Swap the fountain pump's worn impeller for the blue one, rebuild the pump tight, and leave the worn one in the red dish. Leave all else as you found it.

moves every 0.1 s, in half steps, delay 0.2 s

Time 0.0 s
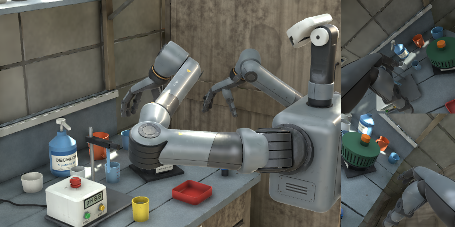C518 R543658741499600501416499555096t517487622i529606624m506607625r482607621e636665720 L480636660500600500584500446096t517513622i529394623m506393625r482393621e486623563

hold
R500496500 L500496500
R500486500e500486500 L500486500e500486500
R500474500e501472499 L500474500e500472500
R501462499e501462499 L501462499e500462500
R501452499e499456501 L501452499e500456500
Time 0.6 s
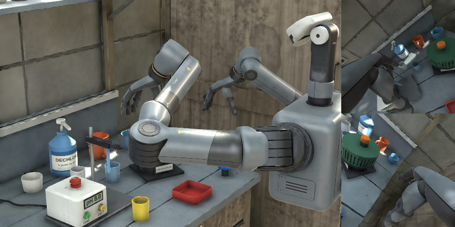C518 R543657741499600500416499555096t517487622i529606624m506607625r482607621e636664720 L480635660500600500584499446096t517513622i529394623m506393625r482393621e486622563

R500446500e496452504 L500446500e500452503
R500498500500500500500 L499502499
hold
hold
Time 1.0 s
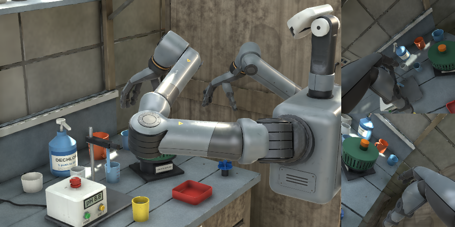C518 R542653741499600500416499555096t517487622i529606623m506607625r482607621e636659720 L480629660500600500584499446096t517513622i529394623m506393625r482393621e486616563

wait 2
B500500502
B502500513
B505500531
R495500497 L497502497 B508500550
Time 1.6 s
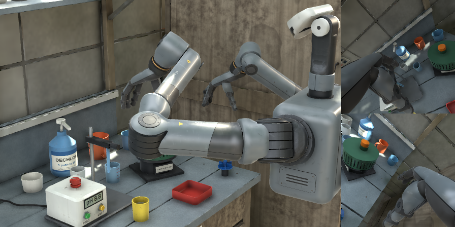C518 R542652740499600500416499555096t517487622i529606623m506607625r482607621e636659720 L480630660500600500584500446096t517513622i529394623m506393625r482393621e486616563

L493502495 B510501560
B510501561
R499500498 B509501554
L504498500 B507500542
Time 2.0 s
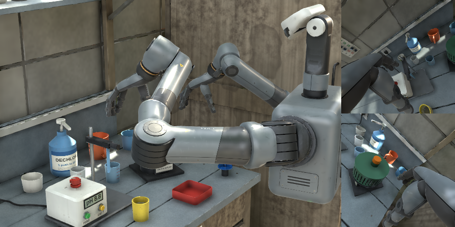C518 R518652731499600500409499541096t517487622i529606623m506607625r482607621e617659724 L469630641500600500591499459096t517513622i529394623m506393625r482393621e489617549

B504500525
R504500503 L504498503
R506500504 L503498505
hold
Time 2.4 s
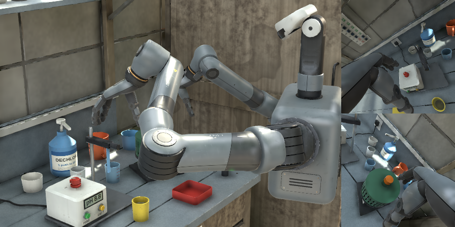C518 R502652721499600500405500531096t517487622i529606623m506607625r482607621e597659726 L463630626501600500595499470096t517513622i529394623m506393625r482393621e494617535

hold
hold
hold
hold
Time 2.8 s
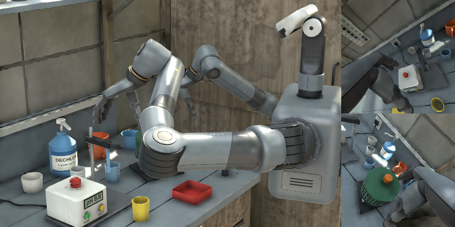C518 R503653722499600500405499531096t517487622i529606623m506607625r482607621e598659726 L463630628500600500595500469096t517513622i529394623m506393625r482393621e494617536

hold
hold
E488498
E464495
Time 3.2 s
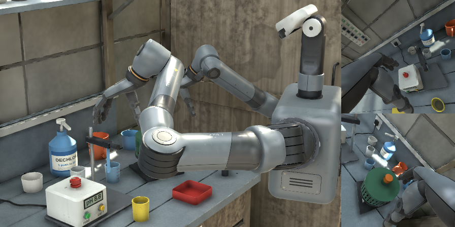C518 R503653722499600500405499531096t517487622i529606623m506607625r482607621e598659726 L463630628500600500595500469096t517513622i529394623m506393625r482393621e494617536

E432491
E401487
E375483
E358480
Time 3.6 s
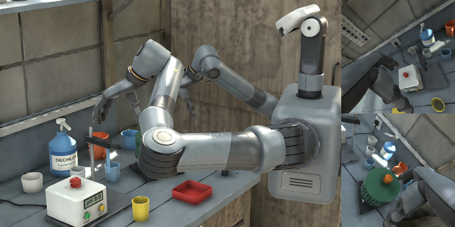C518 R503653722499600500405499531096t517487622i529606623m506607625r482607621e598659726 L463630628500600500595499469096t517513622i529394623m506393625r482393621e494617536

E352479
E357480
E374483
R502500500 E401487
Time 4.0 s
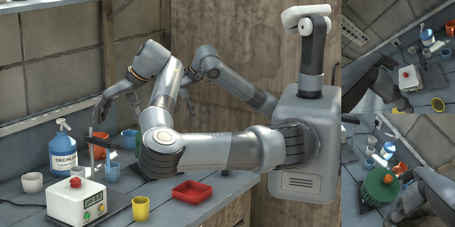C518 R503653722499600500405499531096t517487622i529606623m506607625r482607621e598659726 L463630628500600500595499469096t517513622i529394623m506393625r482393621e494617536

E435491
hold
L500500502
hold
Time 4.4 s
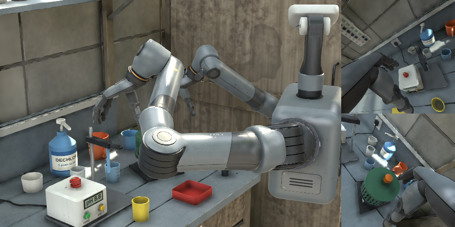C518 R503653722499600500405499531096t517487622i529606623m506607625r482607621e598659726 L463630628500600500595499469096t517513622i529394623m506393625r482393621e494617536

L500500500
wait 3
R498496498 L500496498
R498486500e498486500 L500486498e500486498
R500474500e502474500 L500474500e500472500
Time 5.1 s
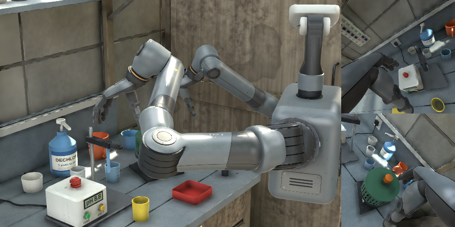C518 R503653722499600500405499531096t517487622i529606623m506607625r482607621e598659726 L463630628500600500595500469096t517513622i529394623m506393625r482393621e494617536

R502464500e502464500 L502462500e500462500
R502454500e498458500 L502454500e500458502
R500446500e496452503 L500448500e500454502
R500450500e496454503 L500450500e500454502
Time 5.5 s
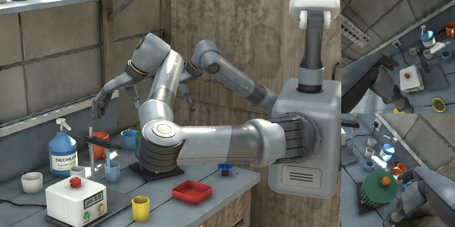C518 R503647722499600500405499531096t517487622i529606623m506607625r482607621e598654726 L463625628501600500595499469096t517513622i529394623m506393625r482393621e494611536

R500460500e500462500 L500460500e500460500
R500462500e500462500 L500462500e500462500
R500462500e502462500 L502462500e500462500
R500462500e500462500 L502460500e500462500
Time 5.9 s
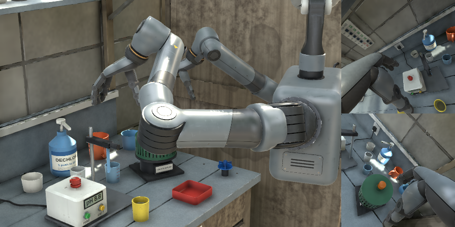C518 R503637722499600500405499531096t517487622i529606623m506607625r482607621e597644726 L463614628500600500595500469096t517513622i529394623m506393625r482393621e494602536

R500464500e500462500 L500464500e500464500
R500462500e500462500 L500464500e500464500
R500462500e500462500 L500462500e500462500
R500462500e500464500 L500462500e500462500
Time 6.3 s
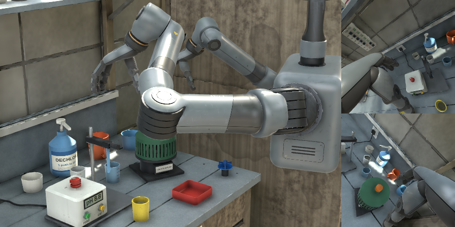C518 R503628722499600500405499531096t517487622i529606623m506607625r482607621e597636726 L463606628500600500595500469096t517513622i529394623m506393625r482393621e494593536

R502462500e500464500 L500462500e500462500
R502464500e502464500 L500464500e500464500
R500464498e502462500 L500464500e500464500
R500466498e502464498 L502468500e500464498
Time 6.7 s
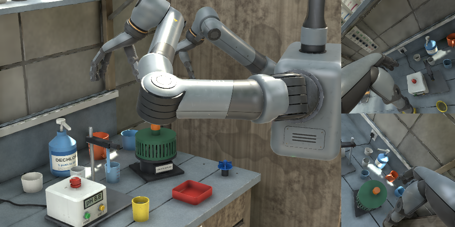C518 R503620722499600500405499531096t517487622i529606623m506607625r482607621e597627726 L463597628500600500595499469096t517513622i529394623m506393625r482393621e494585536

R500474500e506468497 L502476498e501468496
Re506482497 L500488498e501482496
R500498500
hold
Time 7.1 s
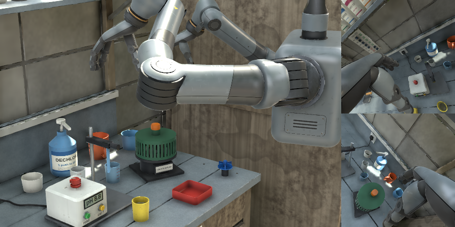C518 R503613722499600500405499531096t517487622i529606623m506607625r482607621e598620726 L463590628500600500595499469096t517513622i529394623m506393625r482393621e494577536

hold
hold
hold
E510504
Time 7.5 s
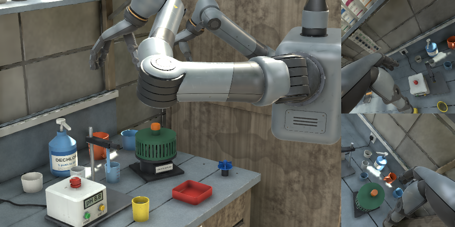C518 R503613722499600500405499531096t517487622i529606623m506607625r482607621e598619726 L463590628500600500595499469096t517513622i529394623m506393625r482393621e494577536

E533511
E565521
E597532
E624541
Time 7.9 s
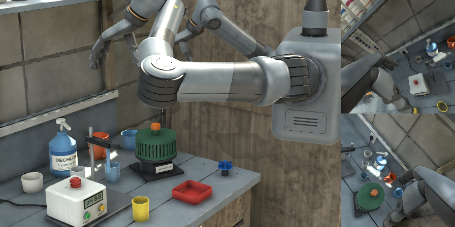C518 R503613722499600500405499531096t517487622i529606623m506607625r482607621e598619726 L463590628500600500595500469096t517513622i529394623m506393625r482393621e494577536

E640546
E644547
E636545
E617539
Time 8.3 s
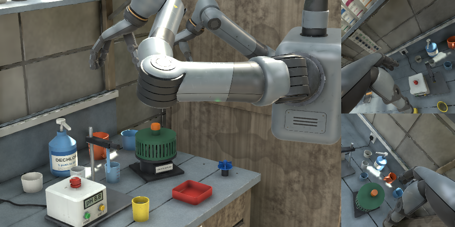C518 R503613722499600500405499531096t517487622i529606623m506607625r482607621e598619726 L463590628500600500595499469096t517513622i529394623m506393625r482393621e494577536

E588529
E552517
hold
hold
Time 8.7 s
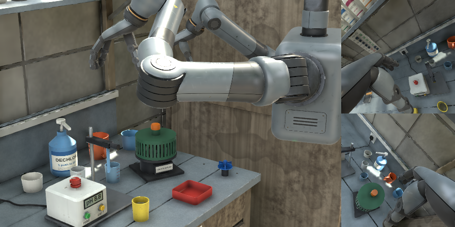C518 R503613722499600500405499531096t517487622i529606623m506607625r482607621e598619726 L463590628500600500595499469096t517513622i529394623m506393625r482393621e494577536

hold
hold
hold
hold
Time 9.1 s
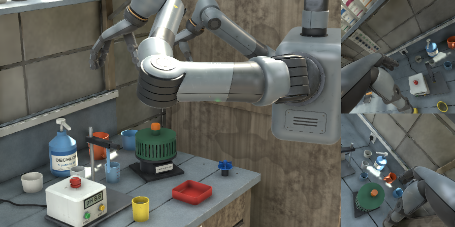C518 R503613722499600500405499531096t517487622i529606623m506607625r482607621e598619726 L463590628500600500595499469096t517513622i529394623m506393625r482393621e494577536

hold
Rr500499500
Rr502480501
Rr504448488
Rr505437459
Rr503456448
Rr501483459
hold
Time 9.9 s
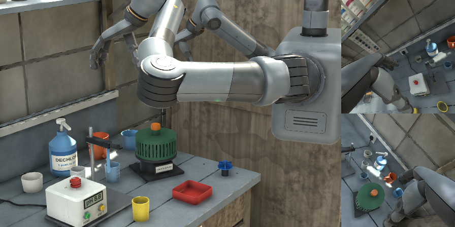C518 R503613722499600500405499531096t517487622i529606623m506607625r486557609e598619726 L463590628500600500595499469096t517513622i529394623m506393625r482393621e494577536

Rr500500494
R499502498500502500500t500502501i500498501m500497500 L500500496
R493514497500516500500t500508502i499492501m500492500 L496500472500494500500
R487528494500530500500t500511502i499489501m500488500 L493498443500486500500
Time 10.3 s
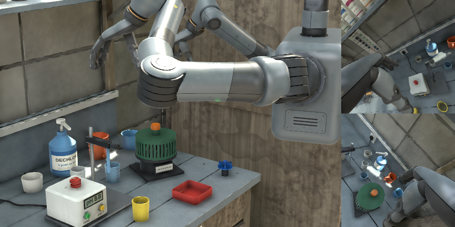C518 R503613722499600500405499531096t517487622i529606623m506607625r487540568e598619726 L463590628500600500595499469096t517513622i529394623m506393625r482393621e494577536

R483532492500536500500t500511501i499489500m500488500 L488498418500480500500
R482532490502538499500t500512500i499489500m500488500 L486500403500478500500
R483534492502538499500t500510500i499488500m500488500 L484502396500476500500
R482534495500536500500t500510500i499488500m500488500 L485500394500474500500
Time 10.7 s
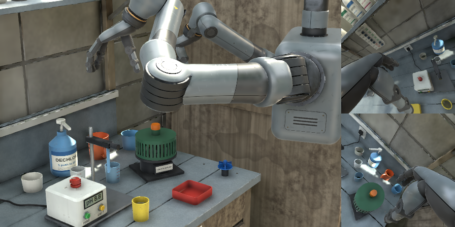C518 R500618721499600499413500549081t517498624i528595625m506596625r487540567e597620725 L461590617500600500598500478096t517513622i529394623m506393625r482393621e497577527

R482534495500536500500t500512500i499489500m500489500 L485500394499474498500e555482430
R485534495502538499500i500495500m500495500 L484500396499476498500e562476433
R485534495503538501500t500503500i500496500m500496500 L484498396500476500500e566474440
R482534495501536502500t500502500 L485498394500474500500e570468446
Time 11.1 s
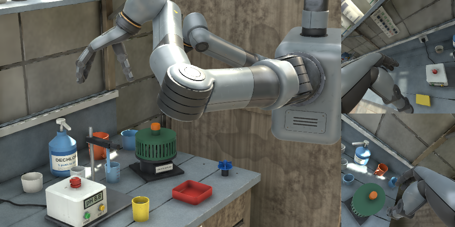C518 R496625720500600499430500571054t517510624i527581625m506581625r487540567e591621724 L458590594500600500600500497096t517513622i529394623m506393625r482393621e508575511

R482534495500536500500t500502500i500497500m500497500r500500499 L485500394500474500500e576460452
R485534495502536499500t501513498i499493499m500493498r500500497 L484500396500476500500e580456459
R485534495502536499500t500501500i500499500m500499500r500500499 L485500401498476501500e577448473
R482536495500536500500i500502500m500501500r500500501e465498489 L486498407497478499500
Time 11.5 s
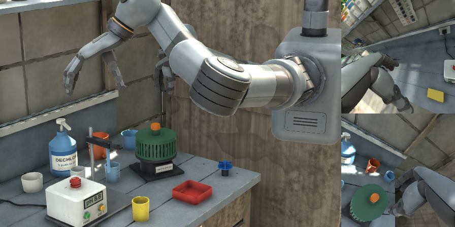C518 R493633719499600500453500588045t517515624i526577625m506577625r487540567e584624721 L455590570500600501599500516096t517513622i529394623m506393625r482393621e524568498

R482536495500536500500e471462514 L490498424500482500500
R485536495500538500500r500500501e471436530 L492500446500486500500
R487534499500538500500e469434526 L496500472500492500500
R487536499500538500500e466444514
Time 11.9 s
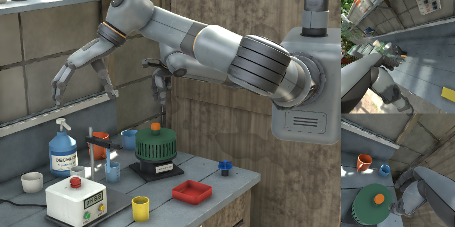C518 R489641717500600500479500598042t517517624i526576625m506576624r487540567e576622720 L452590550500600500595500532096t517513622i529394623m506393625r482393621e539557494

R487536499498538501500e463452505
R492532498498534501500e467464500
R494518499500520500500e479482497 L502500499
Re492494498
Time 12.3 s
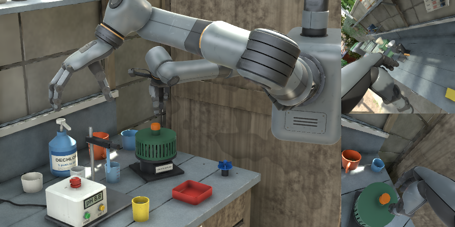C518 R486648717500600501505499600044t517516624i526577625m506577624r487540567e569610723 L451590547500600501594500535096t517513622i529394623m506393625r482393621e542556494

R502500499
R502500499500500500500
hold
hold
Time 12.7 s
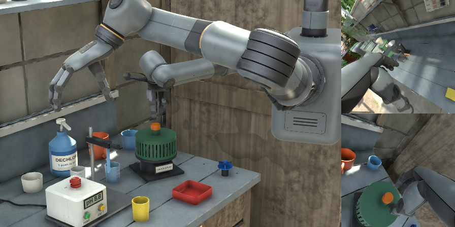C518 R485651716500600500517500598044t517516624i526577625m506577624r487540567e566607723 L451590546500600500594500535096t517513622i529394623m506393625r482393621e542555494

hold
R498516504e499492503
R495532510e498486504
R495540510497500499500e500498500 L500500500
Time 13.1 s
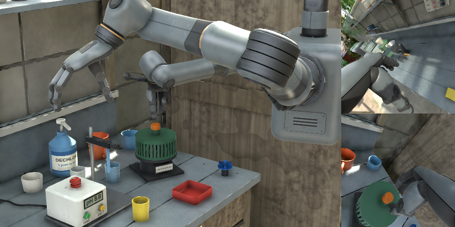C518 R485652716500600500517500598044t517516624i526577625m506577624r487540567e566607723 L451590546500600500594499535096t517513622i529394623m506393625r482393621e542555494

R497540507t500504500i500497500m500498500e501508497
R501534502t500510500i499492500m500492500
R500522500t500512500i499488500m500488500
R502512499t500506499i500497500m500498500r500500499
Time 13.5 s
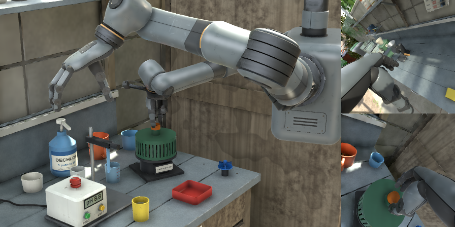C518 R484660718501600499517501598041t517518624i526575625m506576624r487540567e565607723 L451590546500600500594500535096t517513622i529394623m506393625r482393621e542555494

Rt502521494i499491498m500491497r500500497
Rt504537484i499483494m500484493
Rt506545477i498476491m500478490r500500497
Rr500500497 L499500503
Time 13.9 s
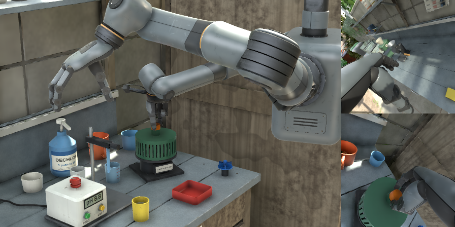C518 R484662718500600499517501598024t517527623i525569624m506568624r487540565e566608722 L451590546500600501594500535096t517513622i529394623m506393625r482393621e542555494

R502498503500492500500t507543477i498475491m500478490r500500497
R502498503500482500500t506541479i498476491r500500497 L501498502
R502498503501470502500t505537483i498478493m500480492r500500497
R502498503501452502500t505534485i498481494m500483493
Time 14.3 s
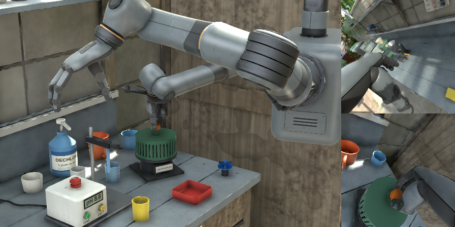C518 R484663717500600499515501599022t517529623i525568624m506568624r487540562e566608723 L451590546500600501594499535096t517513622i529394623m506393625r482393621e542556494

R502498503500426500500t504530488i499484495m500485494r500501497
R502500503498404501500t504526490i499486496m500487495e574452539
R502500503498392501500t503523493i499488497m500489496
R502500503498390501500t503521493r500501499
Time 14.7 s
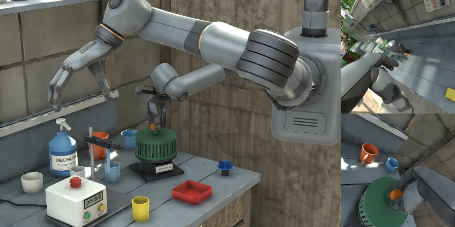C518 R484662718500600499469501595022t517529623i525568624m506568624r487541558e574604727 L451590546500600501594499535096t517513622i529394623m506393625r482393621e542556494

R501502502498390501500m500490496 L500500500
R501500502498394501500r500501499
R503500501498406501500t502525492i499486496m500489496e526444507
R501502502498422501500t503528490i499484495m500486495e498440504
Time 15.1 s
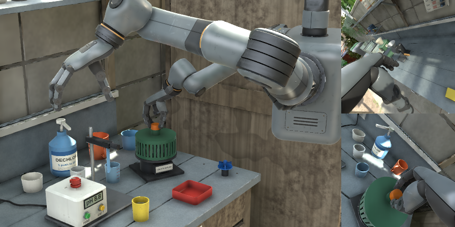C518 R484662718501600500409501542023t518528623i525568625m506567624r487542557e590593733 L451590547500600500594500535096t517513622i529394623m506393625r482393621e542555494

R501500502498430501500t503530488i499483494m500485494e483442499 Le503492501
R501500502499434503500
R500500504499440503500t503529489
R499500503498442501500e473492495
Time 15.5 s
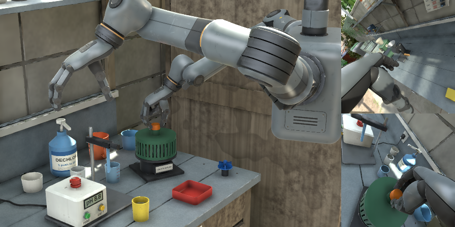C518 R484662718501600500400501490022t517529623i525568624m506567624r486542556e591581734 L451590547500600500594500535096t517513622i529394623m506393625r482393621e542555494

R499500503500438500500
R499498503500426500500 L499500503
R499498503497416499500
R499498503497406499500
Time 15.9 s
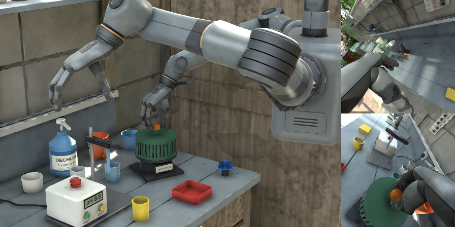C518 R484662718500600500419501441022t517529623i525568624m506567624r486542556e585580733 L451590546500600501594500535096t517513622i529394623m506393625r482393621e542555494

R498498501498396501500e414538469
R498498501498392501500t503528490i499484496m500487495
R498496501500392500500
R500496500500390500500
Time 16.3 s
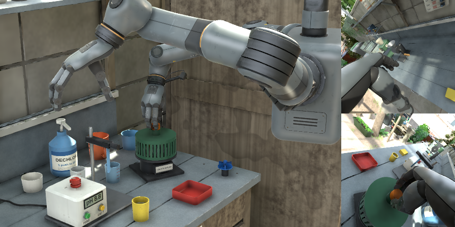C518 R484663718500600500469500405022t517529623i525568624m506567624r486542556e571588729 L451590547500600500594500535096t517513622i529394623m506393625r482393621e542555494

R500496500502390499500t503526490e404508430 L501500497
R500496500502390499500t503525491i499485495m500488495
R500496500502392499500t503524492i499486496
R500494500501420497500t502523492
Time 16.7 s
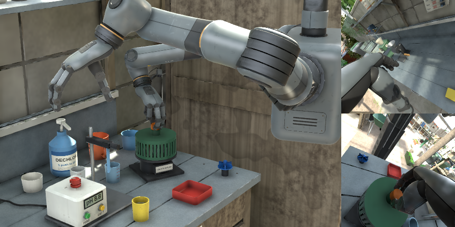C518 R484663718499600499557500418023t517529623i525568625m506567624r486542556e550593716 L451590547500600500594500535096t517513622i529394623m506393625r482393621e542555494

R501494502501458497500t502521493i499488496m500490496
R501496502502488499500t501510498i500494499m500495499
R501496502503504501500t500499500i500500499m500500501
R501496502502508499500i500501500m500501500
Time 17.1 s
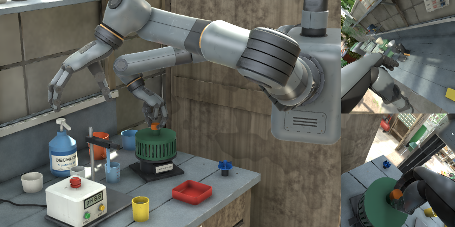C518 R484663718500600499589499454023t517528623i525568625m506567624r486542556e542594708 L451590546500600500594499535096t517513622i529394623m506393625r482393621e542555494

Rt500499500i500501500m500501499
R501498502t500499500i500502500m500502499
Rt500497500i500503500m500503500
Rt500489500i501510500m500510500r500499504
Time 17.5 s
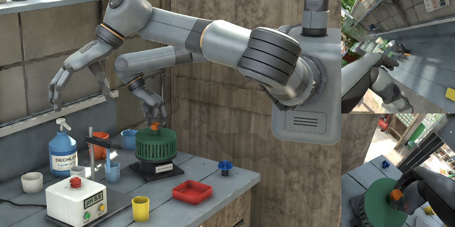C518 R484662718501600499587499451028t517526624i526570625m506570625r486542556e542594708 L451590546500600500594500535096t517513622i529394623m506393625r482393621e542555494

Rt500490500i501508500m500510500r500498506
Ri500504500m500505500r500498508
R499500498500502500500
R501502497501536502500m500498500r500500504e510494515
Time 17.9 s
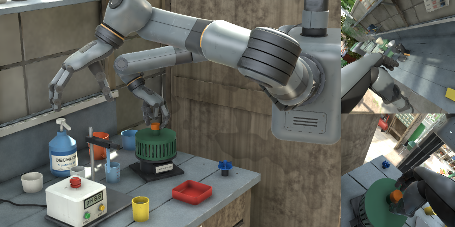C518 R484662719501600499587499451046t517517624i526579625m506579625r487541561e542594708 L451590546500600500594500535096t517513622i529394623m506393625r482393621e542555494

R501502497501578502500
R502502499500600500500r500500502
R506502501500604500500e574494565 L502498503
R506500501500606500500
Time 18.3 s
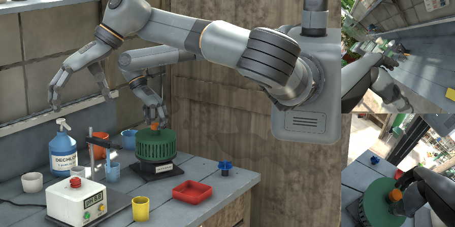C518 R483662718500600500563500422046t516515623i526578625m506578625r487540566e545593712 L451590546500600501594499535096t517513622i529394623m506393625r482393621e542555494

R504500500500606500500e597480564
R503500498498606501500
R501498497498606501500
R502498499500604500500e590458533
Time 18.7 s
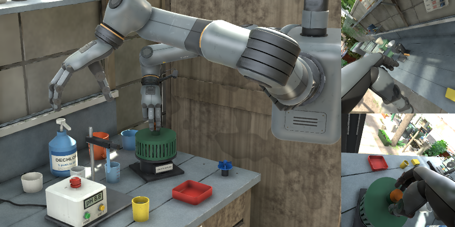C518 R484663718501600501488501401046t516515623i526578625m506578625r487540567e563591725 L451590547500600500594499535096t517513622i529394623m506393625r482393621e542555494

R503500501500600500500
R502500499501588502500e550446511
R502498499499568503500
R502498499499558503500
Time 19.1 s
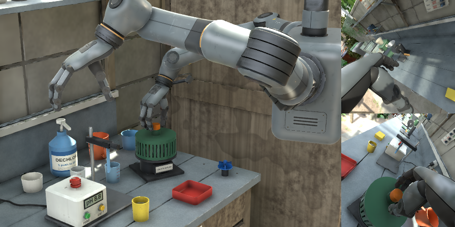C518 R484663718502600500428501431046t516515623i526578625m506578625r487540567e581583733 L451590547500600500594500535096t517513622i529394623m506393625r482393621e542555494

R502500499500554500500
R501498497500556500500e521508503
R501500497500558500500e528530506
R502502499501558502500e525544506
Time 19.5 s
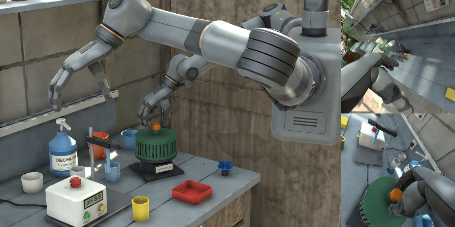C518 R484662718501600500403501476046t516515623i526578625m506578625r487540567e587576733 L451590546500600500594499535096t517513622i529394623m506393625r482393621e542555494

R500500500501564502500e513552501
R498500501502584499500
R496498500502600499500
R494498499503604501500
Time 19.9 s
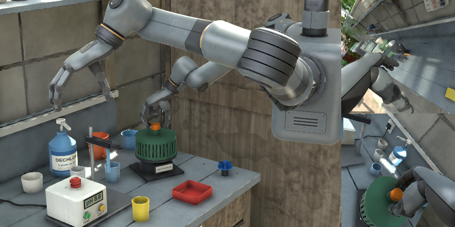C518 R485663718501600499403501524046t516515623i526578625m506578625r487540567e592584734 L451590547500600500594500535096t517513622i529394623m506393625r482393621e542555494

R495498496503604501500
R496498498503604498500e423542475
R496498500503604498500t500505500i500495500m500496500
R497500499503606498500t500510500i499490500m500490500
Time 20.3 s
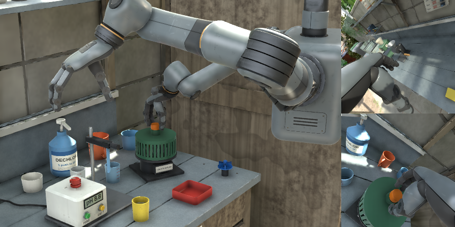C518 R484662718500600499449501586046t516515623i526578625m506578625r487540567e583595732 L451590546500600500594500535096t517513622i529394623m506393625r482393621e542555494

R499500498501588497500t500512500i499488500m500488500
R499498498501548497500t500501500i500499500m500499500
Rt501506499i500497499m500498499r500500499
R503500501t502512497i500495498m500495498r500500497
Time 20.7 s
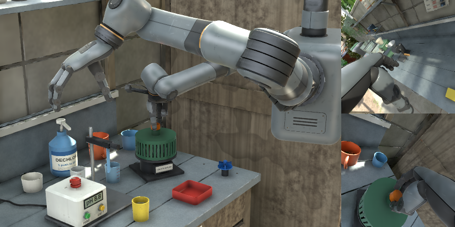C518 R484662718500600499515501599027t516524624i525568625m506568625r487540567e567604724 L451590546500600500594500535096t517513622i529394623m506393625r482393621e542555494

Rt502521495i499489498m500489497
Rr500500497 L501500502
R501500502500498500500i499490498r500500497
R501500502500466500500t501518495r500500497e523480518
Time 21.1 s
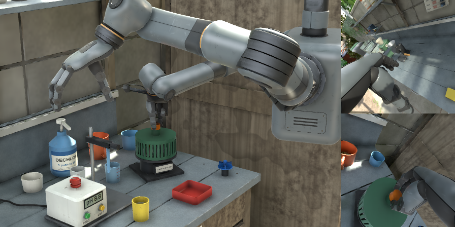C518 R484662718500600499517501599024t517526623i525567624m506567624r487540564e565605723 L451590546500600500594500535096t517513622i529394623m506393625r482393621e542555494

R503502501500424500500r500500497
R504502500498402501500r500500497
R503502501497396499500
R503502501497394499500r500501497e577450529
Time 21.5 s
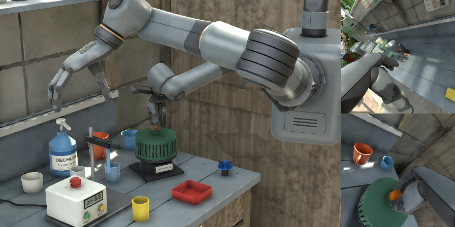C518 R484662718500600500481500598024t517526623i525567625m506567624r487540561e571601727 L451590546500600501594499535096t517513622i529394623m506393625r482393621e542556494

R506502501498396501500
R506502501497396502500
R503502501496396500500r500501499
R503502501498410501500e519458504 L502498499
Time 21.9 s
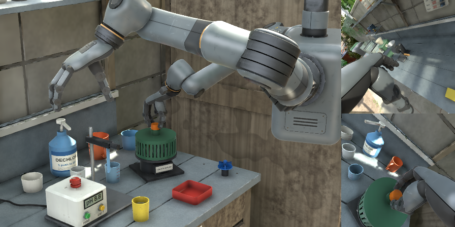C518 R484662718501600500417501555024t517527623i525567625m506567624r487541557e587592733 L451590547500600501594499535096t517513622i529394623m506393625r482393621e542555494

R503502501498428501500e497452499 Le503496501
R503502501498438501500e483452496
R501502502498442501500
R502502503498442501500
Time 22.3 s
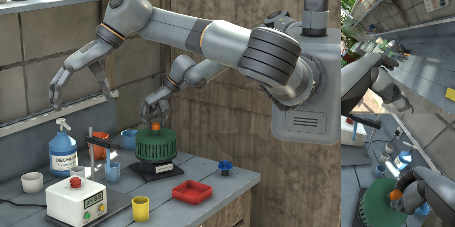C518 R484662718501600500400501495024t517527623i525567625m506567624r487542557e591582734 L451590547500600500594500535096t517513622i529394623m506393625r482393621e542555494

R501504502500442500500
R501504502500442500500
R500504500499432498500
R500504500499418498500
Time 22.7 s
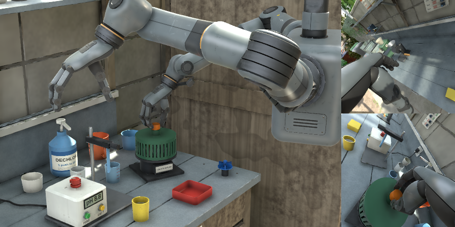C518 R484662718500600500411500454024t517527623i525567625m506567624r487542557e587578733 L451590546500600501594500535096t517513622i529394623m506393625r482393621e542556494

R499502498499406498500e434540482 L498502501
R499502498499400498500 Le497498499
R497502499497396499500
R497502499499396498500e399528448
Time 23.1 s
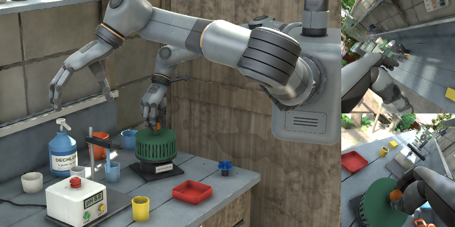C518 R484662718500600500456500410024t517527623i525567625m506567624r487542557e577585731 L451590547500600500594500535096t517513622i529394623m506393625r482393621e542555494

R499502498500396500500
R498500497500396500500 L499500498
R498500497502396499500
R498500497502396499500e430504438
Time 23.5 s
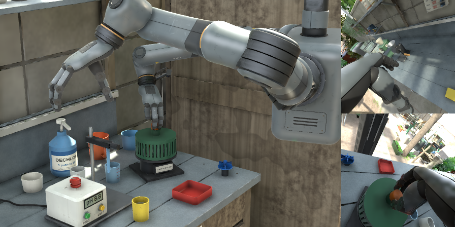C518 R484662718499600499532499405024t517527623i525567625m506567624r487542557e557592722 L451590547500600500594500535096t517513622i529394623m506393625r482393621e542555494

R498500497502416499500
R498500497503452498500
Rt500509498i500495499m500496499
R499500498502502499500t499500500i500499500m500501500
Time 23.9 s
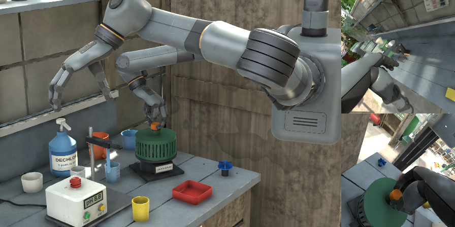C518 R484662718500600499584500445024t517527623i525567625m506567624r487542557e544593710 L451590546500600500594500535096t517513622i529394623m506393625r482393621e542555494

R499500498500532500500t500499500i500501500
R501502497502570499500t500499500i500502500m500502500
R502502499502596499500t500498500i500502500m500502500e548494550
R503500501502602499500t500498500i500502500m500503500
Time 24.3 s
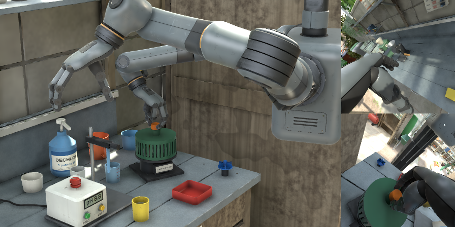C518 R484662718500600499575499434027t517525623i526569625m506568624r487542557e544593710 L451590546500600500594500535096t517513622i529394623m506393625r482393621e542555494

R505500504502604499500t500492500i501508500m500508500r500499504 L502498503
R507500503500606500500t500490500i501508500m500508500r500498506
R506498501500606500500t500493500r500498506e602472557
R503498501500604500500t500497500r500500506
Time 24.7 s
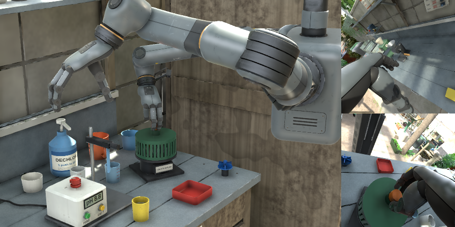C518 R484663718501600500519500402034t517522624i526572625m506572624r487542557e557592722 L451590546501600501594499535096t517513622i529394623m506393625r482393621e542556493

R502500499500602500500r500500504
R502500499501596502500t500501500r500500503e570452522
R501500502501588502500
R500498500501572502500r500500501 L501500497
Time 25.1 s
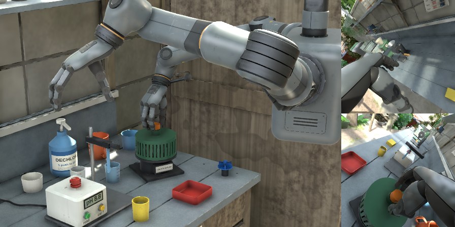C518 R484663718501600500437501423047t517515624i526578625m506578624r487540565e577586732 L451590547500600501594499535096t517513622i529394623m506393625r482393621e542556494

R500498500501560502500
R500498500500556500500
R501500497500556500500
R500500496500558500500e525526506
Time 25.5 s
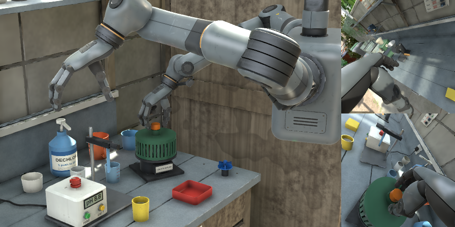C518 R484662718501600500408501461046t517516624i526578625m506578624r487540567e586577733 L451590546500600500594500535096t517513622i529394623m506393625r482393621e542555494

R500500496500560500500e525546506 Le497502499
R500500500501566502500e514552503
R498500501503580501500 L499500503
R498498501503594501500
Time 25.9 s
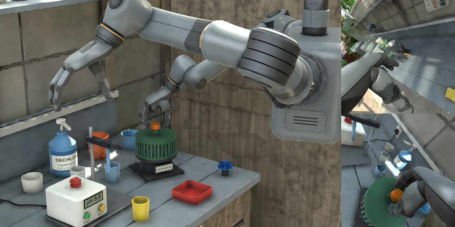C518 R485662718501600499400501510046t517516624i526578625m506578624r487540567e591581734 L451590546500600501594499535096t517513622i529394623m506393625r482393621e542555493

R494498499503602501500 L499500498
R494500499502604499500
R497500499502602499500e423544475
R497500499503602498500t500503500i500496500m500497500
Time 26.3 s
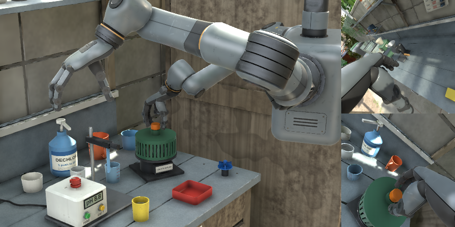C518 R484662718500600499431501573046t517516624i526578625m506578624r487540567e587591733 L451590547500600500594500535096t517513622i529394623m506393625r482393621e541556493

R497498499503604498500t500509500i499491500m500491500
R499500498502594496500t500512500i499487500m500488500e425532460
R499498498501554497500t500511500i499494500m500490500
R500498500502518499500t500503500i499494500m500495500
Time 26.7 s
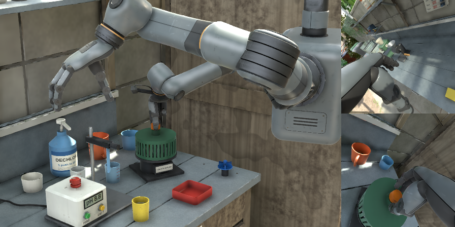C518 R484662718499600499502501600036t517520624i526572625m506573625r487540567e571602727 L451590547500600500594500535096t517513622i529394623m506393625r482393621e542556493

Rt500502499i500496499m500499499
R503500501t501509497i499492498m500495498r500500498
R502500499499490498500t502518495i499490497m500492497r500500497 L500500500
R502500499499452498500t502519495i499490497m500492497
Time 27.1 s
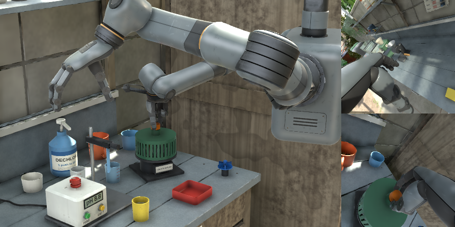C518 R484662718500600500518500598026t517524624i525567625m506567625r487540567e565603724 L451590547500600500594500535096t517513622i529394623m506393625r482393621e542556493

R502500499498414501500t502520495i499489497m500492497r500500497
R503498501497398502500t502519495r500500497e577456539
R504498500498396501500
R502500499498396501500r500500497
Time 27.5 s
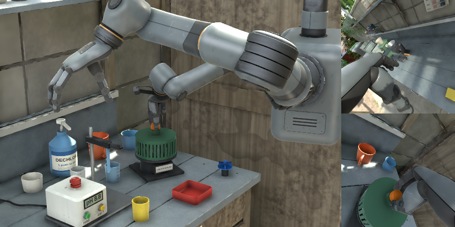C518 R484662718500600500474501597023t517526623i525566625m506566624r487540563e572600728 L451590546500600501594499535096t517513622i529394623m506393625r482393621e541556493

R502500499498396501500
R504500500497396502500e552452512
R504500500496400500500i499488497r500501498
R502500499497418499500e511456503 L502500499
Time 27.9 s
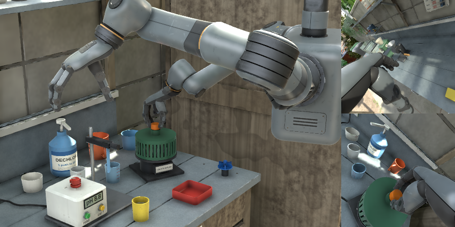C518 R484662718501600500413500549023t517527623i525567625m506566624r487540560e588591733 L451590547500600501594499535096t517513622i529394623m506393625r482393621e541556493

R502500499498434501500e492456498 Le502500499
R503500501498440501500r500501498e483456496
R503500501497442499500 Le498500501
R504500502499444498500 L500500500
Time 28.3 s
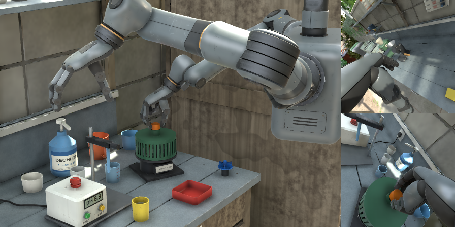C518 R484662718500600500400500496023t516527623i525567625m506566624r487541558e591581734 L451590547500600500594500535096t517513622i529394623m506393625r482393621e542556493

R503500501500444500500
R503500501500440500500
R503502501499428498500
R502500499499414498500 L501498502
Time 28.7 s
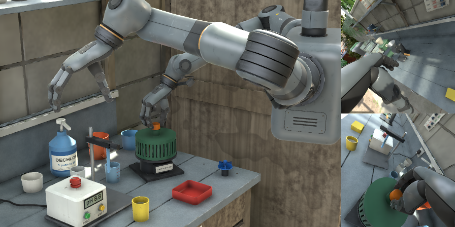C518 R484662718500600500413500450023t516527623i525567625m506566624r487542557e586577733 L451590546500600501594499535096t517513622i529394623m506393625r482393621e542556493

R502500499497404499500
R500500500498400501500e413540470
R500500500500396500500
R499498498500394500500
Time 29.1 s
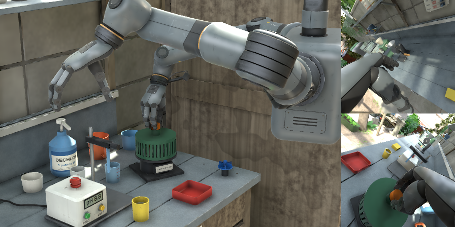C518 R484662718500600499453500411023t516527623i525567625m506566624r487542557e575586731 L451590547500600500594500535096t517513622i529394623m506393625r482393621e541556493

R499498498500394500500e403518436 L501498497
R499498498500396500500 L501500497
R499498498503394501500
R499498498503396501500
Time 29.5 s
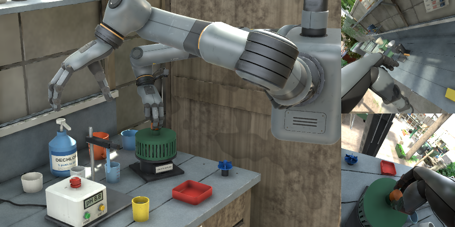C518 R484662718500600498539498408023t516527623i525566625m506566624r487542556e555592720 L451590547500600500594500535096t517513622i529394623m506393625r482393621e541556493

R499496498502424499500e467498466
R499496498502460499500t502517496i499489497m500493498r500501500
Rt500508498i500495499m500497499
R500498500503506501500t499500500i500501500m500501500r500499500
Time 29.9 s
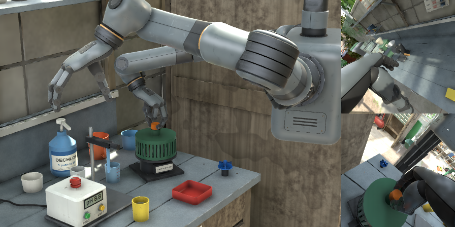C518 R484662718501600499586499449023t517526623i525566625m506565624r487542556e543594709 L451590546500600500594499535096t517513622i529394623m506393625r482393621e542556493

R500498500503540501500t500499500r500499500
R500498500501578502500t500499500i500502500m500502500e530494533
R501500502501598502500t500498500i500502500m500502500
R504500502502604499500t500497500i500503500m500504500
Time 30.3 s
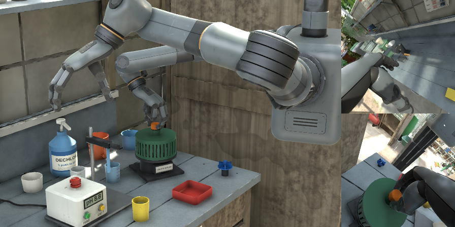C518 R484662717500600500576499435027t517524624i525568625m506567624r487542556e543594709 L451590546500600501594499535096t517513622i529394623m506393625r482393621e542556493

R505502504500606500500t500490500i501510499m500510500r500499504e588488568
R504500502500606500500i501509499r500498506 L501498502
R504500500500606500500t500495500r500498506
R502498499501604502500i500502500r500500506e594462545
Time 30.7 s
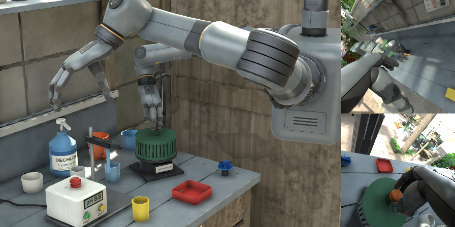C518 R484662718501600500508500400039t516518624i526575625m506573624r487541558e558592722 L451590547500600500594499535096t517513622i529394623m506393625r482393621e542556493

R503500501501602502500 Le501496502
R502500499501600502500i500499500r500501503 L501500497
R502500499501588502500r500500502
R503500498499570503500
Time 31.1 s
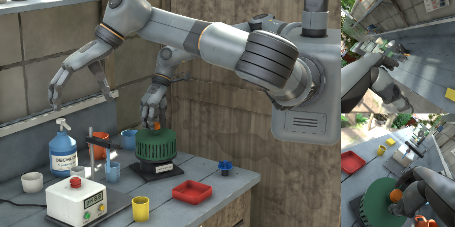C518 R484662718501600500435501424046t517515624i526579625m506578624r487540565e577584732 L451590547500600500594499535096t517513622i529394623m506393625r482393621e541556493

R502498499499558503500e523470502 L500500500
R502500499500556500500
R501500497500556500500e524510504
R501500494500556500500e530536507
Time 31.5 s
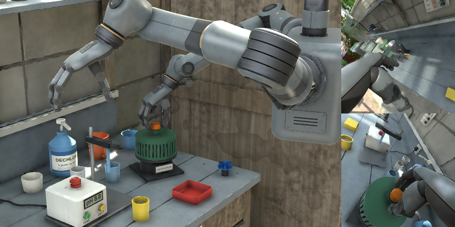C518 R484662718501600500406501467046t517515624i526578625m506578624r487540567e586576733 L451590546500600500594500535096t517513622i529394623m506393625r482393621e542555493

R499500498500560500500e523544507
R498498501501568502500e513546501 L499498503e501498502
R499500503503584501500 Le496506500
R497500499503598501500 L500502500
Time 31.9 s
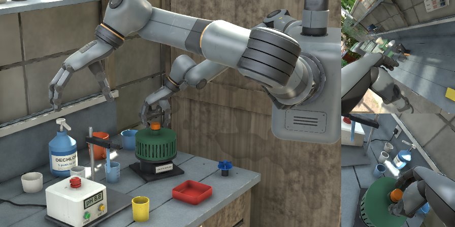C518 R485662718501600499401501511046t517515624i526578625m506578624r487540567e591581734 L451590546500600500594500535096t517513622i529394623m506393625r482393621e542555493

R493498497503602501500 L499498498
R496498498502604499500
R497498499502604499500e423542475
R497498499503604498500t500505500i500496500m500496500
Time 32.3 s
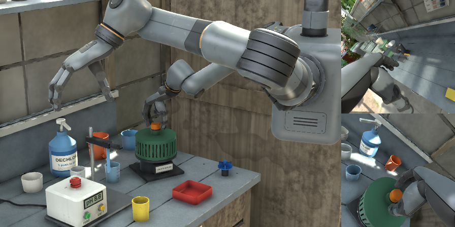C518 R484662718500600499433501574046t517515624i526578625m506578624r487540567e586591733 L451590546500600500594500535096t517513622i529394623m506393625r482393621e542555494

R497500499502604496500t500510500i499490500m500490500
R499500498502588496500t500512500i499488500m500488500e432528463
R501500497501546497500t500502500i500499500m500499500
R500498500502514499500t501507498i500497499m500497499r500500499 L501500502
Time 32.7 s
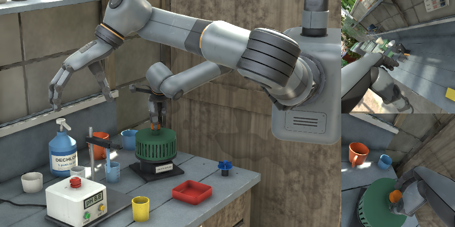C518 R484662718500600499505501600034t517521624i526572625m506572624r487540567e570601726 L451590546500600500594500535096t517513622i529394623m506393625r482393621e542555494

Rt502513497i500495499m500495498r500500497
Rt502520495i499490498m500490497
Ri499491498r500500497
R501500502500496500500t501519495i499491498r500500497 L500500500
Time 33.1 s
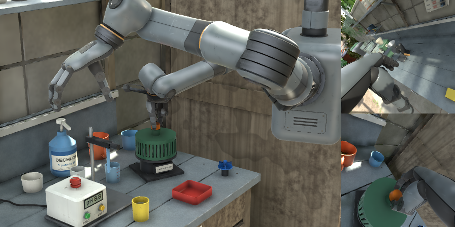C518 R484662718500600500518500598026t517526623i525569624m506568624r487540566e565602724 L451590547500600500594500535096t517513622i529394623m506393625r482393621e542556494

R501500502498464501500m500492498r500500497
R501500502498424501500r500500497
R503500501498402501500r500500497
R503500501498396501500e579454535
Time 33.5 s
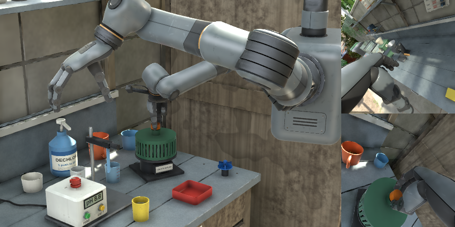C518 R484662718500600499499501600024t516527623i525567624m506567624r487540561e567601725 L451590546500600501594499535096t517513622i529394623m506393625r482393621e542555494

R503502501498394501500r500501497
R503502501498394501500
R503502501497394499500 L500500500
R503502501497396499500r500501499
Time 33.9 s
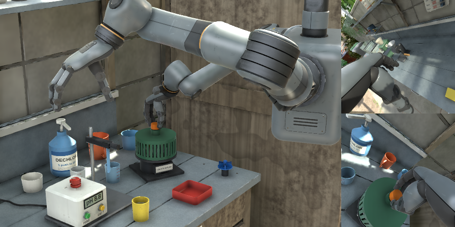C518 R484662718500600500429500570024t517527623i525567625m506567624r487541558e583593732 L451590547500600501594499535096t517513622i529394623m506393625r482393621e542556494

R503502501497410502500e518456503 L500500500e500498500
R502502499497428502500e499450498
R503502501498438501500e483452496
R503502501498440501500
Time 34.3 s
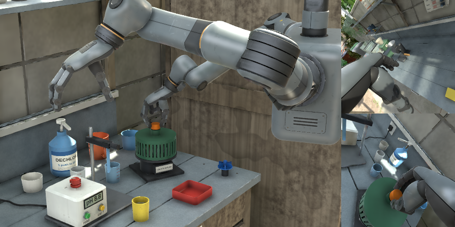C518 R484662718501600500400501507024t517527623i525568625m506567624r487542557e592584734 L451590547500600500594500535096t517513622i529394623m506393625r482393621e542556494

R501502502500444500500
R501502502500444500500
R500502500499442498500
R500504500499434498500
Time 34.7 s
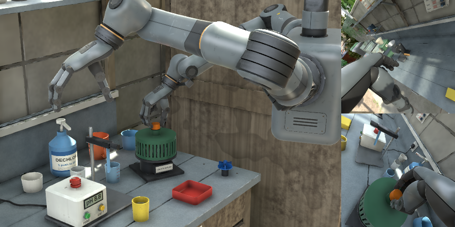C518 R484662718500600500405500468024t517527623i525568625m506567624r487542557e588577733 L451590546500600501594499535096t517513622i529394623m506393625r482393621e542556494

R502502499497420499500 L499500503
R501502497497410499500e438538485
R499502498498402501500
R498502497500396500500 L501500497
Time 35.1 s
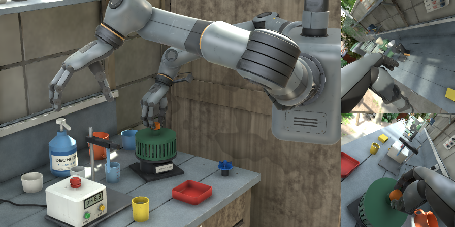C518 R484662718500600500432500426024t517527623i525568625m506568624r487542557e581582732 L451590547500600501594500535096t517513622i529394623m506393625r482393621e542556494

R498502497500394500500e397530449
R499500498500396500500
R499500498502396499500
R498500497502396499500
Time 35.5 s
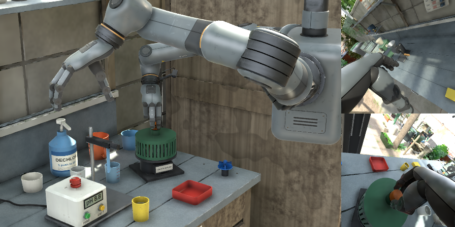C518 R484662718499600499512499401024t516527623i525567625m506567624r487542557e562590725 L451590547500600500594500535096t517513622i529394623m506393625r482393621e542555494

R498498497502394499500e432506437
R499498498502410499500
R499498498503444501500
R499498498504478500500t501511497i500494498m500495498 L502498499
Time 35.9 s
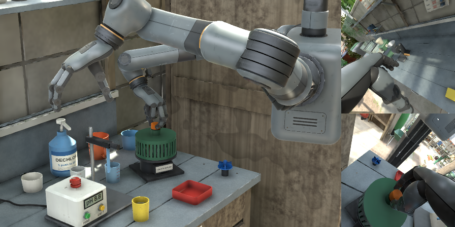C518 R484662718500600498572499431024t517527623i525567625m506567624r487542557e545593711 L451590547500600500594500535096t517513622i529394623m506393625r482393621e542555494

R499498498503500501500t500502500i500499500m500499500
R499500498503524501500t500499500i500501500m500501500
R500500500503562501500t500499500i500501500m500502500e519494523
R500500500502592499500t500499500i500502500m500502500
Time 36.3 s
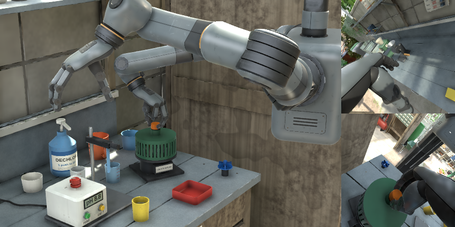C518 R484662718500600499585499448026t517526624i525568625m506567624r487542557e543593709 L451590547500600500594500535096t517513622i529394623m506393625r482393621e542556494

R504502502502604499500t500498500i500502500m500503500 L501500502
R505500504502604499500t500493500i501507500m500507500r500499503e582486567
R505500504500604500500t500490499i501508500m500509500r500499505
R504500502501606502500t500492500r500498506
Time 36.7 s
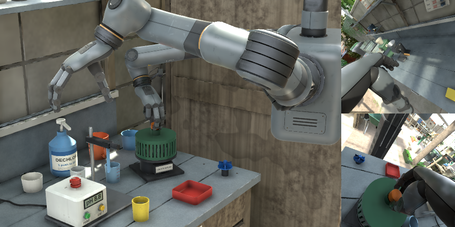C518 R484662717501600500534500406031t517523624i526571625m506570624r487542557e551592717 L451590546501600501594499535096t517513622i529394623m506393625r482393621e542556493

R504500500501606502500t500497500r500499506e606468552
R502498499501604502500r500500505
R502500499500602500500
R500498500501594502500r500500502e558442513 L499500498
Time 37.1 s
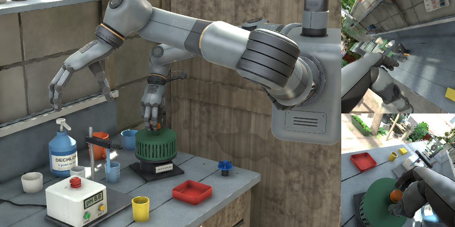C518 R484662718501600500457501410047t517515624i526578625m506578624r487540564e571587729 L451590547500600500594499535096t517513622i529394623m506393625r482393621e542556494

R500498500501578502500
R500498500501562502500
R502500499501556502500
R501500497501554502500e524504504
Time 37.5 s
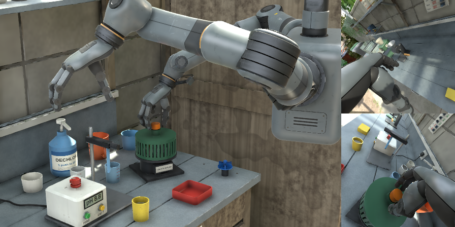C518 R484662718501600500411501454046t517515624i526578625m506578624r487540566e584577733 L451590546500600500594500535096t517513622i529394623m506393625r482393621e542556494

R500500496498556501500e528528506
R501500497498558501500e522540505
R500498500501562502500e517544504 L501500502
R498498501503576501500
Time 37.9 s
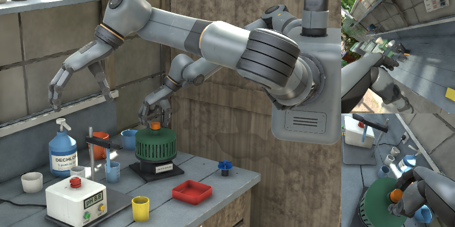C518 R484662718501600499400501494046t517515624i526578625m506578624r487540566e589577734 L451590546500600500594499535096t517513622i529394623m506393625r482393621e542555494

R497500499502594499500
R496498498502602499500 L499500498
R496498498503604501500
R497500499503604501500
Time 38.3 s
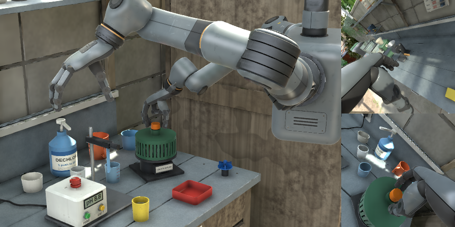C518 R485662718501600499411501546046t517515624i526578625m506578624r487540566e589586734 L451590547500600500594500535096t517513622i529394623m506393625r482393621e542556494

R497500499503604498500t500502500i500498500m500498500
R497500499502604496500t500508500i499492500m500493500e416538463
R496498498502598496500t500512500i499488500m500488500
R498498497503564498500t500512500i499489500m500489500
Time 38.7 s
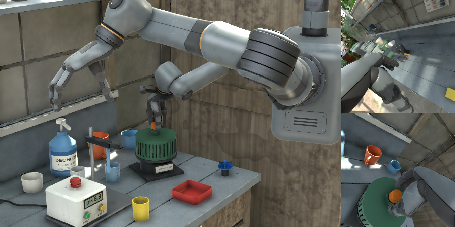C518 R484662718499600499470501595046t517515624i526578625m506578624r487540566e575597730 L451590547500600500594500535096t517513622i529394623m506393625r482393621e542556494

Rt500504499i500498499m500498499
R503500501499504498500t501509497i500496498m500497498r500500498
Rt502516495i499492497m500493497r500500497 L504498502
Rt502518495i499491498m500492498
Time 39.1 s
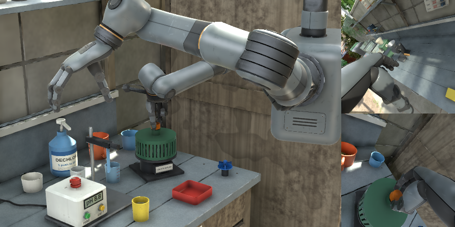C518 R484662718500600500517500598026t516525624i525568625m506568625r487540566e565602724 L451590546500600500594499535096t517513622i529394623m506393625r482393621e542556494

R501498502500494500500i499491498r500500497
R501498502500460500500i499491498m500493498r500500497
R503498501498422501500e557464535
R504498502498402501500r500500497
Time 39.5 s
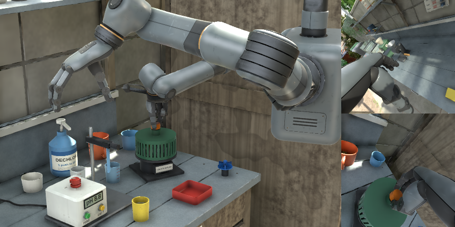C518 R484662718500600499512501599024t517527623i525567624m506567624r487540563e565602724 L451590546500600501594499535096t517513622i529394623m506393625r482393621e542556494

R503500501498398501500
R503500501498398501500
R503500501498396501500r500501498e569450520
R502500499497394502500 L501500497
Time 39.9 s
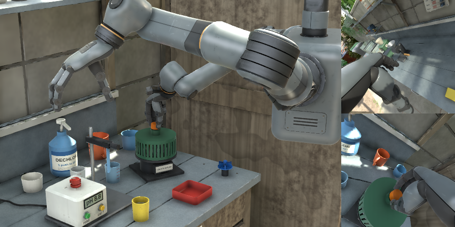C518 R484662718501600500443501582024t518527623i525567624m506567624r487540560e579594731 L451590547500600501594499535096t517513622i529394623m506393625r482393621e542556494

R502500499497398502500
R503500501497414502500t500517496r500501499
R502500499498430501500e499454498 L500500500
R502500499498436501500e481446496
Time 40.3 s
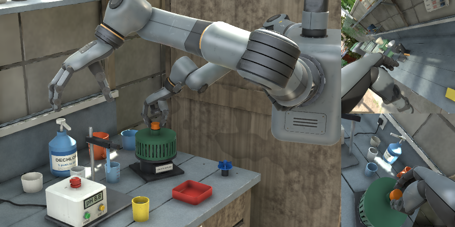C518 R484662718501600500404501528023t517527623i525568624m506567624r487541558e591585734 L451590546500600500594500535096t517513622i529394623m506393625r482393621e542556494

R501500502498442501500i499490498r500501499
R501500502500446500500
R501500502500444500500
R500500500500442500500
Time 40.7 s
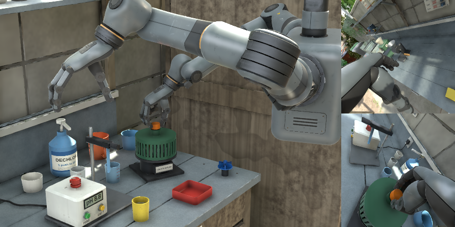C518 R484662718500600500403500474023t516528623i525568624m506567624r486542557e589576734 L451590546500600500594499535096t517513622i529394623m506393625r482393621e542556494

R500502500499434498500
R500502500497422499500 L499500503
R499500498498412501500
R499500498498404501500e426538476
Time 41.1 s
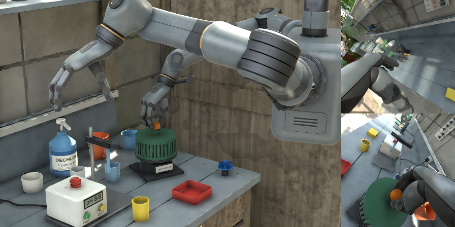C518 R484662718501600500426500433023t516528623i525568625m506568624r486543557e583579733 L451590546500600500594500535096t517513622i529394623m506393625r482393621e542556494

R498500497500398500500t503516495 L501498497
R498500497500396500500
R498500497500396500500
R499498498500396500500e407514435
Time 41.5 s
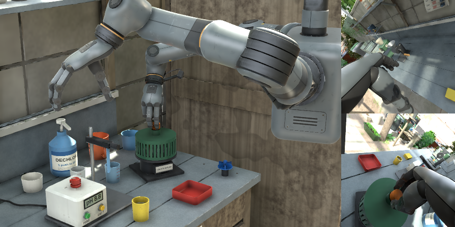C518 R484662718500600499490499401023t516527623i525567625m506567624r486543557e568588728 L451590547500600500594500535096t517513622i529394623m506393625r482393621e542555494

R499498498502396499500
R499498498503398501500
R499498498503414501500
R499498498502448499500
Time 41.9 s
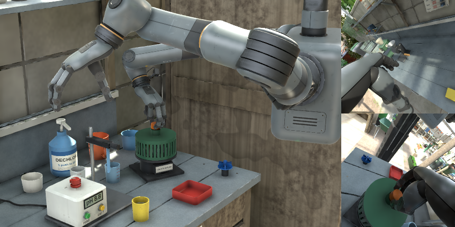C518 R484662718500600498555499417023t517527623i525567625m506566624r486543557e548592715 L451590547500600500594500535096t517513622i529394623m506393625r482393621e542555494

R499498498502480499500t500510498i500495499m500497499
R500498500503500501500t500501500i500499500m500499500 L502500499
R500498500503528501500t500499500i500501500m500501500e509492511
R500498500503566501500t500499500i500502500m500502500
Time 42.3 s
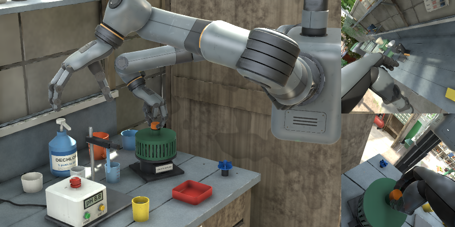C518 R484662718500600498584499447024t518526623i525567625m506566624r486543557e543593709 L451590547500600500594500535096t517513622i529394623m506393625r482393621e542555494

R500500500503592501500t500499500i500502500m500503500
R503502501502602499500t500498500i500502500m500503500e567490562
R505500504500604500500t500493500i501508500m500508500r500499503 L502498503
R505498504500606500500t500490500i501508500m500508501r500498506 L502498503
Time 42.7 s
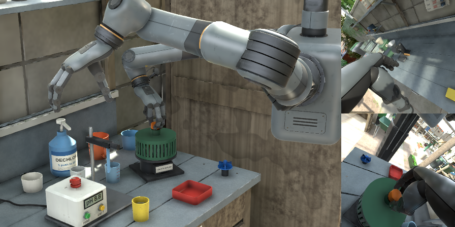C518 R484662717500600500547500412029t517523624i526570625m506569624r486543557e549593715 L451590546500600501594499535096t517513622i529394623m506393625r482393621e542555493

R504498502500606500500t500493500r500497507e596474555
R502500499500604500500m500503500r500499506
R502500499501602502500r500500504
R502500499503598501500t500501500r500500503e573454522 L501500497
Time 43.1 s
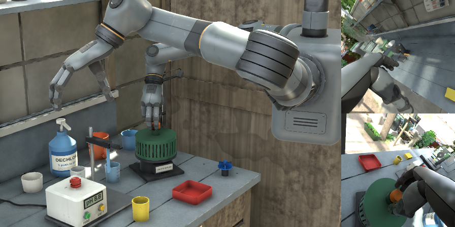C518 R484662718501600500470500405046t517515624i526577625m506577625r487540563e567588728 L451590547500600500594500535096t517513622i529394623m506393625r482393621e541556494

R503500501503588501500m500501500r500500502e551442510 L501500497
R502498499501572502500
R500498500499560503500
R500500500501554502500
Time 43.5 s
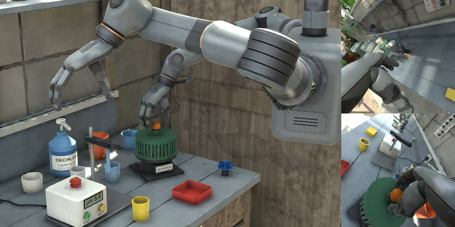C518 R485662718502600500416502446046t517516624i526578625m506578624r487540566e583578733 L451590546500600500594500535096t517513622i529394623m506393625r482393621e542555494

R501500497500554500500e524504504
R501500494498556501500e528528506
R502500499501560502500e522542505 L501500502
R500498500501564502500e517548504 Le497500499
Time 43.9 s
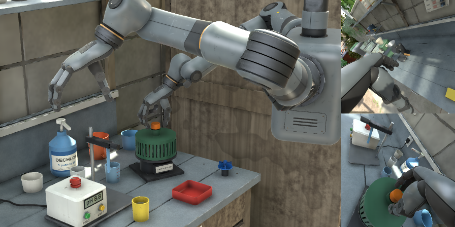C518 R484662718501600499401501486046t517516624i526578625m506578624r487540567e588575733 L451590546500600501594499535096t517513622i529394623m506393625r482393621e542556494

R497498499501580502500
R496500500502594499500
R496500498502600499500
R496498498503602501500 L499500498
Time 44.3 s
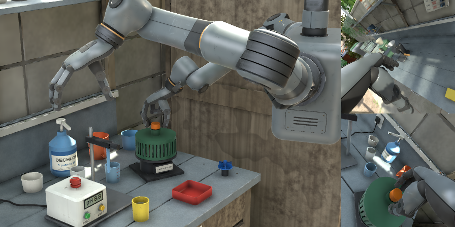C518 R485662718501600499408501540046t517516624i526578625m506578624r487540567e591584734 L451590547500600501594500535096t517513622i529394623m506393625r482393621e542556493

R497500499503604498500e422538478
R497500499503602498500t500503500i500497500m500497500
R497498499503602498500t500508500i499491500m500492500
R497498499501596497500t500512500i499487500m500488500
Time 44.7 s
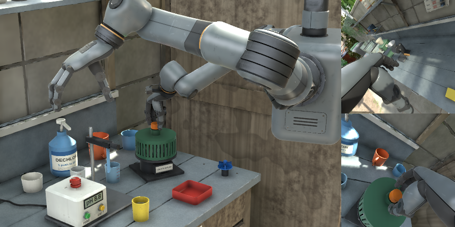C518 R484662718500600499454501589046t517516624i526578625m506578624r487540567e579593731 L451590546500600500594500535096t517513622i529394623m506393625r482393621e542556493

R499500498501558497500t500505500i500498500m500495500
R501500497501520497500t500505499i500497499m500498499r500500499 L501500502
Rt501511497i500494498m500496498r500500497
Rt501516496i499491498m500493498
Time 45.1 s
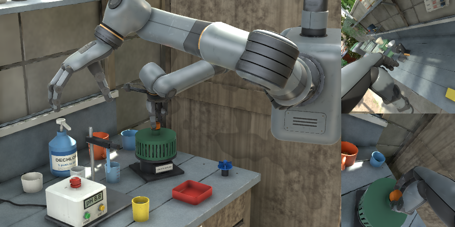C518 R484662718500600499517501599028t517524624i526569625m506569625r487540567e565601724 L451590546500600500594499535096t517513622i529394623m506393625r482393621e542556493

R501500502500492500500t500511498i499493499m500495499r500500497
R501500502500454500500t500512497i499493498m500496499r500500497e530476521
R501500502498414501500t501513497i499493498m500496499r500500497
R503500501498396501500r500500497
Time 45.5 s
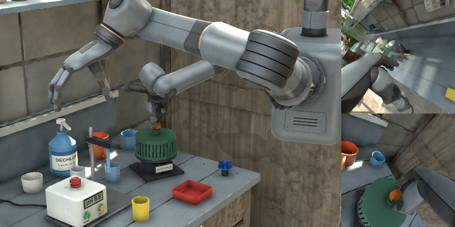C518 R484662718500600499510501599024t517526623i525568625m506567624r487540563e565601724 L451590547500600500594499535096t517513622i529394623m506393625r482393621e542556493

R503500501498392501500t502515496i499492498m500495498r500500497
R503500501498390501500t502517495i499491498m500494498e580452525 L500500500
R502500499497392502500t501517495m500493498r500501498 L499500498
R502500499497390502500r500501498
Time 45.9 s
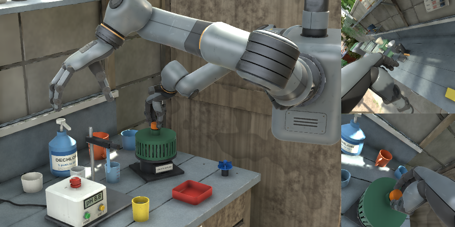C518 R484662718501600500446501584024t517527623i525568624m506567624r487540560e580593732 L451590547500600501594499535096t517513622i529394623m506393625r482393621e541556493

R502500499497394502500e529452505 Le500502500
R502500499497414502500e507446500
R502500499498436501500i499490498r500501499e488450496
R501500502498446501500 Le498500501
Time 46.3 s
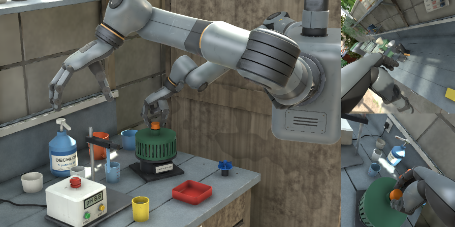C518 R484662718501600500401501511023t517528623i525568625m506567624r487541557e591583734 L451590547500600500594500535096t517513622i529394623m506393625r482393621e542556493

R501500502498448501500
R501500502500446500500
R500500500500444500500
R500502500500444500500e472514496
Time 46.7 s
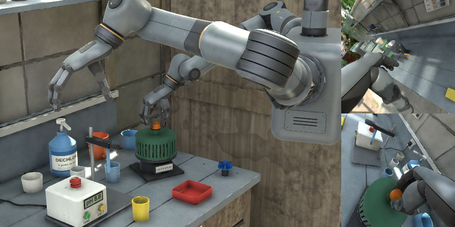C518 R484662718500600500405500470023t517528623i525568625m506567624r486542557e587575733 L451590546500600501594499535096t517513622i529394623m506393625r482393621e542556493

R500500500500440500500 L499500503
R500500500499422498500
R499500498497404499500
R499500498498396501500e418540471
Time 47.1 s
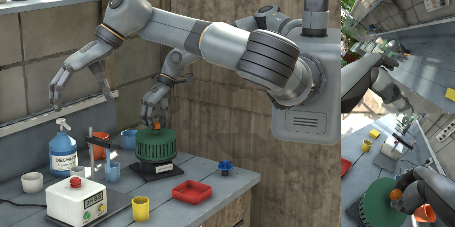C518 R484662718500600500423500436023t517528623i525568625m506567624r486542557e582577732 L451590547500600500594500535096t517513622i529394623m506393625r482393621e542556493

R499500498500394500500 Le500498500
R498500497500392500500 L502502496
R498498497500390500500e403526436 L501502494
R499498498502390499500
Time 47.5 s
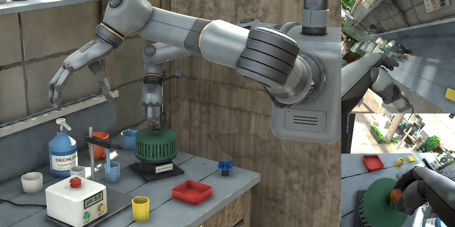C518 R484662718500600499498499400023t517528623i525567625m506567624r486542557e565587727 L451590547500600500594500535096t517513622i529394623m506393625r482393621e542555493

R499498498502392499500
R499498498503392501500e442502445
R499496498503398501500
R499494498502430499500
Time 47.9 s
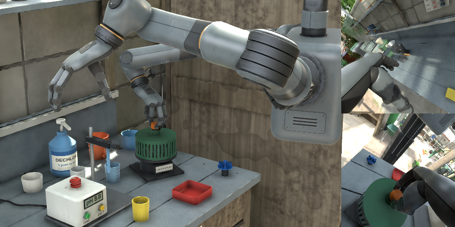C518 R484662718500600498571499430023t517527623i525567625m506567624r486542557e546592713 L451590547500600500594500535096t517513622i529394623m506393625r482393621e542556493

R499494498502468499500
R500492500503488501500
R500490500
hold
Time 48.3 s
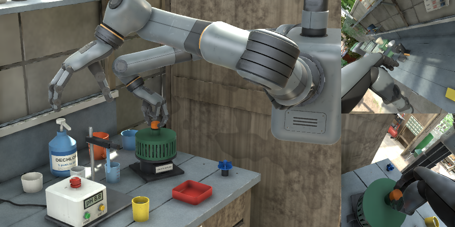C518 R484661718501600498594499466023t517527623i525567625m506567624r486542557e542591708 L451590547500600500594499535096t517513622i529394623m506393625r482393621e542556493

hold
hold
hold
R500482496500504500500 L501500502
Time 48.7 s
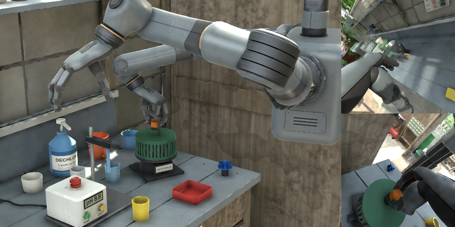C518 R484660718500600499594499467023t517527623i525567625m506567624r486542557e542591708 L451590546500600500594500535096t517513622i529394623m506393625r482393621e542556493

R500468486500510500500
R501480460500520500500
R500502432500530500500e509494511
R499520420500534500500e504500507
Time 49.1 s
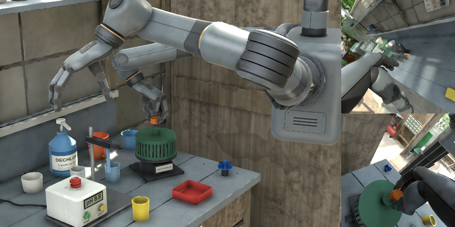C518 R484656715500600499592500462023t517527623i525567625m506567624r486542557e543589710 L451590547500600500594499535096t517513622i529394623m506393625r482393621e542556493

R498528418500534500500
R499536420500534500500
R500542422500536500500 L500500500
R501546423497536499500
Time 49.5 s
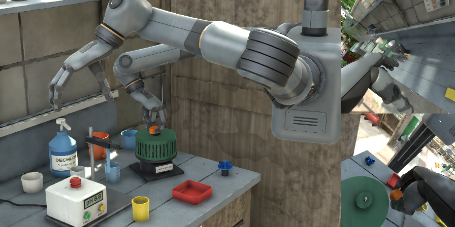C518 R483661698500600500580500440023t517527623i525567625m506567624r486542557e545589712 L451590547500600501594499535096t517513622i529394623m506393625r482393621e542555493

R499548427498536501500e507522503
R499554430498536501500e502520499
R501558433498534501500
R501562438500534500500
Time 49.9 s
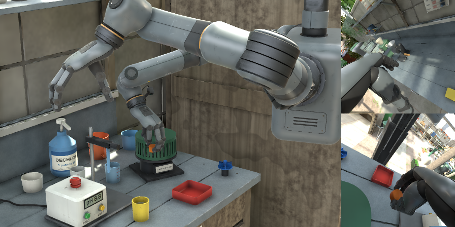C518 R483671681500600499561499421023t517527623i525567625m506567624r486542557e546594712 L451590547500600500594499535096t517513622i529394623m506393625r482393621e542556493

R500568443500536500500 L502500499
R500572451499536503500
R502576461499534503500e508534495
R501572478499528503500e504532491 L500500500
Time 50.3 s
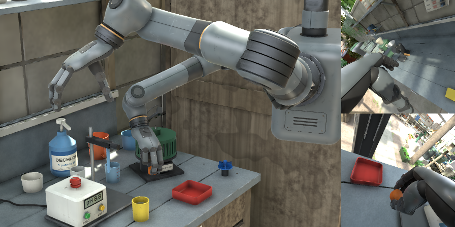C518 R483685668501600499538499407023t517527623i525567625m506567624r486542557e547600711 L451590546500600500594500535096t517513622i529394623m506393625r482393621e542556493

R500564488499520503500e503530489
R501548497501512502500
R502532499500504500500t502512497i500493498m500494498
R501516502t501504499i500498499m500498499
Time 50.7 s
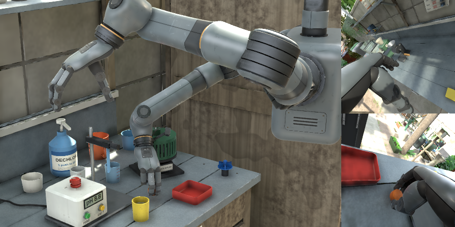C518 R483698663500600499521499402023t517527623i525567625m506567624r486542557e548608709 L451590546500600500594500535096t517513622i529394623m506393625r482393621e542555493

R500506500t500499500i500501500m500501500
R500502500i500501500
Rt500498500i500502500m500502500
Rt500498500i500502500m500503500
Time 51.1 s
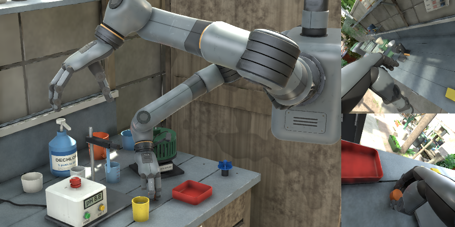C518 R483703663500600499519499402026t517525623i525568625m506568624r486542557e548610707 L451590546500600500594500535096t517513622i529394623m506393625r482393621e542556493

Rt500494500i501507500m500506500r500499502
Rt500493500i501507500m500507500r500499505
Rr500498506
Rt500499501i500500499m500500501r500499506
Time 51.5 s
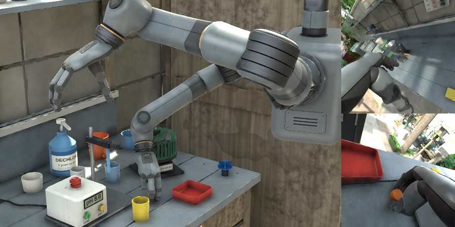C518 R483703663500600499519499402034t517522623i526573625m506572624r487542557e548610707 L451590546500600500594499535096t517513622i529394623m506393625r482393621e542556493

R500482500500502500500t500496501i500503500m500504501r500499505
R499454503500506500500r500500504
R500428512500510500500
R502412525500516500500e525444548 L501498502
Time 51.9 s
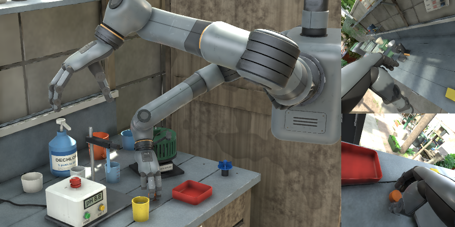C518 R483702663500600499518499402041t517518624i526575624m506575625r487540564e548610708 L451590546500600501594499535096t517513622i529394623m506393625r482393621e542556493

R501406539500520500500e534438550
R501408551499520498500e534444543
R500414564499520498500
R501424573501520497500
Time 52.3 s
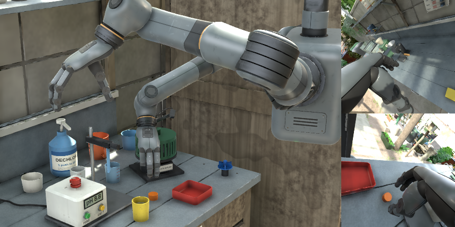C518 R483681670499600499505499400047t517515624i526579625m506579625r487540566e554598718 L451590547500600501594499535096t517513622i529394623m506393625r482393621e542556493

R501430580502518499500
R501438584500518500500 L502500499
R501446592499520498500e536468520
R501454596499520498500e531472516
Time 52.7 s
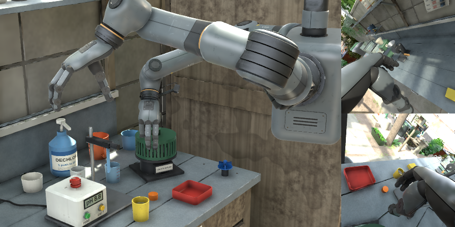C518 R483666684499600500492500400047t517515624i526579625m506579625r487540566e563588726 L451590547500600501594499535096t517513622i529394623m506393625r482393621e542556493

R501466596502520499500e525480513
R501480596502518499500e519492507
R502500579499516498500e510502505
R503522553500512500500
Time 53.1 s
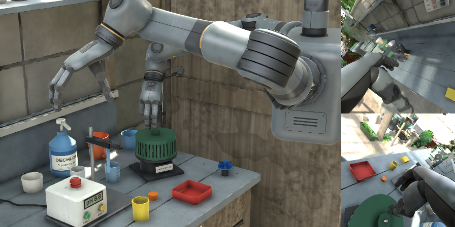C518 R484655707500600500475500403047t517515624i526579625m506579625r487540566e570583729 L451590546500600500594500535096t517513622i529394623m506393625r482393621e542556493

R501526528502508499500
hold
hold
hold
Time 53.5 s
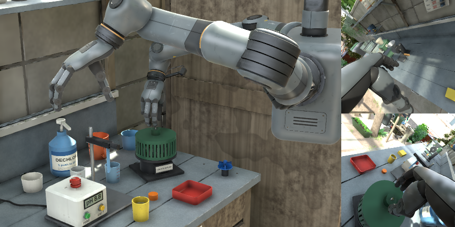C518 R484658718500600499468499405047t517515624i526579625m506579625r487540566e571584730 L451590547500600500594500535096t517513622i529394623m506393625r482393621e542556493

R500502500
R499512503
R499524503501500502500
R499530503
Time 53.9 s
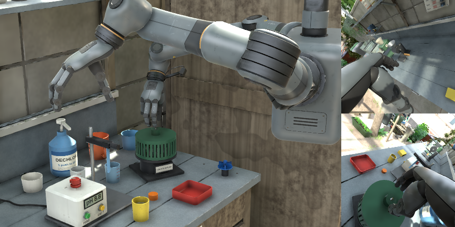C518 R484659718500600500468500405047t517515624i526579625m506579625r487540566e571584729 L451590546500600501594500535096t517513622i529394623m506393625r482393621e542556493

R501530502t500504500i500497500m500496500 L498500501
R500524500t500510500i499491500m500491500
R500516500t500513500i499488500m500487500
R501508502t500503499i500498499m500498499
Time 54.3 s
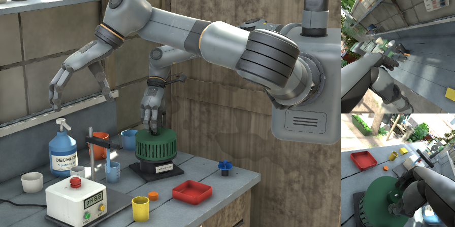C518 R484665718500600500468500405044t517517624i526577625m506577625r487540566e570587729 L451590547500600501594499535096t517513622i529394623m506393625r482393621e542556493

Rt501512497i500494499m500494498r500500498
Rt502522493i499490497m500491496r500500497
Rt503531489i499484496m500485495
R499500498i499484496r500500497 L502500499
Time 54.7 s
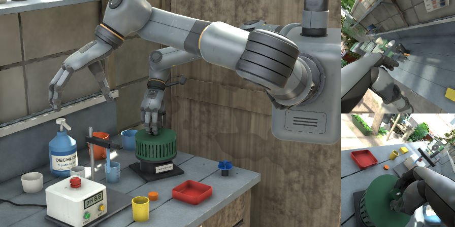C518 R484667718500600500468500405029t517525623i526571624m506570624r487540566e570589729 L451590547500600501594499535096t517513622i529394623m506393625r482393621e541556493

R498496497t503526491i499485496r500500497
R499474498t502520494i499489497m500491497
R499448498t503523493i499488497m500490497r500500497
R499422498t503527491i499486497m500488496e511460507
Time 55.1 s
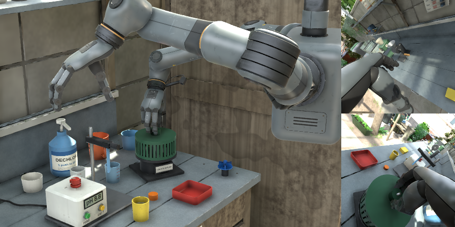C518 R484666718500600500468500405024t517527623i526569624m506568624r487540562e570589729 L451590547500600500594500535096t517513622i529394623m506393625r482393621e542556493

R499406498t504530489i499485496m500487495r500501497e510452505
R501396497i499484495m500486494
R499396491t503522493i499487496m500489496r500501498
R496412460499502498500r500501498
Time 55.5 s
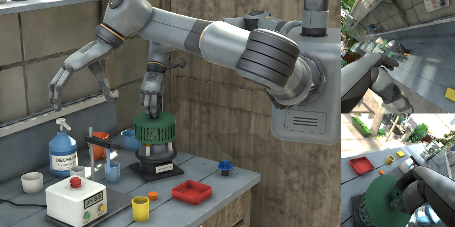C518 R484649718499600500468500405024t517528623i526569625m506568624r487541559e572581730 L451590547500600500594500535096t517513622i529394623m506393625r482393621e542556493

R494436426499506498500t503526491i499486496m500488495
R492452408500506500500t504529489i499484496m500486495r500501499
R492460401500506500500e495476496 L499500498
R492468397i499484495e489478493
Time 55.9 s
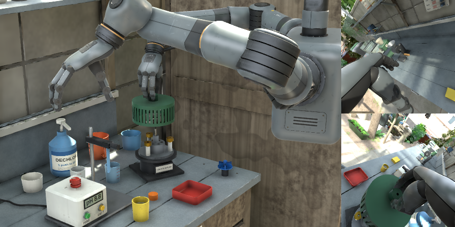C518 R483631707500600500465500406024t517527623i526569624m506568624r487542556e575574730 L451590547500600500594500535096t517513622i529394623m506393625r482393621e542556493

R490474398500504500500e483486492
R490480398500506500500t503527490m500487495e476486489
R491482395500506500500
R491484392498506501500
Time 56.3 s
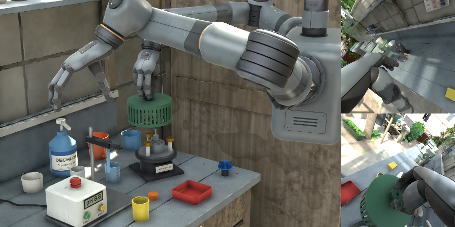C518 R481625684500600501462501408024t517528623i526569625m506568624r486543556e573570729 L451590546500600500594499535096t517513622i529394623m506393625r482393621e542556493

R491488392498506501500i499485496
R492494394500506500500
R491500395500506500500e451490472
R489506393e448488466
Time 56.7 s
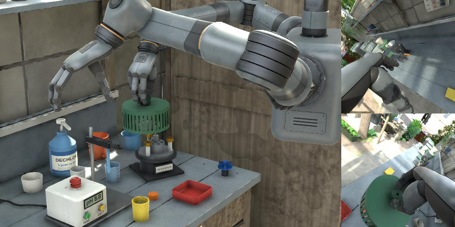C518 R479622661500600501457501409024t517528623i526569625m506568624r486543556e566568726 L451590547500600500594500535096t517513622i529394623m506393625r482393621e541556493

R491512395498504501500e445494461
R492522394498506501500t503526491m500488495e446498459
R493530398500506500500e445502454 L502500499
R491538404500506500500e445508450
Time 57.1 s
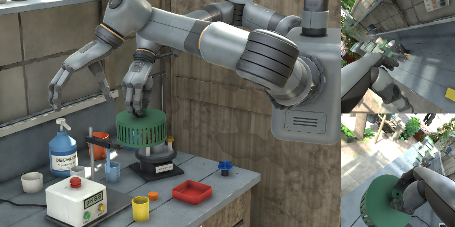C518 R476624637501600500454501411024t517528623i526569625m506568624r486543556e554566718 L451590547500600500594500535096t517513622i529394623m506393625r482393621e542556493

R492550408e448512448
R493564417499506503500e454520449
R492574427499506503500e456532449
R494586442498506501500e463544457
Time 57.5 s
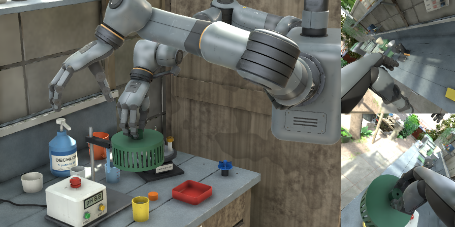C518 R475634616501600500451501413024t517528623i526569625m506568624r486543556e542567707 L451590546500600500594500535096t517513622i529394623m506393625r482393621e542556493

R497594457500506500500e470548460
R498602471500506500500 L501500502
R497604483499506503500
R498604494
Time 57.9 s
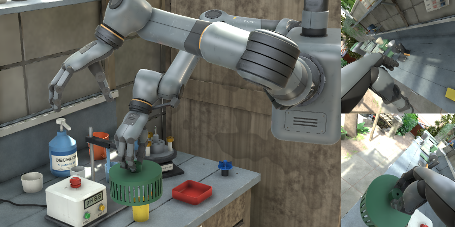C518 R474653603502600501447501415024t517528623i526569625m506568624r486543556e533576696 L451590546500600500594500535096t517513622i529394623m506393625r482393621e542556493

R500600500
R499586503
R501568502e500540486
R501546502e500524488
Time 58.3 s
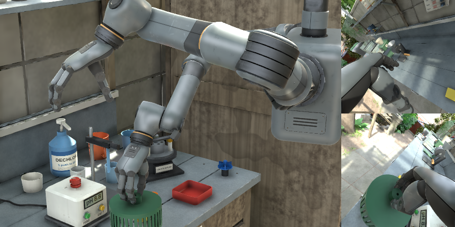C518 R473673602501600500445501416024t517528623i526569625m506568624r486543556e531591692 L451590547500600500594499535096t517513622i529394623m506393625r482393621e542556493

R500526500t502520494i499489497m500491497e500516493
R499514503t501507498i500496499m500497499e501510497
Rt500499500i500501500m500501500e503508501
R501502502t500499500i500502500
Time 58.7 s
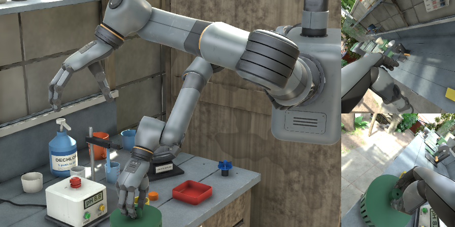C518 R473684602501600500445501416025t517527623i526569625m506568624r486543556e531597689 L451590546500600501594500535096t517513622i529394623m506393625r482393621e542556493

Rt500499500i500502500m500502500
Rt500498500i500502500m500502500
Rt500494500i500505500m500506500r500499502
Rt500490500i501508500m500509500r500499505
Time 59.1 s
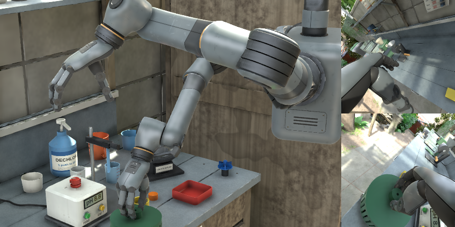C518 R473685602501600500445500416029t517525623i526571625m506569624r486543556e532598689 L451590547500600500594500535096t517513622i529394623m506393625r482393621e542555493

Rt500492500i501505500m500507500r500498507
Rr500498506
R500494500t500505500i500497500m500497500r500499506
R501472502500504500500i500495500m500495500
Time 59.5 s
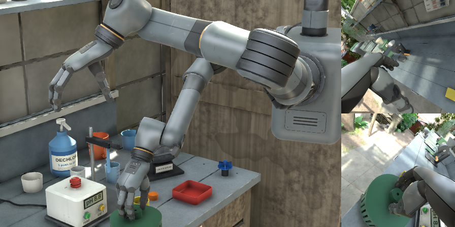C518 R473685602501600500445501416045t517516623i526578625m506578624r487541562e532598689 L451590546500600500594500535096t517513622i529394623m506393625r482393621e542555493

R499446506502510499500
R500424519502518499500t500501500i500499500m500499500
R502414534502524499500t501508499i500496499m500497499r500500499e513454544
R502416553502528499500t500501500i500498500m500498500r500500501
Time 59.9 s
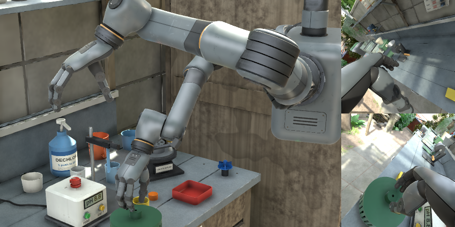C518 R473677603501600501441501419036t517521623i526574625m506574624r487540566e532595691 L451590546500600501594499535096t517513622i529394623m506393625r482393621e542555493

R502422567502530496500t500507499i500496499m500496499r500500499
R503432576502528496500t501515496i499491498m500491498r500500497
R503442583502528496500t500497501i500500501m500500501r500500501
R504452589502528496500r500500501
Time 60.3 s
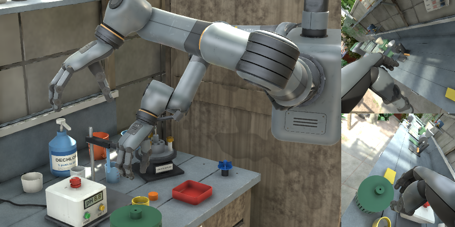C518 R474658615502600501425503434028t517526623i526571624m506571624r487540566e537586703 L451590547500600501594499535096t517513622i529394623m506393625r482393621e542556493

R504458592501528497500t499489502i500505501r500500502e551464551
R502466598502528499500m500502500e553466547 Le501496502
R503472599503528498500
R505478601502528496500
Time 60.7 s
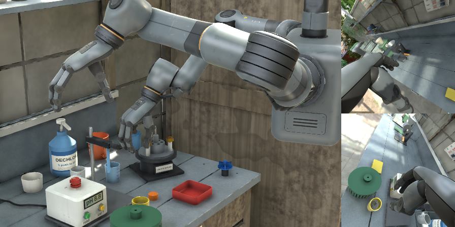C518 R475648635504600501413504452031t517523624i526571625m506571625r487540566e547578715 L451590547500600501594499535096t517513622i529394623m506393625r482393621e542556493

R503484602502528496500
R503488602502528496500
R504494604501528497500e551484525
R504502604501528497500e549486521
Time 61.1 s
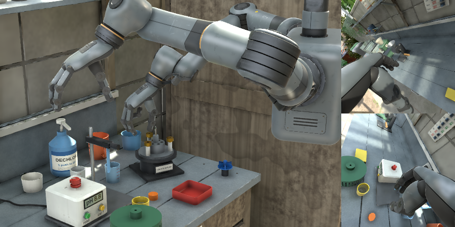C518 R475644658506600502404507472033t517522623i526571624m506572624r487540566e560574723 L451590547500600501594500535096t517513622i529394623m506393625r482393621e542556494

R504506604501528497500e544492517
R506516603502528496500
R503524599502528496500
R503536595501528497500
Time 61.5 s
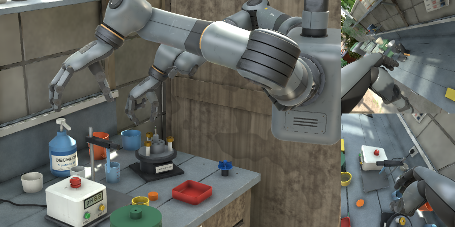C518 R477644681509600500401509493033t517522623i526571624m506572624r487540566e571571728 L451590547500600500594500535096t517513622i529394623m506393625r482393621e542556494

R503548591501528497500
R504562573501528497500
R502568553502524499500e497526502
R500562531502518499500e490524499
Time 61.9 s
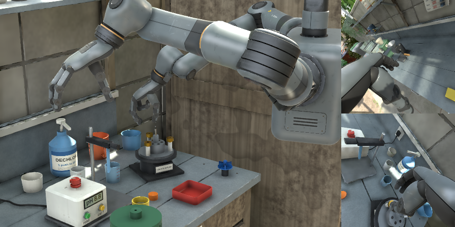C518 R477653701511599498402511515033t517522623i526571624m506572624r487540566e577574731 L451590547500600501594500535096t517513622i529394623m506393625r482393621e542556494

R501550513500514500500e489524497
R502528503500508500500e494516499
R500508500e497504499
hold
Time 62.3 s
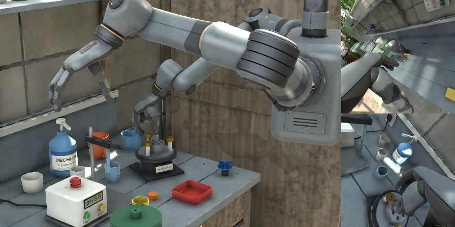C518 R478666707512599496405512527033t517522623i526571624m506572624r487540566e575579731 L451590547500600500594500535096t517513622i529394623m506393625r482393621e542556494

L502500499
hold
hold
R501512502500502500500 L498500501
R499526503
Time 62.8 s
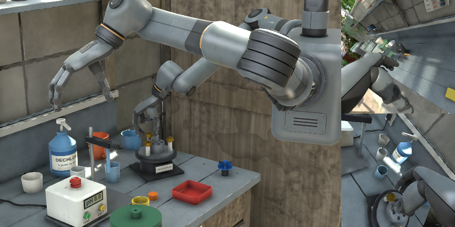C518 R478666707512599496405512528033t517522623i526571624m506572624r487540566e575580731 L451590546500600500594500535096t517513622i529394623m506393625r482393621e542556494

R498532501
R497528499t500503500i500498500m500498500 L502500499
R499522498t500505500i499493500m500495500 L502500499
R500516500i499491500
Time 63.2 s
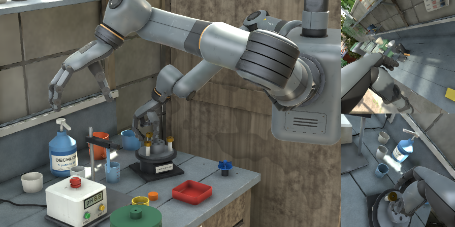C518 R477670708512599496405512528033t517522623i526571624m506572624r487540566e573582730 L451590547500600500594499535096t517513622i529394623m506393625r482393621e542556494

Rt500504500i500496500m500495500
Rt500503500i500496500m500495500
Rt500499500i500499500m500501500
R500500500502498499500t502517495i499490497m500493497r500500499
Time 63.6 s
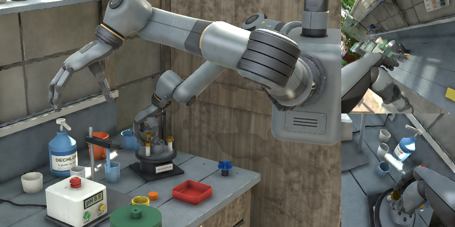C518 R477674707512599496405512528023t517526623i525565625m506567624r487540566e573584730 L451590546500600500594500535096t517513622i529394623m506393625r482393621e542556494

R500500500502492499500t504534486i499482493m500486493r500500497
R502500499500484500500t506544478i498476490m500480490
R500500500498470501500t506539480i498478491m500484492r500500497
R499500498498456501500t506533486i498479493m500486494r500500497
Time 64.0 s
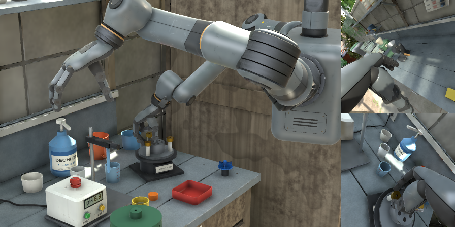C518 R477674707512599497404512526017t516529623i525564624m506562623r487540565e572584730 L451590546500600500594500535096t517513622i529394623m506393625r482393621e542556494

R499500498500446500500t506528489i499482494m500489495r500500497e490470495
R500500500500442500500m500488495r500500497
R500500500500440500500t506524491i499484495m500490496r500500497
R500500500502440499500t505520493i499486495m500492496
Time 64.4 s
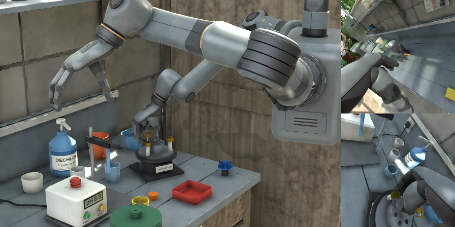C518 R477674707512599500401512501015t515531622i525564625m506562623r487540562e572581730 L451590547500600500594500535096t517513622i529394623m506393625r482393621e542556494

R500500500502438499500t504517495i499488496m500494497r500501498e485514495
R501500497500438500500t503514496i499489497m500496498r500501498e497540502
R501500497499430498500t502513496e496560498
R502500499499416498500t502515496i499488497r500501499
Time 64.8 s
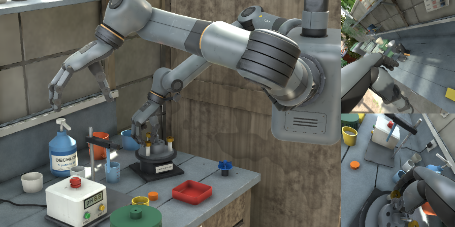C518 R477674707511599507413513452016t517530623i525565625m506561623r487540559e568579728 L451590546500600501594500535096t517513622i529394623m506393625r482393621e542555494

R503500498500404500500t502518495i499486496m500495498
R504500500500402500500t502521493i499484495m500493497r500502499
R504500502500402500500e439524460 L500500500
R504502502500402500500t503522493i499483495m500491497
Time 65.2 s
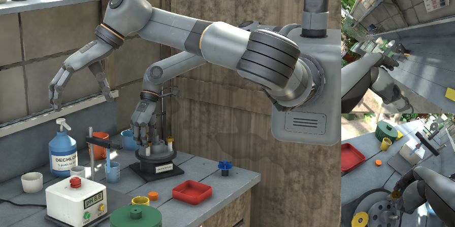C518 R477674707505599511456512411016t517530623i525564625m506562623r487542557e564590726 L451590547500600500594500535096t517513622i529394623m506393625r482393621e542556494

R504502502502404499500t503521493i499484495m500492497
R504500502502404499500t503520494e442510449
R503502505502402499500t503518494i499487495m500493497
R503502505502402499500t503516495i499488496m500495498e454496453
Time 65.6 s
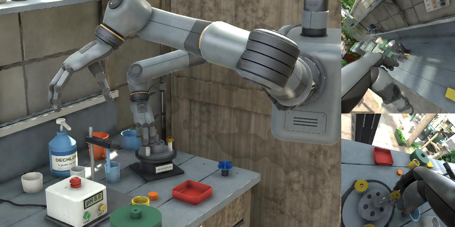C518 R477674707496599512527512405016t516530623i525564625m506561624r486543556e551595716 L451590546500600501594499535096t517513622i529394623m506393625r482393621e542556494

R503500505502404499500t503512497i499490497m500496499
R502500506500404500500t503514497i499488497
R501502506500426500500t503513497
R500502504502460499500t502510498i499489497m500497499
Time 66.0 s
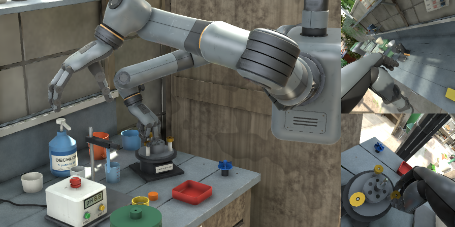C518 R477674707490599506584512447016t516530623i525564625m506561624r486543556e542595707 L451590546500600501594499535096t517513622i529394623m506393625r482393621e542555494

Rt501505499i500495499m500499500
R499502506500504500500t500501500i500501500m500501500e499494498
R499502506501538502500t500500499i500502500e502494503
R499502503501578502500t500499500i500502500m500502500
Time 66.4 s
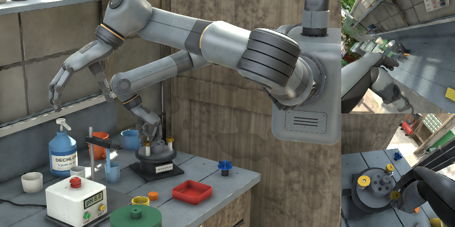C518 R478674707488599502598512481017t517529624i525564625m506561624r486543556e540595705 L451590546500600501594500535096t517513622i529394623m506393625r482393621e542555494

R498502501501600502500t501498500i500502500m500502500 L501498502
R498500501501606502500t501497500i500503500m500503500e531498537
R498500501501608502500t501495499i501506499m500507499r500498504
R497498499498610501500t500496500m500507499r500497506e556484555
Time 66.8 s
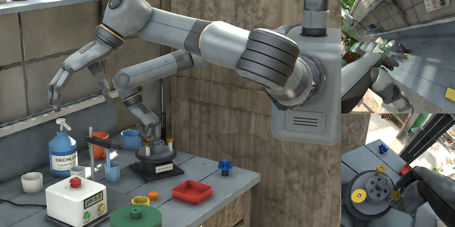C518 R478674707490599507584512447022t516527624i525566626m506564625r486543556e542595708 L451590546500600501594499535096t517513622i529394623m506393625r482393621e542555494

R497498499498608501500i500503499r500498507
R497498499499608503500m500501501r500499506
R499498498499610503500i500499500r500500505e570470551
R499496498499610503500
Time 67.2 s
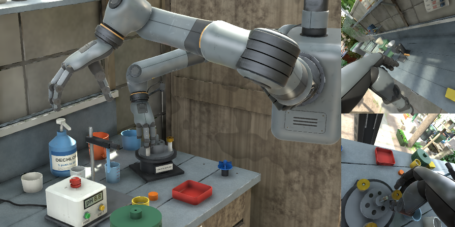C518 R477674708498599513520513403032t517523623i526572625m506571624r487541561e553593718 L451590547500600500594500535096t517513622i529394623m506393625r482393621e542555494

R499496498498600504500m500499500
R499498498497586502500e533456519
R499498498498578501500
R497498499499572503500
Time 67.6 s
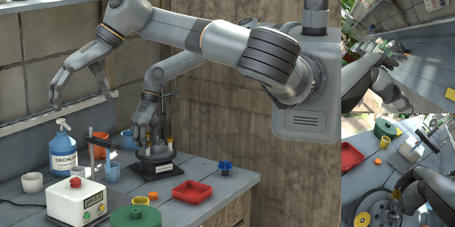C518 R477674708508599511438514423033t517522624i526571625m506571625r487541566e566586727 L451590547500600500594499535096t517513622i529394623m506393625r482393621e542555494

R501500497499566503500
R502500496498564501500e526518512
R501500497498570501500t500505500i500495500m500494500e536550513 Le501500502
R499500503501582502500e527558509
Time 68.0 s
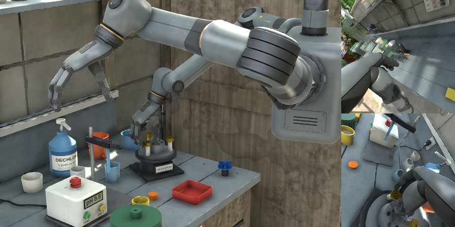C518 R477674708512599505407513466032t517522624i526571625m506571625r487541566e570578729 L451590546500600500594499535096t517513622i529394623m506393625r482393621e542555494

R499498503501580502500t500505500i500495500m500494500
R498498501501548502500t500505500i500501500m500495500 L498500501
R497498499t500504500i500501500
Rt500502499i500498499m500499499
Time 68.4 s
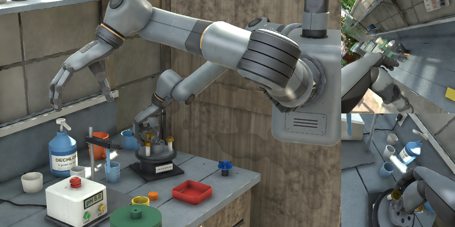C518 R478674708512599497403513522023t517527624i525567625m506566625r487541566e575588731 L451590547500600500594500535096t517513622i529394623m506393625r482393621e542556494

Rt502517495i499490498m500493497r500500498
R499500498500488500500t504528489i499484495m500487493r500500497 L502500499
R499500498500456500500t503526490m500488494
R499500498497426499500t503519494i499490497m500492497r500500497e490466499
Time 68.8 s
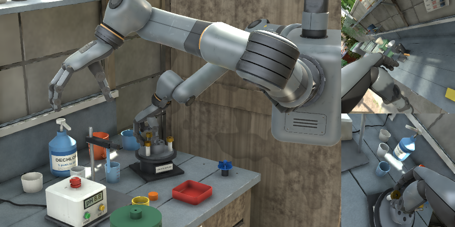C518 R477674708512599497405512529018t516529623i525566624m506563624r487541566e575589731 L451590547500600500594500535096t517513622i529394623m506393625r482393621e542556494

R499498498497420499500t502516495m500493498r500500497
R502498499500428500500t502518494
R502500499500432500500t502520493i499489497m500491496r500500497
R502500499500430500500
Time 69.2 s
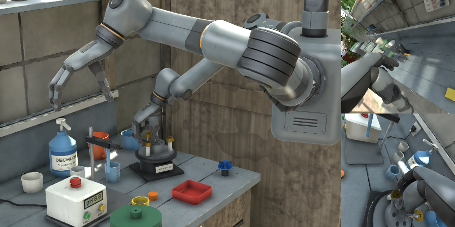C518 R477674708512599502402512484016t517530623i525565624m506561624r487541562e573583730 L451590547500600500594500535096t517513622i529394623m506393625r482393621e542555494

R501498497500426500500t502519494m500492497r500501497e486536492
R501498497500422500500t501514496i499491498m500494498r500501497e485562491 Le496502498
R502500499499412498500 L501500502
R503500498499400498500t502516495r500501498
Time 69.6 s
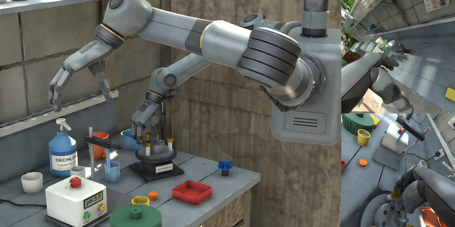C518 R477674708510599508419512442016t517531623i525565624m506561624r487541560e570586729 L451590546500600500594500535096t517513622i529394623m506393625r482393621e542554494

R504500500500396500500t502518495i499489497m500492497
R504500500500394500500
R504500502502394499500t502517495i499490497m500493497
R504500502502394499500t502514495i499491497m500494497e432504444
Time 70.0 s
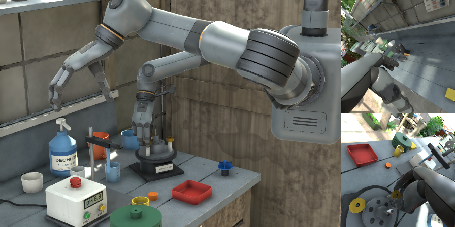C518 R477674707501599512484512402016t517530623i525565625m506561624r486542556e560596723 L451590547500600501594499535096t517513622i529394623m506393625r482393621e542556493

R504500502502394499500t501509497i500493498m500496498
R503500505502396499500i500494498m500497498e451492453
R503498505502396499500t501511497i499493498m500496498 L501498502
R503498505500400500500t501513496i499492498m500495498
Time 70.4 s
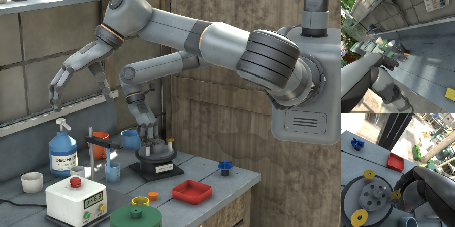C518 R477674707493599510552512415016t517530623i525565624m506561624r486542556e546598711 L451590546500600500594500535096t517513622i529394623m506393625r482393621e542556493

R502500503500430500500t502515496i499491498m500493498
R500500504502466499500t502513497i499492498m500494498
R500500504500494500500t501505499i500497499m500498499
R500500504500512500500t500499500i500501500m500501500
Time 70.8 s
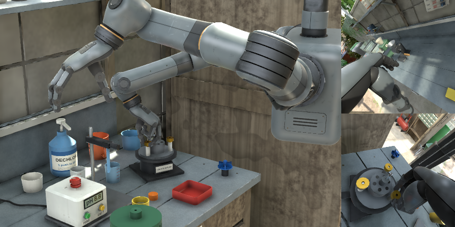C518 R477674707488599503597512477017t516530623i525565625m506562624r486542556e541597706 L451590546500600501594499535096t517513622i529394623m506393625r482393621e542556493

R500500504501548502500t500499500i500502500m500502500e504496507
R499500503501586502500t501498500i500502500m500502500
R498500501501604502500t501498500i500503500m500502500
R499500498501610502500t501496500i500505500m500505499r500500501e536498541
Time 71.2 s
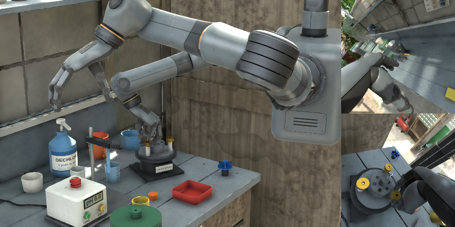C518 R477674707489599505593512467020t515528623i525566625m506564625r486542556e541597706 L451590546500600501594499535096t517513622i529394623m506393625r482393621e542556493

R499500498498608501500t500496500i500503500m500506499r500499505
R497500499498608501500i500502500r500498507 L501500497
R499498498499610503500t501498500m500502500r500498507e568486559
R498496497499608503500r500499505
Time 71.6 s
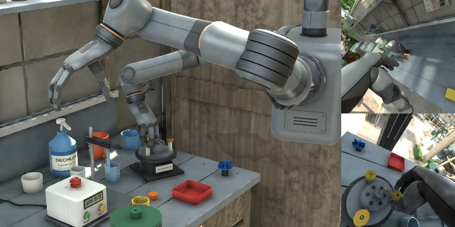C518 R477674708494599512551513415027t516525623i526570625m506568624r486542557e549597714 L451590547500600501594500535096t517513622i529394623m506393625r482393621e541556494

R501498497498608501500r500500504e570472548
R499500498497606502500
R499498498498598504500
R499498498499588503500
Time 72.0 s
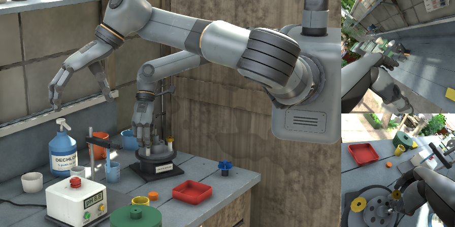C518 R477674708505599513466514407031t517523623i526571625m506571624r487540565e563593725 L451590546500600500594499535096t517513622i529394623m506393625r482393621e542555493

R499498498498582501500 L500500500
R498498497498578501500
R500498496499574503500e527512509
R500500496499576503500t500504500i500496500m500496500e535548506
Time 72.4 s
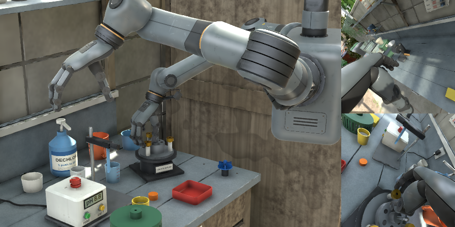C518 R477674708511599509419514443031t517523623i526571625m506571624r487541567e572587730 L451590546500600500594499535096t517513622i529394623m506393625r482393621e542556493

R502500499499590503500i500495500m500491500e527560502
R499500503501586502500t500504500i500495500m500496500 L501500502
R498498501501548502500t500504500i500495500m500496500
R497498499501514502500i500500499m500497500
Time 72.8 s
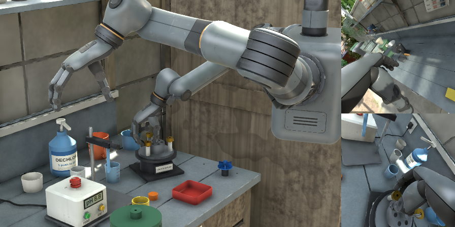C518 R477674707513599500401513498028t517525623i526569625m506570624r487541567e578594731 L451590546500600501594499535096t517513622i529394623m506393625r482393621e542555493

Rt500499500i500499500m500499500
R500500500t501505498i500497499m500499499r500500499
R500500500500484500500t501513496i499493498m500496498r500500497
R499502498499444498500
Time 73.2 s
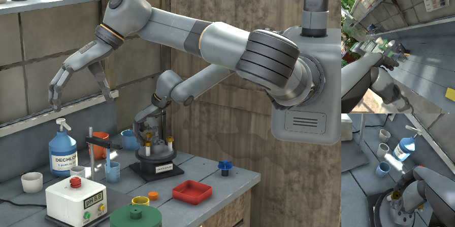C518 R477674708512599497405512529021t517527624i525566624m506564624r487541567e578596730 L451590546500600501594499535096t517513622i529394623m506393625r482393621e542556493

R499500498499414498500t501512497i499493498m500495498r500500497e495464503
R500498500498412501500t501512497i499492498r500500497
R501500502498420501500t501515496i499491498m500495498
R501500502500420500500t501517495i499490497m500494498r500500497
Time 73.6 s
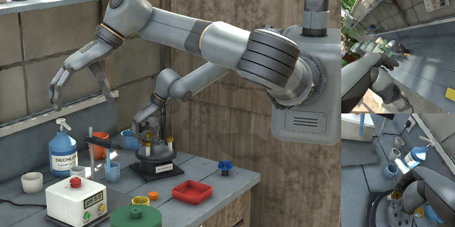C518 R477674707513599501401513492018t517529623i525564624m506563623r487541564e577593731 L451590547500600500594500535096t517513622i529394623m506393625r482393621e542556493

R500498500500420500500r500500497
R500500500499416498500i499489497
R500500500499408498500m500494498r500501497
R503498501500400500500e440522469
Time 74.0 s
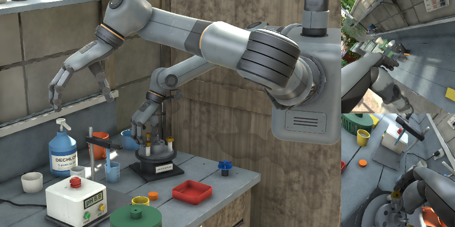C518 R477674707509599508423512437017t517530623i525565624m506562623r487541560e572591729 L451590546500600501594500535096t517513622i529394623m506393625r482393621e542556493

R503498501500396500500
R501500502501396497500m500493497r500501499
R501500502501396497500
R503500501502398499500e433506446
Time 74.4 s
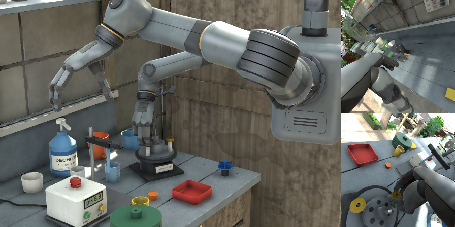C518 R477674707501599512485512402017t517530623i525565625m506562624r487542557e561596723 L451590547500600500594500535096t517513622i529394623m506393625r482393621e542556493

R504500502502398499500e436494448
R501500502503396498500
R501500502503396498500
R501498502501408497500e475496471
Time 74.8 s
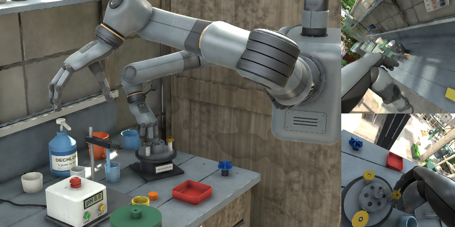C518 R477674707492599509557512419017t517530623i525565625m506562624r486542557e547598712 L451590547500600500594500535096t517513622i529394623m506393625r482393621e542556493

R499498503501440497500
R499500503502474499500t501510497i499492498m500496498
R501500502503498501500t500502500i500498500m500499500
R501500502503522501500t500499500i500501500m500501500
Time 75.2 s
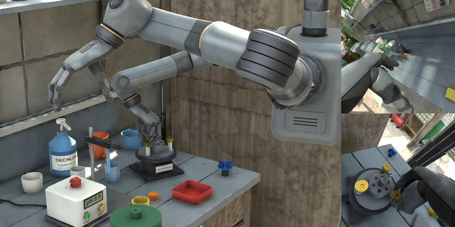C518 R477674707488599503594512469017t517530623i525565625m506562624r486542557e541597706 L451590547500600500594500535096t517513622i529394623m506393625r482393621e542556493

R498500501502558499500t500499500i500501500m500501500
R498500501502588499500t500498500i500502500m500501500
R501500502502600499500t500498500i500502500m500502500e532496536
R501500502501602502500t500495500i500504500m500505500r500499502
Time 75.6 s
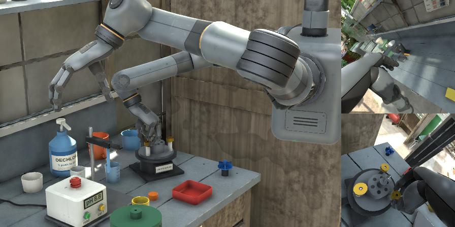C518 R477674707489599506587512452021t517528623i525567625m506565624r486542557e542598706 L451590546500600501594500535096t517513622i529394623m506393625r482393621e542556493

R500500500501602502500i500504499m500506500r500499505
R501500502500602500500r500498507e565490554
R501500502498604501500i500501500r500498506
R503500501500602500500r500499505 L500500500
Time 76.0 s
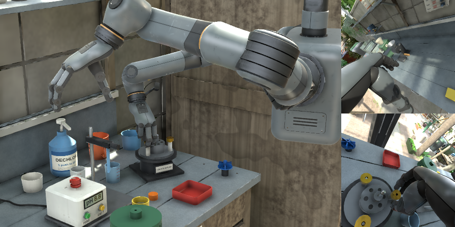C518 R477674707496599513530513406029t516524623i526570625m506569624r487541559e551597716 L451590547500600501594499535096t517513622i529394623m506393625r482393621e542556493

R502500499501602502500e570470543
R500500500501600502500
R502500499499590503500t500499501r500500501
R502500499501582502500 L501500497
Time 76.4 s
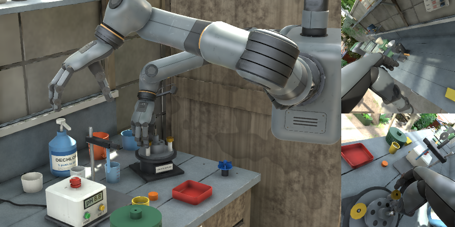C518 R477674708505599512463513408031t516523623i526572625m506571624r487540565e565593726 L451590547500600501594499535096t517513622i529394623m506393625r482393621e542556493

R502500499500576500500
R501500497498572501500
R500502496501572502500t500503500i500498500m500499501e528532506
R499502498501584502500t500506500i499494500m500496501e532568501
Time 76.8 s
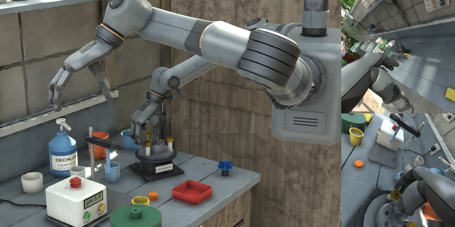C518 R477674708512599506411513457032t516522624i526571625m506571624r487540566e573587730 L451590546500600500594500535096t517513622i529394623m506393625r482393621e542556493

R501502502501592502500t500506500m500495500
R499500503501566502500t500505500i499494500m500494500
R498500501501528502500i500499500 L498500501
Rt501505499i500497499m500498499 L498500501
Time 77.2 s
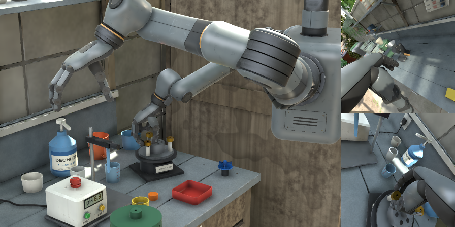C518 R477674708512599498402512516024t516527624i525567625m506568625r487540566e579597731 L451590546500600500594499535096t517513622i529394623m506393625r482393621e542555493

Rt502513496i500495498m500496497r500501498
R500500500499498498500t502519493i499491497m500493496r500500497
R500500500499466498500t502519494 L502500499
R499500498500426500500t502518494i499489497m500494498r500500497
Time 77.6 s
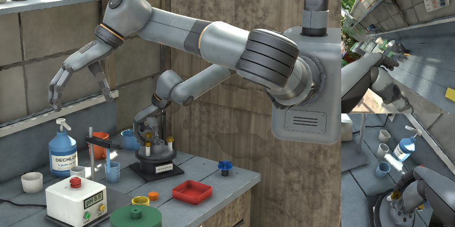C518 R477674708511599497405512529019t516529624i525565624m506564624r487540566e579598730 L451590547500600501594499535096t517513622i529394623m506393625r482393621e542556493

R499498498500412500500r500500497e490462504
R500498500500416500500
R500498500499420498500r500500497
R500498500499420498500
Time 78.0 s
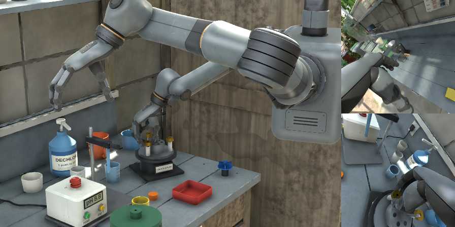C518 R477674708512599501401512494017t516530623i525565624m506562623r487540563e578594731 L451590546500600500594500535096t517513622i529394623m506393625r482393621e542555493

R500498500498416501500
R500498500498410501500r500501498
R500498500499402498500 L499500503
R500498500501398497500 L498500501
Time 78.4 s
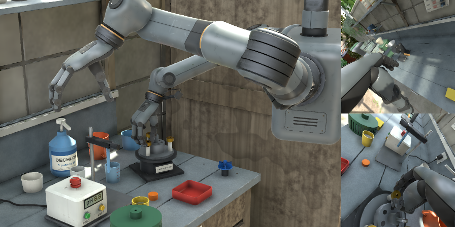C518 R477674707508599509428512432017t516530623i525565624m506562623r487540559e572593729 L451590546500600500594500535096t517513622i529394623m506393625r482393621e542555493

R500498500501396497500t502517495r500501499e428514453
R503498501502396499500
R503498501502396499500
R501498502501396497500e435500442 L502500499
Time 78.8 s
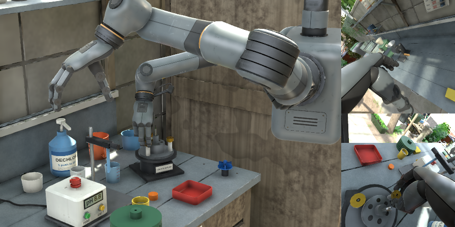C518 R477674707500599512494512401016t517531623i525565625m506562623r487541558e559598721 L451590547500600500594500535096t517513622i529394623m506393625r482393621e542556493

R501498502501396497500e442490445
R501498502502396499500
R501498502502396499500
R501498502503420498500
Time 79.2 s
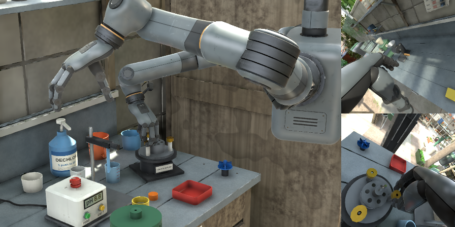C518 R477674707491599508566512426016t517531623i525565625m506562623r487542557e545598710 L451590547500600500594500535096t517513622i529394623m506393625r482393621e542556493

R501498502503456498500t501516495r500501499
Rt501508498i500495499m500497499
R501498502502504499500t501500500i500501500m500501500r500499500
R500498500501536502500t500499500r500499501e502494506
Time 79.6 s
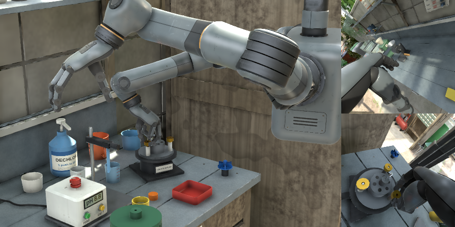C518 R477674707488599503595512472016t517531623i525565625m506562623r487542557e542598706 L451590546500600500594500535096t517513622i529394623m506393625r482393621e542555493

R500500500501574502500t500499500i500502500m500501500
R501500502501596502500t500498500i500502500m500502500 L501498502
R502500503500604500500t501497500i500503500m500503500
R501500502500604500500t501494500i500505500m500506500r500499504e547496548
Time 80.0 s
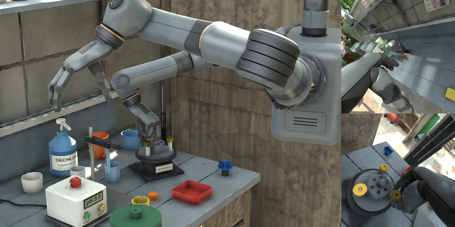C518 R477674707489599507585513449021t516529623i525567625m506564624r487542557e542598707 L451590546500600501594499535096t517513622i529394623m506393625r482393621e542556493

R500500500500604500500i500503500r500499505
R500500500500604500500i500501500m500503501r500499505
R500500500498604501500m500501501r500499505e574484553 L501500497
R500500500499604503500r500500504
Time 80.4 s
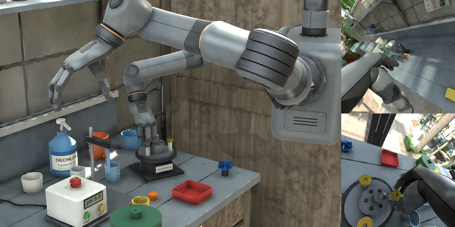C518 R477674707497599513525513404030t517524623i526572625m506570624r487541560e552598717 L451590547500600500594499535096t517513622i529394623m506393625r482393621e542556493

R502500499501602502500r500500503
R502502499500596500500r500500502e557470530
R500500500499588503500
R500500500501582502500
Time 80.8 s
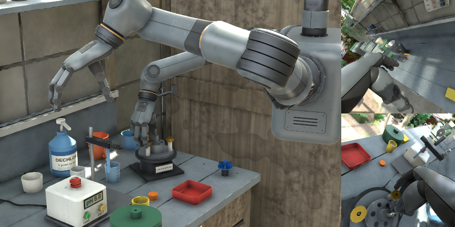C518 R477674708507599512450514415032t517522623i526571625m506571625r487540566e567594727 L451590547500600501594499535096t517513622i529394623m506393625r482393621e542555493

R502500499501578502500
R501500497499576503500e534518509
R501502494498580501500t500504500i499495500m500495500e535558504
R502502499500592500500i499494500e527566497
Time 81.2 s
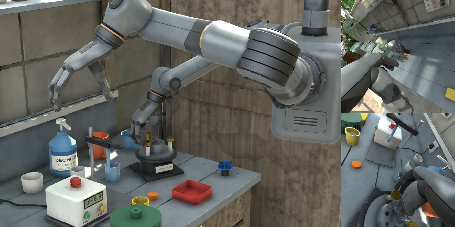C518 R477673708512599506409513461032t517522623i526571625m506571625r487540567e574588730 L451590546500600500594499535096t517513622i529394623m506393625r482393621e542555493

R499500503501584502500t500504500i499494500m500495500
R498498504501548502500t500504500i499494500m500495500
Ri500499499
Rt500503500
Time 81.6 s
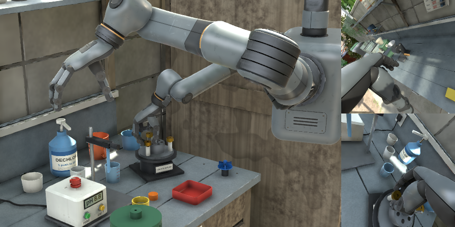C518 R477674707512599497403512522024t517526623i525567625m506566625r487540567e579600730 L451590547500600500594500535096t517513622i529394623m506393625r482393621e542556493

Rt500505499i500495499m500498499 L501500502
Rt501512497i499491499m500495498r500500497
R500502500500498500500t501512496i499490498m500495497
R502502499500468500500t501513496i499490497m500494497r500500497
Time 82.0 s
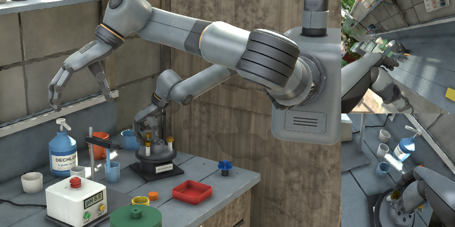C518 R477673708512599497405512529020t517528624i525565624m506563625r487540567e579600730 L451590546500600501594500535096t517513622i529394623m506393625r482393621e542556493

R502502499500428500500m500495498r500500497
R502502499500412500500t502514496i499489497m500494498r500500497e489460505
R503500501500414500500t502516496i499488497m500494498r500500497
R503500501499418498500t502518495m500493498r500500497
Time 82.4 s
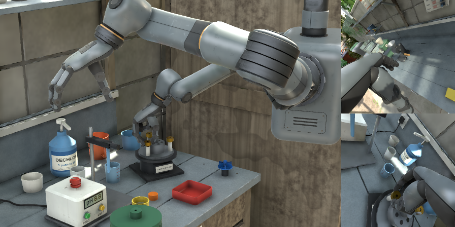C518 R477674708512599500401512503017t517529623i525564625m506561623r487540563e579598731 L451590546500600501594499535096t517513622i529394623m506393625r482393621e542556493

R503502501499418498500t502518495i499486496
R503502501499414498500r500501497
R503502501499410498500t502516495i499487496
R503502501499402498500t501514496i499488496m500494497
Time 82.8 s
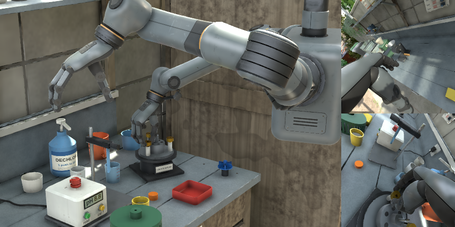C518 R477673707510599508419513443016t517530623i525564625m506561624r487540559e574593730 L451590546500600501594500535096t517513622i529394623m506393625r482393621e542556493

R503502501499398498500t501513497i499489497m500495498r500501499
R502502503499398498500t501512497
R502502503499398498500r500501499e426506450
R502502503499398498500t501511497i499490497m500496499r500501499
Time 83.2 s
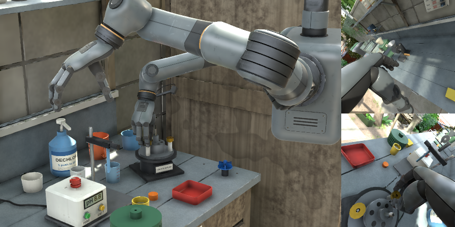C518 R477673707503599512476513404016t517529623i525564625m506561624r487541557e563598724 L451590546500600500594500535096t517513622i529394623m506393625r482393621e542556493

R502502503500398500500t501510497e434498447
R502502503502398499500t501509498m500497499
R500502504502398499500
R499502503502400499500t502510497m500496498e464494466 L500500500
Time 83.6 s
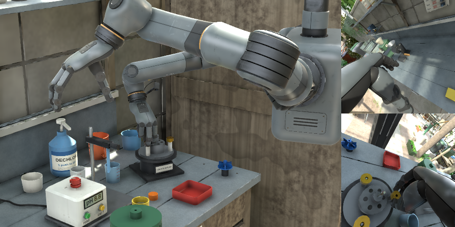C518 R477674707493599510549512414017t517529623i525564625m506561625r486543556e549599713 L451590546500600501594500535096t517513622i529394623m506393625r482393621e542556493

R498502504502426499500
R498502504502464499500t502509498i499492498m500497499
R498500504500490500500t500504499i500497499m500499500
R498500504500508500500t500499500i500501500m500501500
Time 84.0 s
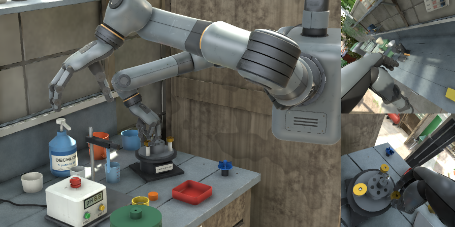C518 R478674707488599504593512464017t517529623i525564625m506561624r486543556e542598706 L451590546500600501594500535096t517513622i529394623m506393625r482393621e542556493

R497502502500542500500m500501500
R498502501502578499500t500498500i500501500m500501500
R498500501501598502500t500497500i500502500m500502500
R498500501501602502500t500495500i500505499m500504499r500500501e543496546
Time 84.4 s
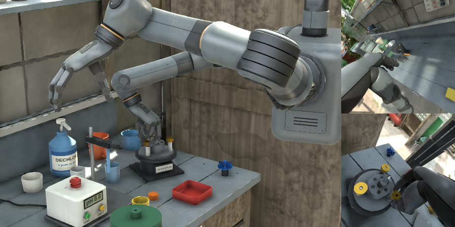C518 R477674707489599505592512462019t516528623i525565625m506563625r486543556e542599706 L451590546500600501594500535096t517513622i529394623m506393625r482393621e542556493

R498498501500602500500t500495500i501507499m500508499r500499505
R500498500500604500500t500497500r500497506
R500498500500604500500i500502500m500504500r500498507e572492554
R499498498499602503500i500499500r500499505
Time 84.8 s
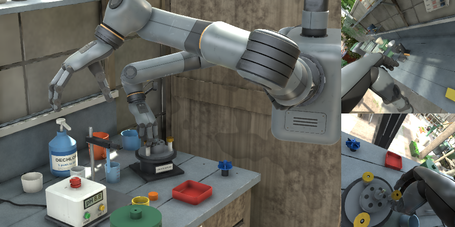C518 R477674707496599512536513408029t516523623i526570625m506568624r487542557e550599715 L451590546500600500594500535096t517513622i529394623m506393625r482393621e542556493

R499498498499602503500r500500504e568476545
R500500500499602503500r500500503
R500500500498596501500
R500500500498586501500 L500500500
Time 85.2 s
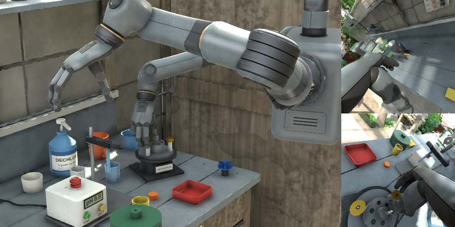C518 R477674708505599513461514409033t516522623i526572625m506572624r487540565e565596725 L451590546500600501594499535096t517513622i529394623m506393625r482393621e542556493

R500498500501582502500
R501500497501580502500e532506510
R500500496499580503500i500499500e534540505
R499500498498586501500t501506500i500495500m500494500e528552499
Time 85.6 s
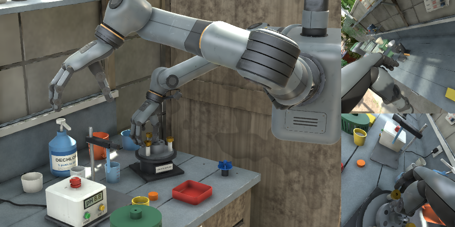C518 R477674708512599507412513453033t516522623i526572625m506572624r487540567e574591730 L451590546500600501594499535096t517513622i529394623m506393625r482393621e542556493

R499500503500592500500t501509500m500490500
R498498501501568502500t500504500i500495500m500496500
R497498499501530502500t500503500i500495500m500496500
Rt500498500i500497500m500500501
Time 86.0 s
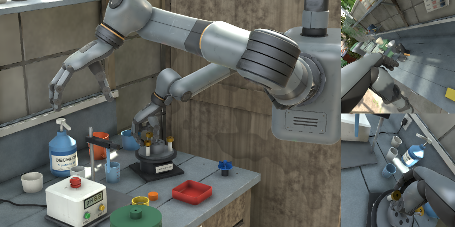C518 R477674708513599498402513516025t517526623i525568625m506567624r487540567e580600730 L451590547500600500594500535096t517513622i529394623m506393625r482393621e542556493

Rt501507498i500497499m500496499r500500499
Rt502514496i500495498m500494497r500500497
Rt502516496i500494498m500493497
R501500502t501515496i499493498m500494498r500500497
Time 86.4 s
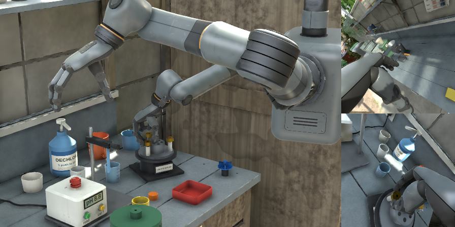C518 R477673707512599496405512529021t517527623i525565625m506564625r487540566e579601730 L451590546500600501594499535096t517513622i529394623m506393625r482393621e542556493

R501500502t501512497i500494498m500496499r500500497
Rt501511497r500500497
Rr500500497
Rr500500497
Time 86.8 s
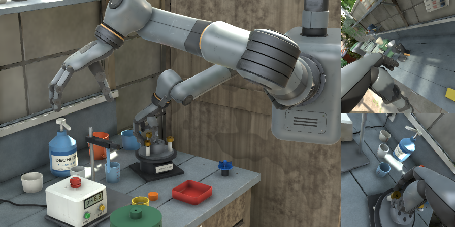C518 R477673707511599496405512529017t517530623i525565624m506562624r487540563e580601730 L451590546500600501594500535096t517513622i529394623m506393625r482393621e542556493

R502500503
R501500502500488500500r500501498
R501500502500450500500t501513496i499493498m500495498r500501498
R501500502500418500500t501515496i499492498m500494498
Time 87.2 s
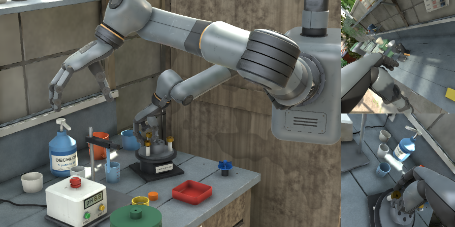C518 R477673708512599496405512527017t517530623i525565624m506562624r487540559e580601730 L451590546500600501594499535096t517513622i529394623m506393625r482393621e542556493

R501500502500410500500t501516495i499491497m500493497r500501499e483460503
R501500502500412500500t501516495 L499500503
R501500502500416500500i499490497r500501499
R501500502497416499500r500501499
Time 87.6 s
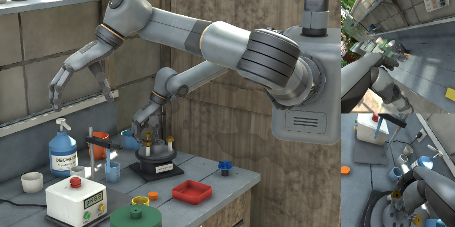C518 R477673708512599503403512479017t517531623i525565624m506562624r487541557e579595731 L451590546500600501594500535096t517513622i529394623m506393625r482393621e542556493

R501500502497412499500
R501500502499406498500
R501500502499402498500
R501500502499398498500
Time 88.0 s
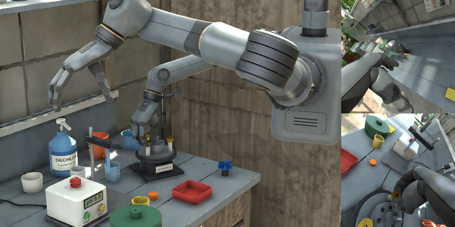C518 R477674708508599510435512425016t517531623i525566624m506562624r486543556e572596728 L451590546500600501594500535096t517513622i529394623m506393625r482393621e541556493

R503500501500398500500e429510455
R503500501500398500500
R503500501499398498500t499512497i499490498m500493498
R501500502501400497500t499510497i499492498m500494498e440494446
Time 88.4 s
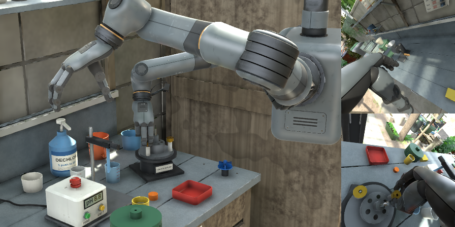C518 R477674708499599512504512401016t517531622i525566624m506563624r486543556e558600720 L451590547500600501594500535096t517513622i529394623m506393625r482393621e541556493

R501500502502400499500t500509497m500495498
R501500502500400500500t501512497m500494498e460490463 L502498499
R501500502500416500500t501514496i499491498
R499500503500452500500t501513497i500493498
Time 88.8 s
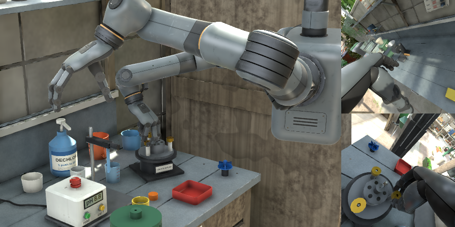C518 R478674707490599508578512439017t516530623i525565624m506563624r486543556e545600709 L451590546500600500594499535096t517513622i529394623m506393625r482393621e541556493

R500500500500482500500t501507498i500496499m500497499
R500500500502502499500t500501500i500499500m500499500
R500500500502528499500t500499500i500501500m500501500
R500500500500564500500t500498500i500502500m500502500
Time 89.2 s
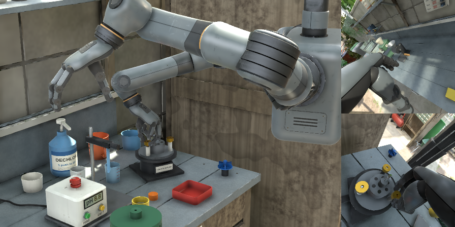C518 R478674707488599504593512466018t516530623i525565624m506563624r486543556e542599706 L451590546500600500594500535096t517513622i529394623m506393625r482393621e542556493

R500502500501590502500t500498500i500502500
R501502502501600502500t500498500i500503500m500502500e538498542
R499500503498602501500t500497500m500503500
R498498501498600501500m500503499
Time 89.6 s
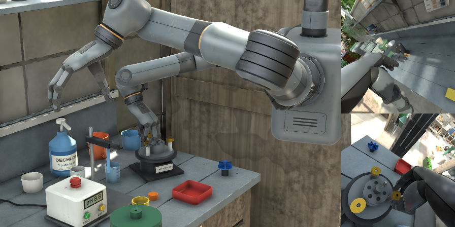C518 R477674707492599510564513424023t516527623i525567625m506566625r486543556e545600709 L451590546500600501594499535096t517513622i529394623m506393625r482393621e542556493

R499500498500600500500m500503499
R499498498501602502500i500501500r500499502e574484553
R499498498499602503500t501498500r500499505
R500500500499602503500i500501500m500501501r500498506
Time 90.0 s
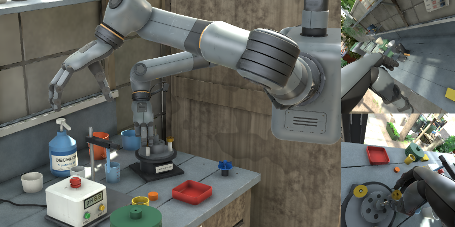C518 R477674708502599513495513401028t516525623i526569625m506569624r486543556e557599720 L451590547500600501594499535096t517513622i529394623m506393625r482393621e542556493

R502500499499598503500r500499505e558472532
R502500499499588503500r500499505
R501500497498582501500
R501502497498582501500r500500503e535508511
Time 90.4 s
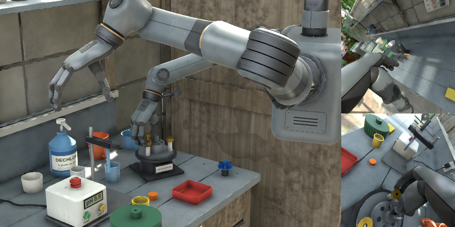C518 R477673708509599510429513431031t516523623i526570625m506571625r487541562e571594728 L451590547500600501594500535096t517513622i529394623m506393625r482393621e542556493

R500500496501582502500r500500502e541546505
R499500498501586502500t500504501i500495500m500495500e532558499
R500500500501594502500
R499498503501576502500i500495500m500495500
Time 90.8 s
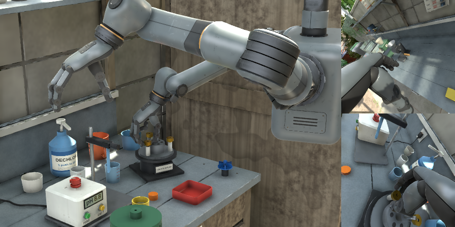C518 R477673708513599503403513478031t516523623i526571625m506571625r487541566e579596731 L451590546500600501594499535096t517513622i529394623m506393625r482393621e542555493

R498500501501538502500t500505500i500499500m500495500
Rt500502499i500498499m500499499
Rt501508498i500496499m500498499r500500499 L501500502
Rt502512496i499494498m500496498r500500497
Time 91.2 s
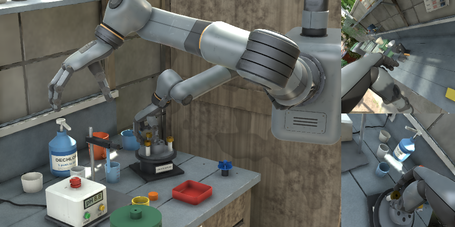C518 R477673708511599497405512528022t517527624i525566625m506565625r487540566e580603730 L451590546500600501594499535096t517513622i529394623m506393625r482393621e542556493

R502500499499478498500t501513496i499493498
R502500499499438498500t501513496i499492498m500495498r500500497
R500500500498414501500t501512497i499491498r500500497
R499498498498410501500t501513497e483464503
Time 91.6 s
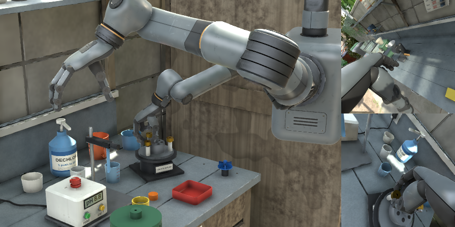C518 R478674708513599498402513516017t517531623i525566624m506562624r487540564e581602730 L451590547500600500594500535096t517513622i529394623m506393625r482393621e542556493

R500498500500414500500t502515495i499489497m500494498r500500497
R500500500500416500500t502517495r500500497
R500500500499414498500
R502498499499408498500r500501497
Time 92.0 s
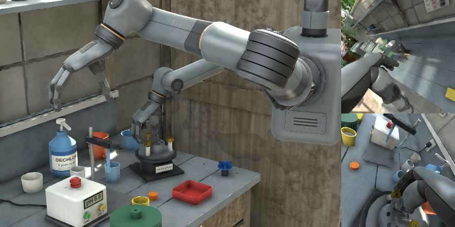C518 R477674708510599506413512452017t517531623i525566625m506562623r487541561e577596730 L451590547500600500594500535096t517513622i529394623m506393625r482393621e542556493

R502498499500404500500 L500500500
R503500501500402500500 L500500500
R503498501500400500500m500494497r500501499
R503498501502400499500e428504453
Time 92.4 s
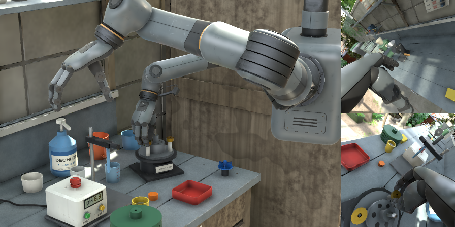C518 R477673708504599512464512408016t517531623i525566625m506562624r487541557e568599726 L451590547500600500594500535096t517513622i529394623m506393625r482393621e542556493

R503500501502402499500t501510497i499491498m500496498r500501499
R504500502501402497500e436492448
R504498502499402498500
R502498503500402500500i499492498e457492458 L501498502
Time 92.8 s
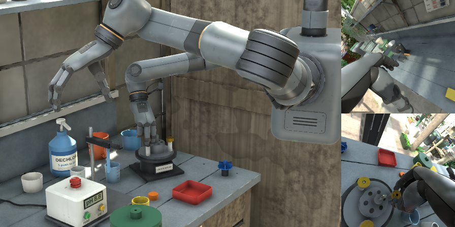C518 R477674707495599511537512408017t516531623i525566625m506562623r486542556e553601717 L451590546500600500594499535096t517513622i529394623m506393625r482393621e542556493

R502500503500406500500
R502498503502434499500
R502498503502468499500t501509498i499493498m500496499
R502500503501494502500t501504499i500497499m500499499
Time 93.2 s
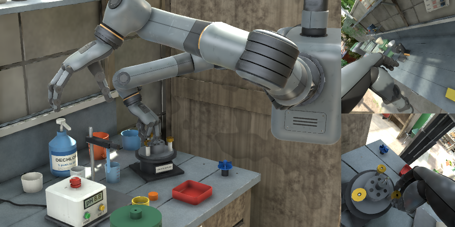C518 R477674707489599505588512453017t516530623i525566625m506562623r486543556e543600707 L451590546500600501594499535096t517513622i529394623m506393625r482393621e542556493

R502500503501512502500t501500500i500501500m500501500
R501500502501546502500t501499500i500502500
R501500502500582500500t501499500i500502500m500502500e522498524
R500500500498598501500t500498500i500503500m500502500
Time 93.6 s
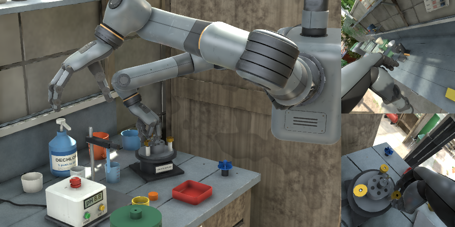C518 R477674707489599506588512454019t515529623i525566625m506564624r486543556e543600707 L451590546500600501594499535096t517513622i529394623m506393625r482393621e542556493

R498500501499600503500t500495500i500505500m500504500r500500501
R497500499501600502500t500495500i500503500m500505500r500499505 L502500499
R496498498500600500500t501496500i500502500m500505500r500499506e561494549
R498498497498602501500r500499505
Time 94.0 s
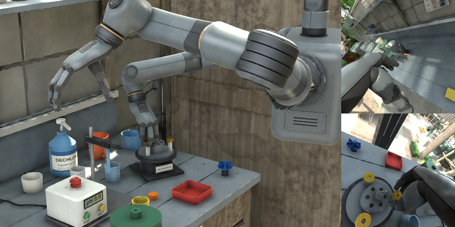C518 R478674708495599513537513408027t516525623i526570625m506569624r486543557e550600714 L451590547500600501594499535096t517513622i529394623m506393625r482393621e541556494

R499498498498602501500m500501500r500499505
R499498498498600504500m500499500r500499505e572480542
R499498498499600503500
R501498497498594501500
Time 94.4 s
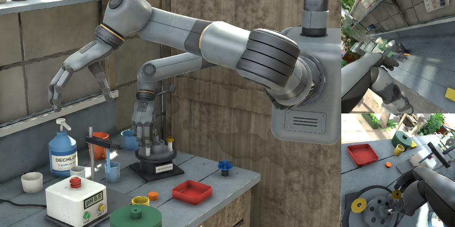C518 R477673708505599513464514408032t517523623i526571625m506572624r487541564e563599724 L451590546500600501594499535096t517513622i529394623m506393625r482393621e542555493

R501500497498588504500
R499500498498584504500
R500498496498582501500e533518508
R501500497500584500500t500502501i500496500m500498501e532542501
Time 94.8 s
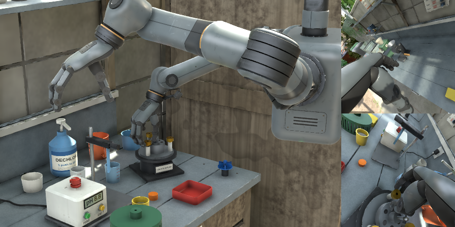C518 R478673708511599507414513451032t517523623i526571625m506571624r487541566e575594730 L451590546500600501594499535096t517513622i529394623m506393625r482393621e542555493

R499500498501590502500t500504501i499495500m500496501
R498498501502586503500t500504500i499495500m500495500 L499498503
R498498501501552502500t500506500i499494500m500494500
R500500500500518500500t500506500i500499500m500494500 L499500498
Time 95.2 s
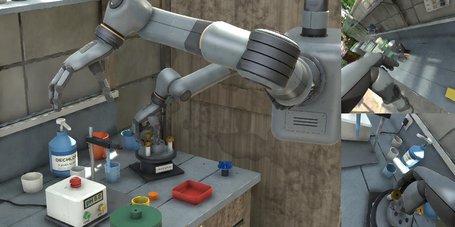C518 R478673708513599499402513514027t517525624i525568625m506569625r487541566e580600730 L451590547500600500594500535096t517513622i529394623m506393625r482393621e542556493

Rt500505499i500497499m500498499
R501500502t501510497i500495498m500497498r500500497
R501500502500490500500t501512496i499493498
R500500500500452500500t501513496i499491498m500494498r500500497
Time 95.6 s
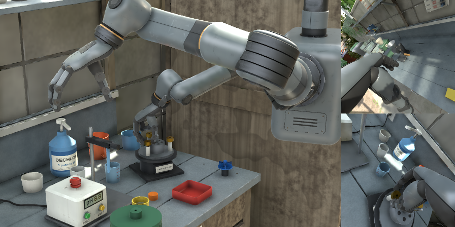C518 R477673708512599497405512529019t517529624i525566625m506564625r487541566e580603730 L451590546500600501594499535096t517513622i529394623m506393625r482393621e542556493

R500500500498416501500r500500497
R500500500498406501500t501514496i499490497m500494498r500500497e489462505
R501500502500410500500t501516495i499489497m500494498
R501500502499414498500t502518494i499488496m500493497r500500497
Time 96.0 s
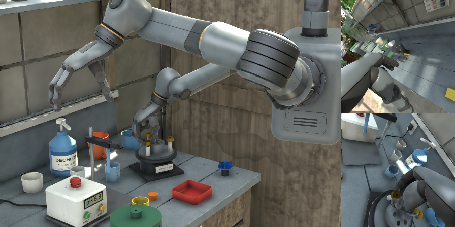C518 R478673708512599502402512487017t517531623i525565625m506563624r487541562e580600731 L451590546500600501594500535096t517513622i529394623m506393625r482393621e542556493

R501498502499412498500
R500498500497406499500r500501497
R500498500497400499500i499488497
R500498500500394500500
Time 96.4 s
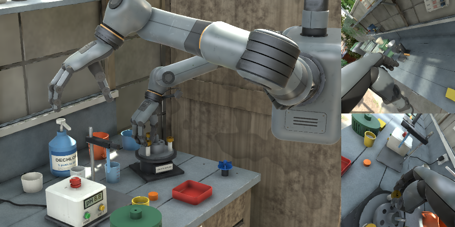C518 R477673708509599510431513429016t517531623i525565625m506563624r487541559e574597729 L451590546500600501594499535096t517513622i529394623m506393625r482393621e542555493

R503498501500392500500r500501499
R503498501499392498500e423506449
R503498501501390497500
R503498501502392499500t501515496i499489497m500493498r500501499e428490446
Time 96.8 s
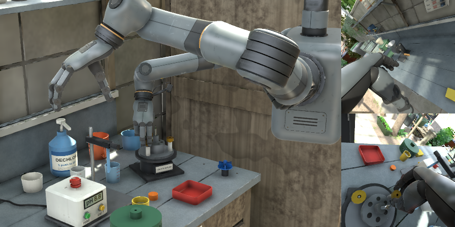C518 R477673708500599512492512401016t517531623i525566625m506563624r487542557e561601722 L451590547500600500594500535096t517513622i529394623m506393625r482393621e542555493

R503498501500392500500t501513496i499490497m500494498
R504498502500402500500t501511497i499491498m500495499
R501500502502436499500i499491497
R501500502502472499500t501509498i500494499m500496499
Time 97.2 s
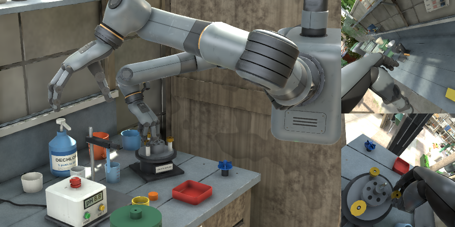C518 R477674707491599508573512433017t516531623i525565625m506563624r486543556e546600710 L451590546500600500594500535096t517513622i529394623m506393625r482393621e542556493

R501500502500496500500t500503499i500498499m500499499
R501500502500516500500t500499500i500501500m500501500e503494505
R501500502501552502500i500502500m500502500 L501500502
R500500500501584502500t501499500i500502500m500502500
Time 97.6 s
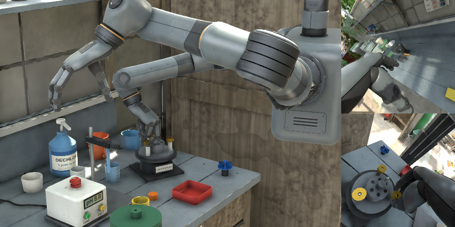C518 R477674707490599506586512450018t516530623i525565625m506563624r486543556e543600707 L451590546500600501594499535096t517513622i529394623m506393625r482393621e542556493

R500500500500596500500t501498500i500502500m500502500e544502541
R498500501500598500500t501494500i500505500m500505500r500499502
R497500499499598503500i500504500m500506500r500498506e561494551 L502500499
R499500498497592502500t500504500i499495500m500500499r500497510
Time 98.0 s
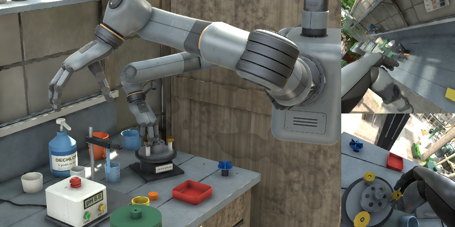C518 R478674708496599512541513410024t516528623i525568625m506567625r486543556e549600713 L451590547500600501594499535096t517513622i529394623m506393625r482393621e542556493

R500498500482562502500t500506500i499494500m500499500
R498500501473534503500i499493499m500500501
R498500501482514502500t501500500i500497499m500501500
R498500501494504502500t501506498i500495498m500497499r500500499
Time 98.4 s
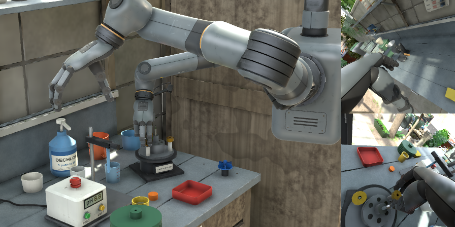C518 R478673708501600505487505401023t516529624i525567625m506569624r487540566e560600722 L451590546500600501594500535096t517513622i529394623m506393625r482393621e542556493

Rt502513496i499493498m500493497r500500497
R500500500500490500500t501517495i499491498m500492498
R500500500500454500500i499490497m500494498r500500497
R499498498500418500500t502516495i499489497r500500497
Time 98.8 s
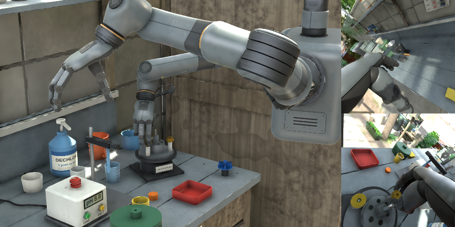C518 R478674708500600500484500401019t517531623i525566625m506566623r487540564e562601722 L451590546500600500594500535096t517513622i529394623m506393625r482393621e542556493

R498500497500404500500t502509497i499491497m500499499
R499500498502400499500t502511496m500498499r500500497
R500498500502400499500t502513496i499490497m500497499r500500497 L500500500
R500498500502400499500t502516495i499489497m500496499
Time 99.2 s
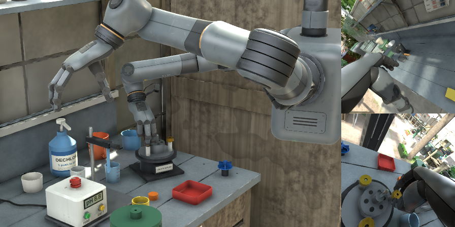C518 R477674708499600500543500410018t517531623i525566625m506565623r487540561e548603711 L451590547500600500594500535096t517513622i529394623m506393625r482393621e542556493

R500498500502400499500r500501498e463492438
R500498500502410499500m500495498
R503496501502440499500i499488497r500501499
R503494501502472499500
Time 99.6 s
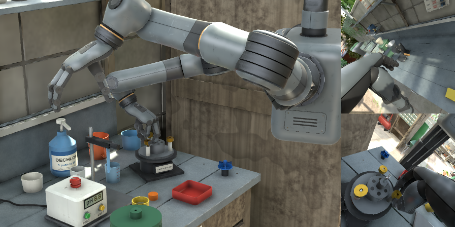C518 R477674707500600500593500463017t516531622i525566625m506565623r487541558e534601693 L451590546500600500594499535096t517513622i529394623m506393625r482393621e542556493

R503494501r500501499
R501492502
R501494502500500500500
hold
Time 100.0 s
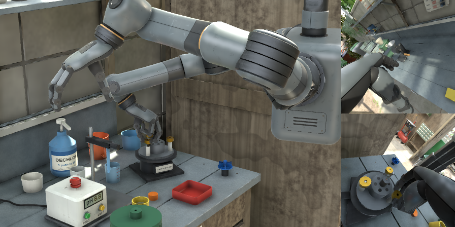C518 R477673707500600500598500482017t516531623i525565625m506565623r487542557e535601695 L451590547500600500594499535096t517513622i529394623m506393625r482393621e542556493

Rt502511498i499492498m500499500r500501499
Rt502511497
R502496499500502500500t503514496i499491497m500497499
R501484497500508500500t502511497i499492498m500498500
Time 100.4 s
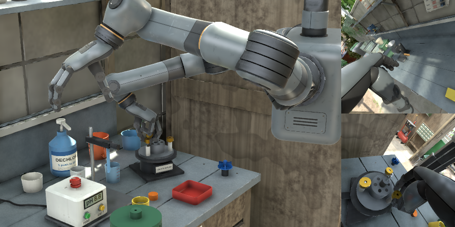C518 R477672707500600500598500482017t516531623i525565625m506565623r487542557e535601695 L451590547500600501594499535096t517513622i529394623m506393625r482393621e542556493

R502474496500516500500t503512496m500497499
R504476488500524500500t502511497m500498499 L502498499
R510486482500534500500
R509494477500538500500i499491497
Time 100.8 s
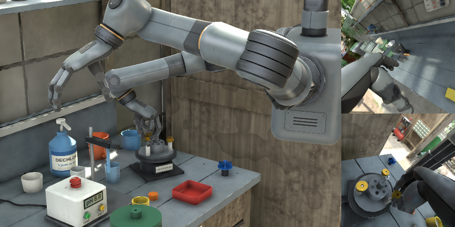C518 R477669707500600500597500476018t516531623i525565625m506565623r486543556e536599697 L451590547500600500594499535096t517513622i529394623m506393625r482393621e542556493

R509500477500536500500t502511497i499490497m500497499e520498528
R512502478498536501500t502510497i499491497e521498534
R512504478498538501500t502511497
R512506478500538500500t502513496i499490497m500496499
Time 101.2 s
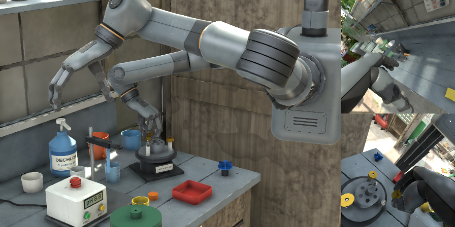C518 R480667702500600501586501449018t516531623i525565625m506565623r486543556e540599704 L451590547500600500594499535096t517513622i529394623m506393625r482393621e542556493

R511506479500536500500t502512497i499491498m500497500
R511508479498536501500t502511497m500498499
R509510480498538501500
R509512480499538498500m500497499
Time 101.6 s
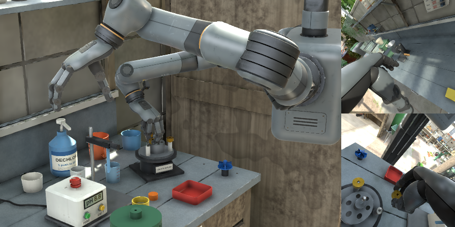C518 R482669698500600501570501429018t516531623i525565625m506565623r486543556e546600711 L451590547500600501594500535096t517513622i529394623m506393625r482393621e542556493

R509512480499536498500
R510512482500536500500e535502525
R510512482501538502500e536498527
R510514482498538501500e535498525
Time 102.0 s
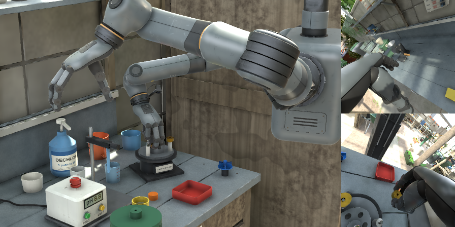C518 R484671693501600501544500410018t516531623i525565625m506565623r486543556e553602716 L451590546500600501594499535096t517513622i529394623m506393625r482393621e542556493

R511516484498536501500e535504523
R509516485500536500500t502513496i499490497m500496498
R507516484500536500500t502510497i499491497m500497498
R507518484500536500500m500498499
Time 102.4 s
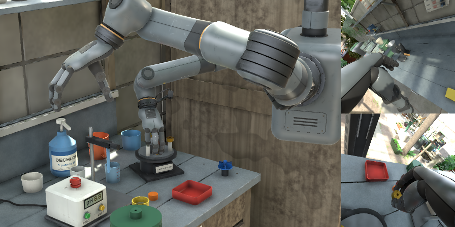C518 R486675689500600501517501402018t516531623i525565625m506565623r486543556e561602721 L451590546500600500594499535096t517513622i529394623m506393625r482393621e542556493

R507518484498536501500
R508518486501538502500t502512497
R507520489501538502500m500497499
R507520489500536500500
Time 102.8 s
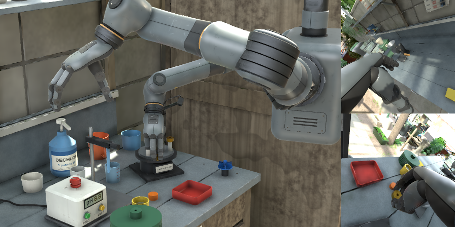C518 R487678686501600500493500400018t516530623i525565625m506565623r486543556e568603725 L451590546500600501594499535096t517513622i529394623m506393625r482393621e542556493

R507522489500536500500t502514496i499490497e525498510
R505522490500536500500t502511497i499492498m500498499e523494509
R505522492499538503500t502512497i499491498m500497499e523494509
R505522492501538502500t502511497i499492498m500498499
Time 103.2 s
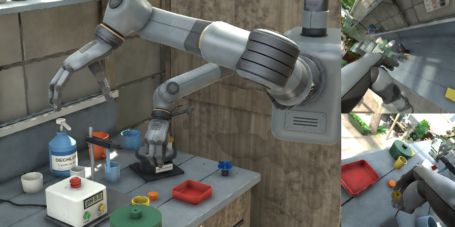C518 R488683683501600501462501408018t516531623i525565625m506565623r486543556e574604727 L451590547500600501594499535096t517513622i529394623m506393625r482393621e542556493

R506524494500536500500t502513496i499490497m500497499
R503524493500536500500t503514496i499489497m500496499
R504522495500536500500t502512497i499490497
R502522496500538500500t502511497i499491497m500497499
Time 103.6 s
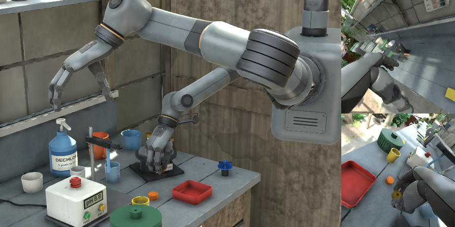C518 R489689682501600500437501422018t516531623i525565625m506565623r486543556e578603729 L451590546500600500594499535096t517513622i529394623m506393625r482393621e542556493

R502524496500538500500
R501524494499536503500
R502524496501536502500t502511497i499492498m500498499
R501526497500534500500t502513497i499491498m500497499
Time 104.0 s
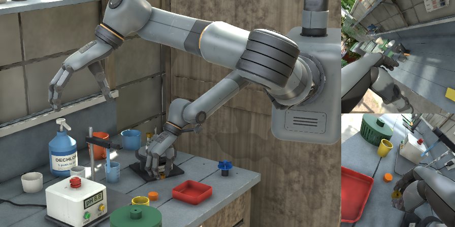C518 R489694681501600500418501443018t516531623i525565625m506565623r486543556e582608729 L451590546500600500594499535096t517513622i529394623m506393625r482393621e542556493

R500530500500530500500t502511497i499492498m500498499
R500530500501516502500
R500526500t501507498i500494498
R499516498t500502500i500498500m500499500
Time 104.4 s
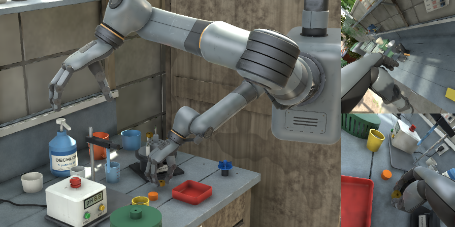C518 R490700681501600500407501463018t516531623i525565625m506565623r486543556e588619725 L451590546500600501594499535096t517513622i529394623m506393625r482393621e542556493

R500508500t500499500i500501500m500501500
Rt500499500i500502500
Rt500499500i500502500m500503500
Rt500498500i500503500m500503500
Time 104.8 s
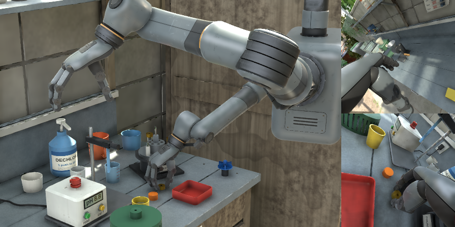C518 R489703681500600500407500464020t516529623i525566625m506566623r486543556e588621723 L451590547500600500594500535096t517513622i529394623m506393625r482393621e542556493

R500502500t500493500i501507500m500507501r500499502
Rt501492500i501508500m500507501r500498506
Rt501493500i501508500m500505501r500498507
Ri501506500r500498507
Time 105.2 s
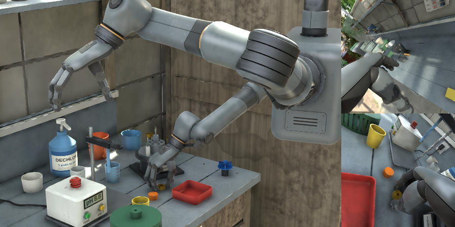C518 R489703681500600500407500464029t516525623i526570625m506571624r486542557e588622723 L451590546500600500594500535096t517513622i529394623m506393625r482393621e542556493

Rr500499505
Re506512494
Rr500500502e518532484
R499500498i500500499e527548471
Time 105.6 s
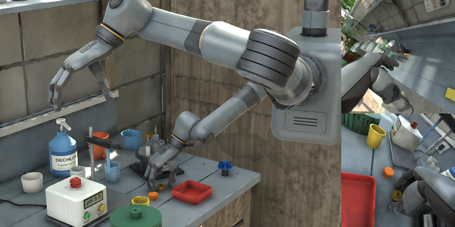C518 R490703681500600500407500464038t517520623i526576625m506574624r487540565e588622723 L451590546500600500594500535096t517513622i529394623m506393625r482393621e542556493

Re529554463
Ri500498500e530556458
R500498500e528556451
Ri500498500e524556445
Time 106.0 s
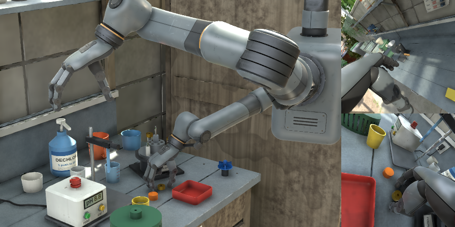C518 R489703680500600500407500464039t517520623i526577624m506574624r487540566e593631718 L451590547500600501594500535096t517513622i529394623m506393625r482393621e542556493

Ri500498500e520554438
R497500499e515552434
R498500501e508534452
R500500500
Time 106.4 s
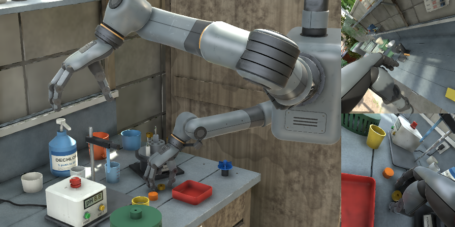C518 R490703681500600500407500464038t517520623i526574624m506574624r487540566e599643706 L451590546500600500594500535096t517513622i529394623m506393625r482393621e542556493

hold
hold
R500480500500508500500t500501500
R499464498500518500500t500506499i500498500m500498500r500500499
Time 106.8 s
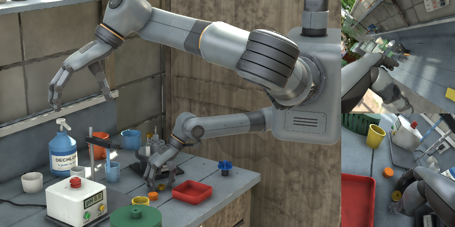C518 R490703681500600500407500464037t517520623i526574624m506574624r487540566e600647700 L451590546500600501594499535096t517513622i529394623m506393625r482393621e542556493

R500462500500528500500t500502500i500499500r500500501
R500468500500534500500t500504500i500498500r500501500
R499470503500538500500t501510498i500495499m500495499r500501498
R500472504500538500500t500501500i500499500m500499500r500501500
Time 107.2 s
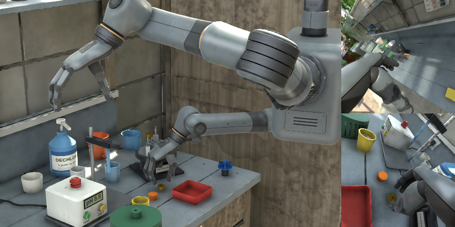C518 R490696681500600500402500479033t517523623i526573624m506572624r487540566e601648698 L451590546500600500594500535096t517513622i529394623m506393625r482393621e542556493

R500472504501536502500t500497501r500500501
R500472507503536501500m500502501
R501474509502538499500
R501474509500538500500t500498500
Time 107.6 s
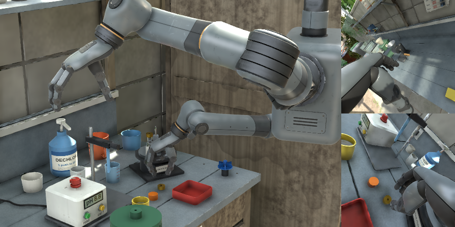C518 R490690682500600500400500508030t517525623i526571624m506571624r487541567e603652690 L451590547500600500594500535096t517513622i529394623m506393625r482393621e542556493

R502474511500536500500
R503474512502536499500
R501476513502536499500
R501476516500536500500
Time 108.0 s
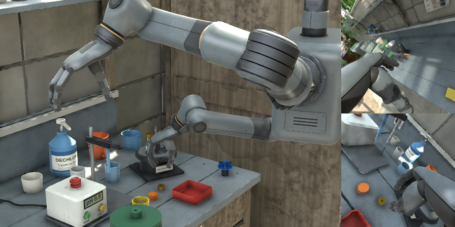C518 R490685684500600500407500536033t517522624i526571624m506572625r487541567e602655683 L451590546500600500594500535096t517513622i529394623m506393625r482393621e542556493

R501476516500538500500
R502478515502538499500
R503480517502536499500e479498504
R503480519500536500500e479494516
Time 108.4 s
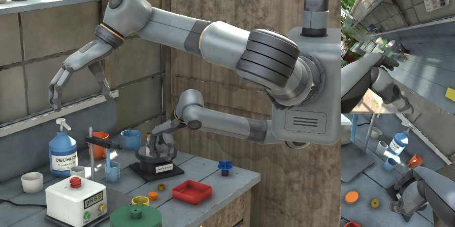C518 R491679688500600500421500561033t517522624i526571624m506572625r487541567e598656677 L451590546500600500594500535096t517513622i529394623m506393625r482393621e542556493

R504480521500536500500e475496502
R504482521500536500500e473496503
R504482521500536500500e471494514
R504482521502538499500e470494505
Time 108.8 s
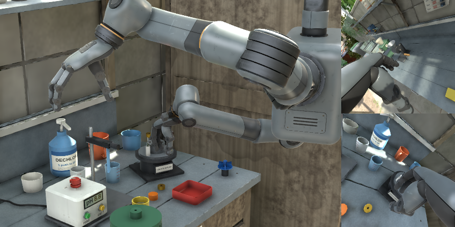C518 R492675691500600500438500578033t517522624i526571624m506572625r487541567e593656677 L451590547500600500594500535096t517513622i529394623m506393625r482393621e542556493

R503482524502538499500e470496493
R503484524500536500500e469494503
R505486523499536498500e471490514
R504486526500536500500e469490508
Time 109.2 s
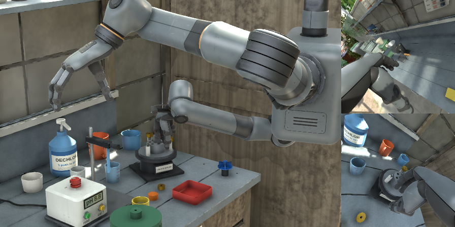C518 R492671696500600500463499593033t517522624i526571624m506572625r487541567e587655678 L451590546500600501594500535096t517513622i529394623m506393625r482393621e542556493

R504486526500538500500
R504488526502536499500
R503488527502536499500
R503490527500538500500e465494467
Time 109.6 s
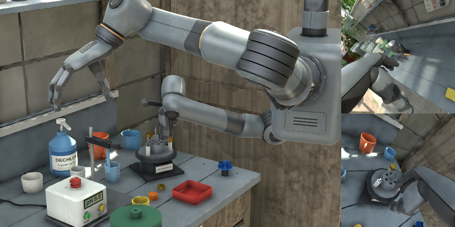C518 R494668702500600500491500600033t517522624i526571624m506572625r487541567e580653679 L451590547500600500594500535096t517513622i529394623m506393625r482393621e542556493

R504490528500538500500e462496444
R505490527500536500500e459492438
R505492527502536499500e459486446
R505494527502538499500e458482456
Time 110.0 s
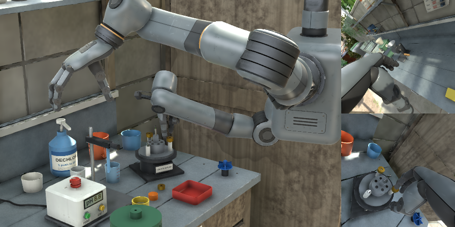C518 R495666708500600499523501597033t517522624i526571624m506572625r487541567e573652672 L451590547500600500594500535096t517513622i529394623m506393625r482393621e542556493

R504496528502538499500e457478466
R504500528502536499500e459476472
R504504526503536501500e463476478
R505508523501534502500e467478485
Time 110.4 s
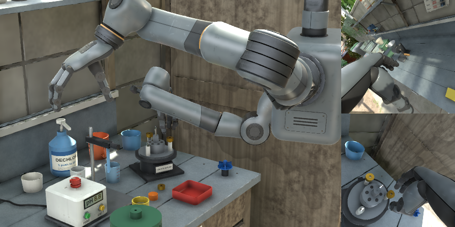C518 R496665714500600500549500587033t517522624i526571624m506572625r487541567e563648662 L451590546500600500594500535096t517513622i529394623m506393625r482393621e542556493

R503506512500522500500e480486494
Re493496497
hold
hold
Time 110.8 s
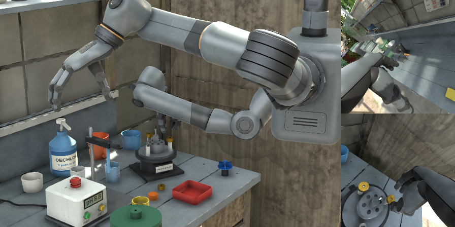C518 R496666718500600500565500576033t517522624i526571624m506572625r487541567e556643658 L451590546500600500594500535096t517513622i529394623m506393625r482393621e542556493

hold
hold
R501514502e510506508
R501528502e517510515
R503534501e518512517
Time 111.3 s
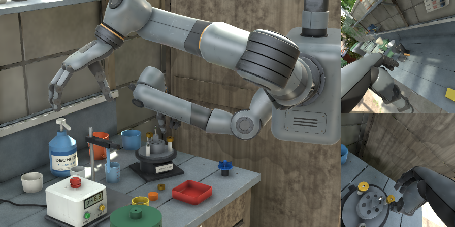C518 R496666718500600500566500576033t517522624i526571624m506572625r487541567e556643658 L451590546500600500594500535096t517513622i529394623m506393625r482393621e542556493

R503532501t500503500i500498500m500497500e517512515
R500526500t500506500i499493500m500495500e513508513
R500516500i499491500m500495500e509504511
R500508500t500505500i500496500m500495500
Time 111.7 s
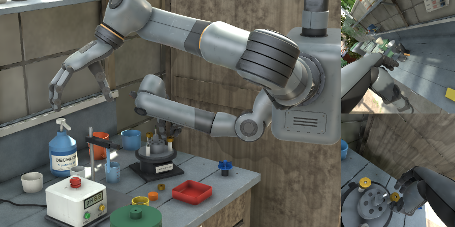C518 R497673718500600500566500576032t517522624i526571624m506571625r487541567e559646662 L451590547500600500594500535096t517513622i529394623m506393625r482393621e542556493

Rt500504500i500496500m500495500
Rt500504500i500501500m500499500
R500500500500498500500t501511497i500494499m500495498r500500499
R500500500500492500500t503525490i499487495m500488494r500500497
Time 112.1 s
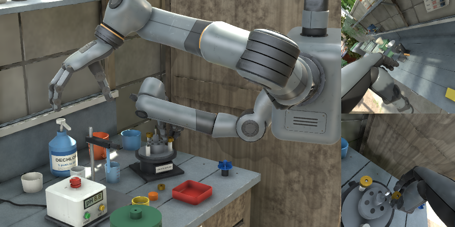C518 R497675718500600500566500576020t517528624i525564625m506565625r487541567e560646663 L451590547500600500594500535096t517513622i529394623m506393625r482393621e542556493

R500500500500484500500t504533485i499482494m500483492e519512512
R500498500500468500500t503527489i499486495m500486494r500500497e536520527
R500498500500454500500t502521493i499488497m500488496r500500497
R500498500498434501500t502523492i499487496m500487495r500500497e563528522
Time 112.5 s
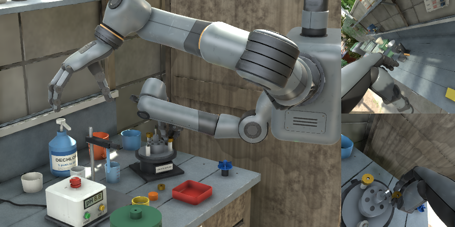C518 R497675718500600500558499581015t517532623i525563624m506565624r487541564e562647664 L451590546500600501594499535096t517513622i529394623m506393625r482393621e542556493

R500498500498418501500t502524491r500500497 L501500502
R500498500500410500500t502518494i499490497m500490496r500500497e589524551
R500500500500410500500t502517494i499491497m500491497e594512573
R500500500498410501500t502516495i499493498m500492497r500501497 L500500500
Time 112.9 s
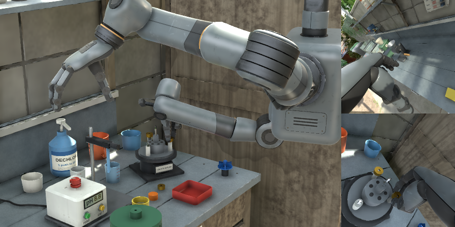C518 R497675718500600500509500600016t517531623i525562624m506564624r487541561e576653669 L451590547500600501594499535096t517513622i529394623m506393625r482393621e542556493

R500500500498410501500t501514496e576496554
R498500501498412501500i500494498m500493497r500501498
R498500501500416500500r500501499
R498500501500442500500r500501499
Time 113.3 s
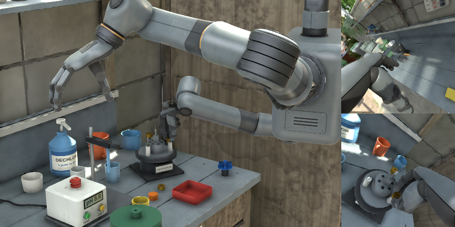C518 R497675718500600501444500583016t517530623i525562624m506564624r487542558e594655683 L451590547500600501594500535096t517513622i529394623m506393625r482393621e542556493

R498500501498474501500t501512497i500496499m500495499
R497500502498498501500t500504499i500499500m500498500
R497500502500516500500t500499500i500501500m500501500r500499501
R497500502500552500500t500499500i500501500m500502500
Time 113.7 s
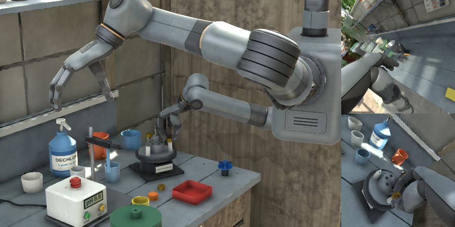C518 R497675718500600501418500558017t517529624i525562624m506564624r486543557e602652691 L451590547500600500594500535096t517513622i529394623m506393625r482393621e542556493

R498502501500590500500t500499500i500502500m500502500e442516449
R498500501500608500500t501499500i500503500m500503500
R500500500500610500500t501496500i501507500m500506500r500500501e416496468
R501500502502610499500t500495500i501507500m500505500r500499505
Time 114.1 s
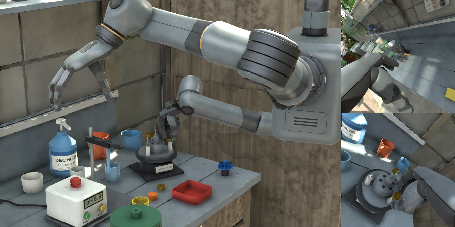C518 R497675718500600500453500588022t516527624i525564625m506566625r487542557e596654684 L451590546500600500594500535096t517513622i529394623m506393625r482393621e542556493

R503500505502610499500t500505500i500497500m500496500r500498509e403480466
R500498504503608501500i500496500m500495500r500499508e396474447
R499496506503600501500m500495500e388462412
R500498496502566499500t500504499e418466422 L500500500
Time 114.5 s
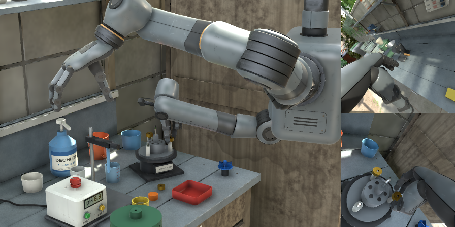C518 R497675719499600500531501595025t517526624i525567625m506568625r487540564e577652676 L451590546500600500594500535096t517513622i529394623m506393625r482393621e542556493

R502502492501526497500t501515496i500495499m500495498r500500499
Rt502524492i499489497m500488495r500500497
Rt503528488i499486495m500484492
R503500501500496500500t502522492i499491497m500488495r500500497
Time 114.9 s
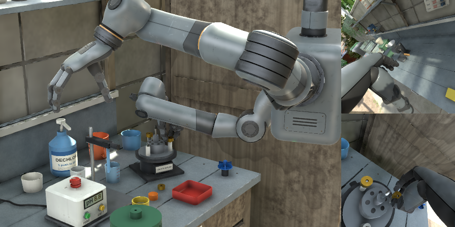C518 R497675718499600500566500575018t517531623i525564624m506567625r487540566e561647663 L451590546500600501594499535096t517513622i529394623m506393625r482393621e542556493

R503500501500464500500t503523491i499491497m500487495r500500497e540522527
R504502500502424499500t502523491e584540551
R507504500499400498500t502522492r500500497
R508504502499394498500t501520493m500488496r500500497e608528559
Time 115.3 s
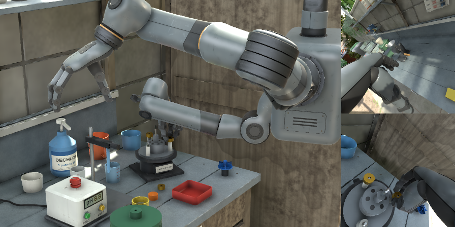C518 R496675718499600500557500582015t517532623i525562624m506566624r487540563e564648666 L451590546500600501594499535096t517513622i529394623m506393625r482393621e542556493

R508504502500394500500e613514582
R507504500499394498500t499519494i499493498m500490497r500501497
R506504501499394498500t498519494e593490565 L500498504
R505502504499396498500m500491496
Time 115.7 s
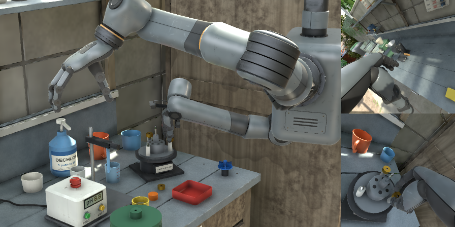C518 R497675718499600501484499599015t520531623i525562624m506564624r487540559e587654679 L451590546500600501594499535096t517513622i529394623m506393625r482393621e542556493

R505502504500426500500t497518494r500501499
R503502505498464501500t498515495i500494498m500492497
R503502505498490501500t499506498i500497499m500496499
R503502505500506500500t501500500i500501500m500500501r500499501 L500500500
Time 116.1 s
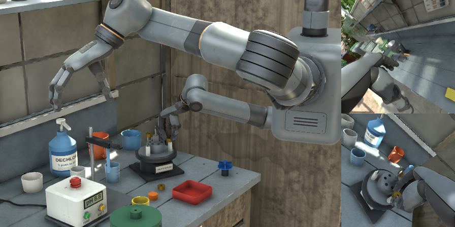C518 R497674718500600501422499563015t519532623i525562624m506565625r487542557e602652691 L451590547500600501594499535096t517513622i529394623m506393625r482393621e541556493

Rt500499500i500501500m500501500
R502502503500504500500t500498500i500502500m500502500
Rt500498500i500502500m500502499
Rt500495500i500504500m500504500
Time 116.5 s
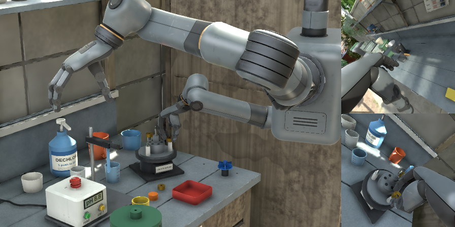C518 R497674718500600500422499563019t520529624i525564624m506566625r487541558e603651692 L451590546500600501594499535096t517513622i529394623m506393625r482393621e542556493

Rt498493500i501507500m500504500r500499504
Rt498495500i501507500r500499506
R499500498500502500500i500503500
R498500501500536500500r500500505
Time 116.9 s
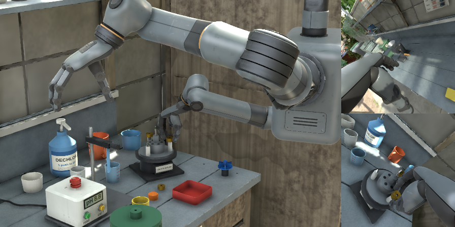C518 R497675718500600500423500564029t519524624i526570624m506570625r487540560e603652692 L451590547500600500594500535096t517513622i529394623m506393625r482393621e542556494

R499502503500578500500t499500500
R498502501500600500500r500500503e425514448 L499500498
R497500499502606499500
R499500498502606499500e409490472
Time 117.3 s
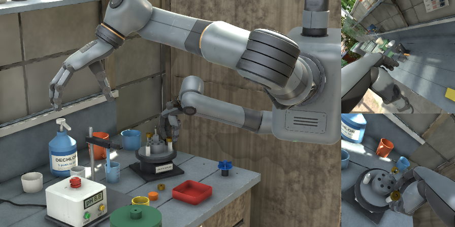C518 R498675719499600500444500583032t518522624i526571624m506571625r487540565e598654686 L451590547500600500594500535096t517513622i529394623m506393625r482393621e542556494

R499500498502604499500t500502500m500497499
R500498504502600499500t500505500i499494500m500494499
R499496506501594502500i499491500e396470417
R500498500502574499500t500504500i500496500m500495500e408468407 L500500500
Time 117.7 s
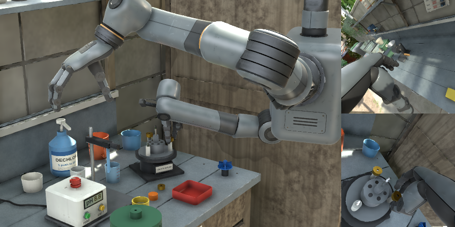C518 R497675718499600500519500598031t517523624i526571624m506570625r487540567e578652678 L451590546500600500594500535096t517513622i529394623m506393625r482393621e542556493

R502504492501536497500t500500499i500496500m500496500
Rt500504499i500500499m500499500
Rt501510497i500496499m500496498r500500498
R502500503500480500500t501517496i499493498m500493497r500500497e521510511
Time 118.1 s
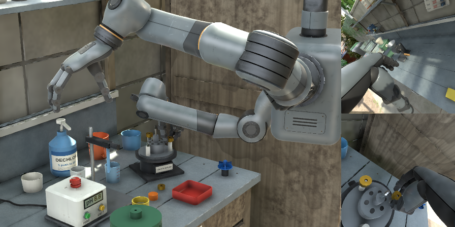C518 R497676718499600500566500575022t517526623i525564624m506565625r487540567e562647664 L451590546500600501594499535096t517513622i529394623m506393625r482393621e542556493

R501500502500438500500t501513497i500495499m500495498e565530539
R503500501499406498500t501513497r500500497e596540551
R503500501499394498500t501515496i500496499m500494498r500500497e604534553
R504500502500394500500t501517495i500494498e606520568
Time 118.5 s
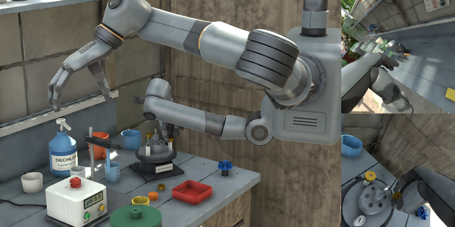C518 R497675718499600500549500587017t517529623i525562624m506563624r487540564e568650668 L451590546500600501594499535096t517513622i529394623m506393625r482393621e542556493

R504500502500394500500r500500497
R505500504499392498500e596496563
R505500504500394500500t500516495r500500497 L499500503
R505500504498412501500r500501498
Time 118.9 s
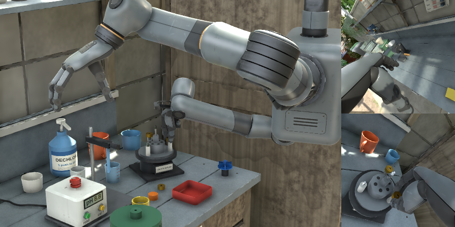C518 R497675718500600500463500593016t518529623i525562624m506563624r487540560e589655680 L451590546500600501594499535096t517513622i529394623m506393625r482393621e542556493

R505500504498448501500t499516495r500501498
R503500505501478502500t499509498i500496499m500496499r500500499
R503500505500500500500t500501500i500499500m500499500r500499501
R503500505500528500500t500499500i500501500m500501500
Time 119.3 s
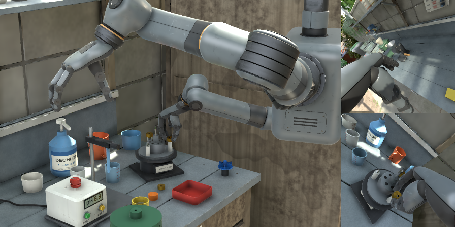C518 R497675718500600500421500561016t519530623i525562624m506563624r487541558e602652690 L451590547500600501594499535096t517513622i529394623m506393625r482393621e541556493

R502502506500566500500t500498500i500501500m500501500
R500502504500594500500t500498500i500502500m500502500e433514450
R499500498502604499500t500498500i500502500m500503500
R497500495502604499500t500497500i500503500m500504500e412494473 L499500498
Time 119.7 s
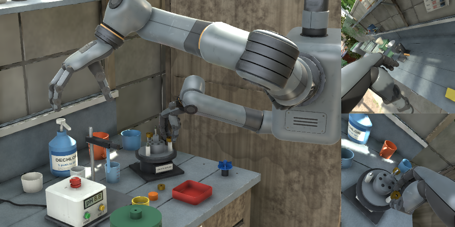C518 R497675719500600500438500578021t519527623i525565624m506564624r487540559e599654686 L451590547500600501594500535096t517513622i529394623m506393625r482393621e541556493

R495500496502606499500
R498500501502604499500t498501500i500497500m500496500r500500508e404478468 L500500500
R498496504501600502500t498501500i500497500m500496500e395470431
R499496503500584500500m500496500e397462409
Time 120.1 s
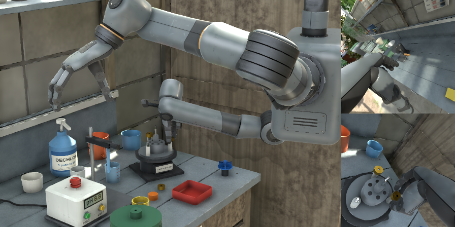C518 R497676719499600500522500598027t518523623i525567624m506568624r487540559e580653678 L451590547500600500594500535096t517513622i529394623m506393625r482393621e542556494

R500502493499546498500t500503500i500502500m500501500
Rt501508499i500499500m500498499r500501499
Rt501514497i500495499m500494498r500500497
R501500502500500500500t502519495i499491498m500491497
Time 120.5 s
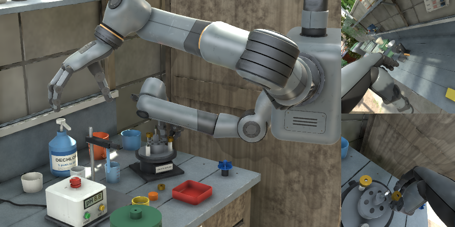C518 R497675718500600500565500576024t517524624i525565624m506565625r487540567e562647664 L451590546500600500594500535096t517513622i529394623m506393625r482393621e542555493

Rt501514496i500494498m500493497r500500497
R501500502t501515496r500500497
R502500503500486500500r500500497 L500500500
R502498503500446500500r500500497e557528535 L501500502
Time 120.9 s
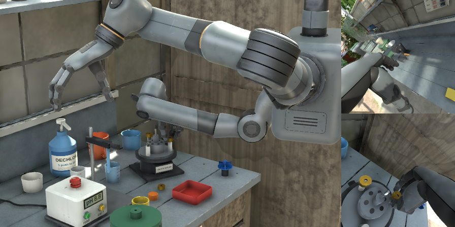C518 R497676718500600500566500576017t517529623i525563624m506563624r487540563e562647664 L451590546500600500594500535096t517513622i529394623m506393625r482393621e542556493

R501500502500410500500t502516495i500495499m500493498r500500497e592540553
R504500502500394500500m500492497
R504500502500392500500r500501498e607522565
R502500503499392498500m500493497r500501498
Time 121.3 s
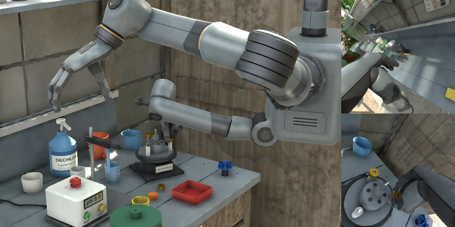C518 R497675718500600500524500597017t517529623i525562624m506563624r487540559e572652670 L451590546500600501594499535096t517513622i529394623m506393625r482393621e542556493

R502500503499390498500e597496569
R503500505498392501500
R505500504498404501500t499517495r500501499
R503500505501440502500
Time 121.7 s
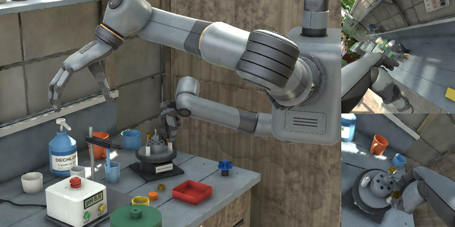C518 R497675718501600500455500589017t519529623i525562624m506562624r487541557e594654683 L451590546500600501594499535096t517513622i529394623m506393625r482393621e542556493

R503500505501474502500t499510497i500496499m500496498
R503500505500498500500t500502500i500499500m500499500r500499500
R500500504499520498500t500499500i500501500m500501500r500499501
R500500504500560500500t500498500i500501500m500501500
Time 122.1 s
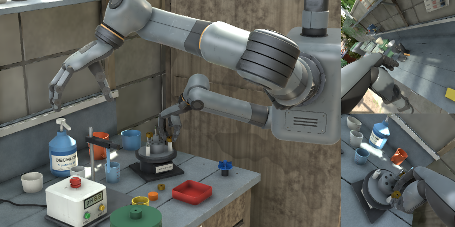C518 R497675718499600501419499558017t519530623i525563624m506563624r487542557e604652691 L451590546500600501594499535096t517513622i529394623m506393625r482393621e542556493

R500502504500594500500t500498500i500502500m500502500e438518450
R500500500500606500500t500498500i500502500m500503500
R497500495502606499500t500496500i500504500m500506500r500500502e412498466 L499500498
R495500496502608499500t499496500i500504500r500499505e407486476
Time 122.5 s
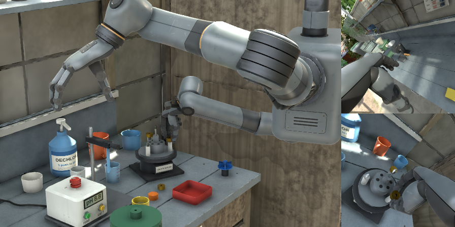C518 R498675719500600500458500591023t519526624i525565624m506565624r487541557e596654685 L451590547500600500594500535096t517513622i529394623m506393625r482393621e542556493

R497500502502606499500t498501500i500496500m500496501r500499509
R498496504501604502500t498501500i500496500m500496500e394472437
R498496501501592502500m500496500e392462407 L500500500
R500500496499556498500t500503500i500501500e427470430
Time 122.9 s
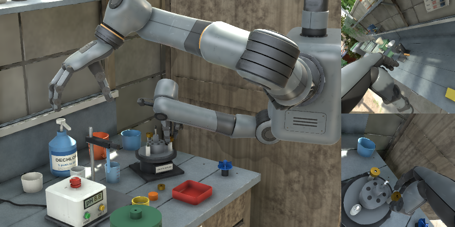C518 R497675719499600500527500596029t518523624i525568624m506569624r487540562e576652677 L451590547500600500594500535096t517513622i529394623m506393625r482393621e542556493

R500504493t501510498i500498499m500497499r500500499
Rt501516497i500494499m500494498r500500497
R502500503502492499500t502519495i499492498m500491497
R502500503500456500500t501513496i500494498m500493497r500500497e549524533
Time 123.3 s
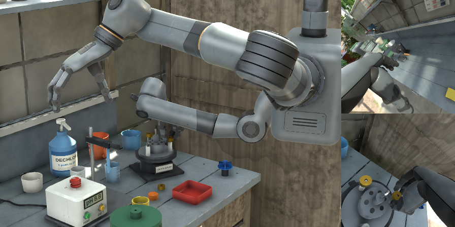C518 R497675718500600500565500576022t517526623i525565624m506565624r487540567e561647664 L451590546500600501594499535096t517513622i529394623m506393625r482393621e542556493

R503500501500416500500t501516495i500494498m500492497r500500497e591540554 L500500500
R503500501500394500500t501517495i499493498m500491497r500500497
R504500502500390500500r500500497e609524564
R505500504499392498500m500492497r500500497e609510576 L502498503
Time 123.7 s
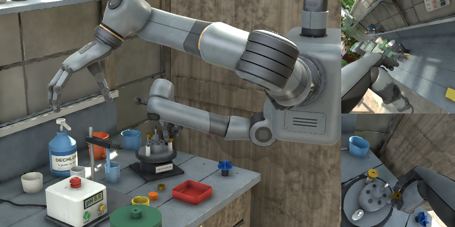C518 R497675718500600501528499596016t517530623i525562624m506563624r487540562e571651669 L451590546501600501594499535096t517513622i529394623m506393625r482393621e542556493

R505502504499390498500t501518494
R505502504498390501500r500501498
R505500504498398501500
R505500504500432500500
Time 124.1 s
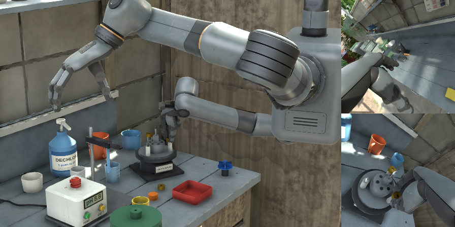C518 R497675718500600500459500591016t518529623i525562624m506562624r487540559e593654683 L451590546500600501594499535096t517513622i529394623m506393625r482393621e542556493

R503500505500468500500t499513497i500495499m500494498r500501499
R503500505500494500500t499504499i500498499m500498499r500500499
R503500505500514500500t500499500i500501500m500501500r500499500e499502498
R503502505500552500500t500499500m500501500r500499501
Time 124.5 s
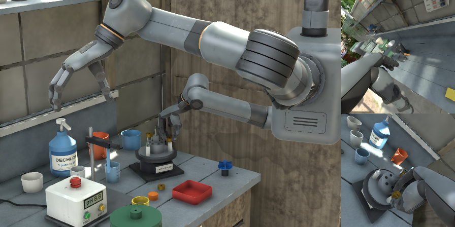C518 R497675718500600500419500558016t519530623i525563624m506563624r487541558e603652691 L451590547500600501594499535096t517513622i529394623m506393625r482393621e542556493

R502502506500588500500t500498500i500502500m500501500
R498500501500604500500t500498500i500501500m500503500
R495500496502606499500t499496500i500504500m500506500r500500502e413500463 L499502498
R495500496502608499500t499496500i500505500m500506500r500500505e409486479
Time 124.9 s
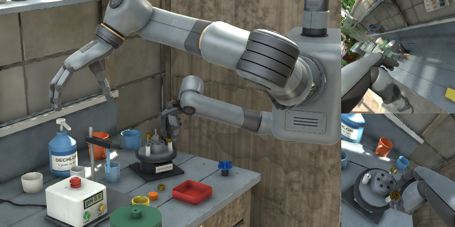C518 R498675719500600500445500584021t519527623i525565624m506564624r487541558e597654685 L451590547500600500594500535096t517513622i529394623m506393625r482393621e541556493

R498500501502608499500t498500500i500498500m500497500r500500508 L500500500
R498496504501604502500t499501500m500496500e397474445
R498496504501598502500t499501500i500496500r500500504e389464410
R501500497501564497500t500501500e419468424
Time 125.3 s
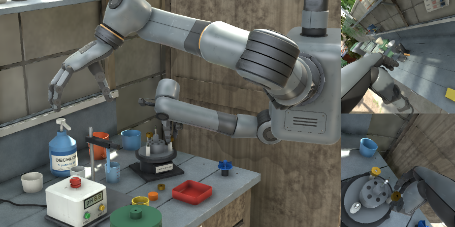C518 R498675719499600500533500594027t517523623i525567624m506567624r487540564e577652677 L451590547500600500594500535096t517513622i529394623m506393625r482393621e542556493

Rt501506499m500499500r500500499
R500500500500504500500t501512498i500497499m500496499r500500497
Rt502518495i499493498m500492497
R501500502500496500500t501517495i499492498m500492497r500500497
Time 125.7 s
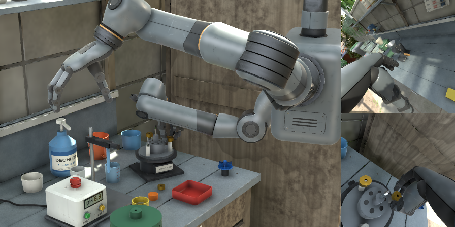C518 R497675718500600500566500576022t517526623i525565624m506565624r487540566e561647664 L451590546500600501594499535096t517513622i529394623m506393625r482393621e542556493

R502500503500464500500t501517495m500492497r500500497e542520526 L498500501
R501500502500422500500i499493498e586538550
R503500501500396500500t502517495m500492497r500500497
R504500502500390500500r500500497e609528561
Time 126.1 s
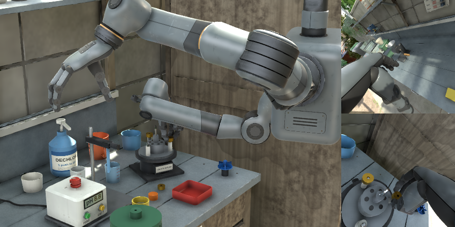C518 R497675718500600500551500586017t517529623i525562624m506563624r487541562e565649666 L451590546501600501594499535096t517513622i529394623m506393625r482393621e542556493

R504500502499392498500e608514574
R504502502499392498500r500501497
R504502502500390500500
R505500504498394501500e581482565
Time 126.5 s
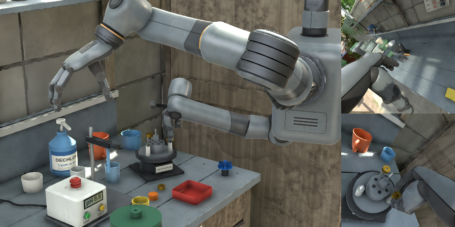C518 R497675718500600500473500596016t518529623i525562624m506562624r487541559e587654679 L451590546500600501594499535096t517513622i529394623m506393625r482393621e542556493

R505500504498424501500t500518494r500501499
R503500505500460500500t499515496i500494499m500494498
R503500505500488500500t499506499i500497499m500497499
R503500505500508500500t500499500i500499500m500501500r500499501
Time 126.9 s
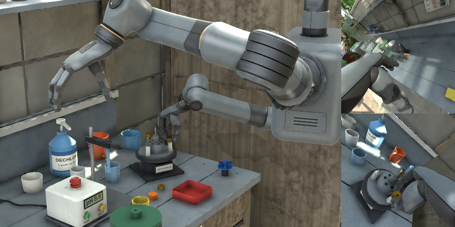C518 R497675718500600500420500560016t519530623i525563624m506562624r487542557e602652691 L451590546500600501594499535096t517513622i529394623m506393625r482393621e541556493

R502502506500544500500t500499500i500501500 L501500502
R500502504500584500500t500498500i500502500m500501500
R500502500500604500500t499498500i500502500m500503500
R498500497502606499500t500497500i500503500m500505500e416502456
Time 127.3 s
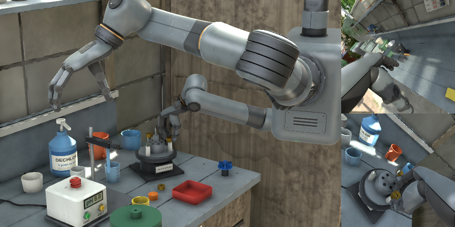C518 R497675719500600500434500575020t519527623i525564624m506563624r487541558e601653689 L451590547500600501594500535096t517513622i529394623m506393625r482393621e541556493

R495500496502604499500i500503500m500504500e412488480 L498502497
R497500499502606499500t498500500i500499500m500499500r500499507
R499498503502606499500t498500500i500496500m500496500r500499509
R498494504501602502500e387464415
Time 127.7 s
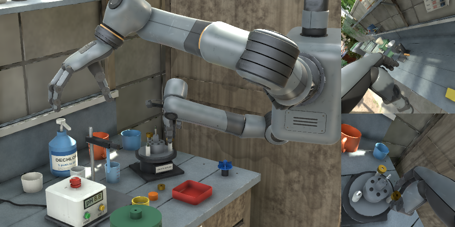C518 R497675719499600500509500600027t519524623i525567624m506568624r487541558e584654679 L451590546500600500594500535096t517513622i529394623m506393625r482393621e542556494

R497498499500572500500t500501500i500501500m500501500e410466413
Rt501508499i500500499m500500499r500501500
R502502499502506499500t501514497i500496498m500496498r500500497
Rt502520495i499491498m500491497
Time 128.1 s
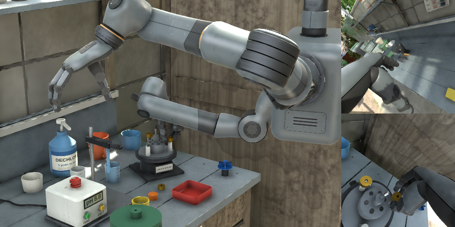C518 R497675718500600500565501576024t517524623i525565624m506565624r487540566e562647665 L451590546500600500594499535096t517513622i529394623m506393625r482393621e542556493

R502500503500472500500r500500497e530516517
R501500502499428498500t501517495r500500497e576536546 L501498502
R503500501499400498500m500493498r500500497
R504500502500392500500r500500497e609530557 L502498503
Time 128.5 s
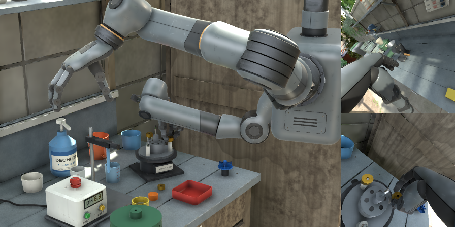C518 R497675718499600501559500581016t517529623i525562624m506563623r487540563e564648665 L451590546500600500594500535096t517513622i529394623m506393625r482393621e542556493

R504500502500390500500r500500497e611516572
R504502502499390498500
R505502504497390499500r500501498e593494562
R505502504498392501500
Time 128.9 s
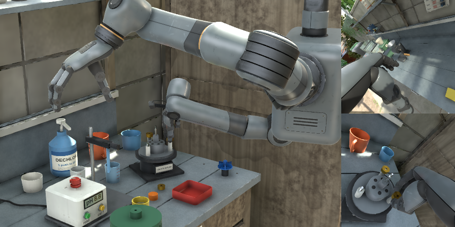C518 R497675718500600501476499597016t518529623i525562624m506563624r487540559e586655678 L451590546500600501594499535096t517513622i529394623m506393625r482393621e541556493

R505500504500416500500
R504500507500454500500t500516495r500501499
Rt500508498i500497499m500497499
R503500505500504500500t499500500i500499500m500500499r500499500
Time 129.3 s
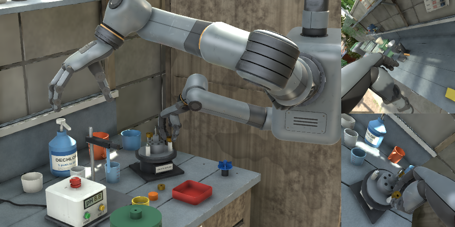C518 R497675718500600501421500561016t519530623i525562624m506563624r487541558e602652690 L451590546500600501594499535096t517513622i529394623m506393625r482393621e541556493

R503502505500536500500t499499500i500501500m500501500r500499501
R502502506500574500500t499498500i500501500m500501500
R501502502500598500500t499498500i500502500m500502501e429516448
R499500498500606500500t500498500i500502500m500504500
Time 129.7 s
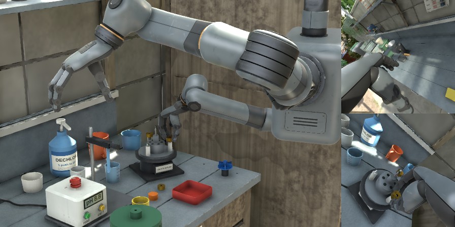C518 R498675719500600500432500573020t519527623i525564625m506564624r487541558e601653689 L451590547500600501594500535096t517513622i529394623m506393625r482393621e541556493

R495500496502606499500t500496500i501505500m500506500r500499503e410492474 L499500498
R495500496502606499500t499499500i500502500m500502500r500499508 L499500498
R497498502502604499500t499501500i500496500m500496501
R498496504501602502500t499501500i500496500m500496500e390466423
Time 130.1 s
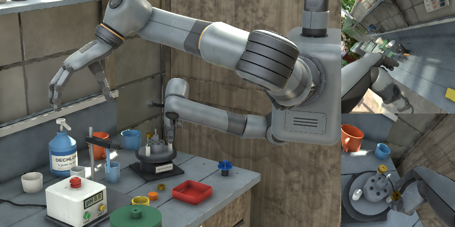C518 R498675719499600500505500600028t518524623i525568624m506568624r487540560e585654679 L451590547500600501594500535096t517513622i529394623m506393625r482393621e541556494

R498498501500578500500i500495500m500495500r500500502e404462412
R500502493501538497500t500504500i500501500m500500499r500500501
Rt501510498i500498499m500497499r500500499
R503500501500500500500t501517496i500494498m500494497r500500497
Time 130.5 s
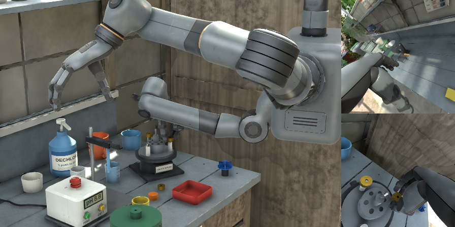C518 R497675718499600500564501577023t517524623i525564625m506564624r487540566e563648665 L451590546500600500594500535096t517513622i529394623m506393625r482393621e542556493

Rt502519495i499492498m500492497
R501500502500480500500t501517495r500500497e519512512
R502500503500438500500t501517495i499493498m500492498r500500497e566532541
R504500502500406500500t501517495i499492498e596540551
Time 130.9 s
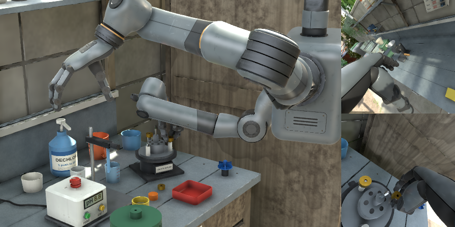C518 R497675718500600500564500577017t517530623i525563624m506563624r487540564e561647664 L451590547500600500594500535096t517513622i529394623m506393625r482393621e542556493

R504500502499394498500m500492497r500500497e604534553
R504500502499394498500r500500497e606520568 L503498505
R504502502500394500500
R504502502498392501500e596498563
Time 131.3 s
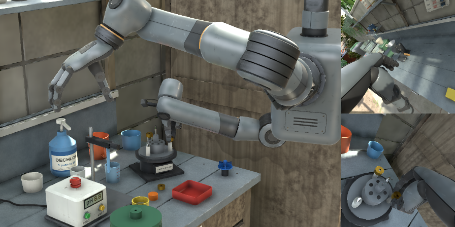C518 R497675718500600501501499600016t518529623i525562624m506562624r487540560e578654673 L451590546500600501594499535096t517513622i529394623m506393625r482393621e542556493

R505502504497392499500r500501498
R505500504500410500500
R503500505500448500500
R503502505500480500500t500510498i500496499m500496499
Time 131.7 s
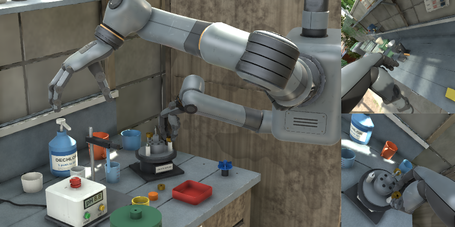C518 R497675718500600500430500572016t518529623i525562624m506562624r487541558e598654687 L451590546500600501594499535096t517513622i529394623m506393625r482393621e542556493

R503500505500500500500t500501500i500499500m500499500r500499501
R503500505500528500500t500499500i500501500m500501500
R503502505500568500500t500498500i500501500m500501500
R501502502500594500500t499498500i500502500m500502500
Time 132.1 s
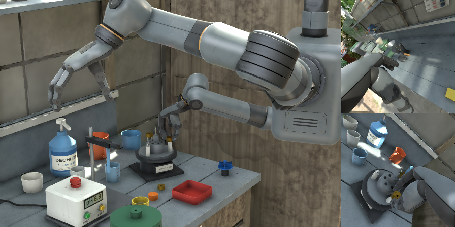C518 R497674718500600500421500561018t519529623i525563625m506563624r487541557e602652691 L451590546500600501594499535096t517513622i529394623m506393625r482393621e542556493

R499502498500604500500t499498500i500501500m500503500e419506450
R495500496502604499500t499495500i501506500m500506500r500500503e414490476
R496500498502604499500t499495500m500506500r500500505 L499502498
R498498501502604499500t499501500i500498500m500498501r500500508e404478468 L500500500
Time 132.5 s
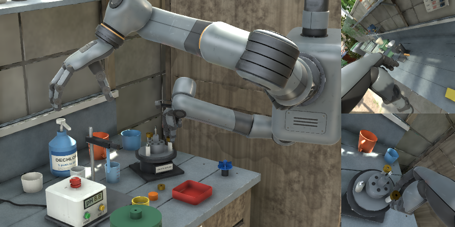C518 R498675719500600499473501596023t518525624i525565625m506565624r487540558e590655680 L451590547500600500594500535096t517513622i529394623m506393625r482393621e541556494

R498496504501602502500t500509499i499494499m500496500e394470432
R497496502501586502500t500505500i500496500m500498500e396462410
R498502494499546498500t500502500i500496500m500496500e437472438
R502502496501512497500t501507498i500497499m500497499r500501500
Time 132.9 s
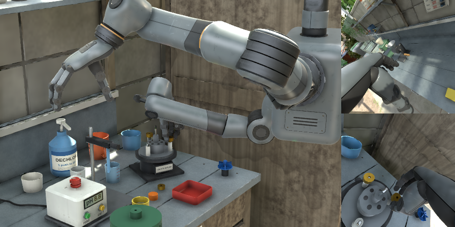C518 R497675719499600500549500587027t516523624i525566625m506566625r487540565e569650671 L451590547500600500594500535096t517513622i529394623m506393625r482393621e542556493

Rt501514496i499493498m500493497r500500497
R502500503500486500500t502519494i499491497m500491496e513508509
R502498503500448500500r500500497e558528539
R503498501500412500500r500500497e593540555 L500500500
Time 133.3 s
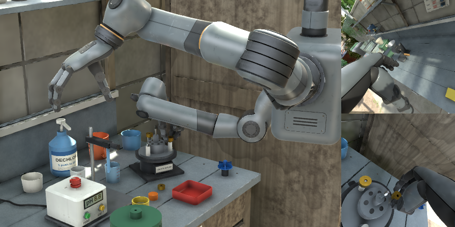C518 R497675718500600500564500577018t517529623i525562624m506563624r487540565e561647663 L451590546500600500594500535096t517513622i529394623m506393625r482393621e542556493

R503500501500396500500t501518495r500500497
R504500502500392500500r500500497e606522563
R504500502499392498500r500500497
R504500502499392498500e598500566
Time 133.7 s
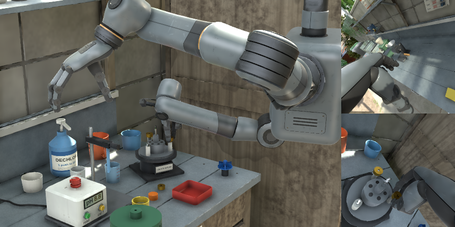C518 R497675718499600500506500600016t517529623i525562624m506563624r487540561e577653672 L451590546500600501594499535096t517513622i529394623m506393625r482393621e542556493

R505500504500392500500r500501498
R505500504500404500500
R506500506498440501500
R503500505498474501500t500511497i500495499m500495499
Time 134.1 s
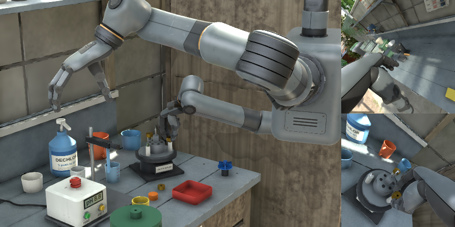C518 R497675718500600501433500574016t518529623i525562624m506563624r487541558e597654686 L451590546500600501594499535096t517513622i529394623m506393625r482393621e542556493

R503500505500496500500t500502500i500498500m500499500
R503500505500520500500t499499500i500500499m500501500
R502502506500558500500t499498500i500501500
R499502503502590499500t499498499i500501499m500502499e439514451
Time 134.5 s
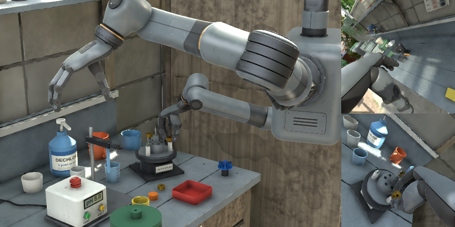C518 R497674718500600500422500563018t519528623i525563625m506563624r487541558e602652690 L451590546500600501594499535096t517513622i529394623m506393625r482393621e542556493

R499500498502604499500t499498500i500502500m500503500
R497500495502604499500t500496500i501505500m500506500r500499503e416496468 L499502498
R497500495502604499500t500496500i501506501m500505501r500499505e411486478
R497500499502604499500t500504501i500497501m500497501r500499508
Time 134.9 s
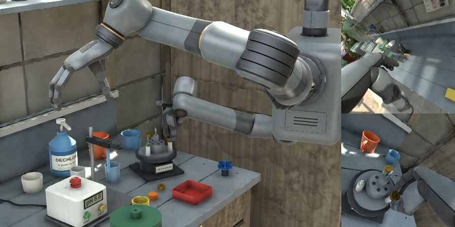C518 R498675719500600500469500595023t517525623i525565624m506565624r487541558e591655681 L451590547500600500594500535096t517513622i529394623m506393625r482393621e541556494

R498496504501602502500t499506500i500496500m500496500e395472439 L501498502
R498496504501592502500i499494500m500495500e393462409
R500500496500556500500t501504499i500498500m500500499e429470432
Rt501510498i500497499m500498499r500500499
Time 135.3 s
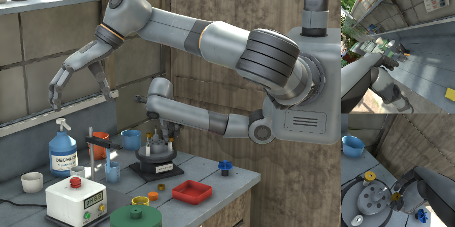C518 R497675719499600500553501585024t516524624i525565625m506565624r487540566e570651672 L451590547500600500594500535096t517513622i529394623m506393625r482393621e542556493

Rt502515496i499493498m500493498r500500497
Rm500493498
R502500503r500500497
Rt501515496i500494498m500494498r500500497 L500500500
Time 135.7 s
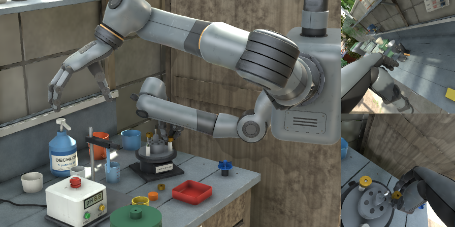C518 R497675718499600500566500576017t517529623i525563624m506564624r487540564e561647663 L451590546500600500594500535096t517513622i529394623m506393625r482393621e542556493

R502500503502478499500t502518494i499492497m500493497e524514516
R502500503499436498500t502519494r500500497e570534543
R504500502499406498500m500492497r500500497
R504500502500396500500e601532545
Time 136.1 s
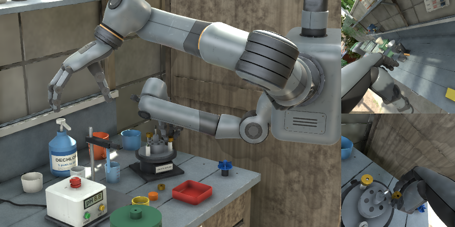C518 R497675718500600501555500584016t517530623i525562624m506563624r487540561e563648665 L451590546500600501594499535096t517513622i529394623m506393625r482393621e542556493

R504500502500394500500e606520568
R504500502500394500500t501519494r500501498e603506574
R505500504499396498500
R505500504498396501500
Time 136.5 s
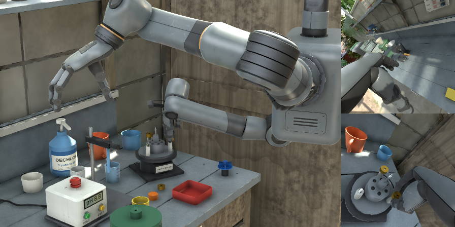C518 R497675718500600501481499598016t518529623i525562624m506562624r487540559e584655677 L451590546500600501594499535096t517513622i529394623m506393625r482393621e542556493

R505500504498416501500t500519494r500502499
R503500505500452500500
Rt500510498i500495499m500496499r500501500
R503500505501502502500t500499500i500499500m500499500r500499501
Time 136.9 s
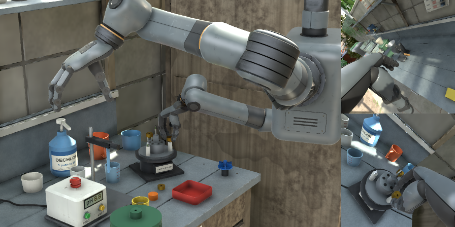C518 R497675718500600500424500566016t518530623i525563624m506563624r487542557e601653688 L451590546500600501594499535096t517513622i529394623m506393625r482393621e542556493

R503500505501532502500t500499500i500501500m500501500
R502502506500570500500t500498500i500501500m500502500e456512464
R499502503500594500500t499498500i500502500m500503500
R498500497500602500500t500498500i500502500m500503500e418504460 L499500498
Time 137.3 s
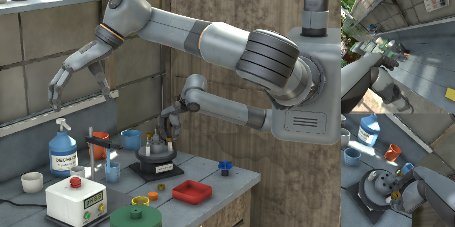C518 R498675719500600500434500576020t519527624i525564625m506563624r487542557e601653688 L451590547500600501594499535096t517513622i529394623m506393625r482393621e542556493

R497500495500604500500t499496500i501505500m500505500r500499503e412492477
R496500498502604499500i500505500m500505500r500499505
R498498501502600499500t499501500i500498500m500498500r500499509 L501500502
R497496502500594500500t500508499r500500506e397470430
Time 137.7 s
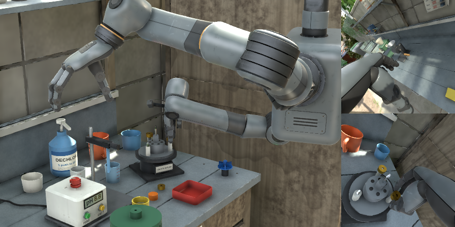C518 R498675719499600500506500600028t518524624i525568625m506568624r487541559e585654680 L451590546500600500594500535096t517513622i529394623m506393625r482393621e542556494

R498496501500580500500t500505500i500497500m500498500r500500504e401462411
R498502494499544498500t500502500i500496500m500496500
R500502496502512499500t500506498i500498499m500498499
Rt501513496i499494498m500494498r500500497
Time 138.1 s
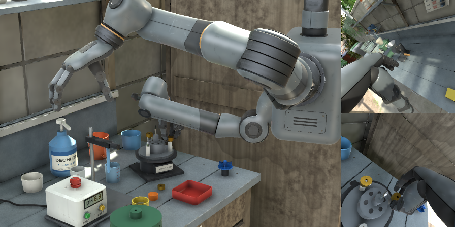C518 R497675718499600500564501577023t517526624i525565625m506566624r487540566e563648666 L451590546500600500594500535096t517513622i529394623m506393625r482393621e542556493

R502500503500486500500t502519494i499491497m500492496
R502500503500448500500m500492497e555528534 L499498503
R503500501500412500500r500500497e592540553
R503500501499396498500
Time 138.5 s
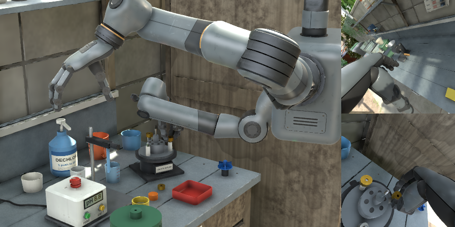C518 R497675718500600500559500581017t517529623i525562624m506563623r487540564e562647664 L451590546500600500594500535096t517513622i529394623m506393625r482393621e542556493

R505500504499394498500r500500497e603524558
R505500504500396500500t501517495r500500497e604512572
R504500502500394500500
R505500504497394499500t500518495m500495498r500501497
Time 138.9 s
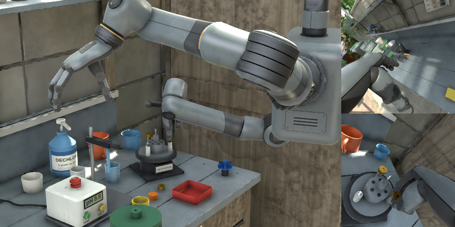C518 R497675718500600500497500600017t518529623i525562624m506562623r487540561e582654675 L451590546500600501594499535096t517513622i529394623m506393625r482393621e541556493

R505500504498406501500e571484557
R505500504501440502500
R503500505500474500500t500511497i500496499m500496499
R502500506500498500500t500502500i500498500m500499500r500500501
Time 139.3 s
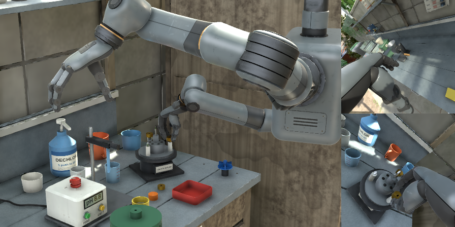C518 R497674718500600500426500567016t518530623i525563624m506563624r487541557e600653688 L451590546500600501594499535096t517513622i529394623m506393625r482393621e541556493

R502500506500520500500t500499500i500500499m500500499
R502502506500558500500t500498500i500501500m500501500
R502502503500590500500t499498500i500502500m500502500
R499502498500602500500t499499499i500502500m500503500e421506450
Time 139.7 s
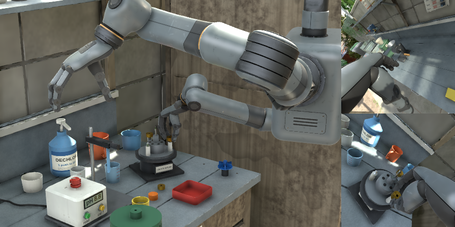C518 R497674719500600500426500568019t519528623i525563624m506563624r487541558e601653689 L451590546500600501594499535096t517513622i529394623m506393625r482393621e541556493

R497500495502602499500t500497499i500503500m500504500e417492477 L501502497
R496500498502602499500
R497500499502600499500t499499501i500498501m500497501r500499509e407480469
R497496502500596500500t499499501m500497501e401474444
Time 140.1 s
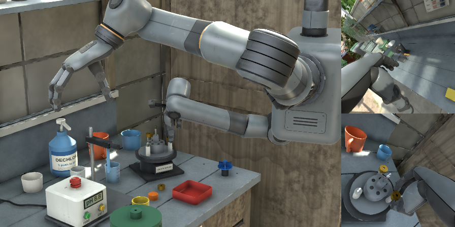C518 R498675719499600500491500600025t518525623i525566624m506566623r487541558e586654680 L451590547500600500594500535096t517513622i529394623m506393625r482393621e542555494

R498494504500588500500t499499501m500496501e394464411
R500502496499554498500t500503500i500499500m500501500r500500502e429470429
R500504493501518497500t500510499i500496499m500497499r500500499 L499500498
Rt501517496i499493498m500494497r500500497
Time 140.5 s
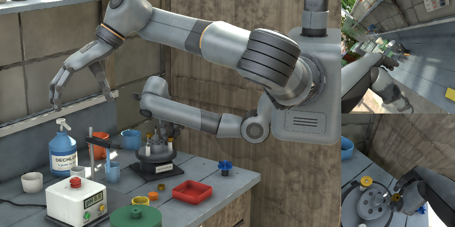C518 R497675719499600500563501578025t517522624i525564625m506564625r487540567e564648667 L451590547500600500594500535096t517513622i529394623m506393625r482393621e542556493

Rt502520494i499490497m500490496
Rt501514496i499493498m500493498r500500497
Rt501516495i499493497m500493497r500500497 L500500500
R501498502500482500500r500500497e522512512 L500500500
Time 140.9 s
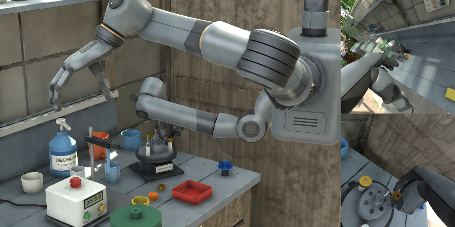C518 R497675718500600500565500576017t517529623i525562624m506563624r487540564e561647663 L451590546500600500594500535096t517513622i529394623m506393625r482393621e542556493

R502498503500442500500t501518495i499491497m500491497r500500497e564532542
R503498501500410500500r500500497e593538550
R503500501498398501500
R504500502498398501500r500501497e601520559
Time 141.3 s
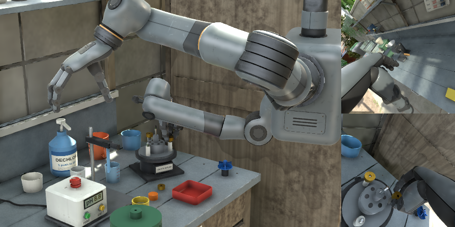C518 R497675718500600501541499591016t517529623i525561624m506562624r487540560e567650667 L451590546501600501594499535096t517513622i529394623m506393625r482393621e542556493

R504500502500398500500
R504500502499398498500e592500563
R505500504499400498500t501519494r500501499
R505500504500414500500
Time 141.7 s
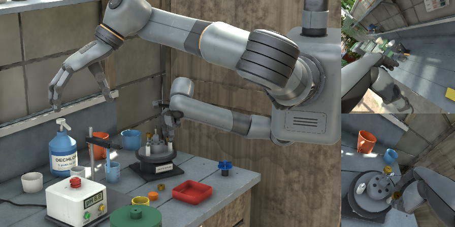C518 R497675718500600500467500594016t517528623i525561624m506562624r487541557e588655679 L451590546500600501594499535096t517513622i529394623m506393625r482393621e542556493

R505500504499450503500 L502498503
Rt500510497i500495499m500496498
R503500505500500500500t500501500i500499500m500499500
R503500505500526500500t500499500i500501500m500501500
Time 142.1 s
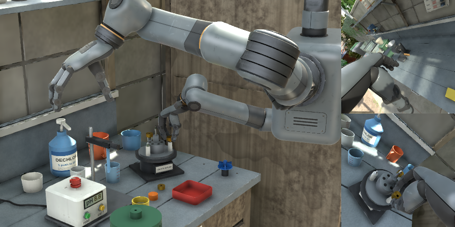C518 R497674718499600500425500566016t518529623i525562624m506562624r487542557e601653689 L451590546500600501594499535096t517513622i529394623m506393625r482393621e542556493

R503500505500564500500t499498500m500501500
R501502502500592500500t499498500i500501500m500502500e432510453
R499502498502600499500t499498500i500501500m500503500e420502463
R495500496502600499500t500495500i501506500m500507500r500499504e415490478 L499500498
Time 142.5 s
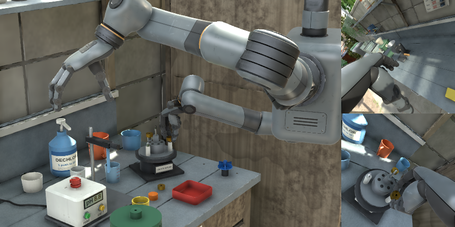C518 R498675719499600500450500587021t518526623i525565625m506563624r487542557e597654685 L451590547500600500594500535096t517513622i529394623m506393625r482393621e542556493

R496498498500600500500t500495500r500498506 L499500498
R498498501500600500500t500506500i500496500m500496500r500499509
R498498504500596500500t499506500i500495500m500495500e395470431
R498498501502580499500t500506500r500500504e401464414
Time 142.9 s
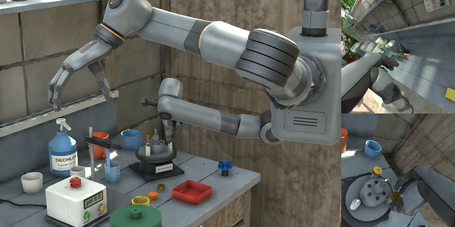C518 R498675719499600500524500597031t517522624i526569625m506569624r487540561e580653677 L451590547500600500594500535096t517513622i529394623m506393625r482393621e542556494

R498500494501544497500t501504499m500500499
Rt502511498i500497499m500498499r500500499
Rt502516495i499493497m500494497r500500497
R502500503500486500500t502518495i499491497m500492497
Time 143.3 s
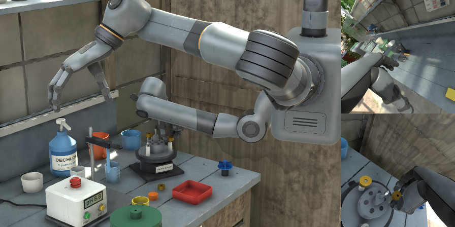C518 R497675718500600500565500576021t517527624i525565625m506565624r487540566e561647664 L451590546500600501594499535096t517513622i529394623m506393625r482393621e542556493

R502500503500450500500t502518494i499491497m500492497r500500497e556528533
R504500502500414500500r500500497e591540551 L500500500
R504500502500398500500
R505500504498398501500r500500497e602524557
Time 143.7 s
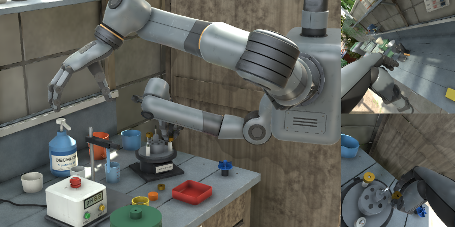C518 R497675718500600501545499589017t517529623i525563624m506563623r487540563e566649667 L451590546500600501594499535096t517513622i529394623m506393625r482393621e542556493

R503500505500398500500e601512571
R502500503499396498500t501519494r500501497
R502500503499398498500
R505500504498408501500e573486556
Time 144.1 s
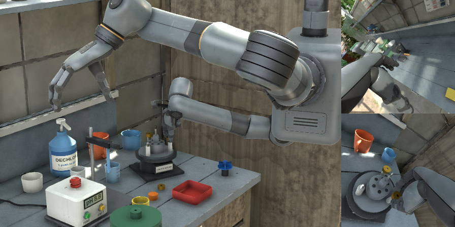C518 R497675718500600501471500596017t518528623i525563624m506561623r487540560e587655679 L451590546500600501594499535096t517513622i529394623m506393625r482393621e542556493

R505500504499442503500t500519494m500495498r500501498
R502500503501476502500t500512497i500494499m500497499r500501499
R502500503500496500500t500502500i500498500m500499500r500500501
R500500504500518500500t500499500i500500499m500501500r500499501
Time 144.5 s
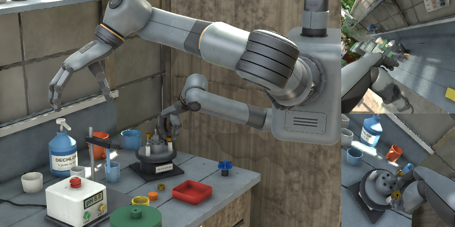C518 R497674719500600500427500568017t518529623i525564624m506561623r487542558e601653689 L451590546500600501594499535096t517513622i529394623m506393625r482393621e541556493

R499500503500556500500t500498500i500501499m500502500
R497500499500586500500t500498500i500502500m500503500 L500500500
R496500498500598500500t500498500i500503500m500503500e421504453
R497500495502602499500t501497500i500504500m500504500e418492479 L499502498
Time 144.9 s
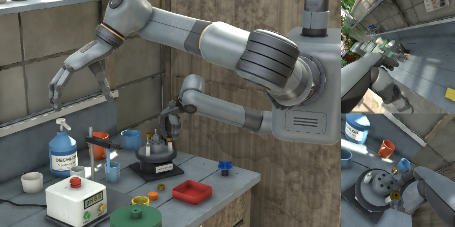C518 R498675719500600500447500585021t517526623i525565624m506563623r487541558e598654686 L451590547500600500594500535096t517513622i529394623m506393625r482393621e541556493

R498500497502602499500
R498500501502600499500t499505500i500498501m500498501r500499509
R498498504501596502500t499506500i500498501m500497501e399472438
R499496503501586502500i500497501e398462413
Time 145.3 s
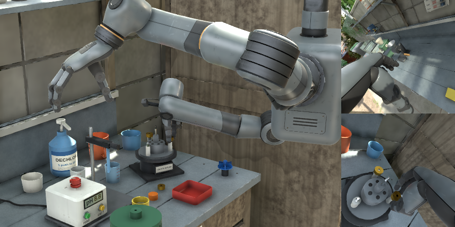C518 R497675719499600500520500598028t518523623i526569624m506567623r487541558e580653678 L451590546500600500594500535096t517513622i529394623m506393625r482393621e542556493

R500500496499552498500t500501500i500498500m500500501e432470434
R501502494501518497500t501507498i500498499m500499499r500501500
Rt501512497i500495498m500495498r500500497
Rt501514496i499493498m500493497 L503496505
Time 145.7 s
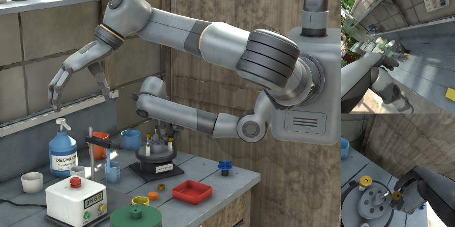C518 R497675718500600500565500576022t517527624i525566625m506565625r487540567e561647663 L451590546500600501594499535096t517513622i529394623m506393625r482393621e542556493

R502500503r500500497
R502500503500492500500t502516496m500494498r500500497
R502498503500456500500t502518495i499493498m500494497r500500497e550524535
R502500503500416500500r500500497e589540555
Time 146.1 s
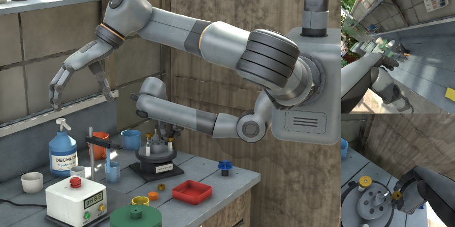C518 R497675718500600500565500576018t516529623i525564624m506563624r487540564e561647663 L451590547500600500594500535096t517513622i529394623m506393625r482393621e542556493

R504500502500396500500t502518494i499492498m500492497r500500497
R503500505500394500500e606524568
R503500505499394498500r500501497e610508589
R504500502499392498500
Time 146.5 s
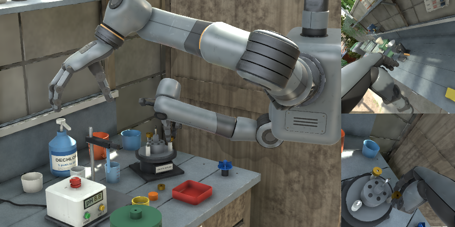C518 R497675718499600500509500600017t517529623i525563624m506562624r487540560e576653671 L451590546500600501594499535096t517513622i529394623m506393625r482393621e542556493

R504500502500392500500
R505500504498398501500e577482563
R503500505498430501500t500519494m500494498r500501499
R502500503500468500500t499514496i500494498m500496498
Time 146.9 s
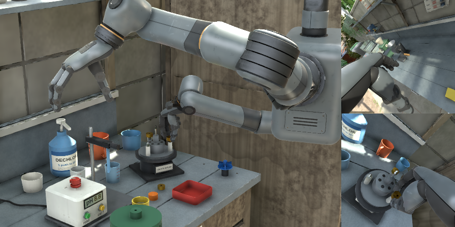C518 R497674718500600501443500582016t518529623i525563624m506561624r487541557e597654686 L451590546500600501594499535096t517513622i529394623m506393625r482393621e542556493

R502500503500494500500t499505499i500498499m500498499
R502500503500514500500t500499500i500501500m500501500r500499501
R502500503500550500500t500499500m500501500
R499502503500586500500t500498500i500501500m500502500
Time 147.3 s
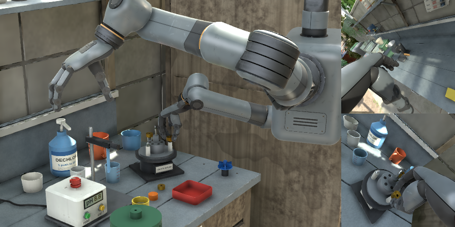C518 R497674719500600500422500562018t519529623i525564624m506562624r486542556e603651692 L451590546500600501594499535096t517513622i529394623m506393625r482393621e542556493

R497502499500602500500t500498500i500502500m500503500 L500500500
R495500496502604499500t500496500i500505500m500507500r500500501e413500456
R494500494502604499500t500497499m500507500r500499505e412486480
R498500497502604499500t498504500i500497500m500498501r500499509e408480478
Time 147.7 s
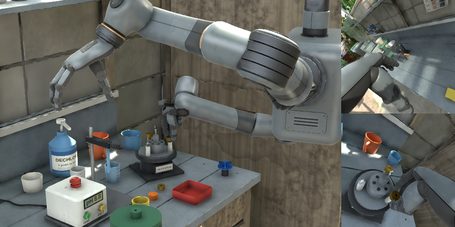C518 R498675719499600499475501597024t518525624i525566624m506564624r487541557e592655682 L452590547500600500594500535096t517513622i529394623m506393625r482393621e541556494

R500496504502600499500m500496501e399476441
R500494504501594502500t499504500e388466401
R500500496500566500500t500502500i500501500m500500499e416466416 L501500497
R499504491t501508499i500499500m500498499r500500499
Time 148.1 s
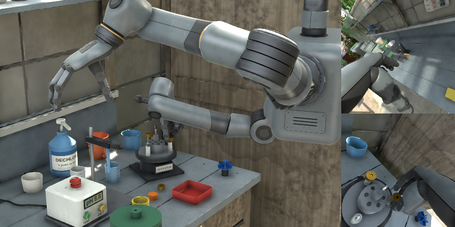C518 R497674719499600500549500587024t516524624i525565625m506565625r487540566e572651674 L451590547500600500594500535096t517513622i529394623m506393625r482393621e542556493

R502502499501504497500t502514497i500494499m500494498r500500497
Rt502520494i499490497m500490496 L503496505
R503500505500468500500r500500497e535520523
R502500503500424500500t502519494i499491497m500492497r500500497e582540548
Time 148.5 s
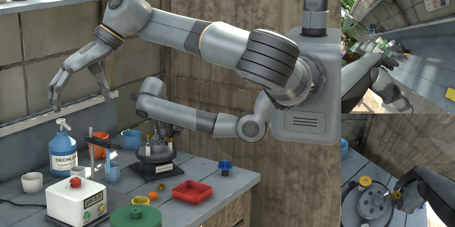C518 R497675718500600500566500575018t517529623i525564625m506563624r487540565e561647663 L451590546500600500594499535096t517513622i529394623m506393625r482393621e542555493

R503500501500400500500
R502498503500394500500r500500497e606530559 L503498505
R502500503500392500500r500500497e613514585
R504500502500392500500
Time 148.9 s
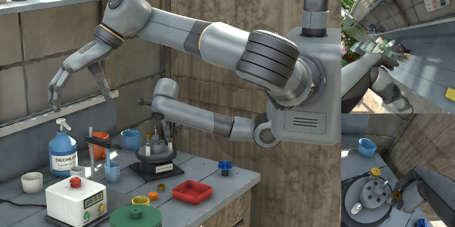C518 R497675718500600500516500599016t517530623i525563624m506562624r487540561e574653670 L451590546500600501594499535096t517513622i529394623m506393625r482393621e542556493

R504500502497392499500m500494498r500501498e594492566
R503500505500392500500
R505500504501420502500
R502500503500458500500t500517495i499493498m500495498r500501499
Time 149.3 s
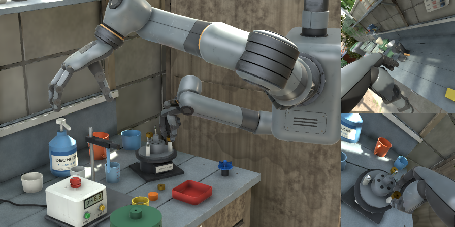C518 R497674718500600500440500580016t518529623i525563624m506561624r487541558e596654686 L451590546500600501594499535096t517513622i529394623m506393625r482393621e541556493

R502500503500488500500t499507498i500496499m500497499
R502500503500506500500t499499500i500499500m500500499r500499500
R500500504500538500500t499498500i500501500m500501500r500499501 L500500500
R502502503500576500500t500498500m500502500
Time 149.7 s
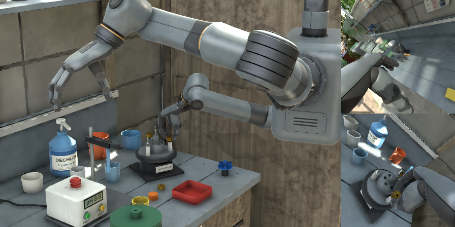C518 R497674718500600501421500561016t519530623i525564624m506562624r487542557e603651692 L451590547500600501594499535096t517513622i529394623m506393625r482393621e541556493

R500502500500598500500t500499500i500502500m500503501e429514448
R495500496500606500500t500497500i500504500m500504500
R494500494502606499500t500496500i500505500m500507500r500499504e408492470 L499502498
R497500495502604499500t499501500i500499500m500501500r500499508e409482479
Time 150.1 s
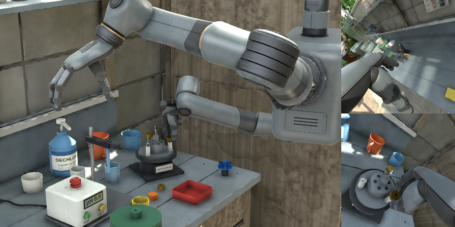C518 R498675719500600500459500591022t518526624i525565624m506563624r487541558e594654684 L451590547500600500594500535096t517513622i529394623m506393625r482393621e541556494

R499498503503600501500i500496500m500496501e404478457
R499494506501598502500t499502500m500496501e390468408
R499498498500574500500i500496500m500496500e405464406
R499504491501536497500t501507499i500499500m500500499 L499500498
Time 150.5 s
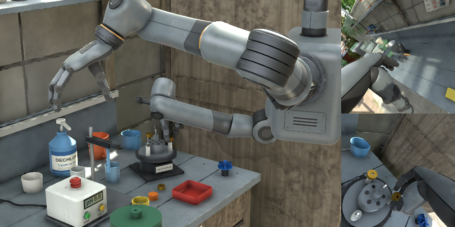C518 R497674719499600501545500590025t517524624i525565625m506565625r487540566e574651676 L451590547500600500594500535096t517513622i529394623m506393625r482393621e542556493

R501502497501510497500t501514497i500496499m500496498r500501498
Rt502520495i499493498m500492497r500500497
Rt502518494i499492497m500491496
Rt502519495i499492498r500500497
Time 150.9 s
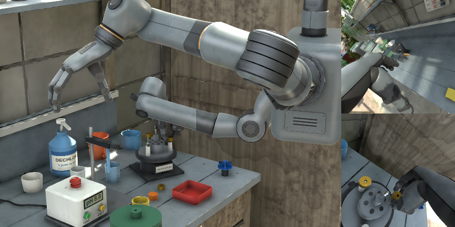C518 R497675718500600500566500575018t517529623i525563624m506564624r487540565e561647664 L451590546500600501594499535096t517513622i529394623m506393625r482393621e542556493

R503500501500494500500m500492497r500500497 L500500500
R502498503500460500500i499492498e545524526
R502500503500418500500t502518494r500500497e587540549
R504500502500396500500
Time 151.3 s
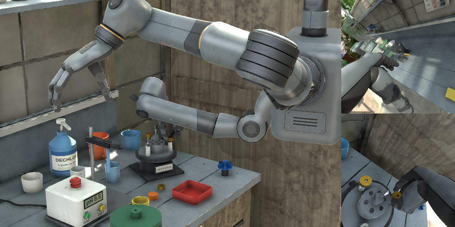C518 R497675718500600500561500579016t517530623i525563624m506563624r487540561e561647664 L451590546500600501594499535096t517513622i529394623m506393625r482393621e542556493

R504500502500392500500e609528561
R502500503500390500500t501518494m500493497r500501498e608514574
R502500503499390498500
R505500504497392499500
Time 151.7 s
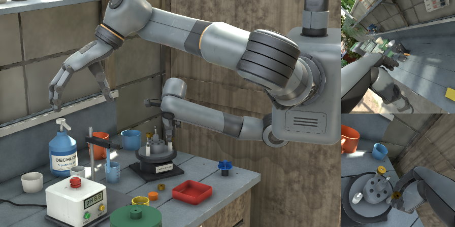C518 R497674718500600501501499600016t518529623i525562624m506562624r487540559e581654674 L451590546500600501594499535096t517513622i529394623m506393625r482393621e542556493

R505500504498396501500t500519494r500501499e578482564
R503500505501426502500
R503500505501464502500t500515496i500493498m500494498
R503500505500492500500t500506498i500497499m500498499
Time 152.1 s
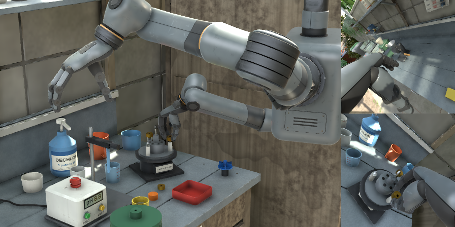C518 R497674718500600500424500565016t518530623i525562625m506562624r487542557e600653688 L451590546500600501594499535096t517513622i529394623m506393625r482393621e542556493

R503500505500512500500t500499500i500501500m500501500r500499501
R500500504500548500500t500499500
R500500504500586500500t500498500i500502500m500502500
R500502500500604500500t500499500i500501500m500503500
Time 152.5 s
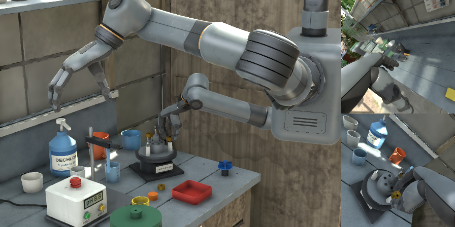C518 R497674719500600500424500565019t518528623i525564625m506563624r487542557e603652690 L451590546500600501594499535096t517513622i529394623m506393625r482393621e542556493

R497502495502606499500t500496500i501505500m500506500r500500501e416498468 L499500498
R495500496502606499500t500495500i501506500m500506500r500499504e410488481
R497498502502608499500t499503500i500497500m500498500r500499509
R498498504500606500500t499506500e396474447
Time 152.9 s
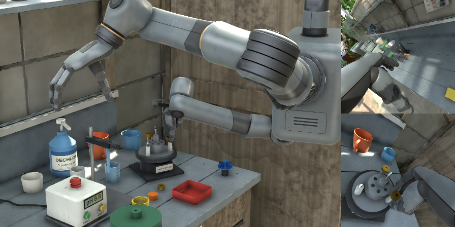C518 R498675719500600500490500600026t518525624i525567625m506567624r487541558e588654680 L451590546500600500594500535096t517513622i529394623m506393625r482393621e542556494

R498496501501600502500t499506500e388462412
R501498497502568499500t500502500i500499500e416466418
R500504493501526497500t501510498i500497499m500498499r500500499
R502502499t501515496i499493498m500495498r500500497
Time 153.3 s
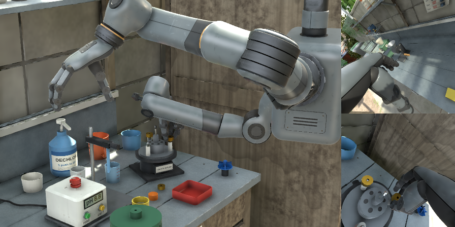C518 R497674719499600500561501579022t517526624i525564625m506565624r487540567e565649668 L451590546500600500594500535096t517513622i529394623m506393625r482393621e542556493

Rt501513496i499493498
R502498503500468500500r500500497e535518523
R502500503500424500500t501514496i500494498m500495498r500500497e581538550 L500500500
R503500501500398500500t502516495i500494498m500494498r500500497 L501500502
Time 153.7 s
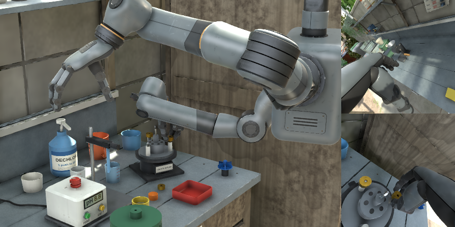C518 R497675718499600500563500577017t517530623i525563624m506564624r487540564e561647663 L451590546500600500594500535096t517513622i529394623m506393625r482393621e542556493

R504498502500392500500t502518495i500494498r500500497e607530561
R504500502499390498500r500500497e611512586
R504500502499390498500t501519494i499492497m500493497
R505500504498390501500r500501497e595490568
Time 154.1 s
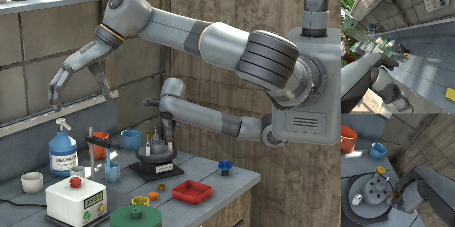C518 R497674718500600501494499600016t518529623i525562624m506563624r487540561e580654674 L451590546500600501594499535096t517513622i529394623m506393625r482393621e541556493

R505500504498392501500
R505498504500420500500
R503496505501458502500i499491498m500493498r500501499
R503492505501482502500
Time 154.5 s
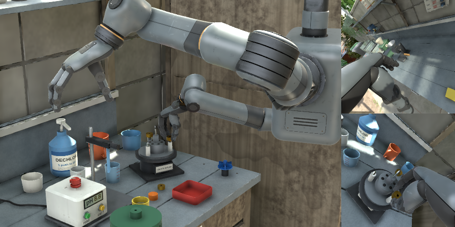C518 R497674718500600500425500567016t518530623i525563624m506563623r487541557e600653689 L451590546500600501594499535096t517513622i529394623m506393625r482393621e541556493

R502490503500494500500
R502492503t500517495r500501499
hold
hold
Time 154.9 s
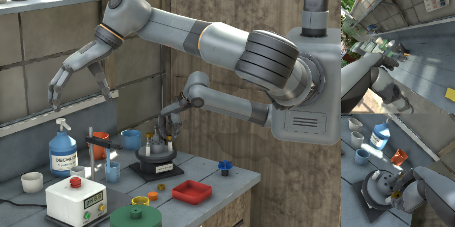C518 R497673718500600500418500557016t518531623i525563625m506564624r487542557e604651693 L451590546500600501594499535096t517513622i529394623m506393625r482393621e541556493

hold
R501480502500504500500 L502500499
R503464501500510500500
R510464489500518500500
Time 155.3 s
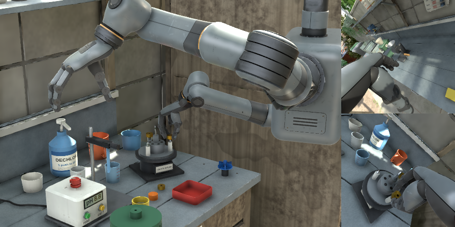C518 R497673718500600500418500557016t518531623i525563625m506564625r486543556e604651693 L451590547500600501594499535096t517513622i529394623m506393625r482393621e541556493

R517474478500528500500
R523490469500534500500
R524506466502534499500t501516495m500492496
R524516466502534499500
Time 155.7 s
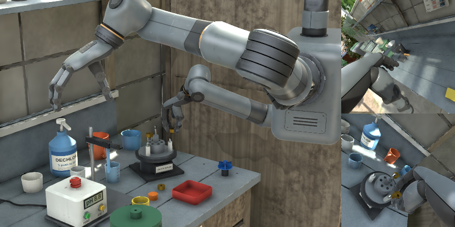C518 R500666716499600500429500571016t516531623i525562625m506564625r486543556e601652691 L451590547500600500594500535096t517513622i529394623m506393625r482393621e542556494

R522520472500534500500
R522526474500534500500
R520530476500536500500e502508470
R517532478500534500500
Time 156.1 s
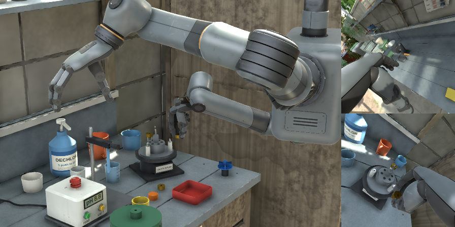C518 R505670709499600500450499587016t516531623i525562625m506564624r486543556e602655683 L451590547500600500594500535096t517513622i529394623m506393625r482393621e542556493

R515534479500534500500
R513536480499534498500
R513538483499534498500e492504484
R512538485500534500500e493500500
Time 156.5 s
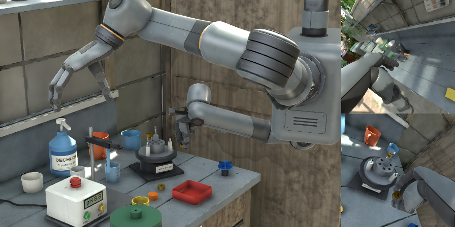C518 R509677704499600501475499597016t516531623i525562625m506564624r486543556e602657676 L451590546500600500594500535096t517513622i529394623m506393625r482393621e542556493

R510540489500534500500t503517495m500491497e490502492
R509540492500534500500 L501498502
R507542493500534500500
R506542494502534499500
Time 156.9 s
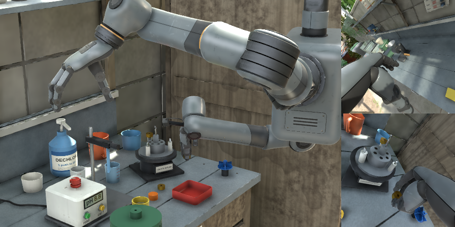C518 R511685701499600500498500600016t516531623i525562625m506564624r486543556e600657673 L451590546500600500594500535096t517513622i529394623m506393625r482393621e542556493

R503542493501534497500
R501542497500530500500
R500544500500524500500
R500536500500514500500
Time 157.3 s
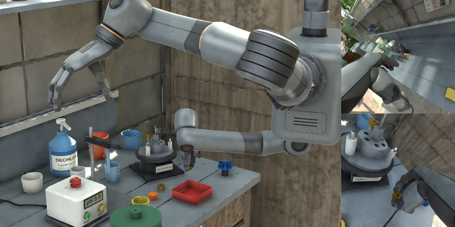C518 R512695700500600501527499596016t516531623i525562625m506564624r486543556e596658666 L451590546500600501594500535096t517513622i529394623m506393625r482393621e542556493

R501526502t502512496i499493497m500493497
R503516501t501504499i500498499m500498499
R502508499t500499500i500501500m500501500
R499502498t500499500i500502500m500502500
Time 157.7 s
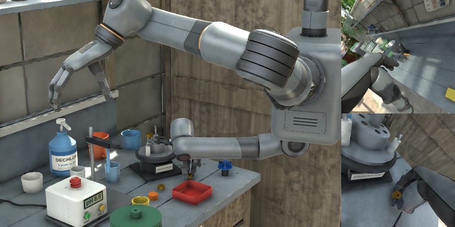C518 R513703700500600501535499594016t517530623i525562624m506564624r486543556e593658664 L451590547500600500594500535096t517513622i529394623m506393625r482393621e542556493

Rt500499500i500502500m500502500
Rt500498500i500502500m500502500
Rt500495500i501507500m500506500r500499502
Rt500491500i501509500m500508500r500499505
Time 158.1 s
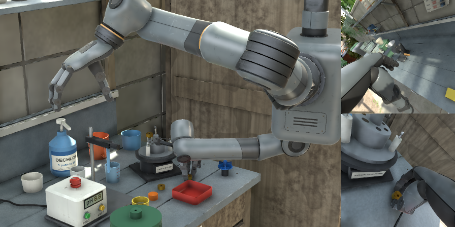C518 R512703700500600501535499594021t517528623i525565624m506566624r486543556e593658664 L451590547500600500594500535096t517513622i529394623m506393625r482393621e542556493

Rt500493500m500506500r500498508
Rr500498507
Rr500499505
Rr500500503e502498522
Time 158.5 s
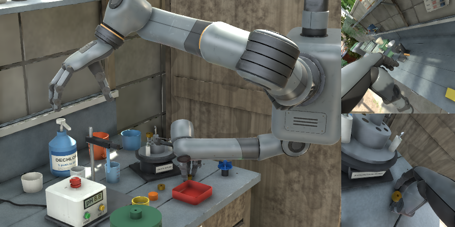C518 R512703700500600501535499594037t517520623i526573624m506574624r487541562e593658664 L451590547500600500594500535096t517513622i529394623m506393625r482393621e542556493

Re505496553
R501500502e504492573
R501502502r500500501e501486580
Re496480580
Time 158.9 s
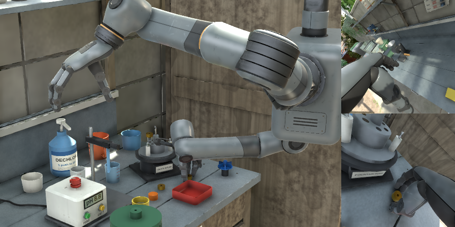C518 R512703699500600501535499594038t516520623i526574625m506574624r487540566e594657669 L451590546500600501594499535096t517513622i529394623m506393625r482393621e542556493

R502500499e494474577
Re490470575
R503500501e485464573
Re480460569
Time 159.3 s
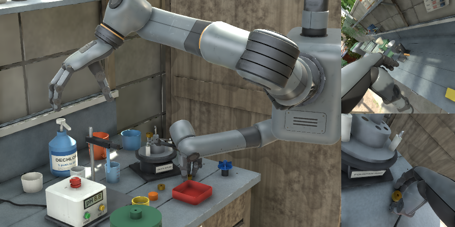C518 R512704699500600502535499594038t517520623i526574625m506574624r487540567e593653687 L451590547500600501594500535096t517513622i529394623m506393625r482393621e542556493

R501500502497502499500e477456564
Re473452562
Re470450557
R501500502e466446552
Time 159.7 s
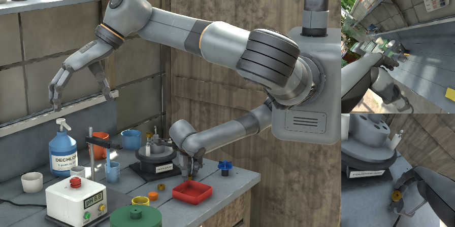C518 R512703699499600501536499593038t517520623i526574625m506574624r487540567e589645702 L451590547500600501594500535096t517513622i529394623m506393625r482393621e542556493

Re463442547
Re460440542
R501502502e457438534
R502502503499500498500t500500501e456436528
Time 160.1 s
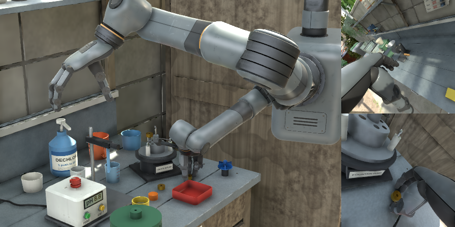C518 R512703699499600501536499593038t517519623i526574625m506574624r487540567e582633713 L451590546500600501594500535096t517513622i529394623m506393625r482393621e542556493

Re456436523
Re451438516
R501502502t500501500e449438509
Re449438501
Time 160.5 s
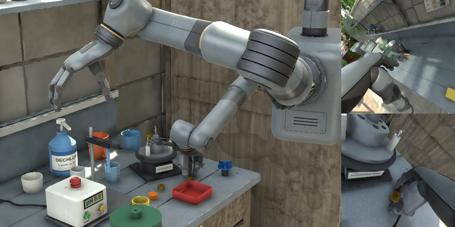C518 R512703700499600500536500593039t517519624i526574624m506574624r487540567e572619720 L451590546500600500594500535096t517513622i529394623m506393625r482393621e542556493

R501496502t500504499i500497500m500498500e454440498
R501470502499502498500t500506499i500499500e476450503
R497440502500504500500t501511498i500496500m500495499r500500498e499456513
R489418509498508501500t501517497i499493499m500492498r500500497
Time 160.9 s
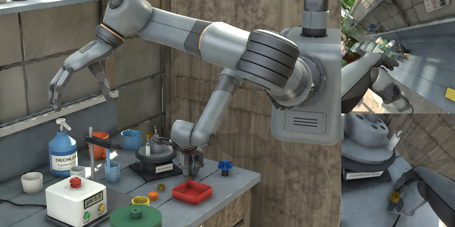C518 R513702700500600500536500593036t517520624i526573624m506573624r487540567e562605721 L451590547500600500594500535096t517513622i529394623m506393625r482393621e542556493

R482408516496510500500t500501500i500498500m500498500r500499500
R470402524496510500500t499493501i500502500m500503501r500500502
R461408532496510500500r500500502e506446510 L500500500
R455414540496510500500e502442506
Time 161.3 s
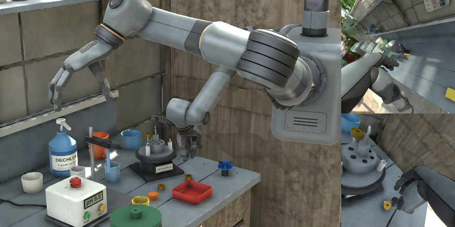C518 R510684702499600498542502591021t517531622i525568624m506568624r487540565e564595725 L451590547500600500594500535096t517513622i529394623m506393625r482393621e542556493

R449420546497512502500e496454500
R442426551497512502500
R436436557495510503500
R432454561497510502500
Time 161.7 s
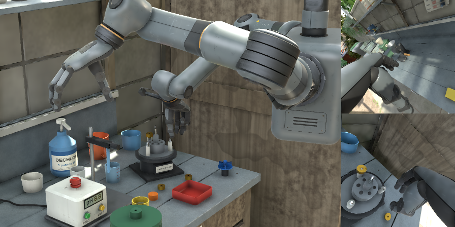C518 R499665711497600495549506587033t516522623i526572624m506572625r487540567e565584727 L451590546500600501594500535096t517513622i529394623m506393625r482393621e542556493

R427472565498510504500
R435510558498510504500
R449540546498510504500
R472554527499508503500
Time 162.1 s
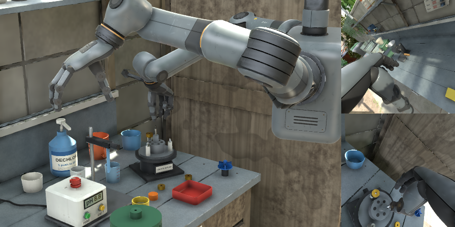C518 R485657725494599492556510583033t516522623i526572624m506572625r487540567e560581724 L451590546500600500594500535096t517513622i529394623m506393625r482393621e542555493

R490548511499504503500e483518487
R500528504e495506496
R501508502501502502500
hold
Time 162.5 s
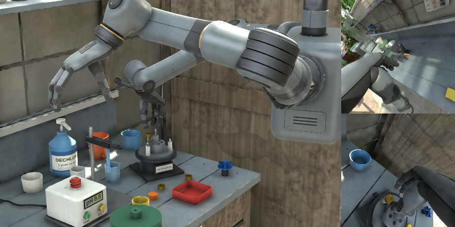C518 R479667730493599490559512580033t517522623i526572624m506572625r487540567e554587720 L451590547500600500594500535096t517513622i529394623m506393625r482393621e542555493

hold
hold
hold
R499500498
hold
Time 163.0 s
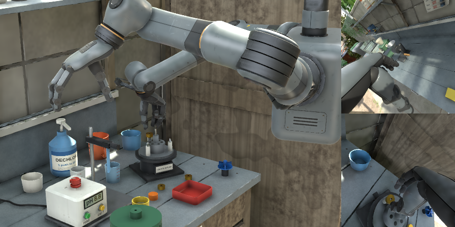C518 R479667730492599491560512579033t517522623i526572624m506572625r487540567e553587719 L451590547500600500594500535096t517513622i529394623m506393625r482393621e542555493

hold
R499502498
R495518496
R494532494500498500500t500502500i500498500m500497500
R495534496t500505500i499493500m500495500
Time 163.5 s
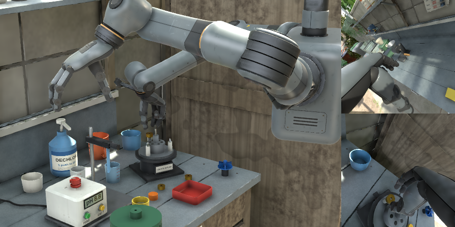C518 R479667729492599491560512579033t517522623i526572624m506572625r487540567e553588719 L451590546500600500594500535096t517513622i529394623m506393625r482393621e542555493

R499526498i499491500m500495500
R502514499t500504500i500496500m500495500
Rt500503500i500501500m500495500
Rt500503500
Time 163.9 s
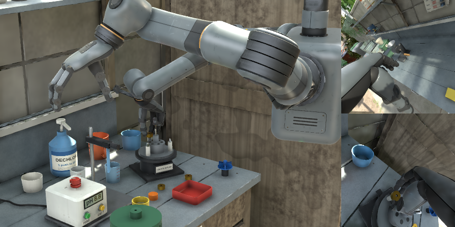C518 R478674729493599490559512580025t517526623i525567625m506568625r487540567e551591717 L451590547500600500594499535096t517513622i529394623m506393625r482393621e542555493

R500500500t500503500i500501500m500499500
R500500500500492500500t500499500i500499500m500499500
R500500500500482500500t501513496i499492498m500492497r500500498
R498500501500468500500t502523492i499487496m500487494r500500497
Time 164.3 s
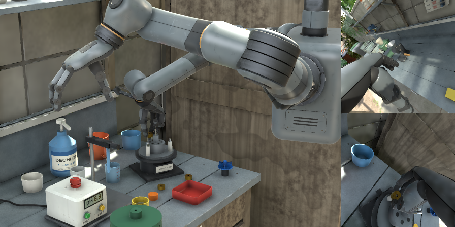C518 R478674729493599491559512580021t517528623i525567625m506564625r487540567e551592717 L451590547500600500594500535096t517513622i529394623m506393625r482393621e542555493

R498500501498452501500t503524492
R498500501498428501500t503526490i499488496m500487494r500500497e537476529
R498500501498404501500t504528489i499487496m500486494r500500497
R498500501497394499500t503527489m500487494
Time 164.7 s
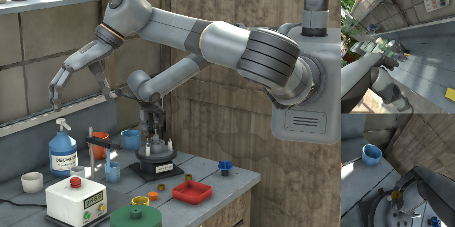C518 R478674729495599489539512591016t517531623i525564624m506562624r487540564e555590720 L451590546500600501594499535096t517513622i529394623m506393625r482393621e542555493

R497500499497392499500t504529487i499486495m500485493r500500497e560476531
R497502499498392501500t504531486i499485495
R497502499498394501500t504530487r500500497
R497500499498396501500t503528488i499487496m500486494e535478514 Le502500499
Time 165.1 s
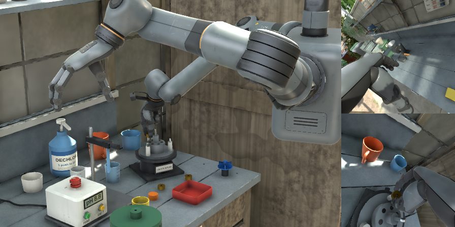C518 R478674729505599489464512592015t517531623i525564624m506562624r487540561e566585727 L451590546500600501594500535096t517513622i529394623m506393625r482393621e542556493

R497502499498398501500t503525490i499488496m500487494r500501498
R497500499498412501500t503524491i499489497m500488495e502470499
R497500499498430501500t503523492i499490497m500489496
R497500499499438498500t502522492r500501499
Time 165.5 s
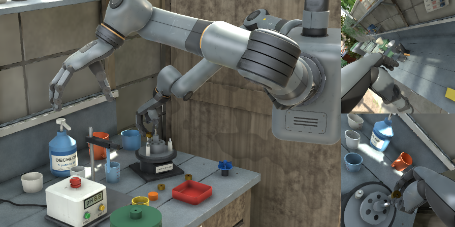C518 R478674729511599496409512539015t517531623i525564624m506562624r487540558e574580731 L451590547500600501594500535096t517513622i529394623m506393625r482393621e542556493

R497500499499442498500t502521493m500490496
R497500499500442500500t502520493i499491497m500491496r500501499e493520500
R496500498500440500500e502542503
R496500498499440498500t502520493i499492498r500501500e499554498
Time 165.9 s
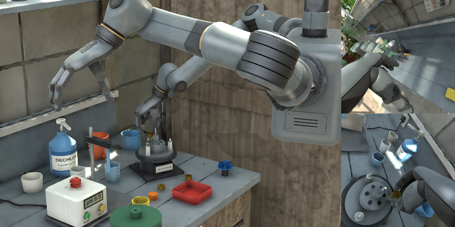C518 R478674729512599501401512490016t517530623i525564624m506562624r487542557e572576729 L451590546500600501594500535096t517513622i529394623m506393625r482393621e542556493

R495500496499430498500t501521493e491564494
R495500496499412498500t501522492i499491497m500491496
R497500495497398499500
R498500497497392499500
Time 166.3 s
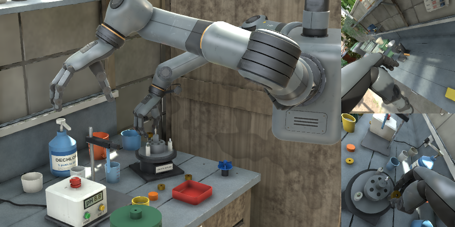C518 R478674729510599507413512452016t518530623i525564624m506562624r486543556e571587729 L452590547500600500594500535096t517513622i529394623m506393625r482393621e542556493

R497498495497414499500t501523491i499490497m500490496
R497498495499450498500t501524491i499489497
Rt500513497i500494499m500495498
R497498495499502498500t500499500i500499500m500500499
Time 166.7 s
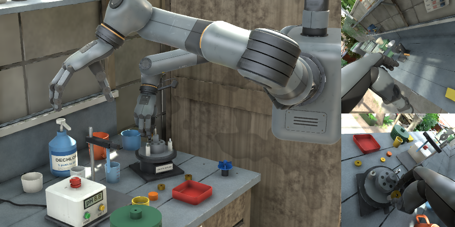C518 R478674729503599512468512406016t518530623i525564624m506562624r486543557e559596722 L451590547500600500594500535096t517513622i529394623m506393625r482393621e542555493

R495500496499508498500i500501500m500501500
R496500498t500499500i500502500m500502500
Rt500499499i500502499m500502500
Rt500498500i500502500m500503500
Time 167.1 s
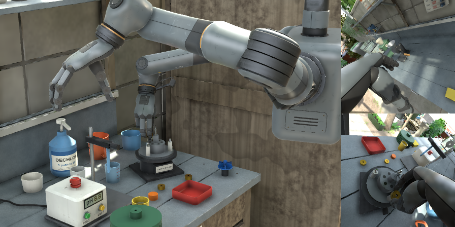C518 R478674729502599512479512403019t518528623i525566624m506562624r486543557e557597720 L452590547500600500594500535096t517513622i529394623m506393625r482393621e542555493

Rt499495500i501505500m500507500r500499504
R503500498t499495500r500499505
R504500500500508500500t498496500i500502500r500499505 L500500500
R504502502502544499500t499499500r500499505e536484527
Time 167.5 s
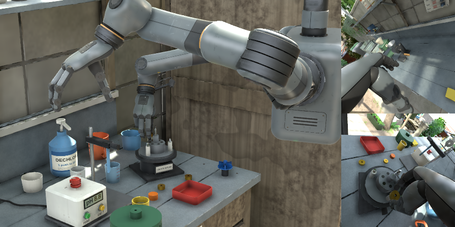C518 R477674728502599512478512403026t518525623i526569624m506566624r486543557e557597720 L451590546500600500594499535096t517513622i529394623m506393625r482393621e542555493

R502502503502584499500r500499505
R503500505500600500500r500499504 L501498502
R505498504498598501500e562456532
R503500501499588503500
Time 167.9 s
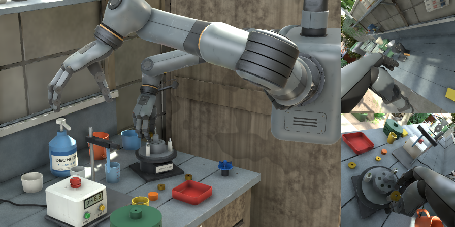C518 R477674729507599511448513415032t517522623i526571624m506570624r487541564e564594726 L451590546501600501594499535096t517513622i529394623m506393625r482393621e542556493

R500500500501574502500e529458512
R499502498500568500500 L499502498
R498500497500566500500 L501500497
R499500498498566501500e520510506 Le504500500
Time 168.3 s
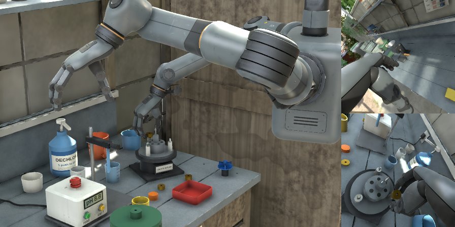C518 R478674729512599505407513465032t517522623i526571624m506570624r487541566e574585730 L451590547500600500594500535096t517513622i529394623m506393625r482393621e541556493

R500500500499568503500e523536507
R502502503503578501500
R499500503503590501500
R498500501501600502500
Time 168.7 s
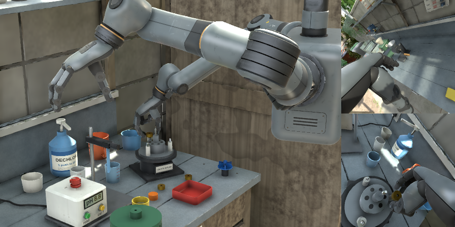C518 R478674729513599498402513514032t517522623i526571624m506570624r487541566e578586732 L451590546500600500594499535096t517513622i529394623m506393625r482393621e542555493

R499500498500602500500
R500500500502604499500
R501500502502604499500
R500500500502606499500
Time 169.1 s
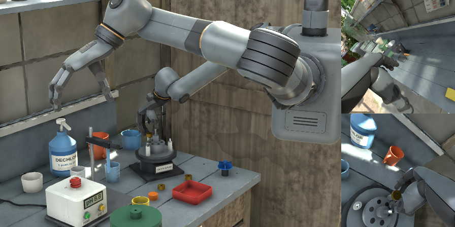C518 R478674729508599490436513576032t517522623i526571624m506570624r487541566e575592730 L451590546500600500594500535096t517513622i529394623m506393625r482393621e542555493

R500500500502606499500i500501500e437524464
R502500499502604499500t500504500i500495500m500496500
R501500497502604499500i499491500
R502500499501576497500t500504500i500496500m500496500
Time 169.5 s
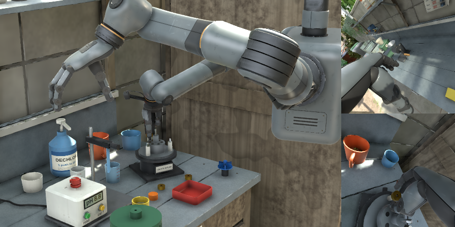C518 R478675729498599487510513599032t517522623i526571624m506570624r487541566e564599724 L451590546500600500594500535096t517513622i529394623m506393625r482393621e542555493

R501500497501534497500t500504500i500496500m500496500
R502500499499508498500i500501500m500496500 L501500502
Rt500503500m500496500
Ri500499500m500499500
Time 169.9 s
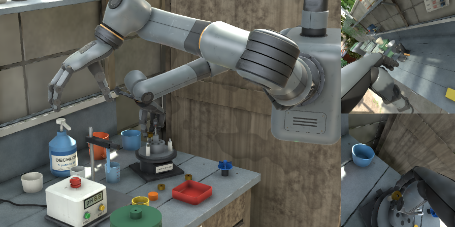C518 R478675729493599491559512580023t517526623i525565624m506566624r487541566e555603717 L451590546500600500594499535096t517513622i529394623m506393625r482393621e542556493

R500500500500472500500t501510498i500495499m500497499r500500498
R500498500500430500500t502516495i499492498m500495497r500500497e537478533
R501498502498406501500m500494497
R501498502498400501500t501515495i499491497r500500497
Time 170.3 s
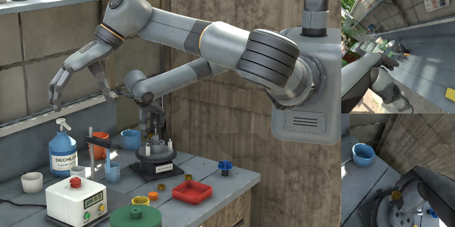C518 R478675729494599490553512584020t517528624i525565625m506563624r487541566e556603718 L451590546500600501594499535096t517513622i529394623m506393625r482393621e542556493

R501498502498396501500t501516495i499490497m500494498r500500497e557468538
R498498501498396501500
R500498500498398501500t501517495i499489497m500493498r500500497
R500498500498398501500
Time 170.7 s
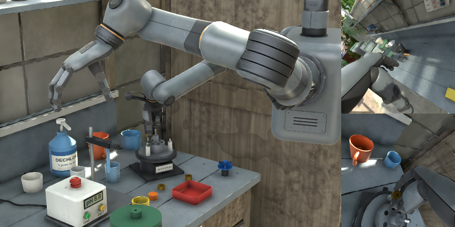C518 R478675729502599488482512598017t518530623i525565624m506562623r487541562e568597727 L451590547500600500594499535096t517513622i529394623m506393625r482393621e542556493

R500498500497398499500
R499498498497398499500r500501498e523470509 L502498499
R499498498497404502500
R501498497497418502500e498468501
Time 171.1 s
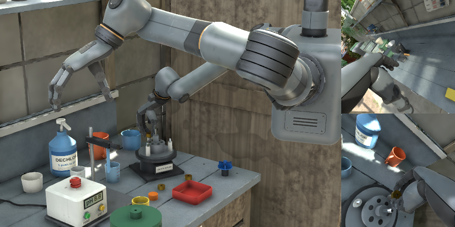C518 R478674729511599493419513558017t517530623i525565625m506562624r487541559e578592731 L451590547500600501594499535096t517513622i529394623m506393625r482393621e542556493

R502498499498428501500t500517495r500501498
R500498500500430500500
R500498500499430498500
R499498498499428498500e480532491
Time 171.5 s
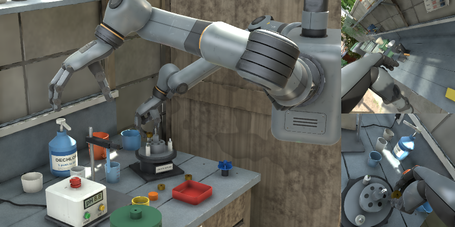C518 R478674729512599501401512497017t517530623i525565625m506562624r487542557e578586732 L451590547500600500594500535096t517513622i529394623m506393625r482393621e542556493

R502498499500420500500 L501500502
R502498499498410501500
R500498500499402498500 L500500500
R500496500500400500500
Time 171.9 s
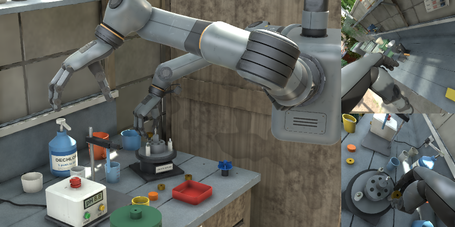C518 R478674729511599506413513451017t516530623i525564624m506562624r486542556e573591730 L451590546500600501594500535096t517513622i529394623m506393625r482393621e542556493

R500496500500424500500
R500496500500458500500t502515495i499490497m500494497
R499496498502488499500t501507498i500496499m500497499
R499496498502506499500t500499500i500501500m500501500
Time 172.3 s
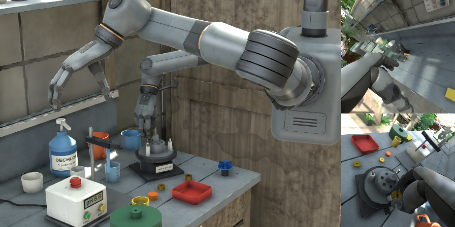C518 R478674729503599511470511405017t516530623i525564625m506562624r486542556e560598722 L451590547500600500594499535096t517513622i529394623m506393625r482393621e542556493

R500496500503540501500 L503500498
R498498501503578501500t500499500i500502500m500502500
R501500502502594499500t500499500i500503500m500503500e567468538
R503500501500596500500t500497500i500504500m500504500
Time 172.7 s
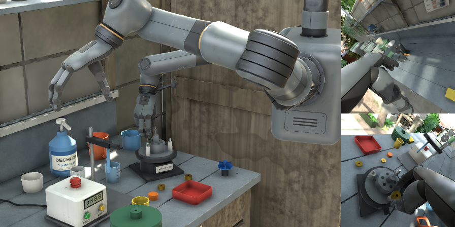C518 R478674729504599511464512408020t516527624i525565625m506563624r486542556e562598723 L451590547500600500594500535096t517513622i529394623m506393625r482393621e542556493

R503502501501590502500t501495500i501506500m500506500r500499505
R501504502501580502500t501496500i500504500m500505500r500497506
R500500500500574500500i500502500r500497507
R499500498498574501500r500499506e526500507
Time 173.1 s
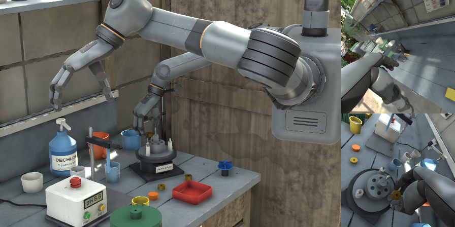C518 R478674729511599506413513453027t516525623i526570625m506567624r487542557e575591730 L451590546500600500594500535096t517513622i529394623m506393625r482393621e542555493

R499500498499574503500e527532505
R500502500501578502500r500501503e523550500
R502500503502588499500 L501498502
R502500503502598499500
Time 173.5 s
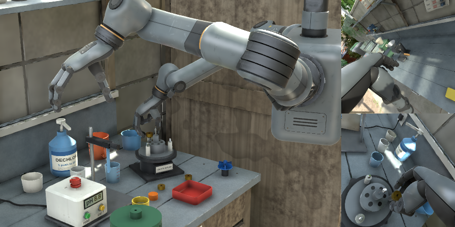C518 R478674729513599499401513506032t517522623i526572625m506570624r487540565e580591732 L451590546500600501594499535096t517513622i529394623m506393625r482393621e542556493

R498500501503604501500
R498500501503602501500
R500500500502602499500 L499500498
R502500499502602499500
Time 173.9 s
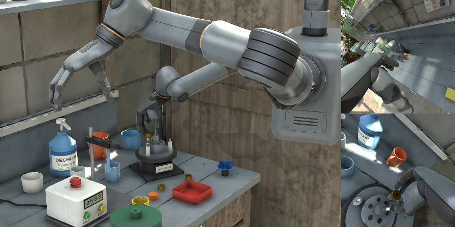C518 R478674729509599491429512570032t517522623i526572625m506570624r487540566e579600730 L451590547500600500594500535096t517513622i529394623m506393625r482393621e542555493

R502500499502604499500e437526464
R500500500502602499500t500503500i500497500m500498500e433514462
R499498498502602499500t500505500i500495500m500496500
R501500497501596497500
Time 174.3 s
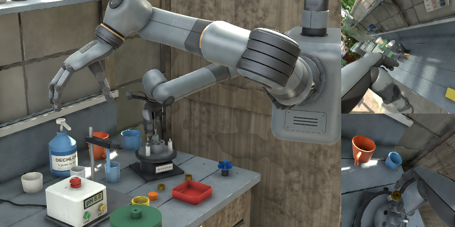C518 R478674729499599487499512599032t517522623i526572625m506570624r487540567e568607724 L451590546500600500594500535096t517513622i529394623m506393625r482393621e542555493

R501500497501560497500t500504500i500495500m500496500e462506470
Rt500504500i500495500m500496500
R504498502500504500500i500499500m500501500 L501498502
Rt500501500i500499500m500501500
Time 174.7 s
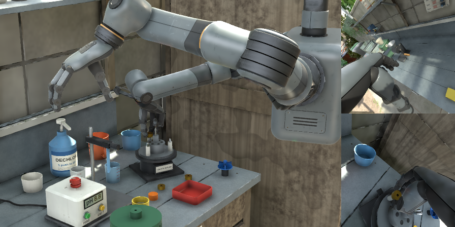C518 R478674729493599490556512582024t517527623i525567625m506567624r487540567e557610716 L451590546500600500594500535096t517513622i529394623m506393625r482393621e542555493

Rt500506498i500496499m500497499r500500499
R500500500500492500500t501510497i500494498m500495498r500500497
R500500500500456500500t500508498i500495499m500496499
R501500502500420500500t500508498i500494498m500496499r500500497 L503500501
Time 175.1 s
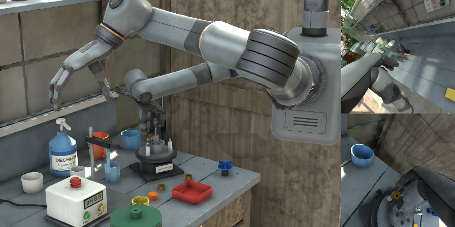C518 R478674729492599490560512579022t517528624i525565625m506567624r487540566e557610716 L451590547500600500594500535096t517513622i529394623m506393625r482393621e542556493

R501500502497402499500t501510497i499494498m500496499r500500497
R500500500497398499500t501513497i499493498m500495499e560470543
R500500500498398501500t501515496i499492498m500495498r500500497
R500500500498400501500t501516495m500494498r500500497
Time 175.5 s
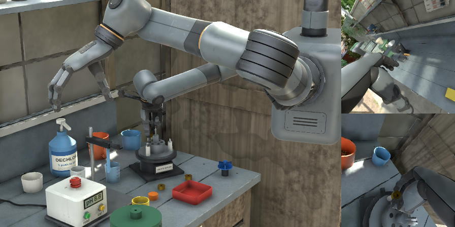C518 R478674729498599488514512598018t517529623i525564624m506564624r487540563e565607722 L451590546500600501594499535096t517513622i529394623m506393625r482393621e542556493

R500500500498398501500t501518494i499490497m500493497e553466528
R501502502498398501500r500501497
R501500502497400499500
R500500500497402499500 L500500500
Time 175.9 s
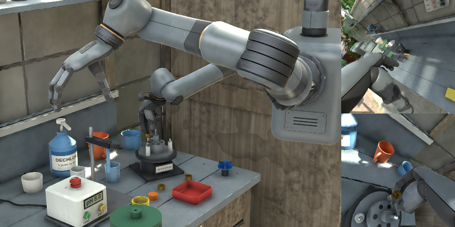C518 R478674729507599491441512580017t518530623i525564624m506564624r487540559e577600729 L451590546500600501594499535096t517513622i529394623m506393625r482393621e542556493

R500500500498408501500r500501499e507466507
R501500502498416501500
R501500502497422499500
R501500502497424499500
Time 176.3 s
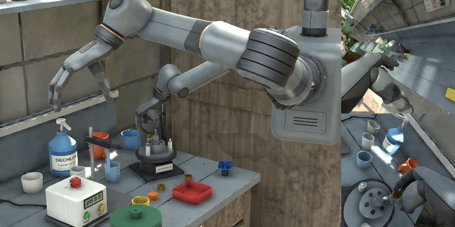C518 R478674729512599498403512519017t517530623i525564624m506564624r487542557e581594732 L451590546500600500594499535096t517513622i529394623m506393625r482393621e542556493

R500500500498422501500
R500500500497418499500
R500498500499412498500
R500498500499406498500
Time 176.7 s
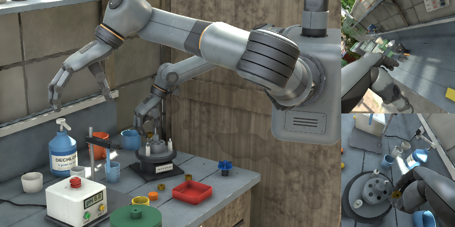C518 R478674729511599505409512461017t517530623i525564624m506564624r487542557e578593731 L451590546500600501594500535096t517513622i529394623m506393625r482393621e542556493

R498498501499402498500e422522459
R500498500497422499500
R499498498497456499500t500516495i499490497r500501500
R496498498499486498500t500508498i500495499m500496499
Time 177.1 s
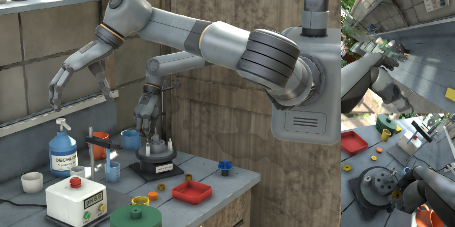C518 R478674729505599512455513412017t517531623i525564624m506564624r487542557e565598725 L451590546500600500594500535096t517513622i529394623m506393625r482393621e542556493

R497498499500504500500t501500500i500501500m500501500r500499500
R497498499502536499500t500499500i500501500r500499500
R497500499502574499500t500499500i500502500m500502500e560480535
R500500500500594500500t500498500i500502500m500502500
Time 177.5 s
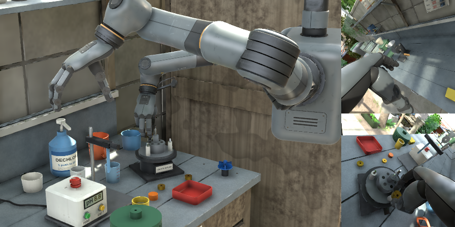C518 R478674729503599511471512405018t517530623i525564625m506564624r486543557e561599722 L451590547500600500594500535096t517513622i529394623m506393625r482393621e542556494

R501500502498596501500t500498500i500503500m500504500
R502500499498590501500t500495500i500504500m500504500r500499504
R500500500500584500500r500498506
R499500498500580500500m500502501r500498506 L499500498
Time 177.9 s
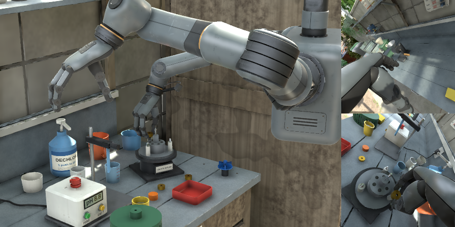C518 R478674729510599508421513440024t517527623i525568625m506567624r487542557e573595729 L451590547500600500594499535096t517513622i529394623m506393625r482393621e542556493

R499500498501580502500r500500506e528510506
R500502500501584502500
R502502503500588500500m500501500r500500503
R499500503500594500500 L501500502
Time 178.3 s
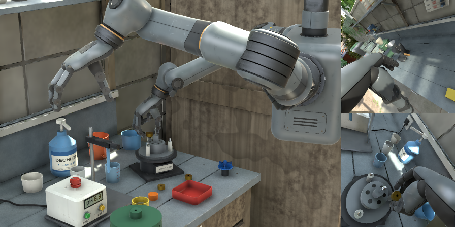C518 R478674729513599500401513497031t517523623i526571625m506570625r487540563e581592732 L451590546500600501594499535096t517513622i529394623m506393625r482393621e542556493

R499498503503600501500r500500501
R500500500503602501500
R500500500503604501500
R500500500502602499500e445530473
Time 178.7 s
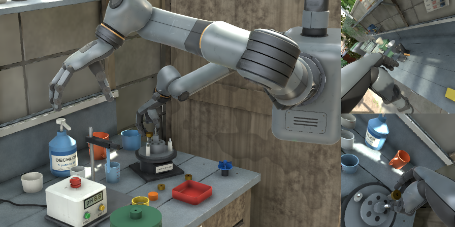C518 R478674729511599493417513554031t517523623i526571625m506571625r487540566e580598731 L451590547500600500594500535096t517513622i529394623m506393625r482393621e542556493

R499500498502600499500
R499500498502602499500
R500500500501602497500t500505500i499494500m500495500e435522456
R500498500499602498500
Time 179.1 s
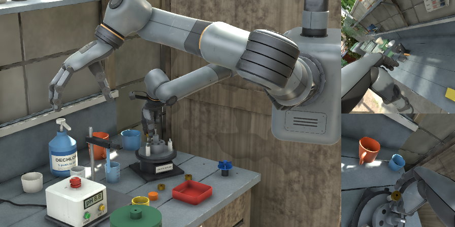C518 R478674729502599488479512597032t517523623i526571625m506571625r487540567e570606725 L451590547500600500594500535096t517513622i529394623m506393625r482393621e542556493

R501498497502582499500i499494500m500495500
R502500496501542497500t500503500i500496500m500495500 L502500499
R503500501t500503500i500499500m500495500
Rt500503500 L503498501
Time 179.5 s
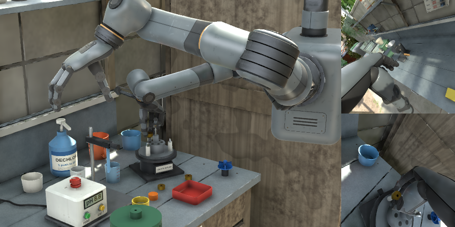C518 R478674729493599490556512582022t517527623i525566625m506567625r487540567e558610716 L451590547500600500594500535096t517513622i529394623m506393625r482393621e542556493

R502500499i500496499m500499499
R501500497500480500500t501510497i499492498m500497498r500500498
R500500500500440500500t501513496i499491497m500496497r500500497
R500500500498410501500m500495498e554478544
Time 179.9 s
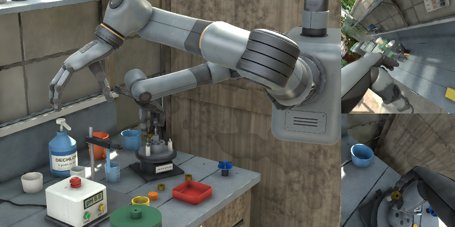C518 R478674729493599490560512579020t517528624i525565625m506563625r487540567e556611715 L451590547500600500594500535096t517513622i529394623m506393625r482393621e542556493

R500500500498402501500t501514496i499489497m500494498r500500497
R500500500498400501500t501516495i499489497m500494498r500500497
R500500500498398501500t501518495i499488497m500493498
R499500498497398499500t501518494i499487496r500500497e558468532
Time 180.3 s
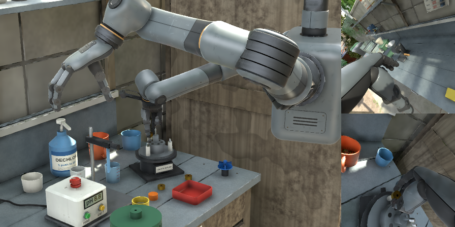C518 R478674729498599488515512598017t517530623i525564625m506563624r487540564e566607723 L451590547500600501594499535096t517513622i529394623m506393625r482393621e542555493

R502500499497400499500
R502500499498400501500m500493497r500500497
R502502499498400501500e528466515
R503500501497404499500
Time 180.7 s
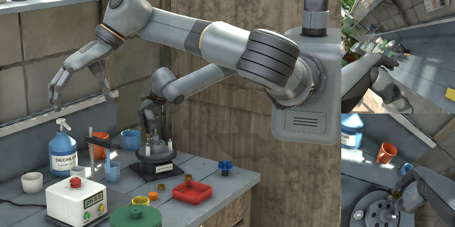C518 R478674729507599490443512581016t517530623i525564625m506562624r487540560e578601730 L451590547500600501594499535096t517513622i529394623m506393625r482393621e542556493

R503500501497412499500r500501499e499468506
R500500500498418501500
R501500502498422501500
R501500502499424498500r500501499
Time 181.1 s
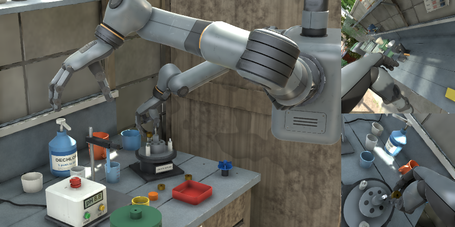C518 R478674729512599498403512522016t517530623i525564625m506562624r487540558e582594732 L451590547500600500594500535096t517513622i529394623m506393625r482393621e542556493

R501500502499420498500
R500500500499414498500
R500500500499408498500
R501498502499404498500
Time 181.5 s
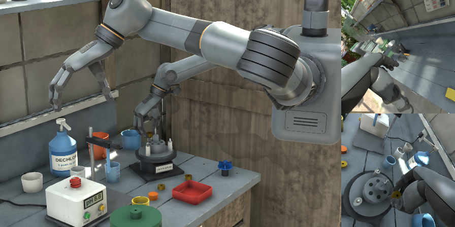C518 R478674729511599505408512463016t517530623i525564625m506562624r487542557e577594731 L451590546500600501594500535096t517513622i529394623m506393625r482393621e542556493

R501498502497408499500e423516461
R500498500499440498500
R497498499501472497500t500513497i499491498m500495499
R497498499499496498500t500504499i500497499m500499499
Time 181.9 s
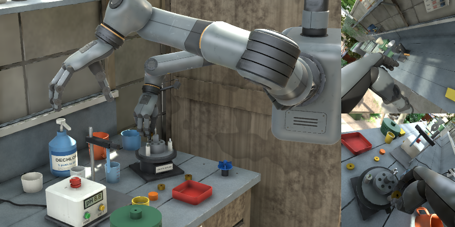C518 R478674729504599511460512409016t517530623i525564625m506562624r487542557e564599724 L451590547500600500594500535096t517513622i529394623m506393625r482393621e542556493

R498498501500518500500t500499500i500501500m500501500
R498500501502556499500i500502500m500502500 L500500500
R498500501502586499500t500499500i500502500m500502500
R501500502500594500500t500498500i500502500m500503500e566472534
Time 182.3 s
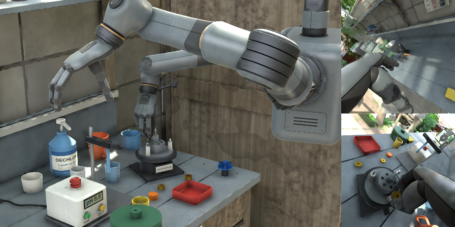C518 R478674729503599511469511406018t517529623i525564625m506562624r487542557e562599723 L451590547500600500594500535096t517513622i529394623m506393625r482393621e542556494

R502500499500592500500t500495500i501506500m500506500r500499502
R502500499500588500500t500494500m500506500r500499505
R502502499500582500500t500497500i500504499r500498506
R500502500501578502500i500501499r500499506e531502509
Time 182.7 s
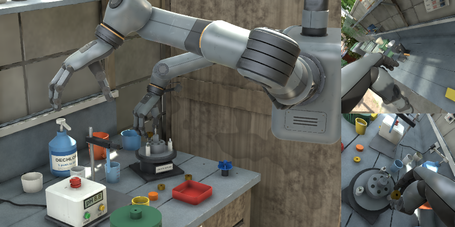C518 R478674729510599508420513441023t517527623i525568625m506565624r487542557e575594730 L451590547500600500594500535096t517513622i529394623m506393625r482393621e542555493

R500500500499582503500r500499505e527524505
R502500503500584500500i500499500r500500504
R500500504500592500500 L501498502
R498500501501598502500
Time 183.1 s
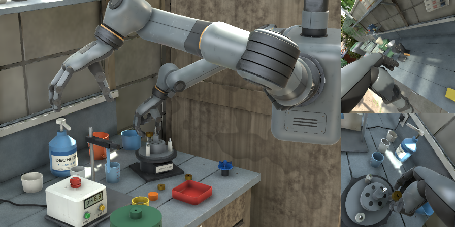C518 R478674729513599499401513506032t517523623i526572624m506571624r487540564e582594732 L451590546500600500594499535096t517513622i529394623m506393625r482393621e542556493

R497500499503600501500
R500500500502602499500
R500500500502602499500e449530475 L499500498
R500500500502602499500
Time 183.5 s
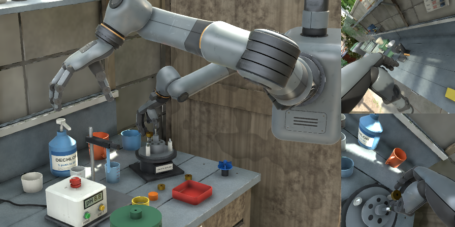C518 R478674729508599491429512570032t517523623i526571624m506571624r487540567e580600730 L451590547500600500594500535096t517513622i529394623m506393625r482393621e542556493

R500498500502600499500
R500498500502600499500t500502500i500499500m500499500e437526459
R500500500501602497500t500504500i500496500m500496500
R501500497501596497500t500504500
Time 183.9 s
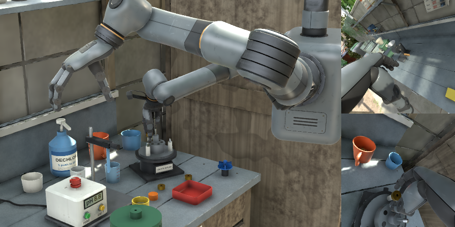C518 R478674729499599487497513599032t517523623i526571624m506571624r487540567e569607724 L451590546500600500594500535096t517513622i529394623m506393625r482393621e542556493

R502500496501564497500t500504500i500496500m500496500
Rt500503500i500496500m500496500
R501498502500504500500t500503500i500496500m500496500
Rt500503500i500496500m500496500
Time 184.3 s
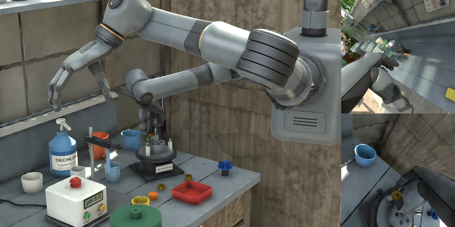C518 R478674729493599490556513582025t517526623i525568624m506567624r487540567e557612715 L451590546500600500594500535096t517513622i529394623m506393625r482393621e542556493

R500500500500496500500t500505499i500498500m500499500 L501500502
R500500500500462500500t501513496i500496498m500497498r500500497e521488522
R500502500500422500500t502519494i499492497m500493497
R501500502497402499500r500500497
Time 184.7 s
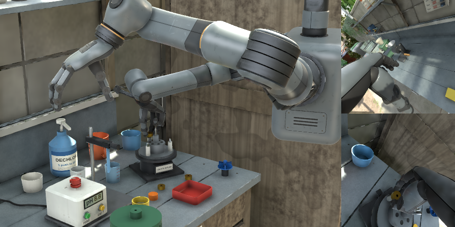C518 R478674729492599490559512579020t517527624i525565625m506564624r487540567e557612715 L451590547500600500594500535096t517513622i529394623m506393625r482393621e542556493

R501500502497398499500i499490497m500492497r500500497
R501500502498398501500r500500497e561468540
R501500502498398501500t501518494r500500497
R500500500498398501500r500500497
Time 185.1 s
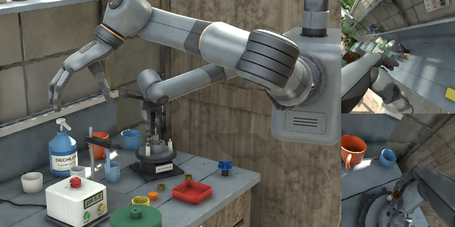C518 R478674729501599488497512599017t517530623i525565624m506563624r487540563e568607724 L451590546500600501594499535096t517513622i529394623m506393625r482393621e542556493

R500500500498400501500
R500500500498398501500t501517495r500501497e535466518
R500500500498400501500
R499500498498406501500e505464508
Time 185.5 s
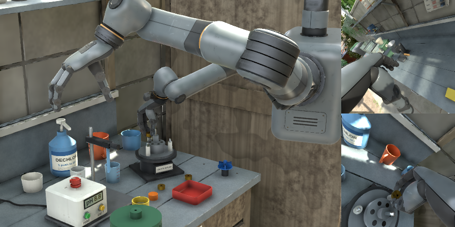C518 R478674729508599491435512575017t517530623i525565624m506563624r487540560e580601730 L451590547500600501594499535096t517513622i529394623m506393625r482393621e542555493

R499500498498414501500r500501499
R500500500497420499500
R500500500499422498500
R499500498500422500500
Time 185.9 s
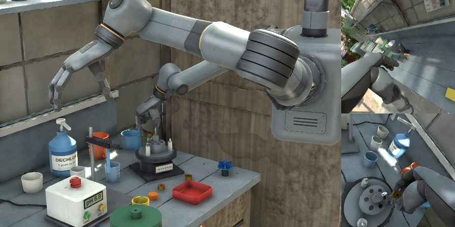C518 R478674729512599500401512506017t517530623i525565624m506563624r487541557e582594732 L451590547500600500594500535096t517513622i529394623m506393625r482393621e542556493

R499500498500416500500
R499500498500410500500
R499498498500404500500
R499498498499402498500e423518461 L499500498
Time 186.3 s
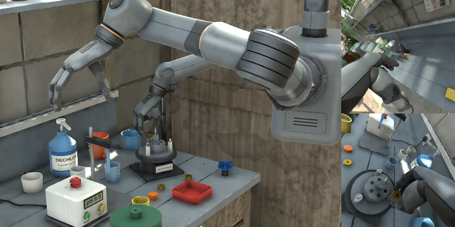C518 R478674729510599507415512448017t517530623i525565624m506562623r487542557e576595730 L451590547500600501594500535096t517513622i529394623m506393625r482393621e542556494

R499498498499422498500
R499498498500456500500i499491498m500494498r500501500
Rt500508498i500496499m500497499
R499498498502504499500t499500500i500501500m500501500r500499500
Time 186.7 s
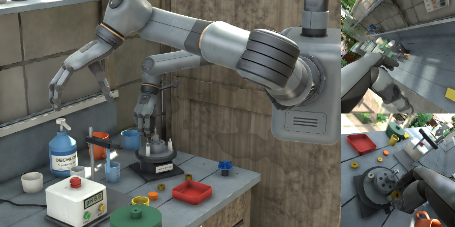C518 R478674729504599511465512407017t518530623i525564624m506562623r487542557e562599723 L451590547500600500594500535096t517513622i529394623m506393625r482393621e542556493

R500500500502536499500t500499500r500499500
R498500501502572499500t500499500i500502500m500502500
R500500500500592500500t500499500i500502500m500503500e568476537
R503500501500594500500t501498500i500504500m500504500
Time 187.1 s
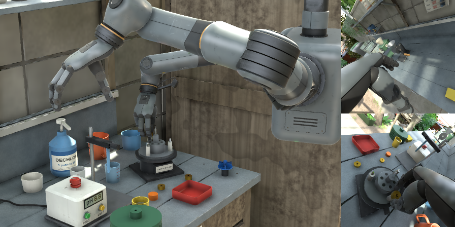C518 R478674729504599511461512409020t517527624i525565624m506563624r487542557e563599724 L451590547500600500594500535096t517513622i529394623m506393625r482393621e542556493

R504500502500592500500t501497500m500504500
R503502501501584502500t500497500m500504500r500499503 L500500500
R500502500501578502500m500503501r500499505
R498500501500578500500t499498500i500501500r500499507
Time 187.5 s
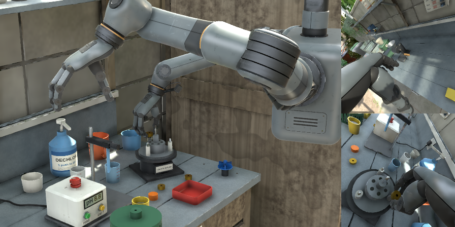C518 R478673729511599505412513455026t518525624i526569624m506567624r487542557e576594730 L451590546500600500594500535096t517513622i529394623m506393625r482393621e542556493

R501500502500580500500m500502501r500499506
R501500502500584500500r500500505
R501502502501592502500r500500503
R498500501503598501500
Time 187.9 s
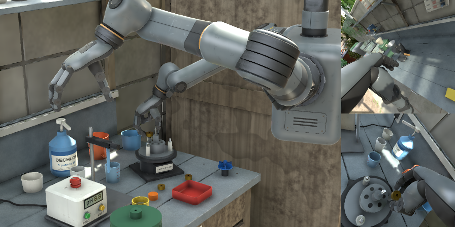C518 R478674729513599498402513512031t517523624i526570624m506570625r487540563e581592732 L451590546500600500594499535096t517513622i529394623m506393625r482393621e542556493

R500500500502602499500
R498498501502604499500
R500500500502602499500
R499500498502600499500
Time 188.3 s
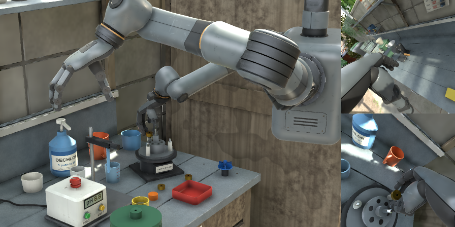C518 R478674729508599490435513575032t517522624i526570624m506571625r487540566e578599730 L451590547500600500594500535096t517513622i529394623m506393625r482393621e542556493

R500500500502600499500e440522465
R500498500502602499500t500505500i500497500m500495500
R502498499502602499500i500496500
R501500497501586497500t500505500m500495500
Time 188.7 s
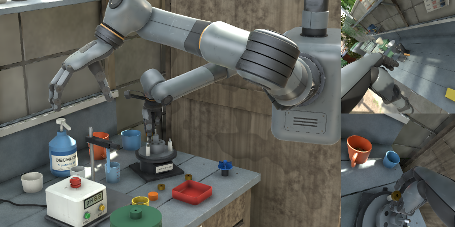C518 R478674729498599487505513599032t517522624i526571624m506571625r487540566e567605724 L451590547500600500594500535096t517513622i529394623m506393625r482393621e542556493

R501500497501546497500t500504500i500496500m500494500
Rt500504500i500496500m500496500 L502500499
R503500501t500504500i500496500m500499499 L503498501
R503500501t500505498i500499499m500497498
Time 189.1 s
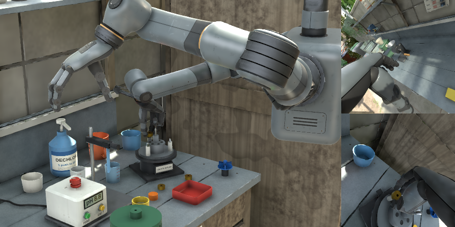C518 R478674729493599490559512580022t517528624i525566624m506566625r487540566e556610716 L451590546500600500594499535096t517513622i529394623m506393625r482393621e542556493

R500500500500484500500t501511497i500497499m500494498r500500497
R500500500498444501500t501512496m500494498 L499502498
R501500502498410501500t501513497i500495499m500494498r500500497e552476545 L500500500
R503500501498400501500t501513496m500493497r500500497
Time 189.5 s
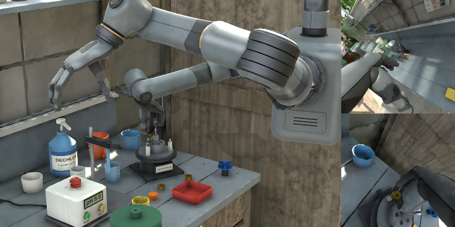C518 R478674729493599490558512580019t517529624i525565624m506564624r487540566e557609716 L451590547500600500594500535096t517513622i529394623m506393625r482393621e542556493

R501502502497398499500t501515496i500494498m500492497r500500497
R501502502497398499500t500516495i499493498m500491497 L501500502
R501502502498398501500t500517494r500500497e558466532
R501502502498398501500
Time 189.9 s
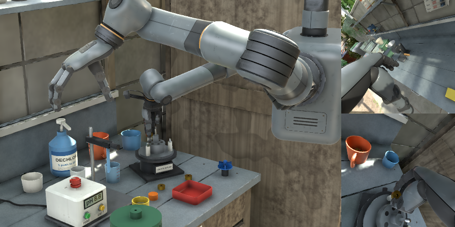C518 R478674729502599488488512598017t518530623i525564624m506564624r487540562e569604725 L451590547500600501594499535096t517513622i529394623m506393625r482393621e542556493

R501500502498398501500r500501497
R501502502498398501500
R500502500498402501500e515466509
R501500502498412501500t499517495r500501499
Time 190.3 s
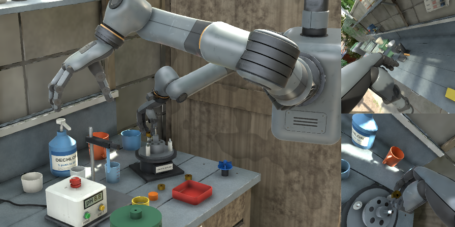C518 R478673729510599493422512561017t518530623i525564624m506564624r487541559e580598731 L451590546500600501594499535096t517513622i529394623m506393625r482393621e542556493

R501500502497420499500
R501500502499422498500
R498502501499424498500 L502500499
R500500500497424499500 L501500502
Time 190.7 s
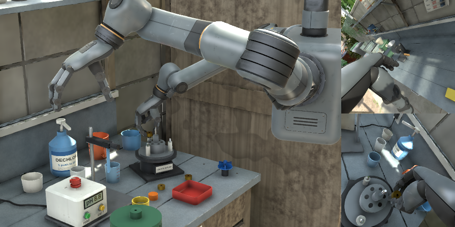C518 R478673729512599500401512505017t518531623i525564624m506564624r487542557e581592732 L451590547500600501594500535096t517513622i529394623m506393625r482393621e542556493

R500500500497416499500
R497500499497408499500e442524475 L498500501
R497500499499404498500
R497500499499402498500
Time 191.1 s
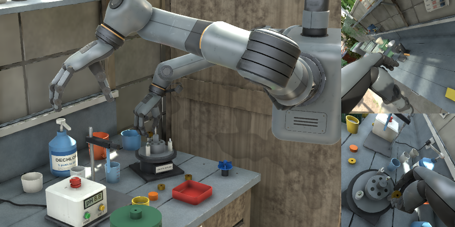C518 R478673729510599508420512442017t517531623i525564624m506564625r487542557e575595730 L451590547500600501594500535096t517513622i529394623m506393625r482393621e542556493

R497498499497428499500
R497498499499462498500t500514495m500492497r500501500
R497500499499490498500t500506498i500497499m500497499
R497500499500510500500t500499500i500501500m500501500r500499500
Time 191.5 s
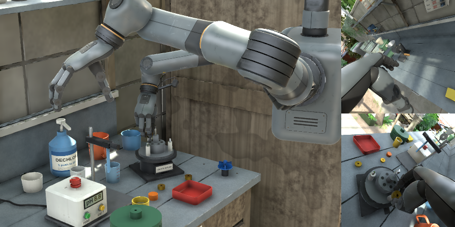C518 R478674729503599512468512406017t517530623i525564624m506564625r487542557e561599722 L451590546500600500594500535096t517513622i529394623m506393625r482393621e542555493

R497500499502544499500t500499500r500499500e534488524
R497500499502580499500t500499500i500502500m500502500
R500500500500598500500t500499500i500502500m500503500
R500500500498598501500t500496500i500504500m500505500
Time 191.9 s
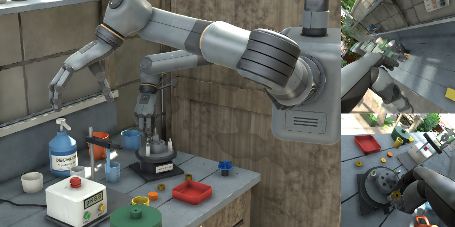C518 R478674729503599512469512406020t517529623i525565624m506565625r487542557e562598724 L451590546500600500594500535096t517513622i529394623m506393625r482393621e542556493

R502500499498592501500t500494500i501505500m500505500r500499505e547466522
R503500501501582502500 L500500500
R500500500501578502500t500498500i500501500r500499505e532490510
R499502498498578501500r500499505e529518505
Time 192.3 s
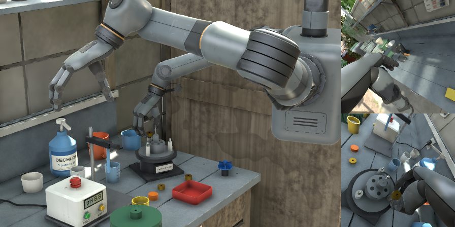C518 R478674729511599507416513448026t517526623i525569624m506569625r487542557e576592730 L451590547500600500594500535096t517513622i529394623m506393625r482393621e542556493

R498500501498582501500r500500505
R499500503500588500500
R499500503502596499500r500500502
R499500503503600501500
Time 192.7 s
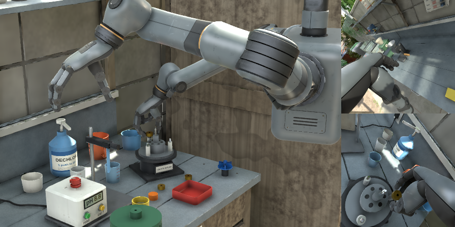C518 R478674729512599498402513513032t517523623i526571624m506571625r487540565e582593732 L451590547500600501594499535096t517513622i529394623m506393625r482393621e542556493

R500500500503602501500
R500500500502604499500
R500500500502604499500e445530473
R498498501502602499500 L502500499
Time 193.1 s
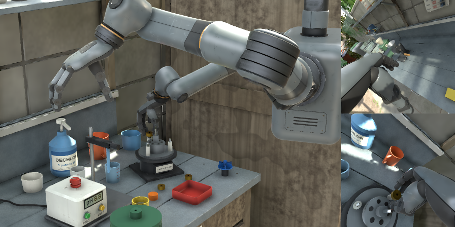C518 R478674729509599491429512569032t517523623i526571624m506571625r487540567e578600730 L451590547500600500594500535096t517513622i529394623m506393625r482393621e542556493

R500498500502602499500
R501500497502604499500t500505500i500496500m500495500
R501500497501604497500e434520452 L500500500
R502500499501580497500m500495500
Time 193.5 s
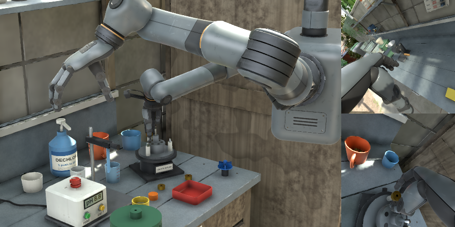C518 R478673729498599487508513599032t517523623i526571624m506571625r487540567e567607723 L451590546500600500594500535096t517513622i529394623m506393625r482393621e542555493

R500498500501538497500t500504500i500496500m500495500
Rm500495500 L501498502
R503498501500502500500t500503500i500496500
Rt501503499i500499500m500498499
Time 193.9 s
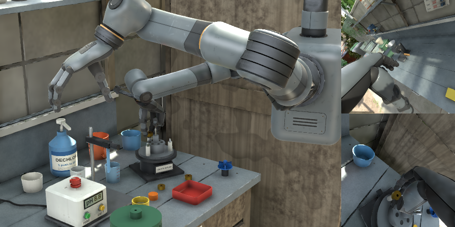C518 R478674729493599490559512580022t517528623i525567624m506566625r487540567e557610716 L451590546500600500594499535096t517513622i529394623m506393625r482393621e542556493

Rt501511497i500496499m500496498r500500497
R500500500500476500500t502519494i499493497m500493496
R500500500500436500500t502519494i499492497r500500497
R501500502498410501500t502519494i499490497m500491496r500500497
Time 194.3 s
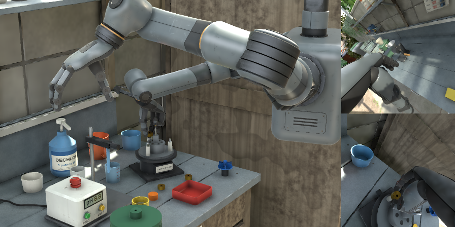C518 R478674729492599490560512579019t517528623i525565625m506563625r487540566e557610716 L451590547500600500594500535096t517513622i529394623m506393625r482393621e542556493

R501500502497404499500m500491497r500500497e557474542
R501500502497402499500r500500497
R501500502498400501500t501518494m500492497r500500497
R500500500498400501500e555466531
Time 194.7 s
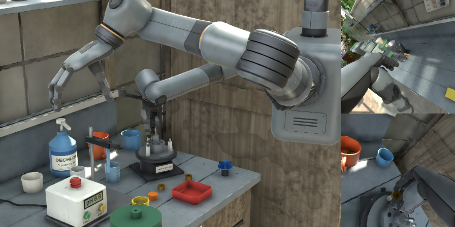C518 R478674729498599488515512598017t517530623i525565624m506562624r487540563e566607723 L451590546500600501594499535096t517513622i529394623m506393625r482393621e542556493

R500500500498400501500m500493497r500501497
R500500500497402499500
R500500500497402499500
R500500500498404501500t500518494r500501499
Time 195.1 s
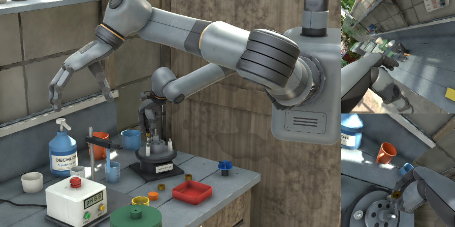C518 R478673729508599491436512576016t518530623i525565624m506562624r487540559e578600730 L451590546500600501594499535096t517513622i529394623m506393625r482393621e542556493

R501500497498412501500e502464506
R500500500498416501500
R500500500497420499500
R500500500497422499500
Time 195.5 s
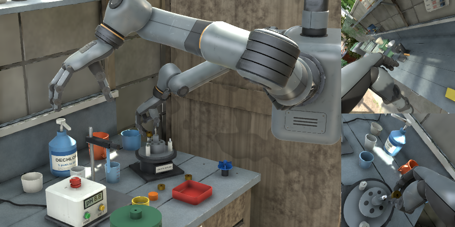C518 R478673729512599499402512515017t517530623i525565624m506562624r487542557e582594732 L451590547500600500594500535096t517513622i529394623m506393625r482393621e542556493

R500500500497420499500 L500500500
R499500498500416500500
R499500498500412500500
R500498500499404498500
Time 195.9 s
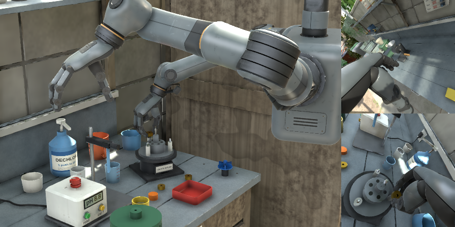C518 R478673729511599505411512456017t517530623i525565624m506562624r487542557e577593731 L451590546500600501594500535096t517513622i529394623m506393625r482393621e542556493

R499498498499414498500e430516464
R499498498499448498500
R499498498500478500500t500511497i500494498m500495498r500501500
R499498498502500499500t500502500i500499500m500499500r500501500
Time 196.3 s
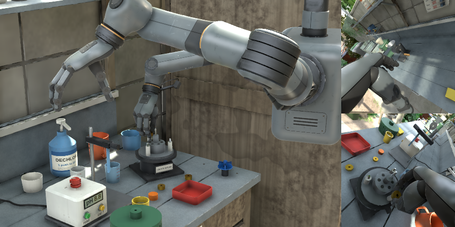C518 R478673729505599511456512411016t517530623i525565624m506562624r487542557e565598725 L451590547500600500594500535096t517513622i529394623m506393625r482393621e542555493

R497498499502522499500t500499500i500501500m500501500r500499500
R498500501502558499500t500499500i500502500m500502500r500499500
R498500501502584499500t500499500i500502500m500503500
R503500501500592500500t500499499i500503500m500503500e560470531
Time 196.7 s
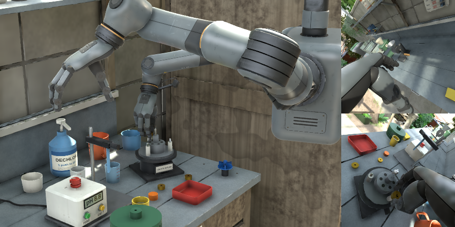C518 R478673729505599511459512410019t517528624i525565624m506563624r486542557e564598724 L451590547500600500594500535096t517513622i529394623m506393625r482393621e542555493

R503500501500592500500t501496499i500505500m500506500r500499503
R502500499501586502500t501496500i500503500r500499505
R500500500499580503500i500502500m500504500r500499507
R500502500499580503500r500499506e528514506 L498500501
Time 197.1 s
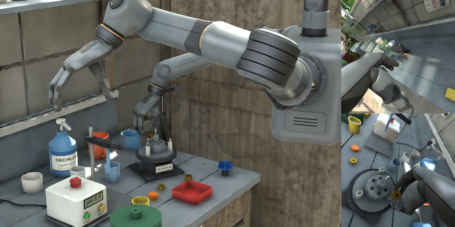C518 R478673729512599506412513454025t517526623i526569624m506567624r487541557e576593730 L451590547500600500594500535096t517513622i529394623m506393625r482393621e542556493

R501502502500580500500t500499500m500501500r500500505e524536501
R501502502500586500500
R499500503502592499500t499500500
R501500502507574507500t500504500i500496500m500496500
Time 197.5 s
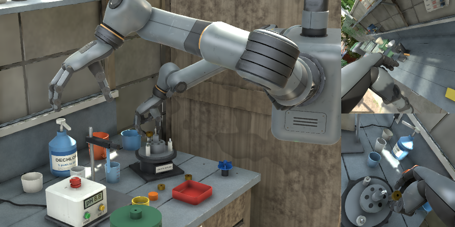C518 R478673729512599498402513513031t517523623i526571624m506570624r487540565e582594732 L451590547500600501594499535096t517513622i529394623m506393625r482393621e542556493

R502502499513544518500
R503502498512520519500t500504500m500496500
Rt500503500i500496500m500496500
Rt500503500i500496500m500496500
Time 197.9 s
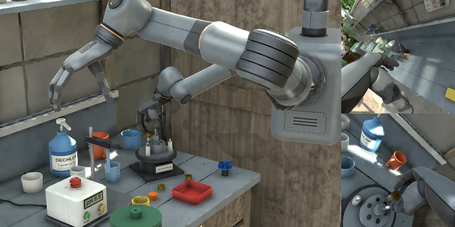C518 R478673729504600497421505561026t517525623i525568624m506568624r487540567e583600731 L451590547500600501594499535096t517513622i529394623m506393625r482393621e542556493

Rt500503500i500496500m500496500
R499502498500472500500t500499500i500499500m500500501
R499502498500428500500t500506498i500497499m500498499r500500499 L501500497
R502500499500412500500t501514496i500494498m500495497r500500497e509454511
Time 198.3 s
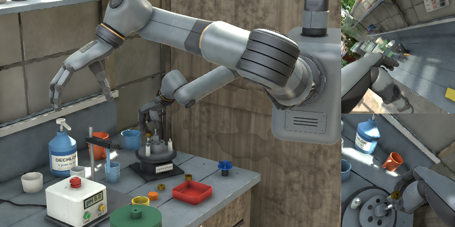C518 R478674729500600500422500563020t517528623i525565625m506564624r487540567e584601731 L451590547500600500594500535096t517513622i529394623m506393625r482393621e542556493

R503498501498424501500t502519494i499491497m500492496
R501498502498436501500t501516496i499490497r500500497
R499496503500440500500i499489497m500492497r500500497 L499502498
R499496503500442500500
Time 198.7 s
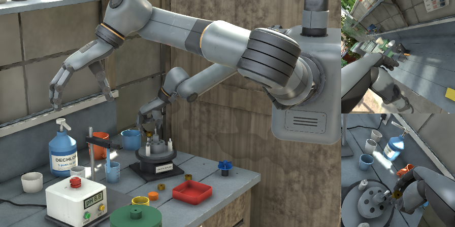C518 R478674729500600500402500519017t517530622i525565625m506563624r487540565e586593733 L451590547500600500594500535096t517513622i529394623m506393625r482393621e542555493

R498496501500444500500t501515495r500500497
R498496501500444500500i499490497r500500497e481528493
R498496501500438500500e478556488 L500498504
R498496501500422500500r500501497
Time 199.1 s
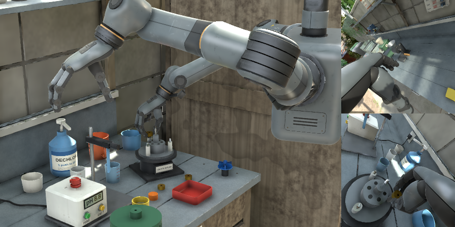C518 R478674729500600500403500474016t517531623i525564624m506562624r487541561e582589732 L451590546500600501594499535096t517513622i529394623m506393625r482393621e542555493

R498496501499408498500 L499500498
R496496500499402498500 L500502496
R496494500499406498500t500515495r500501499
R499492498499432498500
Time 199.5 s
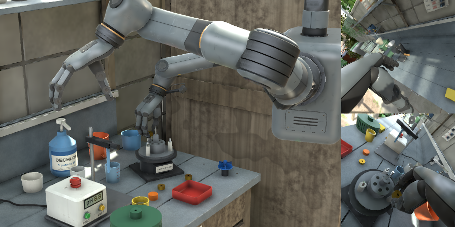C518 R478674729500600501437501422016t518531623i525564624m506562624r487541557e572600728 L451590547500600500594500535096t517513622i529394623m506393625r482393621e542556493

R499492498499466498500
R499490498500488500500
R499490498
R499492498
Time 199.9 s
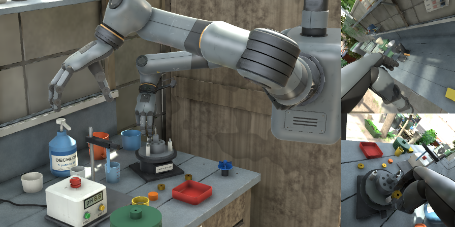C518 R478673729500600500482500402016t518530623i525564624m506562624r486542557e555602718 L451590546500600500594500535096t517513622i529394623m506393625r482393621e542555493

hold
Rt500513496i499491497m500494498r500501500
Rt500510498i500493498m500496499
R503500501
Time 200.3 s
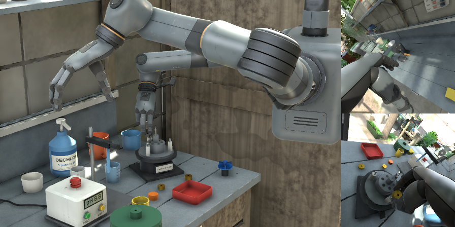C518 R478672729499600500483500402016t517531623i525564624m506562624r486542557e555602718 L451590546500600500594500535096t517513622i529394623m506393625r482393621e542555493

R504498502 L501498502
R504490502t501511497
R503474501500502500500
R509462506500508500500
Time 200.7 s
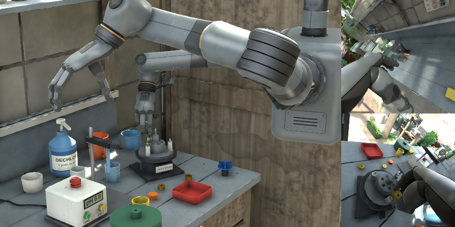C518 R478672729500600500483500402017t516530623i525564624m506563624r486543557e555602718 L451590547500600500594499535096t517513622i529394623m506393625r482393621e542555493

R523456518500516500500
R542474533500524500500
R558514544499528498500
R560546547497528499500e565502525
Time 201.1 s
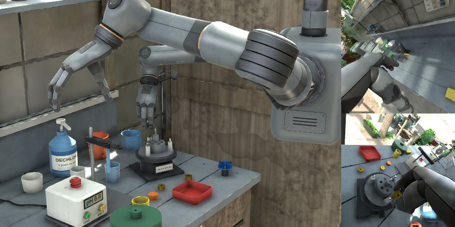C518 R480665731499600500477500403017t516530623i525564624m506563624r486543557e562599723 L451590546500600501594499535096t517513622i529394623m506393625r482393621e542556493

R557564545498528501500
R552572541500528500500
R546574535500528500500
R542576533500528500500 L501500497
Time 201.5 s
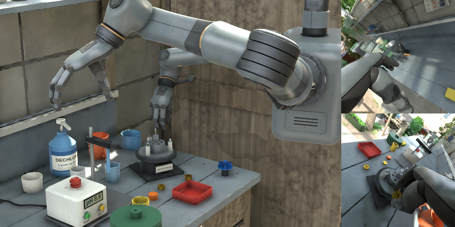C518 R493672741500600500456500410017t516530623i525564624m506563624r486543557e576599729 L451590547500600500594500535096t517513622i529394623m506393625r482393621e542556493

R538578530501528502500t502512496m500495498
R531576523501524502500t502511497
R519566512502518499500t502513496
R508552505502512499500t502515495i499491497m500494497e490518492
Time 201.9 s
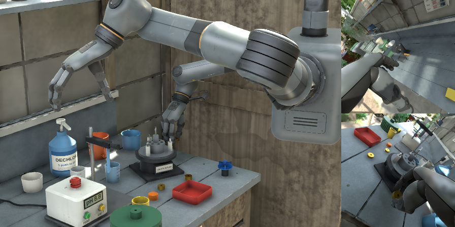C518 R502689748500600500438499422017t516530623i525564624m506563624r486543557e584605730 L451590546500600501594500535096t517513622i529394623m506393625r482393621e542556493

R501536502t502517495m500493497
R500520500t501509498i500495499m500496499
R502512499t500501500i500499500m500499500
R501504502t500499500i500501500m500501500
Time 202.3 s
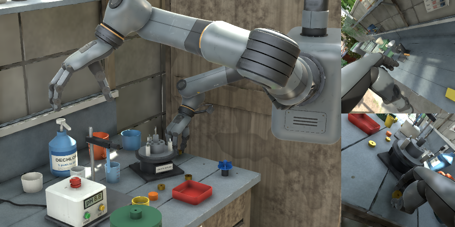C518 R504701750500600500431500428016t517530623i525564624m506563624r486543557e583610728 L451590547500600500594500535096t517513622i529394623m506393625r482393621e542555493

R501500502t500498500i500501500m500502500 L501500502
Rt500498500i500502500m500503500
Rt500498500i500503500m500503500 L500500500
Rt500492500i501508500m500509500r500499503
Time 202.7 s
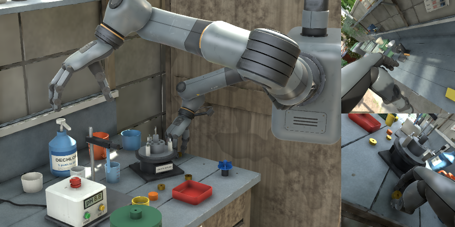C518 R504703750500600500431500428020t517528623i525566625m506564625r486543557e582611727 L451590547500600500594500535096t517513622i529394623m506393625r482393621e542555493

Rr500499505
Rr500499505
Rr500499505
R500494500t500501500i500498500m500499500r500499505
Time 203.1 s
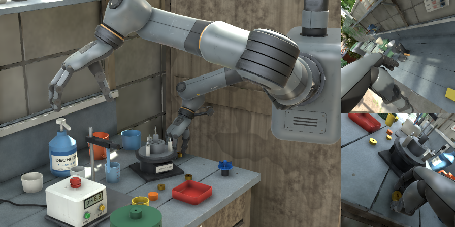C518 R504703750500600500431500428033t516522623i526572625m506572625r487542559e582611727 L451590547500600500594499535096t517513622i529394623m506393625r482393621e542556493

R499470498500496500500r500499504
R496440493500490500500r500499503 L501500497
R490418485500484500500m500499500
R484406475500478500500 L502500499
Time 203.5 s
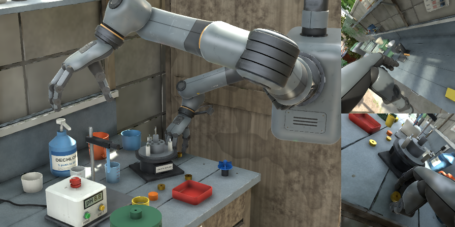C518 R504702750500600500431500428036t516520623i526573625m506573625r487541565e583610728 L451590547500600500594500535096t517513622i529394623m506393625r482393621e542556493

R478404464498476501500
R471406457497476499500e489458509
R466412450499476498500
R462414444499476498500
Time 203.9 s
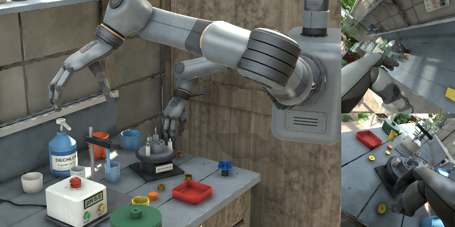C518 R501680745499600501443500418034t517521623i526572625m506572625r487540567e586601731 L451590546500600500594500535096t517513622i529394623m506393625r482393621e542555493

R461422437499476498500
R457430432500476500500
R455450429500476500500
R457474435500478500500
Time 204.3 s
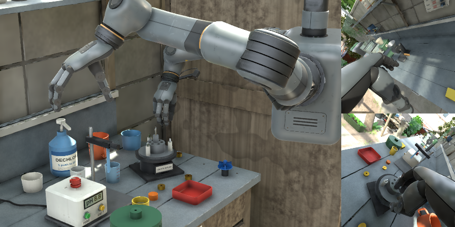C518 R493662733500600500460500409034t517521623i526572625m506572625r487540567e582594732 L451590546500600500594500535096t517513622i529394623m506393625r482393621e542556493

R468508454497482499500
R485532476497488499500e471512488 L499500503
R497526492500494500500
hold
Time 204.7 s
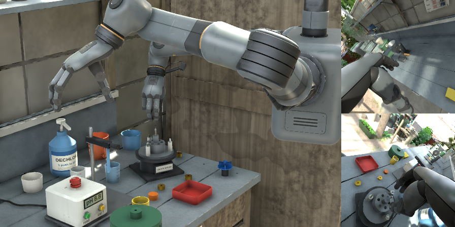C518 R485656719500600500475500403034t517521623i526572625m506572625r487540567e573595729 L451590546500600501594500535096t517513622i529394623m506393625r482393621e542556493

hold
hold
R500514500
R498532501 L499500498
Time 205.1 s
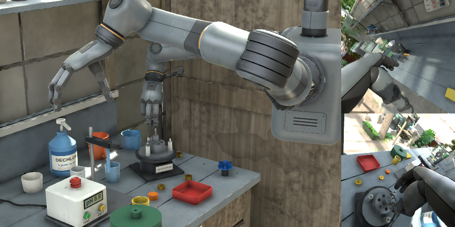C518 R484659718500600500478500402034t517521623i526572625m506572625r487540567e571596728 L451590547500600500594500535096t517513622i529394623m506393625r482393621e541556493

R497542499
R497544499498500501500
R500544500
R502536499t500502500i500497500m500497500
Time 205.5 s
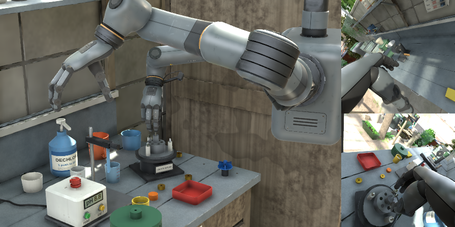C518 R484665718500600500478500403034t517521623i526572625m506572625r487540567e570598727 L451590547500600500594500535096t517513622i529394623m506393625r482393621e542556494

R502526499t500507500i499492500m500492500
R500518500t500511500i499488500m500488500
Rt500511500i499489500m500489500
R500502500t500509500i499494500m500495500
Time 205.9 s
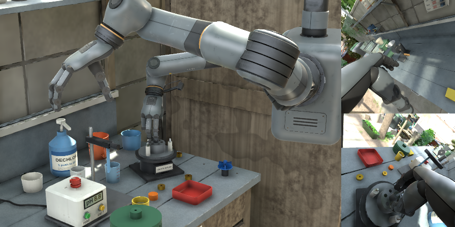C518 R484672718500600499478499403032t517522623i526570625m506571625r487540567e569602726 L451590547500600500594500535096t517513622i529394623m506393625r482393621e542556493

Rt501501499i500498499m500499499
Rt501507497i500494497m500497498r500500498
Rt502514494i499490496m500494496r500500497
R500498500t502517495m500493497
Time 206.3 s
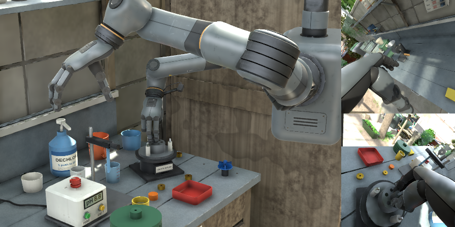C518 R484674718500600499478499403014t516531624i525562626m506560625r487540567e568603725 L451590547500600500594500535096t517513622i529394623m506393625r482393621e542556494

R500488500t502517495i499489497r500500497
R502474499t502513496i499491497r500500497
R502466499t502510498i499491498m500496499
R500464500t502510497r500500497
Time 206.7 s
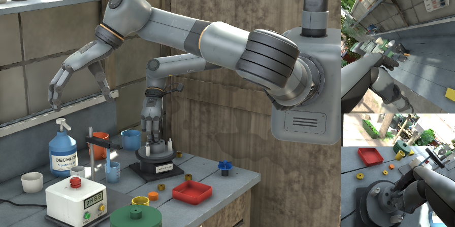C518 R484674718500600499478499403011t516532623i525561625m506558623r487540564e569603726 L451590547500600500594499535096t517513622i529394623m506393625r482393621e542556493

R501464502t502512496i499491497
R500464500t502515495i499490496m500495497r500500497
R500466500t502517494i499489496m500494497r500501497e503480505
R501466502e506478506
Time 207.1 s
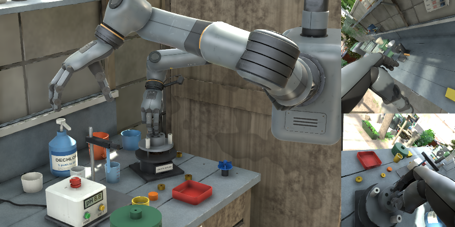C518 R484666718500600500478499403012t517531623i525561625m506558624r487540560e570600727 L451590547500600500594500535096t517513622i529394623m506393625r482393621e542556493

R504464502
R508460502t502516495r500501499
R528460506500496500500
R551466513499492498500
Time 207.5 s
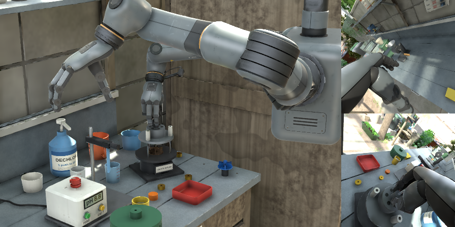C518 R484659718500600500478500403011t516532623i525561625m506558623r487541557e572596728 L451590546500600500594499535096t517513622i529394623m506393625r482393621e542556493

R569474516499490498500
R580484518500490500500
R583500519500490500500
R580514518499490498500
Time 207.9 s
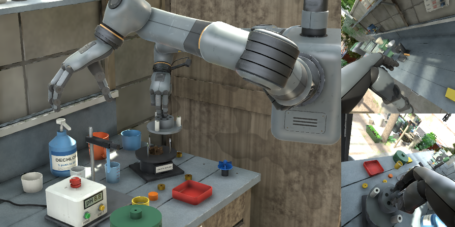C518 R494651721500600500483500402011t516532623i525561625m506558623r487542556e580591732 L451590547500600501594499535096t517513622i529394623m506393625r482393621e542556493

R573530518499490498500e548482505
R566544515499490498500e540486503
R557558511499488498500e524498501
R547568511499488498500
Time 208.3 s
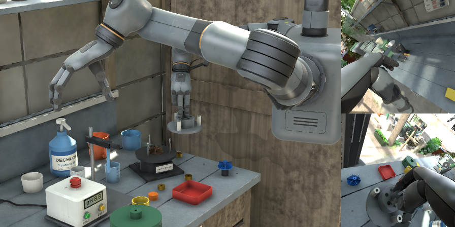C518 R511654725500600500490500400011t516532623i525561625m506558623r487542556e594586734 L451590547500600501594499535096t517513622i529394623m506393625r482393621e542555493

R531574509500490500500
R522580505500490500500
R513578501500492500500
R504574500502494499500
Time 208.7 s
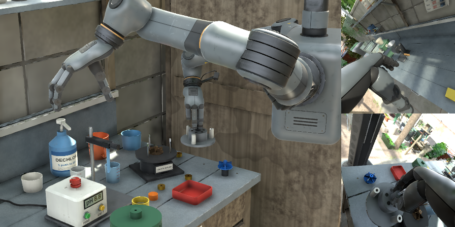C518 R522669727500600500498500400011t516532623i525561625m506558623r487542556e597589734 L451590547500600501594500535096t517513622i529394623m506393625r482393621e542556493

R502562499
R502550499
R502536499
R502524499t502512496i499491497m500496498r500501500
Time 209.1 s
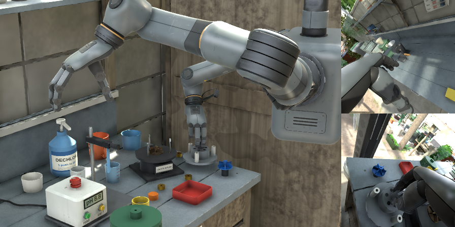C518 R523685728501600500503500400011t516532623i525561625m506558623r487542556e594598733 L451590547500600500594500535096t517513622i529394623m506393625r482393621e542556493

R501514502t501504499i500497499m500499499r500501500
R500506500t500499500i500501500m500501500r500499500
Rt500499500m500501500r500499500 L500500500
Rt500499500i500502500m500502500
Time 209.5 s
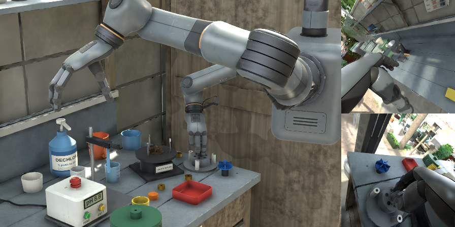C518 R523692728501600500503500400012t516531623i525561625m506558623r486543556e592602732 L451590547500600500594500535096t517513622i529394623m506393625r482393621e542556493

Rt500498500i500503500m500503500
Rt500495500i501507500m500508500r500500502
R499500498t500491500i501508500m500510501r500499505 L502500499
Rt500494500r500498506
Rt501498501m500505501r500498506
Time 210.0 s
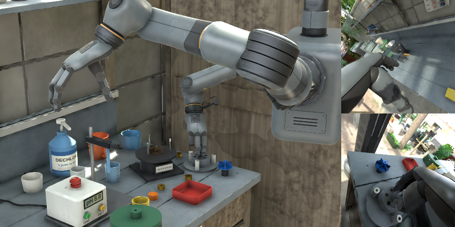C518 R523692728501600500503500400019t516528623i525565625m506562623r487542557e592602732 L451590547500600500594500535096t517513622i529394623m506393625r482393621e542556493

Rr500500505
R500488500r500500504
R500470500
R500454500e511468507
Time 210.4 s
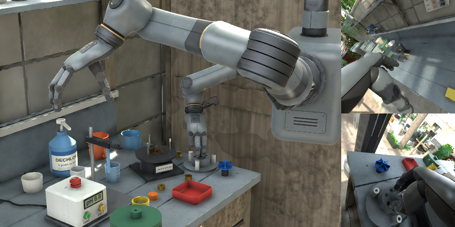C518 R523692727501600500503500400032t517522623i526571625m506570624r487540563e592602732 L451590546500600500594500535096t517513622i529394623m506393625r482393621e542555493

R501444502e510462508
R500444500
R500452500
R498468501
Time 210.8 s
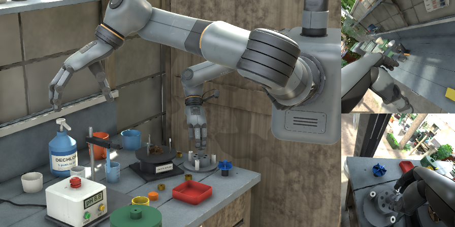C518 R523683728501600500503500400032t517523624i526571625m506571624r487540566e594596733 L451590547500600500594500535096t517513622i529394623m506393625r482393621e542555493

R500486500
R500498500
hold
hold
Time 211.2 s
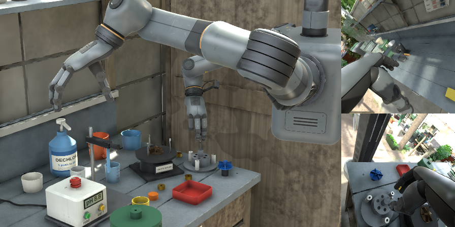C518 R523676728501600500503500400032t517523624i526571625m506571624r487540566e596592734 L451590546500600500594500535096t517513622i529394623m506393625r482393621e542555493

Rt500498500i500502500m500499500
Rt499490501i501511502m500491494
Rt499478501i502523502m500476475
Rt500470499i503529499m500474463
Rt500473497i502523497m500485463
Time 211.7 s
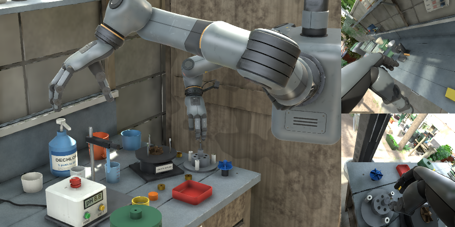C518 R523676728501600500503500400034t517520624i526574625m506568623r487540566e596592734 L451590546500600500594500535096t517513622i529394623m506393625r482393621e542555493

Rm500497476
Rm500499489
Rm500499494
Rm500499496
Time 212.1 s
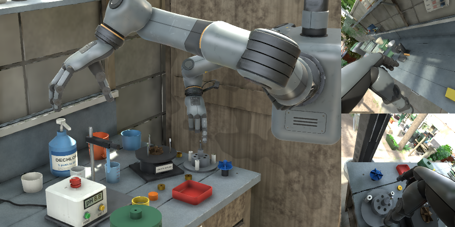C518 R523676728501600500503500400068t516490623i529603625m506544581r487540566e596592734 L451590547500600500594500535096t517513622i529394623m506393625r482393621e542555493

Rt501500500
hold
hold
hold
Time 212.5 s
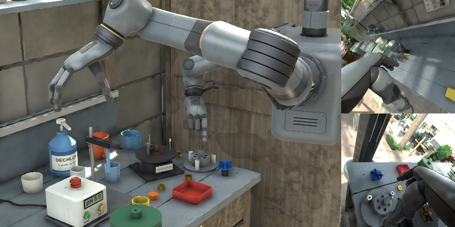C518 R523676728501600500503500400070t516487622i529603624m506544575r487540566e596592734 L451590546500600500594500535096t517513622i529394623m506393625r482393621e542555493

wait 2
R496490498t500510502i500496501
R491480496t500516502i499491501
R481476496500498500500t500517501i499489500
R472478494t499512500i499493499
R464482492t500511500
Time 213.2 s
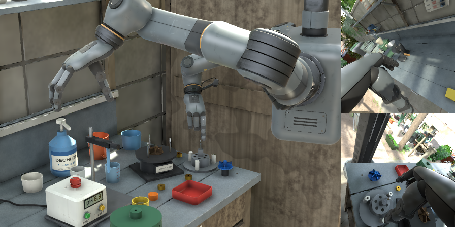C518 R522673727501600500503500400054t517499624i528595627m506544575r487540566e596592734 L451590547500600500594500535096t517513622i529394623m506393625r482393621e542555493

R459486491t500513500i500495499
R453488489501498502500t500508500i499490500
R452492488i499489500
R449494487t500501500i499489500
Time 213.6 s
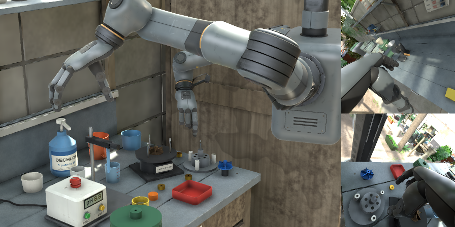C518 R515670726501600500504500400039t517511624i527589625m506544575r487540566e591593733 L451590547500600500594500535096t517513622i529394623m506393625r482393621e542555493

R450494489i500494500
R450496489500498500500i500495500
R452498488t500502500i500496500e453508485
R450500489t500503500e452506483
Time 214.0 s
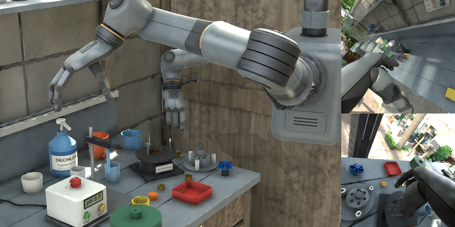C518 R504668723500600500505500400028t517516624i526576625m506544575r487540566e582597731 L451590546500600500594500535096t517513622i529394623m506393625r482393621e542555493

R450502489501500502500i500496499
R456504490501498502500t500509499i499491498m500500498r500500499
R460504490t500501500i500499500m500501500r500500501
R467504492t500501500i500503501m500500501
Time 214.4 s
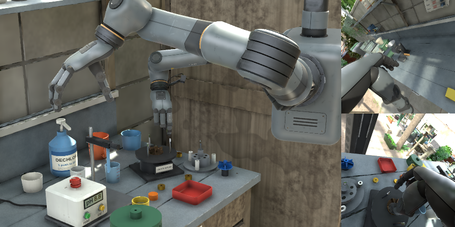C518 R493668720500600500506500400023t517518624i526572625m506544575r487540566e571599727 L451590546500600500594500535096t517513622i529394623m506393625r482393621e542556493

R472504494t500498500m500500501r500500501
R478508495t500499500
R483510496
R492506498
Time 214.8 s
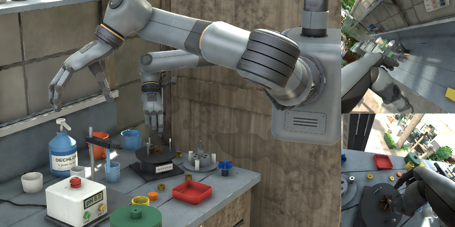C518 R485669718500600500507500400021t517521623i526572625m506544575r487540567e563601723 L451590546500600500594500535096t517513622i529394623m506393625r482393621e542556493

hold
hold
hold
R499500498
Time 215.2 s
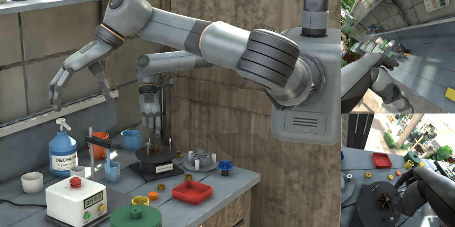C518 R483670718500600500507500400021t517520623i526573625m506544575r487540567e560602721 L451590546500600500594500535096t517513622i529394623m506393625r482393621e542556493

hold
R499510498
R500530500
R500544500
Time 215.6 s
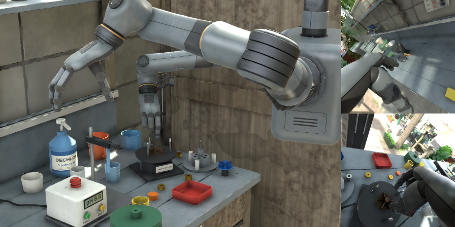C518 R483671718500600500506500400021t517520623i526573625m506544575r487540567e560602721 L451590547500600500594500535096t517513622i529394623m506393625r482393621e542556493

R500550500
R500546500t500505500i499493499
R499534498
R499518498t500505500
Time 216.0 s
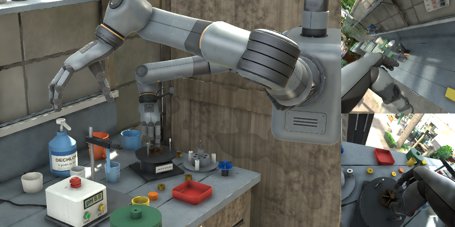C518 R483680718500600500506500400021t517520623i526572625m506544575r487540567e558606718 L451590547500600500594500535096t517513622i529394623m506393625r482393621e542556493

R500508500t500504500i500496500
Rt500504500i500497500
Rt500504500i500497500
Rt500504500i500496500
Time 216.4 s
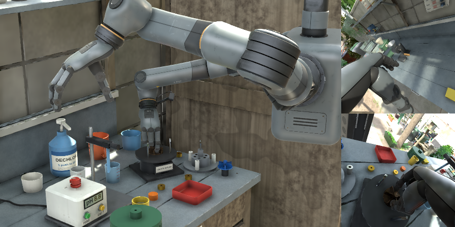C518 R483684718500600500506500400012t517526624i525565625m506544575r487540567e556608716 L451590546500600500594500535096t517513622i529394623m506393625r482393621e542556493

Rt500504500
Rt500499500i500496500
Ri500495500
Ri500494500
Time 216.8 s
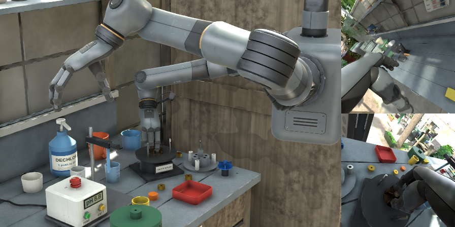C518 R483684718500600500506500400007t517529624i525562625m506544575r487540567e556608716 L451590547500600500594500535096t517513622i529394623m506393625r482393621e542556493

Rt500505499i500497499
R501488502t500512497i499492496m500500498r500500498
R499466503t501518495i499487494m500500497r500500497e510478515
R498440501t501511497i499490496
R500418500t501507498i499491497m500500497r500500497 L500500500
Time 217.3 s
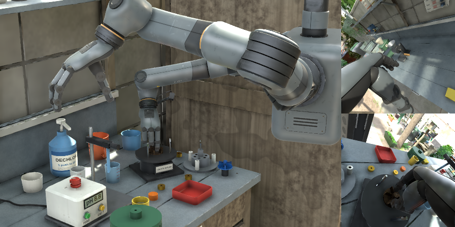C518 R483683718500600500506500400006t517530623i525560625m506544575r487540567e557608717 L451590546500600501594499535096t517513622i529394623m506393625r482393621e542556493

R503408493t502508498i499490496m500500497r500500497
R509408485t502510498i499488496m500500497r500500497
R522434463t503512497i499487495m500500497r500500497
R539478435t503514496i499486495m500500497r500500497e549484528 L502498499
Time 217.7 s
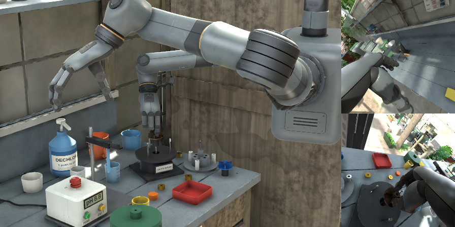C518 R483667717500600500506500400003t516532623i525560624m506544571r487540563e561601722 L451590547500600501594499535096t517513622i529394623m506393625r482393621e542556493

R552514418497500499500m500500497e554492525
R554528414t504515496m500500497r500501498
R554534414i499486495m500500497r500501498
R551538416t504512497i499488496 L498500501
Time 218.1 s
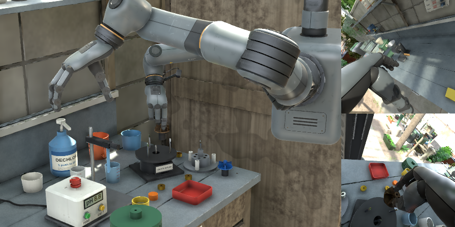C518 R490660705500600501507501400003t516532623i525559624m506544567r487540559e572597728 L451590546500600500594499535096t517513622i529394623m506393625r482393621e542555493

R549540417t503510497i499489496m500501498r500501499
R548542415t503508498i499490497r500501499 L500500500
R547542421t502507498i499491497
R546542426t502507498i499492497r500501499 L502500499
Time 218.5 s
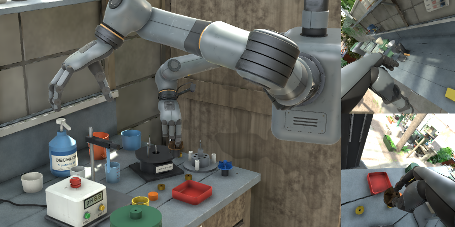C518 R500667689500600500507500400003t516533623i525559625m506544564r487541557e580599730 L451590547500600500594499535096t517513622i529394623m506393625r482393621e542556493

R537540439t502508498i499490497
R528538454t502506499i499493498r500501500e500514496
R516528473t502508498i499492497
R505512490t503508498
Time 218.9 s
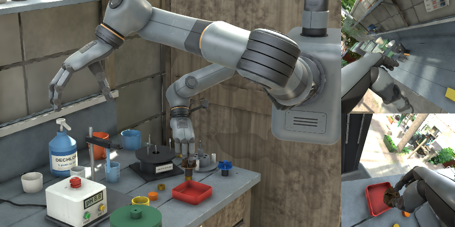C518 R511678670500600500507500400004t516532623i525559625m506545563r486542556e582603730 L451590546500600500594500535096t517513622i529394623m506393625r482393621e542556493

Rt503507498i500493497
Rm500500501
hold
hold
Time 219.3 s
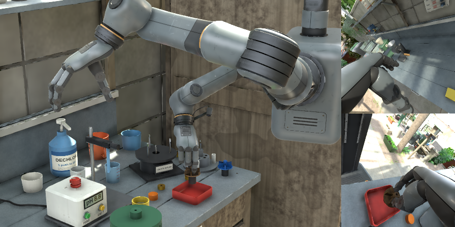C518 R513682667500600500506500400004t517531623i525559625m506545563r486543557e582604730 L451590546500600500594499535096t517513622i529394623m506393625r482393621e542555493

R500516500
R500532500
R500540500
R500538500
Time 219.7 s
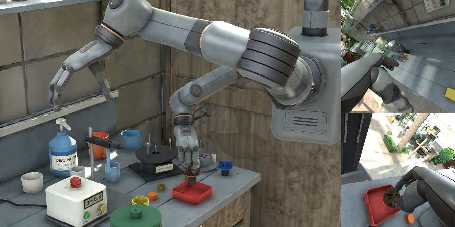C518 R513683667500600500507500400004t517531623i525559624m506545564r486543557e582605729 L451590546500600500594500535096t517513622i529394623m506393625r482393621e542555493

R500530500
R501522502t501505499i499495499
R500512500t501502500i500498500
R500506500t500499500i500501500
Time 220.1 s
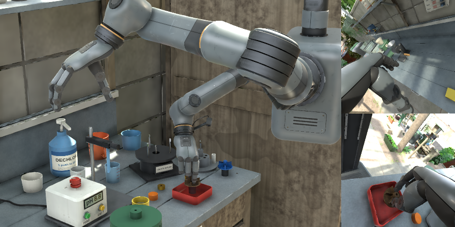C518 R513691667500600500506500400004t517531623i525559624m506545564r486543557e581609728 L451590547500600500594500535096t517513622i529394623m506393625r482393621e542555493

R500502500t500499500
Rt500498500i500502500
Rt500497500i500503500
Rt500493500i500507500m500500502r500499502
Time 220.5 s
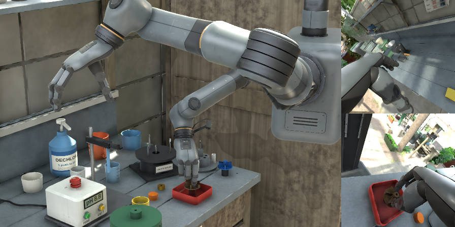C518 R513693667500600500507500400006t517530624i525560625m506545564r486543557e581610727 L451590546500600500594500535096t517513622i529394623m506393625r482393621e542555493

Rt500489500i501512500m500499505r500499505
Rt500493500i501512500m500500506r500497507
Ri501507500m500500506r500498507
Ri500501500m500500505
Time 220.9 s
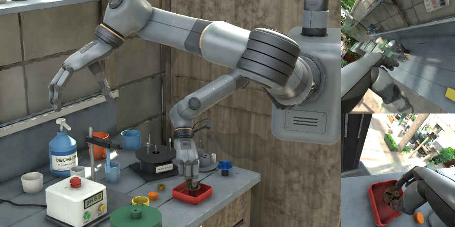C518 R513693667500600500506500400013t517526624i525565625m506545565r487542558e581610727 L451590546500600500594500535096t517513622i529394623m506393625r482393621e542555493

R501490502500498500500m500499504r500500503
R501466502500494500500m500499503
R507450507500488500500
R517456523500478500500m500500501
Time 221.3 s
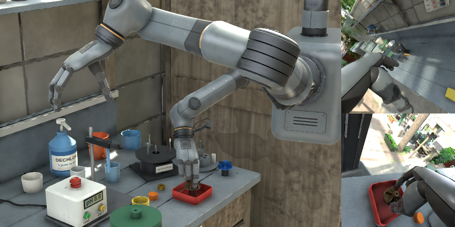C518 R513693667500600500507500400022t517520624i526574625m506544572r487540565e581610727 L451590546500600500594500535096t517513622i529394623m506393625r482393621e542555493

R528468537500468500500
R533480545500464500500
R538488549499462498500
R538494549499464498500e507478507
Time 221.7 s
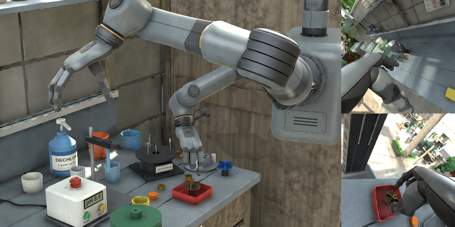C518 R517683671499600500523500403021t517520624i526573625m506544575r487540566e583605730 L451590546500600501594499535096t517513622i529394623m506393625r482393621e542555493

R535496549500464500500
R535498549500464500500
R537500548501464497500
R537500548502464499500
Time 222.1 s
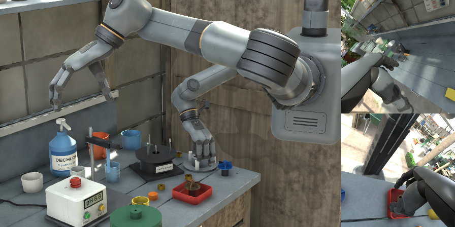C518 R524681681499600500546500411022t517520624i526573625m506544575r487540566e585600732 L451590547500600500594500535096t517513622i529394623m506393625r482393621e542555493

R535502549500464500500
R537504548500462500500
R538506549502462499500
R537508548502464499500
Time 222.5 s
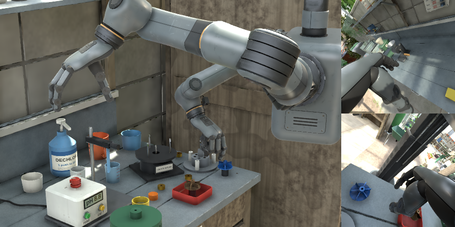C518 R532681692499600500569500427022t517520624i526573625m506544575r487540566e588597733 L451590546500600500594500535096t517513622i529394623m506393625r482393621e542555493

R535510544500466500500
R530514540500468500500
R525514532500474500500
R512508516502486499500
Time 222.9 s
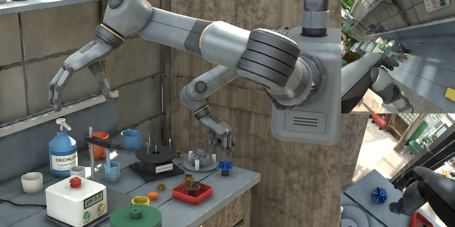C518 R541683703499600500588500452022t517520624i526573625m506544575r487540566e592595733 L451590546500600500594499535096t517513622i529394623m506393625r482393621e542555493

hold
hold
R497512499
R497528499
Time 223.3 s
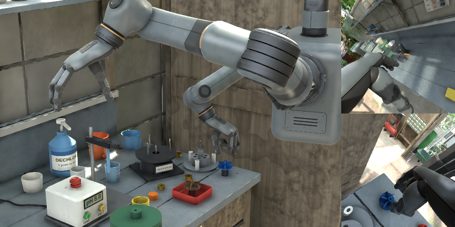C518 R544685708500600500593500464022t517520624i526573625m506544575r487540566e593595733 L451590547500600500594500535096t517513622i529394623m506393625r482393621e542555493

R499534498
R499532498t500503500i500497500
R499526498t500505500i499495500
R499518498
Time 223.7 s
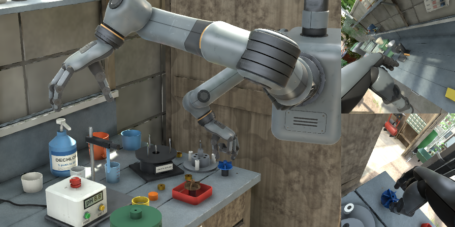C518 R544690708500600500593500463022t517520624i526573625m506544575r487540566e592598733 L451590546500600500594500535096t517513622i529394623m506393625r482393621e542555493

R501508502t500504500i499495500 L500500500
Rt500504500i499495500
Rt500504500i499495500
Rt500504500i499495500
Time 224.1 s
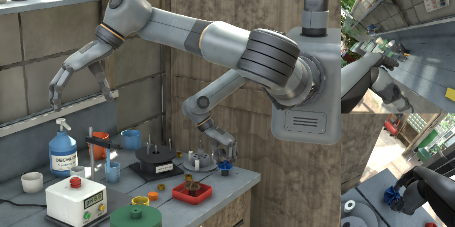C518 R543694707500600500593500463014t517525624i525568625m506544575r487540566e591601732 L451590546500600500594499535096t517513622i529394623m506393625r482393621e542556493

Rt500504500i499495500
R499500498t500504500i499494500
Rt500505500i500499500
Rt501505499i500494498
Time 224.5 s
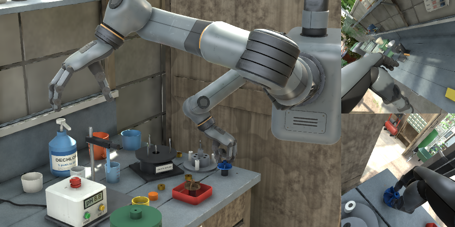C518 R544694708500600500593500463008t517528624i525563625m506544575r487540566e591601732 L451590547500600500594500535096t517513622i529394623m506393625r482393621e542556493

Rt502511497i499489496m500500497r500500497
R500496500t502515495i499483493
R500478500499504498500t502512496i499487495m500500497r500500497
R497458502499510498500t501508498i499490497m500500497r500500497e507468507
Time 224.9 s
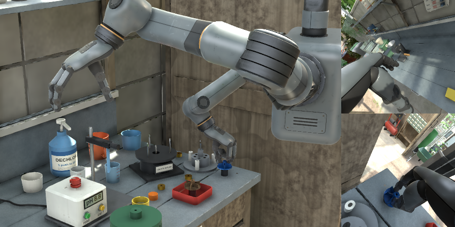C518 R543694707500600500593500463005t516531624i525560625m506544574r487540566e591601732 L451590547500600500594500535096t517513622i529394623m506393625r482393621e542556493

R486440504500522500500t502506498i499493498m500500497r500500497
R474432504500532500500t503507499m500500497
R463434505500536500500t503509498i499490497m500500497r500500497
R453440508500536500500t503511497i499489496m500500497
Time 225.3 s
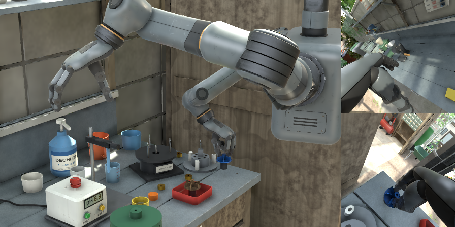C518 R543688708501600500591499458003t515532623i525559625m506544571r487540562e592595733 L451590547500600500594500535096t517513622i529394623m506393625r482393621e542556493

R444444512500536500500t503513496i499487495m500500497r500501497 L500500500
R439450512500536500500t503514496i499486495m500500497
R436456512500536500500t503516495i499485494
R432462512500536500500m500501498r500501499
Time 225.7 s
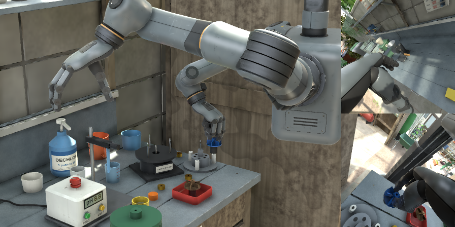C518 R534673709500600500576500435003t516532623i525559625m506544567r487540559e591590734 L451590547500600500594500535096t517513622i529394623m506393625r482393621e542556493

R429466511500538500500i499484494
R428468513500538500500r500501499e465500494
R429472514500536500500e464500492
R426476514500536500500e460504490
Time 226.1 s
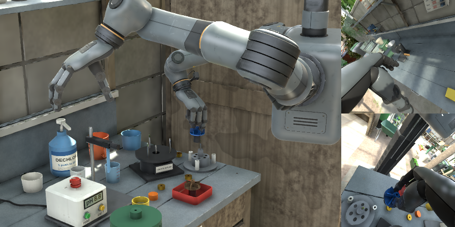C518 R520664712500600500555500417003t515532623i525559625m506544564r487542557e585591733 L451590547500600500594500535096t517513622i529394623m506393625r482393621e542556493

R426482514503536501500
R423486513503536501500
R423494513501536502500
R426504514501536502500
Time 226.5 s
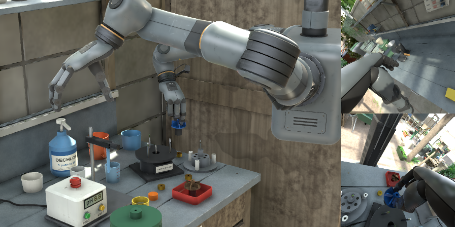C518 R501658715501600500526499404003t515532623i524558625m506545564r486542556e576592731 L451590547500600500594500535096t517513622i529394623m506393625r482393621e542556493

R441526511501534502500
R458544508501528502500
R480546506501516502500t505516495
R495538503e494510494
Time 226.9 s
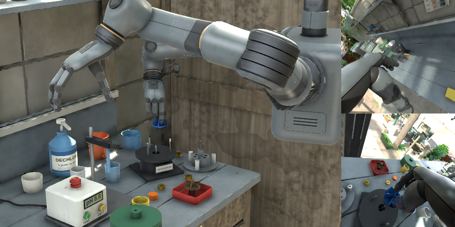C518 R486659718501600499500499400003t515532623i524558625m506545564r486542556e566595726 L451590546500600500594500535096t517513622i529394623m506393625r482393621e542556493

R503520501t505514496i499486494r500501500
Rt504509498i499491497
Rt504507498i499492497
hold
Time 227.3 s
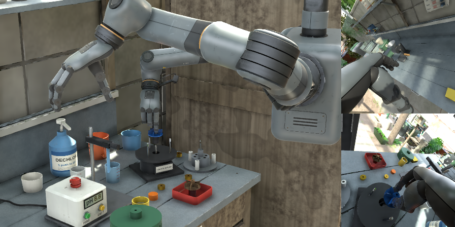C518 R483667718500600499492499400003t515532623i525558625m506545564r486542556e564598724 L451590547500600500594500535096t517513622i529394623m506393625r482393621e542556493

R500500500
Rt503509498r500499501
R499502498
R500504496497500499500
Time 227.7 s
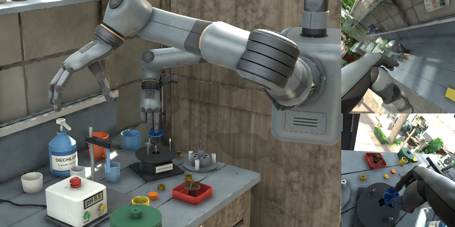C518 R483667718500600500492500400004t517531623i525558625m506545564r486543556e564598725 L451590547500600500594500535096t517513622i529394623m506393625r482393621e542556493

R501508494496500498500
R501510497
R500508500
R500506500
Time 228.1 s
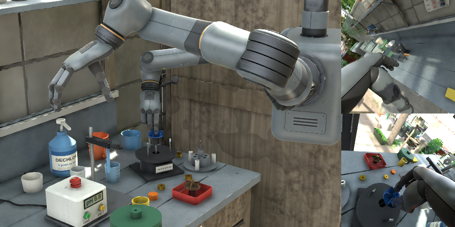C518 R483668718500600498492498400004t517531623i525559625m506545564r487542557e563599724 L451590547500600500594500535096t517513622i529394623m506393625r482393621e542556493

R500506500
R500506500
R502504499
R502502499
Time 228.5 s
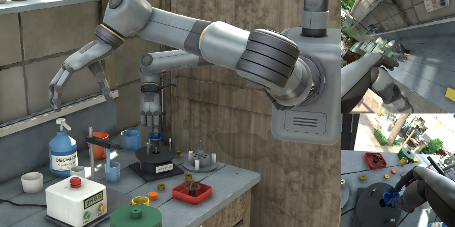C518 R483670718501600498493498400004t517531623i525559625m506545564r487542557e563600723 L451590547500600500594500535096t517513622i529394623m506393625r482393621e542556493

hold
hold
hold
hold
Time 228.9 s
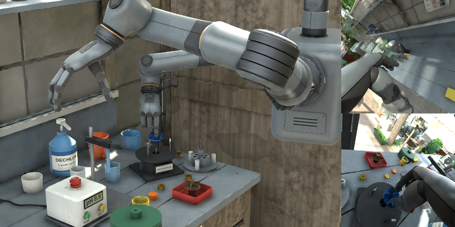C518 R483670718501600498492498400004t517531623i525559625m506545564r487542557e563600723 L451590547500600500594500535096t517513622i529394623m506393625r482393621e542556493

R501498502
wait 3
R502508499
R502518499
R500524500
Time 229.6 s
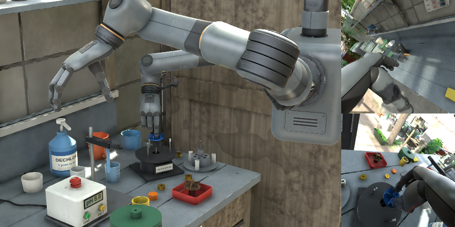C518 R483670718501600498492498400004t517531623i525559625m506545564r487542557e563600723 L451590547500600500594500535096t517513622i529394623m506393625r482393621e542556493

R500528500
R500530500
R500530500
R500526500
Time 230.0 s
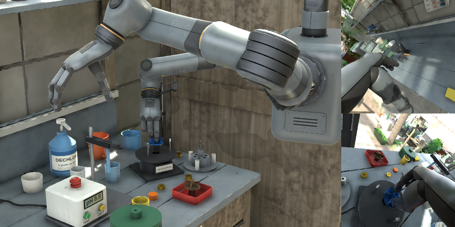C518 R483674718501600498492498400004t517531623i525559625m506545564r487542557e562603722 L451590547500600500594500535096t517513622i529394623m506393625r482393621e542556493

R503524501
R503520501
R501514502t501506498i499494498
R500510500t501502500i500498500
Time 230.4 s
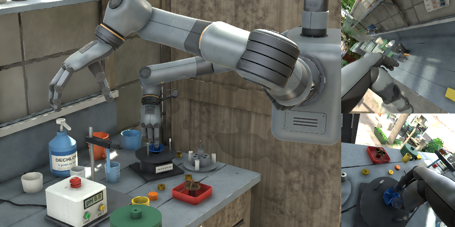C518 R483681718501600498492498400004t517531623i525559625m506545564r487542557e560606720 L451590547500600500594500535096t517513622i529394623m506393625r482393621e542556493

Rt500499500i500501500
Rt500498500i500501500
Ri500502500
R500502500t500497500i500503500
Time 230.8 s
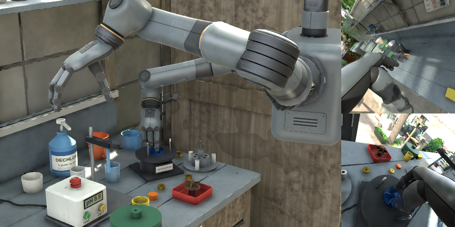C518 R483684718501600498492498400005t516531624i525559625m506545564r487542557e559607719 L451590546500600500594500535096t517513622i529394623m506393625r482393621e542556493

Rt501494500i501508500m500500502r500499501
Rt501489500i501512499m500499505r500499505
Rm500498507r500499505
Rt500496500i500504500m500499507r500499506
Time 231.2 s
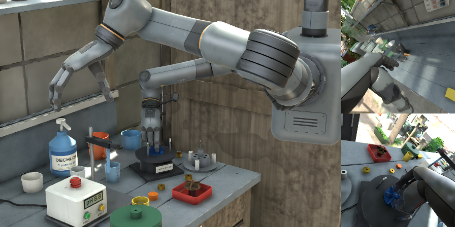C518 R483684718501600498492498400010t516527623i525563625m506545564r487542557e559607719 L451590547500600500594500535096t517513622i529394623m506393625r482393621e542556493

R500496500t500501500m500500506r500499505
R500484500
R499468498t500502500i500499500m500501503
R499456498r500500501e514474515
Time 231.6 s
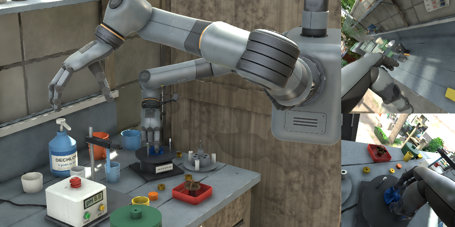C518 R483684718501600498492498400021t517520623i526572625m506543572r487540564e559607719 L451590547500600500594500535096t517513622i529394623m506393625r482393621e542556493

R500448500m500500501e515470516
R500450500e509474514
R500456500
R501474502
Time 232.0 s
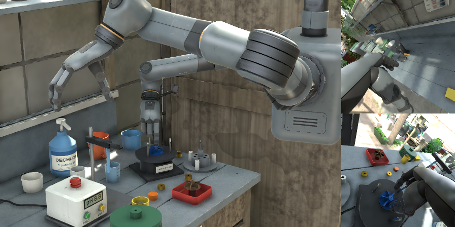C518 R483675718501600498492498400019t517522623i526571625m506544575r487540566e562602722 L451590547500600501594499535096t517513622i529394623m506393625r482393621e542556493

hold
hold
hold
Ri500501500
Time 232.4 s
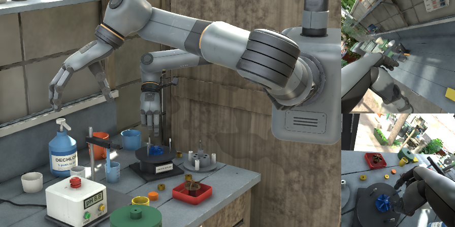C518 R483669718501600498492498400019t517522623i526571625m506544575r487540566e563599724 L451590547500600500594499535096t517513622i529394623m506393625r482393621e542556493

Rt500493502i501509502m500501510
Rt500481502i502519502m500511531
Rt500471499i503529499m500539545
Rt500473497i503526497m500554539
Rt500482496m500546520
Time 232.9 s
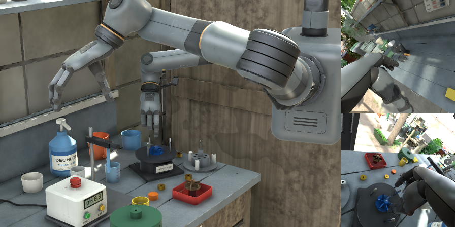C518 R483669718501600498492498400039t517510626i527584627m506547596r487540566e563600724 L451590546500600500594500535096t517513622i529394623m506393625r482393621e542556493

Ri501507498m500528503
Rm500515499
hold
hold
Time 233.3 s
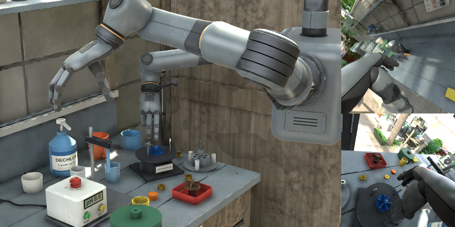C518 R483669718501600498492498400096t517488622i529605624m506600625r487540566e563600724 L451590547500600500594500535096t517513622i529394623m506393625r482393621e542556493

hold
hold
R507494500t500504502i500497501m500499500
R517488504500498500500t500514502i499489501m500493500
R526488507t500518502i498484501m500488500
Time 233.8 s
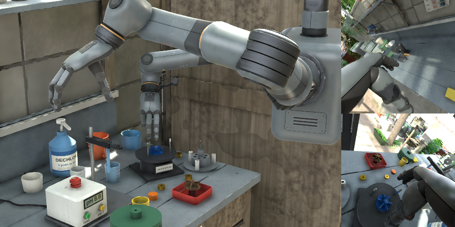C518 R483669718501600498492498400096t517487622i529606623m506607624r487540566e563600724 L451590547500600500594500535096t517513622i529394623m506393625r482393621e542556493

R531494509500498500500m500488500
R536496508500498500500t500511500i499489500m500488500
R539498509500496500500t500511500i499488500m500488500
R542500511500496500500t500514500i499488500m500488500
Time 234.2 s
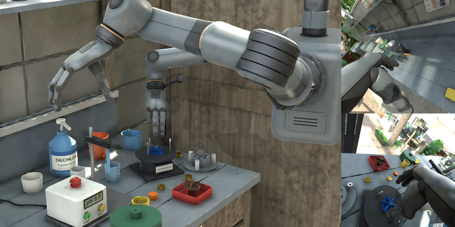C518 R488667719501600498494498400073t517504624i528591625m506596624r487540566e568598727 L451590546500600501594499535096t517513622i529394623m506393625r482393621e542556493

R544502510500496500500t500512500i499488500m500488500
R544504510500496500500i500495500m500488500
R545506512500496500500t500501500i500495500m500493500
R545506512500496500500t500502500i500497500m500495500
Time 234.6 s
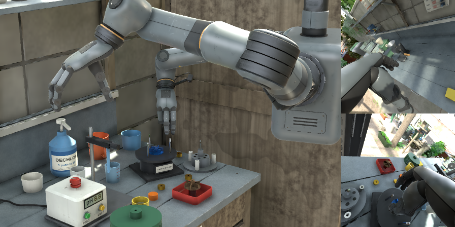C518 R497667721500600499497499400046t517517624i526577625m506582625r487540566e577596730 L451590547500600501594499535096t517513622i529394623m506393625r482393621e542556493

R545508512500496500500t500500499i500498500m500499500
R545510512500496500500t501507498i500496499m500497499r500500499e533484508
R547510511500496500500t500501500i500499500m500499500r500500501e533482508
R542510511500496500500t500506499i500496499m500497499r500500499e529486505
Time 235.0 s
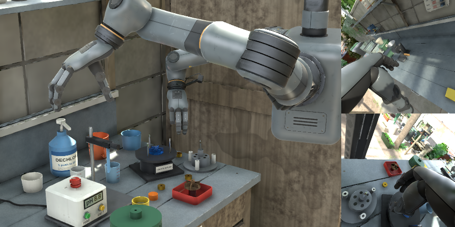C518 R507669724500600499500499400036t517521624i526573625m506574625r487540566e585594732 L451590547500600501594499535096t517513622i529394623m506393625r482393621e542556493

R540512510500496500500t499498501i500501501m500499501r500500501
R536514508500496500500
R533516508
R526516507500498500500t500498500i500501500
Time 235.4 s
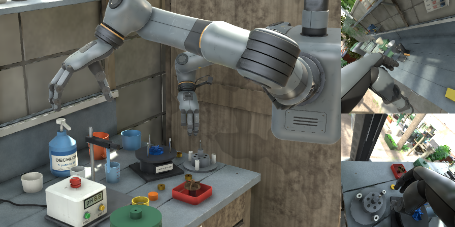C518 R517671727500600500503500400030t517524623i526570625m506572624r487540566e592591734 L451590547500600501594499535096t517513622i529394623m506393625r482393621e542555493

R520518506
R514518503500498500500
R508516502
R503510501502498499500
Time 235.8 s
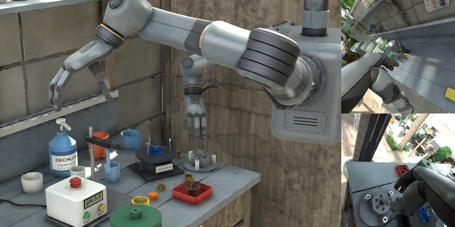C518 R523675728499600500504500400034t517522623i526572625m506572625r487540567e595591734 L451590547500600500594500535096t517513622i529394623m506393625r482393621e542555493

hold
R500500500500500500500
hold
R502502499
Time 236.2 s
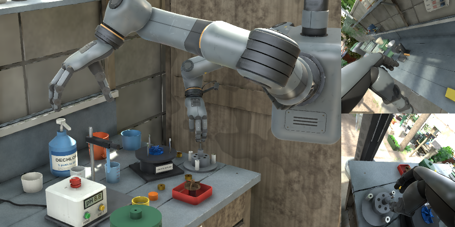C518 R523677728500600500506500400034t517521623i526572625m506572625r487540567e595591734 L451590547500600500594500535096t517513622i529394623m506393625r482393621e542555493

R502514499
R500528500
R500540500
R500544500
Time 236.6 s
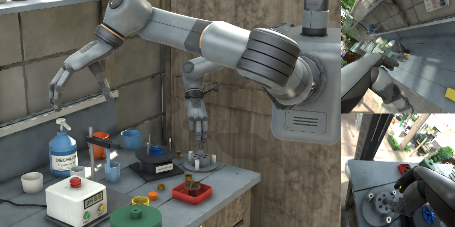C518 R524679728500600500505500400034t517521623i526572625m506572625r487540567e595592734 L451590546500600500594500535096t517513622i529394623m506393625r482393621e542555493

R500542500
R500536500t500503500i500496500m500496500
R502526499t500508500i499491500m500491500
R502518499t500512500i499487500m500487500
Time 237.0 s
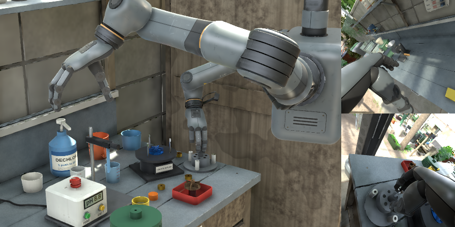C518 R523689728500600500505500400034t517521623i526572625m506572625r487540567e593598733 L451590547500600500594500535096t517513622i529394623m506393625r482393621e542555493

R500508500t500511500i499494499m500494499
Rt500503500i499494499m500494499
Rt501501499m500498499
R500500500t501508497i499492498m500494498r500500498
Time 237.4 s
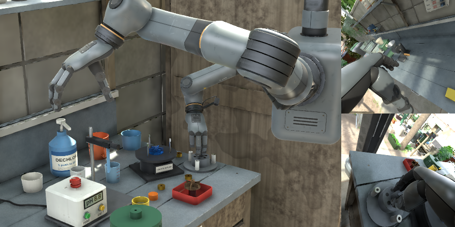C518 R524692728500600500505500400014t516531624i525563625m506561625r487540567e592600732 L451590547500600500594500535096t517513622i529394623m506393625r482393621e542555493

Rt502516495i499490497m500492497r500500497
R500496500t502519494i499490497m500492497
R500482500t502516495m500493497r500500497
R500464500t501512497i499492498m500495498r500500497e504474507
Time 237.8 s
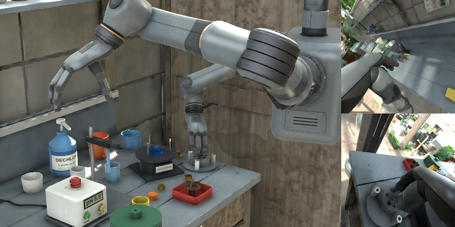C518 R524692728500600500505500400012t517531623i525560625m506559624r487540565e592600732 L451590547500600500594500535096t517513622i529394623m506393625r482393621e542555493

R499446498500502500500
R499434498500504500500t502513496r500500497
R494424499500506500500t502516495i499491497m500493497
R490420499500508500500t502518494i499490496r500500497
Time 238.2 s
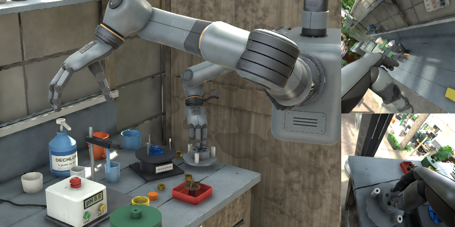C518 R523685728500600500505500400012t516531623i525560625m506559624r487540562e593595733 L451590547500600500594499535096t517513622i529394623m506393625r482393621e542556493

R481420496499510498500i499489496m500492497r500501497
R471424492499510498500
R459428491500510500500t503518494
R450436489500510500500m500492496r500501499
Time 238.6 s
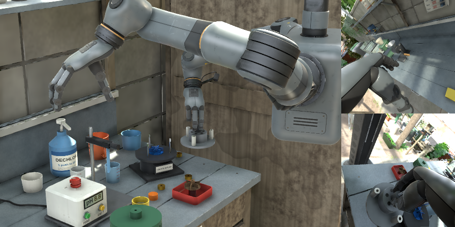C518 R520666727500600500498500400011t516532623i525560625m506559625r487541558e597587734 L451590547500600500594500535096t517513622i529394623m506393625r482393621e542556493

R441446485500510500500e466498498
R431458484500510500500e453500497
R424472481500510500500
R421484479500510500500
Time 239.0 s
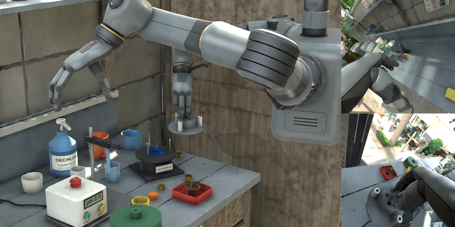C518 R509653724500600500490500400011t516532623i525560625m506558624r487542557e593585734 L451590547500600500594500535096t517513622i529394623m506393625r482393621e542556493

R423498480500510500500
R427510482501508502500
R444522486501508502500
R460530490501508502500
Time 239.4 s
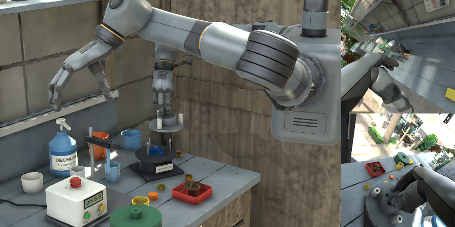C518 R492650720501600500483500401011t516532623i525560625m506558624r487542557e579589732 L451590547500600500594500535096t517513622i529394623m506393625r482393621e542556493

R481532496
R494526499
R503516501
R503504501
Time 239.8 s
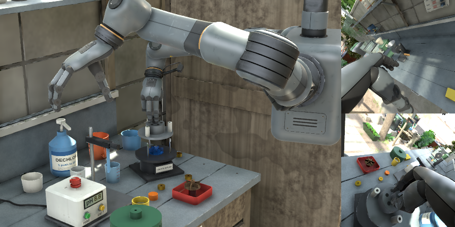C518 R484657718500600500479500402011t516532623i525560625m506558624r487542557e571594729 L451590547500600500594500535096t517513622i529394623m506393625r482393621e542556493

hold
hold
R499498498
hold
R499498498
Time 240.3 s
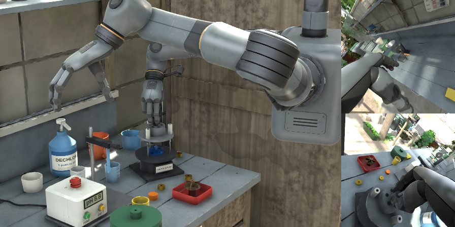C518 R484658719500600500479500402011t516532623i525560625m506558624r487542557e571595729 L451590547500600500594500535096t517513622i529394623m506393625r482393621e542556494

hold
hold
hold
R501502497497500499500
R501504497494500499500
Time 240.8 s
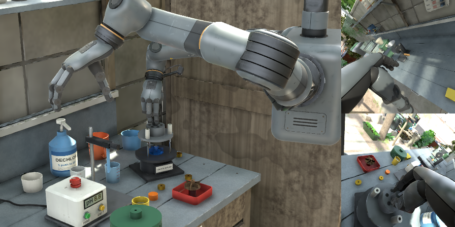C518 R484658718500600500479500402011t516532623i525560625m506558624r487542557e571595728 L451590547500600500594500535096t517513622i529394623m506393625r482393621e542556493

R501508497
R500508500
R500508500
R502506499
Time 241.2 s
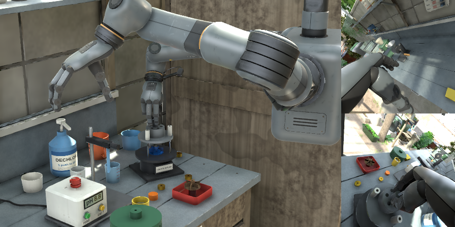C518 R484660718500600498479498402011t516532623i525560625m506558624r487542557e570596728 L451590547500600500594500535096t517513622i529394623m506393625r482393621e542556493

R502504499
R500504500m500493497r500501500
hold
hold
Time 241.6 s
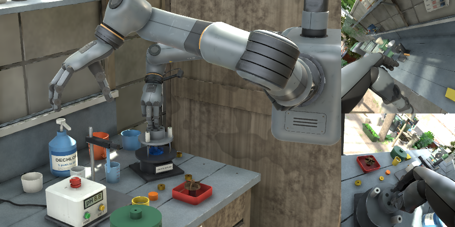C518 R484661718500600498479498402011t516532623i525560625m506558624r487542557e570596728 L451590547500600500594500535096t517513622i529394623m506393625r482393621e542556493

hold
R503500501
R503502501
R500504500
R500504500
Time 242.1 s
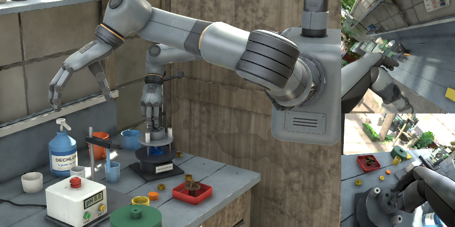C518 R484662718500600498479498402011t516532623i525560625m506558624r486543557e570597728 L451590547500600500594500535096t517513622i529394623m506393625r482393621e542556493

R500506500
R500506500
R500508500
R500510500
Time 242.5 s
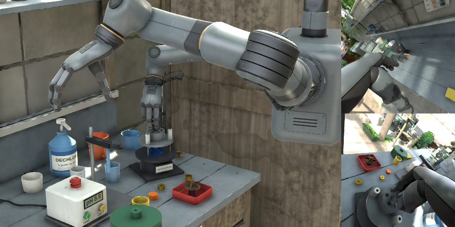C518 R484663718500600498479498402011t516532623i525560625m506558624r486543557e570597728 L451590547500600500594500535096t517513622i529394623m506393625r482393621e542556493

R502512499
R502516499
R500518500e495502496
R500518500e495502496
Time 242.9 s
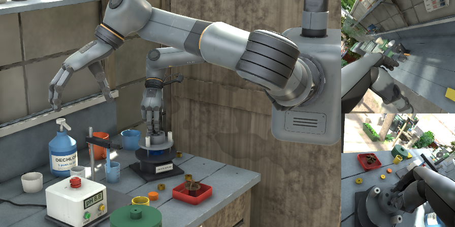C518 R484666718500600498479498402011t516532623i525560625m506558624r486543557e569598727 L451590547500600500594500535096t517513622i529394623m506393625r482393621e542556493

R500516500e498504497
R502516499t502514496i499492497m500495498
R499508498t501505499i500497499m500498499
R500504500t500499500i500501500m500501500
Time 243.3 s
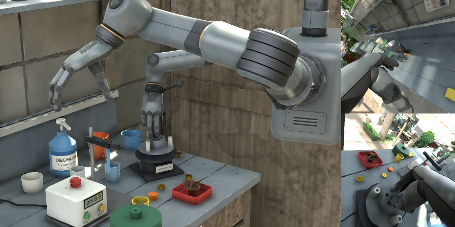C518 R484670718500600498479498402011t516532623i525560625m506558624r486543557e568600726 L451590547500600500594499535096t517513622i529394623m506393625r482393621e542555493

Rt500499500i500501500m500501500
Rt500498500i500502500m500502500
Rt500498500i500502500m500502500
Rt500495500i501507500m500507500r500499501
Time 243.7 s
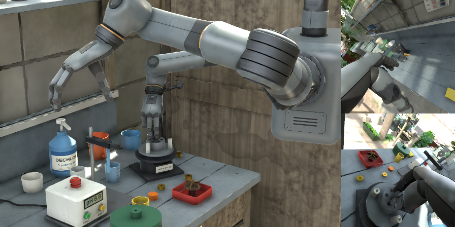C518 R484671718500600498479498402015t516529623i525562625m506560625r486543557e568600726 L451590547500600500594500535096t517513622i529394623m506393625r482393621e542556493

Rt500493500i501508500m500509500r500499505
Rt500495500r500497507
Rt500498500r500498507
R501502502r500499505
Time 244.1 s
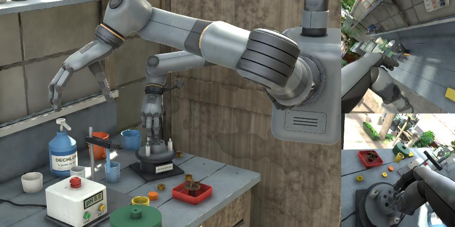C518 R484671718500600498479498402028t516524624i525569625m506568625r487542559e568600726 L451590547500600500594500535096t517513622i529394623m506393625r482393621e542556493

Rr500500503
hold
Rr500500501
hold
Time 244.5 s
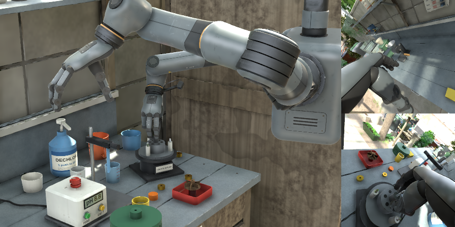C518 R484671718500600498479498402031t516523624i526571625m506570625r487540566e568600726 L451590547500600500594500535096t517513622i529394623m506393625r482393621e542556493

R502484499t500495500i500504500m500505500
R500460500
R500434500498502501500
R501416502500504500500
R513430520500510500500
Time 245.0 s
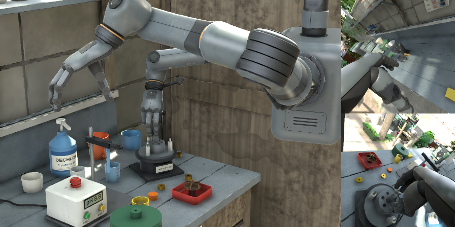C518 R484666718500600498479498402038t516519624i526574625m506574625r487540566e569599727 L451590547500600500594499535096t517513622i529394623m506393625r482393621e542556493

R531472549500518500500e542474518
R543518568499522498500e545488515
R545550571501522497500e539506509
R540566564502522499500e532514506
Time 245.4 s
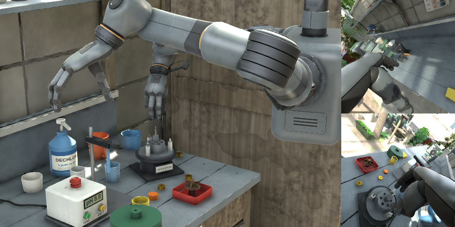C518 R488655725500600498469498405040t516518624i526574625m506575625r487540566e576592730 L451590546500600501594499535096t517513622i529394623m506393625r482393621e542556493

R537572559503524501500e525516506
R534576554501524502500
R532580551500524500500
R530580545502522499500
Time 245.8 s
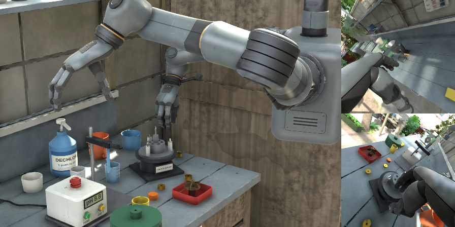C518 R497670739500600499452499412040t516518624i526574625m506575625r487540566e583594732 L451590547500600500594500535096t517513622i529394623m506393625r482393621e542556493

R527578540502520499500
R519570530503518501500
R511558517503514501500
R505538508502510499500
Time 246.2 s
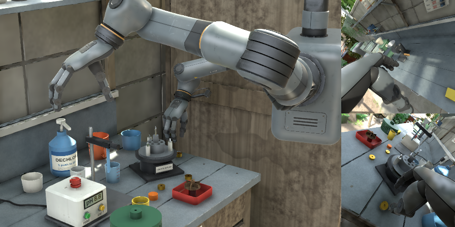C518 R503687749500600499439499421040t516518624i526574625m506575625r487540566e584602731 L451590547500600500594500535096t517513622i529394623m506393625r482393621e542556493

hold
R500502500
hold
hold
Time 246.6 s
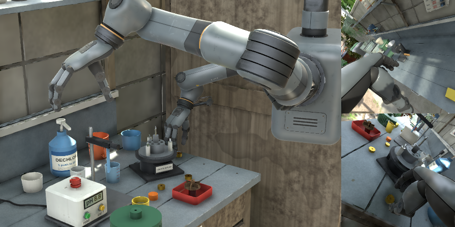C518 R504694750500600499434500425040t516518624i526574625m506575625r487540566e584606729 L451590546500600500594500535096t517513622i529394623m506393625r482393621e542556493

R500514500501500502500e492500498
R501526502e487508494
R500530500
R500530500t501504500i500496500m500497500
R500524500t501510500i499490500m500491500
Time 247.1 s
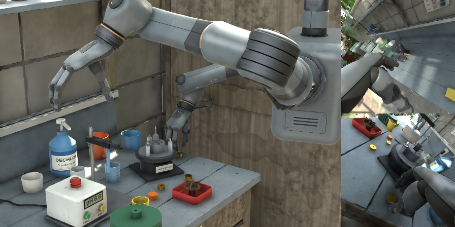C518 R504697751500600500434500425040t516518624i526574625m506575625r487540566e582607729 L451590547500600501594500535096t517513622i529394623m506393625r482393621e542555493

R500516500t500507500i499493500m500493500
R500508500t500507499i500496499m500497499
Rt501513497i499494498m500494498r500500497
Rt502519495i499490497m500491497
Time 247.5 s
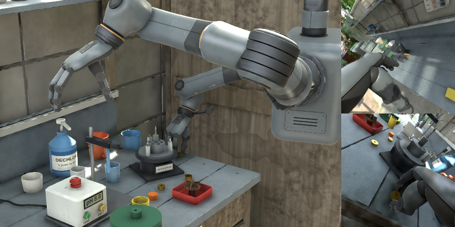C518 R504702751500600500434500425029t517524624i525569625m506570625r487540566e579610727 L451590547500600500594500535096t517513622i529394623m506393625r482393621e542556493

Rt502517495r500500497
Ri499489497m500494498r500500497
R499496498t501512497m500496499r500500497
R499478498502498499500t501509498i499491498m500497499
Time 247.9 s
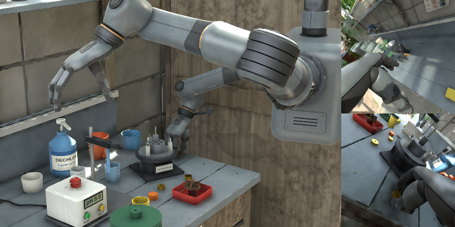C518 R504703751500600500434500425017t517531622i525566624m506563623r487540564e579611727 L451590547500600500594500535096t517513622i529394623m506393625r482393621e542556493

R499458498500494500500r500500497
R491436494500486500500
R483420485500478500500i499492498m500498499r500501497
R472412478500474500500t502512497m500497499
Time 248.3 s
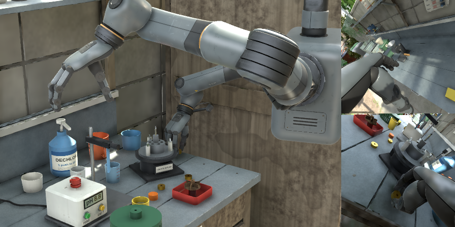C518 R504698750500600500436500423017t516531623i525565625m506563623r487540560e581608728 L451590547500600500594499535096t517513622i529394623m506393625r482393621e542556493

R461414468500472500500t502514496i499491498m500496499e476464503
R449418461500470500500t503515495i499490497m500495498r500501499
R443422455499470498500t503516495i499489497
R438434450499472498500t503517495i499487497m500493498r500501499
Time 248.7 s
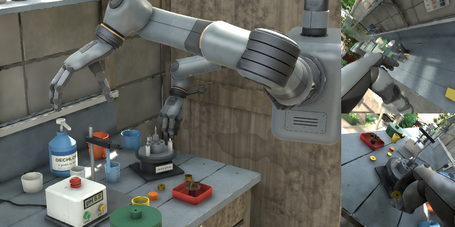C518 R498680746499600501451500413017t516531623i525566625m506563624r487541558e580600730 L451590547500600500594500535096t517513622i529394623m506393625r482393621e542555493

R435446446500472500500i499487496r500501499
R440472450500474500500t502511497i499490497m500496499
R448500459500478500500
R471522476500486500500
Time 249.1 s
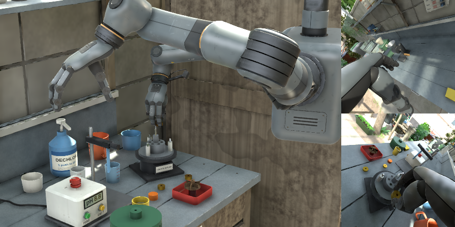C518 R485665735500600501472501404016t517531623i525565625m506562624r486542557e568597726 L451590547500600500594500535096t517513622i529394623m506393625r482393621e542555493

R491530494
R501520502
R504506502
hold
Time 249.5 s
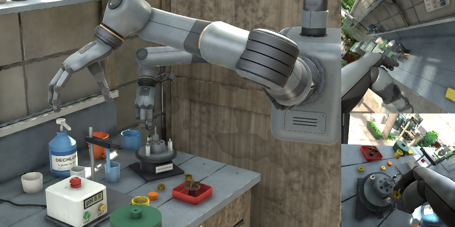C518 R478667729500600501482501402017t517530623i525565625m506562624r486543556e557600720 L451590546500600500594499535096t517513622i529394623m506393625r482393621e542555493

L500500500
hold
R497500499 L499500498
R497502499498500501500
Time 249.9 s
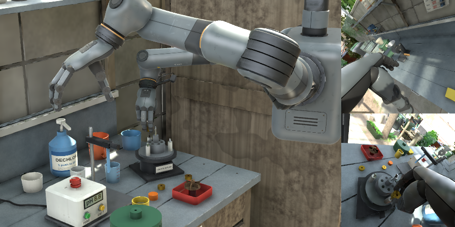C518 R478669729500600500482500402017t517530623i525565625m506562624r486543556e557600720 L451590547500600500594500535096t517513622i529394623m506393625r482393621e542555493

R497504499496500500500
R497506499494500499500
R499508498
R500510500
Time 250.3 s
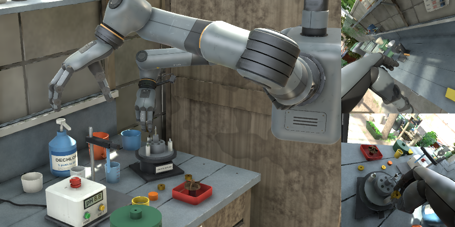C518 R478669729499600499482499402017t517530623i525565625m506562624r486543556e556600718 L451590547500600500594500535096t517513622i529394623m506393625r482393621e542555493

R500508500
R500506500
R503508501
Rt502513496
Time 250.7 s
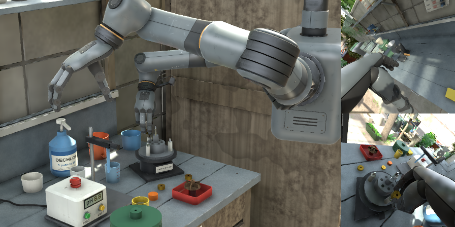C518 R477671729500600497482497402017t517530623i525565625m506562624r486543556e553601717 L451590546500600500594499535096t517513622i529394623m506393625r482393621e542555493

R501508502t502515495i499490497m500496498
Rt503517495i499489497m500495498
Rt503518495i499488497m500494498 L499500503
hold
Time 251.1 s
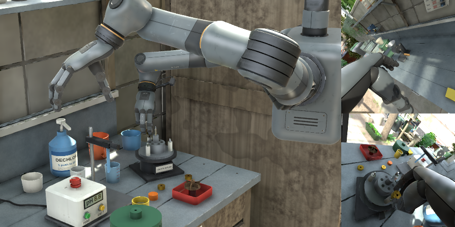C518 R478671729500600498482498402016t517530623i525565625m506562624r486543556e553602716 L451590546500600501594500535096t517513622i529394623m506393625r482393621e542555493

R503506501
hold
R503506501
R504506502
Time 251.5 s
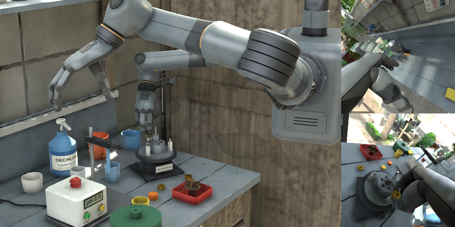C518 R478671729500600498482498402016t517531623i525565625m506562624r486543556e553601716 L451590546500600501594500535096t517513622i529394623m506393625r482393621e542555493

R505508504
R505510504
R504512502
hold
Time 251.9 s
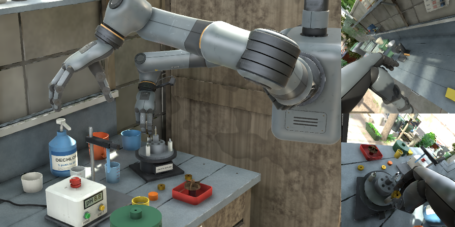C518 R478671729500600497482497402016t517531623i525565625m506562624r486543556e554602717 L451590546500600501594500535096t517513622i529394623m506393625r482393621e542555493

hold
R504508502
R504506502t503516495
R507506503
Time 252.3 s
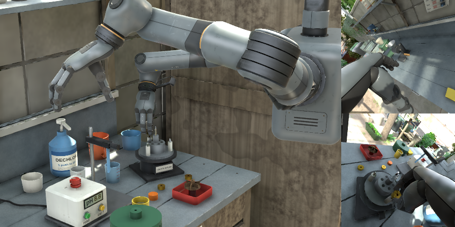C518 R478671729499600497482497402016t517531623i525565625m506562624r486543556e553602716 L451590546500600501594500535096t517513622i529394623m506393625r482393621e542555493

R508506505
R505508504
R503506501t502514496i499488496m500495498
R503504501t502516495
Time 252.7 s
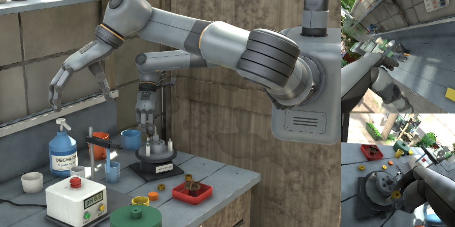C518 R478672729500600498482498402016t517531623i525565625m506562624r486543556e554602717 L451590546500600501594499535096t517513622i529394623m506393625r482393621e542555493

Rt502514496m500496498
Rt503516495i499488496m500495498
Rt503517495m500494498
Ri499487496
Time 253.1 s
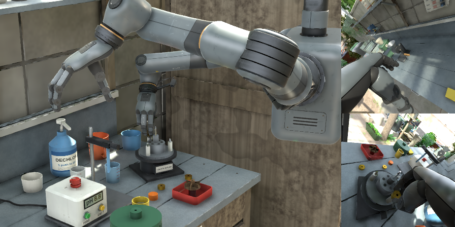C518 R478673729500600498482498402016t516531623i525565625m506563624r486543556e554602717 L451590546500600501594499535096t517513622i529394623m506393625r482393621e542555493

R501502502
R501504502
R501504502
R504504502500506500500
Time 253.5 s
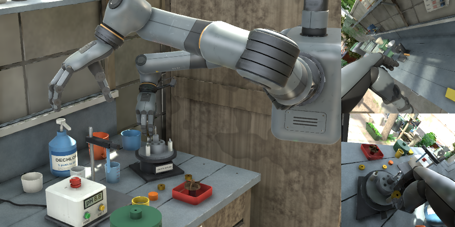C518 R478673729500600498482498402016t516531623i525565625m506563624r486543556e554602717 L451590547500600501594499535096t517513622i529394623m506393625r482393621e542555493

R504504502501532502500e553494540
R504504500501562502500
R506504498500582500500
R506504498500596500500t504516495i499488496m500495498
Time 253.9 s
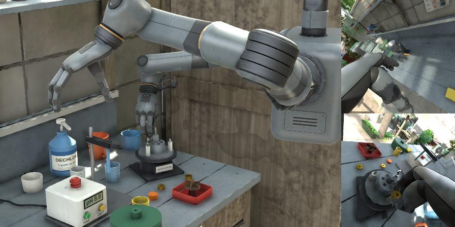C518 R478674729499600498473498404016t516531623i525565625m506563624r486543556e558602720 L451590546500600501594499535096t517513622i529394623m506393625r482393621e542555493

R505504497500596500500e587450540
R504504495498578501500
R505504497498562501500
R504504495500554500500
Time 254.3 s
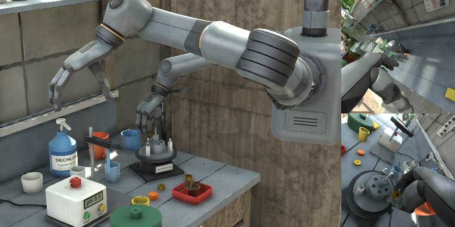C518 R478673729499600500424499435016t516531623i525565625m506563624r486543556e579596731 L451590547500600500594499535096t517513622i529394623m506393625r482393621e542556493

R503506493500552500500e522492505
R502506492498556501500e527526502
R501504490498558501500e529552498
R500506488498558501500t504517494i499487496m500494497e524566492
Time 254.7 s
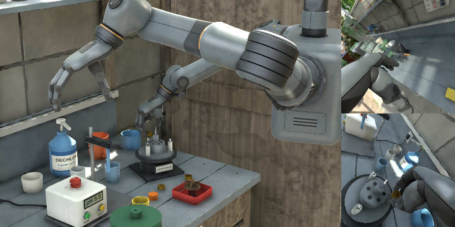C518 R478673729498600501402498481016t517531623i525565625m506563624r486543556e585590733 L451590547500600500594499535096t517513622i529394623m506393625r482393621e542556494

R498506489500570500500e515572486 L501500497
R496504490500590500500e493568481
R496504490501578502500
R495504492501544502500t504516495i499488496m500494498
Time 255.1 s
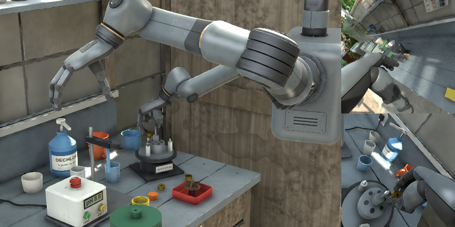C518 R478673729498600501404498528016t516531623i525565625m506563623r486543556e590602732 L451590547500600500594500535096t517513622i529394623m506393625r482393621e542555494

Rt502508498i500494498m500497499
R497502492498496501500t501500500i500501500m500501500
R497502492497492499500t500499500
Rt500499500i500502500m500502500
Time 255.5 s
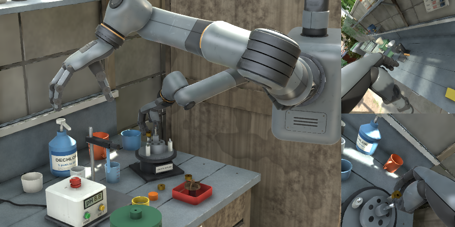C518 R478673729498600502421497562016t516531623i525565624m506563623r486543556e587609729 L451590547500600500594500535096t517513622i529394623m506393625r482393621e542555494

R496502493500498500500t500498500i500502500m500502500
Rt501497500i500503500m500503500
Rt501494500i500504500m500505500r500498504
R501500497t501494500m500505500r500497506 L501500502
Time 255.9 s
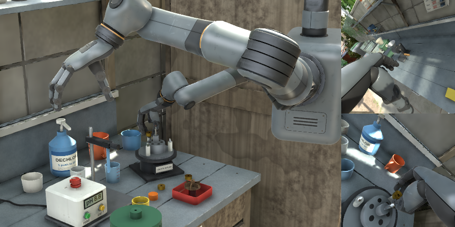C518 R478674729498600501419498559021t516529623i525567625m506566624r486543556e587609729 L451590547500600500594500535096t517513622i529394623m506393625r482393621e542556493

Rr500497507 L499500503
R502500503498498497500t500498500m500501500r500499506
R500498507494494490500r500500505
R498496508491492486500r500501503
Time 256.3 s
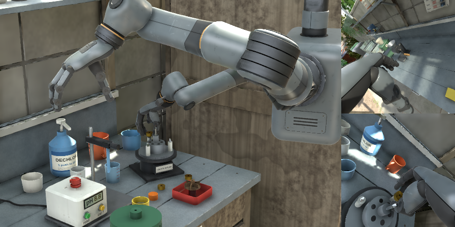C518 R478674728498600501419497559031t517523623i526571625m506571624r487540561e587609729 L451590546500600501594499535096t517513622i529394623m506393625r482393621e542556493

R498496508490492485500
R499498506491474486500
R498500501495436492500
R500500500499410498500
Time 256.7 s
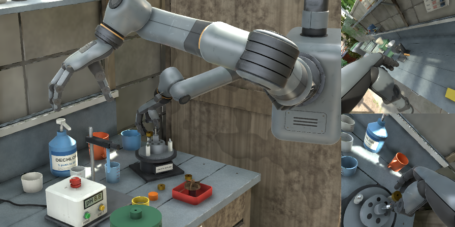C518 R478673729507600496416508554033t516522623i526571625m506572624r487540566e584606730 L451590547500600500594500535096t517513622i529394623m506393625r482393621e541556493

R500496500499410503500e491464508
R500498500498414501500 L502500499
R498498501500414500500
R498500497500412500500
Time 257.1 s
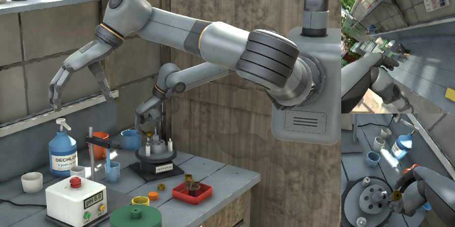C518 R478674729512599500401512500033t516522623i526571625m506572624r487540566e583600731 L451590547500600500594500535096t517513622i529394623m506393625r482393621e541556494

R500500496500410500500
R501500497500402500500m500501500
R502500499500398500500t500505500i500495500m500495500
R500498500499396498500t500509501m500490501
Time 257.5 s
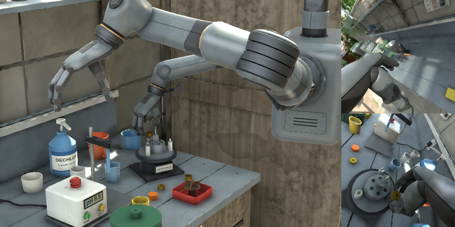C518 R478674729509599508422512439033t516522623i526571625m506572624r487540566e575601729 L451590547500600500594500535096t517513622i529394623m506393625r482393621e542556494

R499498498499422498500t500506501
R499498498500464500500t500504500i500495500m500496500
R503500501502492499500i500499500
Rt501509497i500497499m500498498r500500499
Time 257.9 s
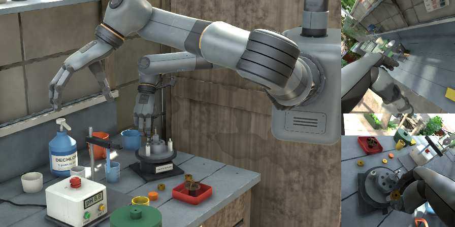C518 R477673729502599511479511403022t516527624i525567625m506564625r487540566e559604720 L451590547500600500594500535096t517513622i529394623m506393625r482393621e542556493

R504500502502530499500t502514496i500495498m500495498r500500497e526494519
R501500502502574499500i500494498
R503500501502600499500t503514496i499493498m500496498r500500497
R503500501501606502500t503515496i499492498m500496499r500500497
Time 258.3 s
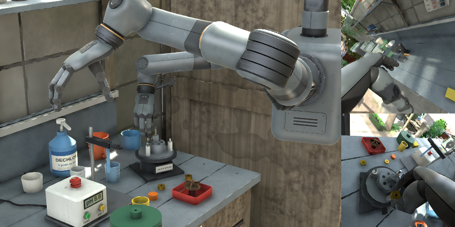C518 R477674729503599512475512404018t516529623i525565624m506562623r487540565e560603721 L451590547500600500594500535096t517513622i529394623m506393625r482393621e542556493

R502500499501600502500t504517495i499491498m500495498e570476532
R501500497500594500500t504518495i499490497m500494498r500500497
R501500497498590501500i499489497m500493498r500500497
R500500496499588503500e536504508
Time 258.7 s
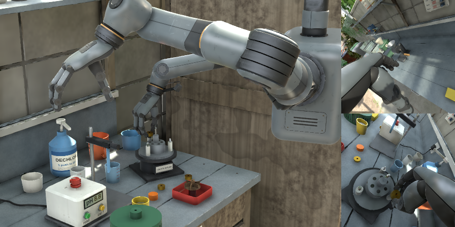C518 R478673730511599507416513447016t515531623i525565624m506561623r487540562e576600729 L451590547500600500594500535096t517513622i529394623m506393625r482393621e542556493

R500500496501586502500r500501498 L501500497
R500500496501592502500
R500500496501602502500
R497500495503608501500m500495498r500501499
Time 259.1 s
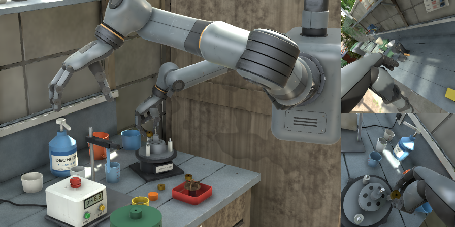C518 R478673730513599499401513510015t515530623i525565624m506559623r487541559e583600731 L451590547500600500594500535096t517513622i529394623m506393625r482393621e542556494

R497500495503610501500
R495500496501610502500t505517495i499491498m500496498r500501499e449538471
R495500496501610502500t505516495r500501499
R493498497502608499500
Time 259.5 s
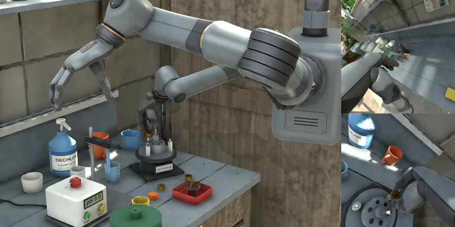C518 R479674730508599490438512578015t515530623i525565624m506559624r487542557e580608728 L452590547500600500594500535096t517513622i529394623m506393625r482393621e542555494

R493498497502608499500t505515495m500496498e427526452
R493498497503588501500t505515496i499492498
R492498498503550501500t505514496
R493498500t503507499i500496499m500498499
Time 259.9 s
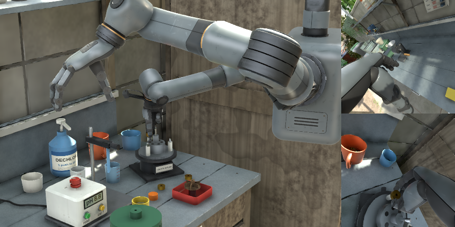C518 R479674729500599487504513599016t515530623i525565625m506560623r486543556e567615719 L452590546500600500594500535096t517513622i529394623m506393625r482393621e542555493

R493498500501498502500t500499500i500499500m500499500
R491500501500468500500i500501500m500501500
R491500501498426501500t500498500i500501500m500501500
R491500501498400501500t501498500i500502500m500502500e560470547
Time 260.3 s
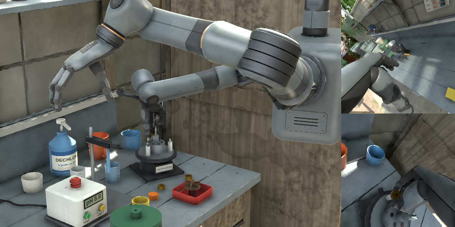C518 R479674729496599489534512593017t515530623i525566625m506561624r486543556e563616716 L452590546500600500594500535096t517513622i529394623m506393625r482393621e542555493

R494500499498390501500t501498500i500503500m500501500e565464547
R496500498497390502500t501494500i500505500m500508500r500499504
R500500500497392502500t501495500i500503500m500509500r500498506 L498500501
R502500499498392501500t501497500m500509500r500497507e545460526
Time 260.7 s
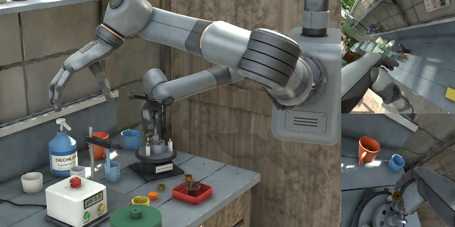C518 R478673729504599489469512594022t515527623i525568625m506564624r486543556e573611725 L451590546500600500594500535096t517513622i529394623m506393625r482393621e542555493

R503500501498392501500m500502500r500499506
R501498502498398501500 L500500500
R499498503498408501500r500500503e495464508
R499500503498414501500
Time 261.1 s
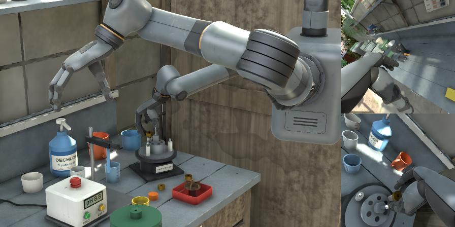C518 R478674729512599495410513541033t516522623i526571625m506573624r487540564e583603730 L451590546500600501594499535096t517513622i529394623m506393625r482393621e542556493

R501500502500418500500
R500500500500418500500
R498498497500414500500
R501498497499404498500
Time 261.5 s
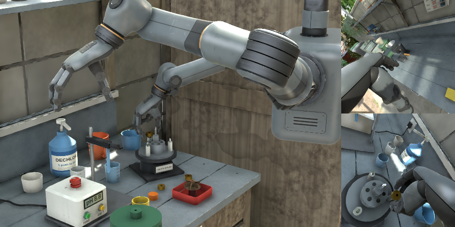C518 R478674729512599503404512476032t516523623i526571625m506571624r487540567e581598731 L451590547500600500594500535096t517513622i529394623m506393625r482393621e542556493

R501498497499396498500t500504500i500495499m500497500
R498500497498392501500t500505500i499494499m500491500 L499500498
R498500497500404500500i499494500m500496500
R501498497501444497500t500504500i500496500m500496500
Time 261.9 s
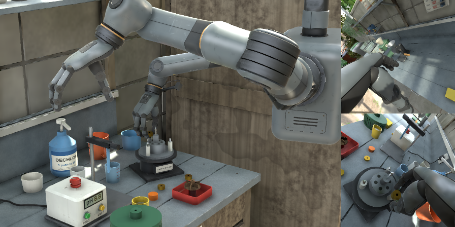C518 R478674729507599510442513419031t516523623i526570625m506571624r487540567e569602726 L451590547500600500594500535096t517513622i529394623m506393625r482393621e542556493

Rt500501500i500501500m500501500
Rt501509498i500498499m500496499r500500499
R504500502t502516496i500494498m500493498r500500497 L504498502
R503500501500500500500t502518494i499491497m500492497
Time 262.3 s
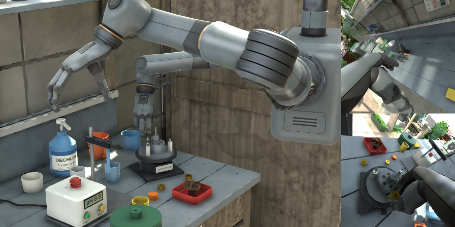C518 R477674729502599512483512402023t516526624i525566625m506565624r487540567e557603719 L451590546500600500594499535096t517513622i529394623m506393625r482393621e542555493

R502500499500502500500t502511497i499493498m500496499r500500497
R500500500500532500500t502513496i499492498m500496498r500500497e530494521
R499502498502574499500t502510497i500494498m500498499r500500497
R500502500501600502500r500500497
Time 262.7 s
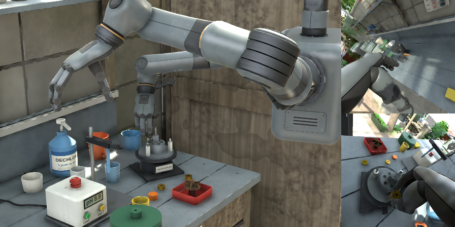C518 R478674729502599512482512402017t516530623i525566624m506562623r487540564e558603719 L451590547500600500594500535096t517513622i529394623m506393625r482393621e542555493

R500500500501606502500t502512497i499494499r500500497
R500502500500600500500t503514496i499493498m500498499e566476529
R500502500501592502500t503515496i499491498m500496499r500501498
R499502498501586502500r500501498
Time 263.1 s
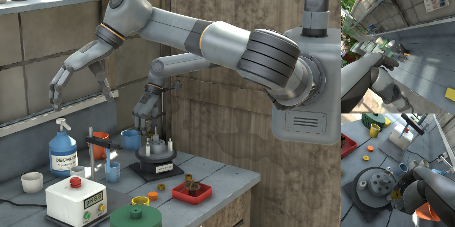C518 R478674729510599509426513434018t516529623i525566624m506562623r487540560e573601728 L451590547500600500594500535096t517513622i529394623m506393625r482393621e542556494

R499500498501584502500t504517495i499490497m500494498
R499500498501584502500r500501499
R499502498500592500500
R497502499500600500500
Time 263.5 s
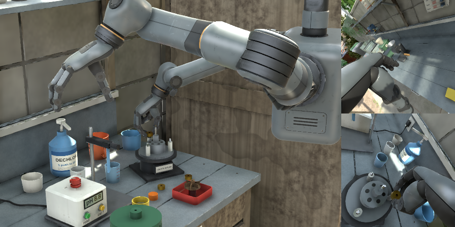C518 R478673729513599502402513486017t515529623i525565624m506561623r487541558e582597731 L451590546500600501594499535096t517513622i529394623m506393625r482393621e542556494

R497500499503606501500
R497500499503608501500
R496500498502606499500
R496500498502606499500
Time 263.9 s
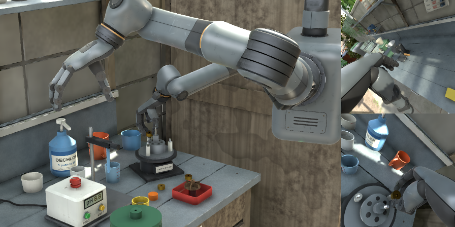C518 R478673729509599492423512562016t515529623i525564624m506561623r487542557e581603730 L451590547500600500594500535096t517513622i529394623m506393625r482393621e542556494

R496500498503606498500
R496500498503606498500e429528455
R496500498502580499500
R496500498502540499500t505516496i499492498m500495499r500501499
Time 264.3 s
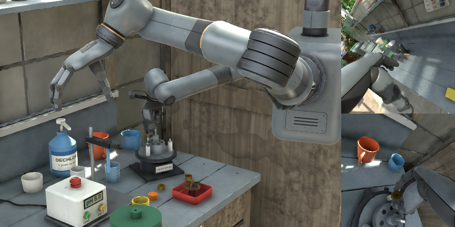C518 R478674729501599487481513597016t515529623i525564624m506561623r487542557e571611723 L452590547500600500594500535096t517513622i529394623m506393625r482393621e542556494

Rt502507498i500496499m500498499
R496500500499494498500t500499500i500499500m500499500r500499500
R494500502499460498500t500498500i500501500m500500499r500499501
R493500500499420498500t500498500i500501500m500501500
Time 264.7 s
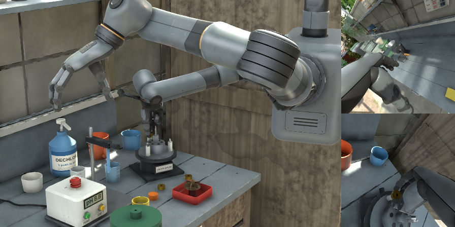C518 R478674729496599489528512595017t515530623i525565624m506562623r486543556e564614719 L451590546500600500594500535096t517513622i529394623m506393625r482393621e542556493

R494500499498398501500t500498500i500502500m500502500e559470541
R497500499498392501500t500496500i500504500m500503500
R499500498498394501500i500503500m500503500
R500500500497394499500i500501500m500502499
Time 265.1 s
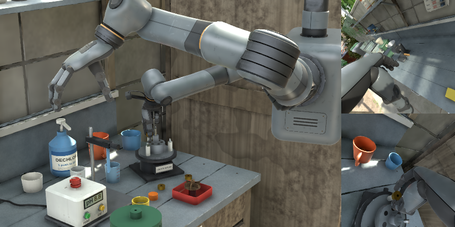C518 R478674729503599488478512597022t515527623i525567624m506564624r487542557e572610724 L451590547500600501594499535096t517513622i529394623m506393625r482393621e542556493

R501500502498396501500m500502500e537462522
R501500502498396501500t501499500i500501500m500503500r500499504
R501498502498404501500m500503501r500498506e506462510 L499498503
R500498504498412501500m500503501r500498506
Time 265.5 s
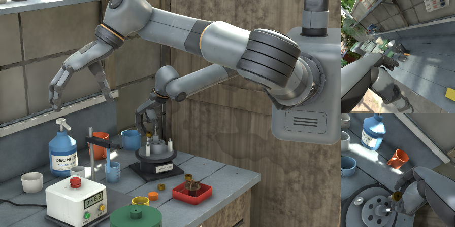C518 R478674729511599494415512551027t515524623i526569624m506567623r487542557e582603730 L451590546500600501594499535096t517513622i529394623m506393625r482393621e542556493

R500500504498418501500t501499501i500501500r500500505
R498500501500418500500r500500504
R499498498500416500500
R498498497500408500500 L502500499
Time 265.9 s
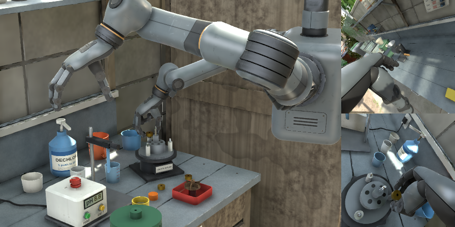C518 R478674729512599501401512493030t516523623i526570624m506570624r487540563e581597731 L451590547500600500594500535096t517513622i529394623m506393625r482393621e541556493

R499500498499400498500t500501500
R499500498499394498500t500506500i500496501m500496501
R498498497500394500500 L499502498
R500498496500420500500t500506500i500495500m500495500e427500459
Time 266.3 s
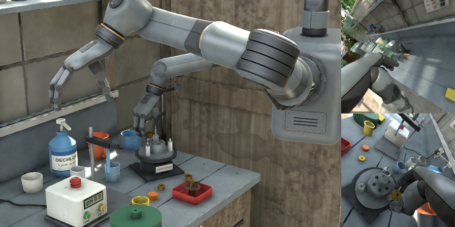C518 R478674729509599509427513433031t516523624i526571624m506571624r487540566e571600727 L451590547500600500594500535096t517513622i529394623m506393625r482393621e542556493

R502498499499464498500t500505500i499494500m500494500 L501500497
Rt501504499i500497499m500498499
R503500501502500499500t501511497i500495498m500496498r500501498
Rt502517494i499492497m500495497r500500497
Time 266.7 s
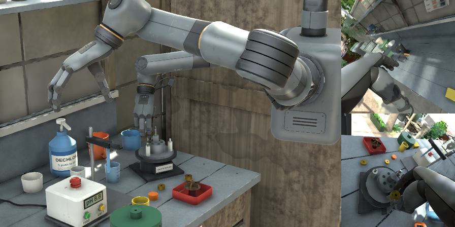C518 R477674729501599511483511402022t516527624i525566625m506565625r487540566e557602719 L451590546500600500594499535096t517513622i529394623m506393625r482393621e542556493

Rt502511497i500495499m500498499
R500500500502526499500t503512496i499493498m500498499r500500497
R500500500502566499500t503513496i499492498m500497499r500500497
R502500499501590502500t502511497i499493498m500499499
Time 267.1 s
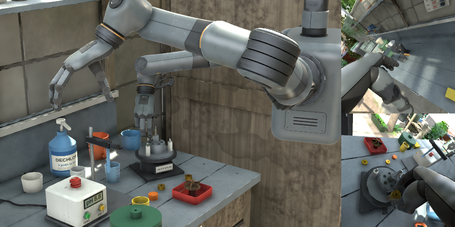C518 R477674729502599512483512402017t515530623i525565624m506562623r487540564e557602719 L451590547500600500594500535096t517513622i529394623m506393625r482393621e542555493

R502500499501598502500t503513497i499493498m500499500r500500497e579480543
R502500499500594500500t503515496i499492498m500498499
R502500499500590500500t504517495i499491497m500496499r500501497
R501500497501586502500i499490497
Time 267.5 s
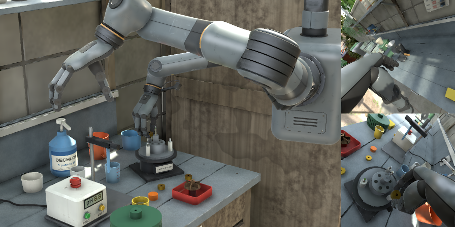C518 R478674729508599510438513423017t515529623i525565624m506562623r487540561e571600728 L451590547500600500594499535096t517513622i529394623m506393625r482393621e542556494

R501500497501584502500t504518495i499488497m500495499r500501498
R501500497501582502500r500501499
R498500497500584500500
R498500497500590500500
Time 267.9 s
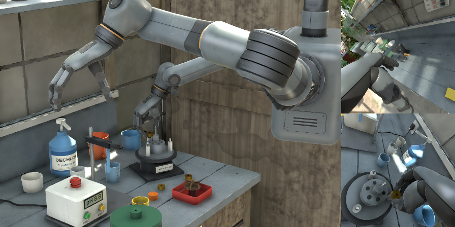C518 R478674730513599502402513487016t515530623i525565624m506561623r487541558e581596731 L451590547500600500594499535096t517513622i529394623m506393625r482393621e542556494

R498500497502594499500t505518494r500501499
R498500497503598501500
R496500498503598501500
R495500496502598499500
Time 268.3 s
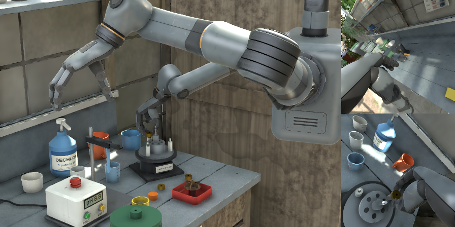C518 R478674730511599493415513550016t515530623i525565625m506561623r487542557e582600731 L451590547500600500594500535096t517513622i529394623m506393625r482393621e542556494

R495500496502598499500
R494500499503598498500e437528464
R494498499502598499500
R494498499502596499500t506519494m500496498
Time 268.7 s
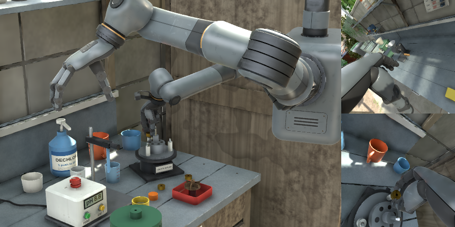C518 R479674729503599488471513595016t515530623i525565625m506561623r486543556e574608726 L452590547500600500594500535096t517513622i529394623m506393625r482393621e542556494

R494498499502570499500
R493498500501536497500t506516495i499491497
R493498500501510497500t502506499i500496499m500498499
R494498502500492500500t500499500i500499500m500499500
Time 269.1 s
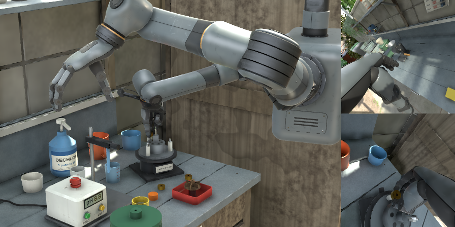C518 R479674729495599488531513594016t515530623i525565625m506561623r486543556e562613718 L452590546500600500594500535096t517513622i529394623m506393625r482393621e542556493

R494500502500458500500t500498500i500501500m500501500
R492500503500422500500t500498500i500501500m500501500e544476536
R494500502498404501500t500498500i500502500m500502500e555468543
R497500499497402499500t500496500i500504500m500504500r500500501 L498500501
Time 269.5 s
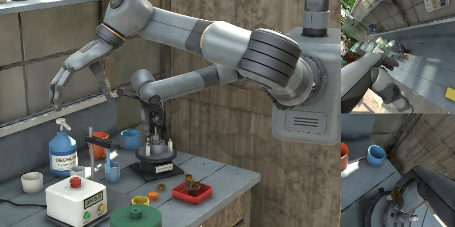C518 R478674729496599489534512593019t515529623i525566625m506562624r486543556e563612719 L452590546500600500594500535096t517513622i529394623m506393625r482393621e542556493

R500500500499402498500t501495500i500504500m500507500r500499505
R500500500500402500500t502496500m500508500r500497506 L498500501
R500500500498402501500m500504501r500498507e544464524
R501500502497404502500r500499505
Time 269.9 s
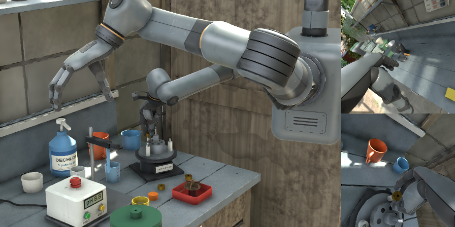C518 R477674729506599489457512589027t515524623i526569625m506567624r487542558e575606727 L451590546500600500594499535096t517513622i529394623m506393625r482393621e542556493

R502500503498406501500r500500504
R501500502498406501500
R500498500498412501500e492466505
R500500500500416500500r500500501
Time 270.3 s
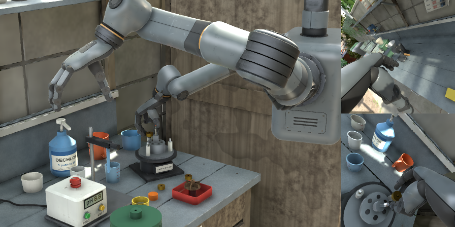C518 R478674729511599496408512537032t516522623i526571625m506572625r487540565e582599731 L451590547500600501594500535096t517513622i529394623m506393625r482393621e541556493

R498498501500418500500
R499500498499418498500
R499500498499414498500
R498500497499408498500 L502500499
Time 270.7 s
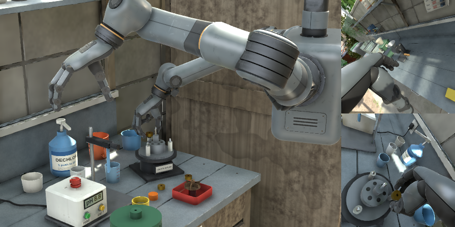C518 R478674729511599504404512474032t516522623i526571625m506571625r487540567e580595731 L451590547500600500594500535096t517513622i529394623m506393625r482393621e541556493

R498498497500404500500t500502501i500496500m500497500
R501498497500402500500t500504501i499494500m500495500
R502498499499408498500t500505500i499494500m500495500
R502500499499442498500t500506500i499495500m500494500
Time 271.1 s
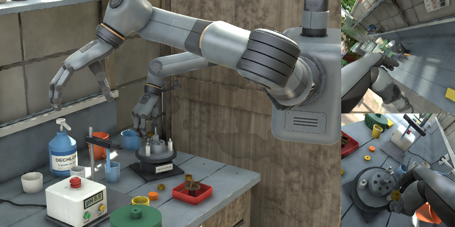C518 R477674729507599510443512419031t516522623i526570625m506571625r487540567e568600726 L451590547500600500594500535096t517513622i529394623m506393625r482393621e542556493

Rt500506500m500495500
R504500502t501504499i500497499m500499499
Rt501509497i500494498m500498498r500500498 L502498503
Rt502514495i499491497m500496497r500500497
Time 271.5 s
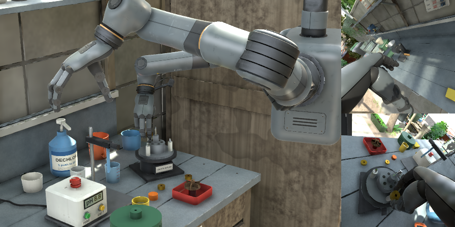C518 R477674729502599511483512402021t516527624i525564625m506564625r487540567e557602719 L451590546500600500594499535096t517513622i529394623m506393625r482393621e542556493

R501500502t502516495i499490497m500494498
R501500502500506500500t503517495i499489496m500495498r500500497
R501500502502542499500t503518495i499487496m500494498r500500497e539488525
R501500502502580499500
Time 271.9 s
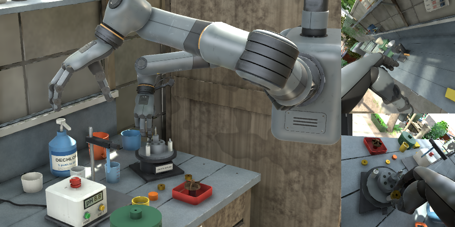C518 R478674729502599512483512402017t516530623i525564625m506562623r487540564e557602719 L451590547500600500594499535096t517513622i529394623m506393625r482393621e541556493

R501500502501598502500r500500497
R503500501501600502500
R503500501501594502500 L502500499
R502500499500586500500t505517494r500501497e545474519
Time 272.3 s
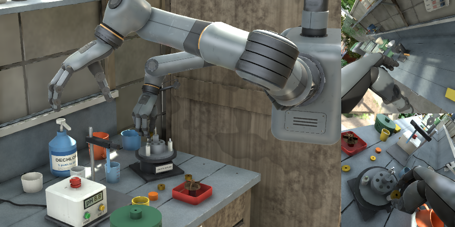C518 R477674729507599511446513417016t515530623i525564625m506561623r487540561e569599727 L451590547500600501594499535096t517513622i529394623m506393625r482393621e541556493

R502500499500584500500
R502500499501580502500
R501500497501582502500 L502500499
R500500496500586500500t504518495r500501499
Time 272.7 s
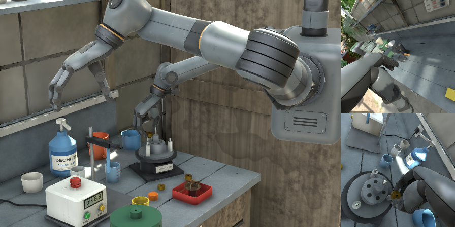C518 R478674730513599503403513478016t516530623i525564625m506561623r487541558e579594731 L451590547500600500594499535096t517513622i529394623m506393625r482393621e542556494

R500500496500592500500
R498500497503598501500
R498500497503600501500
R498500497502600499500 L499500498
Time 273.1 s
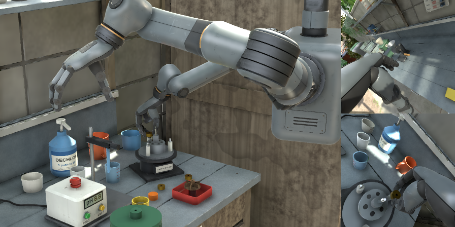C518 R478674730511599494410513542016t516530623i525564625m506561623r487542557e582597731 L451590547500600500594500535096t517513622i529394623m506393625r482393621e542555494

R498500497502600499500
R495500496502602499500e439530467
R495500496502600499500t505517495m500496499r500501500
R495500496502600499500
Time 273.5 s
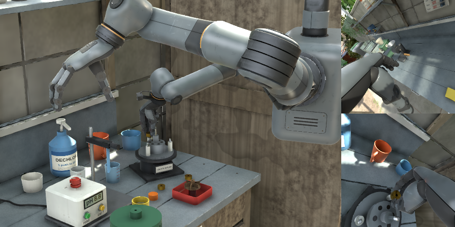C518 R478674730504599488463513592016t516529623i525563625m506560623r486542556e574605727 L452590547500600500594500535096t517513622i529394623m506393625r482393621e542555494

R496500498502594499500
R493498497502564499500
R493500497502530499500t504512497i499492498m500497499
R494500499500506500500t501504499i500497499m500499499
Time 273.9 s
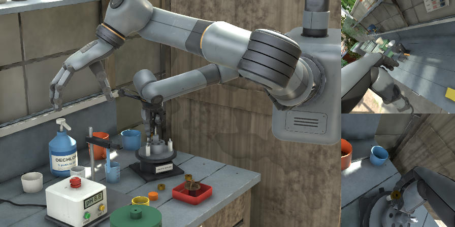C518 R479674729495599488535513593016t515529623i525563625m506561623r486543556e562611719 L452590546500600500594500535096t517513622i529394623m506393625r482393621e542556493

R493500500500486500500t500499500i500501500m500501500
R493500500498450501500t500498500m500501500e525484525
R493500500498416501500t500498500i500501500m500501500
R496500498498402501500t500497500i500501500m500501500
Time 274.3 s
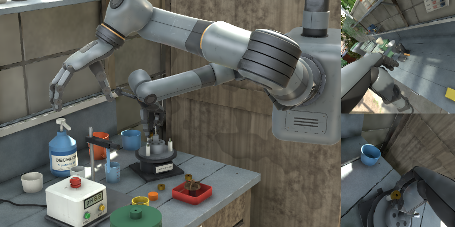C518 R478674729495599489543512589018t515529623i525565625m506562623r486543556e560612717 L452590546500600500594500535096t517513622i529394623m506393625r482393621e542556493

R499500498498400501500t501494500i501505500m500505500r500499502e558470539 L501500502
R500500500498400501500t501495500m500507500r500499505
R498500501498400501500t501497500m500508500r500499505 L497500499
R500500500497400499500m500504500r500499505
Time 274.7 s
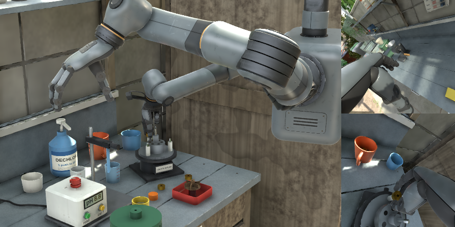C518 R478674729503599488477512596024t515525623i525567625m506565624r486543557e571606726 L451590547500600500594500535096t517513622i529394623m506393625r482393621e542556493

R500500500497402499500t501500500r500499505e537466517
R501498502498404501500r500499504
R501498502498406501500r500499503
R500500500498412501500r500499502e493466504 L500500500
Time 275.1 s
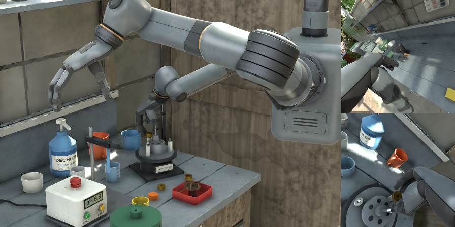C518 R478674729511599493416513553033t516522623i526571625m506572624r487541563e581600731 L451590546500600501594499535096t517513622i529394623m506393625r482393621e542556493

R498500501498418501500
R498498501500418500500
R499500498500418500500
R501500497497416499500
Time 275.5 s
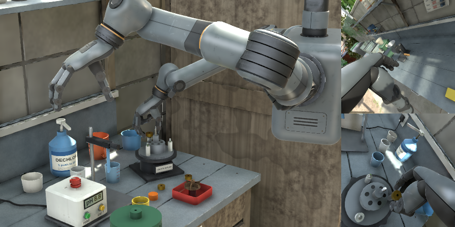C518 R478674729512599502401512489033t517522623i526571625m506572624r487540566e580593732 L451590547500600500594500535096t517513622i529394623m506393625r482393621e541556493

R498500497497408499500 L502500499
R498498497500402500500t500502500i500495499m500498500
R499498498500400500500t500504500i499493499m500493500
R502500499499406498500m500491501
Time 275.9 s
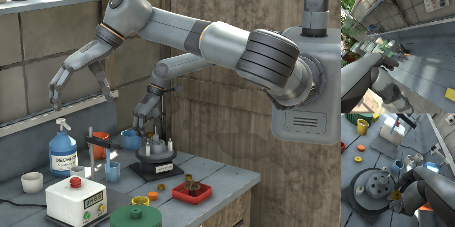C518 R478674729510599508422512439033t517522623i526571625m506572624r487540567e572597728 L451590547500600500594500535096t517513622i529394623m506393625r482393621e542556494

R501500497499442498500t500504500i500501500m500496500
R502498499502478499500t500504500m500496500
R504498502t500502500i500499500m500499500
Rt501509498i499494499m500496499r500500498
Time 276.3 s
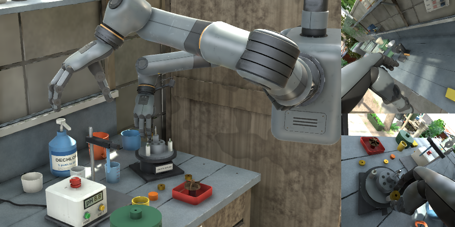C518 R477674728502599511481511402023t517526623i525565624m506564625r487540567e557601720 L451590546500600500594499535096t517513622i529394623m506393625r482393621e542556493

Rt502516495i499490498m500493497r500500497
Rt502518494i499489497m500491496
R500500500500510500500t502517495r500500497e507492507
R500500500502548499500r500500497e541490528 L500500500
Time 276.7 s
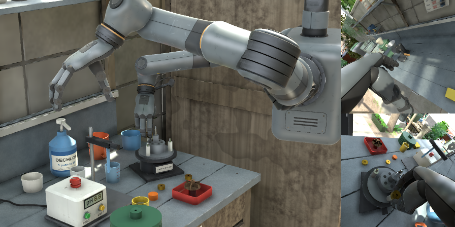C518 R478674729502599512483512402019t517529623i525565624m506563624r487540566e557601719 L451590547500600500594500535096t517513622i529394623m506393625r482393621e542556493

R500500500502584499500m500493498 L502498499
R500500500501600502500m500494498r500500497e581480546
R501502502501600502500
R501502502501592502500
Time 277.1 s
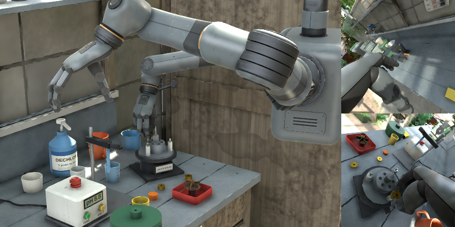C518 R477674729507599511452513413016t516529623i525564624m506561623r487540561e565599725 L451590546500600501594499535096t517513622i529394623m506393625r482393621e542556493

R500500500500584500500r500501498 L499502498
R502500499500580500500
R502502499501580502500
R502502499501580502500r500501498
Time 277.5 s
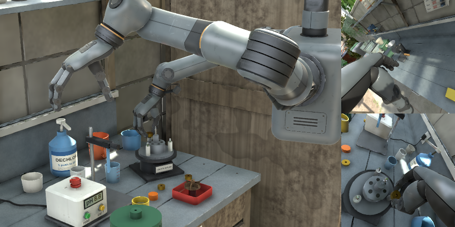C518 R478674729512599506410513458016t516529623i525564624m506561624r487540559e577594731 L451590546500600500594500535096t517513622i529394623m506393625r482393621e542556493

R501500497500586500500
R499502498502592499500
R499502498502598499500
R499500498503600501500
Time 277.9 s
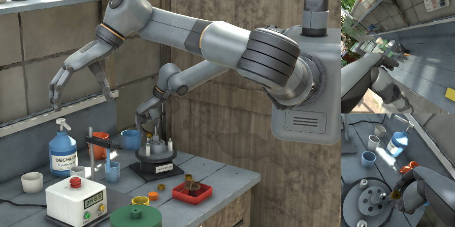C518 R478674729512599496404513525016t515529623i525564624m506561624r487542557e581594732 L451590547500600500594500535096t517513622i529394623m506393625r482393621e542556494

R498500497503602501500
R496500498502602499500t505517495r500501500e445532473
R496500498502602499500
R496500498503602498500
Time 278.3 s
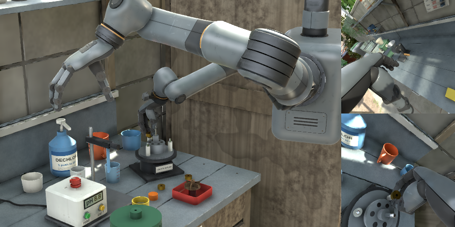C518 R478674729506599489447512584016t515529623i525564624m506561624r487542556e577602729 L451590547500600500594500535096t517513622i529394623m506393625r482393621e542556494

R496500498502602496500e432526456
R494500499501598497500
R494500499502568499500
R494500499502534499500t503514496i499492498m500495498
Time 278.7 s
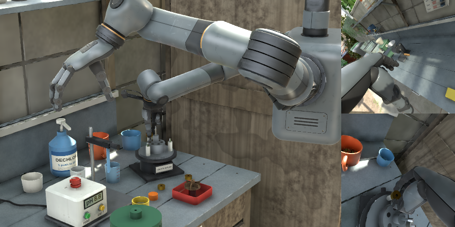C518 R478674729497599488521513597016t516529623i525564624m506561624r486543556e564608721 L452590546500600500594500535096t517513622i529394623m506393625r482393621e542556494

R494500499500506500500t501505499i500497499m500498499
R496500500500488500500t500499500i500500499m500500499
R494500502499454498500t500498500i500501500m500501500
R494500502499418498500t500498500i500501500m500501500e544478536
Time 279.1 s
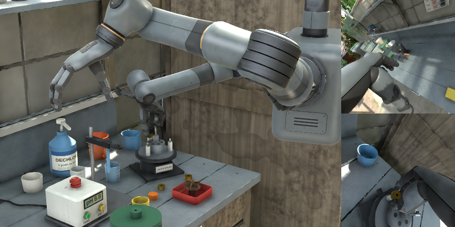C518 R478674729493599490550512586017t516529623i525564624m506562624r486543556e558610717 L452590546500600500594500535096t517513622i529394623m506393625r482393621e542556493

R497500499498400501500t500497500i500502500m500502500
R500500500498398501500t500495500i500504500m500505500r500500501 L501500502
R500500500499400498500t501496500m500507500r500499505e556468533
R498500501499400498500i500503500m500507500
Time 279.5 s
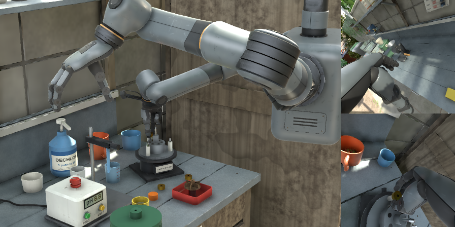C518 R478674729500599488501512599022t516527623i525566624m506565624r486543556e567606724 L451590546500600501594499535096t517513622i529394623m506393625r482393621e542556493

R498502501498400501500i500502500m500503500r500499505
R502502499498400501500r500499505
R503500501498402501500r500499505 L501498502
R501500502497404499500r500499504e508464509
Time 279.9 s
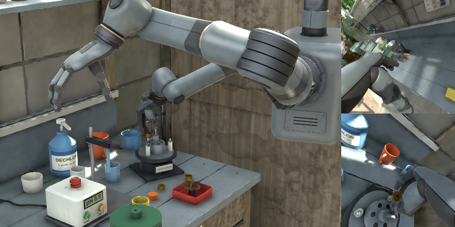C518 R477674729509599492431512572031t516523623i526570624m506572624r487542561e578600730 L451590546500600501594499535096t517513622i529394623m506393625r482393621e542555493

R499500503497412499500
R497498502498420501500
R500500500498422501500
R500498500498420501500
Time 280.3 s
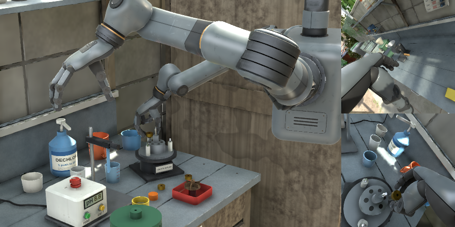C518 R478674729513599499402513516032t516523623i526571624m506571624r487540566e581593732 L451590547500600500594500535096t517513622i529394623m506393625r482393621e542556493

R499500498500418500500 L502500499
R498500497499412498500e451520479 L501500497
R498500497499404498500
R498498497500400500500t500505500i500496500m500494500
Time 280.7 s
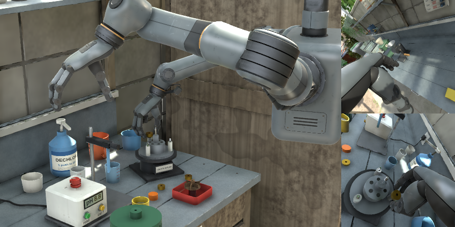C518 R478674729510599507414512451032t516523623i526571624m506571624r487540567e576595730 L451590547500600501594500535096t517513622i529394623m506393625r482393621e542556494

R501498497500398500500t500509500m500491500
R502498499499426498500t500503500i500496500m500496500
R502500499501470497500t500503500i500496500m500496500
Rt500497500i500496500
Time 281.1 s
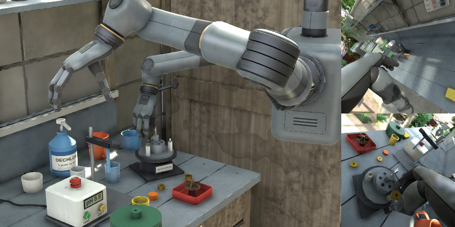C518 R477674729503599512470512405024t516527623i525568624m506567624r487540567e561600722 L451590546500600500594500535096t517513622i529394623m506393625r482393621e542556493

R504500502i500496500 L504498502
Rt501504499i500499499
Rt501513497i500496498m500497498r500500497 L498500501
Rt502519495i499493498m500493497
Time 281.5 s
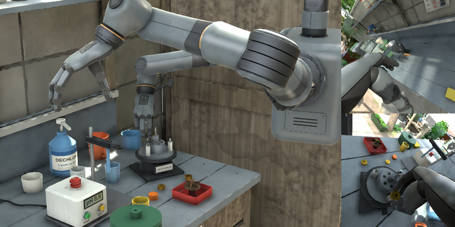C518 R477674729502599512483512402022t516526623i525565625m506563624r487540567e557600719 L451590546500600500594500535096t517513622i529394623m506393625r482393621e542556493

R500500504t501514496m500495497r500500497 L500500500
R501500502t502512497m500495499r500500497
Rt501510498m500496499r500500497
Rt501509498r500500497
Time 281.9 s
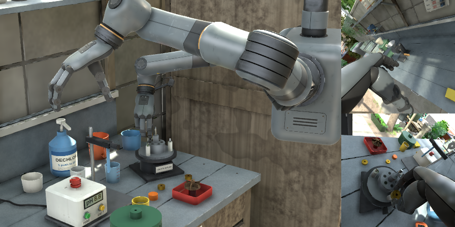C518 R478674729502599512483512402016t517531622i525566624m506562623r487540564e557600719 L451590547500600500594499535096t517513622i529394623m506393625r482393621e541556493

Rr500500497
R501502502500512500500t502510497
R501502502500550500500r500501497e545488531
R501502502500586500500t502512497
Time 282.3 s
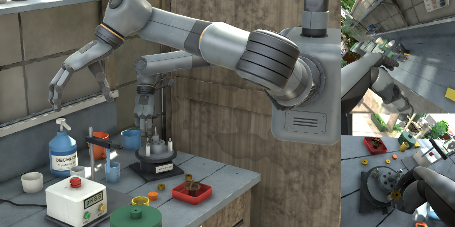C518 R478674729502599512483512402017t516530623i525565624m506561624r487540560e557600719 L451590547500600501594499535096t517513622i529394623m506393625r482393621e542556493

R501502502500600500500t502514496i499491497m500495498
R501502502501598502500t502516495i499490497r500501499
R501502502501592502500m500494497e552466526
R501502502500584500500r500501499
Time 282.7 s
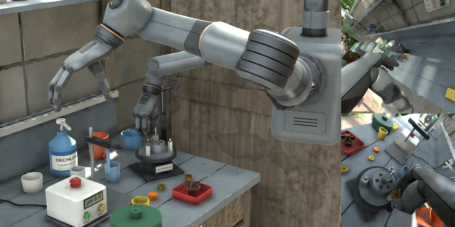C518 R478674729508599510442513419017t516530623i525565624m506561624r487541558e569597727 L451590546500600501594499535096t517513622i529394623m506393625r482393621e542556493

R501502502500580500500
R500502500501578502500
R500502500501580502500
R499502498500584500500 L500500500
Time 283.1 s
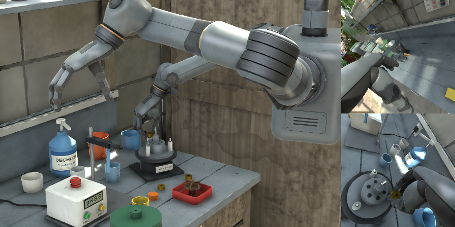C518 R478674730513599503403513480016t516530623i525565624m506561623r486542556e578591731 L451590546500600501594499535096t517513622i529394623m506393625r482393621e542555493

R497502499500590500500
R497502499503596501500 L499500498
R497502499503600501500
R497502499502600499500t504517495m500495498
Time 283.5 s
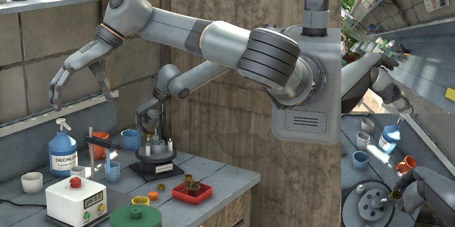C518 R478674730511599494410513542016t515530623i525564624m506561623r486542556e580594732 L451590547500600500594500535096t517513622i529394623m506393625r482393621e542555494

R497500499502600499500
R497500499502602499500
R497500499502602499500e437528464
R496500500502602499500
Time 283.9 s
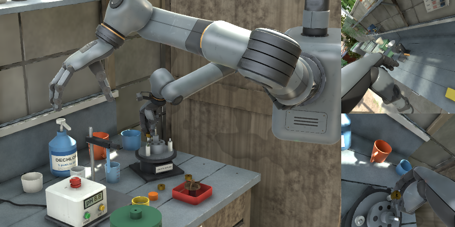C518 R478674729504599489463512592016t515529623i525564624m506561623r486542556e573601728 L452590546500600500594500535096t517513622i529394623m506393625r482393621e542555494

R496500500502598499500
R496500500500568500500t506517495i499492498
R496500500500534500500t505514496i499494498m500496498
R496500500499508498500t502505499i500497499m500498499
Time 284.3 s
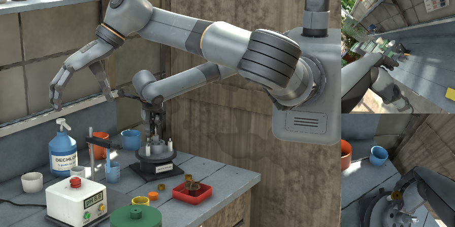C518 R478674729495599489537512592016t514530623i525564624m506561623r486542556e561608720 L452590546500600501594500535096t517513622i529394623m506393625r482393621e542556493

R494500502499488498500t500499500i500500499m500501500e499490503
R495500503498454501500t499498500i500501500 L498502504
R495502503497420499500t500498500i500502500m500502500
R497502499499402498500t500498500m500502500
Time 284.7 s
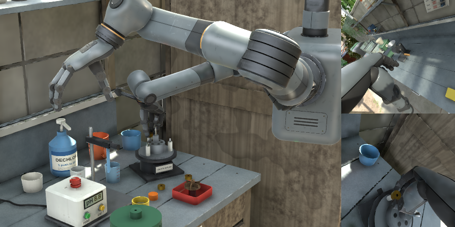C518 R478674729494599490546512588018t515529623i525565624m506562623r486542556e559608718 L451590546500600501594500535096t517513622i529394623m506393625r482393621e542555493

R499500498497398499500t500496500i500504500m500506500r500500501e558468539
R502500499497398499500t501496500i500504500m500507500r500499505
R500498500498400501500t502496501r500497506
R502500499498400501500t502499501i500502501m500503501r500498507
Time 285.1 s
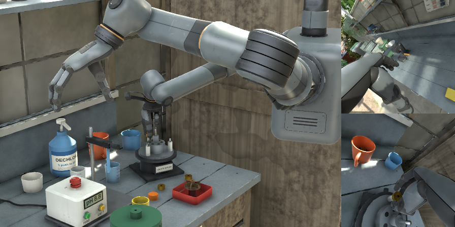C518 R477675729503599488480512597024t514525623i525567624m506566624r486542556e569603726 L451590547500600500594499535096t517513622i529394623m506393625r482393621e542556493

R500500500497400499500r500499505e539466518
R500500500497398499500t501501500r500500504
R500500500497400502500e510464508
R500500500497410502500
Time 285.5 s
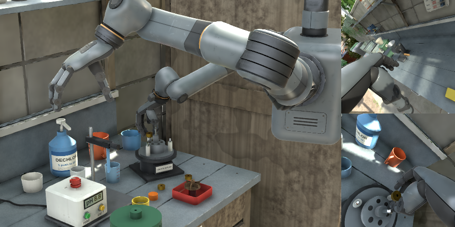C518 R478674729511599494419512557032t516522624i526571625m506571624r487540564e579597731 L451590547500600501594499535096t517513622i529394623m506393625r482393621e542556493

R498498501498420501500i500501500r500500501
R498498501500426500500
R497498499500424500500 L501500497
R498498497499422498500
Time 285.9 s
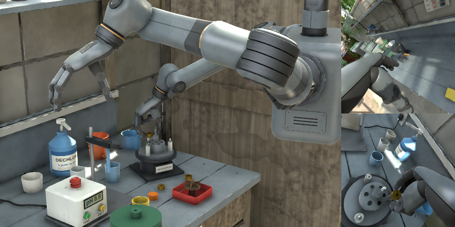C518 R478675729512599501401512492032t517523624i526571625m506571625r487540566e579591732 L451590547500600500594500535096t517513622i529394623m506393625r482393621e542555493

R500500496497416499500
R501500497498406501500t500501500i500498500
R501500497500400500500t500505500i499494500m500495500
R499498498500398500500
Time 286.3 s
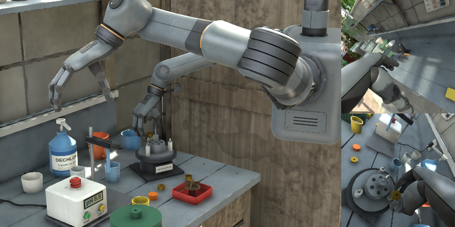C518 R478674729510599508423512438032t517523624i526571625m506571625r487540567e572595729 L451590546500600500594500535096t517513622i529394623m506393625r482393621e542555493

R500500500499424498500t500505500i499493500m500495500
R500500500502466499500t500504500m500495500
Rt500504500i500498499m500495500
R505498504t500507498i500495498m500498499r500500499 L502496503
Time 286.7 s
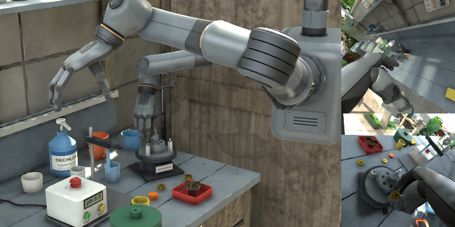C518 R477674729502599511475511404023t517527624i525566625m506567625r487540567e557600720 L451590546500600500594500535096t517513622i529394623m506393625r482393621e542555493

Rt501514495i499491497m500496497r500500497
Rt502519494i499487497m500495497 L499500503
R501500502500526500500t503517494i499487496r500500497
R500500500502566499500i499485496m500495499r500500497e555486539
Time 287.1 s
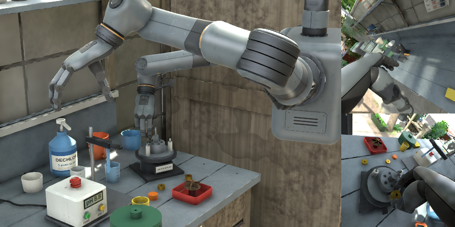C518 R478674729501599512483512402018t516530623i525566625m506563624r487540566e557600720 L451590547500600500594500535096t517513622i529394623m506393625r482393621e542556493

R501500502502590499500t504517495r500500497
R501500502500596500500r500500497
R500500500501592502500r500500497 L502498499
R500502500501588502500e550466523
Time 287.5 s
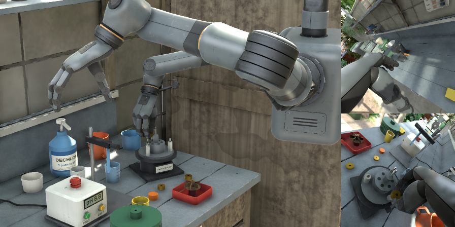C518 R478674729507599511445513418016t515531623i525565625m506561623r487540562e566598726 L451590547500600501594499535096t517513622i529394623m506393625r482393621e541556494

R500500500501582502500i499487496r500501498
R500500500500578500500
R500500500500576500500t504516495i499488496m500497499r500501498e520502506
R500500500501578502500r500501499 L500500500
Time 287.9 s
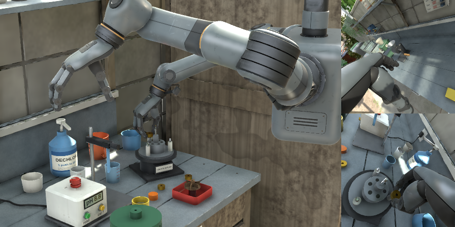C518 R478674730512599505408513463016t515530623i525565625m506560623r487540559e577591731 L451590546500600500594500535096t517513622i529394623m506393625r482393621e542556493

R499500498503584501500t505516495m500498499r500501499
R499500498502590499500r500501499
R497500499502594499500t505517495m500497499r500501499
R497500499503598501500t505518494i499487496
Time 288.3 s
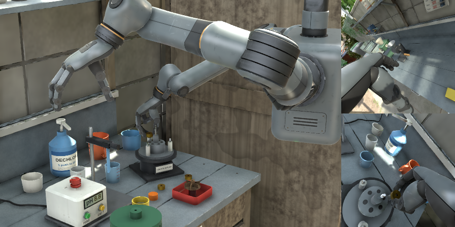C518 R478674730512599496405512529016t515530623i525565625m506560623r487542557e581593732 L451590547500600500594500535096t517513622i529394623m506393625r482393621e542556494

R497500499503600501500e457530480
R496500498502598499500
R494500499502598499500
R496500500502598499500e435524465
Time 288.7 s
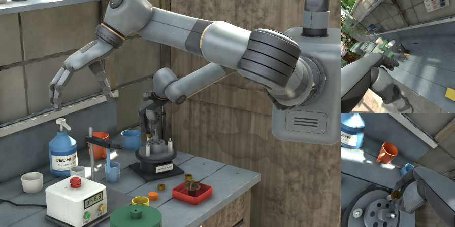C518 R478674730507599490441512580016t516530623i525564625m506560623r486543556e576599729 L451590547500600500594500535096t517513622i529394623m506393625r482393621e542555494

R496500500502598499500
R494500499502582499500
R494500499501550497500t507519494
Rt504511497i499493498m500498499
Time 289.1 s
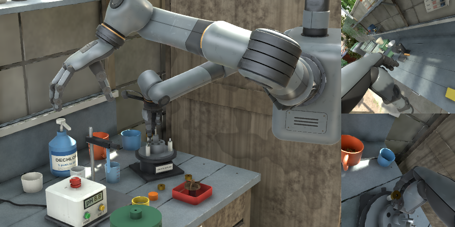C518 R478675729497599488519513597016t515530623i525564625m506560623r486543556e564605722 L452590546500600500594500535096t517513622i529394623m506393625r482393621e542555493

R494500502500498500500t500501500i500499500m500499500
R494500502500474500500t500499500i500501500m500501500
R494500502499436498500t500498500i500501500m500501500
R494500502497410499500t501498500i500502500m500502500
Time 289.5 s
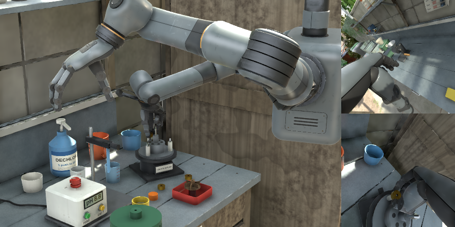C518 R478675729495599489539512591017t515529623i525565625m506561623r486543556e560607719 L452590546500600500594500535096t517513622i529394623m506393625r482393621e542555493

R496500500498402501500t501498500i500502500m500502500e554470537
R500500500498402501500t501495500i501505500m500507500r500499503 L501500502
R500500500497404499500t502494500m500508500r500498506
R500500500497404499500r500498508
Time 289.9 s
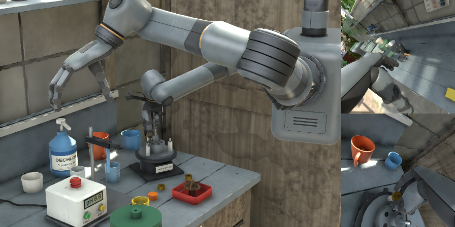C518 R477675729502599488481512597023t515526623i525567625m506564624r486543556e569603726 L451590546500600501594499535096t517513622i529394623m506393625r482393621e542555493

R500500500498402501500t501499500m500503501e535468518 L498500501
R501500502498404501500m500500501r500500504
R501498502498406501500r500500503
R501500502498410501500t500501500e498468504
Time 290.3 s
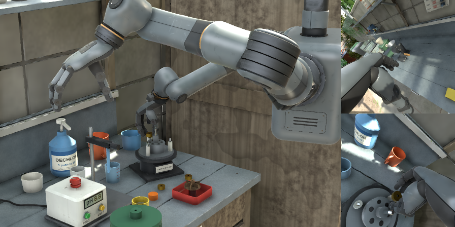C518 R477675729510599493420513559034t517521623i526571625m506572624r487540564e579596731 L451590547500600501594499535096t517513622i529394623m506393625r482393621e542556493

R498498501498418501500
R498498501498424501500
R499500498500426500500
R501500497500422500500
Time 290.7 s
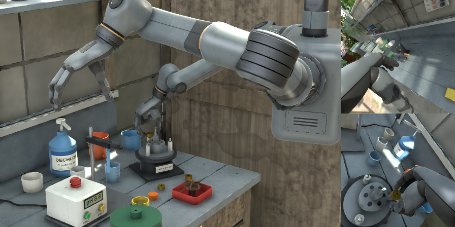C518 R478674730512599501401512495032t517522623i526571625m506571625r487540567e579590732 L451590547500600500594500535096t517513622i529394623m506393625r482393621e541556493

R500500496499418498500 L501500497
R500500496499410498500
R500500496500404500500t500503500i500495500m500496500
R499500498500402500500t500504500i499494500m500495500
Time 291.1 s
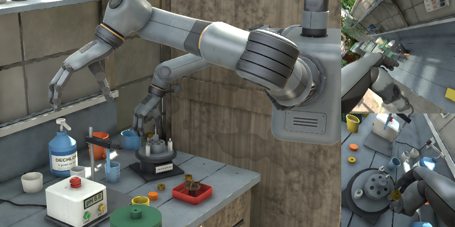C518 R478674730510599508420512442032t517522623i526571625m506571625r487540567e573594729 L451590547500600500594500535096t517513622i529394623m506393625r482393621e542556494

R500498500499414498500i499493500m500495500e421512450 L500500500
R502498499499450498500t500504501i500495500m500495500
Rt500503500i500498499m500496500
R505500504t500504500 L504498502
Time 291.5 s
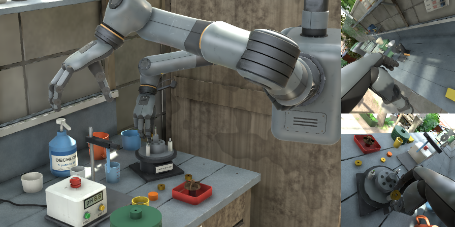C518 R477675729502599511476511404024t517525623i525566625m506567625r487540567e558599721 L451590546500600500594500535096t517513622i529394623m506393625r482393621e542556493

Rt500502499i500496499
Rt501509497i499491498m500497498r500500498
Rt502515496i499487497m500493497r500500497
R499502503502532499500t503524492i499483495m500489495
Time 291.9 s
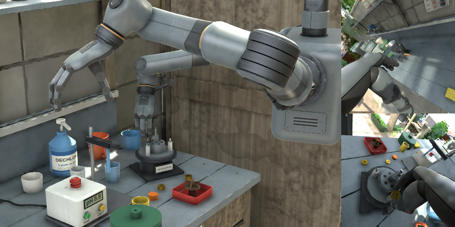C518 R478674729502599511483512402020t516528624i525566625m506563625r487540567e556599719 L451590547500600500594500535096t517513622i529394623m506393625r482393621e542556493

R499502503502576499500t503526491i499482494m500489495r500500497
R500500504501600502500r500500497e581474550
R502500503501604502500t504524492i499484495m500492497
R502502503501598502500t504521493i499486496m500493497r500500497
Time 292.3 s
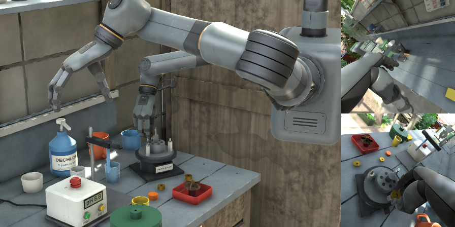C518 R477675729506599511457513410015t516530623i525564625m506560623r487540564e563598724 L451590546500600501594499535096t517513622i529394623m506393625r482393621e542556493

R502502503501586502500t504518494i499487496m500494497
R502502503500576500500t503514496i499489497m500496498r500500497
R501502502500574500500t503511497i499490497m500497499r500501497
R501502502501574502500t503510497i499491497
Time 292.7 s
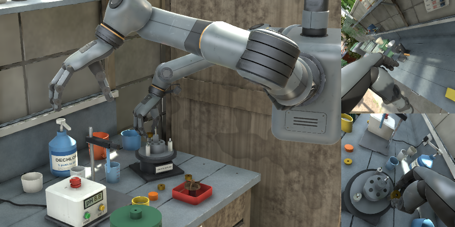C518 R478674729511599506412513454016t516530623i525564625m506560624r487540560e576591731 L451590547500600501594499535096t517513622i529394623m506393625r482393621e542556493

R501502502501576502500t503510498m500498500
R499502498500584500500t502511497i499490497r500501499 L500500500
R499502498502594499500t502514496i499489497m500496499r500502499
R499502498502602499500t502515496i499489497m500496498
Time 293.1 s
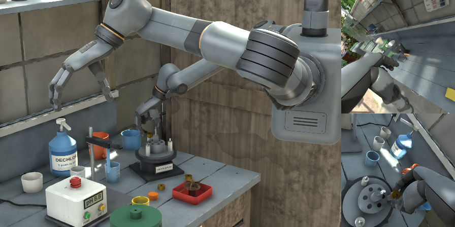C518 R478674730512599498402512515017t517529623i525564625m506561624r487541557e580590732 L451590547500600500594499535096t517513622i529394623m506393625r482393621e542556493

R499502498502608499500t503515496
R499502498503608501500i499490497e453530478
R499500498503608501500t504514496m500498499
R497500499500606500500i499491497
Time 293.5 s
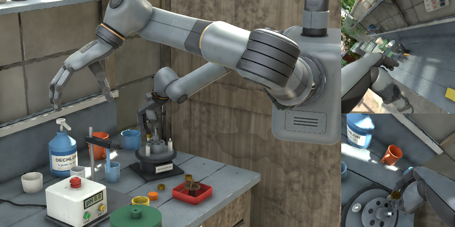C518 R478674730509599491431512572016t516529623i525563625m506560624r486543556e576597730 L451590547500600500594500535096t517513622i529394623m506393625r482393621e542556494

R497500499500606500500e432526460
R496500498502608499500t504515496
R494500499502606499500t505517495i499490497m500497498
R494500499499580498500m500496498
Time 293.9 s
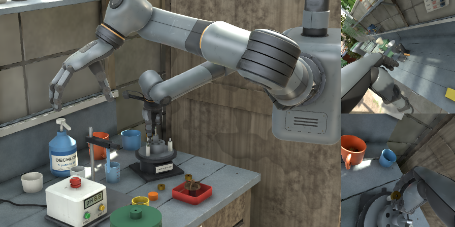C518 R478675729497599488515512598017t515528623i525562625m506560624r486543556e564603723 L452590546500600500594500535096t517513622i529394623m506393625r482393621e542556494

R496500500499542498500t506516496i499491498
Rt502507499i500495499m500498500 L498500501
R494500502498498501500t500499500i500499500m500500501
R494500502498494501500t500498500i500500499m500501500
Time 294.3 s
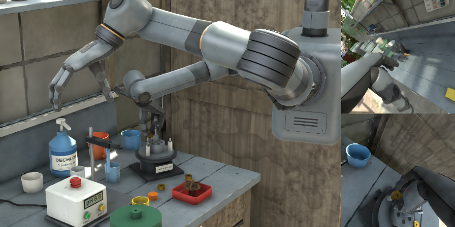C518 R478675729492599491565512575017t515529623i525563625m506561623r486543556e554607715 L451590546500600501594500535096t517513622i529394623m506393625r482393621e542556493

R497500502t500498500i500501500m500501500 L498502504
Rt501498500i500502499m500502499
Rt501496500i500504500m500504500
Rt502494500i501507500m500508500r500498504
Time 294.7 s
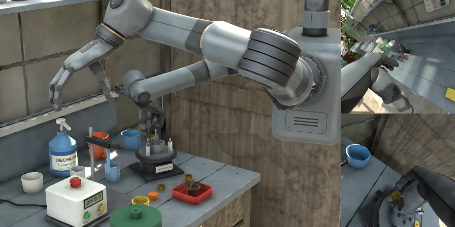C518 R478675729492599491565512575021t514526623i525564625m506563624r486543556e554607715 L451590546500600500594500535096t517513622i529394623m506393625r482393621e542556493

Rt502497500m500509500r500499505
Ri500503500m500505500r500499505
R500500496t501501500m500501500r500499506
hold
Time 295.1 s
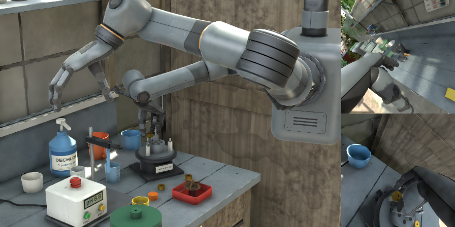C518 R478675729492599491565512575032t516521623i526570625m506570624r487542559e554607715 L451590547500600500594500535096t517513622i529394623m506393625r482393621e542556493

Rr500499504
hold
Rr500500502
R500492500500498500500t500496500i500504500m500504500
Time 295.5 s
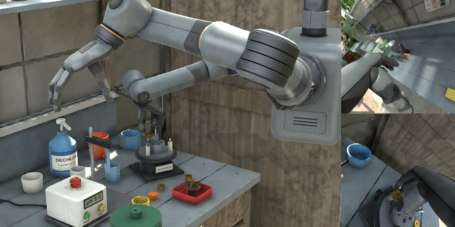C518 R478675729492599491565512575032t517522623i526571625m506571624r487541565e554607715 L451590547500600500594499535096t517513622i529394623m506393625r482393621e542556493

R500474500500494500500
R500458500500486500500e509476518
R502460499502476499500e516474521
R501466497502468499500e517478520 L502498499
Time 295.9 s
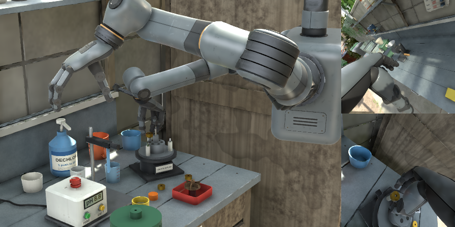C518 R478671729492599491563512577039t517519623i526574625m506575624r487541567e555606716 L451590547500600500594499535096t517513622i529394623m506393625r482393621e542556493

R500470496499464498500
R500470496499464498500
R500470493502464499500
R502472492502464499500
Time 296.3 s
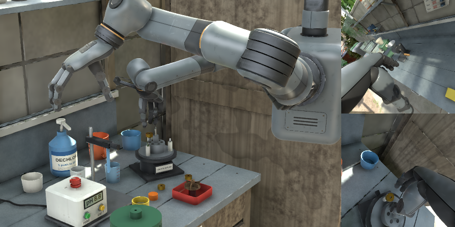C518 R478663728495599490542511590040t517518623i526575625m506575624r487541567e559601720 L451590546500600500594500535096t517513622i529394623m506393625r482393621e542555493

R503472489500462500500
R504474483500462500500
R504478481500464500500
R505482478500464500500
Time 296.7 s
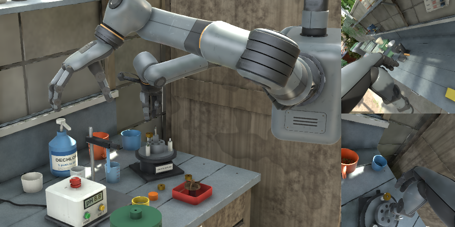C518 R478657726499599490515510598040t517518623i526575625m506575624r487541567e564597724 L451590546500600500594499535096t517513622i529394623m506393625r482393621e542555494

R506486475500464500500e523482514
R506492472500464500500e522484512
R507496470501464502500e521488511
R507500470501464502500
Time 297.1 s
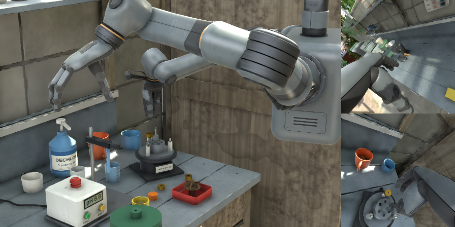C518 R479653721501600491487509599040t517518623i526575625m506575624r487541567e569594728 L451590547500600500594499535096t517513622i529394623m506393625r482393621e542556493

R508504471500464500500
R508508471500464500500
R506510472500464500500
R506512472500464500500
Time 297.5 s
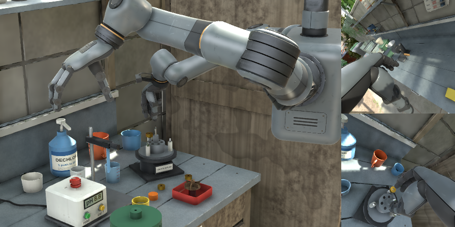C518 R481653714503600493460508591040t517518623i526575625m506575624r487541567e573592730 L451590546500600501594499535096t517513622i529394623m506393625r482393621e542556493

R506514472500464500500
R506516472501464502500
R506516475501464502500
R507516477498464501500
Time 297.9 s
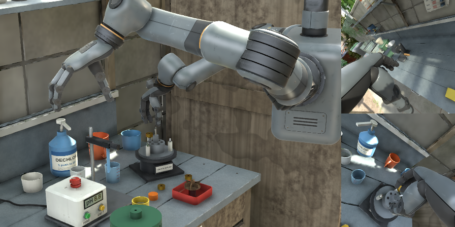C518 R482656708505600495436507577040t517518623i526575625m506575624r487541567e577592731 L451590547500600500594499535096t517513622i529394623m506393625r482393621e542556493

R506516475498464501500
R506518475501464502500e512492504
R506520475501464502500
R507520477498464501500
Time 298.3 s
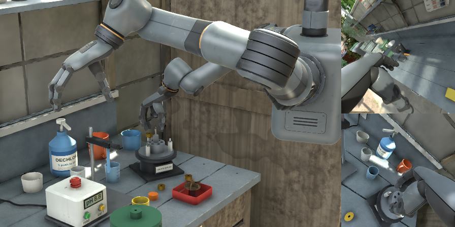C518 R483660703505600497417506556040t517518623i526575625m506575624r487541567e581592732 L451590547500600500594500535096t517513622i529394623m506393625r482393621e542556493

R506520480498464501500
R506520480499464503500
R505520478499464503500
R505522478498464501500
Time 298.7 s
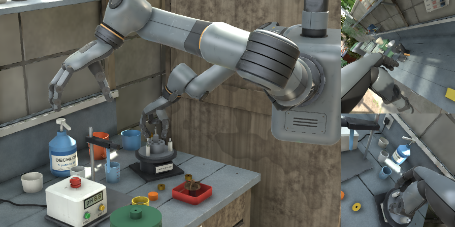C518 R484665698505600499405505531040t517518623i526575625m506575624r487541567e583591733 L451590546500600500594500535096t517513622i529394623m506393625r482393621e542556493

R506522480498464501500
R506522480498464501500
R505524482501464502500
R504524481501464502500
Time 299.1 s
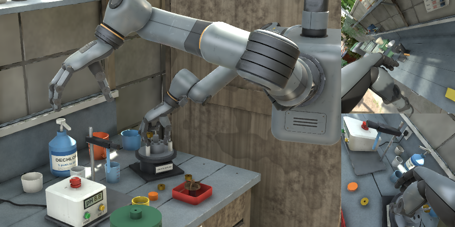C518 R485669693504600500400504507040t517518623i526575625m506575624r487541567e585592733 L451590547500600500594500535096t517513622i529394623m506393625r482393621e542556493

R504522481498464501500
R505522482498464501500
R504524483498464501500
R504526483498464501500e479486497
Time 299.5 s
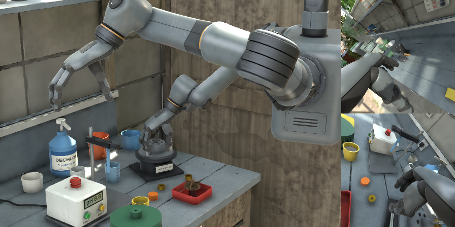C518 R486675689503600501403503476040t517518623i526575625m506575624r487541567e584592732 L451590547500600500594500535096t517513622i529394623m506393625r482393621e542556493

R504526483498464501500
R505524485498464501500
R506526487498464501500
R504526488499464503500
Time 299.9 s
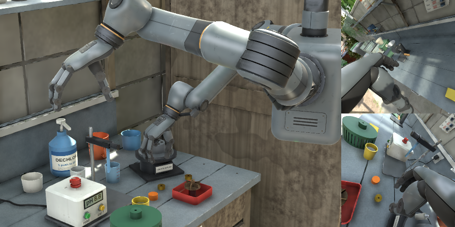C518 R487680685502600501413502450040t517518623i526575625m506575624r487541567e579590732 L451590547500600500594500535096t517513622i529394623m506393625r482393621e542556493

R503528489501464502500
R504528491500464500500
R504528491500462500500
R502528492500462500500
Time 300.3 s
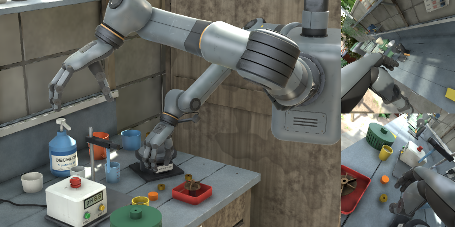C518 R488686683500600501428501431040t517518623i526575625m506575624r487541567e572588730 L451590547500600500594500535096t517513622i529394623m506393625r482393621e542556493

R503528493498464501500
R501526494498468501500
R501514497498482501500
R502504499500494500500 L500500500
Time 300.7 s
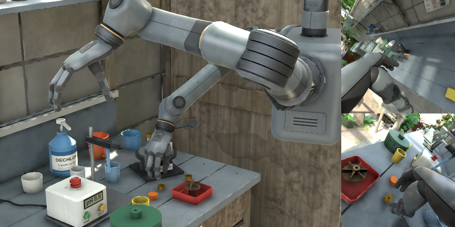C518 R488693681500600500452500412040t517518623i526575625m506575624r487541567e568595727 L451590547500600500594500535096t517513622i529394623m506393625r482393621e542556493

hold
hold
hold
hold
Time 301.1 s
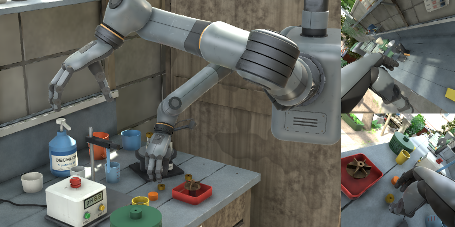C518 R489694680500600500457500410040t517518623i526575625m506575624r487541567e567598726 L451590547500600500594500535096t517513622i529394623m506393625r482393621e542556494

R498500501
R497500502
hold
hold
R503512498
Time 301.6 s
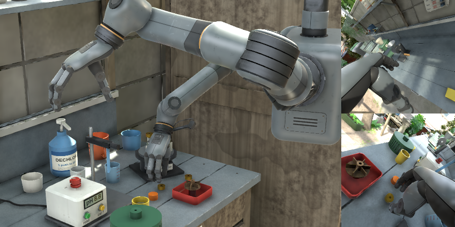C518 R488694681500600500457500410040t517518623i526575625m506575624r487541567e567598726 L451590547500600500594500535096t517513622i529394623m506393625r482393621e542556493

R506526494
R504532495
R502530499t500504500i500496500m500498500e490514492
R500524500t500509500i499491499m500492500
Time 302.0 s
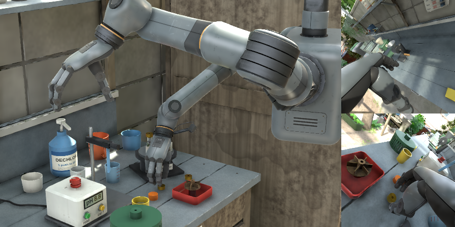C518 R489698680500600500457500410040t517518623i526575625m506575624r487541567e566599725 L451590547500600500594500535096t517513622i529394623m506393625r482393621e542556493

R500516500t500513500i499488499m500489500
Rt500510500i499495500m500489500
Rt500503500i500496500m500496500 L502500499
Rt501499500i500501500m500501500
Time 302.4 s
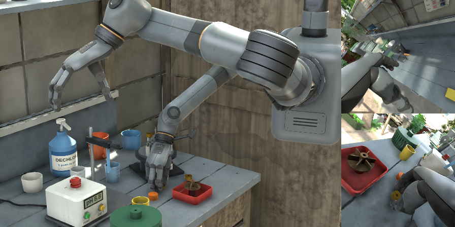C518 R489703680500600500457500410022t516528624i525565624m506567624r487541567e565602724 L451590547500600500594500535096t517513622i529394623m506393625r482393621e542556493

Rt501506498i500496499m500498499r500500499
Rt502514496i499493498m500494498r500500497
R500498500t501515496i499492498m500493498
R500484500499496498500t501514496m500494498r500500497
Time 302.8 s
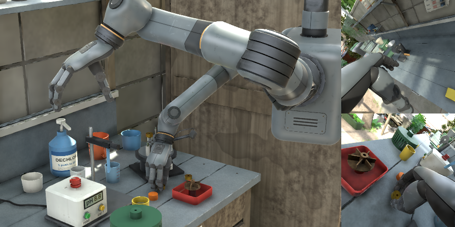C518 R489702680500600500457500410020t517529623i525565624m506565624r487541566e565602724 L451590546500600500594500535096t517513622i529394623m506393625r482393621e542556493

R500468500499488498500t501515496i499490498m500493498r500500497
R498464501500478500500r500500497
R498466504500468500500t501511497i499492498m500495498r500500497
R496466505500464500500r500500497
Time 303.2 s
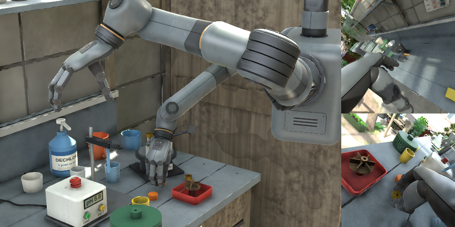C518 R489698680500600500463500407017t516530623i525565625m506563624r487541562e565601724 L451590546500600500594500535096t517513622i529394623m506393625r482393621e542556493

R497468507500466500500t502512497
R496468509499466498500r500501497e480488491
R495468510499464498500
R493470511500464500500t501514496i499492497m500495498
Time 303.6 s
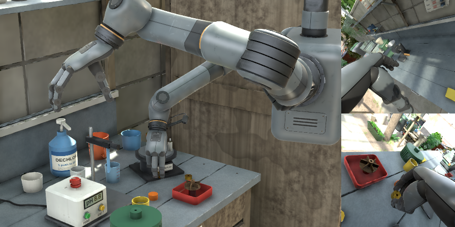C518 R488692681500600500485500401017t516530623i525564625m506563624r487541559e563600724 L451590546500600500594500535096t517513622i529394623m506393625r482393621e542556493

R494470513500464500500t501513497i499493498r500501499
R493470516500464500500r500501499
R493472519500466500500
R492472517500466500500
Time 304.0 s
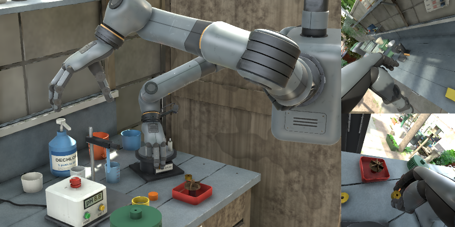C518 R487684684500600500516500401017t516530623i525564625m506563624r487542557e558599721 L451590546500600500594500535096t517513622i529394623m506393625r482393621e542556493

R492474517502464499500m500496498
R491476520502464499500t502513496i499491497m500495498
R489474521500464500500e469488477
R491474520499464498500t502512497i499492498
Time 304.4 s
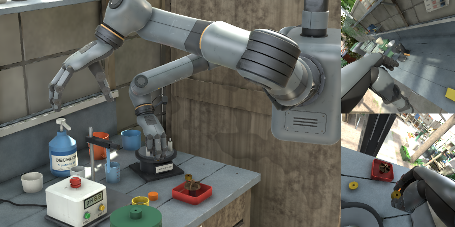C518 R486679688500600500539500408017t516530624i525565625m506563624r486543556e553598718 L451590546500600500594500535096t517513622i529394623m506393625r482393621e542556494

R491476520500466500500t502513496
R491478523500466500500m500496499
R490478525502464499500t501512497
R489480524502464499500t501513496i499491497m500495498
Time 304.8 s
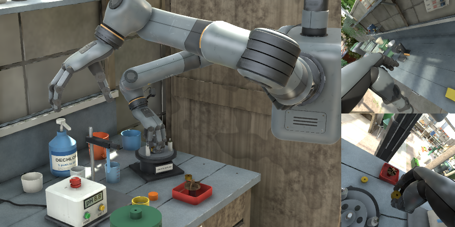C518 R483673693500600499565500424017t517530623i525565625m506563624r486543556e547596713 L451590546500600500594499535096t517513622i529394623m506393625r482393621e542555493

R489480524500464500500
R490480525500466500500t501512497
R490482525502466499500i499492498
R488484526502464499500
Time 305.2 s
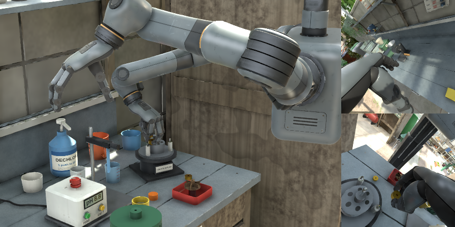C518 R481668698500600499583499444017t516530623i525564624m506563624r486543556e542595707 L451590546500600500594500535096t517513622i529394623m506393625r482393621e542555493

R488486529500464500500m500496499
R488492529501464502500
R490502525501466502500t502514496i499491497m500495498
R493514516500478500500t502512496i499492497m500495498
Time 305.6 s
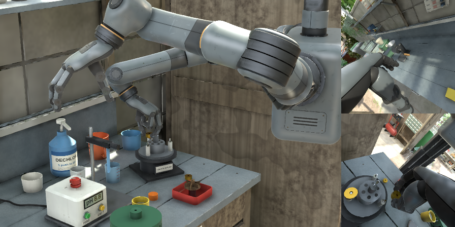C518 R479665704501600499595499468017t516530623i525564625m506563624r486543556e538594702 L451590546500600500594500535096t517513622i529394623m506393625r482393621e542555493

R497522507500490500500t502513496
R500518500
hold
Rt501512497
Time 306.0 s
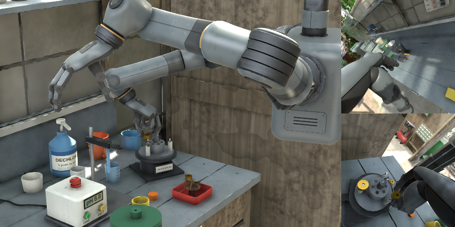C518 R477669707500600499598500482017t516530623i525564624m506563624r486543556e535596697 L451590546500600500594500535096t517513622i529394623m506393625r482393621e542555493

hold
hold
hold
R500504500
R500508500499500498500
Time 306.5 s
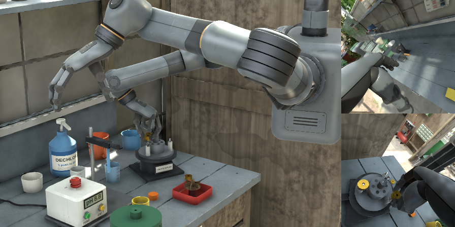C518 R477669707500600500598500482017t516530623i525564624m506563624r486543556e535597697 L451590546500600500594500535096t517513622i529394623m506393625r482393621e542555493

R500510500
R498508501
R500508500
R500508500
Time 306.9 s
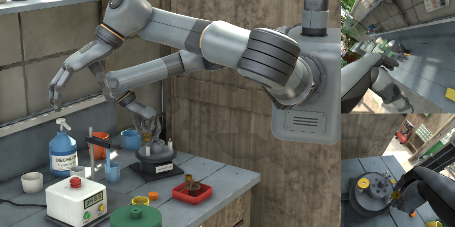C518 R477670707501600499598499482017t516530623i525564624m506563624r486543556e534598695 L451590546500600500594500535096t517513622i529394623m506393625r482393621e542555493

R500508500
R500506500
hold
hold
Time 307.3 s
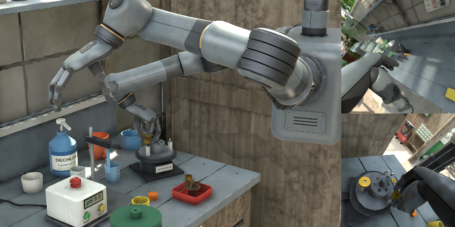C518 R477672707501600499598499482017t516530623i525564624m506563624r486543556e534599693 L451590546500600500594500535096t517513622i529394623m506393625r482393621e542555493

hold
R500502500
R500504500
R500506500
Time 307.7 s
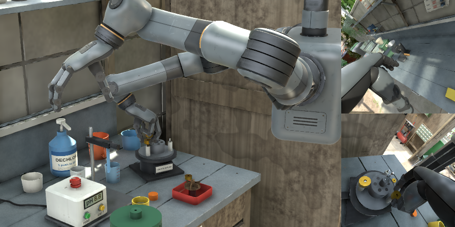C518 R477673707501600499598499482017t516530623i525564624m506563624r486543556e534599693 L451590546500600500594500535096t517513622i529394623m506393625r482393621e542555493

R500504500500506500500
R498502501501540502500
R499500503501578502500
R501502502500596500500t503513497m500494498e514494534
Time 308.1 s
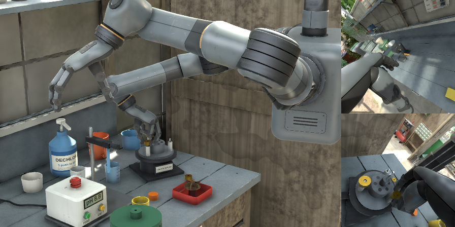C518 R477674707501600499597499476017t516530623i525564624m506563624r486543556e533600691 L451590546500600501594500535096t517513622i529394623m506393625r482393621e542555493

R501502502500600500500t503514496i499490498m500493498
R502502503500600500500t503516495i499489497m500493497
R502502503498600501500t503517495i499488497m500492497e584486608
R502502503498600501500
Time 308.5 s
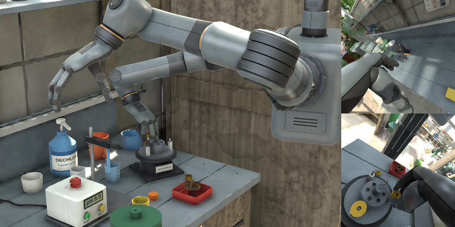C518 R477674707500600500558500419017t517530623i525565625m506563624r486543556e537599699 L451590546500600501594499535096t517513622i529394623m506393625r482393621e542555493

R503502501500596500500m500493497
R503502501500566500500
R504502502498532501500t502513496i499491497m500495498 L499500503
R504502502498506501500t501505499i500497499m500498499
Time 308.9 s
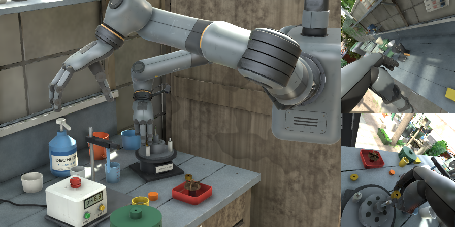C518 R477674708500600500492500400017t517530623i525564625m506563624r486543556e555596719 L451590546500600501594499535096t517513622i529394623m506393625r482393621e542555493

R501502502501492502500t500499500i500501500m500501500
R503502501507488500500i500502500m500501500e491490496
R502500499513488499500t500498500i500502500m500502500 L500498500
R502500499517490497500t500498500i500502500m500502500
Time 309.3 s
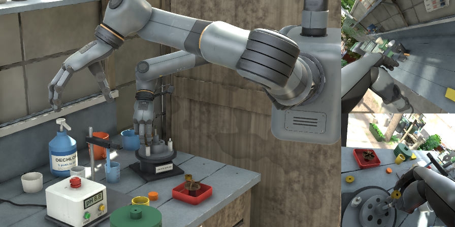C518 R477674708499600500488500401018t517530623i525566625m506564624r486543556e559596722 L451590547500600501594499535096t517513622i529394623m506393625r482393621e542555493

R501500497515486498500t500494500i500505500m500505500r500499502
R501500497510454501500m500506500r500499505
R502500499504422500500i500502500r500497506
R499500498500408500500m500502500r500498506e440510450
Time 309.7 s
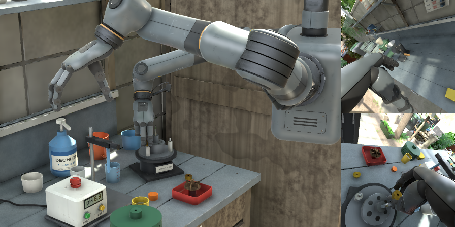C518 R478674708500599512501512401027t517525623i526570625m506568624r487542557e557593721 L451590547500600500594500535096t517513622i529394623m506393625r482393621e542556493

R498498497499406498500r500499505 L499502498
R501498497499404498500r500500504
R502500499500404500500t500503500i500497500m500498500
R503500501500406500500t500505500i499495500m500493500e474496474
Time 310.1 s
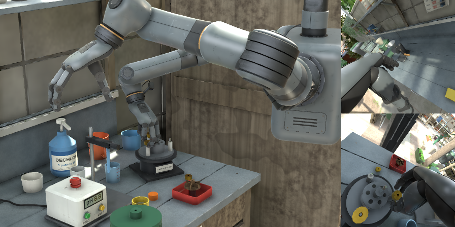C518 R477674707492599509564512424032t517523623i526571625m506571624r487540565e546595712 L451590547500600500594500535096t517513622i529394623m506393625r482393621e542556494

R501500502502412499500i499495500m500496500
R500498500502444499500t500504500i499494500m500496500
Rt500503500m500496500
R500500500500498500500t500501500i500499500m500499500
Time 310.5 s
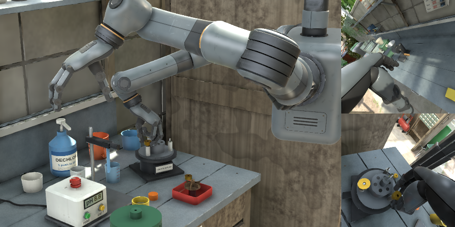C518 R478674707488599503597512480023t517527623i525566625m506566624r487540566e541595706 L451590547500600500594500535096t517513622i529394623m506393625r482393621e542555493

Rt501508498i500496498m500497499r500500498
R500500500500508500500t502516495i499492497m500495497r500500497
R500500500500546500500t502518494i499491497m500493497
R500500500500586500500t502518494i499490497m500492497r500500497
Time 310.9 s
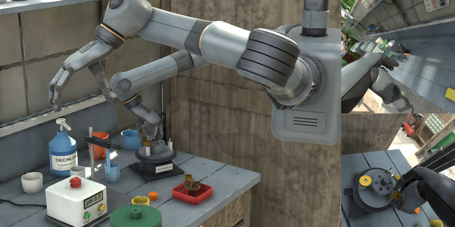C518 R477674707488599503598512483019t517528623i525565625m506564624r487540565e541595706 L451590547500600500594500535096t517513622i529394623m506393625r482393621e542555493

R501498502501602502500t502517495r500500497e521498527
R501498502501604502500
R500500500501606502500r500500497
R500500500501608502500e557486556
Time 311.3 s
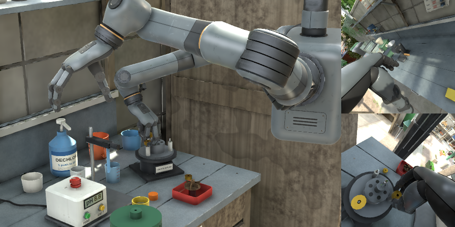C518 R477674707491599509576512436017t516530623i525564624m506564624r487540562e543596708 L451590546500600501594499535096t517513622i529394623m506393625r482393621e542555493

R498500501499606503500
R499500503499604503500r500501498
R499500503501606502500e570468548
R499500503501604502500
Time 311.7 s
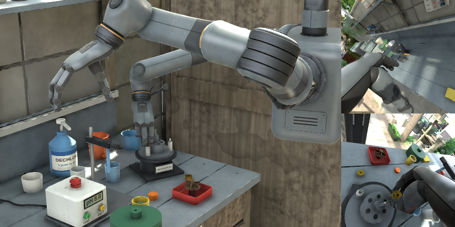C518 R478674707501599513496513401017t516530623i525564624m506564624r487540559e555593719 L451590546500600501594499535096t517513622i529394623m506393625r482393621e542555493

R499500503501596502500r500501499e549458528
R500500504501584502500
R502500506501576502500e524458511 Le500500500
R502500506501572502500r500501499
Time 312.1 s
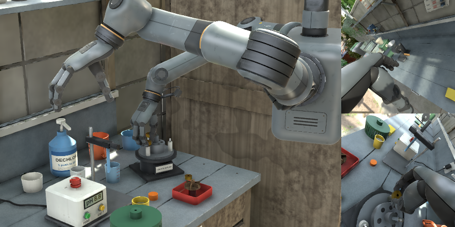C518 R478674707510599509430513430017t516530623i525564624m506564624r487541558e567586728 L451590546500600501594499535096t517513622i529394623m506393625r482393621e542555493

R501500506501566502500e522496509
R502500503501568502500e531528511 Le501498502
R502500503503578501500e537554510 L500498504
R501500506503586501500e527564505
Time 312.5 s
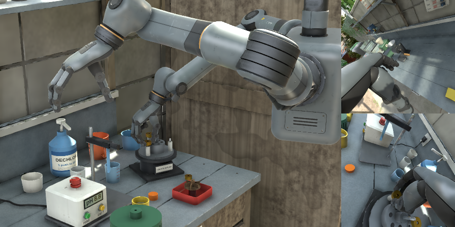C518 R477674707512599503404513475017t517530623i525564624m506564624r486543557e572581730 L451590546500600501594499535096t517513622i529394623m506393625r482393621e542555493

R502498506503564501500
R500498504503532501500t501515496i499491498m500494498
Rt500506498i500496499m500497499
R502498503502492499500t500500499i500501500m500501500
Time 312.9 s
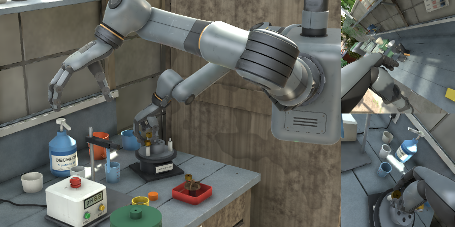C518 R477674707512599497404512526017t517530623i525564624m506563624r486543556e577591731 L451590546500600501594499535096t517513622i529394623m506393625r482393621e542556494

R502500503500462500500t500499500i500502500m500502500
R502500503500432500500t500499500i500502500m500502500e497468502
R503500501500420500500t500498500i500502500m500503500 L502500499
R501500497500420500500t500496500i500503500m500504500r500500501 L502500496
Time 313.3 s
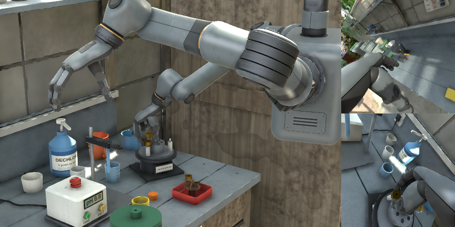C518 R477673708512599498402512517021t517528623i525566625m506565624r486543556e577591731 L451590547500600500594499535096t517513622i529394623m506393625r482393621e542556494

R501500497502424499500t500495500i500502499m500504500r500499505 L501500497
R502500499500424500500i500502500m500503501r500497506
R501500497499422498500i500501500m500502501r500498507e476530489
R500500496499418498500r500499505e472548485
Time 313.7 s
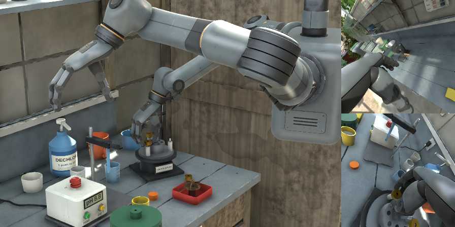C518 R478674708511599507412513454029t517524623i526570624m506569624r487542559e574585730 L451590546500600500594500535096t517513622i529394623m506393625r482393621e542555494

R501500497499410498500m500501500r500500504
R500500500500398500500
R500498500500394500500
R499498498499394498500
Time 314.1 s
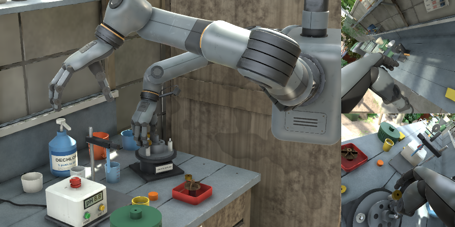C518 R478674708506599511451513414031t517523623i526571625m506571625r487540565e567593727 L451590547500600500594500535096t517513622i529394623m506393625r482393621e542555494

R500498500499394498500e429508443
R501500502502392499500
R501500502502394499500e439494444
R502500503502394499500i500498500m500498500 L501500502
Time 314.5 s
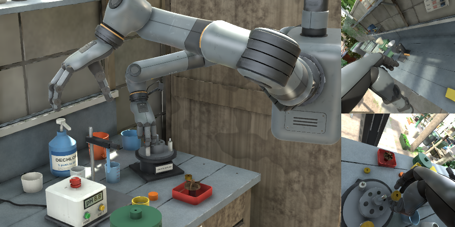C518 R477674707495599511537512408032t517523623i526571625m506571625r487540566e552598717 L451590546500600500594500535096t517513622i529394623m506393625r482393621e542555494

R500498504503394501500t500504501i500495500m500495500
R502500503503398501500e482492483
R499498503503430498500i499495500m500495500
R501498502503470498500t500505500i500495500m500495500
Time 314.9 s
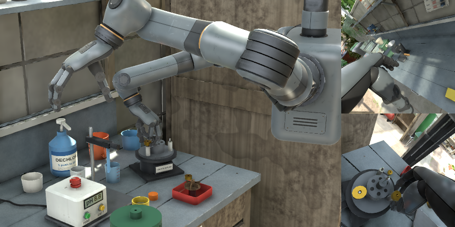C518 R478674707488599504592512462027t517524624i525568625m506568625r487540566e543598707 L451590547500600500594499535096t517513622i529394623m506393625r482393621e542556494

Rt500503500i500498500m500498500
Rt501508498i500497499m500498499
R499500503500504500500t501515496i500494498m500496498r500500497
R498500501501538502500t502520494i499491497m500492497
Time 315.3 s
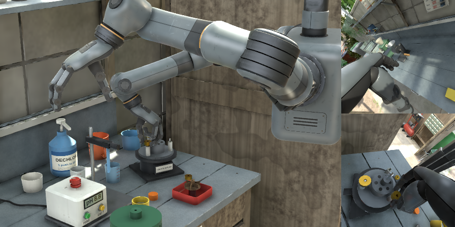C518 R478674707488599502598512484020t517527624i525565625m506564625r487540566e541596706 L451590547500600500594500535096t517513622i529394623m506393625r482393621e542555494

R500500500501580502500t502517494m500493497r500500497
R501500502501600502500t502513496i499492498m500494498r500500497
R501500502500604500500t503513496i499491498m500494498r500500497e531496535
R501498502500606500500t503516496m500493498
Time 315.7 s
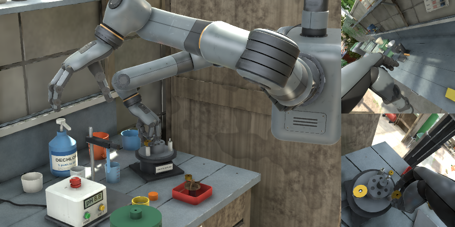C518 R477674707490599507584512447017t516530623i525564625m506563624r487540563e542597707 L451590547500600501594499535096t517513622i529394623m506393625r482393621e542555494

R501500502501606502500t503518495i499489497m500492497r500500497
R499500503501606502500t503519494e567488557
R501500502501606502500r500501497
R501500502501606502500t503518495
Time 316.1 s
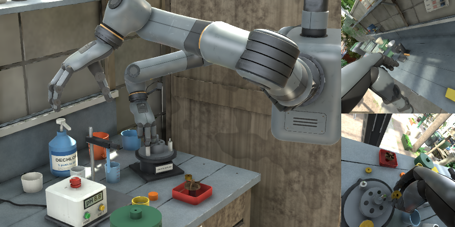C518 R477674707498599513521513403017t516530623i525564625m506563624r487540560e551597716 L451590547500600501594499535096t517513622i529394623m506393625r482393621e542556494

R502500503501606502500e570470543
R502500503501598502500t503517495r500501499
R502500503501588502500
R503500505501582502500t503514496i499491497m500494498r500501499
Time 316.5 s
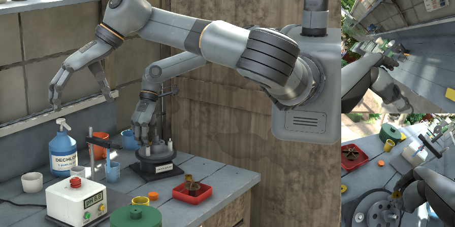C518 R477674707507599511453513413017t516530624i525564625m506563624r487541557e566592726 L451590547500600501594499535096t517513622i529394623m506393625r482393621e542555494

R503500505501578502500t503513496r500501499
R502500503501576502500e530502510
R503500501503576501500i499490497e530536507
R503500501503586501500t502515495i499489497m500493497e527558502
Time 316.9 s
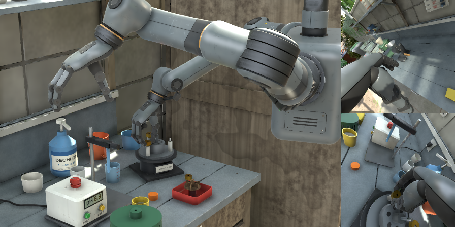C518 R477674708512599504407513465017t517530624i525565625m506563624r486543556e574587730 L451590546500600501594499535096t517513622i529394623m506393625r482393621e542555494

R502500503503584501500t502517495i499488497
R502500503503556501500t502518494m500492497
R501500502503524501500t501512497i499492498m500495498
R500500500502500499500t500503500i500498500m500499500 L502500499
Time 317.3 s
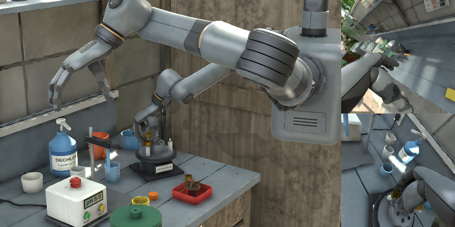C518 R477674708512599497403512523017t517530623i525565625m506562624r486543556e579596731 L451590547500600500594499535096t517513622i529394623m506393625r482393621e542556494

R500500500500478500500t500499500i500501500m500501500
R502500499500446500500t500499500i500502500m500502500
R502500499499420498500t500499499i500503499m500503500
R502500499499414498500t500498499i500502499m500504500e486468500
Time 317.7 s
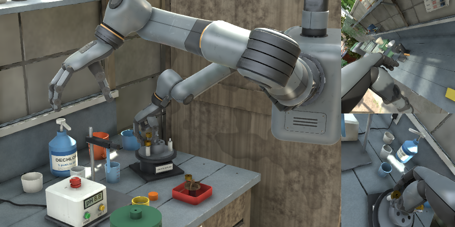C518 R477674708512599498403512522019t517529624i525565625m506563624r486543556e579597731 L451590546500600500594500535096t517513622i529394623m506393625r482393621e542555494

R502500499500420500500t500494499i500504499m500507500r500499503
R501500497500420500500t500495500i500505500m500507500r500498506
R501500497500418500500i500502500m500504500r500497507
R501498497497416499500r500498506
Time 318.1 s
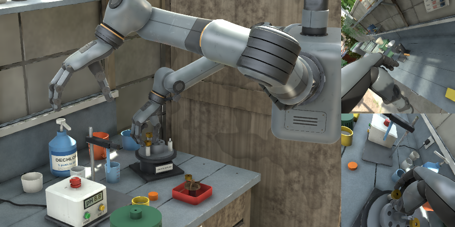C518 R478674708511599506411513456028t517525623i526570624m506569624r487542557e576591731 L451590547500600500594500535096t517513622i529394623m506393625r482393621e542554494

R501500497497408499500r500500505
R501500497500400500500i500499500
R502500499500394500500e429520459
R502500499499392498500r500500501
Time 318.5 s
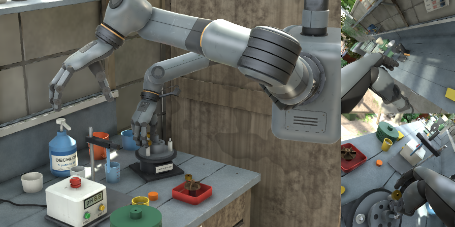C518 R478674708505599511457512411032t517523623i526572624m506571624r487540565e568595727 L451590547500600500594500535096t517513622i529394623m506393625r482393621e542554494

R500498500501394497500
R500498500502394499500e429502443
R503500501502392499500e437492445
R502500503502394499500
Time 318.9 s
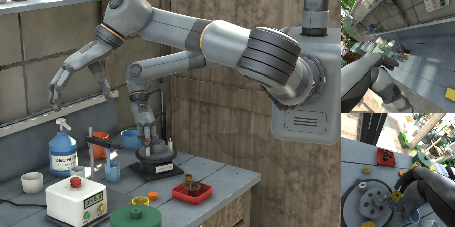C518 R477674707495599511535512407032t517523623i526571624m506571624r487540566e553599717 L451590546500600500594500535096t517513622i529394623m506393625r482393621e542555494

R502500503502394499500t500504500i500496500m500494500
R502500503503396498500m500491500e479492478 L501500502
R501500502503426498500i500496500m500496500
R501498502502468499500t499503500i500496500m500496500
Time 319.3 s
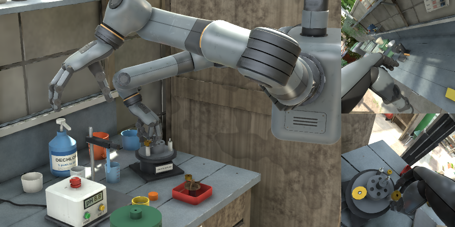C518 R477674707488599504591512460028t517524623i526569624m506569624r487540566e543598707 L451590546500600500594500535096t517513622i529394623m506393625r482393621e542555494

R501500502t499503500i500496500m500498500
Rt500503500i500496500
Rt501500500i500499500m500500501 L500500500
R500500500501532502500t501507498i500497499m500497499r500500499
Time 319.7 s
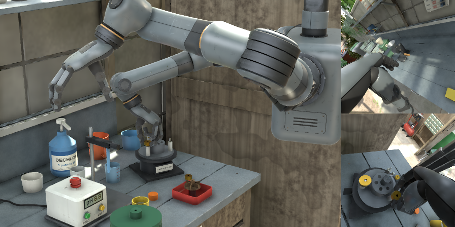C518 R478674707488599502598512483021t517527623i525566625m506564624r487540566e541597706 L451590547500600500594500535096t517513622i529394623m506393625r482393621e542555494

R498500501501576502500t502515496i499493498m500493497r500500497
R498502501500600500500t502519494i499491497m500491496 L500500500
R500500500500604500500t502517495r500500497e526498531
R500500500501604502500t502517495i499490497m500491497r500500497
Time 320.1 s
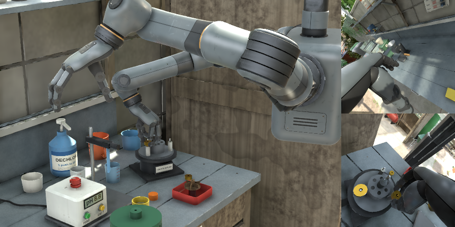C518 R477674707489599507585513449018t516530623i525565625m506563624r487540565e542598707 L451590546500600501594499535096t517513622i529394623m506393625r482393621e542555494

R500500500501604502500
R501500502501604502500t503517495r500500497e567492557
R499500503500606500500r500500497
R499500503498606501500e571480550
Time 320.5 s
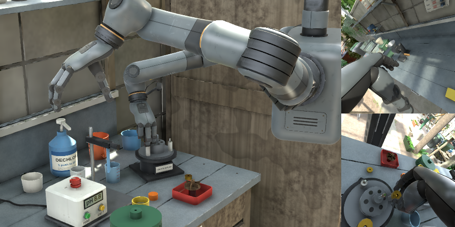C518 R477674707497599513524513404017t516530623i525564624m506562624r487540561e551598715 L451590546500600501594499535096t517513622i529394623m506393625r482393621e542555494

R502500503499606503500r500501497 L501498502
R502502503501598502500
R502502503501590502500
R502502503501584502500i499489497r500501499e538470519
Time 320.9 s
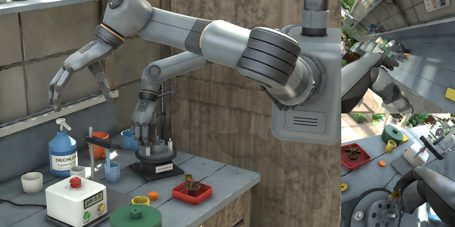C518 R477674707506599511456513411017t516530623i525565624m506562624r487541558e565594726 L451590546500600501594499535096t517513622i529394623m506393625r482393621e542555494

R502502503501580502500
R502500503501578502500e535504511 L499500503
R503502501500580500500e535542506
R502502503502588499500e531562500
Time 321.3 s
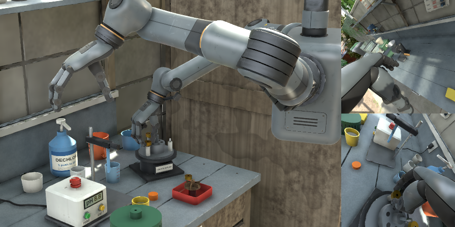C518 R477674707512599505408513462017t517530623i525565625m506562624r487542557e574588730 L451590546500600501594499535096t517513622i529394623m506393625r482393621e542555494

R502500503503582501500
R502500503503552501500
R501500502503522501500t501510497i499494498m500495498
R501500502501500502500t500502500i500499500m500499500
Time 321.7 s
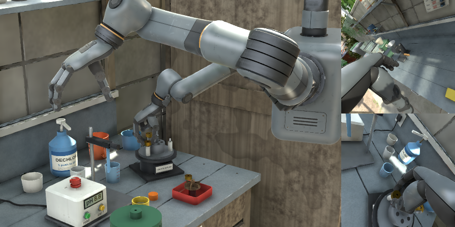C518 R477674708512599498402513516017t517530623i525565625m506562624r487542557e579598731 L451590547500600500594500535096t517513622i529394623m506393625r482393621e542555494

R501500502500476500500t500499500i500501500m500501500
R503500501499444498500t500499500i500502500m500502500
R502502499499420498500t500498500i500502500m500503500e488466503 L502500499
R501502497500412500500t500497500i500502500m500503500 L501500497
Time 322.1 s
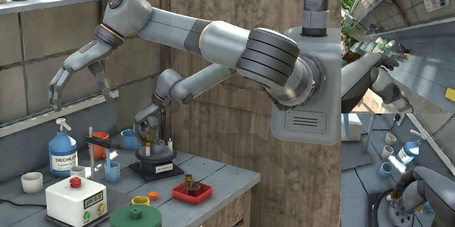C518 R477674708512599498402512518019t517529623i525566625m506562625r487542557e580599730 L451590547500600501594499535096t517513622i529394623m506393625r482393621e542555494

R501500497500416500500t500495500i500503500m500508500r500499503
R501500497500418500500i500504500m500508500r500499505
R501498497497416499500t500497500m500506500r500499505
R501498497497412499500i500500499m500501500r500499506
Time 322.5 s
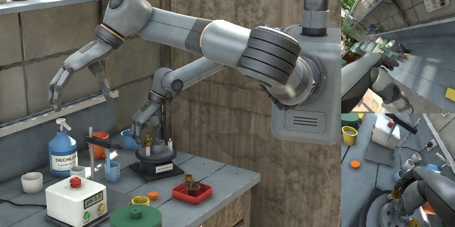C518 R478674708511599507414513451028t517525623i526570625m506569625r487542558e576593730 L451590546500600500594500535096t517513622i529394623m506393625r482393621e542555494

R501500497500404500500i500499500r500499505
R501500497500398500500t500499500i500499500
R500498500499396498500r500500502e425514455
R500498500501396497500
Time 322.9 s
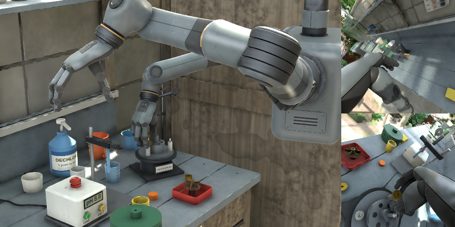C518 R478674708504599512465513407032t517523623i526571625m506572625r487540565e567597726 L451590547500600500594500535096t517513622i529394623m506393625r482393621e542555494

R500500500502394499500r500500501
R502500499502394499500e432496444
R503500501502394499500
R503498505502396499500t500502500i500497500m500497500 L501500502
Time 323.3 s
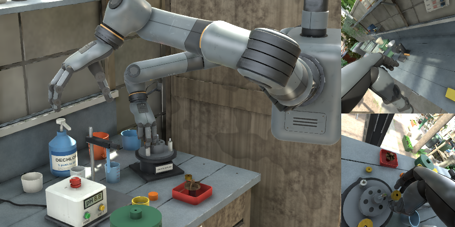C518 R477674707494599511541512410032t517523623i526571625m506571625r487540566e552600716 L451590546500600500594500535096t517513622i529394623m506393625r482393621e542555494

R503500505502396499500t500504500i499495500m500495500e472494470
R501500502502402499500i499495500m500495500
R500500500502438499500t500504500i499494500m500495500
Rt500503500i500495500m500495500
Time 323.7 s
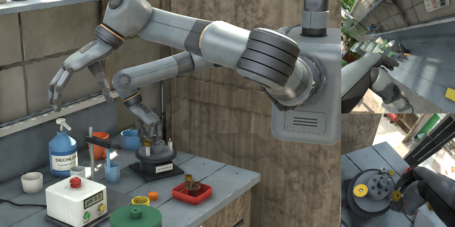C518 R478674707488599505589512457028t517524623i526569625m506569625r487540567e543599707 L451590547500600500594500535096t517513622i529394623m506393625r482393621e542555494

R499500503502498499500t500503500i500499500
R499500503t500501500
Rt501506499i500494499m500498499r500500499
R499500498501506502500t501511497i499491497m500495497r500500497 L499500498
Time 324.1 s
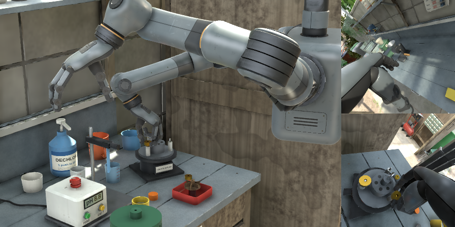C518 R478674707488599502598512483020t517528623i525566625m506563625r487540567e542598706 L451590547500600500594500535096t517513622i529394623m506393625r482393621e542555494

R500500500501544502500i499491498
R498500501501584502500t501511497i499491497m500494498r500500497e508502509
R498500501500604500500t502513496i499491497m500494498r500500497
R498500501500608500500t503515496i499489497m500493498r500500497
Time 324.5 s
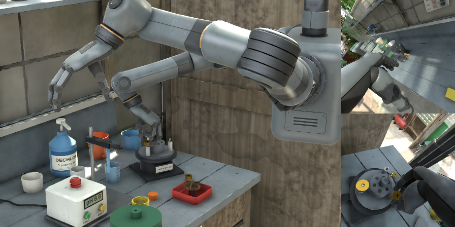C518 R478674707489599505591513462018t516529623i525564625m506562624r487540564e542599706 L451590546500600500594500535096t517513622i529394623m506393625r482393621e542555494

R498500501501606502500t503516495m500492497r500500497e548496550
R498500501501606502500r500500497
R499500503499608503500i499488496m500493497
R499500503499608503500r500501498e576486556
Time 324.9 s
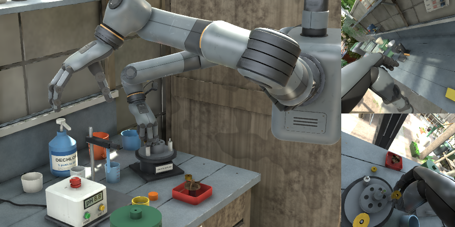C518 R477674707496599513537513408017t516530623i525565625m506562624r487540560e549599713 L451590546500600501594499535096t517513622i529394623m506393625r482393621e542555494

R499500503501606502500
R500500504500606500500 L501500502
R502500503499598503500t503516495r500501499e556470533
R503500505501588502500
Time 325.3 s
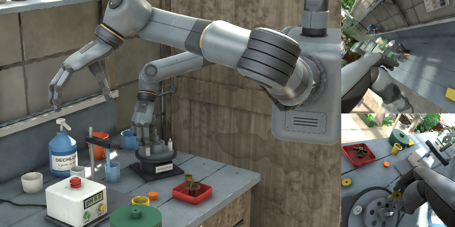C518 R477674707506599512459514410017t516530623i525564625m506562624r487541558e564596725 L451590546500600501594499535096t517513622i529394623m506393625r482393621e542555494

R503500505501584502500
R502500503501582502500r500501499e534498512
R504500502500580500500e538532507 L501498502
R504500502500586500500e536558501
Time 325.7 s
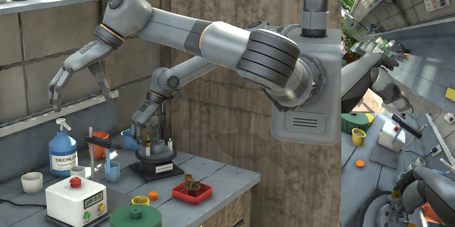C518 R477674707511599506412513455017t517530623i525565625m506562624r487542557e574590730 L451590546500600501594499535096t517513622i529394623m506393625r482393621e542556494

R502500503503594501500
R502500503503574501500
R504498502501540502500t502515496i499489497m500494498
Rt501507498i500495499m500498499
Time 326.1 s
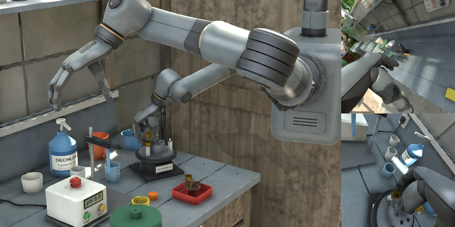C518 R477674708512599498402513517017t517530623i525565625m506562624r486543557e580599730 L451590547500600500594499535096t517513622i529394623m506393625r482393621e542555494

R501500502502494499500t500499500i500501500m500501500
R503500501502460499500t500499500
R502500499500424500500t500499500i500502500m500502500 L502500499
R501500497499408498500t500498500i500501500m500502500
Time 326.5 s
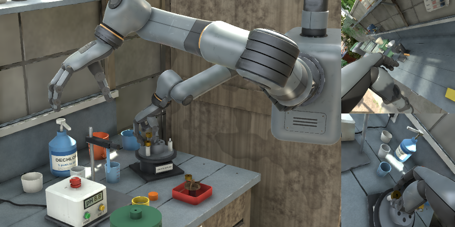C518 R477674708512599498403512522019t517528623i525566625m506563624r486543557e580601730 L451590547500600500594499535096t517513622i529394623m506393625r482393621e542555494

R501500497499408498500t500496500i500502500m500504500e476470499
R501500497498414501500t500495500i500504499m500507500r500498504
R501500497498414501500m500508500r500499505
R501498497499412498500i500502499m500504500r500499505 L502498499
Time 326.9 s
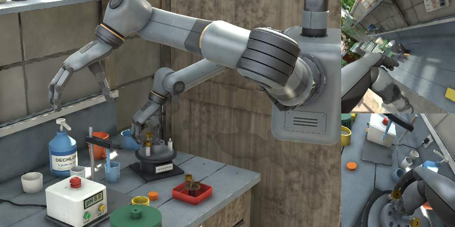C518 R478674708512599506410513458025t517526623i526569625m506566624r486543557e578595731 L451590547500600500594500535096t517513622i529394623m506393625r482393621e542555494

R501498497499406498500r500499506
R502500499500400500500i500499500r500499505
R500500500500394500500m500499501r500499504e428514458
R500500500499392498500
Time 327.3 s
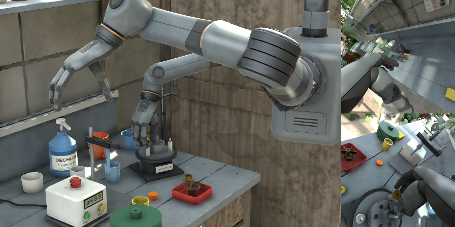C518 R478674708507599511449513415032t517523623i526572624m506572624r487541562e569598727 L451590546500600500594500535096t517513622i529394623m506393625r482393621e542555494

R502500499499394498500
R502500499501394497500e430498442
R501500502502394499500
R502498503502394499500m500498500e452490454
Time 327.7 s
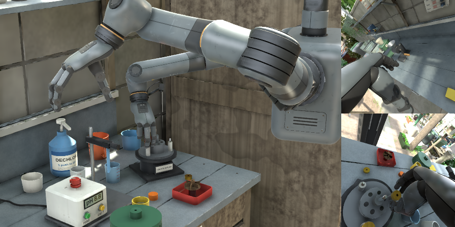C518 R477674707496599511526512404031t517523623i526571624m506571625r487540566e553601717 L451590546500600500594500535096t517513622i529394623m506393625r482393621e542555494

R504500502502394499500t500505501i500496501m500494500 L501500502
R502498503502396499500t500508501
R501500502503424498500t500504500i500495500m500494499 L501498502
Rt500505500i499494500m500496500
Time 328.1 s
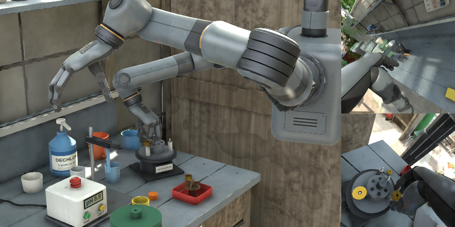C518 R477674707489599505587512451029t517524623i526570625m506569625r487540566e543599707 L451590546500600500594500535096t517513622i529394623m506393625r482393621e542555494

R500502500502494499500t500503499i500497499m500498499
Rt500509498i500495499m500497499r500501498
Rt501514496i500493498m500495498r500500497
R500500500501502502500t501513496m500495498
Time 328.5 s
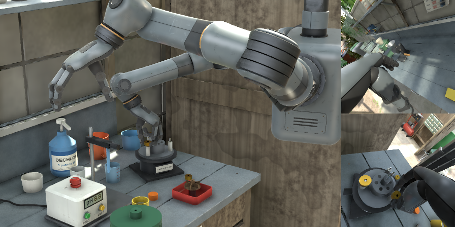C518 R478674707489599502598512483019t517529624i525565625m506564625r487540566e542599706 L451590547500600500594500535096t517513622i529394623m506393625r482393621e542555494

R500500500501532502500t501514496i499492498m500493498r500500497 L501500497
R500500500501574502500r500500497e507500507
R500500500501600502500t502513497
R500500500498606501500t502514496r500500497
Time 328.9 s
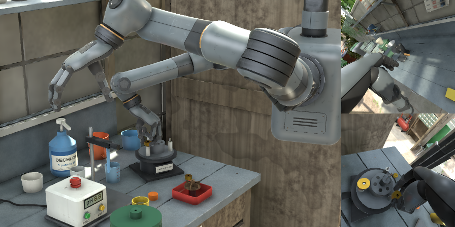C518 R477674707488599504596512474017t516530623i525565625m506563624r487540563e542600706 L451590546500600500594500535096t517513622i529394623m506393625r482393621e542555494

R498500501498604501500t503515495i499491497m500493497e542498544
R498500501501606502500t503517495r500501497
R498500501501606502500i499490497m500492497
R498500501501606502500t502518494i499489497m500492497r500501498
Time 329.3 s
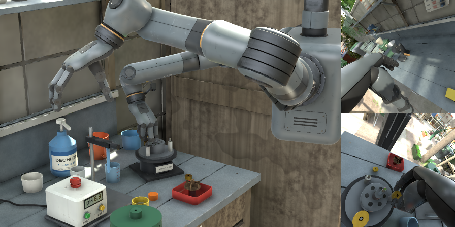C518 R478674707494599511550512414017t516530623i525565625m506563625r487540560e548600712 L451590546500600501594499535096t517513622i529394623m506393625r482393621e542555494

R498500501501606502500r500501499e574482550
R499500503501606502500r500501499
R501500502501600502500r500501499
R501500502501590502500
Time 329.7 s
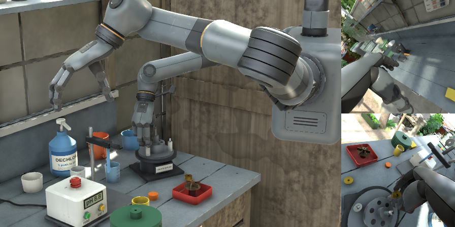C518 R477674707505599512463513408017t517531623i525565625m506562624r487542557e563598724 L451590546500600501594500535096t517513622i529394623m506393625r482393621e542555494

R500500504501586502500 L499500503
R502500503501582502500
R502500503501580502500e536520508
R501500502500586500500e538558500
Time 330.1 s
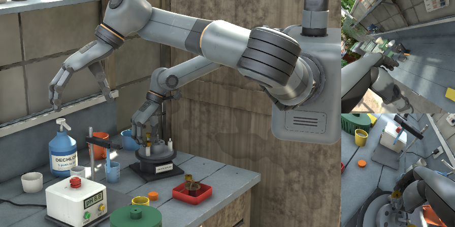C518 R477674707511599506413513452017t517531623i525565625m506562624r486543556e574593730 L451590546500600501594499535096t517513622i529394623m506393625r482393621e542555494

R502500503502598499500
R502500503503582501500
R501500502503546501500t502517495i499489497
R501500502502514499500t501508498i500495499m500496499
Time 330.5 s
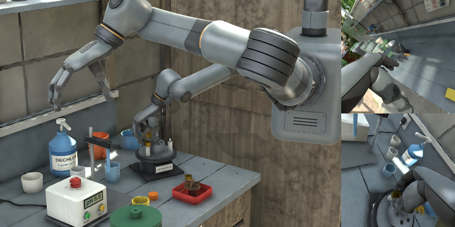C518 R477674708512599497402513516017t517531623i525565625m506563624r486543556e581602730 L451590547500600500594500535096t517513622i529394623m506393625r482393621e542555494

R501500502500496500500t500500499i500501500m500501500
R501500502500464500500t500499500
R503500501499426498500t500499500i500502500m500502500
R502500499499410498500t500498500i500502500m500502500
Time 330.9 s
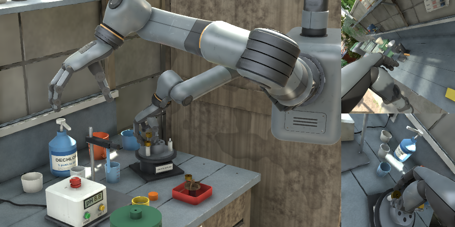C518 R477674708511599497404512527018t517529623i525566625m506563625r486543556e581604729 L451590546500600501594499535096t517513622i529394623m506393625r482393621e542555494

R500500496498410501500t500497500i500502500m500504500 L499500498
R500500496500414500500t500495500i500504499m500507500r500499504
R501498497500412500500t500495500m500507499r500498506 L501500497
R501498497499408498500i500502500m500504500r500498508
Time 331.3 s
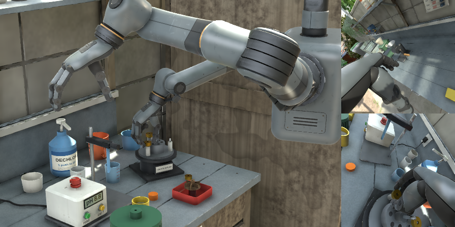C518 R478674708512599504406513468023t517527623i526569625m506566625r486543556e579598730 L451590547500600500594500535096t517513622i529394623m506393625r482393621e542555494

R499500498497402499500i500499500m500501500
R499500498497396499500i500499500r500500504e435514465
R502500499500394500500
R500498500502394499500r500500502
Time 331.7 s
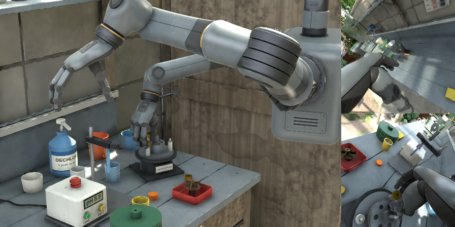C518 R478674708505599511457512410032t517523623i526572625m506572624r487540564e569600727 L451590546500600500594500535096t517513622i529394623m506393625r482393621e542555494

R502500499501394497500
R502500499501394497500e426490443
R503500501502392499500
R503498505502392499500i500499500m500499500 L501500502
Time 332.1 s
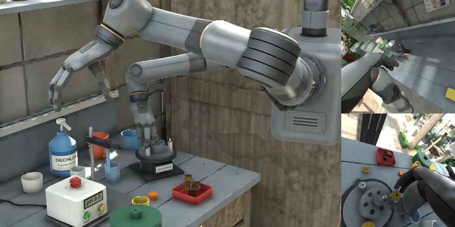C518 R477674707495599511534512407032t517523623i526571625m506572624r487540567e554602717 L451590546500600500594500535096t517513622i529394623m506393625r482393621e542555494

R503500505502394499500t500504500i500496500m500495500e464490466
R502500503502396499500
R501498502503426498500i500496500m500495500
R501500502502470499500t500503500i500496500m500495500
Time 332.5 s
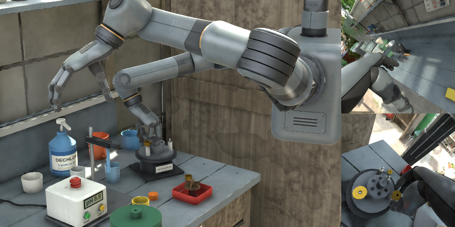C518 R477674707488599504591513461028t517524623i526569625m506569624r487540567e543600707 L451590547500600500594500535096t517513622i529394623m506393625r482393621e542555494

Rt500503500i500496500m500495500
R501500502502500499500i500496500
R500500500t500503500i500501500m500501500
Rt500503499i500498499m500498499
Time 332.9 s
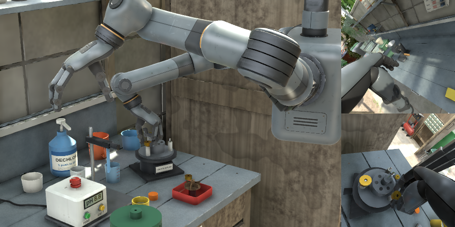C518 R478674707488599502598512483020t517528623i525565625m506564625r487540567e542599706 L451590547500600500594500535096t517513622i529394623m506393625r482393621e542555494

R497500499500532500500t501511497i500494498m500494497r500500497 L499500498
R499500498501574502500t501512497i499492498m500492497
R500500500501598502500t501511497r500500497
R500500500501604502500r500500497e529500534
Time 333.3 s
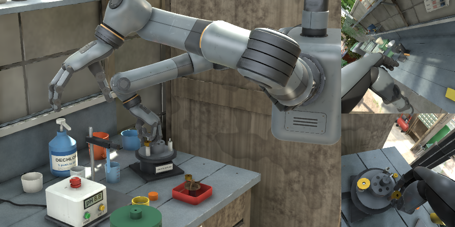C518 R477674707489599505593512466018t517530623i525565624m506564624r487540565e542600706 L451590546500600500594500535096t517513622i529394623m506393625r482393621e542555494

R498500501501604502500t501513497i499492498m500493498r500500497
R498500501499604503500t502515495i499491497m500492497r500500497
R498500501499604503500t502516495m500491497r500500497
R498500501498604501500e574494553
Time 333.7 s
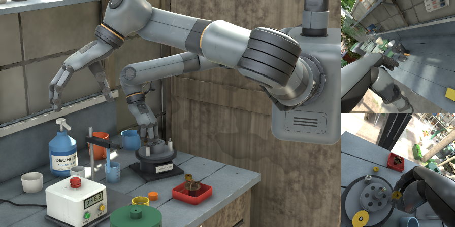C518 R478674707495599512542513410017t517530623i525564624m506563624r487540562e548601712 L451590546500600501594499535096t517513622i529394623m506393625r482393621e542555494

R498500501501606502500r500501497
R499500503501606502500e571478545
R499500503501600502500
R499502503501594502500r500501499
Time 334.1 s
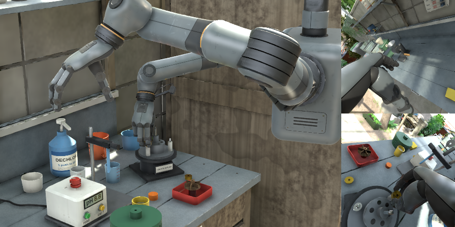C518 R477674707504599513475513404016t517530623i525564624m506562624r487541559e563600724 L451590546500600500594499535096t517513622i529394623m506393625r482393621e542555494

R500502504501588502500 L499500503
R502502503501586502500e543506513
R502502503500588500500e545544505
R502500503500592500500e536558497
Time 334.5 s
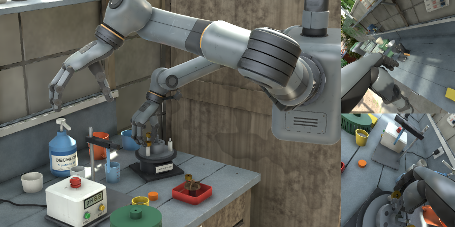C518 R477674707511599507413513452016t517530623i525564624m506562624r487542557e575595730 L451590546500600501594499535096t517513622i529394623m506393625r482393621e542555494

R502500503501596502500
R502500503503570501500
R501500502503536501500t501514496i499492498m500493497r500501499
R501500502500510500500t500506499i500497499m500497499r500501500
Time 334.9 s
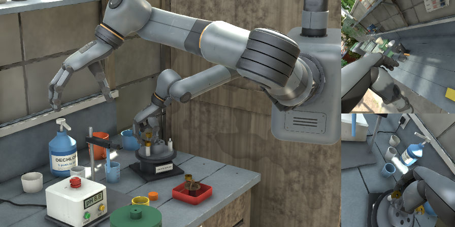C518 R477674708512599498402512517016t517530623i525564624m506562624r487542557e582605729 L451590547500600500594499535096t517513622i529394623m506393625r482393621e542555494

R501500502500492500500t500499500i500501500m500501500r500499500
R501500502499458498500t500499500i500501500m500501500r500499501
R503502501499422498500t500499500i500502500m500502500
R502502499500406500500t500498500i500502500m500503500e485460507
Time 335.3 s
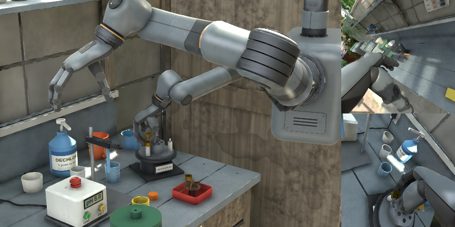C518 R477674708512599498403512519019t518529623i525565624m506563625r487542557e582607729 L451590547500600500594499535096t517513622i529394623m506393625r482393621e542555494

R500500496500408500500t500496500i500503500m500505500 L499500498
R501498497499410498500t499495500i500504500m500507500r500499504
R501500497499408498500i500504500m500505500r500498506
R499498498498404501500i500502500r500498506
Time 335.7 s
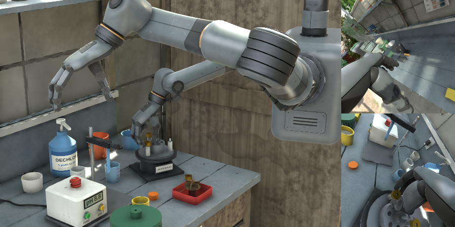C518 R478674708511599507412513454026t518526623i526569625m506567624r487542557e579600730 L451590547500600500594500535096t517513622i529394623m506393625r482393621e542555494

R501498497498400501500i500499500r500499505
R501498497499396498500t500499500i500499500r500500504
R500500500499394498500
R500500500499394498500
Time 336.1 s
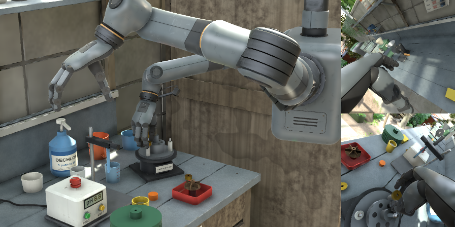C518 R478674708504599512466512407031t517523623i526571625m506571625r487540565e569602726 L451590547500600500594500535096t517513622i529394623m506393625r482393621e542555494

R502500499502394499500e422490447
R503500501502394499500 L502500499
R501498502502396499500
R502498503502396499500t500502500i500497500m500497500e457490458 L501500502
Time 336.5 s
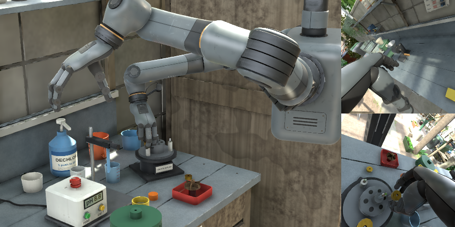C518 R477675707494599511543512411032t517523623i526571625m506571625r487540566e552603715 L451590546500600500594500535096t517513622i529394623m506393625r482393621e542555494

R502498503503394498500t500504500i500495500m500495500
R502500503503404498500
R501502502502442499500t500503500i500495500m500495500
Rt500503500i500495500m500495500
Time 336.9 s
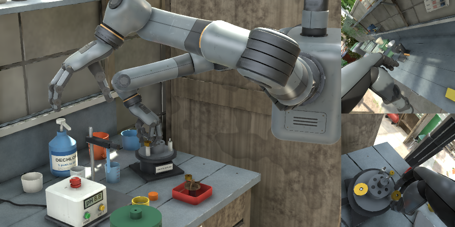C518 R477674707488599504594512467026t517525623i525568625m506568625r487540567e543601707 L451590547500600500594500535096t517513622i529394623m506393625r482393621e542555494

Rt500503500 L501498502
R500500500t500503500i500501500m500501500
R500500500500510500500t500499500i500498499m500499499
R497500499500548500500t501507498i500495498m500495498r500500499 L499500498
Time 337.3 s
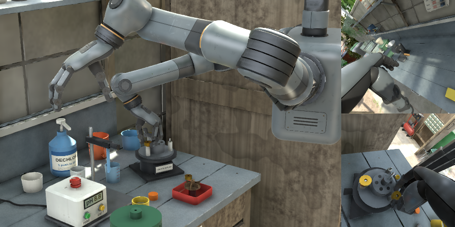C518 R478674707488599502598512483020t517528623i525564625m506564625r487540566e543601706 L451590547500600500594500535096t517513622i529394623m506393625r482393621e542555494

R499500498501586502500t501514496i499490498m500491497r500500497e507500512
R499500498501602502500t501512497i499492498
R497500499500606500500t501513497i499491498r500500497
R497500499500606500500t502515496i499491497m500492497r500500497
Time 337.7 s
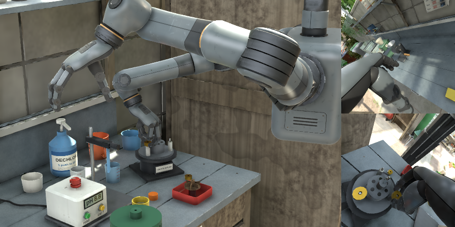C518 R478675707489599507586513451018t517529623i525564624m506563624r487540565e543601707 L451590546500600500594500535096t517513622i529394623m506393625r482393621e542555494

R498500501501606502500t502517495i499490497m500491497r500500497e562500558
R498500501501606502500r500500497
R498500501501606502500r500500497
R497500502499606503500e575488547
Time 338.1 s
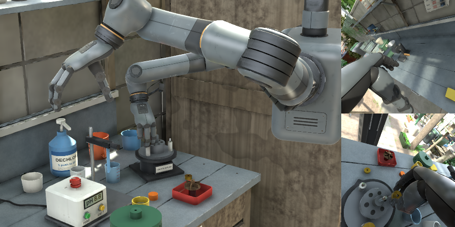C518 R478674707499599513516513402017t517530623i525563625m506563624r487540561e553602716 L451590546500600501594499535096t517513622i529394623m506393625r482393621e542555494

R498500504499604503500r500501498
R500500504501600502500
R500500504501596502500
R500500504501592502500r500501499 L499500503
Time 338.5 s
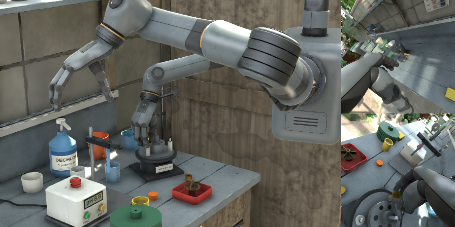C518 R478674707508599510442513420016t517530623i525563625m506563624r487541558e569600726 L451590546500600501594500535096t517513622i529394623m506393625r482393621e542555494

R502500503501588502500e539516509
R502500503501590502500e538556497
R502500503503598501500r500501499e530570488
R500500504503586501500
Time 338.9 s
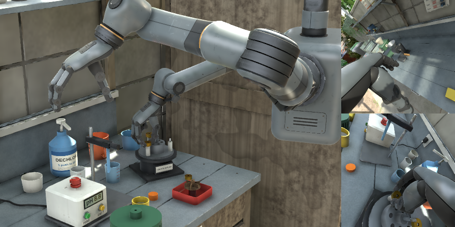C518 R477674707512599503404513475016t517530623i525563625m506563625r487542557e579599730 L451590546500600501594499535096t517513622i529394623m506393625r482393621e542555494

R502500503503552501500
Rt501509497i500494498m500496498
R502500503500498500500t500501500i500499500m500499500
R502500503500474500500t500499500i500501500m500501500
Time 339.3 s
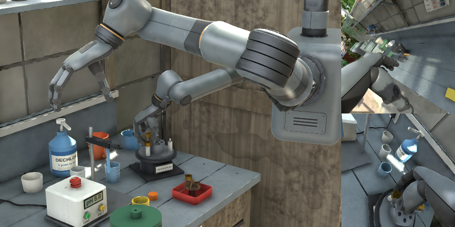C518 R477674707511599497404512525016t517530623i525563625m506563625r486543556e582610728 L451590546500600501594499535096t517513622i529394623m506393625r482393621e542555494

R504500502499436498500t500499500i500502500m500502500
R503502501499410498500t499499500i500502500m500503500
R501502497500404500500t500498500i500501500m500503500e477464505
R500500496500404500500t500495500i500504500m500507500r500498504 L501502497
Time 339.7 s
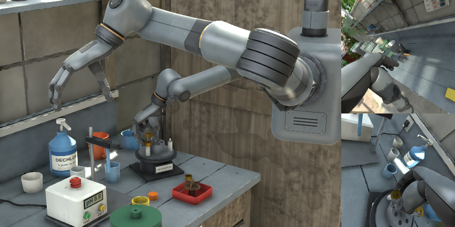C518 R478674708512599501401512494021t517528623i525567625m506565625r486543556e583607729 L451590547500600500594500535096t517513622i529394623m506393625r482393621e542555494

R501498497500404500500i500504499r500499505
R501498497497404499500i500504499m500504500r500499505
R501498497497402499500i500501500r500499506 L500498500
R499500498500396500500r500499505
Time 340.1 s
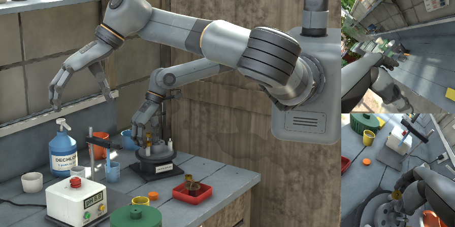C518 R478674708509599510429513430031t517524623i526571625m506571625r487541560e576602728 L451590546500600500594500535096t517513622i529394623m506393625r482393621e542555494

R500500500500394500500r500499504
R500498500499394498500
R502498499501394497500r500500501e419490447
R502498499502396499500
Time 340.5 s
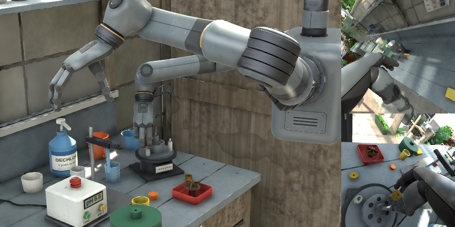C518 R477675708499599512499512401032t517523623i526571625m506571625r487540566e562605721 L451590547500600500594500535096t517513622i529394623m506393625r482393621e542555494

R501498502502396499500e438484450
R501500502502394499500t500501501i500497500m500498500
R502498503502394499500t500504501i499494500m500494500 L501500502
R502500503502398499500t500504500
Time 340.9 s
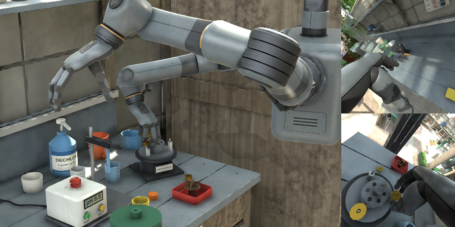C518 R477675707491599508570512430032t517523623i526571625m506571625r487540566e547603710 L451590546500600500594500535096t517513622i529394623m506393625r482393621e542555494

R502500503503432498500t500506500i499494500m500494500
R500500500502472499500t500506500i500495500m500495500
Ri500499500
Rt500505498i500496498m500497498
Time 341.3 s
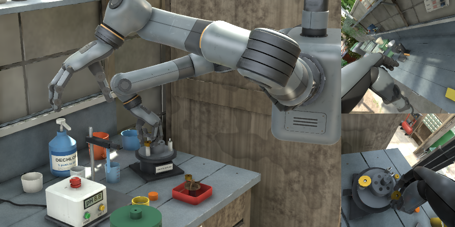C518 R478675707488599502598512482021t517528624i525565625m506565625r487540566e543602706 L451590546500600500594500535096t517513622i529394623m506393625r482393621e542555494

R500500500500504500500t501511496i499493497m500495497r500500497
R497500499501536502500t500506497i500495498m500497498 L499500498
R497498499503580501500t500509497i500494498m500496498r500500497e506498506
R500498500500602500500t501514496i499491498m500493498r500500497
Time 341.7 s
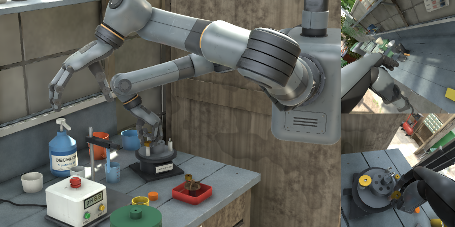C518 R478675707488599502598512482018t517529624i525564624m506564624r487540566e543602706 L451590547500600500594500535096t517513622i529394623m506393625r482393621e542555494

R500498500500608500500t503522493i499487497m500489496r500500497
R497500499501610502500t504524491i499486496m500488495r500500497e550502549
R497500499501610502500t504525491i499485495r500500497
R498500501501610502500t503524491i499486495
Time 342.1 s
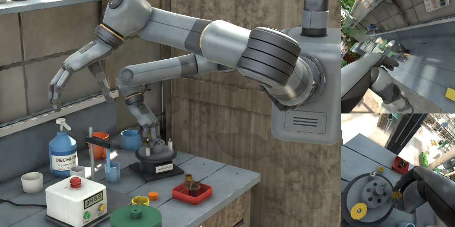C518 R478675707493599510564512424017t516530623i525564625m506563624r487540562e547603710 L451590546500600500594499535096t517513622i529394623m506393625r482393621e542555494

R498500501501610502500t503523492m500490496r500501497
R498500501501610502500t503521492i499488496e580488551
R498500501499608503500t503520493m500491496
R499500503499602503500t503519494i499489497m500492497r500501499
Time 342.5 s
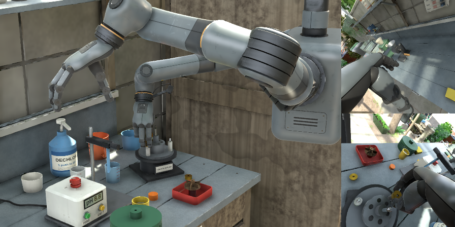C518 R478675707504599513476513404016t516530623i525563625m506563624r487541558e562604721 L451590546500600501594499535096t517513622i529394623m506393625r482393621e542555494

R499500503501594502500t503518494i499490497
R499500503503592501500m500493497r500502499e549508514 L499500503
R501500502501594502500t504517495e548546501
R500500504501596502500t504516495i499490497e539564490
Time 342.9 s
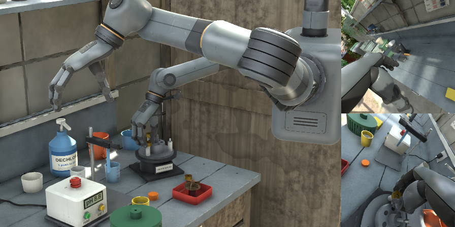C518 R478674707511599507417513446016t516530623i525564625m506563624r487542557e575600729 L451590546500600501594499535096t517513622i529394623m506393625r482393621e542555494

R500500504502602499500i499491497
R500498504503598501500
R500498504503566501500t506517495i499490497
R501500502500530500500t505513497i499492498m500495498
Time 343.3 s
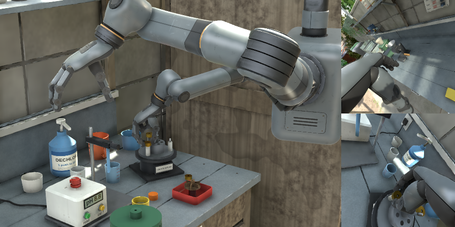C518 R478674707512599498402513516017t514530623i525564625m506563624r486543556e583611728 L451590546500600500594499535096t517513622i529394623m506393625r482393621e542555494

R500500500500506500500t502504500i500498500m500499500
R499500498502496499500t500499500i500501500m500502501
Rt501499500i500501500m500503501
R501500497t501498499i500502499m500503500 L501500497
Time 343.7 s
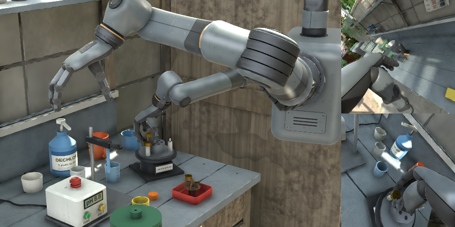C518 R478674708511599496407512535018t513529623i525565625m506563624r486543556e583615726 L451590547500600500594500535096t517513622i529394623m506393625r482393621e542555494

Rt501498500i500502500m500503500
Rt501494500i501506500m500506500r500499502
Rt502495500r500499505
Rt502496500i500503500r500499505
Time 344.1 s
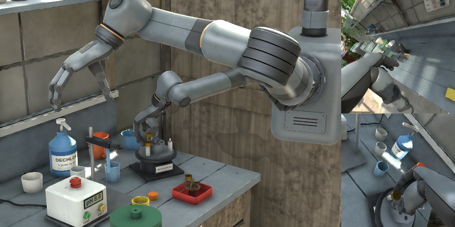C518 R478674708512599496407512535023t514527623i525567625m506566624r486543556e583614726 L451590546500600500594500535096t517513622i529394623m506393625r482393621e542555494

Rt502500500i500499500m500501500r500499505
R500484500500502500500t501496500i500504499m500505500r500499505
R500460500500508500500i500504500r500499504
R503444501501518502500r500499504
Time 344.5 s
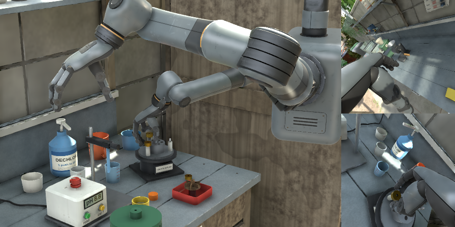C518 R478674708512599496407512535031t516523623i526571625m506571624r487542562e583614726 L451590546500600500594500535096t517513622i529394623m506393625r482393621e542555494

R509442499501528502500m500501500
R520448494501534502500
R532458491502536503500
R545478493502538503500 L499500503
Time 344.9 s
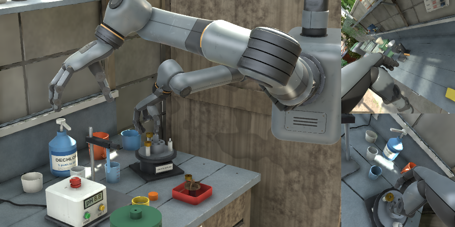C518 R479662707509599495414511549040t516519623i526575625m506575624r487540567e583612727 L451590546500600500594500535096t517513622i529394623m506393625r482393621e542555494

R553498490503538501500
R554516488503536501500
R551526487503536501500e517516497
R546534487503536501500e513518494
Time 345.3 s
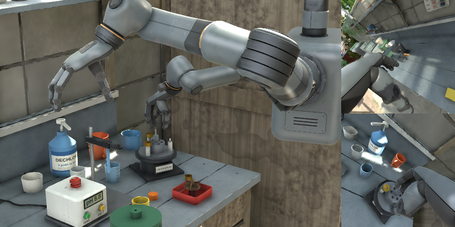C518 R489659705505600494431508572040t516519623i526575625m506575624r487540567e587612728 L451590547500600500594499535096t517513622i529394623m506393625r482393621e542555494

R543538489503536501500
R540540489503536501500 L501500497
R539542490503536501500
R536546489503536501500
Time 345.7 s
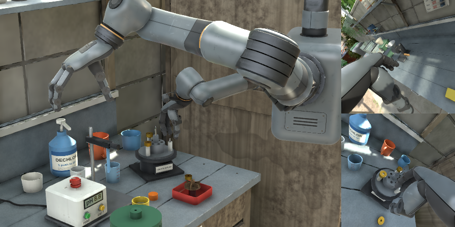C518 R499666703502600495454505588040t516519623i526575625m506575624r487540567e590617726 L451590547500600501594500535096t517513622i529394623m506393625r482393621e542555494

R532546491504536500500
R531548492504536500500
R531550492503536501500
R526552493503536501500e497532476
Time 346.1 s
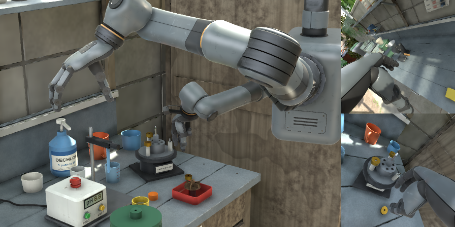C518 R506675701501600497476503597040t516519623i526575625m506575624r487540567e591625722 L451590546500600500594500535096t517513622i529394623m506393625r482393621e542555494

R522554493504536500500
R517552497504534500500
R511550498503532498500
R506536498502524499500
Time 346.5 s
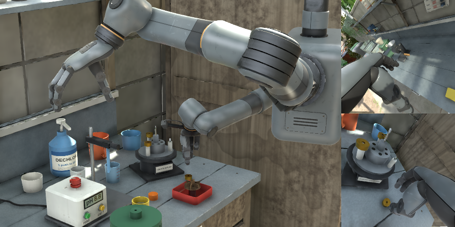C518 R512688700500600499507501600040t516519623i526575625m506575624r487540567e591633716 L451590546500600500594500535096t517513622i529394623m506393625r482393621e542555494

R502514499
R500502500
hold
hold
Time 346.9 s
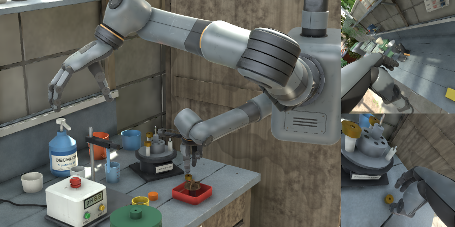C518 R513694699500600500521500598040t516519623i526575625m506575624r487540567e590638711 L451590546500600500594500535096t517513622i529394623m506393625r482393621e542555494

R500508500 L499500503
R497520499 L500500500
R496530500
R497532499i500499500
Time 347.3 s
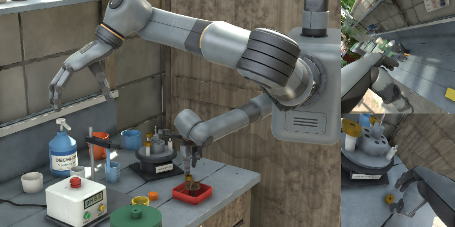C518 R513695700500600500521500598040t516519623i526575625m506575624r487540567e590638711 L451590547500600500594500535096t517513622i529394623m506393625r482393621e542555494

R500526500t500506501i499493500m500494500
R501520502500502500500t500511501i499488500m500489500
R500512500t500511500i499489500m500488500
Rt501505500m500495500
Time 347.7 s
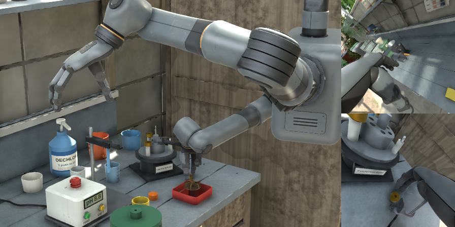C518 R512702700500600500521500598034t516521624i526571625m506572624r487540567e589639709 L451590546500600500594500535096t517513622i529394623m506393625r482393621e542555494

Ri500498500m500496500
Rt501506498i500496499m500499499r500500499
Rt501513496i499493498m500495498r500500497
Rt501518495i499491497m500494497
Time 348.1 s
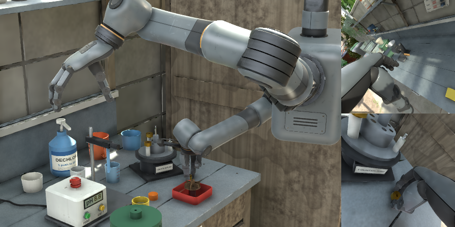C518 R512703700500600500522500598020t517527624i525564625m506564625r487540567e589640709 L451590546500600500594500535096t517513622i529394623m506393625r482393621e542555494

R500488500r500500497e500492507
R500466500t502516495i499489497m500492497r500500497e500488512
R497440502500496500500t503516495r500500497e502484518
R494420506500492500500r500500497e502480522
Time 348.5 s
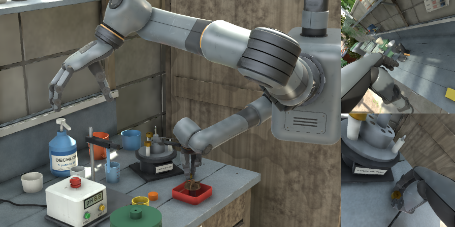C518 R512701700500600500522500598017t516530623i525564625m506563624r487541563e589639709 L451590546500600500594500535096t517513622i529394623m506393625r482393621e542555494

R490410511500484500500r500500497e502470529
R487410517500474500500t503518494i499489496m500492497e504460536
R483422522499468498500r500501497
R482440523499464498500t502518495 L499500503
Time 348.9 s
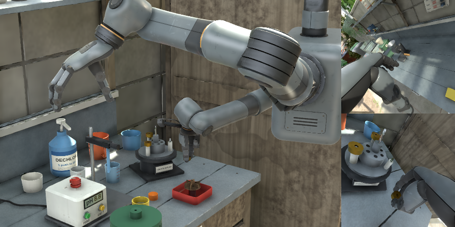C518 R511683701500600500512500599016t516530623i525563625m506563624r487541560e589634714 L451590546500600501594499535096t517513622i529394623m506393625r482393621e542555494

R482454523500464500500
R482462523500464500500r500501499
R482470521498462501500 L501498497
R482476521498462501500t503514496i499491498m500494498r500501499
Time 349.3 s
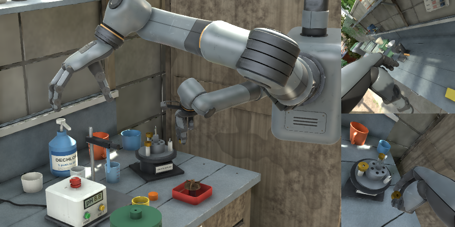C518 R507670706500600500485500599016t516530623i525563625m506563624r487542557e591625722 L451590547500600500594499535096t517513622i529394623m506393625r482393621e542555494

R483482522500464500500t503512497i499492498m500495499e519458523
R482484521500464500500t503513496m500495498
R482488521498464501500t502510497i499493497m500496498
R485492521498464501500
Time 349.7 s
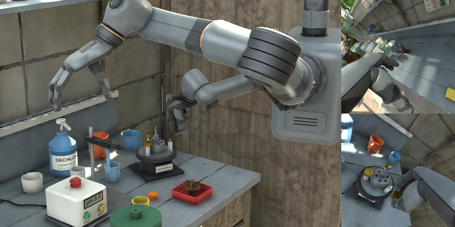C518 R503665711501600500458500591017t516530623i525563625m506563624r486543556e595616727 L451590546500600500594500535096t517513622i529394623m506393625r482393621e542555494

R485496521501464502500t502512497
R484498520501464502500t502517495i499490497m500494497
R485504517498464501500t502519494m500493497
R488508515498464501500i499489497
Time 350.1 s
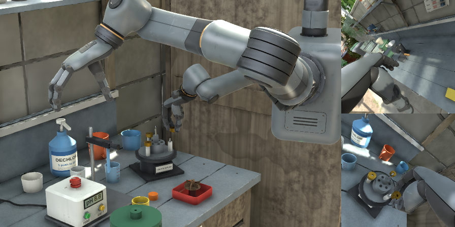C518 R499664715500600501434500575017t516529623i525563624m506563624r486543556e600609730 L451590546500600500594500535096t517513622i529394623m506393625r482393621e542555494

R493516511500472500500
R498524504500484500500
R501522502498494501500t503515496i499490497m500494498
Rt503512497i499492498m500495499
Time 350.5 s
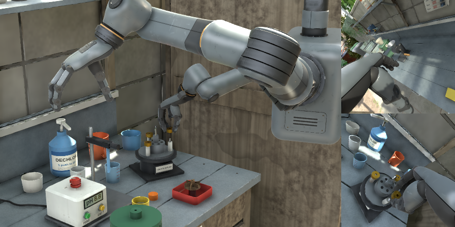C518 R497667718500600500418500558016t516530623i525563625m506563624r486543556e603605731 L451590546500600500594500535096t517513622i529394623m506393625r482393621e542555494

hold
hold
hold
hold
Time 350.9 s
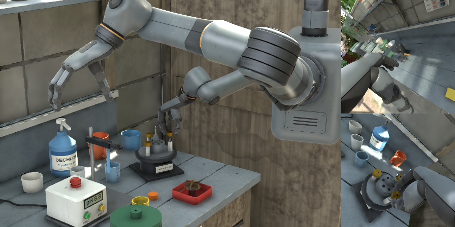C518 R497669718500600500417500556017t517530623i525563625m506563624r486543556e604606731 L451590546500600500594500535096t517513622i529394623m506393625r482393621e542555494

R499502498502500503500t501511497m500496498
R499506498503500505500
R501508497i499493497
R499508498501500502500
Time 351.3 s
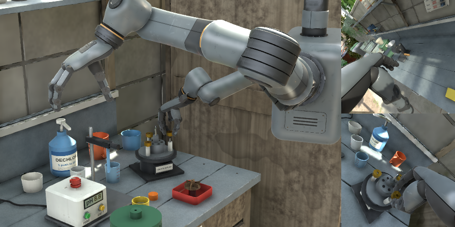C518 R497669718499600500418499557017t517529623i525563625m506563624r486543556e604606731 L451590546500600500594500535096t517513622i529394623m506393625r482393621e542555494

R500508500
R500508500t502513497i499492498
R500508500m500495498
R500508500
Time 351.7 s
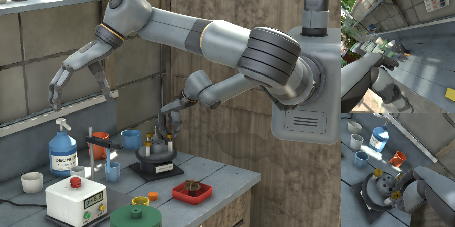C518 R496671718497600501418497557017t516529623i525563624m506563624r486543556e604608730 L451590546500600500594500535096t517513622i529394623m506393625r482393621e542555494

hold
hold
hold
R500502500
R500506500
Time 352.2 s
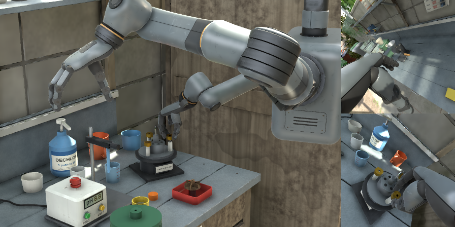C518 R496672718497600501418497557017t516529623i525563625m506563624r486543556e604609730 L451590546500600500594500535096t517513622i529394623m506393625r482393621e542555494

R502506499
R500504500500508500500e496502500
R497502499500544500500e472530489
R497500499502584499500t502511497m500496499
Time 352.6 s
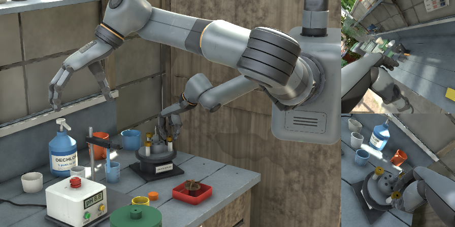C518 R496673718497600501418497557017t516529624i525563625m506563624r486543556e604609730 L451590546500600500594500535096t517513622i529394623m506393625r482393621e542555494

R497502499502602499500t502513496
R497502499503606501500t503515496i499491497m500495498e417574451
R497500499503608501500t503516495m500494497
R496500498502604499500t504516495i499491497e406530453
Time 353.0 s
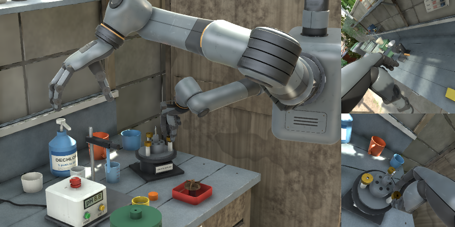C518 R496674718498600502467497594017t515529623i525563625m506563624r486543556e594620725 L451590546500600500594500535096t517513622i529394623m506393625r482393621e542555494

R496502498501586497500t504517495e410454500
R498502501502566499500t504517495i499489497m500492497e424410529
R502500503502560499500i499488496m500491497e438416522
R502500503499552498500t504517495e450440508
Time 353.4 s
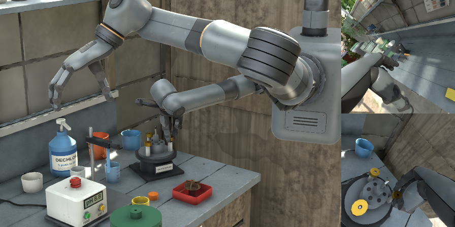C518 R496674718500600503535497594016t515531623i525563625m506564624r486543556e576624718 L451590547500600500594500535096t517513622i529394623m506393625r482393621e542555494

R499500503499536498500e469464500
R501500502500518500500t502512497i499493498m500495498 L501500502
R501500502500500500500t501503500i500499500m500499500 L502500503
R501500502497490499500t500499500i500501500m500501500
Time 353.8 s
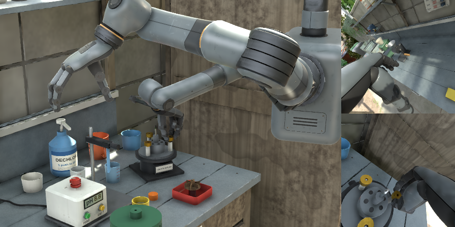C518 R496674718501600503563497577016t516530623i525563625m506563624r486543556e565610721 L451590546500600500594500535096t517513622i529394623m506393625r482393621e542555494

R503502501496484500500t500499500i500502500m500502500
R504502502494472502500t500499500i500502500m500502500e521484518
R502502503496440500500t500498500i500503500m500503500
R501500502498410501500t500495500i501506500m500505500r500499503
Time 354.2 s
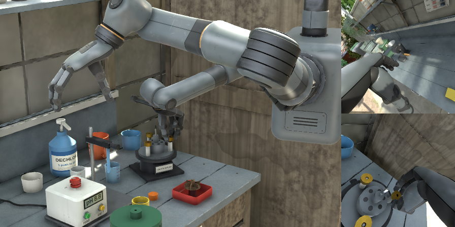C518 R496674718501600501556499583021t516528624i525565625m506564624r486543556e566610722 L451590546500600500594499535096t517513622i529394623m506393625r482393621e542555494

R504500500498400501500t501495499m500505500r500498506e561456537
R504498500498398501500r500497507
R501498502498396501500t501499500m500502500r500499506
R500500500497396499500t500505501i500495500m500496501r500500505
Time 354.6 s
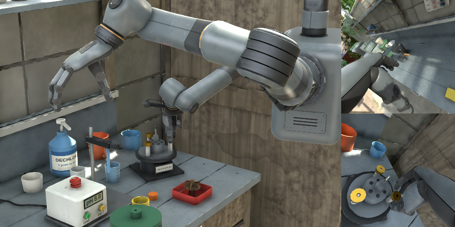C518 R497674718500600500494500600031t516523623i526570625m506570624r487541560e576602728 L451590547500600501594499535096t517513622i529394623m506393625r482393621e542555494

R499500498497398499500t500505501e566444518 L499500498
R499498498498410501500t500505500i499494500m500495500r500500502
R500496500499448503500t500505500i500495500m500494500
Rt500503500i500499500m500498500
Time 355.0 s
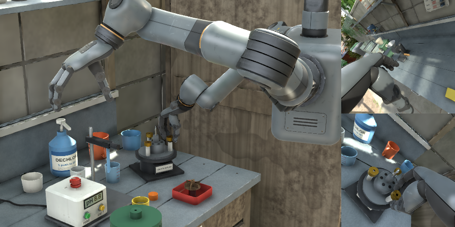C518 R497674718501600500433500574026t517525624i525567625m506568625r487540566e591592734 L451590547500600500594499535096t517513622i529394623m506393625r482393621e542556494

R500500500498498501500t501506499i500496499m500497499
R500500500500512500500t501511497i499493498m500496498r500500497
R497500499500554500500t501513496i499492497m500495497
R497500499500590500500t501514496i499490497m500494498r500500497
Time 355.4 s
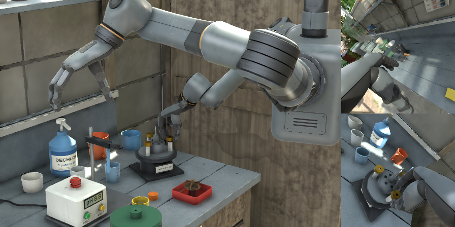C518 R497674718500600500418500557020t517528624i525566625m506563625r487540566e595588734 L451590546500600500594500535096t517513622i529394623m506393625r482393621e542556494

R497500499503604501500t503516495i499490497r500500497e430548483
R497498499504608500500t504518495i499489497m500494498r500500497
R498498501502610499500t504520494i499489497
R498498501502608499500t505520494r500500497e427548463
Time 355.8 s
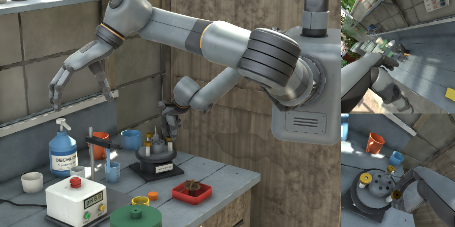C518 R497674718500600500470500595016t515530623i525565624m506560624r487540562e585596732 L451590546500600500594500535096t517513622i529394623m506393625r482393621e542555494

R498498501504608500500
R498498501504596500500t505518494r500501497
R499498503502562499500 L499500503
R499498503500524500500t503511497i499493498m500497499
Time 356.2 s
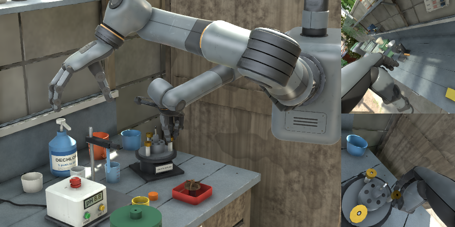C518 R497674718500600500548500588016t515530623i525564625m506560624r487540559e570607725 L451590546500600500594500535096t517513622i529394623m506393625r482393621e542555494

R499498503500502500500t501503500i500498500m500499500r500499501
R499498503500480500500t500499500i500501500m500501500e505486508 L503498501
R499498503500440500500t500499500i500501500m500502500
R499500503500408500500t500499500i500502500m500502500
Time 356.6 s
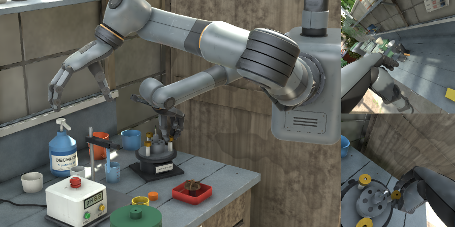C518 R497674718500600500561500579018t515529624i525565625m506561624r487541558e566610721 L451590547500600500594500535096t517513622i529394623m506393625r482393621e542555494

R501500502498394501500t500498500i500503500m500502500
R501500502497392499500t500495500i501506500m500508500r500500502e568448537
R501500502497394499500t501495500i500504500m500508500r500500505
R500500500498394501500t502506500i499494500m500498501r500500508 L502500499
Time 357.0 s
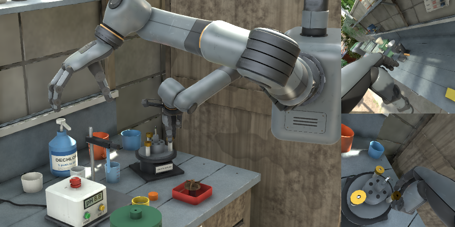C518 R496674718500600500497500600023t515526624i525568625m506563624r487540559e575603728 L451590547500600501594499535096t517513622i529394623m506393625r482393621e542555494

R502502499498394501500i499494500m500496501
R502500499498406501500i499493500m500495500e560448512
R503498501498448501500t501503499i500498499m500500499 Le494508499
Rt501507498i500495498m500498498r500500499
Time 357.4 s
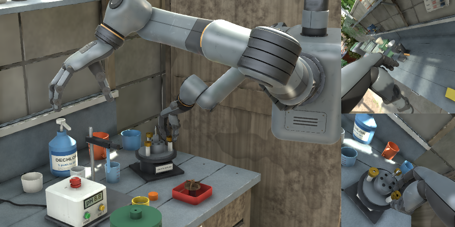C518 R497674718501600501427500568021t517528624i525565625m506565625r487540566e591592734 L451590546500600501594499535096t517513622i529394623m506393625r482393621e542555494

Rt501514496i499491497m500495498r500500497
R498500501498500501500t502518494i499488496m500492497
R500498500i499489497r500500497
Rt503518494i499488497m500495498r500500497
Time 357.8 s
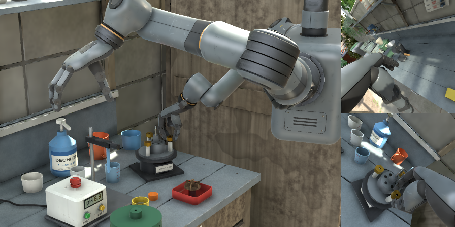C518 R497674718500600501418500557017t516530623i525565625m506562623r487540565e595588734 L451590547500600500594499535096t517513622i529394623m506393625r482393621e542556493

R497498499500512500500r500500497
R497498499500544500500t502516495r500500497
R497500499500574500500r500500497
R497500499502586499500t504518494e440538488
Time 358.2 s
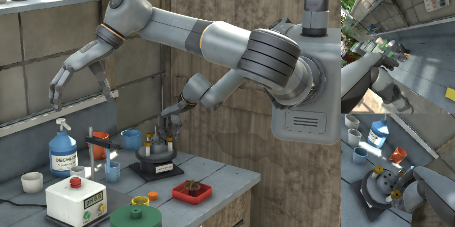C518 R497674718500600500419500559015t516531623i525565625m506561623r487540562e594589734 L451590547500600500594500535096t517513622i529394623m506393625r482393621e542556493

R497500499502588499500r500501497
R497500499502590499500
R497498499502588499500
R497500499503588498500r500501499 L498500501
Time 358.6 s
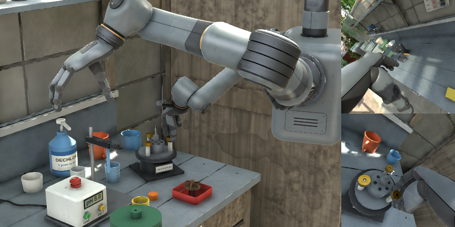C518 R497674718500600500475500597015t515530623i525564625m506561623r487541558e583597732 L451590546500600500594500535096t517513622i529394623m506393625r482393621e542556493

R497500502503590498500e441534466
R497498502502590499500
R497498502503580501500
R499500503502552499500 L499500503
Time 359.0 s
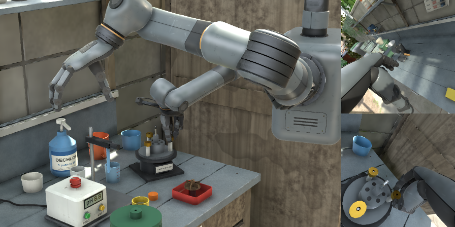C518 R497674718500600500540500592015t515530623i525564625m506561623r487542557e571606725 L451590546500600501594500535096t517513622i529394623m506393625r482393621e542556493

R499498503500524500500t504512497i499493498m500496499r500501500
R500498504500504500500t501503500i500498500m500499500r500501500
R500500504500482500500t500499500i500501500m500501500r500499500
R499500503500450500500t500499500i500502500m500502500r500499500
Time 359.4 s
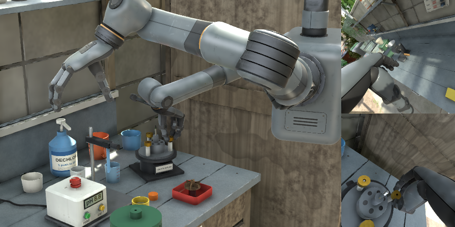C518 R497674717500600500567500574016t514530623i525564625m506561623r486542557e565610721 L451590546500600501594500535096t517513622i529394623m506393625r482393621e542556493

R499500503500424500500t500499500i500502500m500503500e536466531
R501500502500412500500t500498500i500502500m500503500
R503500501500412500500t501495500i501506500m500506500r500500502
R504500500497412499500t501495500m500506501r500499505
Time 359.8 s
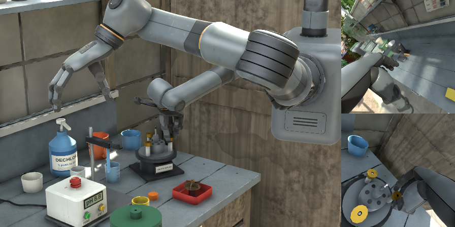C518 R496674718500600500531500595022t515527624i525566625m506564623r487542557e570607725 L451590546500600501594499535096t517513622i529394623m506393625r482393621e542556493

R503500501497412499500t502496500i500504500r500499507e562456527
R501500502498412501500t502499500r500499506
R501502502498412501500t501507500i499494500m500497501r500500506
R502502499497412499500t500507500i499493499m500496500
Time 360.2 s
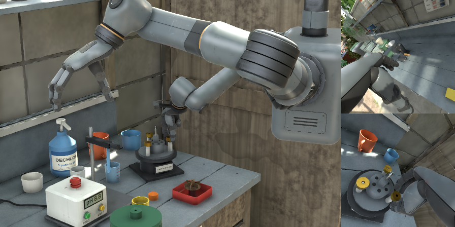C518 R496674718500600501465499594032t516522624i526572625m506570624r487541562e582598731 L451590547500600501594500535096t517513622i529394623m506393625r482393621e542556493

R502500499498424501500t500506500i499493499m500495500r500500502
R500498500498458501500t500505500i500495500m500494500
Rt500501500i500499500m500499500
R500500500498498501500t501508497i500495498m500497498r500500498 L499500498
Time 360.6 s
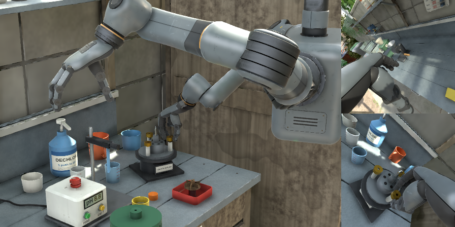C518 R497674718500600501419500558021t517528624i525566625m506566625r487540567e594590734 L451590547500600501594499535096t517513622i529394623m506393625r482393621e542556493

R500500500498512501500t502516495i499492497m500495497r500500497e493498500
R500500500500544500500t502519494i499490497m500493497
R497500499500574500500i499489497r500500497
R497500499502586499500r500500497
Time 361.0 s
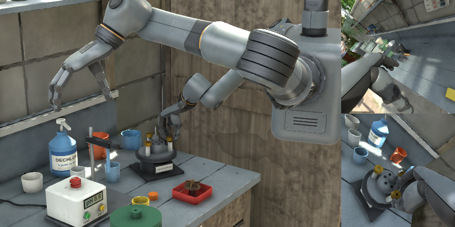C518 R497674718500600500422500563016t516530623i525565624m506562623r487540565e594589734 L451590546500600500594500535096t517513622i529394623m506393625r482393621e542556493

R497498499503590501500i499489497e434540482
R497500499503590501500t505518494r500500497
R498500501502588499500m500495498
R498498501502590499500
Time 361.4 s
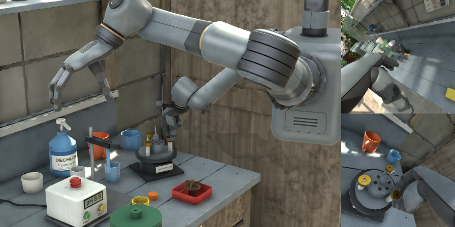C518 R497674718499600500475500597016t515531623i525564624m506561623r487540561e583597732 L451590546500600500594500535096t517513622i529394623m506393625r482393621e542556493

R497500502502590499500r500501497
R498500504502590499500e448532466 L499500503
R498498504502580499500
R498498504502552499500
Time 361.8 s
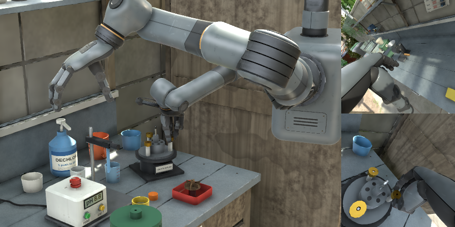C518 R497674717500600500541501591015t515531623i525564625m506561623r487541558e571606725 L451590546500600500594500535096t517513622i529394623m506393625r482393621e542556493

R500500504502522499500t503512497i499493498m500497499r500501499
R500500504502502499500t501503500i500498500m500499500r500500501
R500498504500482500500t500499500i500501500m500501500
R500500504500450500500t500499500i500502500m500502500r500499501
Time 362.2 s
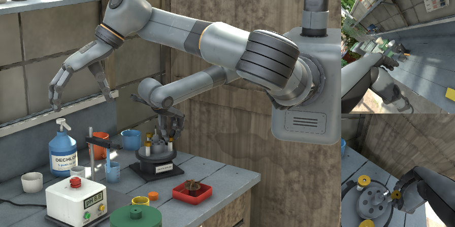C518 R497674717500600500567500574016t515530623i525564625m506561623r487542557e565610721 L451590546500600501594500535096t517513622i529394623m506393625r482393621e542556493

R499502503500424500500t500499500i500502500m500502500
R501500502497414499500t500499500i500503500m500503500e547462534
R503500501497412499500t501495500i500505500m500506500r500500502
R503500501498412501500m500507501r500499505
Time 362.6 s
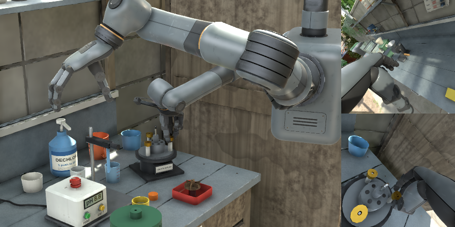C518 R496674718500600501530499595022t515527624i525566625m506564623r487541558e570607725 L451590547500600501594499535096t517513622i529394623m506393625r482393621e542556493

R502500499498412501500t502496500m500505501r500499506
R500500500498412501500t501498500r500499506e559454522
R501500502498412501500t501506500i500495500m500497501r500500505
R501498502498412501500m500496501r500500503
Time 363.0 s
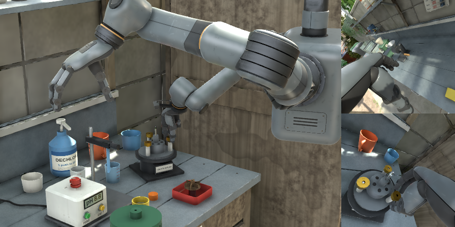C518 R496674718500600500465500594032t516522624i526571625m506570624r487540563e582599731 L451590547500600501594499535096t517513622i529394623m506393625r482393621e542556493

R503500501498424501500i499495500m500495500
R502500499498456501500t500504500i500495500m500494500
Rt500504500i500498500
R498500501t500504499i500496499m500498499r500500499 L499500498
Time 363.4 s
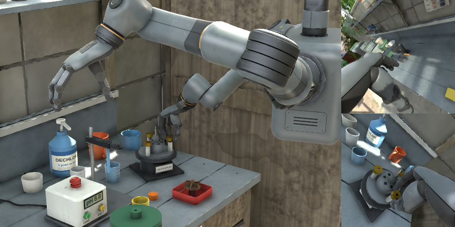C518 R497674718500600501419500558022t517528624i525566625m506566625r487540567e594590734 L451590547500600501594499535096t517513622i529394623m506393625r482393621e542556493

Rt501511497i499493498m500496498r500500497
R500500500500514500500t502518494i499490497m500494497
R499500498500554500500m500494497r500500497e466524495
R497500499500590500500t502519494i499488496m500493497r500500497
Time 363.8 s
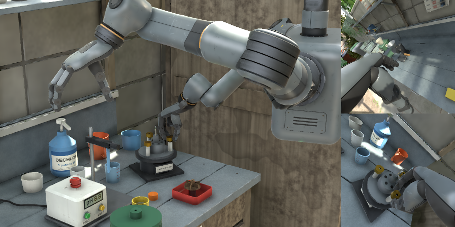C518 R497674718500600501418500557017t517530623i525565625m506562624r487540565e595589734 L451590546500600500594499535096t517513622i529394623m506393625r482393621e542555493

R496500500502606499500t503518494r500500497
R496500500502608499500i499489497r500500497e420550475
R497500499504606500500m500494498r500500497
R497500499504608500500
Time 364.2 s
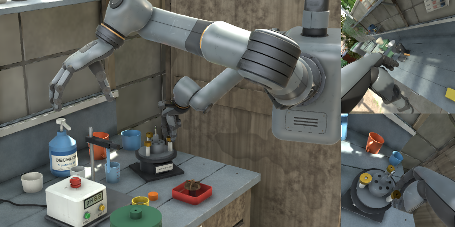C518 R497674718500600499471501596015t515530623i525564624m506561623r487540561e585597732 L451590546500600500594500535096t517513622i529394623m506393625r482393621e542556493

R497500502502608499500t505519494r500501498e434546459
R497500502502596499500
R499500503502562499500
R499500503502526499500t504512497i499493498m500496498 L499500503
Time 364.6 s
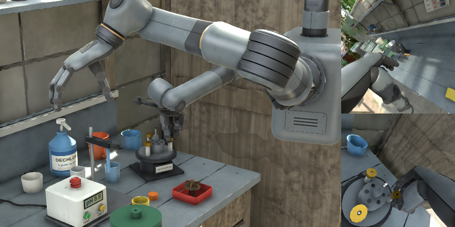C518 R497674718500600500540500592015t515530623i525564625m506561623r487540559e570607725 L451590546500600500594500535096t517513622i529394623m506393625r482393621e542556493

R500500504500502500500t501503500i500498500m500499500
R500500504500478500500t500499500i500501500m500501500
R500500504500440500500t500499500i500501500m500502500e528472525
R499500503498408501500t500499500i500502500m500503500
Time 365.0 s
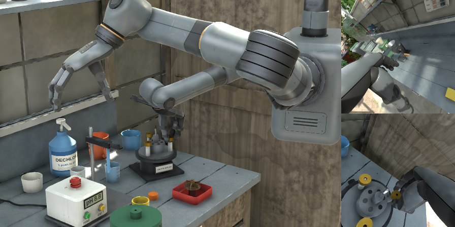C518 R497674717500600500563500578016t515530623i525565625m506561624r487541558e566610721 L451590546500600501594499535096t517513622i529394623m506393625r482393621e542556493

R501500502497394499500t499499500i500503500m500503500
R503500501497394499500t500495500i501506500m500507500r500499502
R503500501498392501500t501495499m500507500r500499505e575444533
R501500502498392501500t502502500i499494500m500497501r500499508
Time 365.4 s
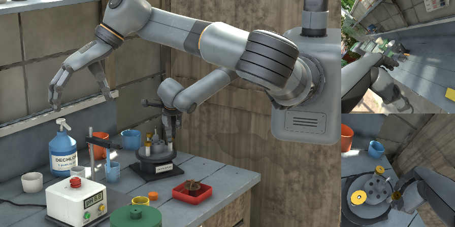C518 R496674718500600500498500600023t515526624i525567625m506565624r487541558e575603728 L451590547500600501594499535096t517513622i529394623m506393625r482393621e542556493

R500500500498392501500t502508499i500495499m500497500r500500506
R502500499498406501500t501501500i500498499m500500501r500500504 L499502498
R502498499498446501500t500499500i500496500m500498500
Rt500503500i500497500m500498500
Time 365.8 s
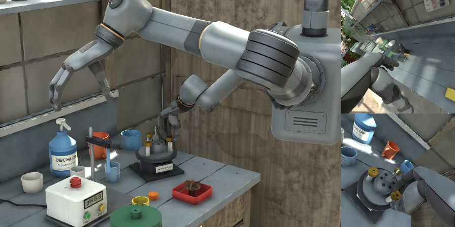C518 R496674718501600501433500574023t517526623i525566625m506566625r487540565e591592734 L451590547500600501594499535096t517513622i529394623m506393625r482393621e541556493

Rt501512498i499493499m500493498r500501498
R498502501500514500500t502519495i499490497m500492497r500500497
R500500500500554500500t501515495i499492497m500494497e469522496
R497500499500590500500t502515495i499491497r500500497
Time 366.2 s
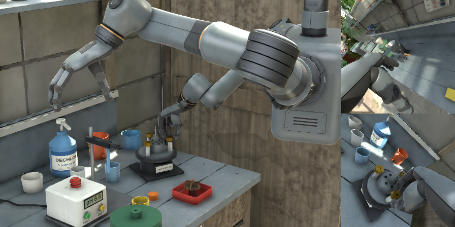C518 R497674718500600501418500558018t517529623i525565625m506562624r487540566e595589734 L451590547500600500594499535096t517513622i529394623m506393625r482393621e542556493

R497500499503604501500t502516495i499490497m500495498r500500497
R497500499503608501500t503516495r500500497e423550475
R497500499502608499500r500500497
R498500501502608499500r500500497
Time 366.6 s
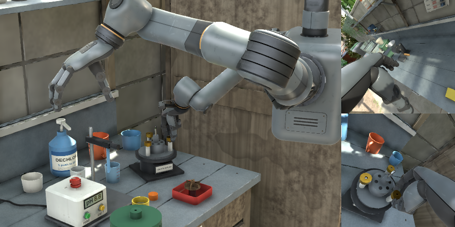C518 R497674718500600500471500596016t516530623i525564624m506561623r487540562e585597732 L451590546500600500594500535096t517513622i529394623m506393625r482393621e542556493

R497500502502606499500 L499498503
R498500501503594498500t504516495r500501498e443534462
R499500503502560499500
R499500503502526499500t503511497i500494498m500497499
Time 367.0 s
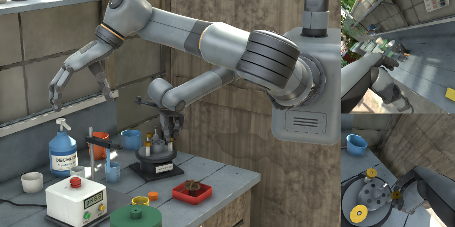C518 R497674718500600500548500588016t515530623i525564624m506561623r487540559e570608725 L451590546500600501594500535096t517513622i529394623m506393625r482393621e542556493

R499498503500504500500t501502500i500499500m500499500r500499501
R500500504500480500500t500499500i500501500m500501500
R500500504500440500500t500499500i500501500m500501500 L501500502
R499500503498408501500t500499500i500502500m500502500
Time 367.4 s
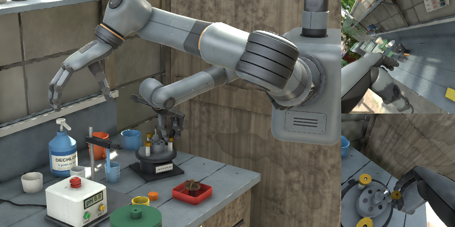C518 R497674718500600500561500579018t516529623i525565625m506562624r487541558e566610722 L451590546500600501594499535096t517513622i529394623m506393625r482393621e541556493

R501500502497396499500t500498500i500503500m500503500e559454538
R503500501497392499500t500496500i500505500m500507500r500500502
R503500501498392501500t500496500r500500505
R502500499498392501500t501501500i500495500m500497501r500500508e575446526
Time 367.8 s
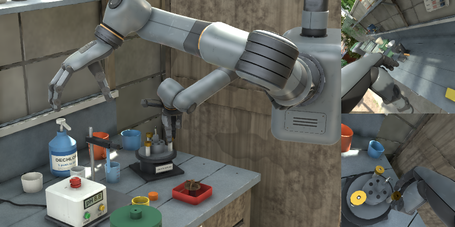C518 R496674718500600500498500600024t516525623i525567625m506564624r487540559e575603728 L451590547500600501594499535096t517513622i529394623m506393625r482393621e541556493

R499500498498392501500t501501500i500495500m500497501 L501500497
R500498500498406501500t501501500m500496501
R502498499498446501500t501502500m500500499
Rt501508499i500497499m500498499r500500499
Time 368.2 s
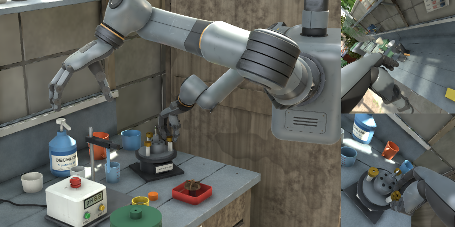C518 R496674718501600501433500574025t516524623i525566625m506566625r487540566e591592734 L451590547500600501594500535096t517513622i529394623m506393625r482393621e542556493

Rt501514497i499493498m500495498r500500497
R500500500t502519495i499490497m500492497
R500500500500514500500t501514496i499492498m500495498r500500497
R498500501500554500500t502514496i499491497m500495498r500500497e469522496
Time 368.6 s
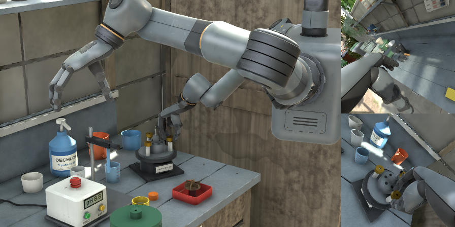C518 R496674718500600501417500556018t517529623i525565624m506562623r487540565e595589734 L451590546500600500594499535096t517513622i529394623m506393625r482393621e542555493

R497500499500590500500t502513497i499491498m500496499r500500497
R497500499502604499500t502512497r500500497
R497500499502606499500t503515496m500496499r500500497e423550475
R497500499503608501500t503517495i499490497m500495498 L498500501
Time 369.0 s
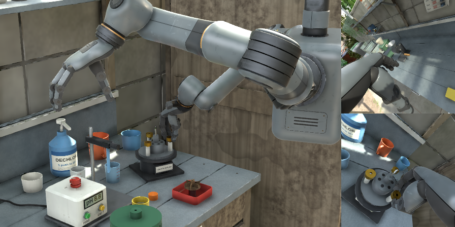C518 R497674718500600500443500582016t516530623i525564624m506561623r487540562e589594733 L452590546500600500594500535096t517513622i529394623m506393625r482393621e542555493

R497500499504608500500r500501497
R498500501503608498500t504519495i499489497m500493498e431544458
R498500501502596499500
R498500501502560499500r500501499
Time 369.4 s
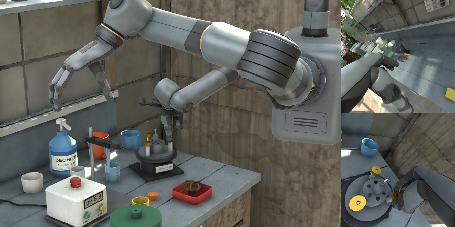C518 R497674718499600500521500598016t515529623i525563625m506561623r487540559e573605727 L451590546500600501594500535096t517513622i529394623m506393625r482393621e542556493

R499502503500526500500t503512497i499493498m500495498 L499500503
R499502503500502500500t501503499i500498499m500499499
R499502503500480500500t500499500i500501500m500501500r500499501
R499502503500440500500t500498500i500501500m500502500
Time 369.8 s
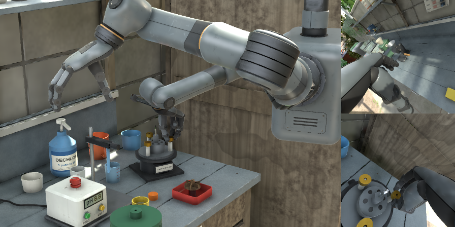C518 R497674718500600500563500577016t515530623i525564625m506561624r487542557e566610721 L451590546500600501594499535096t517513622i529394623m506393625r482393621e542556493

R499502503499408498500t500498500i500502500m500502500e550460537
R501500502497396499500t500498500i500502500m500502500
R503498501498394501500t500495500i501506500m500507500r500500502
R504500500498392501500t500495500r500500505
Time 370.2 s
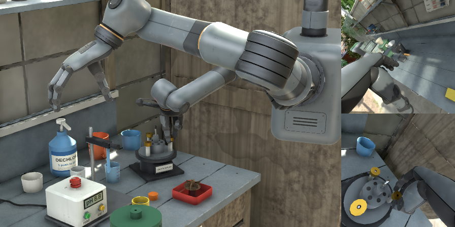C518 R496674718500600501527499596021t516527624i525565625m506563624r487541558e571606726 L451590547500600501594499535096t517513622i529394623m506393625r482393621e541556493

R503500501497394499500t501501500i499495500m500497501r500500509e574440527
R501500502497394499500t502508499i500494499m500496500r500500506
R497498499497406502500t501502500i500498499m500500501r500500504 L501500497
R499500498497446502500t500505500i500497500m500498500
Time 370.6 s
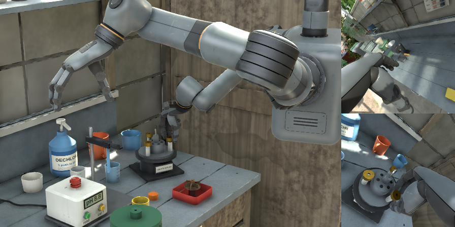C518 R497674718501600501441500581027t516523624i525567625m506567625r487540564e587595733 L451590547500600501594499535096t517513622i529394623m506393625r482393621e541556493

Rt500503500i500497500m500498500
Rt501511498i499493499m500493498r500500498
R500500500500514500500t502517495i499490497m500492496r500500497
R500500500500554500500t502517495i499490497m500492497
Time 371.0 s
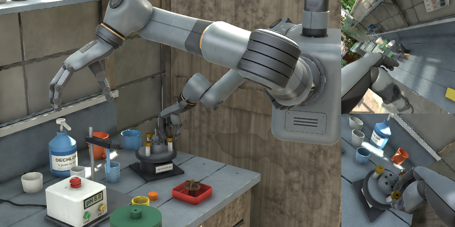C518 R496674718500600500417500556020t517528624i525565625m506564625r487540566e594589734 L451590546500600500594500535096t517513622i529394623m506393625r482393621e542556493

R498500501500590500500t502518494i499488496m500492497r500500497e443544489
R498500501503606501500r500500497
R497500499504608500500t503518494i499489497e423550475
R498500501503608498500r500500497 L498502501
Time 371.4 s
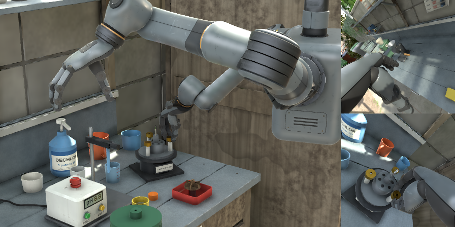C518 R496674718500600499452501588016t516530623i525564624m506561623r487540563e589594733 L452590546500600500594500535096t517513622i529394623m506393625r482393621e542556493

R498500501502608499500 L499500503
R498500501502606499500
R498500501502596499500t504519494m500494498r500501498e446534463
R498500501502560499500
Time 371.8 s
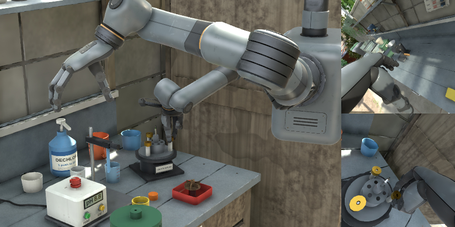C518 R497674718500600500531500595016t515529623i525563625m506561623r487540560e573605727 L451590546500600501594500535096t517513622i529394623m506393625r482393621e542556493

R501500502502526499500t503512497i499493498m500496499r500500499
R501500502500504500500t501503499i500498499m500499499r500499501
R499500503500480500500t500499500i500501500m500501500
R499500503500440500500t500499500i500501500
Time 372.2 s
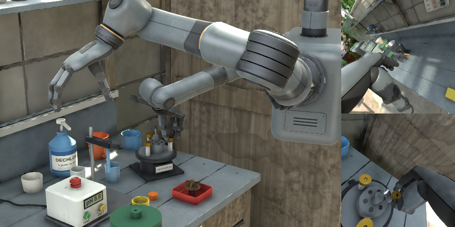C518 R497674718500600500563500577016t516529623i525563625m506561624r487541558e566610722 L451590546500600501594499535096t517513622i529394623m506393625r482393621e542556493

R501500502498408501500t500499500i500502500m500502500
R503500501497396499500t500498500i500503500m500502500e561452540
R502500499497394499500t500495500i501506500m500508500r500500502
R500500500498394501500t500495500r500500505
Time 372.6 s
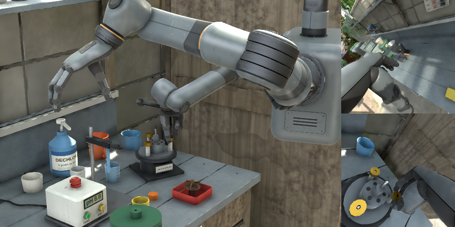C518 R496674718500600500528500596020t516527623i525565625m506563624r487540559e572606726 L451590546500600501594499535096t517513622i529394623m506393625r482393621e542556493

R500500500498392501500t501501500i499495500m500497501r500500507
R500500500498394501500t501506499i500496499m500496500e571444519
R500498500497408502500t501502500i500498500m500500501
R502498499498446501500t500505500i500497500m500498500
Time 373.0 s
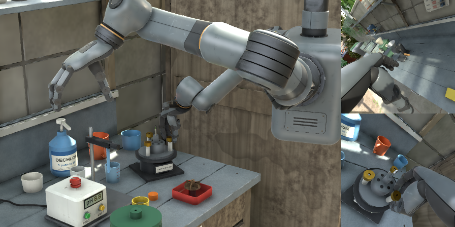C518 R496674718501600501441500580027t516523623i525567625m506567625r487540565e587595733 L451590547500600501594499535096t517513622i529394623m506393625r482393621e542556493

Rm500497500
Ri500499500
Rt500504501
R500500500498514501500t501506499i500495499m500497499r500500499
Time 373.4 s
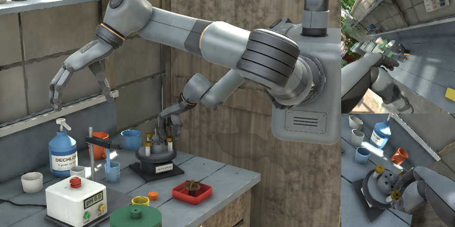C518 R497674718500600501417500556020t516528623i525565625m506563625r487540566e595589734 L451590547500600500594500535096t517513622i529394623m506393625r482393621e542556493

R498500501500552500500t502512497i499491498m500495498r500500497
R498502501500588500500e443544489
R497500499502604499500t502514496i499490498m500493498r500500497
R497500499502606499500t502515496r500500497e423550475
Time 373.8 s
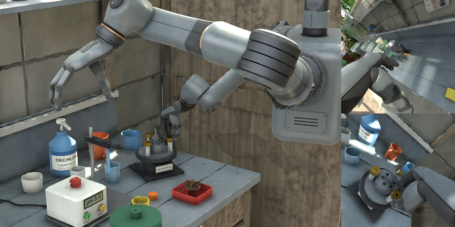C518 R497674718500600500435500576017t516529624i525564625m506562624r487540565e592591734 L452590547500600500594500535096t517513622i529394623m506393625r482393621e542556493

R497500499503606501500t503516495i499490497m500494498
R497500499504606500500t503514496i499492497m500495498r500500497
R497500499502606499500t504510497i499494498m500497499r500500497e432544460
R497500499502594499500t503508498i500495499m500498499
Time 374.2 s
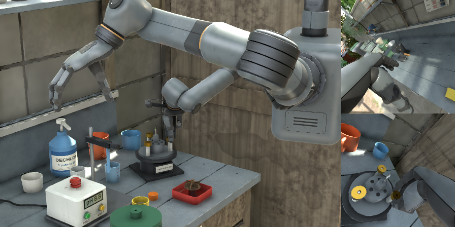C518 R497674718499600500509500600016t515529624i525563625m506560624r487540561e577602729 L451590546500600500594500535096t517513622i529394623m506393625r482393621e542556493

R497500499502560499500r500501498
R498500501502526499500t502506499i500496499m500498499
R498500501500502500500t500501500i500499500m500499500r500500501
R498500501500480500500t500499500i500500499m500501500
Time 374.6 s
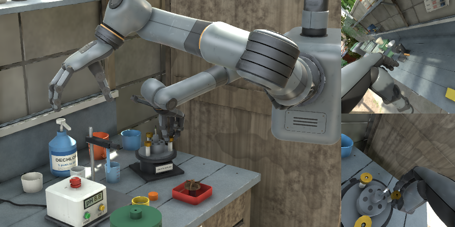C518 R497674718500600500560500580017t516529623i525564625m506561624r487541558e567610722 L451590546500600500594500535096t517513622i529394623m506393625r482393621e542556493

R498500501500442500500t500499500i500501500 L500500500
R498500501497408499500t500498500i500502500m500502500e548462536
R500500500497396499500t500497500i500502500m500502500
R500500500498396501500t500493500i501506500m500509500r500500502
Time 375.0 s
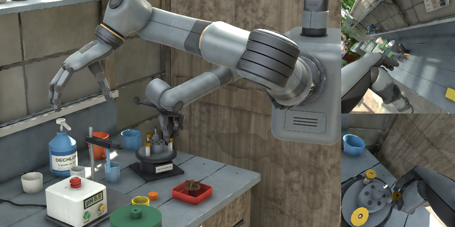C518 R496674718500600501544499590020t515527624i525565625m506562625r487541559e569608724 L451590546500600501594500535096t517513622i529394623m506393625r482393621e542556493

R503500501498396501500t501494500m500509500r500499504e572446532
R503500501498396501500t501506500i500495500m500497500r500500507
R501500502497396499500t501508500m500495500 L498500501
R502500503497410499500
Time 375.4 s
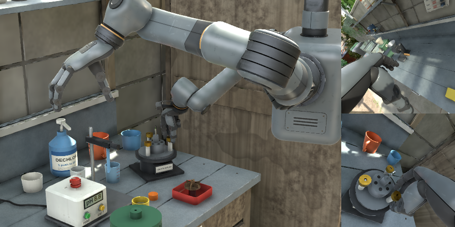C518 R496674718500600501457499590033t516521624i526570625m506571625r487540562e583598732 L451590546500600501594499535096t517513622i529394623m506393625r482393621e542556493

R501498502497450502500t501502499i500497499
Rt501508498i499494498m500496499r500500499
R499500498498498501500t501515496i499489497m500493497r500500497
R497498499500512500500t502518494i499487496m500492496 L501500497
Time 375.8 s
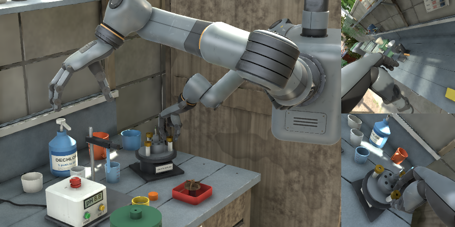C518 R497674718500600501418500557020t517528623i525565625m506565625r487541567e595589734 L451590547500600500594500535096t517513622i529394623m506393625r482393621e541556493

R497498499500554500500t502517495m500494497r500500497e469520496
R497498499501590502500t502513497i499489497m500496499r500500497
R497498499503604501500t503515496i499488497m500495499
R497500499503606498500t504518495i499488496m500494498r500500497e423550475
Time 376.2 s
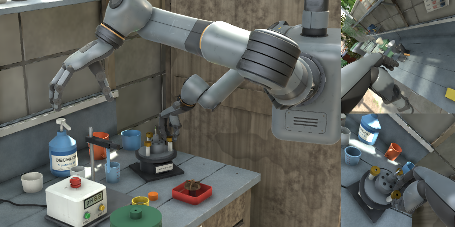C518 R497674718500600500435500576016t515530623i525564625m506561623r487541563e592591734 L451590546500600500594500535096t517513622i529394623m506393625r482393621e542556493

R497500499503606498500m500495498r500500497
R497500499503606501500t504516496i499490497m500496499
R497500499503606501500t504514497i499492498m500497499r500501497e435544461
R498498501502596499500t504513497
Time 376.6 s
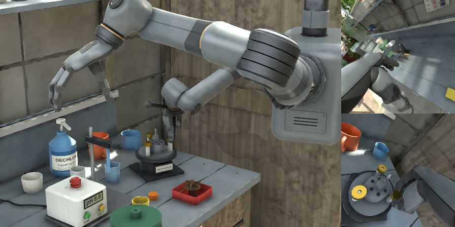C518 R497675718500600500508500600016t515529623i525563625m506561624r487541560e577602729 L451590546500600500594500535096t517513622i529394623m506393625r482393621e542555493

R498500501502560499500t504511497i499492498m500498499
R498500501502526499500t503507498i500495498m500498499
R499500503500504500500t501502500i500499500m500499500r500500501
R499500503500480500500t500499500i500501500m500501500
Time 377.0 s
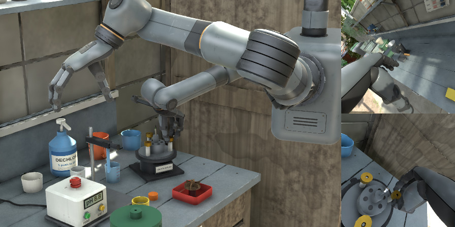C518 R497675718500600500560500580017t515530623i525564625m506562624r487542557e567610722 L451590546500600500594500535096t517513622i529394623m506393625r482393621e542556493

R499500503500442500500t500499500i500501500 L499500503
R499500503499410498500t500498500i500502500m500502500e548462536
R501500502499398498500t500498500i500502500m500502500
R503500501498396501500t500494500i501507500m500507500r500499502
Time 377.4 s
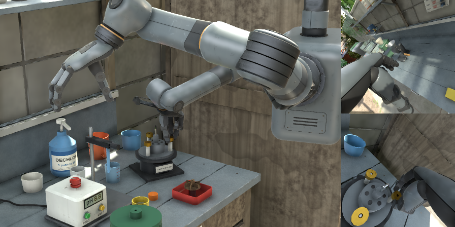C518 R496675718500600500535500594020t515527624i525565626m506563624r487542558e569608724 L451590547500600501594499535096t517513622i529394623m506393625r482393621e542556493

R504500500498394501500t501494500i501506499m500508500r500499505e572444532
R503500501497396499500t502502500i500496499m500499500r500499508
R501500502496396500500t502510498i499490498m500494499
R501500502497408502500t501506500i500496500m500497500
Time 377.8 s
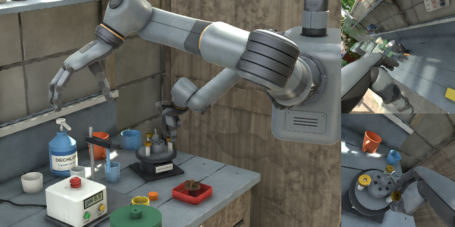C518 R496674718501600501457499590032t516522624i526571625m506570624r487541561e583598732 L451590547500600501594499535096t517513622i529394623m506393625r482393621e541556493

R501498502499448503500t500505500i500496500m500496500
R500498500t500504500m500499500 L501500497
Rt501511497i499493498m500495498r500500497
Rt502518494i499490497m500493497
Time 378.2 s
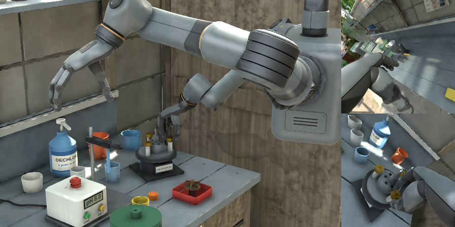C518 R497674718500600501417499556020t517528624i525566625m506564624r487540566e595589734 L451590547500600500594500535096t517513622i529394623m506393625r482393621e541556493

R497500499500512500500t502516495 L500500500
R497500499500552500500t502512497m500496499r500500497
R497500499500588500500t503513496m500495499e444538490
R497500499502602499500t503516495i499490497r500500497
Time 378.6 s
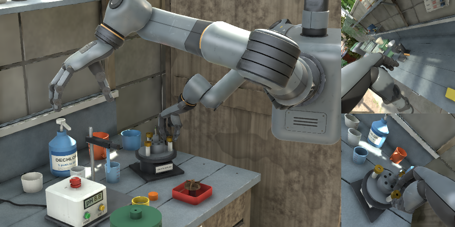C518 R497674718500600501423500563016t516530623i525564625m506562623r487540563e594590734 L451590546500600500594500535096t517513622i529394623m506393625r482393621e542556493

R497500499502604499500t503518495i499489497m500494498r500500497
R497500499502604499500t503519494
R497500499503604501500t504519494r500501497e425544464
R498500501503604501500
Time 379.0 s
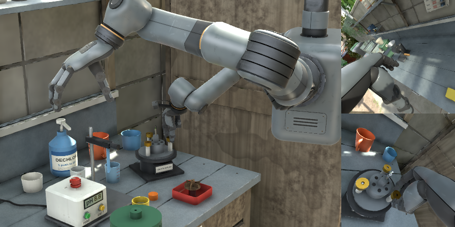C518 R497674718500600500487500599016t515530623i525564625m506561624r487540560e581599731 L451590546500600500594500535096t517513622i529394623m506393625r482393621e542556493

R497500502502594499500
R498500501501560497500t505518495i499490497r500501499
R499500503502526499500t503512497i499493498m500496499 L499500503
R499500503502504499500t500503500i500498500m500499500
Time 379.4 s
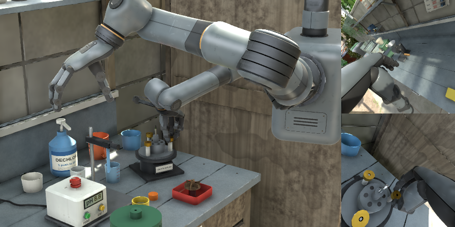C518 R497675718500600500554500584016t515530623i525564625m506561624r487541557e568608723 L451590546500600501594500535096t517513622i529394623m506393625r482393621e542556493

R499500503500480500500t500499500i500501500m500501500r500499501
R499500503500442500500t500499500i500502500m500502500
R499502503498412501500t500498500i500502500m500502500e547464534
R501502502497400499500t500498500i500502500m500503500
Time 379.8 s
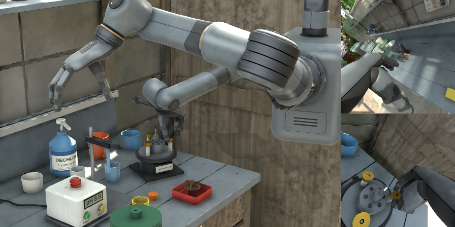C518 R496674718500600500548500588019t515528624i525565625m506562624r487542557e567609723 L451590546500600501594500535096t517513622i529394623m506393625r482393621e542556493

R503500501497396499500t500495500i501506500m500507500r500500502
R503500501498398501500t501495499m500507500r500499505e571448531
R503498501498398501500t501502500i499495500m500497501r500499509
R500498500498396501500t502508499i499493499m500496500r500500506
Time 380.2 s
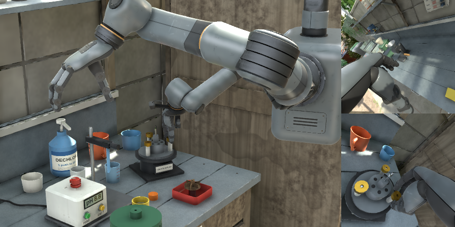C518 R496675718501600500475500597028t515524624i526569625m506567624r487541559e580601730 L451590547500600501594499535096t517513622i529394623m506393625r482393621e542556493

R500500500498410501500t501501500i500497499m500500501r500500504
R502500499498450501500t500501500i500497500m500498500
R500498500498484501500t500504499i500496499m500497499
Rt501512497i499491498m500492497r500500498 L499500498
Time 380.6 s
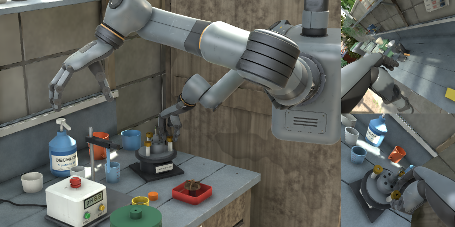C518 R496674718501600501422500562022t517527623i525565625m506566625r487540566e593590734 L451590547500600501594499535096t517513622i529394623m506393625r482393621e542556493

R498500501498514501500t502519495i499489497m500491497r500500497
R500500500500554500500t502517495e469520496
R499500498500588500500t502512497i499493498m500497499r500500497
R497500499502600499500t502512497i499491498m500496499r500500497
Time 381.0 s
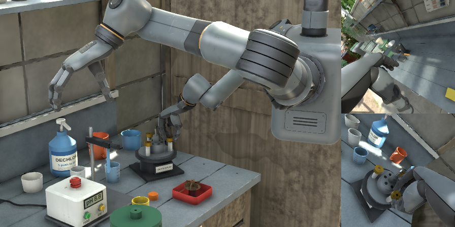C518 R497674718500600500423500564017t516529623i525564625m506561623r487540564e594590734 L451590546500600500594500535096t517513622i529394623m506393625r482393621e542556493

R497500499502602499500t502514496i499490497m500495498e426550476
R497500499503604501500t503517495r500500497
R497500499504604500500i499490497
R498500501503604498500r500501497e432544460
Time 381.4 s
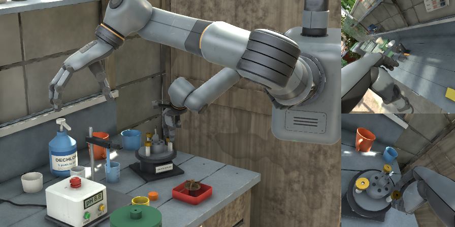C518 R497674718500600499487501599017t516529623i525563625m506561624r487540561e581599731 L451590546500600500594500535096t517513622i529394623m506393625r482393621e542556493

R498500501502592499500
R498500501502560499500
R499500503500526500500t503511497i499493498m500496498 L499500503
R499500503500504500500t501502500i500498500m500499500
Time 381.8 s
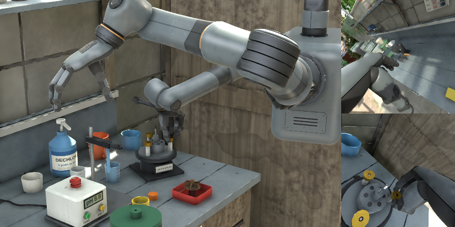C518 R497675718500600500554500584016t516530623i525564625m506561624r487541558e568609723 L451590546500600501594500535096t517513622i529394623m506393625r482393621e542555493

R499500503500480500500t500499500i500501500m500501500r500500501
R499500503500442500500t500499500i500502500m500502500e529476524
R499502503500410500500t500498500i500502500m500502500
R501500502497400499500t500498500i500502500m500503500e559454538
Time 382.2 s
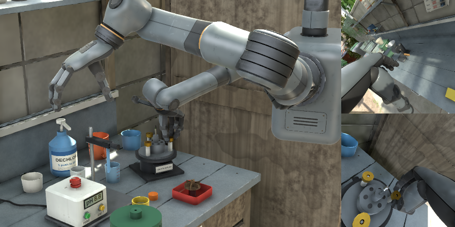C518 R496674718500600500548500588019t516528623i525565625m506562624r487541558e567609723 L451590546500600501594499535096t517513622i529394623m506393625r482393621e541556493

R503500501497398499500t500495500i501506500m500507500r500499502
R503500501498398501500t500494500m500507500r500499505
R502500499498398501500t501501500i500495499m500497500r500499508e570444525
R502500499497398499500t501506500i499494499m500497500r500500506
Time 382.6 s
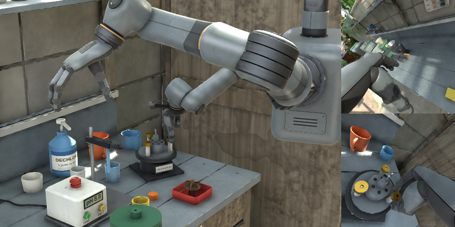C518 R496674718501600500484500599025t516525623i525567625m506566624r487541559e579600730 L451590547500600501594499535096t517513622i529394623m506393625r482393621e541556493

R500498500498410501500t501502501i500498500m500501501 L501500497
R500500500498448501500t500505500i500497500m500498500
Rt500504500i500500501m500496500
Rt500505500i500499500m500495500
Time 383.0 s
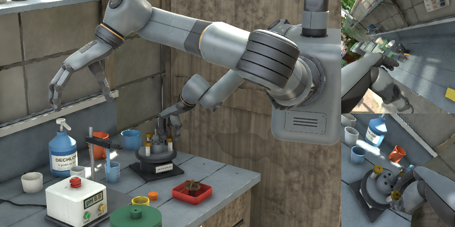C518 R496674718501600501422500562023t517526623i525566625m506566624r487540567e593590734 L451590547500600501594500535096t517513622i529394623m506393625r482393621e542556493

Rt501504499i500497499m500500499
R500500500498514501500t501510497i499493497m500498498r500500497
R500500500500550500500t502516495i499491497m500495497
R498500501500584500500r500500497
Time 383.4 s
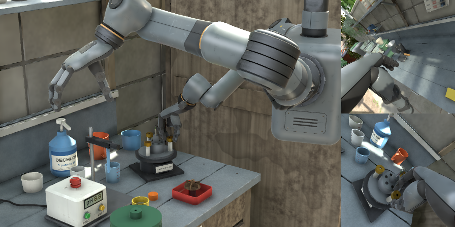C518 R496674718501600501417500556020t516528624i525565625m506563624r487540567e594589734 L451590546500600501594500535096t517513622i529394623m506393625r482393621e542556493

R497500499503600501500t502513496m500496499r500500497e433546483
R497500499504602500500t503515495i499491498r500500497
R498500501503600498500t503517494i499490497m500495498r500500497
R499500503502602499500t504517495r500500497 L499500503
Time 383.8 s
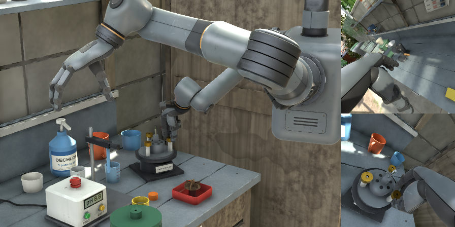C518 R497675718500600500467500594017t516530623i525564624m506563623r487540563e585596732 L451590546500600501594500535096t517513622i529394623m506393625r482393621e542556493

R499500503503602501500t504518495i499489497m500494498e434540463
R499498503502590499500r500501497 L499500503
R499498503502556499500
R499500503502524499500t502512497i499493498m500497499r500500499
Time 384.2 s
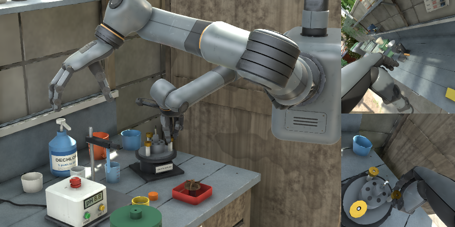C518 R497675718500600500540500592016t516530623i525564624m506562623r487540559e571606725 L451590546500600500594500535096t517513622i529394623m506393625r482393621e542556493

R499500503500504500500t501503499i500498499m500499499r500499501
R499500503500480500500t500499500i500501500m500501500r500499502
R499500503500444500500t500499500i500502500m500501500
R501500502500414500500t500499500i500502500m500502500
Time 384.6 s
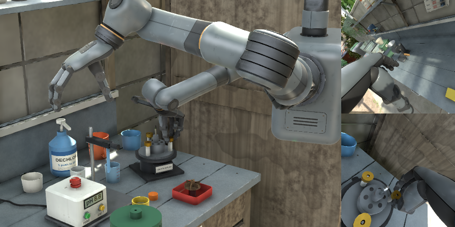C518 R497675718500600500553500585018t516529623i525564625m506562623r487540558e567609722 L451590546500600501594500535096t517513622i529394623m506393625r482393621e542556493

R503500501497402499500t500498500i500503500m500503500e558456536
R503500501497400499500t500496500i500505500m500506500r500500502
R500498500498398501500t501495500m500506501r500500504 L502498499
R500500500498398501500t501501500i500495500m500498501r500500507e570444525
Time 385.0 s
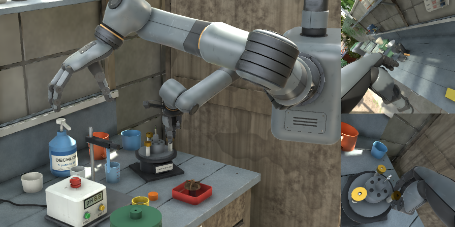C518 R496675718501600500493500600024t516526623i525567625m506565623r487540559e576603728 L451590547500600501594499535096t517513622i529394623m506393625r482393621e541556493

R502500499498398501500t501501500i500495500m500497501
R500498500497412502500i499495500
R502500499498450501500t500501500m500499500
Rt500506499i500497499m500498499r500500499
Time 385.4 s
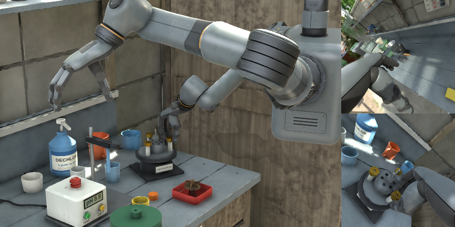C518 R496674718501600501426500567024t517525623i525565625m506566624r487540566e591592734 L451590546500600501594499535096t517513622i529394623m506393625r482393621e542556493

Rt501513497i500494498m500495498r500500497
R498500501497514499500t502519495i499490497m500493497
R498498501500550500500t502513497i499492498m500496499r500500497
R497498499501584502500t502511497r500500497
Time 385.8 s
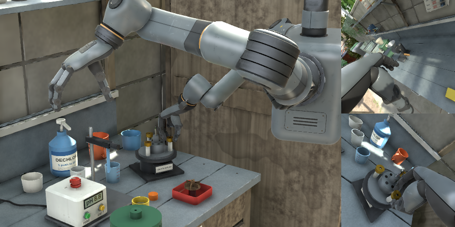C518 R496675718500600501418500557018t516529623i525564624m506563623r487540565e594589734 L451590546500600500594499535096t517513622i529394623m506393625r482393621e542556493

R497500499503600501500t502512497m500497499r500500497e433548483
R497500499502602499500t502515496i499491498m500496499r500500497
R497500499502600499500t503517495i499490497m500495498r500500497
R498500501502602499500e429544467
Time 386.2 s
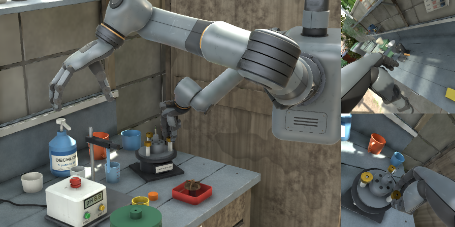C518 R497675718500600500466500594017t516529623i525564624m506562623r487540561e585597732 L451590546500600500594500535096t517513622i529394623m506393625r482393621e542556493

R498500501502602499500t504519495i499489497m500493498r500501498
R498500501503592498500r500501498
R498500501502558499500 L499500503
R499500503502524499500t503512497i499493498m500496499
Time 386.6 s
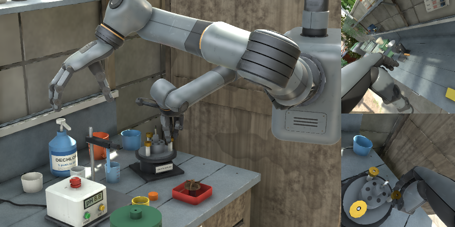C518 R497675718500600500540500592016t515529623i525563625m506562623r487541558e571606725 L451590546500600500594500535096t517513622i529394623m506393625r482393621e542556493

R499500503500502500500t501503499i500498499m500499499r500500501
R499500503500480500500t500499500i500501500m500501500
R499500503500444500500t500499500i500501500m500502500e528476522
R499500503500414500500t500498500i500502500m500502500
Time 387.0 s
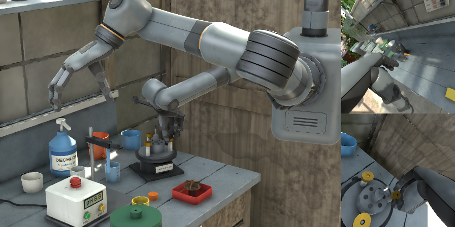C518 R497675718500600500555500584017t516529623i525564625m506562624r487541557e567610722 L451590546500600501594500535096t517513622i529394623m506393625r482393621e542556493

R501500502498402501500t500498500i500503500m500503500
R503500501497400499500t500495500i501506500m500506500r500499502e567448536
R503500501497400499500t501495500m500506501r500499505
R503500501498400501500t501501500i499494500m500497501r500499508
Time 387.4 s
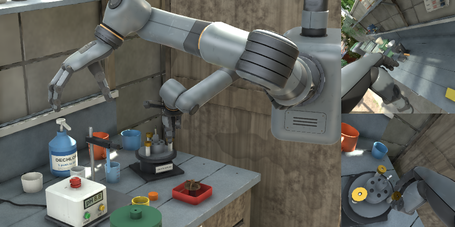C518 R496675718500600501492499600024t516525623i525567625m506565624r487541558e576603728 L451590547500600501594499535096t517513622i529394623m506393625r482393621e542556493

R501500497498398501500t501502500i499494500m500496501 L499500498
R499498498498410501500t500502500i499493500m500495500
R500498500498450501500t500504499i500498499m500499499
Rt501510498i500495498m500497498r500501499
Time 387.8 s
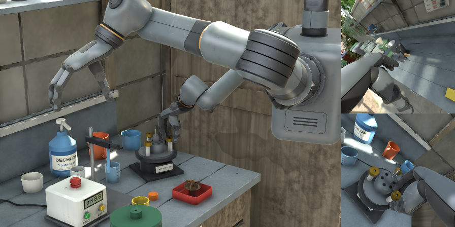C518 R496675718501600501426500567024t517524623i525565625m506565625r487540566e591593734 L451590547500600501594499535096t517513622i529394623m506393625r482393621e542556493

R500500500498498501500t502516496i499492497m500494497r500500497
R500500500
Rt501509498i500495498m500498499r500500497
R500500500500512500500t501511498i499493498m500497499r500500497
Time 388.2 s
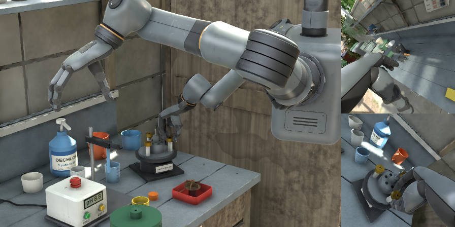C518 R496675718500600501417500556018t517529623i525564624m506562623r487540565e595589734 L451590546500600500594499535096t517513622i529394623m506393625r482393621e542556493

R500500500500550500500r500500497e469518496
R497500499500584500500i499492498m500496499r500500497
R497500499502596499500t502513497i499491498m500495499r500500497
R497500499502598499500t503516495i499491497m500494498e430546478
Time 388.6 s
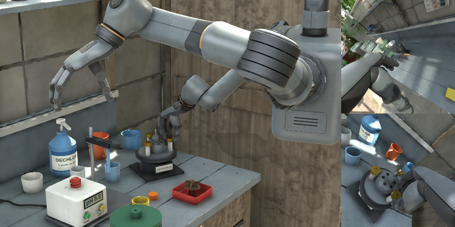C518 R497675718500600500434500575018t516529623i525564624m506562623r487540561e592591734 L451590546500600500594500535096t517513622i529394623m506393625r482393621e542556493

R498500501502598499500t504518494i499490497m500493497r500501498
R498502501502598499500r500501498
R498500501504598500500
R498500501503586498500t504518495m500494498r500501499e445534466
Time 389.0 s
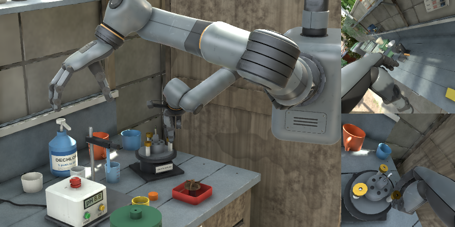C518 R497675718500600499502501600017t515529623i525563624m506561623r487541558e578601730 L451590546500600500594500535096t517513622i529394623m506393625r482393621e542556493

R498500501502556499500
R499500503500524500500t503511497i499493498m500496498 L499500503
R499500503500502500500t501503499i500498499m500499499
R499500503500480500500t500499500i500501500m500500499r500499500
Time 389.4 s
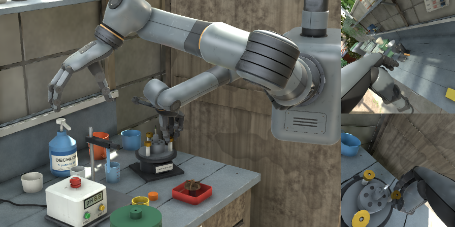C518 R497675718500600500552500586017t516529623i525563625m506562624r487542557e568609723 L451590546500600500594499535096t517513622i529394623m506393625r482393621e542556493

R499500503500444500500t500499500i500502500m500501500
R501500502498416501500t500499500i500502500m500502500
R503502501497404499500t500498500i500503500m500503500e557454535
R503500501497402499500t500495500i501505500m500507500r500500503 L503498501
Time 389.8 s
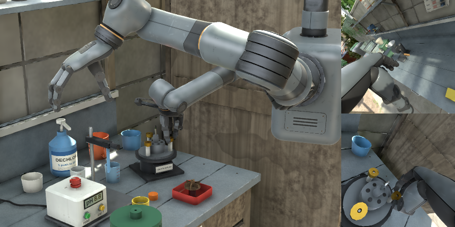C518 R496675718500600500526499597021t516527623i525565625m506563623r487541557e570607725 L451590546500600501594499535096t517513622i529394623m506393625r482393621e541556493

R501498502498402501500t501494500m500506501r500499505
R500500500498404501500t501500500i500495500m500498501r500499509
R499500498498402501500t501500501i500495500m500497501e563446517 L502500499
R500500500498414501500m500496501r500500505
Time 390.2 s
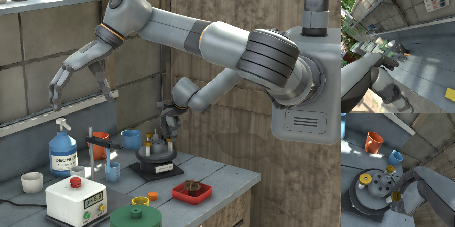C518 R496675718501600501454500589031t516522623i526570625m506569624r487540560e584597732 L451590547500600501594499535096t517513622i529394623m506393625r482393621e541556493

R503498501498452501500t500501500m500501500
R500498500498486501500t501506499i500497499m500498499r500501500
R500500500498498501500t501513497i499493498m500495498r500500497
R500500500498512501500t502519495i499490497m500492497
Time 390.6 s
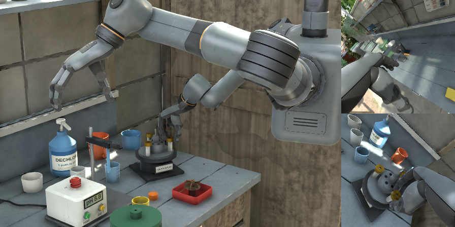C518 R497674718500600501418500557026t517524624i525566625m506566625r487540567e594589734 L451590547500600500594500535096t517513622i529394623m506393625r482393621e542556493

R500500500500550500500t501512497i499493498m500495498r500500497
R498500501502584499500i499492499m500495499r500500497 L500500500
R498500501502596499500i499492498r500500497
R500500500502598499500t502513497i499491498r500500497e432544479
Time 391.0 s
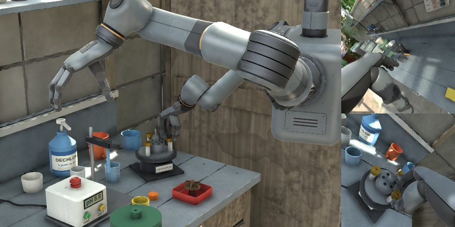C518 R496675718500600500434500575018t517529623i525564624m506562623r487540563e592591734 L452590546500600500594500535096t517513622i529394623m506393625r482393621e542556493

R500502500502598499500t502515496i499491497m500494498r500500497 L498500501
R500502500502598499500t503517495m500494497
R500500500502598499500i499491497r500501497
R500500500503588498500e445534466
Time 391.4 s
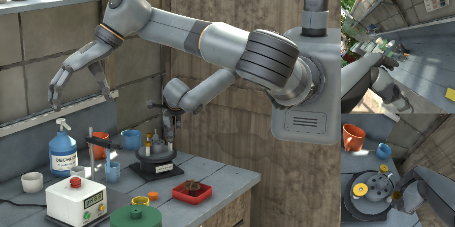C518 R496675718500600500501500600017t516529623i525562625m506562624r487540560e578601730 L451590546500600501594500535096t517513622i529394623m506393625r482393621e542556493

R500500500502556499500
R500500500502524499500t502511497i500494498m500496498
R501500502500500500500t501502500i500499500m500499500r500500501
R501500502500478500500t500499500i500501500m500501500
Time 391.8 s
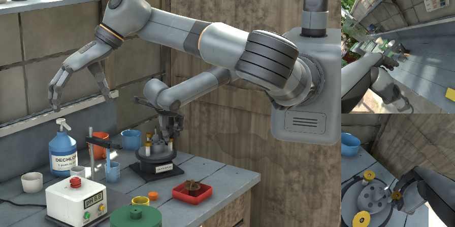C518 R496675718500600500552500585017t516529623i525563624m506562623r487541557e568609723 L451590546500600500594499535096t517513622i529394623m506393625r482393621e542556493

R500500500500444500500t500498500i500501500m500501500 L502500499
R500502500498416501500t500499500i500502500m500502500
R502502499497404499500t500498500i500502500m500502500e557454535
R502498499497402499500t500495500i501506500m500506500r500499502
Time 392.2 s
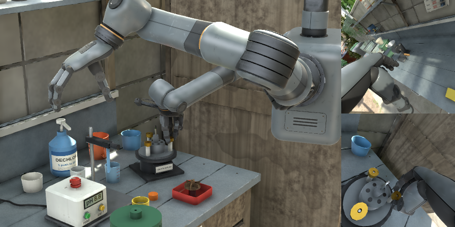C518 R496675718500600500526499597021t516526623i525564625m506563624r487541558e570607725 L451590546500600501594499535096t517513622i529394623m506393625r482393621e542556493

R500498500498402501500t500496500m500506500r500499505
R500500500498402501500t501505501i500496500m500497501r500499508 L500500500
R500500500498402501500t501505501i500495500m500497501e566446518
R501498502498414501500t501506501i499494500m500496501
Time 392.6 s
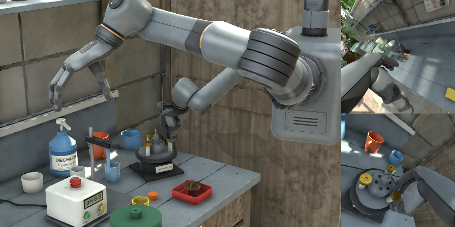C518 R496675718501600501455500589030t516522623i526570625m506569624r487540561e584598732 L451590546500600501594499535096t517513622i529394623m506393625r482393621e542555493

R503498501498450501500t500502500i500498500m500499500
Rt501509497i500495498m500496498r500500499
Rt501516495i499491497m500493497r500500497
Rt502519493i499488496m500492496
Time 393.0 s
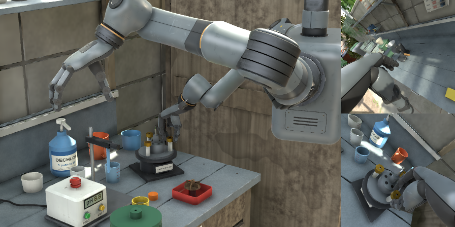C518 R497675718500600501417500556021t517528624i525566625m506565625r487540566e594589734 L451590547500600500594500535096t517513622i529394623m506393625r482393621e542555493

R498498501498512501500t502517495r500500497
R498498501500550500500t501514496i499490497m500495498r500500497
R497498499502586499500t501512497i499491498m500497499
R497498499503598501500t502513496i499490497r500500497e433548483
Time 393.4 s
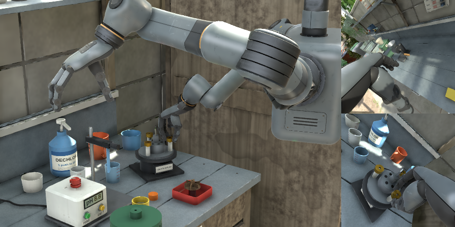C518 R497675718500600500423500563016t516530623i525565625m506561623r487540563e594589734 L451590546500600500594500535096t517513622i529394623m506393625r482393621e542556493

R498500501503600501500t503516495i499489497m500496499r500500497 L498502501
R498500501502602499500t504518494m500495498
R500498500502602499500r500501498e429544467
R499498503502602499500i499489497
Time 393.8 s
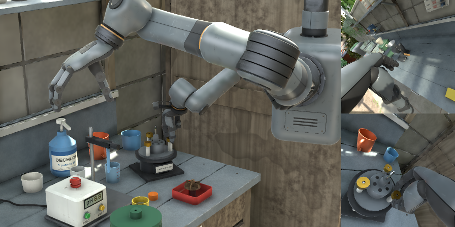C518 R496675718499600500485500599016t515530623i525564625m506561623r487540559e582599731 L451590546500600501594499535096t517513622i529394623m506393625r482393621e542556493

R499498503502590499500r500501499
R500498500502556499500 L500498500
R501498502502524499500t503512497i499493498m500497499r500501499
R501498502502502499500t501503500i500498500m500499500r500500501
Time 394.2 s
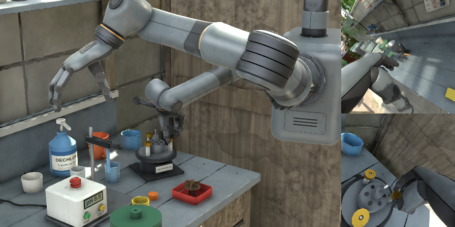C518 R496675718500600500551500586016t515530623i525564625m506561623r487541558e569609724 L451590546500600500594499535096t517513622i529394623m506393625r482393621e542556493

R501498502500480500500t500499500i500501500m500501500
R501500502498444501500t500499500i500501500m500502500r500499501e529472524
R501500502498414501500t500498500i500502500m500502500
R501500502499402498500t500498500i500503500m500503500
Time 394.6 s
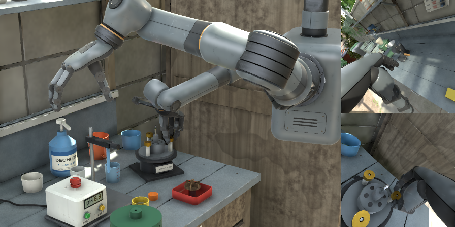C518 R497675718500600500550500587018t515528623i525565625m506562624r487541558e568609723 L451590546500600500594499535096t517513622i529394623m506393625r482393621e542556493

R503500501499398498500t500496500i501506500m500506500r500500502
R500500500497398499500t501495500r500499505e569448530 L502500499
R500502500498400501500t502505500i499494500m500497501r500499508
R502500499497400502500i499494500m500497501
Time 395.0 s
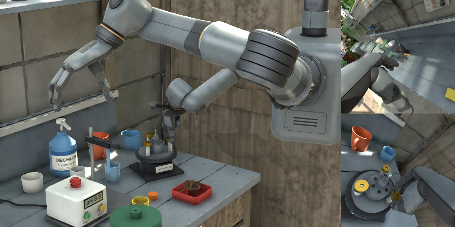C518 R496675718501600501473499596027t515524624i526569625m506567624r487541559e580601730 L451590547500600501594499535096t517513622i529394623m506393625r482393621e542556493

R503500498496412500500i499493500m500496501
R502498499498450501500t501502500i500498499m500501500
Rt501506498i500494498m500498499r500501499
Rt501513496i499490497m500494497r500500497
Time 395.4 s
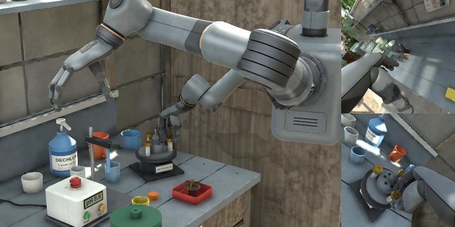C518 R497675718501600501419500559020t517528624i525566626m506565625r487540566e593590734 L451590546500600501594500535096t517513622i529394623m506393625r482393621e542556493

Rt501518494i499488496m500492496
Rm500494498r500500497
Rt502518494i499487496m500495498r500500497
R498498501500526500500t504524491i499484495m500492497r500500497
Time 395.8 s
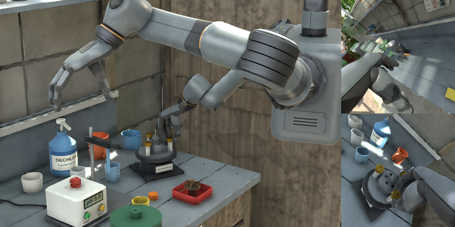C518 R497675718500600501418500557016t516530623i525565625m506561623r487540564e595590734 L451590546500600500594499535096t517513622i529394623m506393625r482393621e542556493

R497500499500562500500t504525491i499483495m500491497r500500497e461526494
R497500499502582499500t504523492i499485495m500492497r500500497
R497498499502588499500t506525491i499485495
R499500498502588499500t507524492i499486495r500501498e438542480
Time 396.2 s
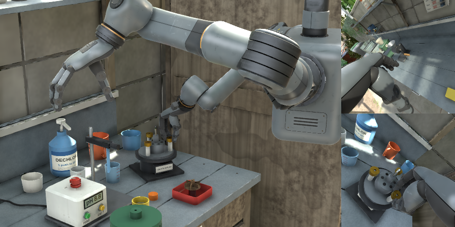C518 R496675718500600500438500579015t514530623i525563625m506561623r487540560e591592734 L452590546500600500594500535096t517513622i529394623m506393625r482393621e542556493

R500500500503588501500t507521493i499489496m500494497r500501498
R500500500502588499500t507518495i499490497m500495498
R498500501502590499500t507516495m500496498r500501499
R498500501502590499500i499491497e443534465
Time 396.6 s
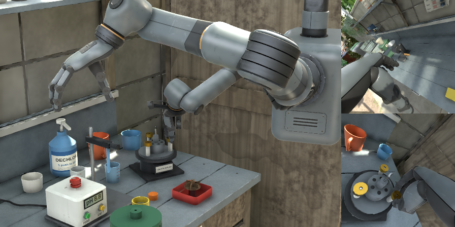C518 R497675718499600500499500600015t514530623i525563625m506561623r487541558e579601730 L451590546500600500594500535096t517513622i529394623m506393625r482393621e542556493

R499500503502590499500t508515496r500502499 L499500503
R499500503502568499500t509516496
R499500503502538499500t509516496
Rt504507499i500496499m500498500r500499500
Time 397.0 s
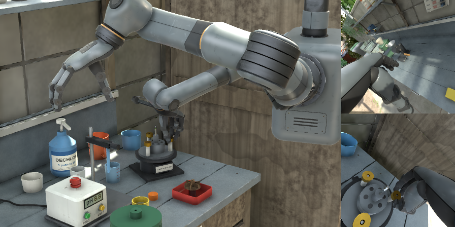C518 R497675718500600500559500580016t512530623i525563625m506562623r486543556e567609723 L451590546500600501594500535096t517513622i529394623m506393625r482393621e542556493

R499500503500500500500t500499500i500499500m500501500
Ri500501500m500502500
Rt501498500i500502500m500503500 L498500501
R498500501t501498500i500502500m500503500
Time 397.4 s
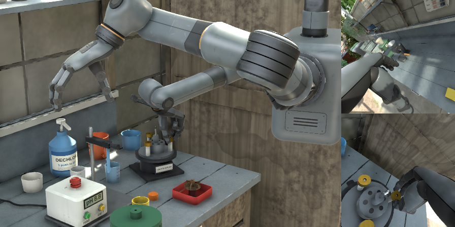C518 R497675718500600500566500575017t511529623i525564625m506562623r487542556e565611721 L451590547500600501594500535096t517513622i529394623m506393625r482393621e542556493

Rt502497500i500504500m500504500
Rt504495500i501506500m500506501r500499505 L501500497
R500500500t504496500m500506501r500500506
Rt504497500m500504501r500500507
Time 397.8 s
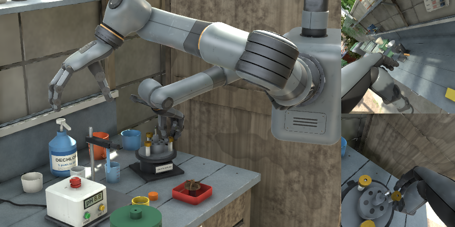C518 R496675718500600500566500575024t512526623i525567625m506566623r487542556e565611721 L451590547500600501594499535096t517513622i529394623m506393625r482393621e541556493

R501494497500498500500t502498501i500502500m500503501r500499505
R498472494500496500500t501493501i501507500m500508501r500499504e498478508
R497450483500492500500t501492500i501508500m500508500r500499503e491456513
R491452451500482500500e480454506
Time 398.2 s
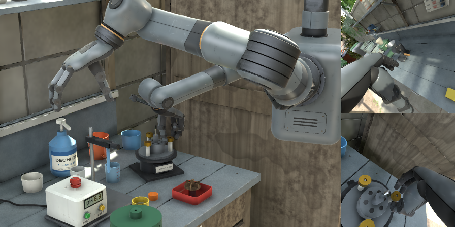C518 R496674717500600500565500576033t516521623i526572625m506571625r487541564e565611721 L451590546500600500594500535096t517513622i529394623m506393625r482393621e542556493

R485468420500474500500e467466492
R481482403500470500500t500499500e458478482
R478492398499470498500e454490472
R477498396499470498500e450494465
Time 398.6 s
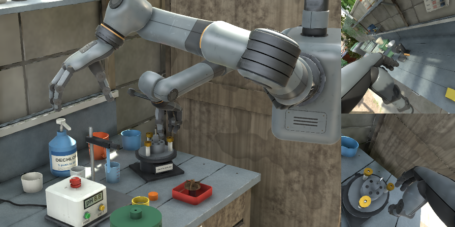C518 R494665705500600501553500585048t517514623i526579625m506579624r487540567e561602722 L451590546500600500594500535096t517513622i529394623m506393625r482393621e542556493

R480500397500468500500e446478463
R481504399500468500500e440460457
R480504401498470501500e441460452 L501498502
R480506401498470501500e447480446
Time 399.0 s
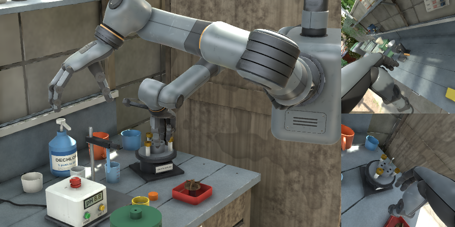C518 R489665682500600501531499595048t517514623i526579625m506579624r487540567e550599715 L451590546500600500594500535096t517513622i529394623m506393625r482393621e542556493

R480508397499470498500e453498440
R479510400499470498500e457508435
R479510400498470501500
R481512399498470501500
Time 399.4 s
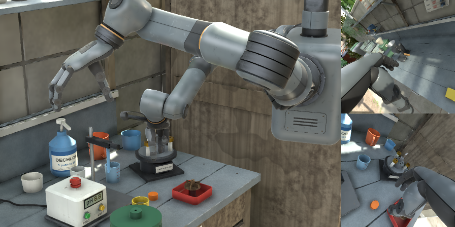C518 R485666662501600501511499599048t517514623i526579625m506579624r487540567e538594702 L451590546500600500594500535096t517513622i529394623m506393625r482393621e542556493

R478512398498470501500
R477512396498468501500e472506421
R480514397498468501500e477502422
R481514399498468501500e482502422
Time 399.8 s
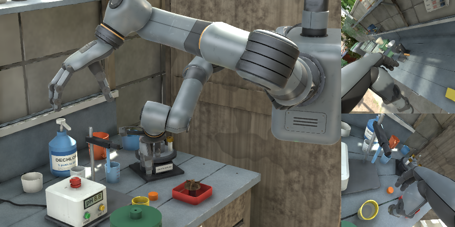C518 R480669637501600500486500599048t517514623i526579625m506579624r487540567e530597687 L451590547500600500594500535096t517513622i529394623m506393625r482393621e542556493

R480516401498470501500 L502500499
R479516407499472503500
R483516416498474501500
R488516432498478501500
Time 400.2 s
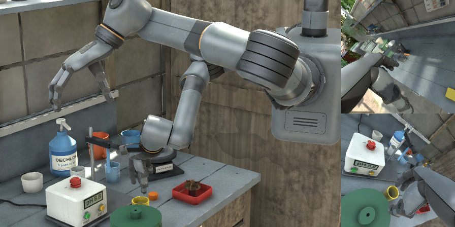C518 R475673614501600501463500593048t517514623i526579625m506579624r487540567e526598669 L451590546500600500594500535096t517513622i529394623m506393625r482393621e542556493

R491516451498484501500
R493510478 L499500503
hold
R500500504500500500500
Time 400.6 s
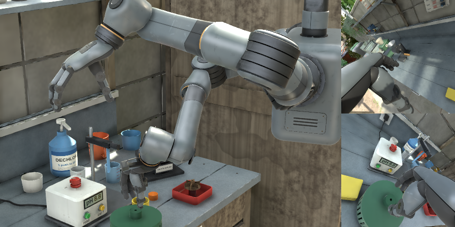C518 R473676601501600500450500587048t517514623i526579625m506579624r487540567e527600656 L451590546500600500594500535096t517513622i529394623m506393625r482393621e542556493

hold
R501502502
R503514498
R504526500e503506493
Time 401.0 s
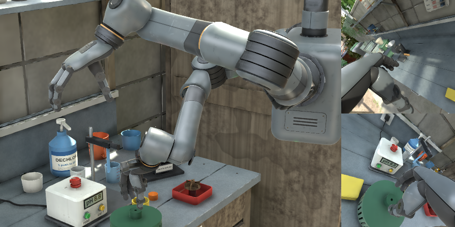C518 R473676601501600500449500586048t517514623i526579625m506579624r487540567e527601655 L451590547500600500594500535096t517513622i529394623m506393625r482393621e542556493

R504530500
R503528501t500504500i500497500m500497500
R501524502t500509500i499491500m500491500 L502500499
R501516502499500503500t500512500i499488500m500488500
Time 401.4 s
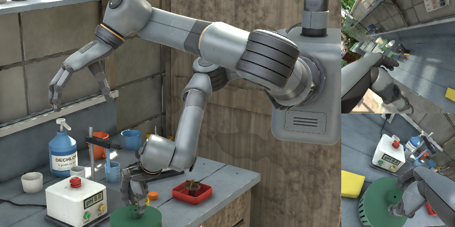C518 R473682601501600500449500586048t517514623i526579625m506579624r487540567e527602654 L451590547500600501594500535096t517513622i529394623m506393625r482393621e542556493

Rt500511500i499489500m500489500
Rt500508499i500496499m500497499r500500499
R500500500t502518495i499492497m500494497r500500497
Rt503529490i499486496m500489495
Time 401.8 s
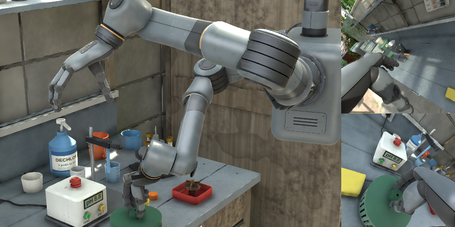C518 R474685601499600500450500586027t517524624i525569625m506567625r487540567e528604653 L451590546500600500594500535096t517513622i529394623m506393625r482393621e542556493

Rt503528489i499484495m500487495r500500497
R500494500t503528489i499482495m500486495r500500497
R500474500i498481495m500486495r500500497
R500452500t504528490r500500497
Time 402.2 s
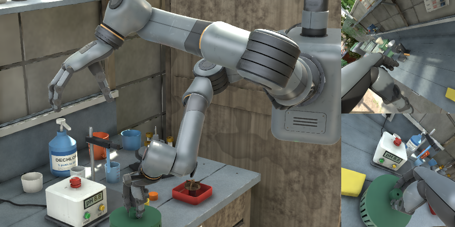C518 R473685601499600500450500586023t516528623i526569624m506567623r487540563e528604653 L451590546500600500594499535096t517513622i529394623m506393625r482393621e542556493

R500430500m500486495r500500497
R501414502499498498500e486454523
R500402507501494497500t505526491i499484495m500488496r500501498e487442532
R500398512502490499500t504523493i499486496m500490496r500501498
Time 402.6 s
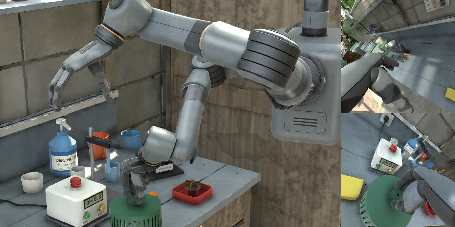C518 R473673601499600500449500586023t516528623i525568625m506566624r487540559e527600656 L451590546500600501594499535096t517513622i529394623m506393625r482393621e542556493

R502398522500488500500t504521494i499487497m500491497e492430543
R504402536500488500500t503519494i499488496r500501499e495418553 L499498503
R503406550500488500500t503518495i499489497m500492498e504430563
R504416559501488497500t503517495m500493497r500501499e513448572
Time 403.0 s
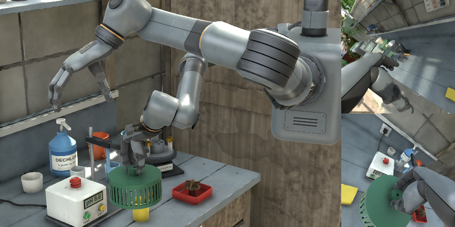C518 R474650605499600500443500582024t516527623i525568625m506566624r487541557e524587664 L451590546500600501594499535096t517513622i529394623m506393625r482393621e542556493

R505426572501488497500t503520494i499488497m500492497e521454582
R508436580502488499500t503521493i499487496m500491496
R508444587500488500500t503523492i499486496m500490496
R509456593499488498500t503524492i499485496
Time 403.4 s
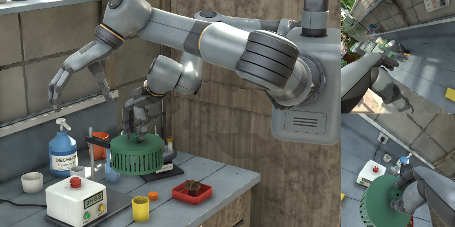C518 R475633619500600500435500576024t517527623i525568625m506566624r486542556e527574680 L451590546500600501594499535096t517513622i529394623m506393625r482393621e541556493

R509466596499488498500t504525492m500489496 L502500499
R508472599502488499500e560478585
R510480602502488499500e567484581
R510486602500488500500e575490578
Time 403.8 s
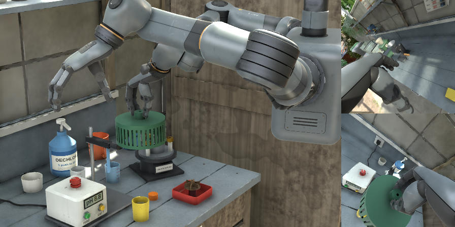C518 R477624639500600499428500569024t517527623i525568625m506566624r486542556e536569700 L451590546500600501594499535096t517513622i529394623m506393625r482393621e542556493

R510494602500486500500t503524492i499486496m500491496e579504573
R510498602499488498500
R511504604499488498500t503523493m500491497
R508506603500488500500
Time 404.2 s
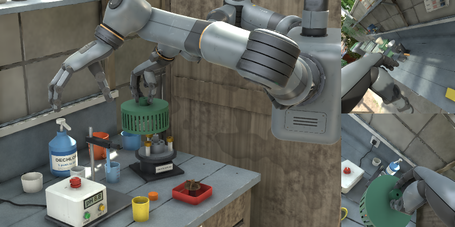C518 R479621662500600500421500562024t517527623i525568625m506566624r486542556e553567718 L451590546500600501594499535096t517513622i529394623m506393625r482393621e542555493

R510512602500488500500
R509516601500488500500
R510522602500488500500t503522493i499487496
R511524600500488500500
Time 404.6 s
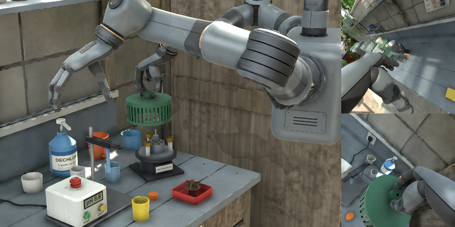C518 R481623685500600500416500554024t517527623i525568625m506566624r486542556e571568728 L451590546500600501594499535096t517513622i529394623m506393625r482393621e542555493

R510530598500488500500t503521493e561496511
R508540595501488502500e552498507
R507554583501488502500e536508505
R507566564500490500500t503523493e522516505
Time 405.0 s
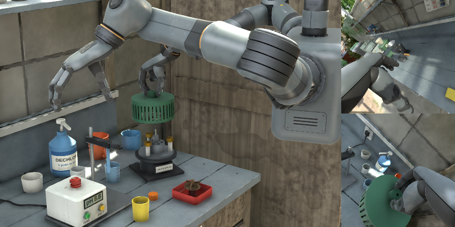C518 R483630707500600500411500546024t517527623i525568625m506566624r486542556e587568732 L451590546500600501594499535096t517513622i529394623m506393625r482393621e542555493

R505572535500494500500e502520503
R501566509
R501552497
R501532497
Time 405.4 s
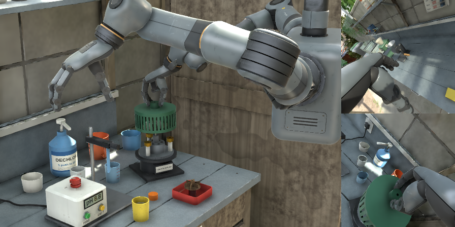C518 R484644719500600500408500540024t517527623i525568625m506566624r486542556e591571733 L451590547500600500594500535096t517513622i529394623m506393625r482393621e542556493

R501514497
hold
hold
hold
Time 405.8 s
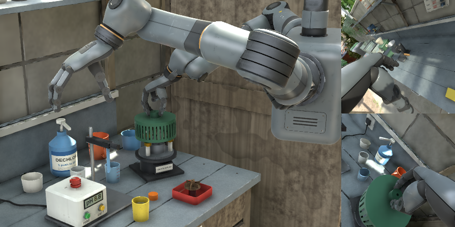C518 R484651718500600500408500540024t517527623i525568625m506566624r486542556e590574733 L451590546500600501594499535096t517513622i529394623m506393625r482393621e542556493

R501498502 L501498502
hold
R501506502501500502500 L500500500
R502518499502500503500
R503524498502500503500
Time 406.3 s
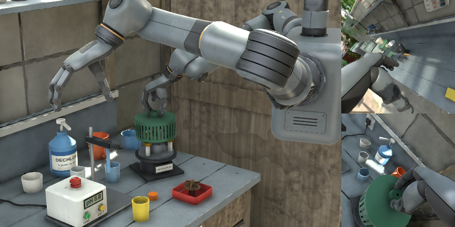C518 R484651718500600500408500540024t517527623i525568625m506566624r486542556e590574733 L451590547500600500594499535096t517513622i529394623m506393625r482393621e542556493

R502524499
R502520499
R501514497
R499508498
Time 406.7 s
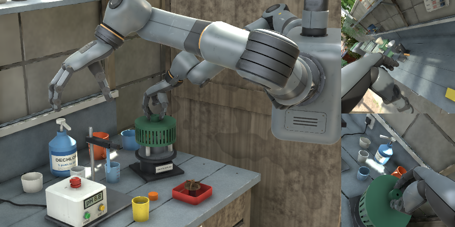C518 R484654718498600502408498540024t517527623i525568625m506566624r486542556e590577734 L451590547500600500594500535096t517513622i529394623m506393625r482393621e542556493

R500506500
R500506500
R500504500
R500502500
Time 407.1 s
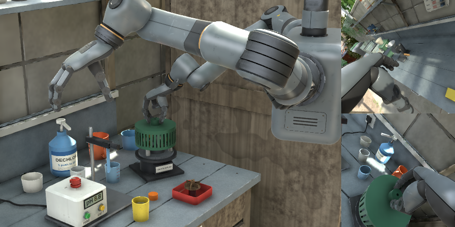C518 R484658718498600502408498540024t517527623i525568625m506566624r486542556e589578734 L451590547500600500594499535096t517513622i529394623m506393625r482393621e542556493

hold
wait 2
L502500499
hold
R502498499
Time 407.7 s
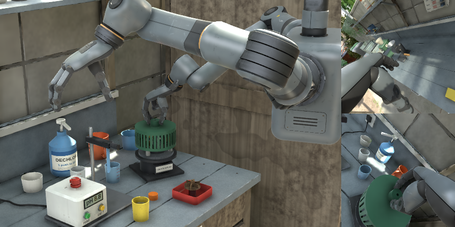C518 R484659718498600502409498540024t517527623i525568625m506566624r486542556e589579734 L451590547500600500594500535096t517513622i529394623m506393625r482393621e542556493

hold
hold
R500502500
R500510500
R502518499
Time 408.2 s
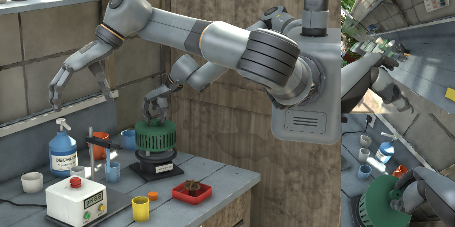C518 R484658718498600502408498540024t517527623i525568625m506566624r486542556e589578734 L451590546500600500594500535096t517513622i529394623m506393625r482393621e542555493

R502524499
R500526500
R500522500
R500516500t502517495i499490497m500493497
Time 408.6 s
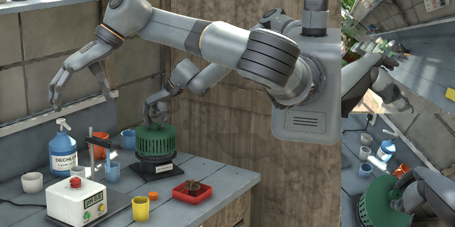C518 R484663718498600502408498540024t517527623i525568625m506566624r486542556e588580734 L451590546500600500594500535096t517513622i529394623m506393625r482393621e542555493

R500510500t500506499i500496499m500498499
R500506500t500499500i500501500m500501500
Rt500499500i500501500m500501500
Rt500499500i500502500m500502500
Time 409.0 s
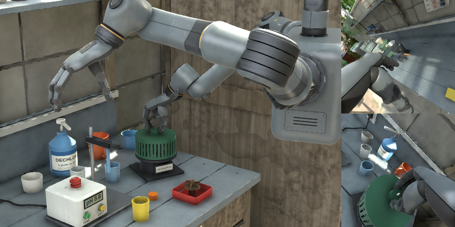C518 R484666718498600502408498540025t517526623i525569625m506567624r486542556e587583734 L451590547500600500594500535096t517513622i529394623m506393625r482393621e542555493

Rt500498500i500502500m500502500
Rt500494500i501506500m500506500r500499502
Rt500492500i501507500m500508500r500499505
Ri500505500m500507500r500500506
Rr500499505
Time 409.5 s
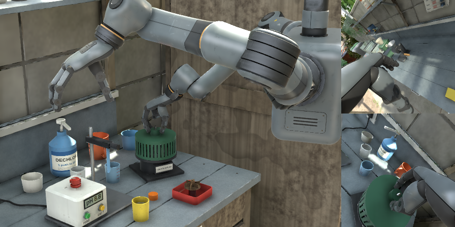C518 R484666718498600502409498540032t517523623i526572625m506570624r486542557e587583734 L451590546500600500594500535096t517513622i529394623m506393625r482393621e542555493

R501496502r500499505
R500476500500496500500r500499504e506478501
R501454497500492500500r500499503
R500454486500480500500
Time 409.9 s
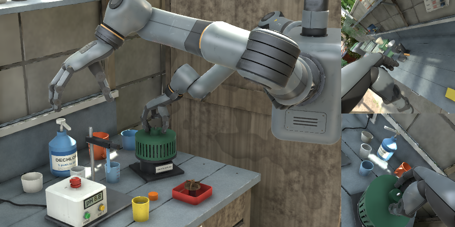C518 R484666718498600502409498540044t517517623i526577625m506577624r487541563e587583734 L451590546500600500594500535096t517513622i529394623m506393625r482393621e542555493

R500470474500468500500r500500501
R499486465500464500500
R499498461500464500500
R498508459499464498500
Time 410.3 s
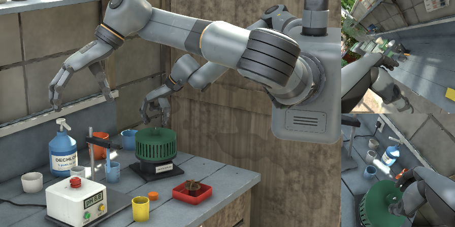C518 R484658715498600502404497526044t517516623i526577625m506577624r487540566e589577734 L451590546500600501594500535096t517513622i529394623m506393625r482393621e542555493

R498512459497462499500
R499512461498462501500
R502514461500464500500
R502516461500464500500
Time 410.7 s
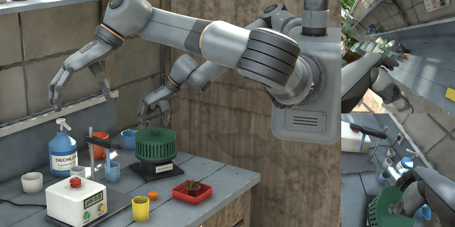C518 R484659707498600501400498502044t517516623i526577625m506577624r487540567e588576734 L451590547500600500594500535096t517513622i529394623m506393625r482393621e542555493

R500518462500464500500
R499520465499464498500e470488493
R498520463499464498500e463484490
R498518463500464500500
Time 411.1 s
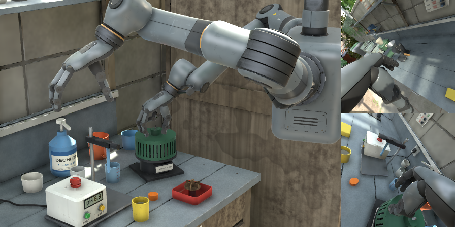C518 R484662698498600501404498471044t517516623i526577625m506577624r487540567e584576733 L451590546500600500594500535096t517513622i529394623m506393625r482393621e542555493

R499520465500464500500
R499522465500464500500
R499522465500462500500
R500524467502462499500
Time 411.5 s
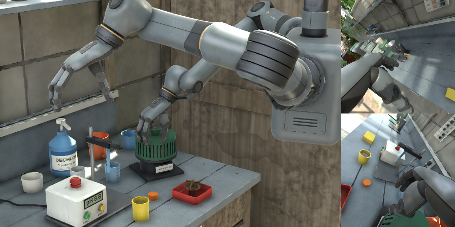C518 R483667690498600500416498446044t517516623i526577625m506577624r487540567e576574731 L451590546500600500594500535096t517513622i529394623m506393625r482393621e542556493

R499524465499464498500
R499524465499464498500
R500524467500462500500
R500526467500462500500
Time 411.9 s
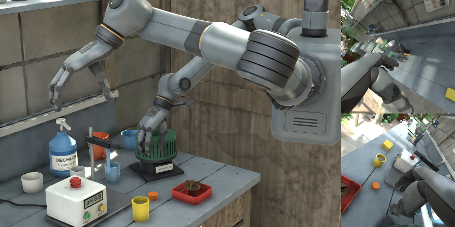C518 R483672682499600499434499425044t517516623i526577625m506577624r487540567e569578728 L451590546500600500594500535096t517513622i529394623m506393625r482393621e542556493

R500526467500464500500e468530483
R500528469500464500500
R500528469500464500500
R500530469500464500500
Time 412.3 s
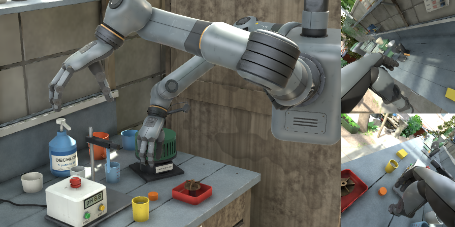C518 R483678674499600499458499409044t517516623i526577625m506577624r487540567e562586725 L451590547500600500594500535096t517513622i529394623m506393625r482393621e542556493

R499530472500462500500
R500532474500464500500
R500532477500464500500
R500536481503464501500e465528463
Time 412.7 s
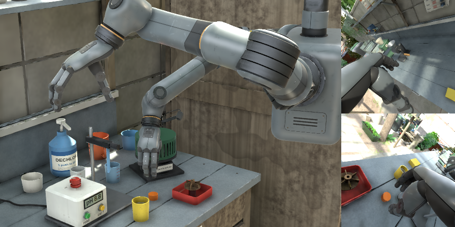C518 R483685668500600499486499401044t517516623i526577625m506577624r487540567e556595720 L451590546500600500594500535096t517513622i529394623m506393625r482393621e542556493

R500534486503468501500e469524465
R499520491500480500500e481514477
R499506498e495506492
R499500503 L501498502
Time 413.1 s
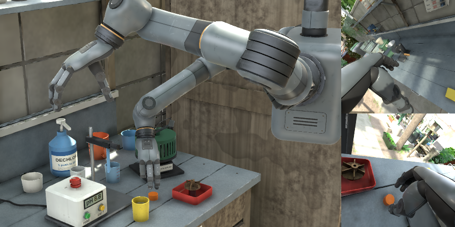C518 R483691664500600500509500400044t517516623i526577625m506577624r487540567e549601713 L451590546500600500594500535096t517513622i529394623m506393625r482393621e542556493

hold
hold
hold
hold
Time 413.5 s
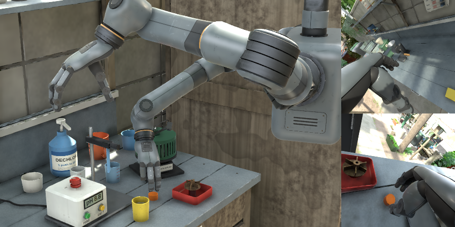C518 R483693663500600499515499401044t517516623i526577625m506577624r487540567e548602711 L451590547500600500594500535096t517513622i529394623m506393625r482393621e542556493

R497500499
hold
R500500500
hold
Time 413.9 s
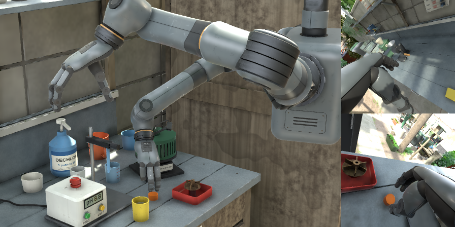C518 R482693663500600499515499401044t517516623i526577625m506577624r487540567e548602711 L451590546500600501594499535096t517513622i529394623m506393625r482393621e542556493

hold
R500514500
R500528500501500502500
R502534499
R500532500t500503500i500497500m500497500
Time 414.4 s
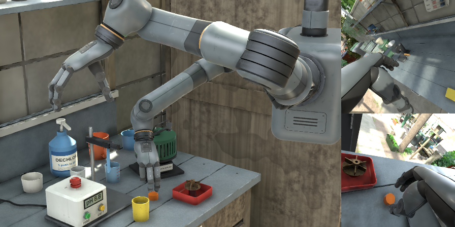C518 R482694663500600499515499401044t517516623i526577625m506577624r487540567e548603711 L451590547500600501594500535096t517513622i529394623m506393625r482393621e542556493

R500526500t500509500i499491500m500492500
R501516502t500512500i499488500m500488500
R500508500t500502500i500499500m500499500
Rt501508499i500496499m500496499r500500498
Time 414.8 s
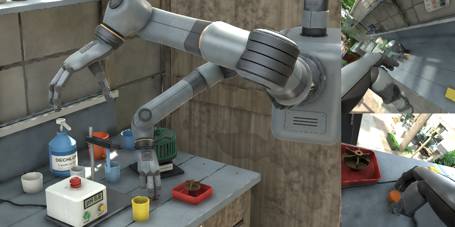C518 R482701663500600500515500401039t517519624i526574625m506574624r487540567e547607708 L451590547500600500594500535096t517513622i529394623m506393625r482393621e542556493

Rt502514496i500494498m500495498r500500497
Rt502520495i499489498m500490497r500500497
Rr500500497
R501496502i499489497r500500497
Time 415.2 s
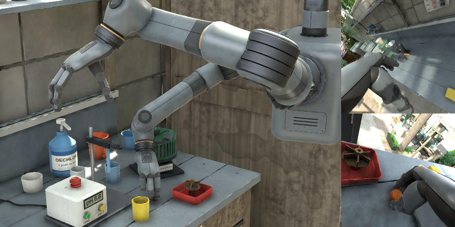C518 R482702663499600500515500401025t517526623i526569624m506568624r487540565e547608708 L451590547500600500594500535096t517513622i529394623m506393625r482393621e542556493

R501480502502496499500r500500497
R499460503502490499500i499490497r500500497e496472509
R500440514500482500500t502518495r500500497e497464514
R501430528499472498500e497464511
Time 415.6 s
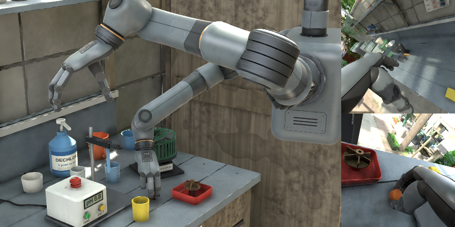C518 R483701663500600500516500401024t517527623i525568624m506567624r487540561e547607708 L451590547500600500594499535096t517513622i529394623m506393625r482393621e542556493

R501428539499466498500r500501498e495466508
R500430549500464500500e495466508
R502434556500466500500e498470508
R501438561499466498500r500501499e498472504
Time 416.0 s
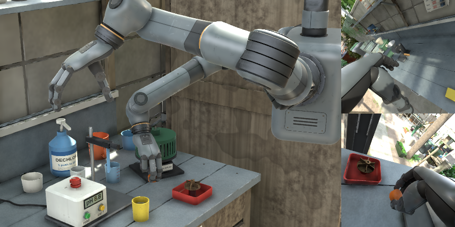C518 R483686669500600500535500406024t517527623i525567624m506567624r487541558e546599711 L451590546500600501594500535096t517513622i529394623m506393625r482393621e542556493

R502442563501464497500e494474499
R503444564502464499500e493476500
R501446566500466500500e493478500
R500448568499466498500e496478498
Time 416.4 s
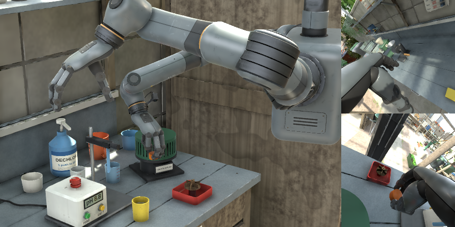C518 R483673682499600500558500419024t517527623i525567624m506567624r487542557e546593712 L451590547500600501594500535096t517513622i529394623m506393625r482393621e542556493

R500450571502464499500e492482495
R501456573502464499500e491482494
R502458574502464499500e491480494
R504462573502466499500
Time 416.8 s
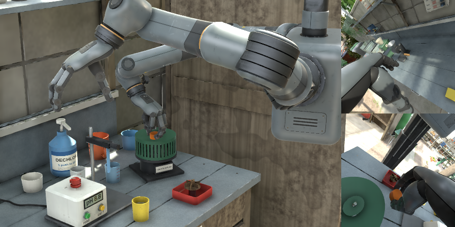C518 R484661697499600500578500437024t517527623i525567624m506567624r487542557e545588713 L451590547500600500594500535096t517513622i529394623m506393625r482393621e542556493

R501478570500468500500
R502494563500472500500
R501514539502482499500
R500526514502492499500
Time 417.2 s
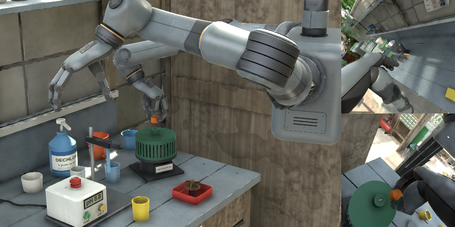C518 R484653713499600499591500459024t517527623i525567624m506567624r487542557e544585712 L451590546500600501594500535096t517513622i529394623m506393625r482393621e542556493

R500520500
hold
hold
hold
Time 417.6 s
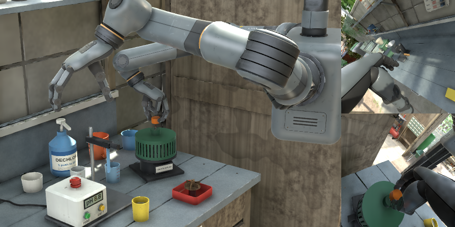C518 R484657718500600500595500467024t517527623i525567624m506567624r487542557e543588710 L451590547500600500594500535096t517513622i529394623m506393625r482393621e542556493

hold
hold
hold
R501500502
hold
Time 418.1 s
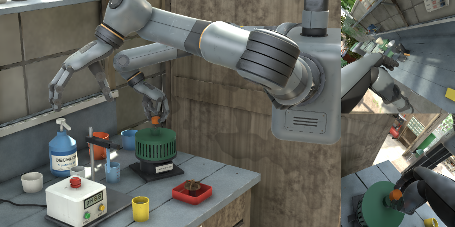C518 R484657718500600500594500467024t517527623i525567624m506567624r487542557e543588710 L451590547500600500594500535096t517513622i529394623m506393625r482393621e542556493

hold
hold
R499502498498500504500
R496504498494500509500
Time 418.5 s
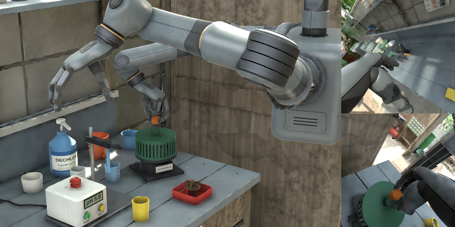C518 R484657718500600500594500467024t517527623i525567624m506567624r487542557e543588710 L451590547500600500594500535096t517513622i529394623m506393625r482393621e542556493

R497508499
R501510502
R500510500
R500508500
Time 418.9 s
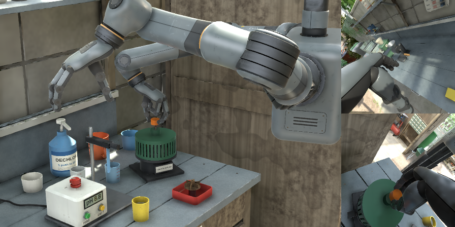C518 R484658718496600497594503467024t517527623i525567624m506567624r487542557e544588711 L451590547500600501594499535096t517513622i529394623m506393625r482393621e542556493

R500508500
R500508500
hold
hold
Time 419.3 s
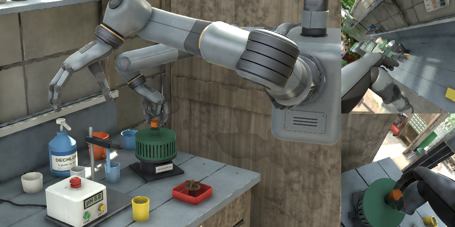C518 R484660718496600497594503467024t517527623i525568624m506567624r487542557e544589711 L451590546500600501594499535096t517513622i529394623m506393625r482393621e542556493

hold
R500500500
R500502500
R500504500
R500504500500506500500
R501504502501544502500e506500510
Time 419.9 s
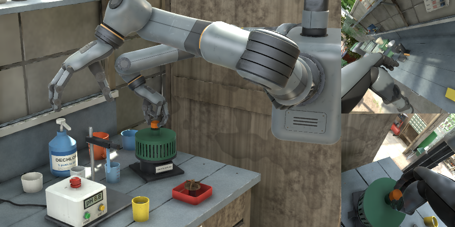C518 R484661718496600497594503467024t517527623i525568624m506567624r487542557e544589711 L451590546500600500594500535096t517513622i529394623m506393625r482393621e542556493

R501502502501586502500
R501500502501606502500e541494543
R502500503500608500500 L501498502
R502500503498610501500e572484558
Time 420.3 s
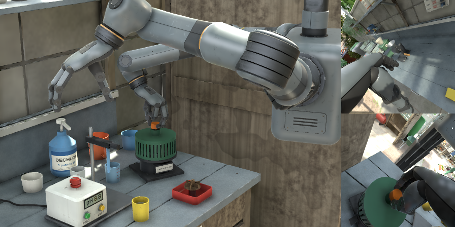C518 R484662718495600499579504439024t516527623i525568624m506567624r487542557e546590713 L451590546500600501594499535096t517513622i529394623m506393625r482393621e542556493

R502500503498610501500
R503500505500610500500e592468553
R503500505500610500500
R503500505501606502500 L499500503
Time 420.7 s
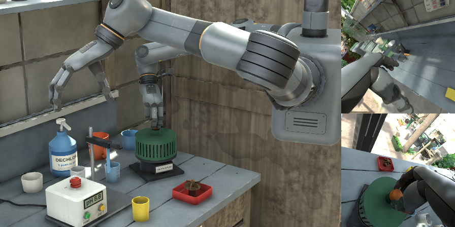C518 R484662718496600503509504401023t516528623i525568624m506567624r487542557e561586725 L451590546500600501594499535096t517513622i529394623m506393625r482393621e542556493

R503500505501600502500e569454520
R503500505501584502500
R503500505501566502500e530456502
R503500505500556500500t501516495m500491497r500501499
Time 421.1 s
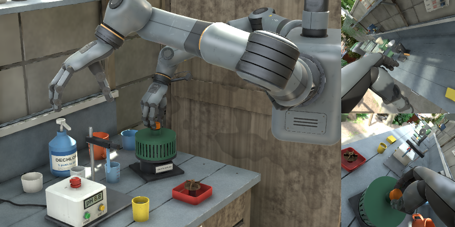C518 R484661718500600506436504423023t517528623i525569624m506568624r487542557e578577732 L451590546500600501594499535096t517513622i529394623m506393625r482393621e541556493

R503500508500554500500
R503500505501554502500
R503500505501552502500e522506505
R503500505500552500500
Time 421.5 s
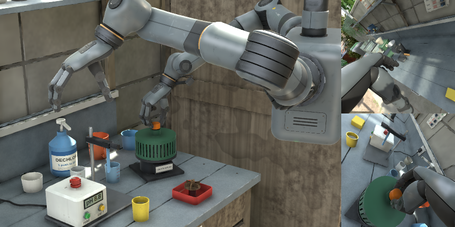C518 R484661718502600505409504460023t517528623i526569625m506568624r486543556e583570732 L451590546500600501594499535096t517513622i529394623m506393625r482393621e542556493

R503500505500552500500
R502500503503564501500
R502500503503584501500
R502500503503598501500
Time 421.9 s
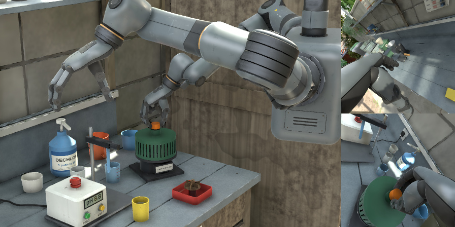C518 R484661718503600504400504497023t517528623i526569624m506568624r486543556e586572733 L451590547500600501594499535096t517513622i529394623m506393625r482393621e541556493

R500500504502606499500
R500500504502608499500e438522487
R500500504503606501500 L502500499
R502500503503608501500e426522473
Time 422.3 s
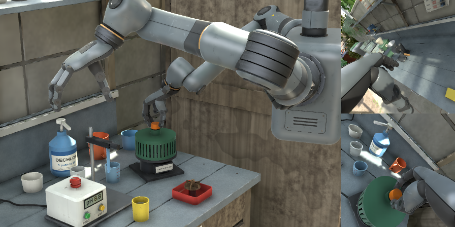C518 R484661718505600501422504563023t517528623i525568624m506567624r486543556e581579732 L451590546500600501594499535096t517513622i529394623m506393625r482393621e541556493

R502498503502608499500 L502498503
R501498502503590498500 L502498503
R504500502503552498500 L499498503
Rt501510498i500495499m500496499
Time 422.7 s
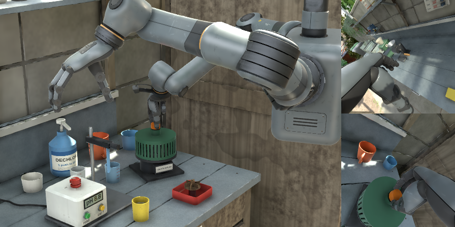C518 R484662718503600496493504600024t516527623i525567624m506566624r486543556e565584727 L451590546500600500594499535096t517513622i529394623m506393625r482393621e542556493

R504498502500498500500t501501500i500499500m500499500 L504498500
R504498502501488502500t500499500i500501500m500501500
R504500502506482506500t500499500i500502500m500502500
R501500502504464507500t500499500i500503500m500503500e523484514
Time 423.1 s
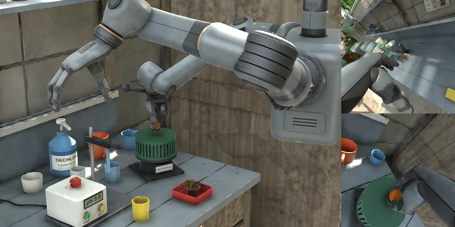C518 R484662718503600497515503599025t516526623i525567624m506567624r486543556e561586725 L451590546500600501594499535096t517513622i529394623m506393625r482393621e542556493

R501500502500428504500t500499500i500503500m500503500
R501498502499402503500t500493499i501508500m500508500r500499503
R503500501498392501500t500491499m500508500r500499505
R502500499498390501500r500499505e581470524
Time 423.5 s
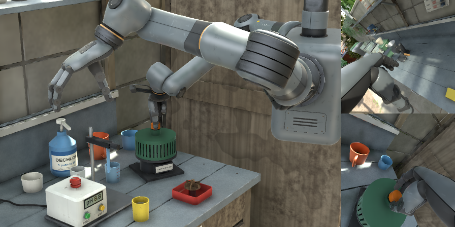C518 R484661718500600500485500599031t517522624i526570624m506569624r486543556e567583728 L451590546500600501594499535096t517513622i529394623m506393625r482393621e542556493

R502500496498388501500t500497500r500499505
R502498496498394501500t500500501m500502501r500499505
R502498496498404501500i500501500r500499504
R501500497498412501500r500499503e513466499
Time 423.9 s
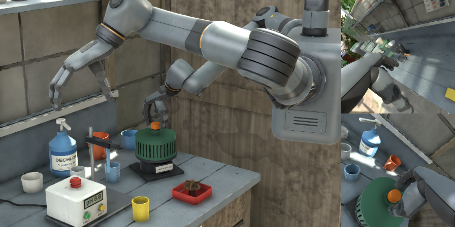C518 R484661719501600500419501558046t517514623i526577624m506577624r487542561e583578733 L451590547500600500594500535096t517513622i529394623m506393625r482393621e542556493

R500498500498428504500t500501500r500499502
R499496503498446504500
R501498502500454500500
R500498500500456500500
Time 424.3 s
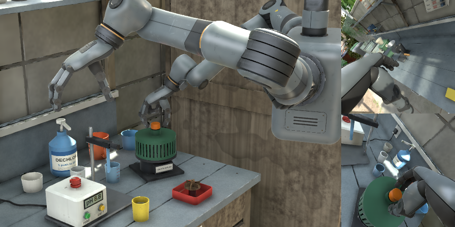C518 R484662719500600500400500498047t517515624i526578624m506578625r487540566e587572733 L451590546500600501594500535096t517513622i529394623m506393625r482393621e542555493

R500500500500456500500
R501502497500450500500e489526502
R502502499499444498500e496546505 L499500503
R502500499499440498500e486556504
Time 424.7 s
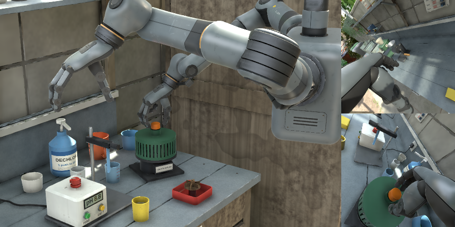C518 R484661719500600500405500469046t517516624i526578624m506578625r487540567e583568732 L451590546500600500594500535096t517513622i529394623m506393625r482393621e542555493

R501500497500430500500 L501498502
R502500499500412500500
R499500498500398500500
R496500498499392498500
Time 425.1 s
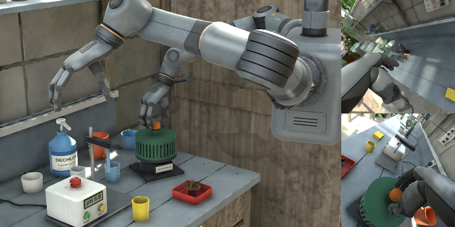C518 R484662719500600500432500427046t517516624i526578624m506578625r487540567e580579732 L451590547500600500594500535096t517513622i529394623m506393625r482393621e542556493

R496500500499394498500
R497500499500394500500e403522440 L499500498
R500500500502394499500
R498498501504394500500e420502432
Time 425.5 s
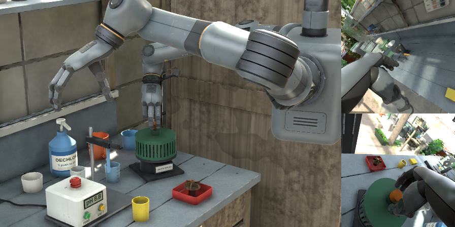C518 R484662718499600499504499400046t517516624i526578624m506578625r487540567e561589725 L451590547500600500594500535096t517513622i529394623m506393625r482393621e542556493

R500498500504392500500t500505500i500495500m500494500
R499496503504392500500t500511500i499490500m500489500
R499498503503414498500t500512500i499489500m500487500 L501500502
R498498504504456500500t500501500i500499500m500499499
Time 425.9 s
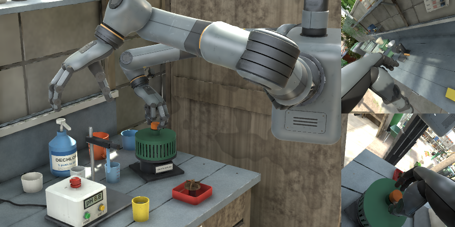C518 R484662718499600498567500426046t517516624i526578624m506578625r487540567e545591712 L451590546500600500594500535096t517513622i529394623m506393625r482393621e542556493

R499500503503488501500t501506499i500499500m500498499r500500499
Rt501512497i500496499m500496498r500500497
Rt502520495i499490498m500490497
Rr500500497
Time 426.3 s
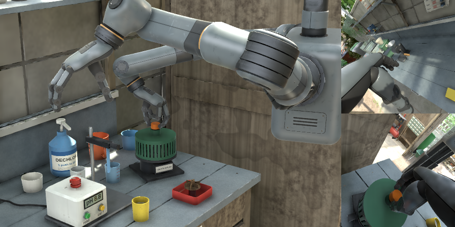C518 R484662718500600499594500467030t517523624i526570625m506569624r487540566e542591709 L451590547500600500594500535096t517513622i529394623m506393625r482393621e542556493

R501498502503520501500t501519495i499492498m500491497r500500497
R501498502503562501500r500500497e508496509
R501498502501594502500t502518495r500500497
R501498502500604500500r500500497
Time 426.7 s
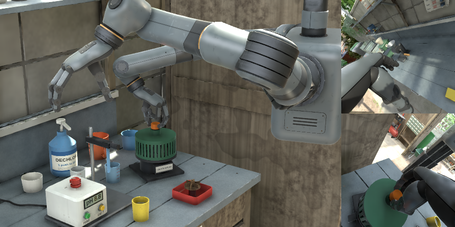C518 R484662718500600500592500462024t517526623i525567624m506567624r487540563e543591709 L451590547500600501594499535096t517513622i529394623m506393625r482393621e542556493

R501500502500606500500e562490558
R501500502501606502500r500501498 L502498499
R501500502501606502500e590474564
R501500502499606503500
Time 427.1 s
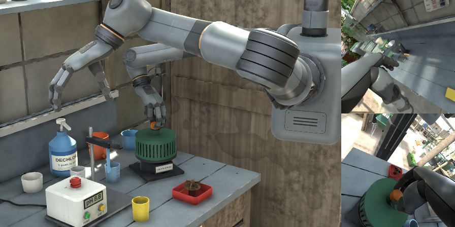C518 R484662718500600501542500409024t516527623i525567624m506567624r487540559e551590717 L451590547500600500594499535096t517513622i529394623m506393625r482393621e542556493

R501500502499608503500r500501499
R501500502501606502500e588456534
R502500503500598500500
R502500503501580502500i499491498r500501499
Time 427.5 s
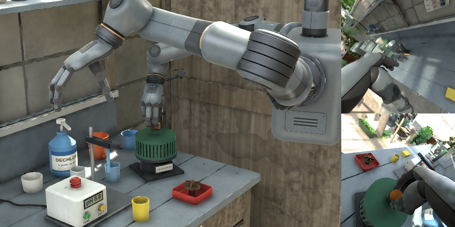C518 R484662718500600501464501407024t517527623i525567624m506567624r487541558e571584730 L451590546500600501594499535096t517513622i529394623m506393625r482393621e542556493

R502500506501568502500e535454504 L498502501
R501500506501562502500
R501500506501556502500
R501500506501550502500 L500498504
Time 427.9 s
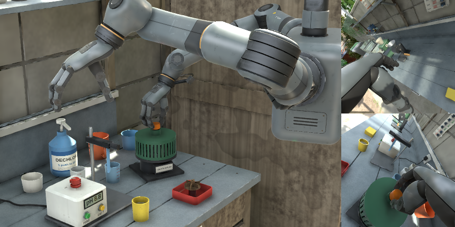C518 R484662718501600500416501446024t517527623i525568624m506567624r486542557e583575732 L451590546500600501594499535096t517513622i529394623m506393625r482393621e542555493

R502500503501546502500e522512505
R502500503500546500500
R502500503502556499500e520532506
R502500503503570501500
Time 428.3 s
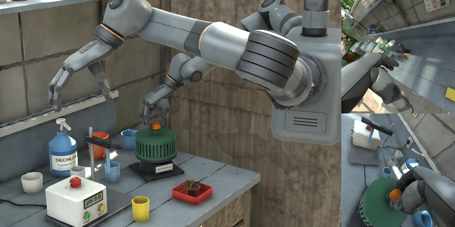C518 R484662718500600500401500483024t518527623i525568625m506567624r486543556e587572733 L451590546500600501594499535096t517513622i529394623m506393625r482393621e542556493

R500500504503580501500
R500500504503590501500
R500500504504600500500
R500500504504604500500e435528487
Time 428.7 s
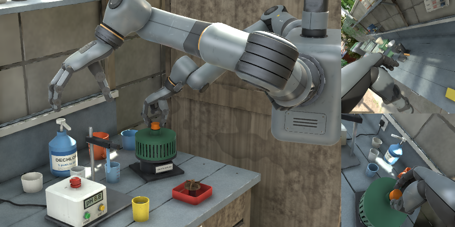C518 R484662718500600499406501533024t518527623i525568624m506567624r486543556e588579734 L451590546500600501594499535096t517513622i529394623m506393625r482393621e541556493

R500500504502606499500
R500500504502606499500
R502500503503602498500
R502498503503570498500t500519495e446518475
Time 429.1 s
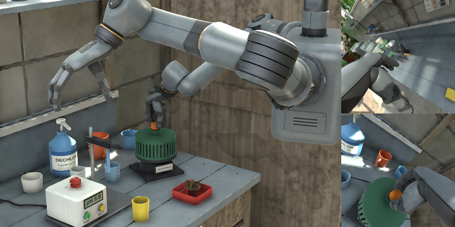C518 R484662718499600499447500585024t518527623i525567624m506566624r486543556e576585731 L451590546500600501594500535096t517513622i529394623m506393625r482393621e541556493

R502498503502534499500t500515496i500494498m500494498
R504498502500506500500t500506499i500498500m500498500
R504498502500488500500t501500500i500501500m500501500
R504500502500452500500t501499500i500502500m500501500
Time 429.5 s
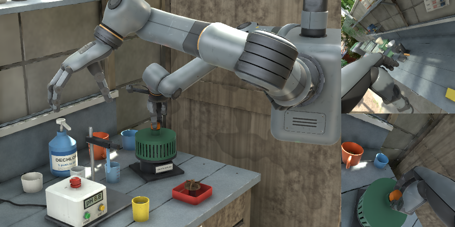C518 R484662718500600500508500600024t517526624i525566624m506566624r486543556e564590726 L451590546501600500594499535096t517513622i529394623m506393625r482393621e541556493

R502500503499414498500t500499500i500502500m500502500
R503500501497394499500t500499500i500503500m500503500e581464532 L502500499
R502500499498390501500t499496499i500505500m500506500r500500501
R502500499498390501500t499492499i501508500m500509500r500499505
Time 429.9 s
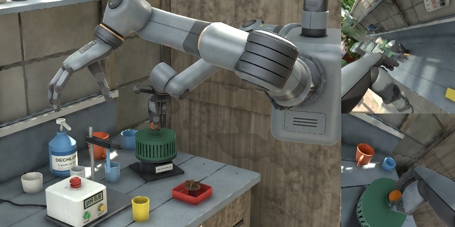C518 R484662718500600500475500597029t518523624i525568624m506567624r486543556e571588729 L451590547500600501594499535096t517513622i529394623m506393625r482393621e541556493

R502500499498392501500m500508500r500497506 L500500500
R501500497498400501500t499496500r500498507e544468506
R501500497498410501500i500502500r500499505
R501498497497420502500r500500504e503464498
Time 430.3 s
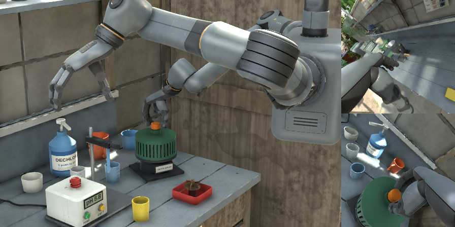C518 R484662719501600500413500549043t517516623i526576624m506576624r487541560e587581734 L451590547500600501594500535096t517513622i529394623m506393625r482393621e542556493

R501498502498434501500
R499496503499444503500
R500498500498450501500
R500498500500450500500
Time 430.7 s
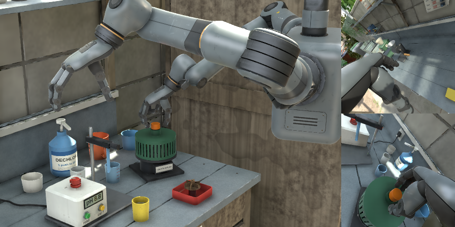C518 R484662719501600500400501497046t517515623i526578624m506578624r487540566e588574733 L451590546500600501594500535096t517513622i529394623m506393625r482393621e542555493

R501500497500446500500e481524500
R502502499499440498500
R502502499499438498500
R501500497500426500500 L499498503
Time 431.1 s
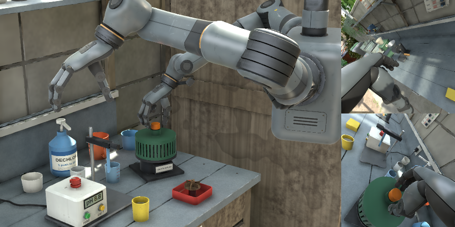C518 R484661719500600501409500459046t517515623i526578624m506578624r487540566e584574733 L451590546500600500594500535096t517513622i529394623m506393625r482393621e542556493

R500500500500408500500
R497500499497396499500e418538471
R497500499499394498500
R496498498502394499500 L501500497
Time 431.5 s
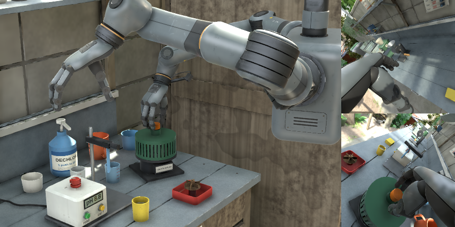C518 R485662719500600501450500413046t517515623i526578624m506578624r487540566e575583731 L451590547500600500594500535096t517513622i529394623m506393625r482393621e541556493

R499500498502394499500
R500500500502394499500e410512432
R500500500502394499500t500501500
R498498501502394499500t500506500i499494500m500494500 L500502500
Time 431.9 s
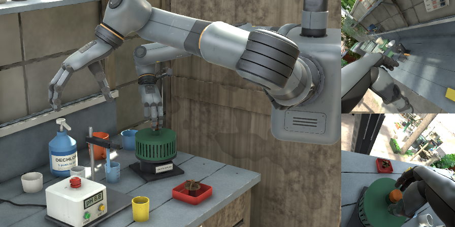C518 R484662718499600499528499404046t517515623i526578624m506578624r487540566e555590721 L451590546500600500594500535096t517513622i529394623m506393625r482393621e542556493

R499500503504394500500t500512500i499489500m500489500
R499498503504422500500t500512500i499488500m500488500
R501498502503464498500t500501500i500499500m500499500 L501498502
Rt500504499i500499499m500499499r500500499
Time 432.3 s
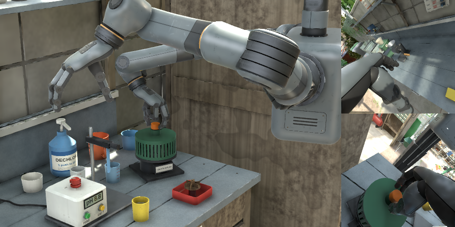C518 R484662718499600498588500453036t517520623i526573625m506573624r487540566e543592709 L451590546500600500594499535096t517513622i529394623m506393625r482393621e542555493

Rt501512497i500496498m500497498r500500497
Rt502519495i499491498m500492497
R500500500501502502500r500500497
R501498502501532502500t502517496i499492499m500492498r500500497e503494505
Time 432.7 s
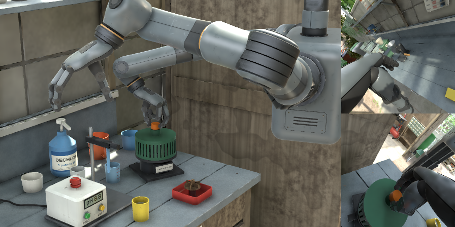C518 R484662718500600499595500468027t517525623i525568624m506568624r487540565e542592708 L451590547500600500594500535096t517513622i529394623m506393625r482393621e542556493

R503498501501576502500i499491498
R501500502500600500500r500500497
R502500503500606500500r500500497e548494550
R501500502500608500500 L502500499
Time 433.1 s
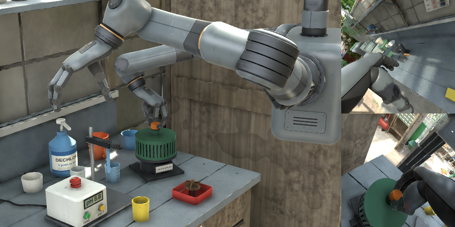C518 R484662718500600500582501443024t517527623i525567624m506567624r487540561e544591710 L451590546500600501594499535096t517513622i529394623m506393625r482393621e542556493

R501500502500608500500
R501500502501608502500m500492497r500501498e599474563
R501500502501606502500
R501500502499608503500e593458543
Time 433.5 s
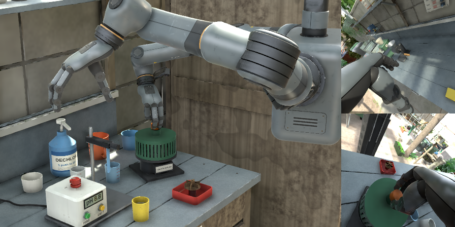C518 R484662718501600500515500401024t516527623i525567624m506567624r487540559e558589722 L451590546500600501594499535096t517513622i529394623m506393625r482393621e542556493

R501500502499606503500r500501499
R502500503501592502500
R502500503501574502500e543458508 L499498503
R502500506501562502500
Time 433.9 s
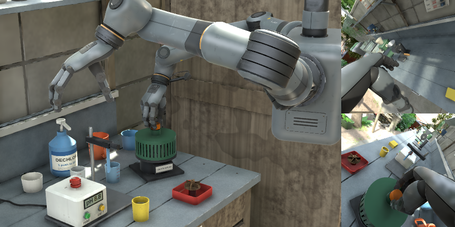C518 R484662718501600500448501415024t517527623i525568624m506567624r487541557e577581732 L451590546500600501594499535096t517513622i529394623m506393625r482393621e542556493

R501500506501558502500
R501500506501554502500
R502500503501550502500
R502500503501550502500
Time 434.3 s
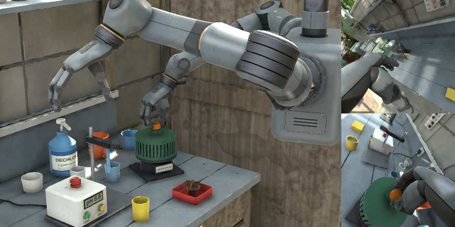C518 R484662718501600500408501460024t517527623i525568624m506567624r487542557e584573733 L451590546500600501594499535096t517513622i529394623m506393625r482393621e542556493

R502500503501550502500
R502500503502560499500
R502500503502574499500
R500500504503586501500
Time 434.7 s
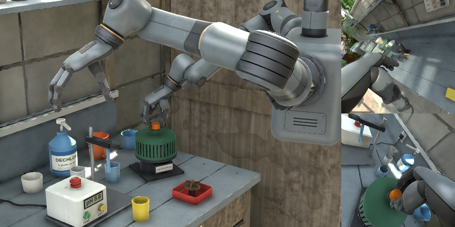C518 R484662718500600499400500497024t518527623i525568624m506567624r487542556e588574733 L451590546500600501594499535096t517513622i529394623m506393625r482393621e542556493

R500500504503596501500
R500500504504604500500
R500500504504606500500e428530484
R500500504504608500500t499516495r500501500
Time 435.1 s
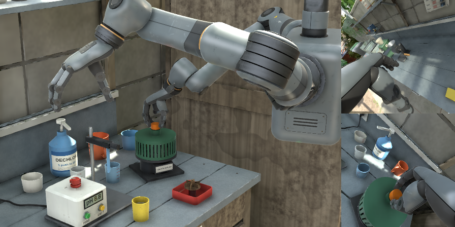C518 R484662718500600499418501557024t518527623i525568624m506567624r487542556e585580733 L451590546500600501594499535096t517513622i529394623m506393625r482393621e542556493

R500500504503608498500
R502500503502594499500e430528468
R504500502502558499500
R504498502502524499500t501512497i500495499m500496499
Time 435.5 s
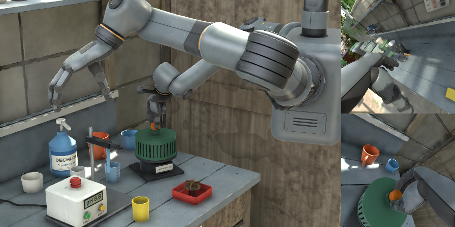C518 R484662718500600499485501599024t516526623i525567624m506566623r486543556e569588728 L451590546500600501594499535096t517513622i529394623m506393625r482393621e542556493

R504498502502502499500t501503500i500499500m500499500
R505500504500478500500t500499500i500501500m500501500
R504500502500438500500t500499500i500502500m500502500
R503500501500406500500t499499500i500503500m500503500e567468531
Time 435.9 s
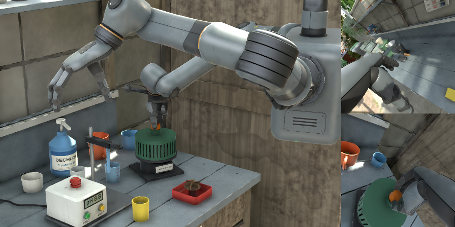C518 R484662718500600500512500599025t516525623i525567624m506566624r486543556e563590725 L451590546500600500594499535096t517513622i529394623m506393625r482393621e542556493

R503500501498394501500t500499500i500503500m500503500 L503498501
R502498499497390499500t500494499i501507500m500507500r500499502
R502500499497388499500t500492499i501508500m500508500r500498506
R501500497498392501500t500494500m500507501r500497507e561466511
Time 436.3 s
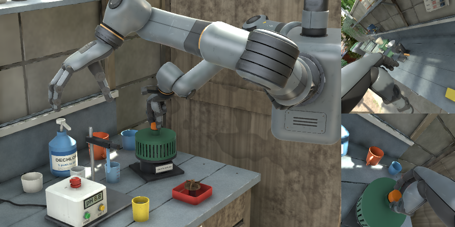C518 R484662719500600500455500589031t516522624i526569624m506569624r486543556e575585731 L451590547500600501594499535096t517513622i529394623m506393625r482393621e542556493

R501498497498400504500r500498506
R501498497497408502500r500500505e522464501
R502498499498422501500m500501500
R500496500499440503500t501501500
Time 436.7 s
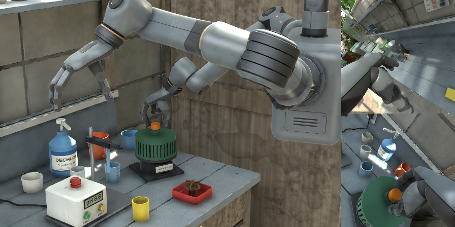C518 R484662719501600500405501531046t516515623i526577624m506577625r487540563e588578734 L451590547500600500594499535096t517513622i529394623m506393625r482393621e542556493

R500498500499450503500r500500501
R500498500500452500500
R500500500500452500500
R500500500500446500500
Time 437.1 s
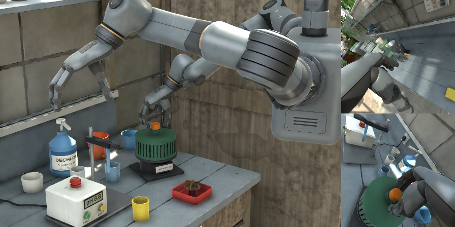C518 R484662719500600500402500482046t517515624i526577624m506578625r487541566e587572733 L451590546500600500594500535096t517513622i529394623m506393625r482393621e542556493

R502500499499442498500 L499500503
R502500499499442498500
R501502497500430500500
R499500498498410501500
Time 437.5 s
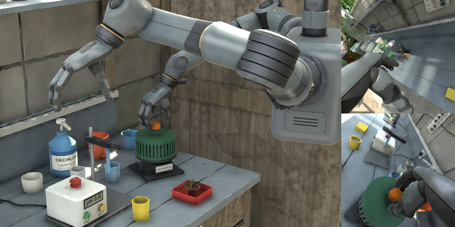C518 R484662719500600501413500450046t517515624i526577624m506578625r487540567e582574732 L451590546500600501594500535096t517513622i529394623m506393625r482393621e542556493

R499500498497398499500
R499500498499394498500e407540462 L499500498
R497502499502392499500 L501500497
R497500499502390499500
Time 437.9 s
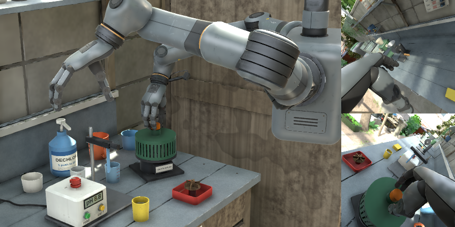C518 R484662719499600500465500406046t517516624i526577624m506578625r487540567e571584729 L451590547500600500594500535096t517513622i529394623m506393625r482393621e541556493

R499500498502392499500e405522432
R498498501502392499500
R499498503504392500500t500506500i500495500m500494500 L500500500
R501498502504392500500t500511500i499490500m500489500e462498462
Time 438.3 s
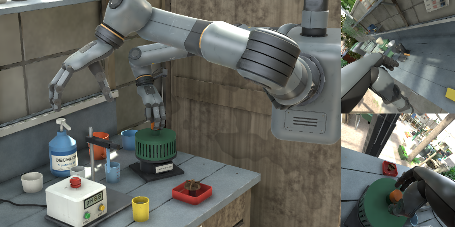C518 R484662718499600499544499410046t517516624i526577624m506578625r487540567e551590717 L451590546500600500594500535096t517513622i529394623m506393625r482393621e542556493

R501498502503416498500t500512500i499489500m500488500
R499498503503460498500t500501500i500500501m500499500 L501498502
R499500503503490501500t500506499i500499500m500498499r500500498
Rt501514496i500496498m500496497r500500497
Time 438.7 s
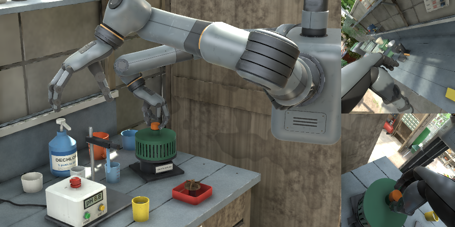C518 R484662718500600499591500458032t517522624i526571624m506571625r487540567e542591709 L451590546500600500594499535096t517513622i529394623m506393625r482393621e542556493

Rt501521494i499489497m500490496
Rm500491497r500500497
R502498499502524499500r500500497
R503498501500566500500t502517496
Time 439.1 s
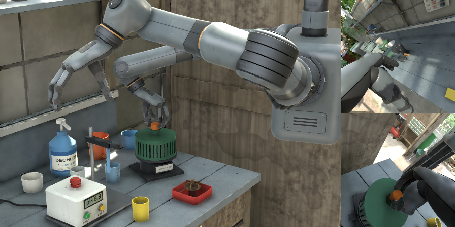C518 R484662718500600500595500468024t517527623i525567624m506568623r487540564e542591708 L451590547500600500594499535096t517513622i529394623m506393625r482393621e541556493

R503498501501596502500r500500497e525498532
R500498500501606502500 L503500498
R500498500500606500500e565486558
R501498502500608500500t502517495r500501497
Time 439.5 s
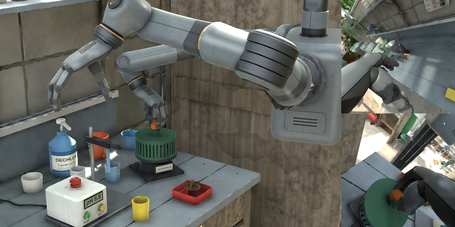C518 R484662718500600500579500439024t516527623i525567624m506567624r487540561e545591711 L451590547500600501594499535096t517513622i529394623m506393625r482393621e541556493

R501500502500606500500e592476563
R501500502501608502500 L498500501e497500502
R501500502501606502500
R501500502499606503500t502516495r500501499
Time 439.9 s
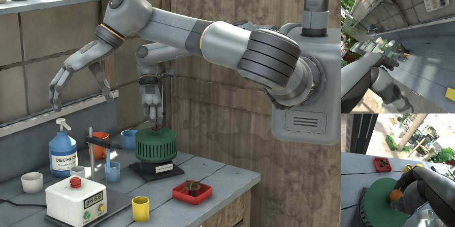C518 R484662718501600501510501401024t517527623i525567624m506568624r487541558e561587725 L451590546500600501594500535096t517513622i529394623m506393625r482393621e542556493

R501500502499596503500
R499500503501578502500e549456510
R500498504501562502500
R502498506501558502500e521456499
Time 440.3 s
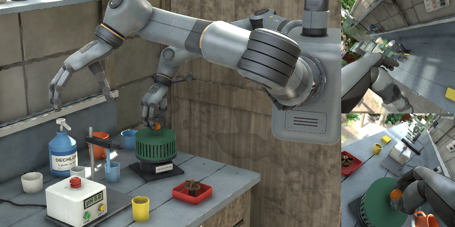C518 R484662718501600500430501429023t517528623i525568624m506568624r486542556e580579732 L451590546500600501594500535096t517513622i529394623m506393625r482393621e542555494

R501498506501554502500 L499500503
R501498506501548502500
R500498504501546502500e522510505
R500498504501546502500
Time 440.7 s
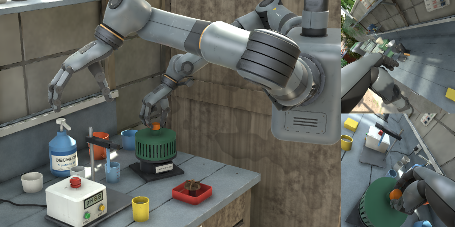C518 R484662718501600500406501466024t518528623i525568624m506568624r486542556e584570732 L451590546500600501594499535096t517513622i529394623m506393625r482393621e542556493

R502500503503550501500e524538508
R500500504502564499500t499516496
R500498504503578501500
R500498504503588501500
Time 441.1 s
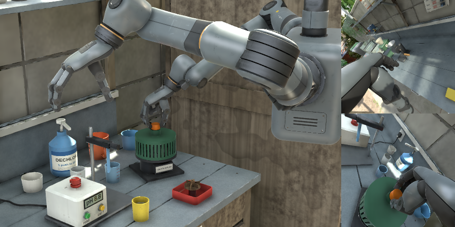C518 R484662718501600500400501501024t518528623i525568624m506568624r486542556e588575733 L451590546500600501594499535096t517513622i529394623m506393625r482393621e542555493

R499500506503598501500e456522494
R500498507504606500500
R502498506504608500500
R502498506503606498500
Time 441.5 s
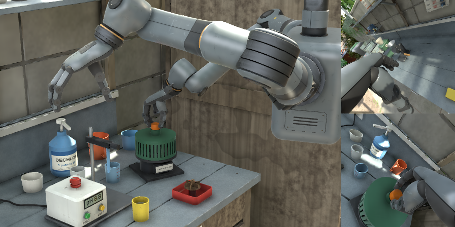C518 R484662718500600499421501562024t517527623i525568624m506567624r486542556e584581733 L451590546500600501594499535096t517513622i529394623m506393625r482393621e542555494

R503498505503606498500e420530467
R505498504503582498500
R505498504503544498500t501517495i500494499m500493498
Rt501508498i500497499m500496499
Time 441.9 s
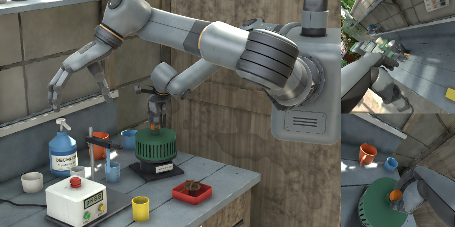C518 R484662718499600499491501600024t516526624i525567624m506567624r486542556e568588728 L451590546500600501594499535096t517513622i529394623m506393625r482393621e542555493

R505498504502496499500t501500500i500501500m500500499
R505498504500464500500t500499500m500501500
R505500504500424500500t500499500i500502500m500502500
R504500502499400498500t499499500i500502500m500503500e577466532
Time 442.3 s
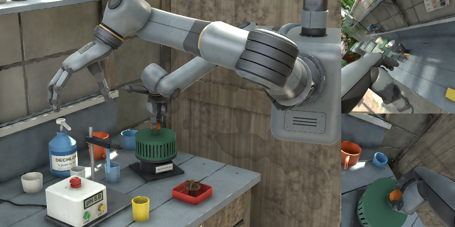C518 R484662718500600500509500600025t517525624i525567624m506567624r486542556e564590726 L451590546500600501594499535096t517513622i529394623m506393625r482393621e542555494

R503500501499392498500t499499500i500504500m500504500 L503498501
R502500499498390501500t499492499i501509500m500509500r500499504
R502502499498390501500t500491499r500499505
R502500499498396501500t500494500m500506501r500499505e552468507
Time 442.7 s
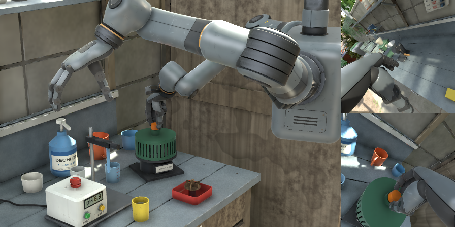C518 R484662719500600500446500584031t517522624i526570624m506570624r486542556e578584732 L451590547500600501594500535096t517513622i529394623m506393625r482393621e542555494

R502500499498404501500r500499506
R501498497498414501500t500501500r500499505e508460497
R500496500498428501500i500500501r500499504
R499498503499444503500r500500502
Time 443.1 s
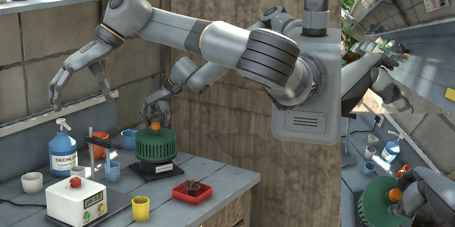C518 R484662719501600500405501531047t517514623i526577624m506578624r487541561e589578734 L451590547500600500594500535096t517513622i529394623m506393625r482393621e542556494

R501500502499452503500
R500500500500452500500
R500500500502448499500e481516500
R501500497499442498500
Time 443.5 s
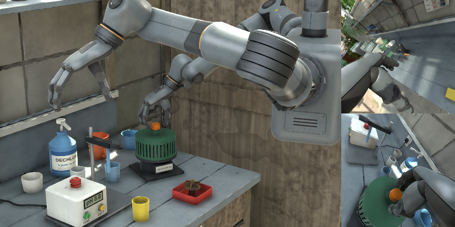C518 R484662719500600500402500481046t517516623i526578625m506578625r487540566e586571733 L451590546500600500594500535096t517513622i529394623m506393625r482393621e542556494

R504502500499440498500 L501500502
R502500499498434501500
R499500498500416500500
R497500499499400498500e421544476
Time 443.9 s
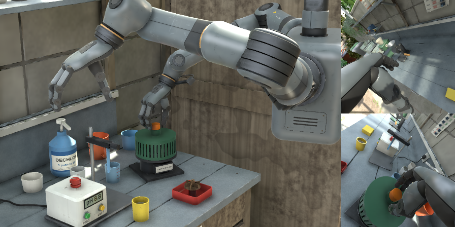C518 R484662719500600501421500439046t517516623i526578625m506578625r487540566e582576732 L451590546500600500594500535096t517513622i529394623m506393625r482393621e542555494

R497500499499392498500
R496500498500392500500 L498502497
R499500498502392499500e400528442
R500498500502392499500
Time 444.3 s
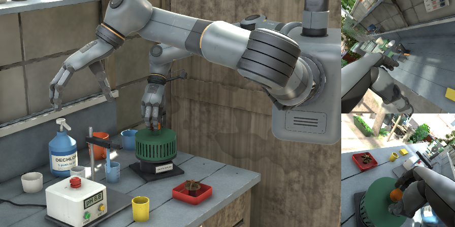C518 R484662719499600500479500402046t517516623i526578625m506578625r487540566e567586728 L451590547500600500594500535096t517513622i529394623m506393625r482393621e542556494

R500498500502394499500
R500500500503394498500t500504501i500495500m500496500e435506437 L501498502
R498498501504394500500t500509501i499489500m500490500
R499498503504406500500t500512500i499488500m500488500
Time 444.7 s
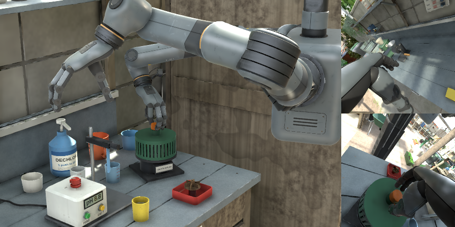C518 R484662718499600498557499418046t517516623i526578625m506578625r487540566e548591715 L451590546500600500594500535096t517513622i529394623m506393625r482393621e542556494

R499500503503446498500t500507500i499493500m500494500
Rt500505499i500496499m500495499
R499500503503498501500t500505499i500495499m500498499
Rt501513497i499492498m500495498r500500497
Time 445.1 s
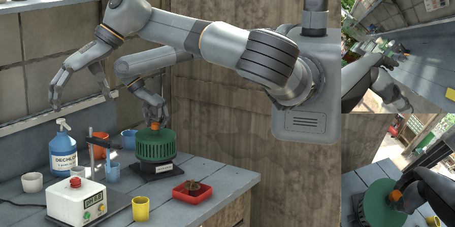C518 R484662718500600499594500465028t517524624i525568625m506568625r487540566e542591708 L451590546500600501594499535096t517513622i529394623m506393625r482393621e542555494

Rt502519495i499488497m500492497
R501498502500514500500r500500497
R501498502500554500500t502520494i499487496m500491497r500500497e504498507 L500500500
R500498500501590502500r500500497 L502500499
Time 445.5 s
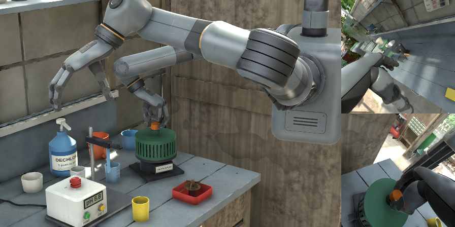C518 R484662718500600500595500467024t517526624i525567625m506567624r487540564e542591708 L451590547500600500594500535096t517513622i529394623m506393625r482393621e542555494

R500498500501604502500
R501498502500606500500r500500497e558490555
R501498502500608500500
R501500502501608502500e589478567
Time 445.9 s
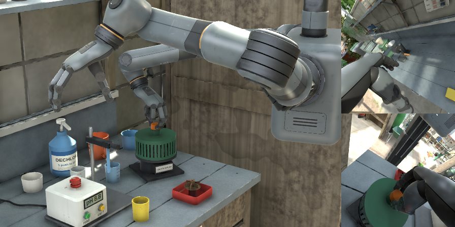C518 R484663718500600501570501428024t516526623i525567625m506566624r487541561e547591714 L451590546500600500594499535096t517513622i529394623m506393625r482393621e542555494

R501498502499608503500t504519495r500501498
R501498502499608503500e597462550
R502500503501608502500
R502500503501602502500r500501499
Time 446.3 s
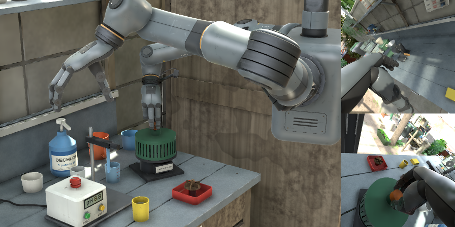C518 R484662718501600501486501401023t516527623i525567625m506567624r487541558e565587727 L451590546500600501594499535096t517513622i529394623m506393625r482393621e542556494

R503500505501584502500 L498500501
R501500506501566502500e534458505
R503500508501560502500
R503498508501556502500e518460498 L500500504
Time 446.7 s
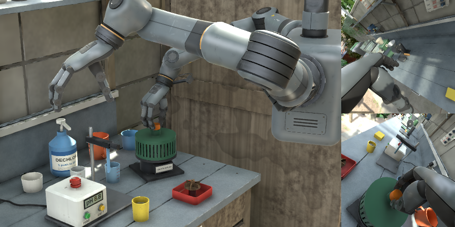C518 R484662718501600501423501436024t517527624i525567625m506567624r487542557e581578732 L451590546500600501594499535096t517513622i529394623m506393625r482393621e542556493

R503498505501550502500e513476499
R503500505500548500500e521502503
R502500503500546500500
R504498502501550502500
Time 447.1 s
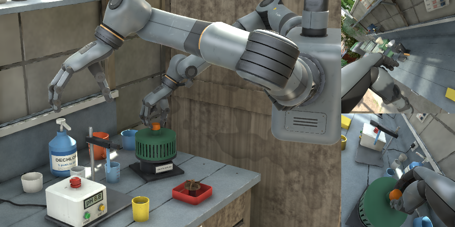C518 R484662718501600500405501468024t517527624i525568625m506566624r487542557e585570732 L451590546500600501594499535096t517513622i529394623m506393625r482393621e542556493

R504500502503564501500
R502500503503578501500 L502498499
R502498503503590501500
R502498503502600499500
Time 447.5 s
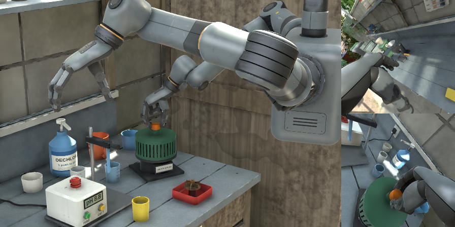C518 R484662718501600500401501513023t518527624i525568625m506566624r487542557e588575733 L451590547500600500594499535096t517513622i529394623m506393625r482393621e541556494

R500498504502606499500t501518494i499486496r500501500e438526487
R499498503504606500500
R501498502504606500500 L502500499
R502498503502606499500t501521494i499488497e418528467
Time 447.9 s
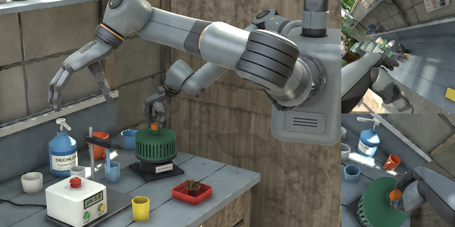C518 R484662718500600499435501576024t518526624i525567625m506565624r486542557e580582732 L451590546500600501594500535096t517513622i529394623m506393625r482393621e542556494

R503498501502584499500
R504498500503548498500
R504498500502516499500t502510498i500494499m500496499
R504496502500496500500t501500500i500500499m500499500
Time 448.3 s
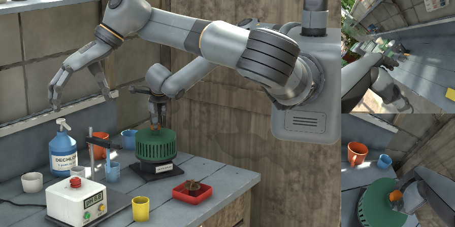C518 R484662718499600500504501600023t515525623i525565625m506565624r486543557e564588726 L451590546500600500594499535096t517513622i529394623m506393625r482393621e542555494

R504498502500466500500t501499500i500501500m500501500
R503498501499428498500t500499500i500502500m500501500
R503498501497400499500t500499500i500502500m500503500e575468533
R503500501498392501500t500498500i500502500m500503500
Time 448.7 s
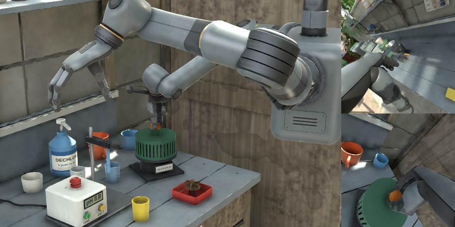C518 R484662718500600500502500600027t516523624i525566625m506565625r486543557e565588726 L451590546500600500594499535096t517513622i529394623m506393625r482393621e542555494

R504500500498390501500t500493500i501508500m500509500r500498504
R503500498498388501500t500491499i501510500m500510500r500498506e571468515
R502500496498394501500t500495500r500498507
R502500496498404501500r500499505
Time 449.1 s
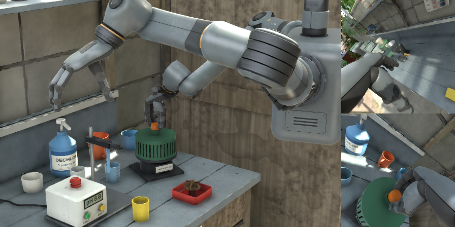C518 R484662719500600500432500574033t516520624i526570625m506570625r486543557e581582732 L451590546500600501594500535096t517513622i529394623m506393625r482393621e542555494

R502498499498412501500r500499504e513464499
R500498500497428502500
R500496500497444502500r500500502
R501500502500452500500
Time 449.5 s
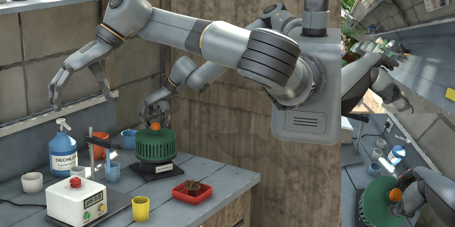C518 R484662718501600501401501510047t516515624i526578625m506578625r487540565e588575733 L451590546500600501594500535096t517513622i529394623m506393625r482393621e542555494

R501500502501454502500
R500500500500452500500e487508499
R501500497500446500500
R503502498499442498500 L499500503
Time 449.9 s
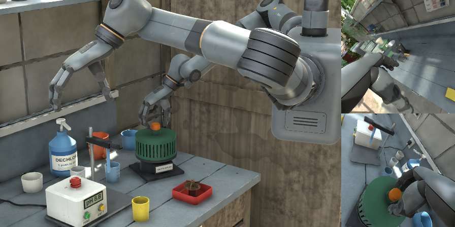C518 R484662719500600500403500475046t516515624i526578625m506578625r487540567e584570732 L451590546500600500594500535096t517513622i529394623m506393625r482393621e542555494

R502500499499442498500
R500500500499428498500
R499500498498408501500e438544484
R499500498498394501500
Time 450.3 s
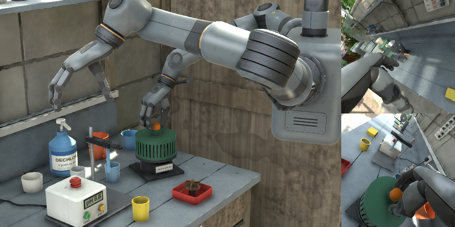C518 R484662719500600501424501435046t516515624i526578625m506578625r487540567e581576732 L451590547500600500594500535096t517513622i529394623m506393625r482393621e542556494

R497500499500392500500 L499500498
R497500499502392499500e400532447
R497500499502394499500
R497498499502394499500
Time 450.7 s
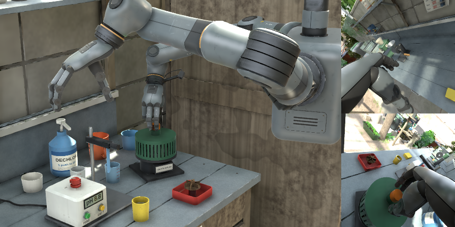C518 R484662718499600499489499401046t516515624i526578625m506578625r487540567e565586727 L451590547500600500594500535096t517513622i529394623m506393625r482393621e542555494

R500498500503392498500t500502500i500499500m500499500e421508431
R501500502503392498500t500507500i499493500m500493500
R499498503504394500500t500512500i499488500m500488500 L503500501
R499500503504424500500t500512500i499488500m500488500
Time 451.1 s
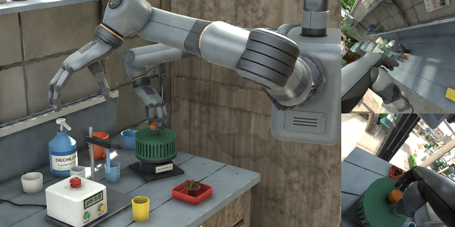C518 R484663718499600498564499423046t516515624i526578625m506578625r487540567e546590713 L451590546500600500594500535096t517513622i529394623m506393625r482393621e542555494

R499498503503468501500t501505499i500498499m500498499r500500499
R502500503502494499500t501510497i500496498m500497498r500500497
R499500503t502517495i500493498m500495497
Rt502519495i499492499m500493498r500500497
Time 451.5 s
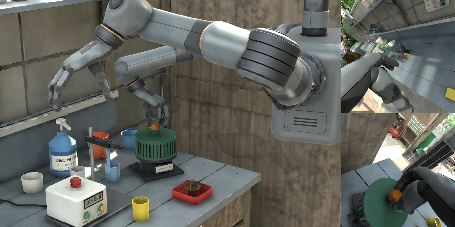C518 R484662718500600499594500467027t516524624i525568625m506567625r487540567e542591708 L451590546500600501594499535096t517513622i529394623m506393625r482393621e542555494

Ri499492498m500492497r500500497 L500500500
R503498501i499491498m500491498r500500497
Rt502518495r500500497
Rt503519495i499491498r500500497
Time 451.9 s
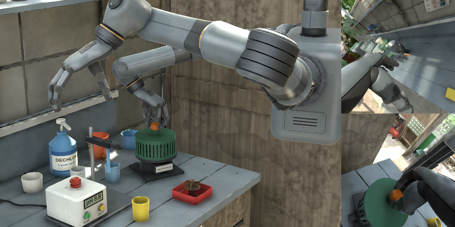C518 R484663718500600499594499467024t516527623i525568624m506567624r487540563e541591708 L451590547500600500594499535096t517513622i529394623m506393625r482393621e542555494

R501498502501530502500t504526491i499488496m500488495
R501498502501572502500t504527491i499487496r500501497e512498516
R502500503500596500500t504528491i499486496m500486495
R502498503500602500500i499486496
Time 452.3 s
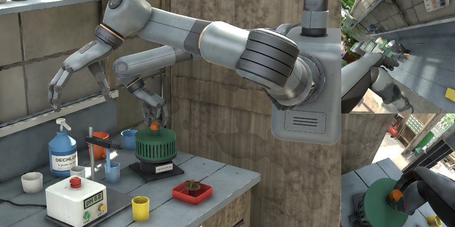C518 R484663718500600500593500464024t516526623i525567624m506567624r487540560e542591708 L451590547500600500594499535096t517513622i529394623m506393625r482393621e542555494

R503498501500602500500r500501499e566484560 L502498499
R503500501500602500500
R503500501500602500500t504525492m500487495r500501499
R503500501498602501500e593466555
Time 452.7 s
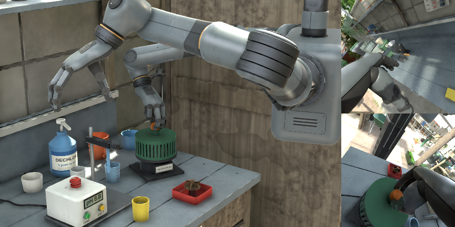C518 R484663718500600501539501408023t516528623i525567624m506567624r487542557e551589718 L451590547500600501594499535096t517513622i529394623m506393625r482393621e542556494

R503500501499604503500t504523492i499487496m500488495
R501500502501604502500
R501500502500594500500
R502500503501584502500e552456512
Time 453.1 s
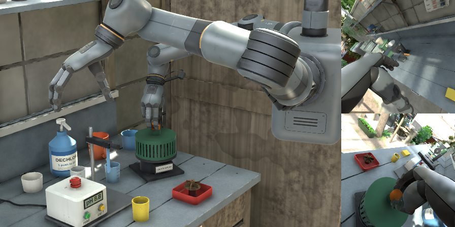C518 R484662718500600501464501407023t516528623i525567624m506567624r486543556e570583729 L451590546500600501594499535096t517513622i529394623m506393625r482393621e542555494

R502500503501576502500t503525492i499485496m500487495e535450504
R503498505499564503500 L499500503
R503498505499552503500
R502498503501546502500
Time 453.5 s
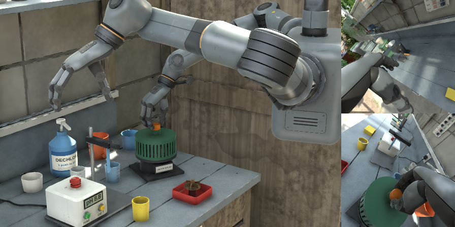C518 R484662718501600501415501448022t517528623i525568624m506566624r486543556e582573732 L451590546500600501594499535096t517513622i529394623m506393625r482393621e542555493

R502498503500544500500t502523492e519506504
R501500502500550500500t502521493i499486496m500488495e527532509
R501500502501562502500e527550509
R501498502503570501500t502520494i499487496m500490496
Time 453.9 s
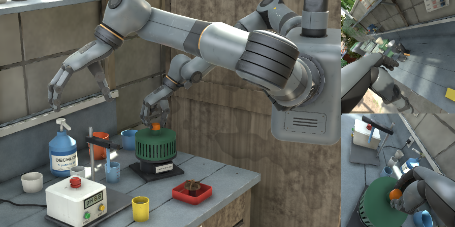C518 R484662718501600500402501482023t517528623i525568625m506566624r486543556e585571732 L451590546500600501594499535096t517513622i529394623m506393625r482393621e542556493

R501498502503582501500t502519494
R499498503503594501500
R499498503503602501500
R499498503503602501500t502522493m500489496
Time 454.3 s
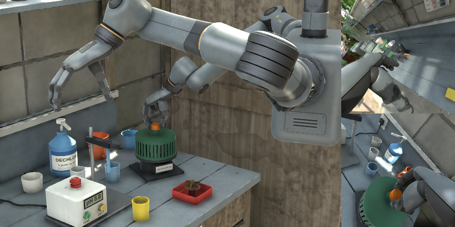C518 R484662718501600499406501535023t517528623i525568625m506566624r486543556e588579734 L451590547500600500594499535096t517513622i529394623m506393625r482393621e541556494

R500498504503602501500t503525492i499487496m500488495
R502498503504602500500i499487496
R503498505503576498500t506526491
R505498504502540499500t508525492
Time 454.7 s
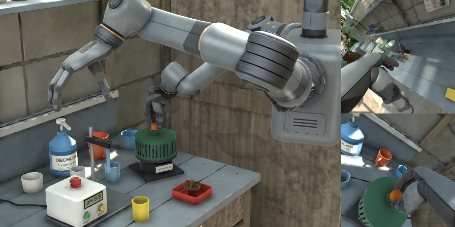C518 R484662718499600499457501590023t514527623i525566624m506566624r486543556e576587731 L451590546500600500594499535096t517513622i529394623m506393625r482393621e541556494

R507496503502516499500i499490497
Rt510525492
Rt510524493m500489496
hold
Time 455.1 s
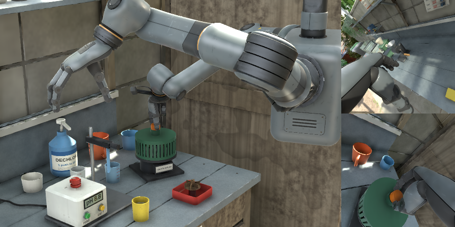C518 R484663718500600500492500600023t512526623i525565624m506566624r486543556e568592728 L451590547500600500594499535096t517513622i529394623m506393625r482393621e541556494

R504498502500502500500t510523493i499491497
R504498502500520500500m500490496
R504498502501546502500t509520495i499492498m500491497e468508483
R504498502502540499500t504509498i500496499m500496499
R503498501502514499500t499500500i500499500m500501500 L502500499
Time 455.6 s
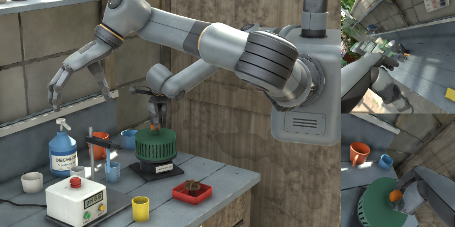C518 R484663718500600500498500600023t514526623i525565624m506565624r486543556e567592727 L451590547500600500594499535096t517513622i529394623m506393625r482393621e541556494

R503498501500500500500t499499500i500501500m500502500
Rt500499500i500501500m500502500 L504498500
Rt501499500i500502500m500503500
Rt500498499i500504500m500504500
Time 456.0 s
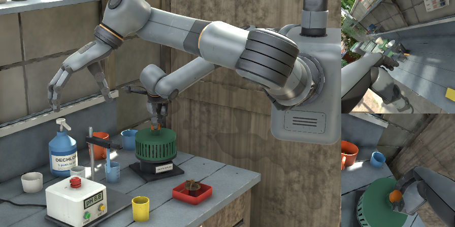C518 R484662718500600500514500599027t512523624i525567624m506567624r486543556e563593725 L451590547500600500594499535096t517513622i529394623m506393625r482393621e542555494

Rt502492499i501510500m500510500r500498505
Rt503491499r500499505
Rt503494500r500500507
Rr500499506
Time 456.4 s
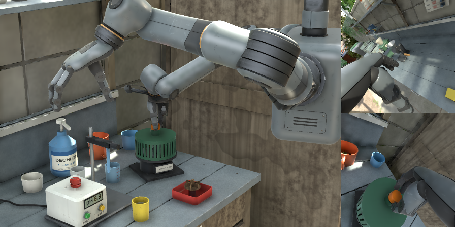C518 R484662718500600500514500599032t513522623i526570624m506570624r486543556e563593725 L451590546500600500594500535096t517513622i529394623m506393625r482393621e542555494

Rt501501501r500499505
hold
R500500500500478500500
R500498500500438500500r500500501
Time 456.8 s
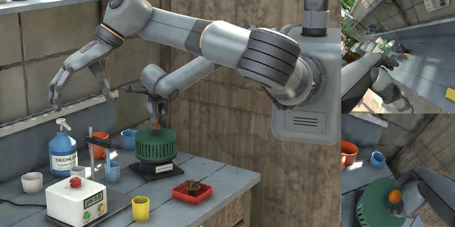C518 R484662718500600500514500599047t516514623i526577624m506578624r487541564e563593725 L451590546500600500594500535096t517513622i529394623m506393625r482393621e542555494

R502498499498412501500
R506500501497404499500e571464531 L504498502
R506500501498402501500 L502498503e496504500
R503498501498404501500
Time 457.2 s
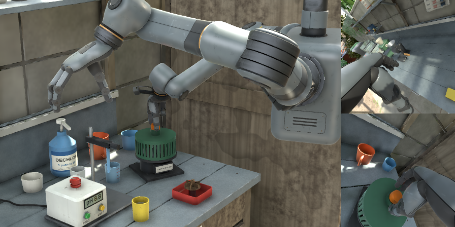C518 R484662718500600500475500597046t516515624i526578624m506578624r487540567e571590729 L451590546500600501594499535096t517513622i529394623m506393625r482393621e542555494

R500500500498404501500
R500502500497402499500
R501500502498410501500 L501500497
R501498502497422502500
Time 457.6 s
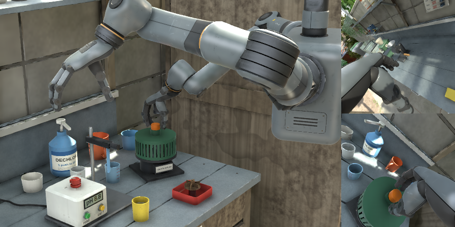C518 R484662718500600500417500556046t516516624i526578624m506578624r487540567e585582733 L451590547500600501594499535096t517513622i529394623m506393625r482393621e542556494

R501498502498432501500e495462496
R499496503498440501500
R497498502500446500500
R498500501500448500500
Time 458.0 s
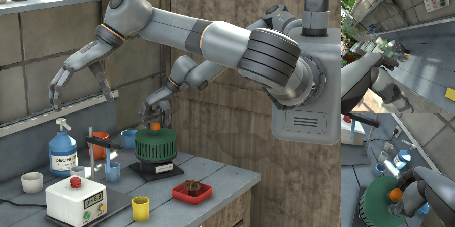C518 R485662718500600500400500497046t516516624i526578624m506578624r487540567e589576733 L451590547500600500594500535096t517513622i529394623m506393625r482393621e542556494

R500500500500448500500e488516500
R502500499500440500500e488542503
R504504500499430498500e479558501 L501498502
R502500499497422499500t501504500i500497500m500497500
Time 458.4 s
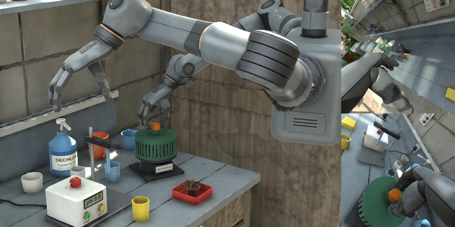C518 R484662719500600501407500463046t516516624i526578624m506578624r487540567e585574733 L451590546500600501594499535096t517513622i529394623m506393625r482393621e542556493

R499500498497412499500t501510500i499491500m500491500 L498500501
R498500497500416500500t500512500i499489500m500489500
R498500497500450500500t500502499i500498500m500498500 L499502498
Rt501509498i500496499m500497499r500500499 L501500497
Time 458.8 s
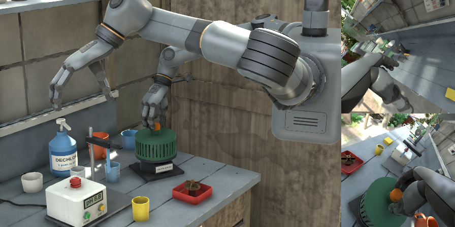C518 R484662719500600500447500415039t517519624i526575624m506575624r487540567e577585731 L451590547500600500594500535096t517513622i529394623m506393625r482393621e542556494

R504498502t502519495i499492498m500493497r500500497 L504498500
Rt503529491i499486497m500487496
R502500499502512499500r500500497
R502500499502546499500i499485496m500487496r500500497e537472514
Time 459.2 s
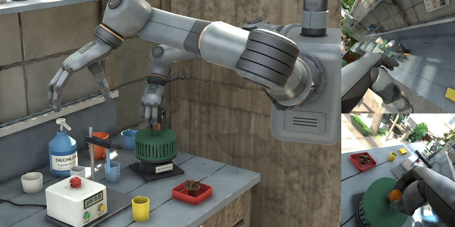C518 R484662718500600499467499406028t517525623i526569624m506569624r487540566e572588730 L451590546500600500594499535096t517513622i529394623m506393625r482393621e542555494

R502500499502576499500r500500497
R501500502501586502500t506525491r500500497
R499498503501584502500m500486495r500500497e546454509 L502498499
R496498505501574502500
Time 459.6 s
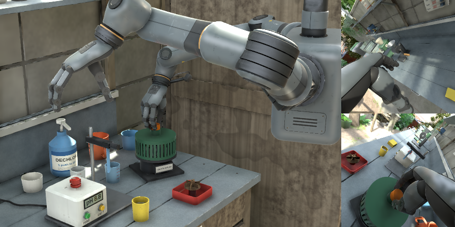C518 R485663718501600501439501421022t512529622i525567624m506568624r487540562e579584732 L451590547500600500594499535096t517513622i529394623m506393625r482393621e542556494

R496498509501564502500t510525491i499489496m500484494r500501497 L496502505
R496498512501558502500i499492497
R496498512500558500500e524510504
R498496515501562502500t505525491i499492498m500481493r500501499e527534505
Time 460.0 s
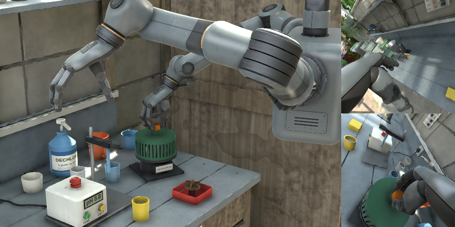C518 R485663717501600500407501463022t513529623i525564624m506570625r487541559e586576733 L452590546500600501594499535096t517513622i529394623m506393625r482393621e542555493

R497496518503566501500e521542503 Le498502501
R498496520504576500500t500521493m500480493r500501499
R500498523504588500500t497515495m500483495
R504498528504572500500t497510496m500485495
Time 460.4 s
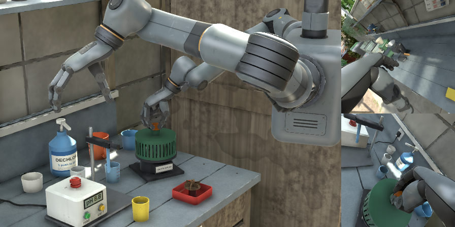C518 R484662715501600499400501506011t522537621i525558622m506570625r487542557e591582734 L451590546500600501594499535096t517513622i529394623m506393625r482393621e542556493

R508498528504542500500t496503499i500502501m500489497 L505496508
R514498529504522500500t496500500i500504502m500491497
R512500528t496498501i501506502m500492498 L505494508
Rt496496501i500505501m500493497
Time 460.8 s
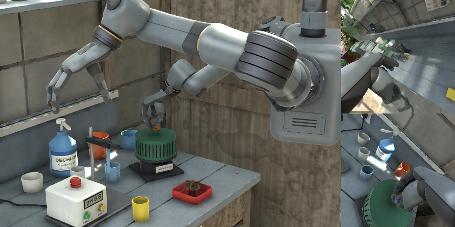C518 R483662715499600498413500549006t522540621i524556622m506569626r486543556e588587734 L450591545501600501593499536096t517513622i529394623m506393625r482393621e542556493

Rt495496501i500504501m500494498r500500501
Rt494496501i500503501m500494498r500499502 L505498504
R512504519t493497500m500495498r500499503
R511504517503522498500i500501500m500496499r500499504 L507496503
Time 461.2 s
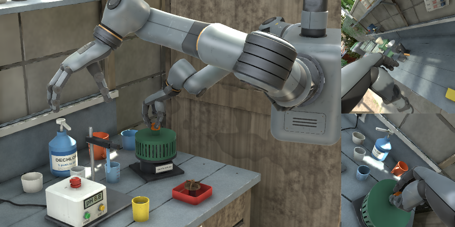C518 R483662716499600499415500553015t524534622i525562624m506570626r486543556e588587734 L450590546501600501594499535096t517513622i529394623m506393625r482393621e541556493

R508504516503546498500m500496499
R506504513502540496500t499502500m500498500r500500501 L504498502
R506504510502514496500t502502500m500500501r500500498 L504498500
Rt502501500i500499500m500501500 L504498500
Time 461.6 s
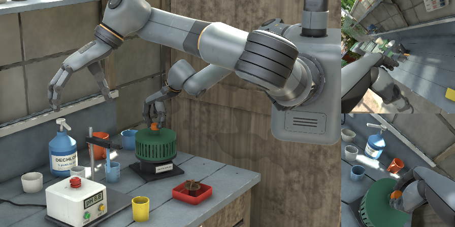C518 R483662717498600499425500566024t519528623i525566625m506571626r487541560e586589733 L451590547500600501594499535096t517513622i529394623m506393625r482393621e541556494

Rt502500500i500500499m500502500r500500498
Rt500499500i500500499m500503499
Rt500497500i500501500m500505500
Rt497489500i501508500m500508499r500499503
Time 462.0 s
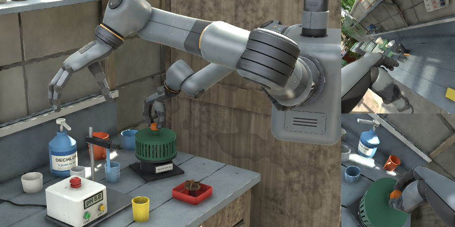C518 R484662717499600499428500570025t521528624i525568625m506571626r487541559e585590733 L451590546500600500594499535096t517513622i529394623m506393625r482393621e542555494

R503500505502500499500t495486499i501512500r500499506
R502500503t496490500m500502499
Rt497496500i500504500r500500505
Rt499501500i500499500r500500503
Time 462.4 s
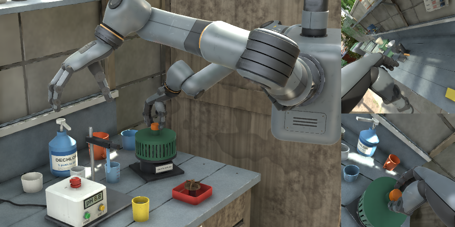C518 R484662718500600500429500570037t521521624i526573625m506578626r487541560e585590733 L451590547500600500594499535096t517513622i529394623m506393625r482393621e542555494

hold
R500500500500492500500r500500501
R500500500500456500500r500500501e522478505
R501500502500418500500
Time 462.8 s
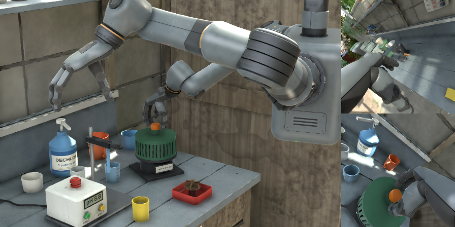C518 R484662718500600500428500570047t517515624i526579625m506578625r487540566e585590733 L451590546500600500594500535096t517513622i529394623m506393625r482393621e542555494

R502498503498410501500
R504498502497416499500e515460502 Le500502500
R501498502498424501500 L499500503
R499498503498434501500
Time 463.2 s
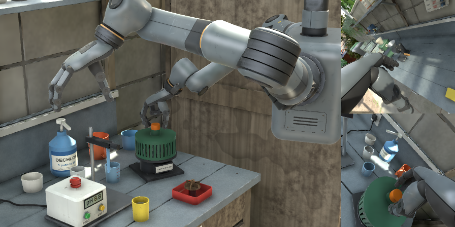C518 R484663718500600500404500528046t517515624i526578625m506578625r487540567e591585734 L451590546500600500594499535096t517513622i529394623m506393625r482393621e542555494

R499498503500442500500
R499498503500444500500
R501500502500440500500
R501500497500434500500e478538499
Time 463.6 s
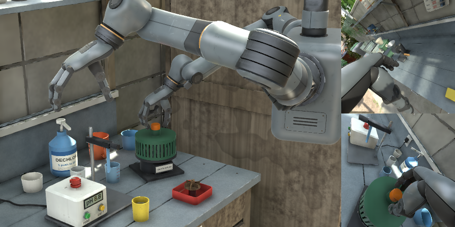C518 R484662719500600500403500477046t517516624i526578625m506578625r487540567e589578734 L451590547500600501594500535096t517513622i529394623m506393625r482393621e542555494

R500500496498432501500e476556496 Le500500500
R501502497497422499500t500505500i499495500m500494500 L499500498
R500500500499408498500t500511500i499489500m500488500
R499500498500422500500t500512500i499488500m500487500
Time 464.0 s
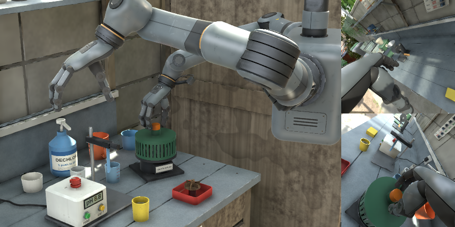C518 R484662718500600500424500435046t517516624i526578625m506578625r487540567e584585733 L451590547500600501594500535096t517513622i529394623m506393625r482393621e542556494

R498500497500460500500t500509500i500495500m500494499
Rt500503500i500498500
R503498501t500508498i500495499m500495498r500500499
Rt502519494i499490497m500490496r500500497
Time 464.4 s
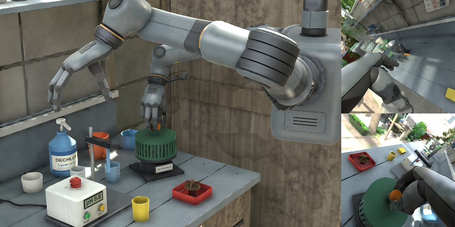C518 R484662718499600500466499406026t517525624i525568625m506567625r487540567e574592730 L451590546500600500594499535096t517513622i529394623m506393625r482393621e542555494

R501500502500522500500i499490497m500489496
R501500502502558499500t502520494i499489497m500488496r500500497 L500500500
R501498502502582499500t502520494r500500497
R502498503501586502500t505522493i499488497m500487495r500500497e560454517 L503498501
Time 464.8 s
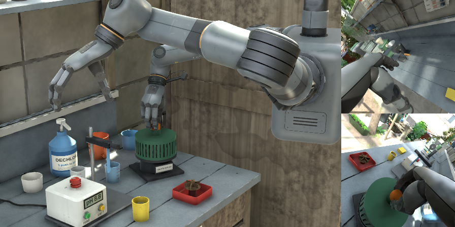C518 R484663718500600500461500408023t517527623i525567624m506567624r487540564e575591730 L451590547500600500594499535096t517513622i529394623m506393625r482393621e542555494

R500498504501582502500t508524492i499487496m500485494r500500497
R498498508501574502500t509525492i499489497r500500497
R497498511501566502500i499491497m500482493
R497498511501564502500r500501497e528506504 Le498500501
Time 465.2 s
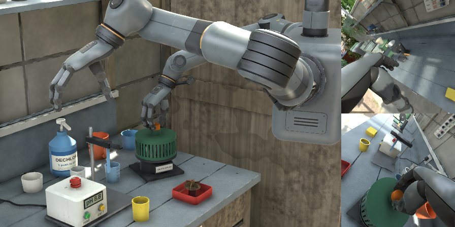C518 R485663717501600500415501447022t513527623i525564624m506569625r487540561e586583734 L452590546500600501594500535096t517513622i529394623m506393625r482393621e542556493

R497498511501570502500t509523492i500494498m500482493e528534504 Le498500501
R500496514503574501500t507520493i500497498m500484494e522542501 L501498506
R500496519503580501500t502516495i500499500m500486496r500501499
R501496521504590500500t500511496i500501500m500484494
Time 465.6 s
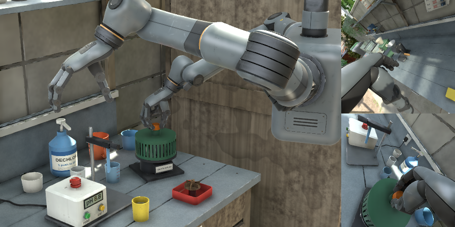C518 R484663716500600499400500492018t518530623i525560623m506569625r487541558e592585734 L451590546500600501594499535096t517513622i529394623m506393625r482393621e542556493

R502496522504572500500i500499500m500482493r500501499 L501498506
R505498523504542500500t498511497i500497500m500483494
R509500522502520499500t498511497i500498500m500482493r500501500
Rm500484494
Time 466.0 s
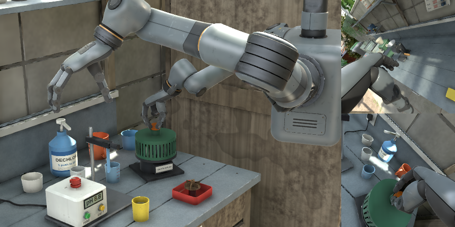C518 R483662715500600499411500546015t520533622i525560623m506570626r487542557e591593734 L451590546501600501593499536096t517513622i529394623m506393625r482393621e542556493

Rt499510497i500501500m500485494
R511500521t499508498i500499500m500487496
R511500521505506497500t499505499i500501500m500488496
R511500521505524497500t499504499
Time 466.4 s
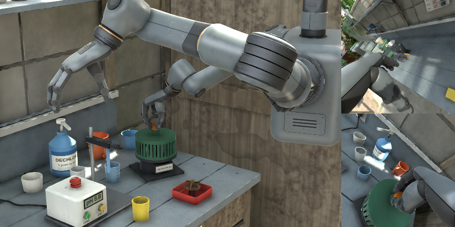C518 R483662716499600498414500552015t519532622i525559623m506570626r486543557e590594733 L451590546501600501593499535096t517513622i529394623m506393625r482393621e541556493

R511502521503548498500t499504499i500501500m500490497
R512502519503542498500t499503499m500495499
R512502516503516498500t500501500i500498500m500501500
Rt500501500i500499500m500501500
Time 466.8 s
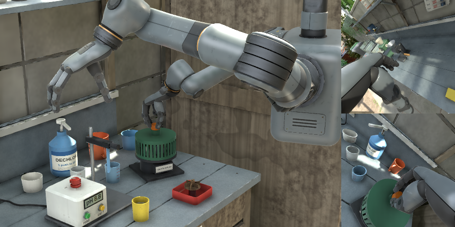C518 R483662716499600499424500565019t519530623i525561623m506570626r486543557e587596733 L451590546501600501594499535096t517513622i529394623m506393625r482393621e541556493

Rt500500499i500499499m500502499 L507496503
R509504511t499500499i500499499m500502500
R508504509502500499500t499498500i500500499m500504500 L504498500
Rt497490500i501510500m500507499r500498504
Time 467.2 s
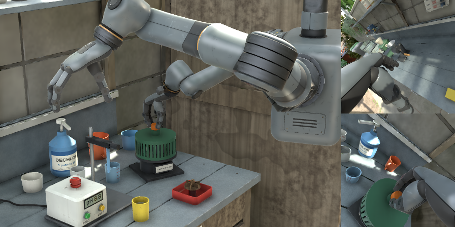C518 R483662717499600499428500570023t520528623i525564624m506571627r486543557e587597732 L451590546500600501594499535096t517513622i529394623m506393625r482393621e541556494

Rt496486500i501515500r500497506
Rt497487500i501515500r500498507
Rt499495500i501507500m500501499r500499506
R497500499i500500501r500500504 L499500498
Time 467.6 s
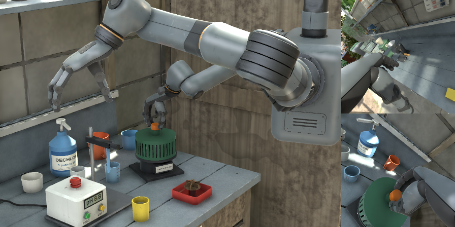C518 R484662718499600500429500570039t518520623i526573624m506578625r487541560e587597732 L451590547500600500594500535096t517513622i529394623m506393625r482393621e542556494

R496500498
Rr500500501
R500500500500480500500i500499500r500500501
R503500501499438498500e530460510
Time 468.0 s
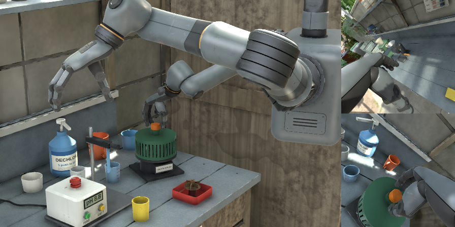C518 R484662718499600500429500570047t517515623i526579625m506578624r487540566e587597732 L451590546500600500594499535096t517513622i529394623m506393625r482393621e542556494

R505498504499410498500 L501500502
R505496504498408501500 L501500502
R501500502498414501500e509456504
R499500503498424501500
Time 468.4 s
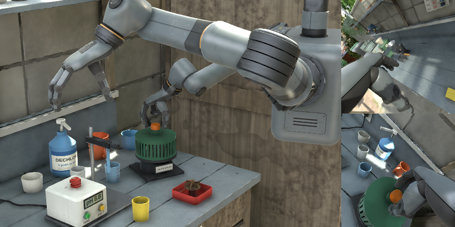C518 R484662718501600500407501537047t517515623i526578625m506578624r487540567e592591734 L451590546500600500594500535096t517513622i529394623m506393625r482393621e542556494

R500498504498432501500 L498500501
R499498503498436501500
R498500501500434500500
R501500497500430500500e473534495
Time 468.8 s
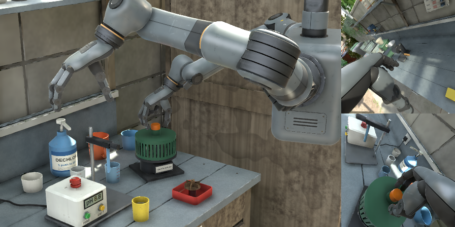C518 R485662719501600500402501479047t517515623i526578625m506578624r487540567e591583734 L451590546500600500594500535096t517513622i529394623m506393625r482393621e542556494

R501500497498428501500t500501501i500498500m500499500
R502502499497418499500t500506501i499493500m500494500
R499500498500404500500t500512500i499488499m500488500
R498498497500426500500t500512500i499489500m500488500 L499502498
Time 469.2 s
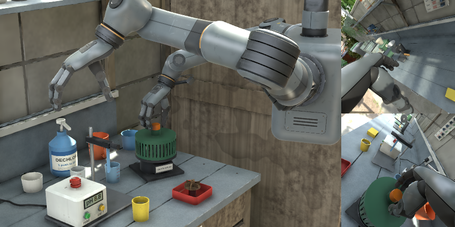C518 R484662719500600500425500433047t517515623i526578625m506578624r487540567e585589733 L451590547500600500594500535096t517513622i529394623m506393625r482393621e542556494

R498498497499466498500t500504500i499494500m500495500
R502500499i500499500m500498500
R504500502t501511497i500495498m500496498r500500499 L503496501
Rt502522493i499490497m500491496r500500497
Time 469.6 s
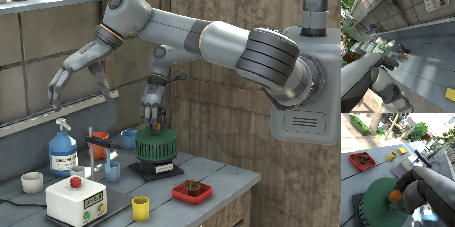C518 R484662718499600500466499406027t517524624i525568625m506567625r487540567e574595730 L451590547500600500594499535096t517513622i529394623m506393625r482393621e542555494

R501500502500502500500t503528491i499487496m500487495
R501500502502528499500t503525491i499487496m500487495r500500497
R503500501503566501500t503526492i499485496m500486495r500500497
R503498501503584501500t504526491r500500497
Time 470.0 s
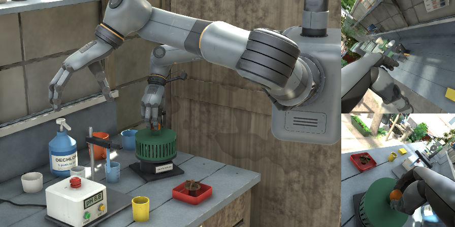C518 R484662718500600499466499406024t517527623i525567624m506567624r487540564e574595729 L451590547500600500594500535096t517513622i529394623m506393625r482393621e542556494

R500498504501586502500r500500497
R499498506501582502500t511525492m500485494r500500497e547456511
R499498506501576502500t513522493i499489496m500485494
R497496511501570502500t511520494i499493497m500487495r500501497
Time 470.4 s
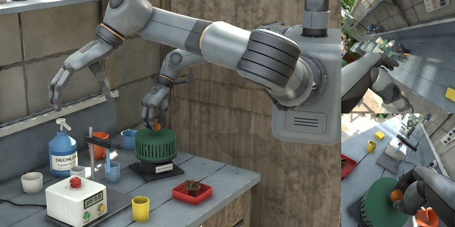C518 R485663718501600501422501437022t509528622i525565624m506568625r487540561e586589733 L451590546500600501594500535096t517513622i529394623m506393625r482393621e542556493

R497498511500572500500t508519495i500496499m500487496e529520501 L499500506e499500498
R498498515501576502500t504518495m500484494e528546499 Le497500499
R499498517503582501500i500497499m500483493r500501499e517550497
R499498517504590500500t499514496m500484494r500502499e494546494
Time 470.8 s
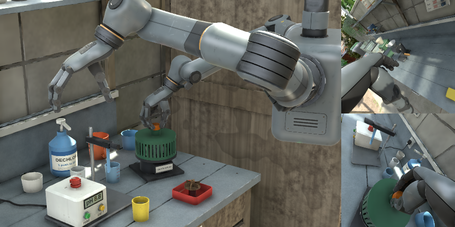C518 R484663716501600499401501485018t520530623i525560623m506569625r487541557e593587734 L451590546501600501593499536096t517513622i529394623m506393625r482393621e542556493

R501498521504582500500t499509497i500499500m500487496
R505496523503554501500t498507498i500501501m500488496 L501498506
R508498524504528500500t498507498i500503501
Rt498506498m500489496
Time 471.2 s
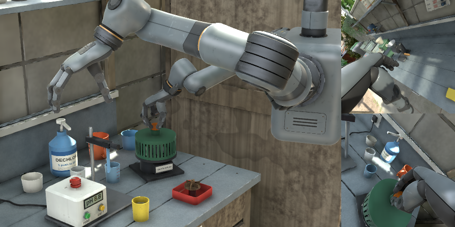C518 R483662715500600498409501542014t520533622i525558622m506570625r486543556e592597733 L451590546501600501593499536096t517513622i529394623m506393625r482393621e542556493

Rt498504498i500503500
R510500520m500490496 L506496506
Rt497505498m500486494
R510500515502514499500t497513496i500496499m500483493
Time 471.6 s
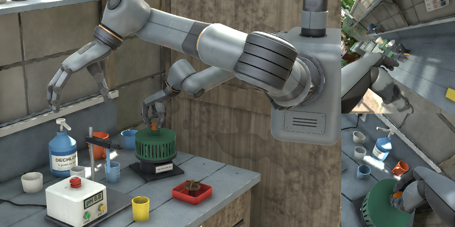C518 R483662716499600499415500552018t519531623i525561623m506570626r486543556e591599733 L450590546500600501593499535096t517513622i529394623m506393625r482393621e541556493

R509500514502538499500t497521493i499492498m500481492 L506496501
R509500514503546498500t498513496i500495499m500488496
Rt501502500i500501500m500498500 L506498501
R511500514503506498500t502498500i500503500m500501500
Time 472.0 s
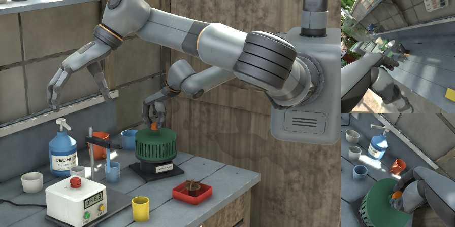C518 R483662717499600499419500558020t520529623i525563623m506569625r486543556e590601732 L450590547500600501594499535096t517513622i529394623m506393625r482393621e541556493

Rt502498500i500504500
Rt501498500i500502500m500502499
Rt500498500i500501500m500502500 L503498501
Rt499492500i501506500m500507500r500499503
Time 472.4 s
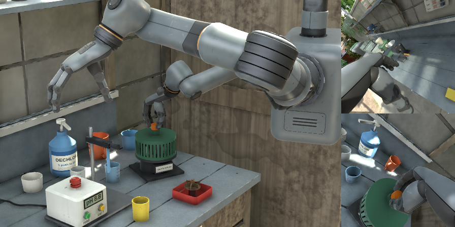C518 R483662717499600500428500570024t520528623i525565624m506571626r486543556e588602731 L451590546501600501594499535096t517513622i529394623m506393625r482393621e541556493

R502500503t497488500i501510500r500498506
R501500502t496489500i501511500r500497506 L502500499
Rt497495500i501506500r500498507
Ri500501500
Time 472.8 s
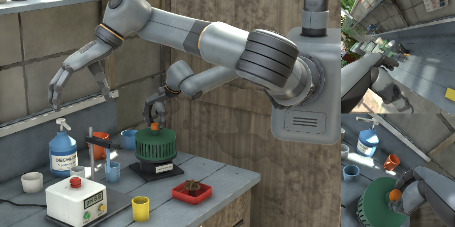C518 R484662718500600500429500570038t520520623i526573624m506576625r487542559e588602731 L451590547500600501594499535096t517513622i529394623m506393625r482393621e541556494

R499482498500498500500m500500499r500500504
R502460499m500501499
R514442496500500500500t500494501i501506501m500507500
R530432488t500489500i501512500m500512500
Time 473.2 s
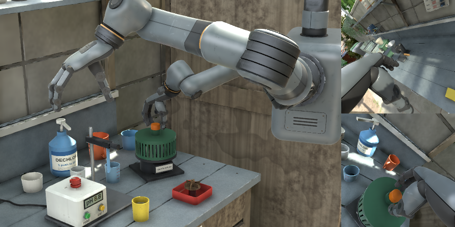C518 R484661718500600500428500570047t517515623i526578624m506578625r487540566e588602732 L451590546500600500594499535096t517513622i529394623m506393625r482393621e542556493

R540430484t500484500i502516500m500516500e528450511
R542434483t500486500i501514500m500514500
R535444488i501508500 L499498503
R527458490
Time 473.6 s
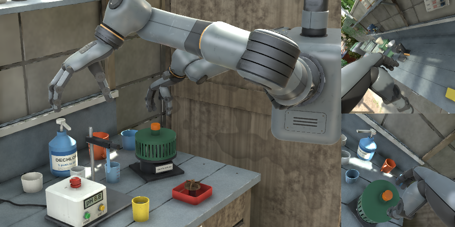C518 R490647716499600500428499570067t517505624i527589625m506589625r487540567e593593734 L451590546500600500594499535096t517513622i529394623m506393625r482393621e542556493

R515474493
R505490497
hold
hold
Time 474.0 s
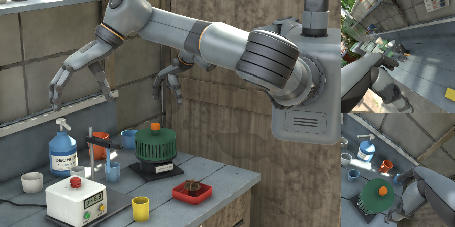C518 R495638714499600500428499570084t517496624i528597625m506597625r487540567e598586734 L451590547500600501594499535096t517513622i529394623m506393625r482393621e541556493

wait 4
L502500499
hold
hold
hold
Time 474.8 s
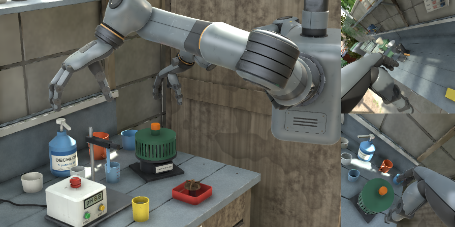C518 R496637713500600500428500570085t517496624i528597625m506598625r487540567e598586734 L451590546500600500594500535096t517513622i529394623m506393625r482393621e542556493

hold
hold
hold
hold
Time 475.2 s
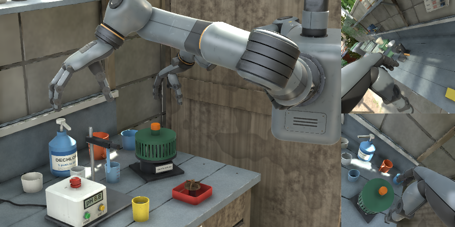C518 R496637713500600500428500570085t517496624i528597625m506598625r487540567e598586734 L451590546500600500594500535096t517513622i529394623m506393625r482393621e542556493

hold
hold
hold
hold
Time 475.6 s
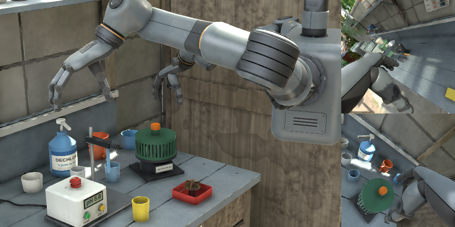C518 R496637713500600500428500570085t517496624i528597625m506598625r487540567e598586734 L451590546500600500594500535096t517513622i529394623m506393625r482393621e542556493

done
